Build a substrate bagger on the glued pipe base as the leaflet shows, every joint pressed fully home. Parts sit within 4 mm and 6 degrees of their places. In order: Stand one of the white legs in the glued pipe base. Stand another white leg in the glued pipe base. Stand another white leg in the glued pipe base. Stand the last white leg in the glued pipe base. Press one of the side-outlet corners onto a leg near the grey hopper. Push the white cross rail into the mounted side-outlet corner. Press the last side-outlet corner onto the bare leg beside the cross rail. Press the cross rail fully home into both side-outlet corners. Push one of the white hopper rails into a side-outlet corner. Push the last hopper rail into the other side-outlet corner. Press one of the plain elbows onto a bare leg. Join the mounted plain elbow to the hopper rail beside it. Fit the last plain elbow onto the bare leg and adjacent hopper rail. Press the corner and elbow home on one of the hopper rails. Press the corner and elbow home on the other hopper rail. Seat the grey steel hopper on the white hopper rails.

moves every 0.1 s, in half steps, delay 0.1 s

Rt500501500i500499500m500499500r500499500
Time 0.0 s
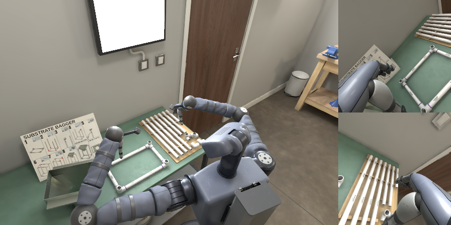C539 R519720513500600500464500593096t515488623i521606624m504606625r487607622l472604602e607690487 L439703431500600500536500407096t515512623i521394624m504394625r487393622l472396602e431685335

Rt500509501i500491501m500491500r500491500l500493504 L502506502500502498500
Rt500511501i500487501m500488500r500488500l500491505 L502514506500504496500
Rt500515501i500486501m500488500r500488500l501491504 L502530510500508492500
Rt500513500i500488500m500488500r500488500l501490504 L504546516500512488500
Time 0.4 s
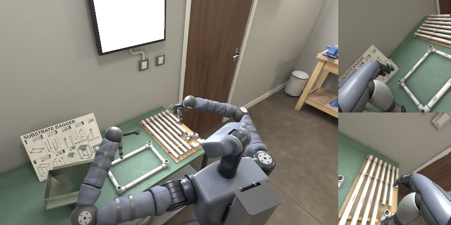C539 R519720513500600500464500593083t515498624i521594625m504596625r487597622l472597606e607690487 L440705432502600500534499406096t515512623i521394624m504394625r487393622l472396602e430686335

Rt500512500i500489500m500488500r500488500l500492502 L505564522500518482500
Rt500513500i500489500m500488500r500488500l500487502 L507580528502522478500
Rt500512500i500488500m500488500r500488500l500487500 L507592532503526476500e495588524
Rt500510500i500488500m500488500r500488500l500488500 L509596536501526474500e500564520
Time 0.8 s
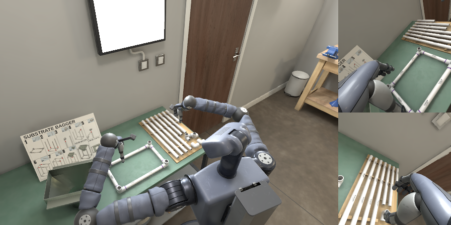C539 R519720513500600500464500593052t515513624i521580626m504582625r488582622l472583610e607690487 L442720437516599500520496402096t515512623i521394624m504394625r487393622l472396602e428701339

Rt500509500i500494500m500489500r500489500l500490500 L511590532499526476500e501562528
Rt500503500i500494500m500495500r500495500l500495500 L517576530497524478500
Rt500503500i500497500m500496500r500497500l500497500 L521560526488522480500
Rt500500499i500498500m500499500 L527544525482520484500
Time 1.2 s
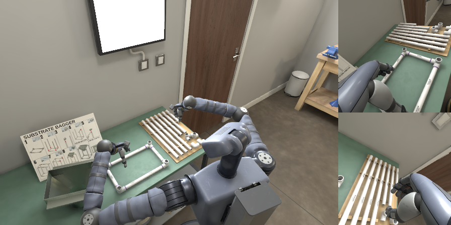C539 R519720513500600500464500593033t515522624i521570626m504570625r488570622l472572609e607690487 L445738443533594493501492400096t515512623i521394624m504394625r487393622l472396602e428716346

Rt500507499i500496499m500497499 L534526519478520490500
Rt500502500i500499500m500499500 L540508513472518493500
Rt500505499i500497499m500498499 L542496511468516497500
Rt500499500i500502500m500501500 L544492509466516497500
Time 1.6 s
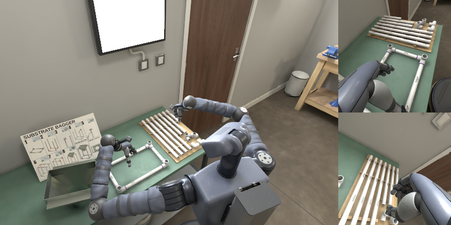C539 R519720513500600500464500593026t515526624i521567625m504568625r488569622l472571609e607690487 L452742446538588471485475404096t515512623i521394624m504394625r487393622l472396602e429725362

L544492509466516497500e508498582
Rt500498501m500501501 L544492509466518497500e504480574
L546488507468516499500e504472568
L550484507470514499500e509474564
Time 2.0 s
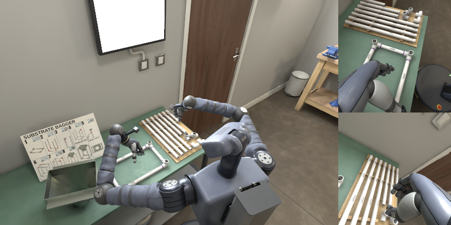C539 R519720514500600500464500593028t515526624i521568625m504569625r488569622l472571609e607690487 L462740447534576445473452417096t515512623i521394624m504394625r487393622l472396602e430725380

L554474507474514503500e509466560
L558462507480512508500e507456554
L566446507488510510500e507442552
L572434506496510514500e507428548
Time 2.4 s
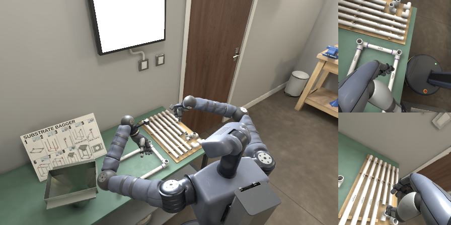C539 R519720514500600500464500593028t515525624i521568625m504569626r488569622l472571609e607690487 L473734448526566430468437429096t515512623i521394624m504394625r487393622l472396602e432717393

L576426506500508518500e511414548
Re498500500 L578422506502508518500e519402550
L580418506502508518500e529394551
L580416506502508520500e539386547
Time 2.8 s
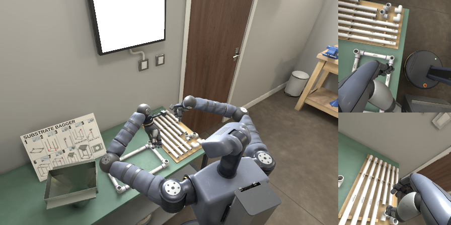C539 R519720514500600500464500593028t515525624i521568625m504569626r488569622l472571609e607690487 L489718449512568428472433432096t515512623i521394624m504394625r487393622l472396602e434699404

L580418504504508520500e549382541
L580418504504508520500e561378533
L578420506502506518500e571376524
L574422506502506518500e582380516
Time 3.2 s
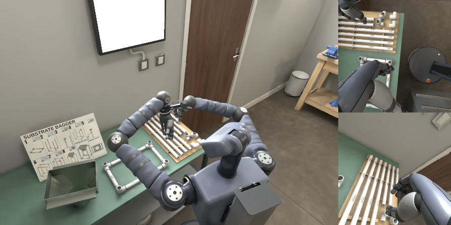C539 R519720514500600500464500593028t515525624i521568625m504569626r488569622l472571609e607690487 L505700450497570428478430432096t515512623i521394624m504394625r487393622l472396602e445674413

L566430503504506516500e578404512
L556442503504506514500e568432510
L540460503502504510500e554450505
L526472501500502506500e538464499
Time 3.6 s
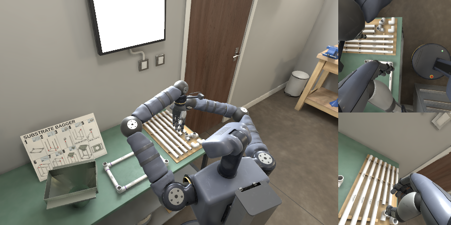C539 R519720513500600500464500593028t515525624i521568625m504569626r488569622l472571609e607690487 L518687452486570430483429432096t515512623i521394624m504394625r487393622l472396602e461653416

L514484500e522480497
hold
L500500500500500500500
hold
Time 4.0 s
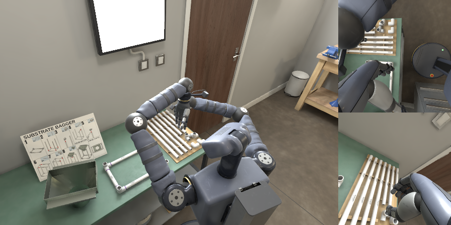C539 R519720513500600500464500593028t515525624i521568625m504569626r488569622l472571609e607690487 L521684452484570430484428432096t515512623i521394624m504394625r487393622l472396602e467648416

hold
B500500504
B500500515
B500500531
R496500498 L496500498 B500500546
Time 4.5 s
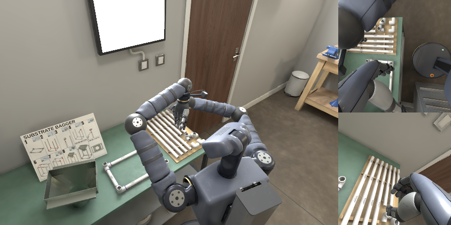C539 R515720512500600500461500592028t515525624i521568625m504569626r488569622l472571609e605690488 L519684451486570430486428432096t515512623i521394624m504394625r487393622l472396602e466648414

R494500496 B500500558
B500500567
R498498498 L498498498 B500500572
B500500573
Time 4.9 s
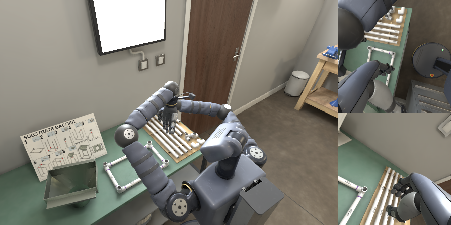C539 R490720501500600500445500584028t515525624i521568625m504569626r488569622l472571609e585690492 L504684441499570428498428430096t515512623i521394624m504394625r487393622l472396602e460648398

B500500571
B500500566
B500500558
L502500500 B500500547
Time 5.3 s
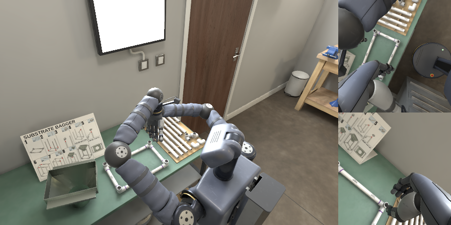C539 R464720482500600500429500571028t515525624i521568625m504569626r488569622l472571609e558690494 L490684426514570430513428432096t515512623i521394624m504394625r487393622l472396602e456648374

R502500502 B500500533
B500500518
R504500504 L504500504
hold
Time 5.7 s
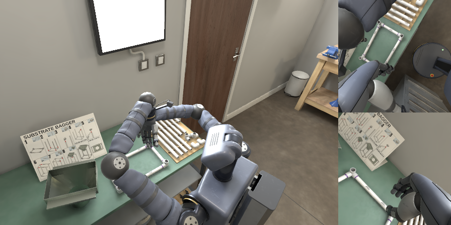C539 R454720473500600500424500564028t515525624i521568625m504569626r488569622l472571609e545690492 L486684420520570431519428433096t515512623i521394624m504394625r487393622l472396602e456648363

R504500502
hold
hold
hold
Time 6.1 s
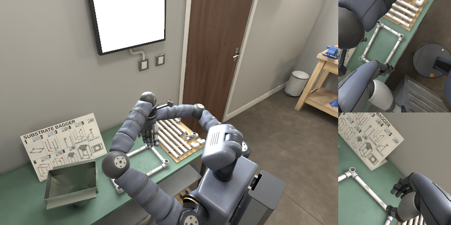C539 R455720474500600500424500565028t515525624i521568625m504569626r488569622l472571609e545690493 L486684420520570431518428433096t515512623i521394624m504394625r487393622l472396602e456648363

R500500500
hold
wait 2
Lt505497501i500497499m500499500
Lt534476501i501487494m500492499r500497499
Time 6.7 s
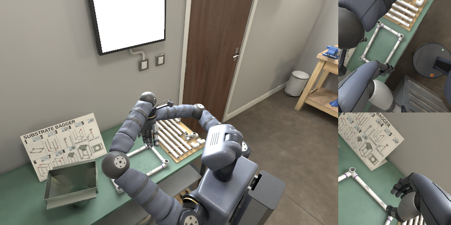C539 R455720474500600500424500565028t515525624i521568625m504569626r488569622l472571609e545690492 L486684420520570431518428433096t515512623i521394624m504394625r487393622l472396602e456648363

Lt557446489i503478488m500478495r499488496l498496497
Lt553420469i505469477m500465486r497476488l494493495
Lt515412454i504475479m500469484r496473484l491487489
Lt485434461m501480487r497481487l490484486
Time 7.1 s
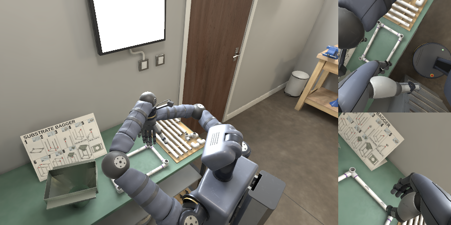C539 R455720474500600500424500565028t515525624i521568625m504569626r488569622l472571609e545690492 L486684420520570431518428433076t573463613i524373613m504371620r486380617l470394601e456648363

Li501494493m501490491r498490492l494489489
Lt485488494i501496495m500493493r499491491l497494493
Lt493496499l499497496
R500500502498500500500 Ll499496495
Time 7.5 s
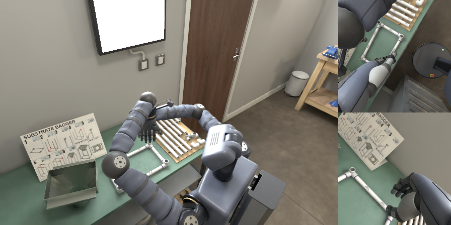C539 R455720474500600500424500565028t515525624i521568625m504569626r488569622l472571609e545690492 L486684420520570431519428433028t559398575i526361603m505349605r483359602l462382591e456648363

R502500504494502502500 Lt498499500m500499499
R502500506490502502500 Lt499499499l499496495
R502500510484502504500
R504500516478504505500
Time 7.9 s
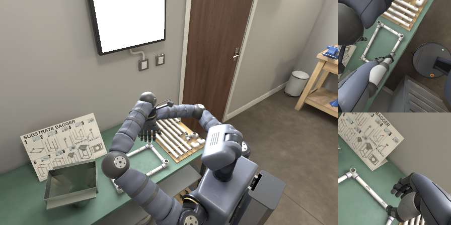C539 R455720474499600496424502565028t515525624i521568625m504569626r488569622l472571609e546691493 L486684420520570431518428433028t556396575i526361602m504347602r483355597l461380589e456648363

R506500520470506507500
R506502520466508507500
R505502522464508507500
R503502522464506507500
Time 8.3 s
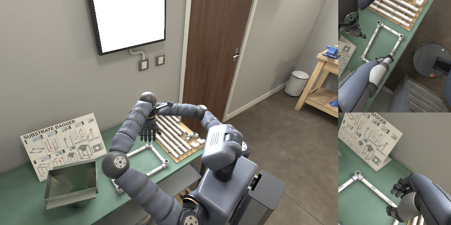C539 R456720477494597476427512567028t515525624i521568625m504569626r488569622l472571609e551695496 L486684420520570431519428433027t556396574i526361602m504347602r483355597l461379588e456648363

R503500522464506509500
R505502522464508509500
R505504522464508507500
R505504522464506507500
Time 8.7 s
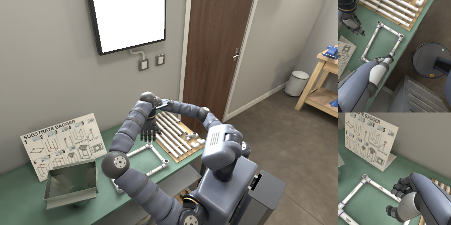C539 R456720481487586451429526565028t515525624i521568625m504569626r488569622l472571609e556701498 L486684420520570431518428433027t556396574i526361602m504347602r483355597l461379588e456648363

R506504520464506509500
R506504520464508509500
R506504520464508507500
R504504520464506507500
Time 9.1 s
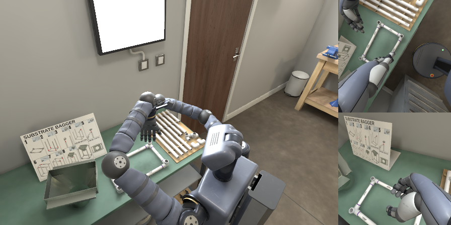C539 R457721485479569431430539560028t515525624i521568625m504569626r488569622l472571609e560707500 L486684420520570431518428433027t556396574i526361602m504347602r483355597l461379588e456648363

R504506520462506507500
R504506520462508509500
R506506520464508509500
R506506518464508507500
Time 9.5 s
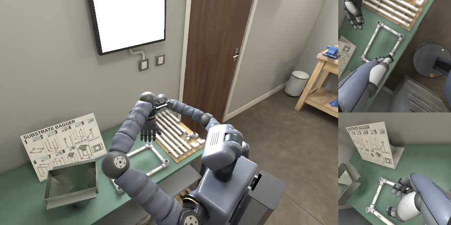C539 R458721488472546416430551551028t515525624i521568625m504569626r488569622l472571609e563714500 L486684420520570431518428433027t556396574i526361602m504347602r483355597l461379588e456648363

R506506518464506507500
R506506516464508507500
R506508514464510507500
R508510514466512505500
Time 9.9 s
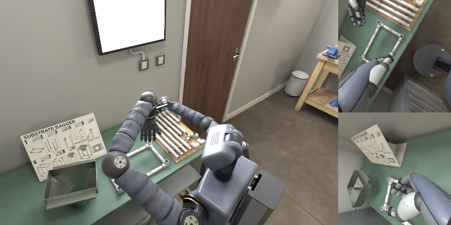C539 R459721492465521408430559540028t515525624i521568625m504569626r488569622l472571609e566721499 L486684420520570431518428433027t556396574i526361602m504347602r483355597l461379588e456648363

R510510512466514505500
R514512508466516503500
R516514506468518501500
R516514506468520501500
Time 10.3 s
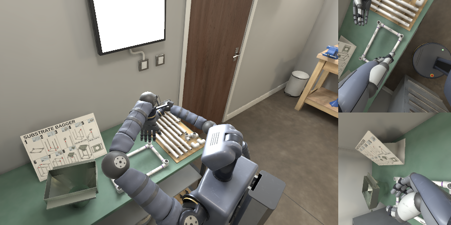C539 R460723495456496411432566531028t515525624i521568625m504569626r488569622l472571609e571728497 L486684420520570431518428433027t556396574i526361602m504347602r483355597l461379588e456648363

R516516506468520501500
R516516504468520501500
R516514504468522499500
R514514502468522499500
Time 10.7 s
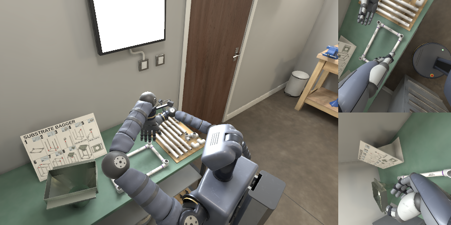C539 R463725497443475422435572524028t515525624i521568625m504569626r488569622l472571609e580735496 L486684420520570431518428433027t556396574i526361602m504347602r483355597l461379588e456648363

R516514502468520499500
R516516502468520501500
R516514504470522501500
R514514502468520499500
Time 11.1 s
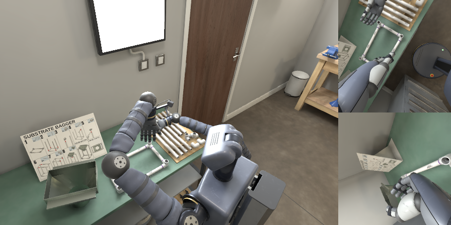C539 R466727498432459440439577517028t515525624i521568625m504569626r488569622l472571609e589741493 L486684420520570431518428433027t556396574i526361602m504347602r483355597l461379588e456648363

R514512502468520499500
R514514502468520499500
R514514502468522501500
R514512502468522501500
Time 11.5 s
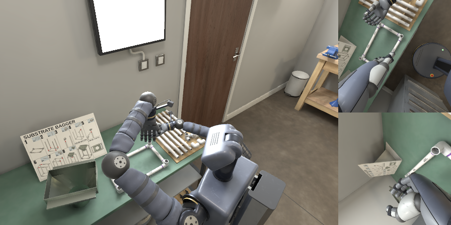C539 R469730500424448462441581507028t515525624i521568625m504569626r488569622l472571609e596744491 L486684420520570431518428433027t556396574i526361602m504347602r483355597l461379588e456648363

R514512500470520499500
R514512502470520499500
R514512502468522499500
R512510500474516499500
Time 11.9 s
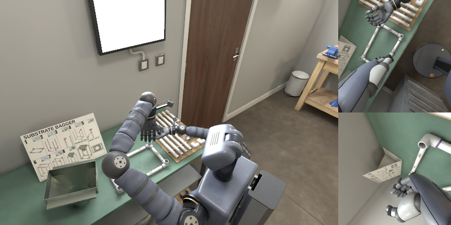C539 R472732501420442488442581498028t515525624i521568625m504569626r488569622l472571609e603743491 L486684420520570431518428433027t556396574i526361602m504347602r483355597l461379588e456648363

R506504500
R500500500498502500500
hold
hold
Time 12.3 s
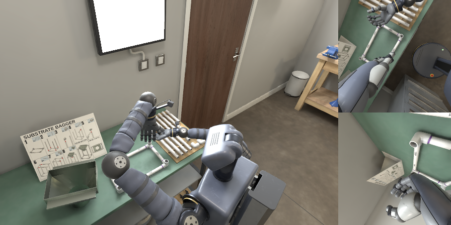C539 R473734502419441501441581493028t515525624i521568625m504569626r488569622l472571609e605740492 L486684420520570431518428433027t556396574i526361602m504347602r483355597l461379588e456648363

hold
R504504500486508500500
R510508500474516501500
R514510502468520501500
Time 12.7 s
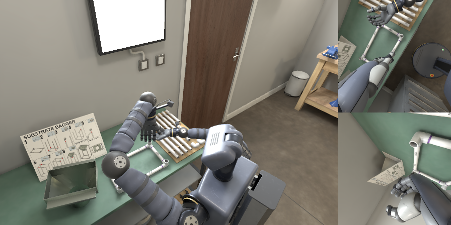C539 R473734502419441505441580491028t515525624i521568625m504569626r488569622l472571609e605738493 L486684420520570431518428433027t556396574i526361602m504347602r483355597l461379588e456648363

R514510502468522499500
R512510502468522499500
R512510502468522499500
R512510502468520499500
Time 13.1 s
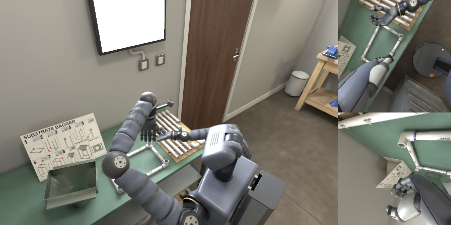C539 R476736504422445531439577482028t515525624i521568625m504569626r488569622l472571609e606731496 L486684420519570431519428433027t556396574i526361602m504347602r483355597l461379588e456648363

R512508502468520499500
R512510502468522499500
R510508502468522501500
R510508502468520501500
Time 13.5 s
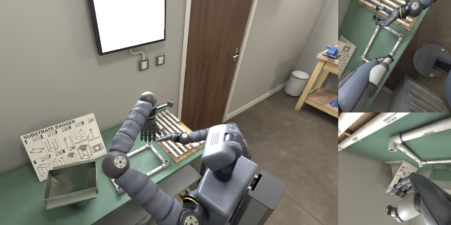C539 R479739506429456554436572474028t515525624i521568625m504569626r488569622l472571609e605730497 L486684420519570431519428433027t556396574i526361602m504347602r483355597l461379588e456648363

R510508504468520499500
R508506504470520499500
R508506504468520497500
R506506504468520495500
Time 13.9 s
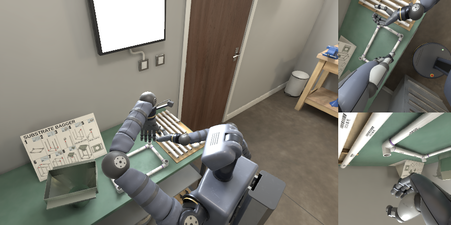C539 R481741507438471573432565468028t515525624i521568625m504569626r488569622l472571609e603730497 L486684420519570431519428433027t556396574i526361602m504347602r483355597l461379588e456648363

R504506506468518493500
R502506506468516491500
R500506508468516489500
R498506508466516487500
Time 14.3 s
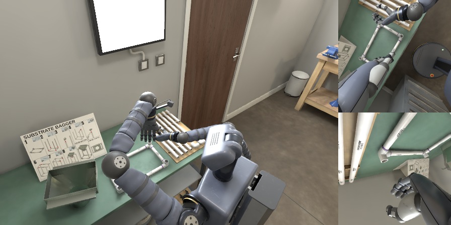C539 R483743509448493585430560462028t515525624i521568625m504569626r488569622l472571609e599729498 L486684420519570431518428433027t556396574i526361602m504347602r483355597l461379588e456648363

R498506508466514487500
R498506510466514487500
R498506510466514487500
R498506510466514487500
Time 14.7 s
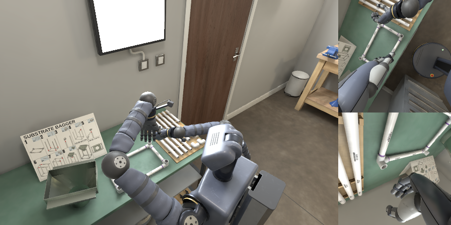C539 R483746511458519589431557455028t515525624i521568625m504569626r488569622l472571609e593726500 L486684420519570431518428433027t556396574i526361602m504347602r483355597l461379588e456648363

R498506510468514487500
R498506510468514487500
R498508510466514487500
R498506512466516487500
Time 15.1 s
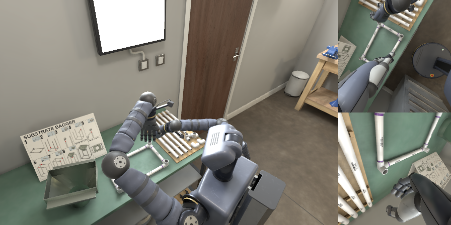C539 R483748513471544585431552449028t515525624i521568625m504569626r488569622l472571609e588724501 L486684420519570431519428433027t556396574i526361602m504347602r483355597l461379588e456648363

R496506512466516487500
R498508512466514487500
R498508512468514487500
R498508514468514487500
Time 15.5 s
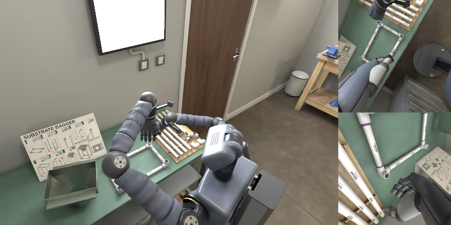C539 R483751515485566573430545444028t515525624i521568625m504569626r488569622l472571609e581722501 L486684420519570431518428433027t556396574i526361602m504347602r483355597l461379588e456648363

R498508514466514487500
R498508514466514487500
R498510514468514487500
R496510514468514487500
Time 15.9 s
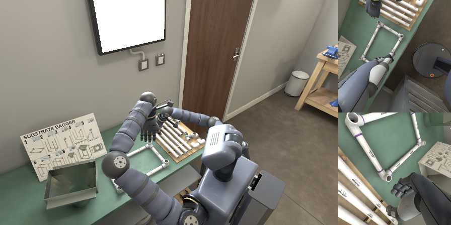C539 R483754517499583556429538442028t515525624i521568625m504569626r488569622l472571609e574721501 L486684420519570431519428433027t556396574i526361602m504347602r483355597l461379588e456648363

R498508514468516487500
R500512514468514489500
R500516514470514489500
R500522514474512489500
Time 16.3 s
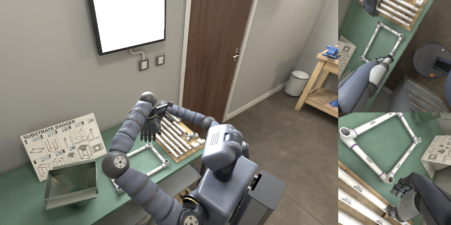C539 R483756519512593534425531441028t515525624i521568625m504569626r488569622l472571609e567720499 L486684420519570431518428433027t556396574i526361602m504347602r483355597l461379588e456648363

R502526512480508492500
R506528510486506496500
R506526508492504498500
R506522506
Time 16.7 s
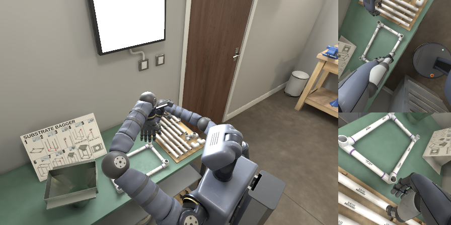C539 R484762521520597517423526442028t515525624i521568625m504569626r488569622l472571609e561720497 L486684420520570431518428433027t556396574i526361602m504347602r483355597l461379588e456648363

R502516502
R502508502
R500502500
hold
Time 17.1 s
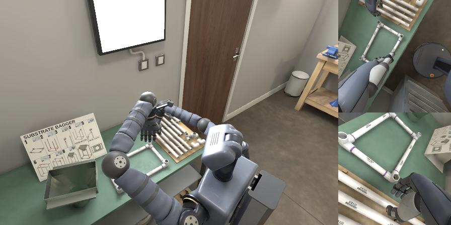C539 R484765522520597516423526442028t515525624i521568625m504569626r488569622l472571609e561721497 L486684420520570431518428433027t556396574i526361602m504347602r483355597l461379588e456648363

hold
R502508500
R502516500498500498500
R504526500
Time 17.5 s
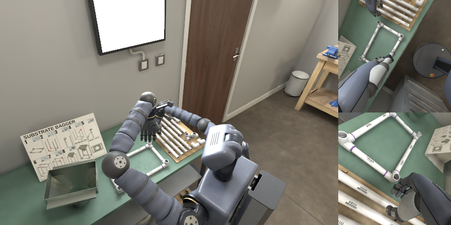C539 R485766522520597516423526442028t515525624i521568625m504569626r488569622l472571609e561722497 L486684420520570431518428433027t556396574i526361602m504347602r483355597l461379588e456648363

R504532500
R506536502
R506532504
R506528502
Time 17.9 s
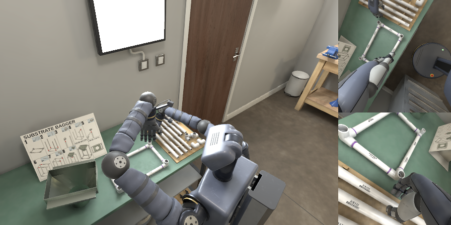C539 R486773522521597515423526442028t515525624i521568625m504569626r488569622l472571609e561724496 L486684420520570431518428433027t556396574i526361602m504347602r483355597l461379588e456648363

R504524502
R504518502
R502510502
hold
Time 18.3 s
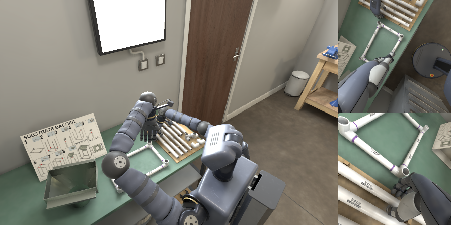C539 R486778523521597515423526442028t515525624i521568625m504569626r488569622l472571609e561726495 L486684420520570431518428433027t556396574i526361602m504347602r483355597l461379588e456648363

hold
hold
Rt500505500i500496500m500494500r500495500l500495500 L496496508502498502500
L492490516506496504500
Rt500505500i500496500m500494500r500495500l500495500 L485484530510494508500
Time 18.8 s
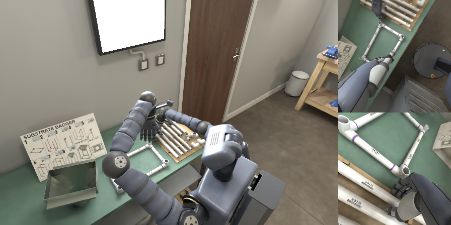C539 R486778523521597515423526442024t515528624i521567625m504566626r488567622l472569609e561726495 L486683421520571432520429432027t556396574i526361602m504347602r483355597l461379588e456648363

Rt500504500i500496500m500496500r500495500l500496500 L477478541514490512500
Rt500500499i500501500m500499499r500495500l500495500 L469472555520488514500
Rt501514496i500494499m500496498r500495500l500495500 L462468567524486519500
Rt503526490i499489496m500493497r500496499 L456466571526484521500e531480523
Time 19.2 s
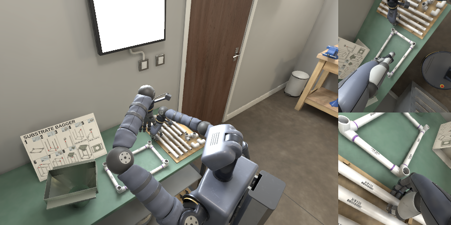C539 R486778523521597515423526442020t515529624i521564625m504563626r487562622l472563609e561726495 L480678432517580442531440426027t556396574i526361602m504347602r483355597l461379588e459646366

Rt503530488i499486495m500491497r501494498 L452466571526482521500e532482521
R500498500m500490496 L445468565527482523500e524488517
R500494500t503526490l500499500 L437474561527482523500e518494514
R500482500t503525491i500488496m501491497 L429478554528482521500e510498508
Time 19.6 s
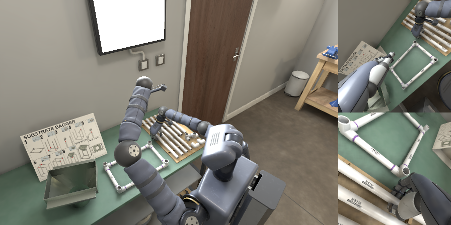C539 R486778523521597515423526441015t515532624i520562625m503562626r488562622l472560609e561726495 L468672447510591460549461422027t556396574i526361602m504347602r483355597l461379588e465643371

R500470498t502523492i500489497m501492497 L425482548528484521500e504500506
R496456494498502502500t501521493i500491497m501493497r500496498 L421484544527484523500
R492444488496504502500t499518494i500491497m500494497r500497499 L419486542527482523500
R487432478492508504500t498515495i500492497m500495498r500499500 L417490540527482523500
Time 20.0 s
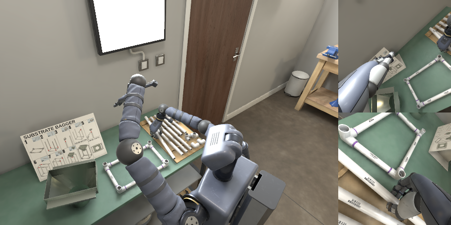C539 R486771522520597514423525442015t517532624i521563625m504561625r488560621l472559609e562725496 L452668458499598480563485424027t555396574i526361602m504347602r483355597l461379588e467643373

R481428468488512508500t498514496e504480508 L415492538528482521500
R473428455484516510500t497513496i500493498m501496499 L409496532526484521500
R467432443480520512500t498514495r500498499 L405500526526484521500e486512498
R462436433476522513500t498515495 L402504520526484521500e484514494
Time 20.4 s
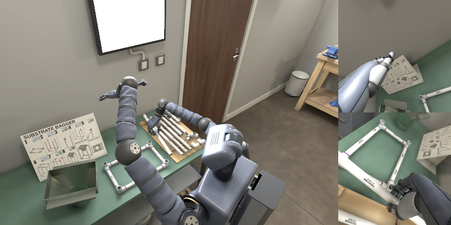C539 R481756514516599503416515448016t516531624i521563625m504562626r488560622l472559609e562721498 L432667467485599497573509432027t555396574i526361602m504347602r483355597l461379588e465646375

R462440431474524515500 L398506514526484521500e478518496
R458444431474522515500t498515495i500492498m500494498 L398510512524484519500e478522498
R454450433474522515500 L404510510522486518500
R445460435474522517500 L418510508520488516500
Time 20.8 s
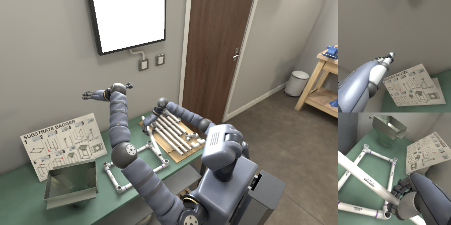C539 R472743499504598482408497461016t516531624i521563625m504562626r487561622l472559609e562722497 L410668470471595512578530445027t555396574i526361602m504347602r483355597l461379588e461649374

R441470439474520519500 L434508507516490512500
R433480440474518519500 L454504505512494508500
R429488442472518519500 L470502503508496506500
R425494442472518519500
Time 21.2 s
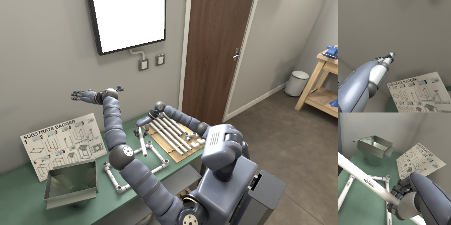C539 R458737485487592464405478478016t516531624i521563625m504562626r487561622l472559609e559728494 L397670472463591519578542453027t555396574i526361602m504347602r483355597l461379588e458654376

R423496442472518521500t498514496i500493498m500495498e471532471 L496500498
R421496442474516521500
R423498442474516521500
R425494442472518519500
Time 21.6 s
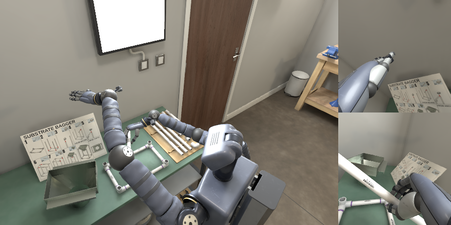C539 R441736472469580449408461496016t515531624i521563625m504562626r487561622l472559609e552734487 L396670472462590520578543454027t555396574i526361602m504347602r483355597l461379588e458655376

R429490444472518517500t498514496i499494498m501496498
R435478445472520515500t498513496
R441470447472520513500i500495498
R449458447470520511500t498514495
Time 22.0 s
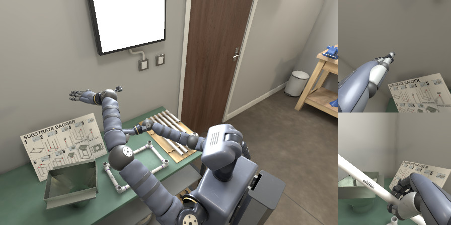C539 R425732459452563439414452518016t515531624i520562625m504562626r487561622l472559609e544741478 L396670472462590520578543454027t555396574i526361602m504347602r483355597l461379588e458655376

R457450449470522507500t499515495i500494498
R461444449470522505500t499517494i500493498m500495498
R463442449470520505500t499519494i500492498m500494498
R463444451470520503500t499520493i500491497r501497499
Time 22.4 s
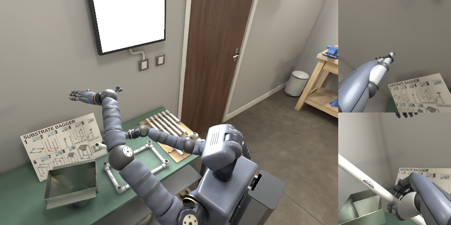C539 R415721448440546435421454541016t515531624i521562625m504562626r487561622l472559609e538743470 L396670472462590520578543454027t555396574i526361602m504347602r483355597l461379588e458655376

R465450455470520503500e465506449
R471466461474518503500e473504457
R479484470480514502500e481506466
R484498480486510502500e489508474
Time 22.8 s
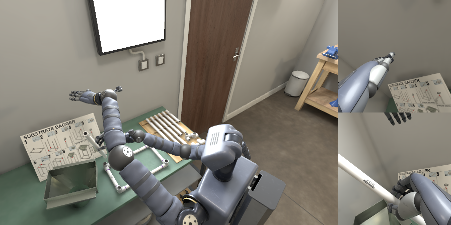C539 R408712439430531436429463559016t515531624i521562625m504562626r488561622l472559609e531743461 L396670472462590520578543454027t555396574i526361602m504347602r483355597l461379588e458655376

R490508486490506502500e494508482
R496512492t500519494i499492498m500494497e502504494
R500514498e504502504
Re504500506
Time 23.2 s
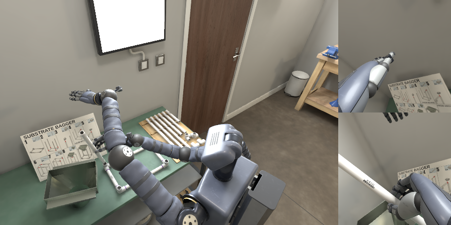C539 R406713436428527436431466564016t515531624i521562625m504562625r488561622l472559609e529745457 L396670472462590520578543454027t555396574i526361602m504347602r483355597l461379588e458655376

R500504502
Rt500517494r500497499
hold
Rt500517495m501494498
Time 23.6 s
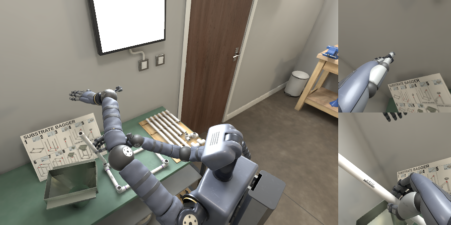C539 R406714437428527436431466564016t515531624i521563625m504562625r488561622l472559609e530745458 L396670472462590520578543454027t555396574i526361602m504347602r483355597l461379588e458655376

hold
Ri500492498
R502496498t500516495i500493498m500495498
hold
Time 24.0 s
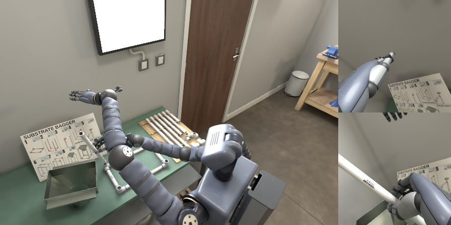C539 R406714437428527436431466564016t515531624i521562625m504562626r488561622l472559609e530745458 L396670472462590520578543454027t555396574i526361602m504347602r483355597l461379588e458655376

Rt499515495
Rt499514496i500494498r500498499
hold
R500508500502500502500t499513496m500496498e504500508
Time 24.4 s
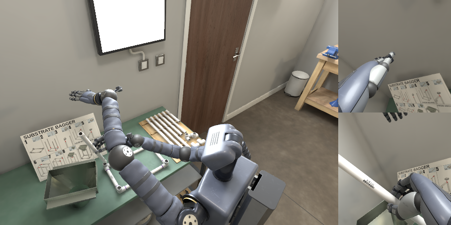C539 R406714436428527436431466564016t515531624i521562625m504562626r488561622l472559609e530745457 L396670472462590520578543454027t555396574i526361602m504347602r483355597l461379588e458655376

R502522502506500504500e512500520
R502530504506498506500e513498524
R502528502504498506500t500515495e512498520
R502522500e508500512
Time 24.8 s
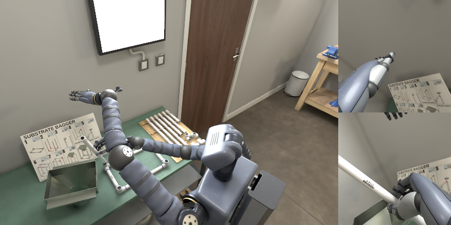C539 R406718437427527437432462562016t515531624i521562625m504562625r488561621l472559609e532745461 L396670472462590520578543454027t555396574i526361602m504347602r483355597l461379588e458655376

R502516498t500516495i500493498m501495498e506500508
R500508496t500516495
R500502496498500500500t500517494i500492497
R500498502494500500500
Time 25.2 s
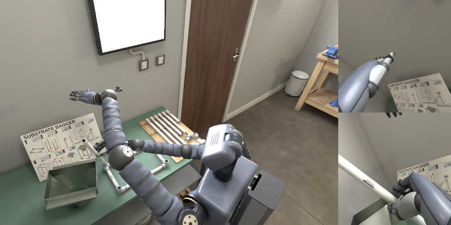C539 R406721436427526437432461562016t515531624i521563625m505562625r488561621l472559609e533745462 L396670472462590520578543454027t555396574i526361602m504347602r483355597l461379588e458655376

R500494512490500498500
R497490526484500498500t500519494i500491498m500494498
R495490540478500498500t501520493i499491497
R493490550474500497500t501521493
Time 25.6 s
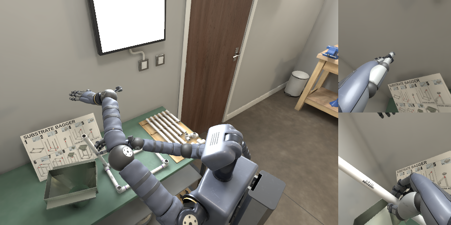C539 R406720440427521435432468565016t515531624i521562625m504562625r487561621l472559609e533744463 L396670472462590520578543454027t555396574i526361602m504347602r483355597l461379588e458655376

R493492554472500495500t500520493
R493498552472502495500t500519494
R493502548474502495500
R493506544478500496500
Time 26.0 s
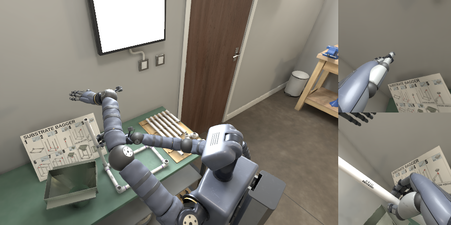C539 R404718450428509432431483571016t515531624i520562625m504562625r488561621l472559609e533739469 L396670472462590520578543454027t555396574i526361602m504347602r483355597l461379588e458655376

R493510544480500496500
R495512536480500496500t500518494i500492498
R495514530484500496500 L500500502
R495516526488500496500e500480512
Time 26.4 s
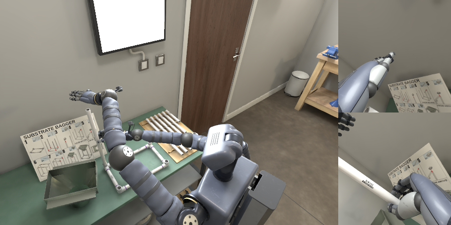C539 R403718459428501431431495572016t515531624i521563625m504562626r488562622l472559609e533732474 L396670472462590520578543454027t555396574i526361602m504347602r483355597l461379588e458655376

R496516522490502496500t500517495e500494504
R498516512494500498500e500504498
Rt499516495e500506496
Rt498515495
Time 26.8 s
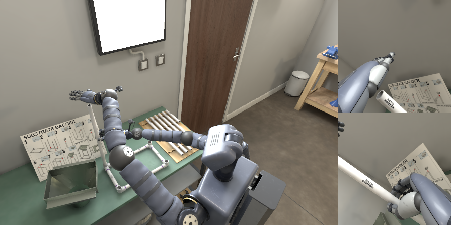C539 R403718463427497431431500573016t516532624i521563625m505562626r488562622l472559609e533729476 L396669472462590520578543454027t555396574i526361602m504347602r483355597l461379588e458655376

Ri500493498m500495498
Rt498514495r500498499
R498510498500500498500 L498506500
R500504500t498514496 L500514500
R500502500500500500500t498515495 L504524500
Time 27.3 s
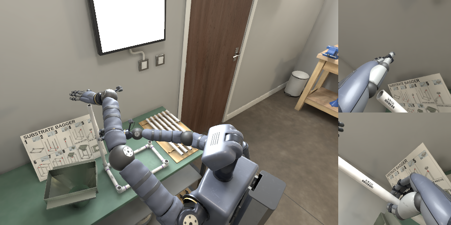C539 R402718463427497432432500573016t516531624i521563625m504562626r487562621l472559609e533729476 L396670472462590520578543454027t555396574i526361602m504347602r483355597l461379588e458655376

Rt498516495i499492497m500494498 L506534500
R500502496 L508538500500500498500e494500492
L506534500
Rt499517495 L504526500
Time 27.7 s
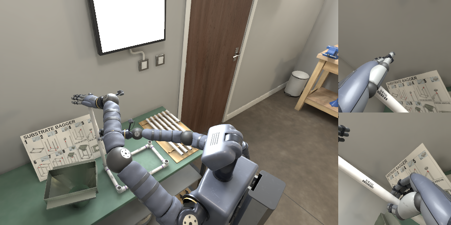C539 R402718463427496432432500573016t515531624i521563625m504562626r487562621l472559609e533729476 L397676472462590520578543454027t555396574i526361602m504347602r483355597l461379588e456655374

R500504498 L500520500
R500510498 L500518500
R500516498 L500518500
R500518500 L500524500
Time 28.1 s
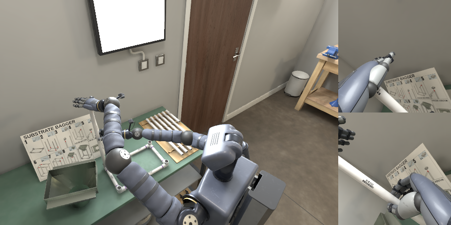C539 R403718463427496432432500573016t516532624i521563625m504562626r487562621l472559609e533729476 L398680472462590520578543454027t555396574i526361602m504347602r483355597l461379588e455656373

R498514500 L498526500
Rt498515495 L496528502
L496528502
L498528502
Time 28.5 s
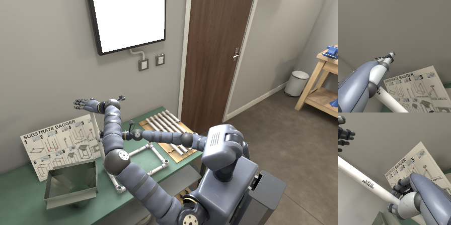C539 R403721463427497432432500573016t515531624i521563625m504562626r487562621l472559609e533732474 L398683471462590520578543454027t555396574i526361602m504347602r483355597l461379588e454656372

L498530502
L494532504
L494532504
hold
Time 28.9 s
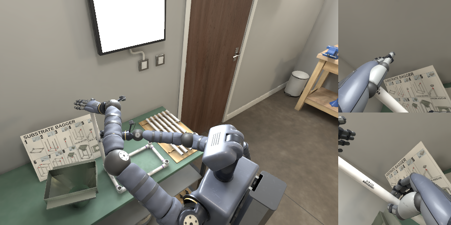C539 R403721462427497431431500573016t514531624i521562625m504562626r487562621l472559609e533732474 L399683471462590520578543454027t555396574i526361602m504347602r483355597l461379588e454656372

hold
hold
Rt500508498i500497499m500498499r500499500 L494516502500500500500
Rt501500500i500501500m500500501r500501500 L498504500
Rt500499500i500502500m500502500r500502500l500502500 L498500502
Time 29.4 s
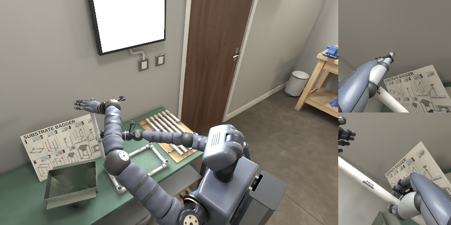C539 R403721463427497431431500573017t514530624i520562624m504562626r487561621l472559609e533732474 L399683471462591519578542454027t555396574i526361602m504347602r483355597l461379588e454656372

Rt500498500i500503500m500503500r500503500l500503500 L498500502
R502502502t499498499i500504500m500505499r500504500l500505500 L500492502
R506502504t500497499r500504500l500504500 L500482500e506490502
R514502512t500498500i500500501m500503500 L498468502e512486504
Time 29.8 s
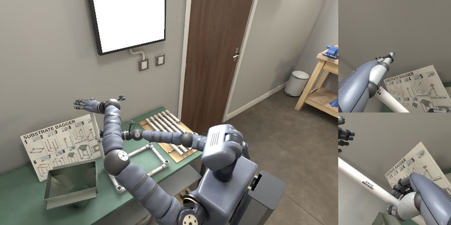C539 R403721463427497432432500573023t514527625i521565624m504565626r487564621l472562609e533732474 L398682471463591519578542454027t555396574i526361602m504347602r483355597l461379588e454656372

R524500519i500500501m500503500r500503500l500507500 L500456502
R535502531502498500500i500501500m500502500 L502452502
R547502539504496500500m500501500 L500456502
R559502545508494500500t501500500i500502500 L498464502
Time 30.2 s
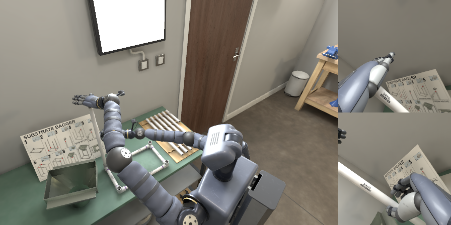C539 R407721467427497431431500573028t514525625i521566625m504569625r487568621l472569609e538733478 L398674471462591519578542454027t555396574i526361602m504347602r483355597l461379588e457654373

R565500547514490498500l501500500 L500474502
R569502548520486498500 L502486500
R569502544526482501500
R567502538528480501500
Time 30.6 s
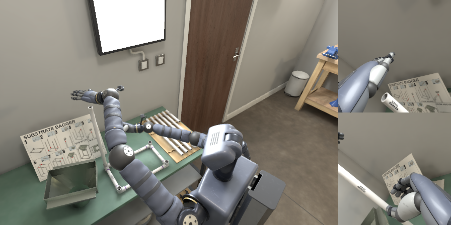C539 R421722477432505427427494568029t515525624i521568625m504569625r487569621l473571609e549738483 L398668472462590519578543454027t555396574i526361602m504347602r483355597l461379588e458653375

R565500533530478499500
R565500535532478499500
R567500536532478499500 L500500500
R565500535532478499500e529474529
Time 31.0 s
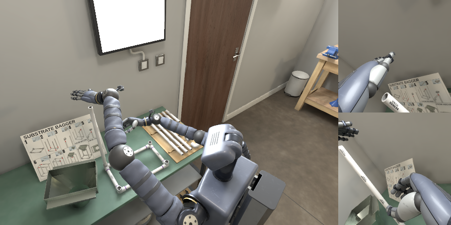C539 R435723485444522420417480553029t515525624i521568625m504569625r487569621l473570609e556738487 L398668471462590520578543454027t555396574i526361602m504347602r483355597l461379588e458653375

R565500533532478497500e527472527
R565500533532478497500e525474523
R565502531532478499500e521474522
R565500533532478499500
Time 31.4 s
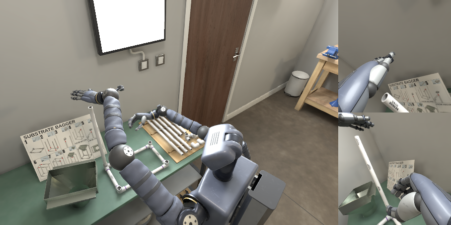C539 R450724492457542420410471533029t515525624i521568625m504569625r487569621l473570609e563733493 L398668472462590520578543454027t555396574i526361602m504347602r483355597l461379588e458653375

R565502531532478499500
R565500531532478499500
R565502531532476497500
R565500531532478497500
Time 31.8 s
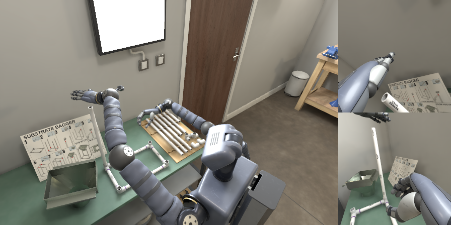C539 R465725500470561427406467511029t515525624i521568625m504569625r487569621l473570609e568728497 L398668472462590520578543454027t555396574i526361602m504347602r483355597l461379588e458653375

R565502529530478497500
R563500529530478499500
R561502527530480499500
R551500523526482499500
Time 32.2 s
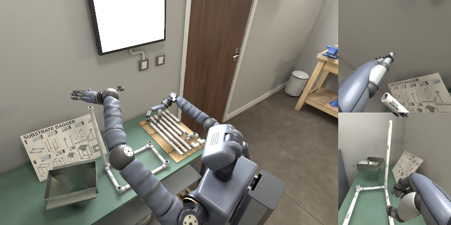C539 R479726507482577439406468488029t515525624i521568625m504569625r487569621l473570609e572722500 L398668472462590520578543454027t555396574i526361602m504347602r483355597l461379588e458653375

R542500519520486498500
R530502513514490498500
R520502508508494498500
R508500504504496500500
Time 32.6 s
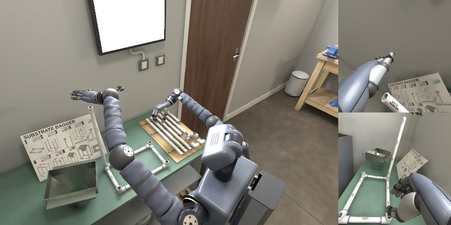C539 R489726512488586450408472473029t515525624i521568625m504569625r487569621l473570609e575719501 L398668472462590520578543454027t555396574i526361602m504347602r483355597l461379588e458653375

hold
hold
hold
hold
hold
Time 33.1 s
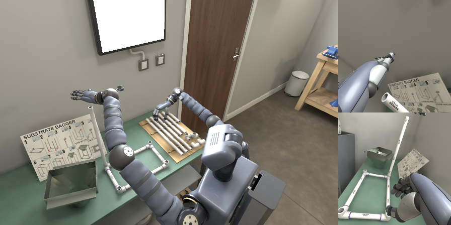C539 R490726512489587451408472471029t515525624i521568625m504569625r487569621l473570609e575719501 L398668472462590520578543454027t555396574i526361602m504347602r483355597l461379588e458653375

R500500498
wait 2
R500500500
hold
B500500495
B500500483
B500500471
R504500502 L506500504 B500500470
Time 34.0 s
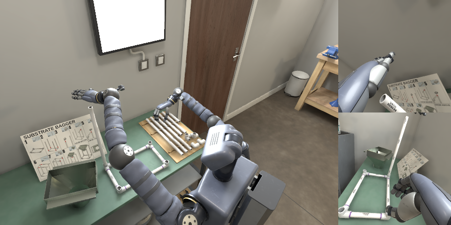C539 R492727513488587452408472473029t515525624i521568625m504569625r487569621l473570609e578719501 L399669474463590520577543453027t555396574i526361602m504347602r483355597l461379588e458653377

B500500482
L498500498
hold
R494498496
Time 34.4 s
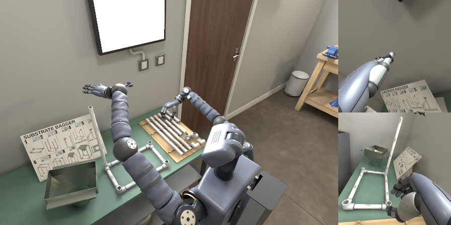C539 R502727518485586452406472479029t515525624i521568625m504569625r487569621l473570609e586719500 L407668485463590522574543448027t555396574i526361602m504347602r483355597l461379588e459653383

hold
hold
hold
hold
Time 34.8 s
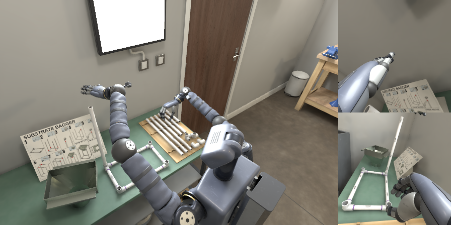C539 R501727518485587452406472478029t515525624i521568625m504569625r487569621l473570609e585719500 L406669484464590522574543448027t555396574i526361602m504347602r483355597l461379588e459653383

hold
hold
R500504502502498498500
R496508502506496498500
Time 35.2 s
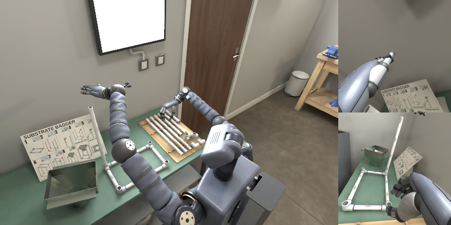C539 R501726517485587452406472478029t515525624i521568625m504569625r487569621l473570609e585719500 L406669484464590522574543448027t555396574i526361602m504347602r483355597l461379588e459653383

R492516502510494496500
R490522504514492492500
R488530506518488490500
R486536508522486491500
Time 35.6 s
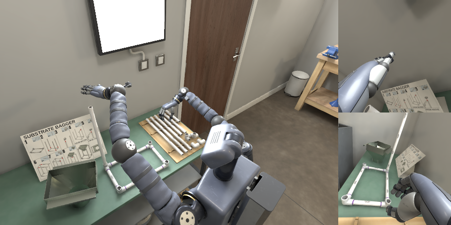C539 R500730518490590458407477472029t515525624i521568625m504569625r487569621l473570609e582718500 L406669484464590522574543448027t555396574i526361602m504347602r483355597l461379588e459653383

R484542508526484489500
R482544508528482487500
R482546508528482487500
R482546508528482489500
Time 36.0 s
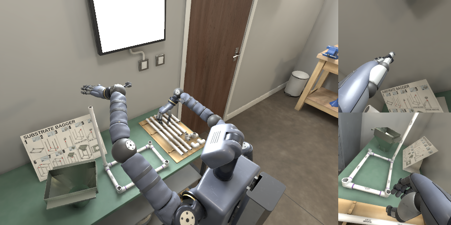C539 R497739521502597474409491459029t515525624i521568625m504569625r487569621l473570609e575716500 L406669484464590522574543448027t555396574i526361602m504347602r483355597l461379588e459653383

R482546508528484489500
R484546508528484487500
R486548508526484489500
R488548508524484491500
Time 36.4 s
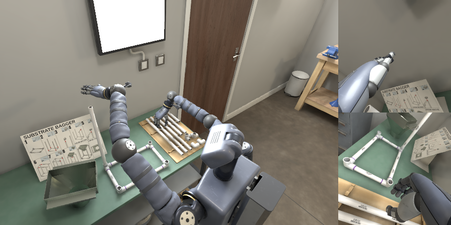C539 R493749523513599496415509447029t515525624i521568625m504569625r487569621l473570609e569715498 L406669484464590522574543448027t555396574i526361602m504347602r483355597l461379588e459653383

R490548508520488490500
R494546508516490492500
R498540506512494496500
R502534506508496498500
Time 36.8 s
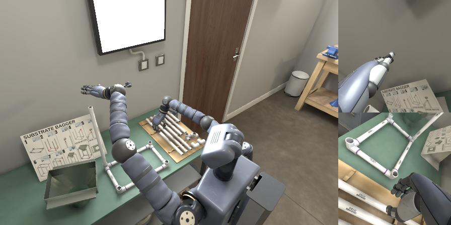C539 R491759526520597512422523442029t515525624i521568625m504569625r487569621l473570609e565716496 L406669484464590522574543448027t555396574i526361602m504347602r483355597l461379588e459653383

R504524504
R502514502
R502506500
R500502500
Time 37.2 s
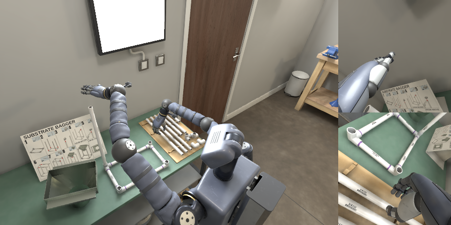C539 R492765527520597516423526441029t515525624i521568625m504569625r487569621l473570609e565719496 L406669484464590522574543448027t555396574i526361602m504347602r483355597l461379588e459653383

hold
hold
R502506500
R504516502500500498500
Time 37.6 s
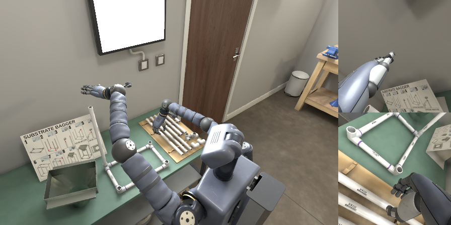C539 R492765527520597516423526441029t515525624i521568625m504569625r487569621l473570609e565719496 L406669484464590522574543448027t555396574i526361602m504347602r483355597l461379588e459653383

R506528504
R508534506
R508534506e504508500
R508532504e506508500
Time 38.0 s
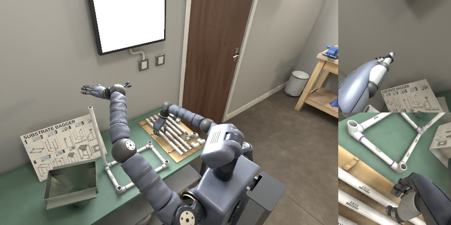C539 R493771528521596516423526441029t515525624i521568625m504569625r487569621l473570609e565721495 L406669484464590522574543448027t555396574i526361602m504347602r483355597l461379588e459653383

R508528504e504510498
R506524504e500508498
R502518502
R502512500
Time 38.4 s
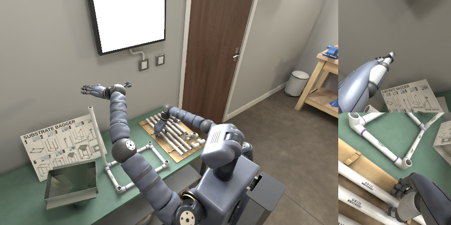C539 R494777529521596516423526441029t515525624i521568625m504569625r487569621l473570609e565722495 L406669484464590522574543448027t555396574i526361602m504347602r483355597l461379588e459653383

hold
hold
hold
Rt500506500i500496500m500495500r500496500l500495500 L508496502500504500500
L518494506500508500500
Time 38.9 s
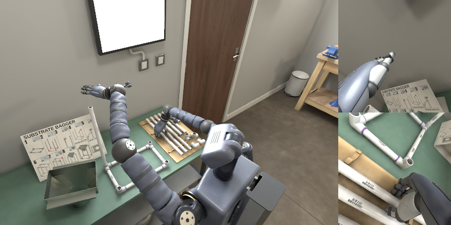C539 R495778529521596516423526441028t515525624i521568625m504569625r487568621l473570609e566723495 L406669484464590522574543448027t555396574i526361602m504347602r483355597l461379588e459653383

Ri500496500m500495500r500496500l500495500 L532488513500512500500
Rt500500499i500496500m500496500r500496500l500496500 L544484519500518500500
Rt500506498i500498499m500498499r500495500l500496500 L557478525500524500500
Rt502519494i500492497m500496498 L569476528500530502500
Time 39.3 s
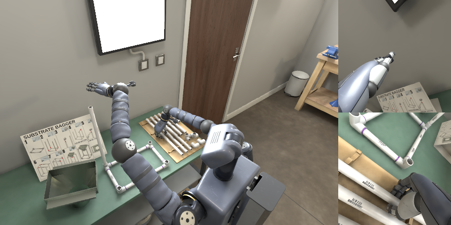C539 R495778529521596516423526441019t515529624i521563625m504563626r487563621l473564609e566723495 L414666487466590526568543440027t555396574i526361602m504347602r483355597l461379588e459653382

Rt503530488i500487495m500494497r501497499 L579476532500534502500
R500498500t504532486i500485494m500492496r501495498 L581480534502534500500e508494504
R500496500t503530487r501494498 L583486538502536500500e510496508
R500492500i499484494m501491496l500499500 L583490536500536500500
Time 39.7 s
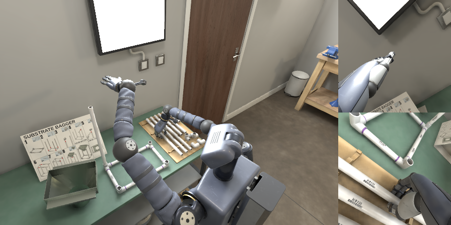C539 R495778529521596516424526441015t516533623i521563625m504563625r488563622l473562609e566723495 L431661495473590534551543426027t555396574i526361602m504347602r483355597l461379588e461651383

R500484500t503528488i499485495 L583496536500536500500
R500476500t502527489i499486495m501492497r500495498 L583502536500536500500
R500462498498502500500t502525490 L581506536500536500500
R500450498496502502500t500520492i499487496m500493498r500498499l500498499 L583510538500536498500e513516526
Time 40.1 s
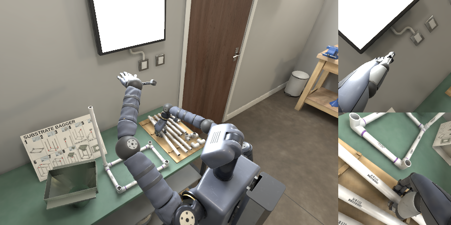C539 R495775529521596516423526441000t517546619i521556623m505558623r488559620l472561609e566722495 L449661503482590540529543415027t555396574i526361602m504347602r483355597l461379588e462653386

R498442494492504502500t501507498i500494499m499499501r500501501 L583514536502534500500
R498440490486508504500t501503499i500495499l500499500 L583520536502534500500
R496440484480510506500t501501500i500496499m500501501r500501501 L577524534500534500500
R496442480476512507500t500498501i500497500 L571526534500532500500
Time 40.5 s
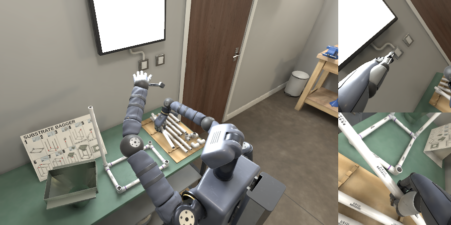C539 R494762527519598507420520443000t516547620i521557624m504555623r488560621l472560609e566718496 L467664511493590543506544410027t555396574i526361602m504347602r483355597l461379588e465657392

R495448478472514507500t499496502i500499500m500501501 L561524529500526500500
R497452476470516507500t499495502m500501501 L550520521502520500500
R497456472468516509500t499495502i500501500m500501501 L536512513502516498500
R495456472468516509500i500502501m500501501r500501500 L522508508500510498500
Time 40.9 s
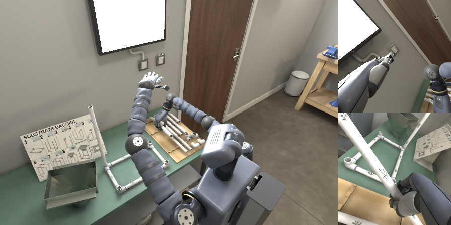C539 R493751521513598485414504449000t515542622i521557624m504557624r488560621l472560609e567716497 L480669517501590544490544411027t555396574i526361602m504347602r483355597l461379588e468663399

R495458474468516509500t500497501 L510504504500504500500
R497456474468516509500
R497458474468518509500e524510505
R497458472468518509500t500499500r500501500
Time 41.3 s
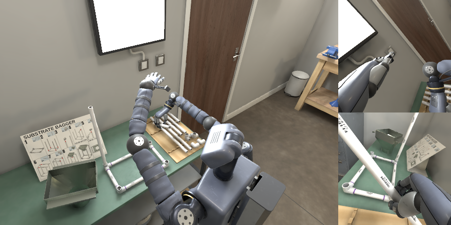C539 R492742515503592461409487461006t515537624i521559625m504558625r488561621l472560609e569718497 L482670518502590544487544411027t555396574i526361602m504347602r483355597l461379588e469665401

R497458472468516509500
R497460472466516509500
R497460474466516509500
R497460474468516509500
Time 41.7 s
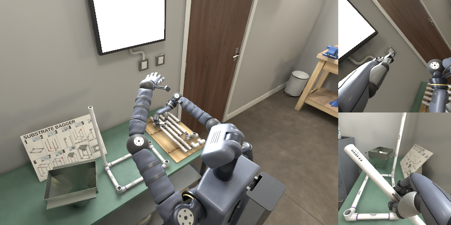C539 R490733508491580440406473478008t515536624i521559625m504558625r487562621l472560609e575722498 L482670518502590544487544411027t555396574i526361602m504347602r483355597l461379588e469665401

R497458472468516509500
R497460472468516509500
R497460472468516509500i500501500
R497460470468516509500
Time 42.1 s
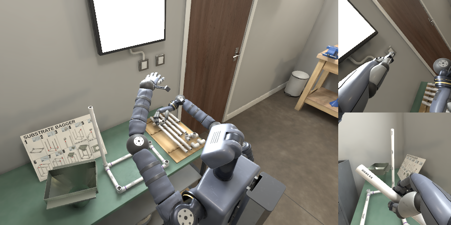C539 R489724502479563425407464496008t515536624i521559625m504558625r487562621l472560609e581728497 L482670518503590544487544411027t555396574i526361602m504347602r483355597l461379588e469665401

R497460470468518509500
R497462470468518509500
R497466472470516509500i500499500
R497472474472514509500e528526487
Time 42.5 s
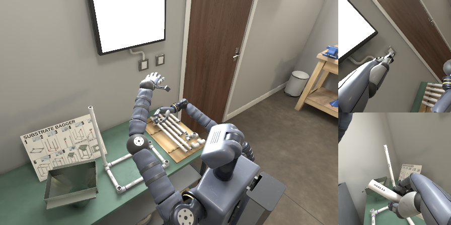C539 R488714495465542416410459517008t515536624i521560625m504558625r487562621l472560609e587736494 L482670518503590544487544411027t555396574i526361602m504347602r483355597l461379588e469665401

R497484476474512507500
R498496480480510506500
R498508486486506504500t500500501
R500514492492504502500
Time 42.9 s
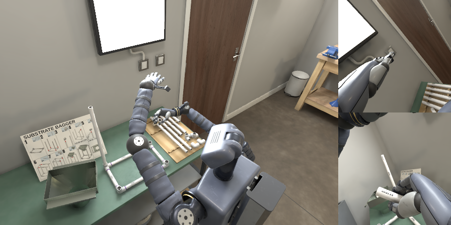C539 R487711490456526414414459532008t515536624i521559625m504558625r488562621l472560609e593741491 L482670518502590544487544411027t555396574i526361602m504347602r483355597l461379588e469665401

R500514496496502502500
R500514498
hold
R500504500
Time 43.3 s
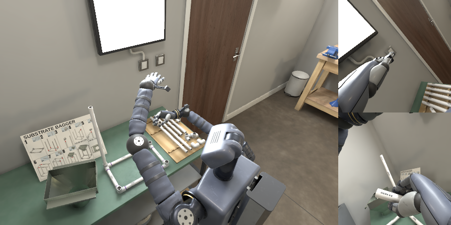C539 R487714489455523414415459534009t515535625i521559625m504558625r487562621l472560609e594744489 L482670518502590544487544411027t555396574i526361602m504347602r483355597l461379588e469665401

hold
hold
R504506500504498498500
R508516500508494496500
R514528500514490494500
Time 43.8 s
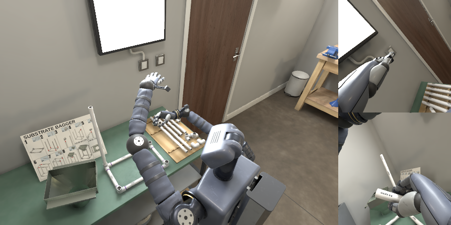C539 R487715489455524414415459533009t515535625i521559625m504558625r487562621l472560609e594744489 L482670518502590544487544411027t555396574i526361602m504347602r483355597l461379588e469665401

R520538498520486490500
R524544499526482489500
R526548501528482489500
R524548501528482489500
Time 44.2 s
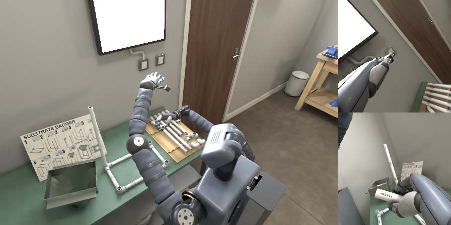C539 R492723489466538414410461518009t515534625i521559625m504558625r487562621l473560609e594742491 L482670518502590544487544411027t555396574i526361602m504347602r483355597l461379588e469665401

R522548502530482489500
R522546502530480489500
R520546504530480489500
R518544504530482489500
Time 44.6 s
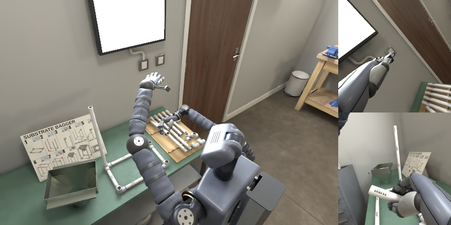C539 R497734490481558421406466498009t515535625i521559625m504558625r487562621l473560609e594739492 L482670518502590544487544411027t555396574i526361602m504347602r483355597l461379588e469665401

R518544506530482487500
R518544508530482489500e494478512
R516544508530482489500
R514542510530482489500
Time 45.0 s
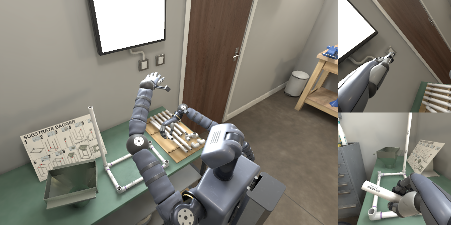C539 R502745492497576435405477478009t515535625i521559625m504558625r487562621l473560609e592735494 L482670518502590544487544411027t555396574i526361602m504347602r483355597l461379588e469665401

R514542510532482491500
R512542512532482491500
R512542514532482491500
R512542514530484493500
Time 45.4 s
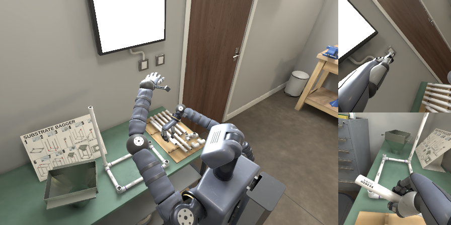C539 R506755495511588454408491462009t515535625i521559625m504558625r487562621l473560609e591733496 L482670518502590544487544411027t555396574i526361602m504347602r483355597l461379588e469665401

R510542514530484495500
R508538516530484495500
R506534516528486495500
R506530514524488497500
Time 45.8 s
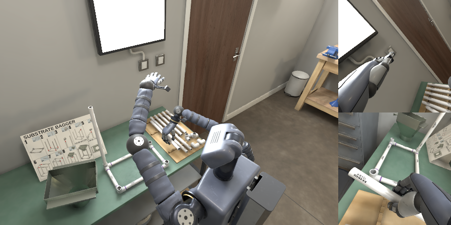C539 R508764499519595477413505450009t515535625i521559625m504558625r487562621l473560609e589732496 L482670518502590544487544411027t555396574i526361602m504347602r483355597l461379588e469665401

R504528512520490498500
R504526514518490500500
R504524514518492500500
R504524514520492500500
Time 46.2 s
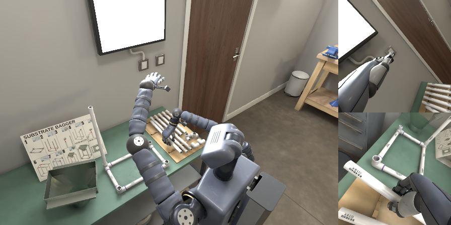C539 R509770503522597494418515445009t515535625i521559625m504558625r487562621l473561609e590732496 L482670518502590544487544411027t555396574i526361602m504347602r483355597l461379588e469665401

R502524514520492500500
R502522514518492500500
R502520514514492500500
R502514512512494500500
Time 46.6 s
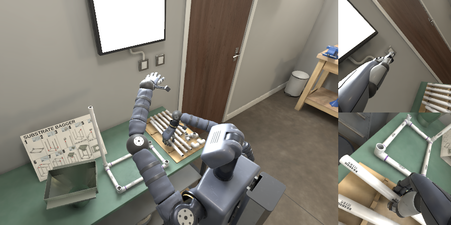C539 R510775506522597509421523443009t515535625i521559625m504558625r487562621l473561609e590732496 L482670518502590544487544411027t555396574i526361602m504347602r483355597l461379588e469665401

R500510508508496500500
hold
hold
hold
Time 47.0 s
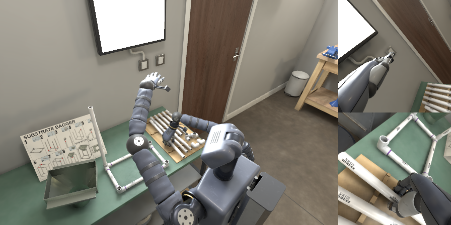C539 R510778508521597515423526441009t515535625i521559625m504558625r487562621l473561609e591733496 L482670518502590544487544411027t555396574i526361602m504347602r483355597l461379588e469665401

Rt500501499i500501500m500501500r500501500l500500499
Rt500497499i500504500m500505500r500503500l499503500
Rt500492499i500508500m500509500r500505500l499506500
Rt500491500i500508500m500509500r500505500l500509500
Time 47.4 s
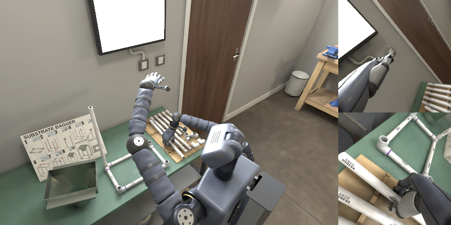C539 R510778508521597515423526441013t515533624i521562625m504561625r487564621l472562609e591733496 L482670518502590544487544411027t555396574i526361602m504347602r483355597l461379588e469665401

hold
hold
hold
hold
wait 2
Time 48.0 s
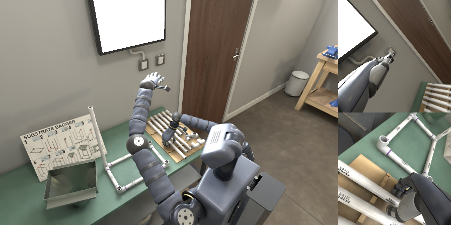C539 R510778508521597515423526441028t515525624i521568625m504568625r487569621l473571609e591733496 L482670518502590544487544411027t555396574i526361602m504347602r483355597l461379588e469665401

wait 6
R500496500
R498490498
R494480498
R490470500
R480464510
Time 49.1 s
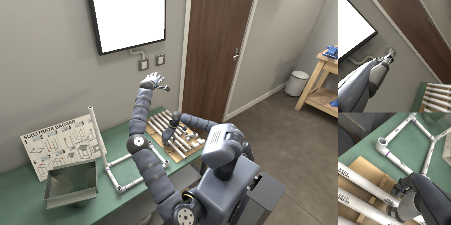C539 R509775508521597515423526441028t515525624i521568625m504568625r487569621l473571609e590732496 L482670518502590544487544411027t555396574i526361602m504347602r483355597l461379588e469665401

R467464527
R455466543
R449470555
R453476551
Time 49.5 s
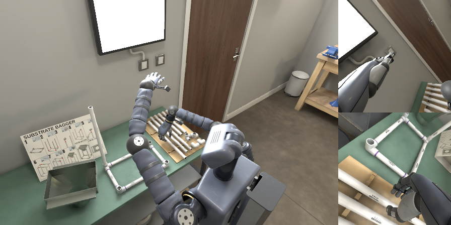C539 R501768515521597515423526441028t515525624i521568625m504568625r487569621l473571609e582728497 L482670518502590544487544411027t555396574i526361602m504347602r483355597l461379588e469665401

R465484537
R480492522
R494496510
hold
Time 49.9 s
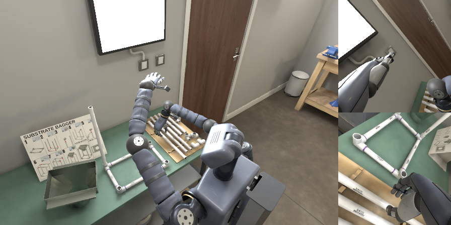C539 R495765522521597515423526441028t515525624i521568625m504568625r487569621l473571609e570723496 L482670518502590544487544411027t555396574i526361602m504347602r483355597l461379588e469665401

hold
hold
R500494496
R500490492
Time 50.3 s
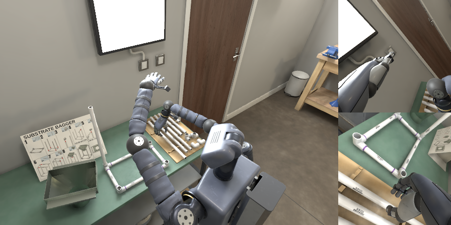C539 R495764522521597515423526441028t515525624i521568625m504568625r487569621l473571609e570723496 L482670518502590544487544411027t555396574i526361602m504347602r483355597l461379588e469665401

R500490492
R502496492
R504498492502500500500
R504500492
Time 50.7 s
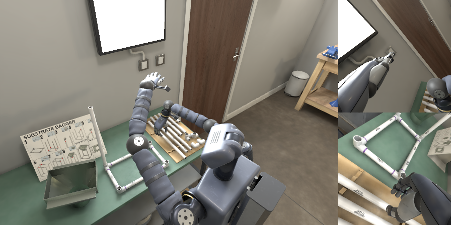C539 R495763521521597515423526441028t515525624i521568625m504568625r487569621l473571609e570723496 L482670518502590544487544411027t555396574i526361602m504347602r483355597l461379588e469665401

R504504494
R504508496
R504510500
R502510502
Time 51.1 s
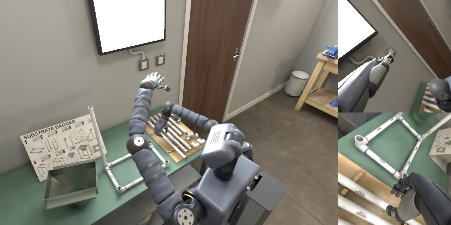C539 R496764520521596516423527442028t515525624i521568625m504568625r487569621l473571609e572724497 L482670518502590544487544411027t555396574i526361602m504347602r483355597l461379588e469665401

hold
R500502498
hold
hold
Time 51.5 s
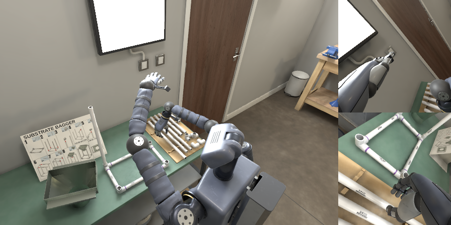C539 R496765520521596516423527442028t515525624i521568625m504568625r487569621l473571609e572724496 L482670518502590544487544411027t555396574i526361602m504347602r483355597l461379588e469665401

R502508502
R504516504e508500502
R508526504
R508532506498500502500
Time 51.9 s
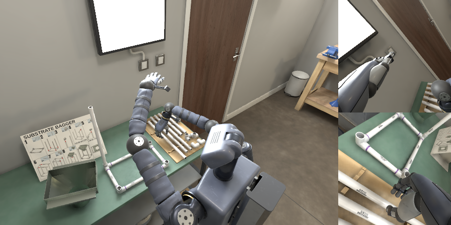C539 R497768520521596516423527442028t515525624i521568625m504568625r487569621l473571609e573725497 L482670518502590544487544411027t555396574i526361602m504347602r483355597l461379588e469665401

R508536504
R508532504500500500500
R508530504
R506524504
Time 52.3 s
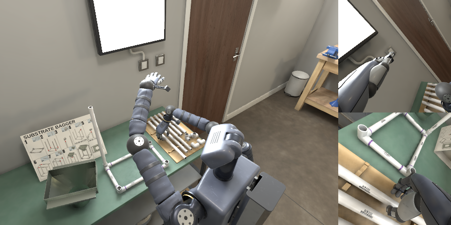C539 R498775521521597515423526441028t515525624i521568625m504568625r487569621l473571609e575727496 L482670518502590544487544411027t555396574i526361602m504347602r483355597l461379588e469665401

R504518502
R502512502
hold
hold
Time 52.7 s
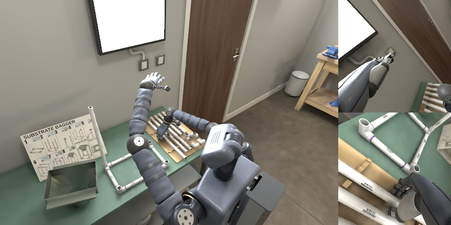C539 R499778522521597516423526441028t515525624i521568625m504568625r487569621l473571609e575729496 L482670518502590544487544411027t555396574i526361602m504347602r483355597l461379588e469665401

hold
Rt500505500i500496500m500495500r500495500l500495500
hold
Rt500505500i500496500m500495500r500495500l500495500
Rt500502500i500496500m500496500r500496500l500496500
Rt500505498i500498499m500498499r500495500l500495500
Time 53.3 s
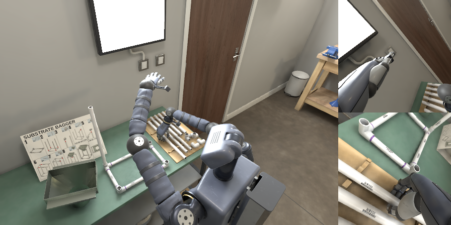C539 R499778522521597516423526441020t515529624i521565625m504564625r487564621l473566609e575729495 L482670518502590544487544411027t555396574i526361602m504347602r483355597l461379588e469665401

Rt502520493i500492497m500495497r500496499
Rt504532487i499486495m500493497r500496499l500498500
Rt504532487i499486495m500492497r501495498
Rt504531487i499485495m500491497
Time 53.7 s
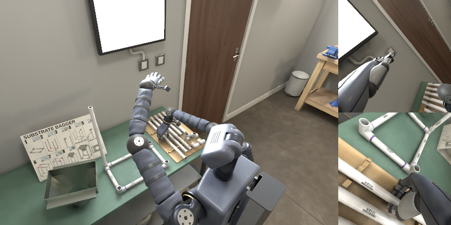C539 R499778522521597516423526441016t515532624i521562624m504562625r487562622l473561609e575729495 L482670518502590544487544411027t555396574i526361602m504347602r483355597l461379588e469665401

Rr501494498
Rt503528488i500486495
Rt503525490i500488496m501493497r500495498
Rt502522492i500490497
Rt502520493i500491497m501494498
Rt502518494m500495498r501496499
R500498498i500492498
R500494500t501517494i500493498
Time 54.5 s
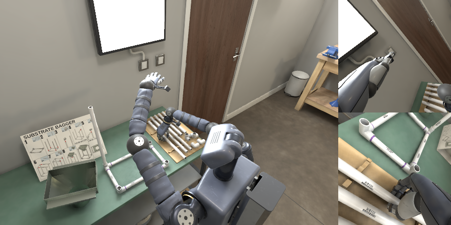C539 R499778522521597516423526441016t515532624i521562625m504562625r487563622l473561609e575729495 L482670518502590544487544411027t555396574i526361602m504347602r483355597l461379588e469665401

R500488500
R500474500
R500462500i499492497
R500454500t501518494i499490497
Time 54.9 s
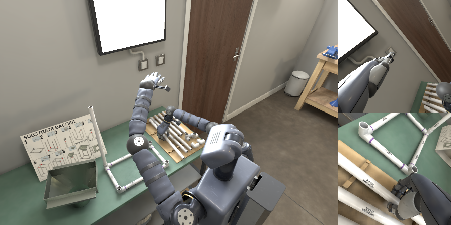C539 R499775522521597516423526441016t516532624i521563625m504562625r488562622l473561609e575728496 L482670518502590544487544411027t555396574i526361602m504347602r483355597l461379588e469665401

R500450500t500520493i499489496m501494497
R502456500t500521492i500487496m501493497r500496499l500499500
R500466498
R500476498t500522492
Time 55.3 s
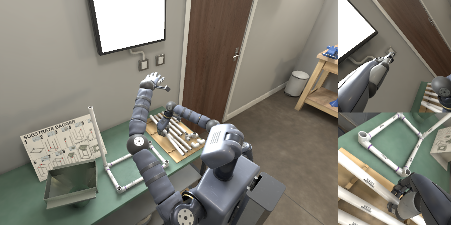C539 R499765522521597516423526441015t516533624i521563625m504562625r488561622l473561609e575724497 L482670518502590544487544411027t555396574i526361602m504347602r483355597l461379588e469665401

Rl500499500
hold
Rt500521492r500496498
Rt499520493i499488496
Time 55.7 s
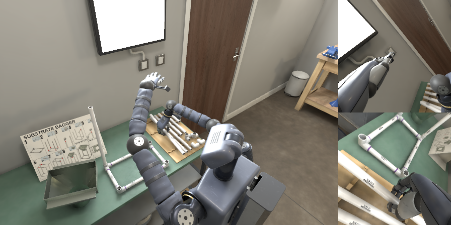C539 R499763522521597516423526441015t516533624i521563625m505562625r488561622l473560609e575723498 L482670518502590544487544411027t555396574i526361602m504347602r483355597l461379588e469665401

R498496498498500500500
R498492496496502502500 L502498496
R498484494490504504500t499519493i500489496m500494498r501498499 L504496494
R498478490484508506500 L504494492
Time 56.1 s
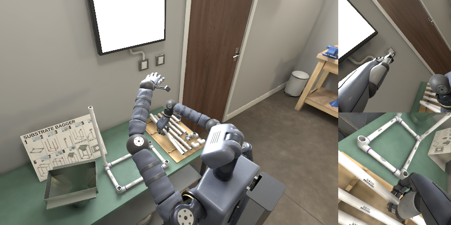C539 R499762521520597513422524442015t516532624i520563625m505562625r487561621l473559609e575723497 L482670518502590544487544411027t555396574i526361602m504347602r483355597l461379588e469665401

R494470486480510508500t499519494i500489497 L502496494
R492464482474512507500 L502496494
R492456480470514509500
R493454478468514511500t499518494 L500498496
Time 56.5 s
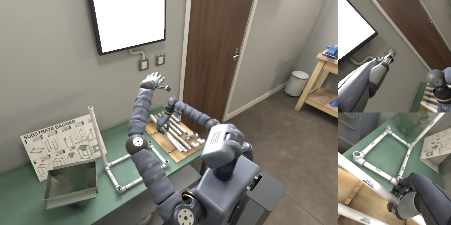C539 R498756517515599495417510445015t516532624i521563625m504562625r488562621l473559609e574723498 L483669517502590544487544411027t555396574i526361602m504347602r483355597l461379588e468664400

R494456480468516511500t498516494i500490497m500494498r500498499
R493456478466516509500t498515495i500491497m500495498
R493456478466514509500t498514495e508500500
R493456478466514511500i499492497
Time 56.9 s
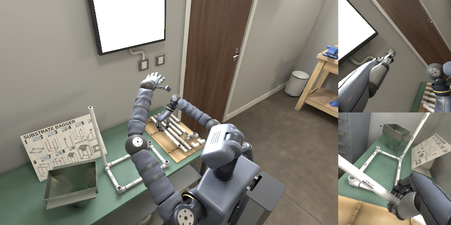C539 R496746512505595470411491455016t515532624i521563625m504562625r488562621l473559609e575724497 L483669516502590544487544411027t555396574i526361602m504347602r483355597l461379588e468664400

R495454478468516511500r500498499
R493456476468516511500t500517495
R493456476466516511500t500519494i500491498m500494498
R493458476466516511500t500520493i500490497
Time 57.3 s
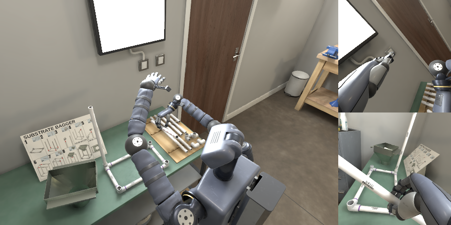C539 R494736506493585447408474470016t515532624i520562625m504562625r488562621l473559609e578726497 L483669516502590544487544411027t555396574i526361602m504347602r483355597l461379588e468664400

R495458476466514511500
R495458476466514511500t500518494i500490497
R493458476466516511500t500517494i500491497
R493458476466516509500t500516495
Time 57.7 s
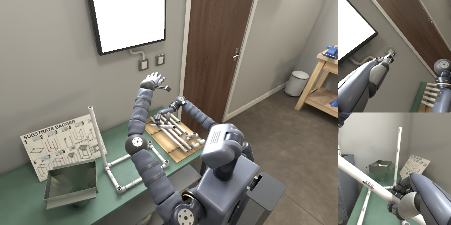C539 R492727500480568429409461488016t515532624i521563625m504562625r487562621l473559609e581731496 L483669516502590544487544411027t555396574i526361602m504347602r483355597l461379588e468664400

R493458474468514511500
R493460474468514511500i500492497r500498500
R493462474468516511500t500516495m501495498
R493464474468514509500
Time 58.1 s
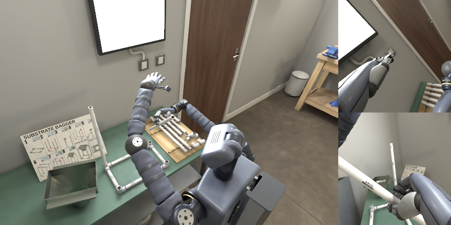C539 R490717495467547418412454509016t515532624i521562625m504562625r487562621l473559609e585738493 L483669516503590544487544411027t555396574i526361602m504347602r483355597l461379588e468664400

R495474476470512509500
R494488480476510507500e520528482
R496500486482508506500t501518494m500494497r501497499
R498510490488506504500
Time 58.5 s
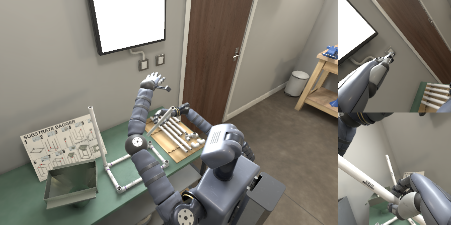C539 R488712490457528414416452526016t515532624i521562625m505562625r487563621l473559609e589745489 L483669516503590544487544411027t555396574i526361602m504347602r483355597l461379588e468664400

R498514494492504504500
R500516496t501519494i499491498r500497499
R500512500t501519493i499490497
R500506500
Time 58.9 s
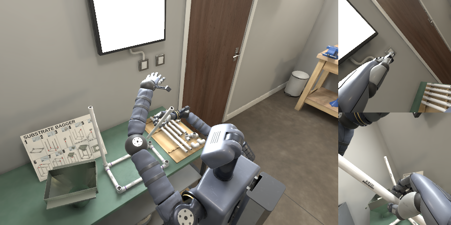C539 R488715489455523414418452530016t515532624i521563625m504562625r488562621l473559609e591749486 L483669516502590544487544411027t555396574i526361602m504347602r483355597l461379588e468664400

hold
Rt500518494
hold
R500506498500500498500
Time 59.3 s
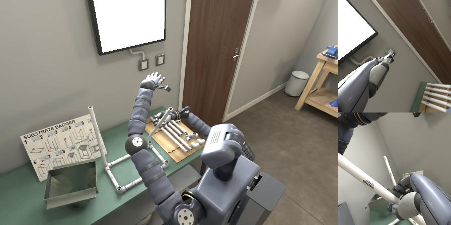C539 R488715489455523414418452530015t515532624i521563625m504562625r488562621l473559609e591749486 L483669516502590544487544411027t555396574i526361602m504347602r483355597l461379588e468664400

R500518496500500496500
R500526496500502496500
R500526496500502496500
R500522496
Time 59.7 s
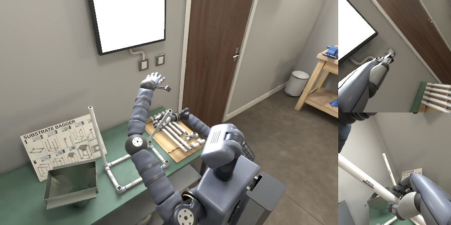C539 R488719488455524414417454531015t515532624i521562625m504562625r488562621l473559609e592750485 L483669516502590544487544411027t555396574i526361602m504347602r483355597l461379588e468664400

R500514498
R502508498498500500500
R502502496496500498500
R498498500494500496500
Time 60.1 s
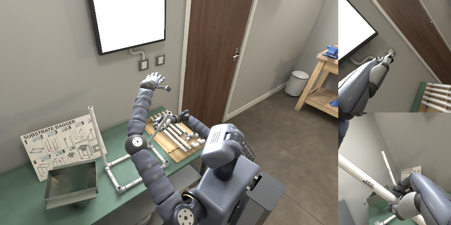C539 R488722488455523414417455532016t515532624i521562625m504562625r488562621l473559609e593751484 L482669516502590544487544411027t555396574i526361602m504347602r483355597l461379588e468664400

R494494512490500494500
R485490526484498492500
R479486536480498490500
R475486541478498486500
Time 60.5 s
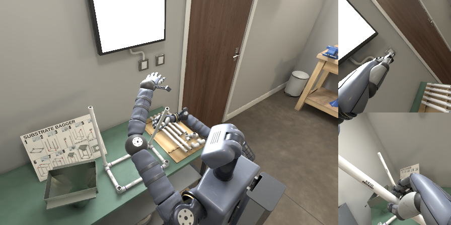C539 R486720491456518412414462535016t515532624i521562625m504562625r488562621l473559609e591750485 L483669516502590544487544411027t555396574i526361602m504347602r483355597l461379588e468664400

R473488543476500485500
R475492541478500488500
R477496539480500488500
R477500537480500488500
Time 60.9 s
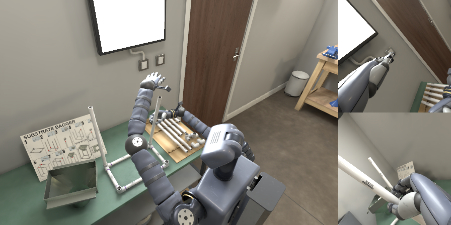C539 R480718500459507409411477539016t515532624i521562625m504562625r488562621l473559609e583745488 L483669516502590544487544411027t555396574i526361602m504347602r483355597l461379588e468664400

R479504536482500488500
R481506532484498490500
R483510528486500492500
R486512522488500492500
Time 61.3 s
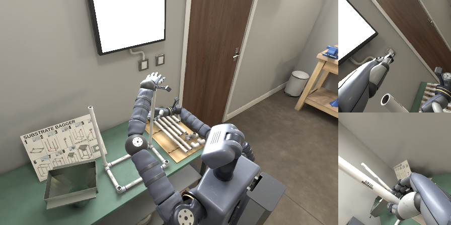C539 R476717508460499408409489540016t515532624i521562625m504562625r488562621l473559609e576740490 L483669516502590544487544411027t555396574i526361602m504347602r483355597l461379588e468664400

R488514516492500494500
R492512510496500496500
hold
hold
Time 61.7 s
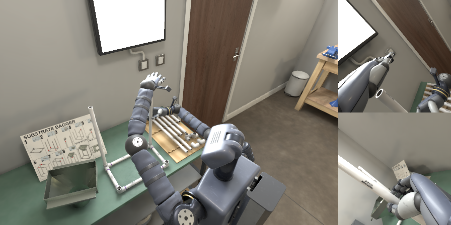C539 R474718511460495409409494541016t516532624i521562625m504562625r488562621l473559609e572738491 L483669516502590544487544411027t555396574i526361602m504347602r483355597l461379588e468664400

R500510500500500498500 L500500502
hold
R500508500 L500506502
R500502500 L498514500e494498498
R500500498502500500500 L498526500498500500500e490502494
L498536500e486510494
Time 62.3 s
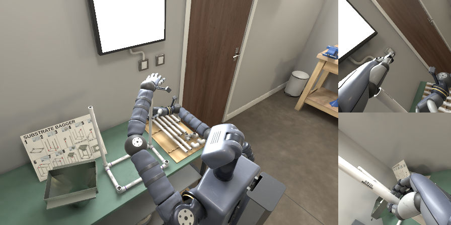C539 R474718511460495409409494541016t516532624i521562625m504562625r488562621l473559609e572737491 L483671516502590544487544411027t555396574i526361602m504347602r483355597l461379588e467664399

L498538500e484514494
R500500500 L498532498e484514494
R500502500 L498526498e488508496
R500504500 L500522500e492506496
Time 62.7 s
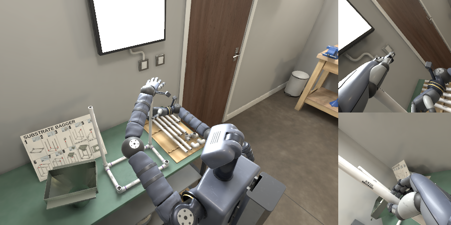C539 R474718510460496409409494541015t516532624i521562625m504562625r488562621l473559609e572737491 L482678516502590544487544411027t555396574i526361602m504347602r483355597l461379588e464666398

R500510500 L498518500e494506498
R498516498e504500500 L500518500e494506498
R498518500 L498524500e492508498
R498516502 L496526502e492510498
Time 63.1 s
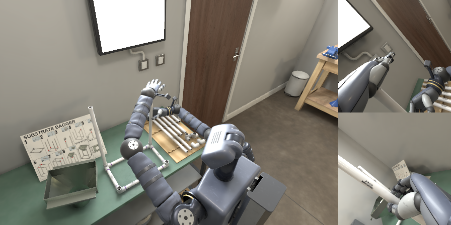C539 R474719510460495409409493541015t516532624i521562625m504562625r488562621l473559609e572737491 L483681516502590544487544411027t555396574i526361602m504347602r483355597l461379588e463667397

L496530504e492514498
L498530504e494510502
L498530504e494510500
L498530504e494510500
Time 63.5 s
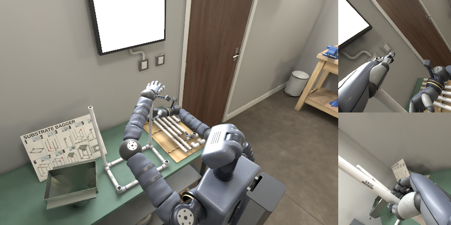C539 R474721510460496409409494541015t515532624i521562625m504562625r488562621l473559609e573738491 L483683515502590544487544411027t555396574i526361602m504347602r483355597l461379588e462668397

Le494510500
hold
hold
hold
Rt500509498i500495499m500497499r500499500 L498514504
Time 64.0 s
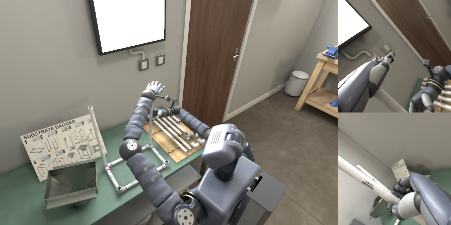C539 R474721510460496409409493541015t515532624i521562625m504562625r488562621l473559609e573738491 L483683515501590544486544411027t555396574i526361602m504347602r483355597l461379588e462668397

Rt501500500i500499500m500499500r500499500 L500502502
Rt500499500i500502500m500502500r500502500l500502500 L500500502500502498500
Rt500498500i500503500m500503500r500503500l500503500 L500500502
R502500502t500497500i500504500m500504500r500505500l500505500 L500494500502500500500
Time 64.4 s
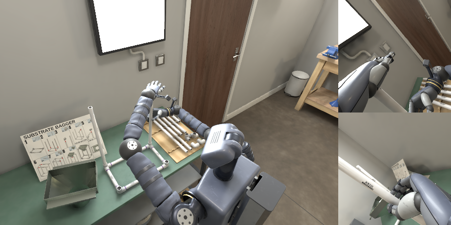C539 R474721510460496409409493540019t515529624i521563625m504563625r488563621l473560609e573738491 L483683515502590543486543411027t555396574i526361602m504347602r483355597l461379588e462668397

R502502506m500504500 L502486500
R508502514l500503500 L502472500
R511502524500502500500t500498500i500501500r500502500l500507500 L502458502
R519502536500504498500i500501500 L504452500
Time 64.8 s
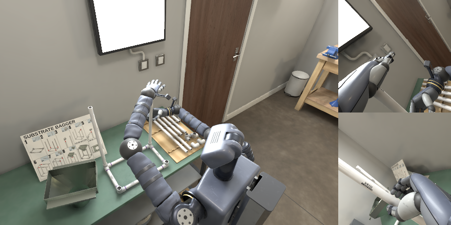C539 R475721512460496409409494541025t515527624i521567625m504567625r487567621l473565609e572737491 L483680515502590544486544411027t555396574i526361602m504347602r483355597l461379588e463667397

R525504543504504498500 L504452500
R531508541508502498500 L502460500
R531510535514500498500 L502472502
R530514521520494496500 L500486500
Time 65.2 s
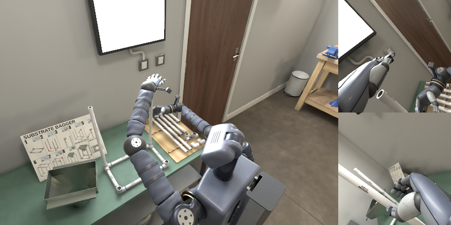C539 R480722520457498410410493543027t514525624i521568625m504568625r487569621l473571609e572733493 L483670516502590544486544411027t555396574i526361602m504347602r483355597l461379588e467664399

R526516505526488497500 L500494500
R524518491530484497500
R522518481532482497500
R522518479532480499500
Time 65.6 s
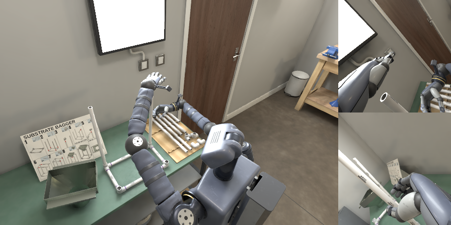C539 R486726522464516408407488534028t514525624i521568625m504568625r487569621l473571609e572728495 L483668516502590544486544411027t555396574i526361602m504347602r483355597l461379588e468663400

R522520479532480499500
R518520480532480497500
R516518484534480497500
R514518488534480499500
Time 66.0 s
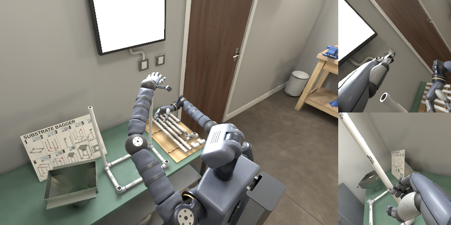C539 R491731518478538410403484517028t514525624i521568625m504568625r487569621l473571609e572726496 L483668516502590544486544411027t555396574i526361602m504347602r483355597l461379588e468663400

R512518492532480499500
R510518496532480497500
R508520498532480497500
R508520500532480497500
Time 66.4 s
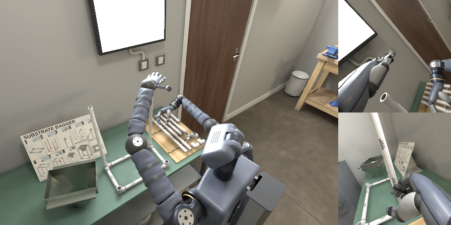C539 R494736517491559420401483498028t514525624i521568625m504568625r487569621l473571609e571722497 L483668516502590544486544411027t555396574i526361602m504347602r483355597l461379588e468663400

R508520500532480497500
R510518500534480499500
R510520500534480499500
R508520502532480497500
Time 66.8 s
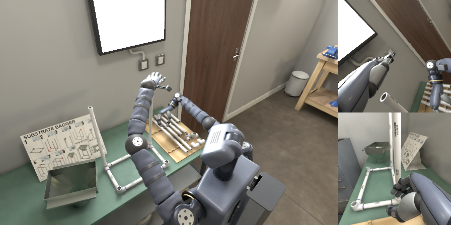C539 R496741517503577436403487480028t514525624i521568625m504568625r487569621l473571609e569718497 L483668516502590544486544411027t555396574i526361602m504347602r483355597l461379588e468663400

R506520502532480497500
R504522506532480497500
R504522510532480499500e502490504
R500522516532480499500e498486504 Le502494498
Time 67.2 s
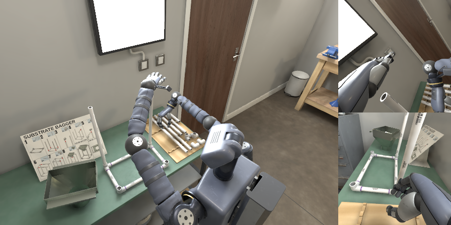C539 R498746519513590458407496464028t514525624i521568625m504568625r487569621l473571609e569717498 L483668516502590544486544411027t555396574i526361602m504347602r483355597l461379588e468663400

R500522520534480499500
R498522522534480497500
R495524524532480497500
R495524524530482499500
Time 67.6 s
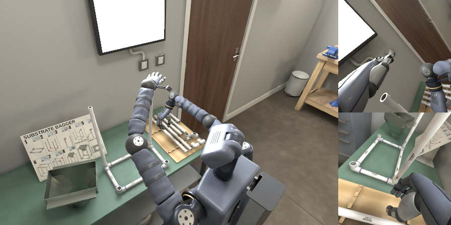C539 R499751524519597483414508450028t514525624i521568625m504568625r487569621l473571609e568715498 L483668516502590544486544411027t555396574i526361602m504347602r483355597l461379588e468663399

R497528524530482499500
R502532522526484499500
R502534518520488498500
R504532514514492498500
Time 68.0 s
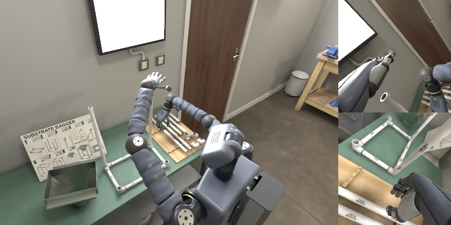C539 R498757530521598507421521442028t514525624i521568625m504568625r487569621l473571609e567715498 L483668516502590544486544411027t555396574i526361602m504347602r483355597l461379588e468663399

R504530510510494500500
R504524506
R504518504502500500500
R502508502
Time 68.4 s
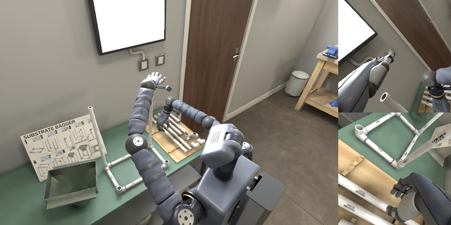C539 R499764533521597515424525441028t514525624i521568625m504568625r487569621l473571609e568717497 L483668516502590544486544411027t555396574i526361602m504347602r483355597l461379588e468663399

hold
hold
R502506500
R506516502
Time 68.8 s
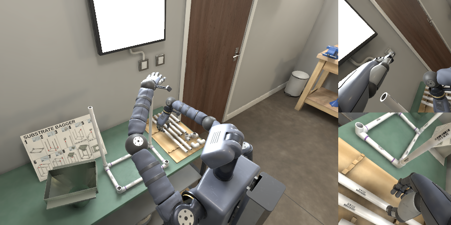C539 R499765533521597515423526441028t514525624i521568625m504568625r487569621l473571609e568718497 L483668516502590544486544411027t555396574i526361602m504347602r483355597l461379588e468663399

R508528504
R510534506
R508536506
R508532504
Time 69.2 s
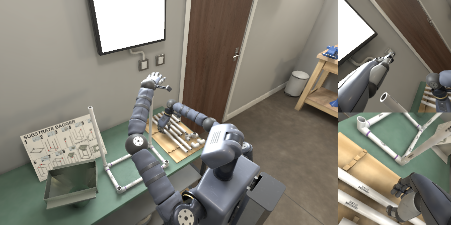C539 R501771534521597515423526441028t514525624i521568625m504568625r487569621l473571609e569720497 L483668516502590544486544411027t555396574i526361602m504347602r483355597l461379588e468663399

R506528502
R506524504
R504518502
R502512502
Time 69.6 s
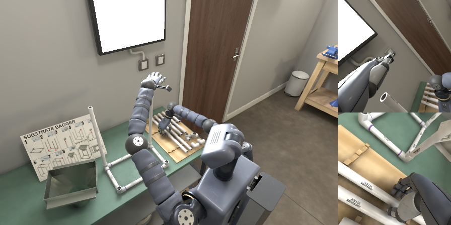C539 R502777535521597515423526441028t514525624i521568625m504568625r487569621l473571609e569722496 L483668516502590544486544411027t555396574i526361602m504347602r483355597l461379588e468663399

hold
hold
hold
Rt501506500i500496500m500495500r500495500l500495500 L502494494500496500500
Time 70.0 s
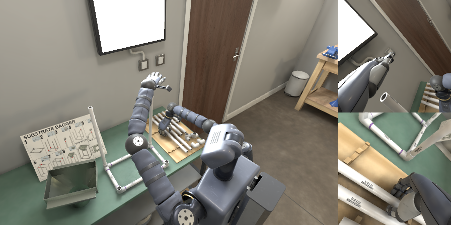C539 R502778536521597515423526441028t514525624i521568625m504568625r487569621l473571609e569723496 L483668516502590544486544411027t555396574i526361602m504347602r483355597l461379588e468663399

R502500500 L504486490500492500500
Rt500506500i500495500m500495500r500495500l500495500 L508472482500486500500
Rt500502500i500498500m500499500r500495500l500495500 L511462476500480500500
Rt501512496i500495498m500497498r500495500l500495500 L513450468502474500500
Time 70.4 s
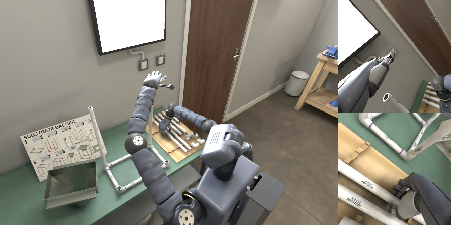C539 R502778536521597515423526441019t515530625i521564625m504564625r487564622l473566609e569723496 L484664513499590544493544410027t555396574i526361602m504347602r483355597l461379588e468659397

Rt503525490i500489496m500494497r500497499 L515442462502470500500
Rt503529488i499487495m500493497r501496498 L519436460502468500500e537434467
Rt503527489r501495498 L519438460500466500500e539444475
R500496500t503527489i499485495m501491497 L517448466500470500500e532464487
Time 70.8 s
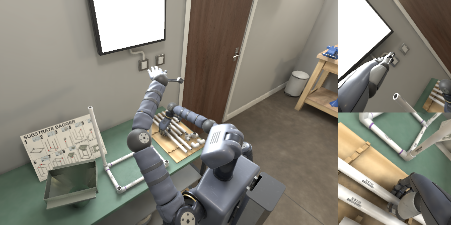C539 R502778535521597515424526441016t515533624i521563625m504563625r488563622l473561609e569723496 L487652506489589544513545412027t555396574i526361602m504347602r483355597l461379588e473647390

R500492500r500496499 L513458474502478500500
R500484500t503525489i500486495m500492497 L506470482500484500500
R500474500t502524491i500487496 L504480486500490500500
R500460494500502500500t501522492i500488496m500493498
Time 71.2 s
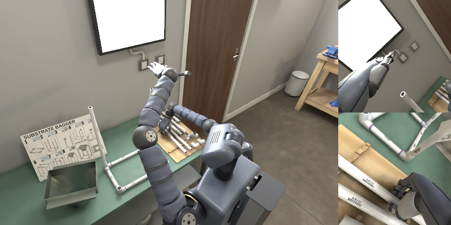C539 R503776536521597515424526441015t516533624i521563625m504563625r487562621l473561609e569722496 L489644501482589542527545415027t555396574i526361602m504347602r483355597l461379588e479640388

R498448490498504500500t500521493 L502498498500498500500
R500440482492508502500t500520493m501494498e518480510
R503436472488512504500t500519493i499489496e526482513
R505434458484516504500t499517494i499490497m500495498
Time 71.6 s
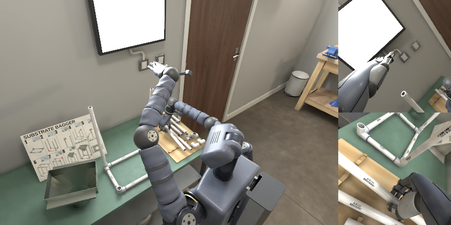C539 R503765533521597511421523443016t516532624i521563625m504563625r487562621l473561609e572719498 L490643500482589542528545416027t555396574i526361602m504347602r483355597l461379588e480640388

R505434448480518504500t499516494 L500498498
R505440440474522503500i500490497
R503446434472524505500
R504450428472522505500t499518494i500489497
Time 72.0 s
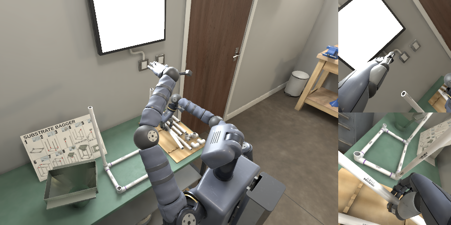C539 R504752520518598493413512453016t516532624i521564625m504563625r487561621l473561609e579719500 L490643500482589542528545416027t555396574i526361602m504347602r483355597l461379588e480640388

R502450424472520507500t499519493m501494497
R498454418470518507500t499520493
R494456414468518509500t499519493
R490460410468516509500e530520495
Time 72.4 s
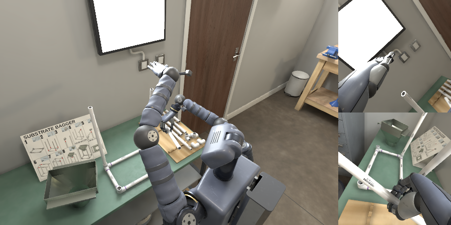C539 R503741503510595470406499465016t516532624i521563625m504563625r487561621l473561609e587722500 L490643500482589542528545416027t555396574i526361602m504347602r483355597l461379588e480640388

R488462408468512511500e528518495
R486462408470512511500
R486462408470512513500
R486464408470512515500
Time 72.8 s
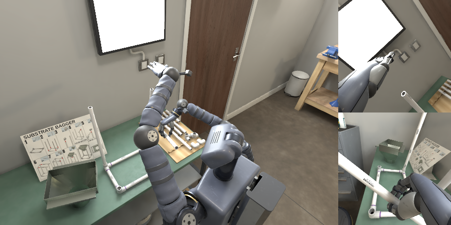C539 R500733482499586449404484476016t516532624i521563625m505563625r487561621l473561609e593726498 L490643500482589542528545416027t555396574i526361602m504347602r483355597l461379588e480640388

R486466410468510517500
R486468412470510519500
R484468412470512519500
R484468416472512519500
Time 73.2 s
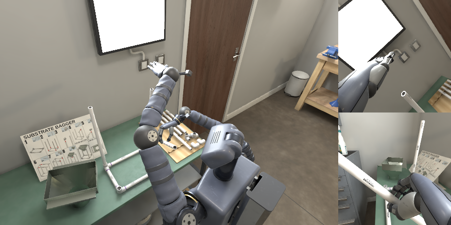C539 R497725462484572432406468489016t516532624i521563625m505563625r487562621l473561609e598734495 L490643500482589542528545416027t555396574i526361602m504347602r483355597l461379588e480640388

R486470420474510519500
R490476432478508517500
R491482446482506514500
R493486462486506508500
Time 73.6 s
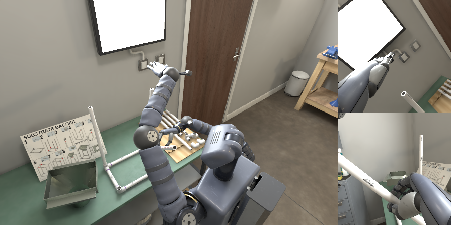C539 R494719446470555422411455503016t515532624i521563625m505563625r487562621l473561609e599741491 L490643500482589542528545416027t555396574i526361602m504347602r483355597l461379588e480640388

R497490474490504506500e502504496
R498496488
hold
R500500500
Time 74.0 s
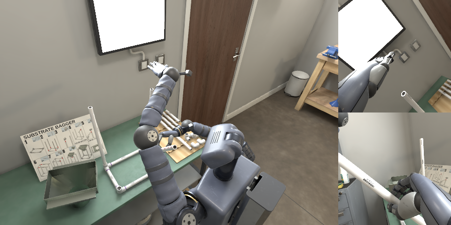C539 R493717441467549420412453507016t515532624i521563625m505563625r487562621l473561609e599743490 L490643500482589542528545416027t555396574i526361602m504347602r483355597l461379588e480640388

hold
B499500501
B495500508
B488500521
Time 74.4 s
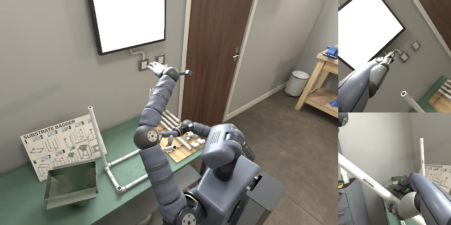C539 R493717441467549420412453507016t515532624i521563625m505563625r487562621l473561609e599743490 L489643500482589542529545416027t555396574i526361602m504347602r483355597l461379588e480640387

R500498496 B479499536
L500496490 B471499550
R500496492 B465498560
B460498568
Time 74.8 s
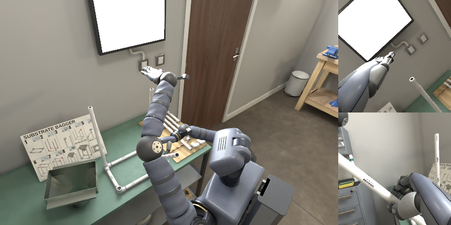C539 R492717425476549416412453497016t515532624i521563625m505563625r487562621l473561609e593743487 L482643483477589539538545419027t555396574i526361602m504347602r483355597l461379588e485640374

B457497572
L502500500 B456497573
B458497572
B461497566
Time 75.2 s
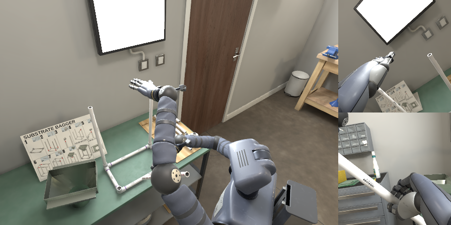C539 R496717396495549413415453478016t515532624i521563625m505563625r487562621l473561609e581743479 L473643451469589534555545430027t555396574i526361602m504347602r483355597l461379588e499640345

B465498558
B471498546
B479499533
L500500504 B488499519
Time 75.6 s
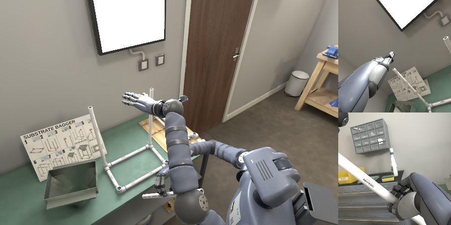C539 R503717375509550414420453464016t515532624i521563625m505563625r487562621l473561609e573743471 L472643425464589528565546440027t555396574i526361602m504347602r483355597l461379588e516640324

L498502506 B496500503
R498502506t498519493i500489496m500495498r501497499 B500500487
B501500469
L504500504 B501500453
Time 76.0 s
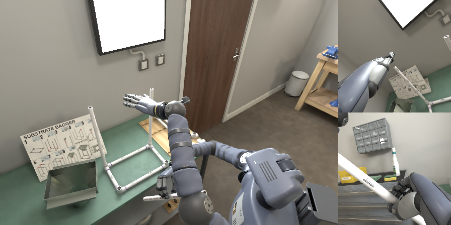C539 R505717376509549414419453465016t515532624i521563625m504563625r488562621l473561609e574743469 L474643426464589528565545439027t555396574i526361602m504347602r483355597l461379588e520640322

R504498502t499521493 L508498504 B500500441
R502498504m500494498 B500500435
Rt500522492 L502500502 B500500434
L500500500500502500500 B500500440
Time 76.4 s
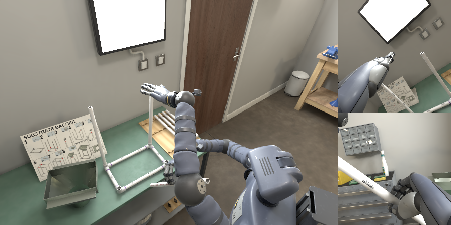C539 R512717393493549413414453480016t514531624i521562625m504562625r488562621l473561609e594743473 L491643448470589534553545429027t555396574i526361602m504347602r483355597l461379588e517640336

R500500498t500521493m500495498 B500500451
L498498496500500500500 B500500466
B500499484
R496500496t500520493i499491497r500497499 L496500494
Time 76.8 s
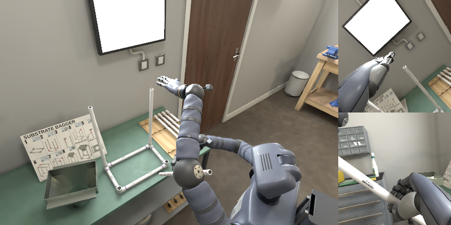C539 R519717405482549415412452491016t514531624i521562625m504562625r488562621l473561609e614743473 L505643463475589538543545422027t555396574i526361602m504347602r483355597l461379588e516640350

hold
Rt501519493 L496498498
R502498500
L504500502
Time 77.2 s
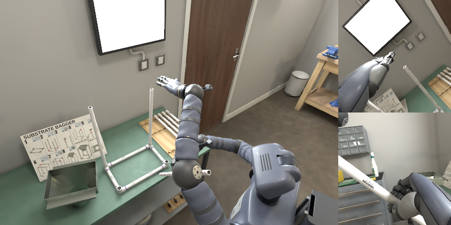C539 R518717405482549415412453491016t514532624i520562625m504562625r488562621l473561609e614743473 L504643462475589538543545422027t555396574i526361602m504347602r483355597l461379588e516640350

Rt501520493
hold
hold
hold
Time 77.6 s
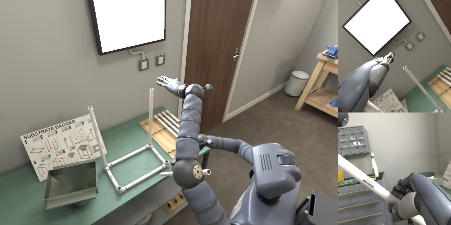C539 R518717405482549415412453491016t515532624i520562625m504562625r488562621l473561609e614743473 L504643462475589538543545422027t555396574i526361602m504347602r483355597l461379588e516640350

R494494506498502500500 L492502496500498500500 B500500500
R486488514494504500500 L480506490500494500500
R471478523488506500500 L462512481500488500500
R459472531484508500500 L449518475502482500500
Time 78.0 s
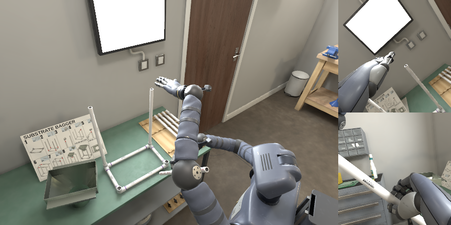C539 R516715407480547414412452494016t515532624i520562625m504562625r488562621l473561609e613743473 L502644461473589537545545423027t555396574i526361602m504347602r483355597l461379588e515640349

R447468539480510500500 L433524468502478500500
R437464539474512501500 L421528462502474500500e479500472
R429466534468510501500 L411530456500470500500e481500472
R425474528466508501500 L407530454500468500500e481502476
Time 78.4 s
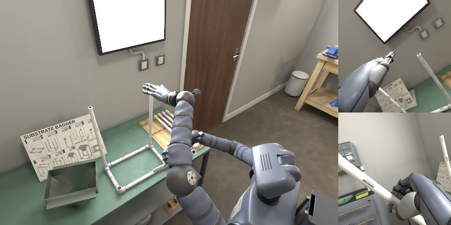C539 R504707414474532409412453509016t515532624i520563625m504562625r488562621l473561609e606744470 L486650453467589533558546433027t555396574i526361602m504347602r483355597l461379588e510640344

R424482518466504503500 L407530454502468500500e478506480
R422492512464502503500 L407532456502470500500e478510484
R418500512462504503500 L407532456500470500500e480512488
R416508516462504503500 L407532456500468500500e482512492
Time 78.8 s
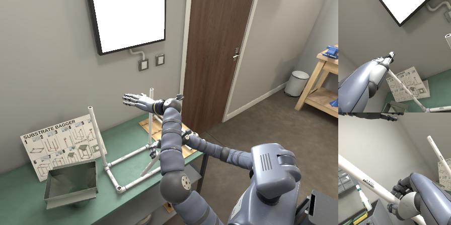C539 R487703418472506404413455523016t515532624i520563625m504562625r488562621l473561609e593750462 L466656443461589525572547448027t555396574i526361602m504347602r483355597l461379588e506641339

R415516522464506505500 L407530456502468500500e482514496
R417526526466508505500 L407530456502470500500e482518500
R427534526472506503500 L411530456502470500500e484520504
R441538523478506503500 L415528460500472502500e484520508
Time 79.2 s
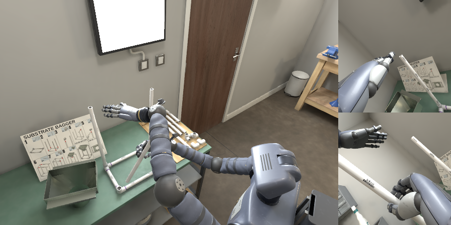C539 R469706423468480407416461537016t515532624i520563625m504562625r488562621l473561609e578755446 L446663433457588517582547467027t555396574i526361602m504347602r483355597l461379588e502645338

R460536515484506502500 L429524466500476500500e486520510
R476532509488504502500 L445518473500480500500e492516510
R490524506 L462514481500486502500
R498516502 L476508489500492502500
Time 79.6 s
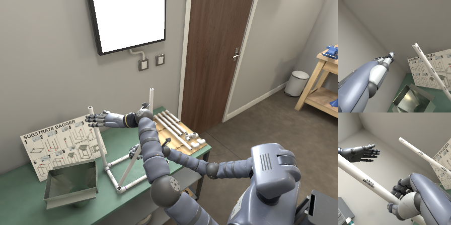C539 R461714426466470411418464544016t515532624i520563625m504562625r488562621l473561609e570756436 L431668426454588510586547481027t555396574i526361602m504347602r483355597l461379588e499649339

R500508500 L488504494500496500500
L496500498500498500500
hold
R502498500
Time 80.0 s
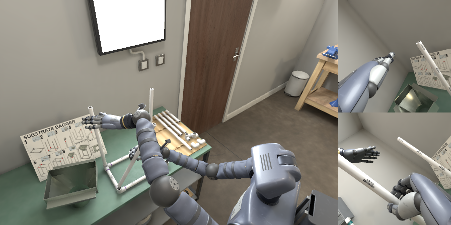C539 R461715426466470411418464544016t515532624i520563625m504562625r488562621l473561609e570756435 L429669425454588508587547484027t555396574i526361602m504347602r483355597l461379588e498650340

R502502500
R498514496504502500500
R494524492506504502500
R494526490506504502500
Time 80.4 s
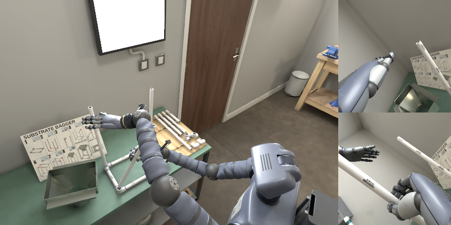C539 R460717426465471411418463544016t515532624i520563625m504562625r488562621l473561609e570756435 L429669425454588508587547484027t555396574i526361602m504347602r483355597l461379588e498650340

R496524492
R498518498502500500500
R500514500
R504506500502500498500
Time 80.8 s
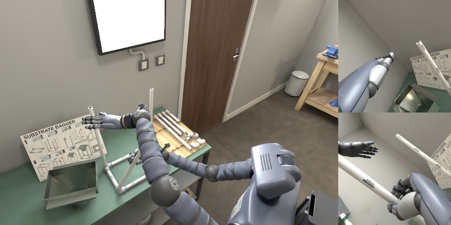C539 R459722425464473411419461544016t515532624i520563625m504562625r488562621l473561609e570757432 L429669425454588508587547484027t555396574i526361602m504347602r483355597l461379588e498650340

R504500500502500496500
R496494500502500492500
R484490496502500488500
R470484491504500480500
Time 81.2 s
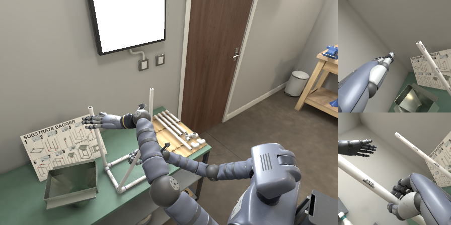C539 R459722425463476410417464544016t515532624i520562625m504563625r488562621l473561609e571757434 L429669425454588508587547484027t555396574i526361602m504347602r483355597l461379588e498650340

R458480487507500476500 L500500498
R452480487509500474500
R452484487509500472500
R454488487507500474500
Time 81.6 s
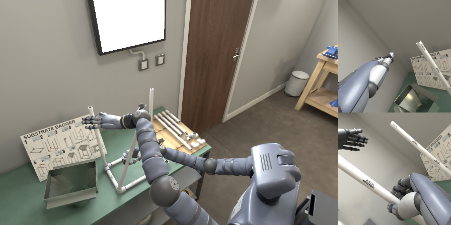C539 R450719422460487409412477542016t515532624i520562625m504563625r488562621l473561609e567750439 L429669425454588508587547484027t555396574i526361602m504347602r483355597l461379588e498650340

R456492489507502476500
R458496489506502478500e474448519
R462500491506500480500
R468506493504500482500
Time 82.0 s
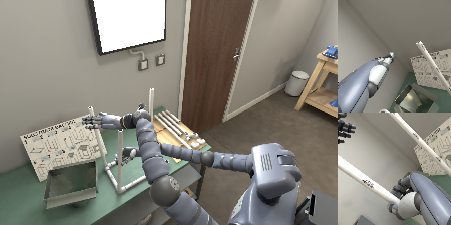C539 R441717419459498409410490541016t515532624i521562625m504563625r488562621l473561609e561739444 L429669425454588508587547484027t555396574i526361602m504347602r483355597l461379588e498650340

R472508493504500484500
R478510494504500486500t501520493m500494497r500496498
R484512494502500490500
R490512498502500494500
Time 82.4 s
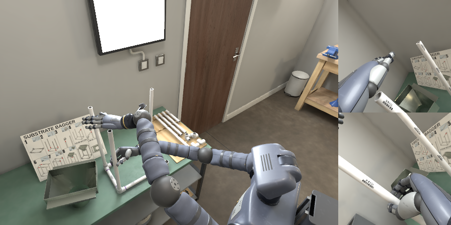C539 R435718418459504409409497541016t515532624i521562625m504563625r488562621l473561609e556731444 L429669425454588508587547484027t555396574i526361602m504347602r483355597l461379588e498650340

Rt500521493i500490497r500497499
hold
hold
R500504500 L498510500
R502500500 L498520500
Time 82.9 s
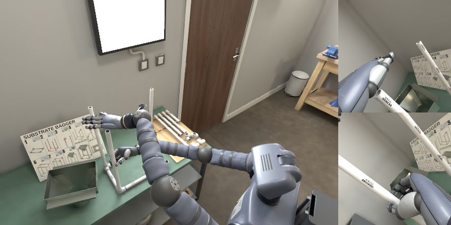C539 R435718418459505409409498541016t516532624i521563625m504563625r488562621l473561609e555729443 L429669425454588508587547484027t555396574i526361602m504347602r483355597l461379588e498650340

R502500500 L498532500
L502536498
L502532498
L500524498
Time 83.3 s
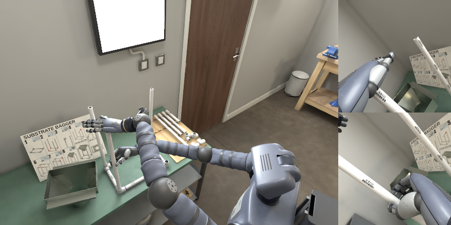C539 R435718418459506409409499541016t516532624i521563625m504563625r487562621l473561609e555729444 L429675424454588508587547484027t555396574i526361602m504347602r483355597l461379588e497651339

R500504500 L500522500
R500510500 L500520500
R500516500t499520493i500491497 L500518500
R500522500 L500522502e488514498
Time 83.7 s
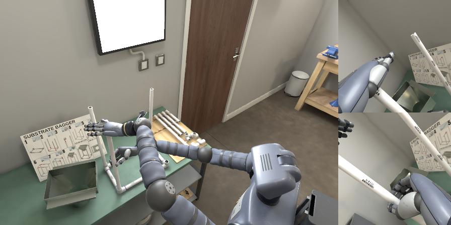C539 R435718418459506409409498541016t516532624i521563625m504563625r487562621l473561609e555730444 L429679424453588508587547484027t555396574i526361602m504347602r483355597l461379588e495652338

R498520502 L496526502e486516498
R496518502 L494530502
L494534502
L494534504
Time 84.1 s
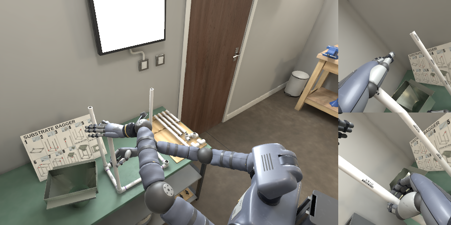C539 R435720418459506409409498541016t516532624i522563625m504563625r487562621l473561609e555730443 L430681424453588508587547484027t555396574i526361602m504347602r483355597l461379588e494654337

L494534504
L494532504
hold
hold
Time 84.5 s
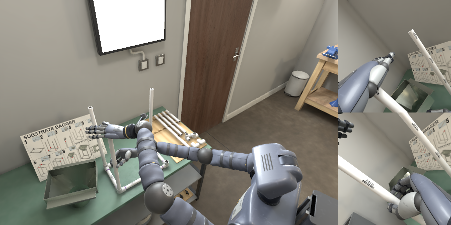C539 R435721418459506409409499541016t515532624i522563625m503563625r487562621l473561609e555731443 L430683424453588508587547484027t555396574i526361602m504347602r483355597l461379588e493655337

Rt500515495i499493498m501495498r500497499 L496514502
Rt500505499i500498500m500498500r500499500 L498504502
Rt500499500i500501500m500501500r500501500l500501500 L498500502
Rt500498500i500502500m500502500r500503500l500503500 L498498502
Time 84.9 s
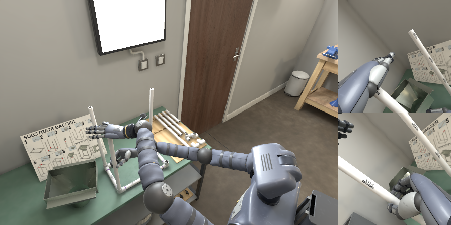C539 R435721418459506409409499541018t515530624i522563625m504563625r487562621l473561609e555731443 L430683424454589508587546484027t555396574i526361602m504347602r483355597l461379588e493655337

R500500500t500498500i500504500m500504500r500504500l500504500 L500492500
R502500504t500498500i500504500m500504500r500504500l500504500 L500482500500500502500
R506500512i500502500m500502500 L500462500
R512500520 L500446500
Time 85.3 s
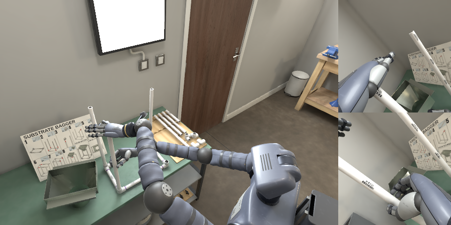C539 R435721419459506409409499541024t515528625i522567625m504567625r487567621l473566609e555731443 L430680424454588508587547484027t555396574i526361602m504347602r483355597l461379588e494654337

R519500534t500498500r500501500l500504500 L502430500e520480510
R527500547502498500500i500501500m500501500l500504500 L502422502e526478515
R539502555506496502500r500501500 L502424502e524482519
R551506557510494502500l499502500 L502436500e522488518
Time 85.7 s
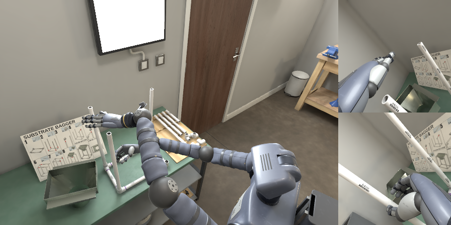C539 R440721427460507409408498540027t515526624i522567625m504568625r487568621l473570609e558731447 L430665424454588508587547484027t555396574i526361602m504347602r483355597l461379588e497651340

R563512555516490502500 L500452500
R573516550520486502500 L500468500
R579518544526482503500 L500484500
R583522538530480503500e555500547
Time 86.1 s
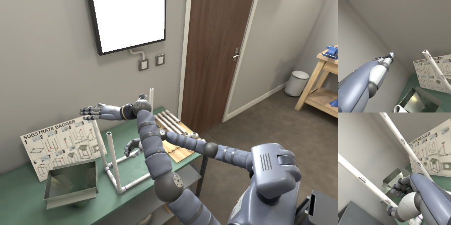C539 R454724438467518407406492532027t515526624i522568625m504568625r487568621l472571609e567734456 L430656424454588508587547484027t555396574i526361602m504347602r483355597l461379588e501649343

R587526532530480503500e557498547
R589526532530480503500
R587526532530478503500
R587526532530478503500
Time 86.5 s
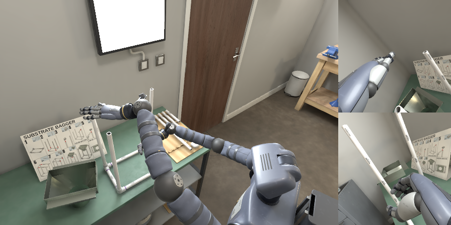C539 R473730446479538410403484516027t515526624i522568625m504568625r487568621l472571609e580734466 L430655424453588508587547484027t555396574i526361602m504347602r483355597l461379588e501649344

R587526530530478503500
R587524530532480503500
R587526530532480503500
R587526532530478503500
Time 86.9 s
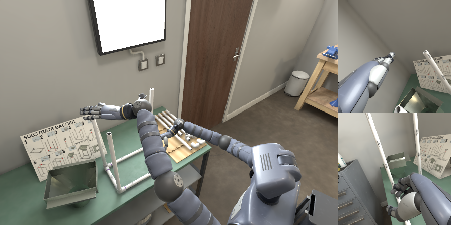C539 R492736453491558419402481497027t515526624i522568625m504568625r487568621l472571609e592734472 L430656424453588508587547484027t555396574i526361602m504347602r483355597l461379588e501649344

R587526530530478503500
R587526530530480503500e562486521
R587526530530480503500e564484519
R589526528530478503500e564486515
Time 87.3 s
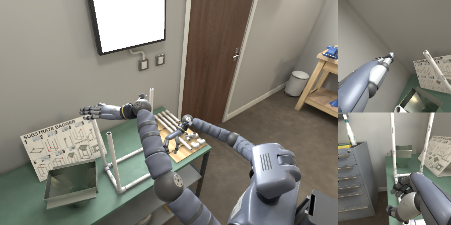C539 R511743460500574433404481478027t515526624i522568625m504568625r487568621l472571609e605732477 L430656424454588508587547484027t555396574i526361602m504347602r483355597l461379588e501649344

R585526526530480503500e564488511
R577522526526482501500e558486509
R566520521522484500500
R554516517518488500500
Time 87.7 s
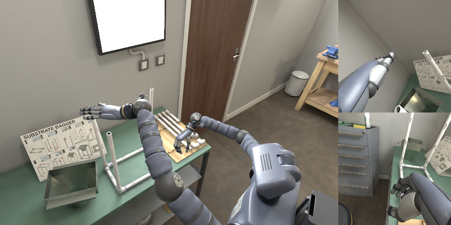C539 R529749467507587451409486462027t515526624i522568625m504568625r487568621l472571609e619729480 L430656424453588508587547484027t555396574i526361602m504347602r483355597l461379588e501649344

R538512513514492500500
R524506509508494500500
R512504504504496500500
hold
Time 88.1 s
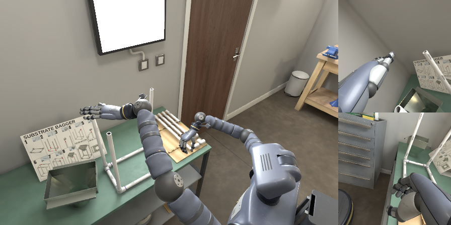C539 R536751469509591459411489455027t515526624i522568625m504568625r487568621l472571609e625727480 L430655424453588508587547484027t555396574i526361602m504347602r483355597l461379588e501649344

hold
hold
B500500497
B500500488
B500500482
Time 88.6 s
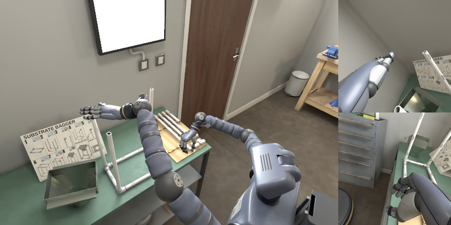C539 R537751470509591459411489455027t515526624i522568625m504568625r487568621l472571609e626727480 L430656425454588508587547483027t555396574i526361602m504347602r483355597l461379588e501649344

B500500485
B505500493
B518500494
B534500489
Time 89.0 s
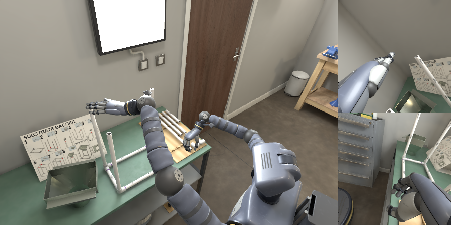C539 R541751473507591459410488459027t515526624i522568625m504568625r487568621l472571609e631727480 L433655432453588510586548480027t555396574i526361602m504347602r483355597l461379588e501649348

B547499484
B554499481
B556499481
B553499483
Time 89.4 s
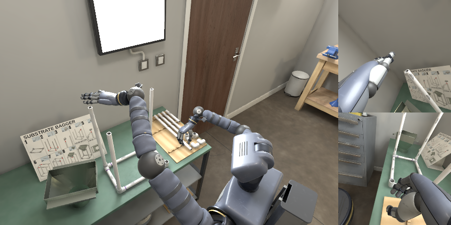C539 R531752489506591459408489463027t515526624i522568625m504568625r487568621l472571609e622727489 L420656454454588512585547476027t555396574i526361602m504347602r483355597l461379588e487649364

B545499485
B532500489
B516500495
hold
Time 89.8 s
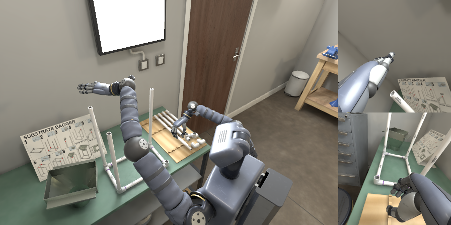C539 R522752502504591458406489467027t515526624i522568625m504568625r487568621l472571609e613727500 L410656472455588514584547472027t555396574i526361602m504347602r483355597l461379588e472649381

hold
hold
hold
hold
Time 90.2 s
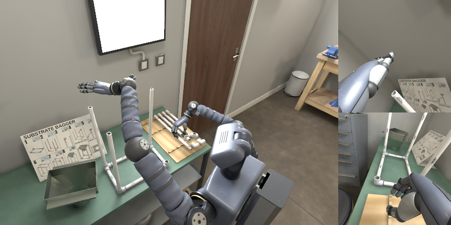C539 R523751501504591459406489467027t515526624i522568625m504568625r487568621l472571609e613727501 L412655470455588514584547472027t555396574i526361602m504347602r483355597l461379588e472649382

hold
hold
hold
hold
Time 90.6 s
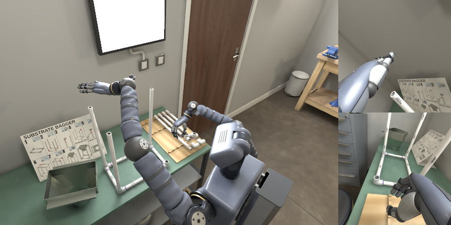C539 R523751502504591458406489467027t515526624i522568625m504568625r487568621l472571609e613727501 L411655471455588514584547472027t555396574i526361602m504347602r483355597l461379588e471649382

R496502506502498500500
R494502514506496498500
R490502522510494496500
R483504530514492496500
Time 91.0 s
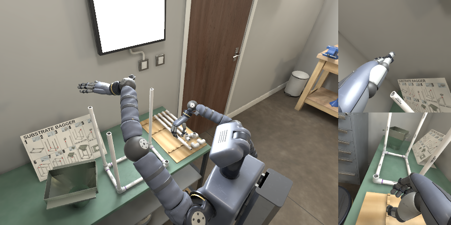C539 R522752504505592461407491465027t515526624i522568625m504568625r487568621l472571609e611727501 L411656471455588514584547472027t555396574i526361602m504347602r483355597l461379588e471649382

R477508541518488496500
R473508551524486495500
R469508557528484495500
R467510559528482493500
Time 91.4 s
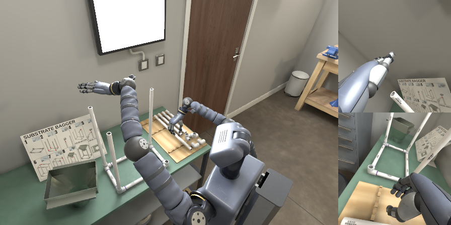C539 R517753514511596476410500456027t515526624i522568625m504568625r487568621l472571609e601726503 L411656471455588514584547472027t555396574i526361602m504347602r483355597l461379588e471649382

R467512561528482493500
R469512563530482493500
R473514559528484495500
R475518553526486495500
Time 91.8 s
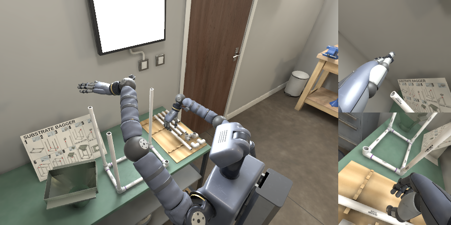C539 R511756528518598498417514446027t515526624i522568625m504568625r487568621l472571609e586721503 L411656471455588514584547472027t555396574i526361602m504347602r483355597l461379588e471649382

R481524546522488497500
R487526538516490496500
R493526526510494498500
R498522516508496498500
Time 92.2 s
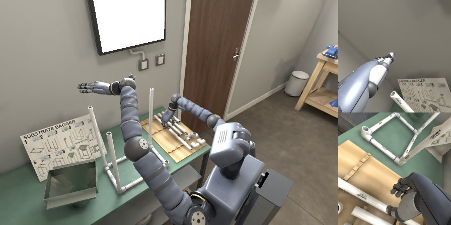C539 R507761538521597513422524442027t515526624i522568625m504568625r487568621l472571609e576718502 L411656471455588514584547472027t555396574i526361602m504347602r483355597l461379588e471649382

R502520510
R502514504
hold
R500502500
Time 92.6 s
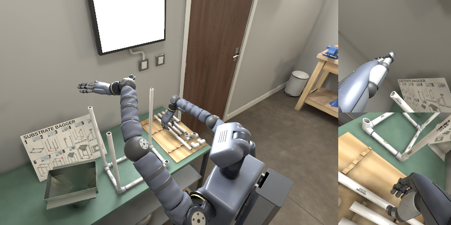C539 R507765540521596515423526442027t515526624i522568625m504568625r487568621l472571609e575718502 L411656471455588514584547472027t555396574i526361602m504347602r483355597l461379588e471649382

hold
hold
R502506500
R504516500
R506526502500500502500
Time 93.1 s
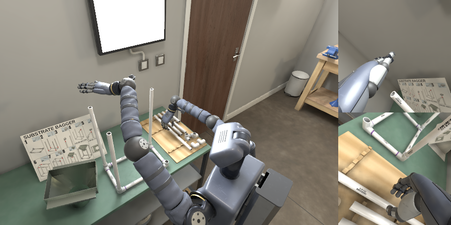C539 R508766540521596516423526442027t515526624i522568625m504568625r487568621l472571609e575719502 L411656471455588514584547472027t555396574i526361602m504347602r483355597l461379588e471649382

R506532504
R508534506
R508532506
R506530504
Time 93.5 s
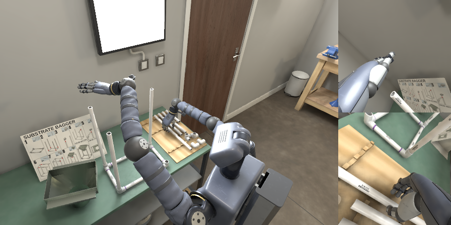C539 R509773541520597515423526442027t515526624i522568625m504568625r487568621l472571609e576721501 L411656471455588514584547472027t555396574i526361602m504347602r483355597l461379588e471649382

R504524502
R504516502
R502510502
R502506500
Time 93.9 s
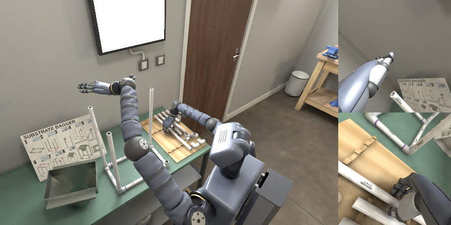C539 R510777542520597515423526441027t515526624i522568625m504568625r487568621l472571609e576723501 L411656471455588514584547472027t555396574i526361602m504347602r483355597l461379588e471649382

hold
hold
hold
Rt500506500i499497501m500496501r500496500l500495500 L510500500500502500500
L522502500500504500500
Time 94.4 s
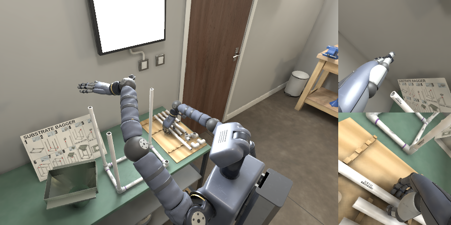C539 R510778542520597516423526442027t515526624i522568625m504568625r487568621l472571609e576724500 L412656471455588514584547472027t555396574i526361602m504347602r483355597l461379588e471649382

Rt500506500i500495500m500495500r500496500l500495500 L538504501500506500500
Rt501503499i500497499m500499499r500494500l500494500 L554506501500510500500
Rt501512496i500494498m501497498 L572510504500514500500
Rt502521493i499490497m501495498r501498500 L588512504498516500500
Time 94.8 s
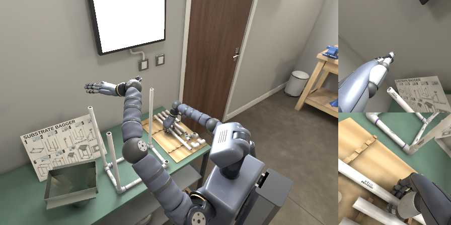C539 R510778542520597515423526442019t515530625i521564625m504564625r487563622l472563609e576724500 L421657472456588517582547467027t555396574i526361602m504347602r483355597l461379588e471647378

Rt503527490i499487496m500494498r501496499 L598514504498518500500e509476474
Rt503528488i499486495m500493497r501495498 L604514506498520500500
R500496500i500484495m500491497l500499500 L604514506498520500500
R500494500t503526490i500485495 L604516506498518500500
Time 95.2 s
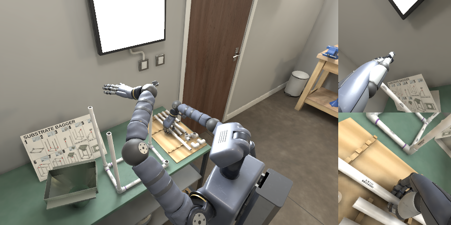C539 R510778542520597516423526441016t515533624i521563625m504564625r487563622l472561609e576724500 L442660473457588522576548456027t555396574i526361602m504347602r483355597l461379588e472642372

R498486500t502524490i500486495m500492497l500499500 L602516506498520500500e516484494
R500476500500500500500t502523491r500496499e506484506 L604514506498520500500e518482498
R500462496t501520493i499489497m500494498r500497499 L606514504500520500500e520484502
R502450492496502500500t501518494 L606516504500520500500
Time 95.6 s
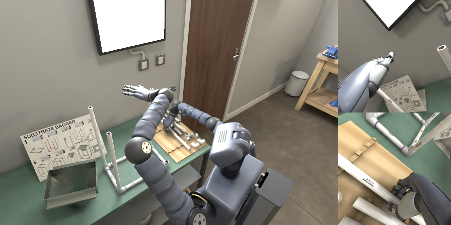C539 R510774542520597516423526441016t516533624i522563625m504563625r487562621l472560609e576722501 L464663475460588527569548445027t555396574i526361602m504347602r483355597l461379588e475639371

R502442482490502502500t500517494i499490497m501495498 L604516506498520500500
R505438472486504502500t500516495 L602514506498518500500
R507438460480506502500t500515495i500491497m501496498r500499500 L598514506498518500500e528490515
R509440450474508501500m500496499 L592512504498518500500e528490515
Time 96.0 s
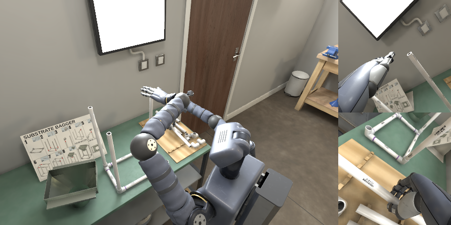C539 R511762537520598508422520441016t516532624i521563625m504563625r487562621l472560609e579719503 L487667477464588532560548436027t555396574i526361602m504347602r483355597l461379588e480637373

R509444438468508503500 L580512504500516500500e524492515
R512450432466510503500t500516494r501497499 L562510503500512500500
R514452432464510503500 L542506503500508498500
R514454430464510501500 L528504503498506498500
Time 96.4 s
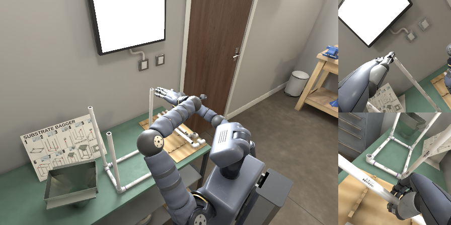C539 R513751523517597484418505443016t516532624i521563625m504563625r488562622l472560609e584720504 L503669478467588535553548429027t555396574i526361602m504347602r483355597l461379588e485635376

R512454430464510503500t499517494i499490497m500495498 L514502500
R512454428464510503500t500519494i499489497m500494498 L504500498500500500500
R512454430462510503500t500520493
R512454430462510503500e538516497
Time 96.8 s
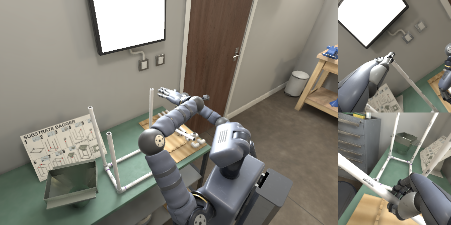C539 R516741506513590458414490450016t515532624i521563625m504563625r488562621l472560609e591724503 L505669478468588535552547428027t555396574i526361602m504347602r483355597l461379588e486635377

R512456430464510503500t500519494
R514456428464510503500t500518494
R514456428464510503500
R514456430464510503500t499516495i500491497m501495498r500498499
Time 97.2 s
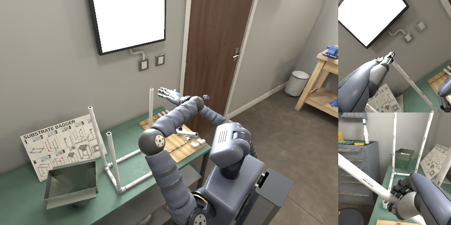C539 R518730490507576435411476461016t515532624i521563626m504563625r488562621l472560609e600728502 L505669478468588535552547428027t555396574i526361602m504347602r483355597l461379588e486635377

R514456430462510503500t499515495m501496498
R512456428462510503500i500492497
R512458428464510503500t499514495r500499500
R512458428464510503500t500516495
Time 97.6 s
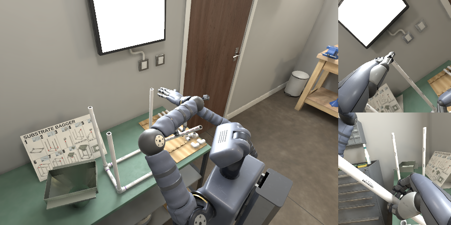C539 R521720475501556417409465476016t515532624i521563625m504563625r488562621l472560609e610733499 L505669478468588535552547428027t555396574i526361602m504347602r483355597l461379588e486635377

R514462430466510503500t500518494i500491498m500495498r500498499e544510483
R513468434468508503500t501520493i499490497r500497499
R511482444472508501500t501521493m500494498
R507496456478506502500t501520493
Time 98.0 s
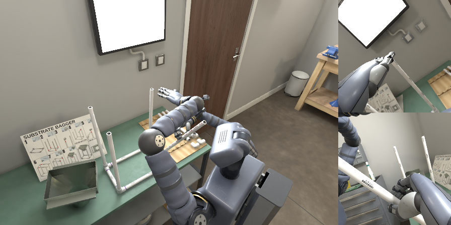C539 R523712460494534406409459491016t515532624i521563625m504563625r488562621l472560609e619736495 L505669478468588535552547428027t555396574i526361602m504347602r483355597l461379588e486635377

R505506470486504502500
R502512482490502502500t501519494e508524482
R500516492e500526484
R500514496t501518494i500491497m500495498e496522488
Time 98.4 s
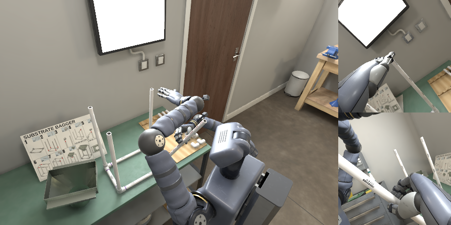C539 R524713454491524403409458498016t515532624i520563625m504563625r487562621l472560609e624740491 L505669478468588535552547428027t555396574i526361602m504347602r483355597l461379588e486635377

R500508498e498512494
Rt500517495i500492498
hold
Rt500516495
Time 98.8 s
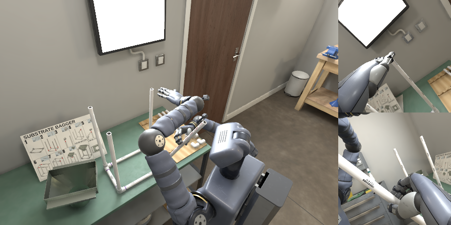C539 R524715454491524403409458498016t515532624i521563625m504563625r487562621l472560609e623743490 L505669478468588535552547428027t555396574i526361602m504347602r483355597l461379588e486635377

R500502500t500515495
R502514500502500502500t500514495i500493497m500496498r500498499
R504528498504500506500t500513496i500493498
R504530496504502506500i500494498r500499500
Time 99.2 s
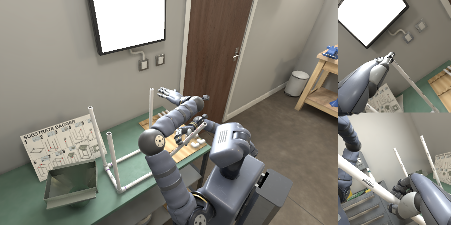C539 R524717454490525404410457498016t515531624i521563625m504563625r487562621l472560609e623743489 L505669478468588535552547428027t555396574i526361602m504347602r483355597l461379588e486635377

R502528496504502504500t500518494i500492498
R500520498502500502500i500491497m501495498
R500514500t501519493m501494498r500497499l500499500
R502508498500500498500t501519494
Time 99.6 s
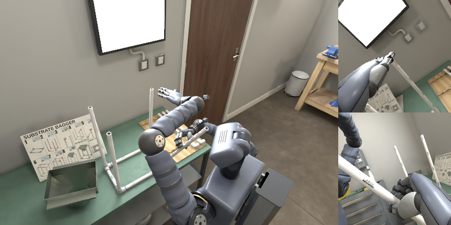C539 R525722453489526404411454498016t514532624i521563625m504563625r487562621l472560609e625746487 L505669478468588535552547428027t555396574i526361602m504347602r483355597l461379588e486635377

R502502498498500496500
R496496502494500494500i500490498
R486492510492500490500
R474488519488498484500
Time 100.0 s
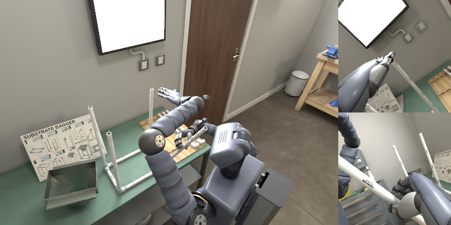C539 R524722453490524403409458499016t515532624i521563625m504563625r487562621l473559609e625746487 L505669478468588535552547428027t555396574i526361602m504347602r483355597l461379588e486635377

R463486527484498480500t501518494i499492497m500495498
R459488531485500478500t501516495i499493497r501498499
R459490531485500478500t500514496i499494498
R461494531484500480500m500496498
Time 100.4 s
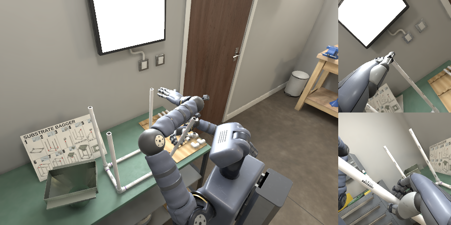C539 R517719459494515401404472502016t515531624i521563625m504563625r487562621l473559609e618745490 L505669478468588535552547428027t555396574i526361602m504347602r483355597l461379588e486635377

R461496529484500482500t500515495r500499499
R465500525486500482500i500493498e468490513
R467504523488498484500e472488511
R472508521490500486500e474494507
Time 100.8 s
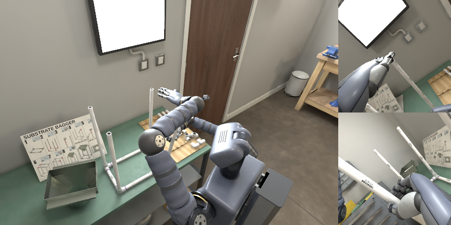C539 R509718465496504400401485503016t515532624i521563625m504563625r488563621l473559609e609744493 L505669478468588535552547428027t555396574i526361602m504347602r483355597l461379588e486635377

R476510517492500488500t500517495i500492498m500494499r500499500
R482512512494500490500m500494498
R488512510496500492500i499491497
R494510506t498515495i499491497
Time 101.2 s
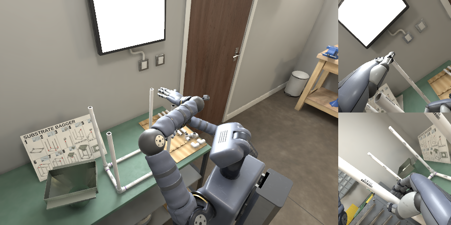C539 R504719468497499400400493503016t517532624i522563626m504563625r488563621l473559609e604743494 L505669478468588535552547428027t555396574i526361602m504347602r483355597l461379588e486635377

Rt497514496i499492498
Rt497513496m501495498
Ri500493498
Rt496512496
R500504500t496511496i499494498 L500508500
R500500500500500500500 L502518500
L504530498
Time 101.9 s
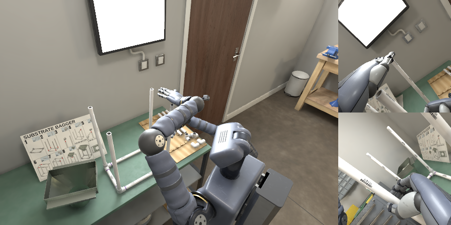C539 R504719469497498400400494503017t516532624i522563626m505563625r488563621l473559609e603743494 L505670478468588535552547429027t555396574i526361602m504347602r483355597l461379588e486635378

Rt498514496i500493498 L506536496
Rt498517495i500492498m500494498 L506534496
Rt498517494i500491497 L502528498e500502504
L500524500e502500502
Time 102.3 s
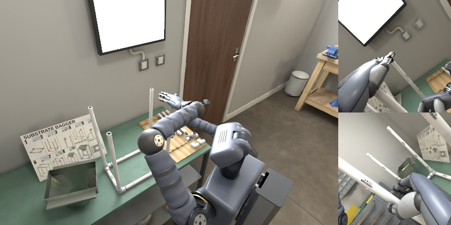C539 R504718469497498400400494503016t515532624i521563626m504563625r487563621l473559609e603743494 L507676477468588535552547428027t555396574i526361602m504347602r483355597l461379588e485636379

R500506498t498516495 L500520500
R500512498t498515495i499492497 L500518500
R500518500 L498522500
L498526500
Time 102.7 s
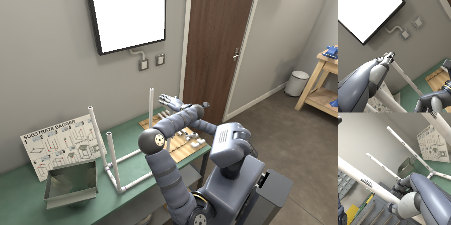C539 R504719469497498400400494503016t516532624i522563625m504563625r487563621l473559609e603743494 L507680477468588535552547429027t555396574i526361602m504347602r483355597l461379588e485636379

R498510500t498517494 L496528502
Rt498518494i500491498m500493497 L496530502
L496532502
L496532502
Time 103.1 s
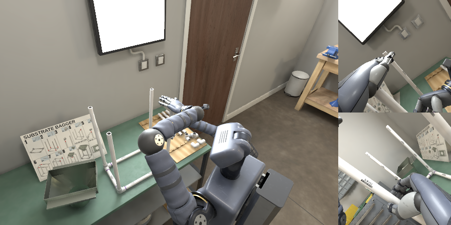C539 R504721469497498400400494503016t515532624i521563625m504563625r487563621l473559609e604744494 L507682477468588535552547429027t555396574i526361602m504347602r483355597l461379588e485637380

L496532502
Rt500516494
Rt501515495i499492497m500494497
Rt501515496i499492498
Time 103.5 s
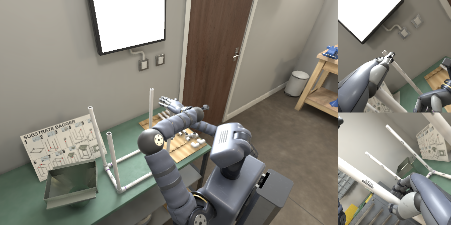C539 R504721468497498400400494503016t513532624i521563625m504563625r487563621l473559609e604744494 L507683477468588535552547428027t555396574i526361602m504347602r483355597l461379588e485637380

Rt502515496
Rt502512496i500494498m501495498 L496524504
Rt501504499i500498499m500498500r500499500 L498514502
Rt500499500i500501500m500501500r500501500l500501500 L498502502
Rt500498500i500502500m500502500r500503500l500503500 L498500502
Rt500497500i500503500m500504500r500504500l500504500 L498500502
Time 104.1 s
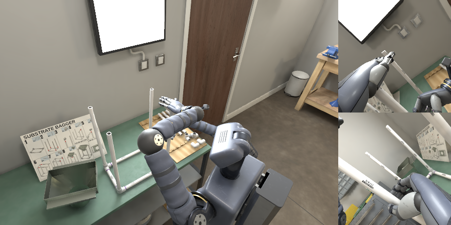C539 R504721469497498400400494503019t513530624i521564626m504564625r487564621l473560609e604744494 L507683477468589534552546428027t555396574i526361602m504347602r483355597l461379588e485637380

R500502502t500497500i500504500m500504500r500504500l500505500 L500494500
R500502506m500502500r500501500l500503500 L500486500
R500502516t501498500m500501500r500501500l500507500 L500470500e508488490
R501500526t502498500 L502458500
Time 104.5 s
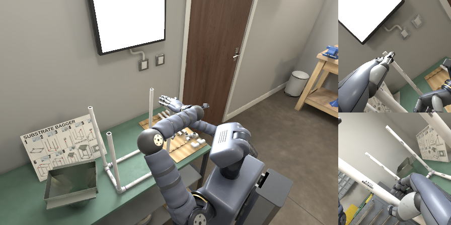C539 R504721470497498400400494503026t512527624i521568626m504568625r487567621l473565609e603744494 L507681477468588534552547428027t555396574i526361602m504347602r483355597l461379588e485637380

R503500538r500501501 L504452500
R503502548 L502452500
R501502552 L500462502
R501502548t501500500 L500472502
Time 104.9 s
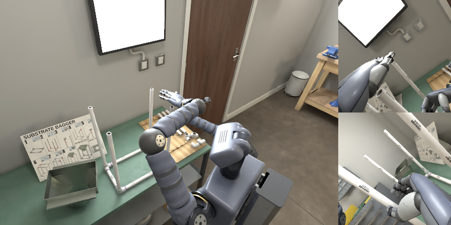C539 R504721479497498400400494503028t514525624i521568626m504568625r487568622l473570609e602742495 L507671477468588535552547428027t555396574i526361602m504347602r483355597l461379588e486635378

R501502538 L500486500
R501500526
R500500514
hold
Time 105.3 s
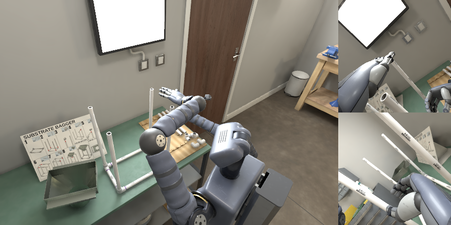C539 R505721486497498400400494503028t515525624i521568626m504568625r487568622l473570609e598741496 L507668477468588535552547428027t555396574i526361602m504347602r483355597l461379588e487634377

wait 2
Rt500499500i500502500m500501500
Rt500491502i501511502m500507502r500495497l500499500
Rt500478502i502524502m501519503r501481485l503487495
Rt500470500i502528500m502530501r502471464l506472480
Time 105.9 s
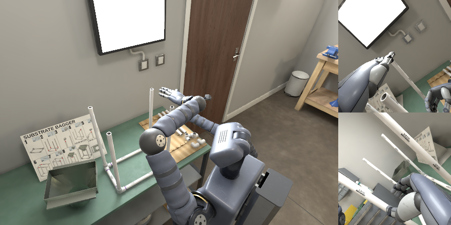C539 R504721486497498400400494503033t515523625i521572626m504570626r487567621l473570609e598741496 L507668477468588535552547428027t555396574i526361602m504347602r483355597l461379588e487634377

Rt500472497i502525497m502530499r502479454l506472463
Rm502520497r501492462l503484459
Rt500492498r501500484l501495475
Rt500497499l500500490
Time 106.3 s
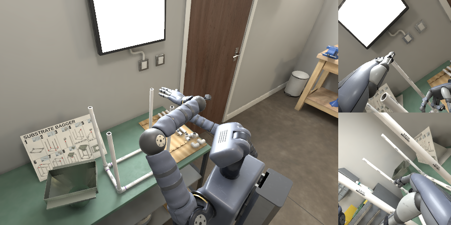C539 R504721486497498400400494503096t515491624i524602625m506604626r490539573l479539573e598741496 L507668477468588535552547428027t555396574i526361602m504347602r483355597l461379588e487634377

Ri500503499r500500498
R504502498t500509501i500493500m500491500r500501497l500501496
R512508494504498504500t500514501i500489500m500488500r500501497
R522516487506496508500t500515501i500488500m500488500
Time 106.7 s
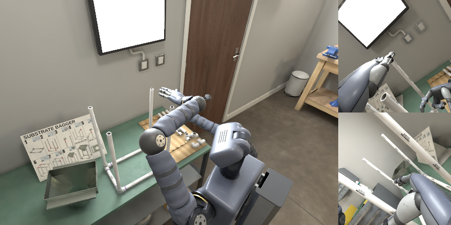C539 R505722486497498400400494503096t515490624i524602625m506604625r490540568l479539562e598741496 L507668477468588535552547428027t555396574i526361602m504347602r483355597l461379588e487634377

R534524479508494512500t500512500i500489500m500488500e528510493 L502498500
R547530467512490516500t500513500i500488500m500488500e538510491
R557536455516488518500t500514500i500488500m500488500
R561540441518486520500t500512500i500488500m500488500 L500500498
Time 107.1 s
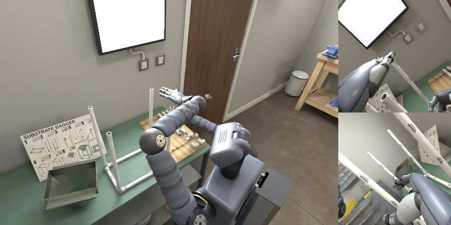C539 R512727482501504400401486498064t515508624i524586625m506588625r490540566l479539560e604743494 L507668477468588535552547428027t555396574i526361602m504347602r483355597l461379588e487634377

R562540431518484518500t500510500i500490500m500488500
R558536423516480516500t500503500i500497500m500498500r500500499
R556530419516478514500t501515497i499492499m500493498r500500497l500500498e542504485
R554522421518478512500t500499500i500499500m500499500r499500500l501500500
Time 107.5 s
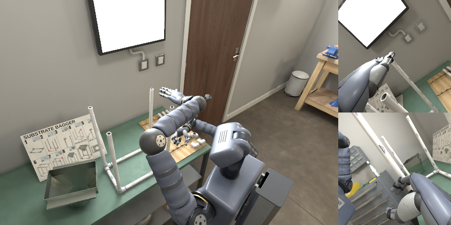C539 R525735468511517402405473484038t515521625i524573625m506574625r490540566l479539560e615746490 L507668477468588535552547428027t555396574i526361602m504347602r483355597l461379588e487634377

R552512427520478512500t501511498i499492499m500492499r500500499l500500499
R547502437520478514500t499495501i501501500m500499501r500500502l500500501
R543494445520478514500r500500501
R537488455518480512500m500502501
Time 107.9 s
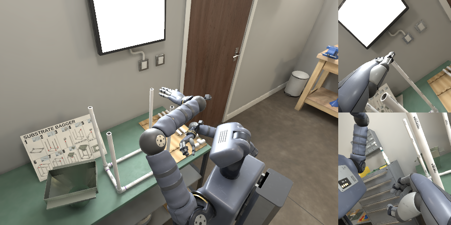C539 R537739452524532409412467465025t516528623i523568625m506569624r490540565l479539559e621745488 L507668477468588535552547428027t555396574i526361602m504347602r483355597l461379588e487634377

R531486465516482512500
R523486475514486510500t500499500
R516490482510490506500
R510494490
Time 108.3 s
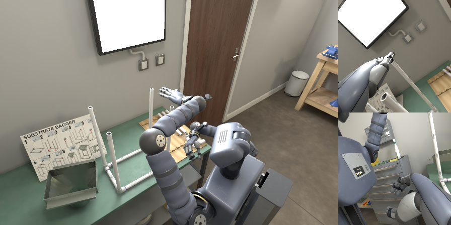C539 R544737445532546417421465450033t515523624i524571625m506571625r490540566l478539559e623744489 L507668477468588535552547428027t555396574i526361602m504347602r483355597l461379588e487634377

hold
R500498500500500500500
hold
hold
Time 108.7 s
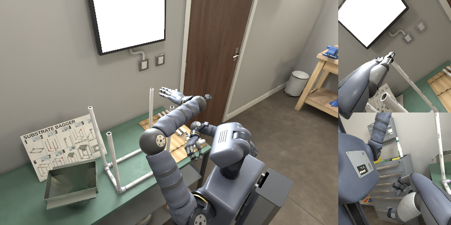C539 R546736444533548419422465448033t515523624i524571625m506571625r490540566l478539559e623743489 L507668477468588535552547428027t555396574i526361602m504347602r483355597l461379588e487634377

B500500499
B500500495
B500500488
B500500481
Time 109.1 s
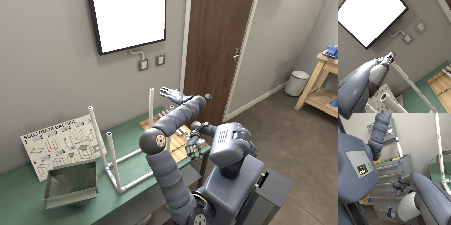C539 R546736444533548418422465448033t515523624i524571625m506571625r490540566l478539559e623743489 L508668478468588535551547428027t555396574i526361602m504347602r483355597l461379588e487634378

B500500475
L502500502 B500500470
B500500464
B500500458
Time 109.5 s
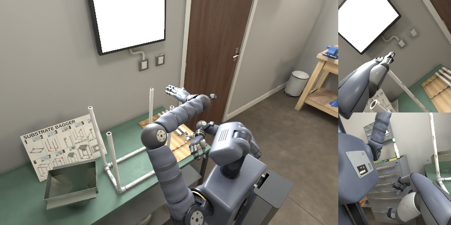C539 R552736446526548416418465455033t515523624i524571625m506571625r490540566l478539559e631743486 L517668483471588537545547424027t555396574i526361602m504347602r483355597l461379588e488634384

R502500500 B500500453
B500500448
B500500443
L502500498 B500500438
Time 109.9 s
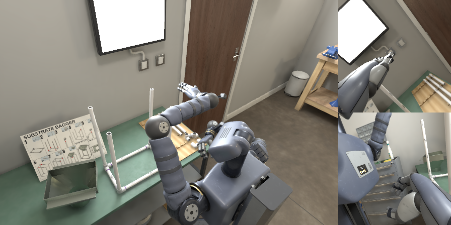C539 R563736448514548413412465467033t515523624i524571625m506571625r490540566l478539559e647743476 L534668490477588541534547418027t555396574i526361602m504347602r483355597l461379588e490634395

B500500435
B500500431
L502498500 B500500427
B500500423
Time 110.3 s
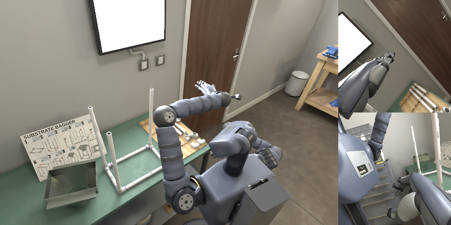C539 R579736448496548412407465485033t515523624i524571625m506571625r490540566l478539559e666743460 L558668495486588545517547413027t555396574i526361602m504347602r483355597l461379588e497634411

B500500421
B500500419
R500500498 B500500417
B500500415
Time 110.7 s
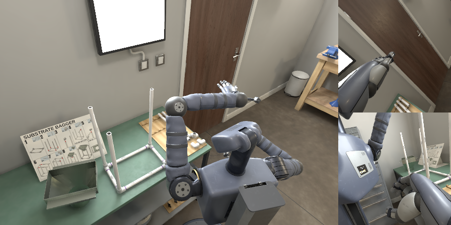C539 R597736445476548416407465507033t515523624i524571625m506571625r490540566l478539559e684743436 L588668495497588547496547412027t555396574i526361602m504347602r483355597l461379588e508634427

B500500413
B501500413
B501500413
R500500500 B500500413
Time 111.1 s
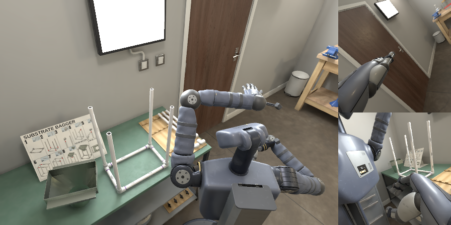C539 R615736436455548425412465531033t515523624i524571625m506571625r490540566l478539559e697743406 L620668487509588546474547416027t555396574i526361602m504347602r483355597l461379588e525634442

B499500413
B500500415
B500500417
B500500419
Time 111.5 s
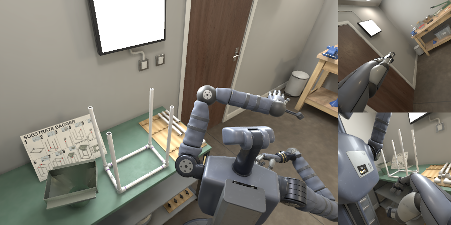C539 R630736423437548439422465552033t515523624i524571625m506571625r490540566l478539559e702743373 L647668471520588543453547425027t555396574i526361602m504347602r483355597l461379588e545634452

B500500421
B500500424
B500500428
B500500432
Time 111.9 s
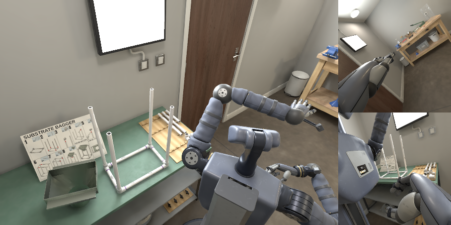C539 R641736408425548455437465569033t515523624i524571625m506571625r490540566l478539559e699743342 L669668451529588537437547438027t555396574i526361602m504347602r483355597l461379588e565634456

B500500436
L498500502 B500500440
B500500444
B500500449
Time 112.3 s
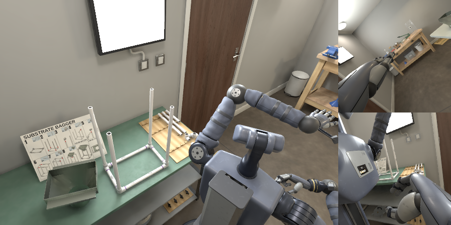C539 R647736395418548470451465580033t515523624i524571625m506571625r490540566l478539559e691743319 L682668432536588531427547451027t555396574i526361602m504347602r483355597l461379588e581634456

B500500455
R498500502 B500500461
B500500466
L498500502 B500500471
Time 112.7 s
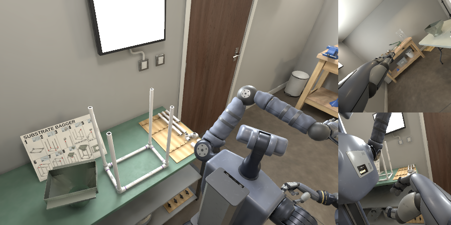C539 R649736385414548481461465585033t515523624i524571625m506571625r490540566l478539559e682743303 L689668417540588526421547461027t555396574i526361602m504347602r483355597l461379588e593634454

B500500477
B500500484
R500500502 L500500504 B500500490
B501500496
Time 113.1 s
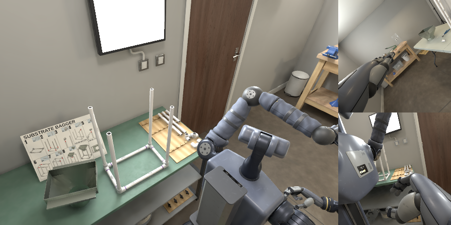C539 R650736381413548486467465588033t515523624i524571625m506571625r490540566l478539559e677743295 L692668410541588523419547466027t555396574i526361602m504347602r483355597l461379588e599634453

B507500499
L500500500 B518500500
B530500500
B542500500
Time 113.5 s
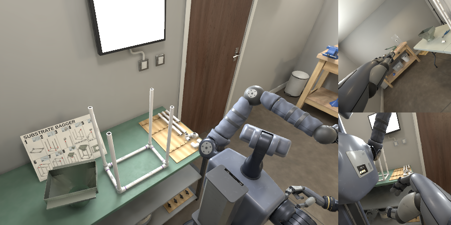C539 R653736383413548487467465588033t515523624i524571625m506571625r490540566l478539559e679743297 L695668412542588523419547466027t555396574i526361602m504347602r483355597l461379588e602634455

B551500499
B559500499
B563500499
B565500499
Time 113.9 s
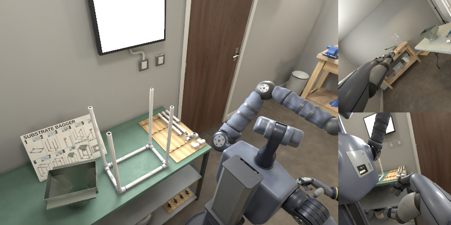C539 R672736396413548487467465588033t515523624i524571625m506571625r490540566l478539559e696743308 L714668425541588523418547466027t555396574i526361602m504347602r483355597l461379588e619634467

B564500499
B561500499
R498498500 B556500499
B547500499
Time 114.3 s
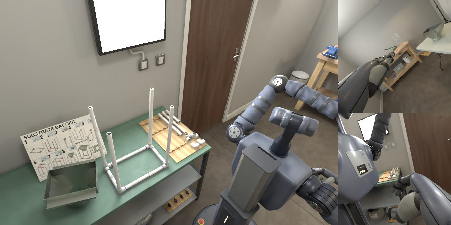C539 R695737412413548487468465588033t515523624i524571625m506571625r490540566l478539559e719743324 L737668441541588523418547467027t555396574i526361602m504347602r483355597l461379588e642634482

B537500499
B525500499
B512500500
B503500502
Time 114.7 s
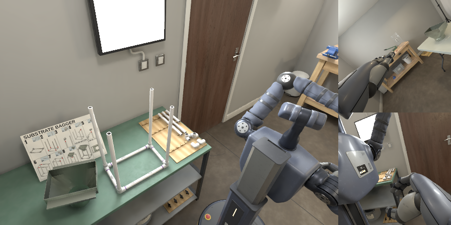C539 R707736420413548487468465588033t515523624i524571625m506571625r490540566l478539559e732743333 L749669449541588522418547467027t555396574i526361602m504347602r483355597l461379588e656634492

L492496496 B499500506
B499500511
B500500517
B500500522
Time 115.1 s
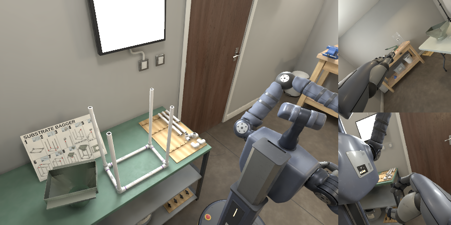C539 R706736421413548485466465587033t515523624i524571625m506571625r490540566l478539559e734743335 L747668451541588524419547465027t555396574i526361602m504347602r483355597l461379588e655634493

L500500504 B500500526
B500500530
B500500535
R500500502 B500500540
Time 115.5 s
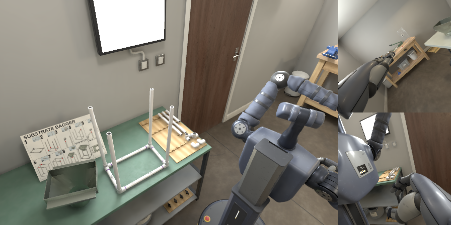C539 R705736427415548478459465584033t515523624i524571625m506571625r490540566l478539559e739743343 L744668461539588527422547459027t555396574i526361602m504347602r483355597l461379588e649634495

B500500545
B500500549
B500500553
B500500556
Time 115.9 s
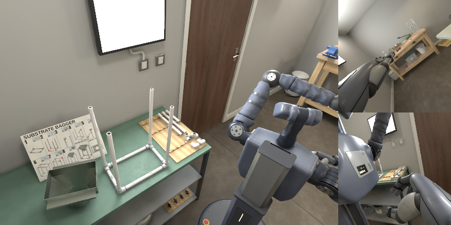C539 R702736438419548467448465578033t515523624i524571625m506571625r490540566l478539559e747743358 L736668476535588532428547448027t555396574i526361602m504347602r483355597l461379588e638634496

B500500560
L498500502 B500500564
B500500568
B500500571
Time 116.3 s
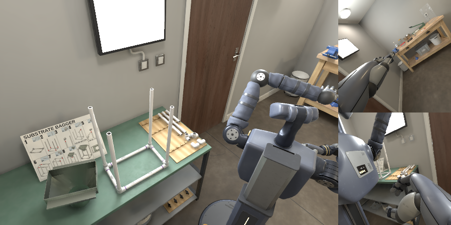C539 R696736450426548452434465567033t515523624i524571625m506571625r490540566l478539559e754743380 L722668494528588538439547436027t555396574i526361602m504347602r483355597l461379588e622634497

B500500573
B500500576
B500500579
B500500581
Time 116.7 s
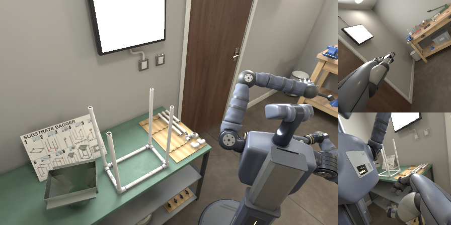C539 R685736464438548437421465551033t515523624i524571625m506571625r490540566l478539559e758743408 L701668513519588543455547424027t555396574i526361602m504347602r483355597l461379588e603634493

B500500582
R498500500 B500500584
B500500586
B500500587
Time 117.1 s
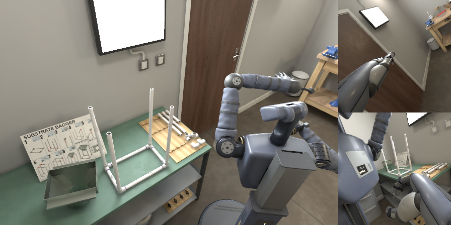C539 R670736476456548424411465530033t515523624i524571625m506571625r490540566l478539559e755743439 L674668527508588546475547415027t555396574i526361602m504347602r483355597l461379588e584634484

R500500500500498500500 B500500588
B500500589
B500500589
B500500588
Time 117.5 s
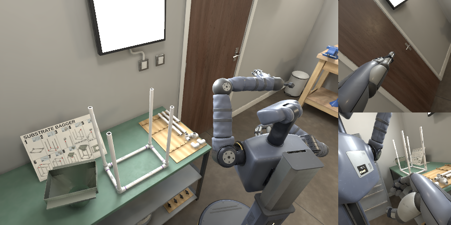C539 R652736485478548415406465505033t515523624i524571625m506571625r490540566l478539559e742743471 L641668535496588547498547412027t555396574i526361602m504347602r483355597l461379588e566634470

B500500588
B500500587
B500500586
B500500585
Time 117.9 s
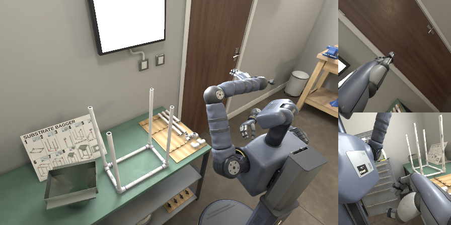C539 R632736488501548412408465481033t515523624i524571625m506571625r490540566l478539559e723743498 L609668534484588544520547414027t555396574i526361602m504347602r483355597l461379588e553634452

B500500584
B500500582
B500500579
B500500577
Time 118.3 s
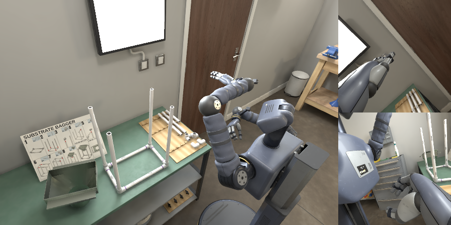C539 R612736486522548415416465459033t515523624i524571625m506571625r490540566l478539559e698743519 L579668525474588539541547422027t555396574i526361602m504347602r483355597l461379588e545634431

B500500574
B500500572
B500500568
B500500565
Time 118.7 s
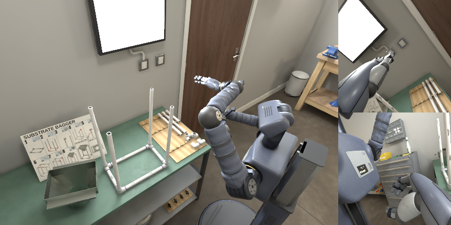C539 R596736481540548422427465441033t515523624i524571625m506571625r490540566l478539559e672743531 L555668511466588532557547433027t555396574i526361602m504347602r483355597l461379588e543634412

B500500561
B500500558
B500500553
B500500549
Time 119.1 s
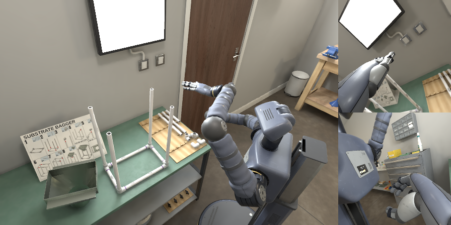C539 R584736473554548430439465429033t515523624i524571625m506571625r490540566l478539559e649743537 L538668496460588526568547444027t555396574i526361602m504347602r483355597l461379588e544634396

B500500545
L502500502 B500500541
R502498500500502500500 B500500536
B500500531
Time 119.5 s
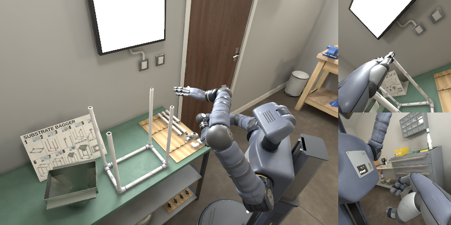C539 R576736467562548438448465422033t515523624i524571625m506571625r490540566l478539559e631743539 L528668484457588520575547453027t555396574i526361602m504347602r483355597l461379588e546634385

B500500527
B500500522
B500500517
L502498502 B500500511
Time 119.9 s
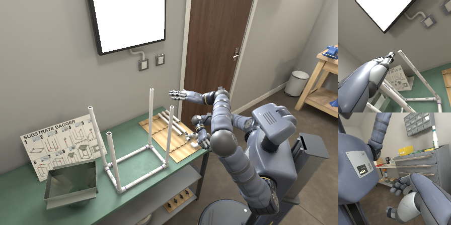C539 R572736463566548442454465418033t515523624i524571625m506571625r490540566l478539559e621743539 L523668476456588517578547459027t555396574i526361602m504347602r483355597l461379588e549634378

L502498502 B500500507
hold
hold
R500500500
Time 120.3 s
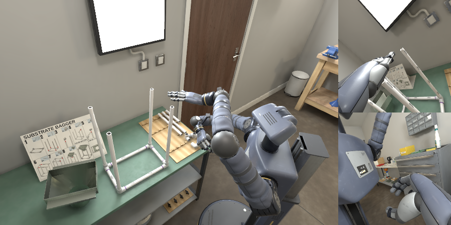C539 R571736462567548444455465418033t515523624i524571625m506571625r490540566l478539559e618743538 L522668474456588516579547461027t555396574i526361602m504347602r483355597l461379588e550634376

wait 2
R498506504500498502500
R492514510502494506500
R486522518504490510500
R481532526506488514500
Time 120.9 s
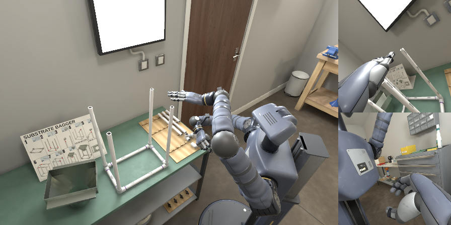C539 R570738463567550446459464416033t515523624i524571625m506571625r490540566l478539559e617744538 L522668474456588516579547461027t555396574i526361602m504347602r483355597l461379588e550634376

R475544533508484520500
R471554541507478524500
R471556547509476526500
R473554549509476528500
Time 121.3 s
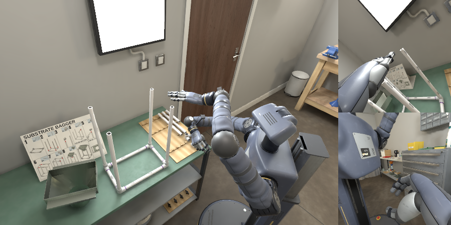C539 R565749472565562457476464410034t515523624i524571625m506571625r490540566l478539559e611746535 L522668474456588516579547461027t555396574i526361602m504347602r483355597l461379588e550634376

R475546551509476530500e470480505
R479538554509476528500e476462519
R485530556511476528500e481452526
R489524556511476530500e489452526
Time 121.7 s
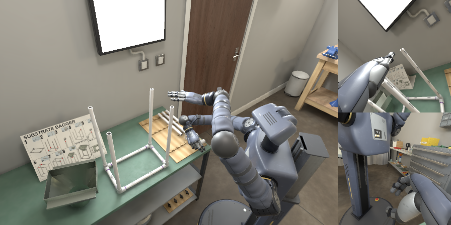C539 R559759484557578473499467406034t515523624i524571625m506571625r490540566l478539559e605742536 L522668474456588516579547461027t555396574i526361602m504347602r483355597l461379588e550634376

R491518560509476530500e495450526
R493516560509478528500e499450524
R495514560509478528500e503448524
R497512560509476528500e509452522
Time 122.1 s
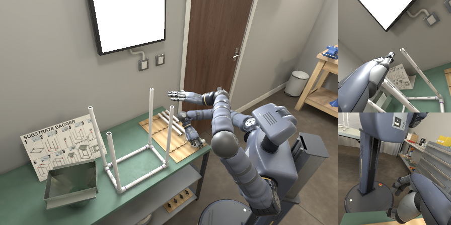C539 R557763497542590487522476405034t515523624i524571625m506571625r490540566l478539559e603732541 L522668474456588516579547461027t555396574i526361602m504347602r483355597l461379588e550634376

R501504562509476530500e518464518
R503498564509478530500e524464519
R508490568509478530500e534458521
R512482568509478528500e542456521
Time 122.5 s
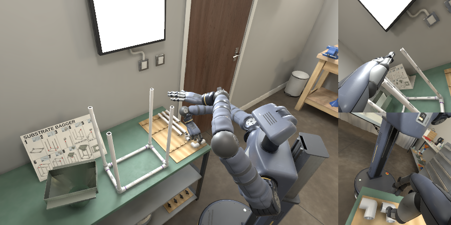C539 R556765511523597499541489410034t515523624i524571625m506571625r490540566l478539559e607723546 L522668474456588516579547461027t555396574i526361602m504347602r483355597l461379588e550634376

R516480566509478528500
R515482564509480526500
R513492556507482522500
R511504546506486518500
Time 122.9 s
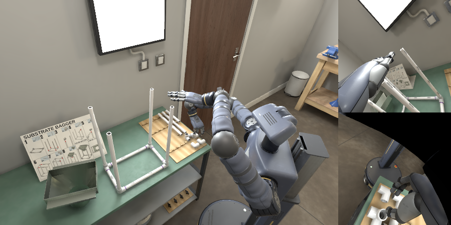C539 R558761526502600507556505417034t515523624i524571625m506571625r490540566l478539559e616715550 L522668474456588516579547460027t555396574i526361602m504347602r483355597l461379588e550634376

R507512534504490512500
R502514522504494508500
R500516510
R500516504
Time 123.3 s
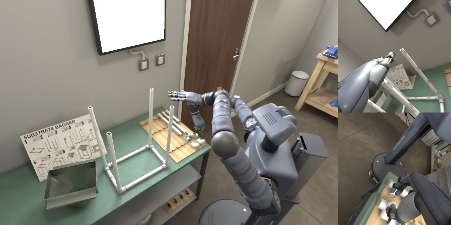C539 R559763533493599510560512421034t515523624i524571625m506571625r490540566l478539559e621713550 L522668474456588516579547461027t555396574i526361602m504347602r483355597l461379588e550634376

R500510500
hold
hold
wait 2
R498508500
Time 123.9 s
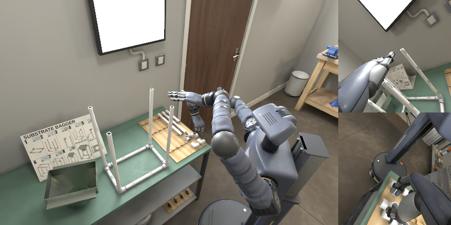C539 R559765533493599510560512421034t515523624i524571625m506571625r490540566l478539559e621713550 L522668474456588516579547461027t555396574i526361602m504347602r483355597l461379588e550634376

R496516498
R494528498
R494534498
R496536500
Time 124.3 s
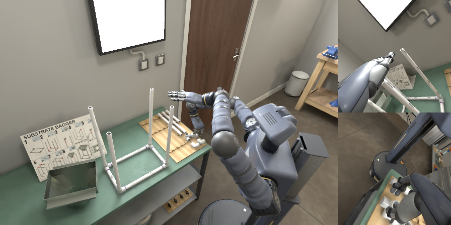C539 R558770532493599510560512421034t515523624i524571625m506571625r490540566l478539559e621714550 L522668474456588516579547461027t555396574i526361602m504347602r483355597l461379588e550634376

R496534500498498500500
R498530502
R498526502500500500500
R498518502
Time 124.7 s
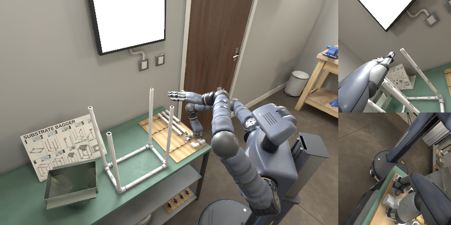C539 R557777533493599509561511421034t515523624i524571625m506571625r490540566l478539559e619717549 L522668474456588516579547461027t555396574i526361602m504347602r483355597l461379588e550634376

R500512500
R500504500
hold
hold
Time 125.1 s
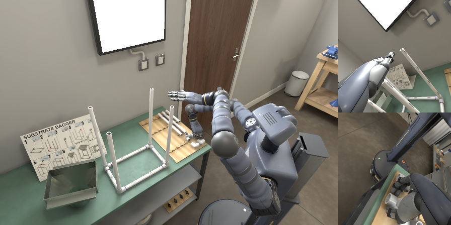C539 R557779533493599509561512421034t515523624i524571625m506571625r490540566l478539559e619718549 L522668474456588516579547461027t555396574i526361602m504347602r483355597l461379588e550634376

hold
Rt500505500i500496500m500495500
hold
Ri500496500m500495500
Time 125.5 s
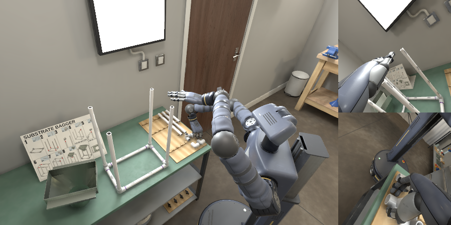C539 R557779533493599509561512421029t515525624i524569625m506569625r490540566l478539559e619718549 L522668474456588516579547461027t555396574i526361602m504347602r483355597l461379588e550634376

Rt500504500i500496500m500495500
Rt500499500i500496500m500499500
Rt500501500i499500500m500499499
Rt501516496i499495499m500493497r500500499l501500499
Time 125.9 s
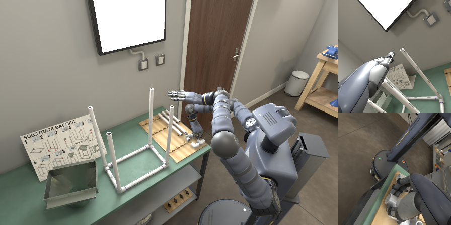C539 R557779533493599509561512421025t515525625i524565625m506566626r490540566l478539559e619718549 L522668474456588516579547461027t555396574i526361602m504347602r483355597l461379588e550634376

Rt503529490i498489497m499487495r500500497l501500497
Rt504535485i498484494m499483492
Rt503531487m499484493r500500497l501500497
Rt503530488r500500497l501500498
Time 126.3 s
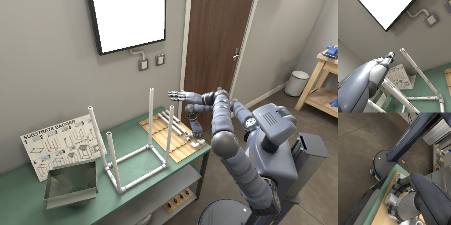C539 R557779533493599509561512421021t515529624i524565625m506565625r490540563l479539557e619718549 L522668474456588516579547461027t555396574i526361602m504347602r483355597l461379588e550634376

Rt503529489i498485495m499485494l500500498
Rt502527490i498487496m499486495r500500497l500500498
Rt502525491i498488496m500487495l500500498
Rt502523492i499489497m500488496r500501497l500501498
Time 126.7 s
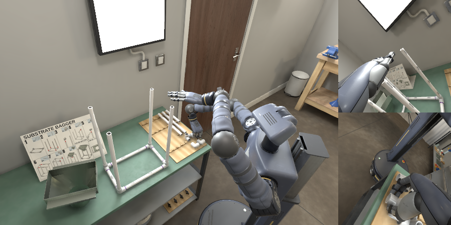C539 R557779533493599509561512421021t515529624i523565625m506564625r490540560l479539554e619718549 L522668474456588516579547461027t555396574i526361602m504347602r483355597l461379588e550634376

Rt501522493m500489496l500501498
Rt501521493i499490497r500501498
Rt501520494m499490496r500501498l500501499
R500496500t501519494i499491497l500501499
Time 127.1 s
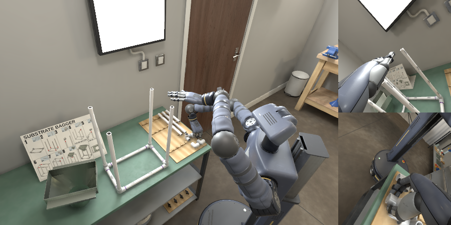C539 R557779533493599509561512421021t515529624i524565625m506565625r490541557l478540552e619718549 L522668474456588516579547461027t555396574i526361602m504347602r483355597l461379588e550634376

R500490500r499501499
R500480500
R500466498t501521493r500502499l500501500
R504448496498500504500
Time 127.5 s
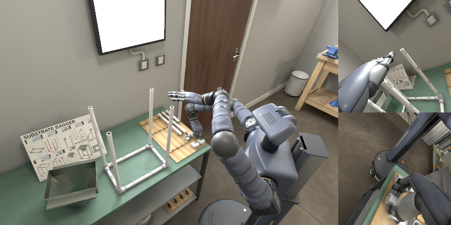C539 R557776533493599509561512421021t515528624i524564625m506564625r490542556l478541551e619717549 L522668474456588516579547461027t555396574i526361602m504347602r483355597l461379588e550634376

R510434494496500506500
R518422488494502510500
R524410483492502514500
R530404479488502518500
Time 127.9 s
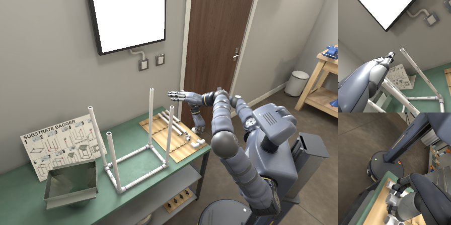C539 R560761531487599506559513420021t515528624i524564625m506565625r490543555l478542551e624712551 L522668474456588516579547461027t555396574i526361602m504347602r483355597l461379588e550634376

R537404475486502520500
R541406473484502522500
R541410473483502524500
R537420475486502522500t501522492i498490497m500489496
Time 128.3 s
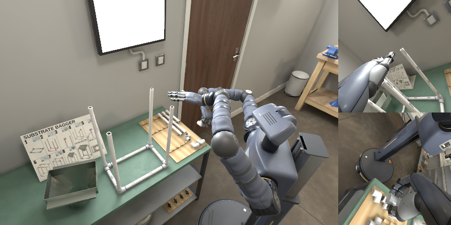C539 R567740525472596496556513418021t515528624i524564625m506565625r490543555l478542551e638700551 L522668474456588516579547460027t555396574i526361602m504347602r483355597l461379588e550634376

R530434479488502518500
R522450483490500514500
R514466488492500510500
R508482494
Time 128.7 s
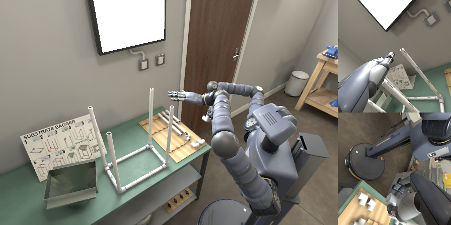C539 R573727521460591489554513417021t515529624i523565625m506565625r490543555l478542551e651690547 L522668474456588516579547461027t555396574i526361602m504347602r483355597l461379588e550634376

R504494498
Rt502523492
hold
hold
B504500501
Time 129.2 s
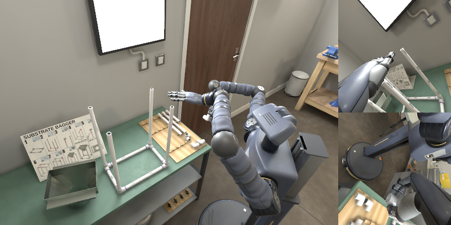C539 R573725520459590488554513417021t515529624i523565625m506565625r490543555l478542551e653689546 L522668474456588516579547461027t555396574i526361602m504347602r483355597l461379588e550634376

B515500503
B531500506
B545500509
B553501510
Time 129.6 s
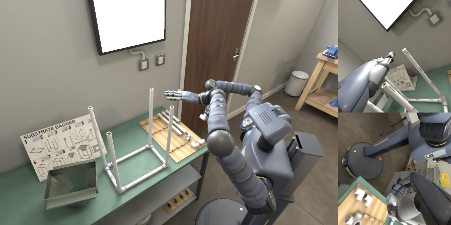C539 R565725521459590488554513417021t515529624i523565625m506565625r490543555l478542551e646689548 L514667475455588516579548461027t555396574i526361602m504347602r483355597l461379588e544634377

B555501511
B552500509
B543500506
B530500506
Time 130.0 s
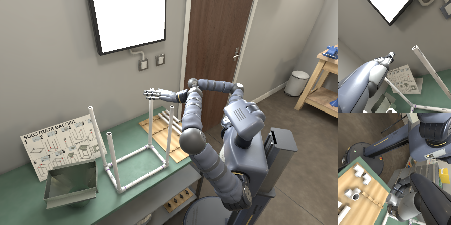C539 R538726525460591486557513419021t515529624i523565625m506565625r490543555l478542551e620689554 L488668477455588514581547464027t555396574i526361602m504347602r483355597l461379588e523634380

B514500505
R506496498500500502500 B502500510
B498500526
R504496496 L506496496 B499500544
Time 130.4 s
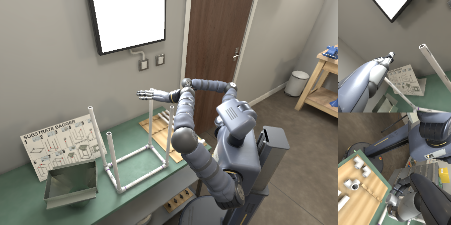C539 R530726525460590485559513420021t515529624i523565625m506565625r490543555l478542551e609689556 L482668475455588513581547466027t555396574i526361602m504347602r483355597l461379588e516634380

B500500553
L488504496 B500500551
B501500538
B500500518
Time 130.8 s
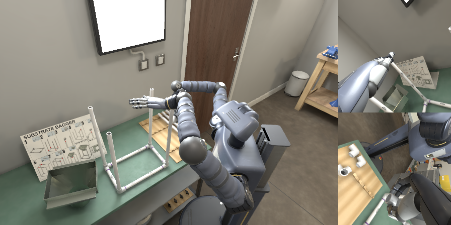C539 R515726513463590479570513430021t515529624i523565625m506565625r490543555l478542551e590689556 L474668458454588506586547478027t555396574i526361602m504347602r483355597l461379588e522634369

R506500504 L508498504
hold
hold
hold
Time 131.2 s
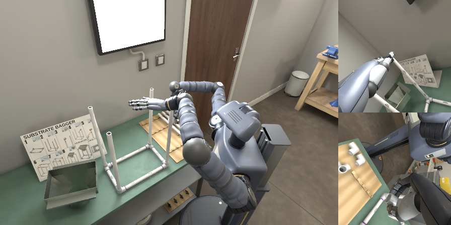C539 R514726513463590479571513431021t515529624i523565625m506565625r490543555l478542551e586689556 L475668456453588506586547479027t555396574i526361602m504347602r483355597l461379588e524634367

hold
hold
hold
hold
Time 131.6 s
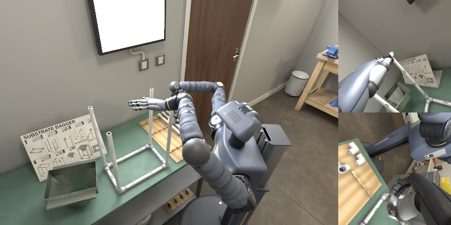C539 R514726513463590479571513431021t515529624i523565625m506565625r490543555l478542551e586689556 L474668456453588506586547479027t555396574i526361602m504347602r483355597l461379588e524634367

hold
R494492494498500502500 L500494492
R488482488496500504500 L500484484
R478470480494498508500 L501474474
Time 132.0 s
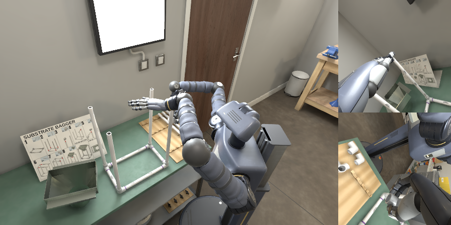C539 R513724512462590478571513431021t515529624i523565625m506565625r490543555l478542551e586689556 L474667455453588506586547479027t555396574i526361602m504347602r483355597l461379588e524634367

R471458471492498510500t501523493 L499464462
R459446461490498514500 L499452450
R451436455488498518500 L499442442
R447428451486498520500 L499438438e519490446
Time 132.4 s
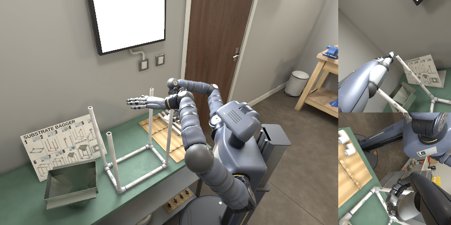C539 R506715505455585471571514431021t514529624i523564625m506565625r490543555l478542551e578694557 L474659447453588506586547479027t555396574i526361602m504347602r483355597l461379588e525633359

R445424449484498520500 L497440438e521492448
R443424447484498520500t501521493 L499448446
R443426447484498520500 L499458458
R443426447484498522500i499491498m500490497 L499470470
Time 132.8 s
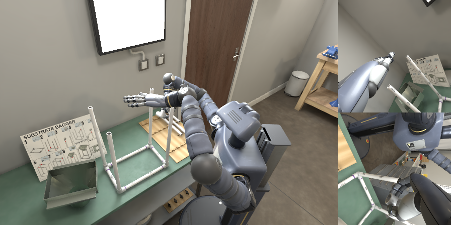C539 R493698493444574461570516430021t514528624i523564625m506565625r490543555l478542551e559702555 L474647435453588506586547479027t555396574i526361602m504347602r483355597l461379588e529632348

R445428445486498522500e417498470 L500482480
R447428441488498522500e423490468 L500490490
R451430437490500522500t501519494
R456432431491500524500t501518494i499492497m499490496 L500500500
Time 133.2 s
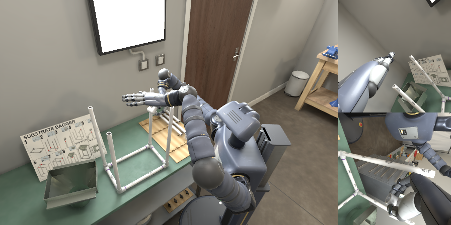C539 R482682481435560454568520430021t514529624i524565625m507565626r490543555l478542551e540703549 L474643431453588506586547479027t555396574i526361602m504347602r483355597l461379588e530632345

R458434427493502524500t501517495
R460436423495504526500i499493498m499491497
R462436421495504526500t502518495
R464438421495504526500t502520494i499492498m500490497e453464457
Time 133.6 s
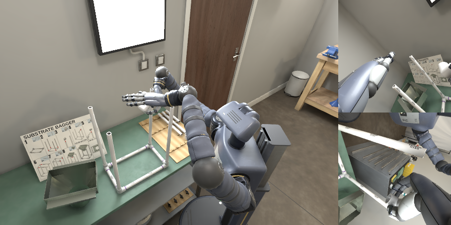C539 R472667465425546453563528427022t514528624i524564625m506565626r490543555l478542551e525698539 L474643431453588506586547479027t555396574i526361602m504347602r483355597l461379588e530632345

R462440421495502524500m500490496
R458446421493502524500t502519494
R454456419491500526500t502518494
R446470419489496526500
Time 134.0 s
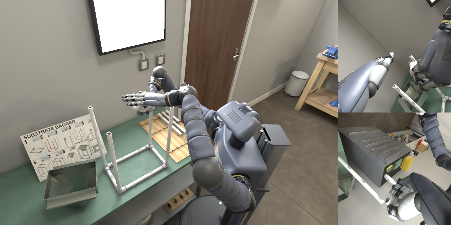C539 R463655448417530452556536425021t514528624i524564625m506565626r490543555l478542551e515690528 L474643431453588506586547479027t555396574i526361602m504347602r483355597l461379588e530632345

R440480419487492524500
R434492420485490524500
R434502422485488524500t501520494e465526445
R440512431486488522500t502521493i499491497e471526451
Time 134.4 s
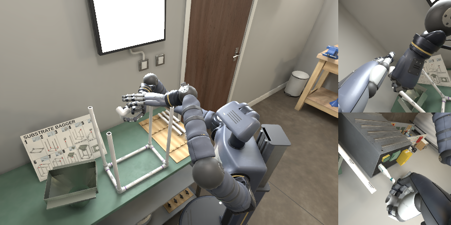C539 R450650430417511445554538425021t514528624i524564625m506565625r490543555l478542551e506691516 L474643431453588506586547479027t555396574i526361602m504347602r483355597l461379588e530632345

R447516441488490518500
R461518455490492514500
R473516467492496510500m499490496
R484514482496498506500
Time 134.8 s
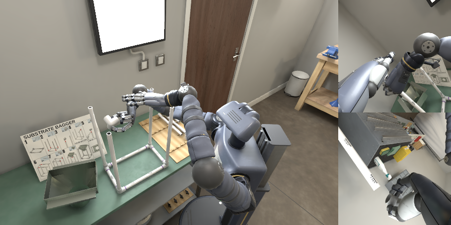C539 R440653418421496439555538426021t514528624i524564625m506565625r490543555l478542551e500697506 L474643431453588506586547479027t555396574i526361602m504347602r483355597l461379588e530632345

R494512492
R500508500
Rt502522493
R500500500
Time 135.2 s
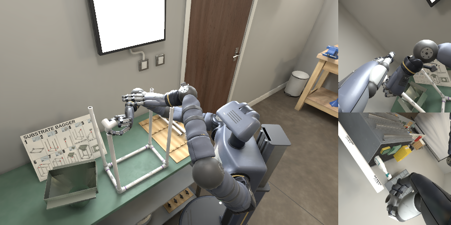C539 R438655416421494439555539426021t514528624i524564625m506564625r490543555l478542551e500700504 L474643431453588506586547479027t555396574i526361602m504347602r483355597l461379588e530632345

hold
hold
R504510500498502500500
R506520498496504502500
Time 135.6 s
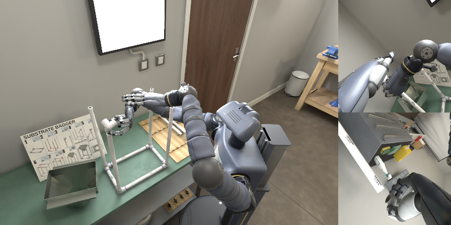C539 R438655416421494439555538426021t514528624i524564625m506564625r490543555l478542551e500700504 L474643431453588506586547479027t555396574i526361602m504347602r483355597l461379588e530632345

R506526500496504502500
R504526500496504502500
R502520500
R498514502
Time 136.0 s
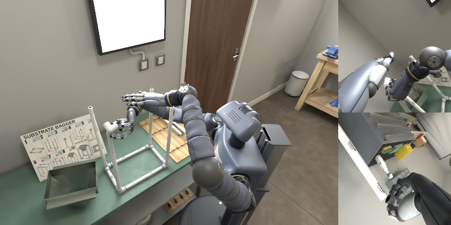C539 R439661416419492442552537423021t514528624i524564625m506564625r490543555l478542551e501705507 L474643431453588506586547479027t555396574i526361602m504347602r483355597l461379588e530632345

R496506504
R496504506498500498500
R494502506
R494500506496500496500
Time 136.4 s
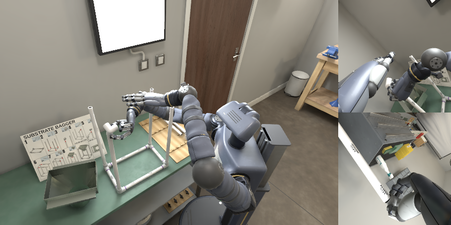C539 R438662417419492442552536422021t514528624i524564625m506564625r490543555l478542551e501707507 L474643431453588506586547479027t555396574i526361602m504347602r483355597l461379588e530632345

R496498504494500494500
R498500502492500492500
R498500502490500492500
R498502502490500492500
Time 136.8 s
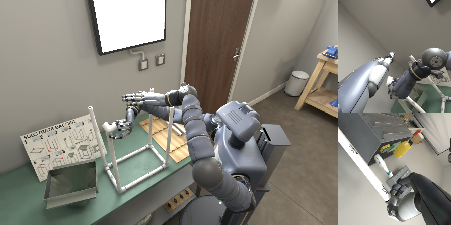C539 R437662418419493442554530421021t514528624i524564625m506564625r490543555l478542551e501708507 L474643431453588506586547479027t555396574i526361602m504347602r483355597l461379588e530632345

R498502502490500490500
R498502502490500490500
R498502502488500490500
R500504502486500488500
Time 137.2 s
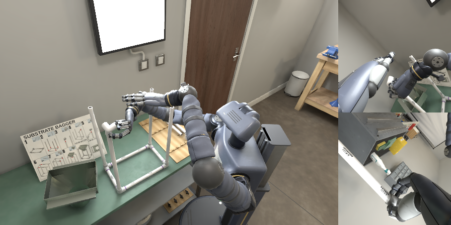C539 R437663418418494443555520419021t514528624i524564625m506565625r490543555l478542551e501710507 L474643431453588506586547479027t555396574i526361602m504347602r483355597l461379588e530632345

R500504502486498486500
R498506502486498486500
R498508502488500490500
R498510500492500490500t507521493m500488496
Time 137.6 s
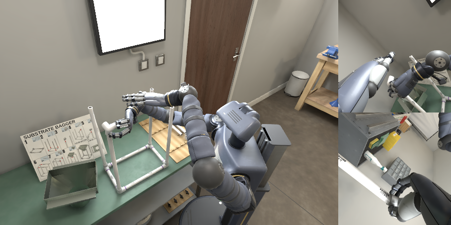C539 R437663419418496443557506418021t511529624i524563625m506566626r490543555l478542551e502713506 L474643431453588506586547479027t555396574i526361602m504347602r483355597l461379588e530632345

R498512500494500492500
R498512500496500494500
R496512498498500496500t509521493
R496512498
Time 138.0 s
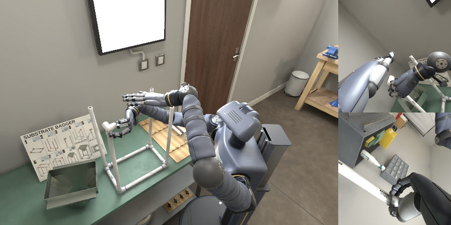C539 R437663419418497443557500418021t510529624i524563624m506566626r490543555l478542551e502715506 L474643431453588506586547479027t555396574i526361602m504347602r483355597l461379588e530632345

Rt511521493i499493498
hold
R496510498500500498500
R498506500496500496500
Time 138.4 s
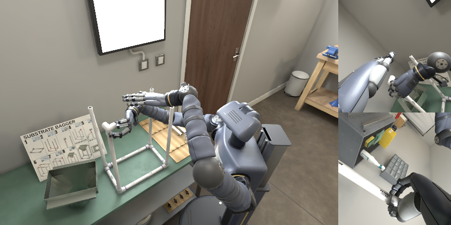C539 R437664419418497443557499418021t513528624i524564625m506565626r490543555l478542551e502716506 L474643431453588506586547479027t555396574i526361602m504347602r483355597l461379588e530632345

R500504500492500494500
R498506500488500490500e504512502
R496510500484500488500
R496514500484500488500
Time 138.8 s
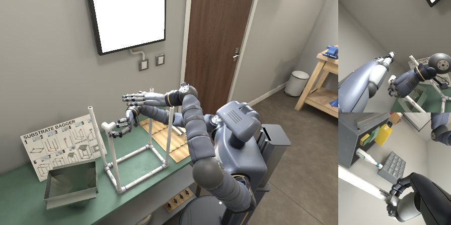C539 R437663419418497443557490418021t515529624i524564625m506564626r490543555l478542551e503717506 L474643431453588506586547479027t555396574i526361602m504347602r483355597l461379588e530632345

R496516500484500488500
R496516498488500488500
R494516498490500490500
Rt506520494i499490497
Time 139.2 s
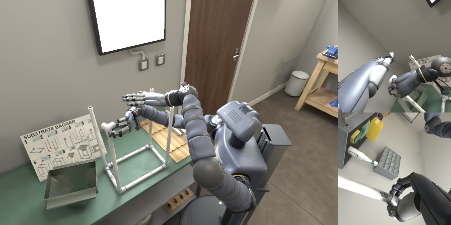C539 R437664419417497444555477420021t514529624i524565625m506565626r490543555l478542551e504721506 L474643431453588506586547479027t555396574i526361602m504347602r483355597l461379588e530632345

hold
R496514498
hold
R498512498t505515496i499493498m499492497
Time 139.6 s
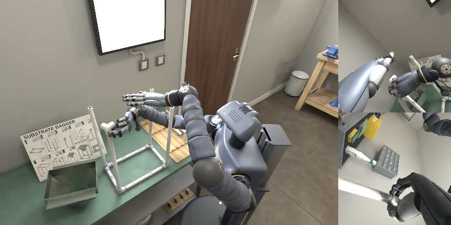C539 R436664419417497444555475421021t514529624i524564625m506565626r490543555l478542551e504722506 L474643431453588506586547479027t555396574i526361602m504347602r483355597l461379588e530632345

R498506498500500498500t502505499i500498499m500497499 L494502500500504500500
R500500498500500500500t500499500i500501500m500501500 L488506500500508498500
Rt500498500i500502500m501502500 L482510498500512498500
Rt500497500i500503500m500503500 L478512496502518498500
R502498500t500496500i500504500m500504500 L474514495502524498500
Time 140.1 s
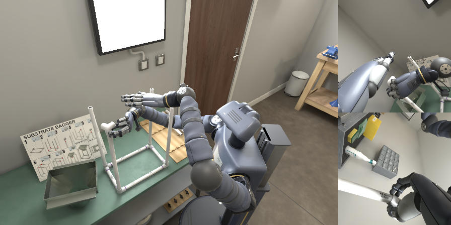C539 R436664419417497444555474421025t514527624i524566625m506567626r490543555l478542551e504722506 L472644431454588508585546475027t555396574i526361602m504347602r483355597l461379588e528634343

R504498502t501495500i500506500m500506499r500498504l501498503 L468518495502530496500
R510500508i500504500m500504499l500499503 L462522495502534496500
R518504512r500498507l500499504 L458524495502536496500e467546467
R526510515502502502500r500500504l500499502 L458524495502536496500
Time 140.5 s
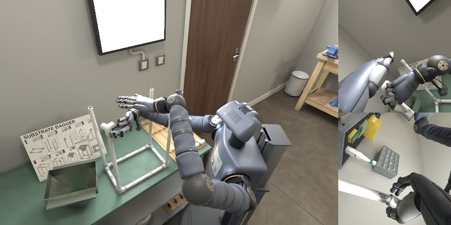C539 R437664420417497444555475420035t515522624i524572625m506572625r490542559l478541553e504722507 L466648430459589518579545458027t555396574i526361602m504347602r483355597l461379588e521642336

R532518515506506502500r500500502l501498504e521502540 L462522497502536496500
R534528513510512504500r500500502 L462522497502536496500
R534536509514516504500l501499503 L460522495502536496500
R526548501518518504500r500500502 L458524495502536496500
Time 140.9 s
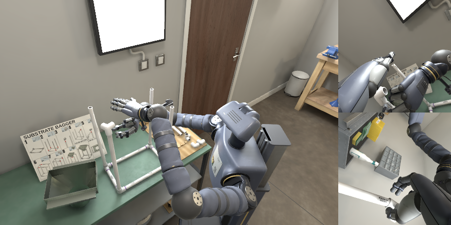C539 R444668423415497448552479417036t515521624i524572625m506572625r490541563l479539557e509723515 L458653430468590529566543439027t555396574i526361602m504347602r483355597l461379588e514653332

R516552494520520506500r500500502l500500501 L458524495502536496500
R504546490518518506500 L458524497500536496500
R494538488516514504500r500499501 L458524497500536498500
R486528490512510502500 L460522497502534498500
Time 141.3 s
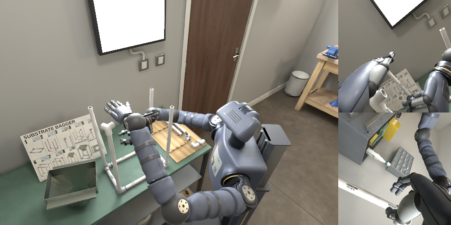C539 R447678423408499460540492409036t515521624i524572625m506573625r490541565l479539559e512723520 L449658429480591537549542424027t555396574i526361602m504347602r483355597l461379588e506664334

R484518490508508502500 L464520497502532496500
R484508492 L470518497502526498500
R486502494 L476516499500522498500
L484510500500516498500
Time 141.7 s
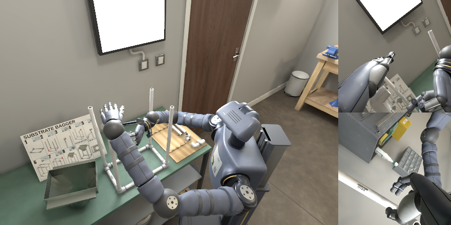C539 R444683421406500465535499406036t515521624i524572625m506573625r490540566l479539559e511723518 L442662429491590542531543415027t555396574i526361602m504347602r483355597l461379588e500672342

R498498498 L490506500500510500500
hold
hold
R502500500
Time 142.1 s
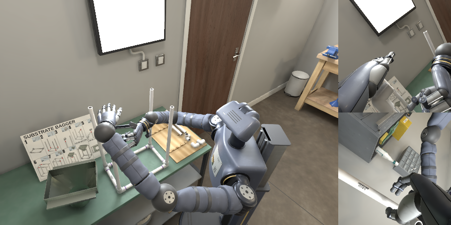C539 R442682420406500465535499406036t515521624i524572625m506573625r490540566l479539559e510723517 L439664429495590543524543413027t555396574i526361602m504347602r483355597l461379588e498673347

hold
hold
hold
R496500498
R490500496
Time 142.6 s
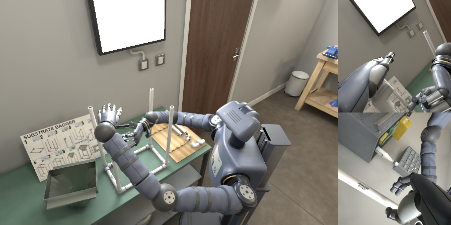C539 R443682420406500465535499406036t515521624i524572625m506573625r490540566l479539559e510723517 L439664429495590543524542413027t555396574i526361602m504347602r483355597l461379588e498673347

R482500494
R478500494
R480500494
R482500494
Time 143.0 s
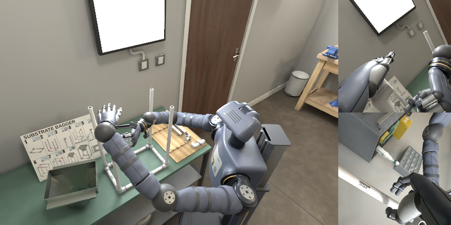C539 R439683419406500465535499406036t515521624i524572625m506573625r490540566l479539559e509723516 L439664429495590543524542413027t555396574i526361602m504347602r483355597l461379588e498673347

R486500496
R492498498
R496498498
hold
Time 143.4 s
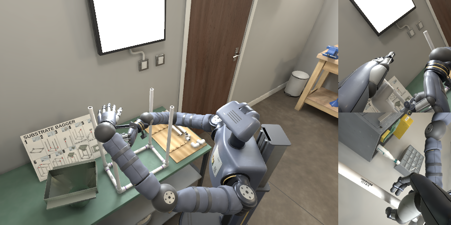C539 R436682418406500465535499406036t515521624i524572625m506573625r490540566l479539559e508722514 L439664429495590543524542413027t555396574i526361602m504347602r483355597l461379588e498673347

hold
hold
Rt500508500i500493500m500492500 L500502498
Rt500511500i500490500m500489500 L500506496500500498500
Rt500505500i500495501m500495500 L502510494
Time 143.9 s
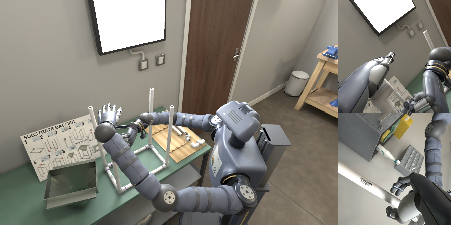C539 R436682418406500465535499406029t515525624i524569625m506568625r490540566l479539559e508722514 L439664428495590543524542413027t555396574i526361602m504347602r483355597l461379588e498673347

Rt501509498i499497499m500496498r500500499 L504514492500502498500e502504484
Rt502522493i498491497m500490496r500500497l501501498 L502514490500502498500
Rt504535485i497483494m499483493 L502514490
Rt504534484i498482494m499482492r500500497l501501497 L504516494500500498500
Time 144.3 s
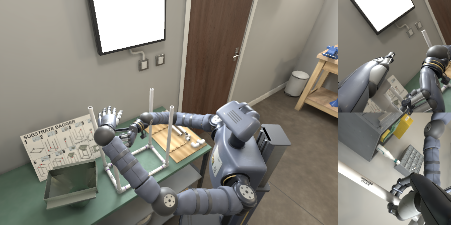C539 R436682418406500465535499406016t515533623i523564625m507564625r490540564l479539558e508722514 L440667427497590543524542413027t555396574i526361602m504347602r483355597l461379588e498674345

Rr500500497 L502516494
Rt504530486i498484494m499483492l500500498 L500514496
Rt503527488i498485495m499484493r500500497l500500498 L500516498502500500500
Rt503524490i498487495m499486494l500500498 L502514498506500504500
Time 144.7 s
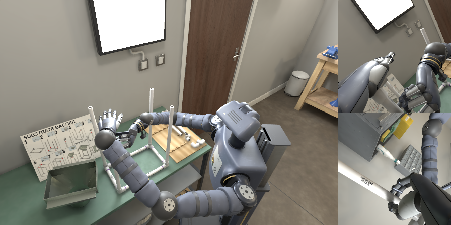C539 R436682418406500465535499406015t515534623i524563625m506563625r491540561l479540555e508722514 L440670426497590543524542413027t555396574i526361602m504347602r483355597l461379588e498676342

Rt503521492i498488496m500488495r500500497l500501498 L504510496512500510500
Rt502519493i498490497m499489495l500501498 L504508496514498514500
Rt502518494i498491497m499490496r499501498l500501498 L502510496514498514500
Rt502517494 L502514498508500510500
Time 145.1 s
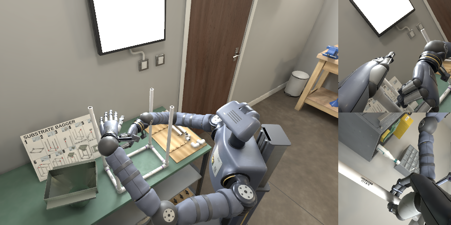C539 R436682418406500465535499406015t515533623i523563625m506563625r491540558l479541553e508722514 L441672425490586550521551417027t555396574i526361602m504347602r483355597l461379588e499682336

Rt502516494l500501499 L500522500l499498496
Rt502517494i499491497r500502499l500501499 L498528504
Rt502520493i499490497m500489495 L496534504l499498496
Rt502522492i499489497m500487495 L492538502500500496500l500498496
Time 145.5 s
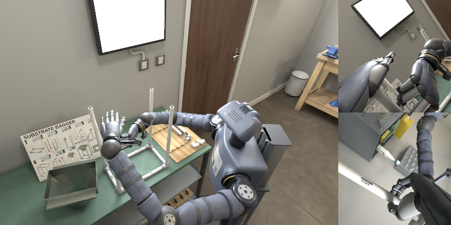C539 R437682418406500465535499406016t515533623i523563625m506563625r490542556l478542551e508722514 L441673425486584552519554418027t555396574i526361602m504347602r483355597l460378587e499685333

Rt502523491i499488496 L490540502l500499497
R494502500500500500500 Ll501502501
Rt502522492m499488495 Ll501503501
Ri498490497 Ll500500497
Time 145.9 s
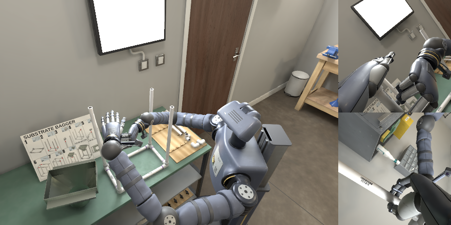C539 R437682418406500466534499406015t515533623i524563625m507563625r490543556l478542551e508722514 L441674425485584552518554418027t555396574i526361602m504347602r483355597l460377586e499686333

Rt502521492m499489495 Lr499501500l500499495
Rt501520493i499492498m499491496 Ll500499498
Rt501519493 L494530500r499501501l500500501
Rt501518494 L494530498r500501502l500501503
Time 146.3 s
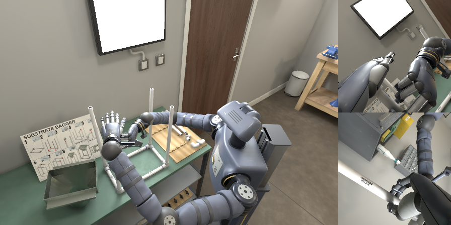C539 R436682419406500466534499406016t515532624i524562625m506562625r490543556l478542551e508722514 L441675425485584552518554418027t555396574i526361602m504346602r482356597l460377583e499686333

Rt501517494i499493497m500492496 L488530502
L486528506r501500501l500501503
Ri499494498m500492497 L490528510l500500501
Rt501519493i499493498 L498528512r500499499l500499500
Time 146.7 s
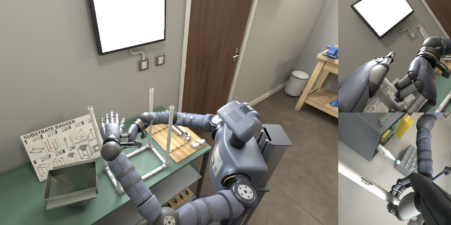C539 R436682418406500466534499406016t515531624i524562624m506562624r490543556l478542551e508722514 L440675425485584552518554418028t555396574i526361602m504346602r482355598l460377585e499687333

Rt501522492i499492498m499491496 L502528506m500501501r500499499
Rt501523492m499491496 L500528498
L496532496r500501500l501501501
Ri498491497m500490496 L492536502
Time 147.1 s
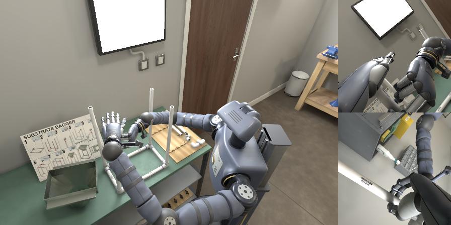C539 R437682418406500466534499406015t515532624i524562625m506562625r490543556l478542551e508722514 L441675425485584553518555418027t555396574i526360602m504347603r482354597l459374582e499687332

L490538506r500500499
Rt501520493 L488540508m500500499r500500499l501503503
Lr500501501l501503504
Lr500500501l501504504
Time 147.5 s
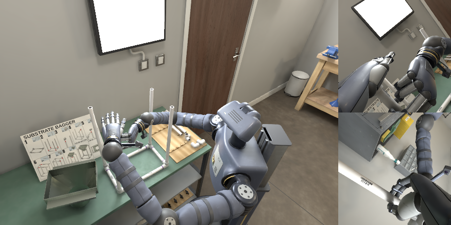C539 R437682418406500466534499406015t515532624i523562625m506562625r490543556l478542551e508722514 L441675425484583553518555419027t555396574i526360602m504347602r482355597l459375582e499687332

Rt501519493i499492497m499491496 Lr500499500l502504504
Lm500499499r500501501l502504504
L494540504i500497496r500501501l502504504
Rt501521493i499492498 L496542504l501503503
Rt501522492m500490496 L498542502l501504503e500510496
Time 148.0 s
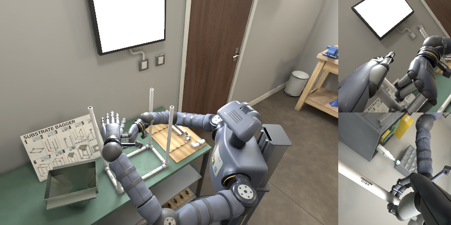C539 R437682418406500466534499406015t515532624i523562624m506562625r490543556l478542551e508722514 L441675425484583553517555419027t555396574i526360602m504346601r482356598l460376583e499688332

L494544500l501502501e500510496
L490546500l502502501
L488548504m500500501l501501500
Rt501520493i499491497 L488548508l501502500
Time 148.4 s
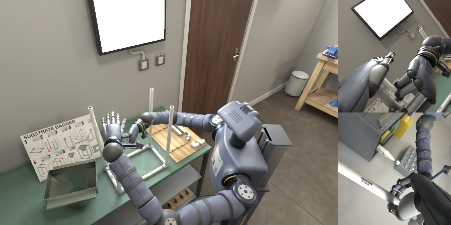C539 R437682418406500465535499406015t515532623i523563625m506562625r490543556l478542551e508722514 L441675424483583553517555418028t555396574i526360602m504346601r482355598l460375583e500687331

L490548512m500501502l501501500
Rt500519494m499491496 L492548514i501496495m500502503l501501499
Ri499493498 L496540510i501496496l500501500
L496542504m500501501l499501502
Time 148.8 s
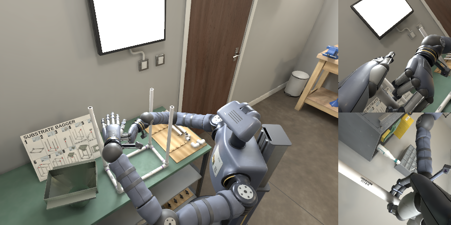C539 R436682419406500466534499406015t515531624i524562625m506561625r490543556l478542551e508722514 L441677425484583553518555418028t555396574i526360601m504346602r482355598l461376582e499688332

Rt500519493i499495498m500493497 L494542502i500497496l499499501
Rt500518494 L492544502i500498497l499498499
L490544502i500500499l500501502
Rt500520493i499493498m500492496 Ll502505506
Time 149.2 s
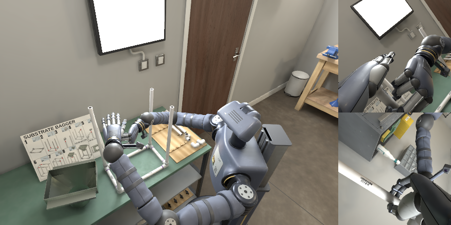C539 R437682419406500466534499406016t515532624i523562625m506562624r490543556l478542551e508722514 L442676425484583553518555418029t555396574i527356596m504347602r482355597l459373580e500688331

Rt500522492i499492498m500490496 Ll502505507
Ri499491498 Ll502505506
Rt501523491i499491497 Ll503505506
Rt501522492 L492548506l503506506
Rt500521492 L492550506r500500499l503506507
R492502498 L492554506l503507507
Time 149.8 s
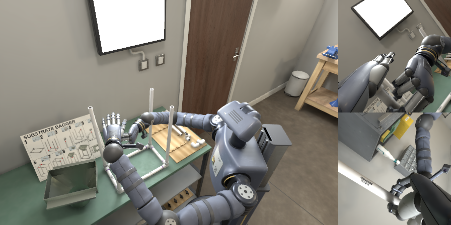C539 R437682418406500466534499406015t515532624i524562625m507562625r490543556l478542551e508722514 L442676425483583553517556419029t555396574i527357597m504347602r482355598l459375583e500688331

L492556504l504507507
Lr500499499l504507507
Rt500520493i498492498 L490556506r500498499l503505504
Ll503507506
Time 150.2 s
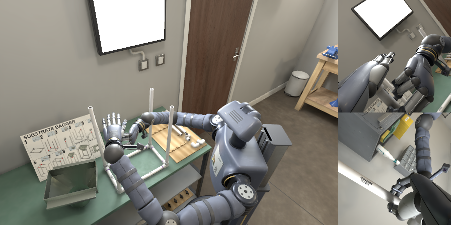C539 R437682418406500466534499406015t515533623i524563625m507562625r490543556l478542551e508722514 L442676425482583553517556419029t555396574i527357597m504347602r482355596l460376584e500688330

Lr500501502l503505503
Rt500515495i499494498m499492497 L490550506l501502500
Rt500505498i500498499m500497499 L494526504500500494500r500503504l500500499
Rt500499500i500501500m500501500 L496502502502500500500r500503503l500498498
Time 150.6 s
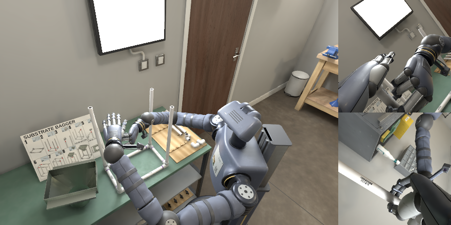C539 R437682418406500466534499406015t515532624i523562625m507562625r490543556l478542551e508722514 L442677424483583553517555418029t555396574i527357597m504347602r482353595l462381587e500688330

Rt500498500i500502500m500502500 L498496502m500501500l499497498
Rt500497500i500504500m500504500 L500494502r500502502l499499500
R504500500t500497500 L502488502m500500499r499500500l499500501
R508500502t500497500m500503500r500499502l500499501 L502480500500500500500m500499499r500500499
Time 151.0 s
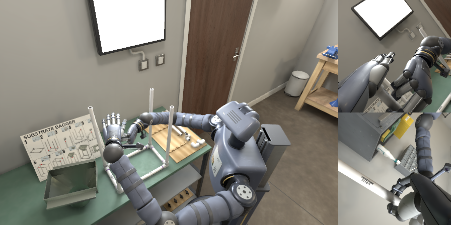C539 R436682418406500465535499406020t515530624i523565625m507565625r490543556l478542551e508722514 L442676424483583553517556419029t555396574i527357597m504348603r482356599l461379585e500688330

R512500508t500497500r500497503l500500503 L504468496m500499500r500499499e502476504
R518500512i500501500r500498506l501498505 L504460496l500499500e504472504
R527494525504496500500t500498501l500499503 L504456496r500499499e502472508
R535488539506494500500m500501501r500500503l501498504 L504456498l499499499e502474510
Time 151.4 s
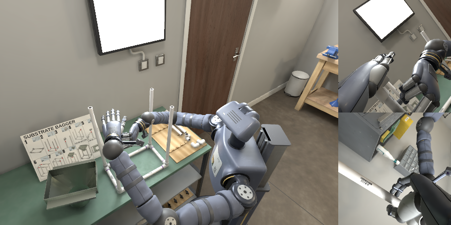C539 R438682419406500465535499406026t515527623i524567625m507567625r490540560l478541554e509722516 L442670424483583553517556419029t555396574i527357597m504346602r482355598l461379586e500684331

R545482555508494498500r500500502 L504464498l499499499
R551478565510492498500r500500502l501499503 L502474498
R552474575514490498500r500500502l500500502 L500486498
R552476581514488498500r500500502
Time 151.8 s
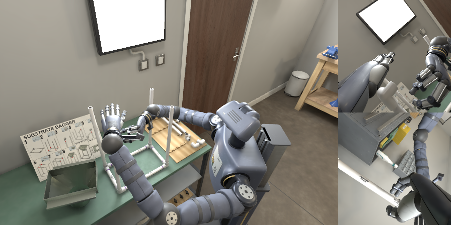C539 R447679430408503461539504408028t515525624i524568625m507568626r490540564l479539558e515718526 L443662423483583553517556419029t555396574i527357597m504347602r482355597l460377585e500679333

R552486583514488498500r500500502l500500501
R550502583512490500500
R550516581510490504500
R548530581510488504500
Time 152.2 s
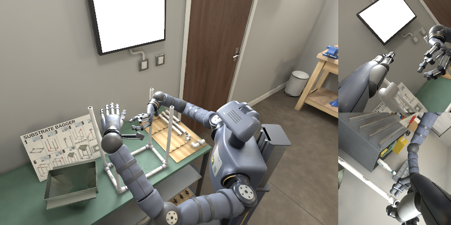C539 R459676448411507454546513412028t515525624i524568625m507568626r490540566l479539559e527715539 L443661423483583553517556419029t555396574i527357596m504347602r482355597l460377585e500679334

R546544579508488506500
R544554579506488508500
R544560579504488508500e609510540
R544560579506490508500e613492537 L502500500
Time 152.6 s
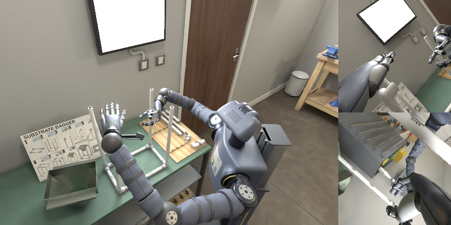C539 R469684464415505447552520417028t515525624i524568625m507568626r490540566l479539560e546720548 L443661423483583553517556419029t555396574i527357596m504347602r482355597l460377585e500679334

R542552571506490506500e595496524
R539546563506490504500e562532503
R541544563508492502500e536572483
R548544571512492500500e531580475
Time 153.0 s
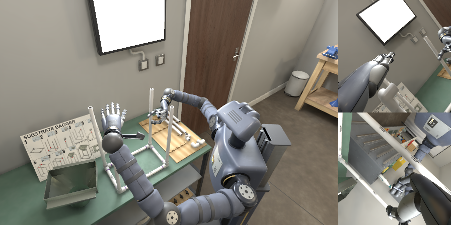C539 R479695479419503441558526423028t515525624i524568625m507568626r490540566l479539560e565721553 L443661423483583553517556419029t555396574i527357596m504347602r482355597l460377585e500679334

R556538575518492496500
R564530575522492491500
R568522572526494487500
R569518566528494485500
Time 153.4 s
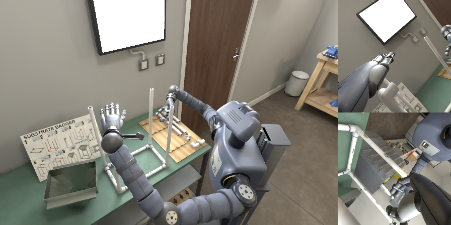C539 R491703494423512437563534430028t515525624i524568625m507568626r490540566l479539560e572733550 L443661424483583553517556419029t555396574i527357596m504347602r482355597l460377585e500679334

R561514557526496485500e528482509
R551510549522496487500e526478509
R539506537518498488500
R525504525512498492500
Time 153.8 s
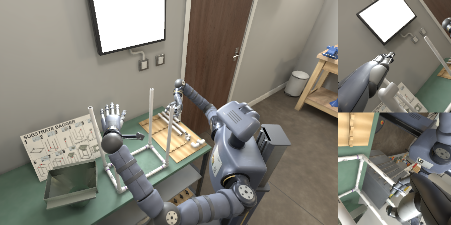C539 R504706507428530438569540440028t515525624i524568625m507568626r490540566l479539560e578731551 L443661424483583553517556419029t555396574i527357596m504347602r482355597l460377585e500679334

R514504514508500496500
R506502506504500498500
hold
hold
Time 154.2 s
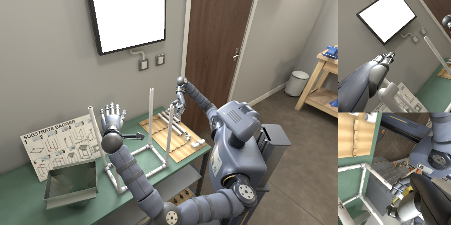C539 R508707510429537440571542443028t515525624i524568625m507568626r490540566l479539560e579730551 L443661423483583553517556419029t555396574i527357596m504347602r482355597l460377585e500679333

hold
R500496500 L500494500
R500486500e500486500 L500486500e500486500
R500476500e502474500 L500476500e500474498
R500468500e502466500 L500466498e500466498
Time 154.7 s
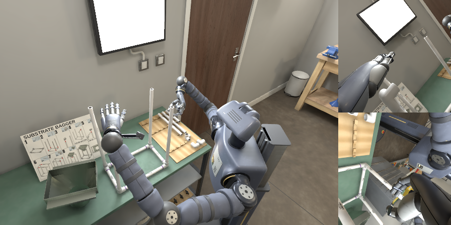C539 R508706510430537439571541443028t515525624i524568625m507568626r490540566l479539560e578729551 L443660424483583553517556419029t555396574i527357597m504347602r482355597l460377585e500678334

R500460500e500460500 L500458498e500460500
R500450500e498452502 L500450500e500452502
R500446500e498448504 L502446500e500450502
R500448500e498452502 L502450500e500454502
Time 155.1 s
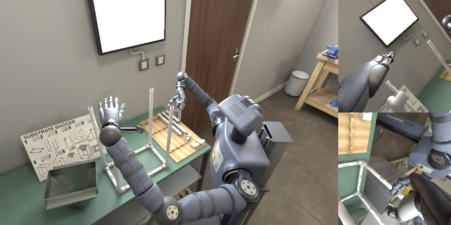C539 R508697510430537439571541443028t515525624i524568625m507568626r490540566l479539560e579720552 L443651423483583553517556419029t555396574i527357596m504347602r482355597l460377585e500669334

R500454500e500456500 L500454500e500456500
R500456498e500456500 L500454500e500454500
R500456498e500456500 L500454500e500456500
R500454500e500456500 L500454500e500456500
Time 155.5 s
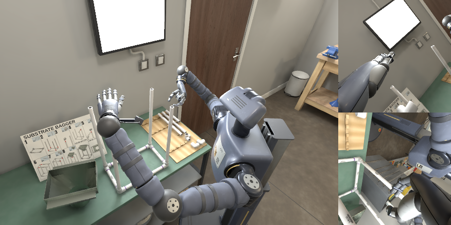C539 R508686510430537439571541443028t515525624i524568625m507568626r490540566l479539560e578710552 L443640423483583553517556419029t555396574i527357597m504347602r482355597l460377585e500659334

R502454500e500456500 L500456500e500456500
R500458500e500458500 L502458500e500458498
R500458500e500458500 L500458500e500458498
R500456500e500456500 L500456500e500456498
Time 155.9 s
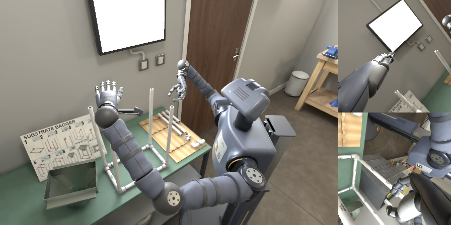C539 R508677510430537439571541443028t515525624i524568625m507568626r490540566l479539560e578700552 L443631423483583553517556419029t555396574i527357596m504347602r482355597l460377585e500649334

R500456500e502456500 L500456500e500456498
R500458500e502458500 L502456500e500456498
R502454500e500456500 L500454500e500456500
R500456500e500456500 L500456500e500456500
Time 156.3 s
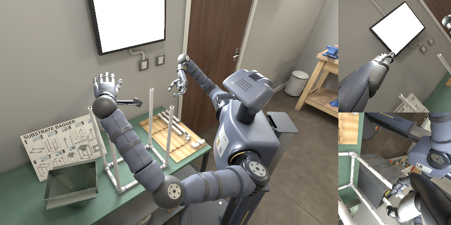C539 R508667510430537439571541443028t515525624i524568625m507568626r490540566l479539560e578690552 L443621423483583553517556419029t555396574i527357596m504347602r482355597l460377585e500640334

R500456498e500456500 L500458500e500456498
R500456498e500456500 L500456498e500456498
R500454500e500454500 L500452498e500454500
R500454500e500454500 L500454500e500454500
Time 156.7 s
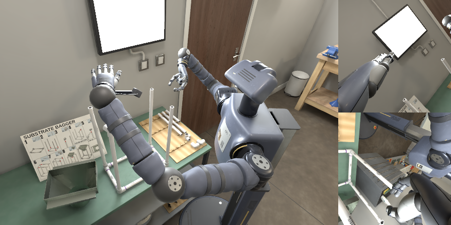C539 R508658510430537439571541443028t515525624i524568625m507568626r490540566l479539560e578681552 L443612423483583553517556419029t555396574i527357596m504347602r482355597l460377585e500630334

R500458500e502458498 L500458500e500458498
R500466500e504464496 L500468500e500462494
R500478500e502476496 L500478500e502474494
R502488500e502488500 L500488500e500486498
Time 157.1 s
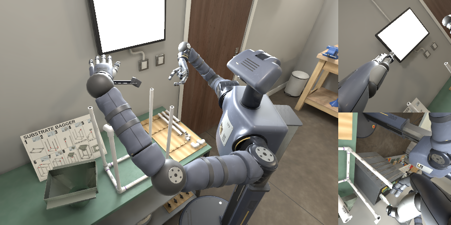C539 R508649510430537439571541443028t515525624i524568625m507568626r490540566l479539560e579672551 L443603423483583553517556419029t555396574i527357596m504347602r482355597l460377585e500621334

L500496498
R500496500
hold
hold
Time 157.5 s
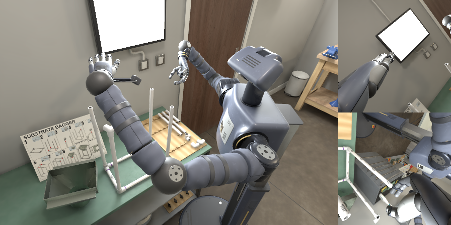C539 R508647510430537439571541443028t515525624i524568625m507568626r490540566l479539560e579670551 L443602423483583553517556419029t555396574i527357596m504347602r482355597l460377585e500619333

hold
R502500500500502498500
R504502502498506494500
R506504502498510490500
R510506504498514486500
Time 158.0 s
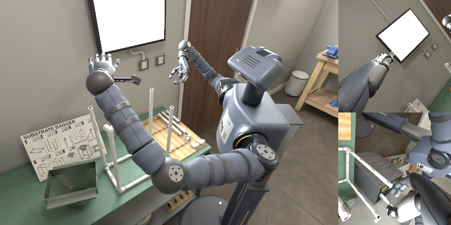C539 R508648511429538441571540441028t515525624i524568625m507568626r490540566l479539560e579671551 L443602423483583553517556419029t555396574i527357596m504347602r482355597l460377585e500619333

R514510506496520482500
R516512506497524478500
R516510508497526474500
R516512510497526474500
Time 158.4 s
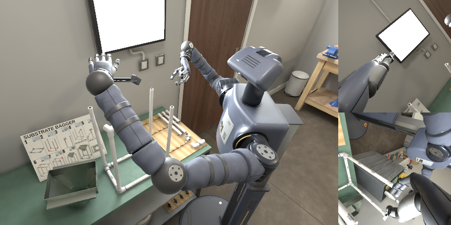C539 R511650512427546450566530431028t515525624i524568625m507568626r490540566l479539560e581673550 L443602423483583553517556419029t555396574i527357596m504347602r482355597l460377585e500619333

R516512508497526474500
R516512508497528474500
R516512508497528474500
R516512508497526474500
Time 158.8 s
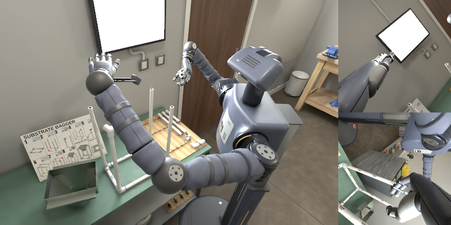C539 R514653515429560463555516418028t515525624i524568625m507568626r490540566l479539560e585675549 L443602423483583553517556419029t555396574i527357596m504347602r482355597l460377585e500619333

R516512508497526474500e520496498
R516514510497528474500
R516514510497528474500
R516512508497526474500
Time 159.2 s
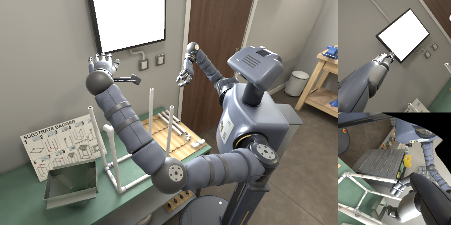C539 R517657517435572475539504408028t515525624i524568625m507568626r490540566l479539560e589675548 L443602423483583553517556419029t555396574i527357596m504347602r482355597l460377585e500619333

R514512508497526474500
R514514510495528474500
R514514510495528474500
R514514510497526474500
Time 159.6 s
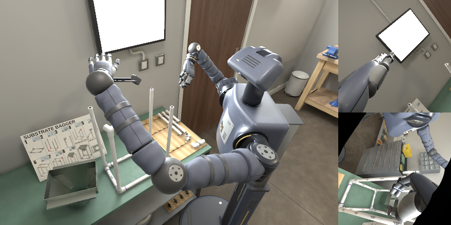C539 R521660520447583485520495402028t515525624i524568625m507568626r490540566l479539560e592675548 L443602423483583553517556419029t555396574i527357596m504347602r482355597l460377585e500619333

R512512510497528476500
R510514510495528478500
R508516512494530480500e520498494
R506516512494532480500
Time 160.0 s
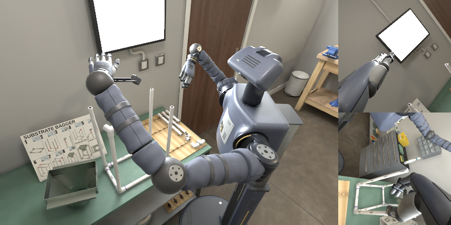C539 R524663522460591492498490401028t515525624i524568625m507568626r490540566l479539560e595675547 L443602423483583553517556419029t555396574i527357596m504347602r482355597l460377585e500619333

R504516512494532482500
R502518514492532484500
R500518514492534486500
R500518514492534486500
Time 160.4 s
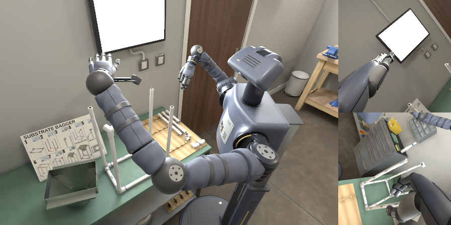C539 R525667525472596495473487405028t515525624i524568625m507568626r490540566l479539560e599676545 L443602423483583553517556419029t555396574i527357596m504347602r482355597l460377585e500619333

R500518514494534486500
R500518514494534486500
R500518514492534486500
R502518514492534486500
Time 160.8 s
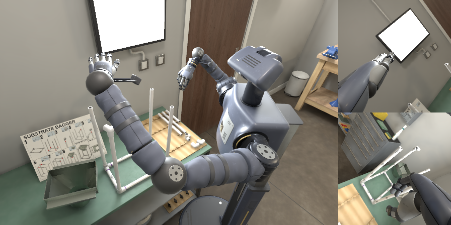C539 R525671529481598496448487415028t515525624i524568625m507568626r490540566l479539560e602678543 L443602423483583553517556419029t555396574i527357596m504347602r482355597l460377585e500619333

R502518514492534486500e520500492
R500518514492534486500e520498492
R500520514494534486500e516500492
R500520514494534486500e514502492
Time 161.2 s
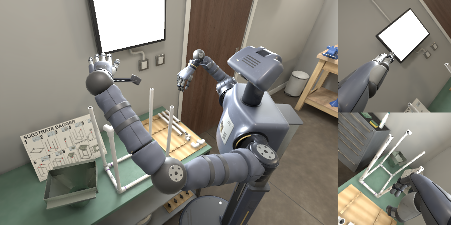C539 R526675532491599494427489432028t515525624i524568625m507568626r490540566l479539560e606678541 L443602423483583553517556419029t555396574i527357596m504347602r482355597l460377585e500619333

R500520514492534486500e514498494
R500518516492534486500
R502518516492534486500
R502518516494534486500
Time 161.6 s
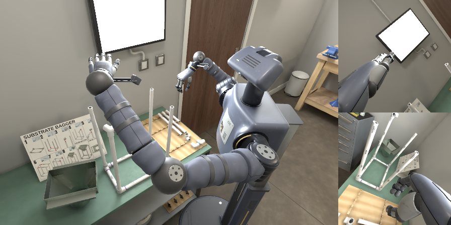C539 R526680535500599490412495453028t515525624i524568625m507568626r490540566l479539560e609678540 L443602423483583553517556419029t555396574i527357596m504347602r482355597l460377585e500619333

R500520514494534486500
R500520514492534486500
R502518516492534486500
R502518516494532486500
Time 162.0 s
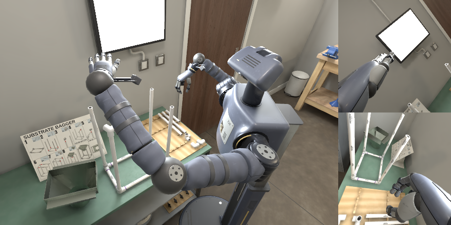C539 R526684538507598483403503477028t515525624i524568625m507568626r490540566l479539560e611677539 L443602423483583553517556419029t555396574i527357596m504347602r482355597l460377585e500619333

R500512510496520490500
hold
hold
hold
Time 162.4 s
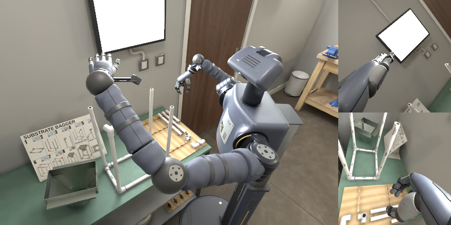C539 R527686540511597479401510492028t515525624i524568625m507568626r490540566l479539560e612677539 L443602423483583553517556419029t555396574i527357596m504347602r482355597l460377585e500619333

R502506504498514496500
R502516512494528488500
R502520516492534486500
R502520518492534486500
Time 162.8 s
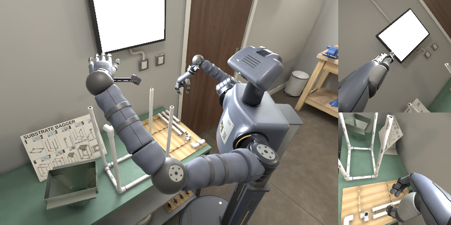C539 R527689541514596474401515505028t515525624i524568625m507568626r490540566l479539560e612676539 L443602423483583553517556419029t555396574i527357596m504347602r482355597l460377585e500619333

R502520516492534486500
R502520516492534486500
R502520516492534486500e504486506
R502518516492534484500
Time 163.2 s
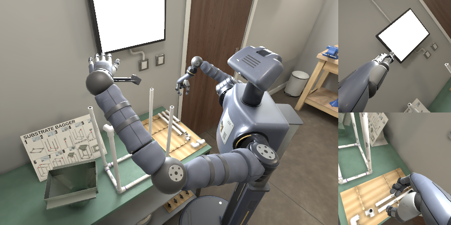C539 R527693545516592465408526528028t515525624i524568625m507568626r490540566l479539560e613675539 L443602423483583553517556419029t555396574i527357596m504347602r482355597l460377585e500619333

R502518516494534484500
R502520516494534486500
R502522516492534486500
R504520516492534486500
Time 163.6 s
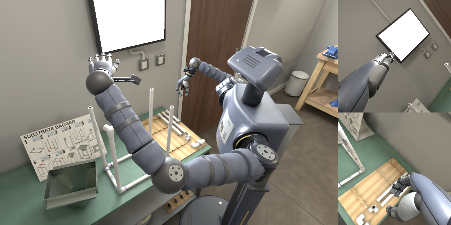C539 R528697548516588456421538548028t515525624i524568625m507568626r490540566l479539560e613673541 L443602423483583553517556419029t555396574i527357596m504347602r482355597l460377585e500619333

R504518516494534486500
R504520514494534484500
R502520516492534484500
R502520516492534486500
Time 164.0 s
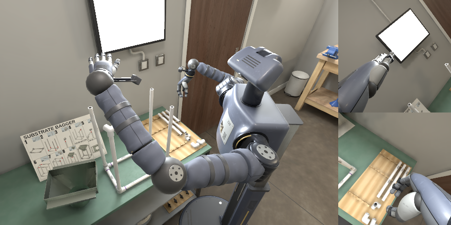C539 R528701551513584448441549564028t515525624i524568625m507568626r490540566l479539560e612672542 L443601423483583553517556419029t555396574i527357596m504347602r482355597l460377585e500619333

R504520516492534486500
R504520516494532486500
R502522516494532486500
R500526520496534488500e494492506
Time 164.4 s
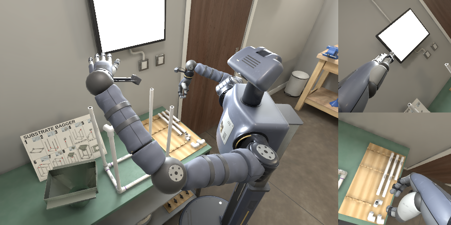C539 R528705554508580441464558573028t515525624i524568625m507568626r490540566l479539560e610671544 L443602423483583553517556419029t555396574i527357596m504347602r482355597l460377585e500619333

R499532524500536488500e494490506
R497538528504536488500
R493544532506534490500
R491548534508534492500
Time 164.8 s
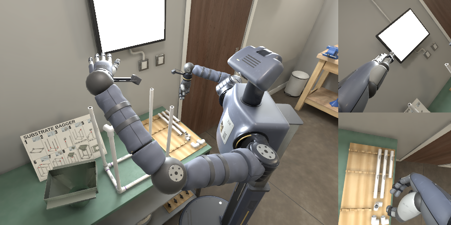C539 R528713560499580440489560579028t515525624i524568625m507568626r490540566l479539560e608669545 L443602423483583553517556419029t555396574i527357596m504347602r482355597l460377585e500619333

R491550536512534492500
R491552538512536492500
R489552538512536492500
R489552536512534492500e474492513
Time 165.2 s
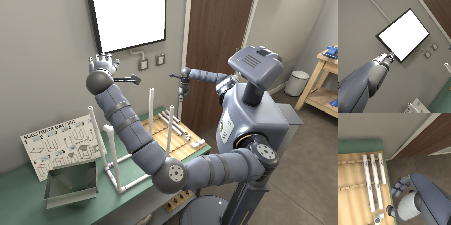C539 R525724568489584447514554583028t515525624i524568625m507568626r490540566l479539560e605669546 L443602423483583553517556419029t555396574i527357596m504347602r482355597l460377585e500619333

R489552538514534492500
R489552538512536490500
R487552536512536492500
R489552536512534492500
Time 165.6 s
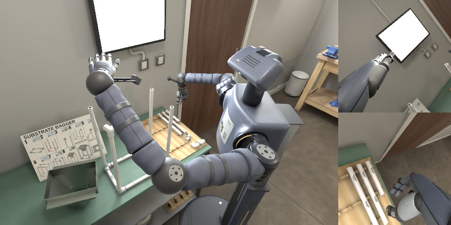C539 R522736576483590459539544581028t515525624i524568625m507568626r490540566l479539560e598668549 L443601423483583553517556419029t555396574i527357596m504347602r482355597l460377585e500619333

R489554536512534492500
R489552538512536492500
R489552536512534492500
R489554532512532492500
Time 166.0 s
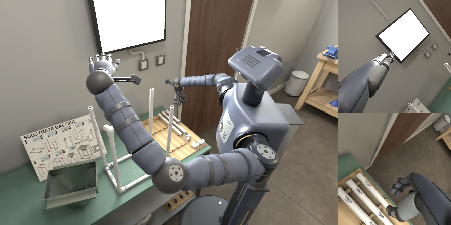C539 R520747585479594472561535571028t515525624i524568625m507568626r490540566l479539560e588669551 L443602423483583553517556419029t555396574i527357596m504347602r482355597l460377585e500619333

R487554526510528492500
R488552518508522494500
R490544510506514496500
R492536504504508498500
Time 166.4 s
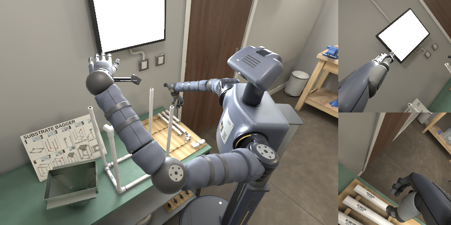C539 R517759590480596482575527560028t515525624i524568625m507568626r490540566l479539560e576678548 L443602423483583553517556419029t555396574i527357596m504347602r482355597l460377585e500619333

R494526500502504500500
R496518498
R498510498
hold
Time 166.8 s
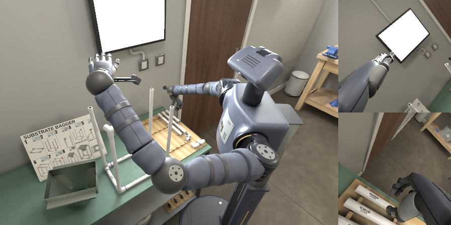C539 R516764590480597484577526559028t515525624i524568625m507568626r490540566l479539560e572682545 L443602423483583553517556419029t555396574i527357596m504347602r482355597l460377585e500619333

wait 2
R498506500
R496516498
R494528496
R492534494
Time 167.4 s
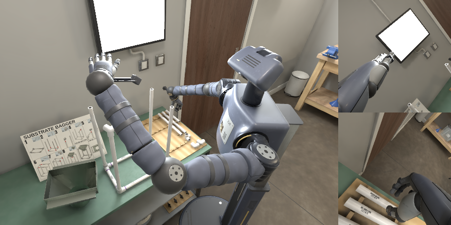C539 R516766590479597484577526559028t515525624i524568625m507568626r490540566l479539560e571684544 L443602423483583553517556419029t555396574i527357596m504347602r482355597l460377585e500619333

R492536494
R492532496
R494528496
R494524494
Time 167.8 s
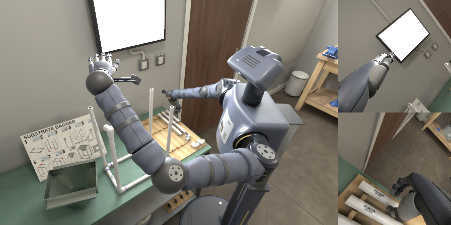C539 R514773589479596484577526559028t515525624i524568625m507568626r490540566l479539560e566688541 L443602423483583553517556419029t555396574i527357596m504347602r482355597l460377585e500619333

R496518496
R498512498
hold
hold
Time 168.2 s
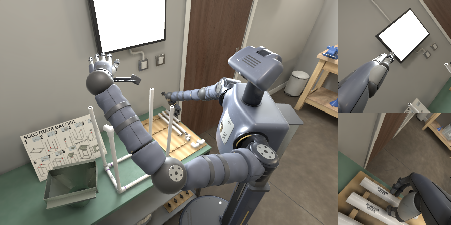C539 R513777589479596484577526559028t515525624i524568625m507568626r490540566l479539560e563690539 L443602423483583553517556419029t555396574i527357596m504347602r482355597l460377585e500619333

hold
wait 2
R502500500500502500500
hold
hold
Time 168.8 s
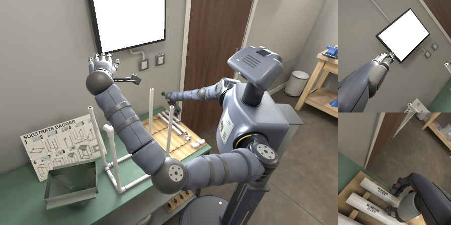C539 R513777589479597484577526558028t515525624i524568625m507568626r490540566l479539560e563690539 L443602423483583553517556419029t555396574i527357596m504347602r482355597l460377585e500619333

R500500500
hold
Rt500505500i500498501m500495500
Ri500497501m500494500
Rt500505500i500496500m500494499
Ri500496500m500498500
Rt501512496i499494498m499494497r500500499l500500499
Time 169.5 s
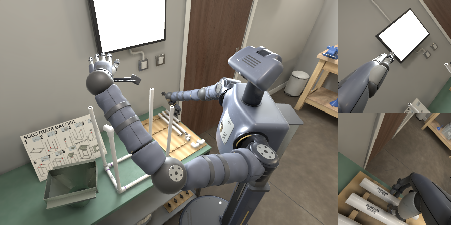C539 R513778589479597484577526558020t515529625i524565626m507564626r490540566l479539560e563690539 L443602423483583553517556419029t555396574i527357596m504347602r482355597l460377585e500619333

Rt503524491i498489496m499488495r500500497l501500497
Rt503528488i498487495m499486493
R500500500t503526490r500500497
Rm499486494r500500497l501500497
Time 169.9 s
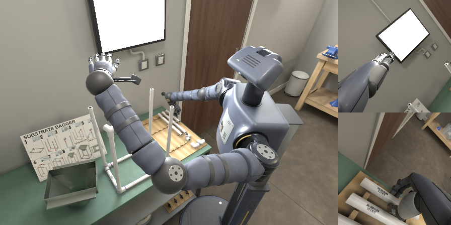C539 R513778589479597484577526558015t515532624i523563625m506563625r490540564l479539557e563690538 L443602423483583553517556419029t555396574i527357596m504347602r482355597l460377585e500619333

R500500500
Rt503524491m499487495r500500497
Rt503523491i499489496m500488495r500500497l500500498
Rt502522492i499490497m500489495l500500498
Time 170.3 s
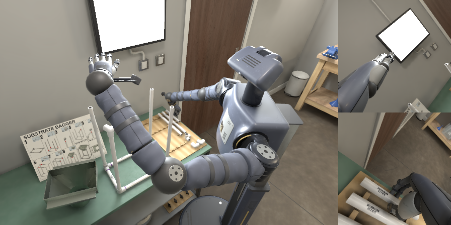C539 R513778589479597484577526558015t515532624i523562625m506562625r490540560l480539554e562690538 L443602423483583553517556419029t555396574i527357596m504347602r482355597l460377585e500619333

Rt502521492r500501498l500501498
R500498500t502520493i499491497m499490496
R500492500t502519493r499501499l500501499
R500484500r499501499
R500470500t501518494i499492498l500501499
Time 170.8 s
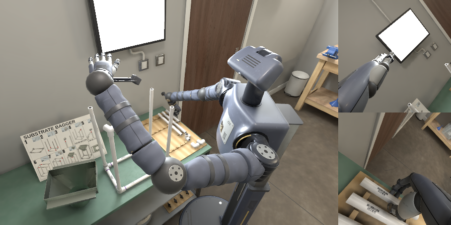C539 R513777589479597484577526558016t515532624i524562625m507562625r490540558l479540552e563690539 L443602423483583553517556419029t555396574i527357596m504347602r482355597l460377585e500619333

R502458500
R502450500r500501499l500501499e527472525
R500450500
R500458498m499491496r500502499
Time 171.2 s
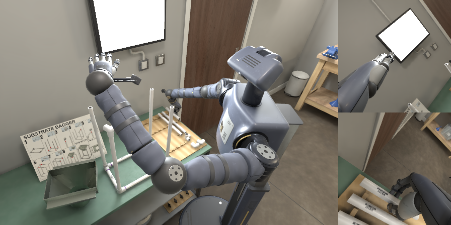C539 R513769589479597484577526558016t515532624i524562625m507562625r490541557l479541551e568686542 L443602423483583553517556419029t555396574i527357596m504347602r482355597l460377585e500619333

R500470498t501517494
R500484500
hold
hold
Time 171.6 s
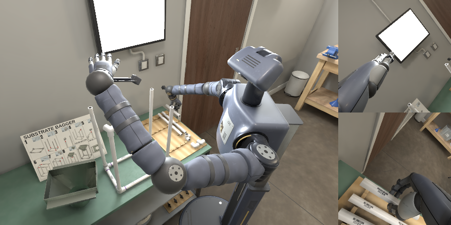C539 R513762589479597484577526558016t515531624i524562625m506562625r490543556l478542551e570682545 L443602423483583553517556419029t555396574i527357596m504347602r482355597l460377585e500619333

Rt502519494i498491497m500490496
hold
R496496498500498500500 L502498498502498500500
R492488494502498502500 L504494498504496500500
R484474488504496504500 L506488496506492498500
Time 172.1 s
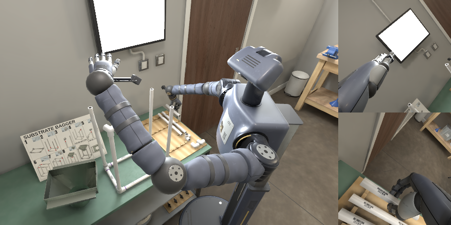C539 R513762589479597484577526558016t515531624i523562625m507562625r490543556l478542551e570682545 L443601423483583553518556419029t555396574i527357596m504347602r482355597l460377585e501619333

R474462483504494506500 L510482494508486496500
R465450477504492508500 L516474490510480496500
R455436471506490510500 L518466488514476494500
R449426465506488512500 L520462488518472494500
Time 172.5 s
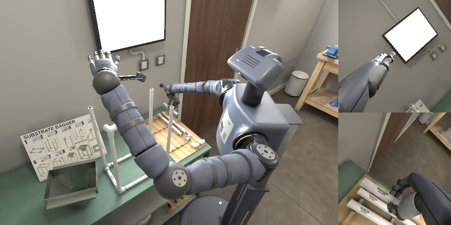C539 R507755585476596486573528562016t515531624i523562625m507562625r490543556l478542551e572680547 L445598423479580556527560424029t555396574i527357596m504347602r482355597l460377585e503618328

R445420463506486514500 L522462489518470492500
R443418463506486514500 L524460489518470492500
R441418463508486514500 L524458491520468492500e541454465
R441418463508486514500 L524458491520468492500e545450469
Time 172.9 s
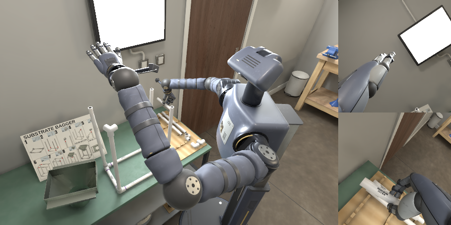C539 R495738578468594488564531570016t515531624i523562625m507562625r490543556l478542551e573675549 L449589420470574561545567441029t555396574i527357596m504347602r482355597l460377585e509613320

R441420463506486514500 L524458491518470492500
R443420463506486512500e474486503 L520464490520470492500
R441418463508488512500e470486501 L514474494522470493500
R441420463508488514500 L506488496524472495500
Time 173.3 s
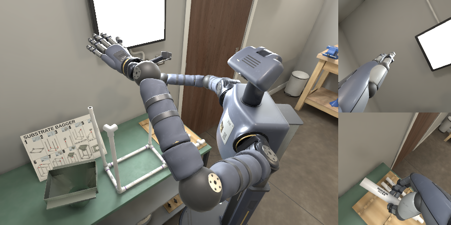C539 R483721570460591489553533578016t515531624i523562625m507562625r490543556l478542551e568672550 L453580419460566563559571463029t555396574i527357596m504347602r482355597l460377585e518603315

R441422461506486514500 L498502502526474497500
R443424457504486514500 L488516506528478499500
R445428451500486514500 L478532511530480501500
R447434443496486514500 L472544515532480501500
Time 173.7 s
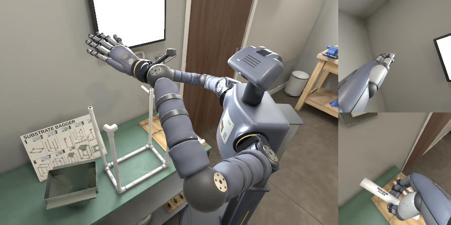C539 R470703561452587489542534584016t515531624i523562625m507562625r490543556l478542551e560671549 L453580419449556566566574489029t555396574i527357596m504347602r482355597l460377585e518603314

R449440437494486514500 L470550517532482503500e458556521
R452446429490486516500 L468550517534482505500e455562529
R456448423488484516500 L470550517534482505500e455566535
R456450421486484514500 L470550517534482503500
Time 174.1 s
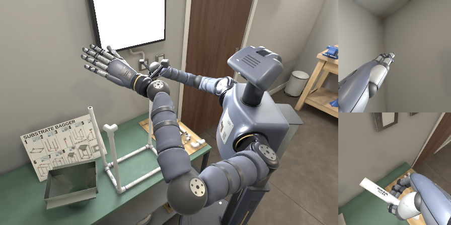C539 R459690547445581480529541586016t515531624i523562625m507562625r490543556l478542551e551673546 L446590422439539569564575515029t555396574i527357596m504347602r482355597l460377585e510615318

R456452419484486514500 L470550517532482503500
R456452419484486514500e451502473 L470554517532482503500
R456452419484484514500e453498473 L472556513532482503500
R458452419484486514500t501519493i500492497m499491496 L476560509530480501500
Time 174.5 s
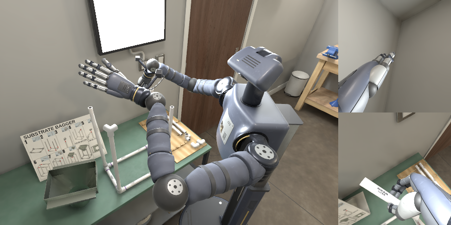C539 R449679529440572465515553583016t515531624i523562625m507562625r490543556l478542551e540674540 L439600426429520567559569541029t555396574i527357596m504347602r482355597l460377585e501630328

R458454417484488514500 L478566503530478497500e481558548
R456456415484488514500 L482574500528478493500e485556548
R456460413486490512500t501520493i498491497m499490496 L484578494526478491500e491560540
R456464411486494508500t501521493m499489496 L486582490526478489500e495560538
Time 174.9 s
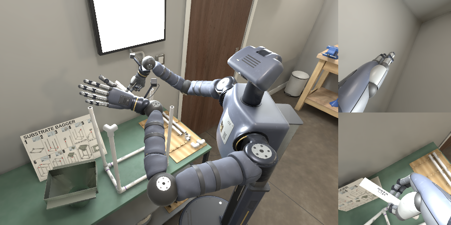C539 R440669511438561451502563577016t515532624i524562625m507563625r490543556l478542551e529674532 L434614427419508559552556564029t555396574i527357596m504347602r482355597l460377585e496643338

R456466409486498508500i498490497 L488584486526478487500e499556536
R458472407488500506500 L490590486526476487500e501556536
R458472407488500506500 L488586486526476487500e507570542
R458474407488500504500 L488582488524478487500e515582542
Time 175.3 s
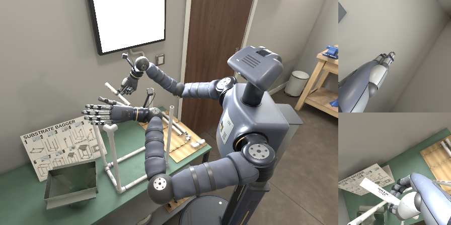C539 R430662491436553444496571571016t514532624i523562625m506563626r490543556l478542551e517673521 L431632423411505545544537582029t555396574i527357596m504347602r482355597l460377585e496655346

R458476407486502504500t502519493i499491497 L488580486524478487500e515566538
R456474407486502504500 L490572488522480489500e515552534
R458474405488502506500 L492560490518484490500e517552532
R460474407488502506500t502518494i499492497m500490496 L496544492512488492500e517544526
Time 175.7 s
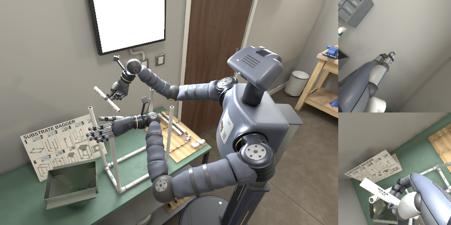C539 R421656471435545440495577563016t514532624i523562625m506563625r490543556l478542551e507669507 L428649420405507532533518593029t555396574i527357596m504347602r482355597l460377585e499670354

R460476409488502504500 L498530494508492494500
R466482417490500504500 L498516496506496496500
R478494425490500504500
R485500440t502519493i499491497
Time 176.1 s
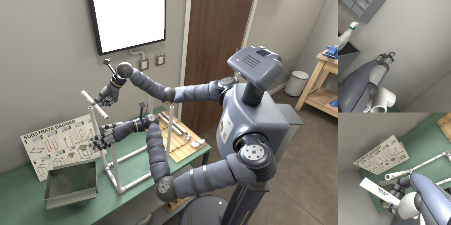C539 R412651451433538437493582557016t514532624i523562625m507563625r490543556l478542551e500664493 L427656418404509526527509596029t555396574i527357596m504347602r482355597l460377585e502676358

R493506456494500502500
R501508472
R506510486t502520493m499489495
R506508494
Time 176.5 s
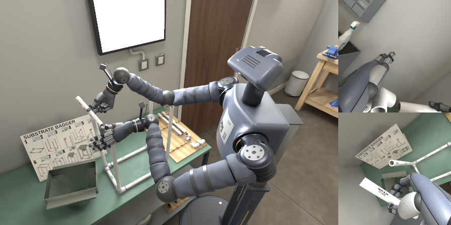C539 R410652441432535435493584553016t514532624i524562625m507563625r490543556l478542551e499665486 L427657418404509526527509596029t555396574i527357596m504347602r482355597l460377585e502676358

hold
L500500500
hold
hold
R502498498t503521493 L496500494500498500500
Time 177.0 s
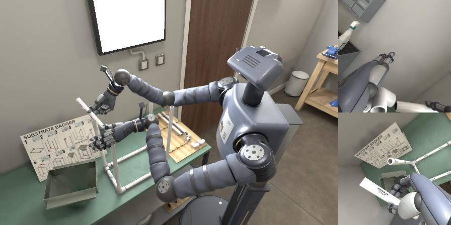C539 R411653440432535435492584553016t514532624i524562625m507562625r490543556l478542551e500666486 L427657419404509526527509596029t555396574i527357596m504347602r482355597l460377585e502676358

R504498496500500498500 L490502490
R504498494498498496500 L488502498
R504500492498498496500 L488500510
R506500492498498496500 L488498518
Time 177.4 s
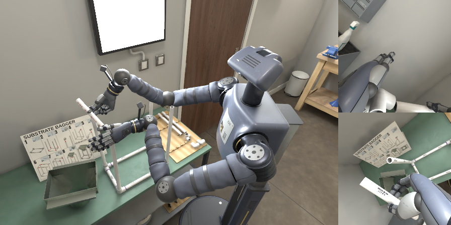C539 R412653439433535434493585552016t515532624i524562625m507562625r490543556l478542551e499666486 L425657418404509526526509596029t555396574i527357596m504347602r482355597l460377585e502676358

R508500494498498496500 L490498518
R508498494 L492498514
R510498492 L494498510
R510498494 L498500504500498500500
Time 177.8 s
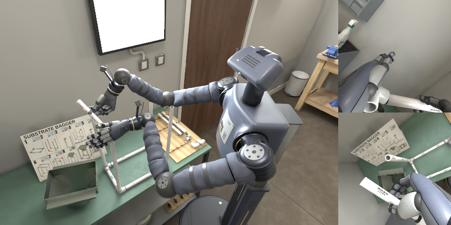C539 R413653438435536433495586551016t515532624i524562625m507562625r490543556l478542551e499666485 L423657421404509525526509596029t555396574i527357596m504347602r482355597l460377585e501675361

R506496496500500498500 L500500500
R504494498
R502494498498500498500t502520493
R500500498494500494500
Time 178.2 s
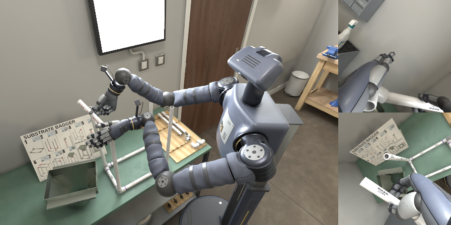C539 R415652437435537433496586551016t515532624i524562625m507562625r490543556l478542551e499665484 L422657421404509525525509596029t555396574i527357596m504347602r482355597l460377585e501675363

R500504500492500490500e498492502
R500508500490500488500
R500510502488500486500e498490508
R500512500488500486500e498488510
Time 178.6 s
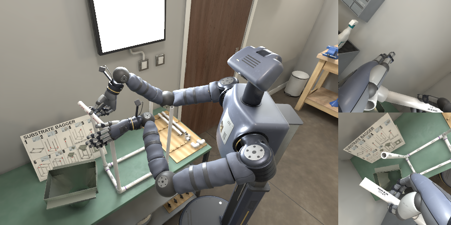C539 R415653437438537431502589546016t515532624i524562625m507562625r490543556l478542551e499664484 L422657421404509525525509596029t555396574i527357596m504347602r482355597l460377585e501675363

R500510502488500486500e498488510
R500512502488500484500
R500514500488500484500e498490504
R500514498488500484500e498486510
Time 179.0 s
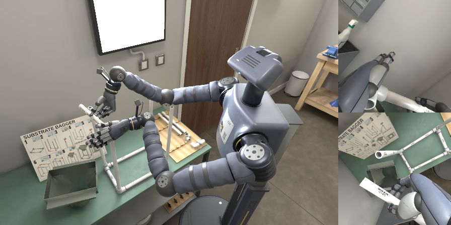C539 R415656437442538428513592538016t514532624i524562625m507563625r490543556l478542551e498662486 L423657422404509525525509596029t555396574i527357596m504347602r482355597l460377585e501675363

R502512500488500486500e498490508
R504510500490498488500e498494504
R504508498492498490500e498494504
R502506498494500492500e500494506
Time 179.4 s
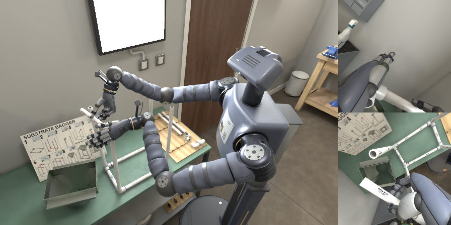C539 R415659437446538425522592531016t514532624i524562625m507563625r490543556l478542551e498660487 L422657422404509525525509596029t555396574i527357596m504347602r482355597l460377585e501675363

R502504500494500494500
R502502500496500496500
hold
hold
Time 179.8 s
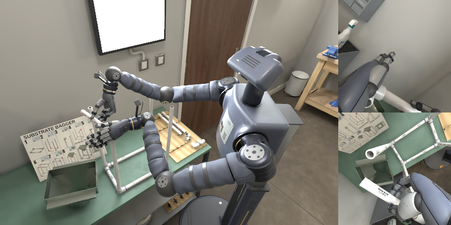C539 R415660436448538424526592528016t514532624i524562625m507563625r490543556l478542551e498659488 L422657421404509525525509596029t555396574i527357596m504347602r482355597l460377585e501675363

hold
L502498500
R498498498502498500500 L504498502
R498498498502496500500 L506498502
R498498498500496500500t504520493 L508500502
R498498498500496502500 L506500502
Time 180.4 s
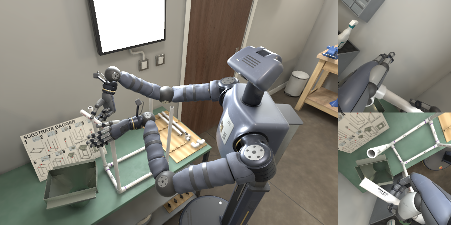C539 R415660436449538423525592530016t514532624i524562625m507563625r490543556l478542551e497658487 L423657422404509525525509596029t555396574i527357596m504347602r482355597l460377585e501675363

R500498496500496502500 L506498502
R504500496 L502498502
R506500494 L500498502
R508500494 L498500502
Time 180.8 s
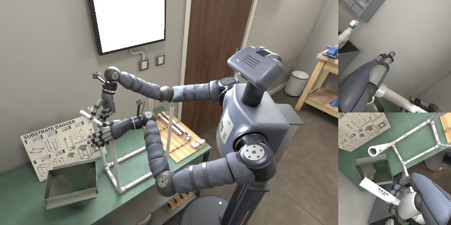C539 R415660435450538422524592530016t515532624i524562625m507563625r490543556l478542551e497658487 L424657422404509525525509596029t555396574i527357596m504347602r482355597l460377585e501676363

R508498494 L498500502
R508498494
R508500494 L498498504
R506500494
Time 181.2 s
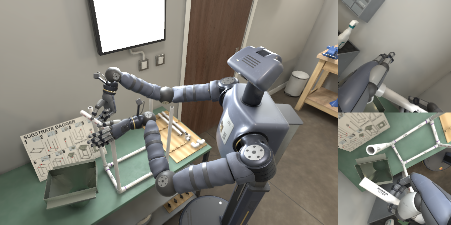C539 R416659435450538422523592530016t516532624i524562625m507563625r490543556l478542551e498659487 L424657422404509525526509596029t555396574i527357596m504347602r482355597l460377585e501676363

hold
R502498496 L498500500
R500500498 L500500498
R498500500 L502500498
L502500498
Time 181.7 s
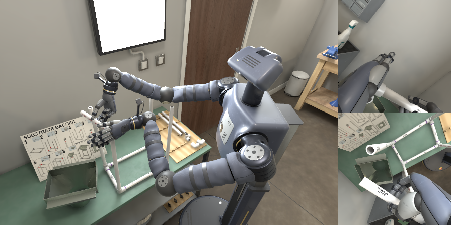C539 R416660435450538422523592530016t516532624i524562625m507563625r490543556l478542551e498659487 L424656422404509525526509596029t555396574i527357596m504347602r482355597l460377585e501676363

R498498502
hold
hold
L502498500
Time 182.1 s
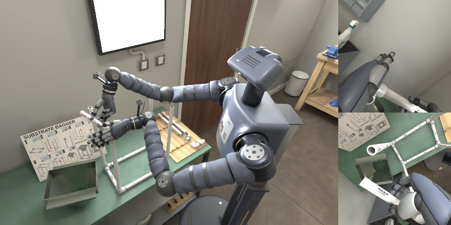C539 R416660435450538422524592530016t515532624i524562625m507563625r490543556l478542551e497659487 L424657422404509525526509596029t555396574i527357596m504347602r482355597l460377585e501676363

Le496492498
R502500498 L500498502
R504500496 L498500502
R506500496 L496500504
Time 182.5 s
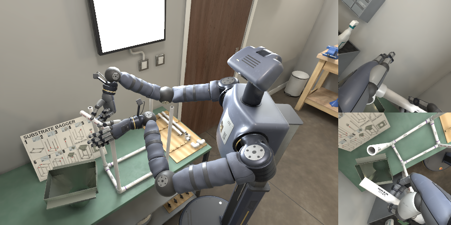C539 R416659435450538422524592530016t515532624i524562625m507563625r490543556l478542551e497659487 L424656422403509525525509596029t555396574i527357596m504347602r482355597l460377585e501675363

R508498496e502500508 L496500504
R510498494t501521493i498492498e502498512 L494500506
R510500492e500498508 L492500506
R510500490e498496506 L492500506
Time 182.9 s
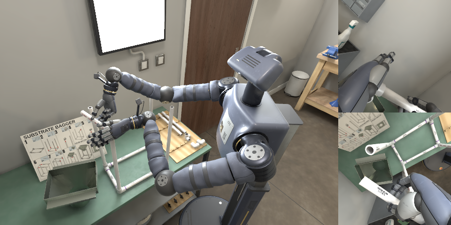C539 R416660435450538422524592530016t517532624i524562625m507563625r490543556l478542551e498659488 L423656423404509525525509596029t555396574i527357596m504347602r482355597l460377585e501675363

R508500490e500496508 L492500506
Rt499518493
hold
hold
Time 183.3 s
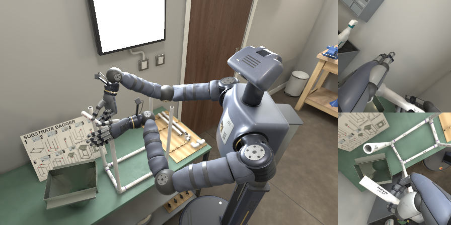C539 R417660434450538422524592530016t517532624i523563625m507563625r490543556l478542551e498658490 L423656423404510525526509596029t555396574i527357596m504347602r482355597l460377585e500674364

R502500496500496500500 L506498496500500500500
R498500496500494500500 L516496486
R492500496500494500500t499520493i499491497m499488495 L525494475
R488502498500492498500 L531494469e511520472
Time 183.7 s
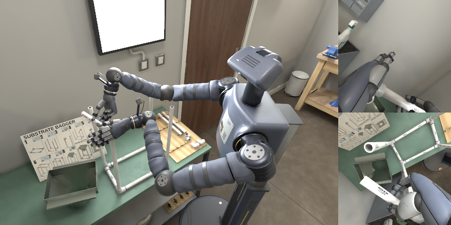C539 R417660434452538421523592531016t516532624i523563625m507563625r490543556l478542551e498658490 L424656422404510525526510596029t555396574i527357596m504347602r482355597l460377585e501675362

R482504502498494496500 L529496473e512524478
R476508505494496492500 L520498482e510520488
R470512511492498490500 L508498492e506510494
R470514515492500490500
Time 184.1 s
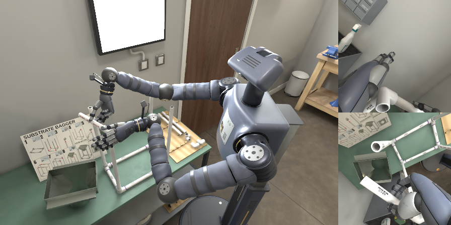C539 R414661433456538418525592530016t516532624i523562625m507563625r490543556l478542551e496654487 L430655417404510525526509596029t555396574i527357596m504347602r482355597l460377585e503679358

R476512511494502492500 L500500500
R484508508496502494500
R492504504
hold
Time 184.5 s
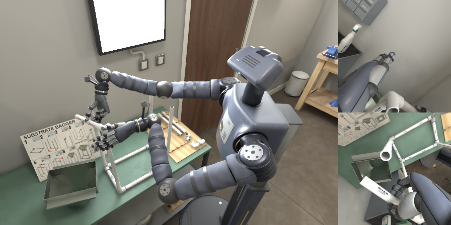C539 R408663436459537417531592525016t516532624i523562625m507562625r490543556l478542551e495648483 L430655417404510525526509596029t555396574i527357596m504347602r482355597l460377585e503679358

hold
hold
Rt499510497i500496499m500494498 L500488500498502498500
Rt500501500i500500501m500499500 L500474500496504496500
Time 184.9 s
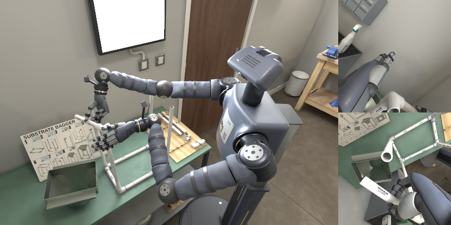C539 R408663436459537417531592525016t516532624i523562625m507562625r490543556l478542551e495647483 L430655417404510525526510596029t555396574i527357596m504347602r482355597l460377585e503679358

Rt500499500i500502500m500502500 L500456500496506494500
Rt500498500i500503500m500503500 L500440498494508490500
R502498502500498500500t500497499i500504499m500504499 L500418498492512486500e476448493
R504496504t500493500i500507500m500507500r500499502l500499501 L500404498490516484500e474438493
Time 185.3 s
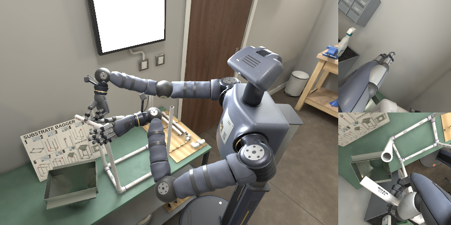C539 R408663436459537417531592525021t516529624i523565625m507565626r490543556l478542551e495647483 L430645416406517529531511594029t555396574i527357596m504347602r482355597l460377585e501675357

R508492512i500505500r500497503l500498505 L500392498488518484500e474430497
R513488522r500498506l500499504 L500390498488518482500e476424503
R521476530500498502500t499498500r500499504l501498504 L500386500488516482500e478416507
R529464537502496502500l501499504e509504546 L498386500488516482500e484410512
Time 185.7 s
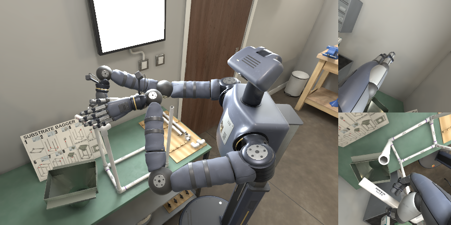C539 R410661439459537417531592526033t516523624i523571625m507571626r490540560l478540555e495648485 L430622416413531539545514588029t555396574i527357596m504347602r482355597l460377585e496661357

R539448537502494504500r500500502l501499504e511494554 L498386500488518482500e486408514
R545434535504490508500r500500502 L500388498488518482500
R551422527506486510500r500500502 L500388498488518482500e502376492
R554412519508484512500r500500502 L500388498488518484500e512354480
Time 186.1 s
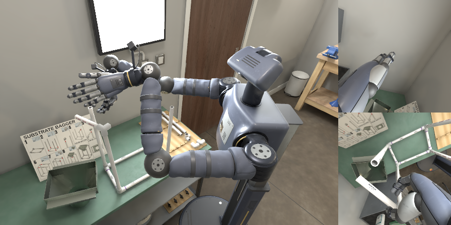C539 R419649447462537415525592529034t515523624i523571625m507572626r490540563l479539559e497648496 L430599417425547547558514580029t555396574i527357596m504347602r482355597l460377585e493641360

R556406513508484512500r500500502e509456538 L498390494488516484500e526356481
R558404511508484514500r500500502e515438548 L498398496490514484500e534376501
R558406513508482514500e521428550 L500412496492512486500e532406517
R556406515508482512500e525422545 L500428502492510490500
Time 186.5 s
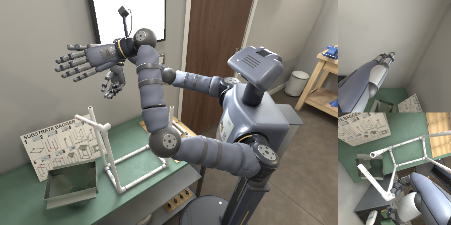C539 R431630450468539414512592537034t515523624i523571625m507572626r490540566l479539559e500639504 L430577416437559551569512572029t555396574i527357596m504347602r482355597l460377585e497612357

R558410515508484512500e529422543 L496450502494508492500
R562416511510484514500e535426543 L496470500
R570428508512486514500e541432545 L498486496
R578440506512488514500e551436549 L500496496500500500500
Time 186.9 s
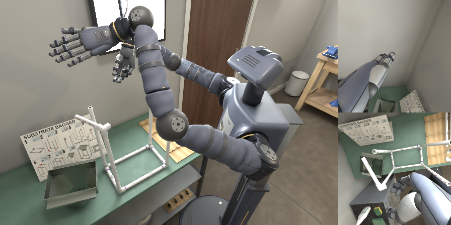C539 R444611453474542413497590544034t515523624i523571625m507572626r490540566l479539559e506623514 L430567417443564551573510568029t555396574i527357596m504347602r482355597l460377585e502600362

R588454506514490516500e561442555
R598466506514492516500e565452555
R602480506516494516500e565464553
R598492506516494514500e559472545
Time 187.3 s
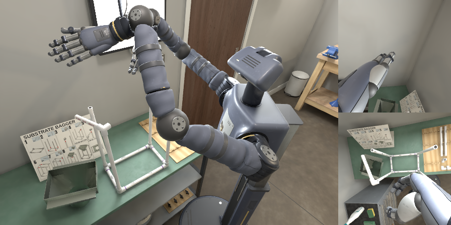C539 R463602454474547416484584552034t515523624i523571625m507572626r490540566l479539559e518611526 L430567417443564552573510568029t555396574i527357596m504347602r482355597l460377585e503600363

R582510506516494508500e545486535
R562528507514494502500e535496527
R536548509512494494500e527502523
R514566512510492486500e512514516
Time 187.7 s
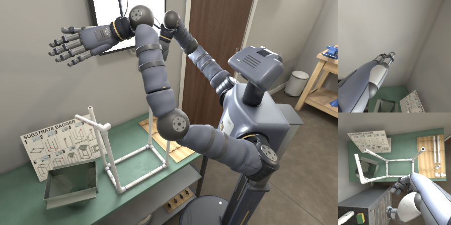C539 R480606456474555421477577560034t515522624i523571625m507572626r490540566l479539559e529607534 L430567416443564551573510568029t555396574i527357596m504347602r482355597l460377585e502600363

R494582516510492480500e496526510
R480588518510492478500e488532506
R478580513508494480500
R482566510506496484500
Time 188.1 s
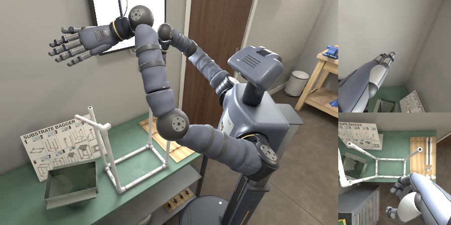C539 R479624460487563424484575565034t515522624i523571625m507572626r490540566l479539559e529612537 L430567417443564551573510568029t555396574i527357596m504347602r482355597l460377585e502600363

R488546508504496488500
R494528506502498492500
R498514502
hold
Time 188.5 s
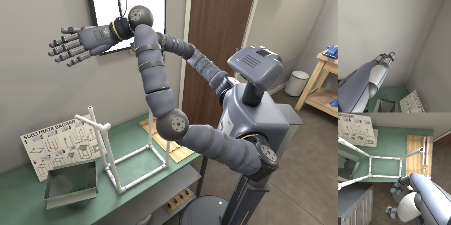C539 R476633461493566425489574566034t515522624i523571625m507572626r490540566l479539559e527616537 L430567417443564551573510568029t555396574i527357596m504347602r482355597l460377585e502600363

hold
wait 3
B500500506
B500500517
B500500530
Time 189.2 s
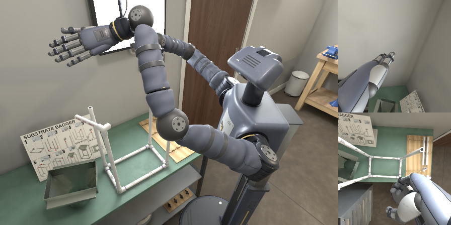C539 R476633461494566425489574566034t515522624i523571625m507572626r490540566l479539559e527616537 L430567416443564551573510568029t555396574i527357596m504347602r482355597l460377585e503600362

L500500492 B500500542
R498500492 B500500552
L500500492 B500500561
L500500494 B500500567
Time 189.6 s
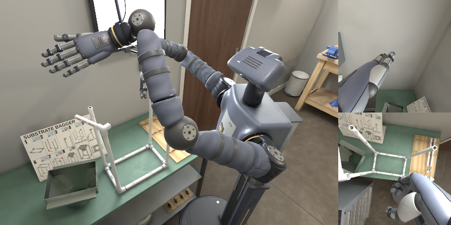C539 R472633447502566425481574565034t515522624i523571625m507572626r490540566l479539559e513616528 L431567397437564544564510576029t555396574i527357596m504347602r482355597l460377585e510600352

R502498498 B500500573
B500500577
R502500498500498500500 B500500579
R502500498 B500500578
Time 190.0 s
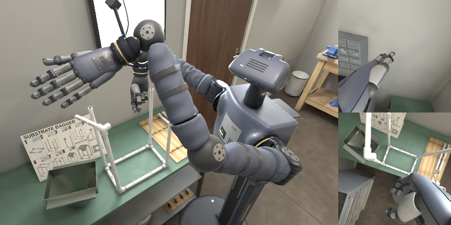C539 R469633420518566427468574559034t515522624i523571625m507572626r490540566l479539559e492616508 L439567363429564530547510588029t555396574i527357596m504347602r482355597l460377585e526600335

B500500576
B500500572
B500500566
B500500558
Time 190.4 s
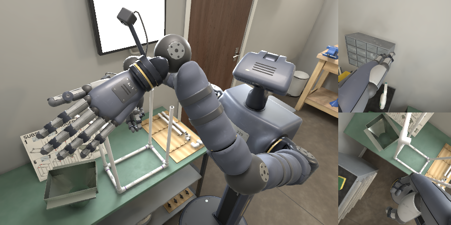C539 R471633391535566434455574550034t515522624i523571625m507572626r490540566l479539559e474616483 L456567329424564513526510596029t555396574i527357596m504347602r482355597l460377585e546600322

B500500548
R500500504 L500498504 B500500537
B500500526
R498500506 L498500506 B500500514
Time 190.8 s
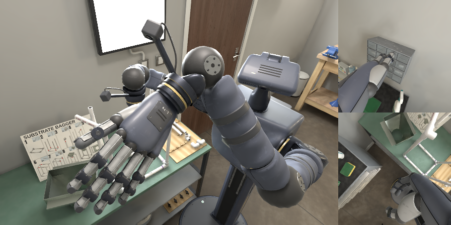C539 R477633374544566440448574543034t515522624i523571625m507572626r490540566l479539559e466616464 L471567309423564502511510599029t555396574i527357596m504347602r482355597l460377585e561600316

R498500506500502500500 L496500506 B504500504
L496500506 B514500499
R496500500 B528500499
B541500499
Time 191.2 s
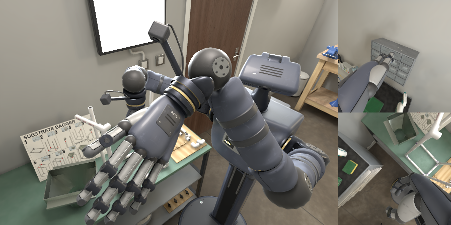C539 R477633371545566440447574542034t515522624i523571625m507572626r490540566l479539559e463616460 L473566307423564500509511599029t555396574i527357596m504347602r482355597l460377585e562600314

B550500499
B554500499
B553500500
B546500500
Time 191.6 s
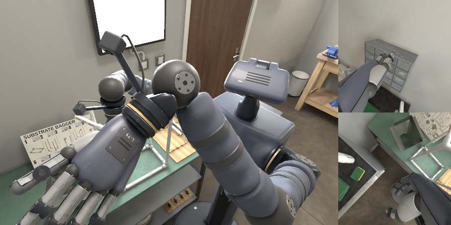C539 R461633357545566440447574542034t515522624i523571625m507572626r490540566l479539559e448616447 L456568292423564500509510599029t555396574i527357596m504347602r482355597l460377585e546600301

B535500500
B521500499
hold
B500500494
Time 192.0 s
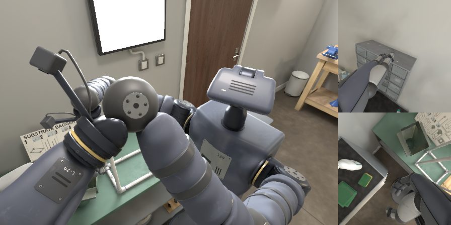C539 R448634346545566440448574542034t515522624i523571625m507572626r490540566l479539559e436616437 L443568282423564500509510599029t555396574i527357596m504347602r482355597l460377585e535600291

B499500487
B499500478
R494502502 B500500470
L490504500 B500500462
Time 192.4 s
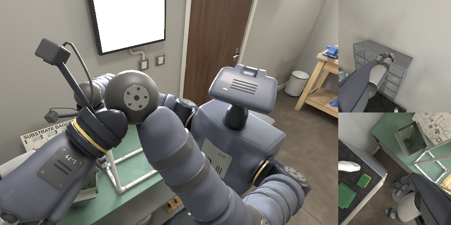C539 R449633351543566439448574544034t515522624i523571625m507572626r490540566l479539559e438616441 L442567287423564503512510599029t555396574i527357596m504347602r482355597l460377585e531600292

B500500455
B500500448
B500500442
R504498504 B500500436
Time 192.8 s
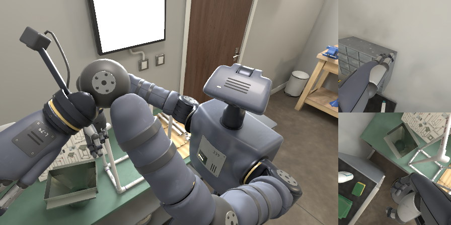C539 R443633366535566434455574550034t515522624i523571625m507572626r490540566l479539559e445617457 L428567304424564513525510596029t555396574i527357596m504347602r482355597l460377585e518600297

L500500502 B500500432
B500500427
L498500502 B500500423
B500500420
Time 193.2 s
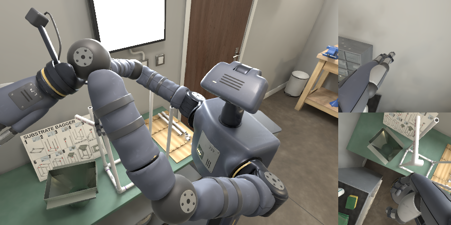C539 R440633392521566428466574558034t515522624i523571625m507572626r490540566l479539559e461617480 L413567333428564528544510589029t555396574i527357596m504347602r482355597l460377585e500600309

B500500418
B500500416
B500500415
R500500500 B500500415
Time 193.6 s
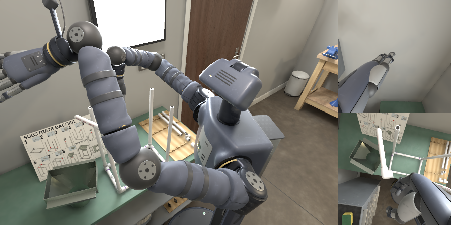C539 R444633422503566425481574565034t515522624i523571625m507572626r490540566l479539559e485617503 L403567372437564544564510576029t555396574i527357596m504347602r482355597l460377585e481600327

B500500416
B500500418
B500500420
B500500424
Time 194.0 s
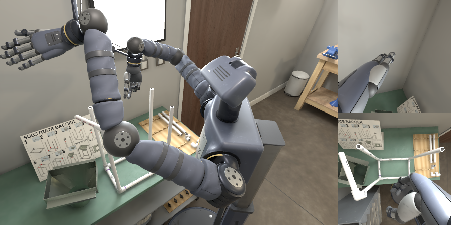C539 R454633452484566427498574567034t515522624i523571625m507572626r490540566l479539559e515617520 L402567413450564558581510558029t555396574i527357596m504347602r482355597l460377585e468600350

B500500428
B500500432
B500500437
B500500443
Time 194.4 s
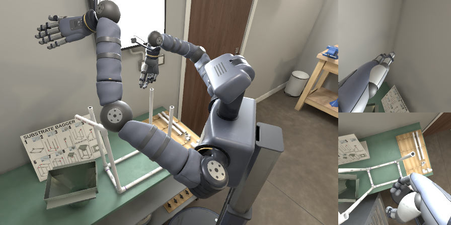C539 R470633474468566432512574566034t515522624i523571625m507572626r490540566l479539559e543617527 L411567448464564568592510539029t555396574i527357596m504347602r482355597l460377585e461600372

B500500450
B500500457
R498500496 L498500496 B500500464
B500500472
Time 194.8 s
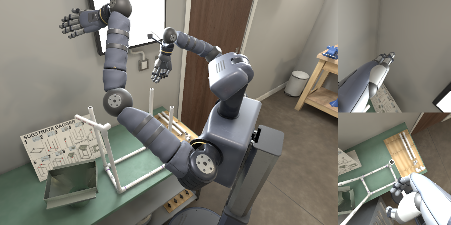C539 R484633488458566438522574564034t515522624i523571625m507572626r490540566l479539559e564617529 L421567471475564572596510524029t555396574i527357596m504347602r482355597l460377585e459600389

B500500480
L498500496 B500500488
R498498498 L498500494
L498500496
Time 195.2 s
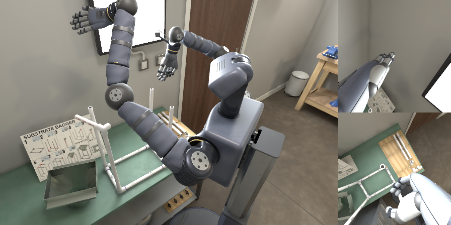C539 R490633493454566441526574562034t515522624i523571625m507572626r490540566l479539559e573617529 L427567480480564574598510518029t555396574i527357596m504347602r482355597l460377585e459600396

hold
hold
R500500500
hold
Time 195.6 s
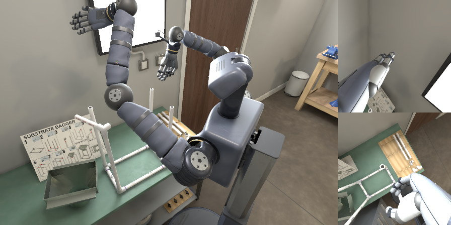C539 R490633493454566441527574562034t515522624i523571625m507572626r490540566l479539559e573616529 L426567480480564574598510518029t555396574i527357596m504347602r482355597l460377585e458600396

hold
hold
hold
R504508502502498500500
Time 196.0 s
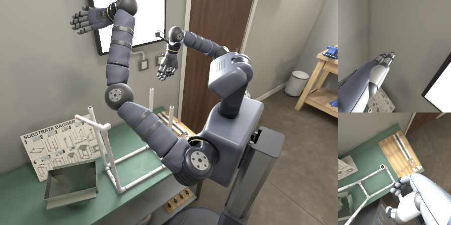C539 R490633493454566441527574562034t515522624i523571625m507572626r490540566l479539559e573616529 L426567480480564574598510518029t555396574i527357596m504347602r482355597l460377585e458600396

R508518506504496500500
R514534510506492498500
R520548514510488498500
R528564519512484498500
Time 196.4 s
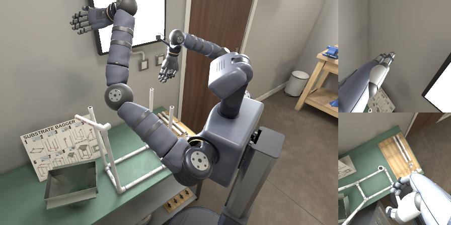C539 R492639494457569441524571566034t515522624i523571625m507572626r490540566l479539559e575618530 L426567480480564574598510518029t555396574i527357596m504347602r482355597l460377585e458600395

R533576523514482498500
R537586527518480498500
R537590527518480496500
R537592527518478496500
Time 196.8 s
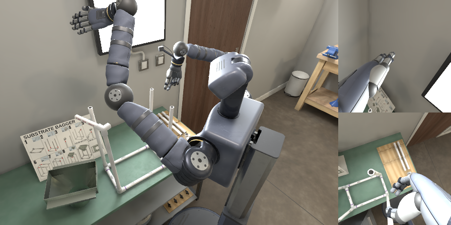C539 R499656500466576444515563576034t515522624i523571625m507572626r490540566l479539559e583626531 L426567480480564574598510518029t555396574i527357596m504347602r482355597l460377585e458600395

R537592527518478496500e550530499
R537592527520478496500e550526497
R539592527520480498500e548526493
R539592527518480498500
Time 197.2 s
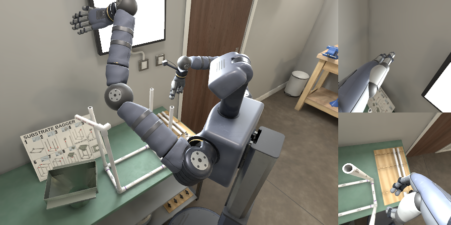C539 R507676506477584451503551586034t515522624i523571625m507572626r490540566l479539559e593633531 L426567480480564574598510518029t555396574i527357596m504347602r482355597l460377585e458600395

R539592527518478498500
R537592525518478496500
R537592525520480496500
R537592527520480498500
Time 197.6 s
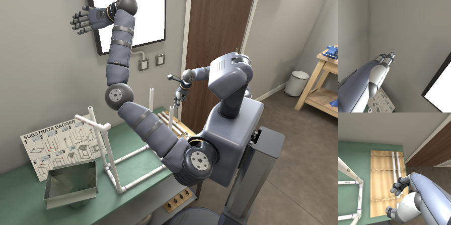C539 R516696512485590459490540591034t515522624i523571625m507572626r490540566l479539559e603639530 L427567480480564574598510518029t555396574i527357596m504347602r482355597l460377585e459600396

R539592527518478498500
R539592525518478496500
R539592525520480496500
R539592527520480498500
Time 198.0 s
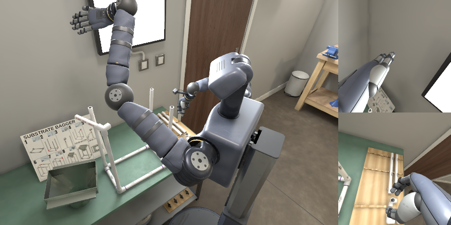C539 R525716518493595470475528593034t515522624i523571625m507572626r490540566l479539559e610643527 L427567480480564574598510518029t555396574i527357596m504347602r482355597l460377585e459600396

R537592527518478498500
R537592527518478498500
R539592525520480498500e494514500
R537592523518480498500
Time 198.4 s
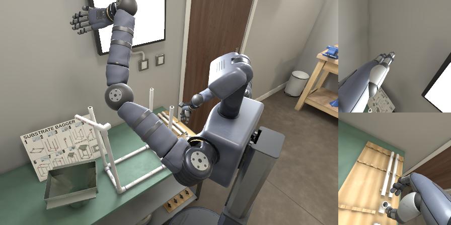C539 R533737524498598482460516591034t515522624i523571625m507572626r490540566l479539559e613646526 L426567480480564574598510518029t555396574i527357596m504347602r482355597l460377585e459600396

R533588523516480498500
R530584519514484498500
R524574515512488498500
R516560508508492500500
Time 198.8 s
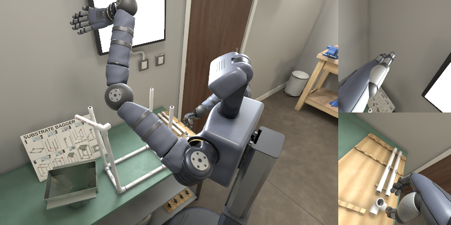C539 R540755529501600493449506586034t515522624i523571625m507572626r490540566l479539559e611651526 L426567480480564574598510518029t555396574i527357596m504347602r482355597l460377585e458600395

R510546506506494500500
R506530504
R502518500
hold
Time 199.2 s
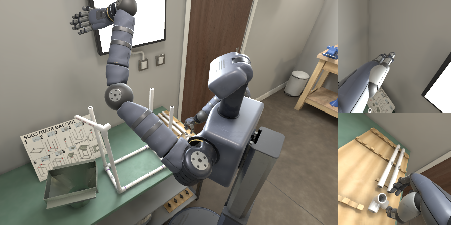C539 R542765531502600497446504584034t515522624i523571625m507572626r490540566l479539559e607656527 L426567480480564574598510518029t555396574i527357596m504347602r482355597l460377585e458600395

R500502500
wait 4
R498500500
hold
hold
hold
R500506498
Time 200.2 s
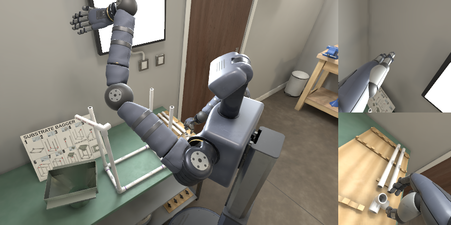C539 R542765531502600497446504584034t515522624i523571625m507572626r490540566l479539559e606656527 L426567480480564574598510518029t555396574i527357596m504347602r482355597l460377585e458600395

R502516498
R502528500e480512504
R504534502
R502536502
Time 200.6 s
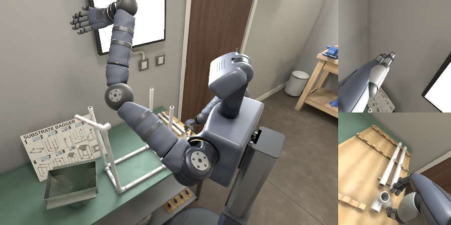C539 R542770531502600497446504584034t515522624i523571625m507572626r490540566l479539559e604658527 L427567480480564574598510518029t555396574i527357596m504347602r482355597l460377585e458600396

R504534500
R502530498
R502524498
R500518498
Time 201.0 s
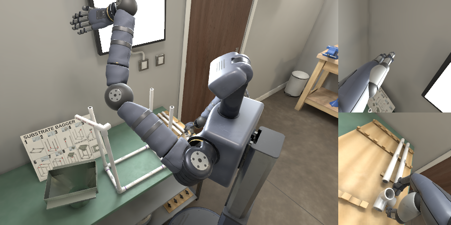C539 R543777531502600497446504584034t515522624i523571625m507571625r490540566l479539559e601662527 L427567480480564574598510518029t555396574i527357596m504347602r482355597l460377585e458600395

R500512500
hold
hold
hold
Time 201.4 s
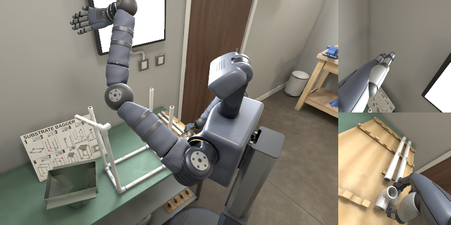C539 R543779531502600497446504584034t515522624i523571625m507571626r490540566l479539559e599664526 L426567480480564574598510518029t555396574i527357596m504347602r482355597l460377585e458600395

Rt500504500i500496500m500494500
hold
Rt500504500i500496500m499494499
Rt500503500i500496500m499495499
Rt500499500i500496500m500499500
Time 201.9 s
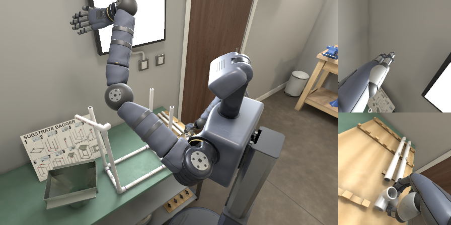C539 R543779530502600497446504584026t515525624i523567625m507566626r490540566l479539559e599664526 L426567480480564574598510518029t555396574i527357596m504347602r482355597l460377585e458600395

Rt501507499i500497499m500497499
Rt502522493i499492497m500491496r500500498l500501498
Rt504535486i498486495m499484493r500500497l501500497
Rt504536484i498483494m499483492l501500497
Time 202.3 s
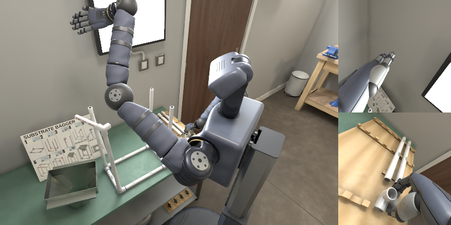C539 R543779530502600497446504584023t515527624i524565625m506565625r490540566l479539559e599664527 L427567480480564574598510518029t555396574i527357596m504347602r482355597l460377585e458600395

Rt504535485i498482494m499482492r500500497l501500498
Rt504534486r500500497l500500498
Rt503531487i498483494m499483492l500500498
Rt503529489i498486496m499485494r500500497l500500498
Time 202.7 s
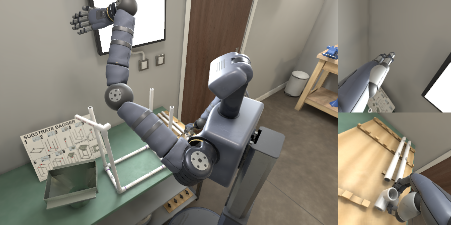C539 R543779531502600497446504584021t515528624i524565625m506564625r490540562l479539555e599664527 L427567480480564574598510518029t555396574i527357596m504347602r482355597l460377585e458600395

Rt502526490i498488496m499487494l500501498
Rt502524491i498489496m499488495r500501497l500501498
R500500500t502523493i498490497
R500496500t502522493m500489496l500501499
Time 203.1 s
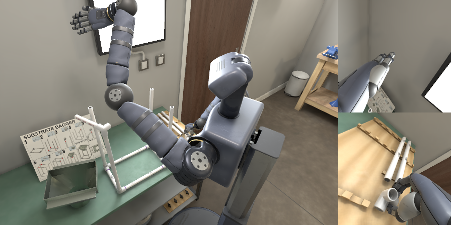C539 R543779530502600497446504584021t515528624i524565625m506564625r490541558l479540552e599664527 L426567480480564574598510518029t555396574i527357596m504347602r482355597l460377585e458600395

R500490500r499501499l500501499
R500480500t502522493
R498466500t502521493m499490496r500501499l500501499
R498454500
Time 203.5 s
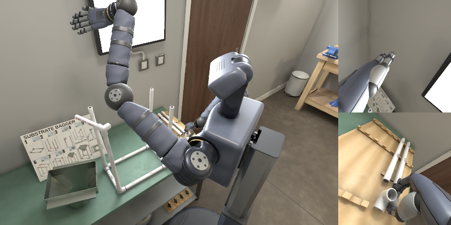C539 R543776531502600497446504584022t515528624i523564625m507564625r490542557l478541551e601663527 L426567480480564574598510518029t555396574i527357596m504347602r482355597l460377585e458600395

R500450500
R502454500t502523493m500489496r499501499
R500464500
R500476500
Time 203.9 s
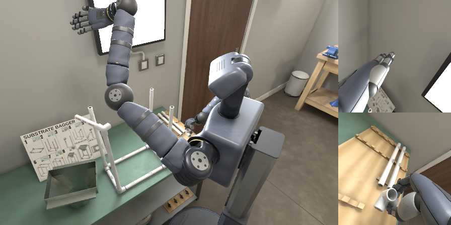C539 R543766531502600497446503584022t515528624i523565625m507564625r490542556l478542551e606657527 L427567480480564574598510518029t555396574i527357596m504347602r482355597l460377585e458600396

hold
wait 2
Rt502521493i499491497m499490496
R498498498
R494492494498500502500
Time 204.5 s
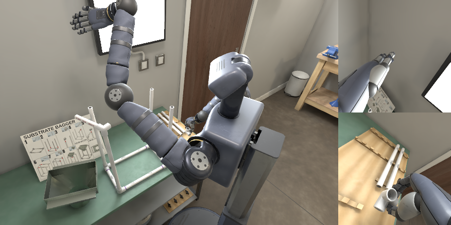C539 R543764531502600497446503584022t515528624i523565625m507564625r489543556l478542551e608655527 L426567480480564574598510518029t555396574i527357596m504347602r482355597l460377585e458600395

R488484490496498504500
R482472484492498506500t502522493m499489496
R473460475488498510500
R465448465484496514500
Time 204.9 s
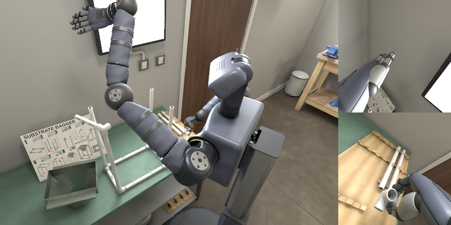C539 R540760528499600494445505583022t515528624i524565625m507564625r489543556l478542551e609654526 L426567480480564574598510518029t555396574i527357596m504347602r482355597l460377585e458600395

R457438457480496516500
R451430453480496518500
R449428451478494519500
R449426451478494519500
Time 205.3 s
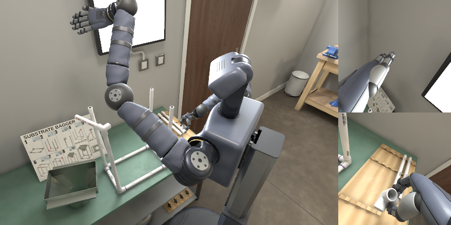C539 R531748519489597480442510581022t515528624i524565625m506564625r489543556l478542551e613649526 L427567480480564574598510518029t555396574i527357596m504347602r482355597l460377585e458600396

R447426451476496519500
R447428451476496519500e498486502
R447428453478494519500e496484504
R447426451478494519500
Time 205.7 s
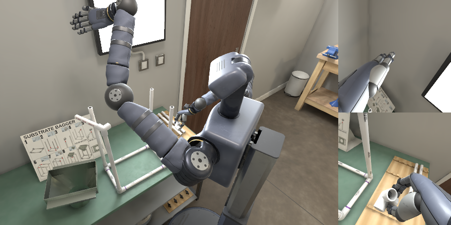C539 R520732508476590463437515577022t515528624i524565625m506564625r489543556l478542551e615646525 L427567480480564574598510518029t555396574i527357596m504347602r482355597l460377585e458600395

R447428451476494519500
R443430453478496519500
R441432455478498517500
R437434459478500515500
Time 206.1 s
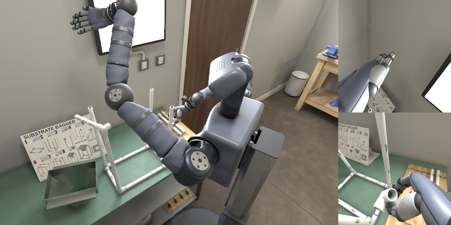C539 R508716497466578448432518571022t515528624i524565625m506564625r489543556l478542551e612645526 L427567480480564574598510518029t555396574i527357596m504347602r482355597l460377585e458600396

R433434460478500515500
R429438462478502515500
R425438466478504515500
R423440468480504514500
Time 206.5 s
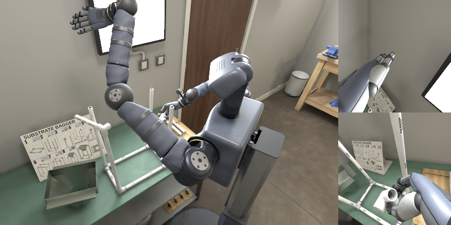C539 R493701488458565436430522568022t515528624i524565625m506564625r489543556l478542551e604645529 L426567480480564574598510518029t555396574i527357596m504347602r482355597l460377585e458600396

R423440468480504514500e434502512
R423440466478504513500
R423440466478504513500
R423440468478504513500
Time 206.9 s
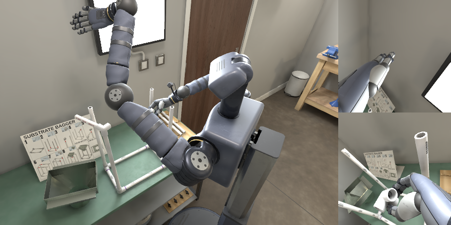C539 R476688480450549428430525566022t515528624i524565625m506564625r489543556l478542551e589646532 L426567480480564574598510518029t555396574i527357596m504347602r482355597l460377585e458600396

R425440468480506514500
R423442468480506514500
R421444468480506514500e424518490
R419448472482510512500e422518486
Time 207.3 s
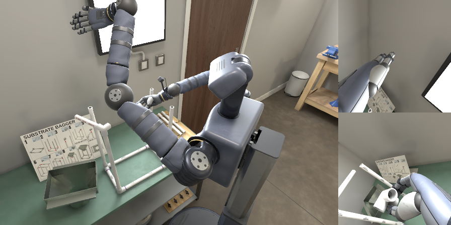C539 R459674473444532424429529564022t515528624i524565625m506564625r489543556l478542551e574650532 L427567480480564574598510518029t555396574i527357596m504347602r482355597l460377585e458600396

R416452478482514512500e422528480
R412456484484518512500e421534474
R410460490486522510500
R406466494488528510500e411558450
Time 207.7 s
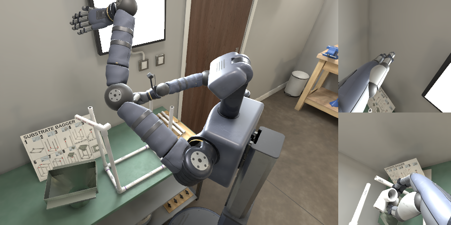C539 R441663468435517426433532567022t515528624i524565625m506564625r489543556l478542551e557655527 L426567480480564574598510518029t555396574i527357596m504347602r482355597l460377585e458600395

R402468496488530510500e410580432
R402472498488530508500e410580418
R406476500490530506500e412564410
R418486500490528506500t502523492i499491498e426548414
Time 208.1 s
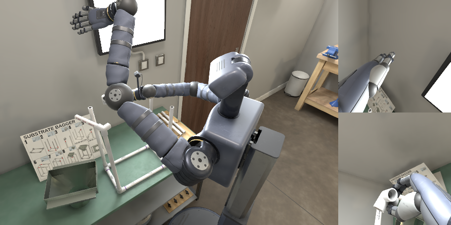C539 R420656467421506439445535576022t515528624i524565625m506564625r489543556l478542551e538668514 L426567480480564574598510518029t555396574i527357596m504347602r482355597l460377585e458600395

R432494498492524506500
R450500499494518504500
R464504501496512504500
R480508502t502521493m499490496
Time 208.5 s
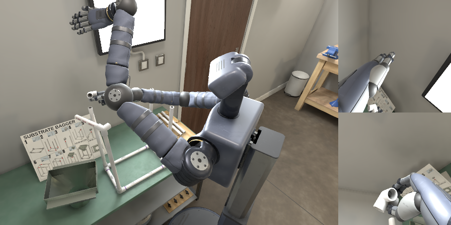C539 R404653468412500453456539581022t515528624i524565625m506564625r489543556l478542551e525674499 L426567480480564574598510518029t555396574i527357596m504347602r482355597l460377585e458600395

R492510500500504502500
hold
hold
hold
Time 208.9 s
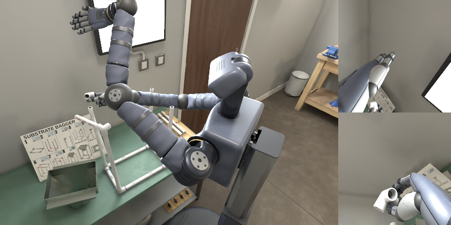C539 R401655468410498456459539582022t515528624i524565625m506564625r489543556l478542551e523676496 L426567480480564574598510518029t555396574i527357596m504347602r482355597l460377585e458600395

Rt502520493
hold
Re500480516
Rt502521493e501462530
Re501454532
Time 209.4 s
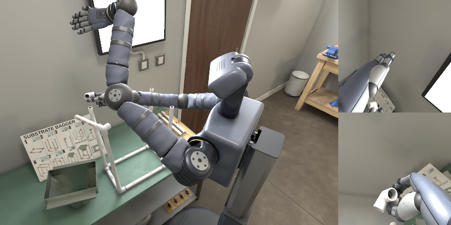C539 R401655468410498456459539582022t515528624i524565625m506564625r489543556l478542551e523674497 L426567480480564574598510518029t555396574i527357596m504347602r482355597l460377585e458600395

Re501454528
hold
Re500482508
R500500500
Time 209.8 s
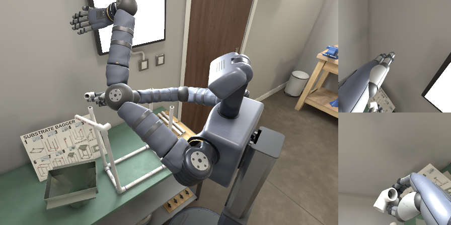C539 R401655468410498456459539583022t515528624i524565625m506564625r489543556l478542551e523666502 L426567480480564574598510518029t555396574i527357596m504347602r482355597l460377585e459600396

hold
hold
hold
R498506500504492494500e504502502
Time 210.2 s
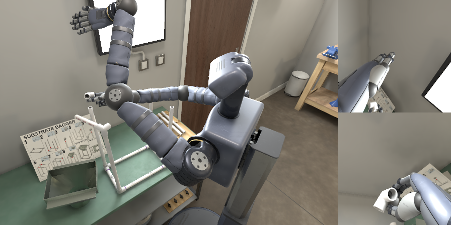C539 R401655468410498456459539583022t515528624i524565625m506564625r489543556l478542551e523665503 L426567480480564574598510518029t555396574i527357596m504347602r482355597l460377585e458600395

R496514500506482490500e506502506
R492520500508474488500e506494510
R492520500510472488500e504484512
R496516498508478492500e504484510
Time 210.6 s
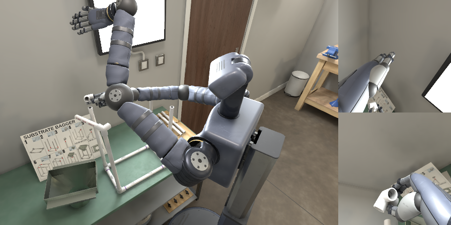C539 R400659467417506444450538578022t515528624i524565625m506564625r489543556l478542551e524664504 L426567480480564574598510518029t555396574i527357596m504347602r482355597l460377585e458600396

R500514496504488496500
R504512496
R506508494
R506504494502500500500
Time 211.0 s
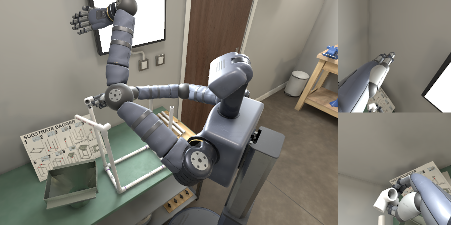C539 R400662467422510438445537575022t515528624i524565625m506564625r489543556l478542551e525663505 L426567480480564574598510518029t555396574i527357596m504347602r482355597l460377585e458600396

R506500494
R506500494504500504500
R506500494506500506500
R504500496508500508500
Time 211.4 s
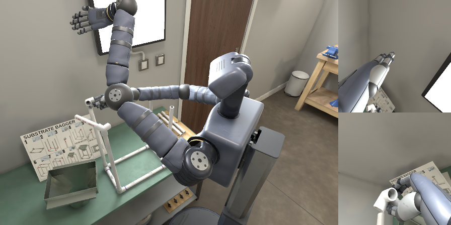C539 R402662465422511438444534576022t515528624i524565625m506564625r489543556l478542551e525664505 L426567480480564574598510518029t555396574i527357596m504347602r482355597l460377585e458600395

R504500496508500510500
R504502496510500512500
R504504496510500512500
R502504498512500512500t501522493i498490497m500490496
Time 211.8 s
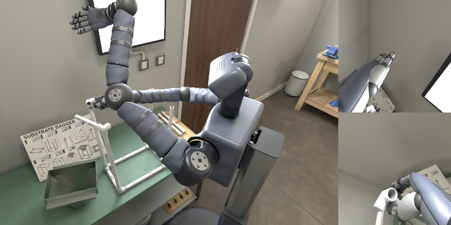C539 R402663465421509439442525578022t515528624i524565625m506564625r489543556l478542551e526668504 L426567480480564574598510518029t555396574i527357596m504347602r482355597l460377585e458600395

R502504498512500514500
R502506498514500514500
R504508498514500514500
R502510498512500512500e508526490
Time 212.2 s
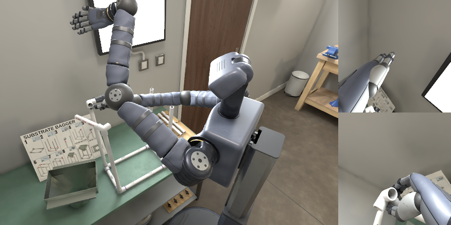C539 R403663464421506439440511579022t515528624i523565625m506564625r489543556l478542551e528673503 L427567480480564574598510518029t555396574i527357596m504347602r482355597l460377585e458600395

R502512498510500510500e506522490
R500514500508502508500e504520490
R498514500506502506500e504518490
R498514500e502512492
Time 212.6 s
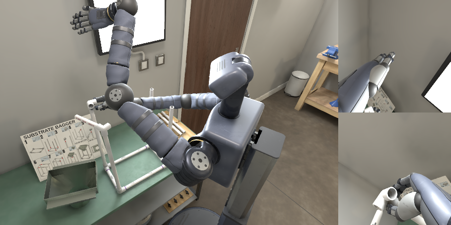C539 R403664464420504440440501580022t517528624i523565625m506564625r489543556l478542551e529678501 L427567480480564574598510518029t555396574i527357596m504347602r482355597l460377585e458600395

Re502506496
Rt498522493
hold
Rt498516495i499492498m500493498 L498502500
R500504500t499506498i500497499m500497499 L496510500498498500500
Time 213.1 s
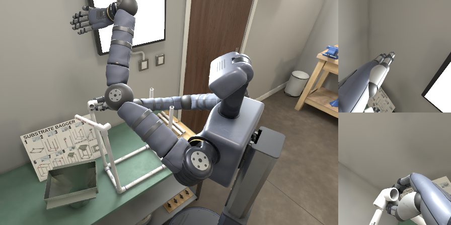C539 R403664464420503440440500580021t517528624i523565625m506564625r489543556l478542551e529679500 L427567480480564574598510518029t555396574i527357596m504347602r482355597l460377585e458600395

R500500500t500499500i500501500m500501500 L492520498494498500500
Rt500498500i500502500m500502500 L486534496488496502500
R500500502500500500500t500497500i500503500m500503500 L482548494484494502500
R502500502t500496500i500504500m500504500 L480566492478490502500
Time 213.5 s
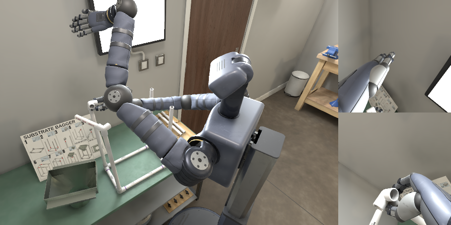C539 R403664464420504440440500580025t517526624i523567625m507566626r489543556l478542551e529679500 L425571479478567571597512519029t555396574i527357596m504347602r482355597l460377585e457602395

R506500502t499495500i500505500m500505500r500500503l500498504 L474580489474490501500
R512500508t499497500i500503500m500504500r500499504l500499503 L470588487472488503500e480518482
R520502514t498499500r500498507l501498506e520512510 L464592485470488503500e482516482
R528514521500498500500r500499504l501500503e530522513 L460590481470488501500e484524492
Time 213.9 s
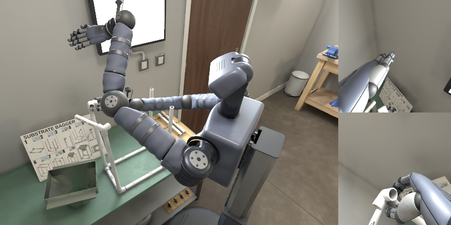C539 R405664465420504440440500580035t517521624i523572625m507571626r490542558l478540553e531679501 L419588477472578556596517524029t555396574i527357596m504347602r482355597l460377585e453607394

R531526525498494500500t499500500r500501503l500500503e538524515 L456590481470488501500e486530498
R529542527496492500500r500500502l500500502e540522515 L452588481470488503500
R523554523496490500500 L450586481470488503500
R512558512496490500500r500500502 L448584479472488501500
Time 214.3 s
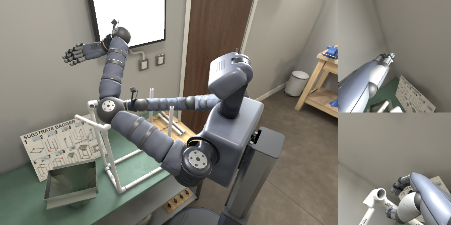C539 R411669469422503437437501578035t515521624i523572625m507572626r490542563l478540557e538684504 L410608472466588534593525528029t555396574i527357596m504347602r482355597l460377585e450613392

R498554500496490502500r500500502l501500501 L450586479472488501500
R488544490496492502500 L456590479472488503500
R484530486r500499501 L464592485470488503500
R484514486l500499501 L474594491470488503500e504532520
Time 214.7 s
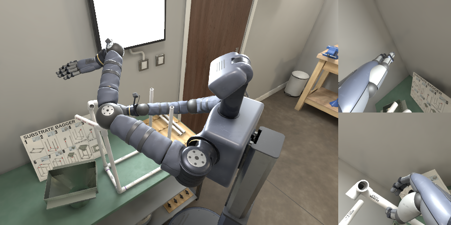C539 R411681470427500432432503573035t515521624i523572625m507572626r490541566l479540559e540689502 L399627466463592512590532530029t555396574i527357596m504347602r482355597l460377585e448620393

R488504490500500500500 L486596498470488503500
R494498494 L494596502470488503500
L502592504472490503500
L504578504476490503500
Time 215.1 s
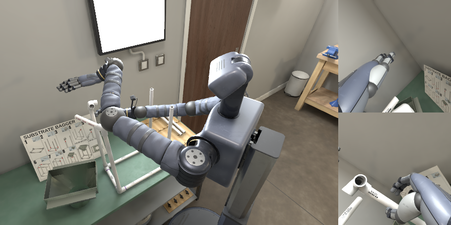C539 R409683468427500432432503573035t515521624i523572625m507572626r490540566l478539560e538690498 L395648464461591488586541530029t555396574i527357596m504347602r482355597l460377585e450628399

L504564502482492502500
L504544502486494500500
L502528500492496500500
L502514500
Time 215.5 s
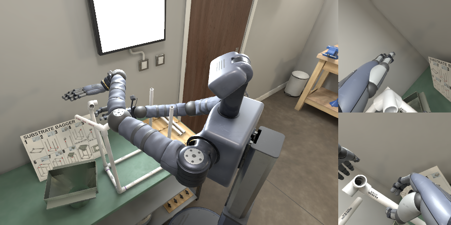C539 R409682468427500432432503573035t515521624i523572625m507572626r490540566l478539560e538690498 L396662464461588472584546528029t555396574i527357596m504347602r482355597l460377585e454635406

L500504500
hold
hold
R496500496
R492500492
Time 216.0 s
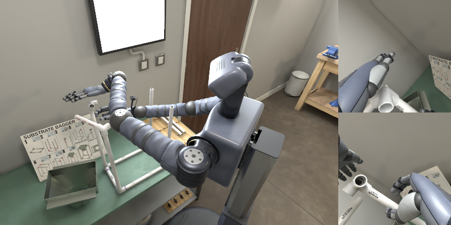C539 R409682468427500432432503573035t515521624i523572625m507572626r490540566l478539560e538690498 L396663464462588471584546528029t555396574i527357596m504347602r482355597l460377585e455636407

R484498486
R480498482 L500500498498500500500
R480500482
R484500484
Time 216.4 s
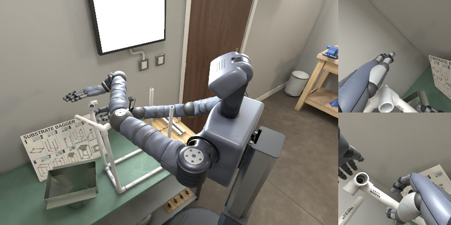C539 R406682465427500432432503573035t515521624i523572625m507572626r490540566l478539560e535690496 L396663464462587470584546528029t555396574i527357596m504347602r482355597l460377585e455636407

R488500490
R492500492
hold
hold
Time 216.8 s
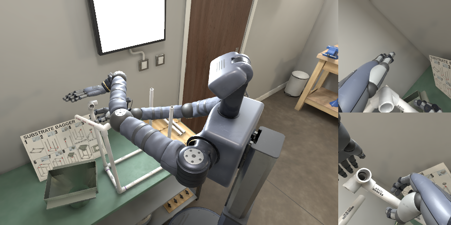C539 R403682462427500432432503573035t515521624i523572625m507572626r490540566l478539560e532690493 L396663464462587470584547528029t555396574i527357596m504347602r482355597l460377585e455636407

hold
Rt500508500i501492500m500491500 L500504502
Rt500503500i500499500m499498499 L500508502
Rt501516496i499493498m499492497r500500498l501501498 L498514502500500502500
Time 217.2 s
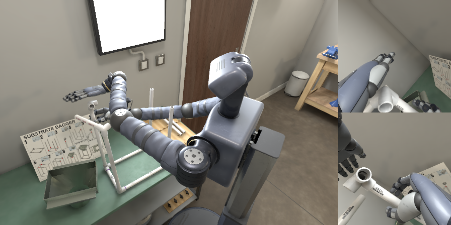C539 R403682462427500432432503573028t515525624i524568625m507568626r490540566l478539560e532690493 L396664464462587470584547528029t555396574i527357596m504347602r482355597l460377585e455637407

Rt500503500i500495500m500495500r501500500l501500500 L498516500
Ri501497501m500497501 L498518500498502502500
Rt500498501i500502501m500501501r500500501 L498520500
Rt501516495i499495498m500496497r499500498l500501498 L498520502
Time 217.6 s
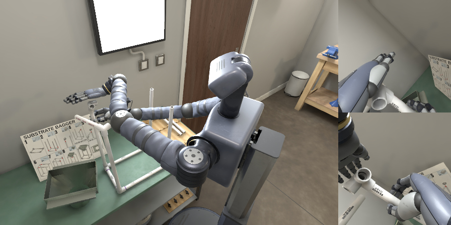C539 R403683462427500432432503573020t515529624i524564626m506564625r491540566l479539560e532690493 L396667465460587470584548527029t555396574i527357596m504347602r482355597l460377585e455639407

Rt503532487i498485494m499485493r499500497l500500497 L500518502
Rt504535484i498481493m499481492r500500497l501500497 L500518500e500504502
Rm499481492r500500497l501501497 L500518500e500504498
Rt504532485r500500497l501501497 L500514498506500498500e494502496
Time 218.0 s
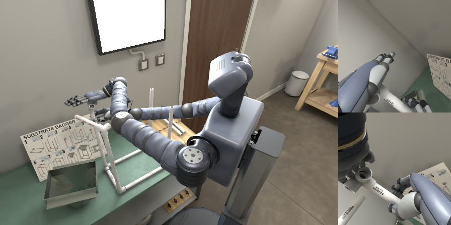C539 R403683462427500432432503573015t515533623i524563625m506563625r490540563l479539557e532689493 L395671465460586469584548527029t555396574i527357596m504347602r482355597l460377585e455641408

Rt504531486i497484494m499484492r500500497 L500512496512498494500
Rt503528488i498486495m499485493r500500497l500500498 L498510496514498492500
Rt503525490i498488496m500487494l500500498 L498514496512498492500
Rt503523491i499489496m500488495r500501497l500500498 L496520498
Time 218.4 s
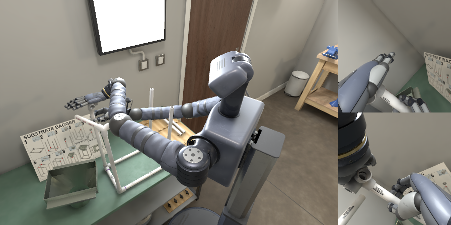C539 R403682462427500432432503573015t515533623i524563625m505563625r490540559l479540554e532689492 L395674465464590476585543531029t555396574i527357596m504347602r482355597l460377585e454641406

Rt502521492i498490497m500489495l500501498 L494524500
Rt502520493 L496530504
Rt502519493i499491497r500501499 L498532506
Rm500489496l500501499 L502532504
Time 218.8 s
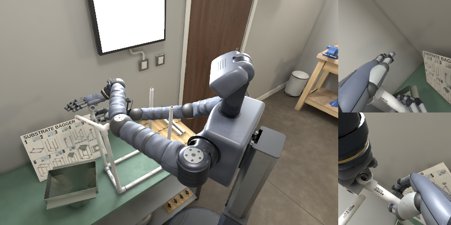C539 R403682462427500432432503573016t515533623i523563625m506563625r490541557l478541551e532689492 L395676465465591477585541532029t555396574i527357596m504347602r482355597l460377585e453642405

Rm500490496r500501499 L506532500
Rt503520493i498490497m499489496r499501499 L504532494
Rt503522492r499501499 L500534492
Rt503523491m499489495 L494538496
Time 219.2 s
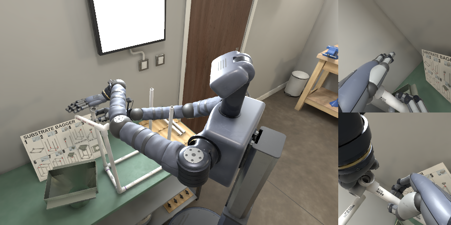C539 R404682462427500432432503573016t515532624i523562624m506562625r490542556l478542551e533689493 L396677464466591478586540532029t555396574i527357596m504347602r482355597l460377585e453643405

Rr500501500 L490542502
L492544506
Rt504523492 L496546508
hold
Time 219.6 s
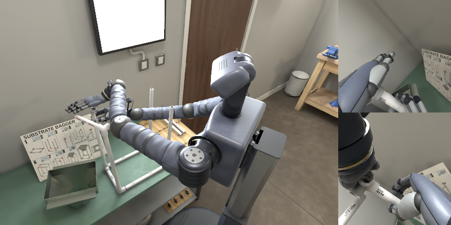C539 R404682462427500432432503573015t514532623i523562625m505563625r490543556l478542551e533689492 L396677464466591477586540532029t555396574i527357596m504347602r482355597l460377585e453643405

hold
hold
R490506504t504522492m500490496
hold
hold
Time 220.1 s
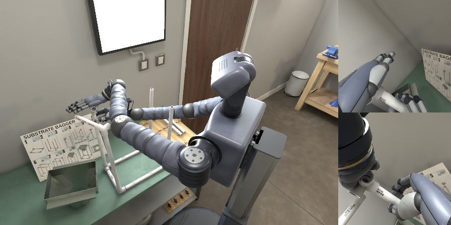C539 R405682462427500432432503573016t515532624i523563625m506563625r490543556l478542551e533690493 L396677464467591477586539532029t555396574i527357596m504347602r482355597l460377585e454643405

hold
R490506504
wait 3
Rt503521493i500492498 L492542502
Rt501510497i500496499m500495498 L496524502502500502500
Rt500499500i499500500m500501500 L498506502
Rt500499500i499502500m500502500 L498500502
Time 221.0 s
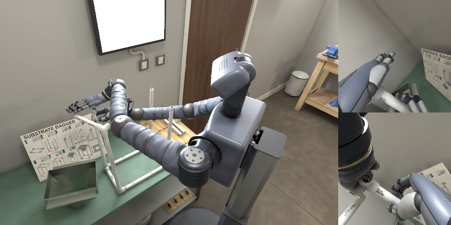C539 R405682462427500431431503573016t515532624i523563625m506563625r490543556l478542551e533690493 L397677464467592477586539532029t555396574i527357596m504347602r482355597l460377585e453643405

Rt500498500i500504500m500503500 L498500502500500504500
R500498502t500498499i500505500m500504500 L500492500
R504494502t500492499i500509500m500509500r500498502l500499502 L502482500
R512498506t500491500i501507500r500497504l500499503 L500468498502500502500
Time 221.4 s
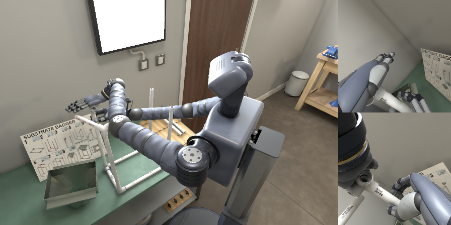C539 R403683463427500432432503573023t515528624i523566625m506566625r490543556l478542551e533690493 L396676464467592477586539532029t555396574i527357596m504347602r482355597l460377585e453643405

R522502510t500493501i501505501m500506501r500498506l501498506 L498458492504500500500
R540504517500500498500l501499503 L503450476508500496500
R556504521502500496500i500501500r500500503 L509450460512498490500
R566498521506500494500r500500502l500500502 L513456444516496486500
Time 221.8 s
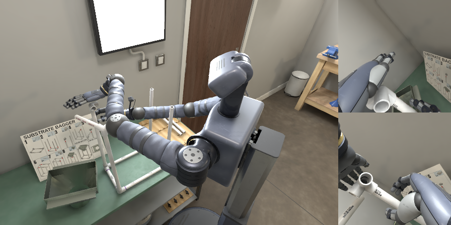C539 R408683465427501432432503573040t515519624i523573626m506574625r490540562l478540556e537690496 L396668463468593480587537533029t555396574i527357596m504347602r482355597l460377585e451639401

R568486520510502492500r500500502e533492535 L517462434520494482500e460486423
R560472519514504490500r500500502e545460563 L518474428522492479500e462478413
R548462513516504486500r500500502l500500502 L518484428525490477500e468468411
R520450510516504484500r500500502 L513490436523488475500e478474423
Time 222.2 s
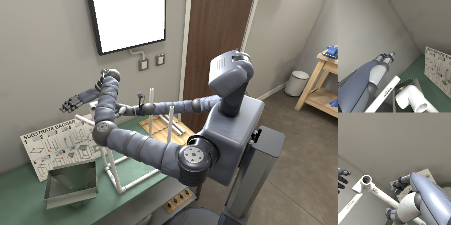C539 R421680470426510434433502575040t515519624i523574625m506574626r490540564l478540557e548687508 L400660450480598493589522541029t555396574i527357596m504347602r482355597l460377585e442635385

R492444504516500484500 L507490448523486473500e485478438
R464446501512496484500 L503494456521484470500e489488454
R446448501510494486500l501499501 L501492462521482472500e493490458
R440462497506492488500 L499496466519482472500e495496468
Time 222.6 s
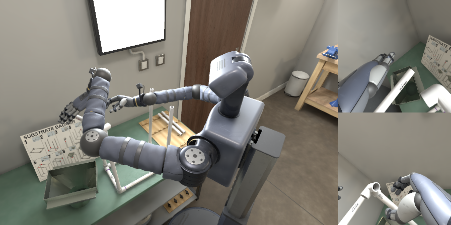C539 R421669471427525436434501575040t515519624i523574625m506574626r490540566l478540559e544668517 L403658439498600509586497551029t555396574i527357596m504347602r482355597l460377585e439631371

R444472497502490492500 L497494468519482472500e497498468
R456478497500492496500 L497492474517484472500e497490474
R472490499500496496500 L497496478517484470500e499490476
R486492500500498498500 L494496486517482470500e500484482
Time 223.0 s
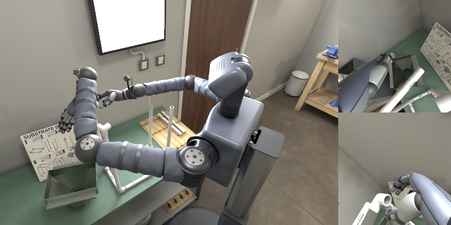C539 R410664470433531432430504571040t515519624i523574625m506574626r490540566l479539560e533654515 L404657432516596524575473560029t555396574i527357596m504347602r482355597l460377585e438630364

L490498490515482470500e502484490
L488494494513484470500e504478496
L488498494513484470500e502480502
L488498496513484470500e504482502
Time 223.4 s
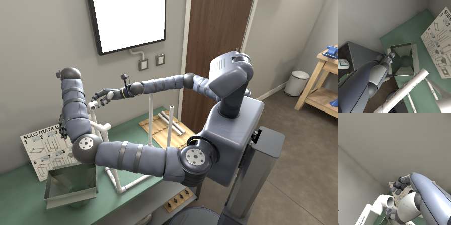C539 R408663470434532432429504570040t515519624i523574625m506574626r490540566l479539560e532652514 L402656431533587537558450564029t555396574i527357596m504347602r482355597l460377585e438626362

L488498496513484472500e504486504
L490498496510488478500e502490506
L492498496508490482500e502496506
L496498498506492486500
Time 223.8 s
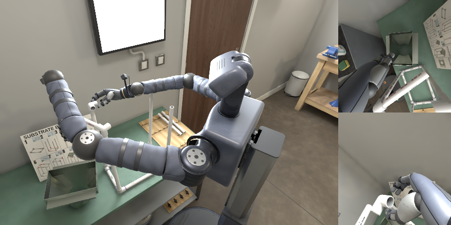C539 R408663470434532432429504570040t515519624i523574625m506574626r490540566l479539560e532652514 L400655430544575549540434564029t555396574i527357596m504347602r482355597l460377585e439623363

L498500498504494492500
L500500500502498496500
L500500500
hold
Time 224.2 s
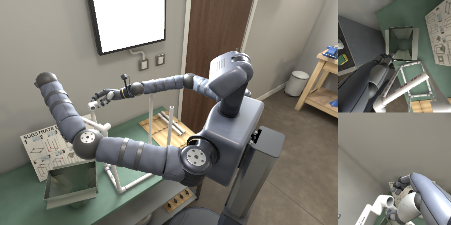C539 R408663470434532432429504570040t515519624i523574625m506574626r490540566l479539560e532652514 L400654430547570554532429563029t555396574i527357596m504347602r482355597l460377585e439623363

hold
Lt503502501i500501502
Lt519519511i499508509m500506506r501509509l500502502
Lt522547530i498522520m501519515r502546523l502518513
Lt500575544i497532524m502534520r506589506l511560515
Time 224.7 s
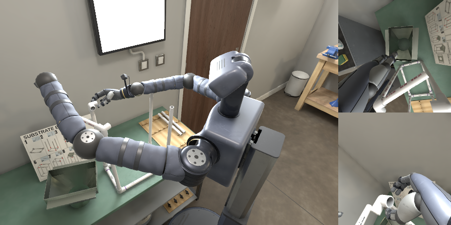C539 R408663470434532432429504570040t515519624i523574625m506574626r490540566l479539560e532652514 L400654430547570554532429563035t567405580i526361602m504350606r483361603l460379587e439623363

Lt457590540i498524516m502535516r507589466l518579485
Lt445571522i499515508m501524508r505555450l514559462
Lt455541504i500508503m500514502l511523461
Lt478519497m500507501l504502482
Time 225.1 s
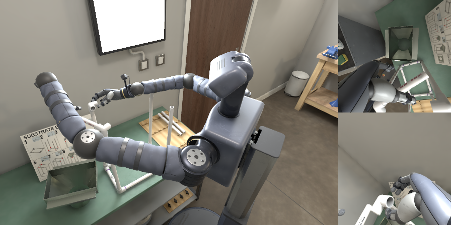C539 R408663470434532432429504570040t515519624i523574625m506574626r490540566l479539560e532652514 L400654430547570554532429563096t531500626i524391623m506389625r490459575l477460570e439623363

Lt490508497r500500494l502500494
Ll501500498
Lt498501500r500500498
Lt499491502i500513502m500508500r500500499
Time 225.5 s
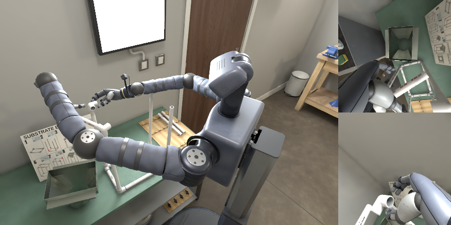C539 R408663470434532432429504570040t515519624i523574625m506574626r490540566l479539560e532652514 L400654430547570554532429563096t516513623i524395624m506394626r490460567l479461560e439623363

R502498500502498500500 Lt500485502i500516502m500512500
R500498500504498498500 L500502500t500486501i500514500m500511499
R500496500506496496500 L502504502i500510499m500511499
R500496498508496494500 L502504502i500510500m500512500
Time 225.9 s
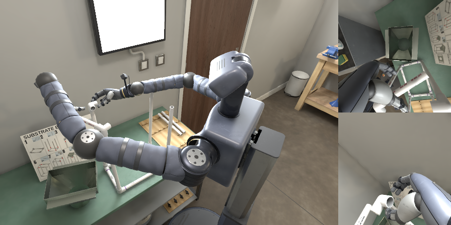C539 R408663470435534432428504570040t515519624i523574625m506574626r490540566l479539560e532650515 L400655430547570554532429563074t515497627i524411625m506406625r490460567l479461560e439623363

R500496498508496492500 L502502502t500497498i500513500m500512500
R500496498508494492500 L502502502498500500500t500491499i500512500m500512500
R500496498510494494500 L502504504t500488500i500505500m500512500
R498498498508496494500 L500504504t500488500i500503500m500505500
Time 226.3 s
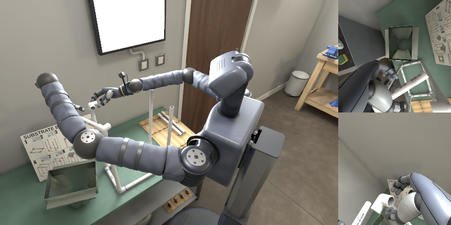C539 R408662470440541432426503567040t515519624i523574625m506574626r490540566l479539560e530644515 L400655431547570553532430564052t515491624i524426625m506421625r490460567l479461560e439624364

R494502492506498494500 L500504504500498500500t500490500i500502500m500505500
R488506486504498496500 L502504504t500493499i499506499m500504499r500500499l500500499
R484512482 L504508504t500499500i500501500m500502500l501500500
R482514480 L506510506t500494499i500503499m500503499
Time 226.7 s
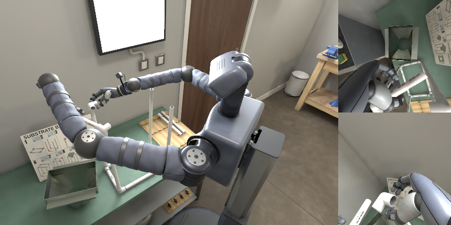C539 R406663468442546432425503566040t515519624i523574625m506574626r490540566l479539560e528640513 L400656432547570554531430564035t515479624i523430625m506428625r490460566l478461559e439624365

R484514480 L510514512t501483497i499507499m500508498r500500497l500499498
R486510486 L514516514t500497500i500501500m500501500r501500500l500500501
R490506490 L514518514t499505501i500496501m500497501r500500501l500500501
R496504494e492498494 L512516510t499510502i501494501
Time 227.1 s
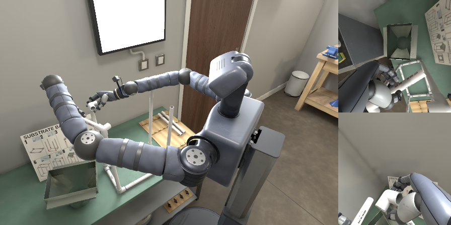C539 R403666464443546432425503566040t515519624i523574625m506574626r490540566l479539560e525642510 L402660434547570554531430564023t516471623i523433625m506432624r490460565l479461559e438626364

L508510508m500497501
L504504504
L502502502
hold
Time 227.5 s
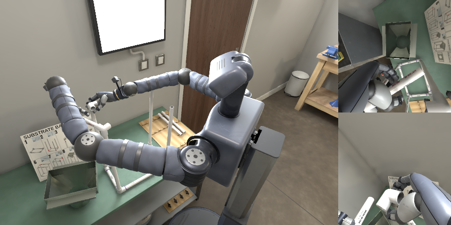C539 R403666463442546432425503566040t515519624i523574625m506574626r490540566l479539560e524642509 L404662436547570554531430564036t515478624i524428625m506428625r490460566l479461560e438627364

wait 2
Rt500509500i500492500m500491500 Lt500490500i500508500m500508500
Rt500512500i500489500m500487500 Lt501495500i500502500m500502500
Rt500512500i500489500 Lt501483496i499508498m500508497r500500498l500500498
Rt501508498i500497499m500496498r500500499l500500499 Lt500495500i500505500m500505500r500501500l501500500
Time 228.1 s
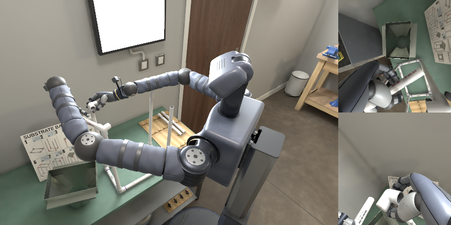C539 R403666464442546432425503566027t515526625i523567625m506567626r490540566l479539560e524642509 L404662436547570554531430564025t515473625i524432625m506432625r490460566l479461560e438627364

Rt502522492i499493497m500491494r500500497l500500498 Lt500498501i500504501m500504501r500500501l501500500
Rt504534485i498487495m499485492l501500497 Lt499502502i500502501m500502502r500500501l500500501
Rt504533485i498485495m499484492r500500497 Lt500496499i500503499m500503499
Rt504533485i498484494m499483492r500500497l501501497 Lt502481493i499511497m500510496r500500497l500500498
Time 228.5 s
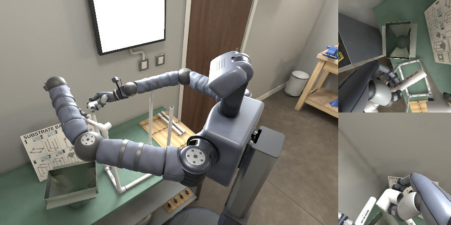C539 R403666464442546432425503566021t515530624i523565625m506566625r490540564l479539558e524642509 L404662435547570554531430564016t515468625i524437626m506436626r490460566l479461560e438627364

Rt504534484i498482493m500480491r500500497 Lt500501500i500502500m500502500r500499500l501500500
Rr500500497l500500498 Lt500505501i500497501m500498501r500500501
Ri498482494r500500497l500500498 Lt499510503i501496501m500497502l500500501
hold
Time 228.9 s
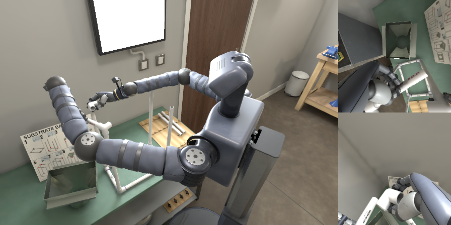C539 R403666464442546432425503566020t515530624i524564624m506565625r490540560l479540555e524642509 L404662436547570554531430564007t515463623i523441625m506440625r490460566l479461559e438627364

Rt504533485i498483494m499482492r500501497l500501498
Rt503532486i497484494l500501498
Rt503531487i497485495m499483493
Rt503530488r500501499l500501499 L504498498
L510498492500500502500
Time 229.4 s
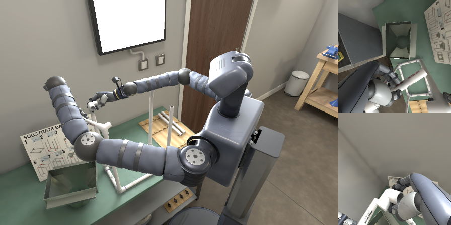C539 R403666464442546432425503566020t515530624i523564625m507565625r490541557l478541552e524642509 L404662436547570554531430564012t515467624i524439625m506440625r490460566l479461560e438627364

R500498500500502500500t503529488i498485495m498484493r499501499l500501499 L518496486502500504500
R504498498500506500500t503528489i499486496m498484494r499501499 L526494481504500504500
R508498496502512500500m499485494 L533492475504500504500
R512500498502522500500r500501500 L533492477504504506500
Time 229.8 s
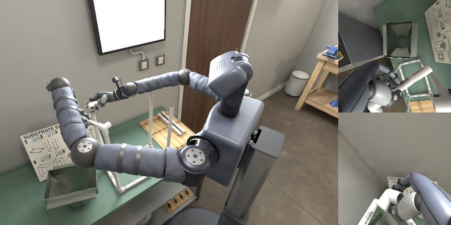C539 R403666464440546434427503568020t515530624i524564625m506565625r490542556l478542551e524643509 L408661433545571555533430563012t515467624i524439625m506440625r490460566l479461560e438628358

R514500498502530500500 L530492485506508506500
R516500498504532500500t503526490i498487496 L524492497506514506500
R514498496504530498500i498488496m499486494 L518492508506520504500
R512498498502526500500t503525491e490502490 L514494516506524504500
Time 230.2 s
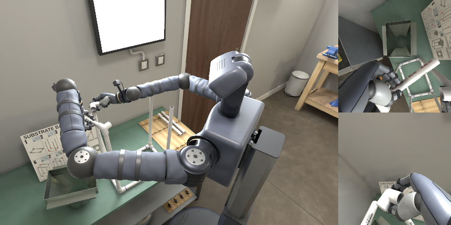C539 R406666464428547449442501582020t515530624i524564625m507565625r490543556l478542551e524649508 L414659430546571554541429557012t515467624i524439625m506440625r490460566l479461560e438629350

R508498500502518500500 L514496520506526502500
R506498500502510500500 L514496520504524502500e500492516
L514498518502524500500
L512498514500520498500
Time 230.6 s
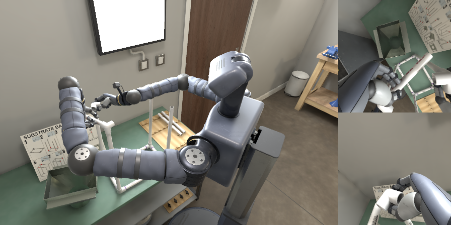C539 R407666464423548458453500588020t515529624i524564625m506565625r490543556l478542551e522649507 L416658434554570548552428546012t515467624i524439625m506440625r490460566l479461560e438628352

Rt503526490 L508502512500514498500m500499500
hold
Rt503527490i498487496m499485494 L502502502500502500500
L502500500i500499501
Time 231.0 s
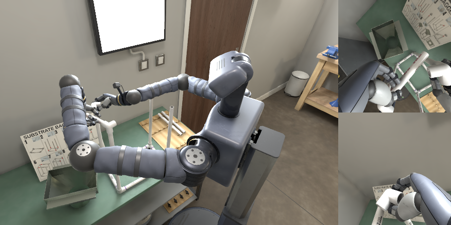C539 R407666464423548458452500588020t515529624i524564625m506565625r490543556l478542551e522649506 L418658436558569543555428542012t515467624i524440625m506440625r490460566l479461560e438628355

hold
Li499498501
hold
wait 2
R502500500 Li501497501
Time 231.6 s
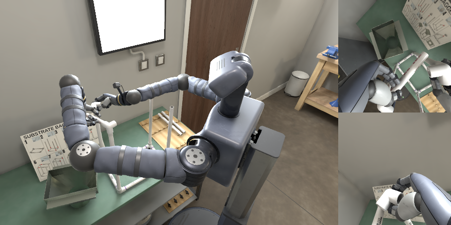C539 R407666464423548458452500588020t516529624i524564625m506565625r490543556l478542551e522649506 L418658436559569543555428542012t515467624i523440625m506439625r490460566l479461560e438628355

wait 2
Lt500496500i501505500m500505500
hold
Lt500496500i500506500m500505500
Lt500496500i500506500m500505500
Lt500496500m500505500
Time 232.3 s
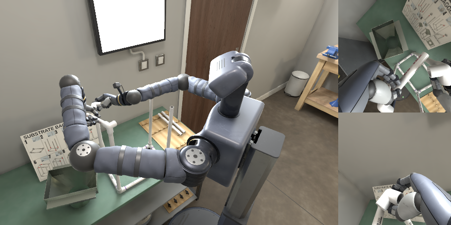C539 R407666464423548458452500588020t516529624i524564625m506565625r490543556l478542551e522649507 L418658436559569542555428542004t515463624i524445626m506444625r490460566l479461560e438628355

Lt500496500m500504500
Lt500496500
Lt501492497i498505498m500504498r500500499l500500499
Lt502479491i496511495m499511494r500500497l500500497
Rt501527490i498487495m500487494 Lt503475488i496513494m498513493l501500497
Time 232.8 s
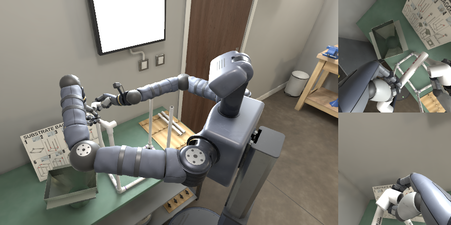C539 R407666464423548458452500588020t516529624i524564625m506565625r490543556l478542551e522649507 L418658436559569542555428542000t515458624i524449626m506449625r490460566l479461559e437628355

Lt502485494i498508497m499508497r500500497l501499497
Lt501494498i500503499m498502499r500500497l501499497
Lt500499499i500501500m498499500r500500497
Rt502529488i498486495m500486494 Lt500499499r500500497l500500498
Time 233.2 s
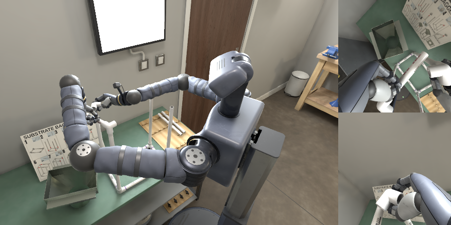C539 R407666464423548458452500588020t515529624i524564625m506565625r490543556l478542551e522649507 L418658436559569542555428542000t516457624i524450625m507451625r490460562l479460556e437628355

Rt502530488m500485494 Lt500499499i500501499m499500500r500499498l500499498
Ll500500499
Li500501499l500500501
Lr500499501
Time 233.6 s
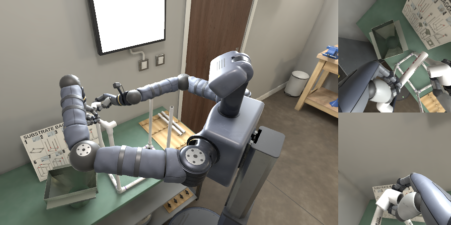C539 R407666464423548458452500588020t515529624i524564625m507565625r490543556l478542551e522649507 L418658436559569542555428542000t515458623i524450625m506450625r490459559l479459553e437628355

Lm500501500
L500498500t501500500i499500500m500499500
Rt502529489m498486494 L500492500t500508501i502491501m501490501r500500502l500500502
L500488502498500502500t500518501i500482501m501487500r500501505
R502498500 L498486506492498506500t500519501i500483501m501481500
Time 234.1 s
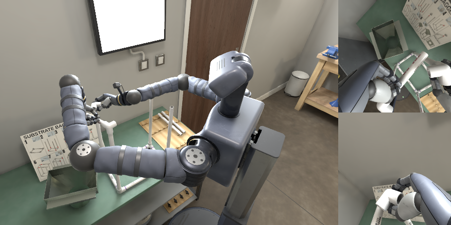C539 R407666464423548458452500588020t515529624i524564625m507565625r490543556l478542551e522649507 L418658436559569543555428542000t516460624i524447626m506447625r490459561l478460555e438628356

L496488510484496510500t499513500i499487499m500486500r500501503l500500502
L494492514478496513500r500500502e509460540
L492496516474494515500l500500502e513452548
L490496518472492517500t500501500l501501502e519450554
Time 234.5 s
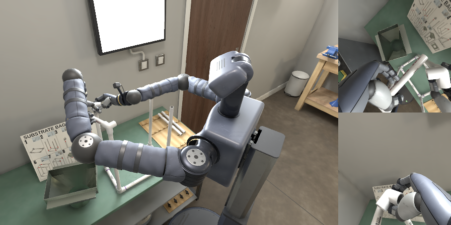C539 R407666464423548458452500588020t515529624i524564625m505565625r490543556l478542551e522649507 L417656437553577536558436550034t515478624i524429625m506429625r491460565l478460558e439623362

L488498518470492517500e523456563
L488498518470494519500e524462569
L490500518470494519500e528468569
L490502518470492519500e532474573
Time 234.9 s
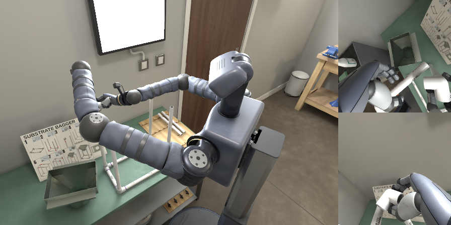C539 R407666464423548458452500588020t515529624i524564625m505565625r490543556l478542551e522649507 L413656440541589520562456565036t515479624i524428625m506428626r491460566l479461559e443613375

L490502518472492517500e532486571
L494504516476494515500e527498561
L498512510482496510500e519506542
L502520504490498506500
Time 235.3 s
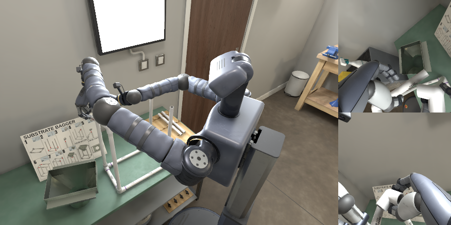C539 R407666464423548458452500588020t515529624i524564625m505565625r490543556l478542551e522649507 L411657443529596503562479575036t515479624i524428625m506428626r491460566l479461559e449610389

L504524502496500504500
L506524500
L506522498
L504516500
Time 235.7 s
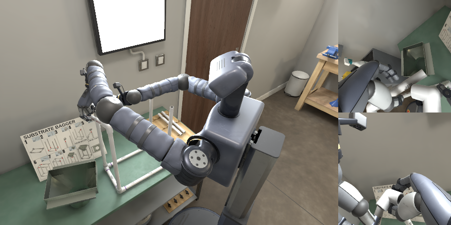C539 R407666464423548458452500588020t515529624i524564625m505565625r490543556l478542551e522649507 L411662444526597498563485577036t515479624i524428625m506428626r491460566l479461559e450612392

L504508500
L502502500
hold
hold
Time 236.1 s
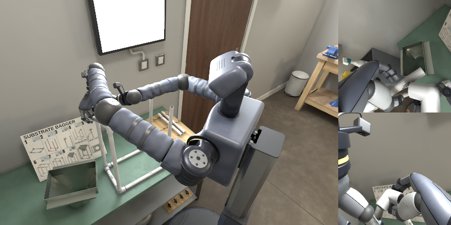C539 R407666464423548458452500588020t515529624i524564625m505565625r490543556l478542551e522649507 L412664444526597498562485577036t515479624i524428625m506428626r491460566l479461559e449613391

hold
L502500500t500492500i499508500m500509500
L504502502t500496499i499502500m500502499
Lt501484497i499507499m500508498r499500498l500500499
L502502500t500497500i500504500m500505500r499500500l500501500
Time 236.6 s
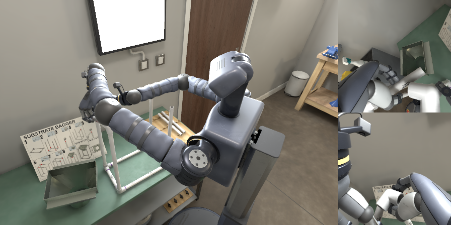C539 R407666464423548458452500588020t515529624i524564625m505565625r490543556l478542551e522649507 L412664444526596498562484577026t515474624i523432625m506432625r491460566l479461559e449613391

Li500503500m500504500
Lt500507502i500503501m500498501l500500501
Lt500499500i500501500m500502500
Lt502482495i499508498m500509497r500500498l500499498
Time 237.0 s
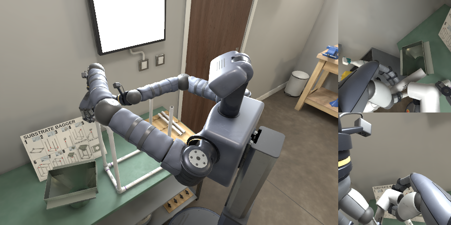C539 R407666464423548458452500588020t515529624i524564625m505565625r490543556l478542551e522649507 L412664444526596498563484576021t515472624i523436626m506435625r490460566l479461560e449613391

Lt503468487i498515494m499517493r500500497l501500497
Lt504467485i498516494m499517492l501500497
Lt503471487i498516494m499517492r500500497l501499497
Lt503474489r500500497l501500498
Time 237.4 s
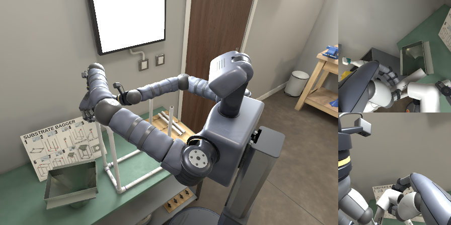C539 R407666464423548458452500588020t515529624i524564625m505565625r490543556l478542551e522649507 L412664444526596498563484576012t515465623i523438625m506438625r490460564l479461557e449613391

Lt503477490i498514495m499515493l500500498
Lt502484494i499506498m499510496r500500497l500500498
Lt502492497i500500501m499505498
L500504500t501500501i500497501m500496502r500499500l501500500
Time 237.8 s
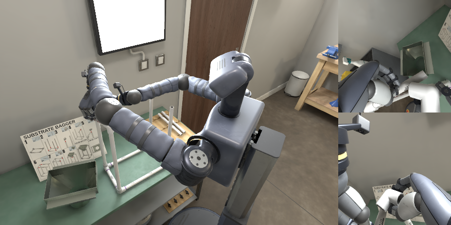C539 R407666464423548458452500588020t515529624i524564625m505565625r490543556l478542551e522649507 L412663444526597499563484576000t516455619i522447622m506448621r490460560l479460554e449613391

L500502500t500513504i501489502m501487504r500500502l500500502
L500502500t499522505i501484502m501482504r500499505l500501505
Lt499524505i501486502m501485503
Lt499521503m500492501r500499503l500501504
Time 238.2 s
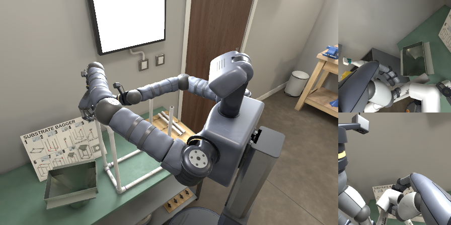C539 R407666464423548458452500588020t515529624i524564625m505565625r490543556l478542551e522649507 L412663444526596498563484576019t515468623i524433625m506434625r490460563l478461557e449613391

Lt500507500r500500502
L504504498500500498500t500500499
L506510498500500496500
L506512498500500496500t500498500
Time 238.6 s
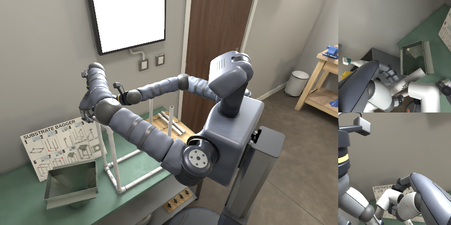C539 R407666464423548458452500588020t515529624i524564625m505565625r490543556l478542551e522649507 L412664444527596498562484576035t515479624i524429626m506429625r490459566l478461560e449613391

L504512500498500496500
hold
L502502500
hold
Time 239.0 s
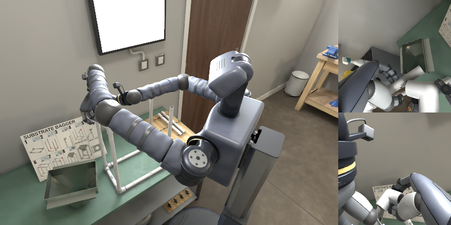C539 R407666464423548458452500588020t515529624i524564625m505565625r490543556l478542551e522649507 L413666444529596497562483577034t515478624i524429626m506429625r490459566l478461560e449614391

hold
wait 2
L500498498502500500500t500492500i500506500m500508500
Lt500489500m500510500
L498498496502500502500t500493500i500506500m500505500
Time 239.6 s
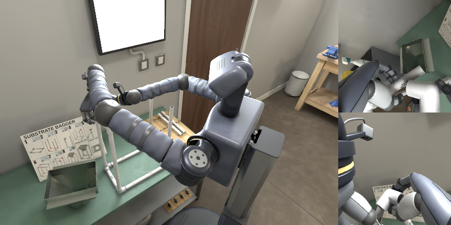C539 R407666464423548458452500588020t515529624i524564625m505565625r490543556l478542551e522649507 L413666444529596498562482576027t515474624i524432626m506433625r490459566l478461560e449614391

L498498496502500502500t500496500i500506500m500500499
L500498498502500502500t500495498i500504499m500504498
Lt501483494i499508497m500510496r500500498l501499498
Lt503472489i498513495m499515495r500500497l501499497
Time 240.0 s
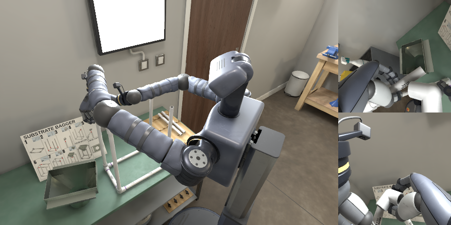C539 R407666464423548458452500588020t515529624i524564625m505565625r490543556l478542551e522649507 L413666443528596499562482576018t515469624i524437626m506436625r490459566l478461560e448614389

Lt503472488i498513495m499514494
L500498498t503472488i498514495m499515494r500500497l501500497
L502498494502500500500t503473489r500500497
R500498500500496498500 L506494484504500504500t503474489i498513495m499514494l501500498e495478472
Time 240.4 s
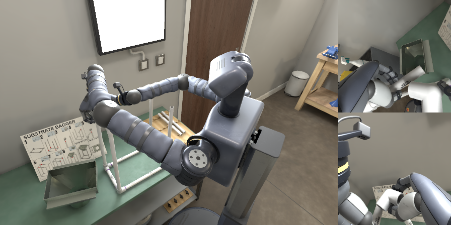C539 R407666464423548458452500588020t515529624i524564625m505565625r490543556l478542551e522649507 L413665443528596499562482576015t515467624i524438625m506438625r490459562l479461556e448614389

R498498500502492496500 L509492472506500506500t502476491i498512496m499513495r500500497l500500498e495464456
R498498500504492496500 L511488460506500506500t502478491i498511496m499512495l500500498e491466444
R498498500502492498500 L513488458508500508500t502479493i498510497m500511496r500499497l500500498e489474438
L513488464508502508500t502481493i498509497m500510496l500499498
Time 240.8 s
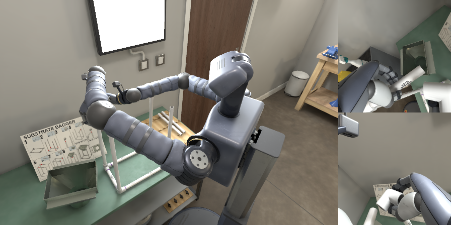C539 R407666464426550455448500586020t515529624i524564625m505565625r490543556l478542551e523647507 L414664437524597503563482575015t516468624i524438625m506438625r490460559l479461553e447608381

L513488472508506508500r500499498
L512486488510510508500t501482494r499499498
L512486500512512508500l500499499
L512488508510514506500r499499499
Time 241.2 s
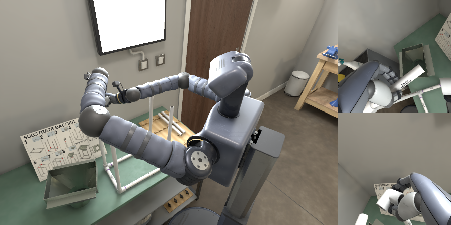C539 R406666464427550454447500585020t515529624i524564625m505565625r490543556l478542551e523647507 L417661433518598509568481571015t516468624i524437625m507438625r490458556l479460552e445604369

L510490510508516506500
L508494510504516502500
L508498510502514500500
L508500508502512500500
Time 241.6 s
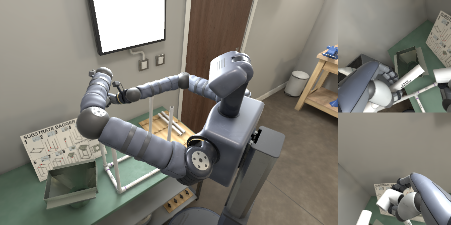C539 R407666464427550454447500585020t515529624i524564625m505565625r490543556l478542551e523647507 L418660435516598512576480562015t516468624i524437625m507438625r490458556l478459551e445603366

L506500506502508500500
L502500504500504498500t500481493r500499500l500499500
hold
hold
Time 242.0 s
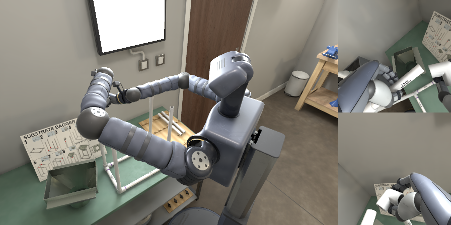C539 R407666464427550454447500585020t515529624i524564625m505565625r490543556l478542551e523647507 L419660436517598512579479558015t516468624i524437625m507438625r490457556l478458551e445603366

hold
R498498498502496498500 Lt499480492m499510495
R494498496504492496500 L500502500498502500500
R490500494504488494500 L500502500498502498500
R490500494504488494500 L500502500498500498500t500478492i499510497m499511495
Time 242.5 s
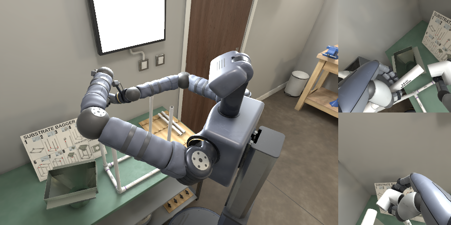C539 R406666464429552453445500583020t515529624i524564625m505565625r490543556l478542551e522646507 L419660436517598511579479557015t516468624i524437625m506438625r490457556l478458551e445603366

R494500492504490496500 Lt500477491i499511496m499512495
R498500490 Lt500476491
R502502490
R502502490500498498500
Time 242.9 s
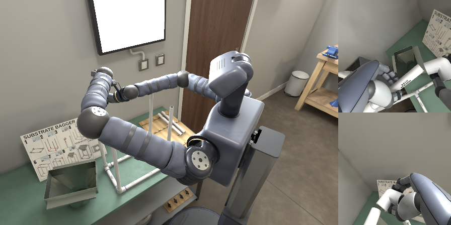C539 R405666462434555449439499579020t515529624i524564625m505565625r490543556l478542551e521644506 L419661436518598510579479558015t516468624i524437625m506438625r490457556l478458551e445604367

R498502492 Li498511497
R494502494500498500500
R492502494500496500500 Lt500477492
R492502494500492500500
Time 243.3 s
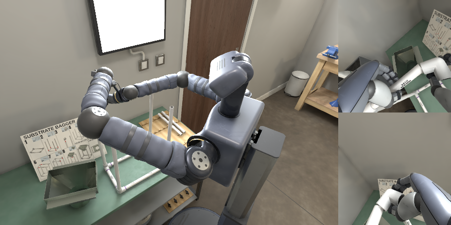C539 R404666460434555449438499578020t515529624i524564625m505565625r490543556l478542551e521644506 L419660436518598510579479558015t516468624i524437625m506438625r490457556l478458551e445604367

R494502496500490500500 Lt499479492i499510496m500511495
R496502496500490500500t501529489i497485495 Lt499480493i499510497
R496502496500488500500 Lt499481493i499509497
R494502496500486498500
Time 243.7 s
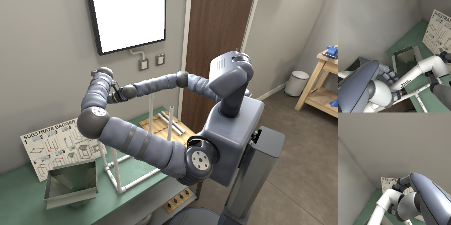C539 R403666459438555445433499574020t515529624i524564625m505565625r490543556l478542551e521644505 L419660436518598510579479558015t516468624i524437625m506438625r490457556l478458551e445604367

R494502496500484498500 L500500500m500510495
R494502494500484500500e500486500 Lt499482494m500510496
R496502494500482500500 L498500502
R496502494500480500500 L498500506
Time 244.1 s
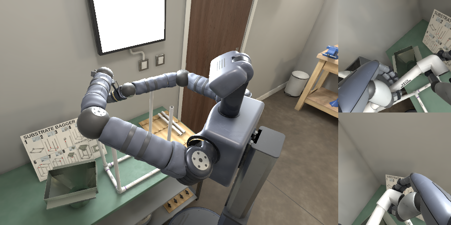C539 R403666458444555438425500567020t515529624i522564625m505565625r490543556l478542551e521642506 L419660436518598510579479558015t516467624i524437625m506438625r490457556l478458551e445603366

R496502494500482500500 L496500506
R498502494500486500500 L496500506
R498502492500488500500 L496500506
R500502494500492500500 L498500506
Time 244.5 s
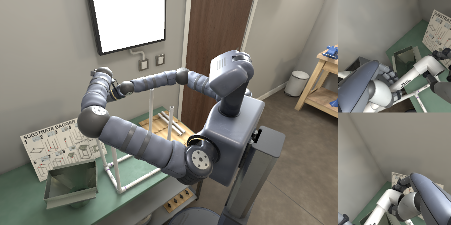C539 R402666456453555431418499557020t514529624i522564625m505565625r490543556l478542551e520639505 L419661437518598510579479558015t516468624i524437625m506438625r490457556l478458551e445604367

R500500494
R500502496500498500500
hold
hold
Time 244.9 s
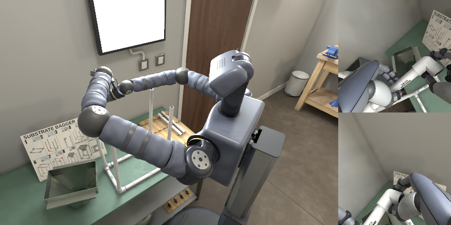C539 R402666456455555430416499553020t514530624i522564625m505565625r490543556l478542551e520639505 L418661437518598510579479558015t515468624i524437625m506438625r490457556l478458551e445604368

Lt499486496i499507498m499508497
Lt500495499i500502500m500503499
Lt500501500i500499500m500499500
Lt500502500i500498500m501498500
Lt500503500i500497500m500497500
Lt500504500i500496500m500496500
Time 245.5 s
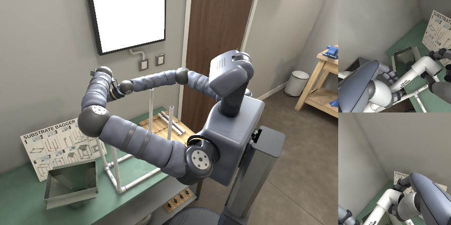C539 R402666456455555430415499553020t514530624i522564625m505565625r490543556l478542551e520639505 L418660437518598510579479558019t515470624i524435626m506436625r490457556l478458551e445604368

Lt500505500i500496500m500495500r500502503l501502503
Li500498500m500497500r500501503l500501503
Lr500502507l500501504
L498500500t500501500r500500504
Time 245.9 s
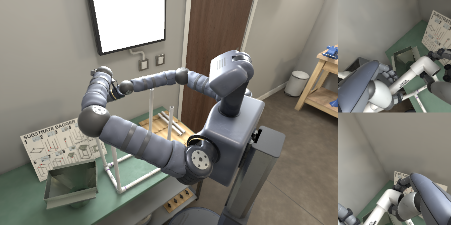C539 R402666455455555430415499553020t514529624i522564625m505565625r490543556l478542551e520639505 L418660438518598510579479558029t515474624i524430626m506431625r490458558l478459553e445604368

Lr500500504l501502504
Lr500500502
Lr500500502l501501503
L500498500r500500502
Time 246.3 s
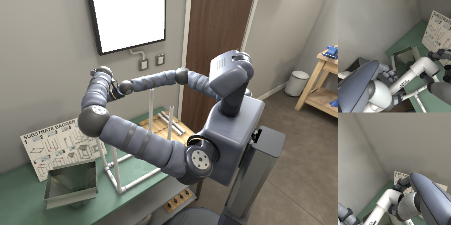C539 R402666455455555430415499553020t514529624i522564625m505565625r490543556l478542551e520639505 L418660438518598510579479558029t515475624i524431626m506431625r490459564l478461558e445604368

L498494498
L498484496r500501501
L498474494500502500500
L506468486502506498500
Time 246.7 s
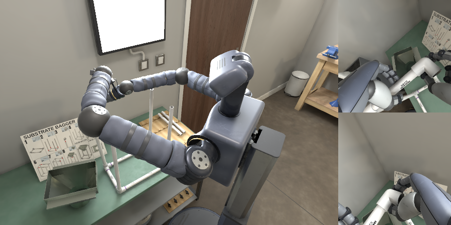C539 R402666455455555430415499553020t514529624i522564625m505565625r490543556l478542551e520639505 L418659437518598510579479558029t515475624i524431626m506431625r490459566l479461559e445603368

L515464474504510498500
L527464459506516498500e505484436
Re500494500 L537468447510522496500e506488416
L549474435512528494500e506496398
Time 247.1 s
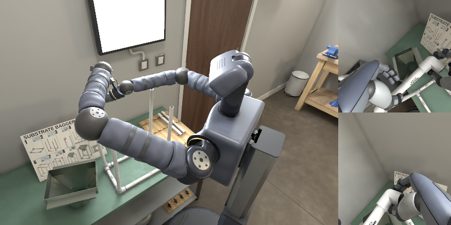C539 R402666456455555429415499553020t514529624i522564625m505565625r490543556l478542551e520639505 L421652432520597512583477551029t515475624i524431626m506431625r490460566l479461559e446600360

L560480427512534494500
L564486425512536494500
L564488427514534492500
L558492433514534492500
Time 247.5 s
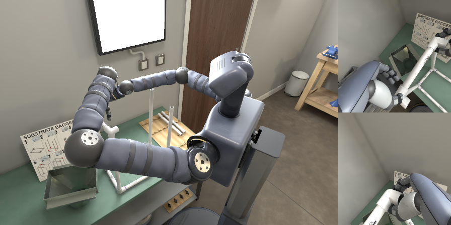C539 R402666455455555430415499553020t514529624i522564625m505565625r490543556l478542551e520638505 L434647418526595515591470528029t515475624i524431626m506431625r490460566l479461559e448602337

L551496439512536490500
L543500449510536490500e522536424
L537504457510536490500e521536438
L533510463508536488500e519538446
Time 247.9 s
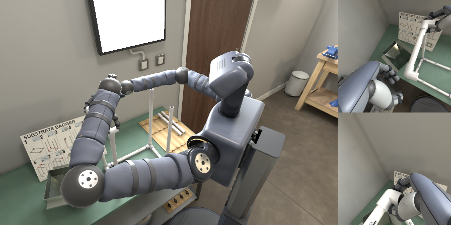C539 R402666455455555430415499553020t514529624i522564625m505565625r490543556l478542551e520638505 L445646404536592517593464500029t515475624i524431626m506431625r490460566l479461559e452610317

L529512469508536488500
L525514471508536488500
L525514471508536488500
L523516473508536488500
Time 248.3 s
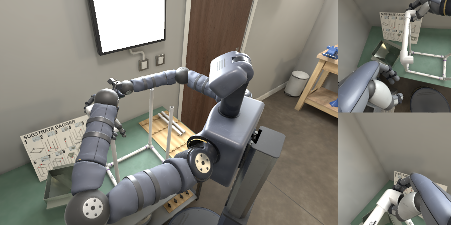C539 R402666455455555430415499553020t514529624i522564625m505565625r490543556l478542551e520638505 L453648397547588512586457473029t515475624i524431626m506431625r490460566l479461559e456618307

R500500500 L518518478508536488500
L512524488506536488500
L504528496504536490500
L496534508504536492500
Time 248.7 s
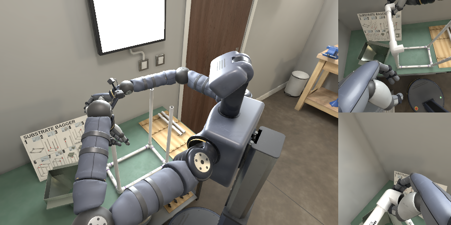C539 R403666455455555430415499553020t514529624i522564625m505565625r490543556l478542551e520638505 L457652392556583503572453449029t515475624i524431626m506431625r490460566l479461559e459625301

L490538516504536492500
L486542522502536492500
L483542524500534492500e475492533
L484536520500528494500
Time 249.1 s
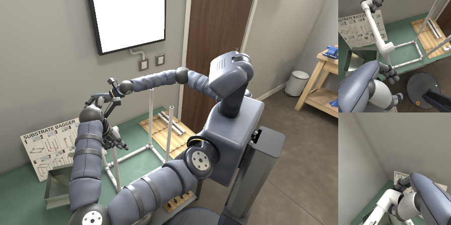C539 R402666455455555430415499553020t514529624i522564625m505565625r490543556l478542551e520638505 L456660394560579489553451431029t515475624i524431626m506431625r490460566l479461559e456626305

L488526516502522496500
L492520512502516498500
L494514508500512498500
hold
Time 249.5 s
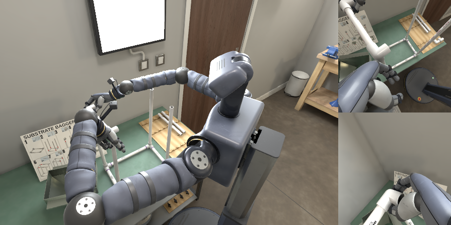C539 R402666456455555430415499553020t514529624i522564625m505565625r490543556l478542551e520638505 L453666397560577479538449422029t515475624i524431626m506431625r490460566l479461559e452625311

hold
hold
L500500502
L498500508
R500502500 L496500514
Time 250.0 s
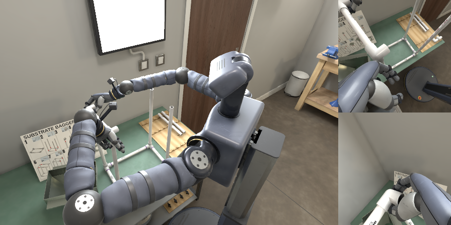C539 R402666455455555430415499553020t514529624i522564625m505565625r490543556l478542551e520638505 L452667398560577477535449422029t515475624i524431626m506431625r490460566l479461559e451625312

L496500516
R502502498 L494500514
L492500510
R502502498 L492500508
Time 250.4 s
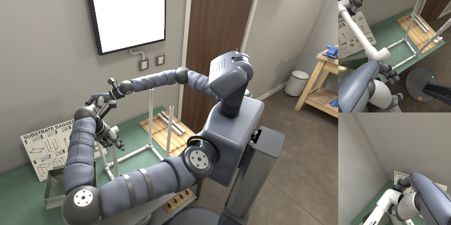C539 R403666455455555430415499553020t514529624i522564625m505565625r490543556l478542551e520638505 L451667400560577477535449422029t515475624i524431626m506431625r490460566l479461559e449624315

R502502496 L494500510m500499500
R502502496500500498500 L494500510
L492498510
R504502494 L490500510m500498500
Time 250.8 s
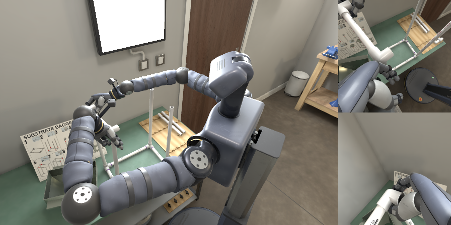C539 R403666455455555430415499553020t514530624i522564625m505565625r490543556l478542551e520638505 L450667402560577477535449422029t515475624i524431625m506432625r490460566l479461559e448624316

R504502492 L490500510
R502502490t503526490m501484494 L492500508
L494500506i500497500m500501500
R502502494 Lm500501500
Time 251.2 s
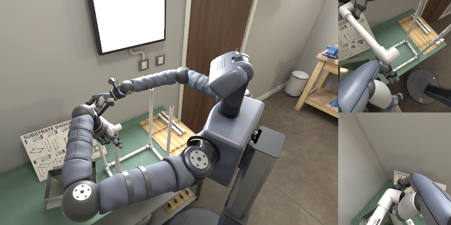C539 R403666455456556430415500553020t513531624i523565625m506567626r490543556l478542551e520638506 L448667403560577478536449422029t515475624i524433625m506430625r490460566l479461559e448624318

Li500496500
hold
Li500496500
Rt504525490
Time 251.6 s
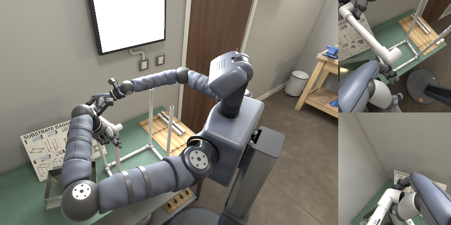C539 R404666455456556430415500553020t514531624i523565625m508567626r490543556l478542551e520638506 L448667404560577478536449422029t515475624i523431625m506431625r490460566l479461559e447624318

hold
L502500502
hold
L504500500
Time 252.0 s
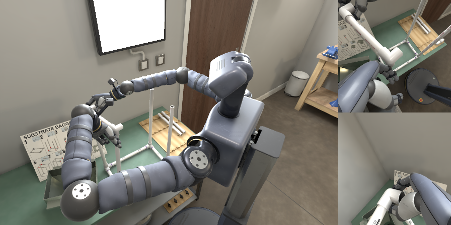C539 R404666454456556430415500553020t514531624i523565625m508566626r490543556l478542551e520638506 L448667404560577478536449422030t515475624i523430625m506431625r490460566l479461559e447624318

L508500496
R504500504500506502500 L514500494498498504500i501499501
R506500508498510502500 L518500494494496508500i501500501
R508500510496512502500t504526490m498484493 L522500498490494514500
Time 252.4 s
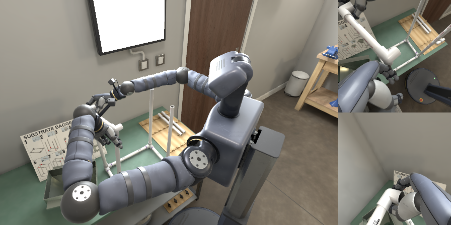C539 R404666455454555431417499555020t514530624i523565625m508566626r490543556l478542551e521638506 L450667403559578478538449423030t515475624i524428626m506431625r490460566l479461559e448624317

R508500512496512502500 L526500503488492518500i500502499
R508500514498512500500 L526500507488490520500
R508500512498512500500 L522500508488490520500e498474516
R506500508498512502500 L516500506490492516500e498476516
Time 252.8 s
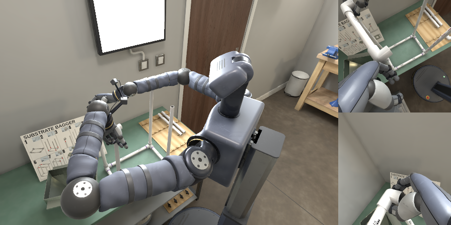C539 R405666457448553433421500562020t514530624i523564625m507566626r490543556l478542551e523641508 L455667403550582474549448430029t515475624i524430625m506431625r490460566l479461559e448621318

R504500506498508502500 L512500504494496510500e498486512
Rt506527490 L506502500496498504500e500492506
R498500500500502500500
hold
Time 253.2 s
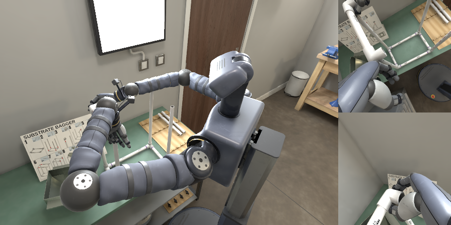C539 R406666458444552435424500565020t514530624i523564625m507566626r490543556l478542551e524643509 L456667404546584472555448434029t515475624i524431625m506431625r490460566l479461559e448617321

hold
hold
hold
L498498502
L494498502
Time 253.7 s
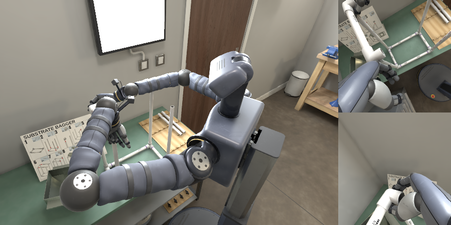C539 R406666458444552436425500566020t515530624i523564625m507566626r490543556l478542551e523643509 L456667404546584472554448434029t515475624i524431625m506431625r490460566l479461559e448617321

L490500500
R502500500 L488500500
R504500498 L490500504
R504500496 L492500506
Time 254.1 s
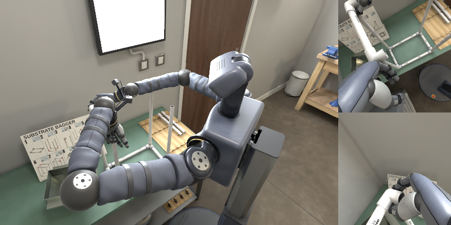C539 R406666458444552436425500566020t515530624i523565625m507566626r490543556l478542551e524643509 L454667404546584471554448434029t515475624i524431625m506431625r490460566l479461559e448617321

R504500494 L494500508
R504500490 L492498510m500498500
R506500488 L492498510
R506500484t505524491m499482492 L492498510m500496500
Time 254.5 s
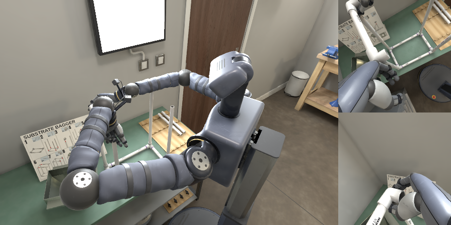C539 R406666459444552436425500566020t515532624i523566625m507567626r490543556l478542551e524643509 L453667405546584472555448434028t515475624i524431625m506433625r490460566l479461559e447617322

Ri498481493m499481492 L492500510m500497501
R504500484m498479491 Li500498501m500497501
Rt504524490i498479492
Ri498478492m498477490 L494498506i500497501
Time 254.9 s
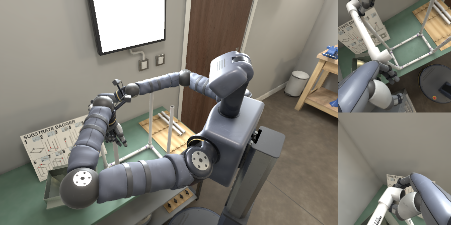C539 R407666458443553437425500567020t515533623i523568626m506569627r490543556l478542551e524644509 L453667406545585472555449434028t515475624i524433625m506431625r490460566l479461559e447617322

R504500484t505525489m499477489 L494498506i500497500m501497500
Rt505527489i498477492m500476489
Ri497477491 Li500496500
Rm500476489
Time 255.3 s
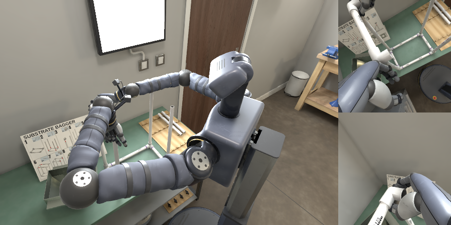C539 R407666458443553437425500566018t516535623i524566625m506568626r490543556l478542551e524644509 L452667406545585472555449434029t515475624i524433625m506430625r490460566l479461559e447617322

Rt503524489 Li499495500
R504498484 L494498508m501499500
R506498482
R508500480 L492498508i500494501
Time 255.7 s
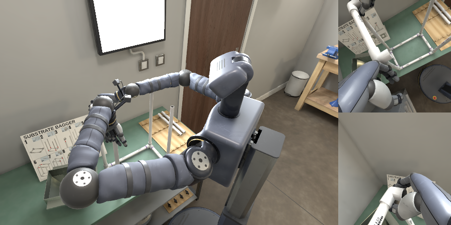C539 R407666458443552437425499566017t515535622i523566625m505568626r490543556l478542551e524644509 L452667406545585472555449434029t515475624i523432625m506430625r490460566l479461559e447617322

R508500478e500494500 L490498510
R509498476t504528486i498481493m500478490
R509498474t504528486m500477490 L490498510
R509498472 L488498512
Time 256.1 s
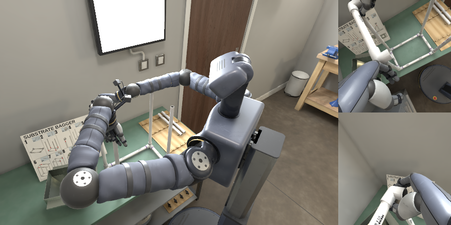C539 R408666458443553437425499567015t514539621i523567625m506570626r490543556l478542551e524643510 L452667406545585472555449433029t515475624i523432626m506430625r490460566l479461559e447617323

R509498476t505524489 Li501494500
R508492482t505510496i499485496m499487494
Rt504505498i499488497m500491496 Lm500501500
Rt504505498 Li501493500
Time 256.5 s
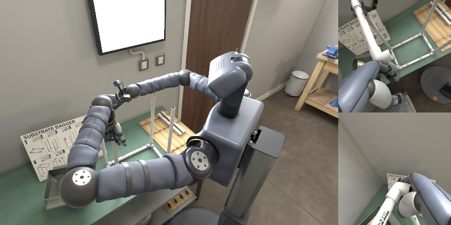C539 R408667457444552436425500566000t513551616i523563623m506559623r490543556l478542551e525644510 L451667407545585472555449433029t515475624i523432625m507429625r490460566l479461559e447617323

Rt504504499i499489498m500492497 Lm499501500
Rt503502500i499492499m499494498 Li501492500
R504496490t501501499i500497499m499498499 L498498504
R502498498500500500500t500500499i500499499m500500499 L500498502500500500500i502492501
R502500500t501499499i500501499m500501499 L500498502i502493501
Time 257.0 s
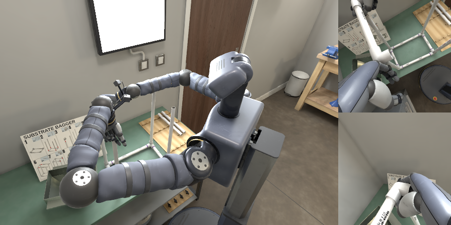C539 R408667457444552435425500566000t512549617i523565624m506560624r490543556l478542551e525644510 L452667407545585472555449433030t515475624i523431625m506430625r490460566l479461559e447617323

Rt501497501i500502500m500502500 L502498500
Rt501496501i500503500m500504500 L506498496i500499500
R502496498t502475506i500514501m500514501r500500503l500499504 L510494490i500501500
R502498498t504467507i500516501m500517501r500499504l500499503 L514484484i499503500
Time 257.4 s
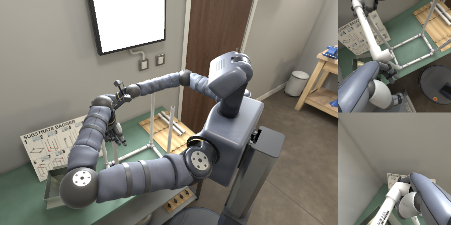C539 R408667458444552435425500566003t512547617i523567624m506563623r490543556l478542551e525644510 L452667407545585473555450433033t515475624i525425626m506430625r490460566l479461559e447618322

R502498500t505464505i500511501m500515501r500498507l501498505 L516472482i499505500
R502500504t505473502i500502501m500504501l500499502 L514454482
R502500512t504482500i500496501m500499501r500500503l501498503 L512440484i499503499e512476488
R506498518m500497500r500500502l501499503 L510430488
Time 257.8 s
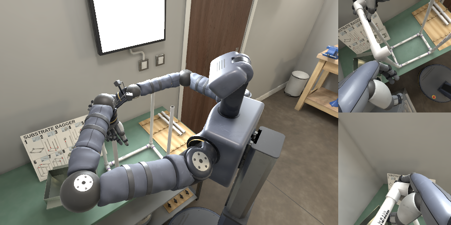C539 R408667458444552436425500566057t516509624i523581625m506580625r490541563l478540556e525644510 L455661403545585472555449433031t515475624i524429626m506430625r490460566l479461559e449617320

R507496522t499505501m500498500r500500502 L508426492i500501500
R511492526t497513501 L506430496
R517486532t497514500r500499501l500500501 L502440500
R525480539t498509500r500499501 L500458502
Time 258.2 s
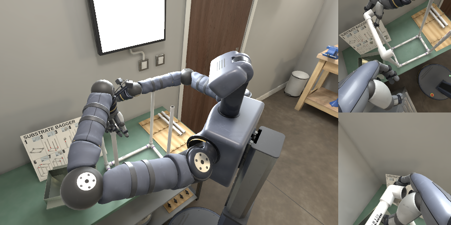C539 R410666462444552436425500566056t517507625i523577626m506577625r490541565l479539558e528643512 L456646401545585473555450433030t515475624i524431625m506430625r490460566l479461559e451611319

R533474543502498500500t499505500e539470531 L500474502
R545466547506496498500 L500486500
R557464551508494498500t500501500
R569466558510490498500
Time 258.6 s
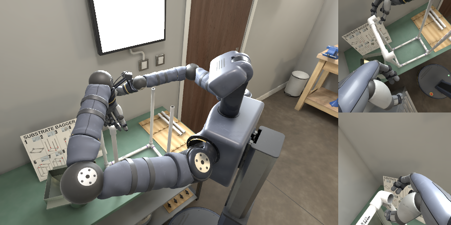C539 R417661471444553436424499565046t515516625i523577626m506577625r490540566l479538559e536637519 L456640401545585472555449433030t515475624i524431626m506430625r490460566l479461559e451609321

R577466564514488496500
R581468566518486496500e585452532
R583472564520484496500
R585472564520484494500
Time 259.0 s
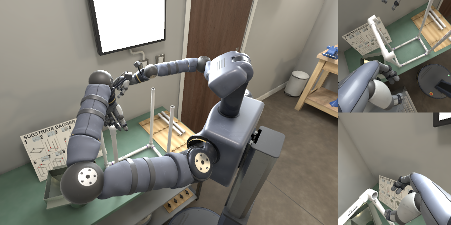C539 R433654485450561438419494559046t515516625i523577626m506577625r490540566l479538559e552629527 L456640401545585472555449433030t515475624i524431626m506430625r490460566l479461559e451609321

R585476564520484494500
R583482562520482496500
R583490564520482496500
R583500564520480496500
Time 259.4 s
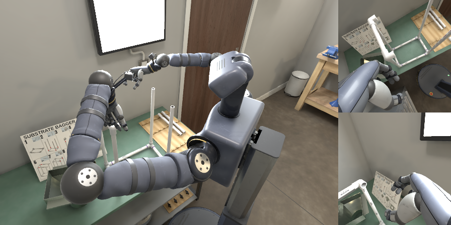C539 R451649499459571443413489548046t515516624i523577626m506577625r490540566l479538559e570627531 L456640401545585472555449433030t515475624i524431626m506430625r490460566l479461559e451609321

R581510564520480496500e568516504
R581522564522480497500e568514500
R581528562524480499500
R581532562524478499500
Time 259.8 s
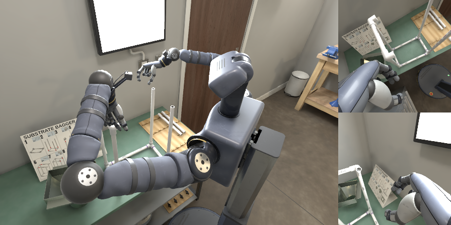C539 R469652513468580449407484533046t515516624i523577626m506577625r490540566l479538559e586631532 L456640401545585472555449433030t515475624i524431626m506430625r490460566l479461559e451609321

R579534562522478498500
R581536562522478497500
R581538562522480497500
R581536562522480498500
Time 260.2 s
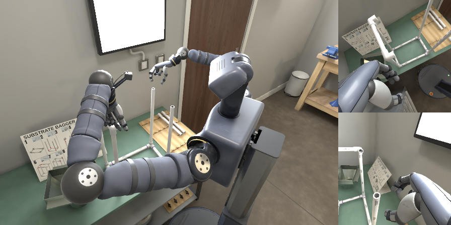C539 R486659527476588459403481516046t515516624i523577626m506577625r490540566l479538559e598636531 L456640401545585472555449433030t515475624i524431626m506430625r490460566l479461559e451609321

R579536562522478498500
R579538562522478498500e538502487
R577544560520480496500e534500487
R577548558518482496500
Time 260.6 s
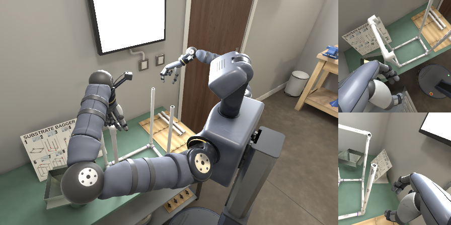C539 R503667540482594470402481498046t515516624i523577626m506577625r490540566l479538559e608638528 L456640401545585472555449433030t515475624i524431626m506430625r490460566l479461559e451609321

R573554556518484494500
R571558556516486494500 L500500500
R569564554514486494500
R569566552512488494500
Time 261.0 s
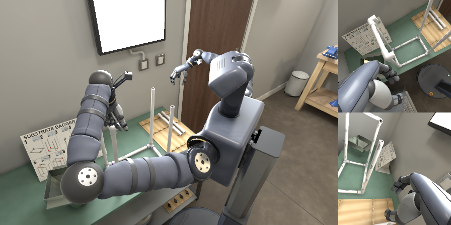C539 R520679553488597481402485484046t515516624i523577626m506577625r490540566l479538559e614639526 L456640401545585472555449433030t515475624i524431626m506430625r490460566l479461559e451609321

R567566552512488494500
R567568552512488492500
R567568552514488492500
R565566549512488494500
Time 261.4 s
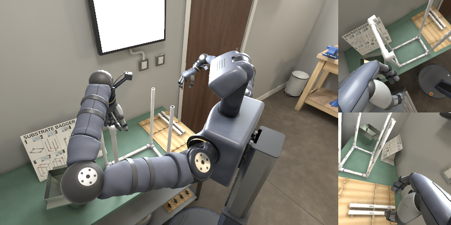C539 R534693565494599488404491474046t515516624i523577626m506577625r490540566l479538559e615640525 L456640401545585472555449433030t515475624i524431626m506430625r490460566l479461559e451609321

R561560545512488494500
R553552539510490494500
R543542533508492496500
R529530523506494496500
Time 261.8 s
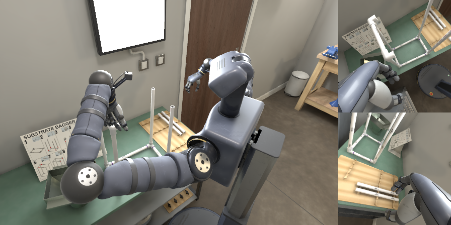C539 R548706575498600496406497466046t515516624i523577626m506577625r490540566l479538559e614642526 L456640401545585472555449433030t515475624i524431626m506430625r490460566l479461559e451609321

R518520514
R510510506
R502502500502500500500
hold
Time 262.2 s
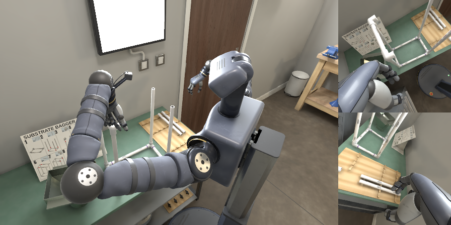C539 R552711579500600499407500463046t515516624i523577626m506577625r490540566l479538559e612644527 L456640401545585472555449433030t515475624i524431626m506430625r490460566l479461559e451609321

R500498500
B500500501
B500500510
B500500527
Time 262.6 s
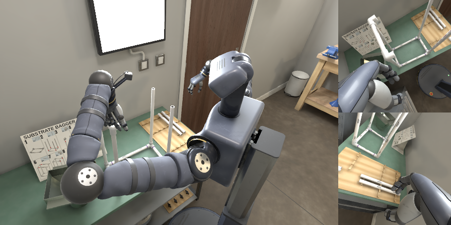C539 R552711579500600500407500463046t515516624i523577626m506577625r490540566l479538559e612643526 L456640401545585472555449433030t515475624i524431626m506430625r490460566l479461559e451609321

R496500498 B500500546
R494498496 L498500494 B500500558
L496502492 B500500562
B500500559
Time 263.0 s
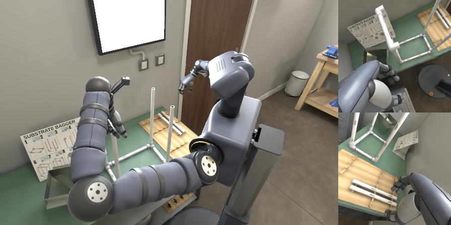C539 R530711576500600500412500452046t515516624i523577626m506577625r490540566l479538559e596643531 L456640389548585478562449440030t515475624i524431626m506430625r490460566l479461559e460609308

R500500500 L502500500 B500500550
B500500535
R504500504 B500500516
R506500504 L502498506
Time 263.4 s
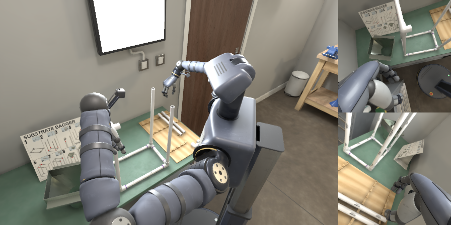C539 R503711568500600500420500440046t515516624i523577626m506577625r490540566l479538559e575643534 L458640371551585485570449450030t515475624i524431626m506430625r490460566l479461559e474609293

hold
L500500502
hold
hold
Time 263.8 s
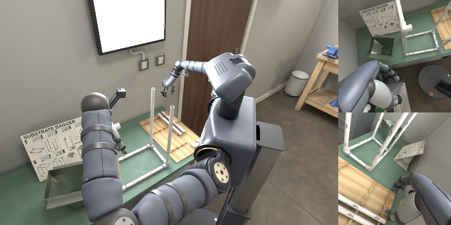C539 R503711569500600500420500439046t515516624i523577626m506577625r490540566l479539559e574643534 L458640372551585485571449451030t515475624i524431626m506430625r490460566l479461559e474609293

hold
hold
hold
R500502500 L500502500
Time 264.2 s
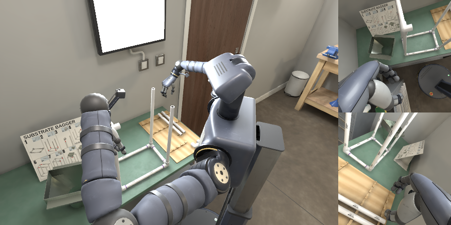C539 R503711568500600500420500439046t515516624i523577626m506577625r490540566l479538559e575643534 L458640372551585485571449451030t515475624i524431626m506430625r490460566l479461559e474609293

R500510500e500512500 L500512500e500512500
R500524500e500526500 L500524500e500526500
R500538500e500538500 L500538500e500538500
R500548500e498544500 L500546500e500544498
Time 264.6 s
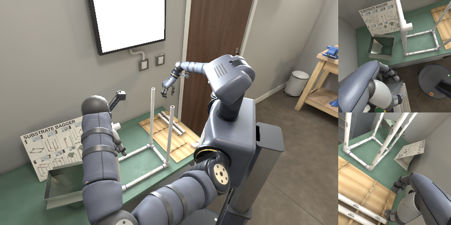C539 R503714568500600500420500439046t515516624i523577626m506577625r490540566l479539559e574646534 L458643372551585485571449451030t515475624i524431626m506430625r490460566l479461559e474611293

R500554500e498546500 L500554500e500548498
R500548500e498544500 L500548500e500546498
R498540498e500542500 L500542498e500542500
R500540498e500540500 L500540498e500540500
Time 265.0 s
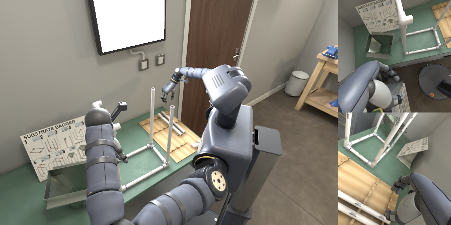C539 R503725569500600500420500439046t515516624i523577626m506577625r490540566l479538559e574656534 L458653372551585485571449451030t515475624i524431626m506430625r490460566l479461559e474621292

R500542500e500540500 L500542498e500540500
R500540500e500540500 L500540500e500540500
R500540500e500540500 L500538500e500540500
R500538500e502540500 L500538500e500540500
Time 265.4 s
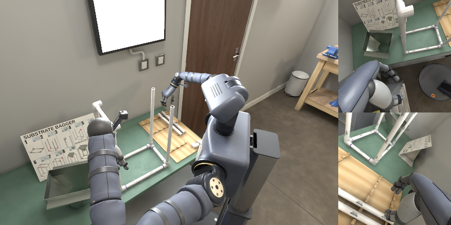C539 R503733568500600500420500439046t515516624i523577626m506577625r490540566l479538559e574664534 L458662372551585485571449451030t515475624i524431626m506430625r490460566l479461559e474630292

R500538500e500540500 L500538500e500540500
R500538500e500540500 L500538500e500540500
R500538500e502540500 L500538500e500540500
R500534498e502540500 L502534500e500538502
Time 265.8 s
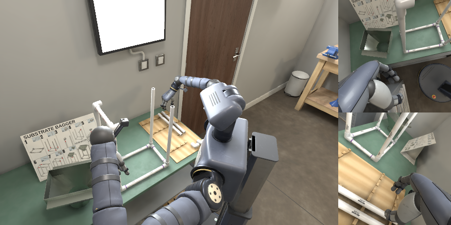C539 R503742569500600500420500439046t515516624i523577626m506577625r490540566l479538559e574673534 L458671372551585486571449451030t515475624i524431626m506430625r490460566l479461559e474638292

R500522500e504532500 L502522500e500530502
L500510500
L500502500
hold
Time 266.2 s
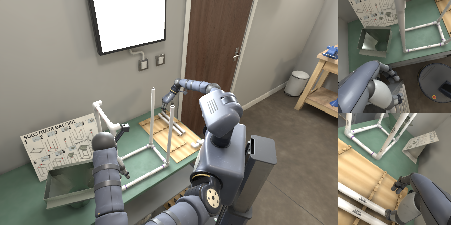C539 R503747568500600500420500439046t515516624i523577626m506577625r490540566l479538559e574679534 L458676372551585485571449451030t515475624i524431626m506430625r490460566l479461559e474645293

hold
hold
Lt501500500i500499500
Lt518492500i501490501m500494502r500500502
Lt542473491i502462496m500471504r500499521l500501507
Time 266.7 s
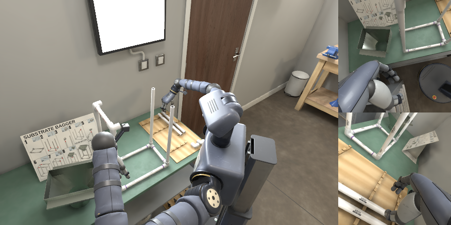C539 R503747569500600500420500439046t515516624i523577626m506577625r490540566l479538559e574679534 L458676372551585485571449451030t516475624i524430626m506430625r490460566l479461559e474644293

Lt550454475i502443485m500447498r496469550l496491531
Lt532442460i501444475m499436483r493416543l487454544
Lt501444457m498448474r493399508l480423522
Lt492466472r497432486l484429495
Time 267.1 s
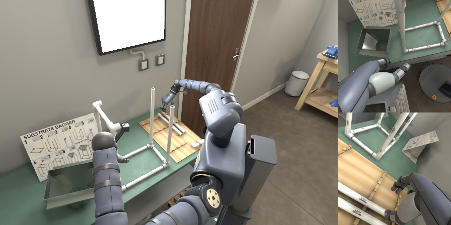C539 R503747568500600500420500439046t515516624i523577626m506577625r490540566l479539559e574679534 L458676372551585485571449451039t571422594i526368608m506368619r484405622l469437602e474644293

Lt487483488i501492492m499487488r500477486l492461483
Lt491495499r500492492l501490492
R500502498t500505500i501494500m500495500 Lt494498500r500494493l501495495
R498506498502500498500 Lt497499500m500499499
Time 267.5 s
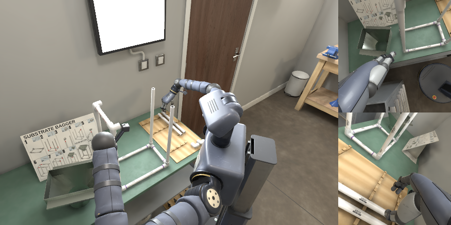C539 R503747568500600500420500439046t515516624i523577626m506577625r490540566l479539559e574679534 L458676372551585485571449451029t557397575i527357598m504347602r483358601l460381589e474644293

R496510498504500494500t500505500i500494500m500495500
R490516496508500490500t500504500i500495500m500495500
R486524494510500486500t500504500
R484532492512500484500t500504499i500496499
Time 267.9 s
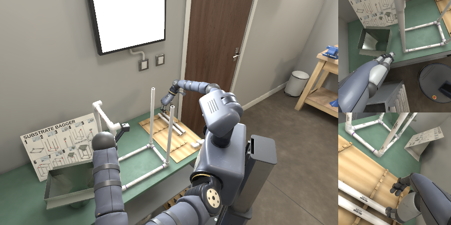C539 R501750568505600504421507440032t515522625i524569626m506570625r490540566l479538559e573679534 L458676372551585485571449451029t555396574i527357597m504347602r483356597l460377585e474644293

R484540494512500482500t501512497i499494498m500495498r500501498l500501498
R486544496512500484500t500501500i500501500m500499500r500501500l500501501
R492544498510500486500r500500501
R496538500508500490500i500503501m500502501
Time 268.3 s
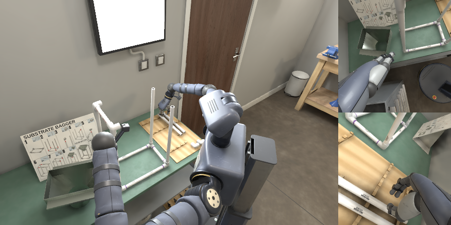C539 R499758567517598513422521441023t515529623i524566625m506567625r490541565l478539559e568682534 L458676372551585485571449451029t555396574i527357597m504347602r483355597l460377585e474644293

R500530500504500494500
R502522502502500498500
R504514502
R502506500
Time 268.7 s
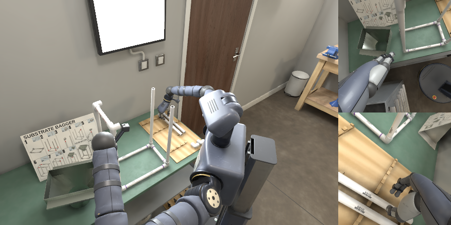C539 R499764568521597515423526442028t515525624i523568626m506568625r490540566l478539560e565684534 L458676372551585485571449451029t555396574i527357597m504347602r483355597l460377585e474644293

hold
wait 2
R500500500
R502508502
R502516502
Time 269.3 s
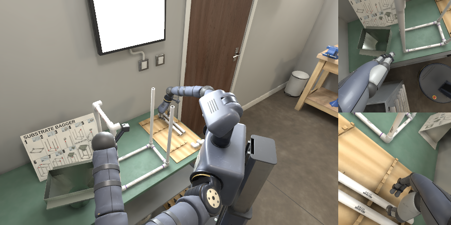C539 R499765568521597515423526441028t515525624i523568626m506568625r490540566l478539560e565684534 L458676372551585485571449451029t555396574i527357597m504347602r483355597l460377585e474644293

R504526504
R506534506
R508536508
R508534506
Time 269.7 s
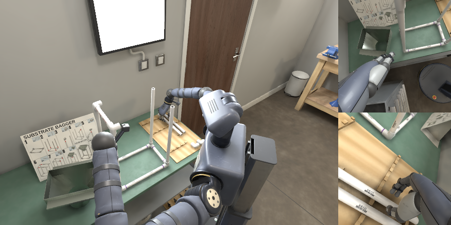C539 R500771569521597515423526441028t515525624i523568626m506568625r490540566l478539560e563686534 L458676372551585485571449451029t555396574i527357597m504347602r483355597l460377585e474644293

R508528504
R506524504502500500500
R504518502
R502512500
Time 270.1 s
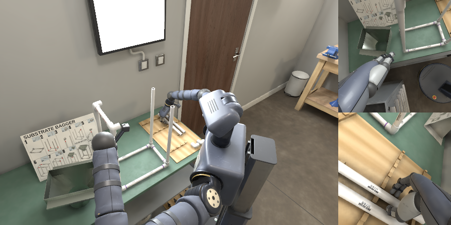C539 R501777570521596516423526442028t515525624i523568626m506568625r490540566l478539560e561689533 L458676372551585485571449451029t555396574i527357597m504347602r483355597l460377585e474644293

hold
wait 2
Rt500506500i500495500m500495500
hold
Ri500494500m500495500
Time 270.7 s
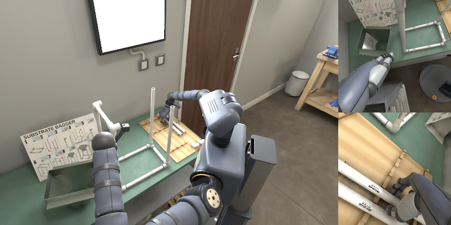C539 R502778570521596516423526442026t515527624i523567626m506567625r490540566l478539560e561690533 L458676372551585485571449451029t555396574i527357597m504347602r483355597l460377585e474644293

Rt500502499i500498499m500499499
Rt501514495i499493497m500494497r500500498l501500498
R502500502t503525490i498488495m499489494r500500497
Rt503530487i498485495m499486494l501500497
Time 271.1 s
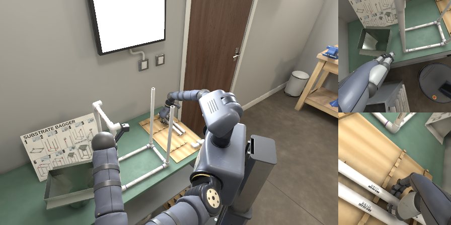C539 R502778570521596516423526442018t515531624i524563625m506564625r490540566l479539560e561690533 L458676372551585485571449451029t555396574i527357597m504347602r483355597l460377585e474644293

Rt504532486i498483494m499485493r500500497
Rt504532485m499484493r500500497l500500498
Ri497482493r500500497l500500498
Rt504529487i497484494m500485494r500500497l500500498
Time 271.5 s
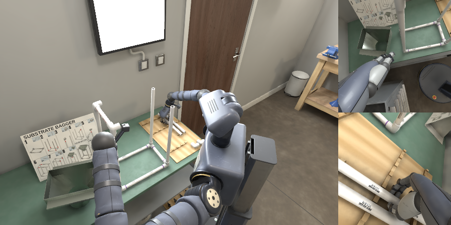C539 R502778570521596516423526442015t515533623i524563625m506563624r490540562l479540556e561690533 L458676372551585485571449451029t555396574i527357597m504347602r483355597l460377585e474644293

Rt503527488m500486494r500500497l500501498
Rt503526489i498485495m500487494l500501498
R500498500t503524491i499486496m499488495r500501497l500501498
R500494500t503523491i499487496m500488495l500501498
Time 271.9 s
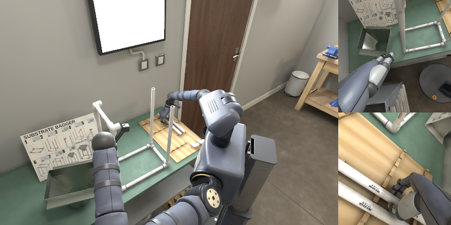C539 R502778570521596516423526442015t515533623i523563625m506563625r490540559l479540554e561690533 L458676372551585485571449451029t555396574i527357597m504347602r483355597l460377585e474644293

R500488500t502522492m500489496l500501498
R500476500t502521492i498488496m500490496r500501499
R500462498t502520493i498489496e512476506
R500452498t502519493m499491496r499502499
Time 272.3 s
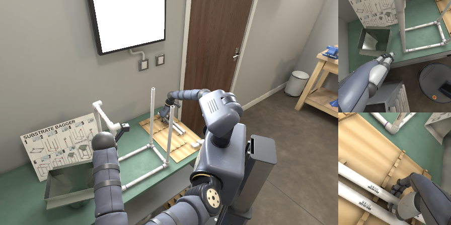C539 R502775570521596516423526442016t515532624i524563625m506563625r490541557l478542551e562689533 L458676372551585485571449451029t555396574i527357597m504347602r483355597l460377585e474644293

R500450500
R500458500
R500468500t502521492m500491496
R500478500t502522492i498488496m500490496
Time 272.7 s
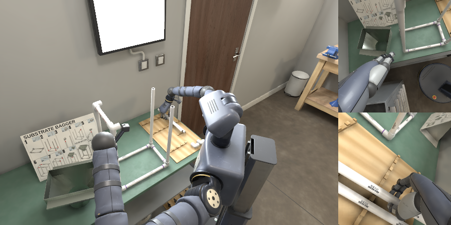C539 R502766570521596516423526442016t515532624i523563625m506563624r490543556l478542551e565684534 L458676372551585485571449451029t555396574i527357597m504347602r483355597l460377585e474645293

hold
hold
hold
hold
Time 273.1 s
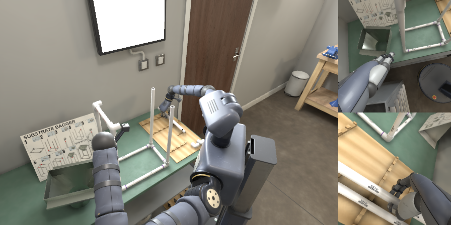C539 R502763570521596516423526442016t515532624i523563625m506563624r490543556l478542551e566683534 L458676372551585485571449451029t555396574i527357597m504347602r483355597l460377585e474645293

hold
R498500498
hold
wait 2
R500488498500502500500 L494494506502498500500
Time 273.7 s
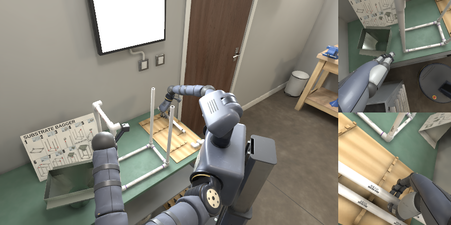C539 R501763570521596516423526442016t515532624i523563625m506563624r490543556l478542551e566683534 L458676372551585485571449451029t555396574i527357597m504347602r483355597l460377585e474645293

R500474498500504500500 L486486514504496498500
R498456496500506500500 L475478525508494496500
R498440494502508500500 L467470535512492496500
R498418490502512502500 L455458549516490494500
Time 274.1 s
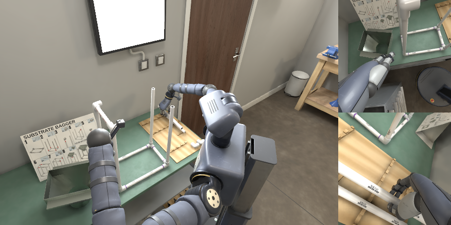C539 R501756569521596516421526444016t515532624i523563625m506563624r490543556l478542551e568681534 L454672376553584491571450451029t555396574i527357597m504347602r483355597l460377585e473644295

R498404490502514502500 L447450559518488492500e477478545
R498396488504516500500 L443448565520486492500e477476551
R496392488504518500500 L440448569522486493500e477480555
R496388488502518500500 L442454575524484493500
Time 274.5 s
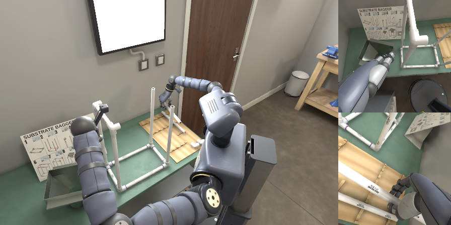C539 R501736567522596516415527454016t515532624i523563625m506563624r490543556l478542551e576676534 L443661389557582507573453451029t555396574i527357597m504347602r483355597l460377585e468639305

R496388488502516500500 L444462579524484493500
R496390488504516502500 L448472585524484491500
R496390488504516502500 L452478589524482491500
R498390488502516500500 L454484593524482491500e481502562
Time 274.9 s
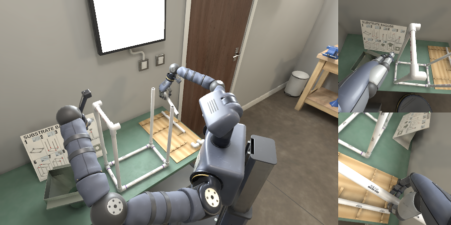C539 R500712564522596516410527466016t515532624i523563625m506563624r490543556l478542551e579673534 L431654408560575528576457451029t555396574i527357597m504347602r483355597l460377585e462638318

R496390488502516500500 L456486595526482491500e483504562
R496390488504518500500e474478503 L458492595526482491500e481510562
R496390488504518500500e470472501 L460496595526482491500
R494390482504516502500 L466504597524482491500
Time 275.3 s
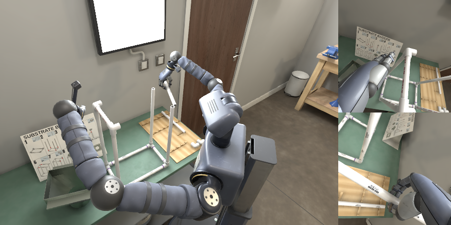C539 R500688562524596515406527478016t515532624i523563625m506563624r490543556l478542551e575670534 L421651429560563548579460454029t555396574i527357597m504347602r483355597l460377585e458639332

R493394478502516502500 L470512597524482491500
R491396472502516504500 L476522599524482493500
R489398466504516506500 L480528600524482493500
R485400456504516508500 L486532598522484493500e493528554
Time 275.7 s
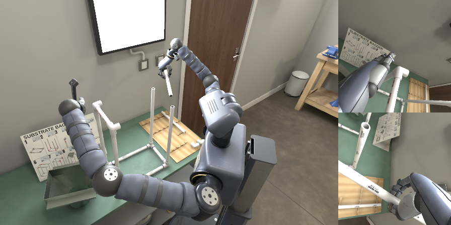C539 R498666557523596514403524490016t515532624i523563625m506563624r490543556l478542551e567664534 L415653451557550566582463457029t555396574i527357597m504347602r483355597l460377585e454645345

R483404448504516510500 L488534592520486492500e497528554
R481404446504516512500 L490530578518488492500e497528550
R479406444504516512500e470446485 L493526564516488494500
R479406442504516510500e478436480 L495518544510490496500
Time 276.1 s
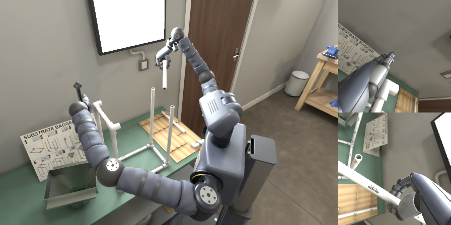C539 R494645546516598515401516503016t515532624i523563625m506563624r490543556l478542551e560655532 L412659470553536577584464459029t555396574i527357597m504347602r483355597l460377585e453651357

R481406442504514510500e487426474 L497512528506494498500
R481404442504514512500e491424468 L500504512
R481406442504516514500e497420462
R479418444504518512500e495428460
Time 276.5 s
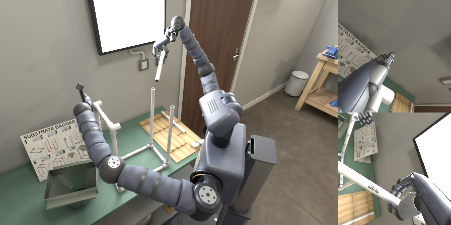C539 R490625534510598516401508514016t515532624i523563625m506563624r490543556l478542551e556640527 L411661475550532580585464461029t555396574i527357597m504347602r483355597l460377585e453654362

R475432445506518512500e487444464
R465458447510520512500
R457484449512522512500
R449514451516524512500
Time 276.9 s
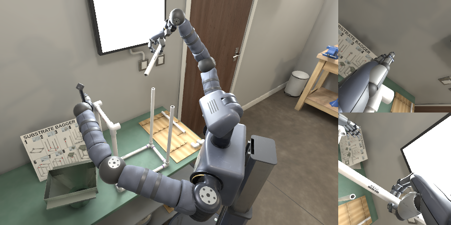C539 R483613522504598520404498529016t515532624i523563625m506563624r490543556l478542551e553627519 L411661475550532580585464461029t555396574i527357597m504347602r483355597l460377585e453654362

R445536451518526512500t501522492i499488496m500491497
R441552451520528512500
R437560451520530512500e468496489
R437564451520530512500e462490481
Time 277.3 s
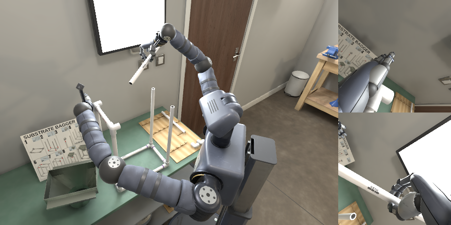C539 R471621512500594533413484546016t514532624i524562625m507563625r490543556l478542551e548627518 L411661475550532580585464461029t555396574i527357597m504347602r483355597l460377585e453654362

R437562451520528510500e461478471
R443560455518524510500t503521492i498490496e461474465
R449554461514520508500e465472461
R461546469510514506500t503520493i498490497e467482467
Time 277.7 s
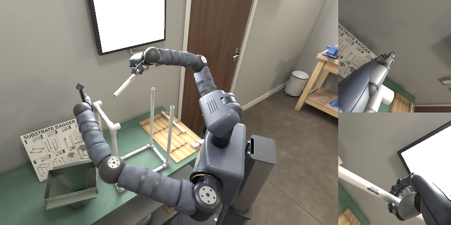C539 R458634503501589546425470559016t514532624i524562625m507563625r490543556l478542551e540623512 L411661475550532580585464461029t555396574i527357597m504347602r483355597l460377585e453654362

R471536477506510504500
R482526486t504522492i499489496m499490496
R490516492500502502500
R496506496
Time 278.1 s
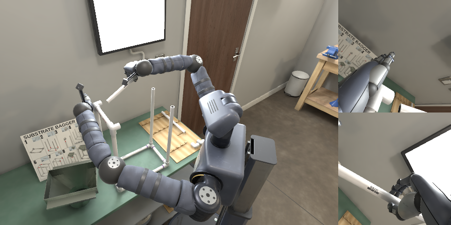C539 R452641499502587550429466562016t515532624i524562625m507563625r490543556l478542551e534621507 L411661475550532580585464461029t555396574i527357597m504347602r483355597l460377585e453654362

Rt503521492
hold
hold
R498500498502502500500e498492492 L504500504
R494502496e496486486 L508500508
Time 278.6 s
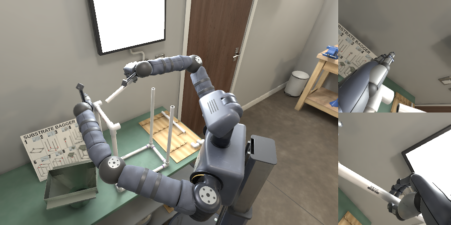C539 R452642498501587549430466562016t515532624i524562625m507563625r490543556l478542551e533621507 L411661475550532580585464461029t555396574i527357597m504347602r483355597l460377585e453654362

R490502492504504500500e492484480 L514500510
R488500490504506500500e489486476 L516500512502498500500
R488500490504506500500t504522492e487490478 L514500510
R488502490504504500500 L508500508
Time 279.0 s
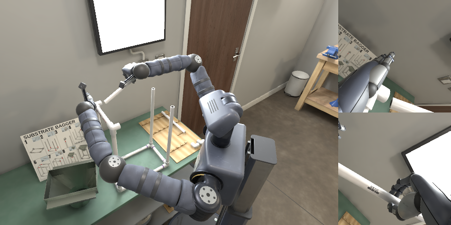C539 R450642497503586552432464564016t515532624i524562625m507563625r490543556l478542551e531618503 L414661478550532581585465461029t555396574i527357597m504347602r483355597l460377585e453653362

R488502492 L504500504
R490500492
R492498494
R496496494
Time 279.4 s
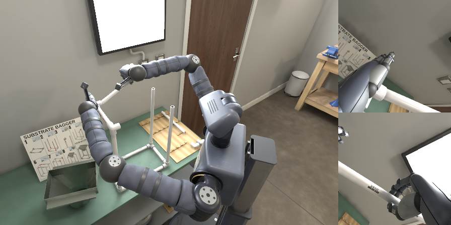C539 R448642495504585553433463564016t515532624i524562625m507563625r490543556l478542551e529618500 L415662479550532581585465462029t555396574i527357597m504347602r483355597l460377585e453653362

R498496496498500502500
R500496500496500504500
R502504502496500506500
R506512504494500508500
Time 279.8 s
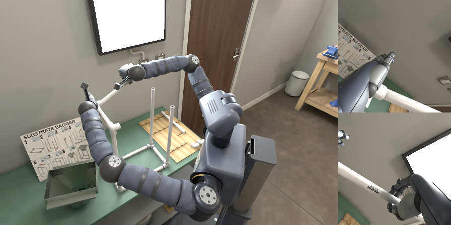C539 R447642494503585552433463565016t515532624i524562625m507563625r490543556l478542551e528618500 L415662479550532581585465461029t555396574i527357597m504347602r483355597l460377585e453653362

R508516504492500512500
R508520504490500514500
R506522504490500514500
R504522504490500512500
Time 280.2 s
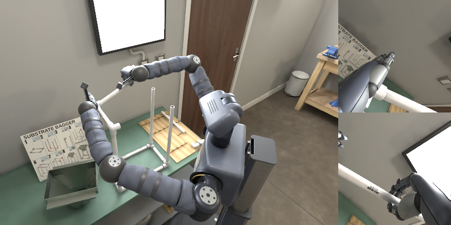C539 R448645495496588547436462567016t515532624i524562625m507563625r490543556l478542551e531620504 L415662479550532581585465462029t555396574i527357597m504347602r483355597l460377585e453653362

R504524504488500512500
R504528502488500514500
R504528500488500516500e515514522
R502528500488500516500
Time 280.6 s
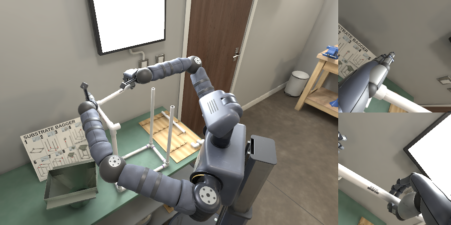C539 R448651496488591539440462570016t515532624i524562625m507563625r490543556l478542551e533624509 L414662479550532581585465461029t555396574i527357597m504347602r483355597l460377585e453653362

R500524500490500514500
R498520498492500510500
R498516498492500508500
R498512496494500506500
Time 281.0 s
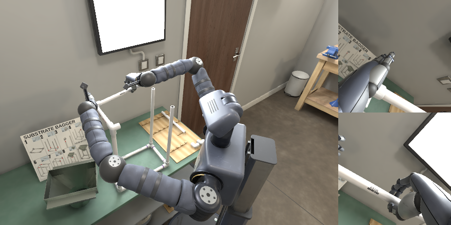C539 R449656496479592532444461573016t514532624i524562625m506563625r490543556l478542551e536627513 L414661478550532581585465461029t555396574i527357597m504347602r483355597l460377585e453653362

hold
R498500496500498502500
L506500504
Rt506522492
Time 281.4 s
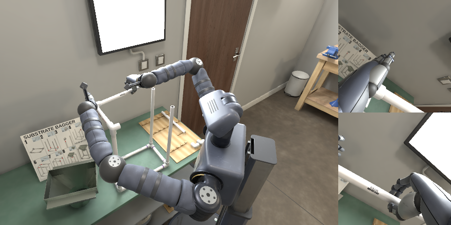C539 R449658496476592530445462574016t514532624i524562625m506563625r490543556l478542551e536628515 L414661478550532581585465461029t555396574i527357597m504347602r483355597l460377585e453653362

R496496498
R494488502504496494500 L502500502
R492480506508494490500 L500500500
R490468506514492484500
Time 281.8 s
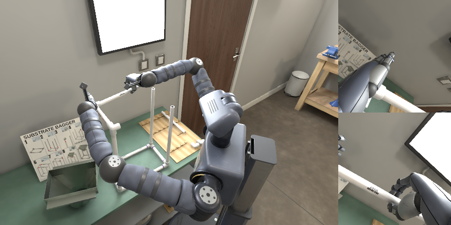C539 R448657497478592531442462572016t515532624i524562625m506563625r490543556l478542551e536628515 L414661478550532581585465461029t555396574i527357597m504347602r483355597l460377585e453653362

R488460504516492480500
R488458498516494480500
R490460492516498484500e483470464
R494472494510500490500
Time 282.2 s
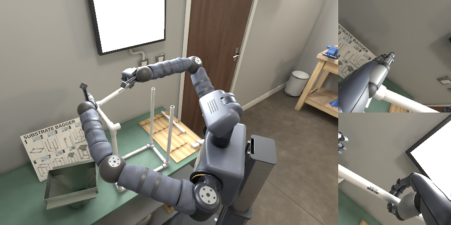C539 R446649497489591541434462565016t515532624i524562625m507563625r490543556l478542551e533624510 L414661478550532581585465461029t555396574i527357597m504347602r483355597l460377585e453653362

R498484496
R500496500498500502500
R500500502496500506500
R502504502496500506500
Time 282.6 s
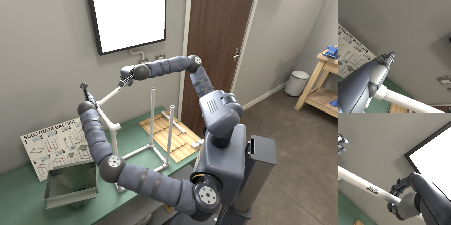C539 R445646497491590543433462564016t515532624i524562625m507563625r490543556l478542551e532621507 L414661478550532581585465461029t555396574i527357597m504347602r483355597l460377585e453653362

R502506500496500506500
R502510500494500508500
R502514502492500510500
R502520502490502510500
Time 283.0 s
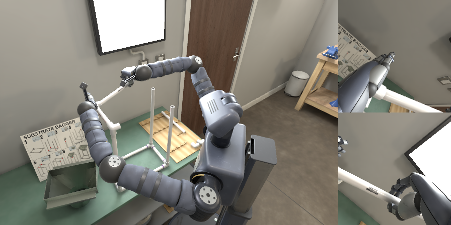C539 R446648497486591539435462566016t515532624i524562625m507563625r490543556l478542551e534623509 L414661478550532581585465461029t555396574i527357597m504347602r483355597l460377585e453653362

R502522500490502512500
R500522500490500512500
R500522498490498512500 L502500502
R498522498490500512500 L506500504
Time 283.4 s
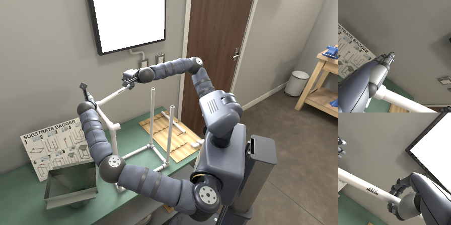C539 R446653497479592533438462569016t515532624i524562625m507563625r490543556l478542551e535626513 L414661478550532581585465461029t555396574i527357597m504347602r483355597l460377585e453653362

R498522496490500512500 L508500506
R496520494492500510500t507523491i498489497m499490496
R494516494494500506500 L510500506
Re500498500
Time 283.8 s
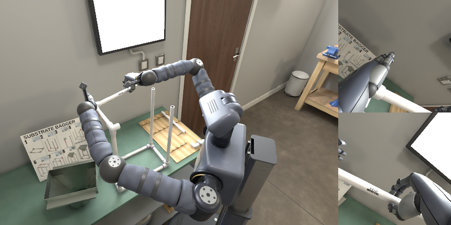C539 R446657497473592527441462571015t514532624i524562625m506563625r490543556l478542551e537630516 L414661478550532581585465462029t555396574i527357597m504347602r483355597l460377585e453653362

hold
R498498492500498502500t508522492
hold
Rt508521492i498490496m500491496
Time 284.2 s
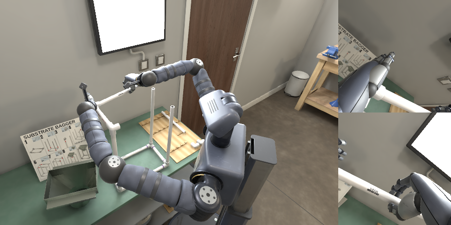C539 R446658497472592527442462572016t514532624i524562625m506563625r490543556l478542551e537630516 L414661478550532581585465461029t555396574i527357597m504347602r483355597l460377585e453653362

R496500494t508520493
R500514492494502508500i498491497 L510500510
R504526488488504514500t509521492i499490497
R500520492t509522491m499490496 L512500510
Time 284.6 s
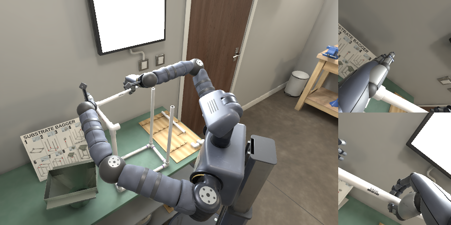C539 R446660496469592524444462573016t514532624i523562625m506563625r490543556l478542551e538631517 L414661478550532581585465461029t555396574i527357597m504347602r483355597l460377585e453653362

R494504498496498504500 L514500510
R492494496500498500500 L512500510
R492490492502498498500t508523491i498489496 L512500510
R496492488504500498500t508524491i498488496m500489496 L514500510
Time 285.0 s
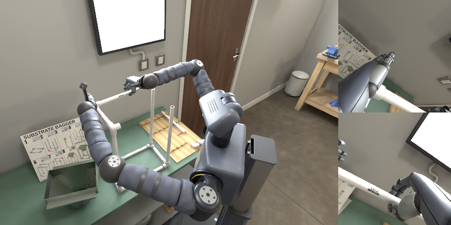C539 R446661497467592522445463575016t514532623i523562625m505563625r490543556l478542551e538633519 L414661478550532581585465461029t555396574i527357597m504347602r483355597l460377585e453653362

R498494486502502500500
R498498486 L516500512
R496502488498502502500
R494502492498500502500 L516500512500500500500
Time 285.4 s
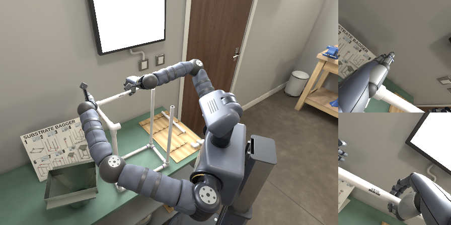C539 R446661495468592524446462575016t514533623i522562625m505564625r490543556l478542551e537632517 L414661478550532581585465461029t555396574i527357597m504347602r483355597l460377585e453653362

R494500496
R494498496500496500500t508522491
hold
hold
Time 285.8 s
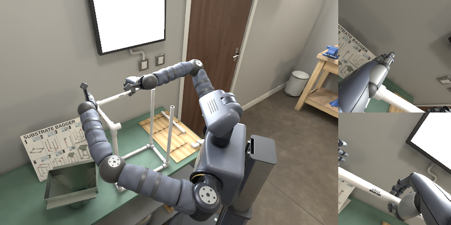C539 R446661496468592523446462575016t514532623i522562625m505564625r490543556l478542551e537632518 L414661478550532581585465461029t555396574i527357597m504347602r483355597l460377585e453653362

Rt508526489i499487495m500487494
Rt509533484i498483493m500483492
Rt509534484i498482493
Rt509536483i498481493m500481492
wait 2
Rt509535483m499482491
Rt509533484i499483493m499483491
R494498492t509532485m500484492 L514500512
Rt509532486i499484494
R492498492 L516500512
R492498490t509531486 L518500514
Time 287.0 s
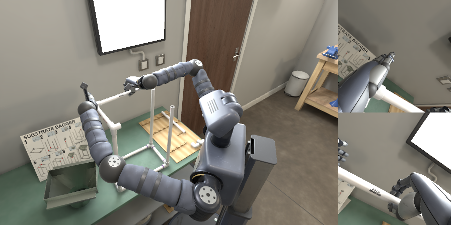C539 R445661496468592523446462575015t514533624i523562625m507563625r490543556l478542551e537632518 L414661479550532581585465461029t555396574i527357597m504347602r483355597l460377585e453653362

R492498490500498502500
hold
R494498490t509530487i498485495m498485493 L518500516
hold
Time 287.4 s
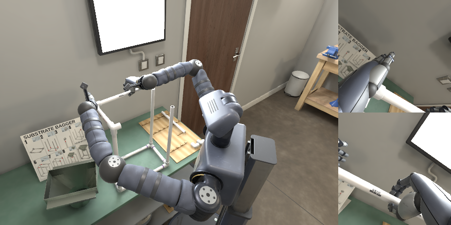C539 R445661496468592523446462575015t514532624i523562625m507563625r490543556l478542551e537632517 L414661479550532581585465461029t555396574i527357597m504347602r483355597l460377585e453653362

Rt510530487
hold
Rt510529487
Ri499486494m500486493
L516500512
R494498492 L514500510
R496498494500500500500t510531487i499485495m500485493 L512500508
R498498494t511532485i499484494m500484492 L510500508
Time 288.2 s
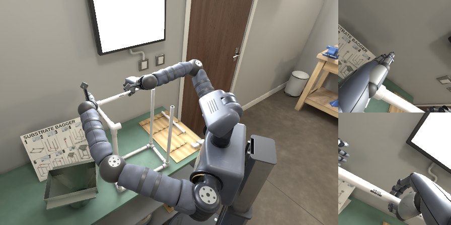C539 R445661495468592523446462575015t513532624i522562625m505563625r490543556l478542551e537632517 L415661479550532581585465461029t555396574i527357597m504347602r483355597l460377585e453653363

R504496492502504500500t510533485i498483494m500483492 L510500508500500500500
R510494490502506500500 L512500510
R518492488502510498500t510532485e498482486 L514500510
R522490489502512498500e498478484 L516500512
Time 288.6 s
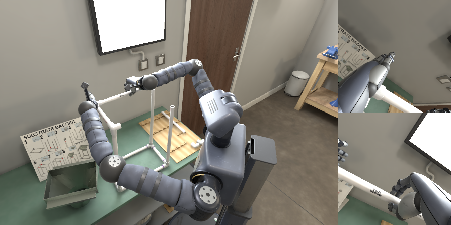C539 R447661495469592525448462577015t514532624i522562625m505563625r490543556l478542551e536631517 L415661479550532580585465460029t555396574i527357597m504347602r483355597l460377585e453653363

R520492488502512498500 L516500510
R514496490500508498500 L514500508
R508500494500506498500t509532486i499484494m501484493
hold
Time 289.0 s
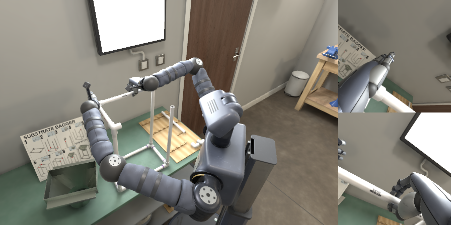C539 R451660493473592528453462580015t515532624i522562625m505563625r490543556l478542551e536628515 L417662480551532580585465460029t555396574i527357597m504347602r483355597l460377585e453653363

hold
Rt508531486
Rt508530487i498485494
hold
Rt506523492i498489496m499489495
R500500500t502508498i499496499m499496499
Rt500499500i500501500m500501500
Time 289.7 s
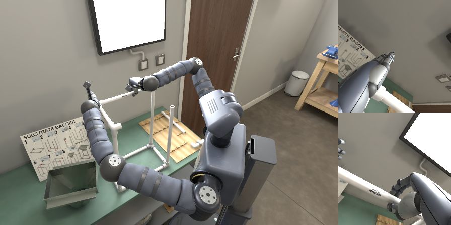C539 R451660493473592528454462580016t515532624i523562625m507563625r490543556l478542551e536628514 L417662481551532580585465460029t555396574i527357597m504347602r483355597l460377585e453653363

Rt500498500i500502500m500502500
R500500500t501498500i500503500m501503500
Rt501497500i500504500m500504500
Rt501491500i500508500m500508500r500500503l501498502
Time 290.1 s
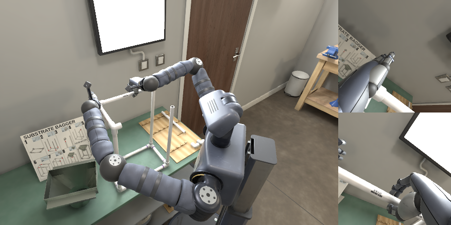C539 R451660493473592528454462580021t515529624i523564625m507566625r490543556l478542551e536628514 L418662481550532580585465460029t555396574i527357597m504347602r483355597l460377585e453653363

Rt500492500m499506500r500499504l501497503
Rt500495500r500498507l500498505
Rr500499504 L500500500
R502498498i501501500r500501503l500500502
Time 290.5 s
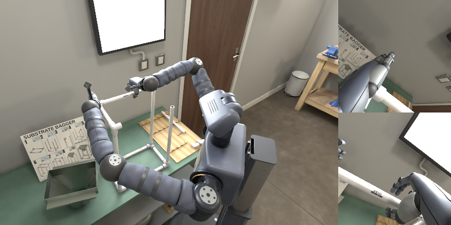C539 R451660493473592528454462580036t515521624i523572625m506572625r490541562l478539555e536628514 L418662481550532580585465461029t555396574i527357597m504347602r483355597l460377585e453653363

R504490496r500500502l501500502
R506480494r500500502
R508468494498502500500l501500502
R510460496496504500500r500500502l500500502
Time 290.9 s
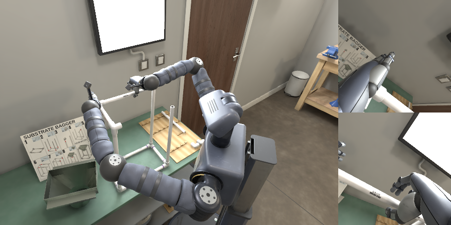C539 R452657493473592528454462580037t515521624i524572625m506572625r490541564l479539558e536627514 L418662481550532581585465461029t555396574i527357597m504347602r483355597l460377585e453653363

R508456500490508502500r500499501
R508454504486512504500r500499501
R506454512480516504500e508486492
R502458520476518505500e514480488
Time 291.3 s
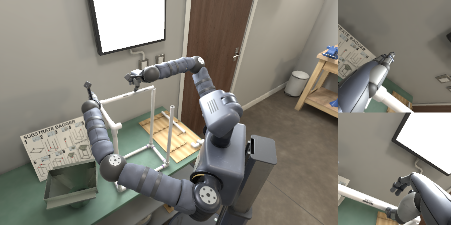C539 R454648493474594522460469586037t515521624i524572625m506572625r490540566l478539559e537625513 L418662481550532581585465461029t555396574i527357597m504347602r483355597l460377585e453653363

R499462526472522505500e514480488
R499466528470524505500e508488492
R501472528470524507500
R503478528472522507500
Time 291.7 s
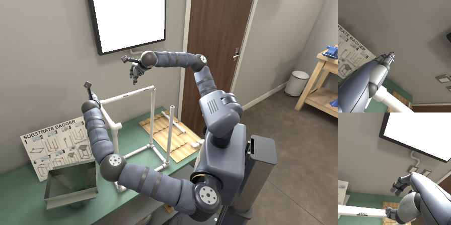C539 R454640498472596506476487596037t515521624i524572625m506572625r490540566l478539559e539622511 L418662481550532581585465461029t555396574i527357597m504347602r483355597l460377585e453653363

R507484528470522505500e508500504
R511490528470522505500e518494502
R515496526470522507500e522498508
R519502524470522507500 L502500500
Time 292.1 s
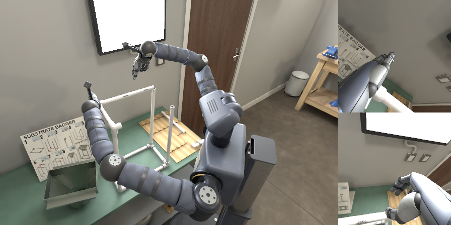C539 R455637503467594490492508599037t515521624i524572625m506572625r490540566l478539559e541621511 L418662481550532581585465461029t555396574i527357597m504347602r483355597l460377585e453653363

R519504524470522507500
R519506524470522507500
R519508524470522507500
R521508524470522507500
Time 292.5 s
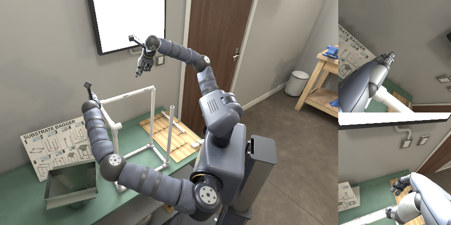C539 R459638508459588475508531595037t515521624i524572625m506572625r490540566l478539559e545624515 L418662481550532581585465461029t555396574i527357597m504347602r483355597l460377585e453653363

R523508523470522505500
R523512523470522505500
R525518523470522507500
R529524523470522507500
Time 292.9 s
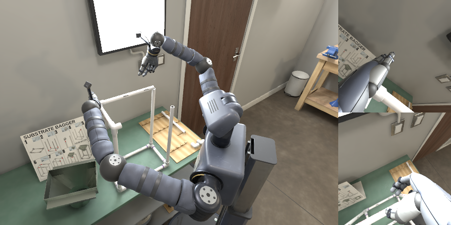C539 R463640512450579463521552583037t515521624i524572625m506572625r490540566l478539559e550629520 L418662481550532581585465461029t555396574i527357597m504347602r483355597l460377585e453653363

R534530521470522507500
R536534519470522507500e549538525
R538538519470522509500e553544525
R540538517470520509500
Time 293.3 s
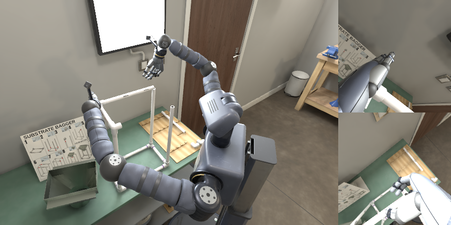C539 R470646516439566456529570565037t515521624i524572625m506572625r490540566l478539559e558638526 L418662481550532580585465461029t555396574i527357597m504347602r483355597l460377585e453653363

R538540517470520507500
R536538517472520505500
R530532513478516505500
R524526511482514506500
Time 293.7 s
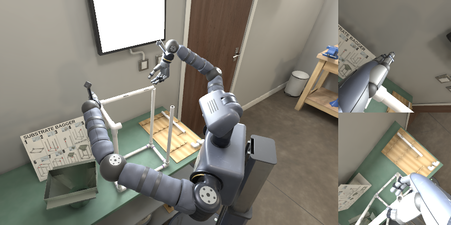C539 R477654520429553454533584544037t515521624i524572625m506572625r490540566l478539559e569649531 L418662481550532581585465461029t555396574i527357597m504347602r483355597l460377585e453653363

R518518506486510504500
R512510504490506502500
R506504502
hold
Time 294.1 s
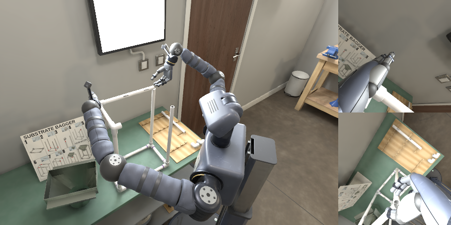C539 R481657521424546454534588533037t515521624i524572625m506572625r490540566l478539559e575656532 L418662481550532581585465461029t555396574i527357597m504347602r483355597l460377585e453653363

hold
hold
Rt515505501i500511501m500505501r500500501
Rt540526493i502533497m500526503r500498515l501498505
Rt550547477i502555484m500551498r497523547l497507528
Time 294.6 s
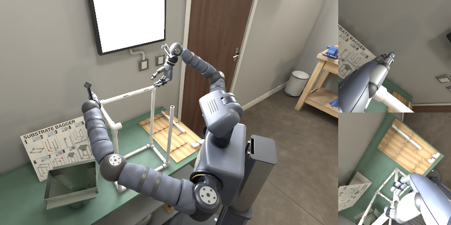C539 R481657522424547454534588534039t524523625i524579626m506575626r490540567l478539560e575656532 L418662481550532581585465461029t555396574i527357597m504347602r483355597l460377585e453653363

Rt536561461i502552476m499564483r492574548l486542544
Rt502561455i501537476m498549478r493604512l477575524
Rt486541469i500516486m498526482l483571500
Rt488518486i500507492m499510491l496545482
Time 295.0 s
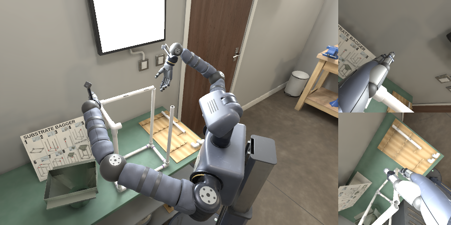C539 R481657522425547454534588534034t568593581i527639602m505644611r482625613l460594603e575656532 L418662481550532581585465461029t555396574i527357597m504347602r483355597l460377585e453653363

Rt492504499m500507493r500509491l501514490
R498500498l502507494
R494506494
R488512490
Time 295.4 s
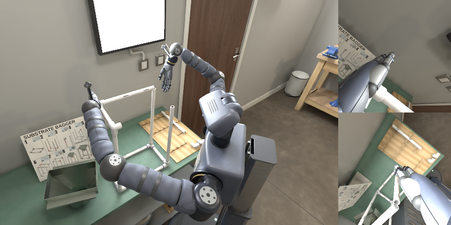C539 R480658521424547454534588534030t556603575i527643597m504653602r482644597l460622586e575656532 L418662481550532581585465461029t555396574i527357597m504347602r483355597l460377585e453653363

R476520481t500501499
R467528475500502502500
R461534469
R459534469
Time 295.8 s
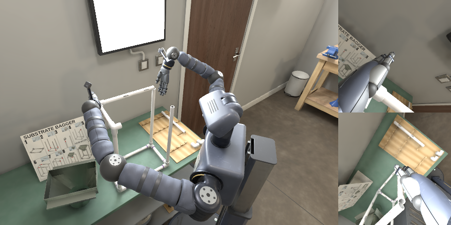C539 R475663517424546454533588533030t556604575i527643597m504653602r482645597l460623585e573656532 L418662481550532581585465461029t555396574i527357597m504347602r483355597l460377585e453653363

R461530469
R465524473500502500500
R471514477
R474506481
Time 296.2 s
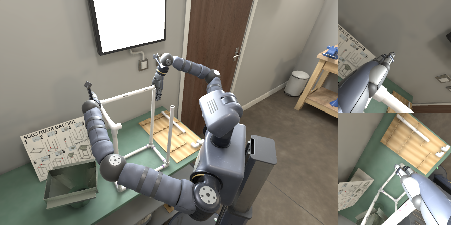C539 R466669511424546455534588533029t556604575i527643597m504653602r482645597l460623585e568654532 L418662481550532581585465461029t555396574i527357597m504347602r483355597l460377585e453653363

R480502486e486484496
R482500488r500499502
R484498490
R484498490r500499502
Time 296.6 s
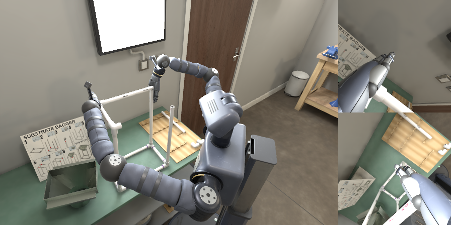C539 R462669508424546455534588533029t556604575i527643597m504653602r482645597l460623585e565651532 L418662481550532581585465461029t555396574i527357597m504347602r483355597l460377585e453653363

R486500492r500500501
R486500492
R488498492 L502500500
R488498490r500499500
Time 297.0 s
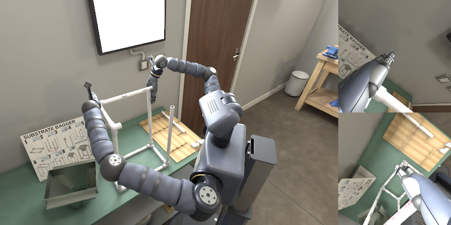C539 R459669506424546455534588533029t556604575i527643597m504653602r482646597l460623585e562650531 L418662481550532581585465461029t555396574i527357597m504347602r483355597l460377585e454653363

R486500490r500497502 L504500502
R484500488r500499501 L506500504
R482498486 L510500506
R480498486
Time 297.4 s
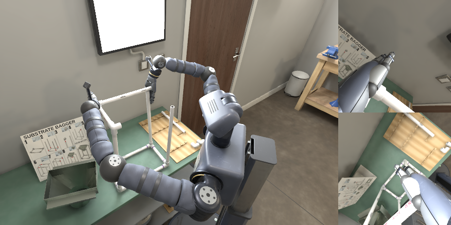C539 R457669505424546455534588533029t556604575i527643597m504653602r482647595l460623585e560649531 L417662480550532580585465461029t555396574i527357597m504347602r483355597l460377585e453653363

R480498484r500497503 L516500512
R480498482r500497503
R480498482r500497504
R482498484 L524500519
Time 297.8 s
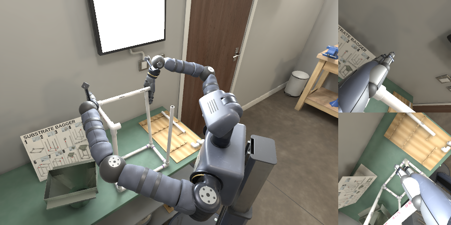C539 R456669504424546454533588533029t556604575i527643597m504653602r482646595l460623585e558648530 L416662479551532580585465460029t555396574i527357597m504347602r483355597l460377585e453654363

R484500484500502500500r500499502
Rr500499500
Rr500498502
Rr501496504
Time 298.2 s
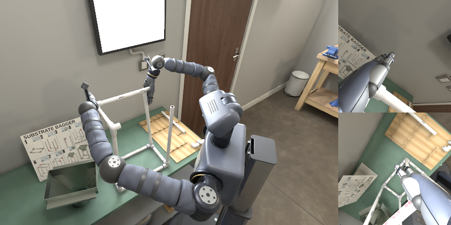C539 R455669504424545454532589533029t556604575i527643597m504653602r482645598l460623585e558648530 L416662479551531580585465460029t555396574i527357597m504347602r483355597l460377585e453654362

Rr500500499
Rr500502497
Rr500502495
Rr500502495
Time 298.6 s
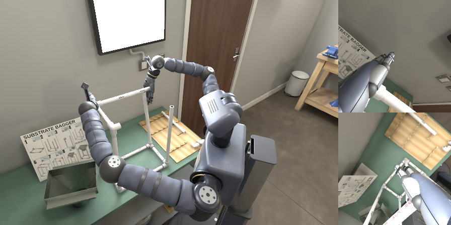C539 R455669504424545454533589533029t556604575i527643597m504653602r483643600l460623585e558648530 L416662479551531580585465460029t555396574i527357597m504347602r483355597l460377585e453654362

R488500488r500501497
R490502490504502496500r500501499 L526500521
R494502492506502492500r500499503 L524500519500498500500
R498504494506502492500r500499502 L520500516
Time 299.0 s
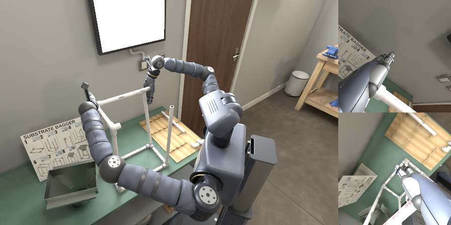C539 R455669504424546454533588534029t556604575i527643597m504653602r483645597l460623585e558648530 L416662479551531580585465459029t555396574i527357597m504347602r483355597l460377585e453654362

R500504498506502492500r499500500 L518500514500498500500
R500502504506500492500r500501499 L516500512
R492498512504498494500r500501499 L512500510500498500500
R484496518502496496500
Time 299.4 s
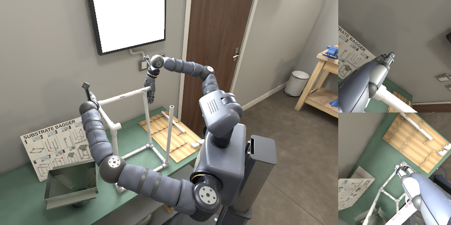C539 R456670506427551455537586537029t556604575i527643597m504653602r482645597l460623585e557647530 L417662480552531580584465459029t555396574i527357597m504347602r483355597l460377585e453654363

R480498520502496498500
R478500519502496498500 L510500506
R480506518502496500500
R482514514500496500500e488494496
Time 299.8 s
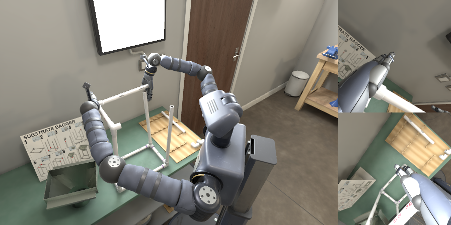C539 R453670511429552452536585539029t556604575i527643597m504653602r483645597l460623585e554647529 L417662480551531580585466459029t555396574i527357597m504347602r483355597l460377585e453654362

R486522508e490498498
R490524504
R492526500
R494528496502500498500 L510500508
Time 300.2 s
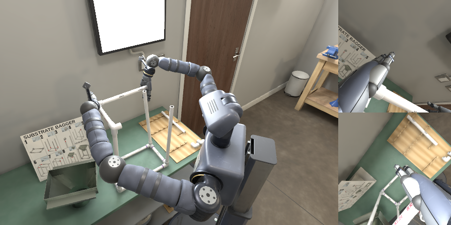C539 R451674513430551451535585539029t556604575i527643597m504653602r483645597l460623585e553647529 L417662480551531580585466460029t555396574i527357597m504347602r483355597l460377585e453654362

R496530494
R496530494 L508500506
R496524494 L506500504
R498518496 L504500504
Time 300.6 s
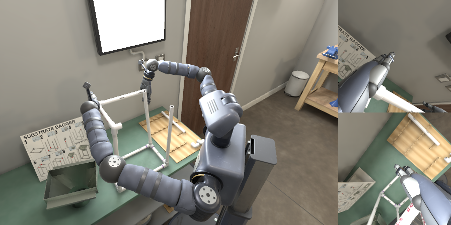C539 R450681512430552450535585539029t556604575i527643597m504653602r483645597l460623585e553650530 L417661480551531580585466460029t555396574i527357597m504347602r483355597l460377585e453654362

R502514500 L500500500
R508508504 L496500496
R518504510 L486500490
R528502517 L478500486
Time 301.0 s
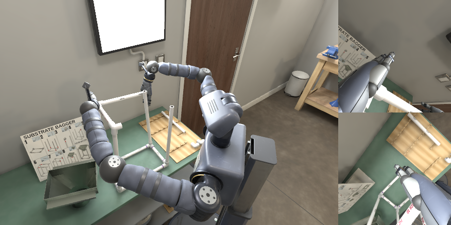C539 R451683513430552451535585539029t556604575i527643597m504653602r483645597l460623585e554651531 L417662480551531580585465459029t555396574i527357597m504347602r483355597l460377585e453654363

R533502523 L472500481
R537500525 L472500479
R531500523 L476500483
R522500514 L484500488
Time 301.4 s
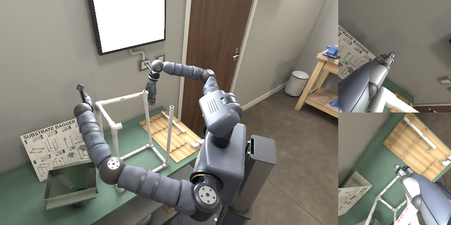C539 R459683518430552451536585539029t556604575i527643597m504653602r483645597l460623585e560654532 L411662476551531580585465460029t555396574i527357597m504347602r483355597l460377585e453656362

R510500506
hold
hold
hold
R508504506
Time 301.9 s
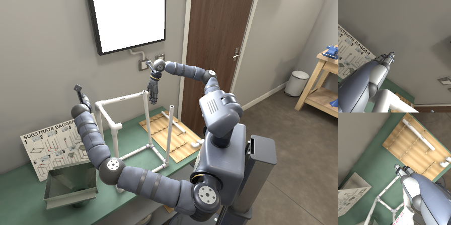C539 R460683519430552451536585540029t556604575i527643597m504653602r483645597l460623585e563655533 L409662475551531580585465460029t555396574i527357597m504347602r483355597l460377585e452656362

R516508514
R529516525
R539522535
R543524541
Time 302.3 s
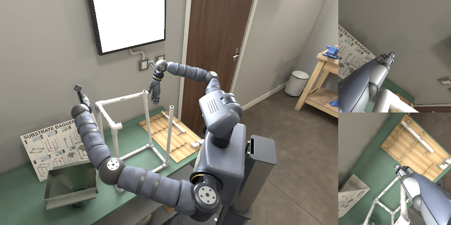C539 R465686523430552451536585540029t556604575i527643597m504653602r483645597l460623585e566658533 L409662475551531580585465460029t555396574i527357597m504347602r483355597l460377585e452656362

R541524539 L500500500
R533520529500500500500
R522512518
R510506508
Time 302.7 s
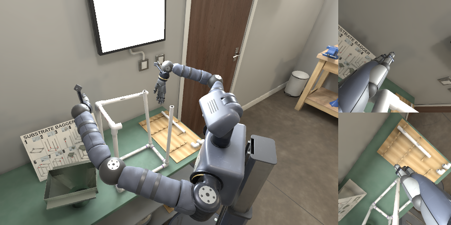C539 R473690531430552451535585539029t556604575i527643597m504653602r483645597l460623585e574663534 L409662475551531580585465460029t555396574i527357597m504347602r483355597l460377585e452656362

hold
hold
hold
Rt503498500i500499502
Rt519481511i499491510m500494506r500491508l500499501
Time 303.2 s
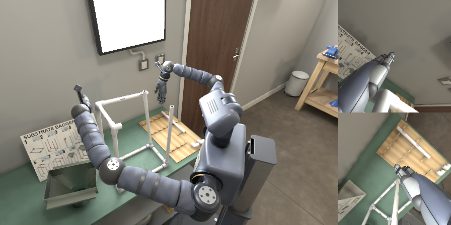C539 R473691531430552451536585539029t556604575i527643597m504653602r483645597l460623585e575664534 L409662475551531580585465460029t555396574i527357597m504347602r483355597l460377585e452656362

Rt522452530i498479520m501480516r502453523l502479515
Rt500424544i498471522m502463520r505410505l511437514
Rt456410540i498472517m502462516r507411465l517421484
Rt441430521i499482509m501476508r506446450l514442459
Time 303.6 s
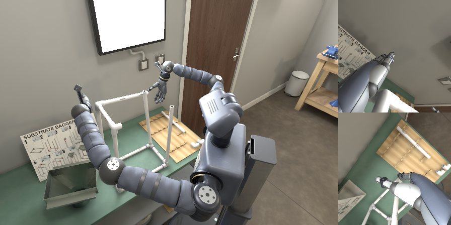C539 R473691531430552451536585539061t572546612i525618619m506624621r486572615l468578604e575664534 L409662475551531580585465460029t555396574i527357597m504347602r483355597l460377585e452656362

Rt458458504m500488503l510479461
Rt483481497l505499482
Rt491493498m500498500r500500494l501500495
R502502502t494509500i500493500m500491499
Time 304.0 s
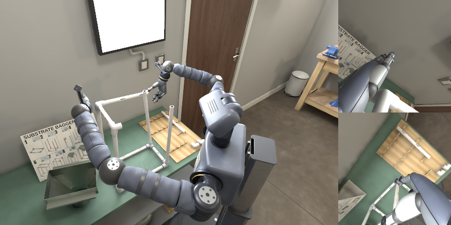C539 R473691531430552451536585539096t521489624i524603625m506606626r490540570l479539560e575664534 L409662475551531580585465460029t555396574i527357597m504347602r483355597l460377585e452656362

R506510508502500496500i500489500m500488499
R514522516506502490500t499514501i500489500m500489500
R521536522510502486500t500512500i500490500m500487500
R529548531512502480500t500512500i500488500m500487500e502500500
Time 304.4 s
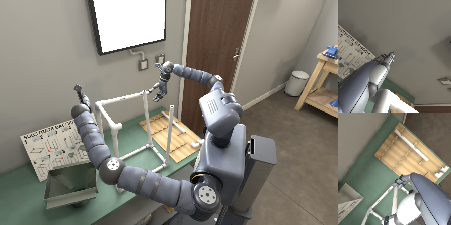C539 R475694534432557453540582542076t515502625i524592625m506594625r490540566l479539560e575665534 L409662475551531580585465460029t555396574i527357597m504347602r483355597l460377585e452656362

R535560539515502474500t500512500i500489500m500488500e500498500
R539568547517502472500t500512500i500489500m500488500e498500500
R541576549519504470500t500510500i500488500m500488500
R543578551521504468500t500509500i500489500m500488500
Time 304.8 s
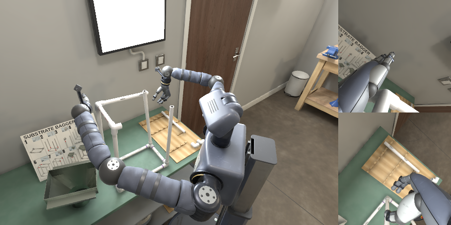C539 R483709543443573461554568549046t515517625i524578626m506578625r490540566l479539560e575665534 L409662475551531580585465460029t555396574i527357597m504347602r483355597l460377585e452656362

R543580551521504466500t500504500i500494500m500495500
R543578551521504468500t500503500i500497500m500496500
R543580549521504468500t500500499m500499500
R543580549521502468500t500506499i500496499m500496499r500500499l500501499
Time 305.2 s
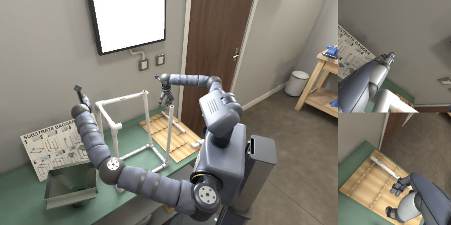C539 R493726555462589475569545556031t515523625i524569626m506569625r490540566l479539560e573666534 L409662475551531580585465460029t555396574i527357597m504347602r483355597l460377585e452656362

R543580549521502468500t500502500i500499500m500499500r500499500l500501500
R541580549519504468500t500504499i500498499m500498499r500500499e464520503
R539578547519504470500t500499500i500502500m500501500r500500501e462528503
R535578543517502474500e464528501
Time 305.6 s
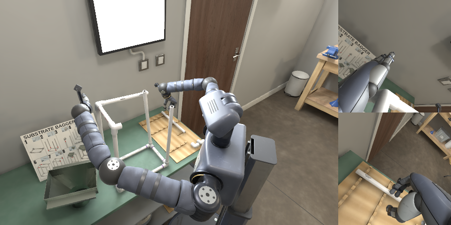C539 R503744566484598489578520560025t515527624i524566625m506567624r490540566l478539559e566668535 L409662475551531580585465460029t555396574i527357597m504347602r483355597l460377585e452656362

R529572535514502478500e462522499
R523564525512502484500m500501501e462518499
R514550516508502490500r500500499e468518495
R508536510504500494500e482520498
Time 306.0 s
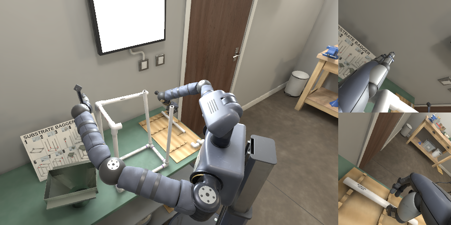C539 R510759573498600499580502560028t515525624i524568625m506568625r490540567l479540560e558674534 L409662475551531580585465460029t555396574i527357597m504347602r483355597l460377585e452656362

R504524504502500498500e490518500
R502514500e498510500 Le502492498
hold
hold
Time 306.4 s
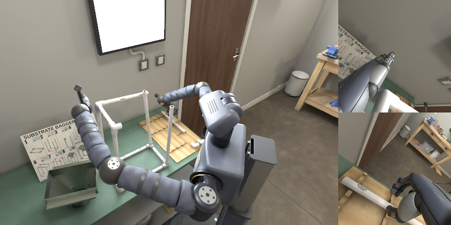C539 R510764574500600500580500559029t515525624i524568625m506569626r490540566l479540560e556677534 L409662475551531580585465460029t555396574i527357597m504347602r483355597l460377585e453656362

hold
hold
R500508500
R500518500
R500528498
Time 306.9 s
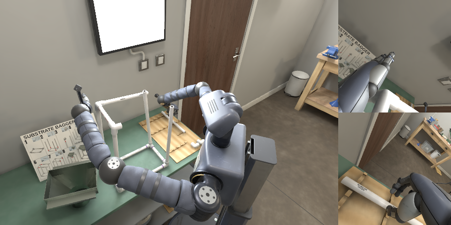C539 R510764574500600500580500559029t515525624i524568625m506569626r490540566l479540560e555677534 L409662475551531580585465460029t555396574i527357597m504347602r483355597l460377585e453655362

R500536500
R502536500500500498500
R500534500
R500530498
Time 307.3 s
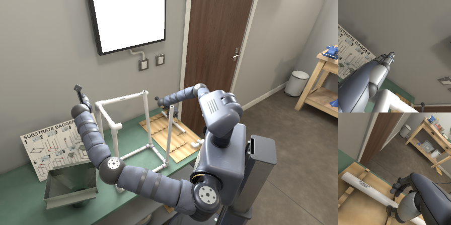C539 R510771574500600500580500559029t515525624i524568625m506569626r490540566l479540560e552680533 L409662475551531580585465460029t555396574i527357597m504347602r483355597l460377585e453655362

R500526498
R500518500
R500510500
R500504500
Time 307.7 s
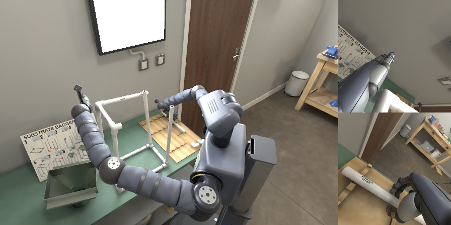C539 R510777574501600500580500559029t515525624i524568625m506569626r490540566l479540560e550683533 L409662475551531580585465460029t555396574i527357597m504347602r483355597l460377585e453655362

hold
hold
hold
Rt500504501i500496501m500495500 L498490492
L498480484500498500500
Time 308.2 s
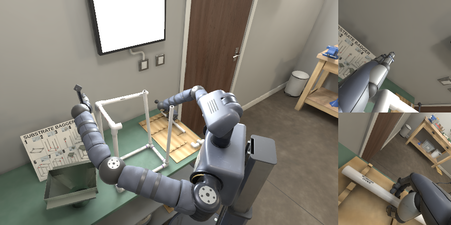C539 R510778574501600500580500559028t515525624i524568625m506568626r490540566l479540560e549683533 L409662475551531580585465460029t555396574i527357597m504347602r483355597l460377585e453655362

Rt500504500i500495500m500494500 L497464472500494500500
Rt500505500i500495500m500495500 L495452462498492498500
Rt500508498i500494499m500496499l500500499 L493436448498490498500
Rt501519494i499491497m500492496r500500497l500500498 L493424440498490498500
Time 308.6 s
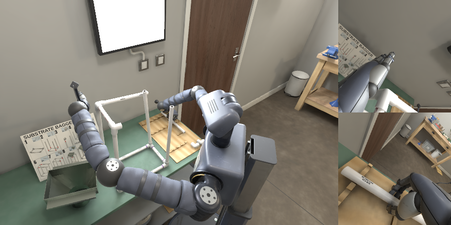C539 R510778574501600500580500559019t515529625i524563626m506563626r490540566l479540560e549683533 L408653468547531582586464464029t555396574i527357597m504347602r483355597l460377585e453651357

Rt502525490i498488495m499489494l501500497 L492416434496488498500
Rt502520493i498490496m499491495r500500497 L492412434496488498500e521446460
R500496500i498489497m499490496r500500497l501501498 L492414434498488500500
R500492500r500500497l501500498 L491418438498488500500
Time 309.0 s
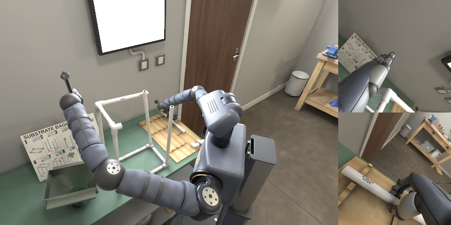C539 R510778574501600500580500559016t515531624i523562625m506562625r490540563l479540557e549683533 L406635454540532586589463473029t555396574i527357597m504347602r483355597l460377585e456641348

R500486500t502520493r500500497l500500498 L491432446498490498500
R500476500t502519494r500500497l500500498 L493444456498492498500
R502460500t502517495i499490497l500500498 L495462470498494500500
R502444500t502516495i499491497m500492497r500501498l500501498 L498474482
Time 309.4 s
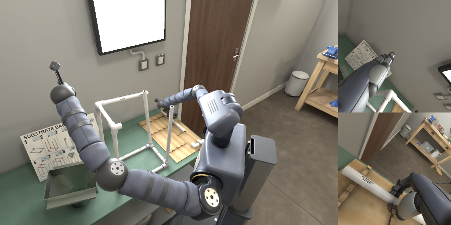C539 R510774574501600500580500559016t515531624i523562626m506562625r490540559l479540554e551682533 L404622444534533588590461480029t555396574i527357597m504347602r483355597l460377585e459634343

R500432500t502515495r500501498l500501498 L500488490
R500426500t501514496i499492497m500493497e528468505
R500428498i499493497r499501499l500501499
R500436498t501513496i499493498m499494497l500501499
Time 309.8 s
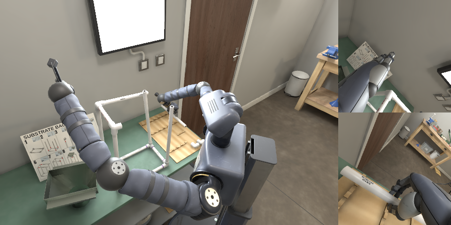C539 R510759574500600500580500560016t515531624i524561625m507562625r490541557l478541552e557676534 L404619442534534588590462480029t555396574i527357597m504347602r483355597l460377585e460632343

R500454500t502514496r500501499
R500470500
R500486500t502515495i498492497m500493497r500502499
hold
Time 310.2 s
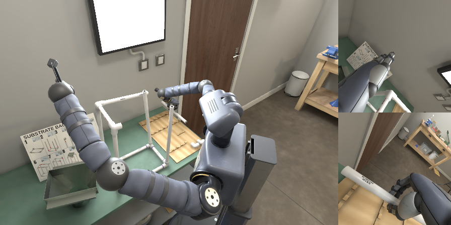C539 R510750574500600500580500559016t515531624i524562626m506562625r490542556l478542551e561673535 L404619442534534588590462480029t555396574i527357597m504347602r483355597l460377585e460632342

hold
Rt502517495i499491497m500492497
Rt502520494i499489497m499491497
Rt502521493m499490496 B493500498
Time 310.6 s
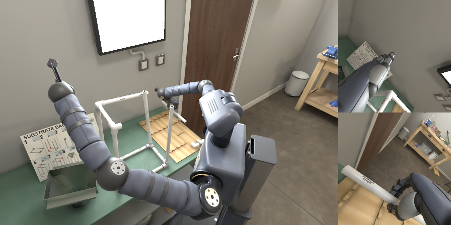C539 R510750574501600500580500559016t515531624i524562625m507562625r490543556l478542551e561673535 L404620442534534588590462480029t555396574i527357597m504347602r483355597l460377585e460632342

Rt502520494 B481500495
Rt502518494i498490497m500491496 B468500491
Rt502516495i498491497m500492497 B457501488
Rt502515496i499492497m500493497 L516492496500498500500 B447501485
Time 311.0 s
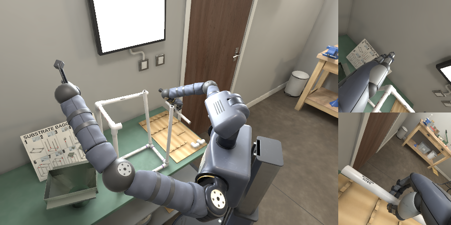C539 R521751572501600500581499558016t515531624i524561626m506562625r490543556l478542551e569673532 L413620442535534587590461479029t555396574i527357597m504347602r483355597l460377585e466632341

Rt502514496m500494497 L508496498 B440501485
Rt501513497i499493498 B437501485
B437501484
R500498498m499494498 B439501484
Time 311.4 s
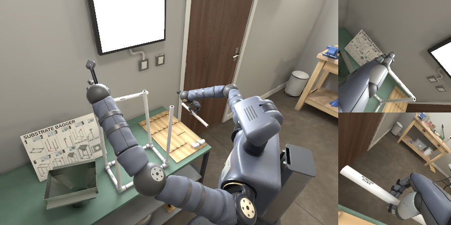C539 R555750566501600500584500554016t515530625i524561625m507562625r490543556l478542551e599673524 L441620441539534586589461475029t555396574i527357597m504347602r483355597l460377585e487632338

B445501486
Rt501512496i499494498m500495498 B453501488
Rt502510497m500495498 B464500491
Ri499495498m500496498 B476500495
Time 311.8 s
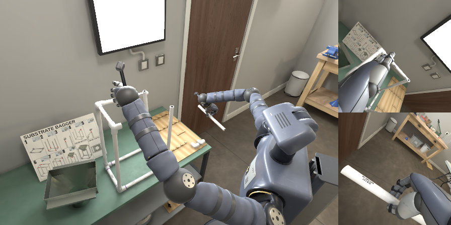C539 R585750559500600500586500550017t515530625i524562626m506562626r490543556l478542551e627673515 L465619438542534584588461472029t555396574i527357597m504347602r483355597l460377585e507632334

Rm499495498 B490500497
Rt501513496i499494498
Rt501515496i499492498m500494497
Rt501516495m500493497
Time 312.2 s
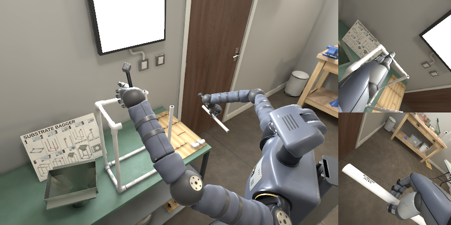C539 R589750557500600500587500550017t516531624i524562625m506562625r490543556l478542551e634673512 L468620438543534584587461471029t555396574i527357597m504347602r483355597l460377585e513632332

hold
hold
Rt502515495
hold
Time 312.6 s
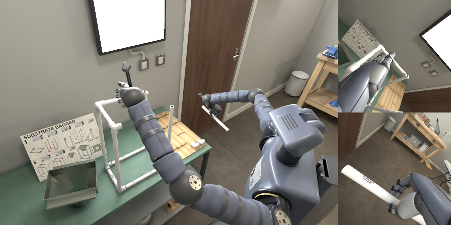C539 R589750557500600500587500550016t515531624i524562626m506562625r490543556l478542551e634673512 L469619438543534584587461471029t555396574i527357597m504347602r483355597l460377585e512632333

Rt501514496
hold
hold
R498492498502498500500 L494494494502498502500
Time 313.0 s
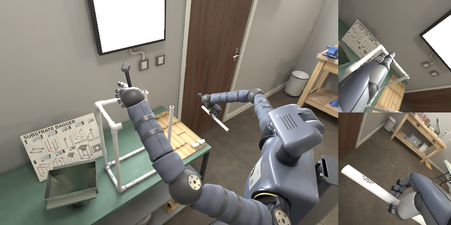C539 R589750557501600500587500550016t515531624i524562626m506562625r490543556l478542551e634673512 L468620438543534584587461471029t555396574i527357597m504347602r483355597l460377585e512632333

R490484496504494498500 L484492490504496502500
R482470492506488498500 L472494485508494504500
R476458487508484496500 L460498481510492508500
R470442483512480496500 L451510477514490510500
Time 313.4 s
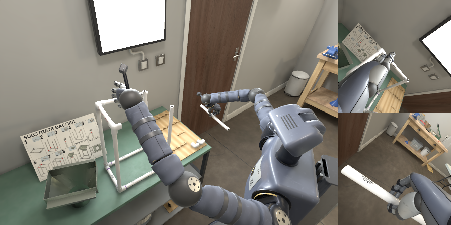C539 R586746556501600503583497555016t515531624i524562626m506562625r490543556l478542551e635673512 L464618436539531586589464472029t555396574i527357597m504347602r483355597l460377585e512632331

R464430479514474496500 L443524477516490512500
R460424479516470494500 L442546483516494514500
R456422479518468494500 L446566491516496514500
R455420477518468494500e496478500 L454586501516500512500e476562479
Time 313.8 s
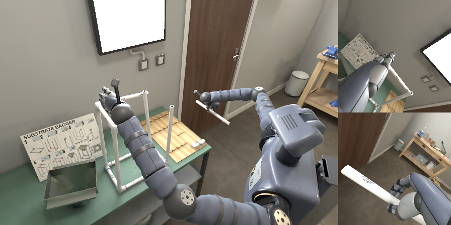C539 R579731553503599515571487570016t515531624i524562626m506562625r490543556l478542551e636670512 L452625432531525591594477474029t555396574i527357597m504347602r483355597l460377585e508639326

R457420477518470494500e496474498 L462594505514502510500
R456420479518470494500 L470596507510504508500
R458420479518468492500 L478594511508504508500
R457420477518468494500t502514496m500494498 L484582512506504508500
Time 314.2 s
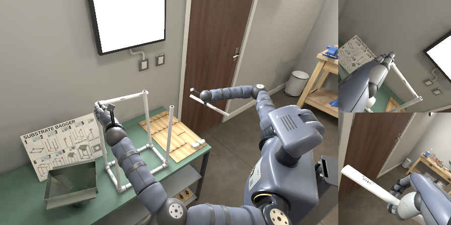C539 R569714548502596529552474581016t515531624i524562626m506562625r490543556l478542551e635665512 L444645433531520593595486471029t555396574i527357597m504347602r483355597l460377585e504654323

R457422475516468494500 L488566510504504506500
R455424471516470494500 L492546506504504504500
R453426467516470492500 L496530504
R449430459516470492500e474466495 L498514502
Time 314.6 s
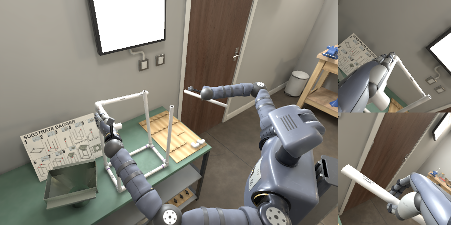C539 R559697543498591541531462587016t516531624i524562626m507562626r490543556l478542551e633662511 L442658435533518593594491468029t555396574i527357597m504347602r483355597l460377585e501666325

R445432451514470490500
R443434445514472490500 L502500500
R441438441512472490500
R437440439512472490500t501513497i499493498
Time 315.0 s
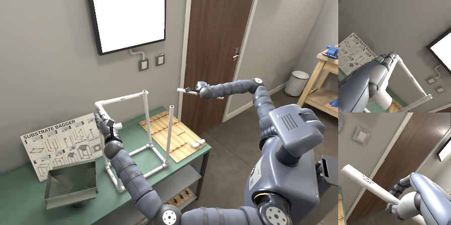C539 R548682533495587550509451587016t516531624i524562626m507562626r490543556l478542551e627654510 L442659436533518593594491468029t555396574i527357597m504347602r483355597l460377585e501667325

R437440437512472488500e454458483
R439440437512472488500e454456479
R439440437512472488500t501512497i499494498m499495498e457456477
R439440437512472490500t501511497
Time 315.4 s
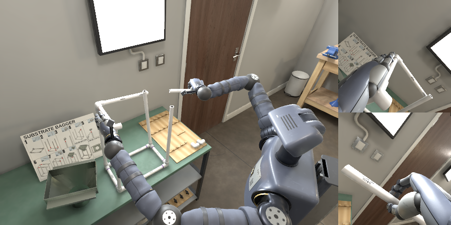C539 R534669519491582556487443581016t516530625i524561626m507562626r490543556l478542551e617646506 L442659436533518593594491468029t555396574i527357597m504347602r483355597l460377585e501667325

R439440439512472490500t501510497i499495498m499496498
R439442437512474490500t501509497
R440448433512474488500e457462467
R440454429510478490500t501513496i499494498m500495498e453462461
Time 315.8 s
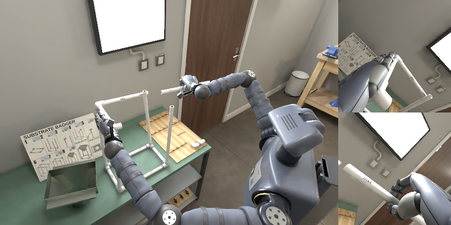C539 R521657506486578561467438571017t516530624i524562625m506562625r490543556l478542551e607638501 L442659436533518593594491468029t555396574i527357597m504347602r483355597l460377585e501667325

R442462425510482490500t502518495i499492498m500493498e447464457
R440472421512484490500t502521493i498490497m500492496e439470453
R440478417512488490500e435474447
R440486415512490490500t502518494e433478438
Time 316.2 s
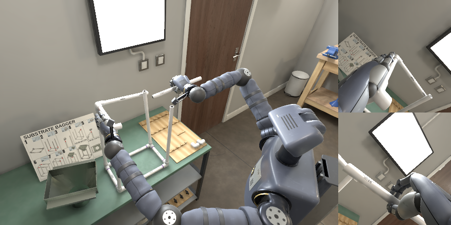C539 R508649490483574565453436560016t516531624i524562625m506562625r490543556l478542551e596630491 L442659436533518593594491468029t555396574i527357597m504347602r483355597l460377585e501667325

R440488411512490490500t501517495i499490497m499492497e434482432
R442488411510492490500e436486429
R442488411510492490500e438488425
R442492413512492490500t501517495i499491497m500493497e442492423
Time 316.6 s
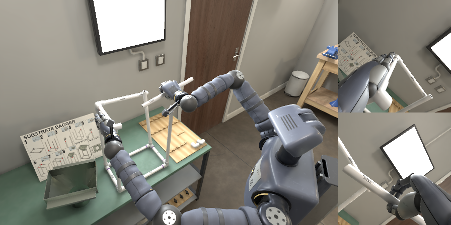C539 R495646471485570570444435552016t516531624i524561625m506561625r490543556l478542551e581626477 L442659436533518593594491468029t555396574i527357597m504347602r483355597l460377585e501667325

R444494417512492490500t501516495i499492497m500494497e446498423
R448500427508494492500t501515496m500494498e454506429
R453506437506494494500i498493498e459510437
R463510451506496496500
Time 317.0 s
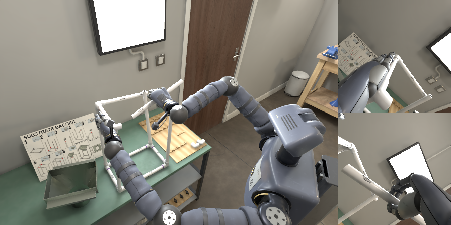C539 R483646454486565574438436544016t516530624i524561625m506562625r490543556l478542551e569626460 L442659435533518593594491468029t555396574i527357597m504347602r483355597l460377585e501667325

R473510465504496498500
R482512480t501513496m500494498
R490512490m500495498
R496506498t500512497i499493498e492512500
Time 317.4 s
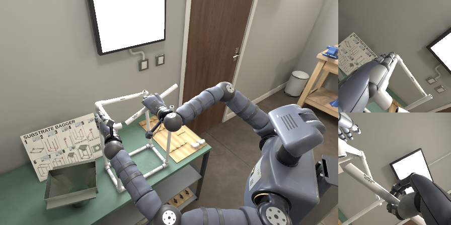C539 R478648447485564576436436542016t516531625i523562626m506562626r490543556l478542551e564629452 L442659436533518593594491468029t555396574i527357597m504347602r483355597l460377585e501667325

hold
Rt500511497
R502500500502500500500i500494498
Rm500496498
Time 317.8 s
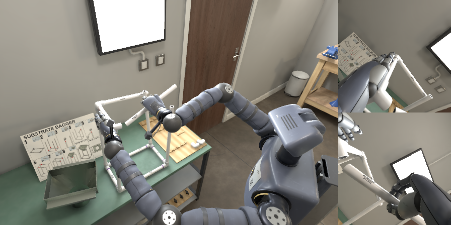C539 R477649447485564576436436542017t515530625i523562625m506562626r490543556l478542551e563630452 L442659436533518593594491468029t555396574i527357597m504347602r483355597l460377585e501667325

Rt501511497
Ri499495499
R498498500t501516495i498492498m499493497r500500501 L502500502
R498498498t502524491i498488496m499489495e494508500 L506500504
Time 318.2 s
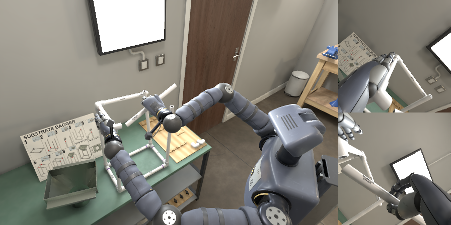C539 R477649447485563576436435541017t516530625i524562626m507562626r490543556l478542551e563630452 L442659436533518593594491468029t555396574i527357597m504347602r483355597l460377585e501667325

R496500496502500498500t502525491i498487496e490514498 L510500508
R492500496502502498500t502525491i498486495m500488495e488516494 L514500512
R490498496502502498500r500500499e488514490 L516500512
R490500496502502498500e488514488 L514500510
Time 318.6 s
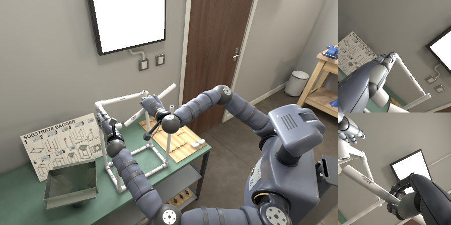C539 R476649446487562577435436541015t515531624i524561626m507562625r490543557l478542551e561633451 L444659438533518593594491468029t555396574i527357597m504347602r483355597l460377585e501667325

R492500498502502498500e488514490 L508500506
R494500498502502498500t502523492i498488496m498489496e488514492
R496500498502502500500e492512496
Rt502522492m499490495
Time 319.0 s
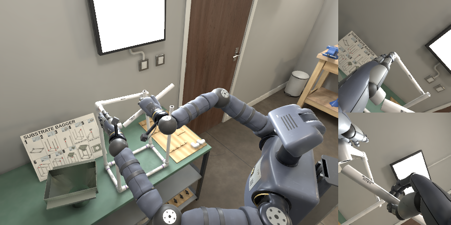C539 R474649446489562578435436541015t515531624i524561626m506561626r490543556l478542551e559636449 L445659439533518593594491468029t555396574i527357597m504347602r483355597l460377585e501666325

R500498500i498489496m500490495
Rt502521493
hold
L502500500
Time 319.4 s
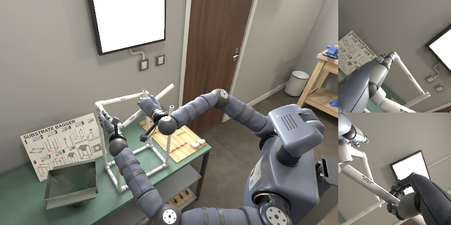C539 R474649446489561578435436541016t516531624i524561625m507561625r490543556l478542551e558636449 L445659439533518593594491468029t555396574i527357597m504347602r483355597l460377585e501666325

hold
R502498502
hold
hold
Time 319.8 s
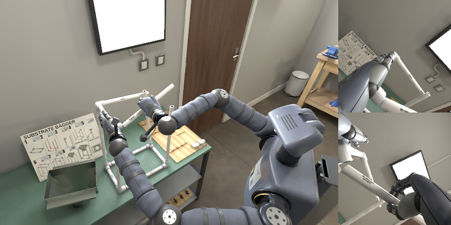C539 R474649446489561578435436541016t516531625i524561625m507561625r490543556l478542551e559636449 L445659439533518593594491468029t555396574i527357597m504347602r483355597l460377585e501666325

hold
R502498498
R502498498498500500500e496510504
R500500498498498502500e494514506
R498502498498498502500e496514506
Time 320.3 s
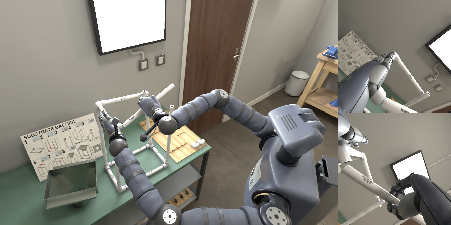C539 R474649445488562578435436542016t516531625i524561625m507561625r490543556l478542551e558637449 L445659439533518593594491468029t555396574i527357597m504347602r483355597l460377585e501666325

R498500498498500502500
R496500496498500502500
R496500496498500504500
R498498496
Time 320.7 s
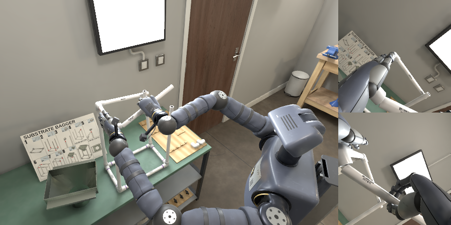C539 R473649445487563577436435542016t516531625i524561625m507561625r490543556l478542551e558639450 L445659439533518593594491468029t555396574i527357597m504347602r483355597l460377585e501666325

R498496498498500502500
R500494500498500504500t503522492
R502498500496500506500
R504504502494500508500
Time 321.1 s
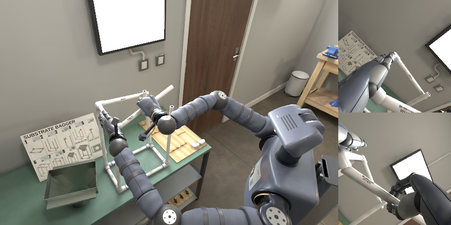C539 R473648444485564576438434543016t516531624i524561625m507561625r490543556l478542551e557639449 L445659439533518593594491468029t555396574i527357597m504347602r483355597l460377585e501666325

R504510502492500510500
R504512504492500512500
R504514502492500514500
R504516502490500516500
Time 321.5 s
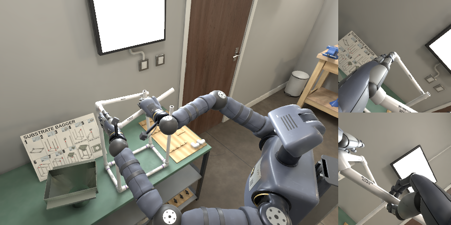C539 R473651445480567572443432547016t516531624i524561625m507561625r490543556l478542551e557640452 L445659439533518593594491468029t555396574i527357597m504347602r483355597l460377585e501666325

R504516502490500516500e502506516
R504518502490500514500e504500512
R504518500490500514500t503524491i498489496
R502518500490500514500
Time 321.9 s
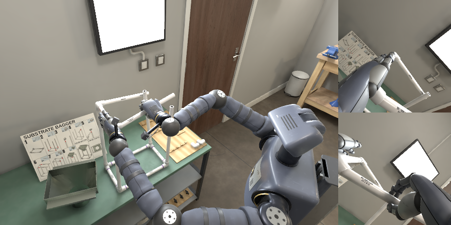C539 R474655445472569567451430552016t515531624i524561625m507561625r490543556l478542551e558642455 L445659439533518593594491468029t555396574i527357597m504347602r483355597l460377585e501666325

R498516498492502512500 L502498502
R496516498494500510500 L504500504
R496514496494500508500
R496510496496500506500t505524491i498488496m499489495 L506500504
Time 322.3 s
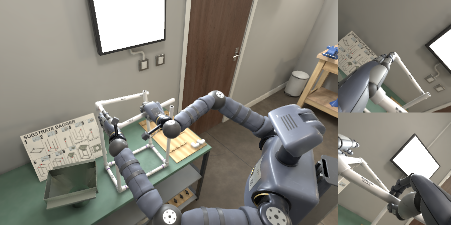C539 R473658445467570563457429556015t514531624i524561625m507562625r490543556l478542551e558644458 L445659439533518593594491468029t555396574i527357597m504347602r483355597l460377585e501666325

R498504494
R498502494
hold
hold
R498498496498498500500t506523492
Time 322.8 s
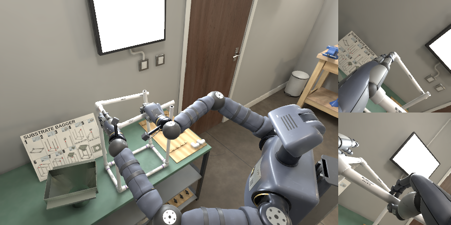C539 R473659445466571562459429558015t514531624i524561625m507562625r490543556l478542551e557646458 L445659438534518592594491468029t555396574i527357597m504347602r483355597l460377585e501666325

R496498494498498502500
L508498508
R496500494498500502500
R494500494498500502500 L510500508
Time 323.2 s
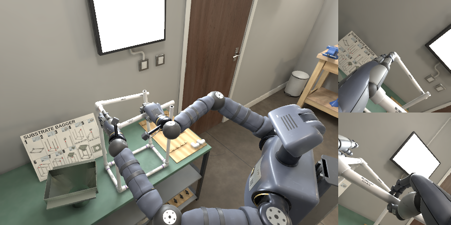C539 R473659445465571561459430558015t515531624i524561625m507562625r490543556l478542551e557646458 L445659438533518592594491468029t555396574i527357597m504347602r483355597l460377585e501666325

R494500492498500502500 L512500510
R494498492498498504500
hold
Rt508522492i498490496m499490496
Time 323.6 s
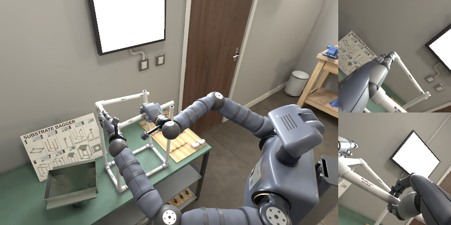C539 R472659445464571560461430560015t514531624i524560625m507562625r490543556l478542551e557646458 L445659438533518592594492468029t555396574i527357597m504347602r483355597l460377585e501666325

R498500494
R500500494 L510498508
R500500496t509524492 L508498508
R502498498t509525491i498489496m499489495 L506498506
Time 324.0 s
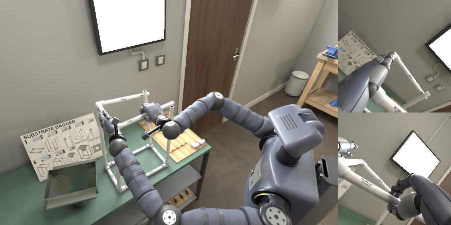C539 R473660445464571560461430560016t514531624i524560625m506562625r490543556l478542551e557646458 L445659438534518592594491467029t555396574i527357597m504347602r483355597l460377585e501666325

R502498500500500500500 L504498504
R502498500
L502498502
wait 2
R502500500t506520493i498491497m500491496 L502498502500500502500
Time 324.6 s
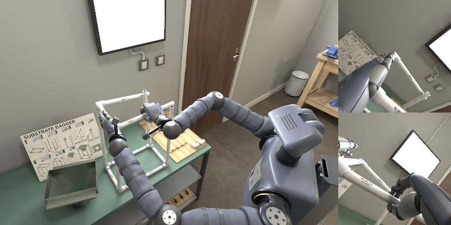C539 R473660445464571560461430560016t515531624i524560625m506562625r490543556l478542551e557646459 L445659438534518592594491467029t555396574i527357597m504347602r483355597l460377585e501666325

R502500500500500502500t502507498i499497499m500497499
R500500500t500499500i500501500m500501500
R500502500498500502500t500498500i500502500m500502500
R502502500498500504500t501497500i500503500m500504500
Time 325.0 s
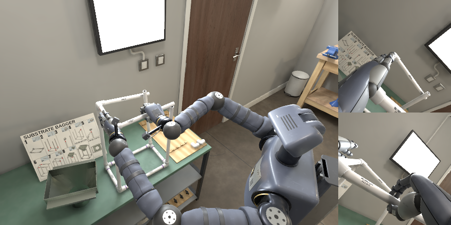C539 R473660445463571560462430560019t514528625i523562625m506563625r490543556l478542551e557647459 L445659439534518592594492467029t555396574i527357597m504347602r483355597l460377585e501667325

R502502500498500504500t501497500i500504500m500504500
R502502502t500493500i500509500m500508500r500498504l500498504
Rt500494500m500507500r500499504l500499503
Rt500496500r500498507l501498506
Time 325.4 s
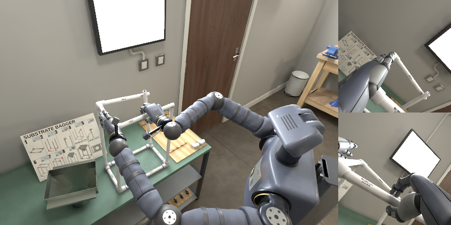C539 R473661445461571559463430561031t515523625i523569625m506569625r490542558l478541553e557647460 L445659439534518592594492467029t555396574i527357597m504347602r483355597l460377585e501666325

R502500498r500499504l500500503
R504494494r500500503l500500503
R506486490498500502500r500500502l500500502
R510476486498498502500r500500502
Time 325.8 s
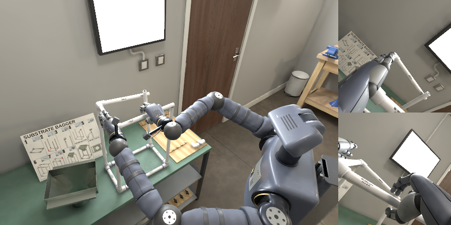C539 R474660444461571559463430561036t515521625i523572625m506572625r490541563l478540557e557647459 L445659439534518592594492467029t555396574i527357597m504347602r483355597l460377585e501666325

R512466484496498502500r500500502e508476496
R508454490490496506500r500500502l501500501
R504444496486494510500
R498436508482490512500r500499501l500499501
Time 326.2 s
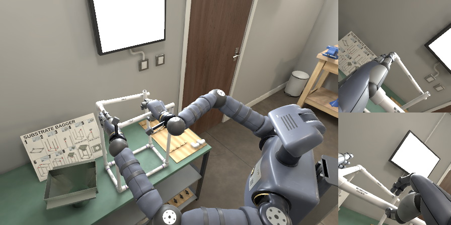C539 R475652441458573554464432564037t515521625i523572625m506572625r490541566l479540559e559643459 L445659439534518592594492467029t555396574i527357597m504347602r483355597l460377585e501666325

R492432518478488513500l500499501
R485430528474488517500
R481432532472486519500e519486526
R483438534472486519500
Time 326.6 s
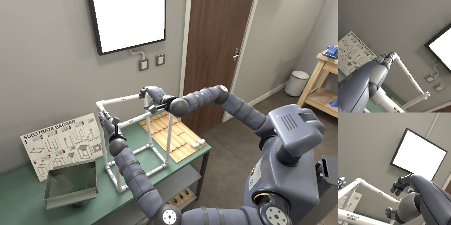C539 R472638445446575537465440572037t515521625i523572625m506572625r490540566l479539560e562640463 L445659439534518592594492467029t555396574i527357597m504347602r483355597l460377585e501666325

R489444536472486519500
R497456536472488521500
R503468538471490523500
R513482538473490525500
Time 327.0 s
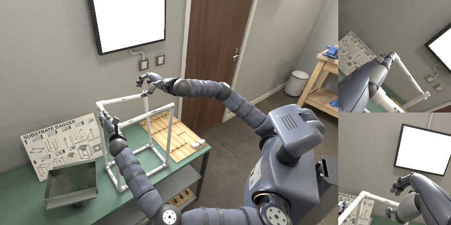C539 R470627451432572515466451580037t515521625i523572625m506572625r490540566l479539560e566640470 L445659439534518592594492467029t555396574i527357597m504347602r483355597l460377585e501666325

R521490538475492527500
R527498539475492527500e537534563
R529502539475492527500
R531506539475494527500
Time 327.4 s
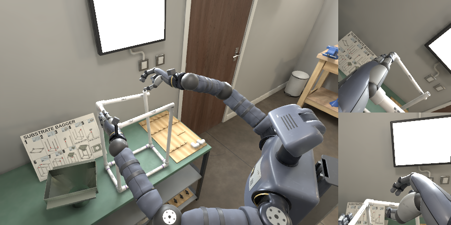C539 R474624459419558498469460587037t515521625i523572625m506572625r490540566l479539560e572646482 L445659439534518592594492467029t555396574i527357597m504347602r483355597l460377585e501666325

R531510539475494527500
R537516537475496525500
R543526537475498525500
R551540537475500525500e555558547
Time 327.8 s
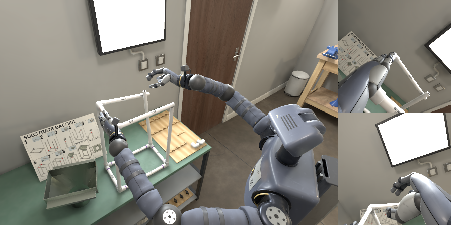C539 R481626466409540486473471592037t515521625i523572625m506572625r490540566l479539560e581657494 L445659439534518592594492467029t555396574i527357597m504347602r483355597l460377585e501666325

R559552537477502523500e567558548
R565562537478504521500
R569570534476506521500
R569572532476506521500
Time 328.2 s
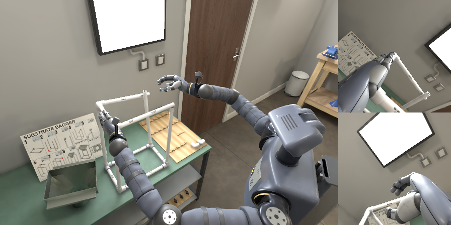C539 R493637474404520483479484596037t515521625i523572625m506572625r490540566l479539560e594670504 L445659439534518592594492467029t555396574i527357597m504347602r483355597l460377585e501666325

R567568532478506519500
R557558527482506516500e574536518
R546546521486504514500
R530534513490502510500
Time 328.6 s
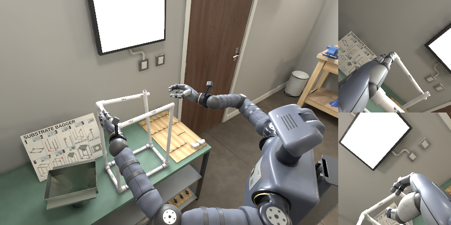C539 R507650481401504485485496599037t515521625i523572625m506572625r490540566l479539560e611682510 L445659439534518592594492467029t555396574i527357597m504347602r483355597l460377585e501666325

R520522508494502506500e520522498
R510510504
hold
hold
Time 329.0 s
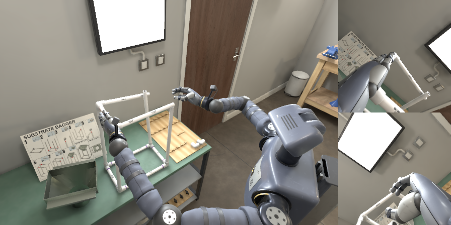C539 R510654482401500486486500599037t515521625i523572625m506572625r490540566l479539560e617686510 L445659439534518592594492467029t555396574i527357597m504347602r483355597l460377585e501666325

R500500500498500500500
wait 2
Rt500501500i500501500
Rt515506500i501511501m501505501r500500501
Rt541527492i502533497m501526503r500498514l500500504
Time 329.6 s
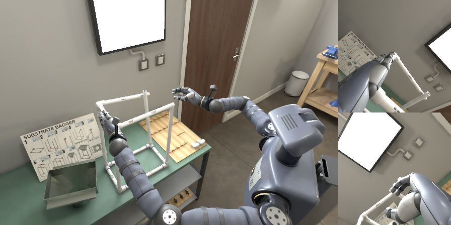C539 R510654483401500486486500599036t515521625i523572625m506572625r490540566l479539560e617686510 L445659439534518592594492467029t555396574i527357597m504347602r483355597l460377585e501666325

Rt551547477i503553486m500551497r496524546l496508530
Rt536561461i502556474m498564483r493575548l486543544
Rt505558456i501534480m498549478r492604512l479576523
Rt488539470i500514488l485573495
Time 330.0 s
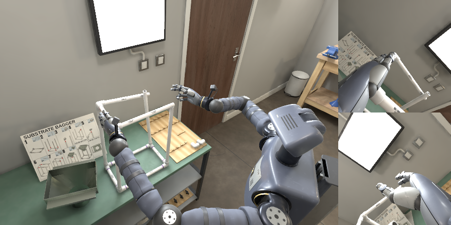C539 R510654482401500486486500599045t570564604i526625613m506623624r487563614l475548592e617686510 L445659439534518592594492467029t555396574i527357597m504347602r483355597l460377585e501666325

Rt488518487i500504496m499510491r499536479l495539485
Rt491507496i500504495m499507493r500509492l501512491
R500500498t495502500i500504495m500505495r500503497l501505496
R492500494l501504496
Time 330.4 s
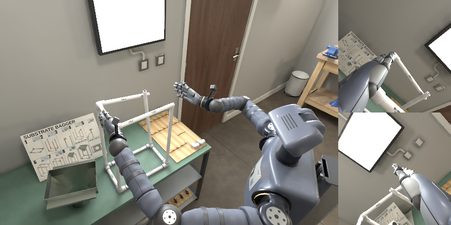C539 R510654483401500486486500599028t559602575i527641600m504651605r482644599l459618590e617686510 L445659439534518592594492467029t555396574i527357597m504347602r483355597l460377585e501666325

R484502488l500503497
R471506477
R459508469502502500500e434532479
R451508465
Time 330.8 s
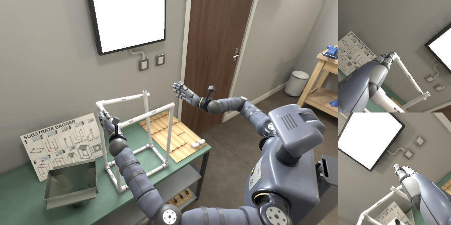C539 R507655480401500486486500599030t555604575i527643597m505653602r482645597l460623585e612687509 L446659439534518592594492467029t555396574i527357597m504347602r483355597l460377585e501666325

R449510465
R457506467
R465504471
R473502477
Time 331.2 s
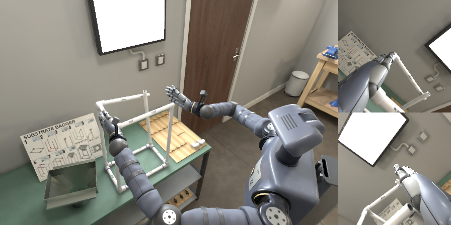C539 R496657472401500487487500599030t555604575i527643597m505653602r482645597l460623585e598693503 L445659439534518592594492467029t555396574i527357597m504347602r483355597l460377585e501666325

R478502484
R482500486e472512481
R484498488e474518479
R484500490
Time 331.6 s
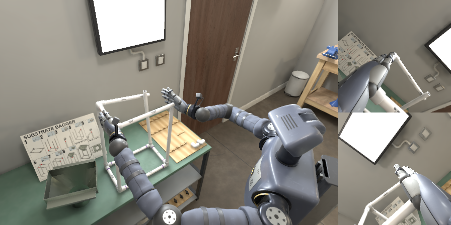C539 R491657468401500487487499599030t555604575i527643597m505653602r482645597l460623585e591694500 L445659439534518592594492467029t555396574i527357597m504347602r483355597l460377585e501666325

R486500492 L502500502
R488502492 L504500502
R486500488 L508500504
R484500486 L510500506
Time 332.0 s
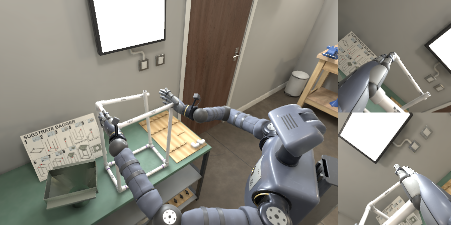C539 R489657467401500487487499599030t555604575i527643597m505653602r482645597l460623585e588696497 L445659438533519592594492468029t555396574i527357597m504347602r483355597l460377585e501666325

R482500484 L512500510
R480502484 L514500512
R480502482 L516500514
R480500482 L518500516
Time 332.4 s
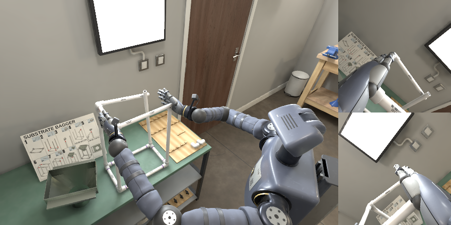C539 R486657466401500487487499599030t555604575i527643597m505653602r482645597l460623585e586696496 L445659438534519592594492467029t555396574i527357597m504347602r483355597l460377585e501666324

R478500480 L520500518
R478500480
L523500523
R484500482 L523500525
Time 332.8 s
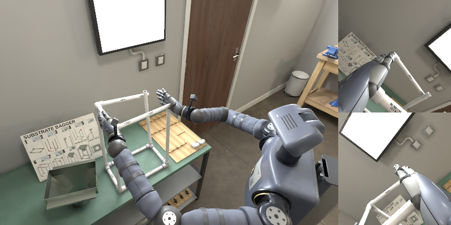C539 R485657465401501487487499599030t555604575i527643597m505653602r482645597l460623585e584696495 L445659437534519592594493467029t555396574i527357597m504347602r483355597l460377585e501667324

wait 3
R484502482
R482502482 L525500527
R482500482 L527500529
R480500480
R481500478498502502500 L529500531
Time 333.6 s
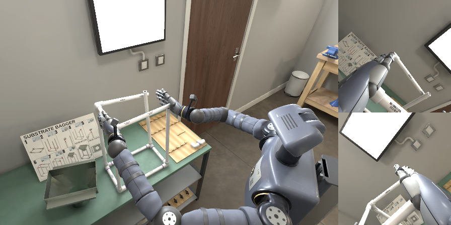C539 R484657464401501486486499599030t555604575i527643597m505653602r482645597l460623585e584696495 L445659437534519592594493467029t555396574i527357597m504347602r483355597l460377585e501667324

hold
L531500533
hold
hold
R482500480 L529500533
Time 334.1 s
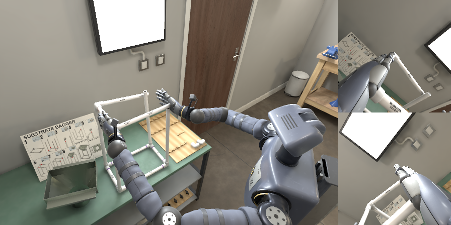C539 R484657464401501487487499599030t555604575i527643597m505653602r482645597l460623585e584696494 L445659437534519592594493466029t555396574i527357597m504347602r483355597l460377585e501667324

R484500484 L527500531
R486500488 L525500527
R490500492498502500500 L523500523
R494500494e492494498 L520500518
R496498496500500502500 L516500514500498500500
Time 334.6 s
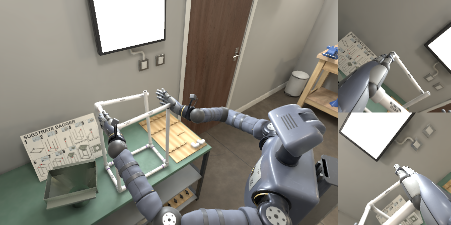C539 R485657465401502486486499599030t555604575i527643597m505653602r482645597l460623585e584696495 L446659437535519592594493466029t555396574i527357597m504347602r483355597l460377585e501667323

R494498500500498502500 L512500512
R492498504500498500500 L510498510
R490498506498496500500
R488500506496492500500
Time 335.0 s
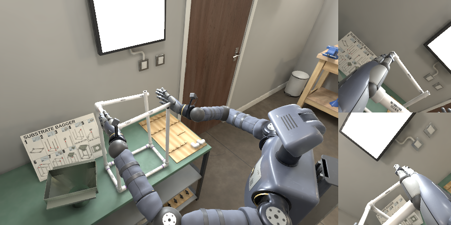C539 R484656467401502484484499599030t555604575i527643597m505653602r482645597l460623585e586695496 L446659437535519592594493466029t555396574i527357597m504347602r483355597l460377585e501667323

R484506506492490500500
R484512508488490498500 L510500508
R486518508484492496500
R488522506482494494500
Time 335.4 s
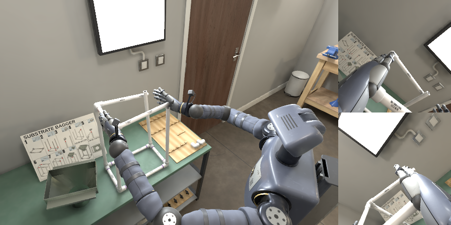C539 R482658469403502477477505597030t555604575i527643597m505653602r482645597l460623585e588696498 L446659437534518592594493467029t555396574i527357597m504347602r483355597l460377585e501667323

R490524502478494492500
R492524498476496491500 L508500510
R492528496474498491500e494504496
R494528496474498491500 L508500508
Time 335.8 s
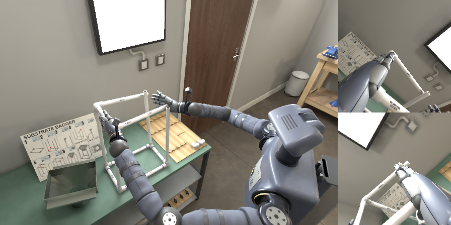C539 R481664470404505473475522594030t555604575i527643597m505653602r482645597l460623585e589698498 L446659437534519592594493467029t555396574i527357597m504347602r483355597l460377585e501667323

R496524496478498492500
R496520496480498492500 L506500506
R498516498486500494500 L502500504
R504510500490500496500e498516492 L500500502
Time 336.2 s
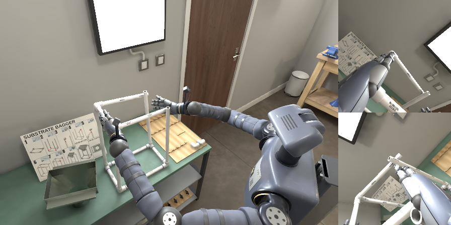C539 R480669470405506471475537589030t555604575i527643597m505653602r482645597l460623585e589699497 L446659437534519592594493467029t555396574i527357597m504347602r483355597l460377585e501667323

R518506510494500498500e510524496 L494500496
R535504525496500500500 L486500490
R561502543 L476500483
R579500554 L472500481e500502504
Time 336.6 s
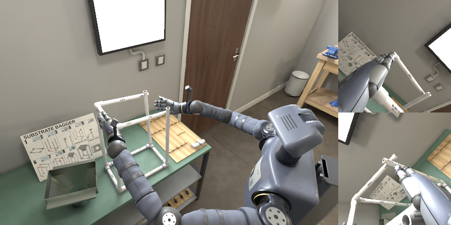C539 R485670474405506470476541588030t555604575i527643597m505653602r482645597l460623585e592702498 L444659436534519592594493467029t555396574i527357597m504347602r483355597l460377585e501667324

R585500558 L470500479
R583498556 L470498479
R563498543 L476500481
R541500529 L484500488
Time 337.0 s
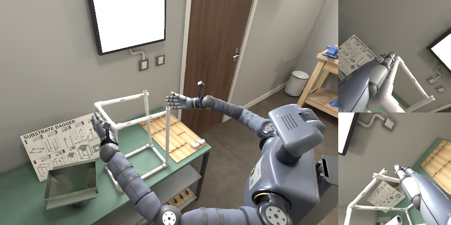C539 R503670486405506471476541588030t555604575i527643597m505653602r482645597l460623585e612701505 L438659432534519592594493467029t555396574i527357597m504347602r483355597l460377585e501668325

R520500512
R506500504 L496502498
hold
hold
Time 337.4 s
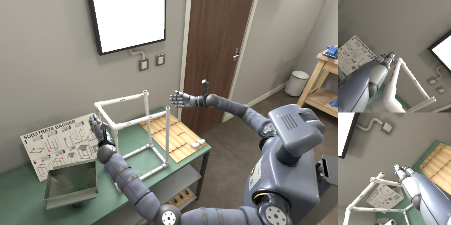C539 R507670489405506471476541588030t555604575i527643597m505653602r482645597l460623585e620700507 L437659431534519592594493467029t555396574i527357597m504347602r483355597l460377585e501669326

hold
Rt511492504i500495505m500498502r500498502
Rt523468520i499487514m501487511r501475518l501492507
Rt514438538i498472523m501475518r504430520l506459519
Rt479415545i498470521m501462519r507404486l515425502
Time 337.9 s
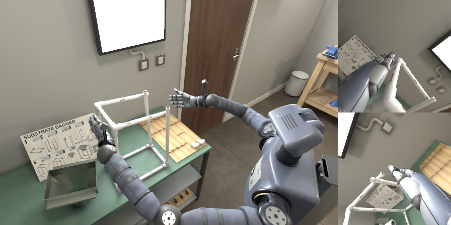C539 R507670489405506471476541588039t573586585i526635606m505645609r483630610l461618590e620700507 L437659431534519592594493467029t555396574i527357597m504347602r483355597l460377585e501669326

Rt441414530i498479512m501466512r507425452l516430471
Rt450444512i499488506r504466451l505459459
Rt467471499l505488473
Rt489489497r500500493l504499492
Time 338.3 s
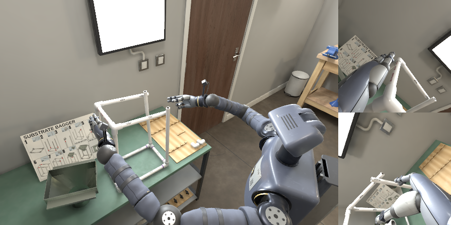C539 R507670489405506471476541588096t524495625i524607624m506607625r490540570l476539566e620700507 L437659431534519592594493467029t555396574i527357597m504347602r483355597l460377585e501669326

Rt493503500i500496501m500495500r500500498l502500495
R502504500502498498500t497514501i500488501m500488500
R504508502504494498500t498515501i500485501m500488500
R508516506508488496500t499512500i500488500m500488500
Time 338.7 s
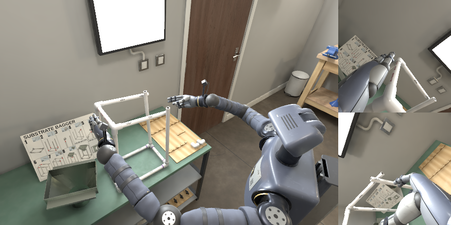C539 R507671489405507470475540588084t516499625i524597626m506598625r490540567l478539560e620700507 L436659431534519592594493467029t555396574i527357597m504347602r483355597l460377585e501669326

R510522508512484496500t500510500i500489500m500488500e544482509
R512530508516478494500t500512500i500488500m500488500
R514534510520474492500t500512500i500488500m500488500
R516538510522472493500t500510500i500488500m500488500
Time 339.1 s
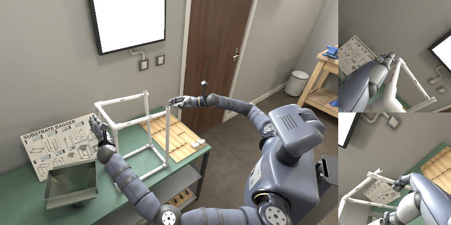C539 R509676490410514458464533587054t515513625i524581626m506583625r490540566l478539559e629697509 L437659431534519592594493467029t555396574i527357597m504347602r483355597l460377585e501669326

R516540510522472493500t500501500i500498500m500498500
R516538510522470493500t501513497i499492498m500493498r500501498l501501499
R516540510524470493500t500503500i500497500m500496500r500500499l501500500
R516538510524470493500
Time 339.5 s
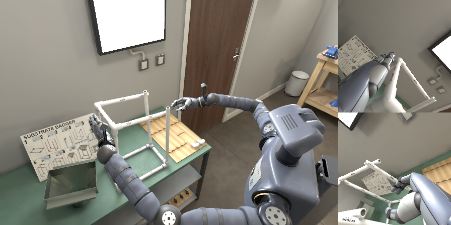C539 R513685492422527443447521582035t516524624i523572625m506574624r490540565l479539559e639691510 L437659431534519592594493467029t555396574i527357597m504347602r483355597l460377585e501669326

R514538508524470493500t500504499i500498500m500498500
R514538508524470495500t501519495i499491498m500492498r500501498l500501498
R514540508524470493500t500499500i500501500m500499500r500500501l500500501
R516540508522470493500m500502501r500500501l500500501
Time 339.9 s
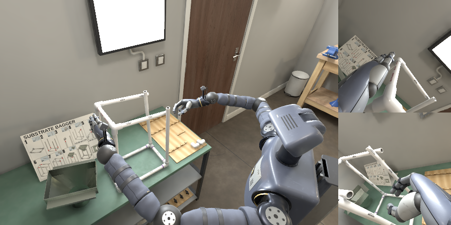C539 R516694493437541434431510572018t516534622i523566624m506568624r490541565l479539558e643688510 L437659431534519592594493467029t555396574i527357597m504347602r483355597l460377585e501669326

R514540506522470493500
R514540506524470493500
R514538506524470493500
R514540508524470493500
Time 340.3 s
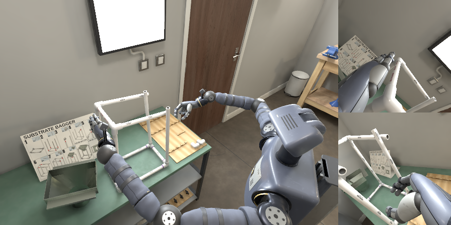C539 R520703495455556430417504556034t515523624i523571625m506571625r490540566l479539560e642690510 L437659431534519592594493467029t555396574i527357597m504347602r483355597l460377585e501669326

R514540506524470493500
R514540506524470493500
R514540506524470493500
R514540504524470493500
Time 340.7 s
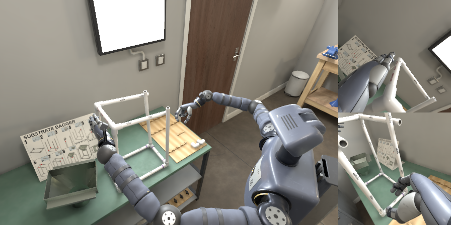C539 R524713497474570433407500537034t515523624i523572625m506572625r490540566l479539560e638693510 L437659431534519592594493467029t555396574i527357597m504347602r483355597l460377585e501669326

R514538504524470493500
R514538504524470493500
R514540504522470493500
R514542504522470493500
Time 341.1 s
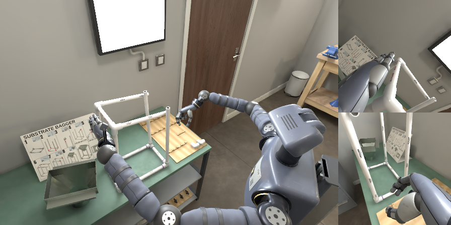C539 R527722498492581443401501515034t515523624i523572625m506572625r490540566l479539560e633695509 L437659431534519592594493467029t555396574i527357597m504347602r483355597l460377585e501669326

R514540506524472493500
R514540504524472493500
R516540502524470493500
R514540502522470493500
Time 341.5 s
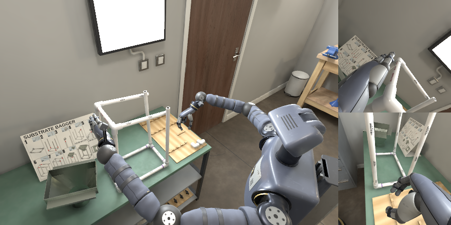C539 R531731500507590457400505494034t515523624i523572625m506572625r490540566l479539560e629697509 L436659431534519592594493467029t555396574i527357597m504347602r483355597l460377585e501669326

R514540502522470493500
R516542504524470493500
R516542502524470493500
R516542502522472493500e488498500
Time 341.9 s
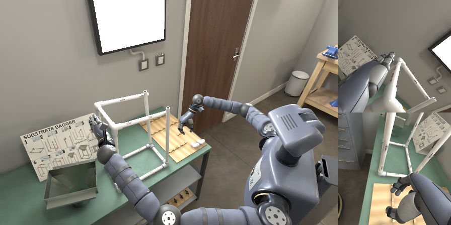C539 R535740501520595477405514473034t515523624i523572625m506572625r490540566l479539560e625698508 L436659431534519592594493467029t555396574i527357597m504347602r483355597l460377585e501669326

R516542502522472493500
R516542502524470493500
R516542500524470493500
R516542502522472495500
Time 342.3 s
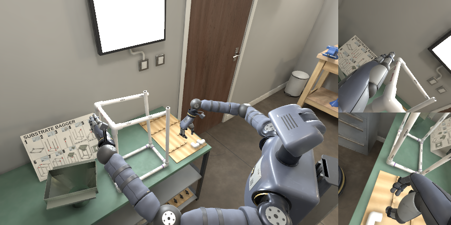C539 R538749502528596498413525457034t515523624i523572625m506572625r490540566l479539560e623699508 L437659431534519592594493467029t555396574i527357597m504347602r483355597l460377585e501669326

R518544502520474494500
R518546504518478494500
R518544506514482494500
R516540506510486496500
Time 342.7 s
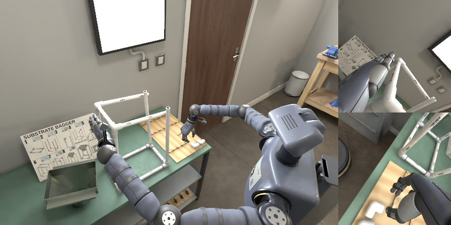C539 R542759504531594517423535446034t515523624i523572625m506572625r490540566l479539560e623701507 L437659431534519592594493467029t555396574i527357597m504347602r483355597l460377585e501669326

R512534506506492498500
R508526504504496500500
R506516504
R504508502
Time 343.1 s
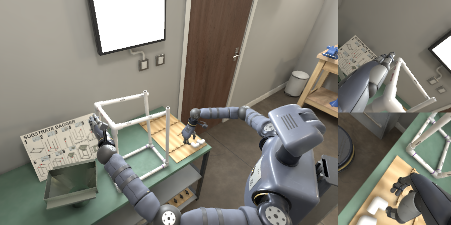C539 R545765506531592523427539443034t515523624i523572625m506572625r490540566l479539560e623702507 L436659431534519592594493467029t555396574i527357597m504347602r483355597l460377585e501669326

hold
hold
hold
R502506502
R504516504
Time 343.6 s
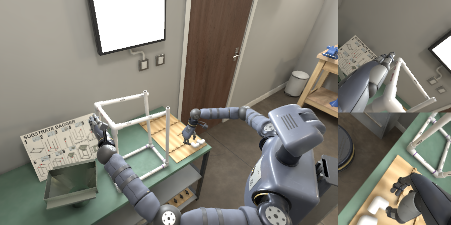C539 R545766506531592523427538443034t515523624i523572625m506572625r490540566l479539560e624703507 L436659431534519592594493467029t555396574i527357597m504347602r483355597l460377585e501669326

R508526506
R510534510
R510536510
R510532508
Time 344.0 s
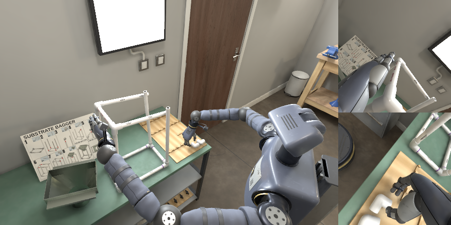C539 R546772508531592523427538443034t515523624i523572625m506572625r490540566l479539560e624704506 L437659431534519592594493467029t555396574i527357597m504347602r483355597l460377585e501669326

R510526506
R510524506
R506518504
R502510502
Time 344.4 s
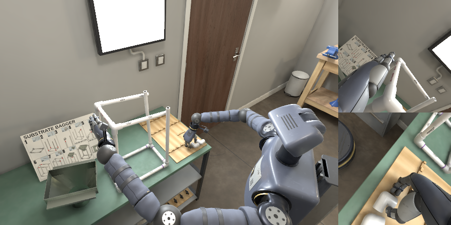C539 R548778509531592523427539443034t515523624i523572625m506572625r490540566l479539560e625706506 L437659431534519592594493467029t555396574i527357597m504347602r483355597l460377585e501669326

R502504502
R502504502
hold
hold
R502502500t500505500i500497500m500495500 L508490502500500502500
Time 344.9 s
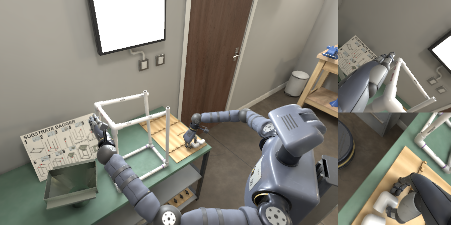C539 R548778509530592523427538443033t515523624i523570625m506572625r490540566l479539560e625706505 L437659430534519592594493467029t555396574i527357597m504347602r483355597l460377585e501669326

R500500498 L516480502496500504500
Rt500505500i500497500m500495500 L528464505492500508500
Rt500504500i500497500m500495500 L542450507490502514500
Rt500499500i500497500 L554434507486502518500
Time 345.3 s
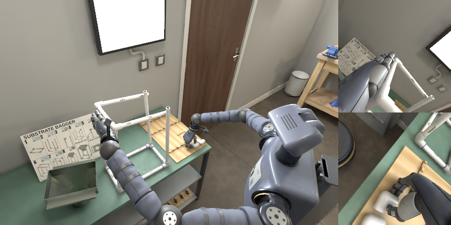C539 R548779509531592523427538443025t515527624i523567625m506567625r490540566l479539560e625706505 L441654431533523591594496467029t555396574i527357597m504347602r483355597l460377585e501665324

R502500500i500497501m500501500 L564422507484500520500e516422478
Rt500502499i500501500m500499499 L572414510482500522500e522412485
R502502502t501517496i499495499m500493498r500500498l500500499 L574412510482502522500e526416493
Rt502529491i499489496m499486495r500500497l500500497 L572414512482502522500e530418501
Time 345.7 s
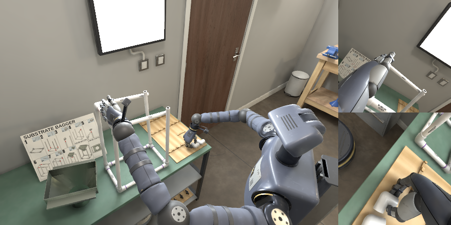C539 R549779509531592523427538443024t515527624i523566625m506566625r490540566l479539560e625706505 L454638433529539587594505466029t555396574i527357597m504347602r483355597l460377585e505650320

R500500500t503535486i498483494m499482492l501500497 L568420512482502522500
R500496500t503531487i498485494r500500497 L558430509484502518500
R500490500t502529489i498485495m500483493r500500497l501501497 L546444507488500514500
R500476500t502526490i498487496m500485494 L532462505492500510500
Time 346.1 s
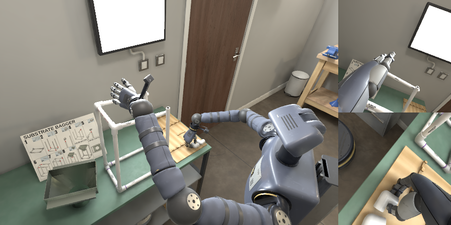C539 R549778509531592523427538443020t516530624i523565625m506565625r490540563l479539557e625706505 L468622435523553581592514464029t555396574i527357597m504347602r483355597l460377585e511635321

R500464498498500500500t502525491i499488496m499486494r500500497l500500498 L522476502494502508500
R502448494496504502500t501522492i499490497m499488495r500500497l500500498 L510488500
R506436488496506502500t501520494i499491498m499489496l500500498
R510424480492510502500t501518494i499492498r500501498l500501498e526464513
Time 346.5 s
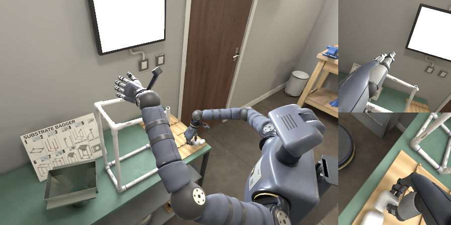C539 R549769508530593521426537444020t516529624i524565625m506565625r490540559l479540553e627703507 L471618436521558579591517463029t555396574i527357597m504347602r483355597l460377585e513630322

R517416474488516502500t501517495m500490496
R521410466484520504500t500516495i499492498r499501498l500501499
R527410459482524506500i499493498r499501499l500501499
R529412455480526506500
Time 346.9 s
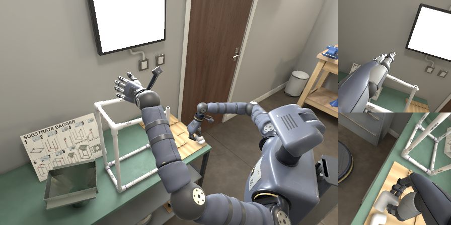C539 R553751501530595509419530450021t516529624i523565625m506565626r490541557l479541552e634696509 L471618436521557579591517463029t555396574i527357597m504347602r483355597l460377585e513630322

R531412453478526505500r500502499l500501499
R531412451478528505500
R529414451478528505500
R529418453478526505500
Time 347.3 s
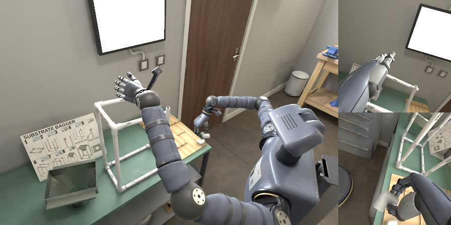C539 R559732490525596489409519464021t515529624i523565625m507565625r490543556l478542551e646686510 L472618436521557579591517463029t555396574i527357597m504347602r483355597l460377585e513630322

R527422457480524506500
R525434463482520504500
R519446470486516504500
R512464480490512504500
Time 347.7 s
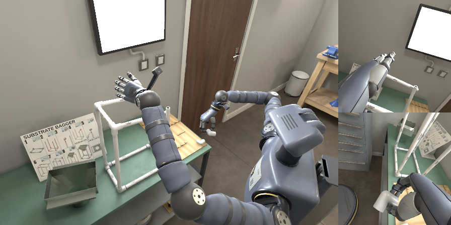C539 R565717481518594472403512478021t515529624i523565625m507565625r490543556l478542551e657676508 L472618436521557579591517463029t555396574i527357597m504347602r483355597l460377585e513630322

R508476488494508502500
R504490494496504500500
R500496498 L500498500
hold
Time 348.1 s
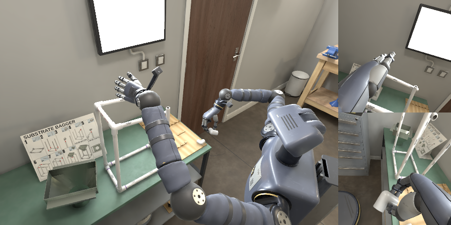C539 R566712478515593468402510482021t515529624i523565625m507565625r490543556l478542551e661671506 L472618436521557579591517463029t555396574i527357597m504347602r483355597l460377585e513630322

R500500500
hold
B508500499
B521500496
B535500493
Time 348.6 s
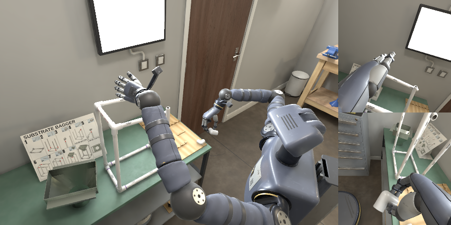C539 R566712479515593468402510482021t515529624i523565625m507565625r490543556l478542551e660671507 L471617436521557579591517463029t555396574i527357597m504347602r483355597l460377585e512630322

B546500491
B555499490
B561499489
B561499490
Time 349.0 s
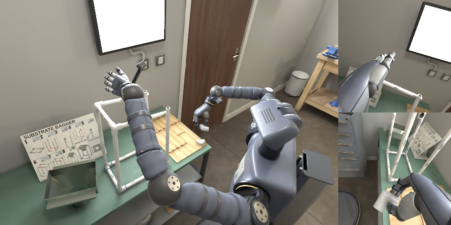C539 R551713488515593467402510485021t515529624i523565625m507565625r490543556l478542551e647671513 L455618448523557579590517461029t555396574i527357597m504347602r483355597l460377585e495630333

B557500491
B550500491
B539500492
B526500494
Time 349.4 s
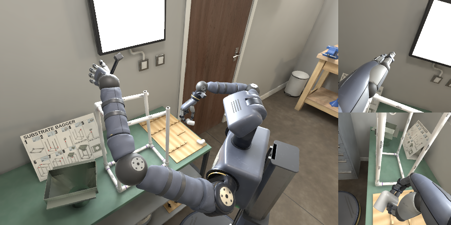C539 R532713501514593467401510487021t515529624i523565625m507565625r490543556l478542551e628671523 L435618463525557578589517458029t555396574i527357597m504347602r483355597l460377585e471630347

B512500497
B502500490
B499500474
R506498498 L506498498 B499500457
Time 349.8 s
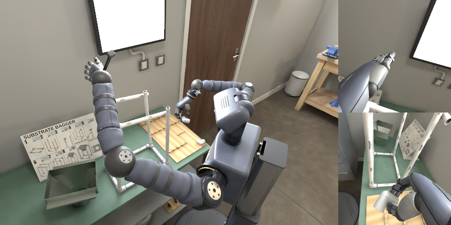C539 R528713505513593466401510489021t515529624i523565625m507565625r490543556l478542551e625671526 L430618469527557577588517457029t555396574i527357597m504347602r483355597l460377585e464630352

L502502508 B500500452
R500504506 B500500459
B500500476
hold
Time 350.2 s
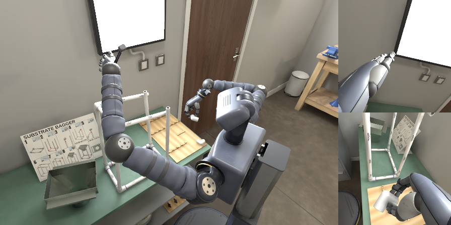C539 R543713510509593465401510502021t515529624i523565625m507565625r490543556l478542551e641671518 L442618488536558573582517446029t555396574i527357597m504347602r483355597l460377585e460630367

R496496494 L494498488
hold
hold
hold
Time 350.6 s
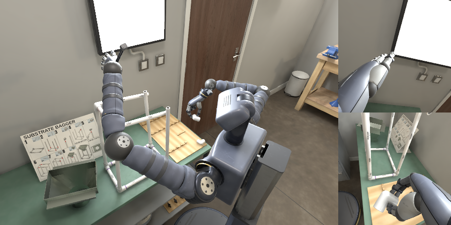C539 R544712510508593465401510503021t515529624i523565625m507565625r490543556l478542551e643671517 L443618488537557573582517445029t555396574i527357597m504347602r483355597l460377585e460630368

hold
hold
hold
hold
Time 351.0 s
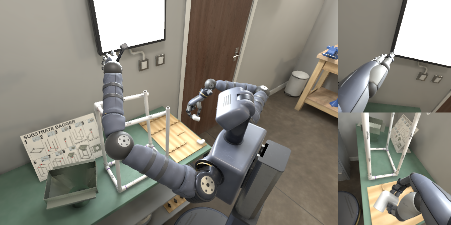C539 R544713510508593465401510503021t515529624i523565625m507565625r490543556l478542551e643671517 L443618488537557573582517445029t555396574i527357597m504347602r483355597l460377585e460630368

R500498500
R496490500498504502500
R488480500496508504500
R478466500494512504500
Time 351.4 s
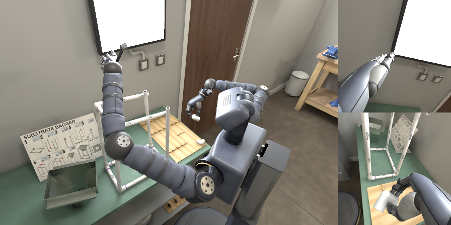C539 R544712510507593464401510504021t515529624i523565625m507565625r490543556l478542551e643671517 L443618488537557573582517445029t555396574i527357597m504347602r483355597l460377585e460630368

R468450499492516506500
R458434499490522510500
R450422499488528512500
R446414499488532514500
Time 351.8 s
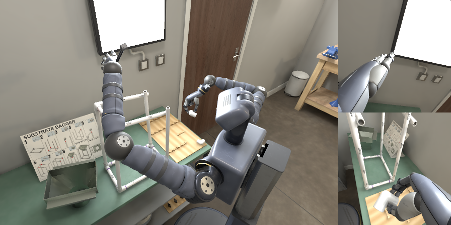C539 R537701510498591459401505516021t515529624i523565625m507565625r490543556l478542551e639674520 L443618488537557573582517445029t555396574i527357597m504347602r483355597l460377585e460630368

R442412499486532514500
R442416497484532514500
R442424497484534514500
R442432497486534514500
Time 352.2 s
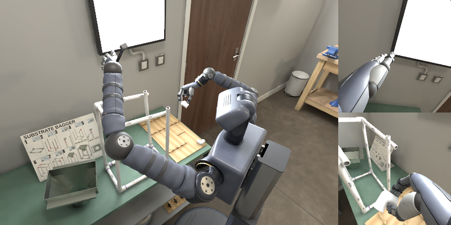C539 R524683509479585452408499538021t515529624i523565625m507565625r490543556l478542551e628680525 L443618488537557573582517445029t555396574i527357597m504347602r483355597l460377585e460630368

R442438497486532514500
R442444495486532514500t500517495m499489495
R442450495484534514500
R442452495484534514500
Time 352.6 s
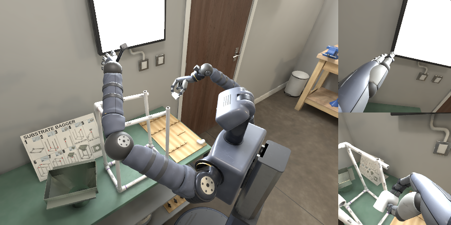C539 R511669509459577451420496560021t515529624i523565625m506565625r490543556l478542551e615681529 L443618488537557573582517445029t555396574i527357597m504347602r483355597l460377585e460630368

R442452495486534514500t500518495
R442454495486534514500
R442458495486534514500t500519494i500493498e434482505
R440464495486532514500
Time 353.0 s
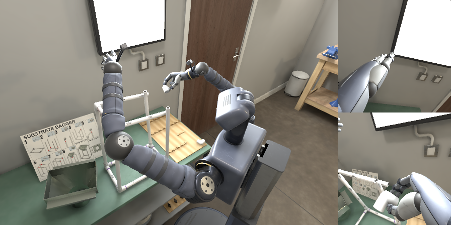C539 R498658508440567455438497578021t515529624i523565625m506564625r490543556l478542551e601680531 L443618488537557573582517445029t555396574i527357597m504347602r483355597l460377585e460630368

R440470495486532514500
R442478493484534516500
R442486493484534516500
R442492493486534514500
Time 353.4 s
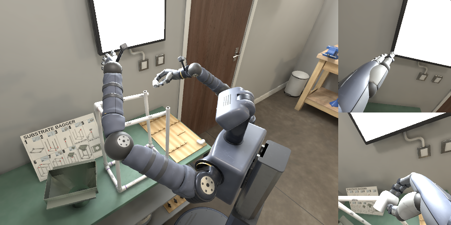C539 R484651507424555465458501591021t515529624i524564625m506564625r490543556l478542551e586677531 L443618488537557573582517445029t555396574i527357597m504347602r483355597l460377585e460630368

R442496493486532512500
R448502493488528512500
R456508495490524510500
R468512497492520508500
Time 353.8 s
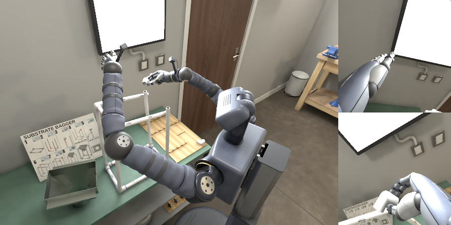C539 R472650506413545478480508598021t515529624i524564625m506564625r490543556l478542551e571677528 L443618488537557573582517445029t555396574i527357597m504347602r483355597l460377585e460630368

R476514497494514506500
R488514498496508504500
R494512498
R500508500t501518495
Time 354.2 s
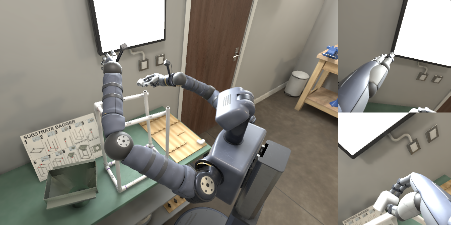C539 R466653506409540486490512599021t515529624i524564625m506564625r490543556l478542551e565678525 L443618488537557573582517445029t555396574i527357597m504347602r483355597l460377585e460630368

hold
hold
hold
R500510498500500502500e506504502
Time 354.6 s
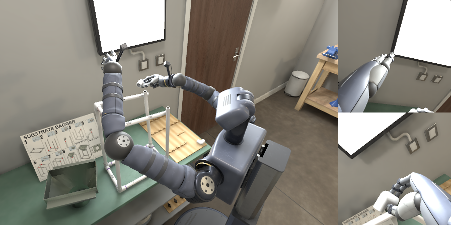C539 R466654506409540486490512599021t515529624i524564625m506564625r490543556l478542551e565679525 L443618488537557573582517445029t555396574i527357597m504347602r483355597l460377585e460630368

R500520498500500504500e512512504
R500528500e514518504
R500528500502498504500
R502522500
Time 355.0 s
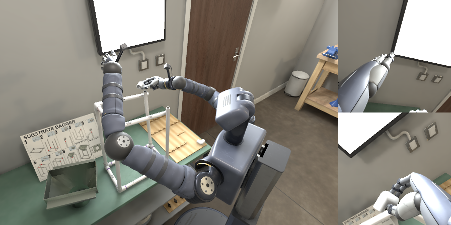C539 R466657506409538486490512599021t515529624i524564625m506564625r490543556l478542551e567681526 L443618488537557573582517445029t555396574i527357597m504347602r483355597l460377585e460630368

R506514500
R506506498
R508502496500500502500
R508500496
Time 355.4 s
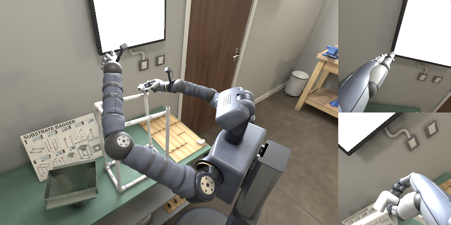C539 R467661506408537486489511599021t515529624i524564625m506564625r490543556l478542551e569684526 L443618488537557573582517445029t555396574i527357597m504347602r483355597l460377585e460630368

R508500498500500504500
R508502500502500508500
R506504500504500510500
R506504498504500512500
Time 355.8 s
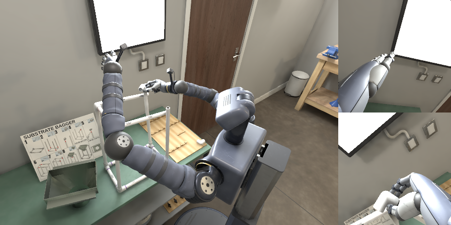C539 R468661505407533486489510599021t515529624i524564625m506564625r490543556l478542551e571685527 L443618488537557573582517445029t555396574i527357597m504347602r483355597l460377585e460630368

R504504498504500514500
R504506498504500514500
R504506500504498514500
R504508498504498514500
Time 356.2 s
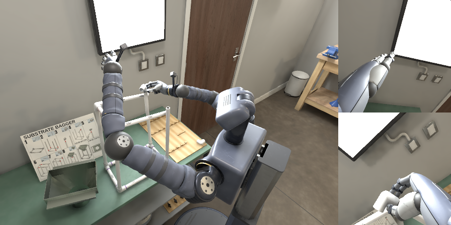C539 R469661505404525487488506599021t515529625i524564625m506564625r490543556l478542551e574689527 L443618488537557573582517445029t555396574i527357597m504347602r483355597l460377585e460630368

R504510500504498516500
R504510500504500518500e520522500
R502512500504500518500
R502512500504500516500
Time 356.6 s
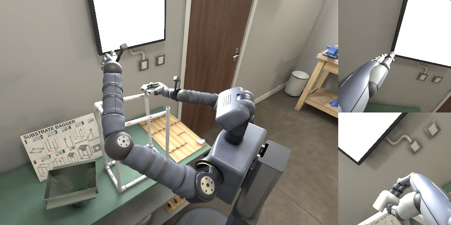C539 R470662505402513486486502599021t516529625i524564625m506564625r490543556l478542551e578694527 L443618488537557573582517445029t555396574i527357597m504347602r483355597l460377585e460630368

R502514500504498512500
R500514500502498508500
R500512502502500506500
hold
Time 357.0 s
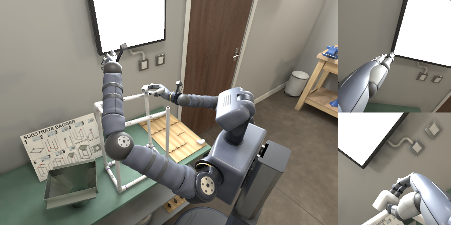C539 R471663504401503486486498599021t517529625i524565625m506564625r490543556l478542551e580698526 L443618488537557573582517445029t555396574i527357597m504347602r483355597l460377585e460630368

hold
R498508500
hold
Rt499514496i499495499m500493498
R498504502t499505499i500498500m500497500 L502506504498500502500
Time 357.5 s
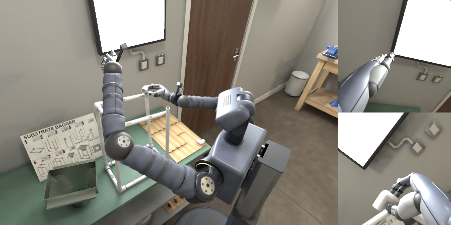C539 R471664504401501486486497599021t517529625i524565625m506564625r490543556l478542551e581700526 L443618488537557573582517445029t555396574i527357597m504347602r483355597l460377585e460630368

R500500502500500500500t500499500i500501500m500501500 L506512508496500506500
Rt500498500i500502500m500502499 L512520514494500512500
Rt500497500i500503500m500503499 L518528516492500516500
R504498500t500496500i500504500m500504500 L525536523488500520500
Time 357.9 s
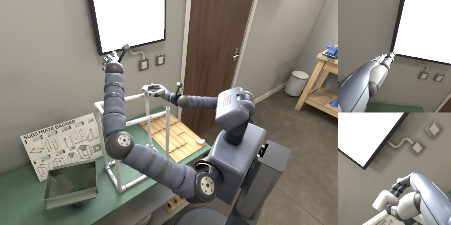C539 R471664504401501486486496599025t517526625i524566625m506566625r490543556l478542551e581700526 L444620490535561571581519444029t555396574i527357597m504347602r483355597l460377585e460630369

R508498500t499495500i500505500m500505501r500498503l500498504 L529544527485500524500
R516498502r500498506l500499503 L535552531485502528500
R528500507t498498500i499502500m500503500r500500505l501498506 L535556533483502530500e521476524
R544500515498496498500r500500503l501499503 L537556533481500530500
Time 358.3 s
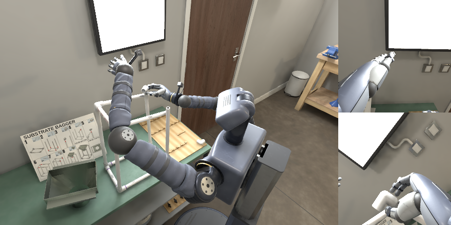C539 R472664505401501486486497599034t516522625i524571625m506571626r490541559l478540553e582700526 L450630495524573565576527442029t555396574i527357597m504347602r483355597l460377585e463627373

R557502525496492496500r500500502l500500503e586478514 L539556533481500530500
R565514533496486494500r500500502l500500502e614468511 L539556533483500530500
R561528535496484494500r500500502e624468503 L537556535483500530500
R547546531496482496500r500500502l500500502 L537558535483500532500
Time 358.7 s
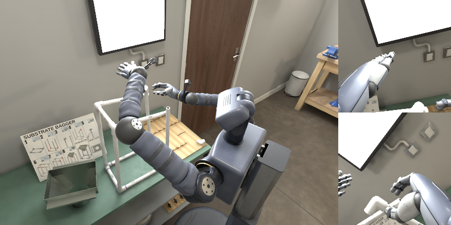C539 R483665509402504480480499598036t515521625i524572625m506572625r490541563l478540557e599695529 L457643502507584554569535437029t555396574i527357597m504347602r483355597l460377585e468622380

R527560523498482498500 L535558533483500530500
R504576510500486502500r500499501l501500501e544534481 L533556531483500528500
R482582496502488506500r500499501e507578474 L529552529483502526500
R464576485502492506500e473606467 L525544525488500522500
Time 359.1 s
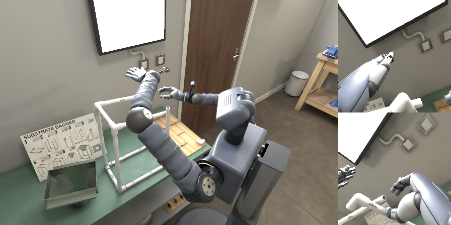C539 R490677514405505469469500595036t515521625i523572625m506572625r490541565l478540559e617695526 L464655508488589543561541432029t555396574i527357597m504347602r483355597l460377585e476620390

R456562481504496506500l500499500e457608461 L520534518490500518500
R456544481504500506500r500500501e453588463 L516522512494500512500
R464528481e459558473 L508514506496500508500
R474512485 L504508502
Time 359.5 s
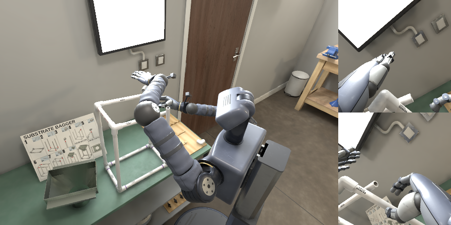C539 R482691510406501465465497594036t515521625i523572625m506572625r490540566l479539559e610716519 L468663513476590536555543428029t555396574i527357597m504347602r483355597l460377585e481620398

R482504492500500500500
R490500498
hold
hold
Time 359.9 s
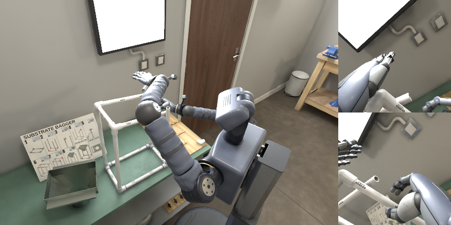C539 R478693509406500465465496594036t515521625i523572625m506572625r490540566l479539559e605720517 L468664513474590535554543428029t555396574i527357597m504347602r483355597l460377585e482620399

hold
R496498498
R488498496
R480500492
R476500489500500502500
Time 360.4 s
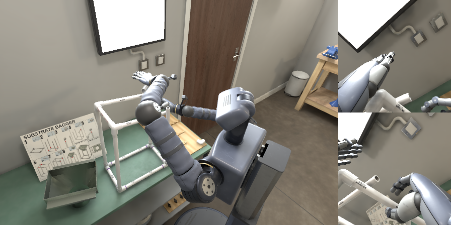C539 R477692508406500465465496594036t515521625i523572625m506572625r490540566l479539559e603721517 L468664513474590535554543428029t555396574i527357597m504347602r483355597l460377585e482620399

R476500489
R480498492
R486498496
R492500498
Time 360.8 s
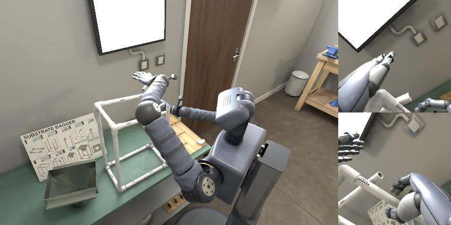C539 R472692506406500465465496594036t515521625i523572625m506572625r490540566l479539559e598723515 L468664513474590535554543428029t555396574i527357597m504347602r483355597l460377585e482620399

hold
hold
R500500498
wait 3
Rt500507500i500491500m500492500 L502504500
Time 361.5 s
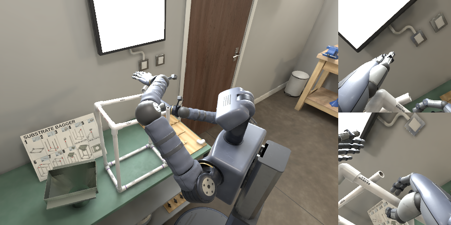C539 R471692506406500465465496594036t515521625i523572625m506572625r490540566l479539559e596724515 L468664513474590535554543428029t555396574i527357597m504347602r483355597l460377585e482620399

Ri500489500m500489500 L502508500
Rt500506500i500494500m500493500 L500514498
Rt500506500i500496500m500495500 L500516498498500500500
Rt500502500m500499500 L500518498
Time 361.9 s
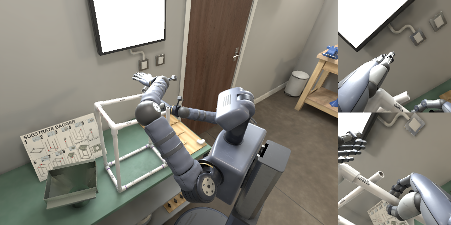C539 R471692506406500465465496594021t515528625i524563626m506563625r490540566l479539559e596724515 L469666513474590535554543428029t555396574i527357597m504347602r483355597l460377585e481620399

Rt501509497i499494498m500496498r500500499 L500518500
Rt502517494i499490497m499492496r500500497l501500498 L500518500
Rt502519493m499491496 L502518500
Rt501518494i499491497r500500497l501501497 L502518500e488514504
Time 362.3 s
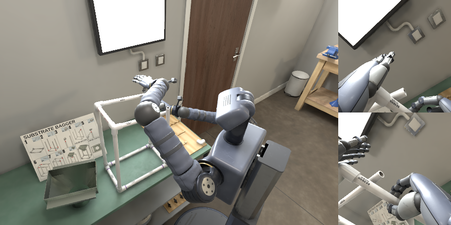C539 R471692506406500465465496594016t515531624i524561625m506561624r490540564l479539558e596724515 L469670513474590534554543428029t555396574i527357597m504347602r483355597l460377585e481622400

Ri498490497r500500497 L502518500e482518502
Rr500500497l501500497 L500516500504500502500
Rr500500497l500500498 L500516498506500502500
L500522498504500502500
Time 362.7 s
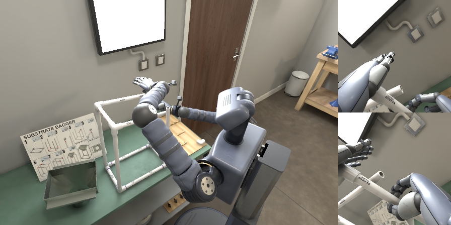C539 R471692506406500465465496594015t515531624i523561625m506561624r490540561l479539555e597723515 L469673513473590536554544428029t555396574i527357597m504347602r483355597l460377585e478624401

Rt501515495i499491497m500492497r500500497l500500498 L498526500
L496528504
L494532506
Rt501514496m500492497r499501498l500501499 L498536510
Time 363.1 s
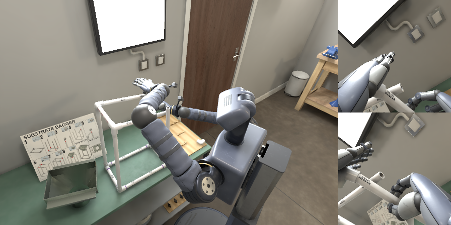C539 R471692506406500465465496594015t515532624i524562626m506562625r491540558l479539553e597723515 L469675512472589536553546429029t555396574i527357597m504347602r483355597l460377585e477625400

L504540514
Rt501513496l500501499 L508546512
R494500498498498500500r500502499l500501499 L508550508
R492500498t502512497 L502556504
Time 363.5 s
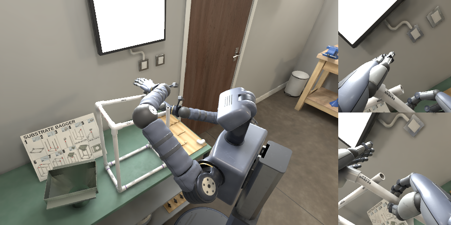C539 R472692506406500466466496594015t515532624i524562626m507562625r490541557l478541552e597723515 L470675512472589536553545429029t555396574i527357597m504347602r483355597l460377585e478625401

Rl500501499 L492560504e480530506
L488562510e474538507
Rt502508498i499494498m499495498 L488564516e474542509
Rt502506498i499495498m499496498
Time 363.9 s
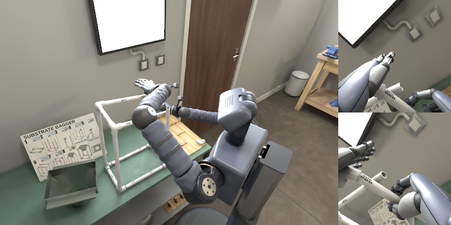C539 R471692505406500465465496594010t515534623i524559625m507560624r490542556l478542551e596723515 L470675511471589535553545428029t555396574i527357597m504347602r483355597l460377585e477626401

Rt501504499i499496499m500497499
Rt501503499
Rt501503499
Rt502506498i499494498m500495498l500500501
Rt503518493i498488495m499490495r500500501l501499502
R492504508t505530486i497482492m499484492
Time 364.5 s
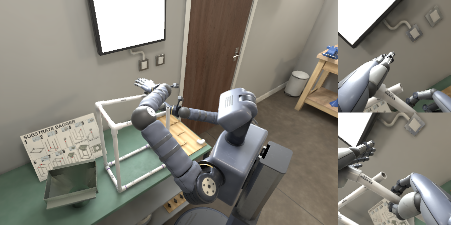C539 R471692505406499465465496594011t515534623i523560625m507560625r490543556l478542551e596724515 L470675512471589534553545428029t555396574i527357597m504347602r483355597l460377585e476627401

R488504506t505531485i497482492m499483491l501500500
R488504508i497482492r500501499l500501499
R492504512t503524489i498483493m498489495
R492504514i499484493
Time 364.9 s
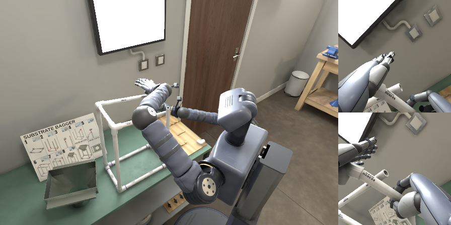C539 R470692503407499464464496593000t516543620i521554623m508551621r490543557l478542551e594724514 L471675512471589534553545428029t555396574i527357597m504347602r483355597l460377585e477627402

R492506512t503523489i499484493 L486564514
R492504512t502522490i497484494m499491496 L486564516
R494502510t501519491i494487495m499494497
R496500508t500515494i493490497m499497499 L488564516
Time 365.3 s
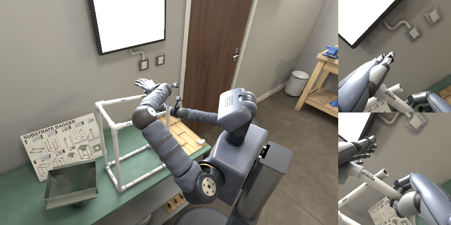C539 R469692503406500465465497594000t517544621i528552623m506547620r490543556l478542551e593724514 L471675512471589534553545428029t555396574i527357597m504347602r483355597l460377585e477627402

R496502506t499511496i493492497m500499500 L490564518
R496504506t500507498i497491497m501500500 L490564520
R494506504t500504499i498491497 L490564520
R494506502t500502500i498492498m500500499 L490564520
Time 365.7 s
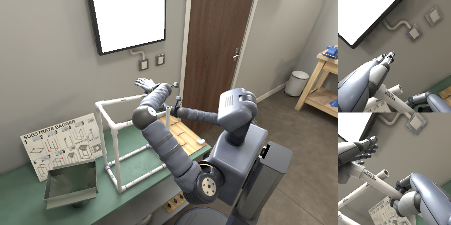C539 R469691503406499465465497594000t516544621i524555625m506548621r490543556l478542551e593724514 L471675513471589534553545428029t555396574i527357597m504347602r483355597l460377585e477628403

Rt499500500i498492497m499500500
R494506500t500503498i498493497m500502501e500498502 L492564518
Rt499502499i498493497m500503501
Rm501502501
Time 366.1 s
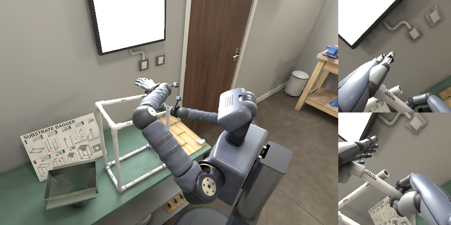C539 R469691503406499465465497594000t517545621i524557625m505550622r490543556l478542551e593724514 L470675513471589534553545428029t555396574i527357597m504347602r483355597l460377585e477628403

Rt500505498i498490497m500499500
Rt500507497i498488496m500498499
R492506502
L492562518
R492506500m500499500 L492560520
Rt500505498 L494558522
R492506498 L494554522
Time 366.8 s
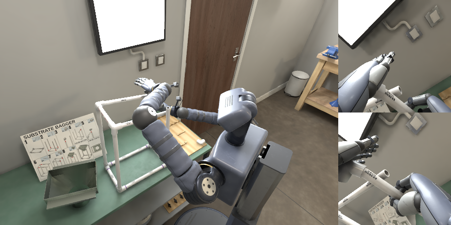C539 R469691503406499465465497594000t517547620i524558625m506550622r490543556l478542551e593724515 L470675513471589534553545428029t555396574i527357597m504347602r483355597l460377585e477628403

R492506496i498489496 L496550522
R492506494 L495546524
R492506490t499503499 L497544524
L498540522
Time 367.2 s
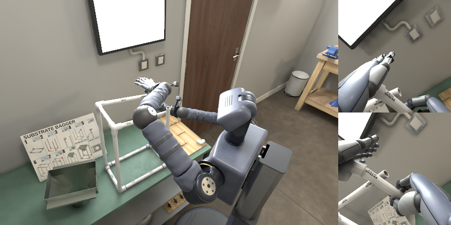C539 R469691504406500466466497594000t518547620i524558625m506551622r490543556l478542551e593724515 L470675515471589535553545428029t555396574i527357597m504347602r483355597l460377585e477629404

Ri498489497 L498538520
L496534518
L498526512
Rm500499500
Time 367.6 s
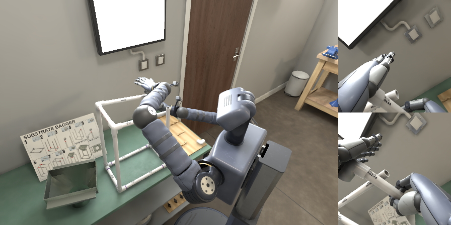C539 R468692504406500465465497594000t517547621i524558626m506551622r490543556l478542551e593724515 L470676517472589535554545428029t555396574i527357597m504347602r483355597l460377585e477630405

R494506490t499502499 L500528510
Ri498490497
Rt499501499
Rt499501500i498491497m500500501 L500530510
L500534510
L500538510
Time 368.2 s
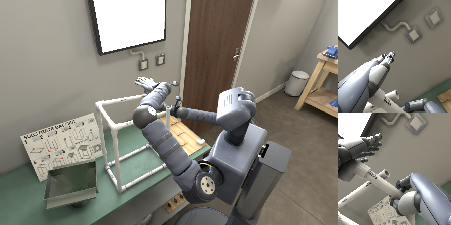C539 R469692504406500465465496594000t517546621i524558626m506551623r490543556l478542551e593724515 L470676517472589536553545429029t555396574i527357597m504347602r483355597l460377585e477630405

L500540512e490526510
Rt499499500i499492498m500501500 L498544512e484534512
Rt499498500 L498548514e484534512
Ri499492498 L498550514
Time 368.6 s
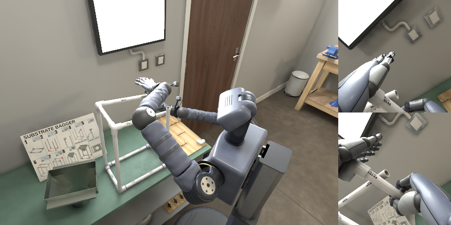C539 R469692504406500465465496594000t517546621i524559626m506551623r490544556l478542551e593724515 L471676517472589535553545428029t555396574i527357597m504347602r483355597l460377585e476632405

Rt498493503i499496499m501505502r500496511l501497508 L498552514
Rt498493503r500496512
Ri499494499r500498512
Ri498490498r500500506
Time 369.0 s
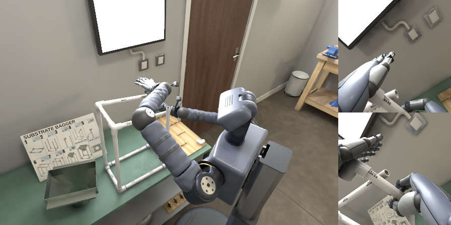C539 R469692503406500466466497594006t516539624i525563627m507556625r490539564l479539558e594724514 L471676517472590535553545428029t555396574i527357597m504347602r483355597l460377585e475632406

Ri498488497r499501505l500500501
R492506506500500500500i497485496 L492506508500500500500
Ri497484495
Ri497487496r500501503
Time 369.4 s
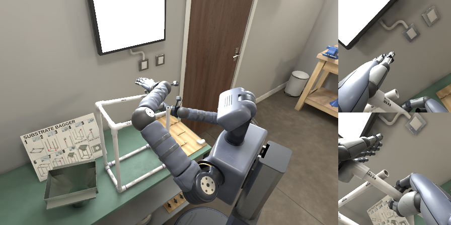C539 R469692504406501466465497594003t515538624i523555625m507556625r490540569l479539560e594723515 L471676517473591532553542426029t555396574i527357597m504347602r483355597l460377585e476632405

Ri499496498r500500501
Ri500498499r501500501
Rr501500500
Rt500502500i500499500
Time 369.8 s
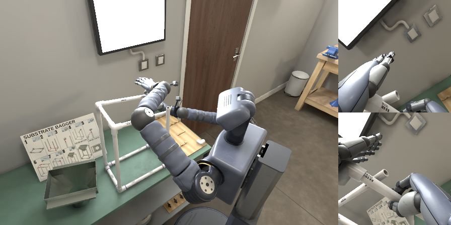C539 R469692504406501466466497594002t515537624i523552624m507556625r490540569l479539560e594724515 L470676517472590534553544427029t555396574i527357597m504347602r483355597l460377585e475632406

Rt500495500i501507501m500506500r500500499
Rt500484500i502518501m500515501
Rt500479499i500519500m500517500r500500499
Rt500486499i500516500r500501498
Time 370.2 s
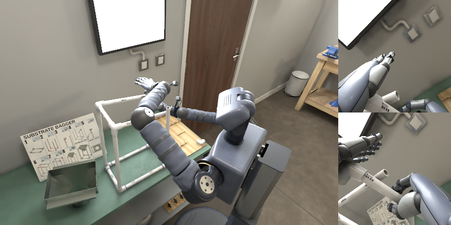C539 R469692504406501466466497594022t515528625i524564625m507566626r490540568l479539560e594724514 L470676517472590534553544427029t555396574i527357597m504347602r483355597l460377585e475632406

Rt500495500
Ri500503501
hold
Rt500501500r500499500 L498506502
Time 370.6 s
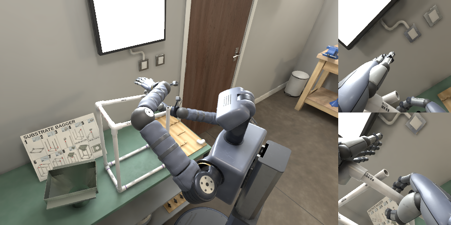C539 R468692504406501466466497594041t515518624i524575625m507574625r490541566l479539560e593724514 L470676517472590534553544427029t555396574i527357597m504347602r483355597l460377585e475632406

L498504502
L496498500500500498500
L492490494498500498500
L482478484494498500500
R500500500 L475468469488498500500
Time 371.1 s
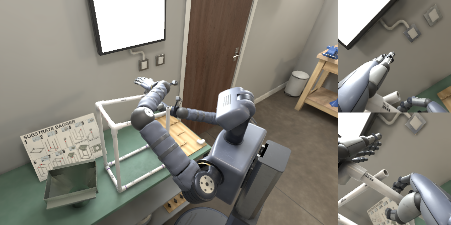C539 R468692504406501466466497594041t515519624i524575626m507574625r490540566l479539560e593724514 L469675517473591532553542427029t555396574i527357597m504347602r483355597l460377585e475632405

L463460457482496498500
R502500500 L453458447476496497500e497474470
R506500502 L447460443472494497500
R514500504 L449462443474494497500
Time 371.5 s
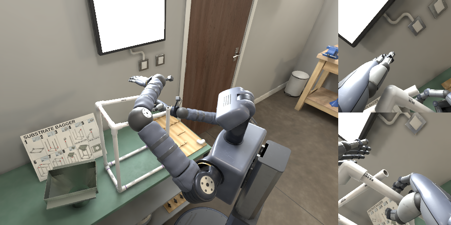C539 R468692504406501466466497594041t515519624i524575626m507574625r490540566l479539560e594724514 L462668508473594520556532423029t555396574i527357597m504347602r483355597l460377585e474628400

R524500509 L459470451476496497500
R532498511500500498500 L467476461482498500500
R536496515500502494500 L477484473488498500500
R536490519500504488500 L486490484492498500500
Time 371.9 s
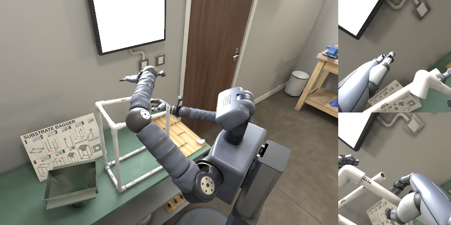C539 R473692506406501466466497594041t515519624i524575626m507574625r490540566l479539560e599722515 L452661497475597503558518421029t555396574i527357597m504347602r483355597l460377585e473626395

R527484523502504482500 L494496492
R517478522505506476500e509432538
R507468522505508470500
R503460522503506466500
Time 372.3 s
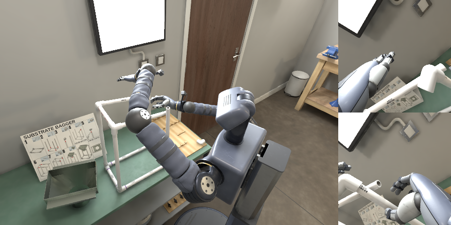C539 R479689511406513469469499595041t515519624i524575626m507574625r490540566l479539560e604712522 L451660495475597499559515421029t555396574i527357597m504347602r483355597l460377585e473626395

R500446522497500468500
R498432522491494472500
R496414522487488474500
R496406520483482478500
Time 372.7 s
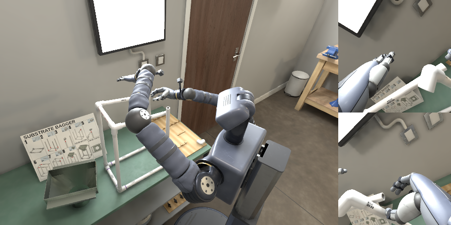C539 R479679516411534470471508595040t515519624i524575626m507574625r490540566l479539560e598697528 L451660494475597499559515421029t555396574i527357597m504347602r483355597l460377585e473625395

R494410514480476484500
R494426510482474492500
R494446506486472500500
R494468504490470506500e490496500
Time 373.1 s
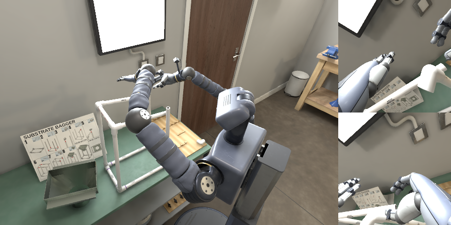C539 R478661518422539452458524587040t515519624i524575626m507574625r490540566l479539560e590685531 L451660494475597499559515421029t555396574i527357597m504347602r483355597l460377585e473625395

R494488500494470514500e502514498
R494504496498470520500e506526496
R494510494498468522500
R494510494498468522500
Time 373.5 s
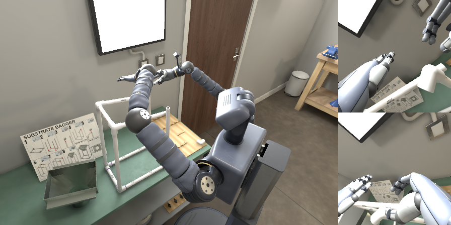C539 R477657518432530433438523574040t515519624i524575626m507574625r490540566l479539560e589687530 L451660495475597499559515421029t555396574i527357597m504347602r483355597l460377585e473625395

R492510494500468520500
R492510494500468520500
R492510492498468520500
R492510492498470520500
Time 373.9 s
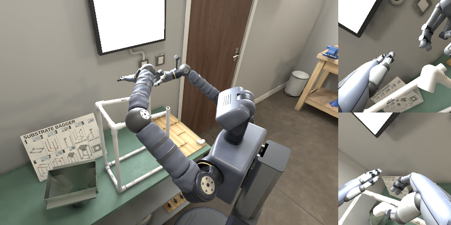C539 R477658516446520418419513557041t515519624i524575626m507574625r490540566l479539560e586695528 L451660495475597499559515421029t555396574i527357597m504347602r483355597l460377585e473625395

R494508494500474518500
R496506494500478514500
R496504496500484510500
R498502496500492506500
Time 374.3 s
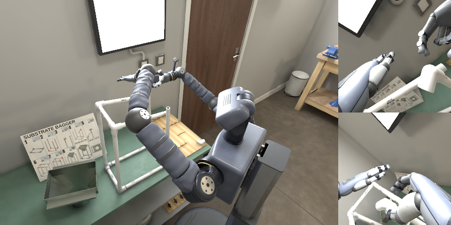C539 R476660514461513409408503539040t515519624i524575626m507574625r490540566l479539560e579700525 L451660495475597499559515421029t555396574i527357597m504347602r483355597l460377585e473625395

R500500498500496504500
hold
hold
hold
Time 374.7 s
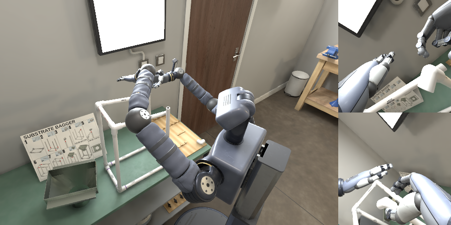C539 R476660514465511407406500535040t515519624i524575626m507574625r490540566l479539560e576701524 L451660495475597499559515421029t555396574i527357597m504347602r483355597l460377585e473625395

Lt506504502i500502503m500501501
Lt521524515i499512512m500509508r500514512l500503503
Lt519554534i498522520m501525518r503559523l503525516
Lt492580545i497530521m502534520r506595497l513566511
Lt447590536i498521514m502533515r506583460l518577479
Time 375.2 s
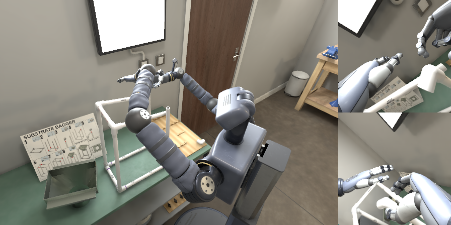C539 R476660514465511407406500535040t515519624i524575626m507574625r490540566l479539560e577701524 L451660495475597499559515421040t575418589i526368609m505357611r483376613l460384592e473625395

Lt443565517i499516508m501523506r504544448l513554461
Lt464535502l509518464
Lt488515497m500505500l504501485
Lt493501499i500503501m500503500r500500497l501500494
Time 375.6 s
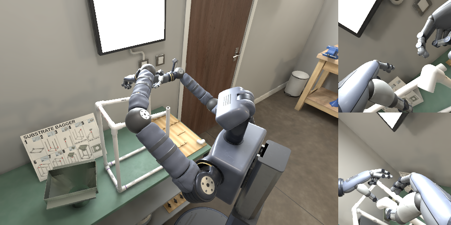C539 R476660514465511407406500535040t515519624i524575626m507574625r490540566l479539560e577701524 L451660495475597499559515421096t522507625i524394624m506392625r490460569l478461565e473625395

R496500496 L498504500t494489500i500509500m500511500
R492500490500496498500 L494510500t496486501i500511500m500512500
R488500482500494498500 L490520498498500500500i500510499m500512500
R485502474500492498500 L488528498i500510500m500512500
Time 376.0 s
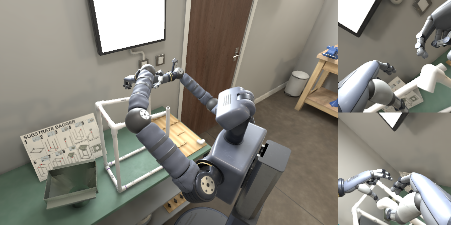C539 R475660513466511407406500534040t515519624i524575626m507574625r490540566l479539560e576701524 L450661495475597499559515421083t515501626i524405626m506402625r490460566l479461560e472626395

R485502472500494500500 L490530498t500497498i500512500m500512500e494506496
R489502472500496500500 L494528498t500492499i500513500m500512500
R493502474 L496522498500500502500t500489500i500512500m500512500
R493502474 L496516500t500488500i500512500m500512500
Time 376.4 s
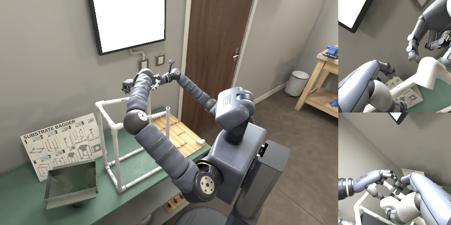C539 R472660507470512405405501530040t515519624i524575626m507574625r490540566l479539560e572701523 L448667494475597498559514421060t515493624i524419625m506417625r490460566l479461560e471627394

R493504476 L496510500t500489500i500505500m500510500
R493504478 L498506500t500490500i500504500m500505500
R494502482 Lt500497499i500504499m500502499
R496500488 Lt500501500i500501500m500501500
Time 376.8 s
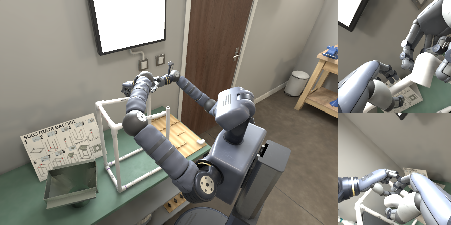C539 R471661502470512405405501530040t515519624i524575626m507574625r490540566l479539560e572703522 L447670494474597498559515421035t515480624i524429625m506430625r490460566l479461560e470629394

R498500494 Lt500498500i500501500m500501500
Lt501484497i499506499m500507498r500500498l500499498
Lt500496500i500500501m500501500r500500499l500499500
Li500498501m500499501r500500501
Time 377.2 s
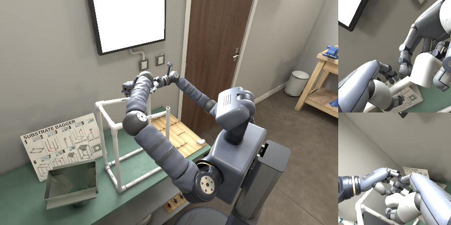C539 R470661500470512405405501530040t515519624i524575626m507574625r490540566l479539560e571703522 L447670494474597498559515421027t516475624i523432625m506432625r490460566l479461559e470629394

Lt499506501i501496500r500500501l500500501
hold
hold
hold
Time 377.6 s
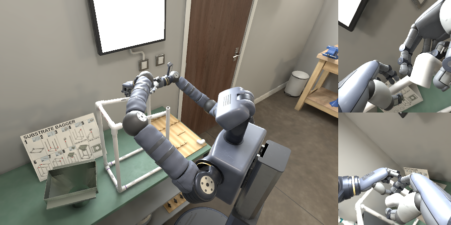C539 R470661500470512405405501530040t515519624i524575626m507574625r490540566l479539560e571703522 L447670494474597498559515421030t515476624i524431625m506431625r490460566l478460560e470629394

Rt500502500i500497500m500499500 Lt500499501m500502500
Rt500510500i500489500m500490500 Lt500496501i500509501m500505500
Ri500491500m500491500 Lt500495500m500505500
Rt501512498i499494499m499495499r500501499l500500499 Lt500494500i500505500m500505500
Rt502525492i498488496m499489496r500500497l501500497 Li499503499m500502499
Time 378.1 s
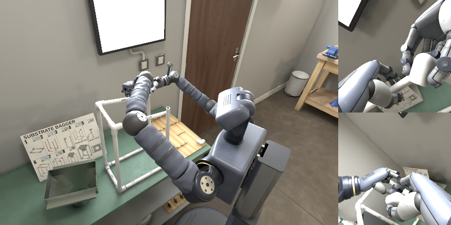C539 R470661500470512405405501530024t515527624i524566626m507566625r490540566l479539560e571703522 L447670494474597498559515421020t515472625i524438626m506436625r490460566l478460560e470629394

Rt504535484i497482493m499483492 Lt501490497i499506498m500504498r500500499l501500499
Rt504534485i498481493m499482493r500500497l501501497 Lt502481493i498512496m500508496r500500497l501500497
Ri498481493r500500497l501500497 Lt502477491i498513495m499511495
Rt503531486 Lm499510496r500500497
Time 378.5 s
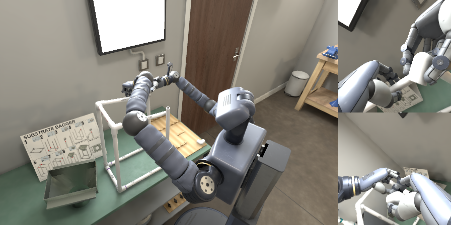C539 R470661500470512405405501530018t516531623i524565625m506565624r491540563l479539556e571703522 L447670494474597498559515421016t515469624i524439625m507438624r490460564l479460558e470629394

Rt502529487i497483494m500485493r500500497l500500498 Lt502476491i498514495m499511496r500500497l501500498
Rt501524491i497486496m500488495r499500497l500500498 Ll501499498
Rt500516495i498490497m500492497l500500498 Li498513496m500510496r500500497l500499498
Rt500514496i499491498m500493498r500501497l500501498 Lt502478492m500509496r500500497l500500498
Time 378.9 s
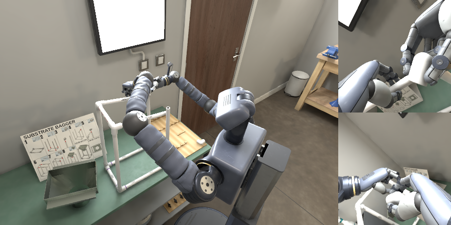C539 R470661500470512405405501530019t516531624i524565625m506565625r490540559l479539553e571703522 L447670494474597498559515421015t515469624i524439625m506439624r490460561l479460555e470629394

Rt500513496i499492497r500501498 Lt502479493i498511497m500508497l500500498
Rt500512496i499493498m500494498 Lt502481494m499507497r500499497l500499498
R504500502500502500500t500513496r500501499l500501499 L496498496t502483495i498510497l500499498
R506500504500504502500t500514496i499492498 L492496494500500498500t501485495i498509497m500506498
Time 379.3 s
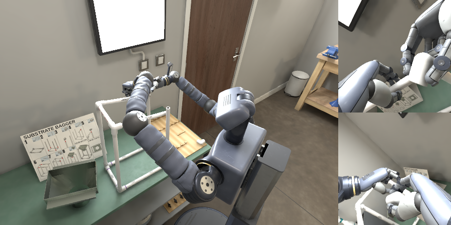C539 R470661500470512405405501530020t515530624i524565625m506565625r490541557l479540552e571703522 L447670494474597498559515421015t515469624i524439626m506439625r490460558l478459552e470629394

R510500508498506502500t500517495i499491498m500492497r500502499 L486492490502500496500t501486496i498508497m500505498r500499499l500499499
R514500512498508502500t500518494i498490497m500491496l500501500 L480490488504500494500
R516500516498510502500t500519494i498489497m500490496 L476488483504500494500r500498499
R518500516496512502500r499501500 L476488483504502494500t501485495
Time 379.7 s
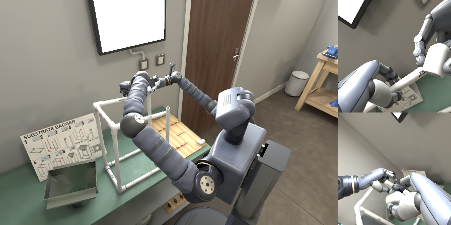C539 R472661503465510407406500535020t515530624i524564625m506565625r490542556l478542551e575704522 L444668492477597500559514421016t515470624i524439625m506439625r490459556l478458551e468629392

R514500518496514502500t501520494i498488497 L478490484504502494500t501484495
R508500520496514502500i498488496 L478490486504500494500i499509497m500506498r499499500
R498500520496514502500e520500504 L482488488504500494500t501482494i499510496m500507497
R492502522496516502500 L488488490504502494500
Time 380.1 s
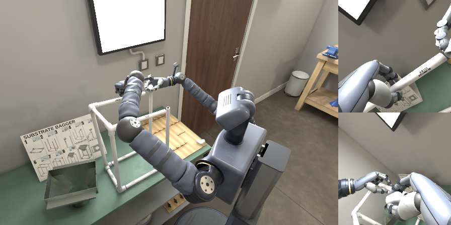C539 R474661507456507410410500544019t515530624i524564625m506565625r490543556l478542551e580706523 L440666489481598504560515421016t515470624i524439625m506439625r490457556l478458551e465630388

R488502522496518502500 L496488492504502494500i498510497
R490500522494516502500 L500486494504502494500t501481494i498511497
R492500518496512502500t501519494i499489497 L502486496504504494500e498496490
R494500512498510502500 L502486496504504492500
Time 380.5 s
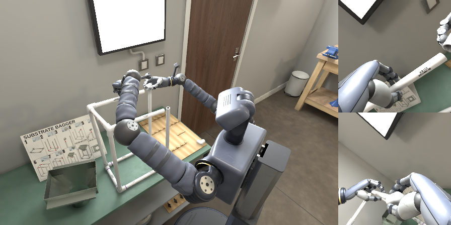C539 R472661512446503416416501554019t515530624i524564625m506564625r490543556l478542551e583706524 L439663488485599507559514421015t515469624i524439626m507439625r490457556l478458551e464631385

L502486496504504492500t501482494i498510496
L504488496504504494500
R500500500t500518495i498490497m500491497 L502492496504502496500t500483495i498510497m499506498
Rt500517495 L502494498502502496500
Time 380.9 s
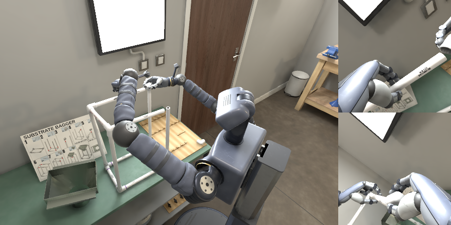C539 R471661513443502418418501557019t515530624i524564626m506565625r490543556l478542551e584706524 L440661487490599510558514419015t515469624i524439625m507439625r490457556l478458551e463631383

Ri498491497 L502496498t501482494
Rt500516495m499492497
Lt501484495
Rt500515495 L500498500t500485496i499510497
Rt501516495 Lt500486496i499509497m500505498
R500500500500502500500t502525491i498486495m500488494
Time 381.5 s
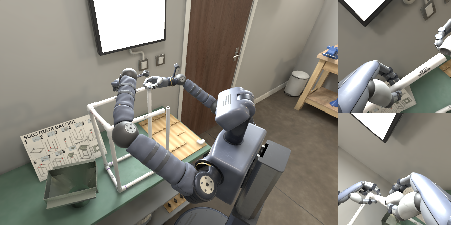C539 R471661513443502418418500557020t515530624i524564625m506565625r490543556l478542551e583706524 L440660487492599511557514419016t515470624i524439626m506439625r490457556l478458551e463631382

R498500500t502530488i498484494m500485493 Lt500486496i499508497
R496500498500502500500 Lm500504498
R494500498500504500500t503531487i497484494 Lt500487496
R494498496t502530488 Lt500486496
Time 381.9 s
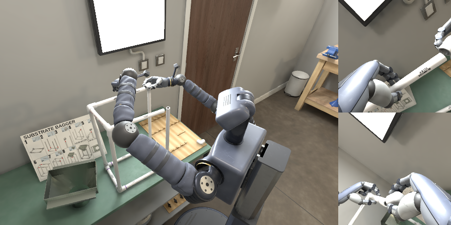C539 R470661513442502418418501558019t515530624i525563625m507564625r490543556l478542551e583706524 L440660487492599511557514419016t515470624i524439625m506438625r490457556l478458551e463631382

R494498494
R494500490t502529489 Lt500484495i498509497m500505498
R496500488t502528489i497485495m499486494
R500500490500502500500t502527490
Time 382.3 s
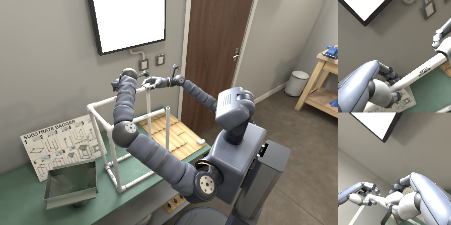C539 R469661512441502419419501559019t515530624i524563625m507564625r490543556l478542551e583705524 L440660487492599511557514419016t515470624i524439625m506438625r490457556l478458551e463631383

R504500492500504500500i498486495m499487494 Lm500506498
R506500492500504500500t502526490
R506500492500506500500m499487495
R504500494500510500500t502526491
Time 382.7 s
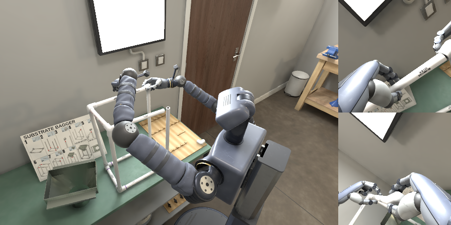C539 R470661510440502420420501560019t515530624i524563625m507564625r490543556l478542551e584705524 L440660487492599511557514419016t515469624i524439625m507439625r490457556l478458551e463631383

R502500494500512500500 Lm499505498
R500500492500512500500
R500500492500512500500
R500500494500514500500t502524491
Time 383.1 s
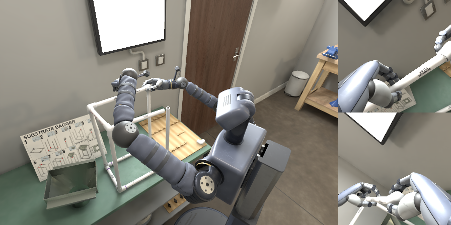C539 R470661509433502426426501567019t515530624i524563625m507565625r490543556l478542551e587705525 L440660487492599511557514419016t515470624i524439625m506438625r490457556l478458551e463631382

R502500492500516500500i497487496e510496502
R502500490500518500500t502523492m499487495e508500500 L502498500
R500500490500520500500t502524491m499487494e498510496 L504498502
R498500492500518500500 L506498504
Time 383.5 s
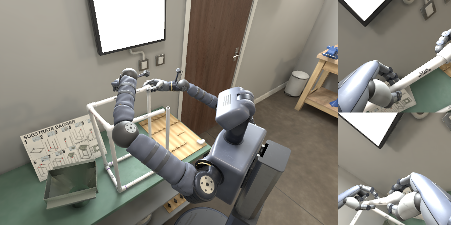C539 R470661507425503434434501575019t515530624i524564626m507565625r490543556l478542551e589704525 L440660487492599511557514419016t514469624i524439625m506438625r490457556l478458551e463631382

R496500492500516500500 L506498504
R496500494500512500500t502520493i498488496m499489495 L506498504
R498500494500510500500t502521493m499488495 L506498502502500500500
Rt502522493i498487496 L504498502
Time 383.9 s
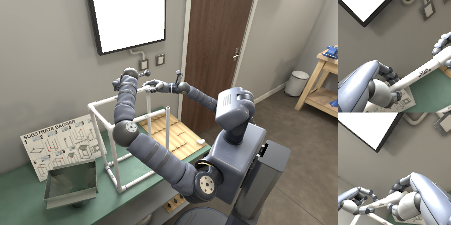C539 R469661506418503443443501582019t515530624i524564626m507564625r490543556l478542551e587708524 L441660488492599511557514419016t514469624i524439625m506438625r490457556l478458551e463631383

R500500498t502524492
Rt503525491i498486495m499487494
hold
Ri498487495
R498500498
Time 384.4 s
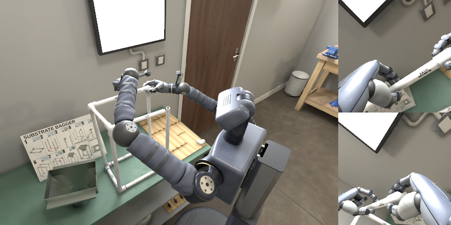C539 R469661506417503444444501583019t515530624i524563625m506564625r490543556l478542551e586709523 L441660488492599512557514419016t514469624i524439625m506438625r490457556l478458551e463631383

R496500496 L504500502
R496500496t503527490i497486496 L506500502
R494500494 L508498504t503485495
Rt503528489i498486495m499486494 L510498504
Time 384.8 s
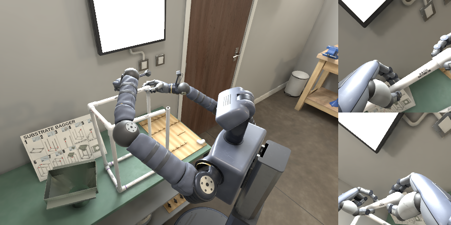C539 R469661506417503444444501583019t515530624i524563625m506564624r490543556l478542551e585709523 L442660488492599512558514420016t513469624i523439625m506438625r490457556l478458551e463631383

R494502494
R496502496500500500500t503527490m500487495 Lt505483495m500507497
L504498500
R500500498 L502498500t506483495i499510497
R502500500 L500498498
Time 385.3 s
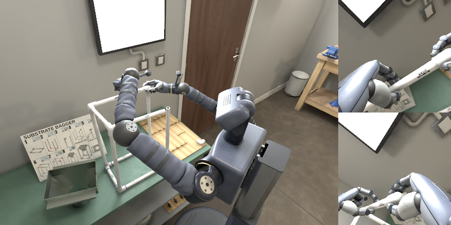C539 R468661506417503444444501583019t515530624i524563625m506564624r490543556l478542551e585709523 L442660488491599512558514420016t512469624i524439625m506438625r490457556l478458551e463631383

R504500500 L498498496
R506500502t502525491i497488496m499488495 L496498496
Rt501517495i498492498m499492497r500500499 L496498496
hold
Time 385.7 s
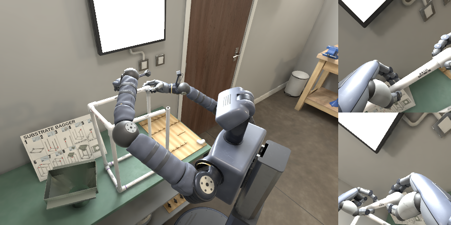C539 R469661506417503444444501583019t515530624i524563625m507564625r490543556l478542551e586709523 L441660488492599512557514419016t514469624i524439626m506438625r490457556l478458551e463631383

Lt504484495
Ri498491497
Li498509497
Rt501518494 L498500498
R504502502t501521493i498489497m500490496
R506502504t502525491i498487496m500488495 L496498498t505484495
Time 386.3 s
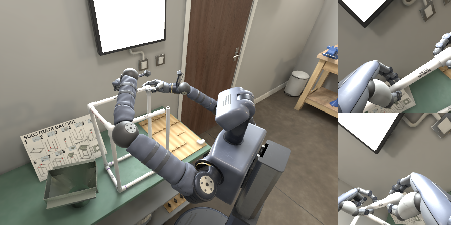C539 R469661506417502444444501583020t515529624i523563625m506564625r490543556l478542551e586709523 L441660488492599512557514419016t514469624i524439626m506438625r490457556l478458551e463631383

R508500504t502527490i498486495m500487495 L496498496
R508500504 L494498496
R510500504 L494498496
R508500504t502526490 L496498496
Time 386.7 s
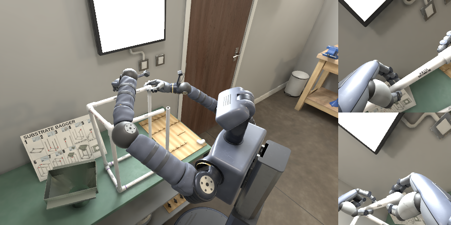C539 R471661507417503444444501583019t515530624i524563625m507564625r490543556l478542551e588708523 L440660487492599512557514419016t515469624i524439626m506438625r490457556l478458551e463631382

R506500504 L498500498
Rt502525491i498488496m499488495
Rt500518494i499491497m499492496 L498500500
Rt500517495m500492497
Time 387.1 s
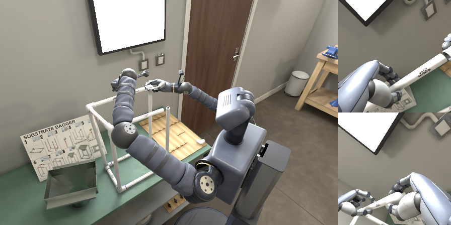C539 R472661508417502444444501583019t515530624i524563625m506564625r490543556l478542551e589708524 L439660487492599512557514419016t515469624i524439626m506438625r490457556l478458551e462632382

hold
hold
R498502502500494500500t501519494
R494502506500486500500t501522493i498490497m499490496
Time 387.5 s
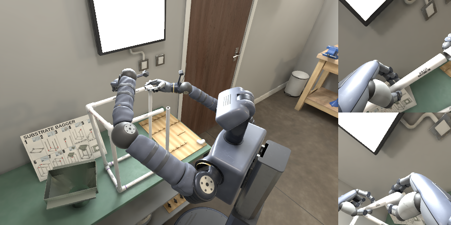C539 R472661508417503444444501583020t515529624i524563625m507564625r490543556l478542551e590708524 L439660487492599512557514419016t515469624i524439626m506438625r490457556l478458551e462632382

R490502510500480500500t501524491i498488496m499489495
R486500514500474500500t502526491i497487496m499488495
R486500514500476500500t502526490e500468512
R488500510500482500500t502527490e496478508
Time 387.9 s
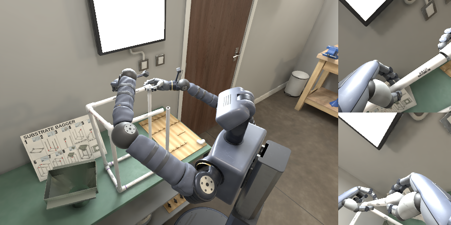C539 R470661510427502432432501573019t515529624i524563625m506564624r490543556l478542551e591703526 L439660486492599512557514419016t515469624i524439626m506438625r490457556l478458551e462632382

R492500502500490500500t501524492i498489496m500490496
R496500496i499488496m500489496
R500500492t500518494i499491497m500492497
R502500490t500521493i499490497m500491497
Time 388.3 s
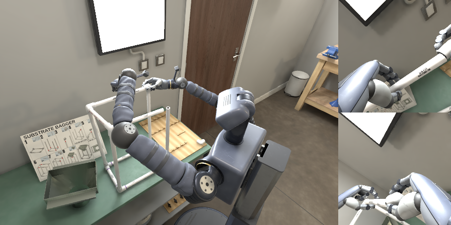C539 R469661510431502427427501569019t515529624i524563625m507564625r490543556l478542551e589700527 L439660487492599512557514419016t515469624i524439626m506438625r490457556l478458551e462632382

R504500492500502500500t501523492i498489496m499490496 Li498510496
R504500494500506500500t501525491i498488496m499489496
R504500492502510500500
R504500492502512500500t500521493i498490497m500490496 Lt505482494i498511496
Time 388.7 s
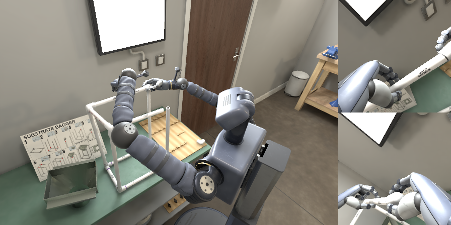C539 R469661509429502429429501571019t515530624i524563625m506564625r490543556l478542551e590700527 L439660487492599512557514419016t515469624i524439625m506438625r490457556l478458551e462632382

R502500492500514500500t500520494 Lt505481494m500507497
R502500492500516500500t501522492i498488496
R500502492500516500500t501525491i498487496m499488495e496514494
R500500494500514502500e494514494 Lm499507497
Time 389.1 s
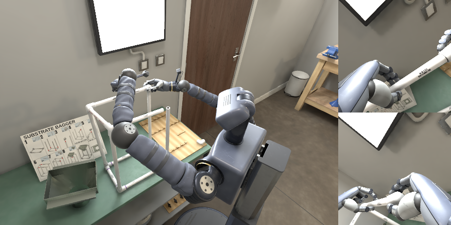C539 R470661508422503437437501578019t515530624i524563625m507564625r490543556l478542551e591702526 L439660486492599512557514419015t515469624i524439625m507439625r490457556l478458551e462632382

R498500494500510502500m499487495
R496500494500506500500i498487495
R494500494
R494500496t501522492i498488496m500489495
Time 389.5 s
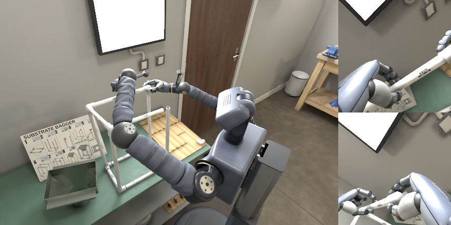C539 R469661507418502442442501582019t515530624i524563625m506564625r490543556l478542551e589704525 L439660486492599512557514419015t515469624i524439625m506439625r490457556l478458551e462632382

R494500498t501524491i497487496m500488495
R494500498t502526490m500487494
hold
Ri498487495
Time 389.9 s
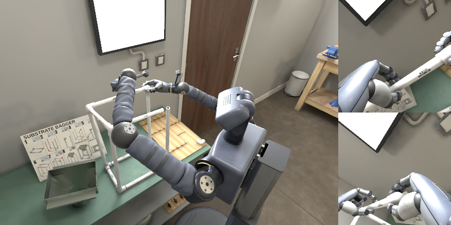C539 R468661506418502442442501582019t515530624i523563626m507564625r490543556l478542551e588705525 L439660487492599512557514419015t515469624i524439625m506439625r490457556l478458551e462632382

Rt500521493i499489496m499490496
Rt500517495i499491497m499491497
Rt500520493i498490496m499490496
Rt501523492i498488496m500488495 L504498500
R502500498t501525491i498487496 L506498502
Rt501526491m500487495 L510498504
Rt501525491 L514498504
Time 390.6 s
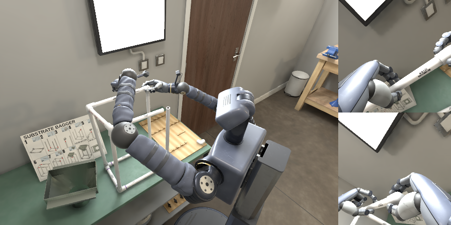C539 R468661506418502442442501582019t515530624i524563625m507564625r490543556l478542551e587705525 L440660487492599512557514419015t515469624i524439625m506439625r490457556l478458551e462631382

Rt501526490 L514498506
R502500498t501525491 L514498506
Rm499488495 L512498506
Rt501524491 L512498506
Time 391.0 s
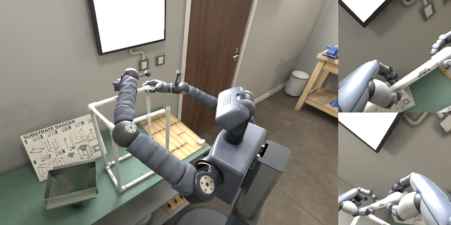C539 R468661506418502443443501582019t515530624i524563625m507564625r490543556l478542551e588705525 L442660488492599512557514419015t515469624i524439625m506439625r490457556l478458551e463631383

R500500496
L506498502
R500500496 L504498500
R500500498 L502498500
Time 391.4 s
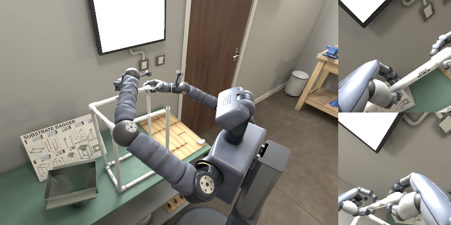C539 R469661507418502443443501582019t515530624i524563625m507564625r490543556l478542551e588705525 L442660488491599512558514420015t514469624i524439625m506439625r490457556l478458551e463631384

L500498500
hold
L502498500
hold
Rt500522493i498489497m499489496 Lt504483495i498510497m500506498
Rt500510497i499495498m500495498 Lt502492498i499504499m500503499
Rt500499500i500501500m500501500 Lt500501500i500499500m500499500
Rt500498500i500502500m500502500 Lt500502500i500498500m500498500
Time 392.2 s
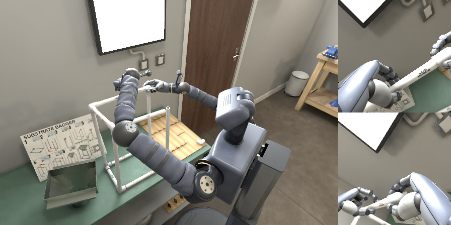C539 R469661507418502443443501582020t515529624i524563625m506565625r490543556l478542551e589705525 L442660488492599512557514419016t515470624i524439625m506438625r490457556l478458551e463631383

Rt500498500i500503500m500503500 Lt500503500i500497500m500497500
Rt500497500i500504500m500504500 Lt501503500i500496500m500496500
Rt500491500i500510500m500509500r500499502l500499501 Lt501507500i500492500m500492500r500501502l500501501
R500500500m500507500r500498506l501498505 Li500493500r500502506l501502505
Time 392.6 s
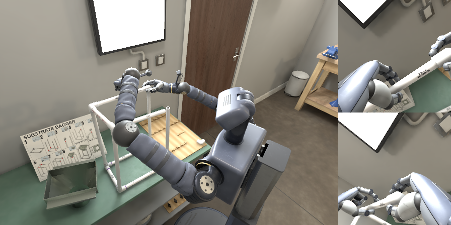C539 R469661506418502442442501582027t515526624i524568625m507569625r490543556l478542551e588705525 L443660488492599512557514419024t515474624i524435625m506434625r490457556l478458551e463631383

Rr500499505l500499503 Lt500504500i500495500m500495500r500501504l500501503
Rt500498500i500501500r500499503l501499506 Lr501503504l501502505
Rr500500502 Li500499500r500502504l501501504
Rr500500502l501499504
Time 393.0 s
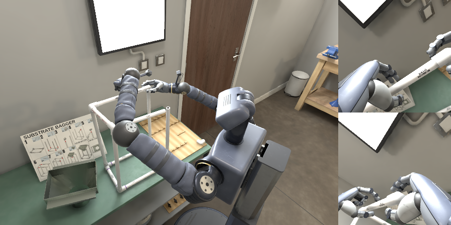C539 R469661506418502442442501582041t515519624i524575626m507575625r490541561l478540557e588705525 L443660488492599512557514419036t515479624i524428625m506428625r490460562l478460556e463631383

Rr500500502 Lr500500502
Rr500500502 Lr500499502l500500501
Rr500500502
Rr500500502
R498500500 L500498498
R502500504r500499502 L500492498e506490500
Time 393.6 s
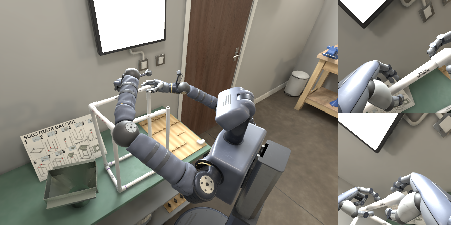C539 R469661507418502443443501582041t515519624i524575626m507575625r490541565l479539559e589705525 L443660488492599512557514419036t515479624i524428625m506428625r490460566l479461559e463631383

R506500506 L500486498
R516498512 L498478498500498502500
R526500517 L492470496500498504500
R531504523502498496500 L476464495502496510500
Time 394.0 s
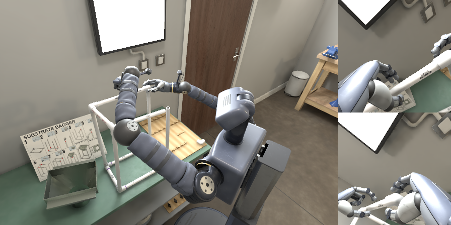C539 R471661509418502443443501582041t515519624i524575626m507575625r490540566l479539559e590704526 L442656488491599512558515420036t515479624i524428625m506428625r490460566l479461559e464629383

R535510523506496492500 L462462495502494516500
R535516523510492486500 L444462495503490522500
R534524521514488482500 L430464496503488528500
R532528519518486478500 L428468496503488528500
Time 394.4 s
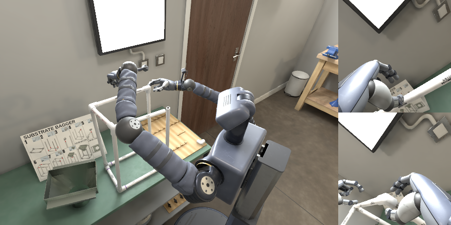C539 R479664513421512440439501579041t515519624i524575626m507575625r490540566l479539559e601699528 L432648487477597513560524423036t515479624i524428625m506428625r490460566l479461559e466627384

R530534517521484474500 L436474497503490524500e508492504
R530536517521482472500 L452482497504492518500
R530536515521482472500 L470488499504494514500
R528536513523482473500 L484494500
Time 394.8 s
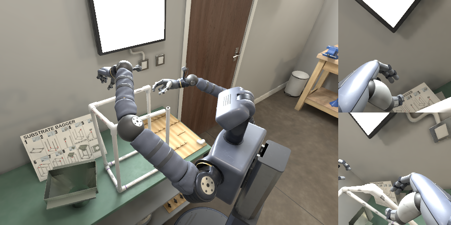C539 R485672517433534434430501572041t515519624i524575626m507575625r490540566l479539559e607692529 L419643486462591512560535428036t515479624i524428625m506428625r490460566l479461559e467626385

R528536511523482473500
R530536509523480475500
R532538505522478479500
R534538501522476483500
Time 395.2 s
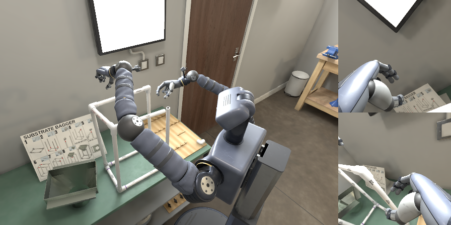C539 R492681519451556434421504562041t515519624i524575626m507575625r490540566l479539559e608689529 L418643486460591513560537429036t515479624i524428625m506428625r490460566l479461559e467626385

R536540495522474487500
R538542489520470490500
R540540487520468492500
R540540487520468492500
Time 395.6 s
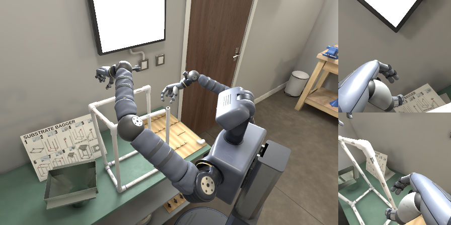C539 R501690518470570436411503545041t515519624i524575626m507575625r490540566l479539559e610689529 L418643486460591513560537429036t515479624i524428625m506428625r490460566l479461559e467626385

R540540485522468493500 L500500500500500502500
R540542483522468493500
R542542483520468492500
R542542485520468492500
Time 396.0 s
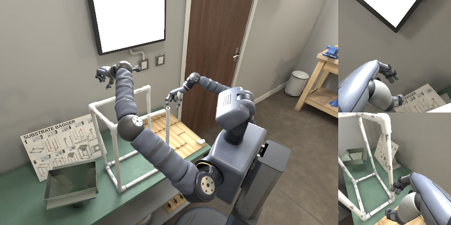C539 R511700515488581443403503523041t515519624i524575626m507575625r490540566l479539559e614689528 L418643486459590513560537429036t515479624i524428625m506428625r490460566l479461559e467626385

R542542485520468492500e514490498
R540540483520468492500e514492498
R540540483522470493500
R542544483522468493500
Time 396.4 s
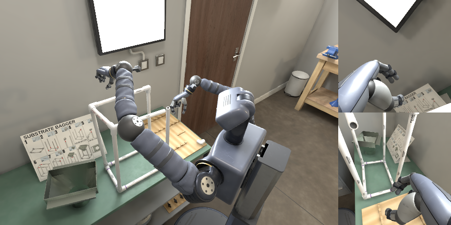C539 R520709512505589455400506501041t515519624i524575626m507575625r490540566l479539559e617688528 L418643486459590513560537429036t515479624i524428625m506428625r490460566l479461559e467626385

R542544485520468492500
R542546485520468492500
R540550487520468492500
R540556491520468494500
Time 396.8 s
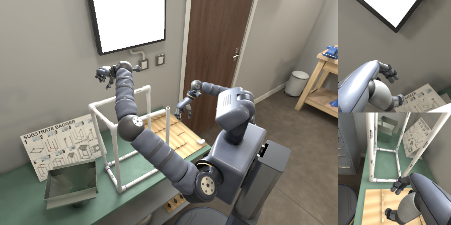C539 R530719510518595473403513479041t515519624i524575626m507575625r490540566l479539559e621688527 L418643486459590513560537429036t515479624i524428625m506428625r490460566l479461559e467626385

R540562493520468494500
R540566495520468494500
R540568497518468496500
R540570499518466496500
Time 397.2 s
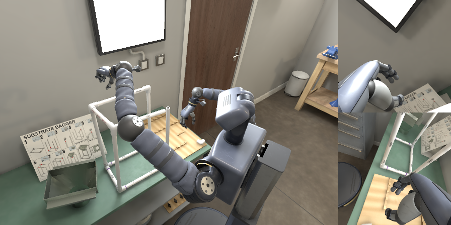C539 R539733509526596493411521459041t515519624i524575626m507575625r490540566l479539559e625688525 L418643486459590513560537429036t515479624i524428625m506428625r490460566l479461559e467626385

R540572499520466496500
R540572499520468496500
R540572499518468496500
R538570501516470496500
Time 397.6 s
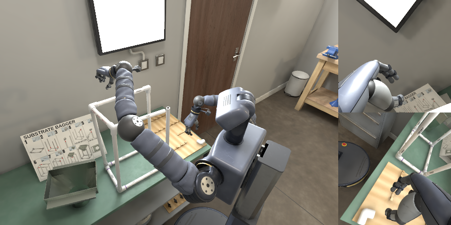C539 R548748510528595513424530442041t515519624i524575626m507575625r490540566l479539559e629689524 L418643486459590513560537429036t515479624i524428625m506428625r490460566l479461559e467626385

R536568503514476498500
R530560507510482498500
R522550506506488498500
R514536506504494500500
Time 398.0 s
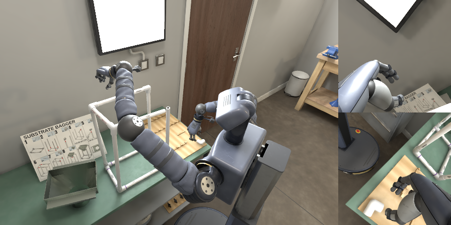C539 R555762512527593526435537433041t515519624i524575626m507575625r490540566l479539559e631690522 L418643486459590513560537429036t515479624i524428625m506428625r490460566l479461559e467626385

R508524504
R504512504
hold
R500500500
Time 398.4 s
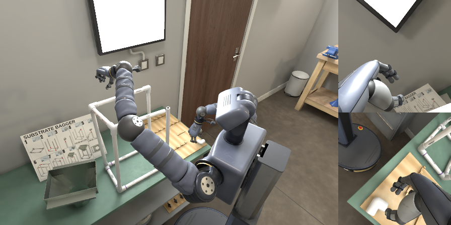C539 R556766513526593528436538433041t515519624i524575626m507575625r490540566l479539559e632690522 L418643486459590513560537429036t515479624i524428625m506428625r490460566l479461559e467626385

hold
Rt500502500i500498500m500499500
R502504502t500504500i499497500m500498500r500500499
R504512504t500501500i500498500m500499500r500501500
R508522508500500498500t500505499i500497499m500498499
R510530512t501514497i499492498m500493498r500501498l500500498
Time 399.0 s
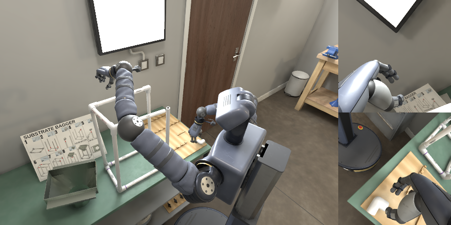C539 R557768513526592528436538433037t515521624i524572626m506573625r490540566l479539559e632690522 L418643486459590513560537429036t515479624i524428625m506428625r490460566l479461559e467626385

R512534512t500501500i500499500m500500501r500499500l500500501
R512532512i500502501m500500501r500499500l500500501
R510528510r500500501
R508524508
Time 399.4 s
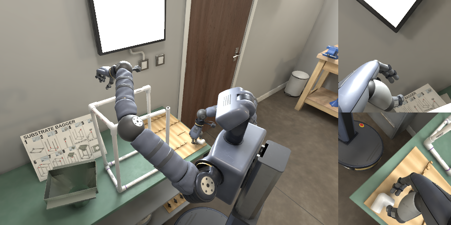C539 R559775516527592528437538433032t515524624i524570625m507571625r490540566l479539560e632692521 L418643486459590513560537429036t515479624i524428625m506428625r490460566l479461559e467626385

R506520504
R504512504
R502506502
hold
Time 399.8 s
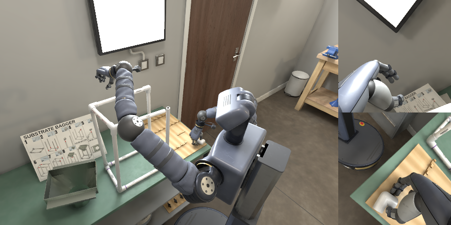C539 R560778517526592527437538433033t515523624i523570625m507571625r490540566l479539560e632693521 L418643486459590513560537429036t515479624i524428625m506428625r490460566l479461559e467626385

Ri500502500
Ri501503500
Rt500501500i501501500m500499500 L500500500
R502502500t500505500i500498500m500496500
R500500498i500498501
Rt500504500i500498501m500496500
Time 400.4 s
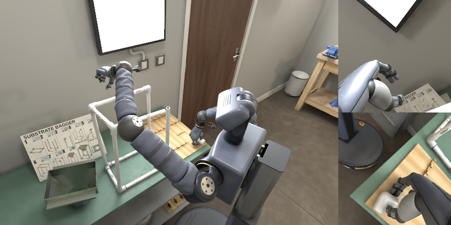C539 R560779517526592528437538433028t515525624i524568625m506568625r490540566l479539560e632693521 L418643486459590513560537429036t515479624i524428625m506428625r490460566l479461559e467626385

Rt500504500i500497500m500496500
Rt500501500i500499500m500499500
Rt501516495i499493498m499493497r500500498l500500498
R500502502t503530488i498487495m499487494r500500497
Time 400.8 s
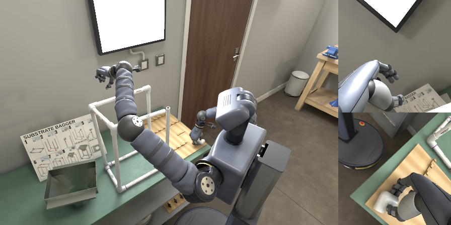C539 R560779517527592528437538433024t515527624i524566625m506566625r490540566l479539560e632693521 L418643486459590513560537429036t515479624i524428625m506428625r490460566l479461559e467626385

Rt504534485i498484494m499484493r500500497l501500497
R502502500t503532486i498483494m499484493r500500497
Rt503532486m499483493r500500497l501501497
R500498500t503531487m500484493r500500497
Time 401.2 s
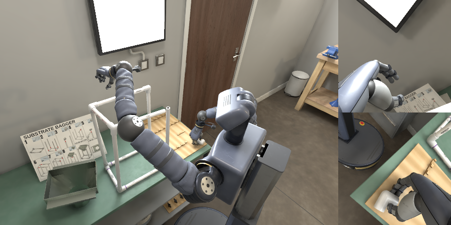C539 R560779517527592528437538433020t515530623i523565625m505566625r490540562l479539557e632693521 L418643486459590513560537429036t515479624i524428625m506428625r490460566l479461559e467626385

R500494500t503529488i498485495m500485494r500500497l500500498
R500484500t503527489m500486494r500500497l500500498
R500470500t502526490i499487496m500487495l500500498
R496456500498500502500t502525491r500501498l500501498
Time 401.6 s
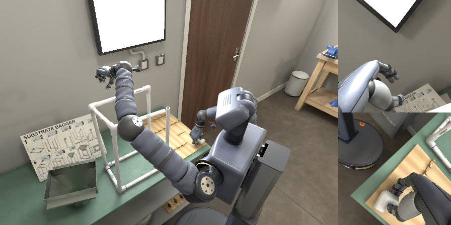C539 R560777517527592528437538433020t515530624i523565625m506565625r490540559l479540554e633692521 L418643486459590513560537429036t515479624i524428625m506428625r490460566l479461559e467626385

R492446500498504504500t502524491m500488495l500501498
R484436500496508506500t502523492i498488497m499488495
R478430498492512510500t502522493i498489497r499501499l500501499
R468428497490516514500m499489496
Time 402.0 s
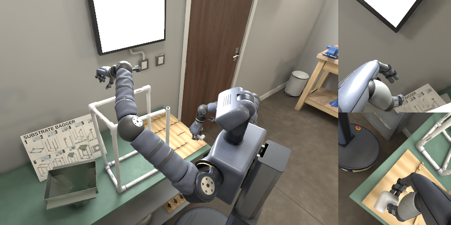C539 R557764517524594524433534434020t515530624i524565625m507566625r490541557l478541551e635687521 L418643486459590513560537429036t515479624i524428625m506428625r490460566l479461559e467626385

R462430497488520516500t502521493r499501499
R456432497486524520500t501520493i499490497m499490496r500502499
R454434497486526520500
R452434497486526520500
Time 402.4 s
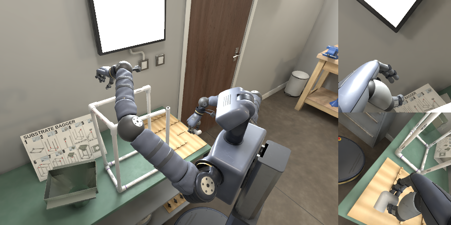C539 R549750516515598512420519443021t515530624i524565625m506566625r490543556l478542551e636683521 L418643486459590513560537429036t515479624i524428625m506428625r490460566l479461559e467626385

R452436495484526522500i498490497
R452436497484526522500
R454436497486526522500
R454436495486526522500t502521493m500489496
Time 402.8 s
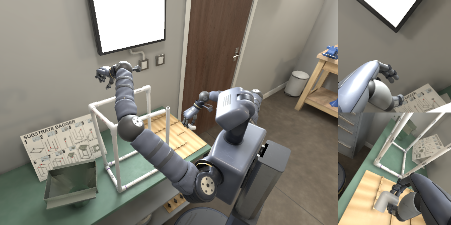C539 R538736514501600499409500459021t515530624i523565625m506566625r490543556l478542551e637681521 L418643486459590513560537429036t515479624i524428625m506428625r490460566l479461559e467626385

R454436495486526522500
R454438495486524520500
R456442495486522520500
R462450495488520518500
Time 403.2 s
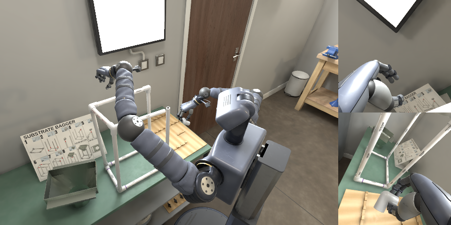C539 R528722513485598490404483477021t515530624i523565625m507566625r490543556l478542551e637680521 L418643486459590513560537429036t515479624i524428625m506428625r490460566l479461559e467626385

R470458497492518514500
R478470498494512510500e498492504
R486480498496508508500e498494500
R492488500e502500500
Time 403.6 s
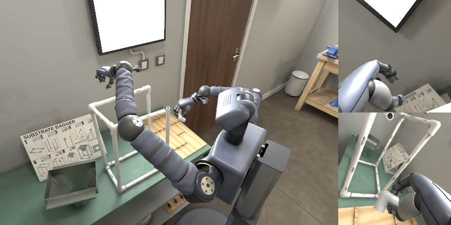C539 R521714512474595486404472490021t515530624i523565625m507566625r490543556l478542551e636679522 L418643486459590513560537429036t515479624i524428625m506428625r490460566l479461559e467626385

R498498498498502502500
hold
hold
hold
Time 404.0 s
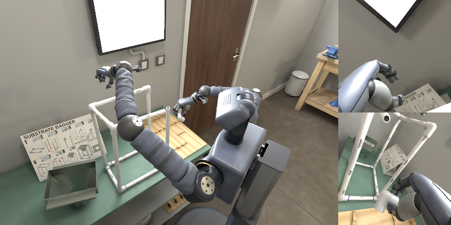C539 R520713512472595485405471492021t515530624i523565625m507566625r490543556l478542551e636679521 L418643486459590513560537429036t515479624i524428625m506428625r490460566l479461559e467626385

B496500500
B486500500
B473500500
B460500500
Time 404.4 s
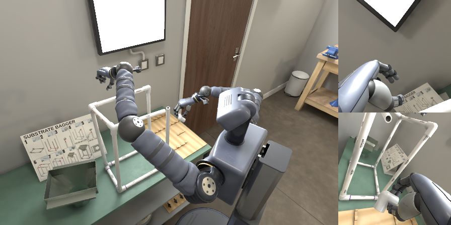C539 R522714510473595485405471492021t515530624i523565625m507566625r490543556l478542551e638679520 L419644485459591512560537429036t515479624i524428625m506428625r490460566l479461559e469626384

B450500500
B443500500
L504498498500500500500 B438500500
B435500500
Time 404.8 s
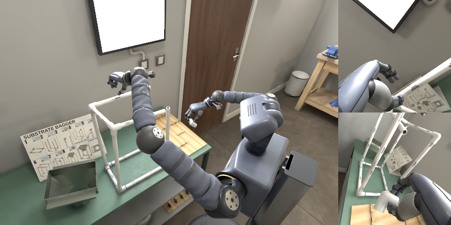C539 R541713497472595485405471491021t515530624i523565625m507566625r490543556l478542551e654679508 L439642471459590513560537429036t515479624i524428625m506428625r490460566l479461559e485626372

L500500500 B436500500
B439500500
B446500501
B454500501
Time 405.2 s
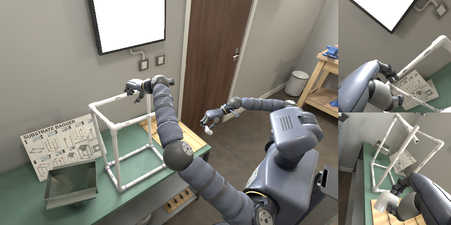C539 R563713480472595485405471491021t515530624i523565625m507566625r490543556l478542551e676679492 L461642455459590513560537429036t515479624i524428625m506428625r490460566l479461559e507626356

B465500500
B477500500
B490500500
hold
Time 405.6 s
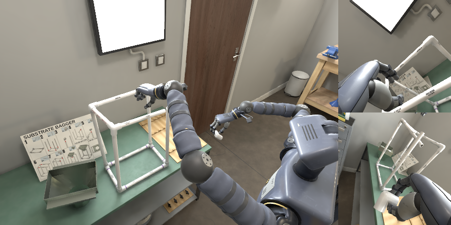C539 R574713472472595485405471491021t515530624i523565625m507566625r490543556l478542551e688679483 L472642446459590513560537429036t515479624i524428625m506428625r490460566l479461559e520626346

hold
hold
hold
hold
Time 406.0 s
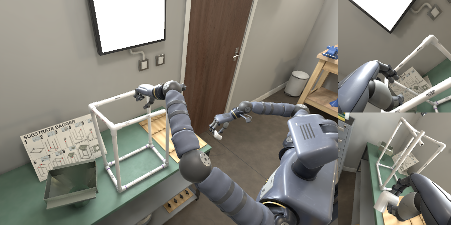C539 R573713473472595485405471491021t515530624i523565625m507566625r490543556l478542551e689679482 L470643447459590512560537429036t515479624i524428625m506428625r490460566l479461559e520626346

R496492502498504502500 L500506500498500498500
R488486506498508502500 L496520502494498494500
R480474512496514504500 L494536504490498490500
R472464513494520506500 L496544506488496488500
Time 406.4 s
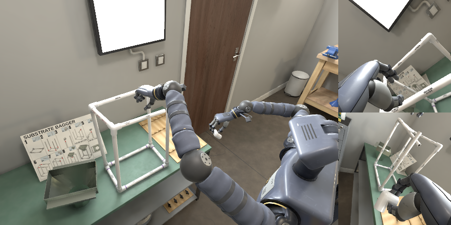C539 R572711474471594485405470496021t515530624i523565625m507566625r490543556l478542551e688680483 L470645447462592509561533428036t515479624i524428625m506428625r490460566l479461559e520627347

R464450517492528506500 L496550504486496486500
R460442521490532508500 L496552504486496486500
R455438523490534510500 L492550504490496490500
R454440521490536510500 L492544502492498494500
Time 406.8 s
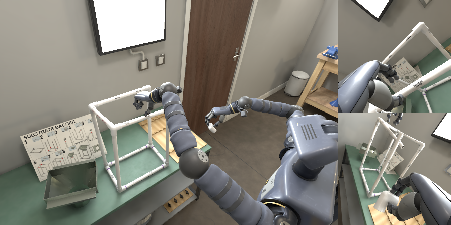C539 R564700478463592486408465517021t515530624i523565625m507566625r490543556l478542551e683683485 L470656448471596500566520428036t515479624i524428625m506428625r490460566l479461559e520631353

R454440519488534512500 L492534500
R456444513488532516500 L492528498e496506498
R460450507490530520500 L492526498e494504494
R464456501489526524500 L494522498e494506496
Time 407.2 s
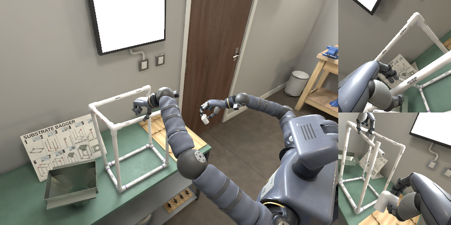C539 R553688482451586489419459542021t515530624i523565625m507566625r490543556l478542551e672687488 L468664448473596497567517428036t515479624i524428625m506428625r490460566l479461559e519634355

R466462497489524526500 L496518498
R466468493491524528500 L498512500
R464468491491522530500 L498504500
R466470491491522530500
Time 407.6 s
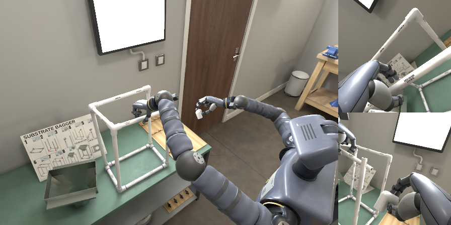C539 R545679481434574493437449558021t515530624i523565625m507566625r490543556l478542551e664691489 L467667447473596497567517428036t515479624i524428625m506428625r490460566l479461559e518636354

R466468491491522530500
R466470491491522530500
R464470489491522532500
R464470489491522530500
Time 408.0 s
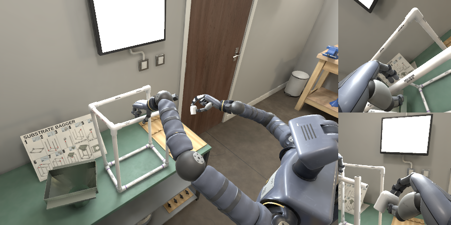C539 R537672480418558500459442571021t515530624i523565625m507566625r490543556l478542551e653700488 L467667447473596497567517428036t515479624i524428625m506428625r490460566l479461559e518636354

R462468487489522530500
R458468485489524530500e411534472
R452470481487524528500
R447468475485524526500
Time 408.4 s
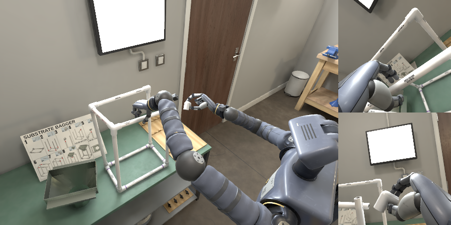C539 R528665477409539511485442580021t515530624i523565625m507566625r490543556l478542551e636709483 L467667447473596497567517428036t515479624i524428625m506428625r490460566l479461559e518636354

R441468469483524524500
R437468465483524524500
R437466463481524524500e389490439
R437468463482522522500e397480436
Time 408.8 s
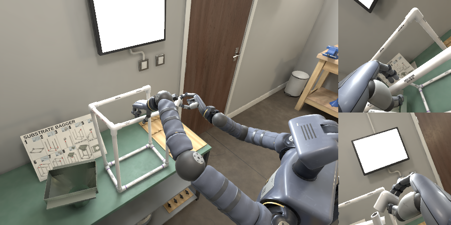C539 R515657471406525523509453588021t515530624i523565625m507566625r490543556l478542551e612712472 L467667447473596497567517428036t515479624i524428625m506428625r490460566l479461559e518635354

R441476467484520520500e413480436
R449486471484518518500e429482440
R461494477488516514500e449486453
R472502483492512510500
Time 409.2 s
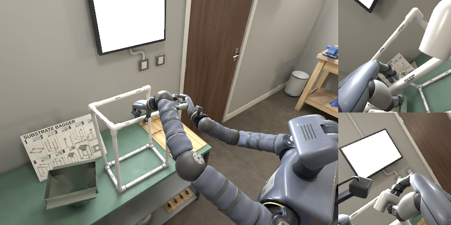C539 R503652464407515534528467590021t515530624i523565625m507566625r490543556l478542551e593708459 L467667447473596497567517428036t515479624i524428625m506428625r490460566l479461559e518636354

R486508492496506506500
R496512498
R500508500
hold
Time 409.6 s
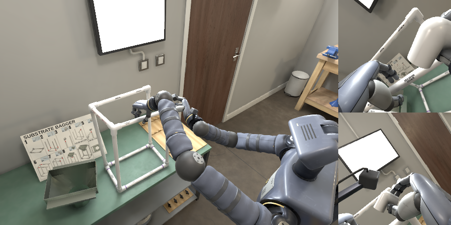C539 R501654463408513538533470590021t515530624i523565625m507566625r490543556l478542551e589708454 L467667447473596497567517428036t515479624i524428625m506428625r490460566l479461559e518636354

hold
hold
R500510500 Lt500492500i500509500m500508500
R500520502498500500500 L500500502500500498500t500497500i500503500m500502500
R500528504 Lt501484497i499508498m500507498r500500498l500500499
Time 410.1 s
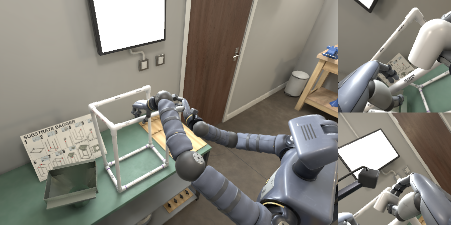C539 R500655463408513538532470590021t515530624i523565625m507566625r490543556l478542551e589709454 L467667447473596497567517428033t515477624i524430626m506429625r490460566l479461559e518636354

R500528504498498500500 L500502502t500496500i500506500m500505500r500500501l501500500
R502522504 Li500504500m500504500r500500501
R504514504 L498500500i500499500m500499500r500500501l500500501
R504508504 Lt501484495i499505498m500504498r500500498l500500499
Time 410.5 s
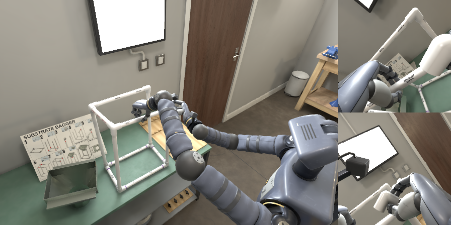C539 R500660463408513536532471590021t515530624i523565625m507566625r490543556l478542551e591712454 L467667448474596497567516428019t515470624i524436626m506436625r490460566l479461559e518636355

R504504504498500500500 Lt503471488i498512495m500511495r500500497l500500497
R506500506498500502500 L500500500t504466484i498517494m499516493r500500497
R506500506498500502500e504498506 Lt504469485i498517493r500500497l501500497
R506500504494500504500e502498504 Lt504468485i497519493m499517493r500500497
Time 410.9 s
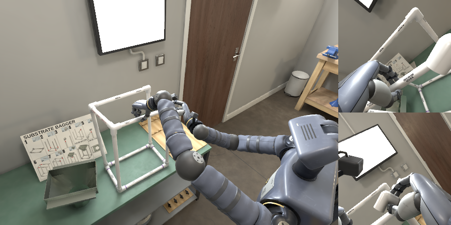C539 R501662465408513536532472591021t515530624i523565625m507566625r490543556l478542551e592714454 L467667448474596497567516428015t516466623i524436625m506436624r490460563l479461557e518636355

R506500504492500508500 Lr500500497l501499498
R504502502490500510500 Lt504469486i497518494m500516493r500500497l500500498
R502504502490500510500 Lt503471486i498517494m500515493l500500498
R502504500490502510500 Lt503473488i498516495m500514494r500499497l500500498
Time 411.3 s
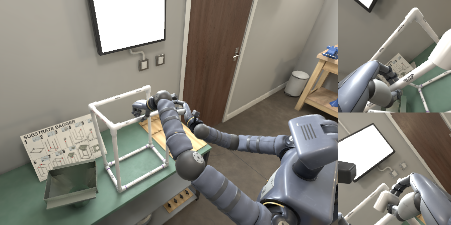C539 R502662466407511536533479592021t515530624i523565625m507566625r490543556l478542551e593714454 L467667448474596497567516427015t515467623i523437625m506437624r490460560l479460554e518636355

R502504502490502510500 Lt503475490i499514495m499513495l500499498
R502504502488500512500 Lt502476490m499512495
R502506504486500512500 Lt502478491i499513495r500499499l500499499
R502508502486500512500t500520493i499490497 Lt502479492i498512496m499511495l500499499
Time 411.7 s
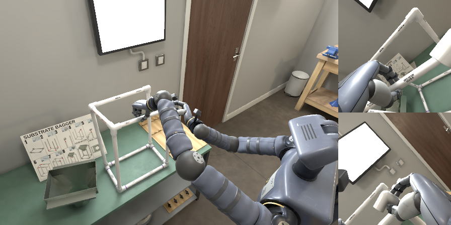C539 R503662466407506536535489593021t516530624i523565625m507565625r490543556l478542551e592716452 L467667448474596497567516428015t515467623i524437625m506437624r490459557l479460552e518636355

R502510502486500512500 Lr499499499
R502510502488500510500 Lr499499499
R502512502490500508500
R500512502492500506500e504506500
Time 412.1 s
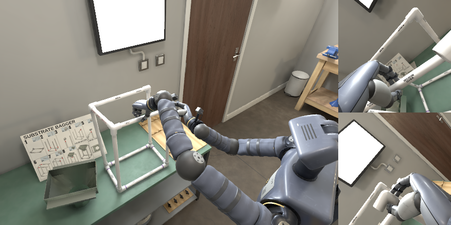C539 R503663466406502535535501594021t516530624i524565625m507565625r490543556l478542551e592718449 L467667448474596497567516428015t515467623i524437625m506437624r490458556l478459551e518636355

R500510502494500504500 Lt502477491r500499499
hold
hold
Li498513495m500512495
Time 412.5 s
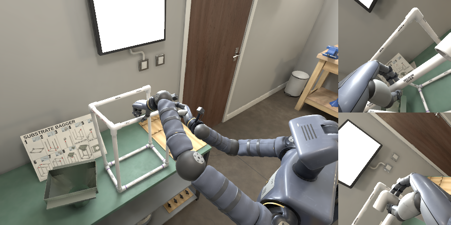C539 R504664466406499535535507594021t516530624i524565625m507565625r490543556l478542551e592719449 L467667448474596497567516428015t515467623i523437625m506437624r490457556l478458551e518636355

hold
hold
hold
Lt503476491
L498502502
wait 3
R500506500500500500500 L496500500
R502502500 L494498496500502498500
R504502504t498520493i499491497m499489495 L490494492502504496500
R506504506498500500500 L488492488504504496500
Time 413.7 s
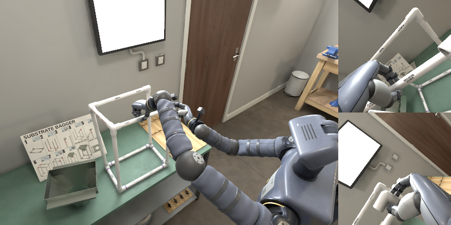C539 R504663466406499535535507594021t516530624i524565625m507565625r490543556l478542551e592719449 L466667447474597498566516427015t515468624i523437625m506437624r490457556l478458551e518636355

R510504508 L488492486504506496500
R512504510 L488492486504506494500
R512504514498500498500t499521493i499490497 L486492486502506494500
R510504514 L488492488504506494500
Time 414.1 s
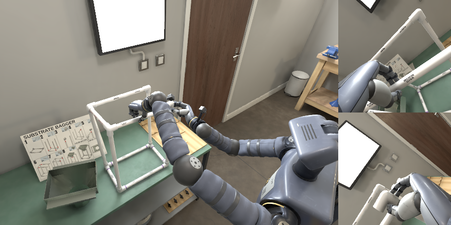C539 R506663468406498535535508594021t515529624i524565625m507565625r490543556l478542551e594720450 L464665444478598501564516425015t515468624i523437625m506437624r490457556l478458551e516637351

R506504512498502500500 L490490490504506494500
R502504510 L494488490504506494500
R498504510498500498500 L500486492506506492500
R498504510 L502486494508504492500
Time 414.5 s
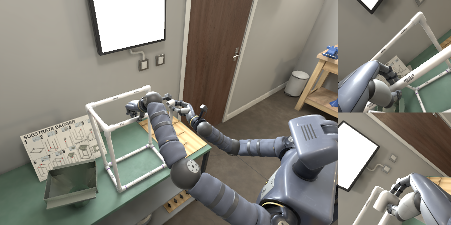C539 R507664471406499535535509593021t515529624i525564625m507565625r490543556l478542551e594720450 L462663442482598505561515422015t516468624i523437625m506437624r490457556l478458551e514638348

R498504508 L502486496508504490500
R498504506 L502488494506506490500
L502488494506506492500
L502490496504504492500
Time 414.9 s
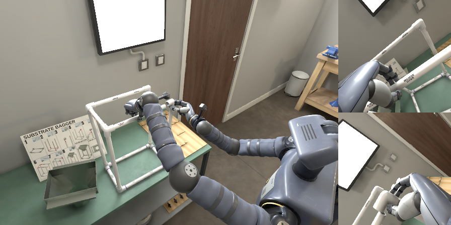C539 R507664471406499535535509593021t515529624i525564625m507565625r490543556l478542551e595720451 L463661441489599511559515421015t516468624i523437625m506437624r490457556l478458551e513639346

R500504504 L504492498504504494500
L502494500502502496500
hold
hold
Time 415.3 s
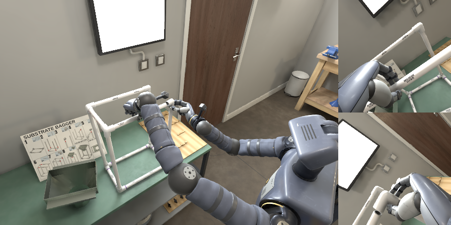C539 R507664472406499535535510593021t515529624i525564625m507565625r490543556l478542551e594720451 L464659440493599514558515420015t516468624i523438625m506437624r490457556l478458551e512639345

Rt500522492
hold
hold
hold
L504498502
hold
hold
Lt502476491i498512496
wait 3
L502498500502502500500
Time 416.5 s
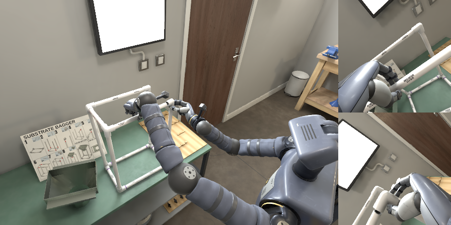C539 R507664472406499535535509593021t515529624i525564625m507565625r490543556l478542551e594720451 L464659441493599514558515420015t515468624i523437625m506437624r490457556l478458551e512639345

L502496498
L504496498500504498500
L504496498
hold
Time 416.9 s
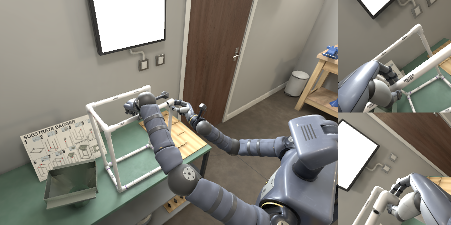C539 R507664472406499535535510593020t515529624i525564625m507565625r490543556l478542551e595720451 L464659440494599514557515419015t515468624i523437625m506438624r490457556l478458551e512639344

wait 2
R498502502500498500500
R496502502500496500500
R494502504500496500500t501523492i498490497m499488495
R494502502500496500500 Lt501477491i499512496
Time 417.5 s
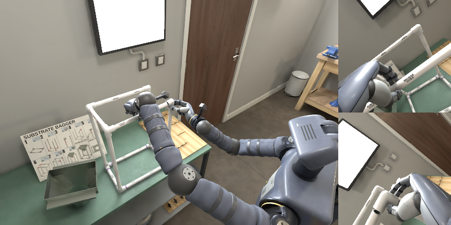C539 R506664472406499534533510594020t515529624i525564625m507565625r490543556l478542551e595720451 L465659440494599514557515419015t515468624i523437625m506438624r490457556l478458551e512639344

R494502500
R496502496
R500502494
R502502494500502498500
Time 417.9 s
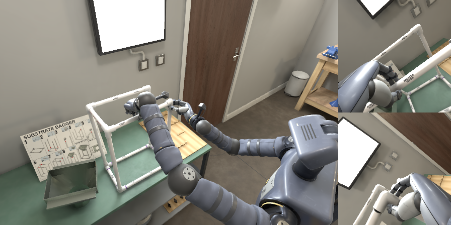C539 R505664472405498532532510594020t515529624i524564625m506565625r490543556l478542551e595720451 L465659440494599514557515419015t515468624i523437625m506438624r490457556l478458551e512639344

R502502494500504498500
R502502492500508500500e496496498
R502502490500510500500
R502502490500512500500
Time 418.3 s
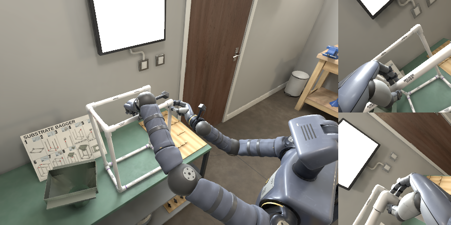C539 R506664470406499535535510593020t515529624i524564625m506565625r490543556l478542551e594719450 L465659440494599514557515419015t515468624i523437625m506438624r490457556l478458551e512639344

R502502490500514498500
R502502492500516498500 L500498500502502500500
R500500490500516500500e484486492
R500498492500514500500e486482500 L502498498500500500500
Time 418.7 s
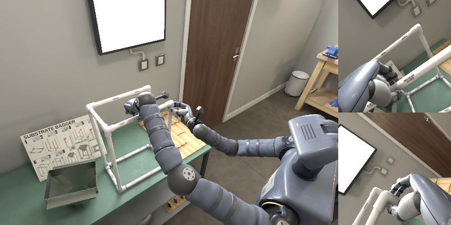C539 R506664469410499544544510589020t516529624i524565625m506565625r490543556l478542551e591718447 L464659440495599515556515419015t515468624i523438625m506438624r490457556l478458551e511639344

R500498494502510500500e490482504
R498500496500506500500t500521493i498489497m500488495
R496500496e496490504
R494498496
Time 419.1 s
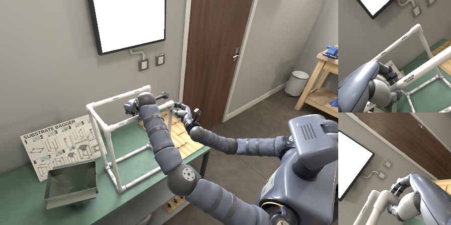C539 R506664468414499551551510586020t516530624i524565625m506566625r490543556l478542551e589715447 L464659440495599515556515419015t515468624i523438625m506438624r490457556l478458551e511639344

Ri498487496
R496500498e498490508
R496500496m499486494
Rt500520493i498486496
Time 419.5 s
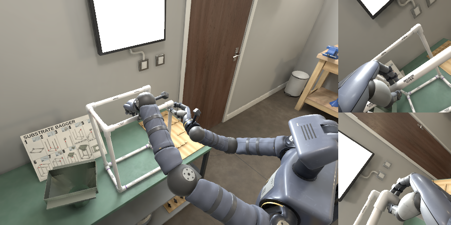C539 R505664468414499551551510586020t516531623i524566626m507567625r490543556l478542551e588713448 L464659440494599515556515419015t514468624i523438625m506437624r490457556l478458551e511640344

Rt500521493
hold
hold
hold
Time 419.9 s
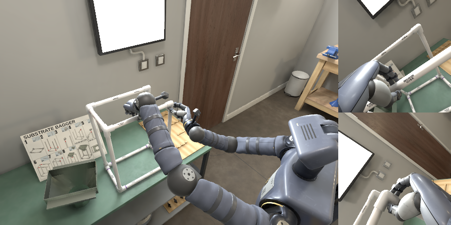C539 R505664468414499551551510585020t515531623i523566626m507567625r490543556l478542551e588713449 L464659440494599515557515419015t514468624i523438625m506437624r490457556l478458551e511640344

R500498498
hold
R502500498
R502500496502504498500
R502500496502510498500
R500498494502514498500e486484494 L504500502500500502500t503478492
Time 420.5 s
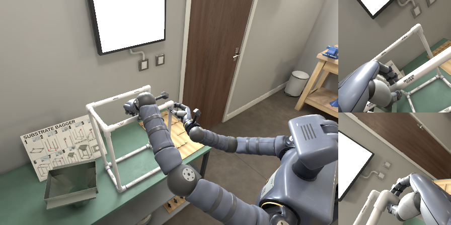C539 R506664467415499552552509585020t515531623i523566626m507566625r490543556l478542551e588713449 L464659440495599515556515419015t514468624i523438625m506438624r490457556l478458551e511640344

R500498494502514496500t500520493e486478500
R500498492502516496500e486476500
R500500494502516496500e486476498
R498500494502512498500
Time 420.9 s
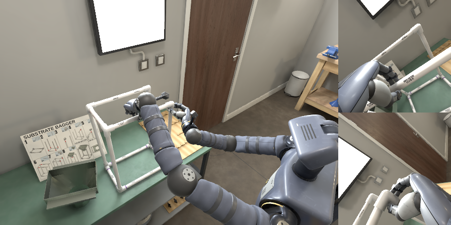C539 R506664467420500560560507579020t515531623i523566626m507567625r490543556l478542551e585709448 L464659440494599514556516419015t514468624i523438625m506438624r490457556l478458551e511639343

R498498494502508498500e492482502
R496500494t500519494e494480506
R494498494e494480506
R492500494e494484504
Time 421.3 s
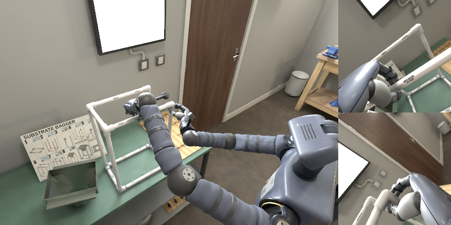C539 R506664466424500565565506576020t516531623i523566626m507567625r490543556l478542551e584705448 L464659440493599514556516419015t514468624i523438625m506438624r490457556l478458551e511639343

R490500494e494484504
R490498494e494482504
Rt499518494i499485495m499485493e496484504 L504500502500502500500
R494500496
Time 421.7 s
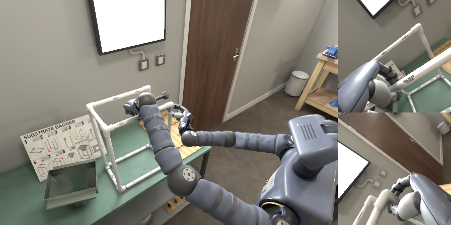C539 R505664465425500566566506575020t516532623i523567626m507567626r490543556l478542551e583702450 L464659440493599514557516419015t514468624i523438625m506437624r490457556l478458551e511639343

hold
hold
Lt505478492i499510496m500511494
hold
R496498498502500498500e498492504
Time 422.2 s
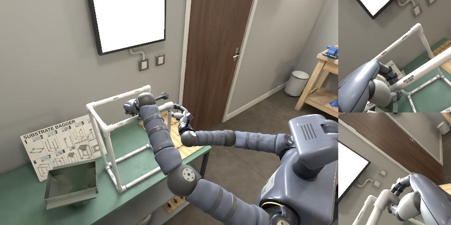C539 R505664465425500566565506575020t516532623i524566626m507567625r490543556l478542551e583701450 L464659440493599514556516419015t514468624i523438624m506437624r490457556l478458551e511639343

R496498498504500496500e500488508 L508498504t504476491i498511496m499512494
R496500500504500492500e500494504 L510498506t504474490i498512496m499513494
R494500500504500490500 Lt505474490i498513496
R494500500504500494500 L512500506t505473489
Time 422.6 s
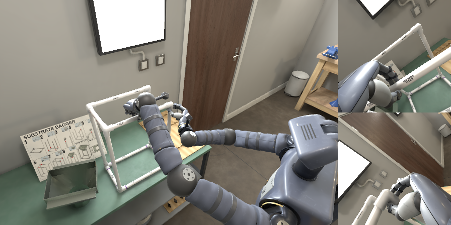C539 R504664465425501566566502575020t516532623i524567626m507567625r490543556l478542551e583700451 L464659440493599514556516419015t514468624i523438624m506437624r490457556l478458551e511639343

R492500498504498496500 L514498506
R492500498 L514498508t505474490
R490500496 L516500510
Rt499519493i497483494m499484492 L516500510t506475490
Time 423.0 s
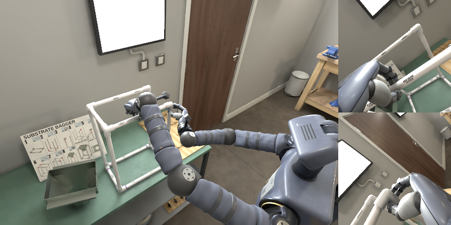C539 R504664465425501566566499575020t516532623i524567626m507567625r490543556l478542551e583700451 L465659440493599514556516419015t514468624i523438625m506437624r490457556l478458551e511639343

L516498510
L514498508t506476491i499512496m500512495
R494498496t499521493i498482494m498482492
Rt499522492i498480493m498481491 Lt506477491i499511496
hold
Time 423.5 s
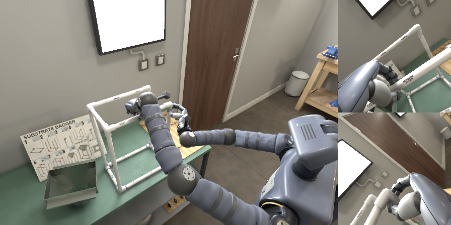C539 R503664465425501566566499575020t516532623i523567625m507567625r490543556l478542551e583700451 L465659441493599514557516419015t514468624i523438625m507438624r490457556l478458551e512639344

Lt506478492m499511495
Ri498481494
hold
R496500496500500500500t499521493 L510498504
R496500498498500502500
R498500498 L508498502
R500498500 L506498502
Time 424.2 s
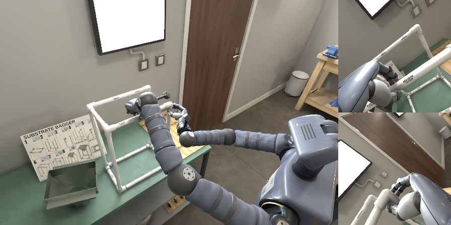C539 R503664466425501566566501575020t515532623i524567625m506567625r490543556l478542551e583700451 L465659441493599514556516419015t514468624i523438625m506438624r490457556l478458551e511639344

R502498502t499520493i498483494m499483492e504510498 L504498500
R504500502e502514494 L502498500
R504500502t499520493i498485495 L500498498
R504500504m499485493 L500498498
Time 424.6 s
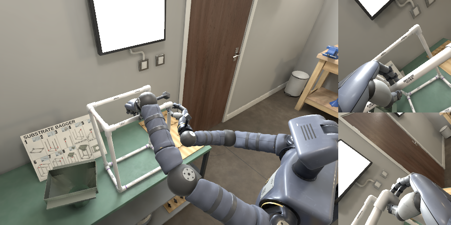C539 R504664466425501566566501575020t515530624i524565625m506565625r490543556l478542551e583701450 L465659441494599514556516418015t515468624i523438625m506438624r490457556l478458551e511639344

hold
Rt500522492i498487496 L500498498
Le502492500
hold
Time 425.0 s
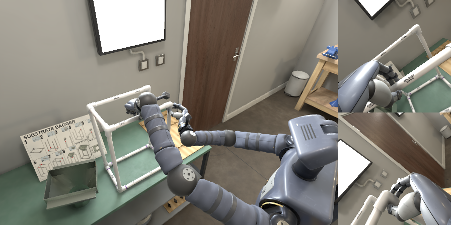C539 R504664466425501566566500575020t515529624i524564625m506564625r490543556l478542551e583702451 L465659441494599514556515418015t516468624i524438625m506438624r490457556l478458551e511640344

R502500500500500500500
Rt501524492m500487494
hold
hold
R502500500500498500500t501523492i498489496m499488494
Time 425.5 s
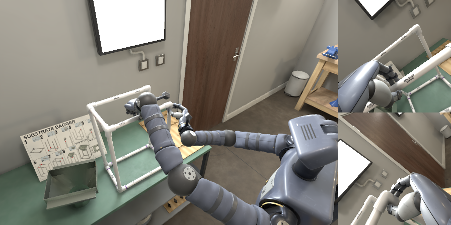C539 R504664466424501565565501576020t514529624i524564625m507564624r490543556l478542551e584702451 L465659440494599514556515418015t516468624i524438625m506438624r490457556l478458551e512639343

R502500500500494500500
R504500502500490500500t501522493
R504500502500490500500 L500498498
R504500502500494502500t502524492 L498498498
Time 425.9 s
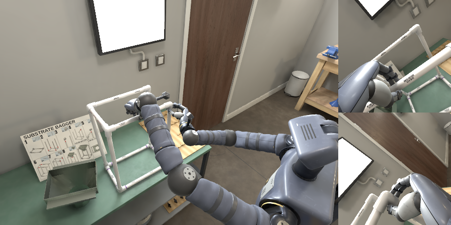C539 R504664467421501561561501579020t514528624i523563624m507564624r490543556l478542551e585703452 L465659440494599514556515418015t516468624i524438625m506438624r490457556l478458551e512639343

R504500502
R504500502500498500500 L498498498
hold
hold
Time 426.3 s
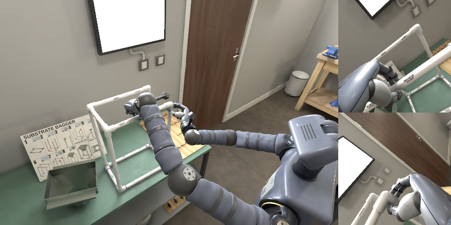C539 R505664467419501559559501580020t514528624i523563624m507564624r490543556l478542551e586704454 L465659440494599514556516418015t516468624i524438625m506438624r490457556l478458551e512639343

hold
R498500498t502524492i499491497m499490495
R496500496500500498500 L504498500
R494500494 L506498502
R492500494502500498500 L506498504
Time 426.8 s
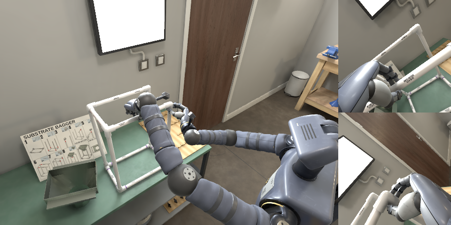C539 R504664467420501559559501580020t515528624i524563624m506564624r490543556l478542551e586704453 L465659440494599514556515418015t516468624i524438625m506438624r490457556l478458551e511639343

R492500496502500498500t502525492i498489497m499488496 L508498506
R492500496 L508498506
R492500494500500498500t502524491i498486496m500486494 L510498506
Rt501522492
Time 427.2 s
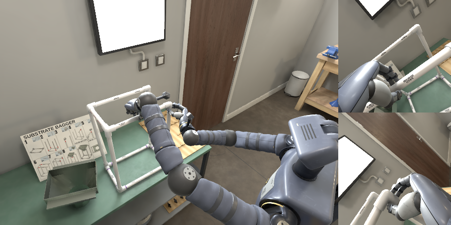C539 R503664466420502560560499580020t515531624i523566625m506566625r490543556l478542551e585703453 L465659441493599514556516419015t515468624i523438625m506438624r490457556l478458551e512639344

R498500496502498498500t500520493 L508498504
R500500498 L506498502
R502500498t500519493m499486494
R502500500 L504498502
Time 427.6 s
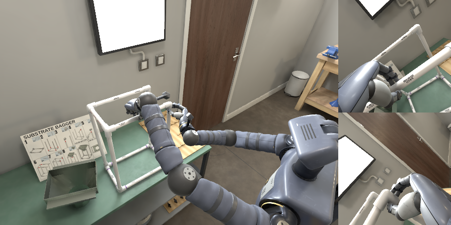C539 R503665466420502560560498580020t516531624i523566625m507566625r490543556l478542551e585703453 L465659441493599514556516419015t515468624i523438625m506438624r490457556l478458551e512639343

Rt499519494i499486496m499487495
hold
Ri498488496m499488495
Ri498488496m499489495
Rt499515495i499491497m499492496 Lt504482494i499508497m499508497
Rt500505499i500497499m500497499 Lt501494498i500503499m500503499
Rt500499500i500501500m500501500 Lt500501500i500499500m500499500
Rt500498500i500502500m500502500 Lt500502500i500498500m500498500
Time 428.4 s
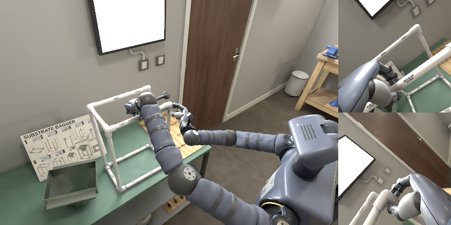C539 R504665466420502560560499580021t516529624i524566625m507565624r490543556l478542551e586704453 L465659441493599514556516419016t515469624i524437625m506438624r490457556l478458551e512639344

Rt500497500i500503500m500503500 Lt500503500i500497500m500497500
Rt500496500i500503500m500503500 Lt501503500i500496500m500496500
Rt499494500i500505500m500505500r500498503l501498502 Lt501510500i500491501m500490501r500502504l500500503
Ri500503500m500503500r500499503l501497503 Lt500509500r500501503l500501503
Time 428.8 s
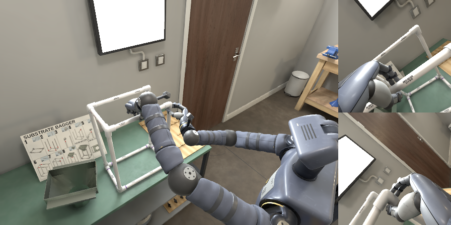C539 R503665466420502559559498580028t516526624i524569625m507569625r490543556l478542551e586704453 L466659441494599515556516418023t515472624i524434625m506434624r490457556l478458551e512639344

R502498500m499502500r500498506l500499504 Li500494500r500502507l501502506
Rr500499504l500499503 Lr500501504l500501504
hold
Rr500500502l500500502 Lr500500502l500500502
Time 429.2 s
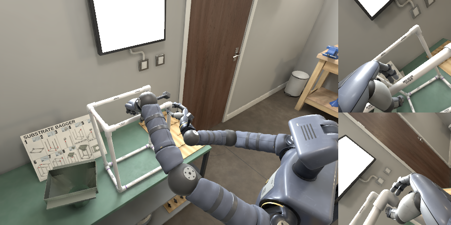C539 R504664466420502559559498580036t515522624i524572625m506572625r490541561l478540555e586704453 L466659441494599514556516418040t515481624i524426625m506426625r490460562l478460556e512639344

R500500500r500500502l501500502 Lr500500502
Rr500500502 Lr500500502
Rr500500502l500500502 Lr500500502l501500501
Rr500500502l500500502 Lr500500502
R500504500
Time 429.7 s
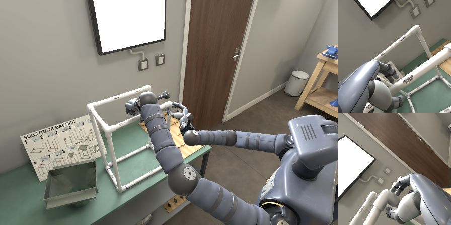C539 R504664466420502560560498580036t515521624i524572625m506572625r490541565l479539558e586704453 L466659441494599514556516418041t515481624i524426625m506426625r490460565l478460559e512639344

R500512500 L500496498l500501501
R502522500 L502492498
R502534500500498502500 L502480498
R502546502500494502500e520528506 L506468498500502500500
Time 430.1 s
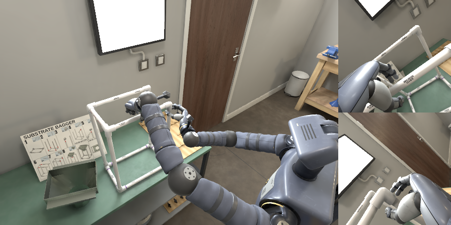C539 R504668466420502559559498580036t515521624i524572625m506572625r490541566l479539559e586705453 L466658441494599514556515419041t515481624i524426625m506426625r490460566l478461560e512639344

R502554502500492502500e526530511 L518462504502506502500
R502558502498490502500e528532511 L532462513504514502500
R500556502498488502500 L547474523508522504500
R500552502500488502500 L557484531512528506500
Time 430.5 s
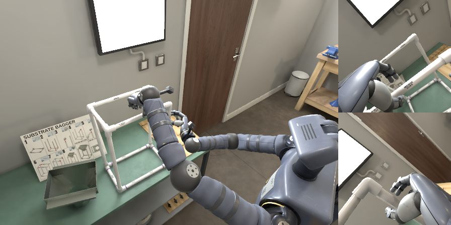C539 R504680466416501554554500584036t515521624i524572625m506572625r490541566l479539559e591712454 L470650442494598517550518415041t515481624i524426625m506426625r490460566l478461560e513636345

R500540502500492502500 L563494539512532506500
R500528500500494500500 L567498542514534504500e492514502
L569500544514536506500e494514504
R500504500 L569498542514536506500e496516510
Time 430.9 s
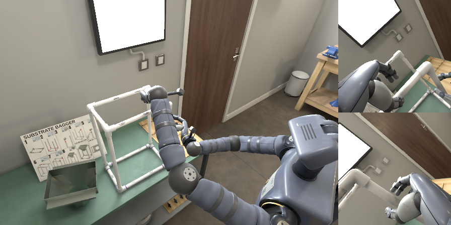C539 R503687467413500549549500587036t515521624i524572625m506572625r490541566l479539559e596717456 L484649451494596528527528408041t515481624i524426625m506426625r490460566l478461560e512638344

L565500539512532504500e498518516
R500500500 L555500535512528504500
L541500527508522504500
L526500517506514502500
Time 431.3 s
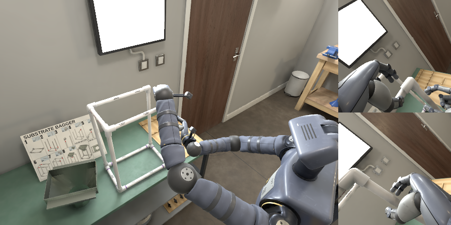C539 R503687467413500549549500587036t515521624i524572625m506572625r490541566l479539559e597717456 L497648460497593537505537407041t515481624i524426625m506426625r490460566l478461560e512642347

L512500506
hold
L500498500
hold
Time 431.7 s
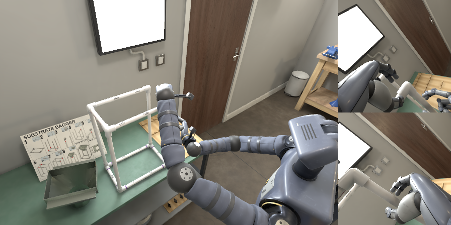C539 R503687467413500549549500587036t515521624i524572625m506572625r490541566l479539559e597717456 L499648461498592539501539408041t515481624i524426625m506426625r490460566l478461560e511643348

Li500499500
Lt515492501i501488501m501495502r500500501
Lt540474494i502467496m501475503r500500517l500500504
Lt551453478i503445482m500450497r496473548l497492530
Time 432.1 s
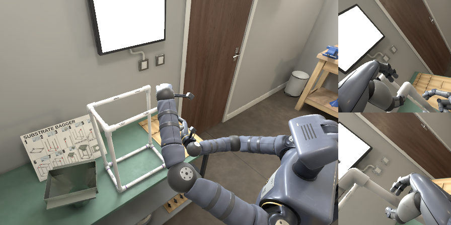C539 R503687467413500549549500587036t515521624i524572625m506572625r490541566l479539559e597717456 L499648461498592539501539408042t524478625i524418626m506423626r490460567l478461560e512643348

Lt537439461i502449475m498436482r493422546l487457544
Lt502437455i501467478m498452479r493402515l480426526
Lt488459470m498473481r496424484l484426495
Lt486481487i500493493m499488489l494457481
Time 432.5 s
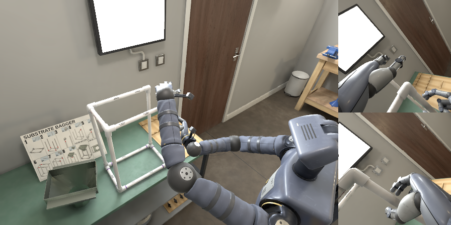C539 R503687467413500549549500587036t515521624i524572625m506572625r490541566l479539559e597717456 L499648461498592539501539408034t569406580i527361601m505355610r483375614l462405604e512643348

Lt491495499r500490491l500485488
Rt500504500i500496500m500497500 L502502500500502500500t496498500i500498498m500498497r500496496l501495495
R500504500t500512500i500488500m500489500 L506512506500506500500m500499498
R500508500500500502500 L512526514502512500500m500498497l500499499
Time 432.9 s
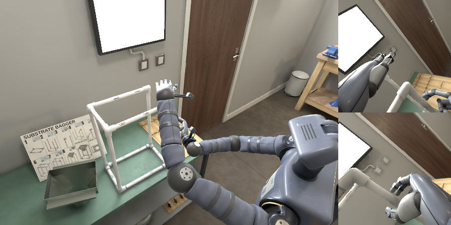C539 R503687467413500549549500587032t515523624i524570625m506570625r490541566l479539559e597717456 L500649461499592539500539408029t556396575i527356597m504348604r482356598l460378586e511643348

R500512500t500509498i499496499m500496499l500500499 L521544526504522502500m500497497
R498512500t502520492i498491496m500492496r500500497l500500498 L529560537506530502500t501500500
R498510502t503532486i497485494m499486493l501500497 L531566539506530502500
R500506502t503532486i498483494m499484493r500500497 L527566533504526500500m500499498e503548532
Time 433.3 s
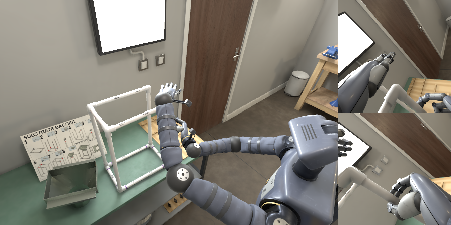C539 R503689466413499549549500587016t516533623i523564625m506564624r490541564l478539558e597718455 L505659468505591541483541410030t556396575i527356597m504346602r482355598l460377585e511651353

Rt502531486r500500497l501501497 L517560522502518500500m500500499l500500499e502538520
Rt502532484i497481493m499483492 L508552512502510500500m500501501e498532508
Rt502531486i497482494m499484493r500500497l500501498 L502540504t499500500m500501501l500500499
Rt501529487i497483494r500500497l500500498 L500532500
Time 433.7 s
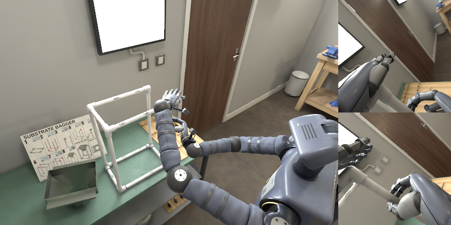C539 R503689466413499549549500587015t517534623i523564625m506564624r490541561l479540555e597718455 L508671472509590542473543414030t556396575i527356597m504346601r482355598l460377585e511660358

Rt501527488i498484494m500485493l500500498 L500522500l500500501
R498506500t501525489m500486494r500501497l500501498 L500520502
R496506500t500523490i498486495m500487494 L502522504
Rt500522491m499488495l500501499 L504526504
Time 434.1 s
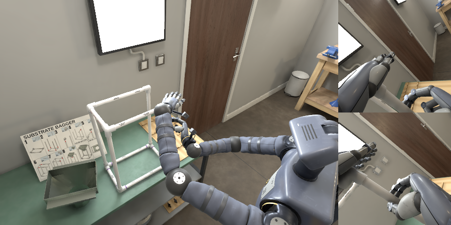C539 R504689466413499549549500587015t516534623i523564625m506564625r490541557l479541552e597719455 L508674472509590543473543414030t555396575i527356597m504347602r482355598l460377585e510663357

R492506500t500521492i498487496r499501499l500501499 L502528506l500500499
L502530506
R492506500 L502534506l500500499
R492506500 L502532506
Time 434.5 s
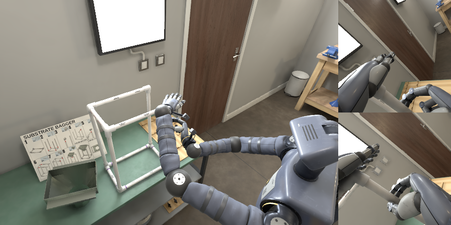C539 R504689466413499549549500587016t516534623i523564625m506564625r490542556l478542551e597719455 L509676472508590543473543414030t555396575i527356597m504347602r482355598l460377585e510664357

R490506500 L502536508
Rt500522491i499486495m500487494r500501499 L502536508
hold
hold
Rt500524491i497485495m499486494
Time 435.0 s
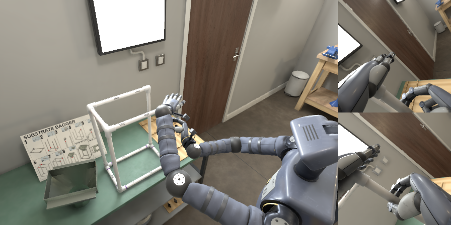C539 R504689466413499550550500587015t516534623i524564625m506564624r490543556l478542551e597719455 L509676471507590542473543414030t555396575i527356597m504347602r482355598l460377585e510664357

hold
L502536510
R490506502 L502538512
L502540514
R490506502 L504544514
R490506500t500522491 L504546516
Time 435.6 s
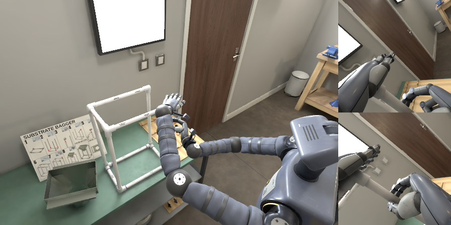C539 R504689466413499550550500587015t515535623i523565625m506565625r490543556l478542551e597719455 L509676472507590543473543414030t555396575i527356597m504347602r482355598l460377585e510664357

L502548516
R488506498t500520492 L502550516
hold
L502552514
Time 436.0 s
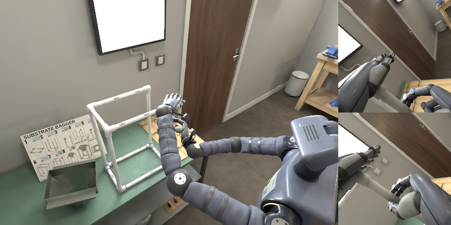C539 R504689466413499550550500587015t515535623i523565625m506565625r490543556l478542551e597719455 L509677473506590543473543414030t555396575i527356597m504347602r482355598l460377585e510664358

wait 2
R492504498500500500500 L502526506498502496500
R498500500 L500506500500502498500e496494490
Re500494504 L500500500502500498500e496496490
R496500502 L502498500e496500496
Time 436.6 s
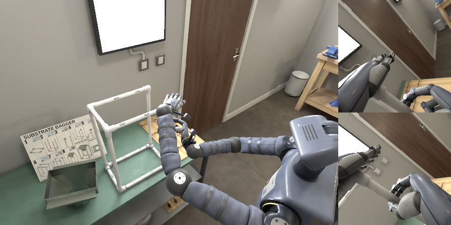C539 R504689466413499550550500587015t515534623i523565625m506565625r490543556l478542551e597719455 L509676472505590542472542414030t555396575i527356597m504347602r482355598l460377585e510663357

L502490500
R496500500 L500480500
Rt499522491i499486495 L496466498502500496500
L492456494502498494500
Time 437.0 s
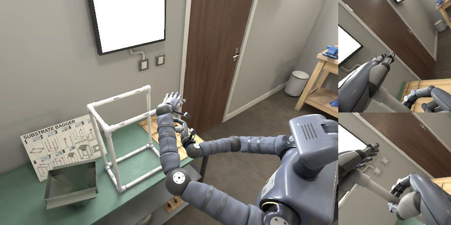C539 R503689466413499550550500587016t515533624i523564625m506564625r490543556l478542551e597718455 L509674472505590543473543414030t555396575i527356597m504347602r482355598l460377585e510662357

L484452488504494488500
L478456482506490482500
L469466473509488476500
L463474467509486472500
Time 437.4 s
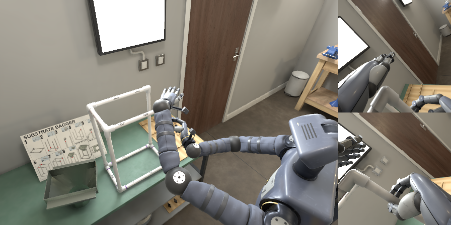C539 R503689466413499550550501587016t515533624i523563625m506563624r490543556l478542551e597718455 L506665470511588546480547414030t555396575i527356597m504347602r482355598l460377585e509659355

L459482465509484468500e481512456
L461486465511484466500
L461488465511484466500
L459488465511484468500
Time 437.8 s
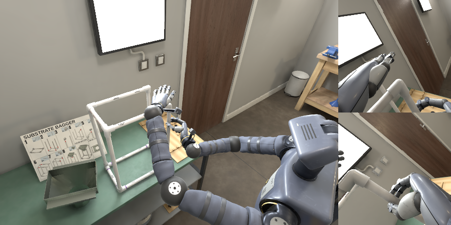C539 R503689466413499550550501587016t515533623i523563625m506563624r490543556l478542551e596718455 L499660463524580554501556417030t555396575i527356597m504347602r482355598l460377585e505662346

L457488465511482468500
L453486465511482468500
L443484463511482470500e491508458
L433484462511480472500e493508462
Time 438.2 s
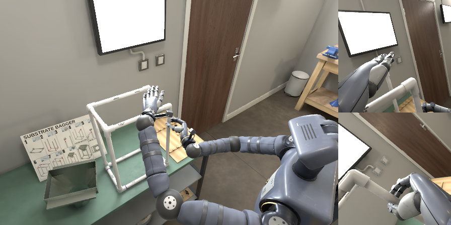C539 R503689466413499550550501587016t515533623i523563625m506563624r490543556l478542551e596718455 L490656456535568564525559423030t555396575i527356597m504347602r482355598l460377585e502667337

L421482460511478474500e495510468
L411484460511476476500e495506476
L405482460511476476500
L403482460511476476500
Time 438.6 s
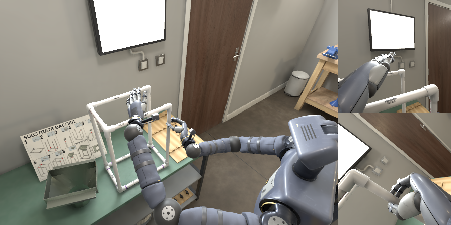C539 R503689466413499550550501587016t514533623i523563625m506563624r490543556l478542551e596718455 L473652448535556575548558434030t555396575i527356597m504347602r482355598l460377585e501668330

L405484460509476476500
L409484462509476476500
L419490464509478474500
L431500468507482472500
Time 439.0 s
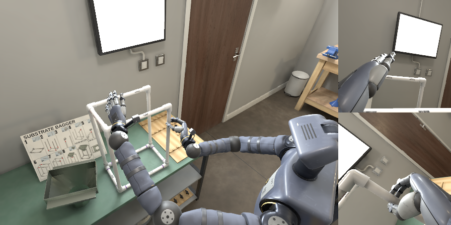C539 R503689466413499550550501587016t514533623i523563625m506563624r490543556l478542551e597718455 L452648440530544585569551449030t555396575i527356597m504347602r482355598l460377585e501668329

L445510475505486470500
L456518479503488466500
L464524481501490464500
Rt501523491i499487496 L468526479501492464500e500492494
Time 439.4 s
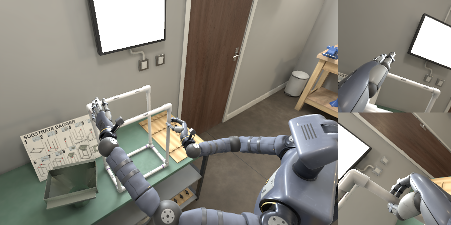C539 R503689466413499550550501587016t514533624i523563625m506563624r490543556l478542551e597718455 L440649434529534589584536459030t555396575i527356597m504347602r482355598l460377585e501668329

L470528481501494464500
L472528481501492464500
L480526488501494466500
L486524492501494470500
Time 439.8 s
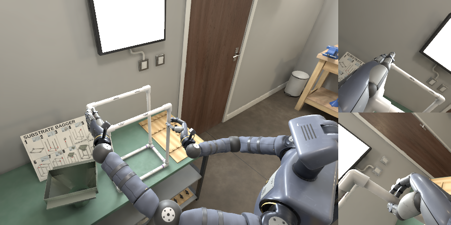C539 R503689466413499550550501587016t515533624i525563625m506563624r490543556l478542551e596718455 L434655430532524592593512464030t555396575i527356597m504347602r482355598l460377585e501668329

L496516498500496478500
Rt500522492i498488496m500488495 L502512502500496484500
L508506504500498492500
L510502506
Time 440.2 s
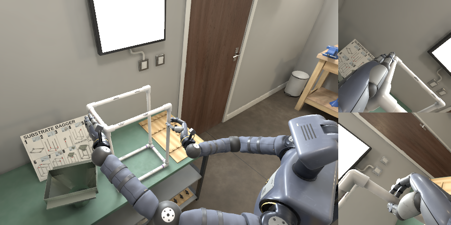C539 R503689466413499550550501587016t515533624i525563625m506563624r490543556l478542551e596718455 L432658429533517593594495467030t555396575i527356597m504347602r482355598l460377585e501668329

Rt500521492i498489496m499489495
hold
hold
hold
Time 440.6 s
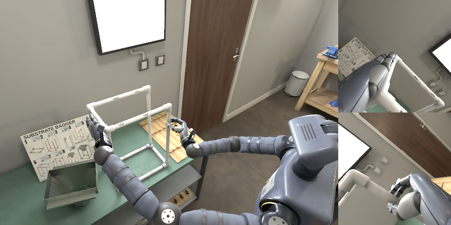C539 R503689466413499550550501587016t515532624i524563625m506563624r490543556l478542551e596718455 L433659430533517593594494468030t555396575i527356597m504347602r482355598l460377585e501668328

hold
L500500498
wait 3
Rt500511496i499494498m500494497
Rt500501500i500500501m500499500
Rt500499500i500502500m500501500
Rt500498500i500503500m500503500
Rt500497500i500504500m500504500
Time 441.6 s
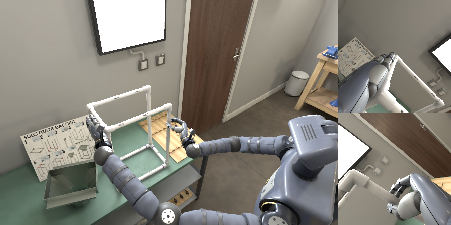C539 R503689466413499550550500587019t515530624i524565625m506565625r490543556l478542551e596718455 L433659430533517593594494468030t555396575i527356597m504347602r482355598l460377585e501668327

Rt500491500i500507500m500508500r500499502l500499501
Rt500490500i500508500m500508500r500497503l501497503
Rr500498506l500499504
Rr500499504l500499503
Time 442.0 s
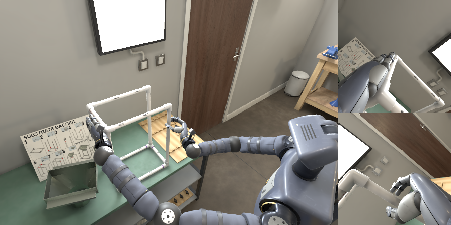C539 R503689466413499550550500587036t515522624i524573625m506573625r490541558l478540553e596718455 L433659430533517593594494468030t555396575i527356597m504347602r482355598l460377585e501668327

Rm501501501l500501504
Rt500499501i499501500r500500502l501499504
Rr500500502l501499504
Rr500500502
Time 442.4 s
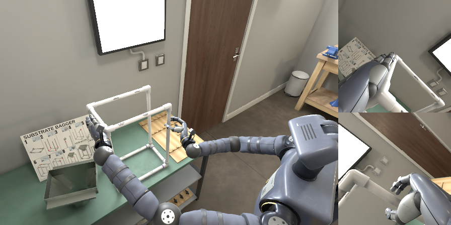C539 R503689466413499550550500587041t515519624i524575625m507575626r490540562l478539558e596718455 L433659430533517593594494468030t555396575i527356597m504347602r482355598l460377585e501668327

Rr500500502
Rr500500502
R504500498r500500502
R512500494
R524500487
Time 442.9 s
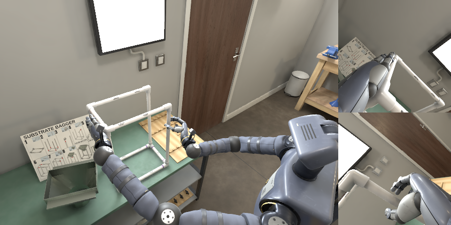C539 R504689466413499550550500587041t515519625i523575625m507575626r490540565l479539559e597718455 L433659430533517593594494468030t555396575i527356597m504347602r482355598l460377585e501668327

R533492475498496500500
R537482465496490498500
R533474459496484496500e512500512
R527466457494480494500e506492514
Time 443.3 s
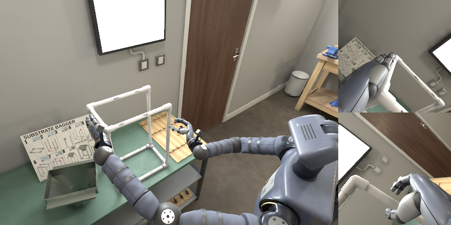C539 R510687460411501545546501589041t515519625i523575625m507575626r490540566l479539559e599720456 L433659430533517593594494468030t555396575i527356597m504347602r482355598l460377585e501668327

R517464462494480494500
R509472474494484496500
R504484484496490496500
hold
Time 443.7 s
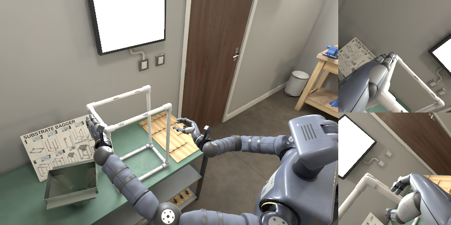C539 R513681452406506533534504594041t515519625i523575625m507575626r490540566l479539559e600719458 L433659430533517593594494468030t555396575i527356597m504347602r482355598l460377585e501668327

hold
hold
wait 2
Rt516507500i501511500m500505501r500500502
Rt541526492i502532496m500526503r500498515l500499504
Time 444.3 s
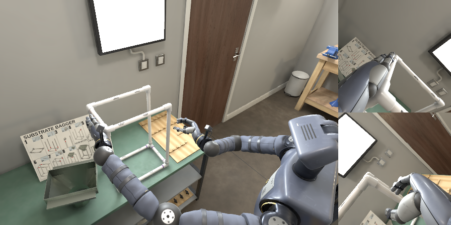C539 R514680452406507533533504594041t515519625i523575625m507575626r490540566l479539559e599719458 L433659430533517593594494468030t555396575i527356597m504347602r482355598l460377585e501668327

Rt551547477i503554483m499549497r497523547l497508529
Rt536562461i502550477m498563482r493574548l487542544
Rt501562456m498552473r493604512l478576524
Rt485542470i500512490l482570500
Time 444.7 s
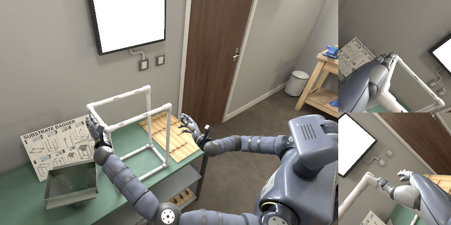C539 R514680452406507533533504594045t573574596i526632608m505635618r485585622l470560601e599719458 L433659430533517593594494468030t555396575i527356597m504347602r482355598l460377585e501668327

Rt490518485i500508492l495540485
Rt493505497r500509491l500515488
R498498502l502507493
R494492508500496500500
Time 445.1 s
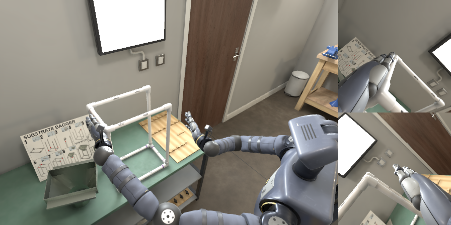C539 R514680452406507533533504594030t558603574i527643598m505653602r483644598l459619588e599719458 L433659430533517593594494468030t555396575i527356597m504347602r482355598l460377585e501668327

R488484516498490498500l501502498
R477470529494482494500l500501499
R467458543492476492500e505468532
R459450553490470492500e507458538
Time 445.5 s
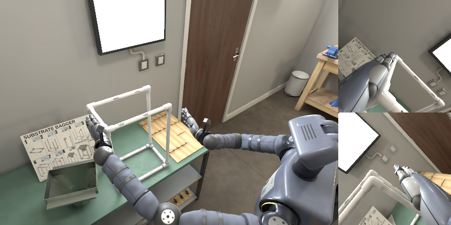C539 R509676456403511523524506597030t556604575i527643597m505653602r483645597l460623585e600717460 L433659430533517593594494468030t555396575i527356597m504347602r482355598l460377585e501668327

R455444557490468490500e505454538
R453444557490466490500e501450532
R453448551490468490500e495450526
R455456535492474492500e490454516
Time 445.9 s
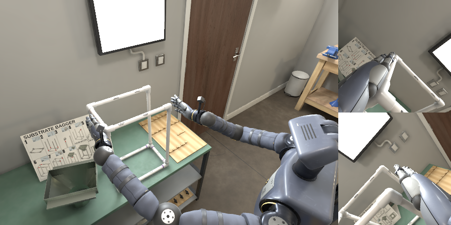C539 R499665467402518499501512599030t556604575i527643597m505653602r483645597l460623585e601707467 L433659430533517593594494468030t555396575i527356597m504347602r482355598l460377585e501668327

R460468519494482494500e484462506
R470482505496490498500
R480492496
R490498496
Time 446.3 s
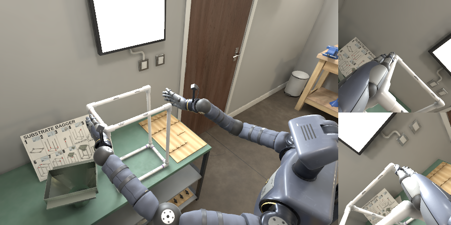C539 R492659470403522487490516598030t556604575i527643597m505653602r483645597l460623585e598699469 L433659430533517593594494468030t555396575i527356597m504347602r482355598l460377585e501668327

hold
hold
hold
R496500496 L504500504
R490500490 L510498508
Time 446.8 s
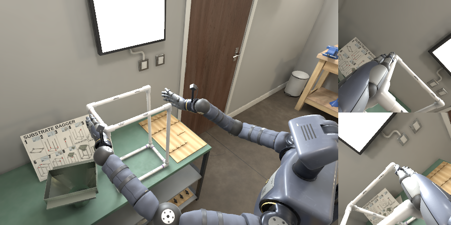C539 R491659469403521487490516598030t556604575i527643597m505653602r483645597l460623585e597699468 L433659430533517593594494468030t555396575i527356597m504347602r482355598l460377585e501668327

R484500486502500498500 L516498512
R482500484 L520498514
R484498484 L520498514500500498500
R486498488 L516498510
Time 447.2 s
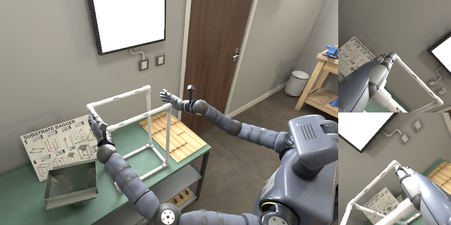C539 R488659467403522487490515598030t556604575i527643597m505653602r483645597l460623585e594698466 L436659432533517593594494468030t555396575i527356597m504347602r482355598l460377585e501668327

R490500492 L512498508
R492500494 L510500506
R492500496 L510500506
R492500496 L512500508
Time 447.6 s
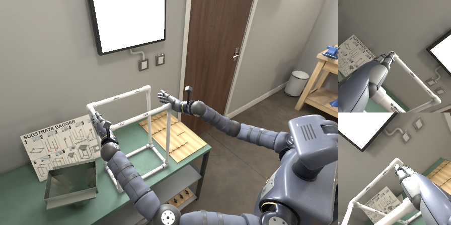C539 R485659465403522487491515598030t556604575i527643597m505653602r483645597l460623585e592698465 L438658434533517593594493468030t555396575i527356597m504347602r482355598l460377585e501668326

R492500494 L514500510
R492500492 L514500510
R490500490 L518500514
R488500490 L520500516
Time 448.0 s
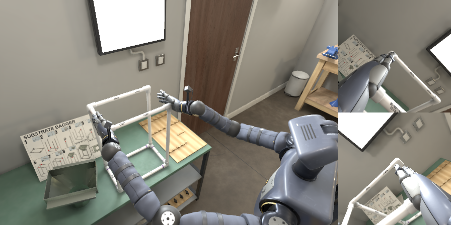C539 R485659465403523487491515598030t556604575i527643597m505653602r483645597l460623585e592697464 L439658434533517593594493468030t555396575i527356597m504347602r482355598l460377585e501668325

R486498488 L520500518
L520500520
hold
R488500486
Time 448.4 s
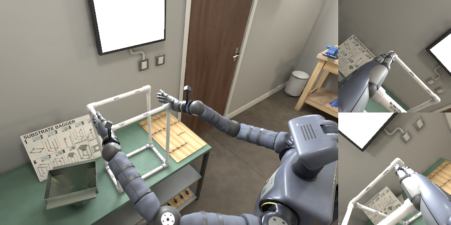C539 R484659465403523487490515598030t556604575i527643597m505653602r483645597l460623585e592697464 L440658434533517593594494468030t555396575i527356597m504347602r482355598l460377585e501668324

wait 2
L522500520
R486500484 L521500522
R484498482 L523500525
Lm500501501
R486500484 L521500522
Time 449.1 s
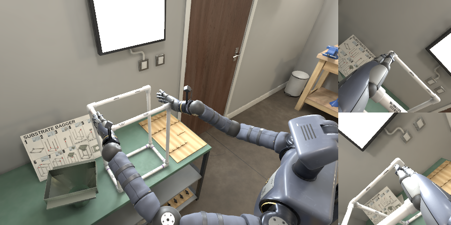C539 R484659466404523487490515598030t556604575i527643597m505653602r483645597l460623585e592697464 L440658434533517593594494468030t555396575i527356597m504346601r482355598l460377585e500668324

R490500486 L518500520
R494500490 L512500516
R496500494e498494500 L506500512m501501502
R500500498 L500500508
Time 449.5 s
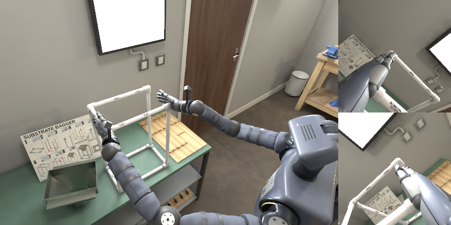C539 R484659465404523486489515598030t556604575i527643597m505653602r483645597l460623585e592697464 L440658434534517593594494467030t555396575i527356597m504347601r482355598l460377585e501668325

R504500500 L496500504
R506500504 L494500500m500499500
R510500508 L490500494m499500500
R520500514 L480500486m499499499
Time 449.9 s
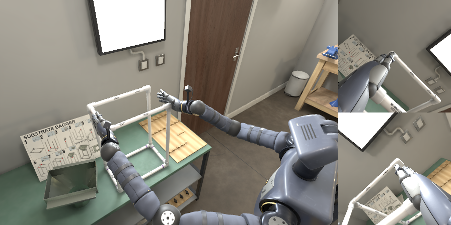C539 R485659466403522487490515598030t556604575i527643597m505653602r483645597l460623585e593697465 L439658434533517593594493467030t555396575i527356597m505346602r482355598l460377585e501668326

R530500517 L474500479m500500499
R538498505 L485500470m500500499
R540498491 L497500460m500500499e497500462
R534498481 L505498458e497498454
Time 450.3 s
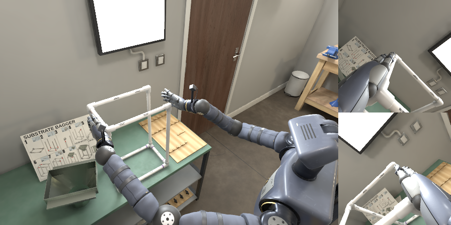C539 R492659468403522487491515598030t556604575i527643597m505653602r483645597l460623585e596699468 L435659429533517593594493468029t555396575i527356597m504347603r482355598l460377585e501669326

R524500479 L511498466e499498458
R512500486 L508498482
hold
hold
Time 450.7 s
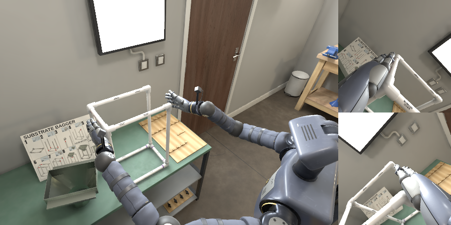C539 R496659465403522487491515598030t556604575i527643597m505653602r483645597l460623585e598701469 L436658423533517593594493468030t555396575i527356597m504347602r482355598l460377585e500669317

hold
hold
R502498498
Re508486512
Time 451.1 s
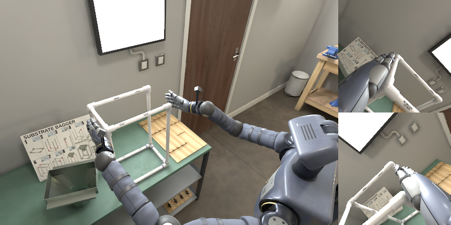C539 R496659465403522487491515598030t556604575i527643597m505653602r483645597l460623585e598701469 L436658423533517593594493468030t555396575i527356597m504347602r482355598l460377585e500668317

R500500500e519464530
Re525448539
Re527444539
Re527442535
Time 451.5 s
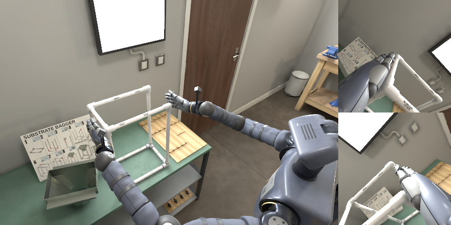C539 R496659465403522487491515598030t556604575i527643597m505653602r483645597l460623585e601695474 L436658423533517593594493468030t555396575i527356597m504347602r482355598l460377585e500668317

Re523440529
Re521448522
hold
hold
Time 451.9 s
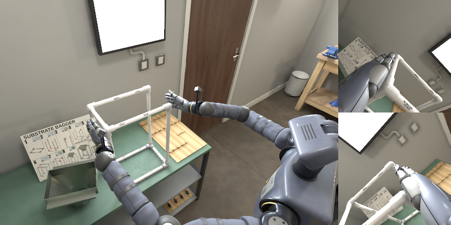C539 R496659465403522488491515598030t556604575i527643597m505653602r483645597l460623585e606683480 L436658423533517593594493468030t555396575i527356597m504347602r482355598l460377585e500668317

hold
hold
R504492506 L502488498
R510480514498500500500 L502472498
R517466528e514476510 L506450496
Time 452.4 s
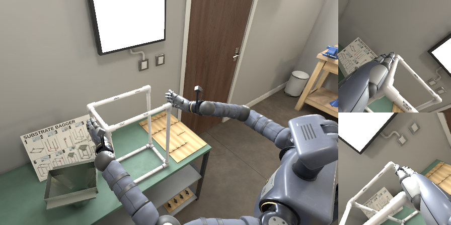C539 R496658466403522487490515598030t556604575i527643597m505653602r483645597l460623585e607682480 L436657423533517593594493468030t555396575i527356597m504347602r482355598l460377585e500668317

R523454539498500498500e522468514 L510436496
R529440551498500498500e522462514 L520424498498500500500
R533430557496502498500 L532422507496502498500
R535426561 L550434517494504496500e510450498
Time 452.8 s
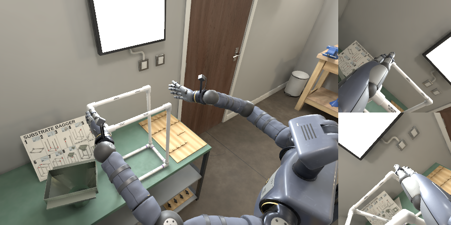C539 R501648474404523487491517598030t556604575i527643597m505653602r483645597l460623585e611676483 L439643422533518593594493468030t555396575i527356597m504347602r482355598l460377585e501661317

R535424563498500498500 L565444529492506494500
R535426563496500498500 L581460538488506494500
R535426563496500498500 L589468544486506492500
R533426561496502498500 L593470546486506492500
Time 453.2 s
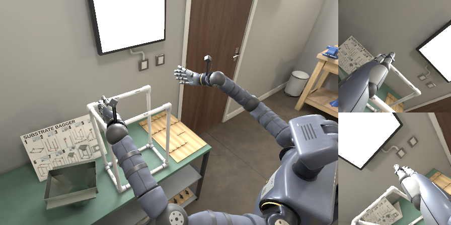C539 R508632488404524486491520598030t556604575i527643597m505653602r483645597l460623585e616668485 L454632429538522590592486465030t555396575i527356597m504347602r482355598l460377585e503651317

R533428559498502498500 L593472546486508492500
R529436553498500498500 L591472544488508492500e520452520
R525448545498500498500 L589472544488508492500
R517462530e504470496 L581474540488506494500
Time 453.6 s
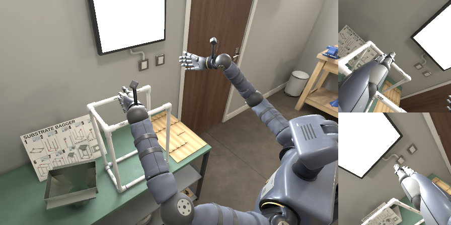C539 R515617500404526486492522597030t556604575i527643597m505653602r483645597l460623585e618660485 L474627439544528585589476462030t555396575i527356597m504347602r482355598l460377585e507641321

R512476518498502500500e506478498 L567480534490506494500
R506488510 L547486523492504496500
R500496502 L528492515
L512496506
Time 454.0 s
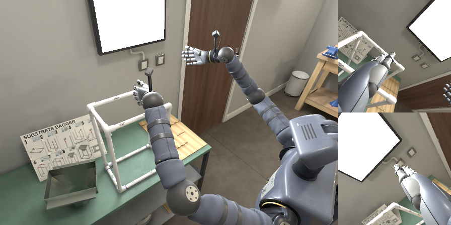C539 R517613504404526486493524597030t556604575i527643597m505653602r483645597l460623585e619655485 L487623445548532582587470461030t555396575i527356597m504347602r482355598l460377585e510634326

L504498500
hold
hold
hold
R500492500e500492500 L500492500e500492502
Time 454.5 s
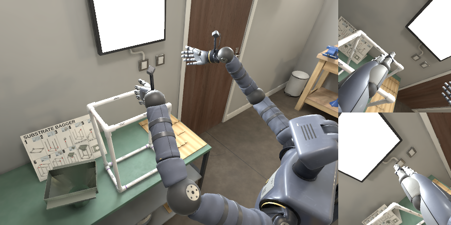C539 R517613503404526486493523597030t556604575i527643597m505653602r483645597l460623585e619655485 L488622446548532582587470461030t555396575i527356597m504347602r482355598l460377585e511633327

R500478500e500480500 L498480500e500478502
R502462498e500464500 L500464500e500464502
R502452498e498456498 L502452498e502456504
R502450500e496454496 L502448498e502456506
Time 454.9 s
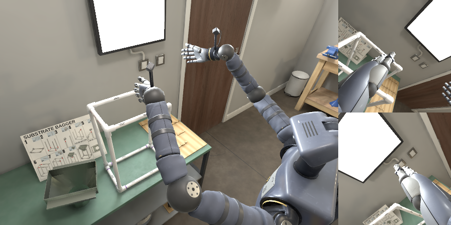C539 R517609503404526486493524597030t556604575i527643597m505653602r483645597l460623585e619651484 L488618446548532582587470461030t555396575i527356597m504347602r482355598l460377585e511629327

R500456500e498458498 L500454500e502458504
R498460500e500460500 L500460502e500460502
R498462500e500460500 L500462500e500460500
R500462500e500464500 L500464500e498462500
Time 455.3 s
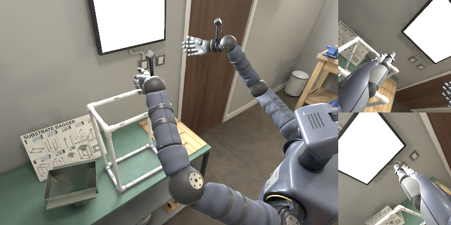C539 R517599503404526486493524597030t556604575i527643597m505653602r483645597l460623585e618641484 L488608446548532582587470461030t555396575i527356597m504347602r482355598l460377585e512620328

R502460498e500462500 L502460498e500460500
R502462498e500462500 L502460500e500462500
R500464500e502462500 L500462500e500462500
R500462500e500462500 L500464500e498462500
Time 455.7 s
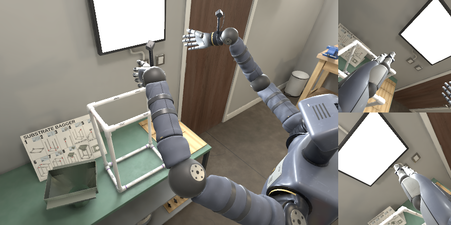C539 R517590503404526486493523597030t556604575i527643597m505653602r483645597l460623585e618633484 L488600446548532582587470461030t555396575i527356597m504347602r482355598l460377585e512611327

R500464500e502464502 L500466500e498462498
R500474500e504470504 L500474500e496466496
L500488498e498480496
hold
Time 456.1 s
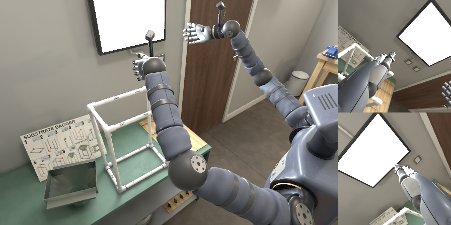C539 R517583503404526486493523597030t556604575i527643597m505653602r483645597l460623585e619625484 L488593446548532582587470461030t555396575i527356597m504347602r482355598l460377585e511603327

hold
hold
hold
hold
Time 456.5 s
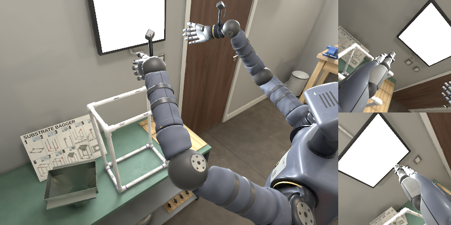C539 R517583504404526486493524597030t556604575i527643597m505653602r483645597l460623585e619625485 L488593446548532582587470461030t555396575i527356597m504347602r482355598l460377585e511603327

B500500506
B500500517
B500500530
R494498494 L494500494500500498500 B500500541
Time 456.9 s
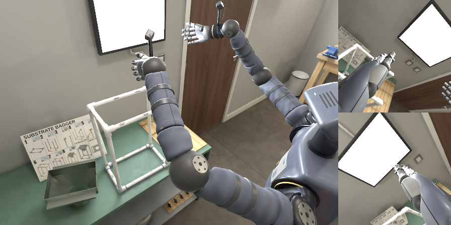C539 R514583502405526485491524597030t556604575i527643597m505653602r483645597l460623585e616625484 L487592443546532583588470462030t555396575i527356597m504347602r482355598l460377585e512603324

B500500551
R496498492 B500500560
B500500567
L502498496 B500500573
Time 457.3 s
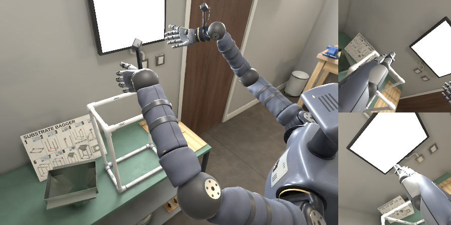C539 R493583483408526471477524594030t556604575i527643597m505653602r483645597l460623585e597625481 L474593421534532589592470475030t555396575i527356597m504347602r482355598l460377585e517603308

R500498498 B500500576
B500500578
R500498496 B500500578
B500500577
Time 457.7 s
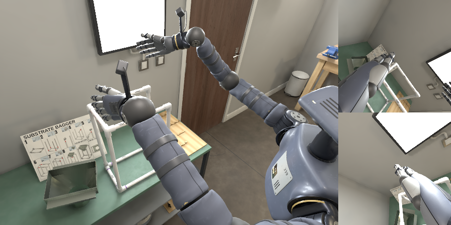C539 R468583449417526451456524587030t556604575i527643597m505653602r483645597l460623585e570625470 L464592385514532594595470496030t555396575i527356597m504347602r482355598l460377585e531603283

B500500573
B500500567
B500500560
R502500504 B500500551
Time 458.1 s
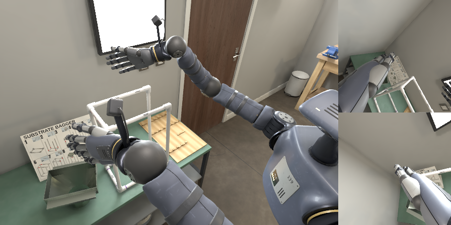C539 R452583411429526434439523575030t556604575i527643597m505653602r483645597l460623585e546625454 L461592347493531595594470517030t555396575i527356597m504347602r482355598l460377585e548603263

L500500504 B500500541
R502500506 L500500506 B500500529
B500500517
R502500510 L500500508 B501500506
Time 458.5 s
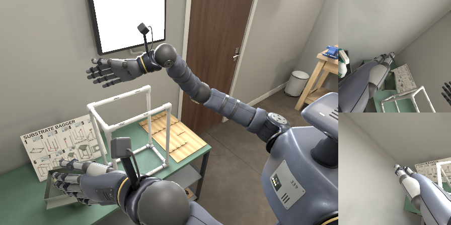C539 R446583387438526426429523567030t556604575i527643597m505653602r483645597l460623585e534625443 L463592326481531593591470529030t555396575i527356597m504347602r482355598l460377585e561603254

B507500500
B516500499
B527500499
B537500500
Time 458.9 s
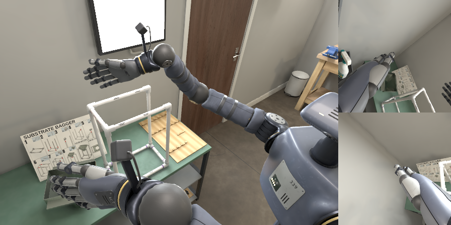C539 R444582387439526425429523566030t556604575i527643597m505653602r483645597l460623585e530625442 L462592325480531593591470530030t555396575i527356597m504347602r482355598l460377585e559603253

B545500500
B552500500
B557500500
B561500500
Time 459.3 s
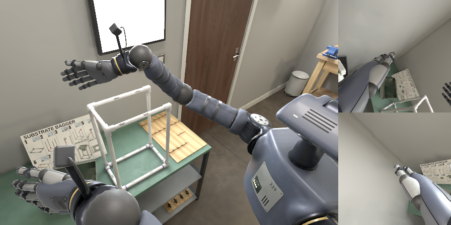C539 R425583384439526425429523566030t556604575i527643597m505653602r483645597l460623585e512625440 L442593322480532593590470530030t555396575i527356597m504347602r482355598l460377585e540603251

B562500499
R498500498 B562500499
B561500500
B558500500
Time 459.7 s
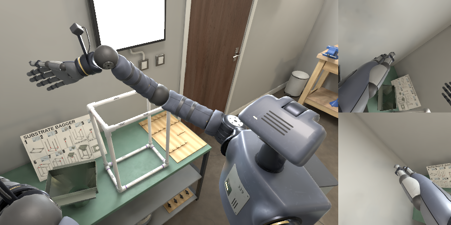C539 R398583382439526425429524566030t556604575i527643597m505653602r483645597l460623585e486625437 L416593320480532593590470530030t555396575i527356597m504347602r482355598l460377585e514603248

B553500500
B545500500
B537500500
B528500500
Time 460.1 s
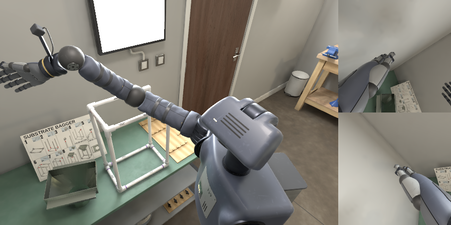C539 R374583379439526425429524566030t556604575i527643597m505653602r483645597l460623585e463625434 L392593317480532593590469530030t555396575i527356597m504347602r482355598l460377585e491603245

L510494500 B519500500
B508500499
B501500494
B499500484
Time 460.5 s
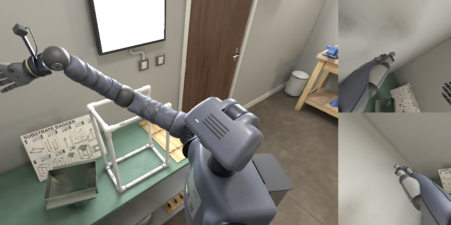C539 R366583378439526425429524566030t556604575i527643597m505653602r483645597l460623585e454625433 L383593316480532593590469530030t555396575i527356597m504347602r482355598l460377585e482603244

B500500471
R500500508 L498500506 B500500459
L494504510 B500500448
B500500439
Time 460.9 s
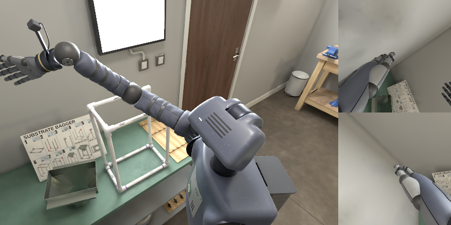C539 R371582391433526430434523572030t556604575i527643597m505653602r483645597l460623585e462625440 L384592328487531594593470523030t555396575i527356597m504347602r482355598l460377585e475603250

R502500506 L502498506 B500500432
B500500427
B500500424
R504498500 L502500500500502500500 B500500422
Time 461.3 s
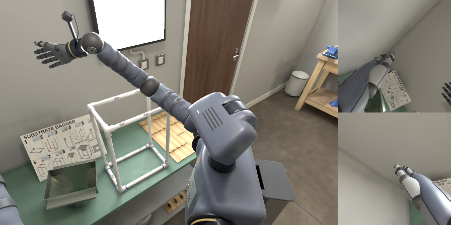C539 R383583427421526445449524583030t556604575i527643597m505653602r483645597l460623585e482625456 L383592363506532595595470504030t555396575i527356597m504347602r482355598l460377585e458603267

B500500422
R500500500 L500500500500500500500 B500500425
B500500430
B500500437
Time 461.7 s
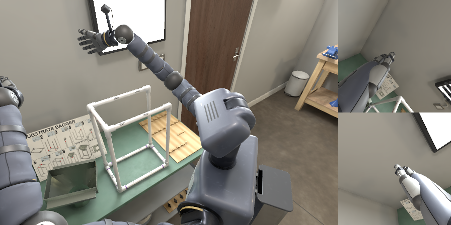C539 R406583464410526464470524592030t556604575i527643597m505653602r483645597l460623585e510625469 L391593401528532591593470482030t555396575i527356597m504347602r482355598l460377585e442603291

B500500445
R498500494 L498500494 B500500455
B500500466
R494500494 B500500478
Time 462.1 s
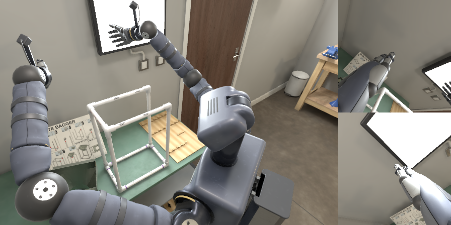C539 R429583487406526480486524596030t556604575i527643597m505653602r483645597l460623585e531625475 L404592427543532585589470466030t555396575i527356597m504347602r482355598l460377585e435603310

L496500496 B500500490
R496498496 L496500494
hold
hold
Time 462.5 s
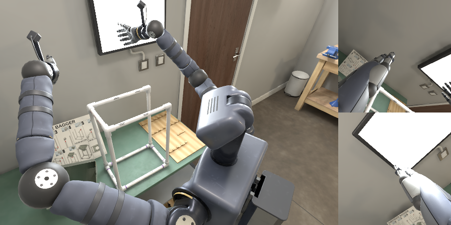C539 R434583491405526484490524597030t556604575i527643597m505653602r483645597l460623585e536625475 L407592433546532583588470463030t555396575i527356597m504347602r482355598l460377585e433603315

hold
hold
R508508506 L500510508
R514520508498500498500 L500522514498500498500
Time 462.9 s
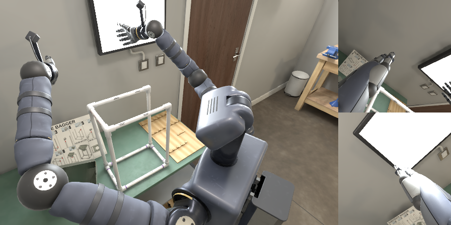C539 R433583491405526484490523597030t556604575i527643597m505653602r483645597l460623585e536625475 L406593432546532583588470463030t555396575i527356597m504347602r482355598l460377585e433603314

R522536516496502498500 L497542526496502498500
R531550525494502496500 L497556538494502496500
R543566537492502494500 L495574550494502496500
R549578541492502494500 L495584556492502496500
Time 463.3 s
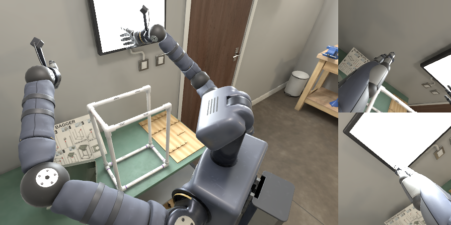C539 R438590494405527484491526596030t556604575i527643597m505653602r483645597l460623585e541630478 L406601437548533582587467463030t555396575i527356597m504347602r482355598l460377585e432606319

R553584543492502494500e568548522 L495590558492504494500e497532552
R555584541490502494500e570546518 L495588558492504494500
R555584541490504494500e572542514 L495588556492502496500
R553586541492504494500 L495588556492502496500
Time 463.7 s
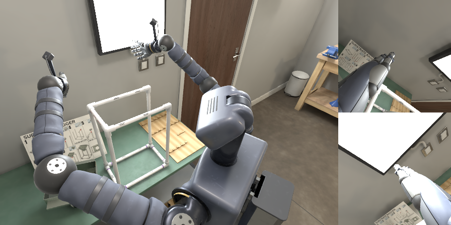C539 R449607503406530484494532594030t556604575i527643597m505653602r483645597l460623585e554641483 L404619450551535578584461462030t555396575i527356597m504347602r482355598l460377585e431614330

R549584537492502494500 L495586554494502496500
R543584533492502494500 L495588552494502494500
R531584525494502494500 L497584544494502496500
R522584516 L499580536494500498500e515536544
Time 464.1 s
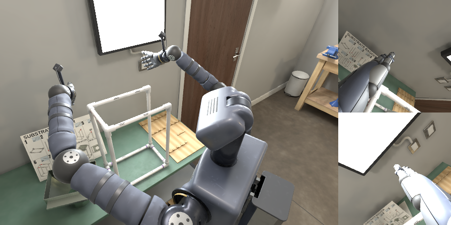C539 R459626511407533484498538592030t556604575i527643597m505653602r483645597l460623585e568649484 L403638461554537575582456463030t555396575i527356597m504347602r482355598l460377585e433624344

R512582508498500498500 L501572524498500498500e507530530
R504580500 L504566516
R500580496 L504558510
R496578496 L504546508
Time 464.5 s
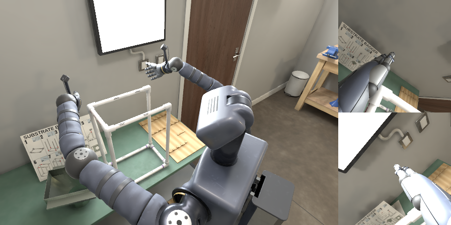C539 R463644514407535484499540592030t556604575i527643597m505653602r483645597l460623585e577654483 L404655467555538574581454463030t555396575i527356597m504347602r482355598l460377585e435632351

R498568498 L504534504
R498556500 L502522504
R500540500 L500510500
R500526498
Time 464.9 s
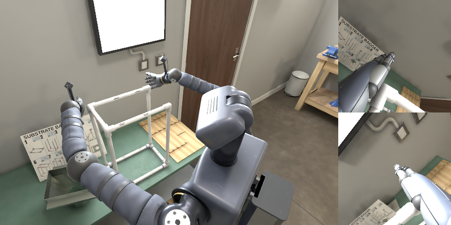C539 R462659514408535484499540592030t556604575i527643597m505653602r483645597l460623585e581659482 L404663469555538574581454463030t555396575i527356597m504347602r482355598l460377585e435637352

R500510498 L500498498
hold
hold
R500500500
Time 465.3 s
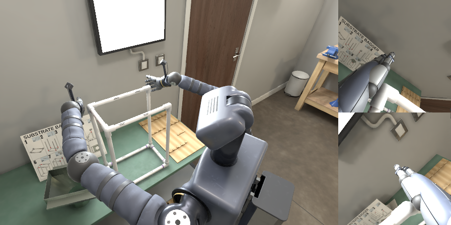C539 R462662513408535484499540592030t556604575i527643597m505653602r483645597l460623585e582660482 L404663469555538574581454463030t555396575i527356597m504347602r482355598l460377585e435637352

R498500498
R494500494 L504500506
R486498490e492498502 L510500512
R478498484 L518500518
R472498481 L521500524
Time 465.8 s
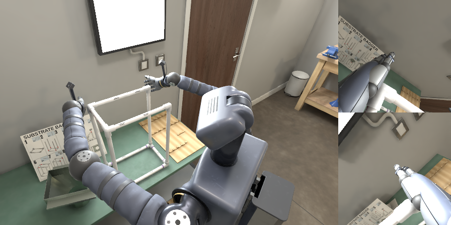C539 R460662512408535484499540592030t556604575i527643597m505653602r483645597l460623585e580660482 L406663470555538574581454463030t555396575i527356597m504347602r482355598l460377585e436637353

R474500481 L519500522
R482500488 L516500518
R488500492 L514500512
R492500494 L514498508
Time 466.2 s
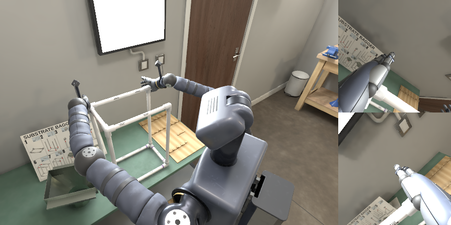C539 R455662509408535484499540592030t556604575i527643597m505653602r483645597l460623585e576661482 L410663475555538574581454463030t555396575i527356597m504347602r482355598l460377585e438637357

R496498494 L514498506
R496498496 L514498506
R494498496 L512500506
R492498494 L514500506
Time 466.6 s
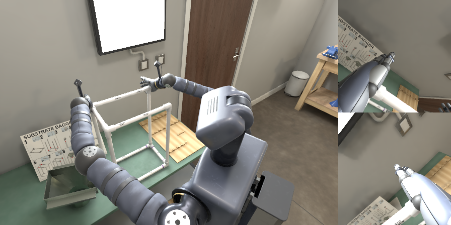C539 R454662508408535484499540592030t556604575i527643597m505653602r483645597l460623585e575662482 L411663476555538574581454463030t555396575i527356597m504347602r482355598l460377585e439637357

R492498492 L516500508
R490498490 L518500508
L520500510
R488500490
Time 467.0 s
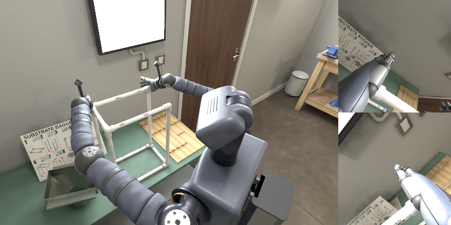C539 R454662508408535484499540592030t556604575i527643597m505653602r483645597l460623585e574662482 L412663476555538574581455463030t555396575i527356597m504347602r482355598l460377585e438636357

hold
L518500510498498500500
hold
hold
R488498488 L520498512
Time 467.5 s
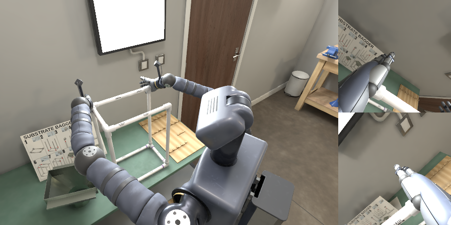C539 R454662508408535484499540592030t556604575i527643597m505653602r483645597l460623585e574662482 L412663476555539574581454463030t555396575i527356597m504347602r482355598l460377585e438636357

hold
R486498488 L522498514
R484498488 L524498515
R484498490 L522498512
R488498490 L518500510
R492498492 L514500506
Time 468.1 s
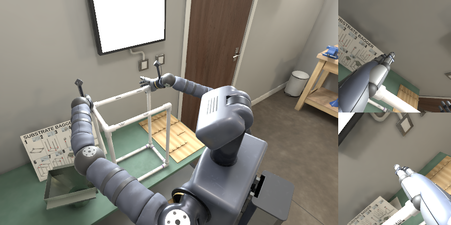C539 R454662509408535483499540592030t556604575i527643597m505653602r483645597l460623585e574662482 L412663476555538574581454463030t555396575i527356597m504347602r482355598l460377585e438636357

R494498494 L508498504
R498500498 L502498502
R500500500 L498500500
R504500502 L496500496
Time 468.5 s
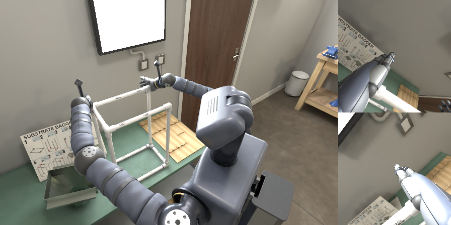C539 R454662509408535483498540592030t556604575i527643597m505653602r483645597l460623585e574662482 L412663476556538574581454463030t555396575i527356597m504347602r482355598l460377585e438636357

R508500504 L492498492
R518498510 L482498486
R528498515 L475500477
R530500515 L475500475e488496484
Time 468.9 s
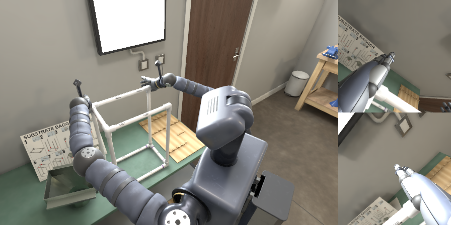C539 R456662510408535484499540592030t556604575i527643597m505653602r483645597l460623585e576661482 L410663474555539574581454464030t555396575i527356597m504347602r482355598l460377585e438636356

R524500511 L482498482
R514498506 L490498490
hold
hold
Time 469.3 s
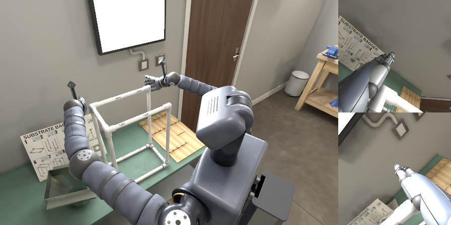C539 R461662513408535484499540592030t556604575i527643597m505653602r483645597l460623585e580660482 L406663470555539574581454464030t555396575i527356597m504347602r482355598l460377585e436636353

hold
R514500502502498498500 L492500490
R530500507506496496500 L485500476498498502500
R552502509512492494500 L471498457494496506500
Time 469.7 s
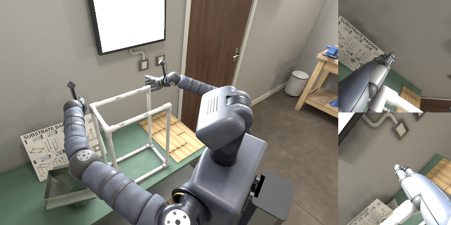C539 R462662513408535484499540592030t556604575i527643597m505653602r483645597l460623585e581660482 L406663470555539574581454464030t555396575i527356597m504347602r482355598l460377585e435636352

R568508508516488492500 L461494443490494508500
R576516506520484488500 L450494431484490510500
R576524500524482485500 L444494427482488512500e485458456
R570528498524482485500 L444496433480488514500e493460462
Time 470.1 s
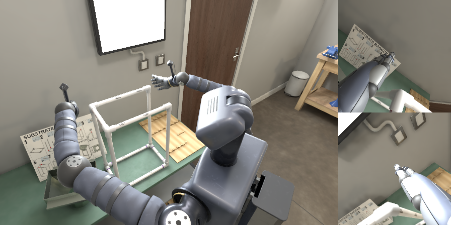C539 R475664515412543481493529595030t556604575i527643597m505653602r483645597l460623585e595655479 L397663459549547573585456471030t555396575i527356597m504347602r482355598l460377585e431632343

R560526497522482487500 L451496443482490514500e495470472
R544520497516486490500 L463498459486492510500
R528514499510492494500 L477500473490494506500
R514508498506496498500 L488500488
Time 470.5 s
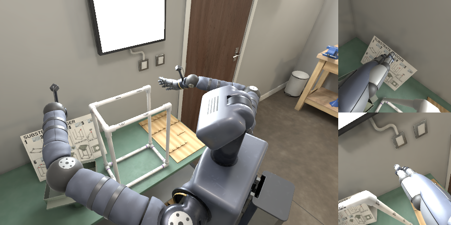C539 R488670514419554479484514598030t556604575i527643597m505653602r483645597l460623585e607647475 L387662446539560570591461483030t555396575i527356597m504347602r482355598l460377585e430625337

hold
R500500500
L500500500
hold
Lt511507504i499505505m500502502r500501501
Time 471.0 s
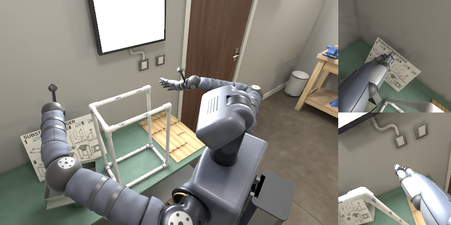C539 R490671514419555478482512598030t556604575i527643597m505653602r483645597l460623585e609645474 L385662444537562569591462485030t555396575i527356597m504347602r482355598l460377585e430625336

Lt523532520i499512512m501513511r501524517l500506507
Lt514562538i498527522m502527519r504575518l506542520
Lt479585545i498527520m502538519r507598482l516576501
Lt441586530m501530512r507574453l517571471
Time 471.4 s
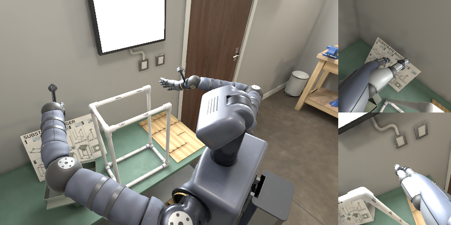C539 R490671514419555479482512598030t556604575i527643597m505653602r483645597l460623585e609645474 L385662444537562569591462485053t576439603i525375614m506367617r485408620l465403602e430625336

Lt450556512i499514507m500520505r504530453l506541460
Lt467529498l506510474
Lt488511497r500500492l504501489
Lt493505499
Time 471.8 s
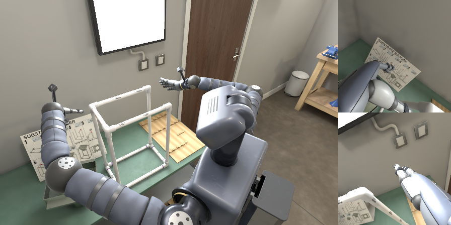C539 R490671514419555479482512598030t556604575i527643597m505653602r483645597l460623585e609645474 L385662444537562569591462485096t520509624i524393624m506393625r490460568l477461564e430625337

Rt510493504i500496505m500498502r500499502 Ll501499497
Rt523468520i499489511m500487511r500481515l500493507
Rt514438538i498474521m501473519r503429520l506458519
Rt480415545i498473520m502460519r507402486l515424501
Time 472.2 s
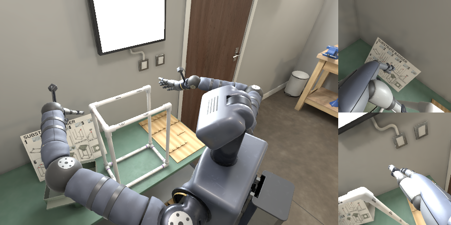C539 R490671514419555479482512598039t573587585i526636605m505645609r483633608l461618590e609645474 L385662444537562569591462485096t515512623i524394624m506394625r490460566l478461560e430625336

Rt441414530m501470512r507422451l517429471
Rt450444512i499486507m501480504l505460459
Rt466470499r501495476l505490473
Rr500500494l504499492
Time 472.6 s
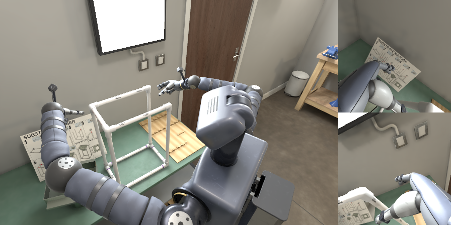C539 R490671514419555479482512598096t524495625i524609623m506608625r490540569l476539566e609645474 L385662444537562569591462485096t515512623i524394624m506394625r490460566l479461560e430625336

Rt493495499i500498501l502500496
hold
hold
R504508494502500498500t500506501i500496501m500495500 L498502496t500492502i500507501m500504500
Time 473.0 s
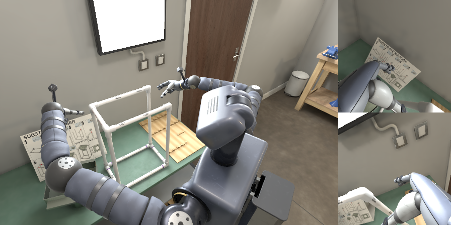C539 R490671514419555479482512598096t515487623i524606624m507606625r490540566l478539560e609645474 L385662444537562569591462485096t515512623i524394624m506394625r490460566l479461560e430625336

R510518488504500494500t500514502i500488501m500487501 L496506494498498502500t500484502i500515501m500512500
R516532480510498492500t500515502i500487501m500487501 L492510488496498502500t500486501i500514501m500512500
R525544473514498490500i500488500m500488500 L490514486496498504500i500511500m500512500
R533560465516498486500t500505500i500489500m500488500 L488520480494496504500i500512500m500512500
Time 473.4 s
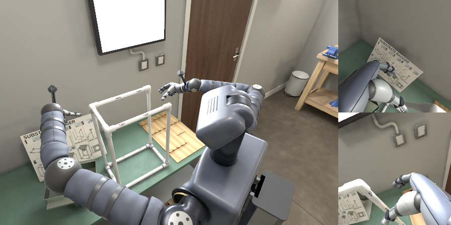C539 R493676512422560481482507598078t515500625i524593626m507594626r490540566l478539560e611644473 L384664443536563569592462487077t515499625i524409626m506405625r490460566l479461560e429625336

R539572457520496482500i500489500m500488500 L487522478494494506500i500511500m500512500
R541580451522496481500t500501498i500489500m500488500 L483524474492494506500t500498498i500511500m500512500
R543582449524496479500t500508500i500489500m500488500 L481528474492496506500t500491500i500512500m500512500
R545584449526496479500t500511500i500488500m500488500 L481530474492494506500t500488500i500511500m500512500
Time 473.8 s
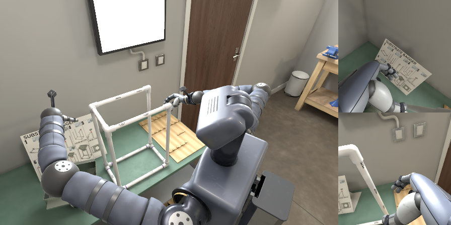C539 R501692503431571489480495598059t515505625i524579626m507579626r490540566l478539560e616639470 L381669438531568566594465492058t515495624i524423626m506420626r490460566l479461560e428625333

R545586451526496481500t500511500i500494500m500495500 L481530474490494506500t500489500i500506500m500505500e500494494
R543586451524496481500t500510500i500495500m500495500 L483526474490494506500t500490500i500503500m500505500
R543584449524494479500t500511500i500497500 L483526476492494506500t500490500m500503500
R543584449524494479500t500503499i500496499m500496499r500500499 L481528474492494506500t500493499i499505499m500506499r500500499l500500499
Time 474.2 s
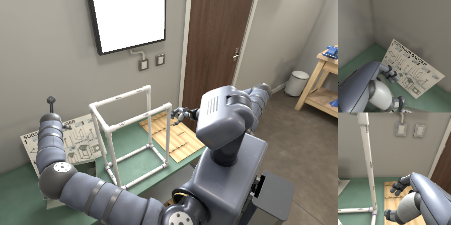C539 R511711492442582502475480595037t515518625i524570626m507570626r490540566l478539560e616639469 L376676432525574563595469499036t515481625i524431626m506429626r490460566l479461560e428624332

R543584449524496481500t501515497i499491498m499492497r500500497l501501498 L481530474492496506500t500498500i500500499m500502500r499500500l501500500
R543586449524496481500t500502500i500499500m500499500r500500499l501500500 L481528474492496506500t500493499i500503499m500503499r500500499
R543586449524496481500t500511498i500497499m500497499r500500499l500500499 L483528474490494506500t501484496i500506498m500507497r500500497l500500498
R543586449524496481500t499497501i501505501m500505501r500500502l500500501 L483528474490494506500t500499500i500498501m500499500r500500501l500501500
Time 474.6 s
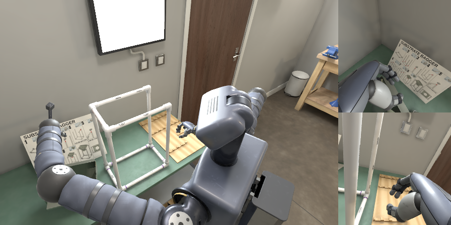C539 R521730482455588516468467589022t516528624i523565625m506565624r490540565l479539559e613647471 L372682426519578559596473504024t515473624i524434625m506434625r490460565l479461560e427625330

R541582449524494481500r500500501 L483528476492494506500r500500501l500500501
R529572443524492483500e470574501 L483528474492494506500
R513558438524490487500i500501500e468578495 L481528474492494506500
R494538432524484493500 L481528474492494506500e496512496
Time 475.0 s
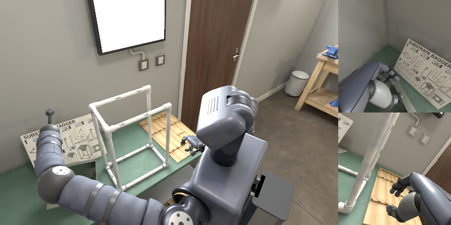C539 R529746471465588531459456580027t515526624i524568625m506568625r490540566l479539560e608662472 L368688420513583554597478510027t515474624i523432626m506432625r490460566l479461560e427626329

R482522426520480496500 L481530474490494506500e496516496
R462504419520476500500 L483528474490494506500e496518494
R448492415520472504500 L483526474492494506500e494520494
R442484413518470506500 L483530474492494506500
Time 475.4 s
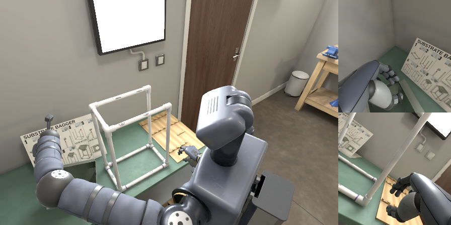C539 R524749455460583539447445565028t515526624i524568625m506569625r490540566l479539560e602677469 L364695415508587549597483515027t515474624i523432626m506432625r490460566l479461560e426629328

R440482413518468506500 L481528476492496506500
R440482413518468506500 L481528476492496506500
R440482413518468506500e456548483 L483528476492494506500e496522496
R440480413518470506500e452544483 L481528474492494506500e496524496
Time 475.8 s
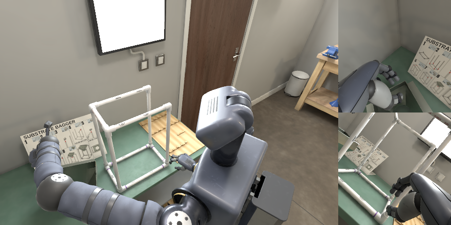C539 R510745436448576539437435543028t515526624i524568625m506569625r490540566l479539560e596689465 L360701409502590544597488520027t515474624i523432626m506432625r490460566l479461560e426632328

R436480417518472504500e450542481 L481528474492494506500
R432478420516474498500e446538483 L481530474490494506500
R430474424514476490500e440536483 L483530476490494506500
R426470432510482484500e434534483 L483528476492494506500e498520500
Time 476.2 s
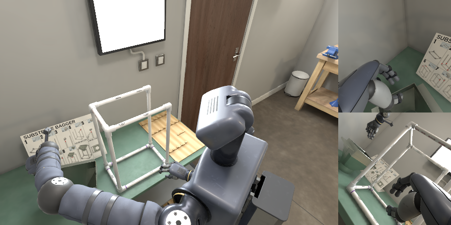C539 R496741418440571537431430521028t515526624i524568625m506569625r490540566l479539560e585698461 L355707403497593538597493525027t515474624i523432626m506432625r490460566l479461560e425636327

R425468440508486482500e426530480 L485524478492494506500e498526496
R433470452506490480500e428524480 L484522480494496506500
R447476463504494480500e436518481 L486518484496496504500
R463482475504496486500 L492512488496498502500
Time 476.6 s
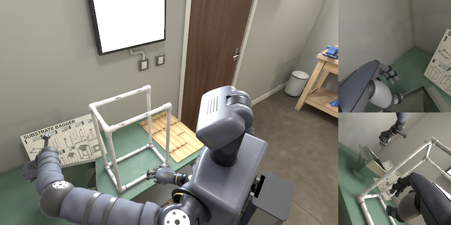C539 R481735406446576537421440510028t515526624i524568625m506569625r490540566l479539560e570705457 L352713398492594533596499528027t515474624i523432626m506432625r490460566l479461560e425641327

R476488483502498492500 L498506494
R488494494 L500502498
R496498498500500498500 L500500498500498502500
hold
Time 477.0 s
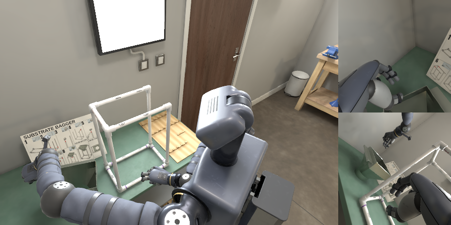C539 R477733403450579537418444508028t515526624i524568625m506569625r490540566l479539560e562707454 L351714397491595531596500529027t515474624i523432626m506432625r490460566l479461560e425642328

L500500500500500500500
hold
hold
R492496496500498498500 L500502500
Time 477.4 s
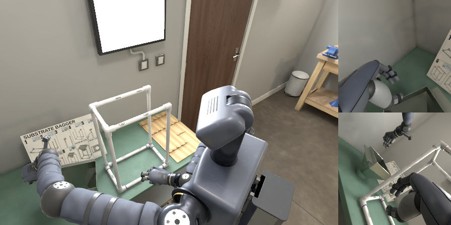C539 R477733403451579537417444508028t515526624i524568625m506569625r490540566l479539560e562707454 L351714397491595531596500529027t515474624i523432626m506432625r490460566l479461560e425642328

R482492488502498494500 L500504500
R466484479504498488500 L500508500
R451478469504496482500e431508474 L500512500
R435470459506494478500e405502464 L500516500
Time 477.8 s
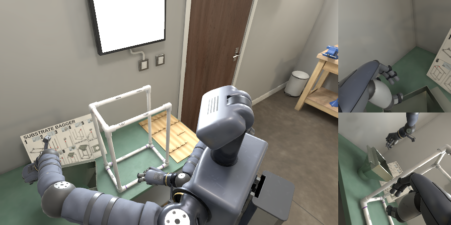C539 R472730400455581538414450506028t515526624i524568625m506569625r490540566l479539560e557708452 L351715397491595531596500529027t515474624i523432626m506432625r490460566l479461560e425642328

R423466452509494474500e391496452 L500518500
R415466456511494472500e389486445 L500520500
R411470464513492472500e395476450 L500522500
R410478480515490474500e407466462 L502522502
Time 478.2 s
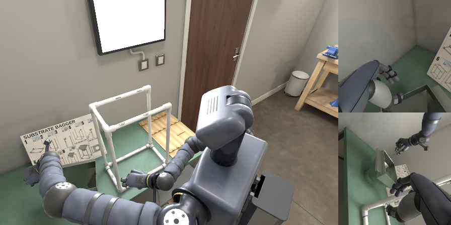C539 R456724391470585542406467499028t515526624i524568625m506569625r490540566l479539560e535707442 L351719397491595531596500529027t515474624i523432626m506432625r490460566l479461560e425644329

R408486498518488478500 L502522502
R408496518522486483500 L500520502
R407506534524486487500 L500520500
R407512544526486489500 L500520500
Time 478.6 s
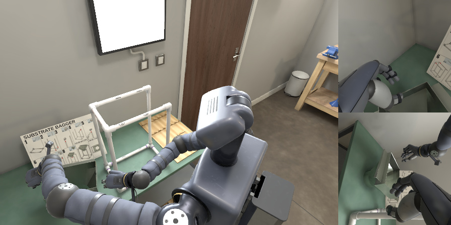C539 R436722392479582553402484486028t515526624i524568625m506569625r490540566l479539560e518699435 L351724397491595531596500529027t515474624i523432626m506432625r490460566l479461560e426648330

R409514548526484491500e458454499 L502520500
R415516552524486493500e464454503 L502516502
R427518554520488492500e466448507 L500514500
R443520555516490494500e476458509 L500508500
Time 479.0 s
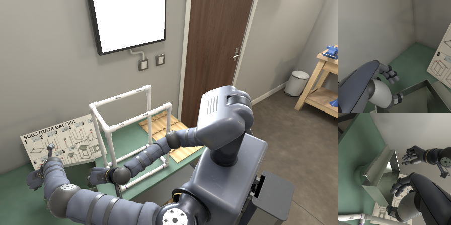C539 R417724402480573565403495475028t515526624i524568625m506569625r490540566l479539560e509690434 L351728397491595531596500529027t515474624i523432626m506432625r490460566l479461560e426650331

R457520555512492496500e488476510 L502504500
R473522547
R485518540502498500500
R491512528 L500498500
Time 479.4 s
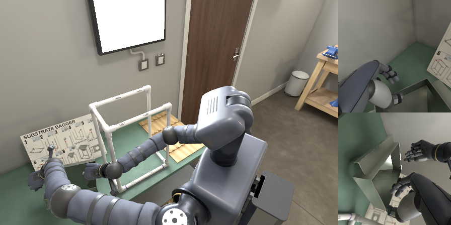C539 R409729413479569569404500471028t515526624i524568625m506569625r490540566l479539560e505684435 L351729397491595531596500529027t515474624i523432626m506432625r490460566l479461560e426651332

R496508518
hold
hold
hold
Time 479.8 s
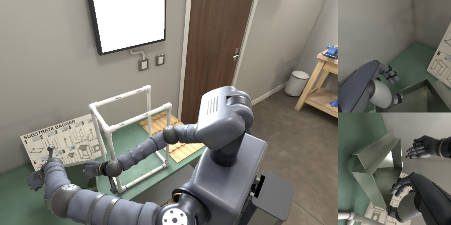C539 R408730416478569570405500470028t515526624i524568625m506569625r490540566l479539560e506684436 L351729397491595531596500529027t515474624i523432626m506432625r490460566l479461560e426651332

R500502500 L500504500498500500500
R500506502 L500508500
R500512502 L500514500
R500518502 L498520500
R498524502 L500524500
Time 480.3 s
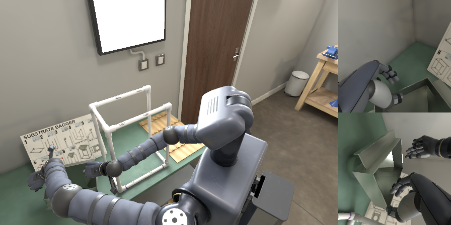C539 R408731416478568570405500470028t515526624i524568625m506569625r490540566l479539560e506684436 L351731397491595530596500529027t515474624i523432626m506432625r490460566l479461560e427653333

R498526504 L500526502
R500526504 L500528502
R500526504 L500530502
R500526504 L500526502
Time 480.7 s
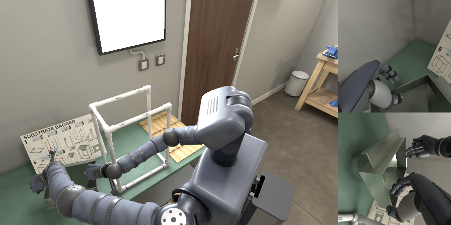C539 R407737417478568570405500470028t515526624i524568625m506569625r490540566l479539560e506686434 L351736397491595530596500529027t515474624i523432626m506432625r490460566l479461560e428658335

R500524504 L500526502
R498518504 L500520500
R498512504 L500512502
L500504502
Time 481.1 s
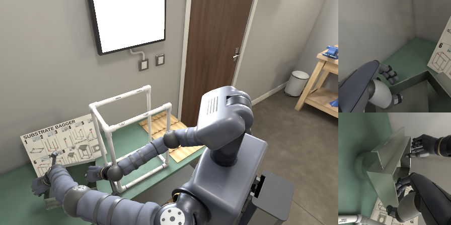C539 R407742418478568570405500470028t515526624i524568625m506569625r490540566l479539560e507688433 L351742398491595530596500529027t515474624i523432626m506432625r490460566l479461560e430662338

hold
R502500500
hold
Rt500504500i500496500m500497500 Lt500496500i500505500m500504500
Rt500505500m500496500 Lt500495500i500506500
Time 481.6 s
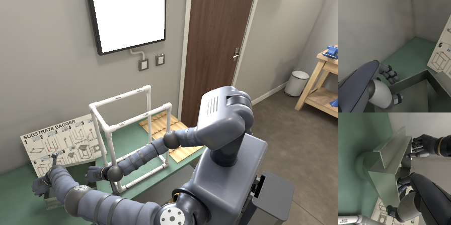C539 R407742418478568570405500470028t515526624i524568625m506569625r490540566l479539560e507688433 L351743398491595530596500529027t515474624i523432626m506432625r490460566l479461560e431663338

Ri500496500 Lt500495500i500506500m500505500
Rt500504500i500495500m500496500 Lt500496500i500506500m500505500
Rt500504500m500496500 Lt500496500i500506500m500505500
Rt500504500i500495500m500496500 Lt500496500i500506500m500505500
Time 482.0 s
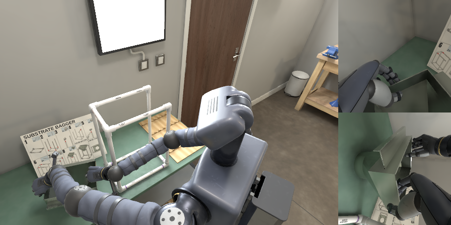C539 R407742418478568570405500470018t515531624i524563625m506564625r490540566l479539560e507688433 L351742398491595530596500529016t515469624i524438626m506438625r490460566l479461560e430663338

Rt500504500i500495500m500496500 L500500500t500496500i500507499m500505500
Rt500504500i500495500m500496500 Lt500496500i500507499m500505500
Rt500504500i500495500m500496500 Lt500496500i500505500m500505500
Rt500504500i500495500m500496500 Lt500496500i499500500m500505500
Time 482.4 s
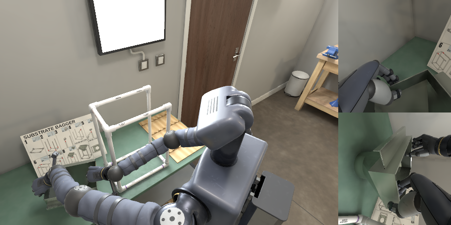C539 R407742418478568570405500470008t515536624i524557625m506559625r490540566l479539560e507688433 L350742398491595530596500529004t515464624i524446626m506444625r490460566l479461560e431663338

Rt500504500i500495500m500496500 Lt499496500i500499499m500504500
Rt500504500i499499500m500496500 Lt500493498i499506498m500503498l500500499
Rt500499500m500496500 Lt502479491i497513495m499509494r500500498l500500497
R500500500t500507498i498494498m500498499 Lt504467482i495519492m499515490r500500497l501500497
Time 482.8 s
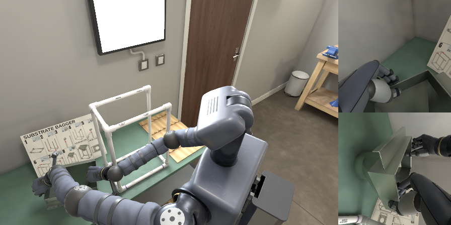C539 R407742418478568570405500470000t515539625i524554626m506554625r490540566l479539560e507688433 L351742398491595530596500529000t515462625i524447625m506447626r490460566l479461560e431663338

Rt502522491i497487495m499492495r500500498l500500498 Lt505464479i495520490m499516489r500500497
Rt504535482i496481492m499486491r500500497 Lm499516490r500500497l501499497
Rt505538478i495480490m499484490r500500497l501500497 Lt505465480r500500497
Rt506536479r500500497 Li495520490r500500497l500500498
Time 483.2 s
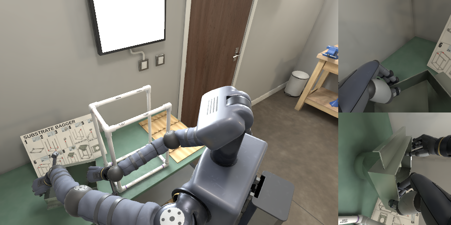C539 R407743418478569570405500470000t515541624i523552626m505553624r490540564l479539558e507688433 L351743398491595530596500529000t515460624i523449625m506448624r490460563l479460556e431663338

Ri497479490r500500497l501501497 Lm498516491r500500497l500500498
Rt505536480i495480490r500500497
Rr500500497l500500498 Lr500499497l500499498
Rr500501497l500500498
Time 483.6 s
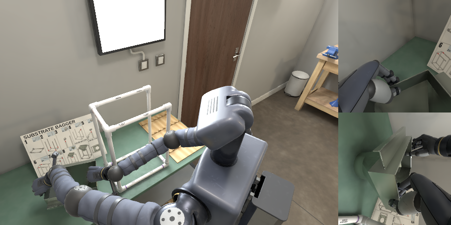C539 R407742418478569569405500470000t515541624i523552626m506553624r490540561l479540555e507689433 L351743398490595530596500529000t515460624i524449625m506449624r490460559l479460553e431663338

hold
Rm499485491r500501498l500501498 Lt505465480r500499499l500499499
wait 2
Rr499501499l500501499 Lr499499499l500500499
R500498500 L500496500
R500494500 L500494500
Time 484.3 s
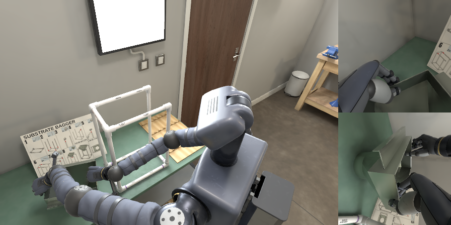C539 R407742418478569569405500470000t515541624i524552626m507553624r490541557l478541552e507689433 L351743398490595530596500529000t515460624i524449625m506449625r490458556l478458551e431663338

R500488500r500502499 L500488500
R500480498 L500480500
R500470496500502500500e492484506 L500468500500502500500e490470492
R500458492502506500500e488480502 L498456502500504500500
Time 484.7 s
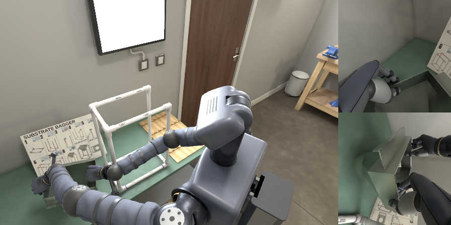C539 R407740418478569569404500470000t516541624i524552626m507553624r490543556l478542551e507688433 L350740398491595530596500529000t515460624i524449625m506449625r490458556l478458551e430662337

R498446486502510500500e486478496 L494444504500510500500
R498440480500512500500 L490438504500512500500
R497440478500514500500 L490438506500514500500
R497446478500514500500 L490444506500514500500
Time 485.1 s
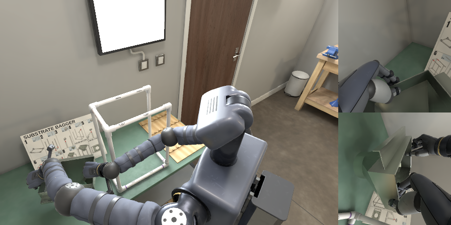C539 R407729415483568571403500478000t516541624i524552626m507553624r490543556l478542551e504684433 L349729399492595531597500523000t515460624i524449625m506449625r490458556l478458551e427654335

R496458482500510500500e478476484 L492456504500512500500
R498472488500506500500e484476492 L496470504500508498500t506465480i494521489m499515491r500499500
R500484496502504500500 L498484502
hold
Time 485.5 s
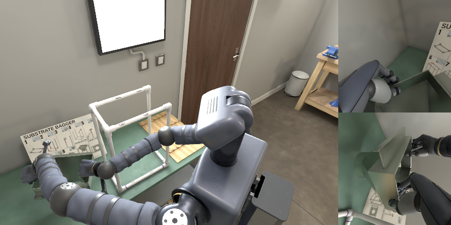C539 R406721411488568572401499484000t516541624i524552626m507553624r490543556l478542551e500679429 L347721400495595531599500515000t515460624i523449625m506449625r490457556l478458551e426650332

hold
hold
hold
R502490500e500490502 L502490498e500488498
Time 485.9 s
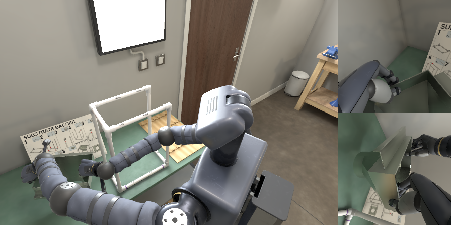C539 R406721412488568572401499485000t516541624i524552626m507553624r490543556l478542551e499679429 L347721400495595531599500515000t515460624i523449625m506449625r490457556l478458551e426650332

R502476500e500476502 L502476498e500474498
R502460500e500462500 L502458500e500460498
R502448498e500454500 L502446500e498452498
R502442498e498452502 L502442500e498448496
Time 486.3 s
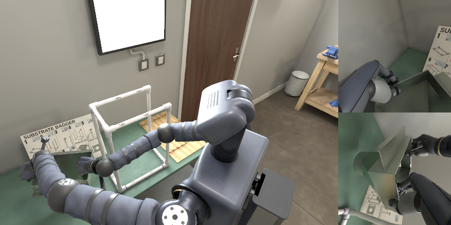C539 R406715412488568572401500485000t516541624i524552626m507553624r490543556l478542551e499674429 L347715400495595531599500515000t515460624i523449625m506449625r490457556l478458551e426645332

R502452498e500458502 L502452498e498456496
R502462500e500462500 L502460500e500460498
R500464500e500462500 L502462500500500500500e500462500
R500462500e500462500 L500460500e500462500
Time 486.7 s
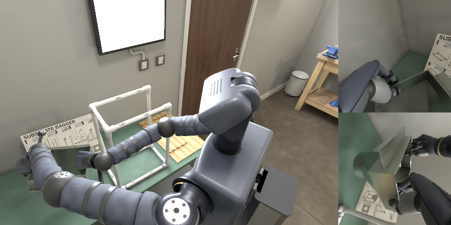C539 R406705412488568572401499485000t516541624i524552626m507553624r490543556l478542551e499665429 L347705400495595531599500515000t515460624i523449625m506449625r490457556l478458551e426635332

R502460500e500462500 L502460500e500462498
R504460498e500462500 L504458500e500462500
R502462498e500462500 L502460500e500462500
R502470500e502466498 L502468500e500468502
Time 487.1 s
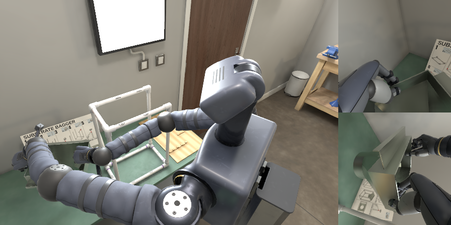C539 R406697412488568572401499485000t516541624i524552626m507553624r490543556l478542551e499657430 L347697400495595531599500515000t515460624i523449625m506449625r490457556l478458551e426627332

R502482500e502476496 L502482500e502478502
hold
hold
R500498500
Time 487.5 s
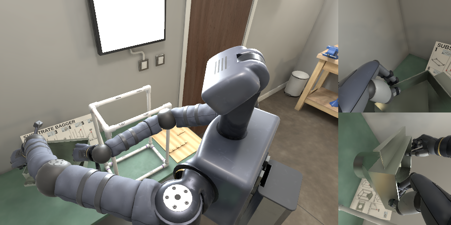C539 R406694412488568572401499485000t516541624i524552626m507553624r490543556l478542551e499652429 L347694400495595531599500515000t515460624i523449625m506449625r490457556l478458551e426623332

L500496498
hold
R500490500500498500500 L500488496500498500500
R498480500500496500500 L500478494500496500500
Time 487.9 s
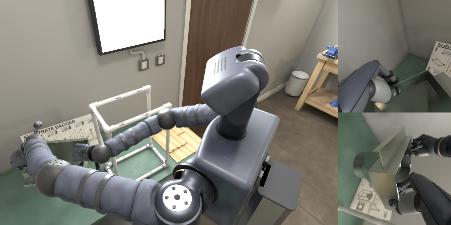C539 R406694412488568572401500485000t516541624i524552626m507553624r490543556l478542551e499652429 L347694400495595531599500516000t515460624i523449625m506449625r490457556l478458551e426623332

R494462502500492500500e494470520 L498460488500494500500
R492446504498490500500e491454528 L496446482500490500500
R488430506498488500500e491450528 L495430476498486500500
R486418506500484498500e493446528 L493416472498484500500
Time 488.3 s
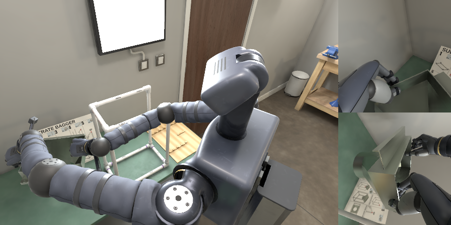C539 R404685412484569571402499479000t516541624i524552626m507553624r490543556l478542551e498646433 L346686397493595531598500522000t515460624i523449625m506449625r490457556l478458551e425618330

R484410508500482498500e493434530 L495406472500484500500i495521489m499514492
R484406508498482500500e495434528 L495406470500482500500
R488408508498484500500e501454524 L499406476498484500500
R494408512500486500500 L504408482498486498500
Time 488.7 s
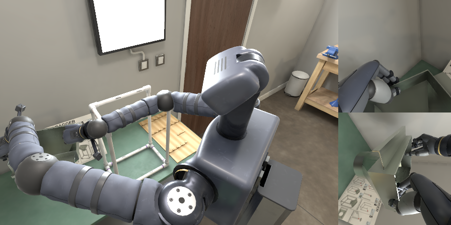C539 R400667414475569568406500466000t516541624i524552626m507553624r490543556l478542551e497634439 L344667391489595529594501534000t515460624i523449625m504449625r490457556l478458551e425607325

R502410516500488500500 L512408490500488498500
R510408520500490500500 L518408498500490500500
R517410522500492500500 L524408507500492500500e512452502
R521410524500494500500 L530408511500494500500e514450506
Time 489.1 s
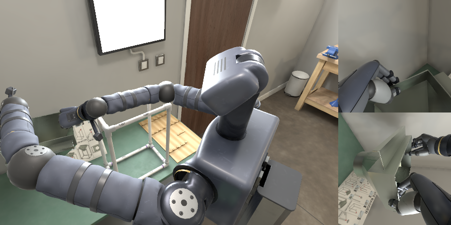C539 R400648417469569565409500458000t516541624i524552626m507553624r490543556l478542551e498625444 L346648389487595528591500542000t515460624i523449625m503449624r490457556l478458551e426598323

R525412527500494500500 L532410513500494500500e516454510
R527414527500494500500 L534414515500494500500e518456512
R531420531500494500500t503535480i494481491 L538418519500494500500
R537428537500494500500 L545426523500494500500
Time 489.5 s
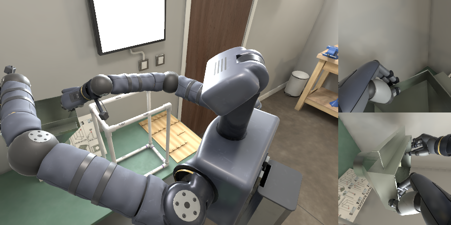C539 R405629423466569564411499454000t516541624i524552626m507553624r490543556l478542551e502617450 L353629393485595528589500546000t515460624i523449625m503449624r490457556l478458551e429588324

R547438543500494500500 L553436531500494500500
R555444547500494500500i493482492 L561444537500494500500t506465481i494522489m501513493
R561450553502494500500e551478549 L569450542498494498500
R565454555502494498500 L571452544500494498500
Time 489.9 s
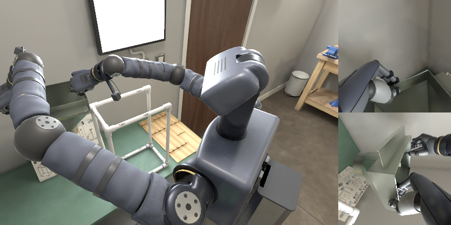C539 R414617432463569562414499450000t516541624i526552626m507553624r490543556l478542551e510612459 L364616399484595527586500550000t516460624i524449626m507449625r490457556l478458551e433581328

R565458555500494498500 L573458546500494500500
R565462555500494500500 L573460544500494500500e531472535
R567466556500496500500 L573466546500496500500e533474537
R569472556500496500500 L575472548500496500500e533478537
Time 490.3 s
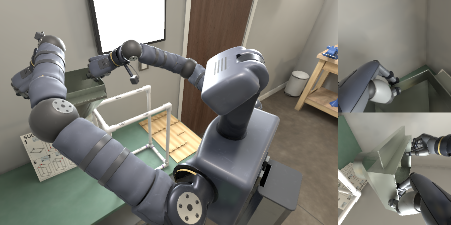C539 R428608444460569561416499446000t516541624i525552626m507553624r490543556l478542551e522609469 L379608409483595526584500554000t516460624i524449626m509449625r490457556l478458551e439575336

R571482556i493481491m498485492 L577482550
R571492556500498498500 L577488550500498498500
R573496558500498498500 L577496552500498498500
R573498558500496500500 L577498552
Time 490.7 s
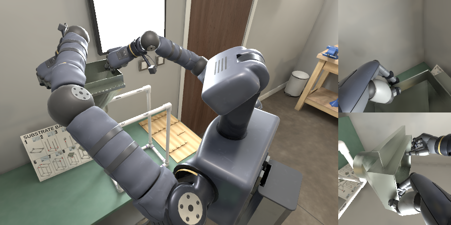C539 R443605457459569560417499444000t516541624i526552626m507552625r490543556l478542551e537610478 L395605420483595525583500556000t516460624i524449626m509449625r490457556l478458551e445571344

R573498556 L577498552500498500500
R575500556500498498500 L577498552
R573502556e586508514 L577502552500498500500e531518553
R569506554500498498500 L573506550e525530553
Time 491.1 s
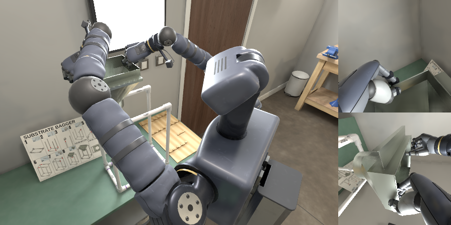C539 R458605469457569559419499442000t516541624i526552626m507552625r490543556l478542551e554614483 L411605432482595525582500558000t516460624i524449626m509449625r490457556l478458551e453572354

R561518547 L565518543e521534546
R553534539 L555532537
R543550531 L543550529502498500500
R533564523 L533564523
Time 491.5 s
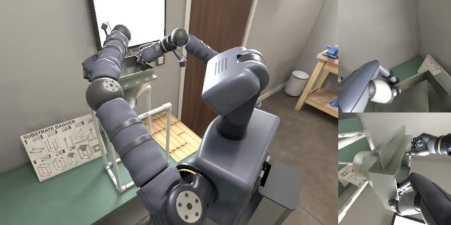C539 R471611479457569558419499441000t516541624i526552626m507552625r490543556l478542551e572617484 L424610441482595525581501558000t516460624i524449626m509449625r490457556l478458551e457578364

R526572517 L526572517
R520572510 L518572510e484542512
R512568506 L512568506
R508564502 L506564502
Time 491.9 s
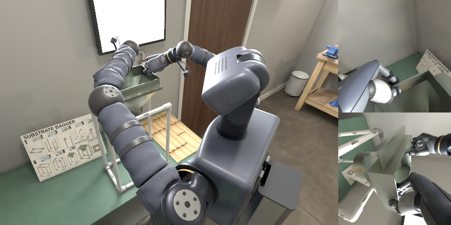C539 R476626483457569558419499442000t516541624i526552626m507552625r490543556l478542551e585622483 L429626445481595525581500559000t516461624i524450626m509449625r490457556l478458551e456586368

R504560500 L502558500
R502554498500498500500 L502552498
R502546498 L502544498
R502538498 L502538498t506465480m496514492e488534504
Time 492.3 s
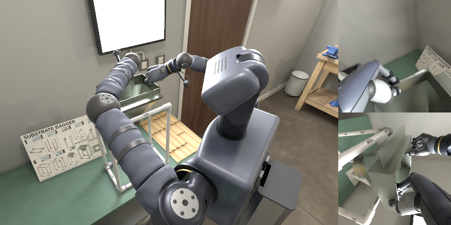C539 R477639483457569558419499441000t516541624i526552626m507552625r490543556l478542551e591624481 L430639446481595525581500559000t516461624i524450626m509449625r490457556l478458551e453593369

R500528498 L500526498e488530500
R500516498 L500516498
R500508496 L500506498
hold
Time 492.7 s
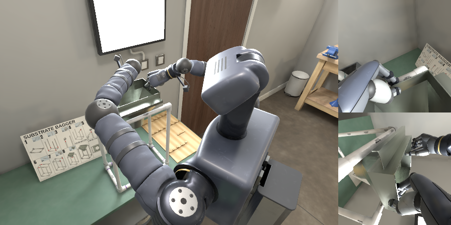C539 R477644483457569558419499441000t516541624i526552626m507552625r490543556l478542551e593625480 L430644446481595525581500559000t516461624i524450626m507449625r490457556l478458551e451598369

hold
hold
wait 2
Rt504536480i492481490m498486492
hold
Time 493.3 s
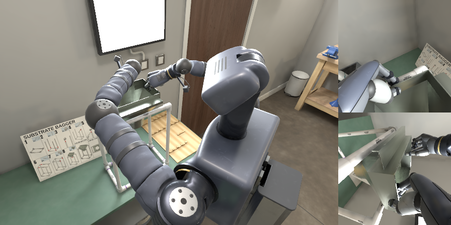C539 R477644483457569558419499441000t516541624i526552626m507552625r490543556l478542551e593625480 L430644446481595525581500559000t516460624i524449626m507449625r490457556l478458551e451599369

hold
R500500496 L502500498
R500504496 L500504498
R500508496 L500508498
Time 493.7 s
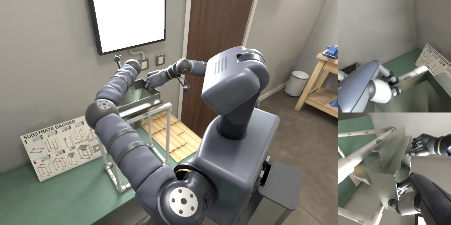C539 R477645483457569558419499441000t516541624i525552626m509552624r490543556l478542551e593625480 L430645445481595525581500559000t516460624i524449626m507449625r490457556l478458551e451599369

R500512498502500500500 L502512496
R500518496 L502518496
R500522496 L502520496
R500522498 L502520498
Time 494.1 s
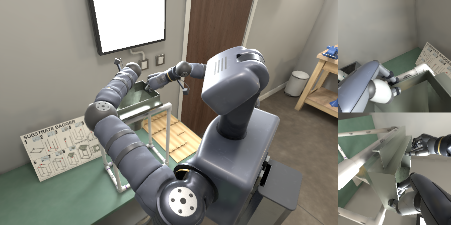C539 R477648483457569558419500441000t516541624i525552626m509552624r490543556l478542551e593626480 L430648445481595525581500559000t516460624i524449626m507449625r490457556l478458551e450600369

R500522498 L502520498502500502500
R500520498m496485491 L502520498e494522500
R500516498 L502518498e494526500
R500514498 L502514498
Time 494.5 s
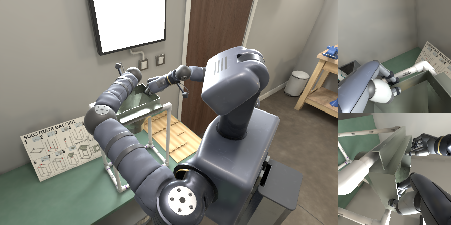C539 R477653483457569559419499441000t516541624i525552626m508552624r490543556l478542551e594627480 L430653445480595526580501559000t516460624i524449626m507449625r490457556l478458551e449604369

R500514498 L500510498t507465481i493522488m497513492
R502510498 L502508500
R502504498 L502506500
R502502498 L502502498i493521489m496514492
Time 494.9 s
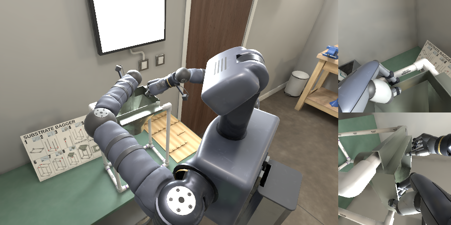C539 R477656483457569559419500441000t516541624i525552626m507552624r490543556l478542551e594628480 L430656445480595526580501559000t517461624i525450626m509449625r490457556l478458551e449607369

L502500498
hold
hold
R500500498500500502500t503528487i495485494m498489494 L500500500t505473487i495517492m498510495
Rt501510496i498495498m499496498 Lt502490497i498506498m499503499
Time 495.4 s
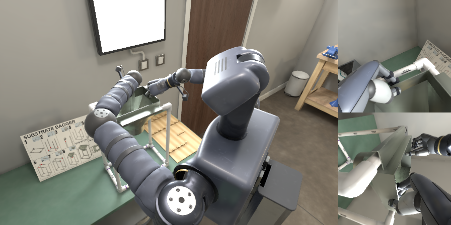C539 R477656483457569559419500441000t516541624i525552626m507552624r490543556l478542551e594628480 L430656445480595526580501559000t516461624i524450626m507449625r490457556l478458551e449607369

Rt500499500i499501500m500501500 Lt500501500i500499500m501499500
Rt500498500i499502500m501502500 Lt500502500i500498500m501498500
Rt500498500i500504500m501503500 Lt500503500i501494501m501497500
Rt500497500i500505500m500504500 Lt500503499i500495500m500496499
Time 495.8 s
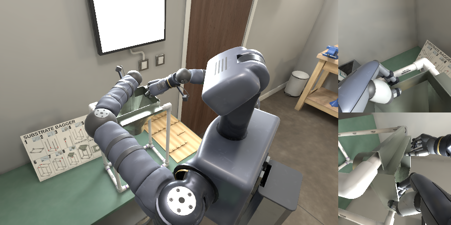C539 R477656482456568558419499441001t516538625i526553626m507554625r490543556l478542551e595628479 L430656445480595526581501559001t516463624i524447626m507447625r490457556l478458551e449607369

Rt500488500i500513500m500512501r500498504l501498502 L500500498t500511500i500487500m500487500r500502503l501501504
Rt499489500i499512500m499511501r500499503l501498503 Lt500509500i499488499m499487500r501503504l500501503
Rr500498507l501498506 Li500491499r500501505l501502506
Ri498503500m499503500r500500504l500499505 Lt499502500r500501503l500500503
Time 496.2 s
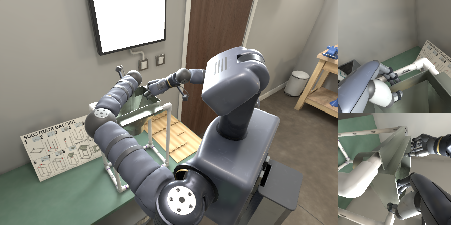C539 R477656483456568558419499441021t516529625i526564626m507564625r490542558l479540553e595628479 L430656445480595526581501559020t516471624i524436626m507436625r490459559l478459553e449607369

Rr500499502 Ll500500503
Rr500500502l500500502 Lr500500502l500500502
Rl500500502 Lr500500502
Rr500500502 Lr500500502
Rr500500502 Lr500500502l501500501
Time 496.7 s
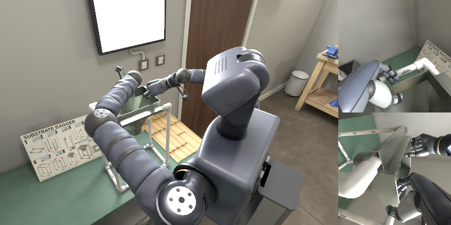C539 R477656483456568558419499441027t515526625i524567626m506567625r490541564l478539559e595628479 L430656445480595526581501559026t515473624i524433625m506432625r490460563l478460558e449607369

Lr500500502
Rr500499501 Lr500500502
Rr500499501 Ll500501501
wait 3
R500498498 L500498500
R500494498 L500494500
R502486498 L502488498
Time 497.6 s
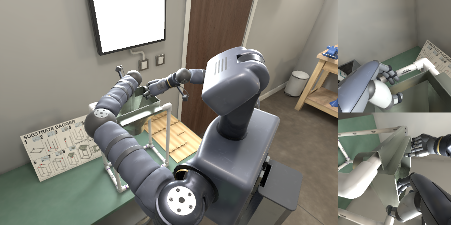C539 R477656482456568558419499441027t515526625i524567626m506567625r490540566l478539560e595628479 L430656445480595526581501559026t515474624i524433625m506432625r490460566l478461560e449607369

R502478496 L502482498
R504472494 L500474498
R504466494 L500468498
R504462494 L502466496
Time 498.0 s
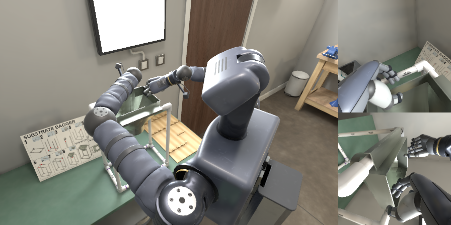C539 R477651482456568559419499441027t515526625i524567626m506567625r490540566l478539560e595627480 L430651445481595526581501559026t515473624i524433625m506432625r490460566l478461560e449605368

R504460494 L502464496
R512456496 L502458494
R524452501 L506450490
R546454503 L516446478e494464484
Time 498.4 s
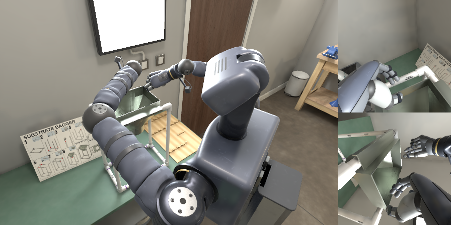C539 R479642481456568558419499441027t515526625i524567626m506567625r490540566l478539560e595625480 L431643444481595526581500559026t515473624i524432625m506432625r490460566l478461560e449601368

R570460506 L527444463e489458476
R590468508 L539446445e483446460
R600476508 L548452431e483438452
R596480508 L548458429e491432452
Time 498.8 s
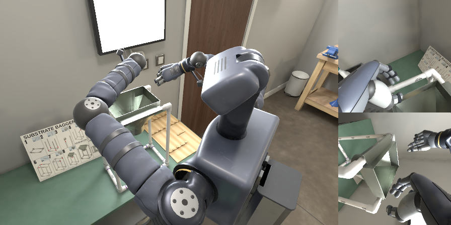C539 R495634483456568559419499441027t515526625i524567626m506567625r490540566l478539560e609617474 L437632435480595526581501559026t515473624i524432625m506432625r490460566l478461560e447592362

R582484508e578462434 L541466437e501432456
R558488507 L529478455e507444466
R536496505 L519486474e510458478
R516500504 L506494490e508476488
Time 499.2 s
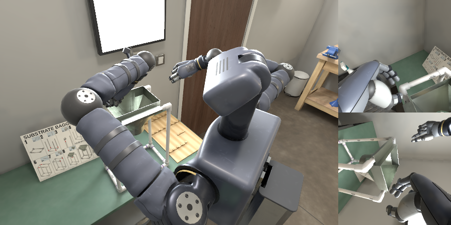C539 R511631484456568559419499441027t515526625i524567626m506567625r490540566l478539560e626608461 L445625423480594526581501559026t515473624i524432625m506432625r490460566l478461560e446579353

R504500504
hold
hold
R500500498
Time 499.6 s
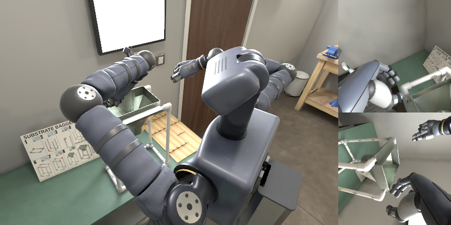C539 R512631485456568558419499441027t515526625i524567626m506567625r490540566l478539560e628607458 L446625423481595526581501559026t515473624i524432625m506432625r490460566l478461560e447576351

hold
hold
hold
L500500500
hold
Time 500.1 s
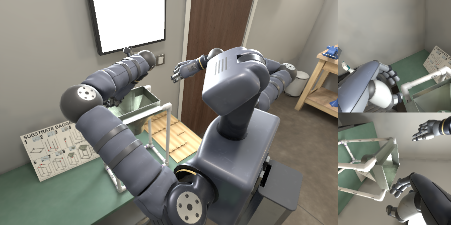C539 R512631485456568558419499441027t515526625i524567626m506567625r490540566l478539560e628607458 L446625423481595526581501559026t515473624i524432625m506432625r490460566l478461560e447576352

hold
hold
hold
hold
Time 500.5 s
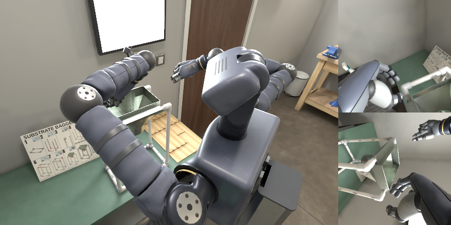C539 R512631485456568558419499441027t515526625i524567626m506567625r490540566l478539560e628607458 L446625422481595526581500559026t515473624i524432625m506432625r490460566l478461560e447576352

hold
hold
hold
hold
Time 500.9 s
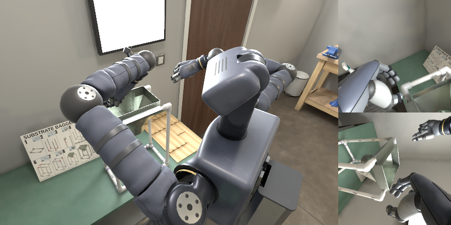C539 R512631485456568558419499441027t515526625i524567626m506567625r490540566l478539560e628607458 L446625422481595526581501559026t515473624i524432625m506432625r490460566l478461560e447576352

done
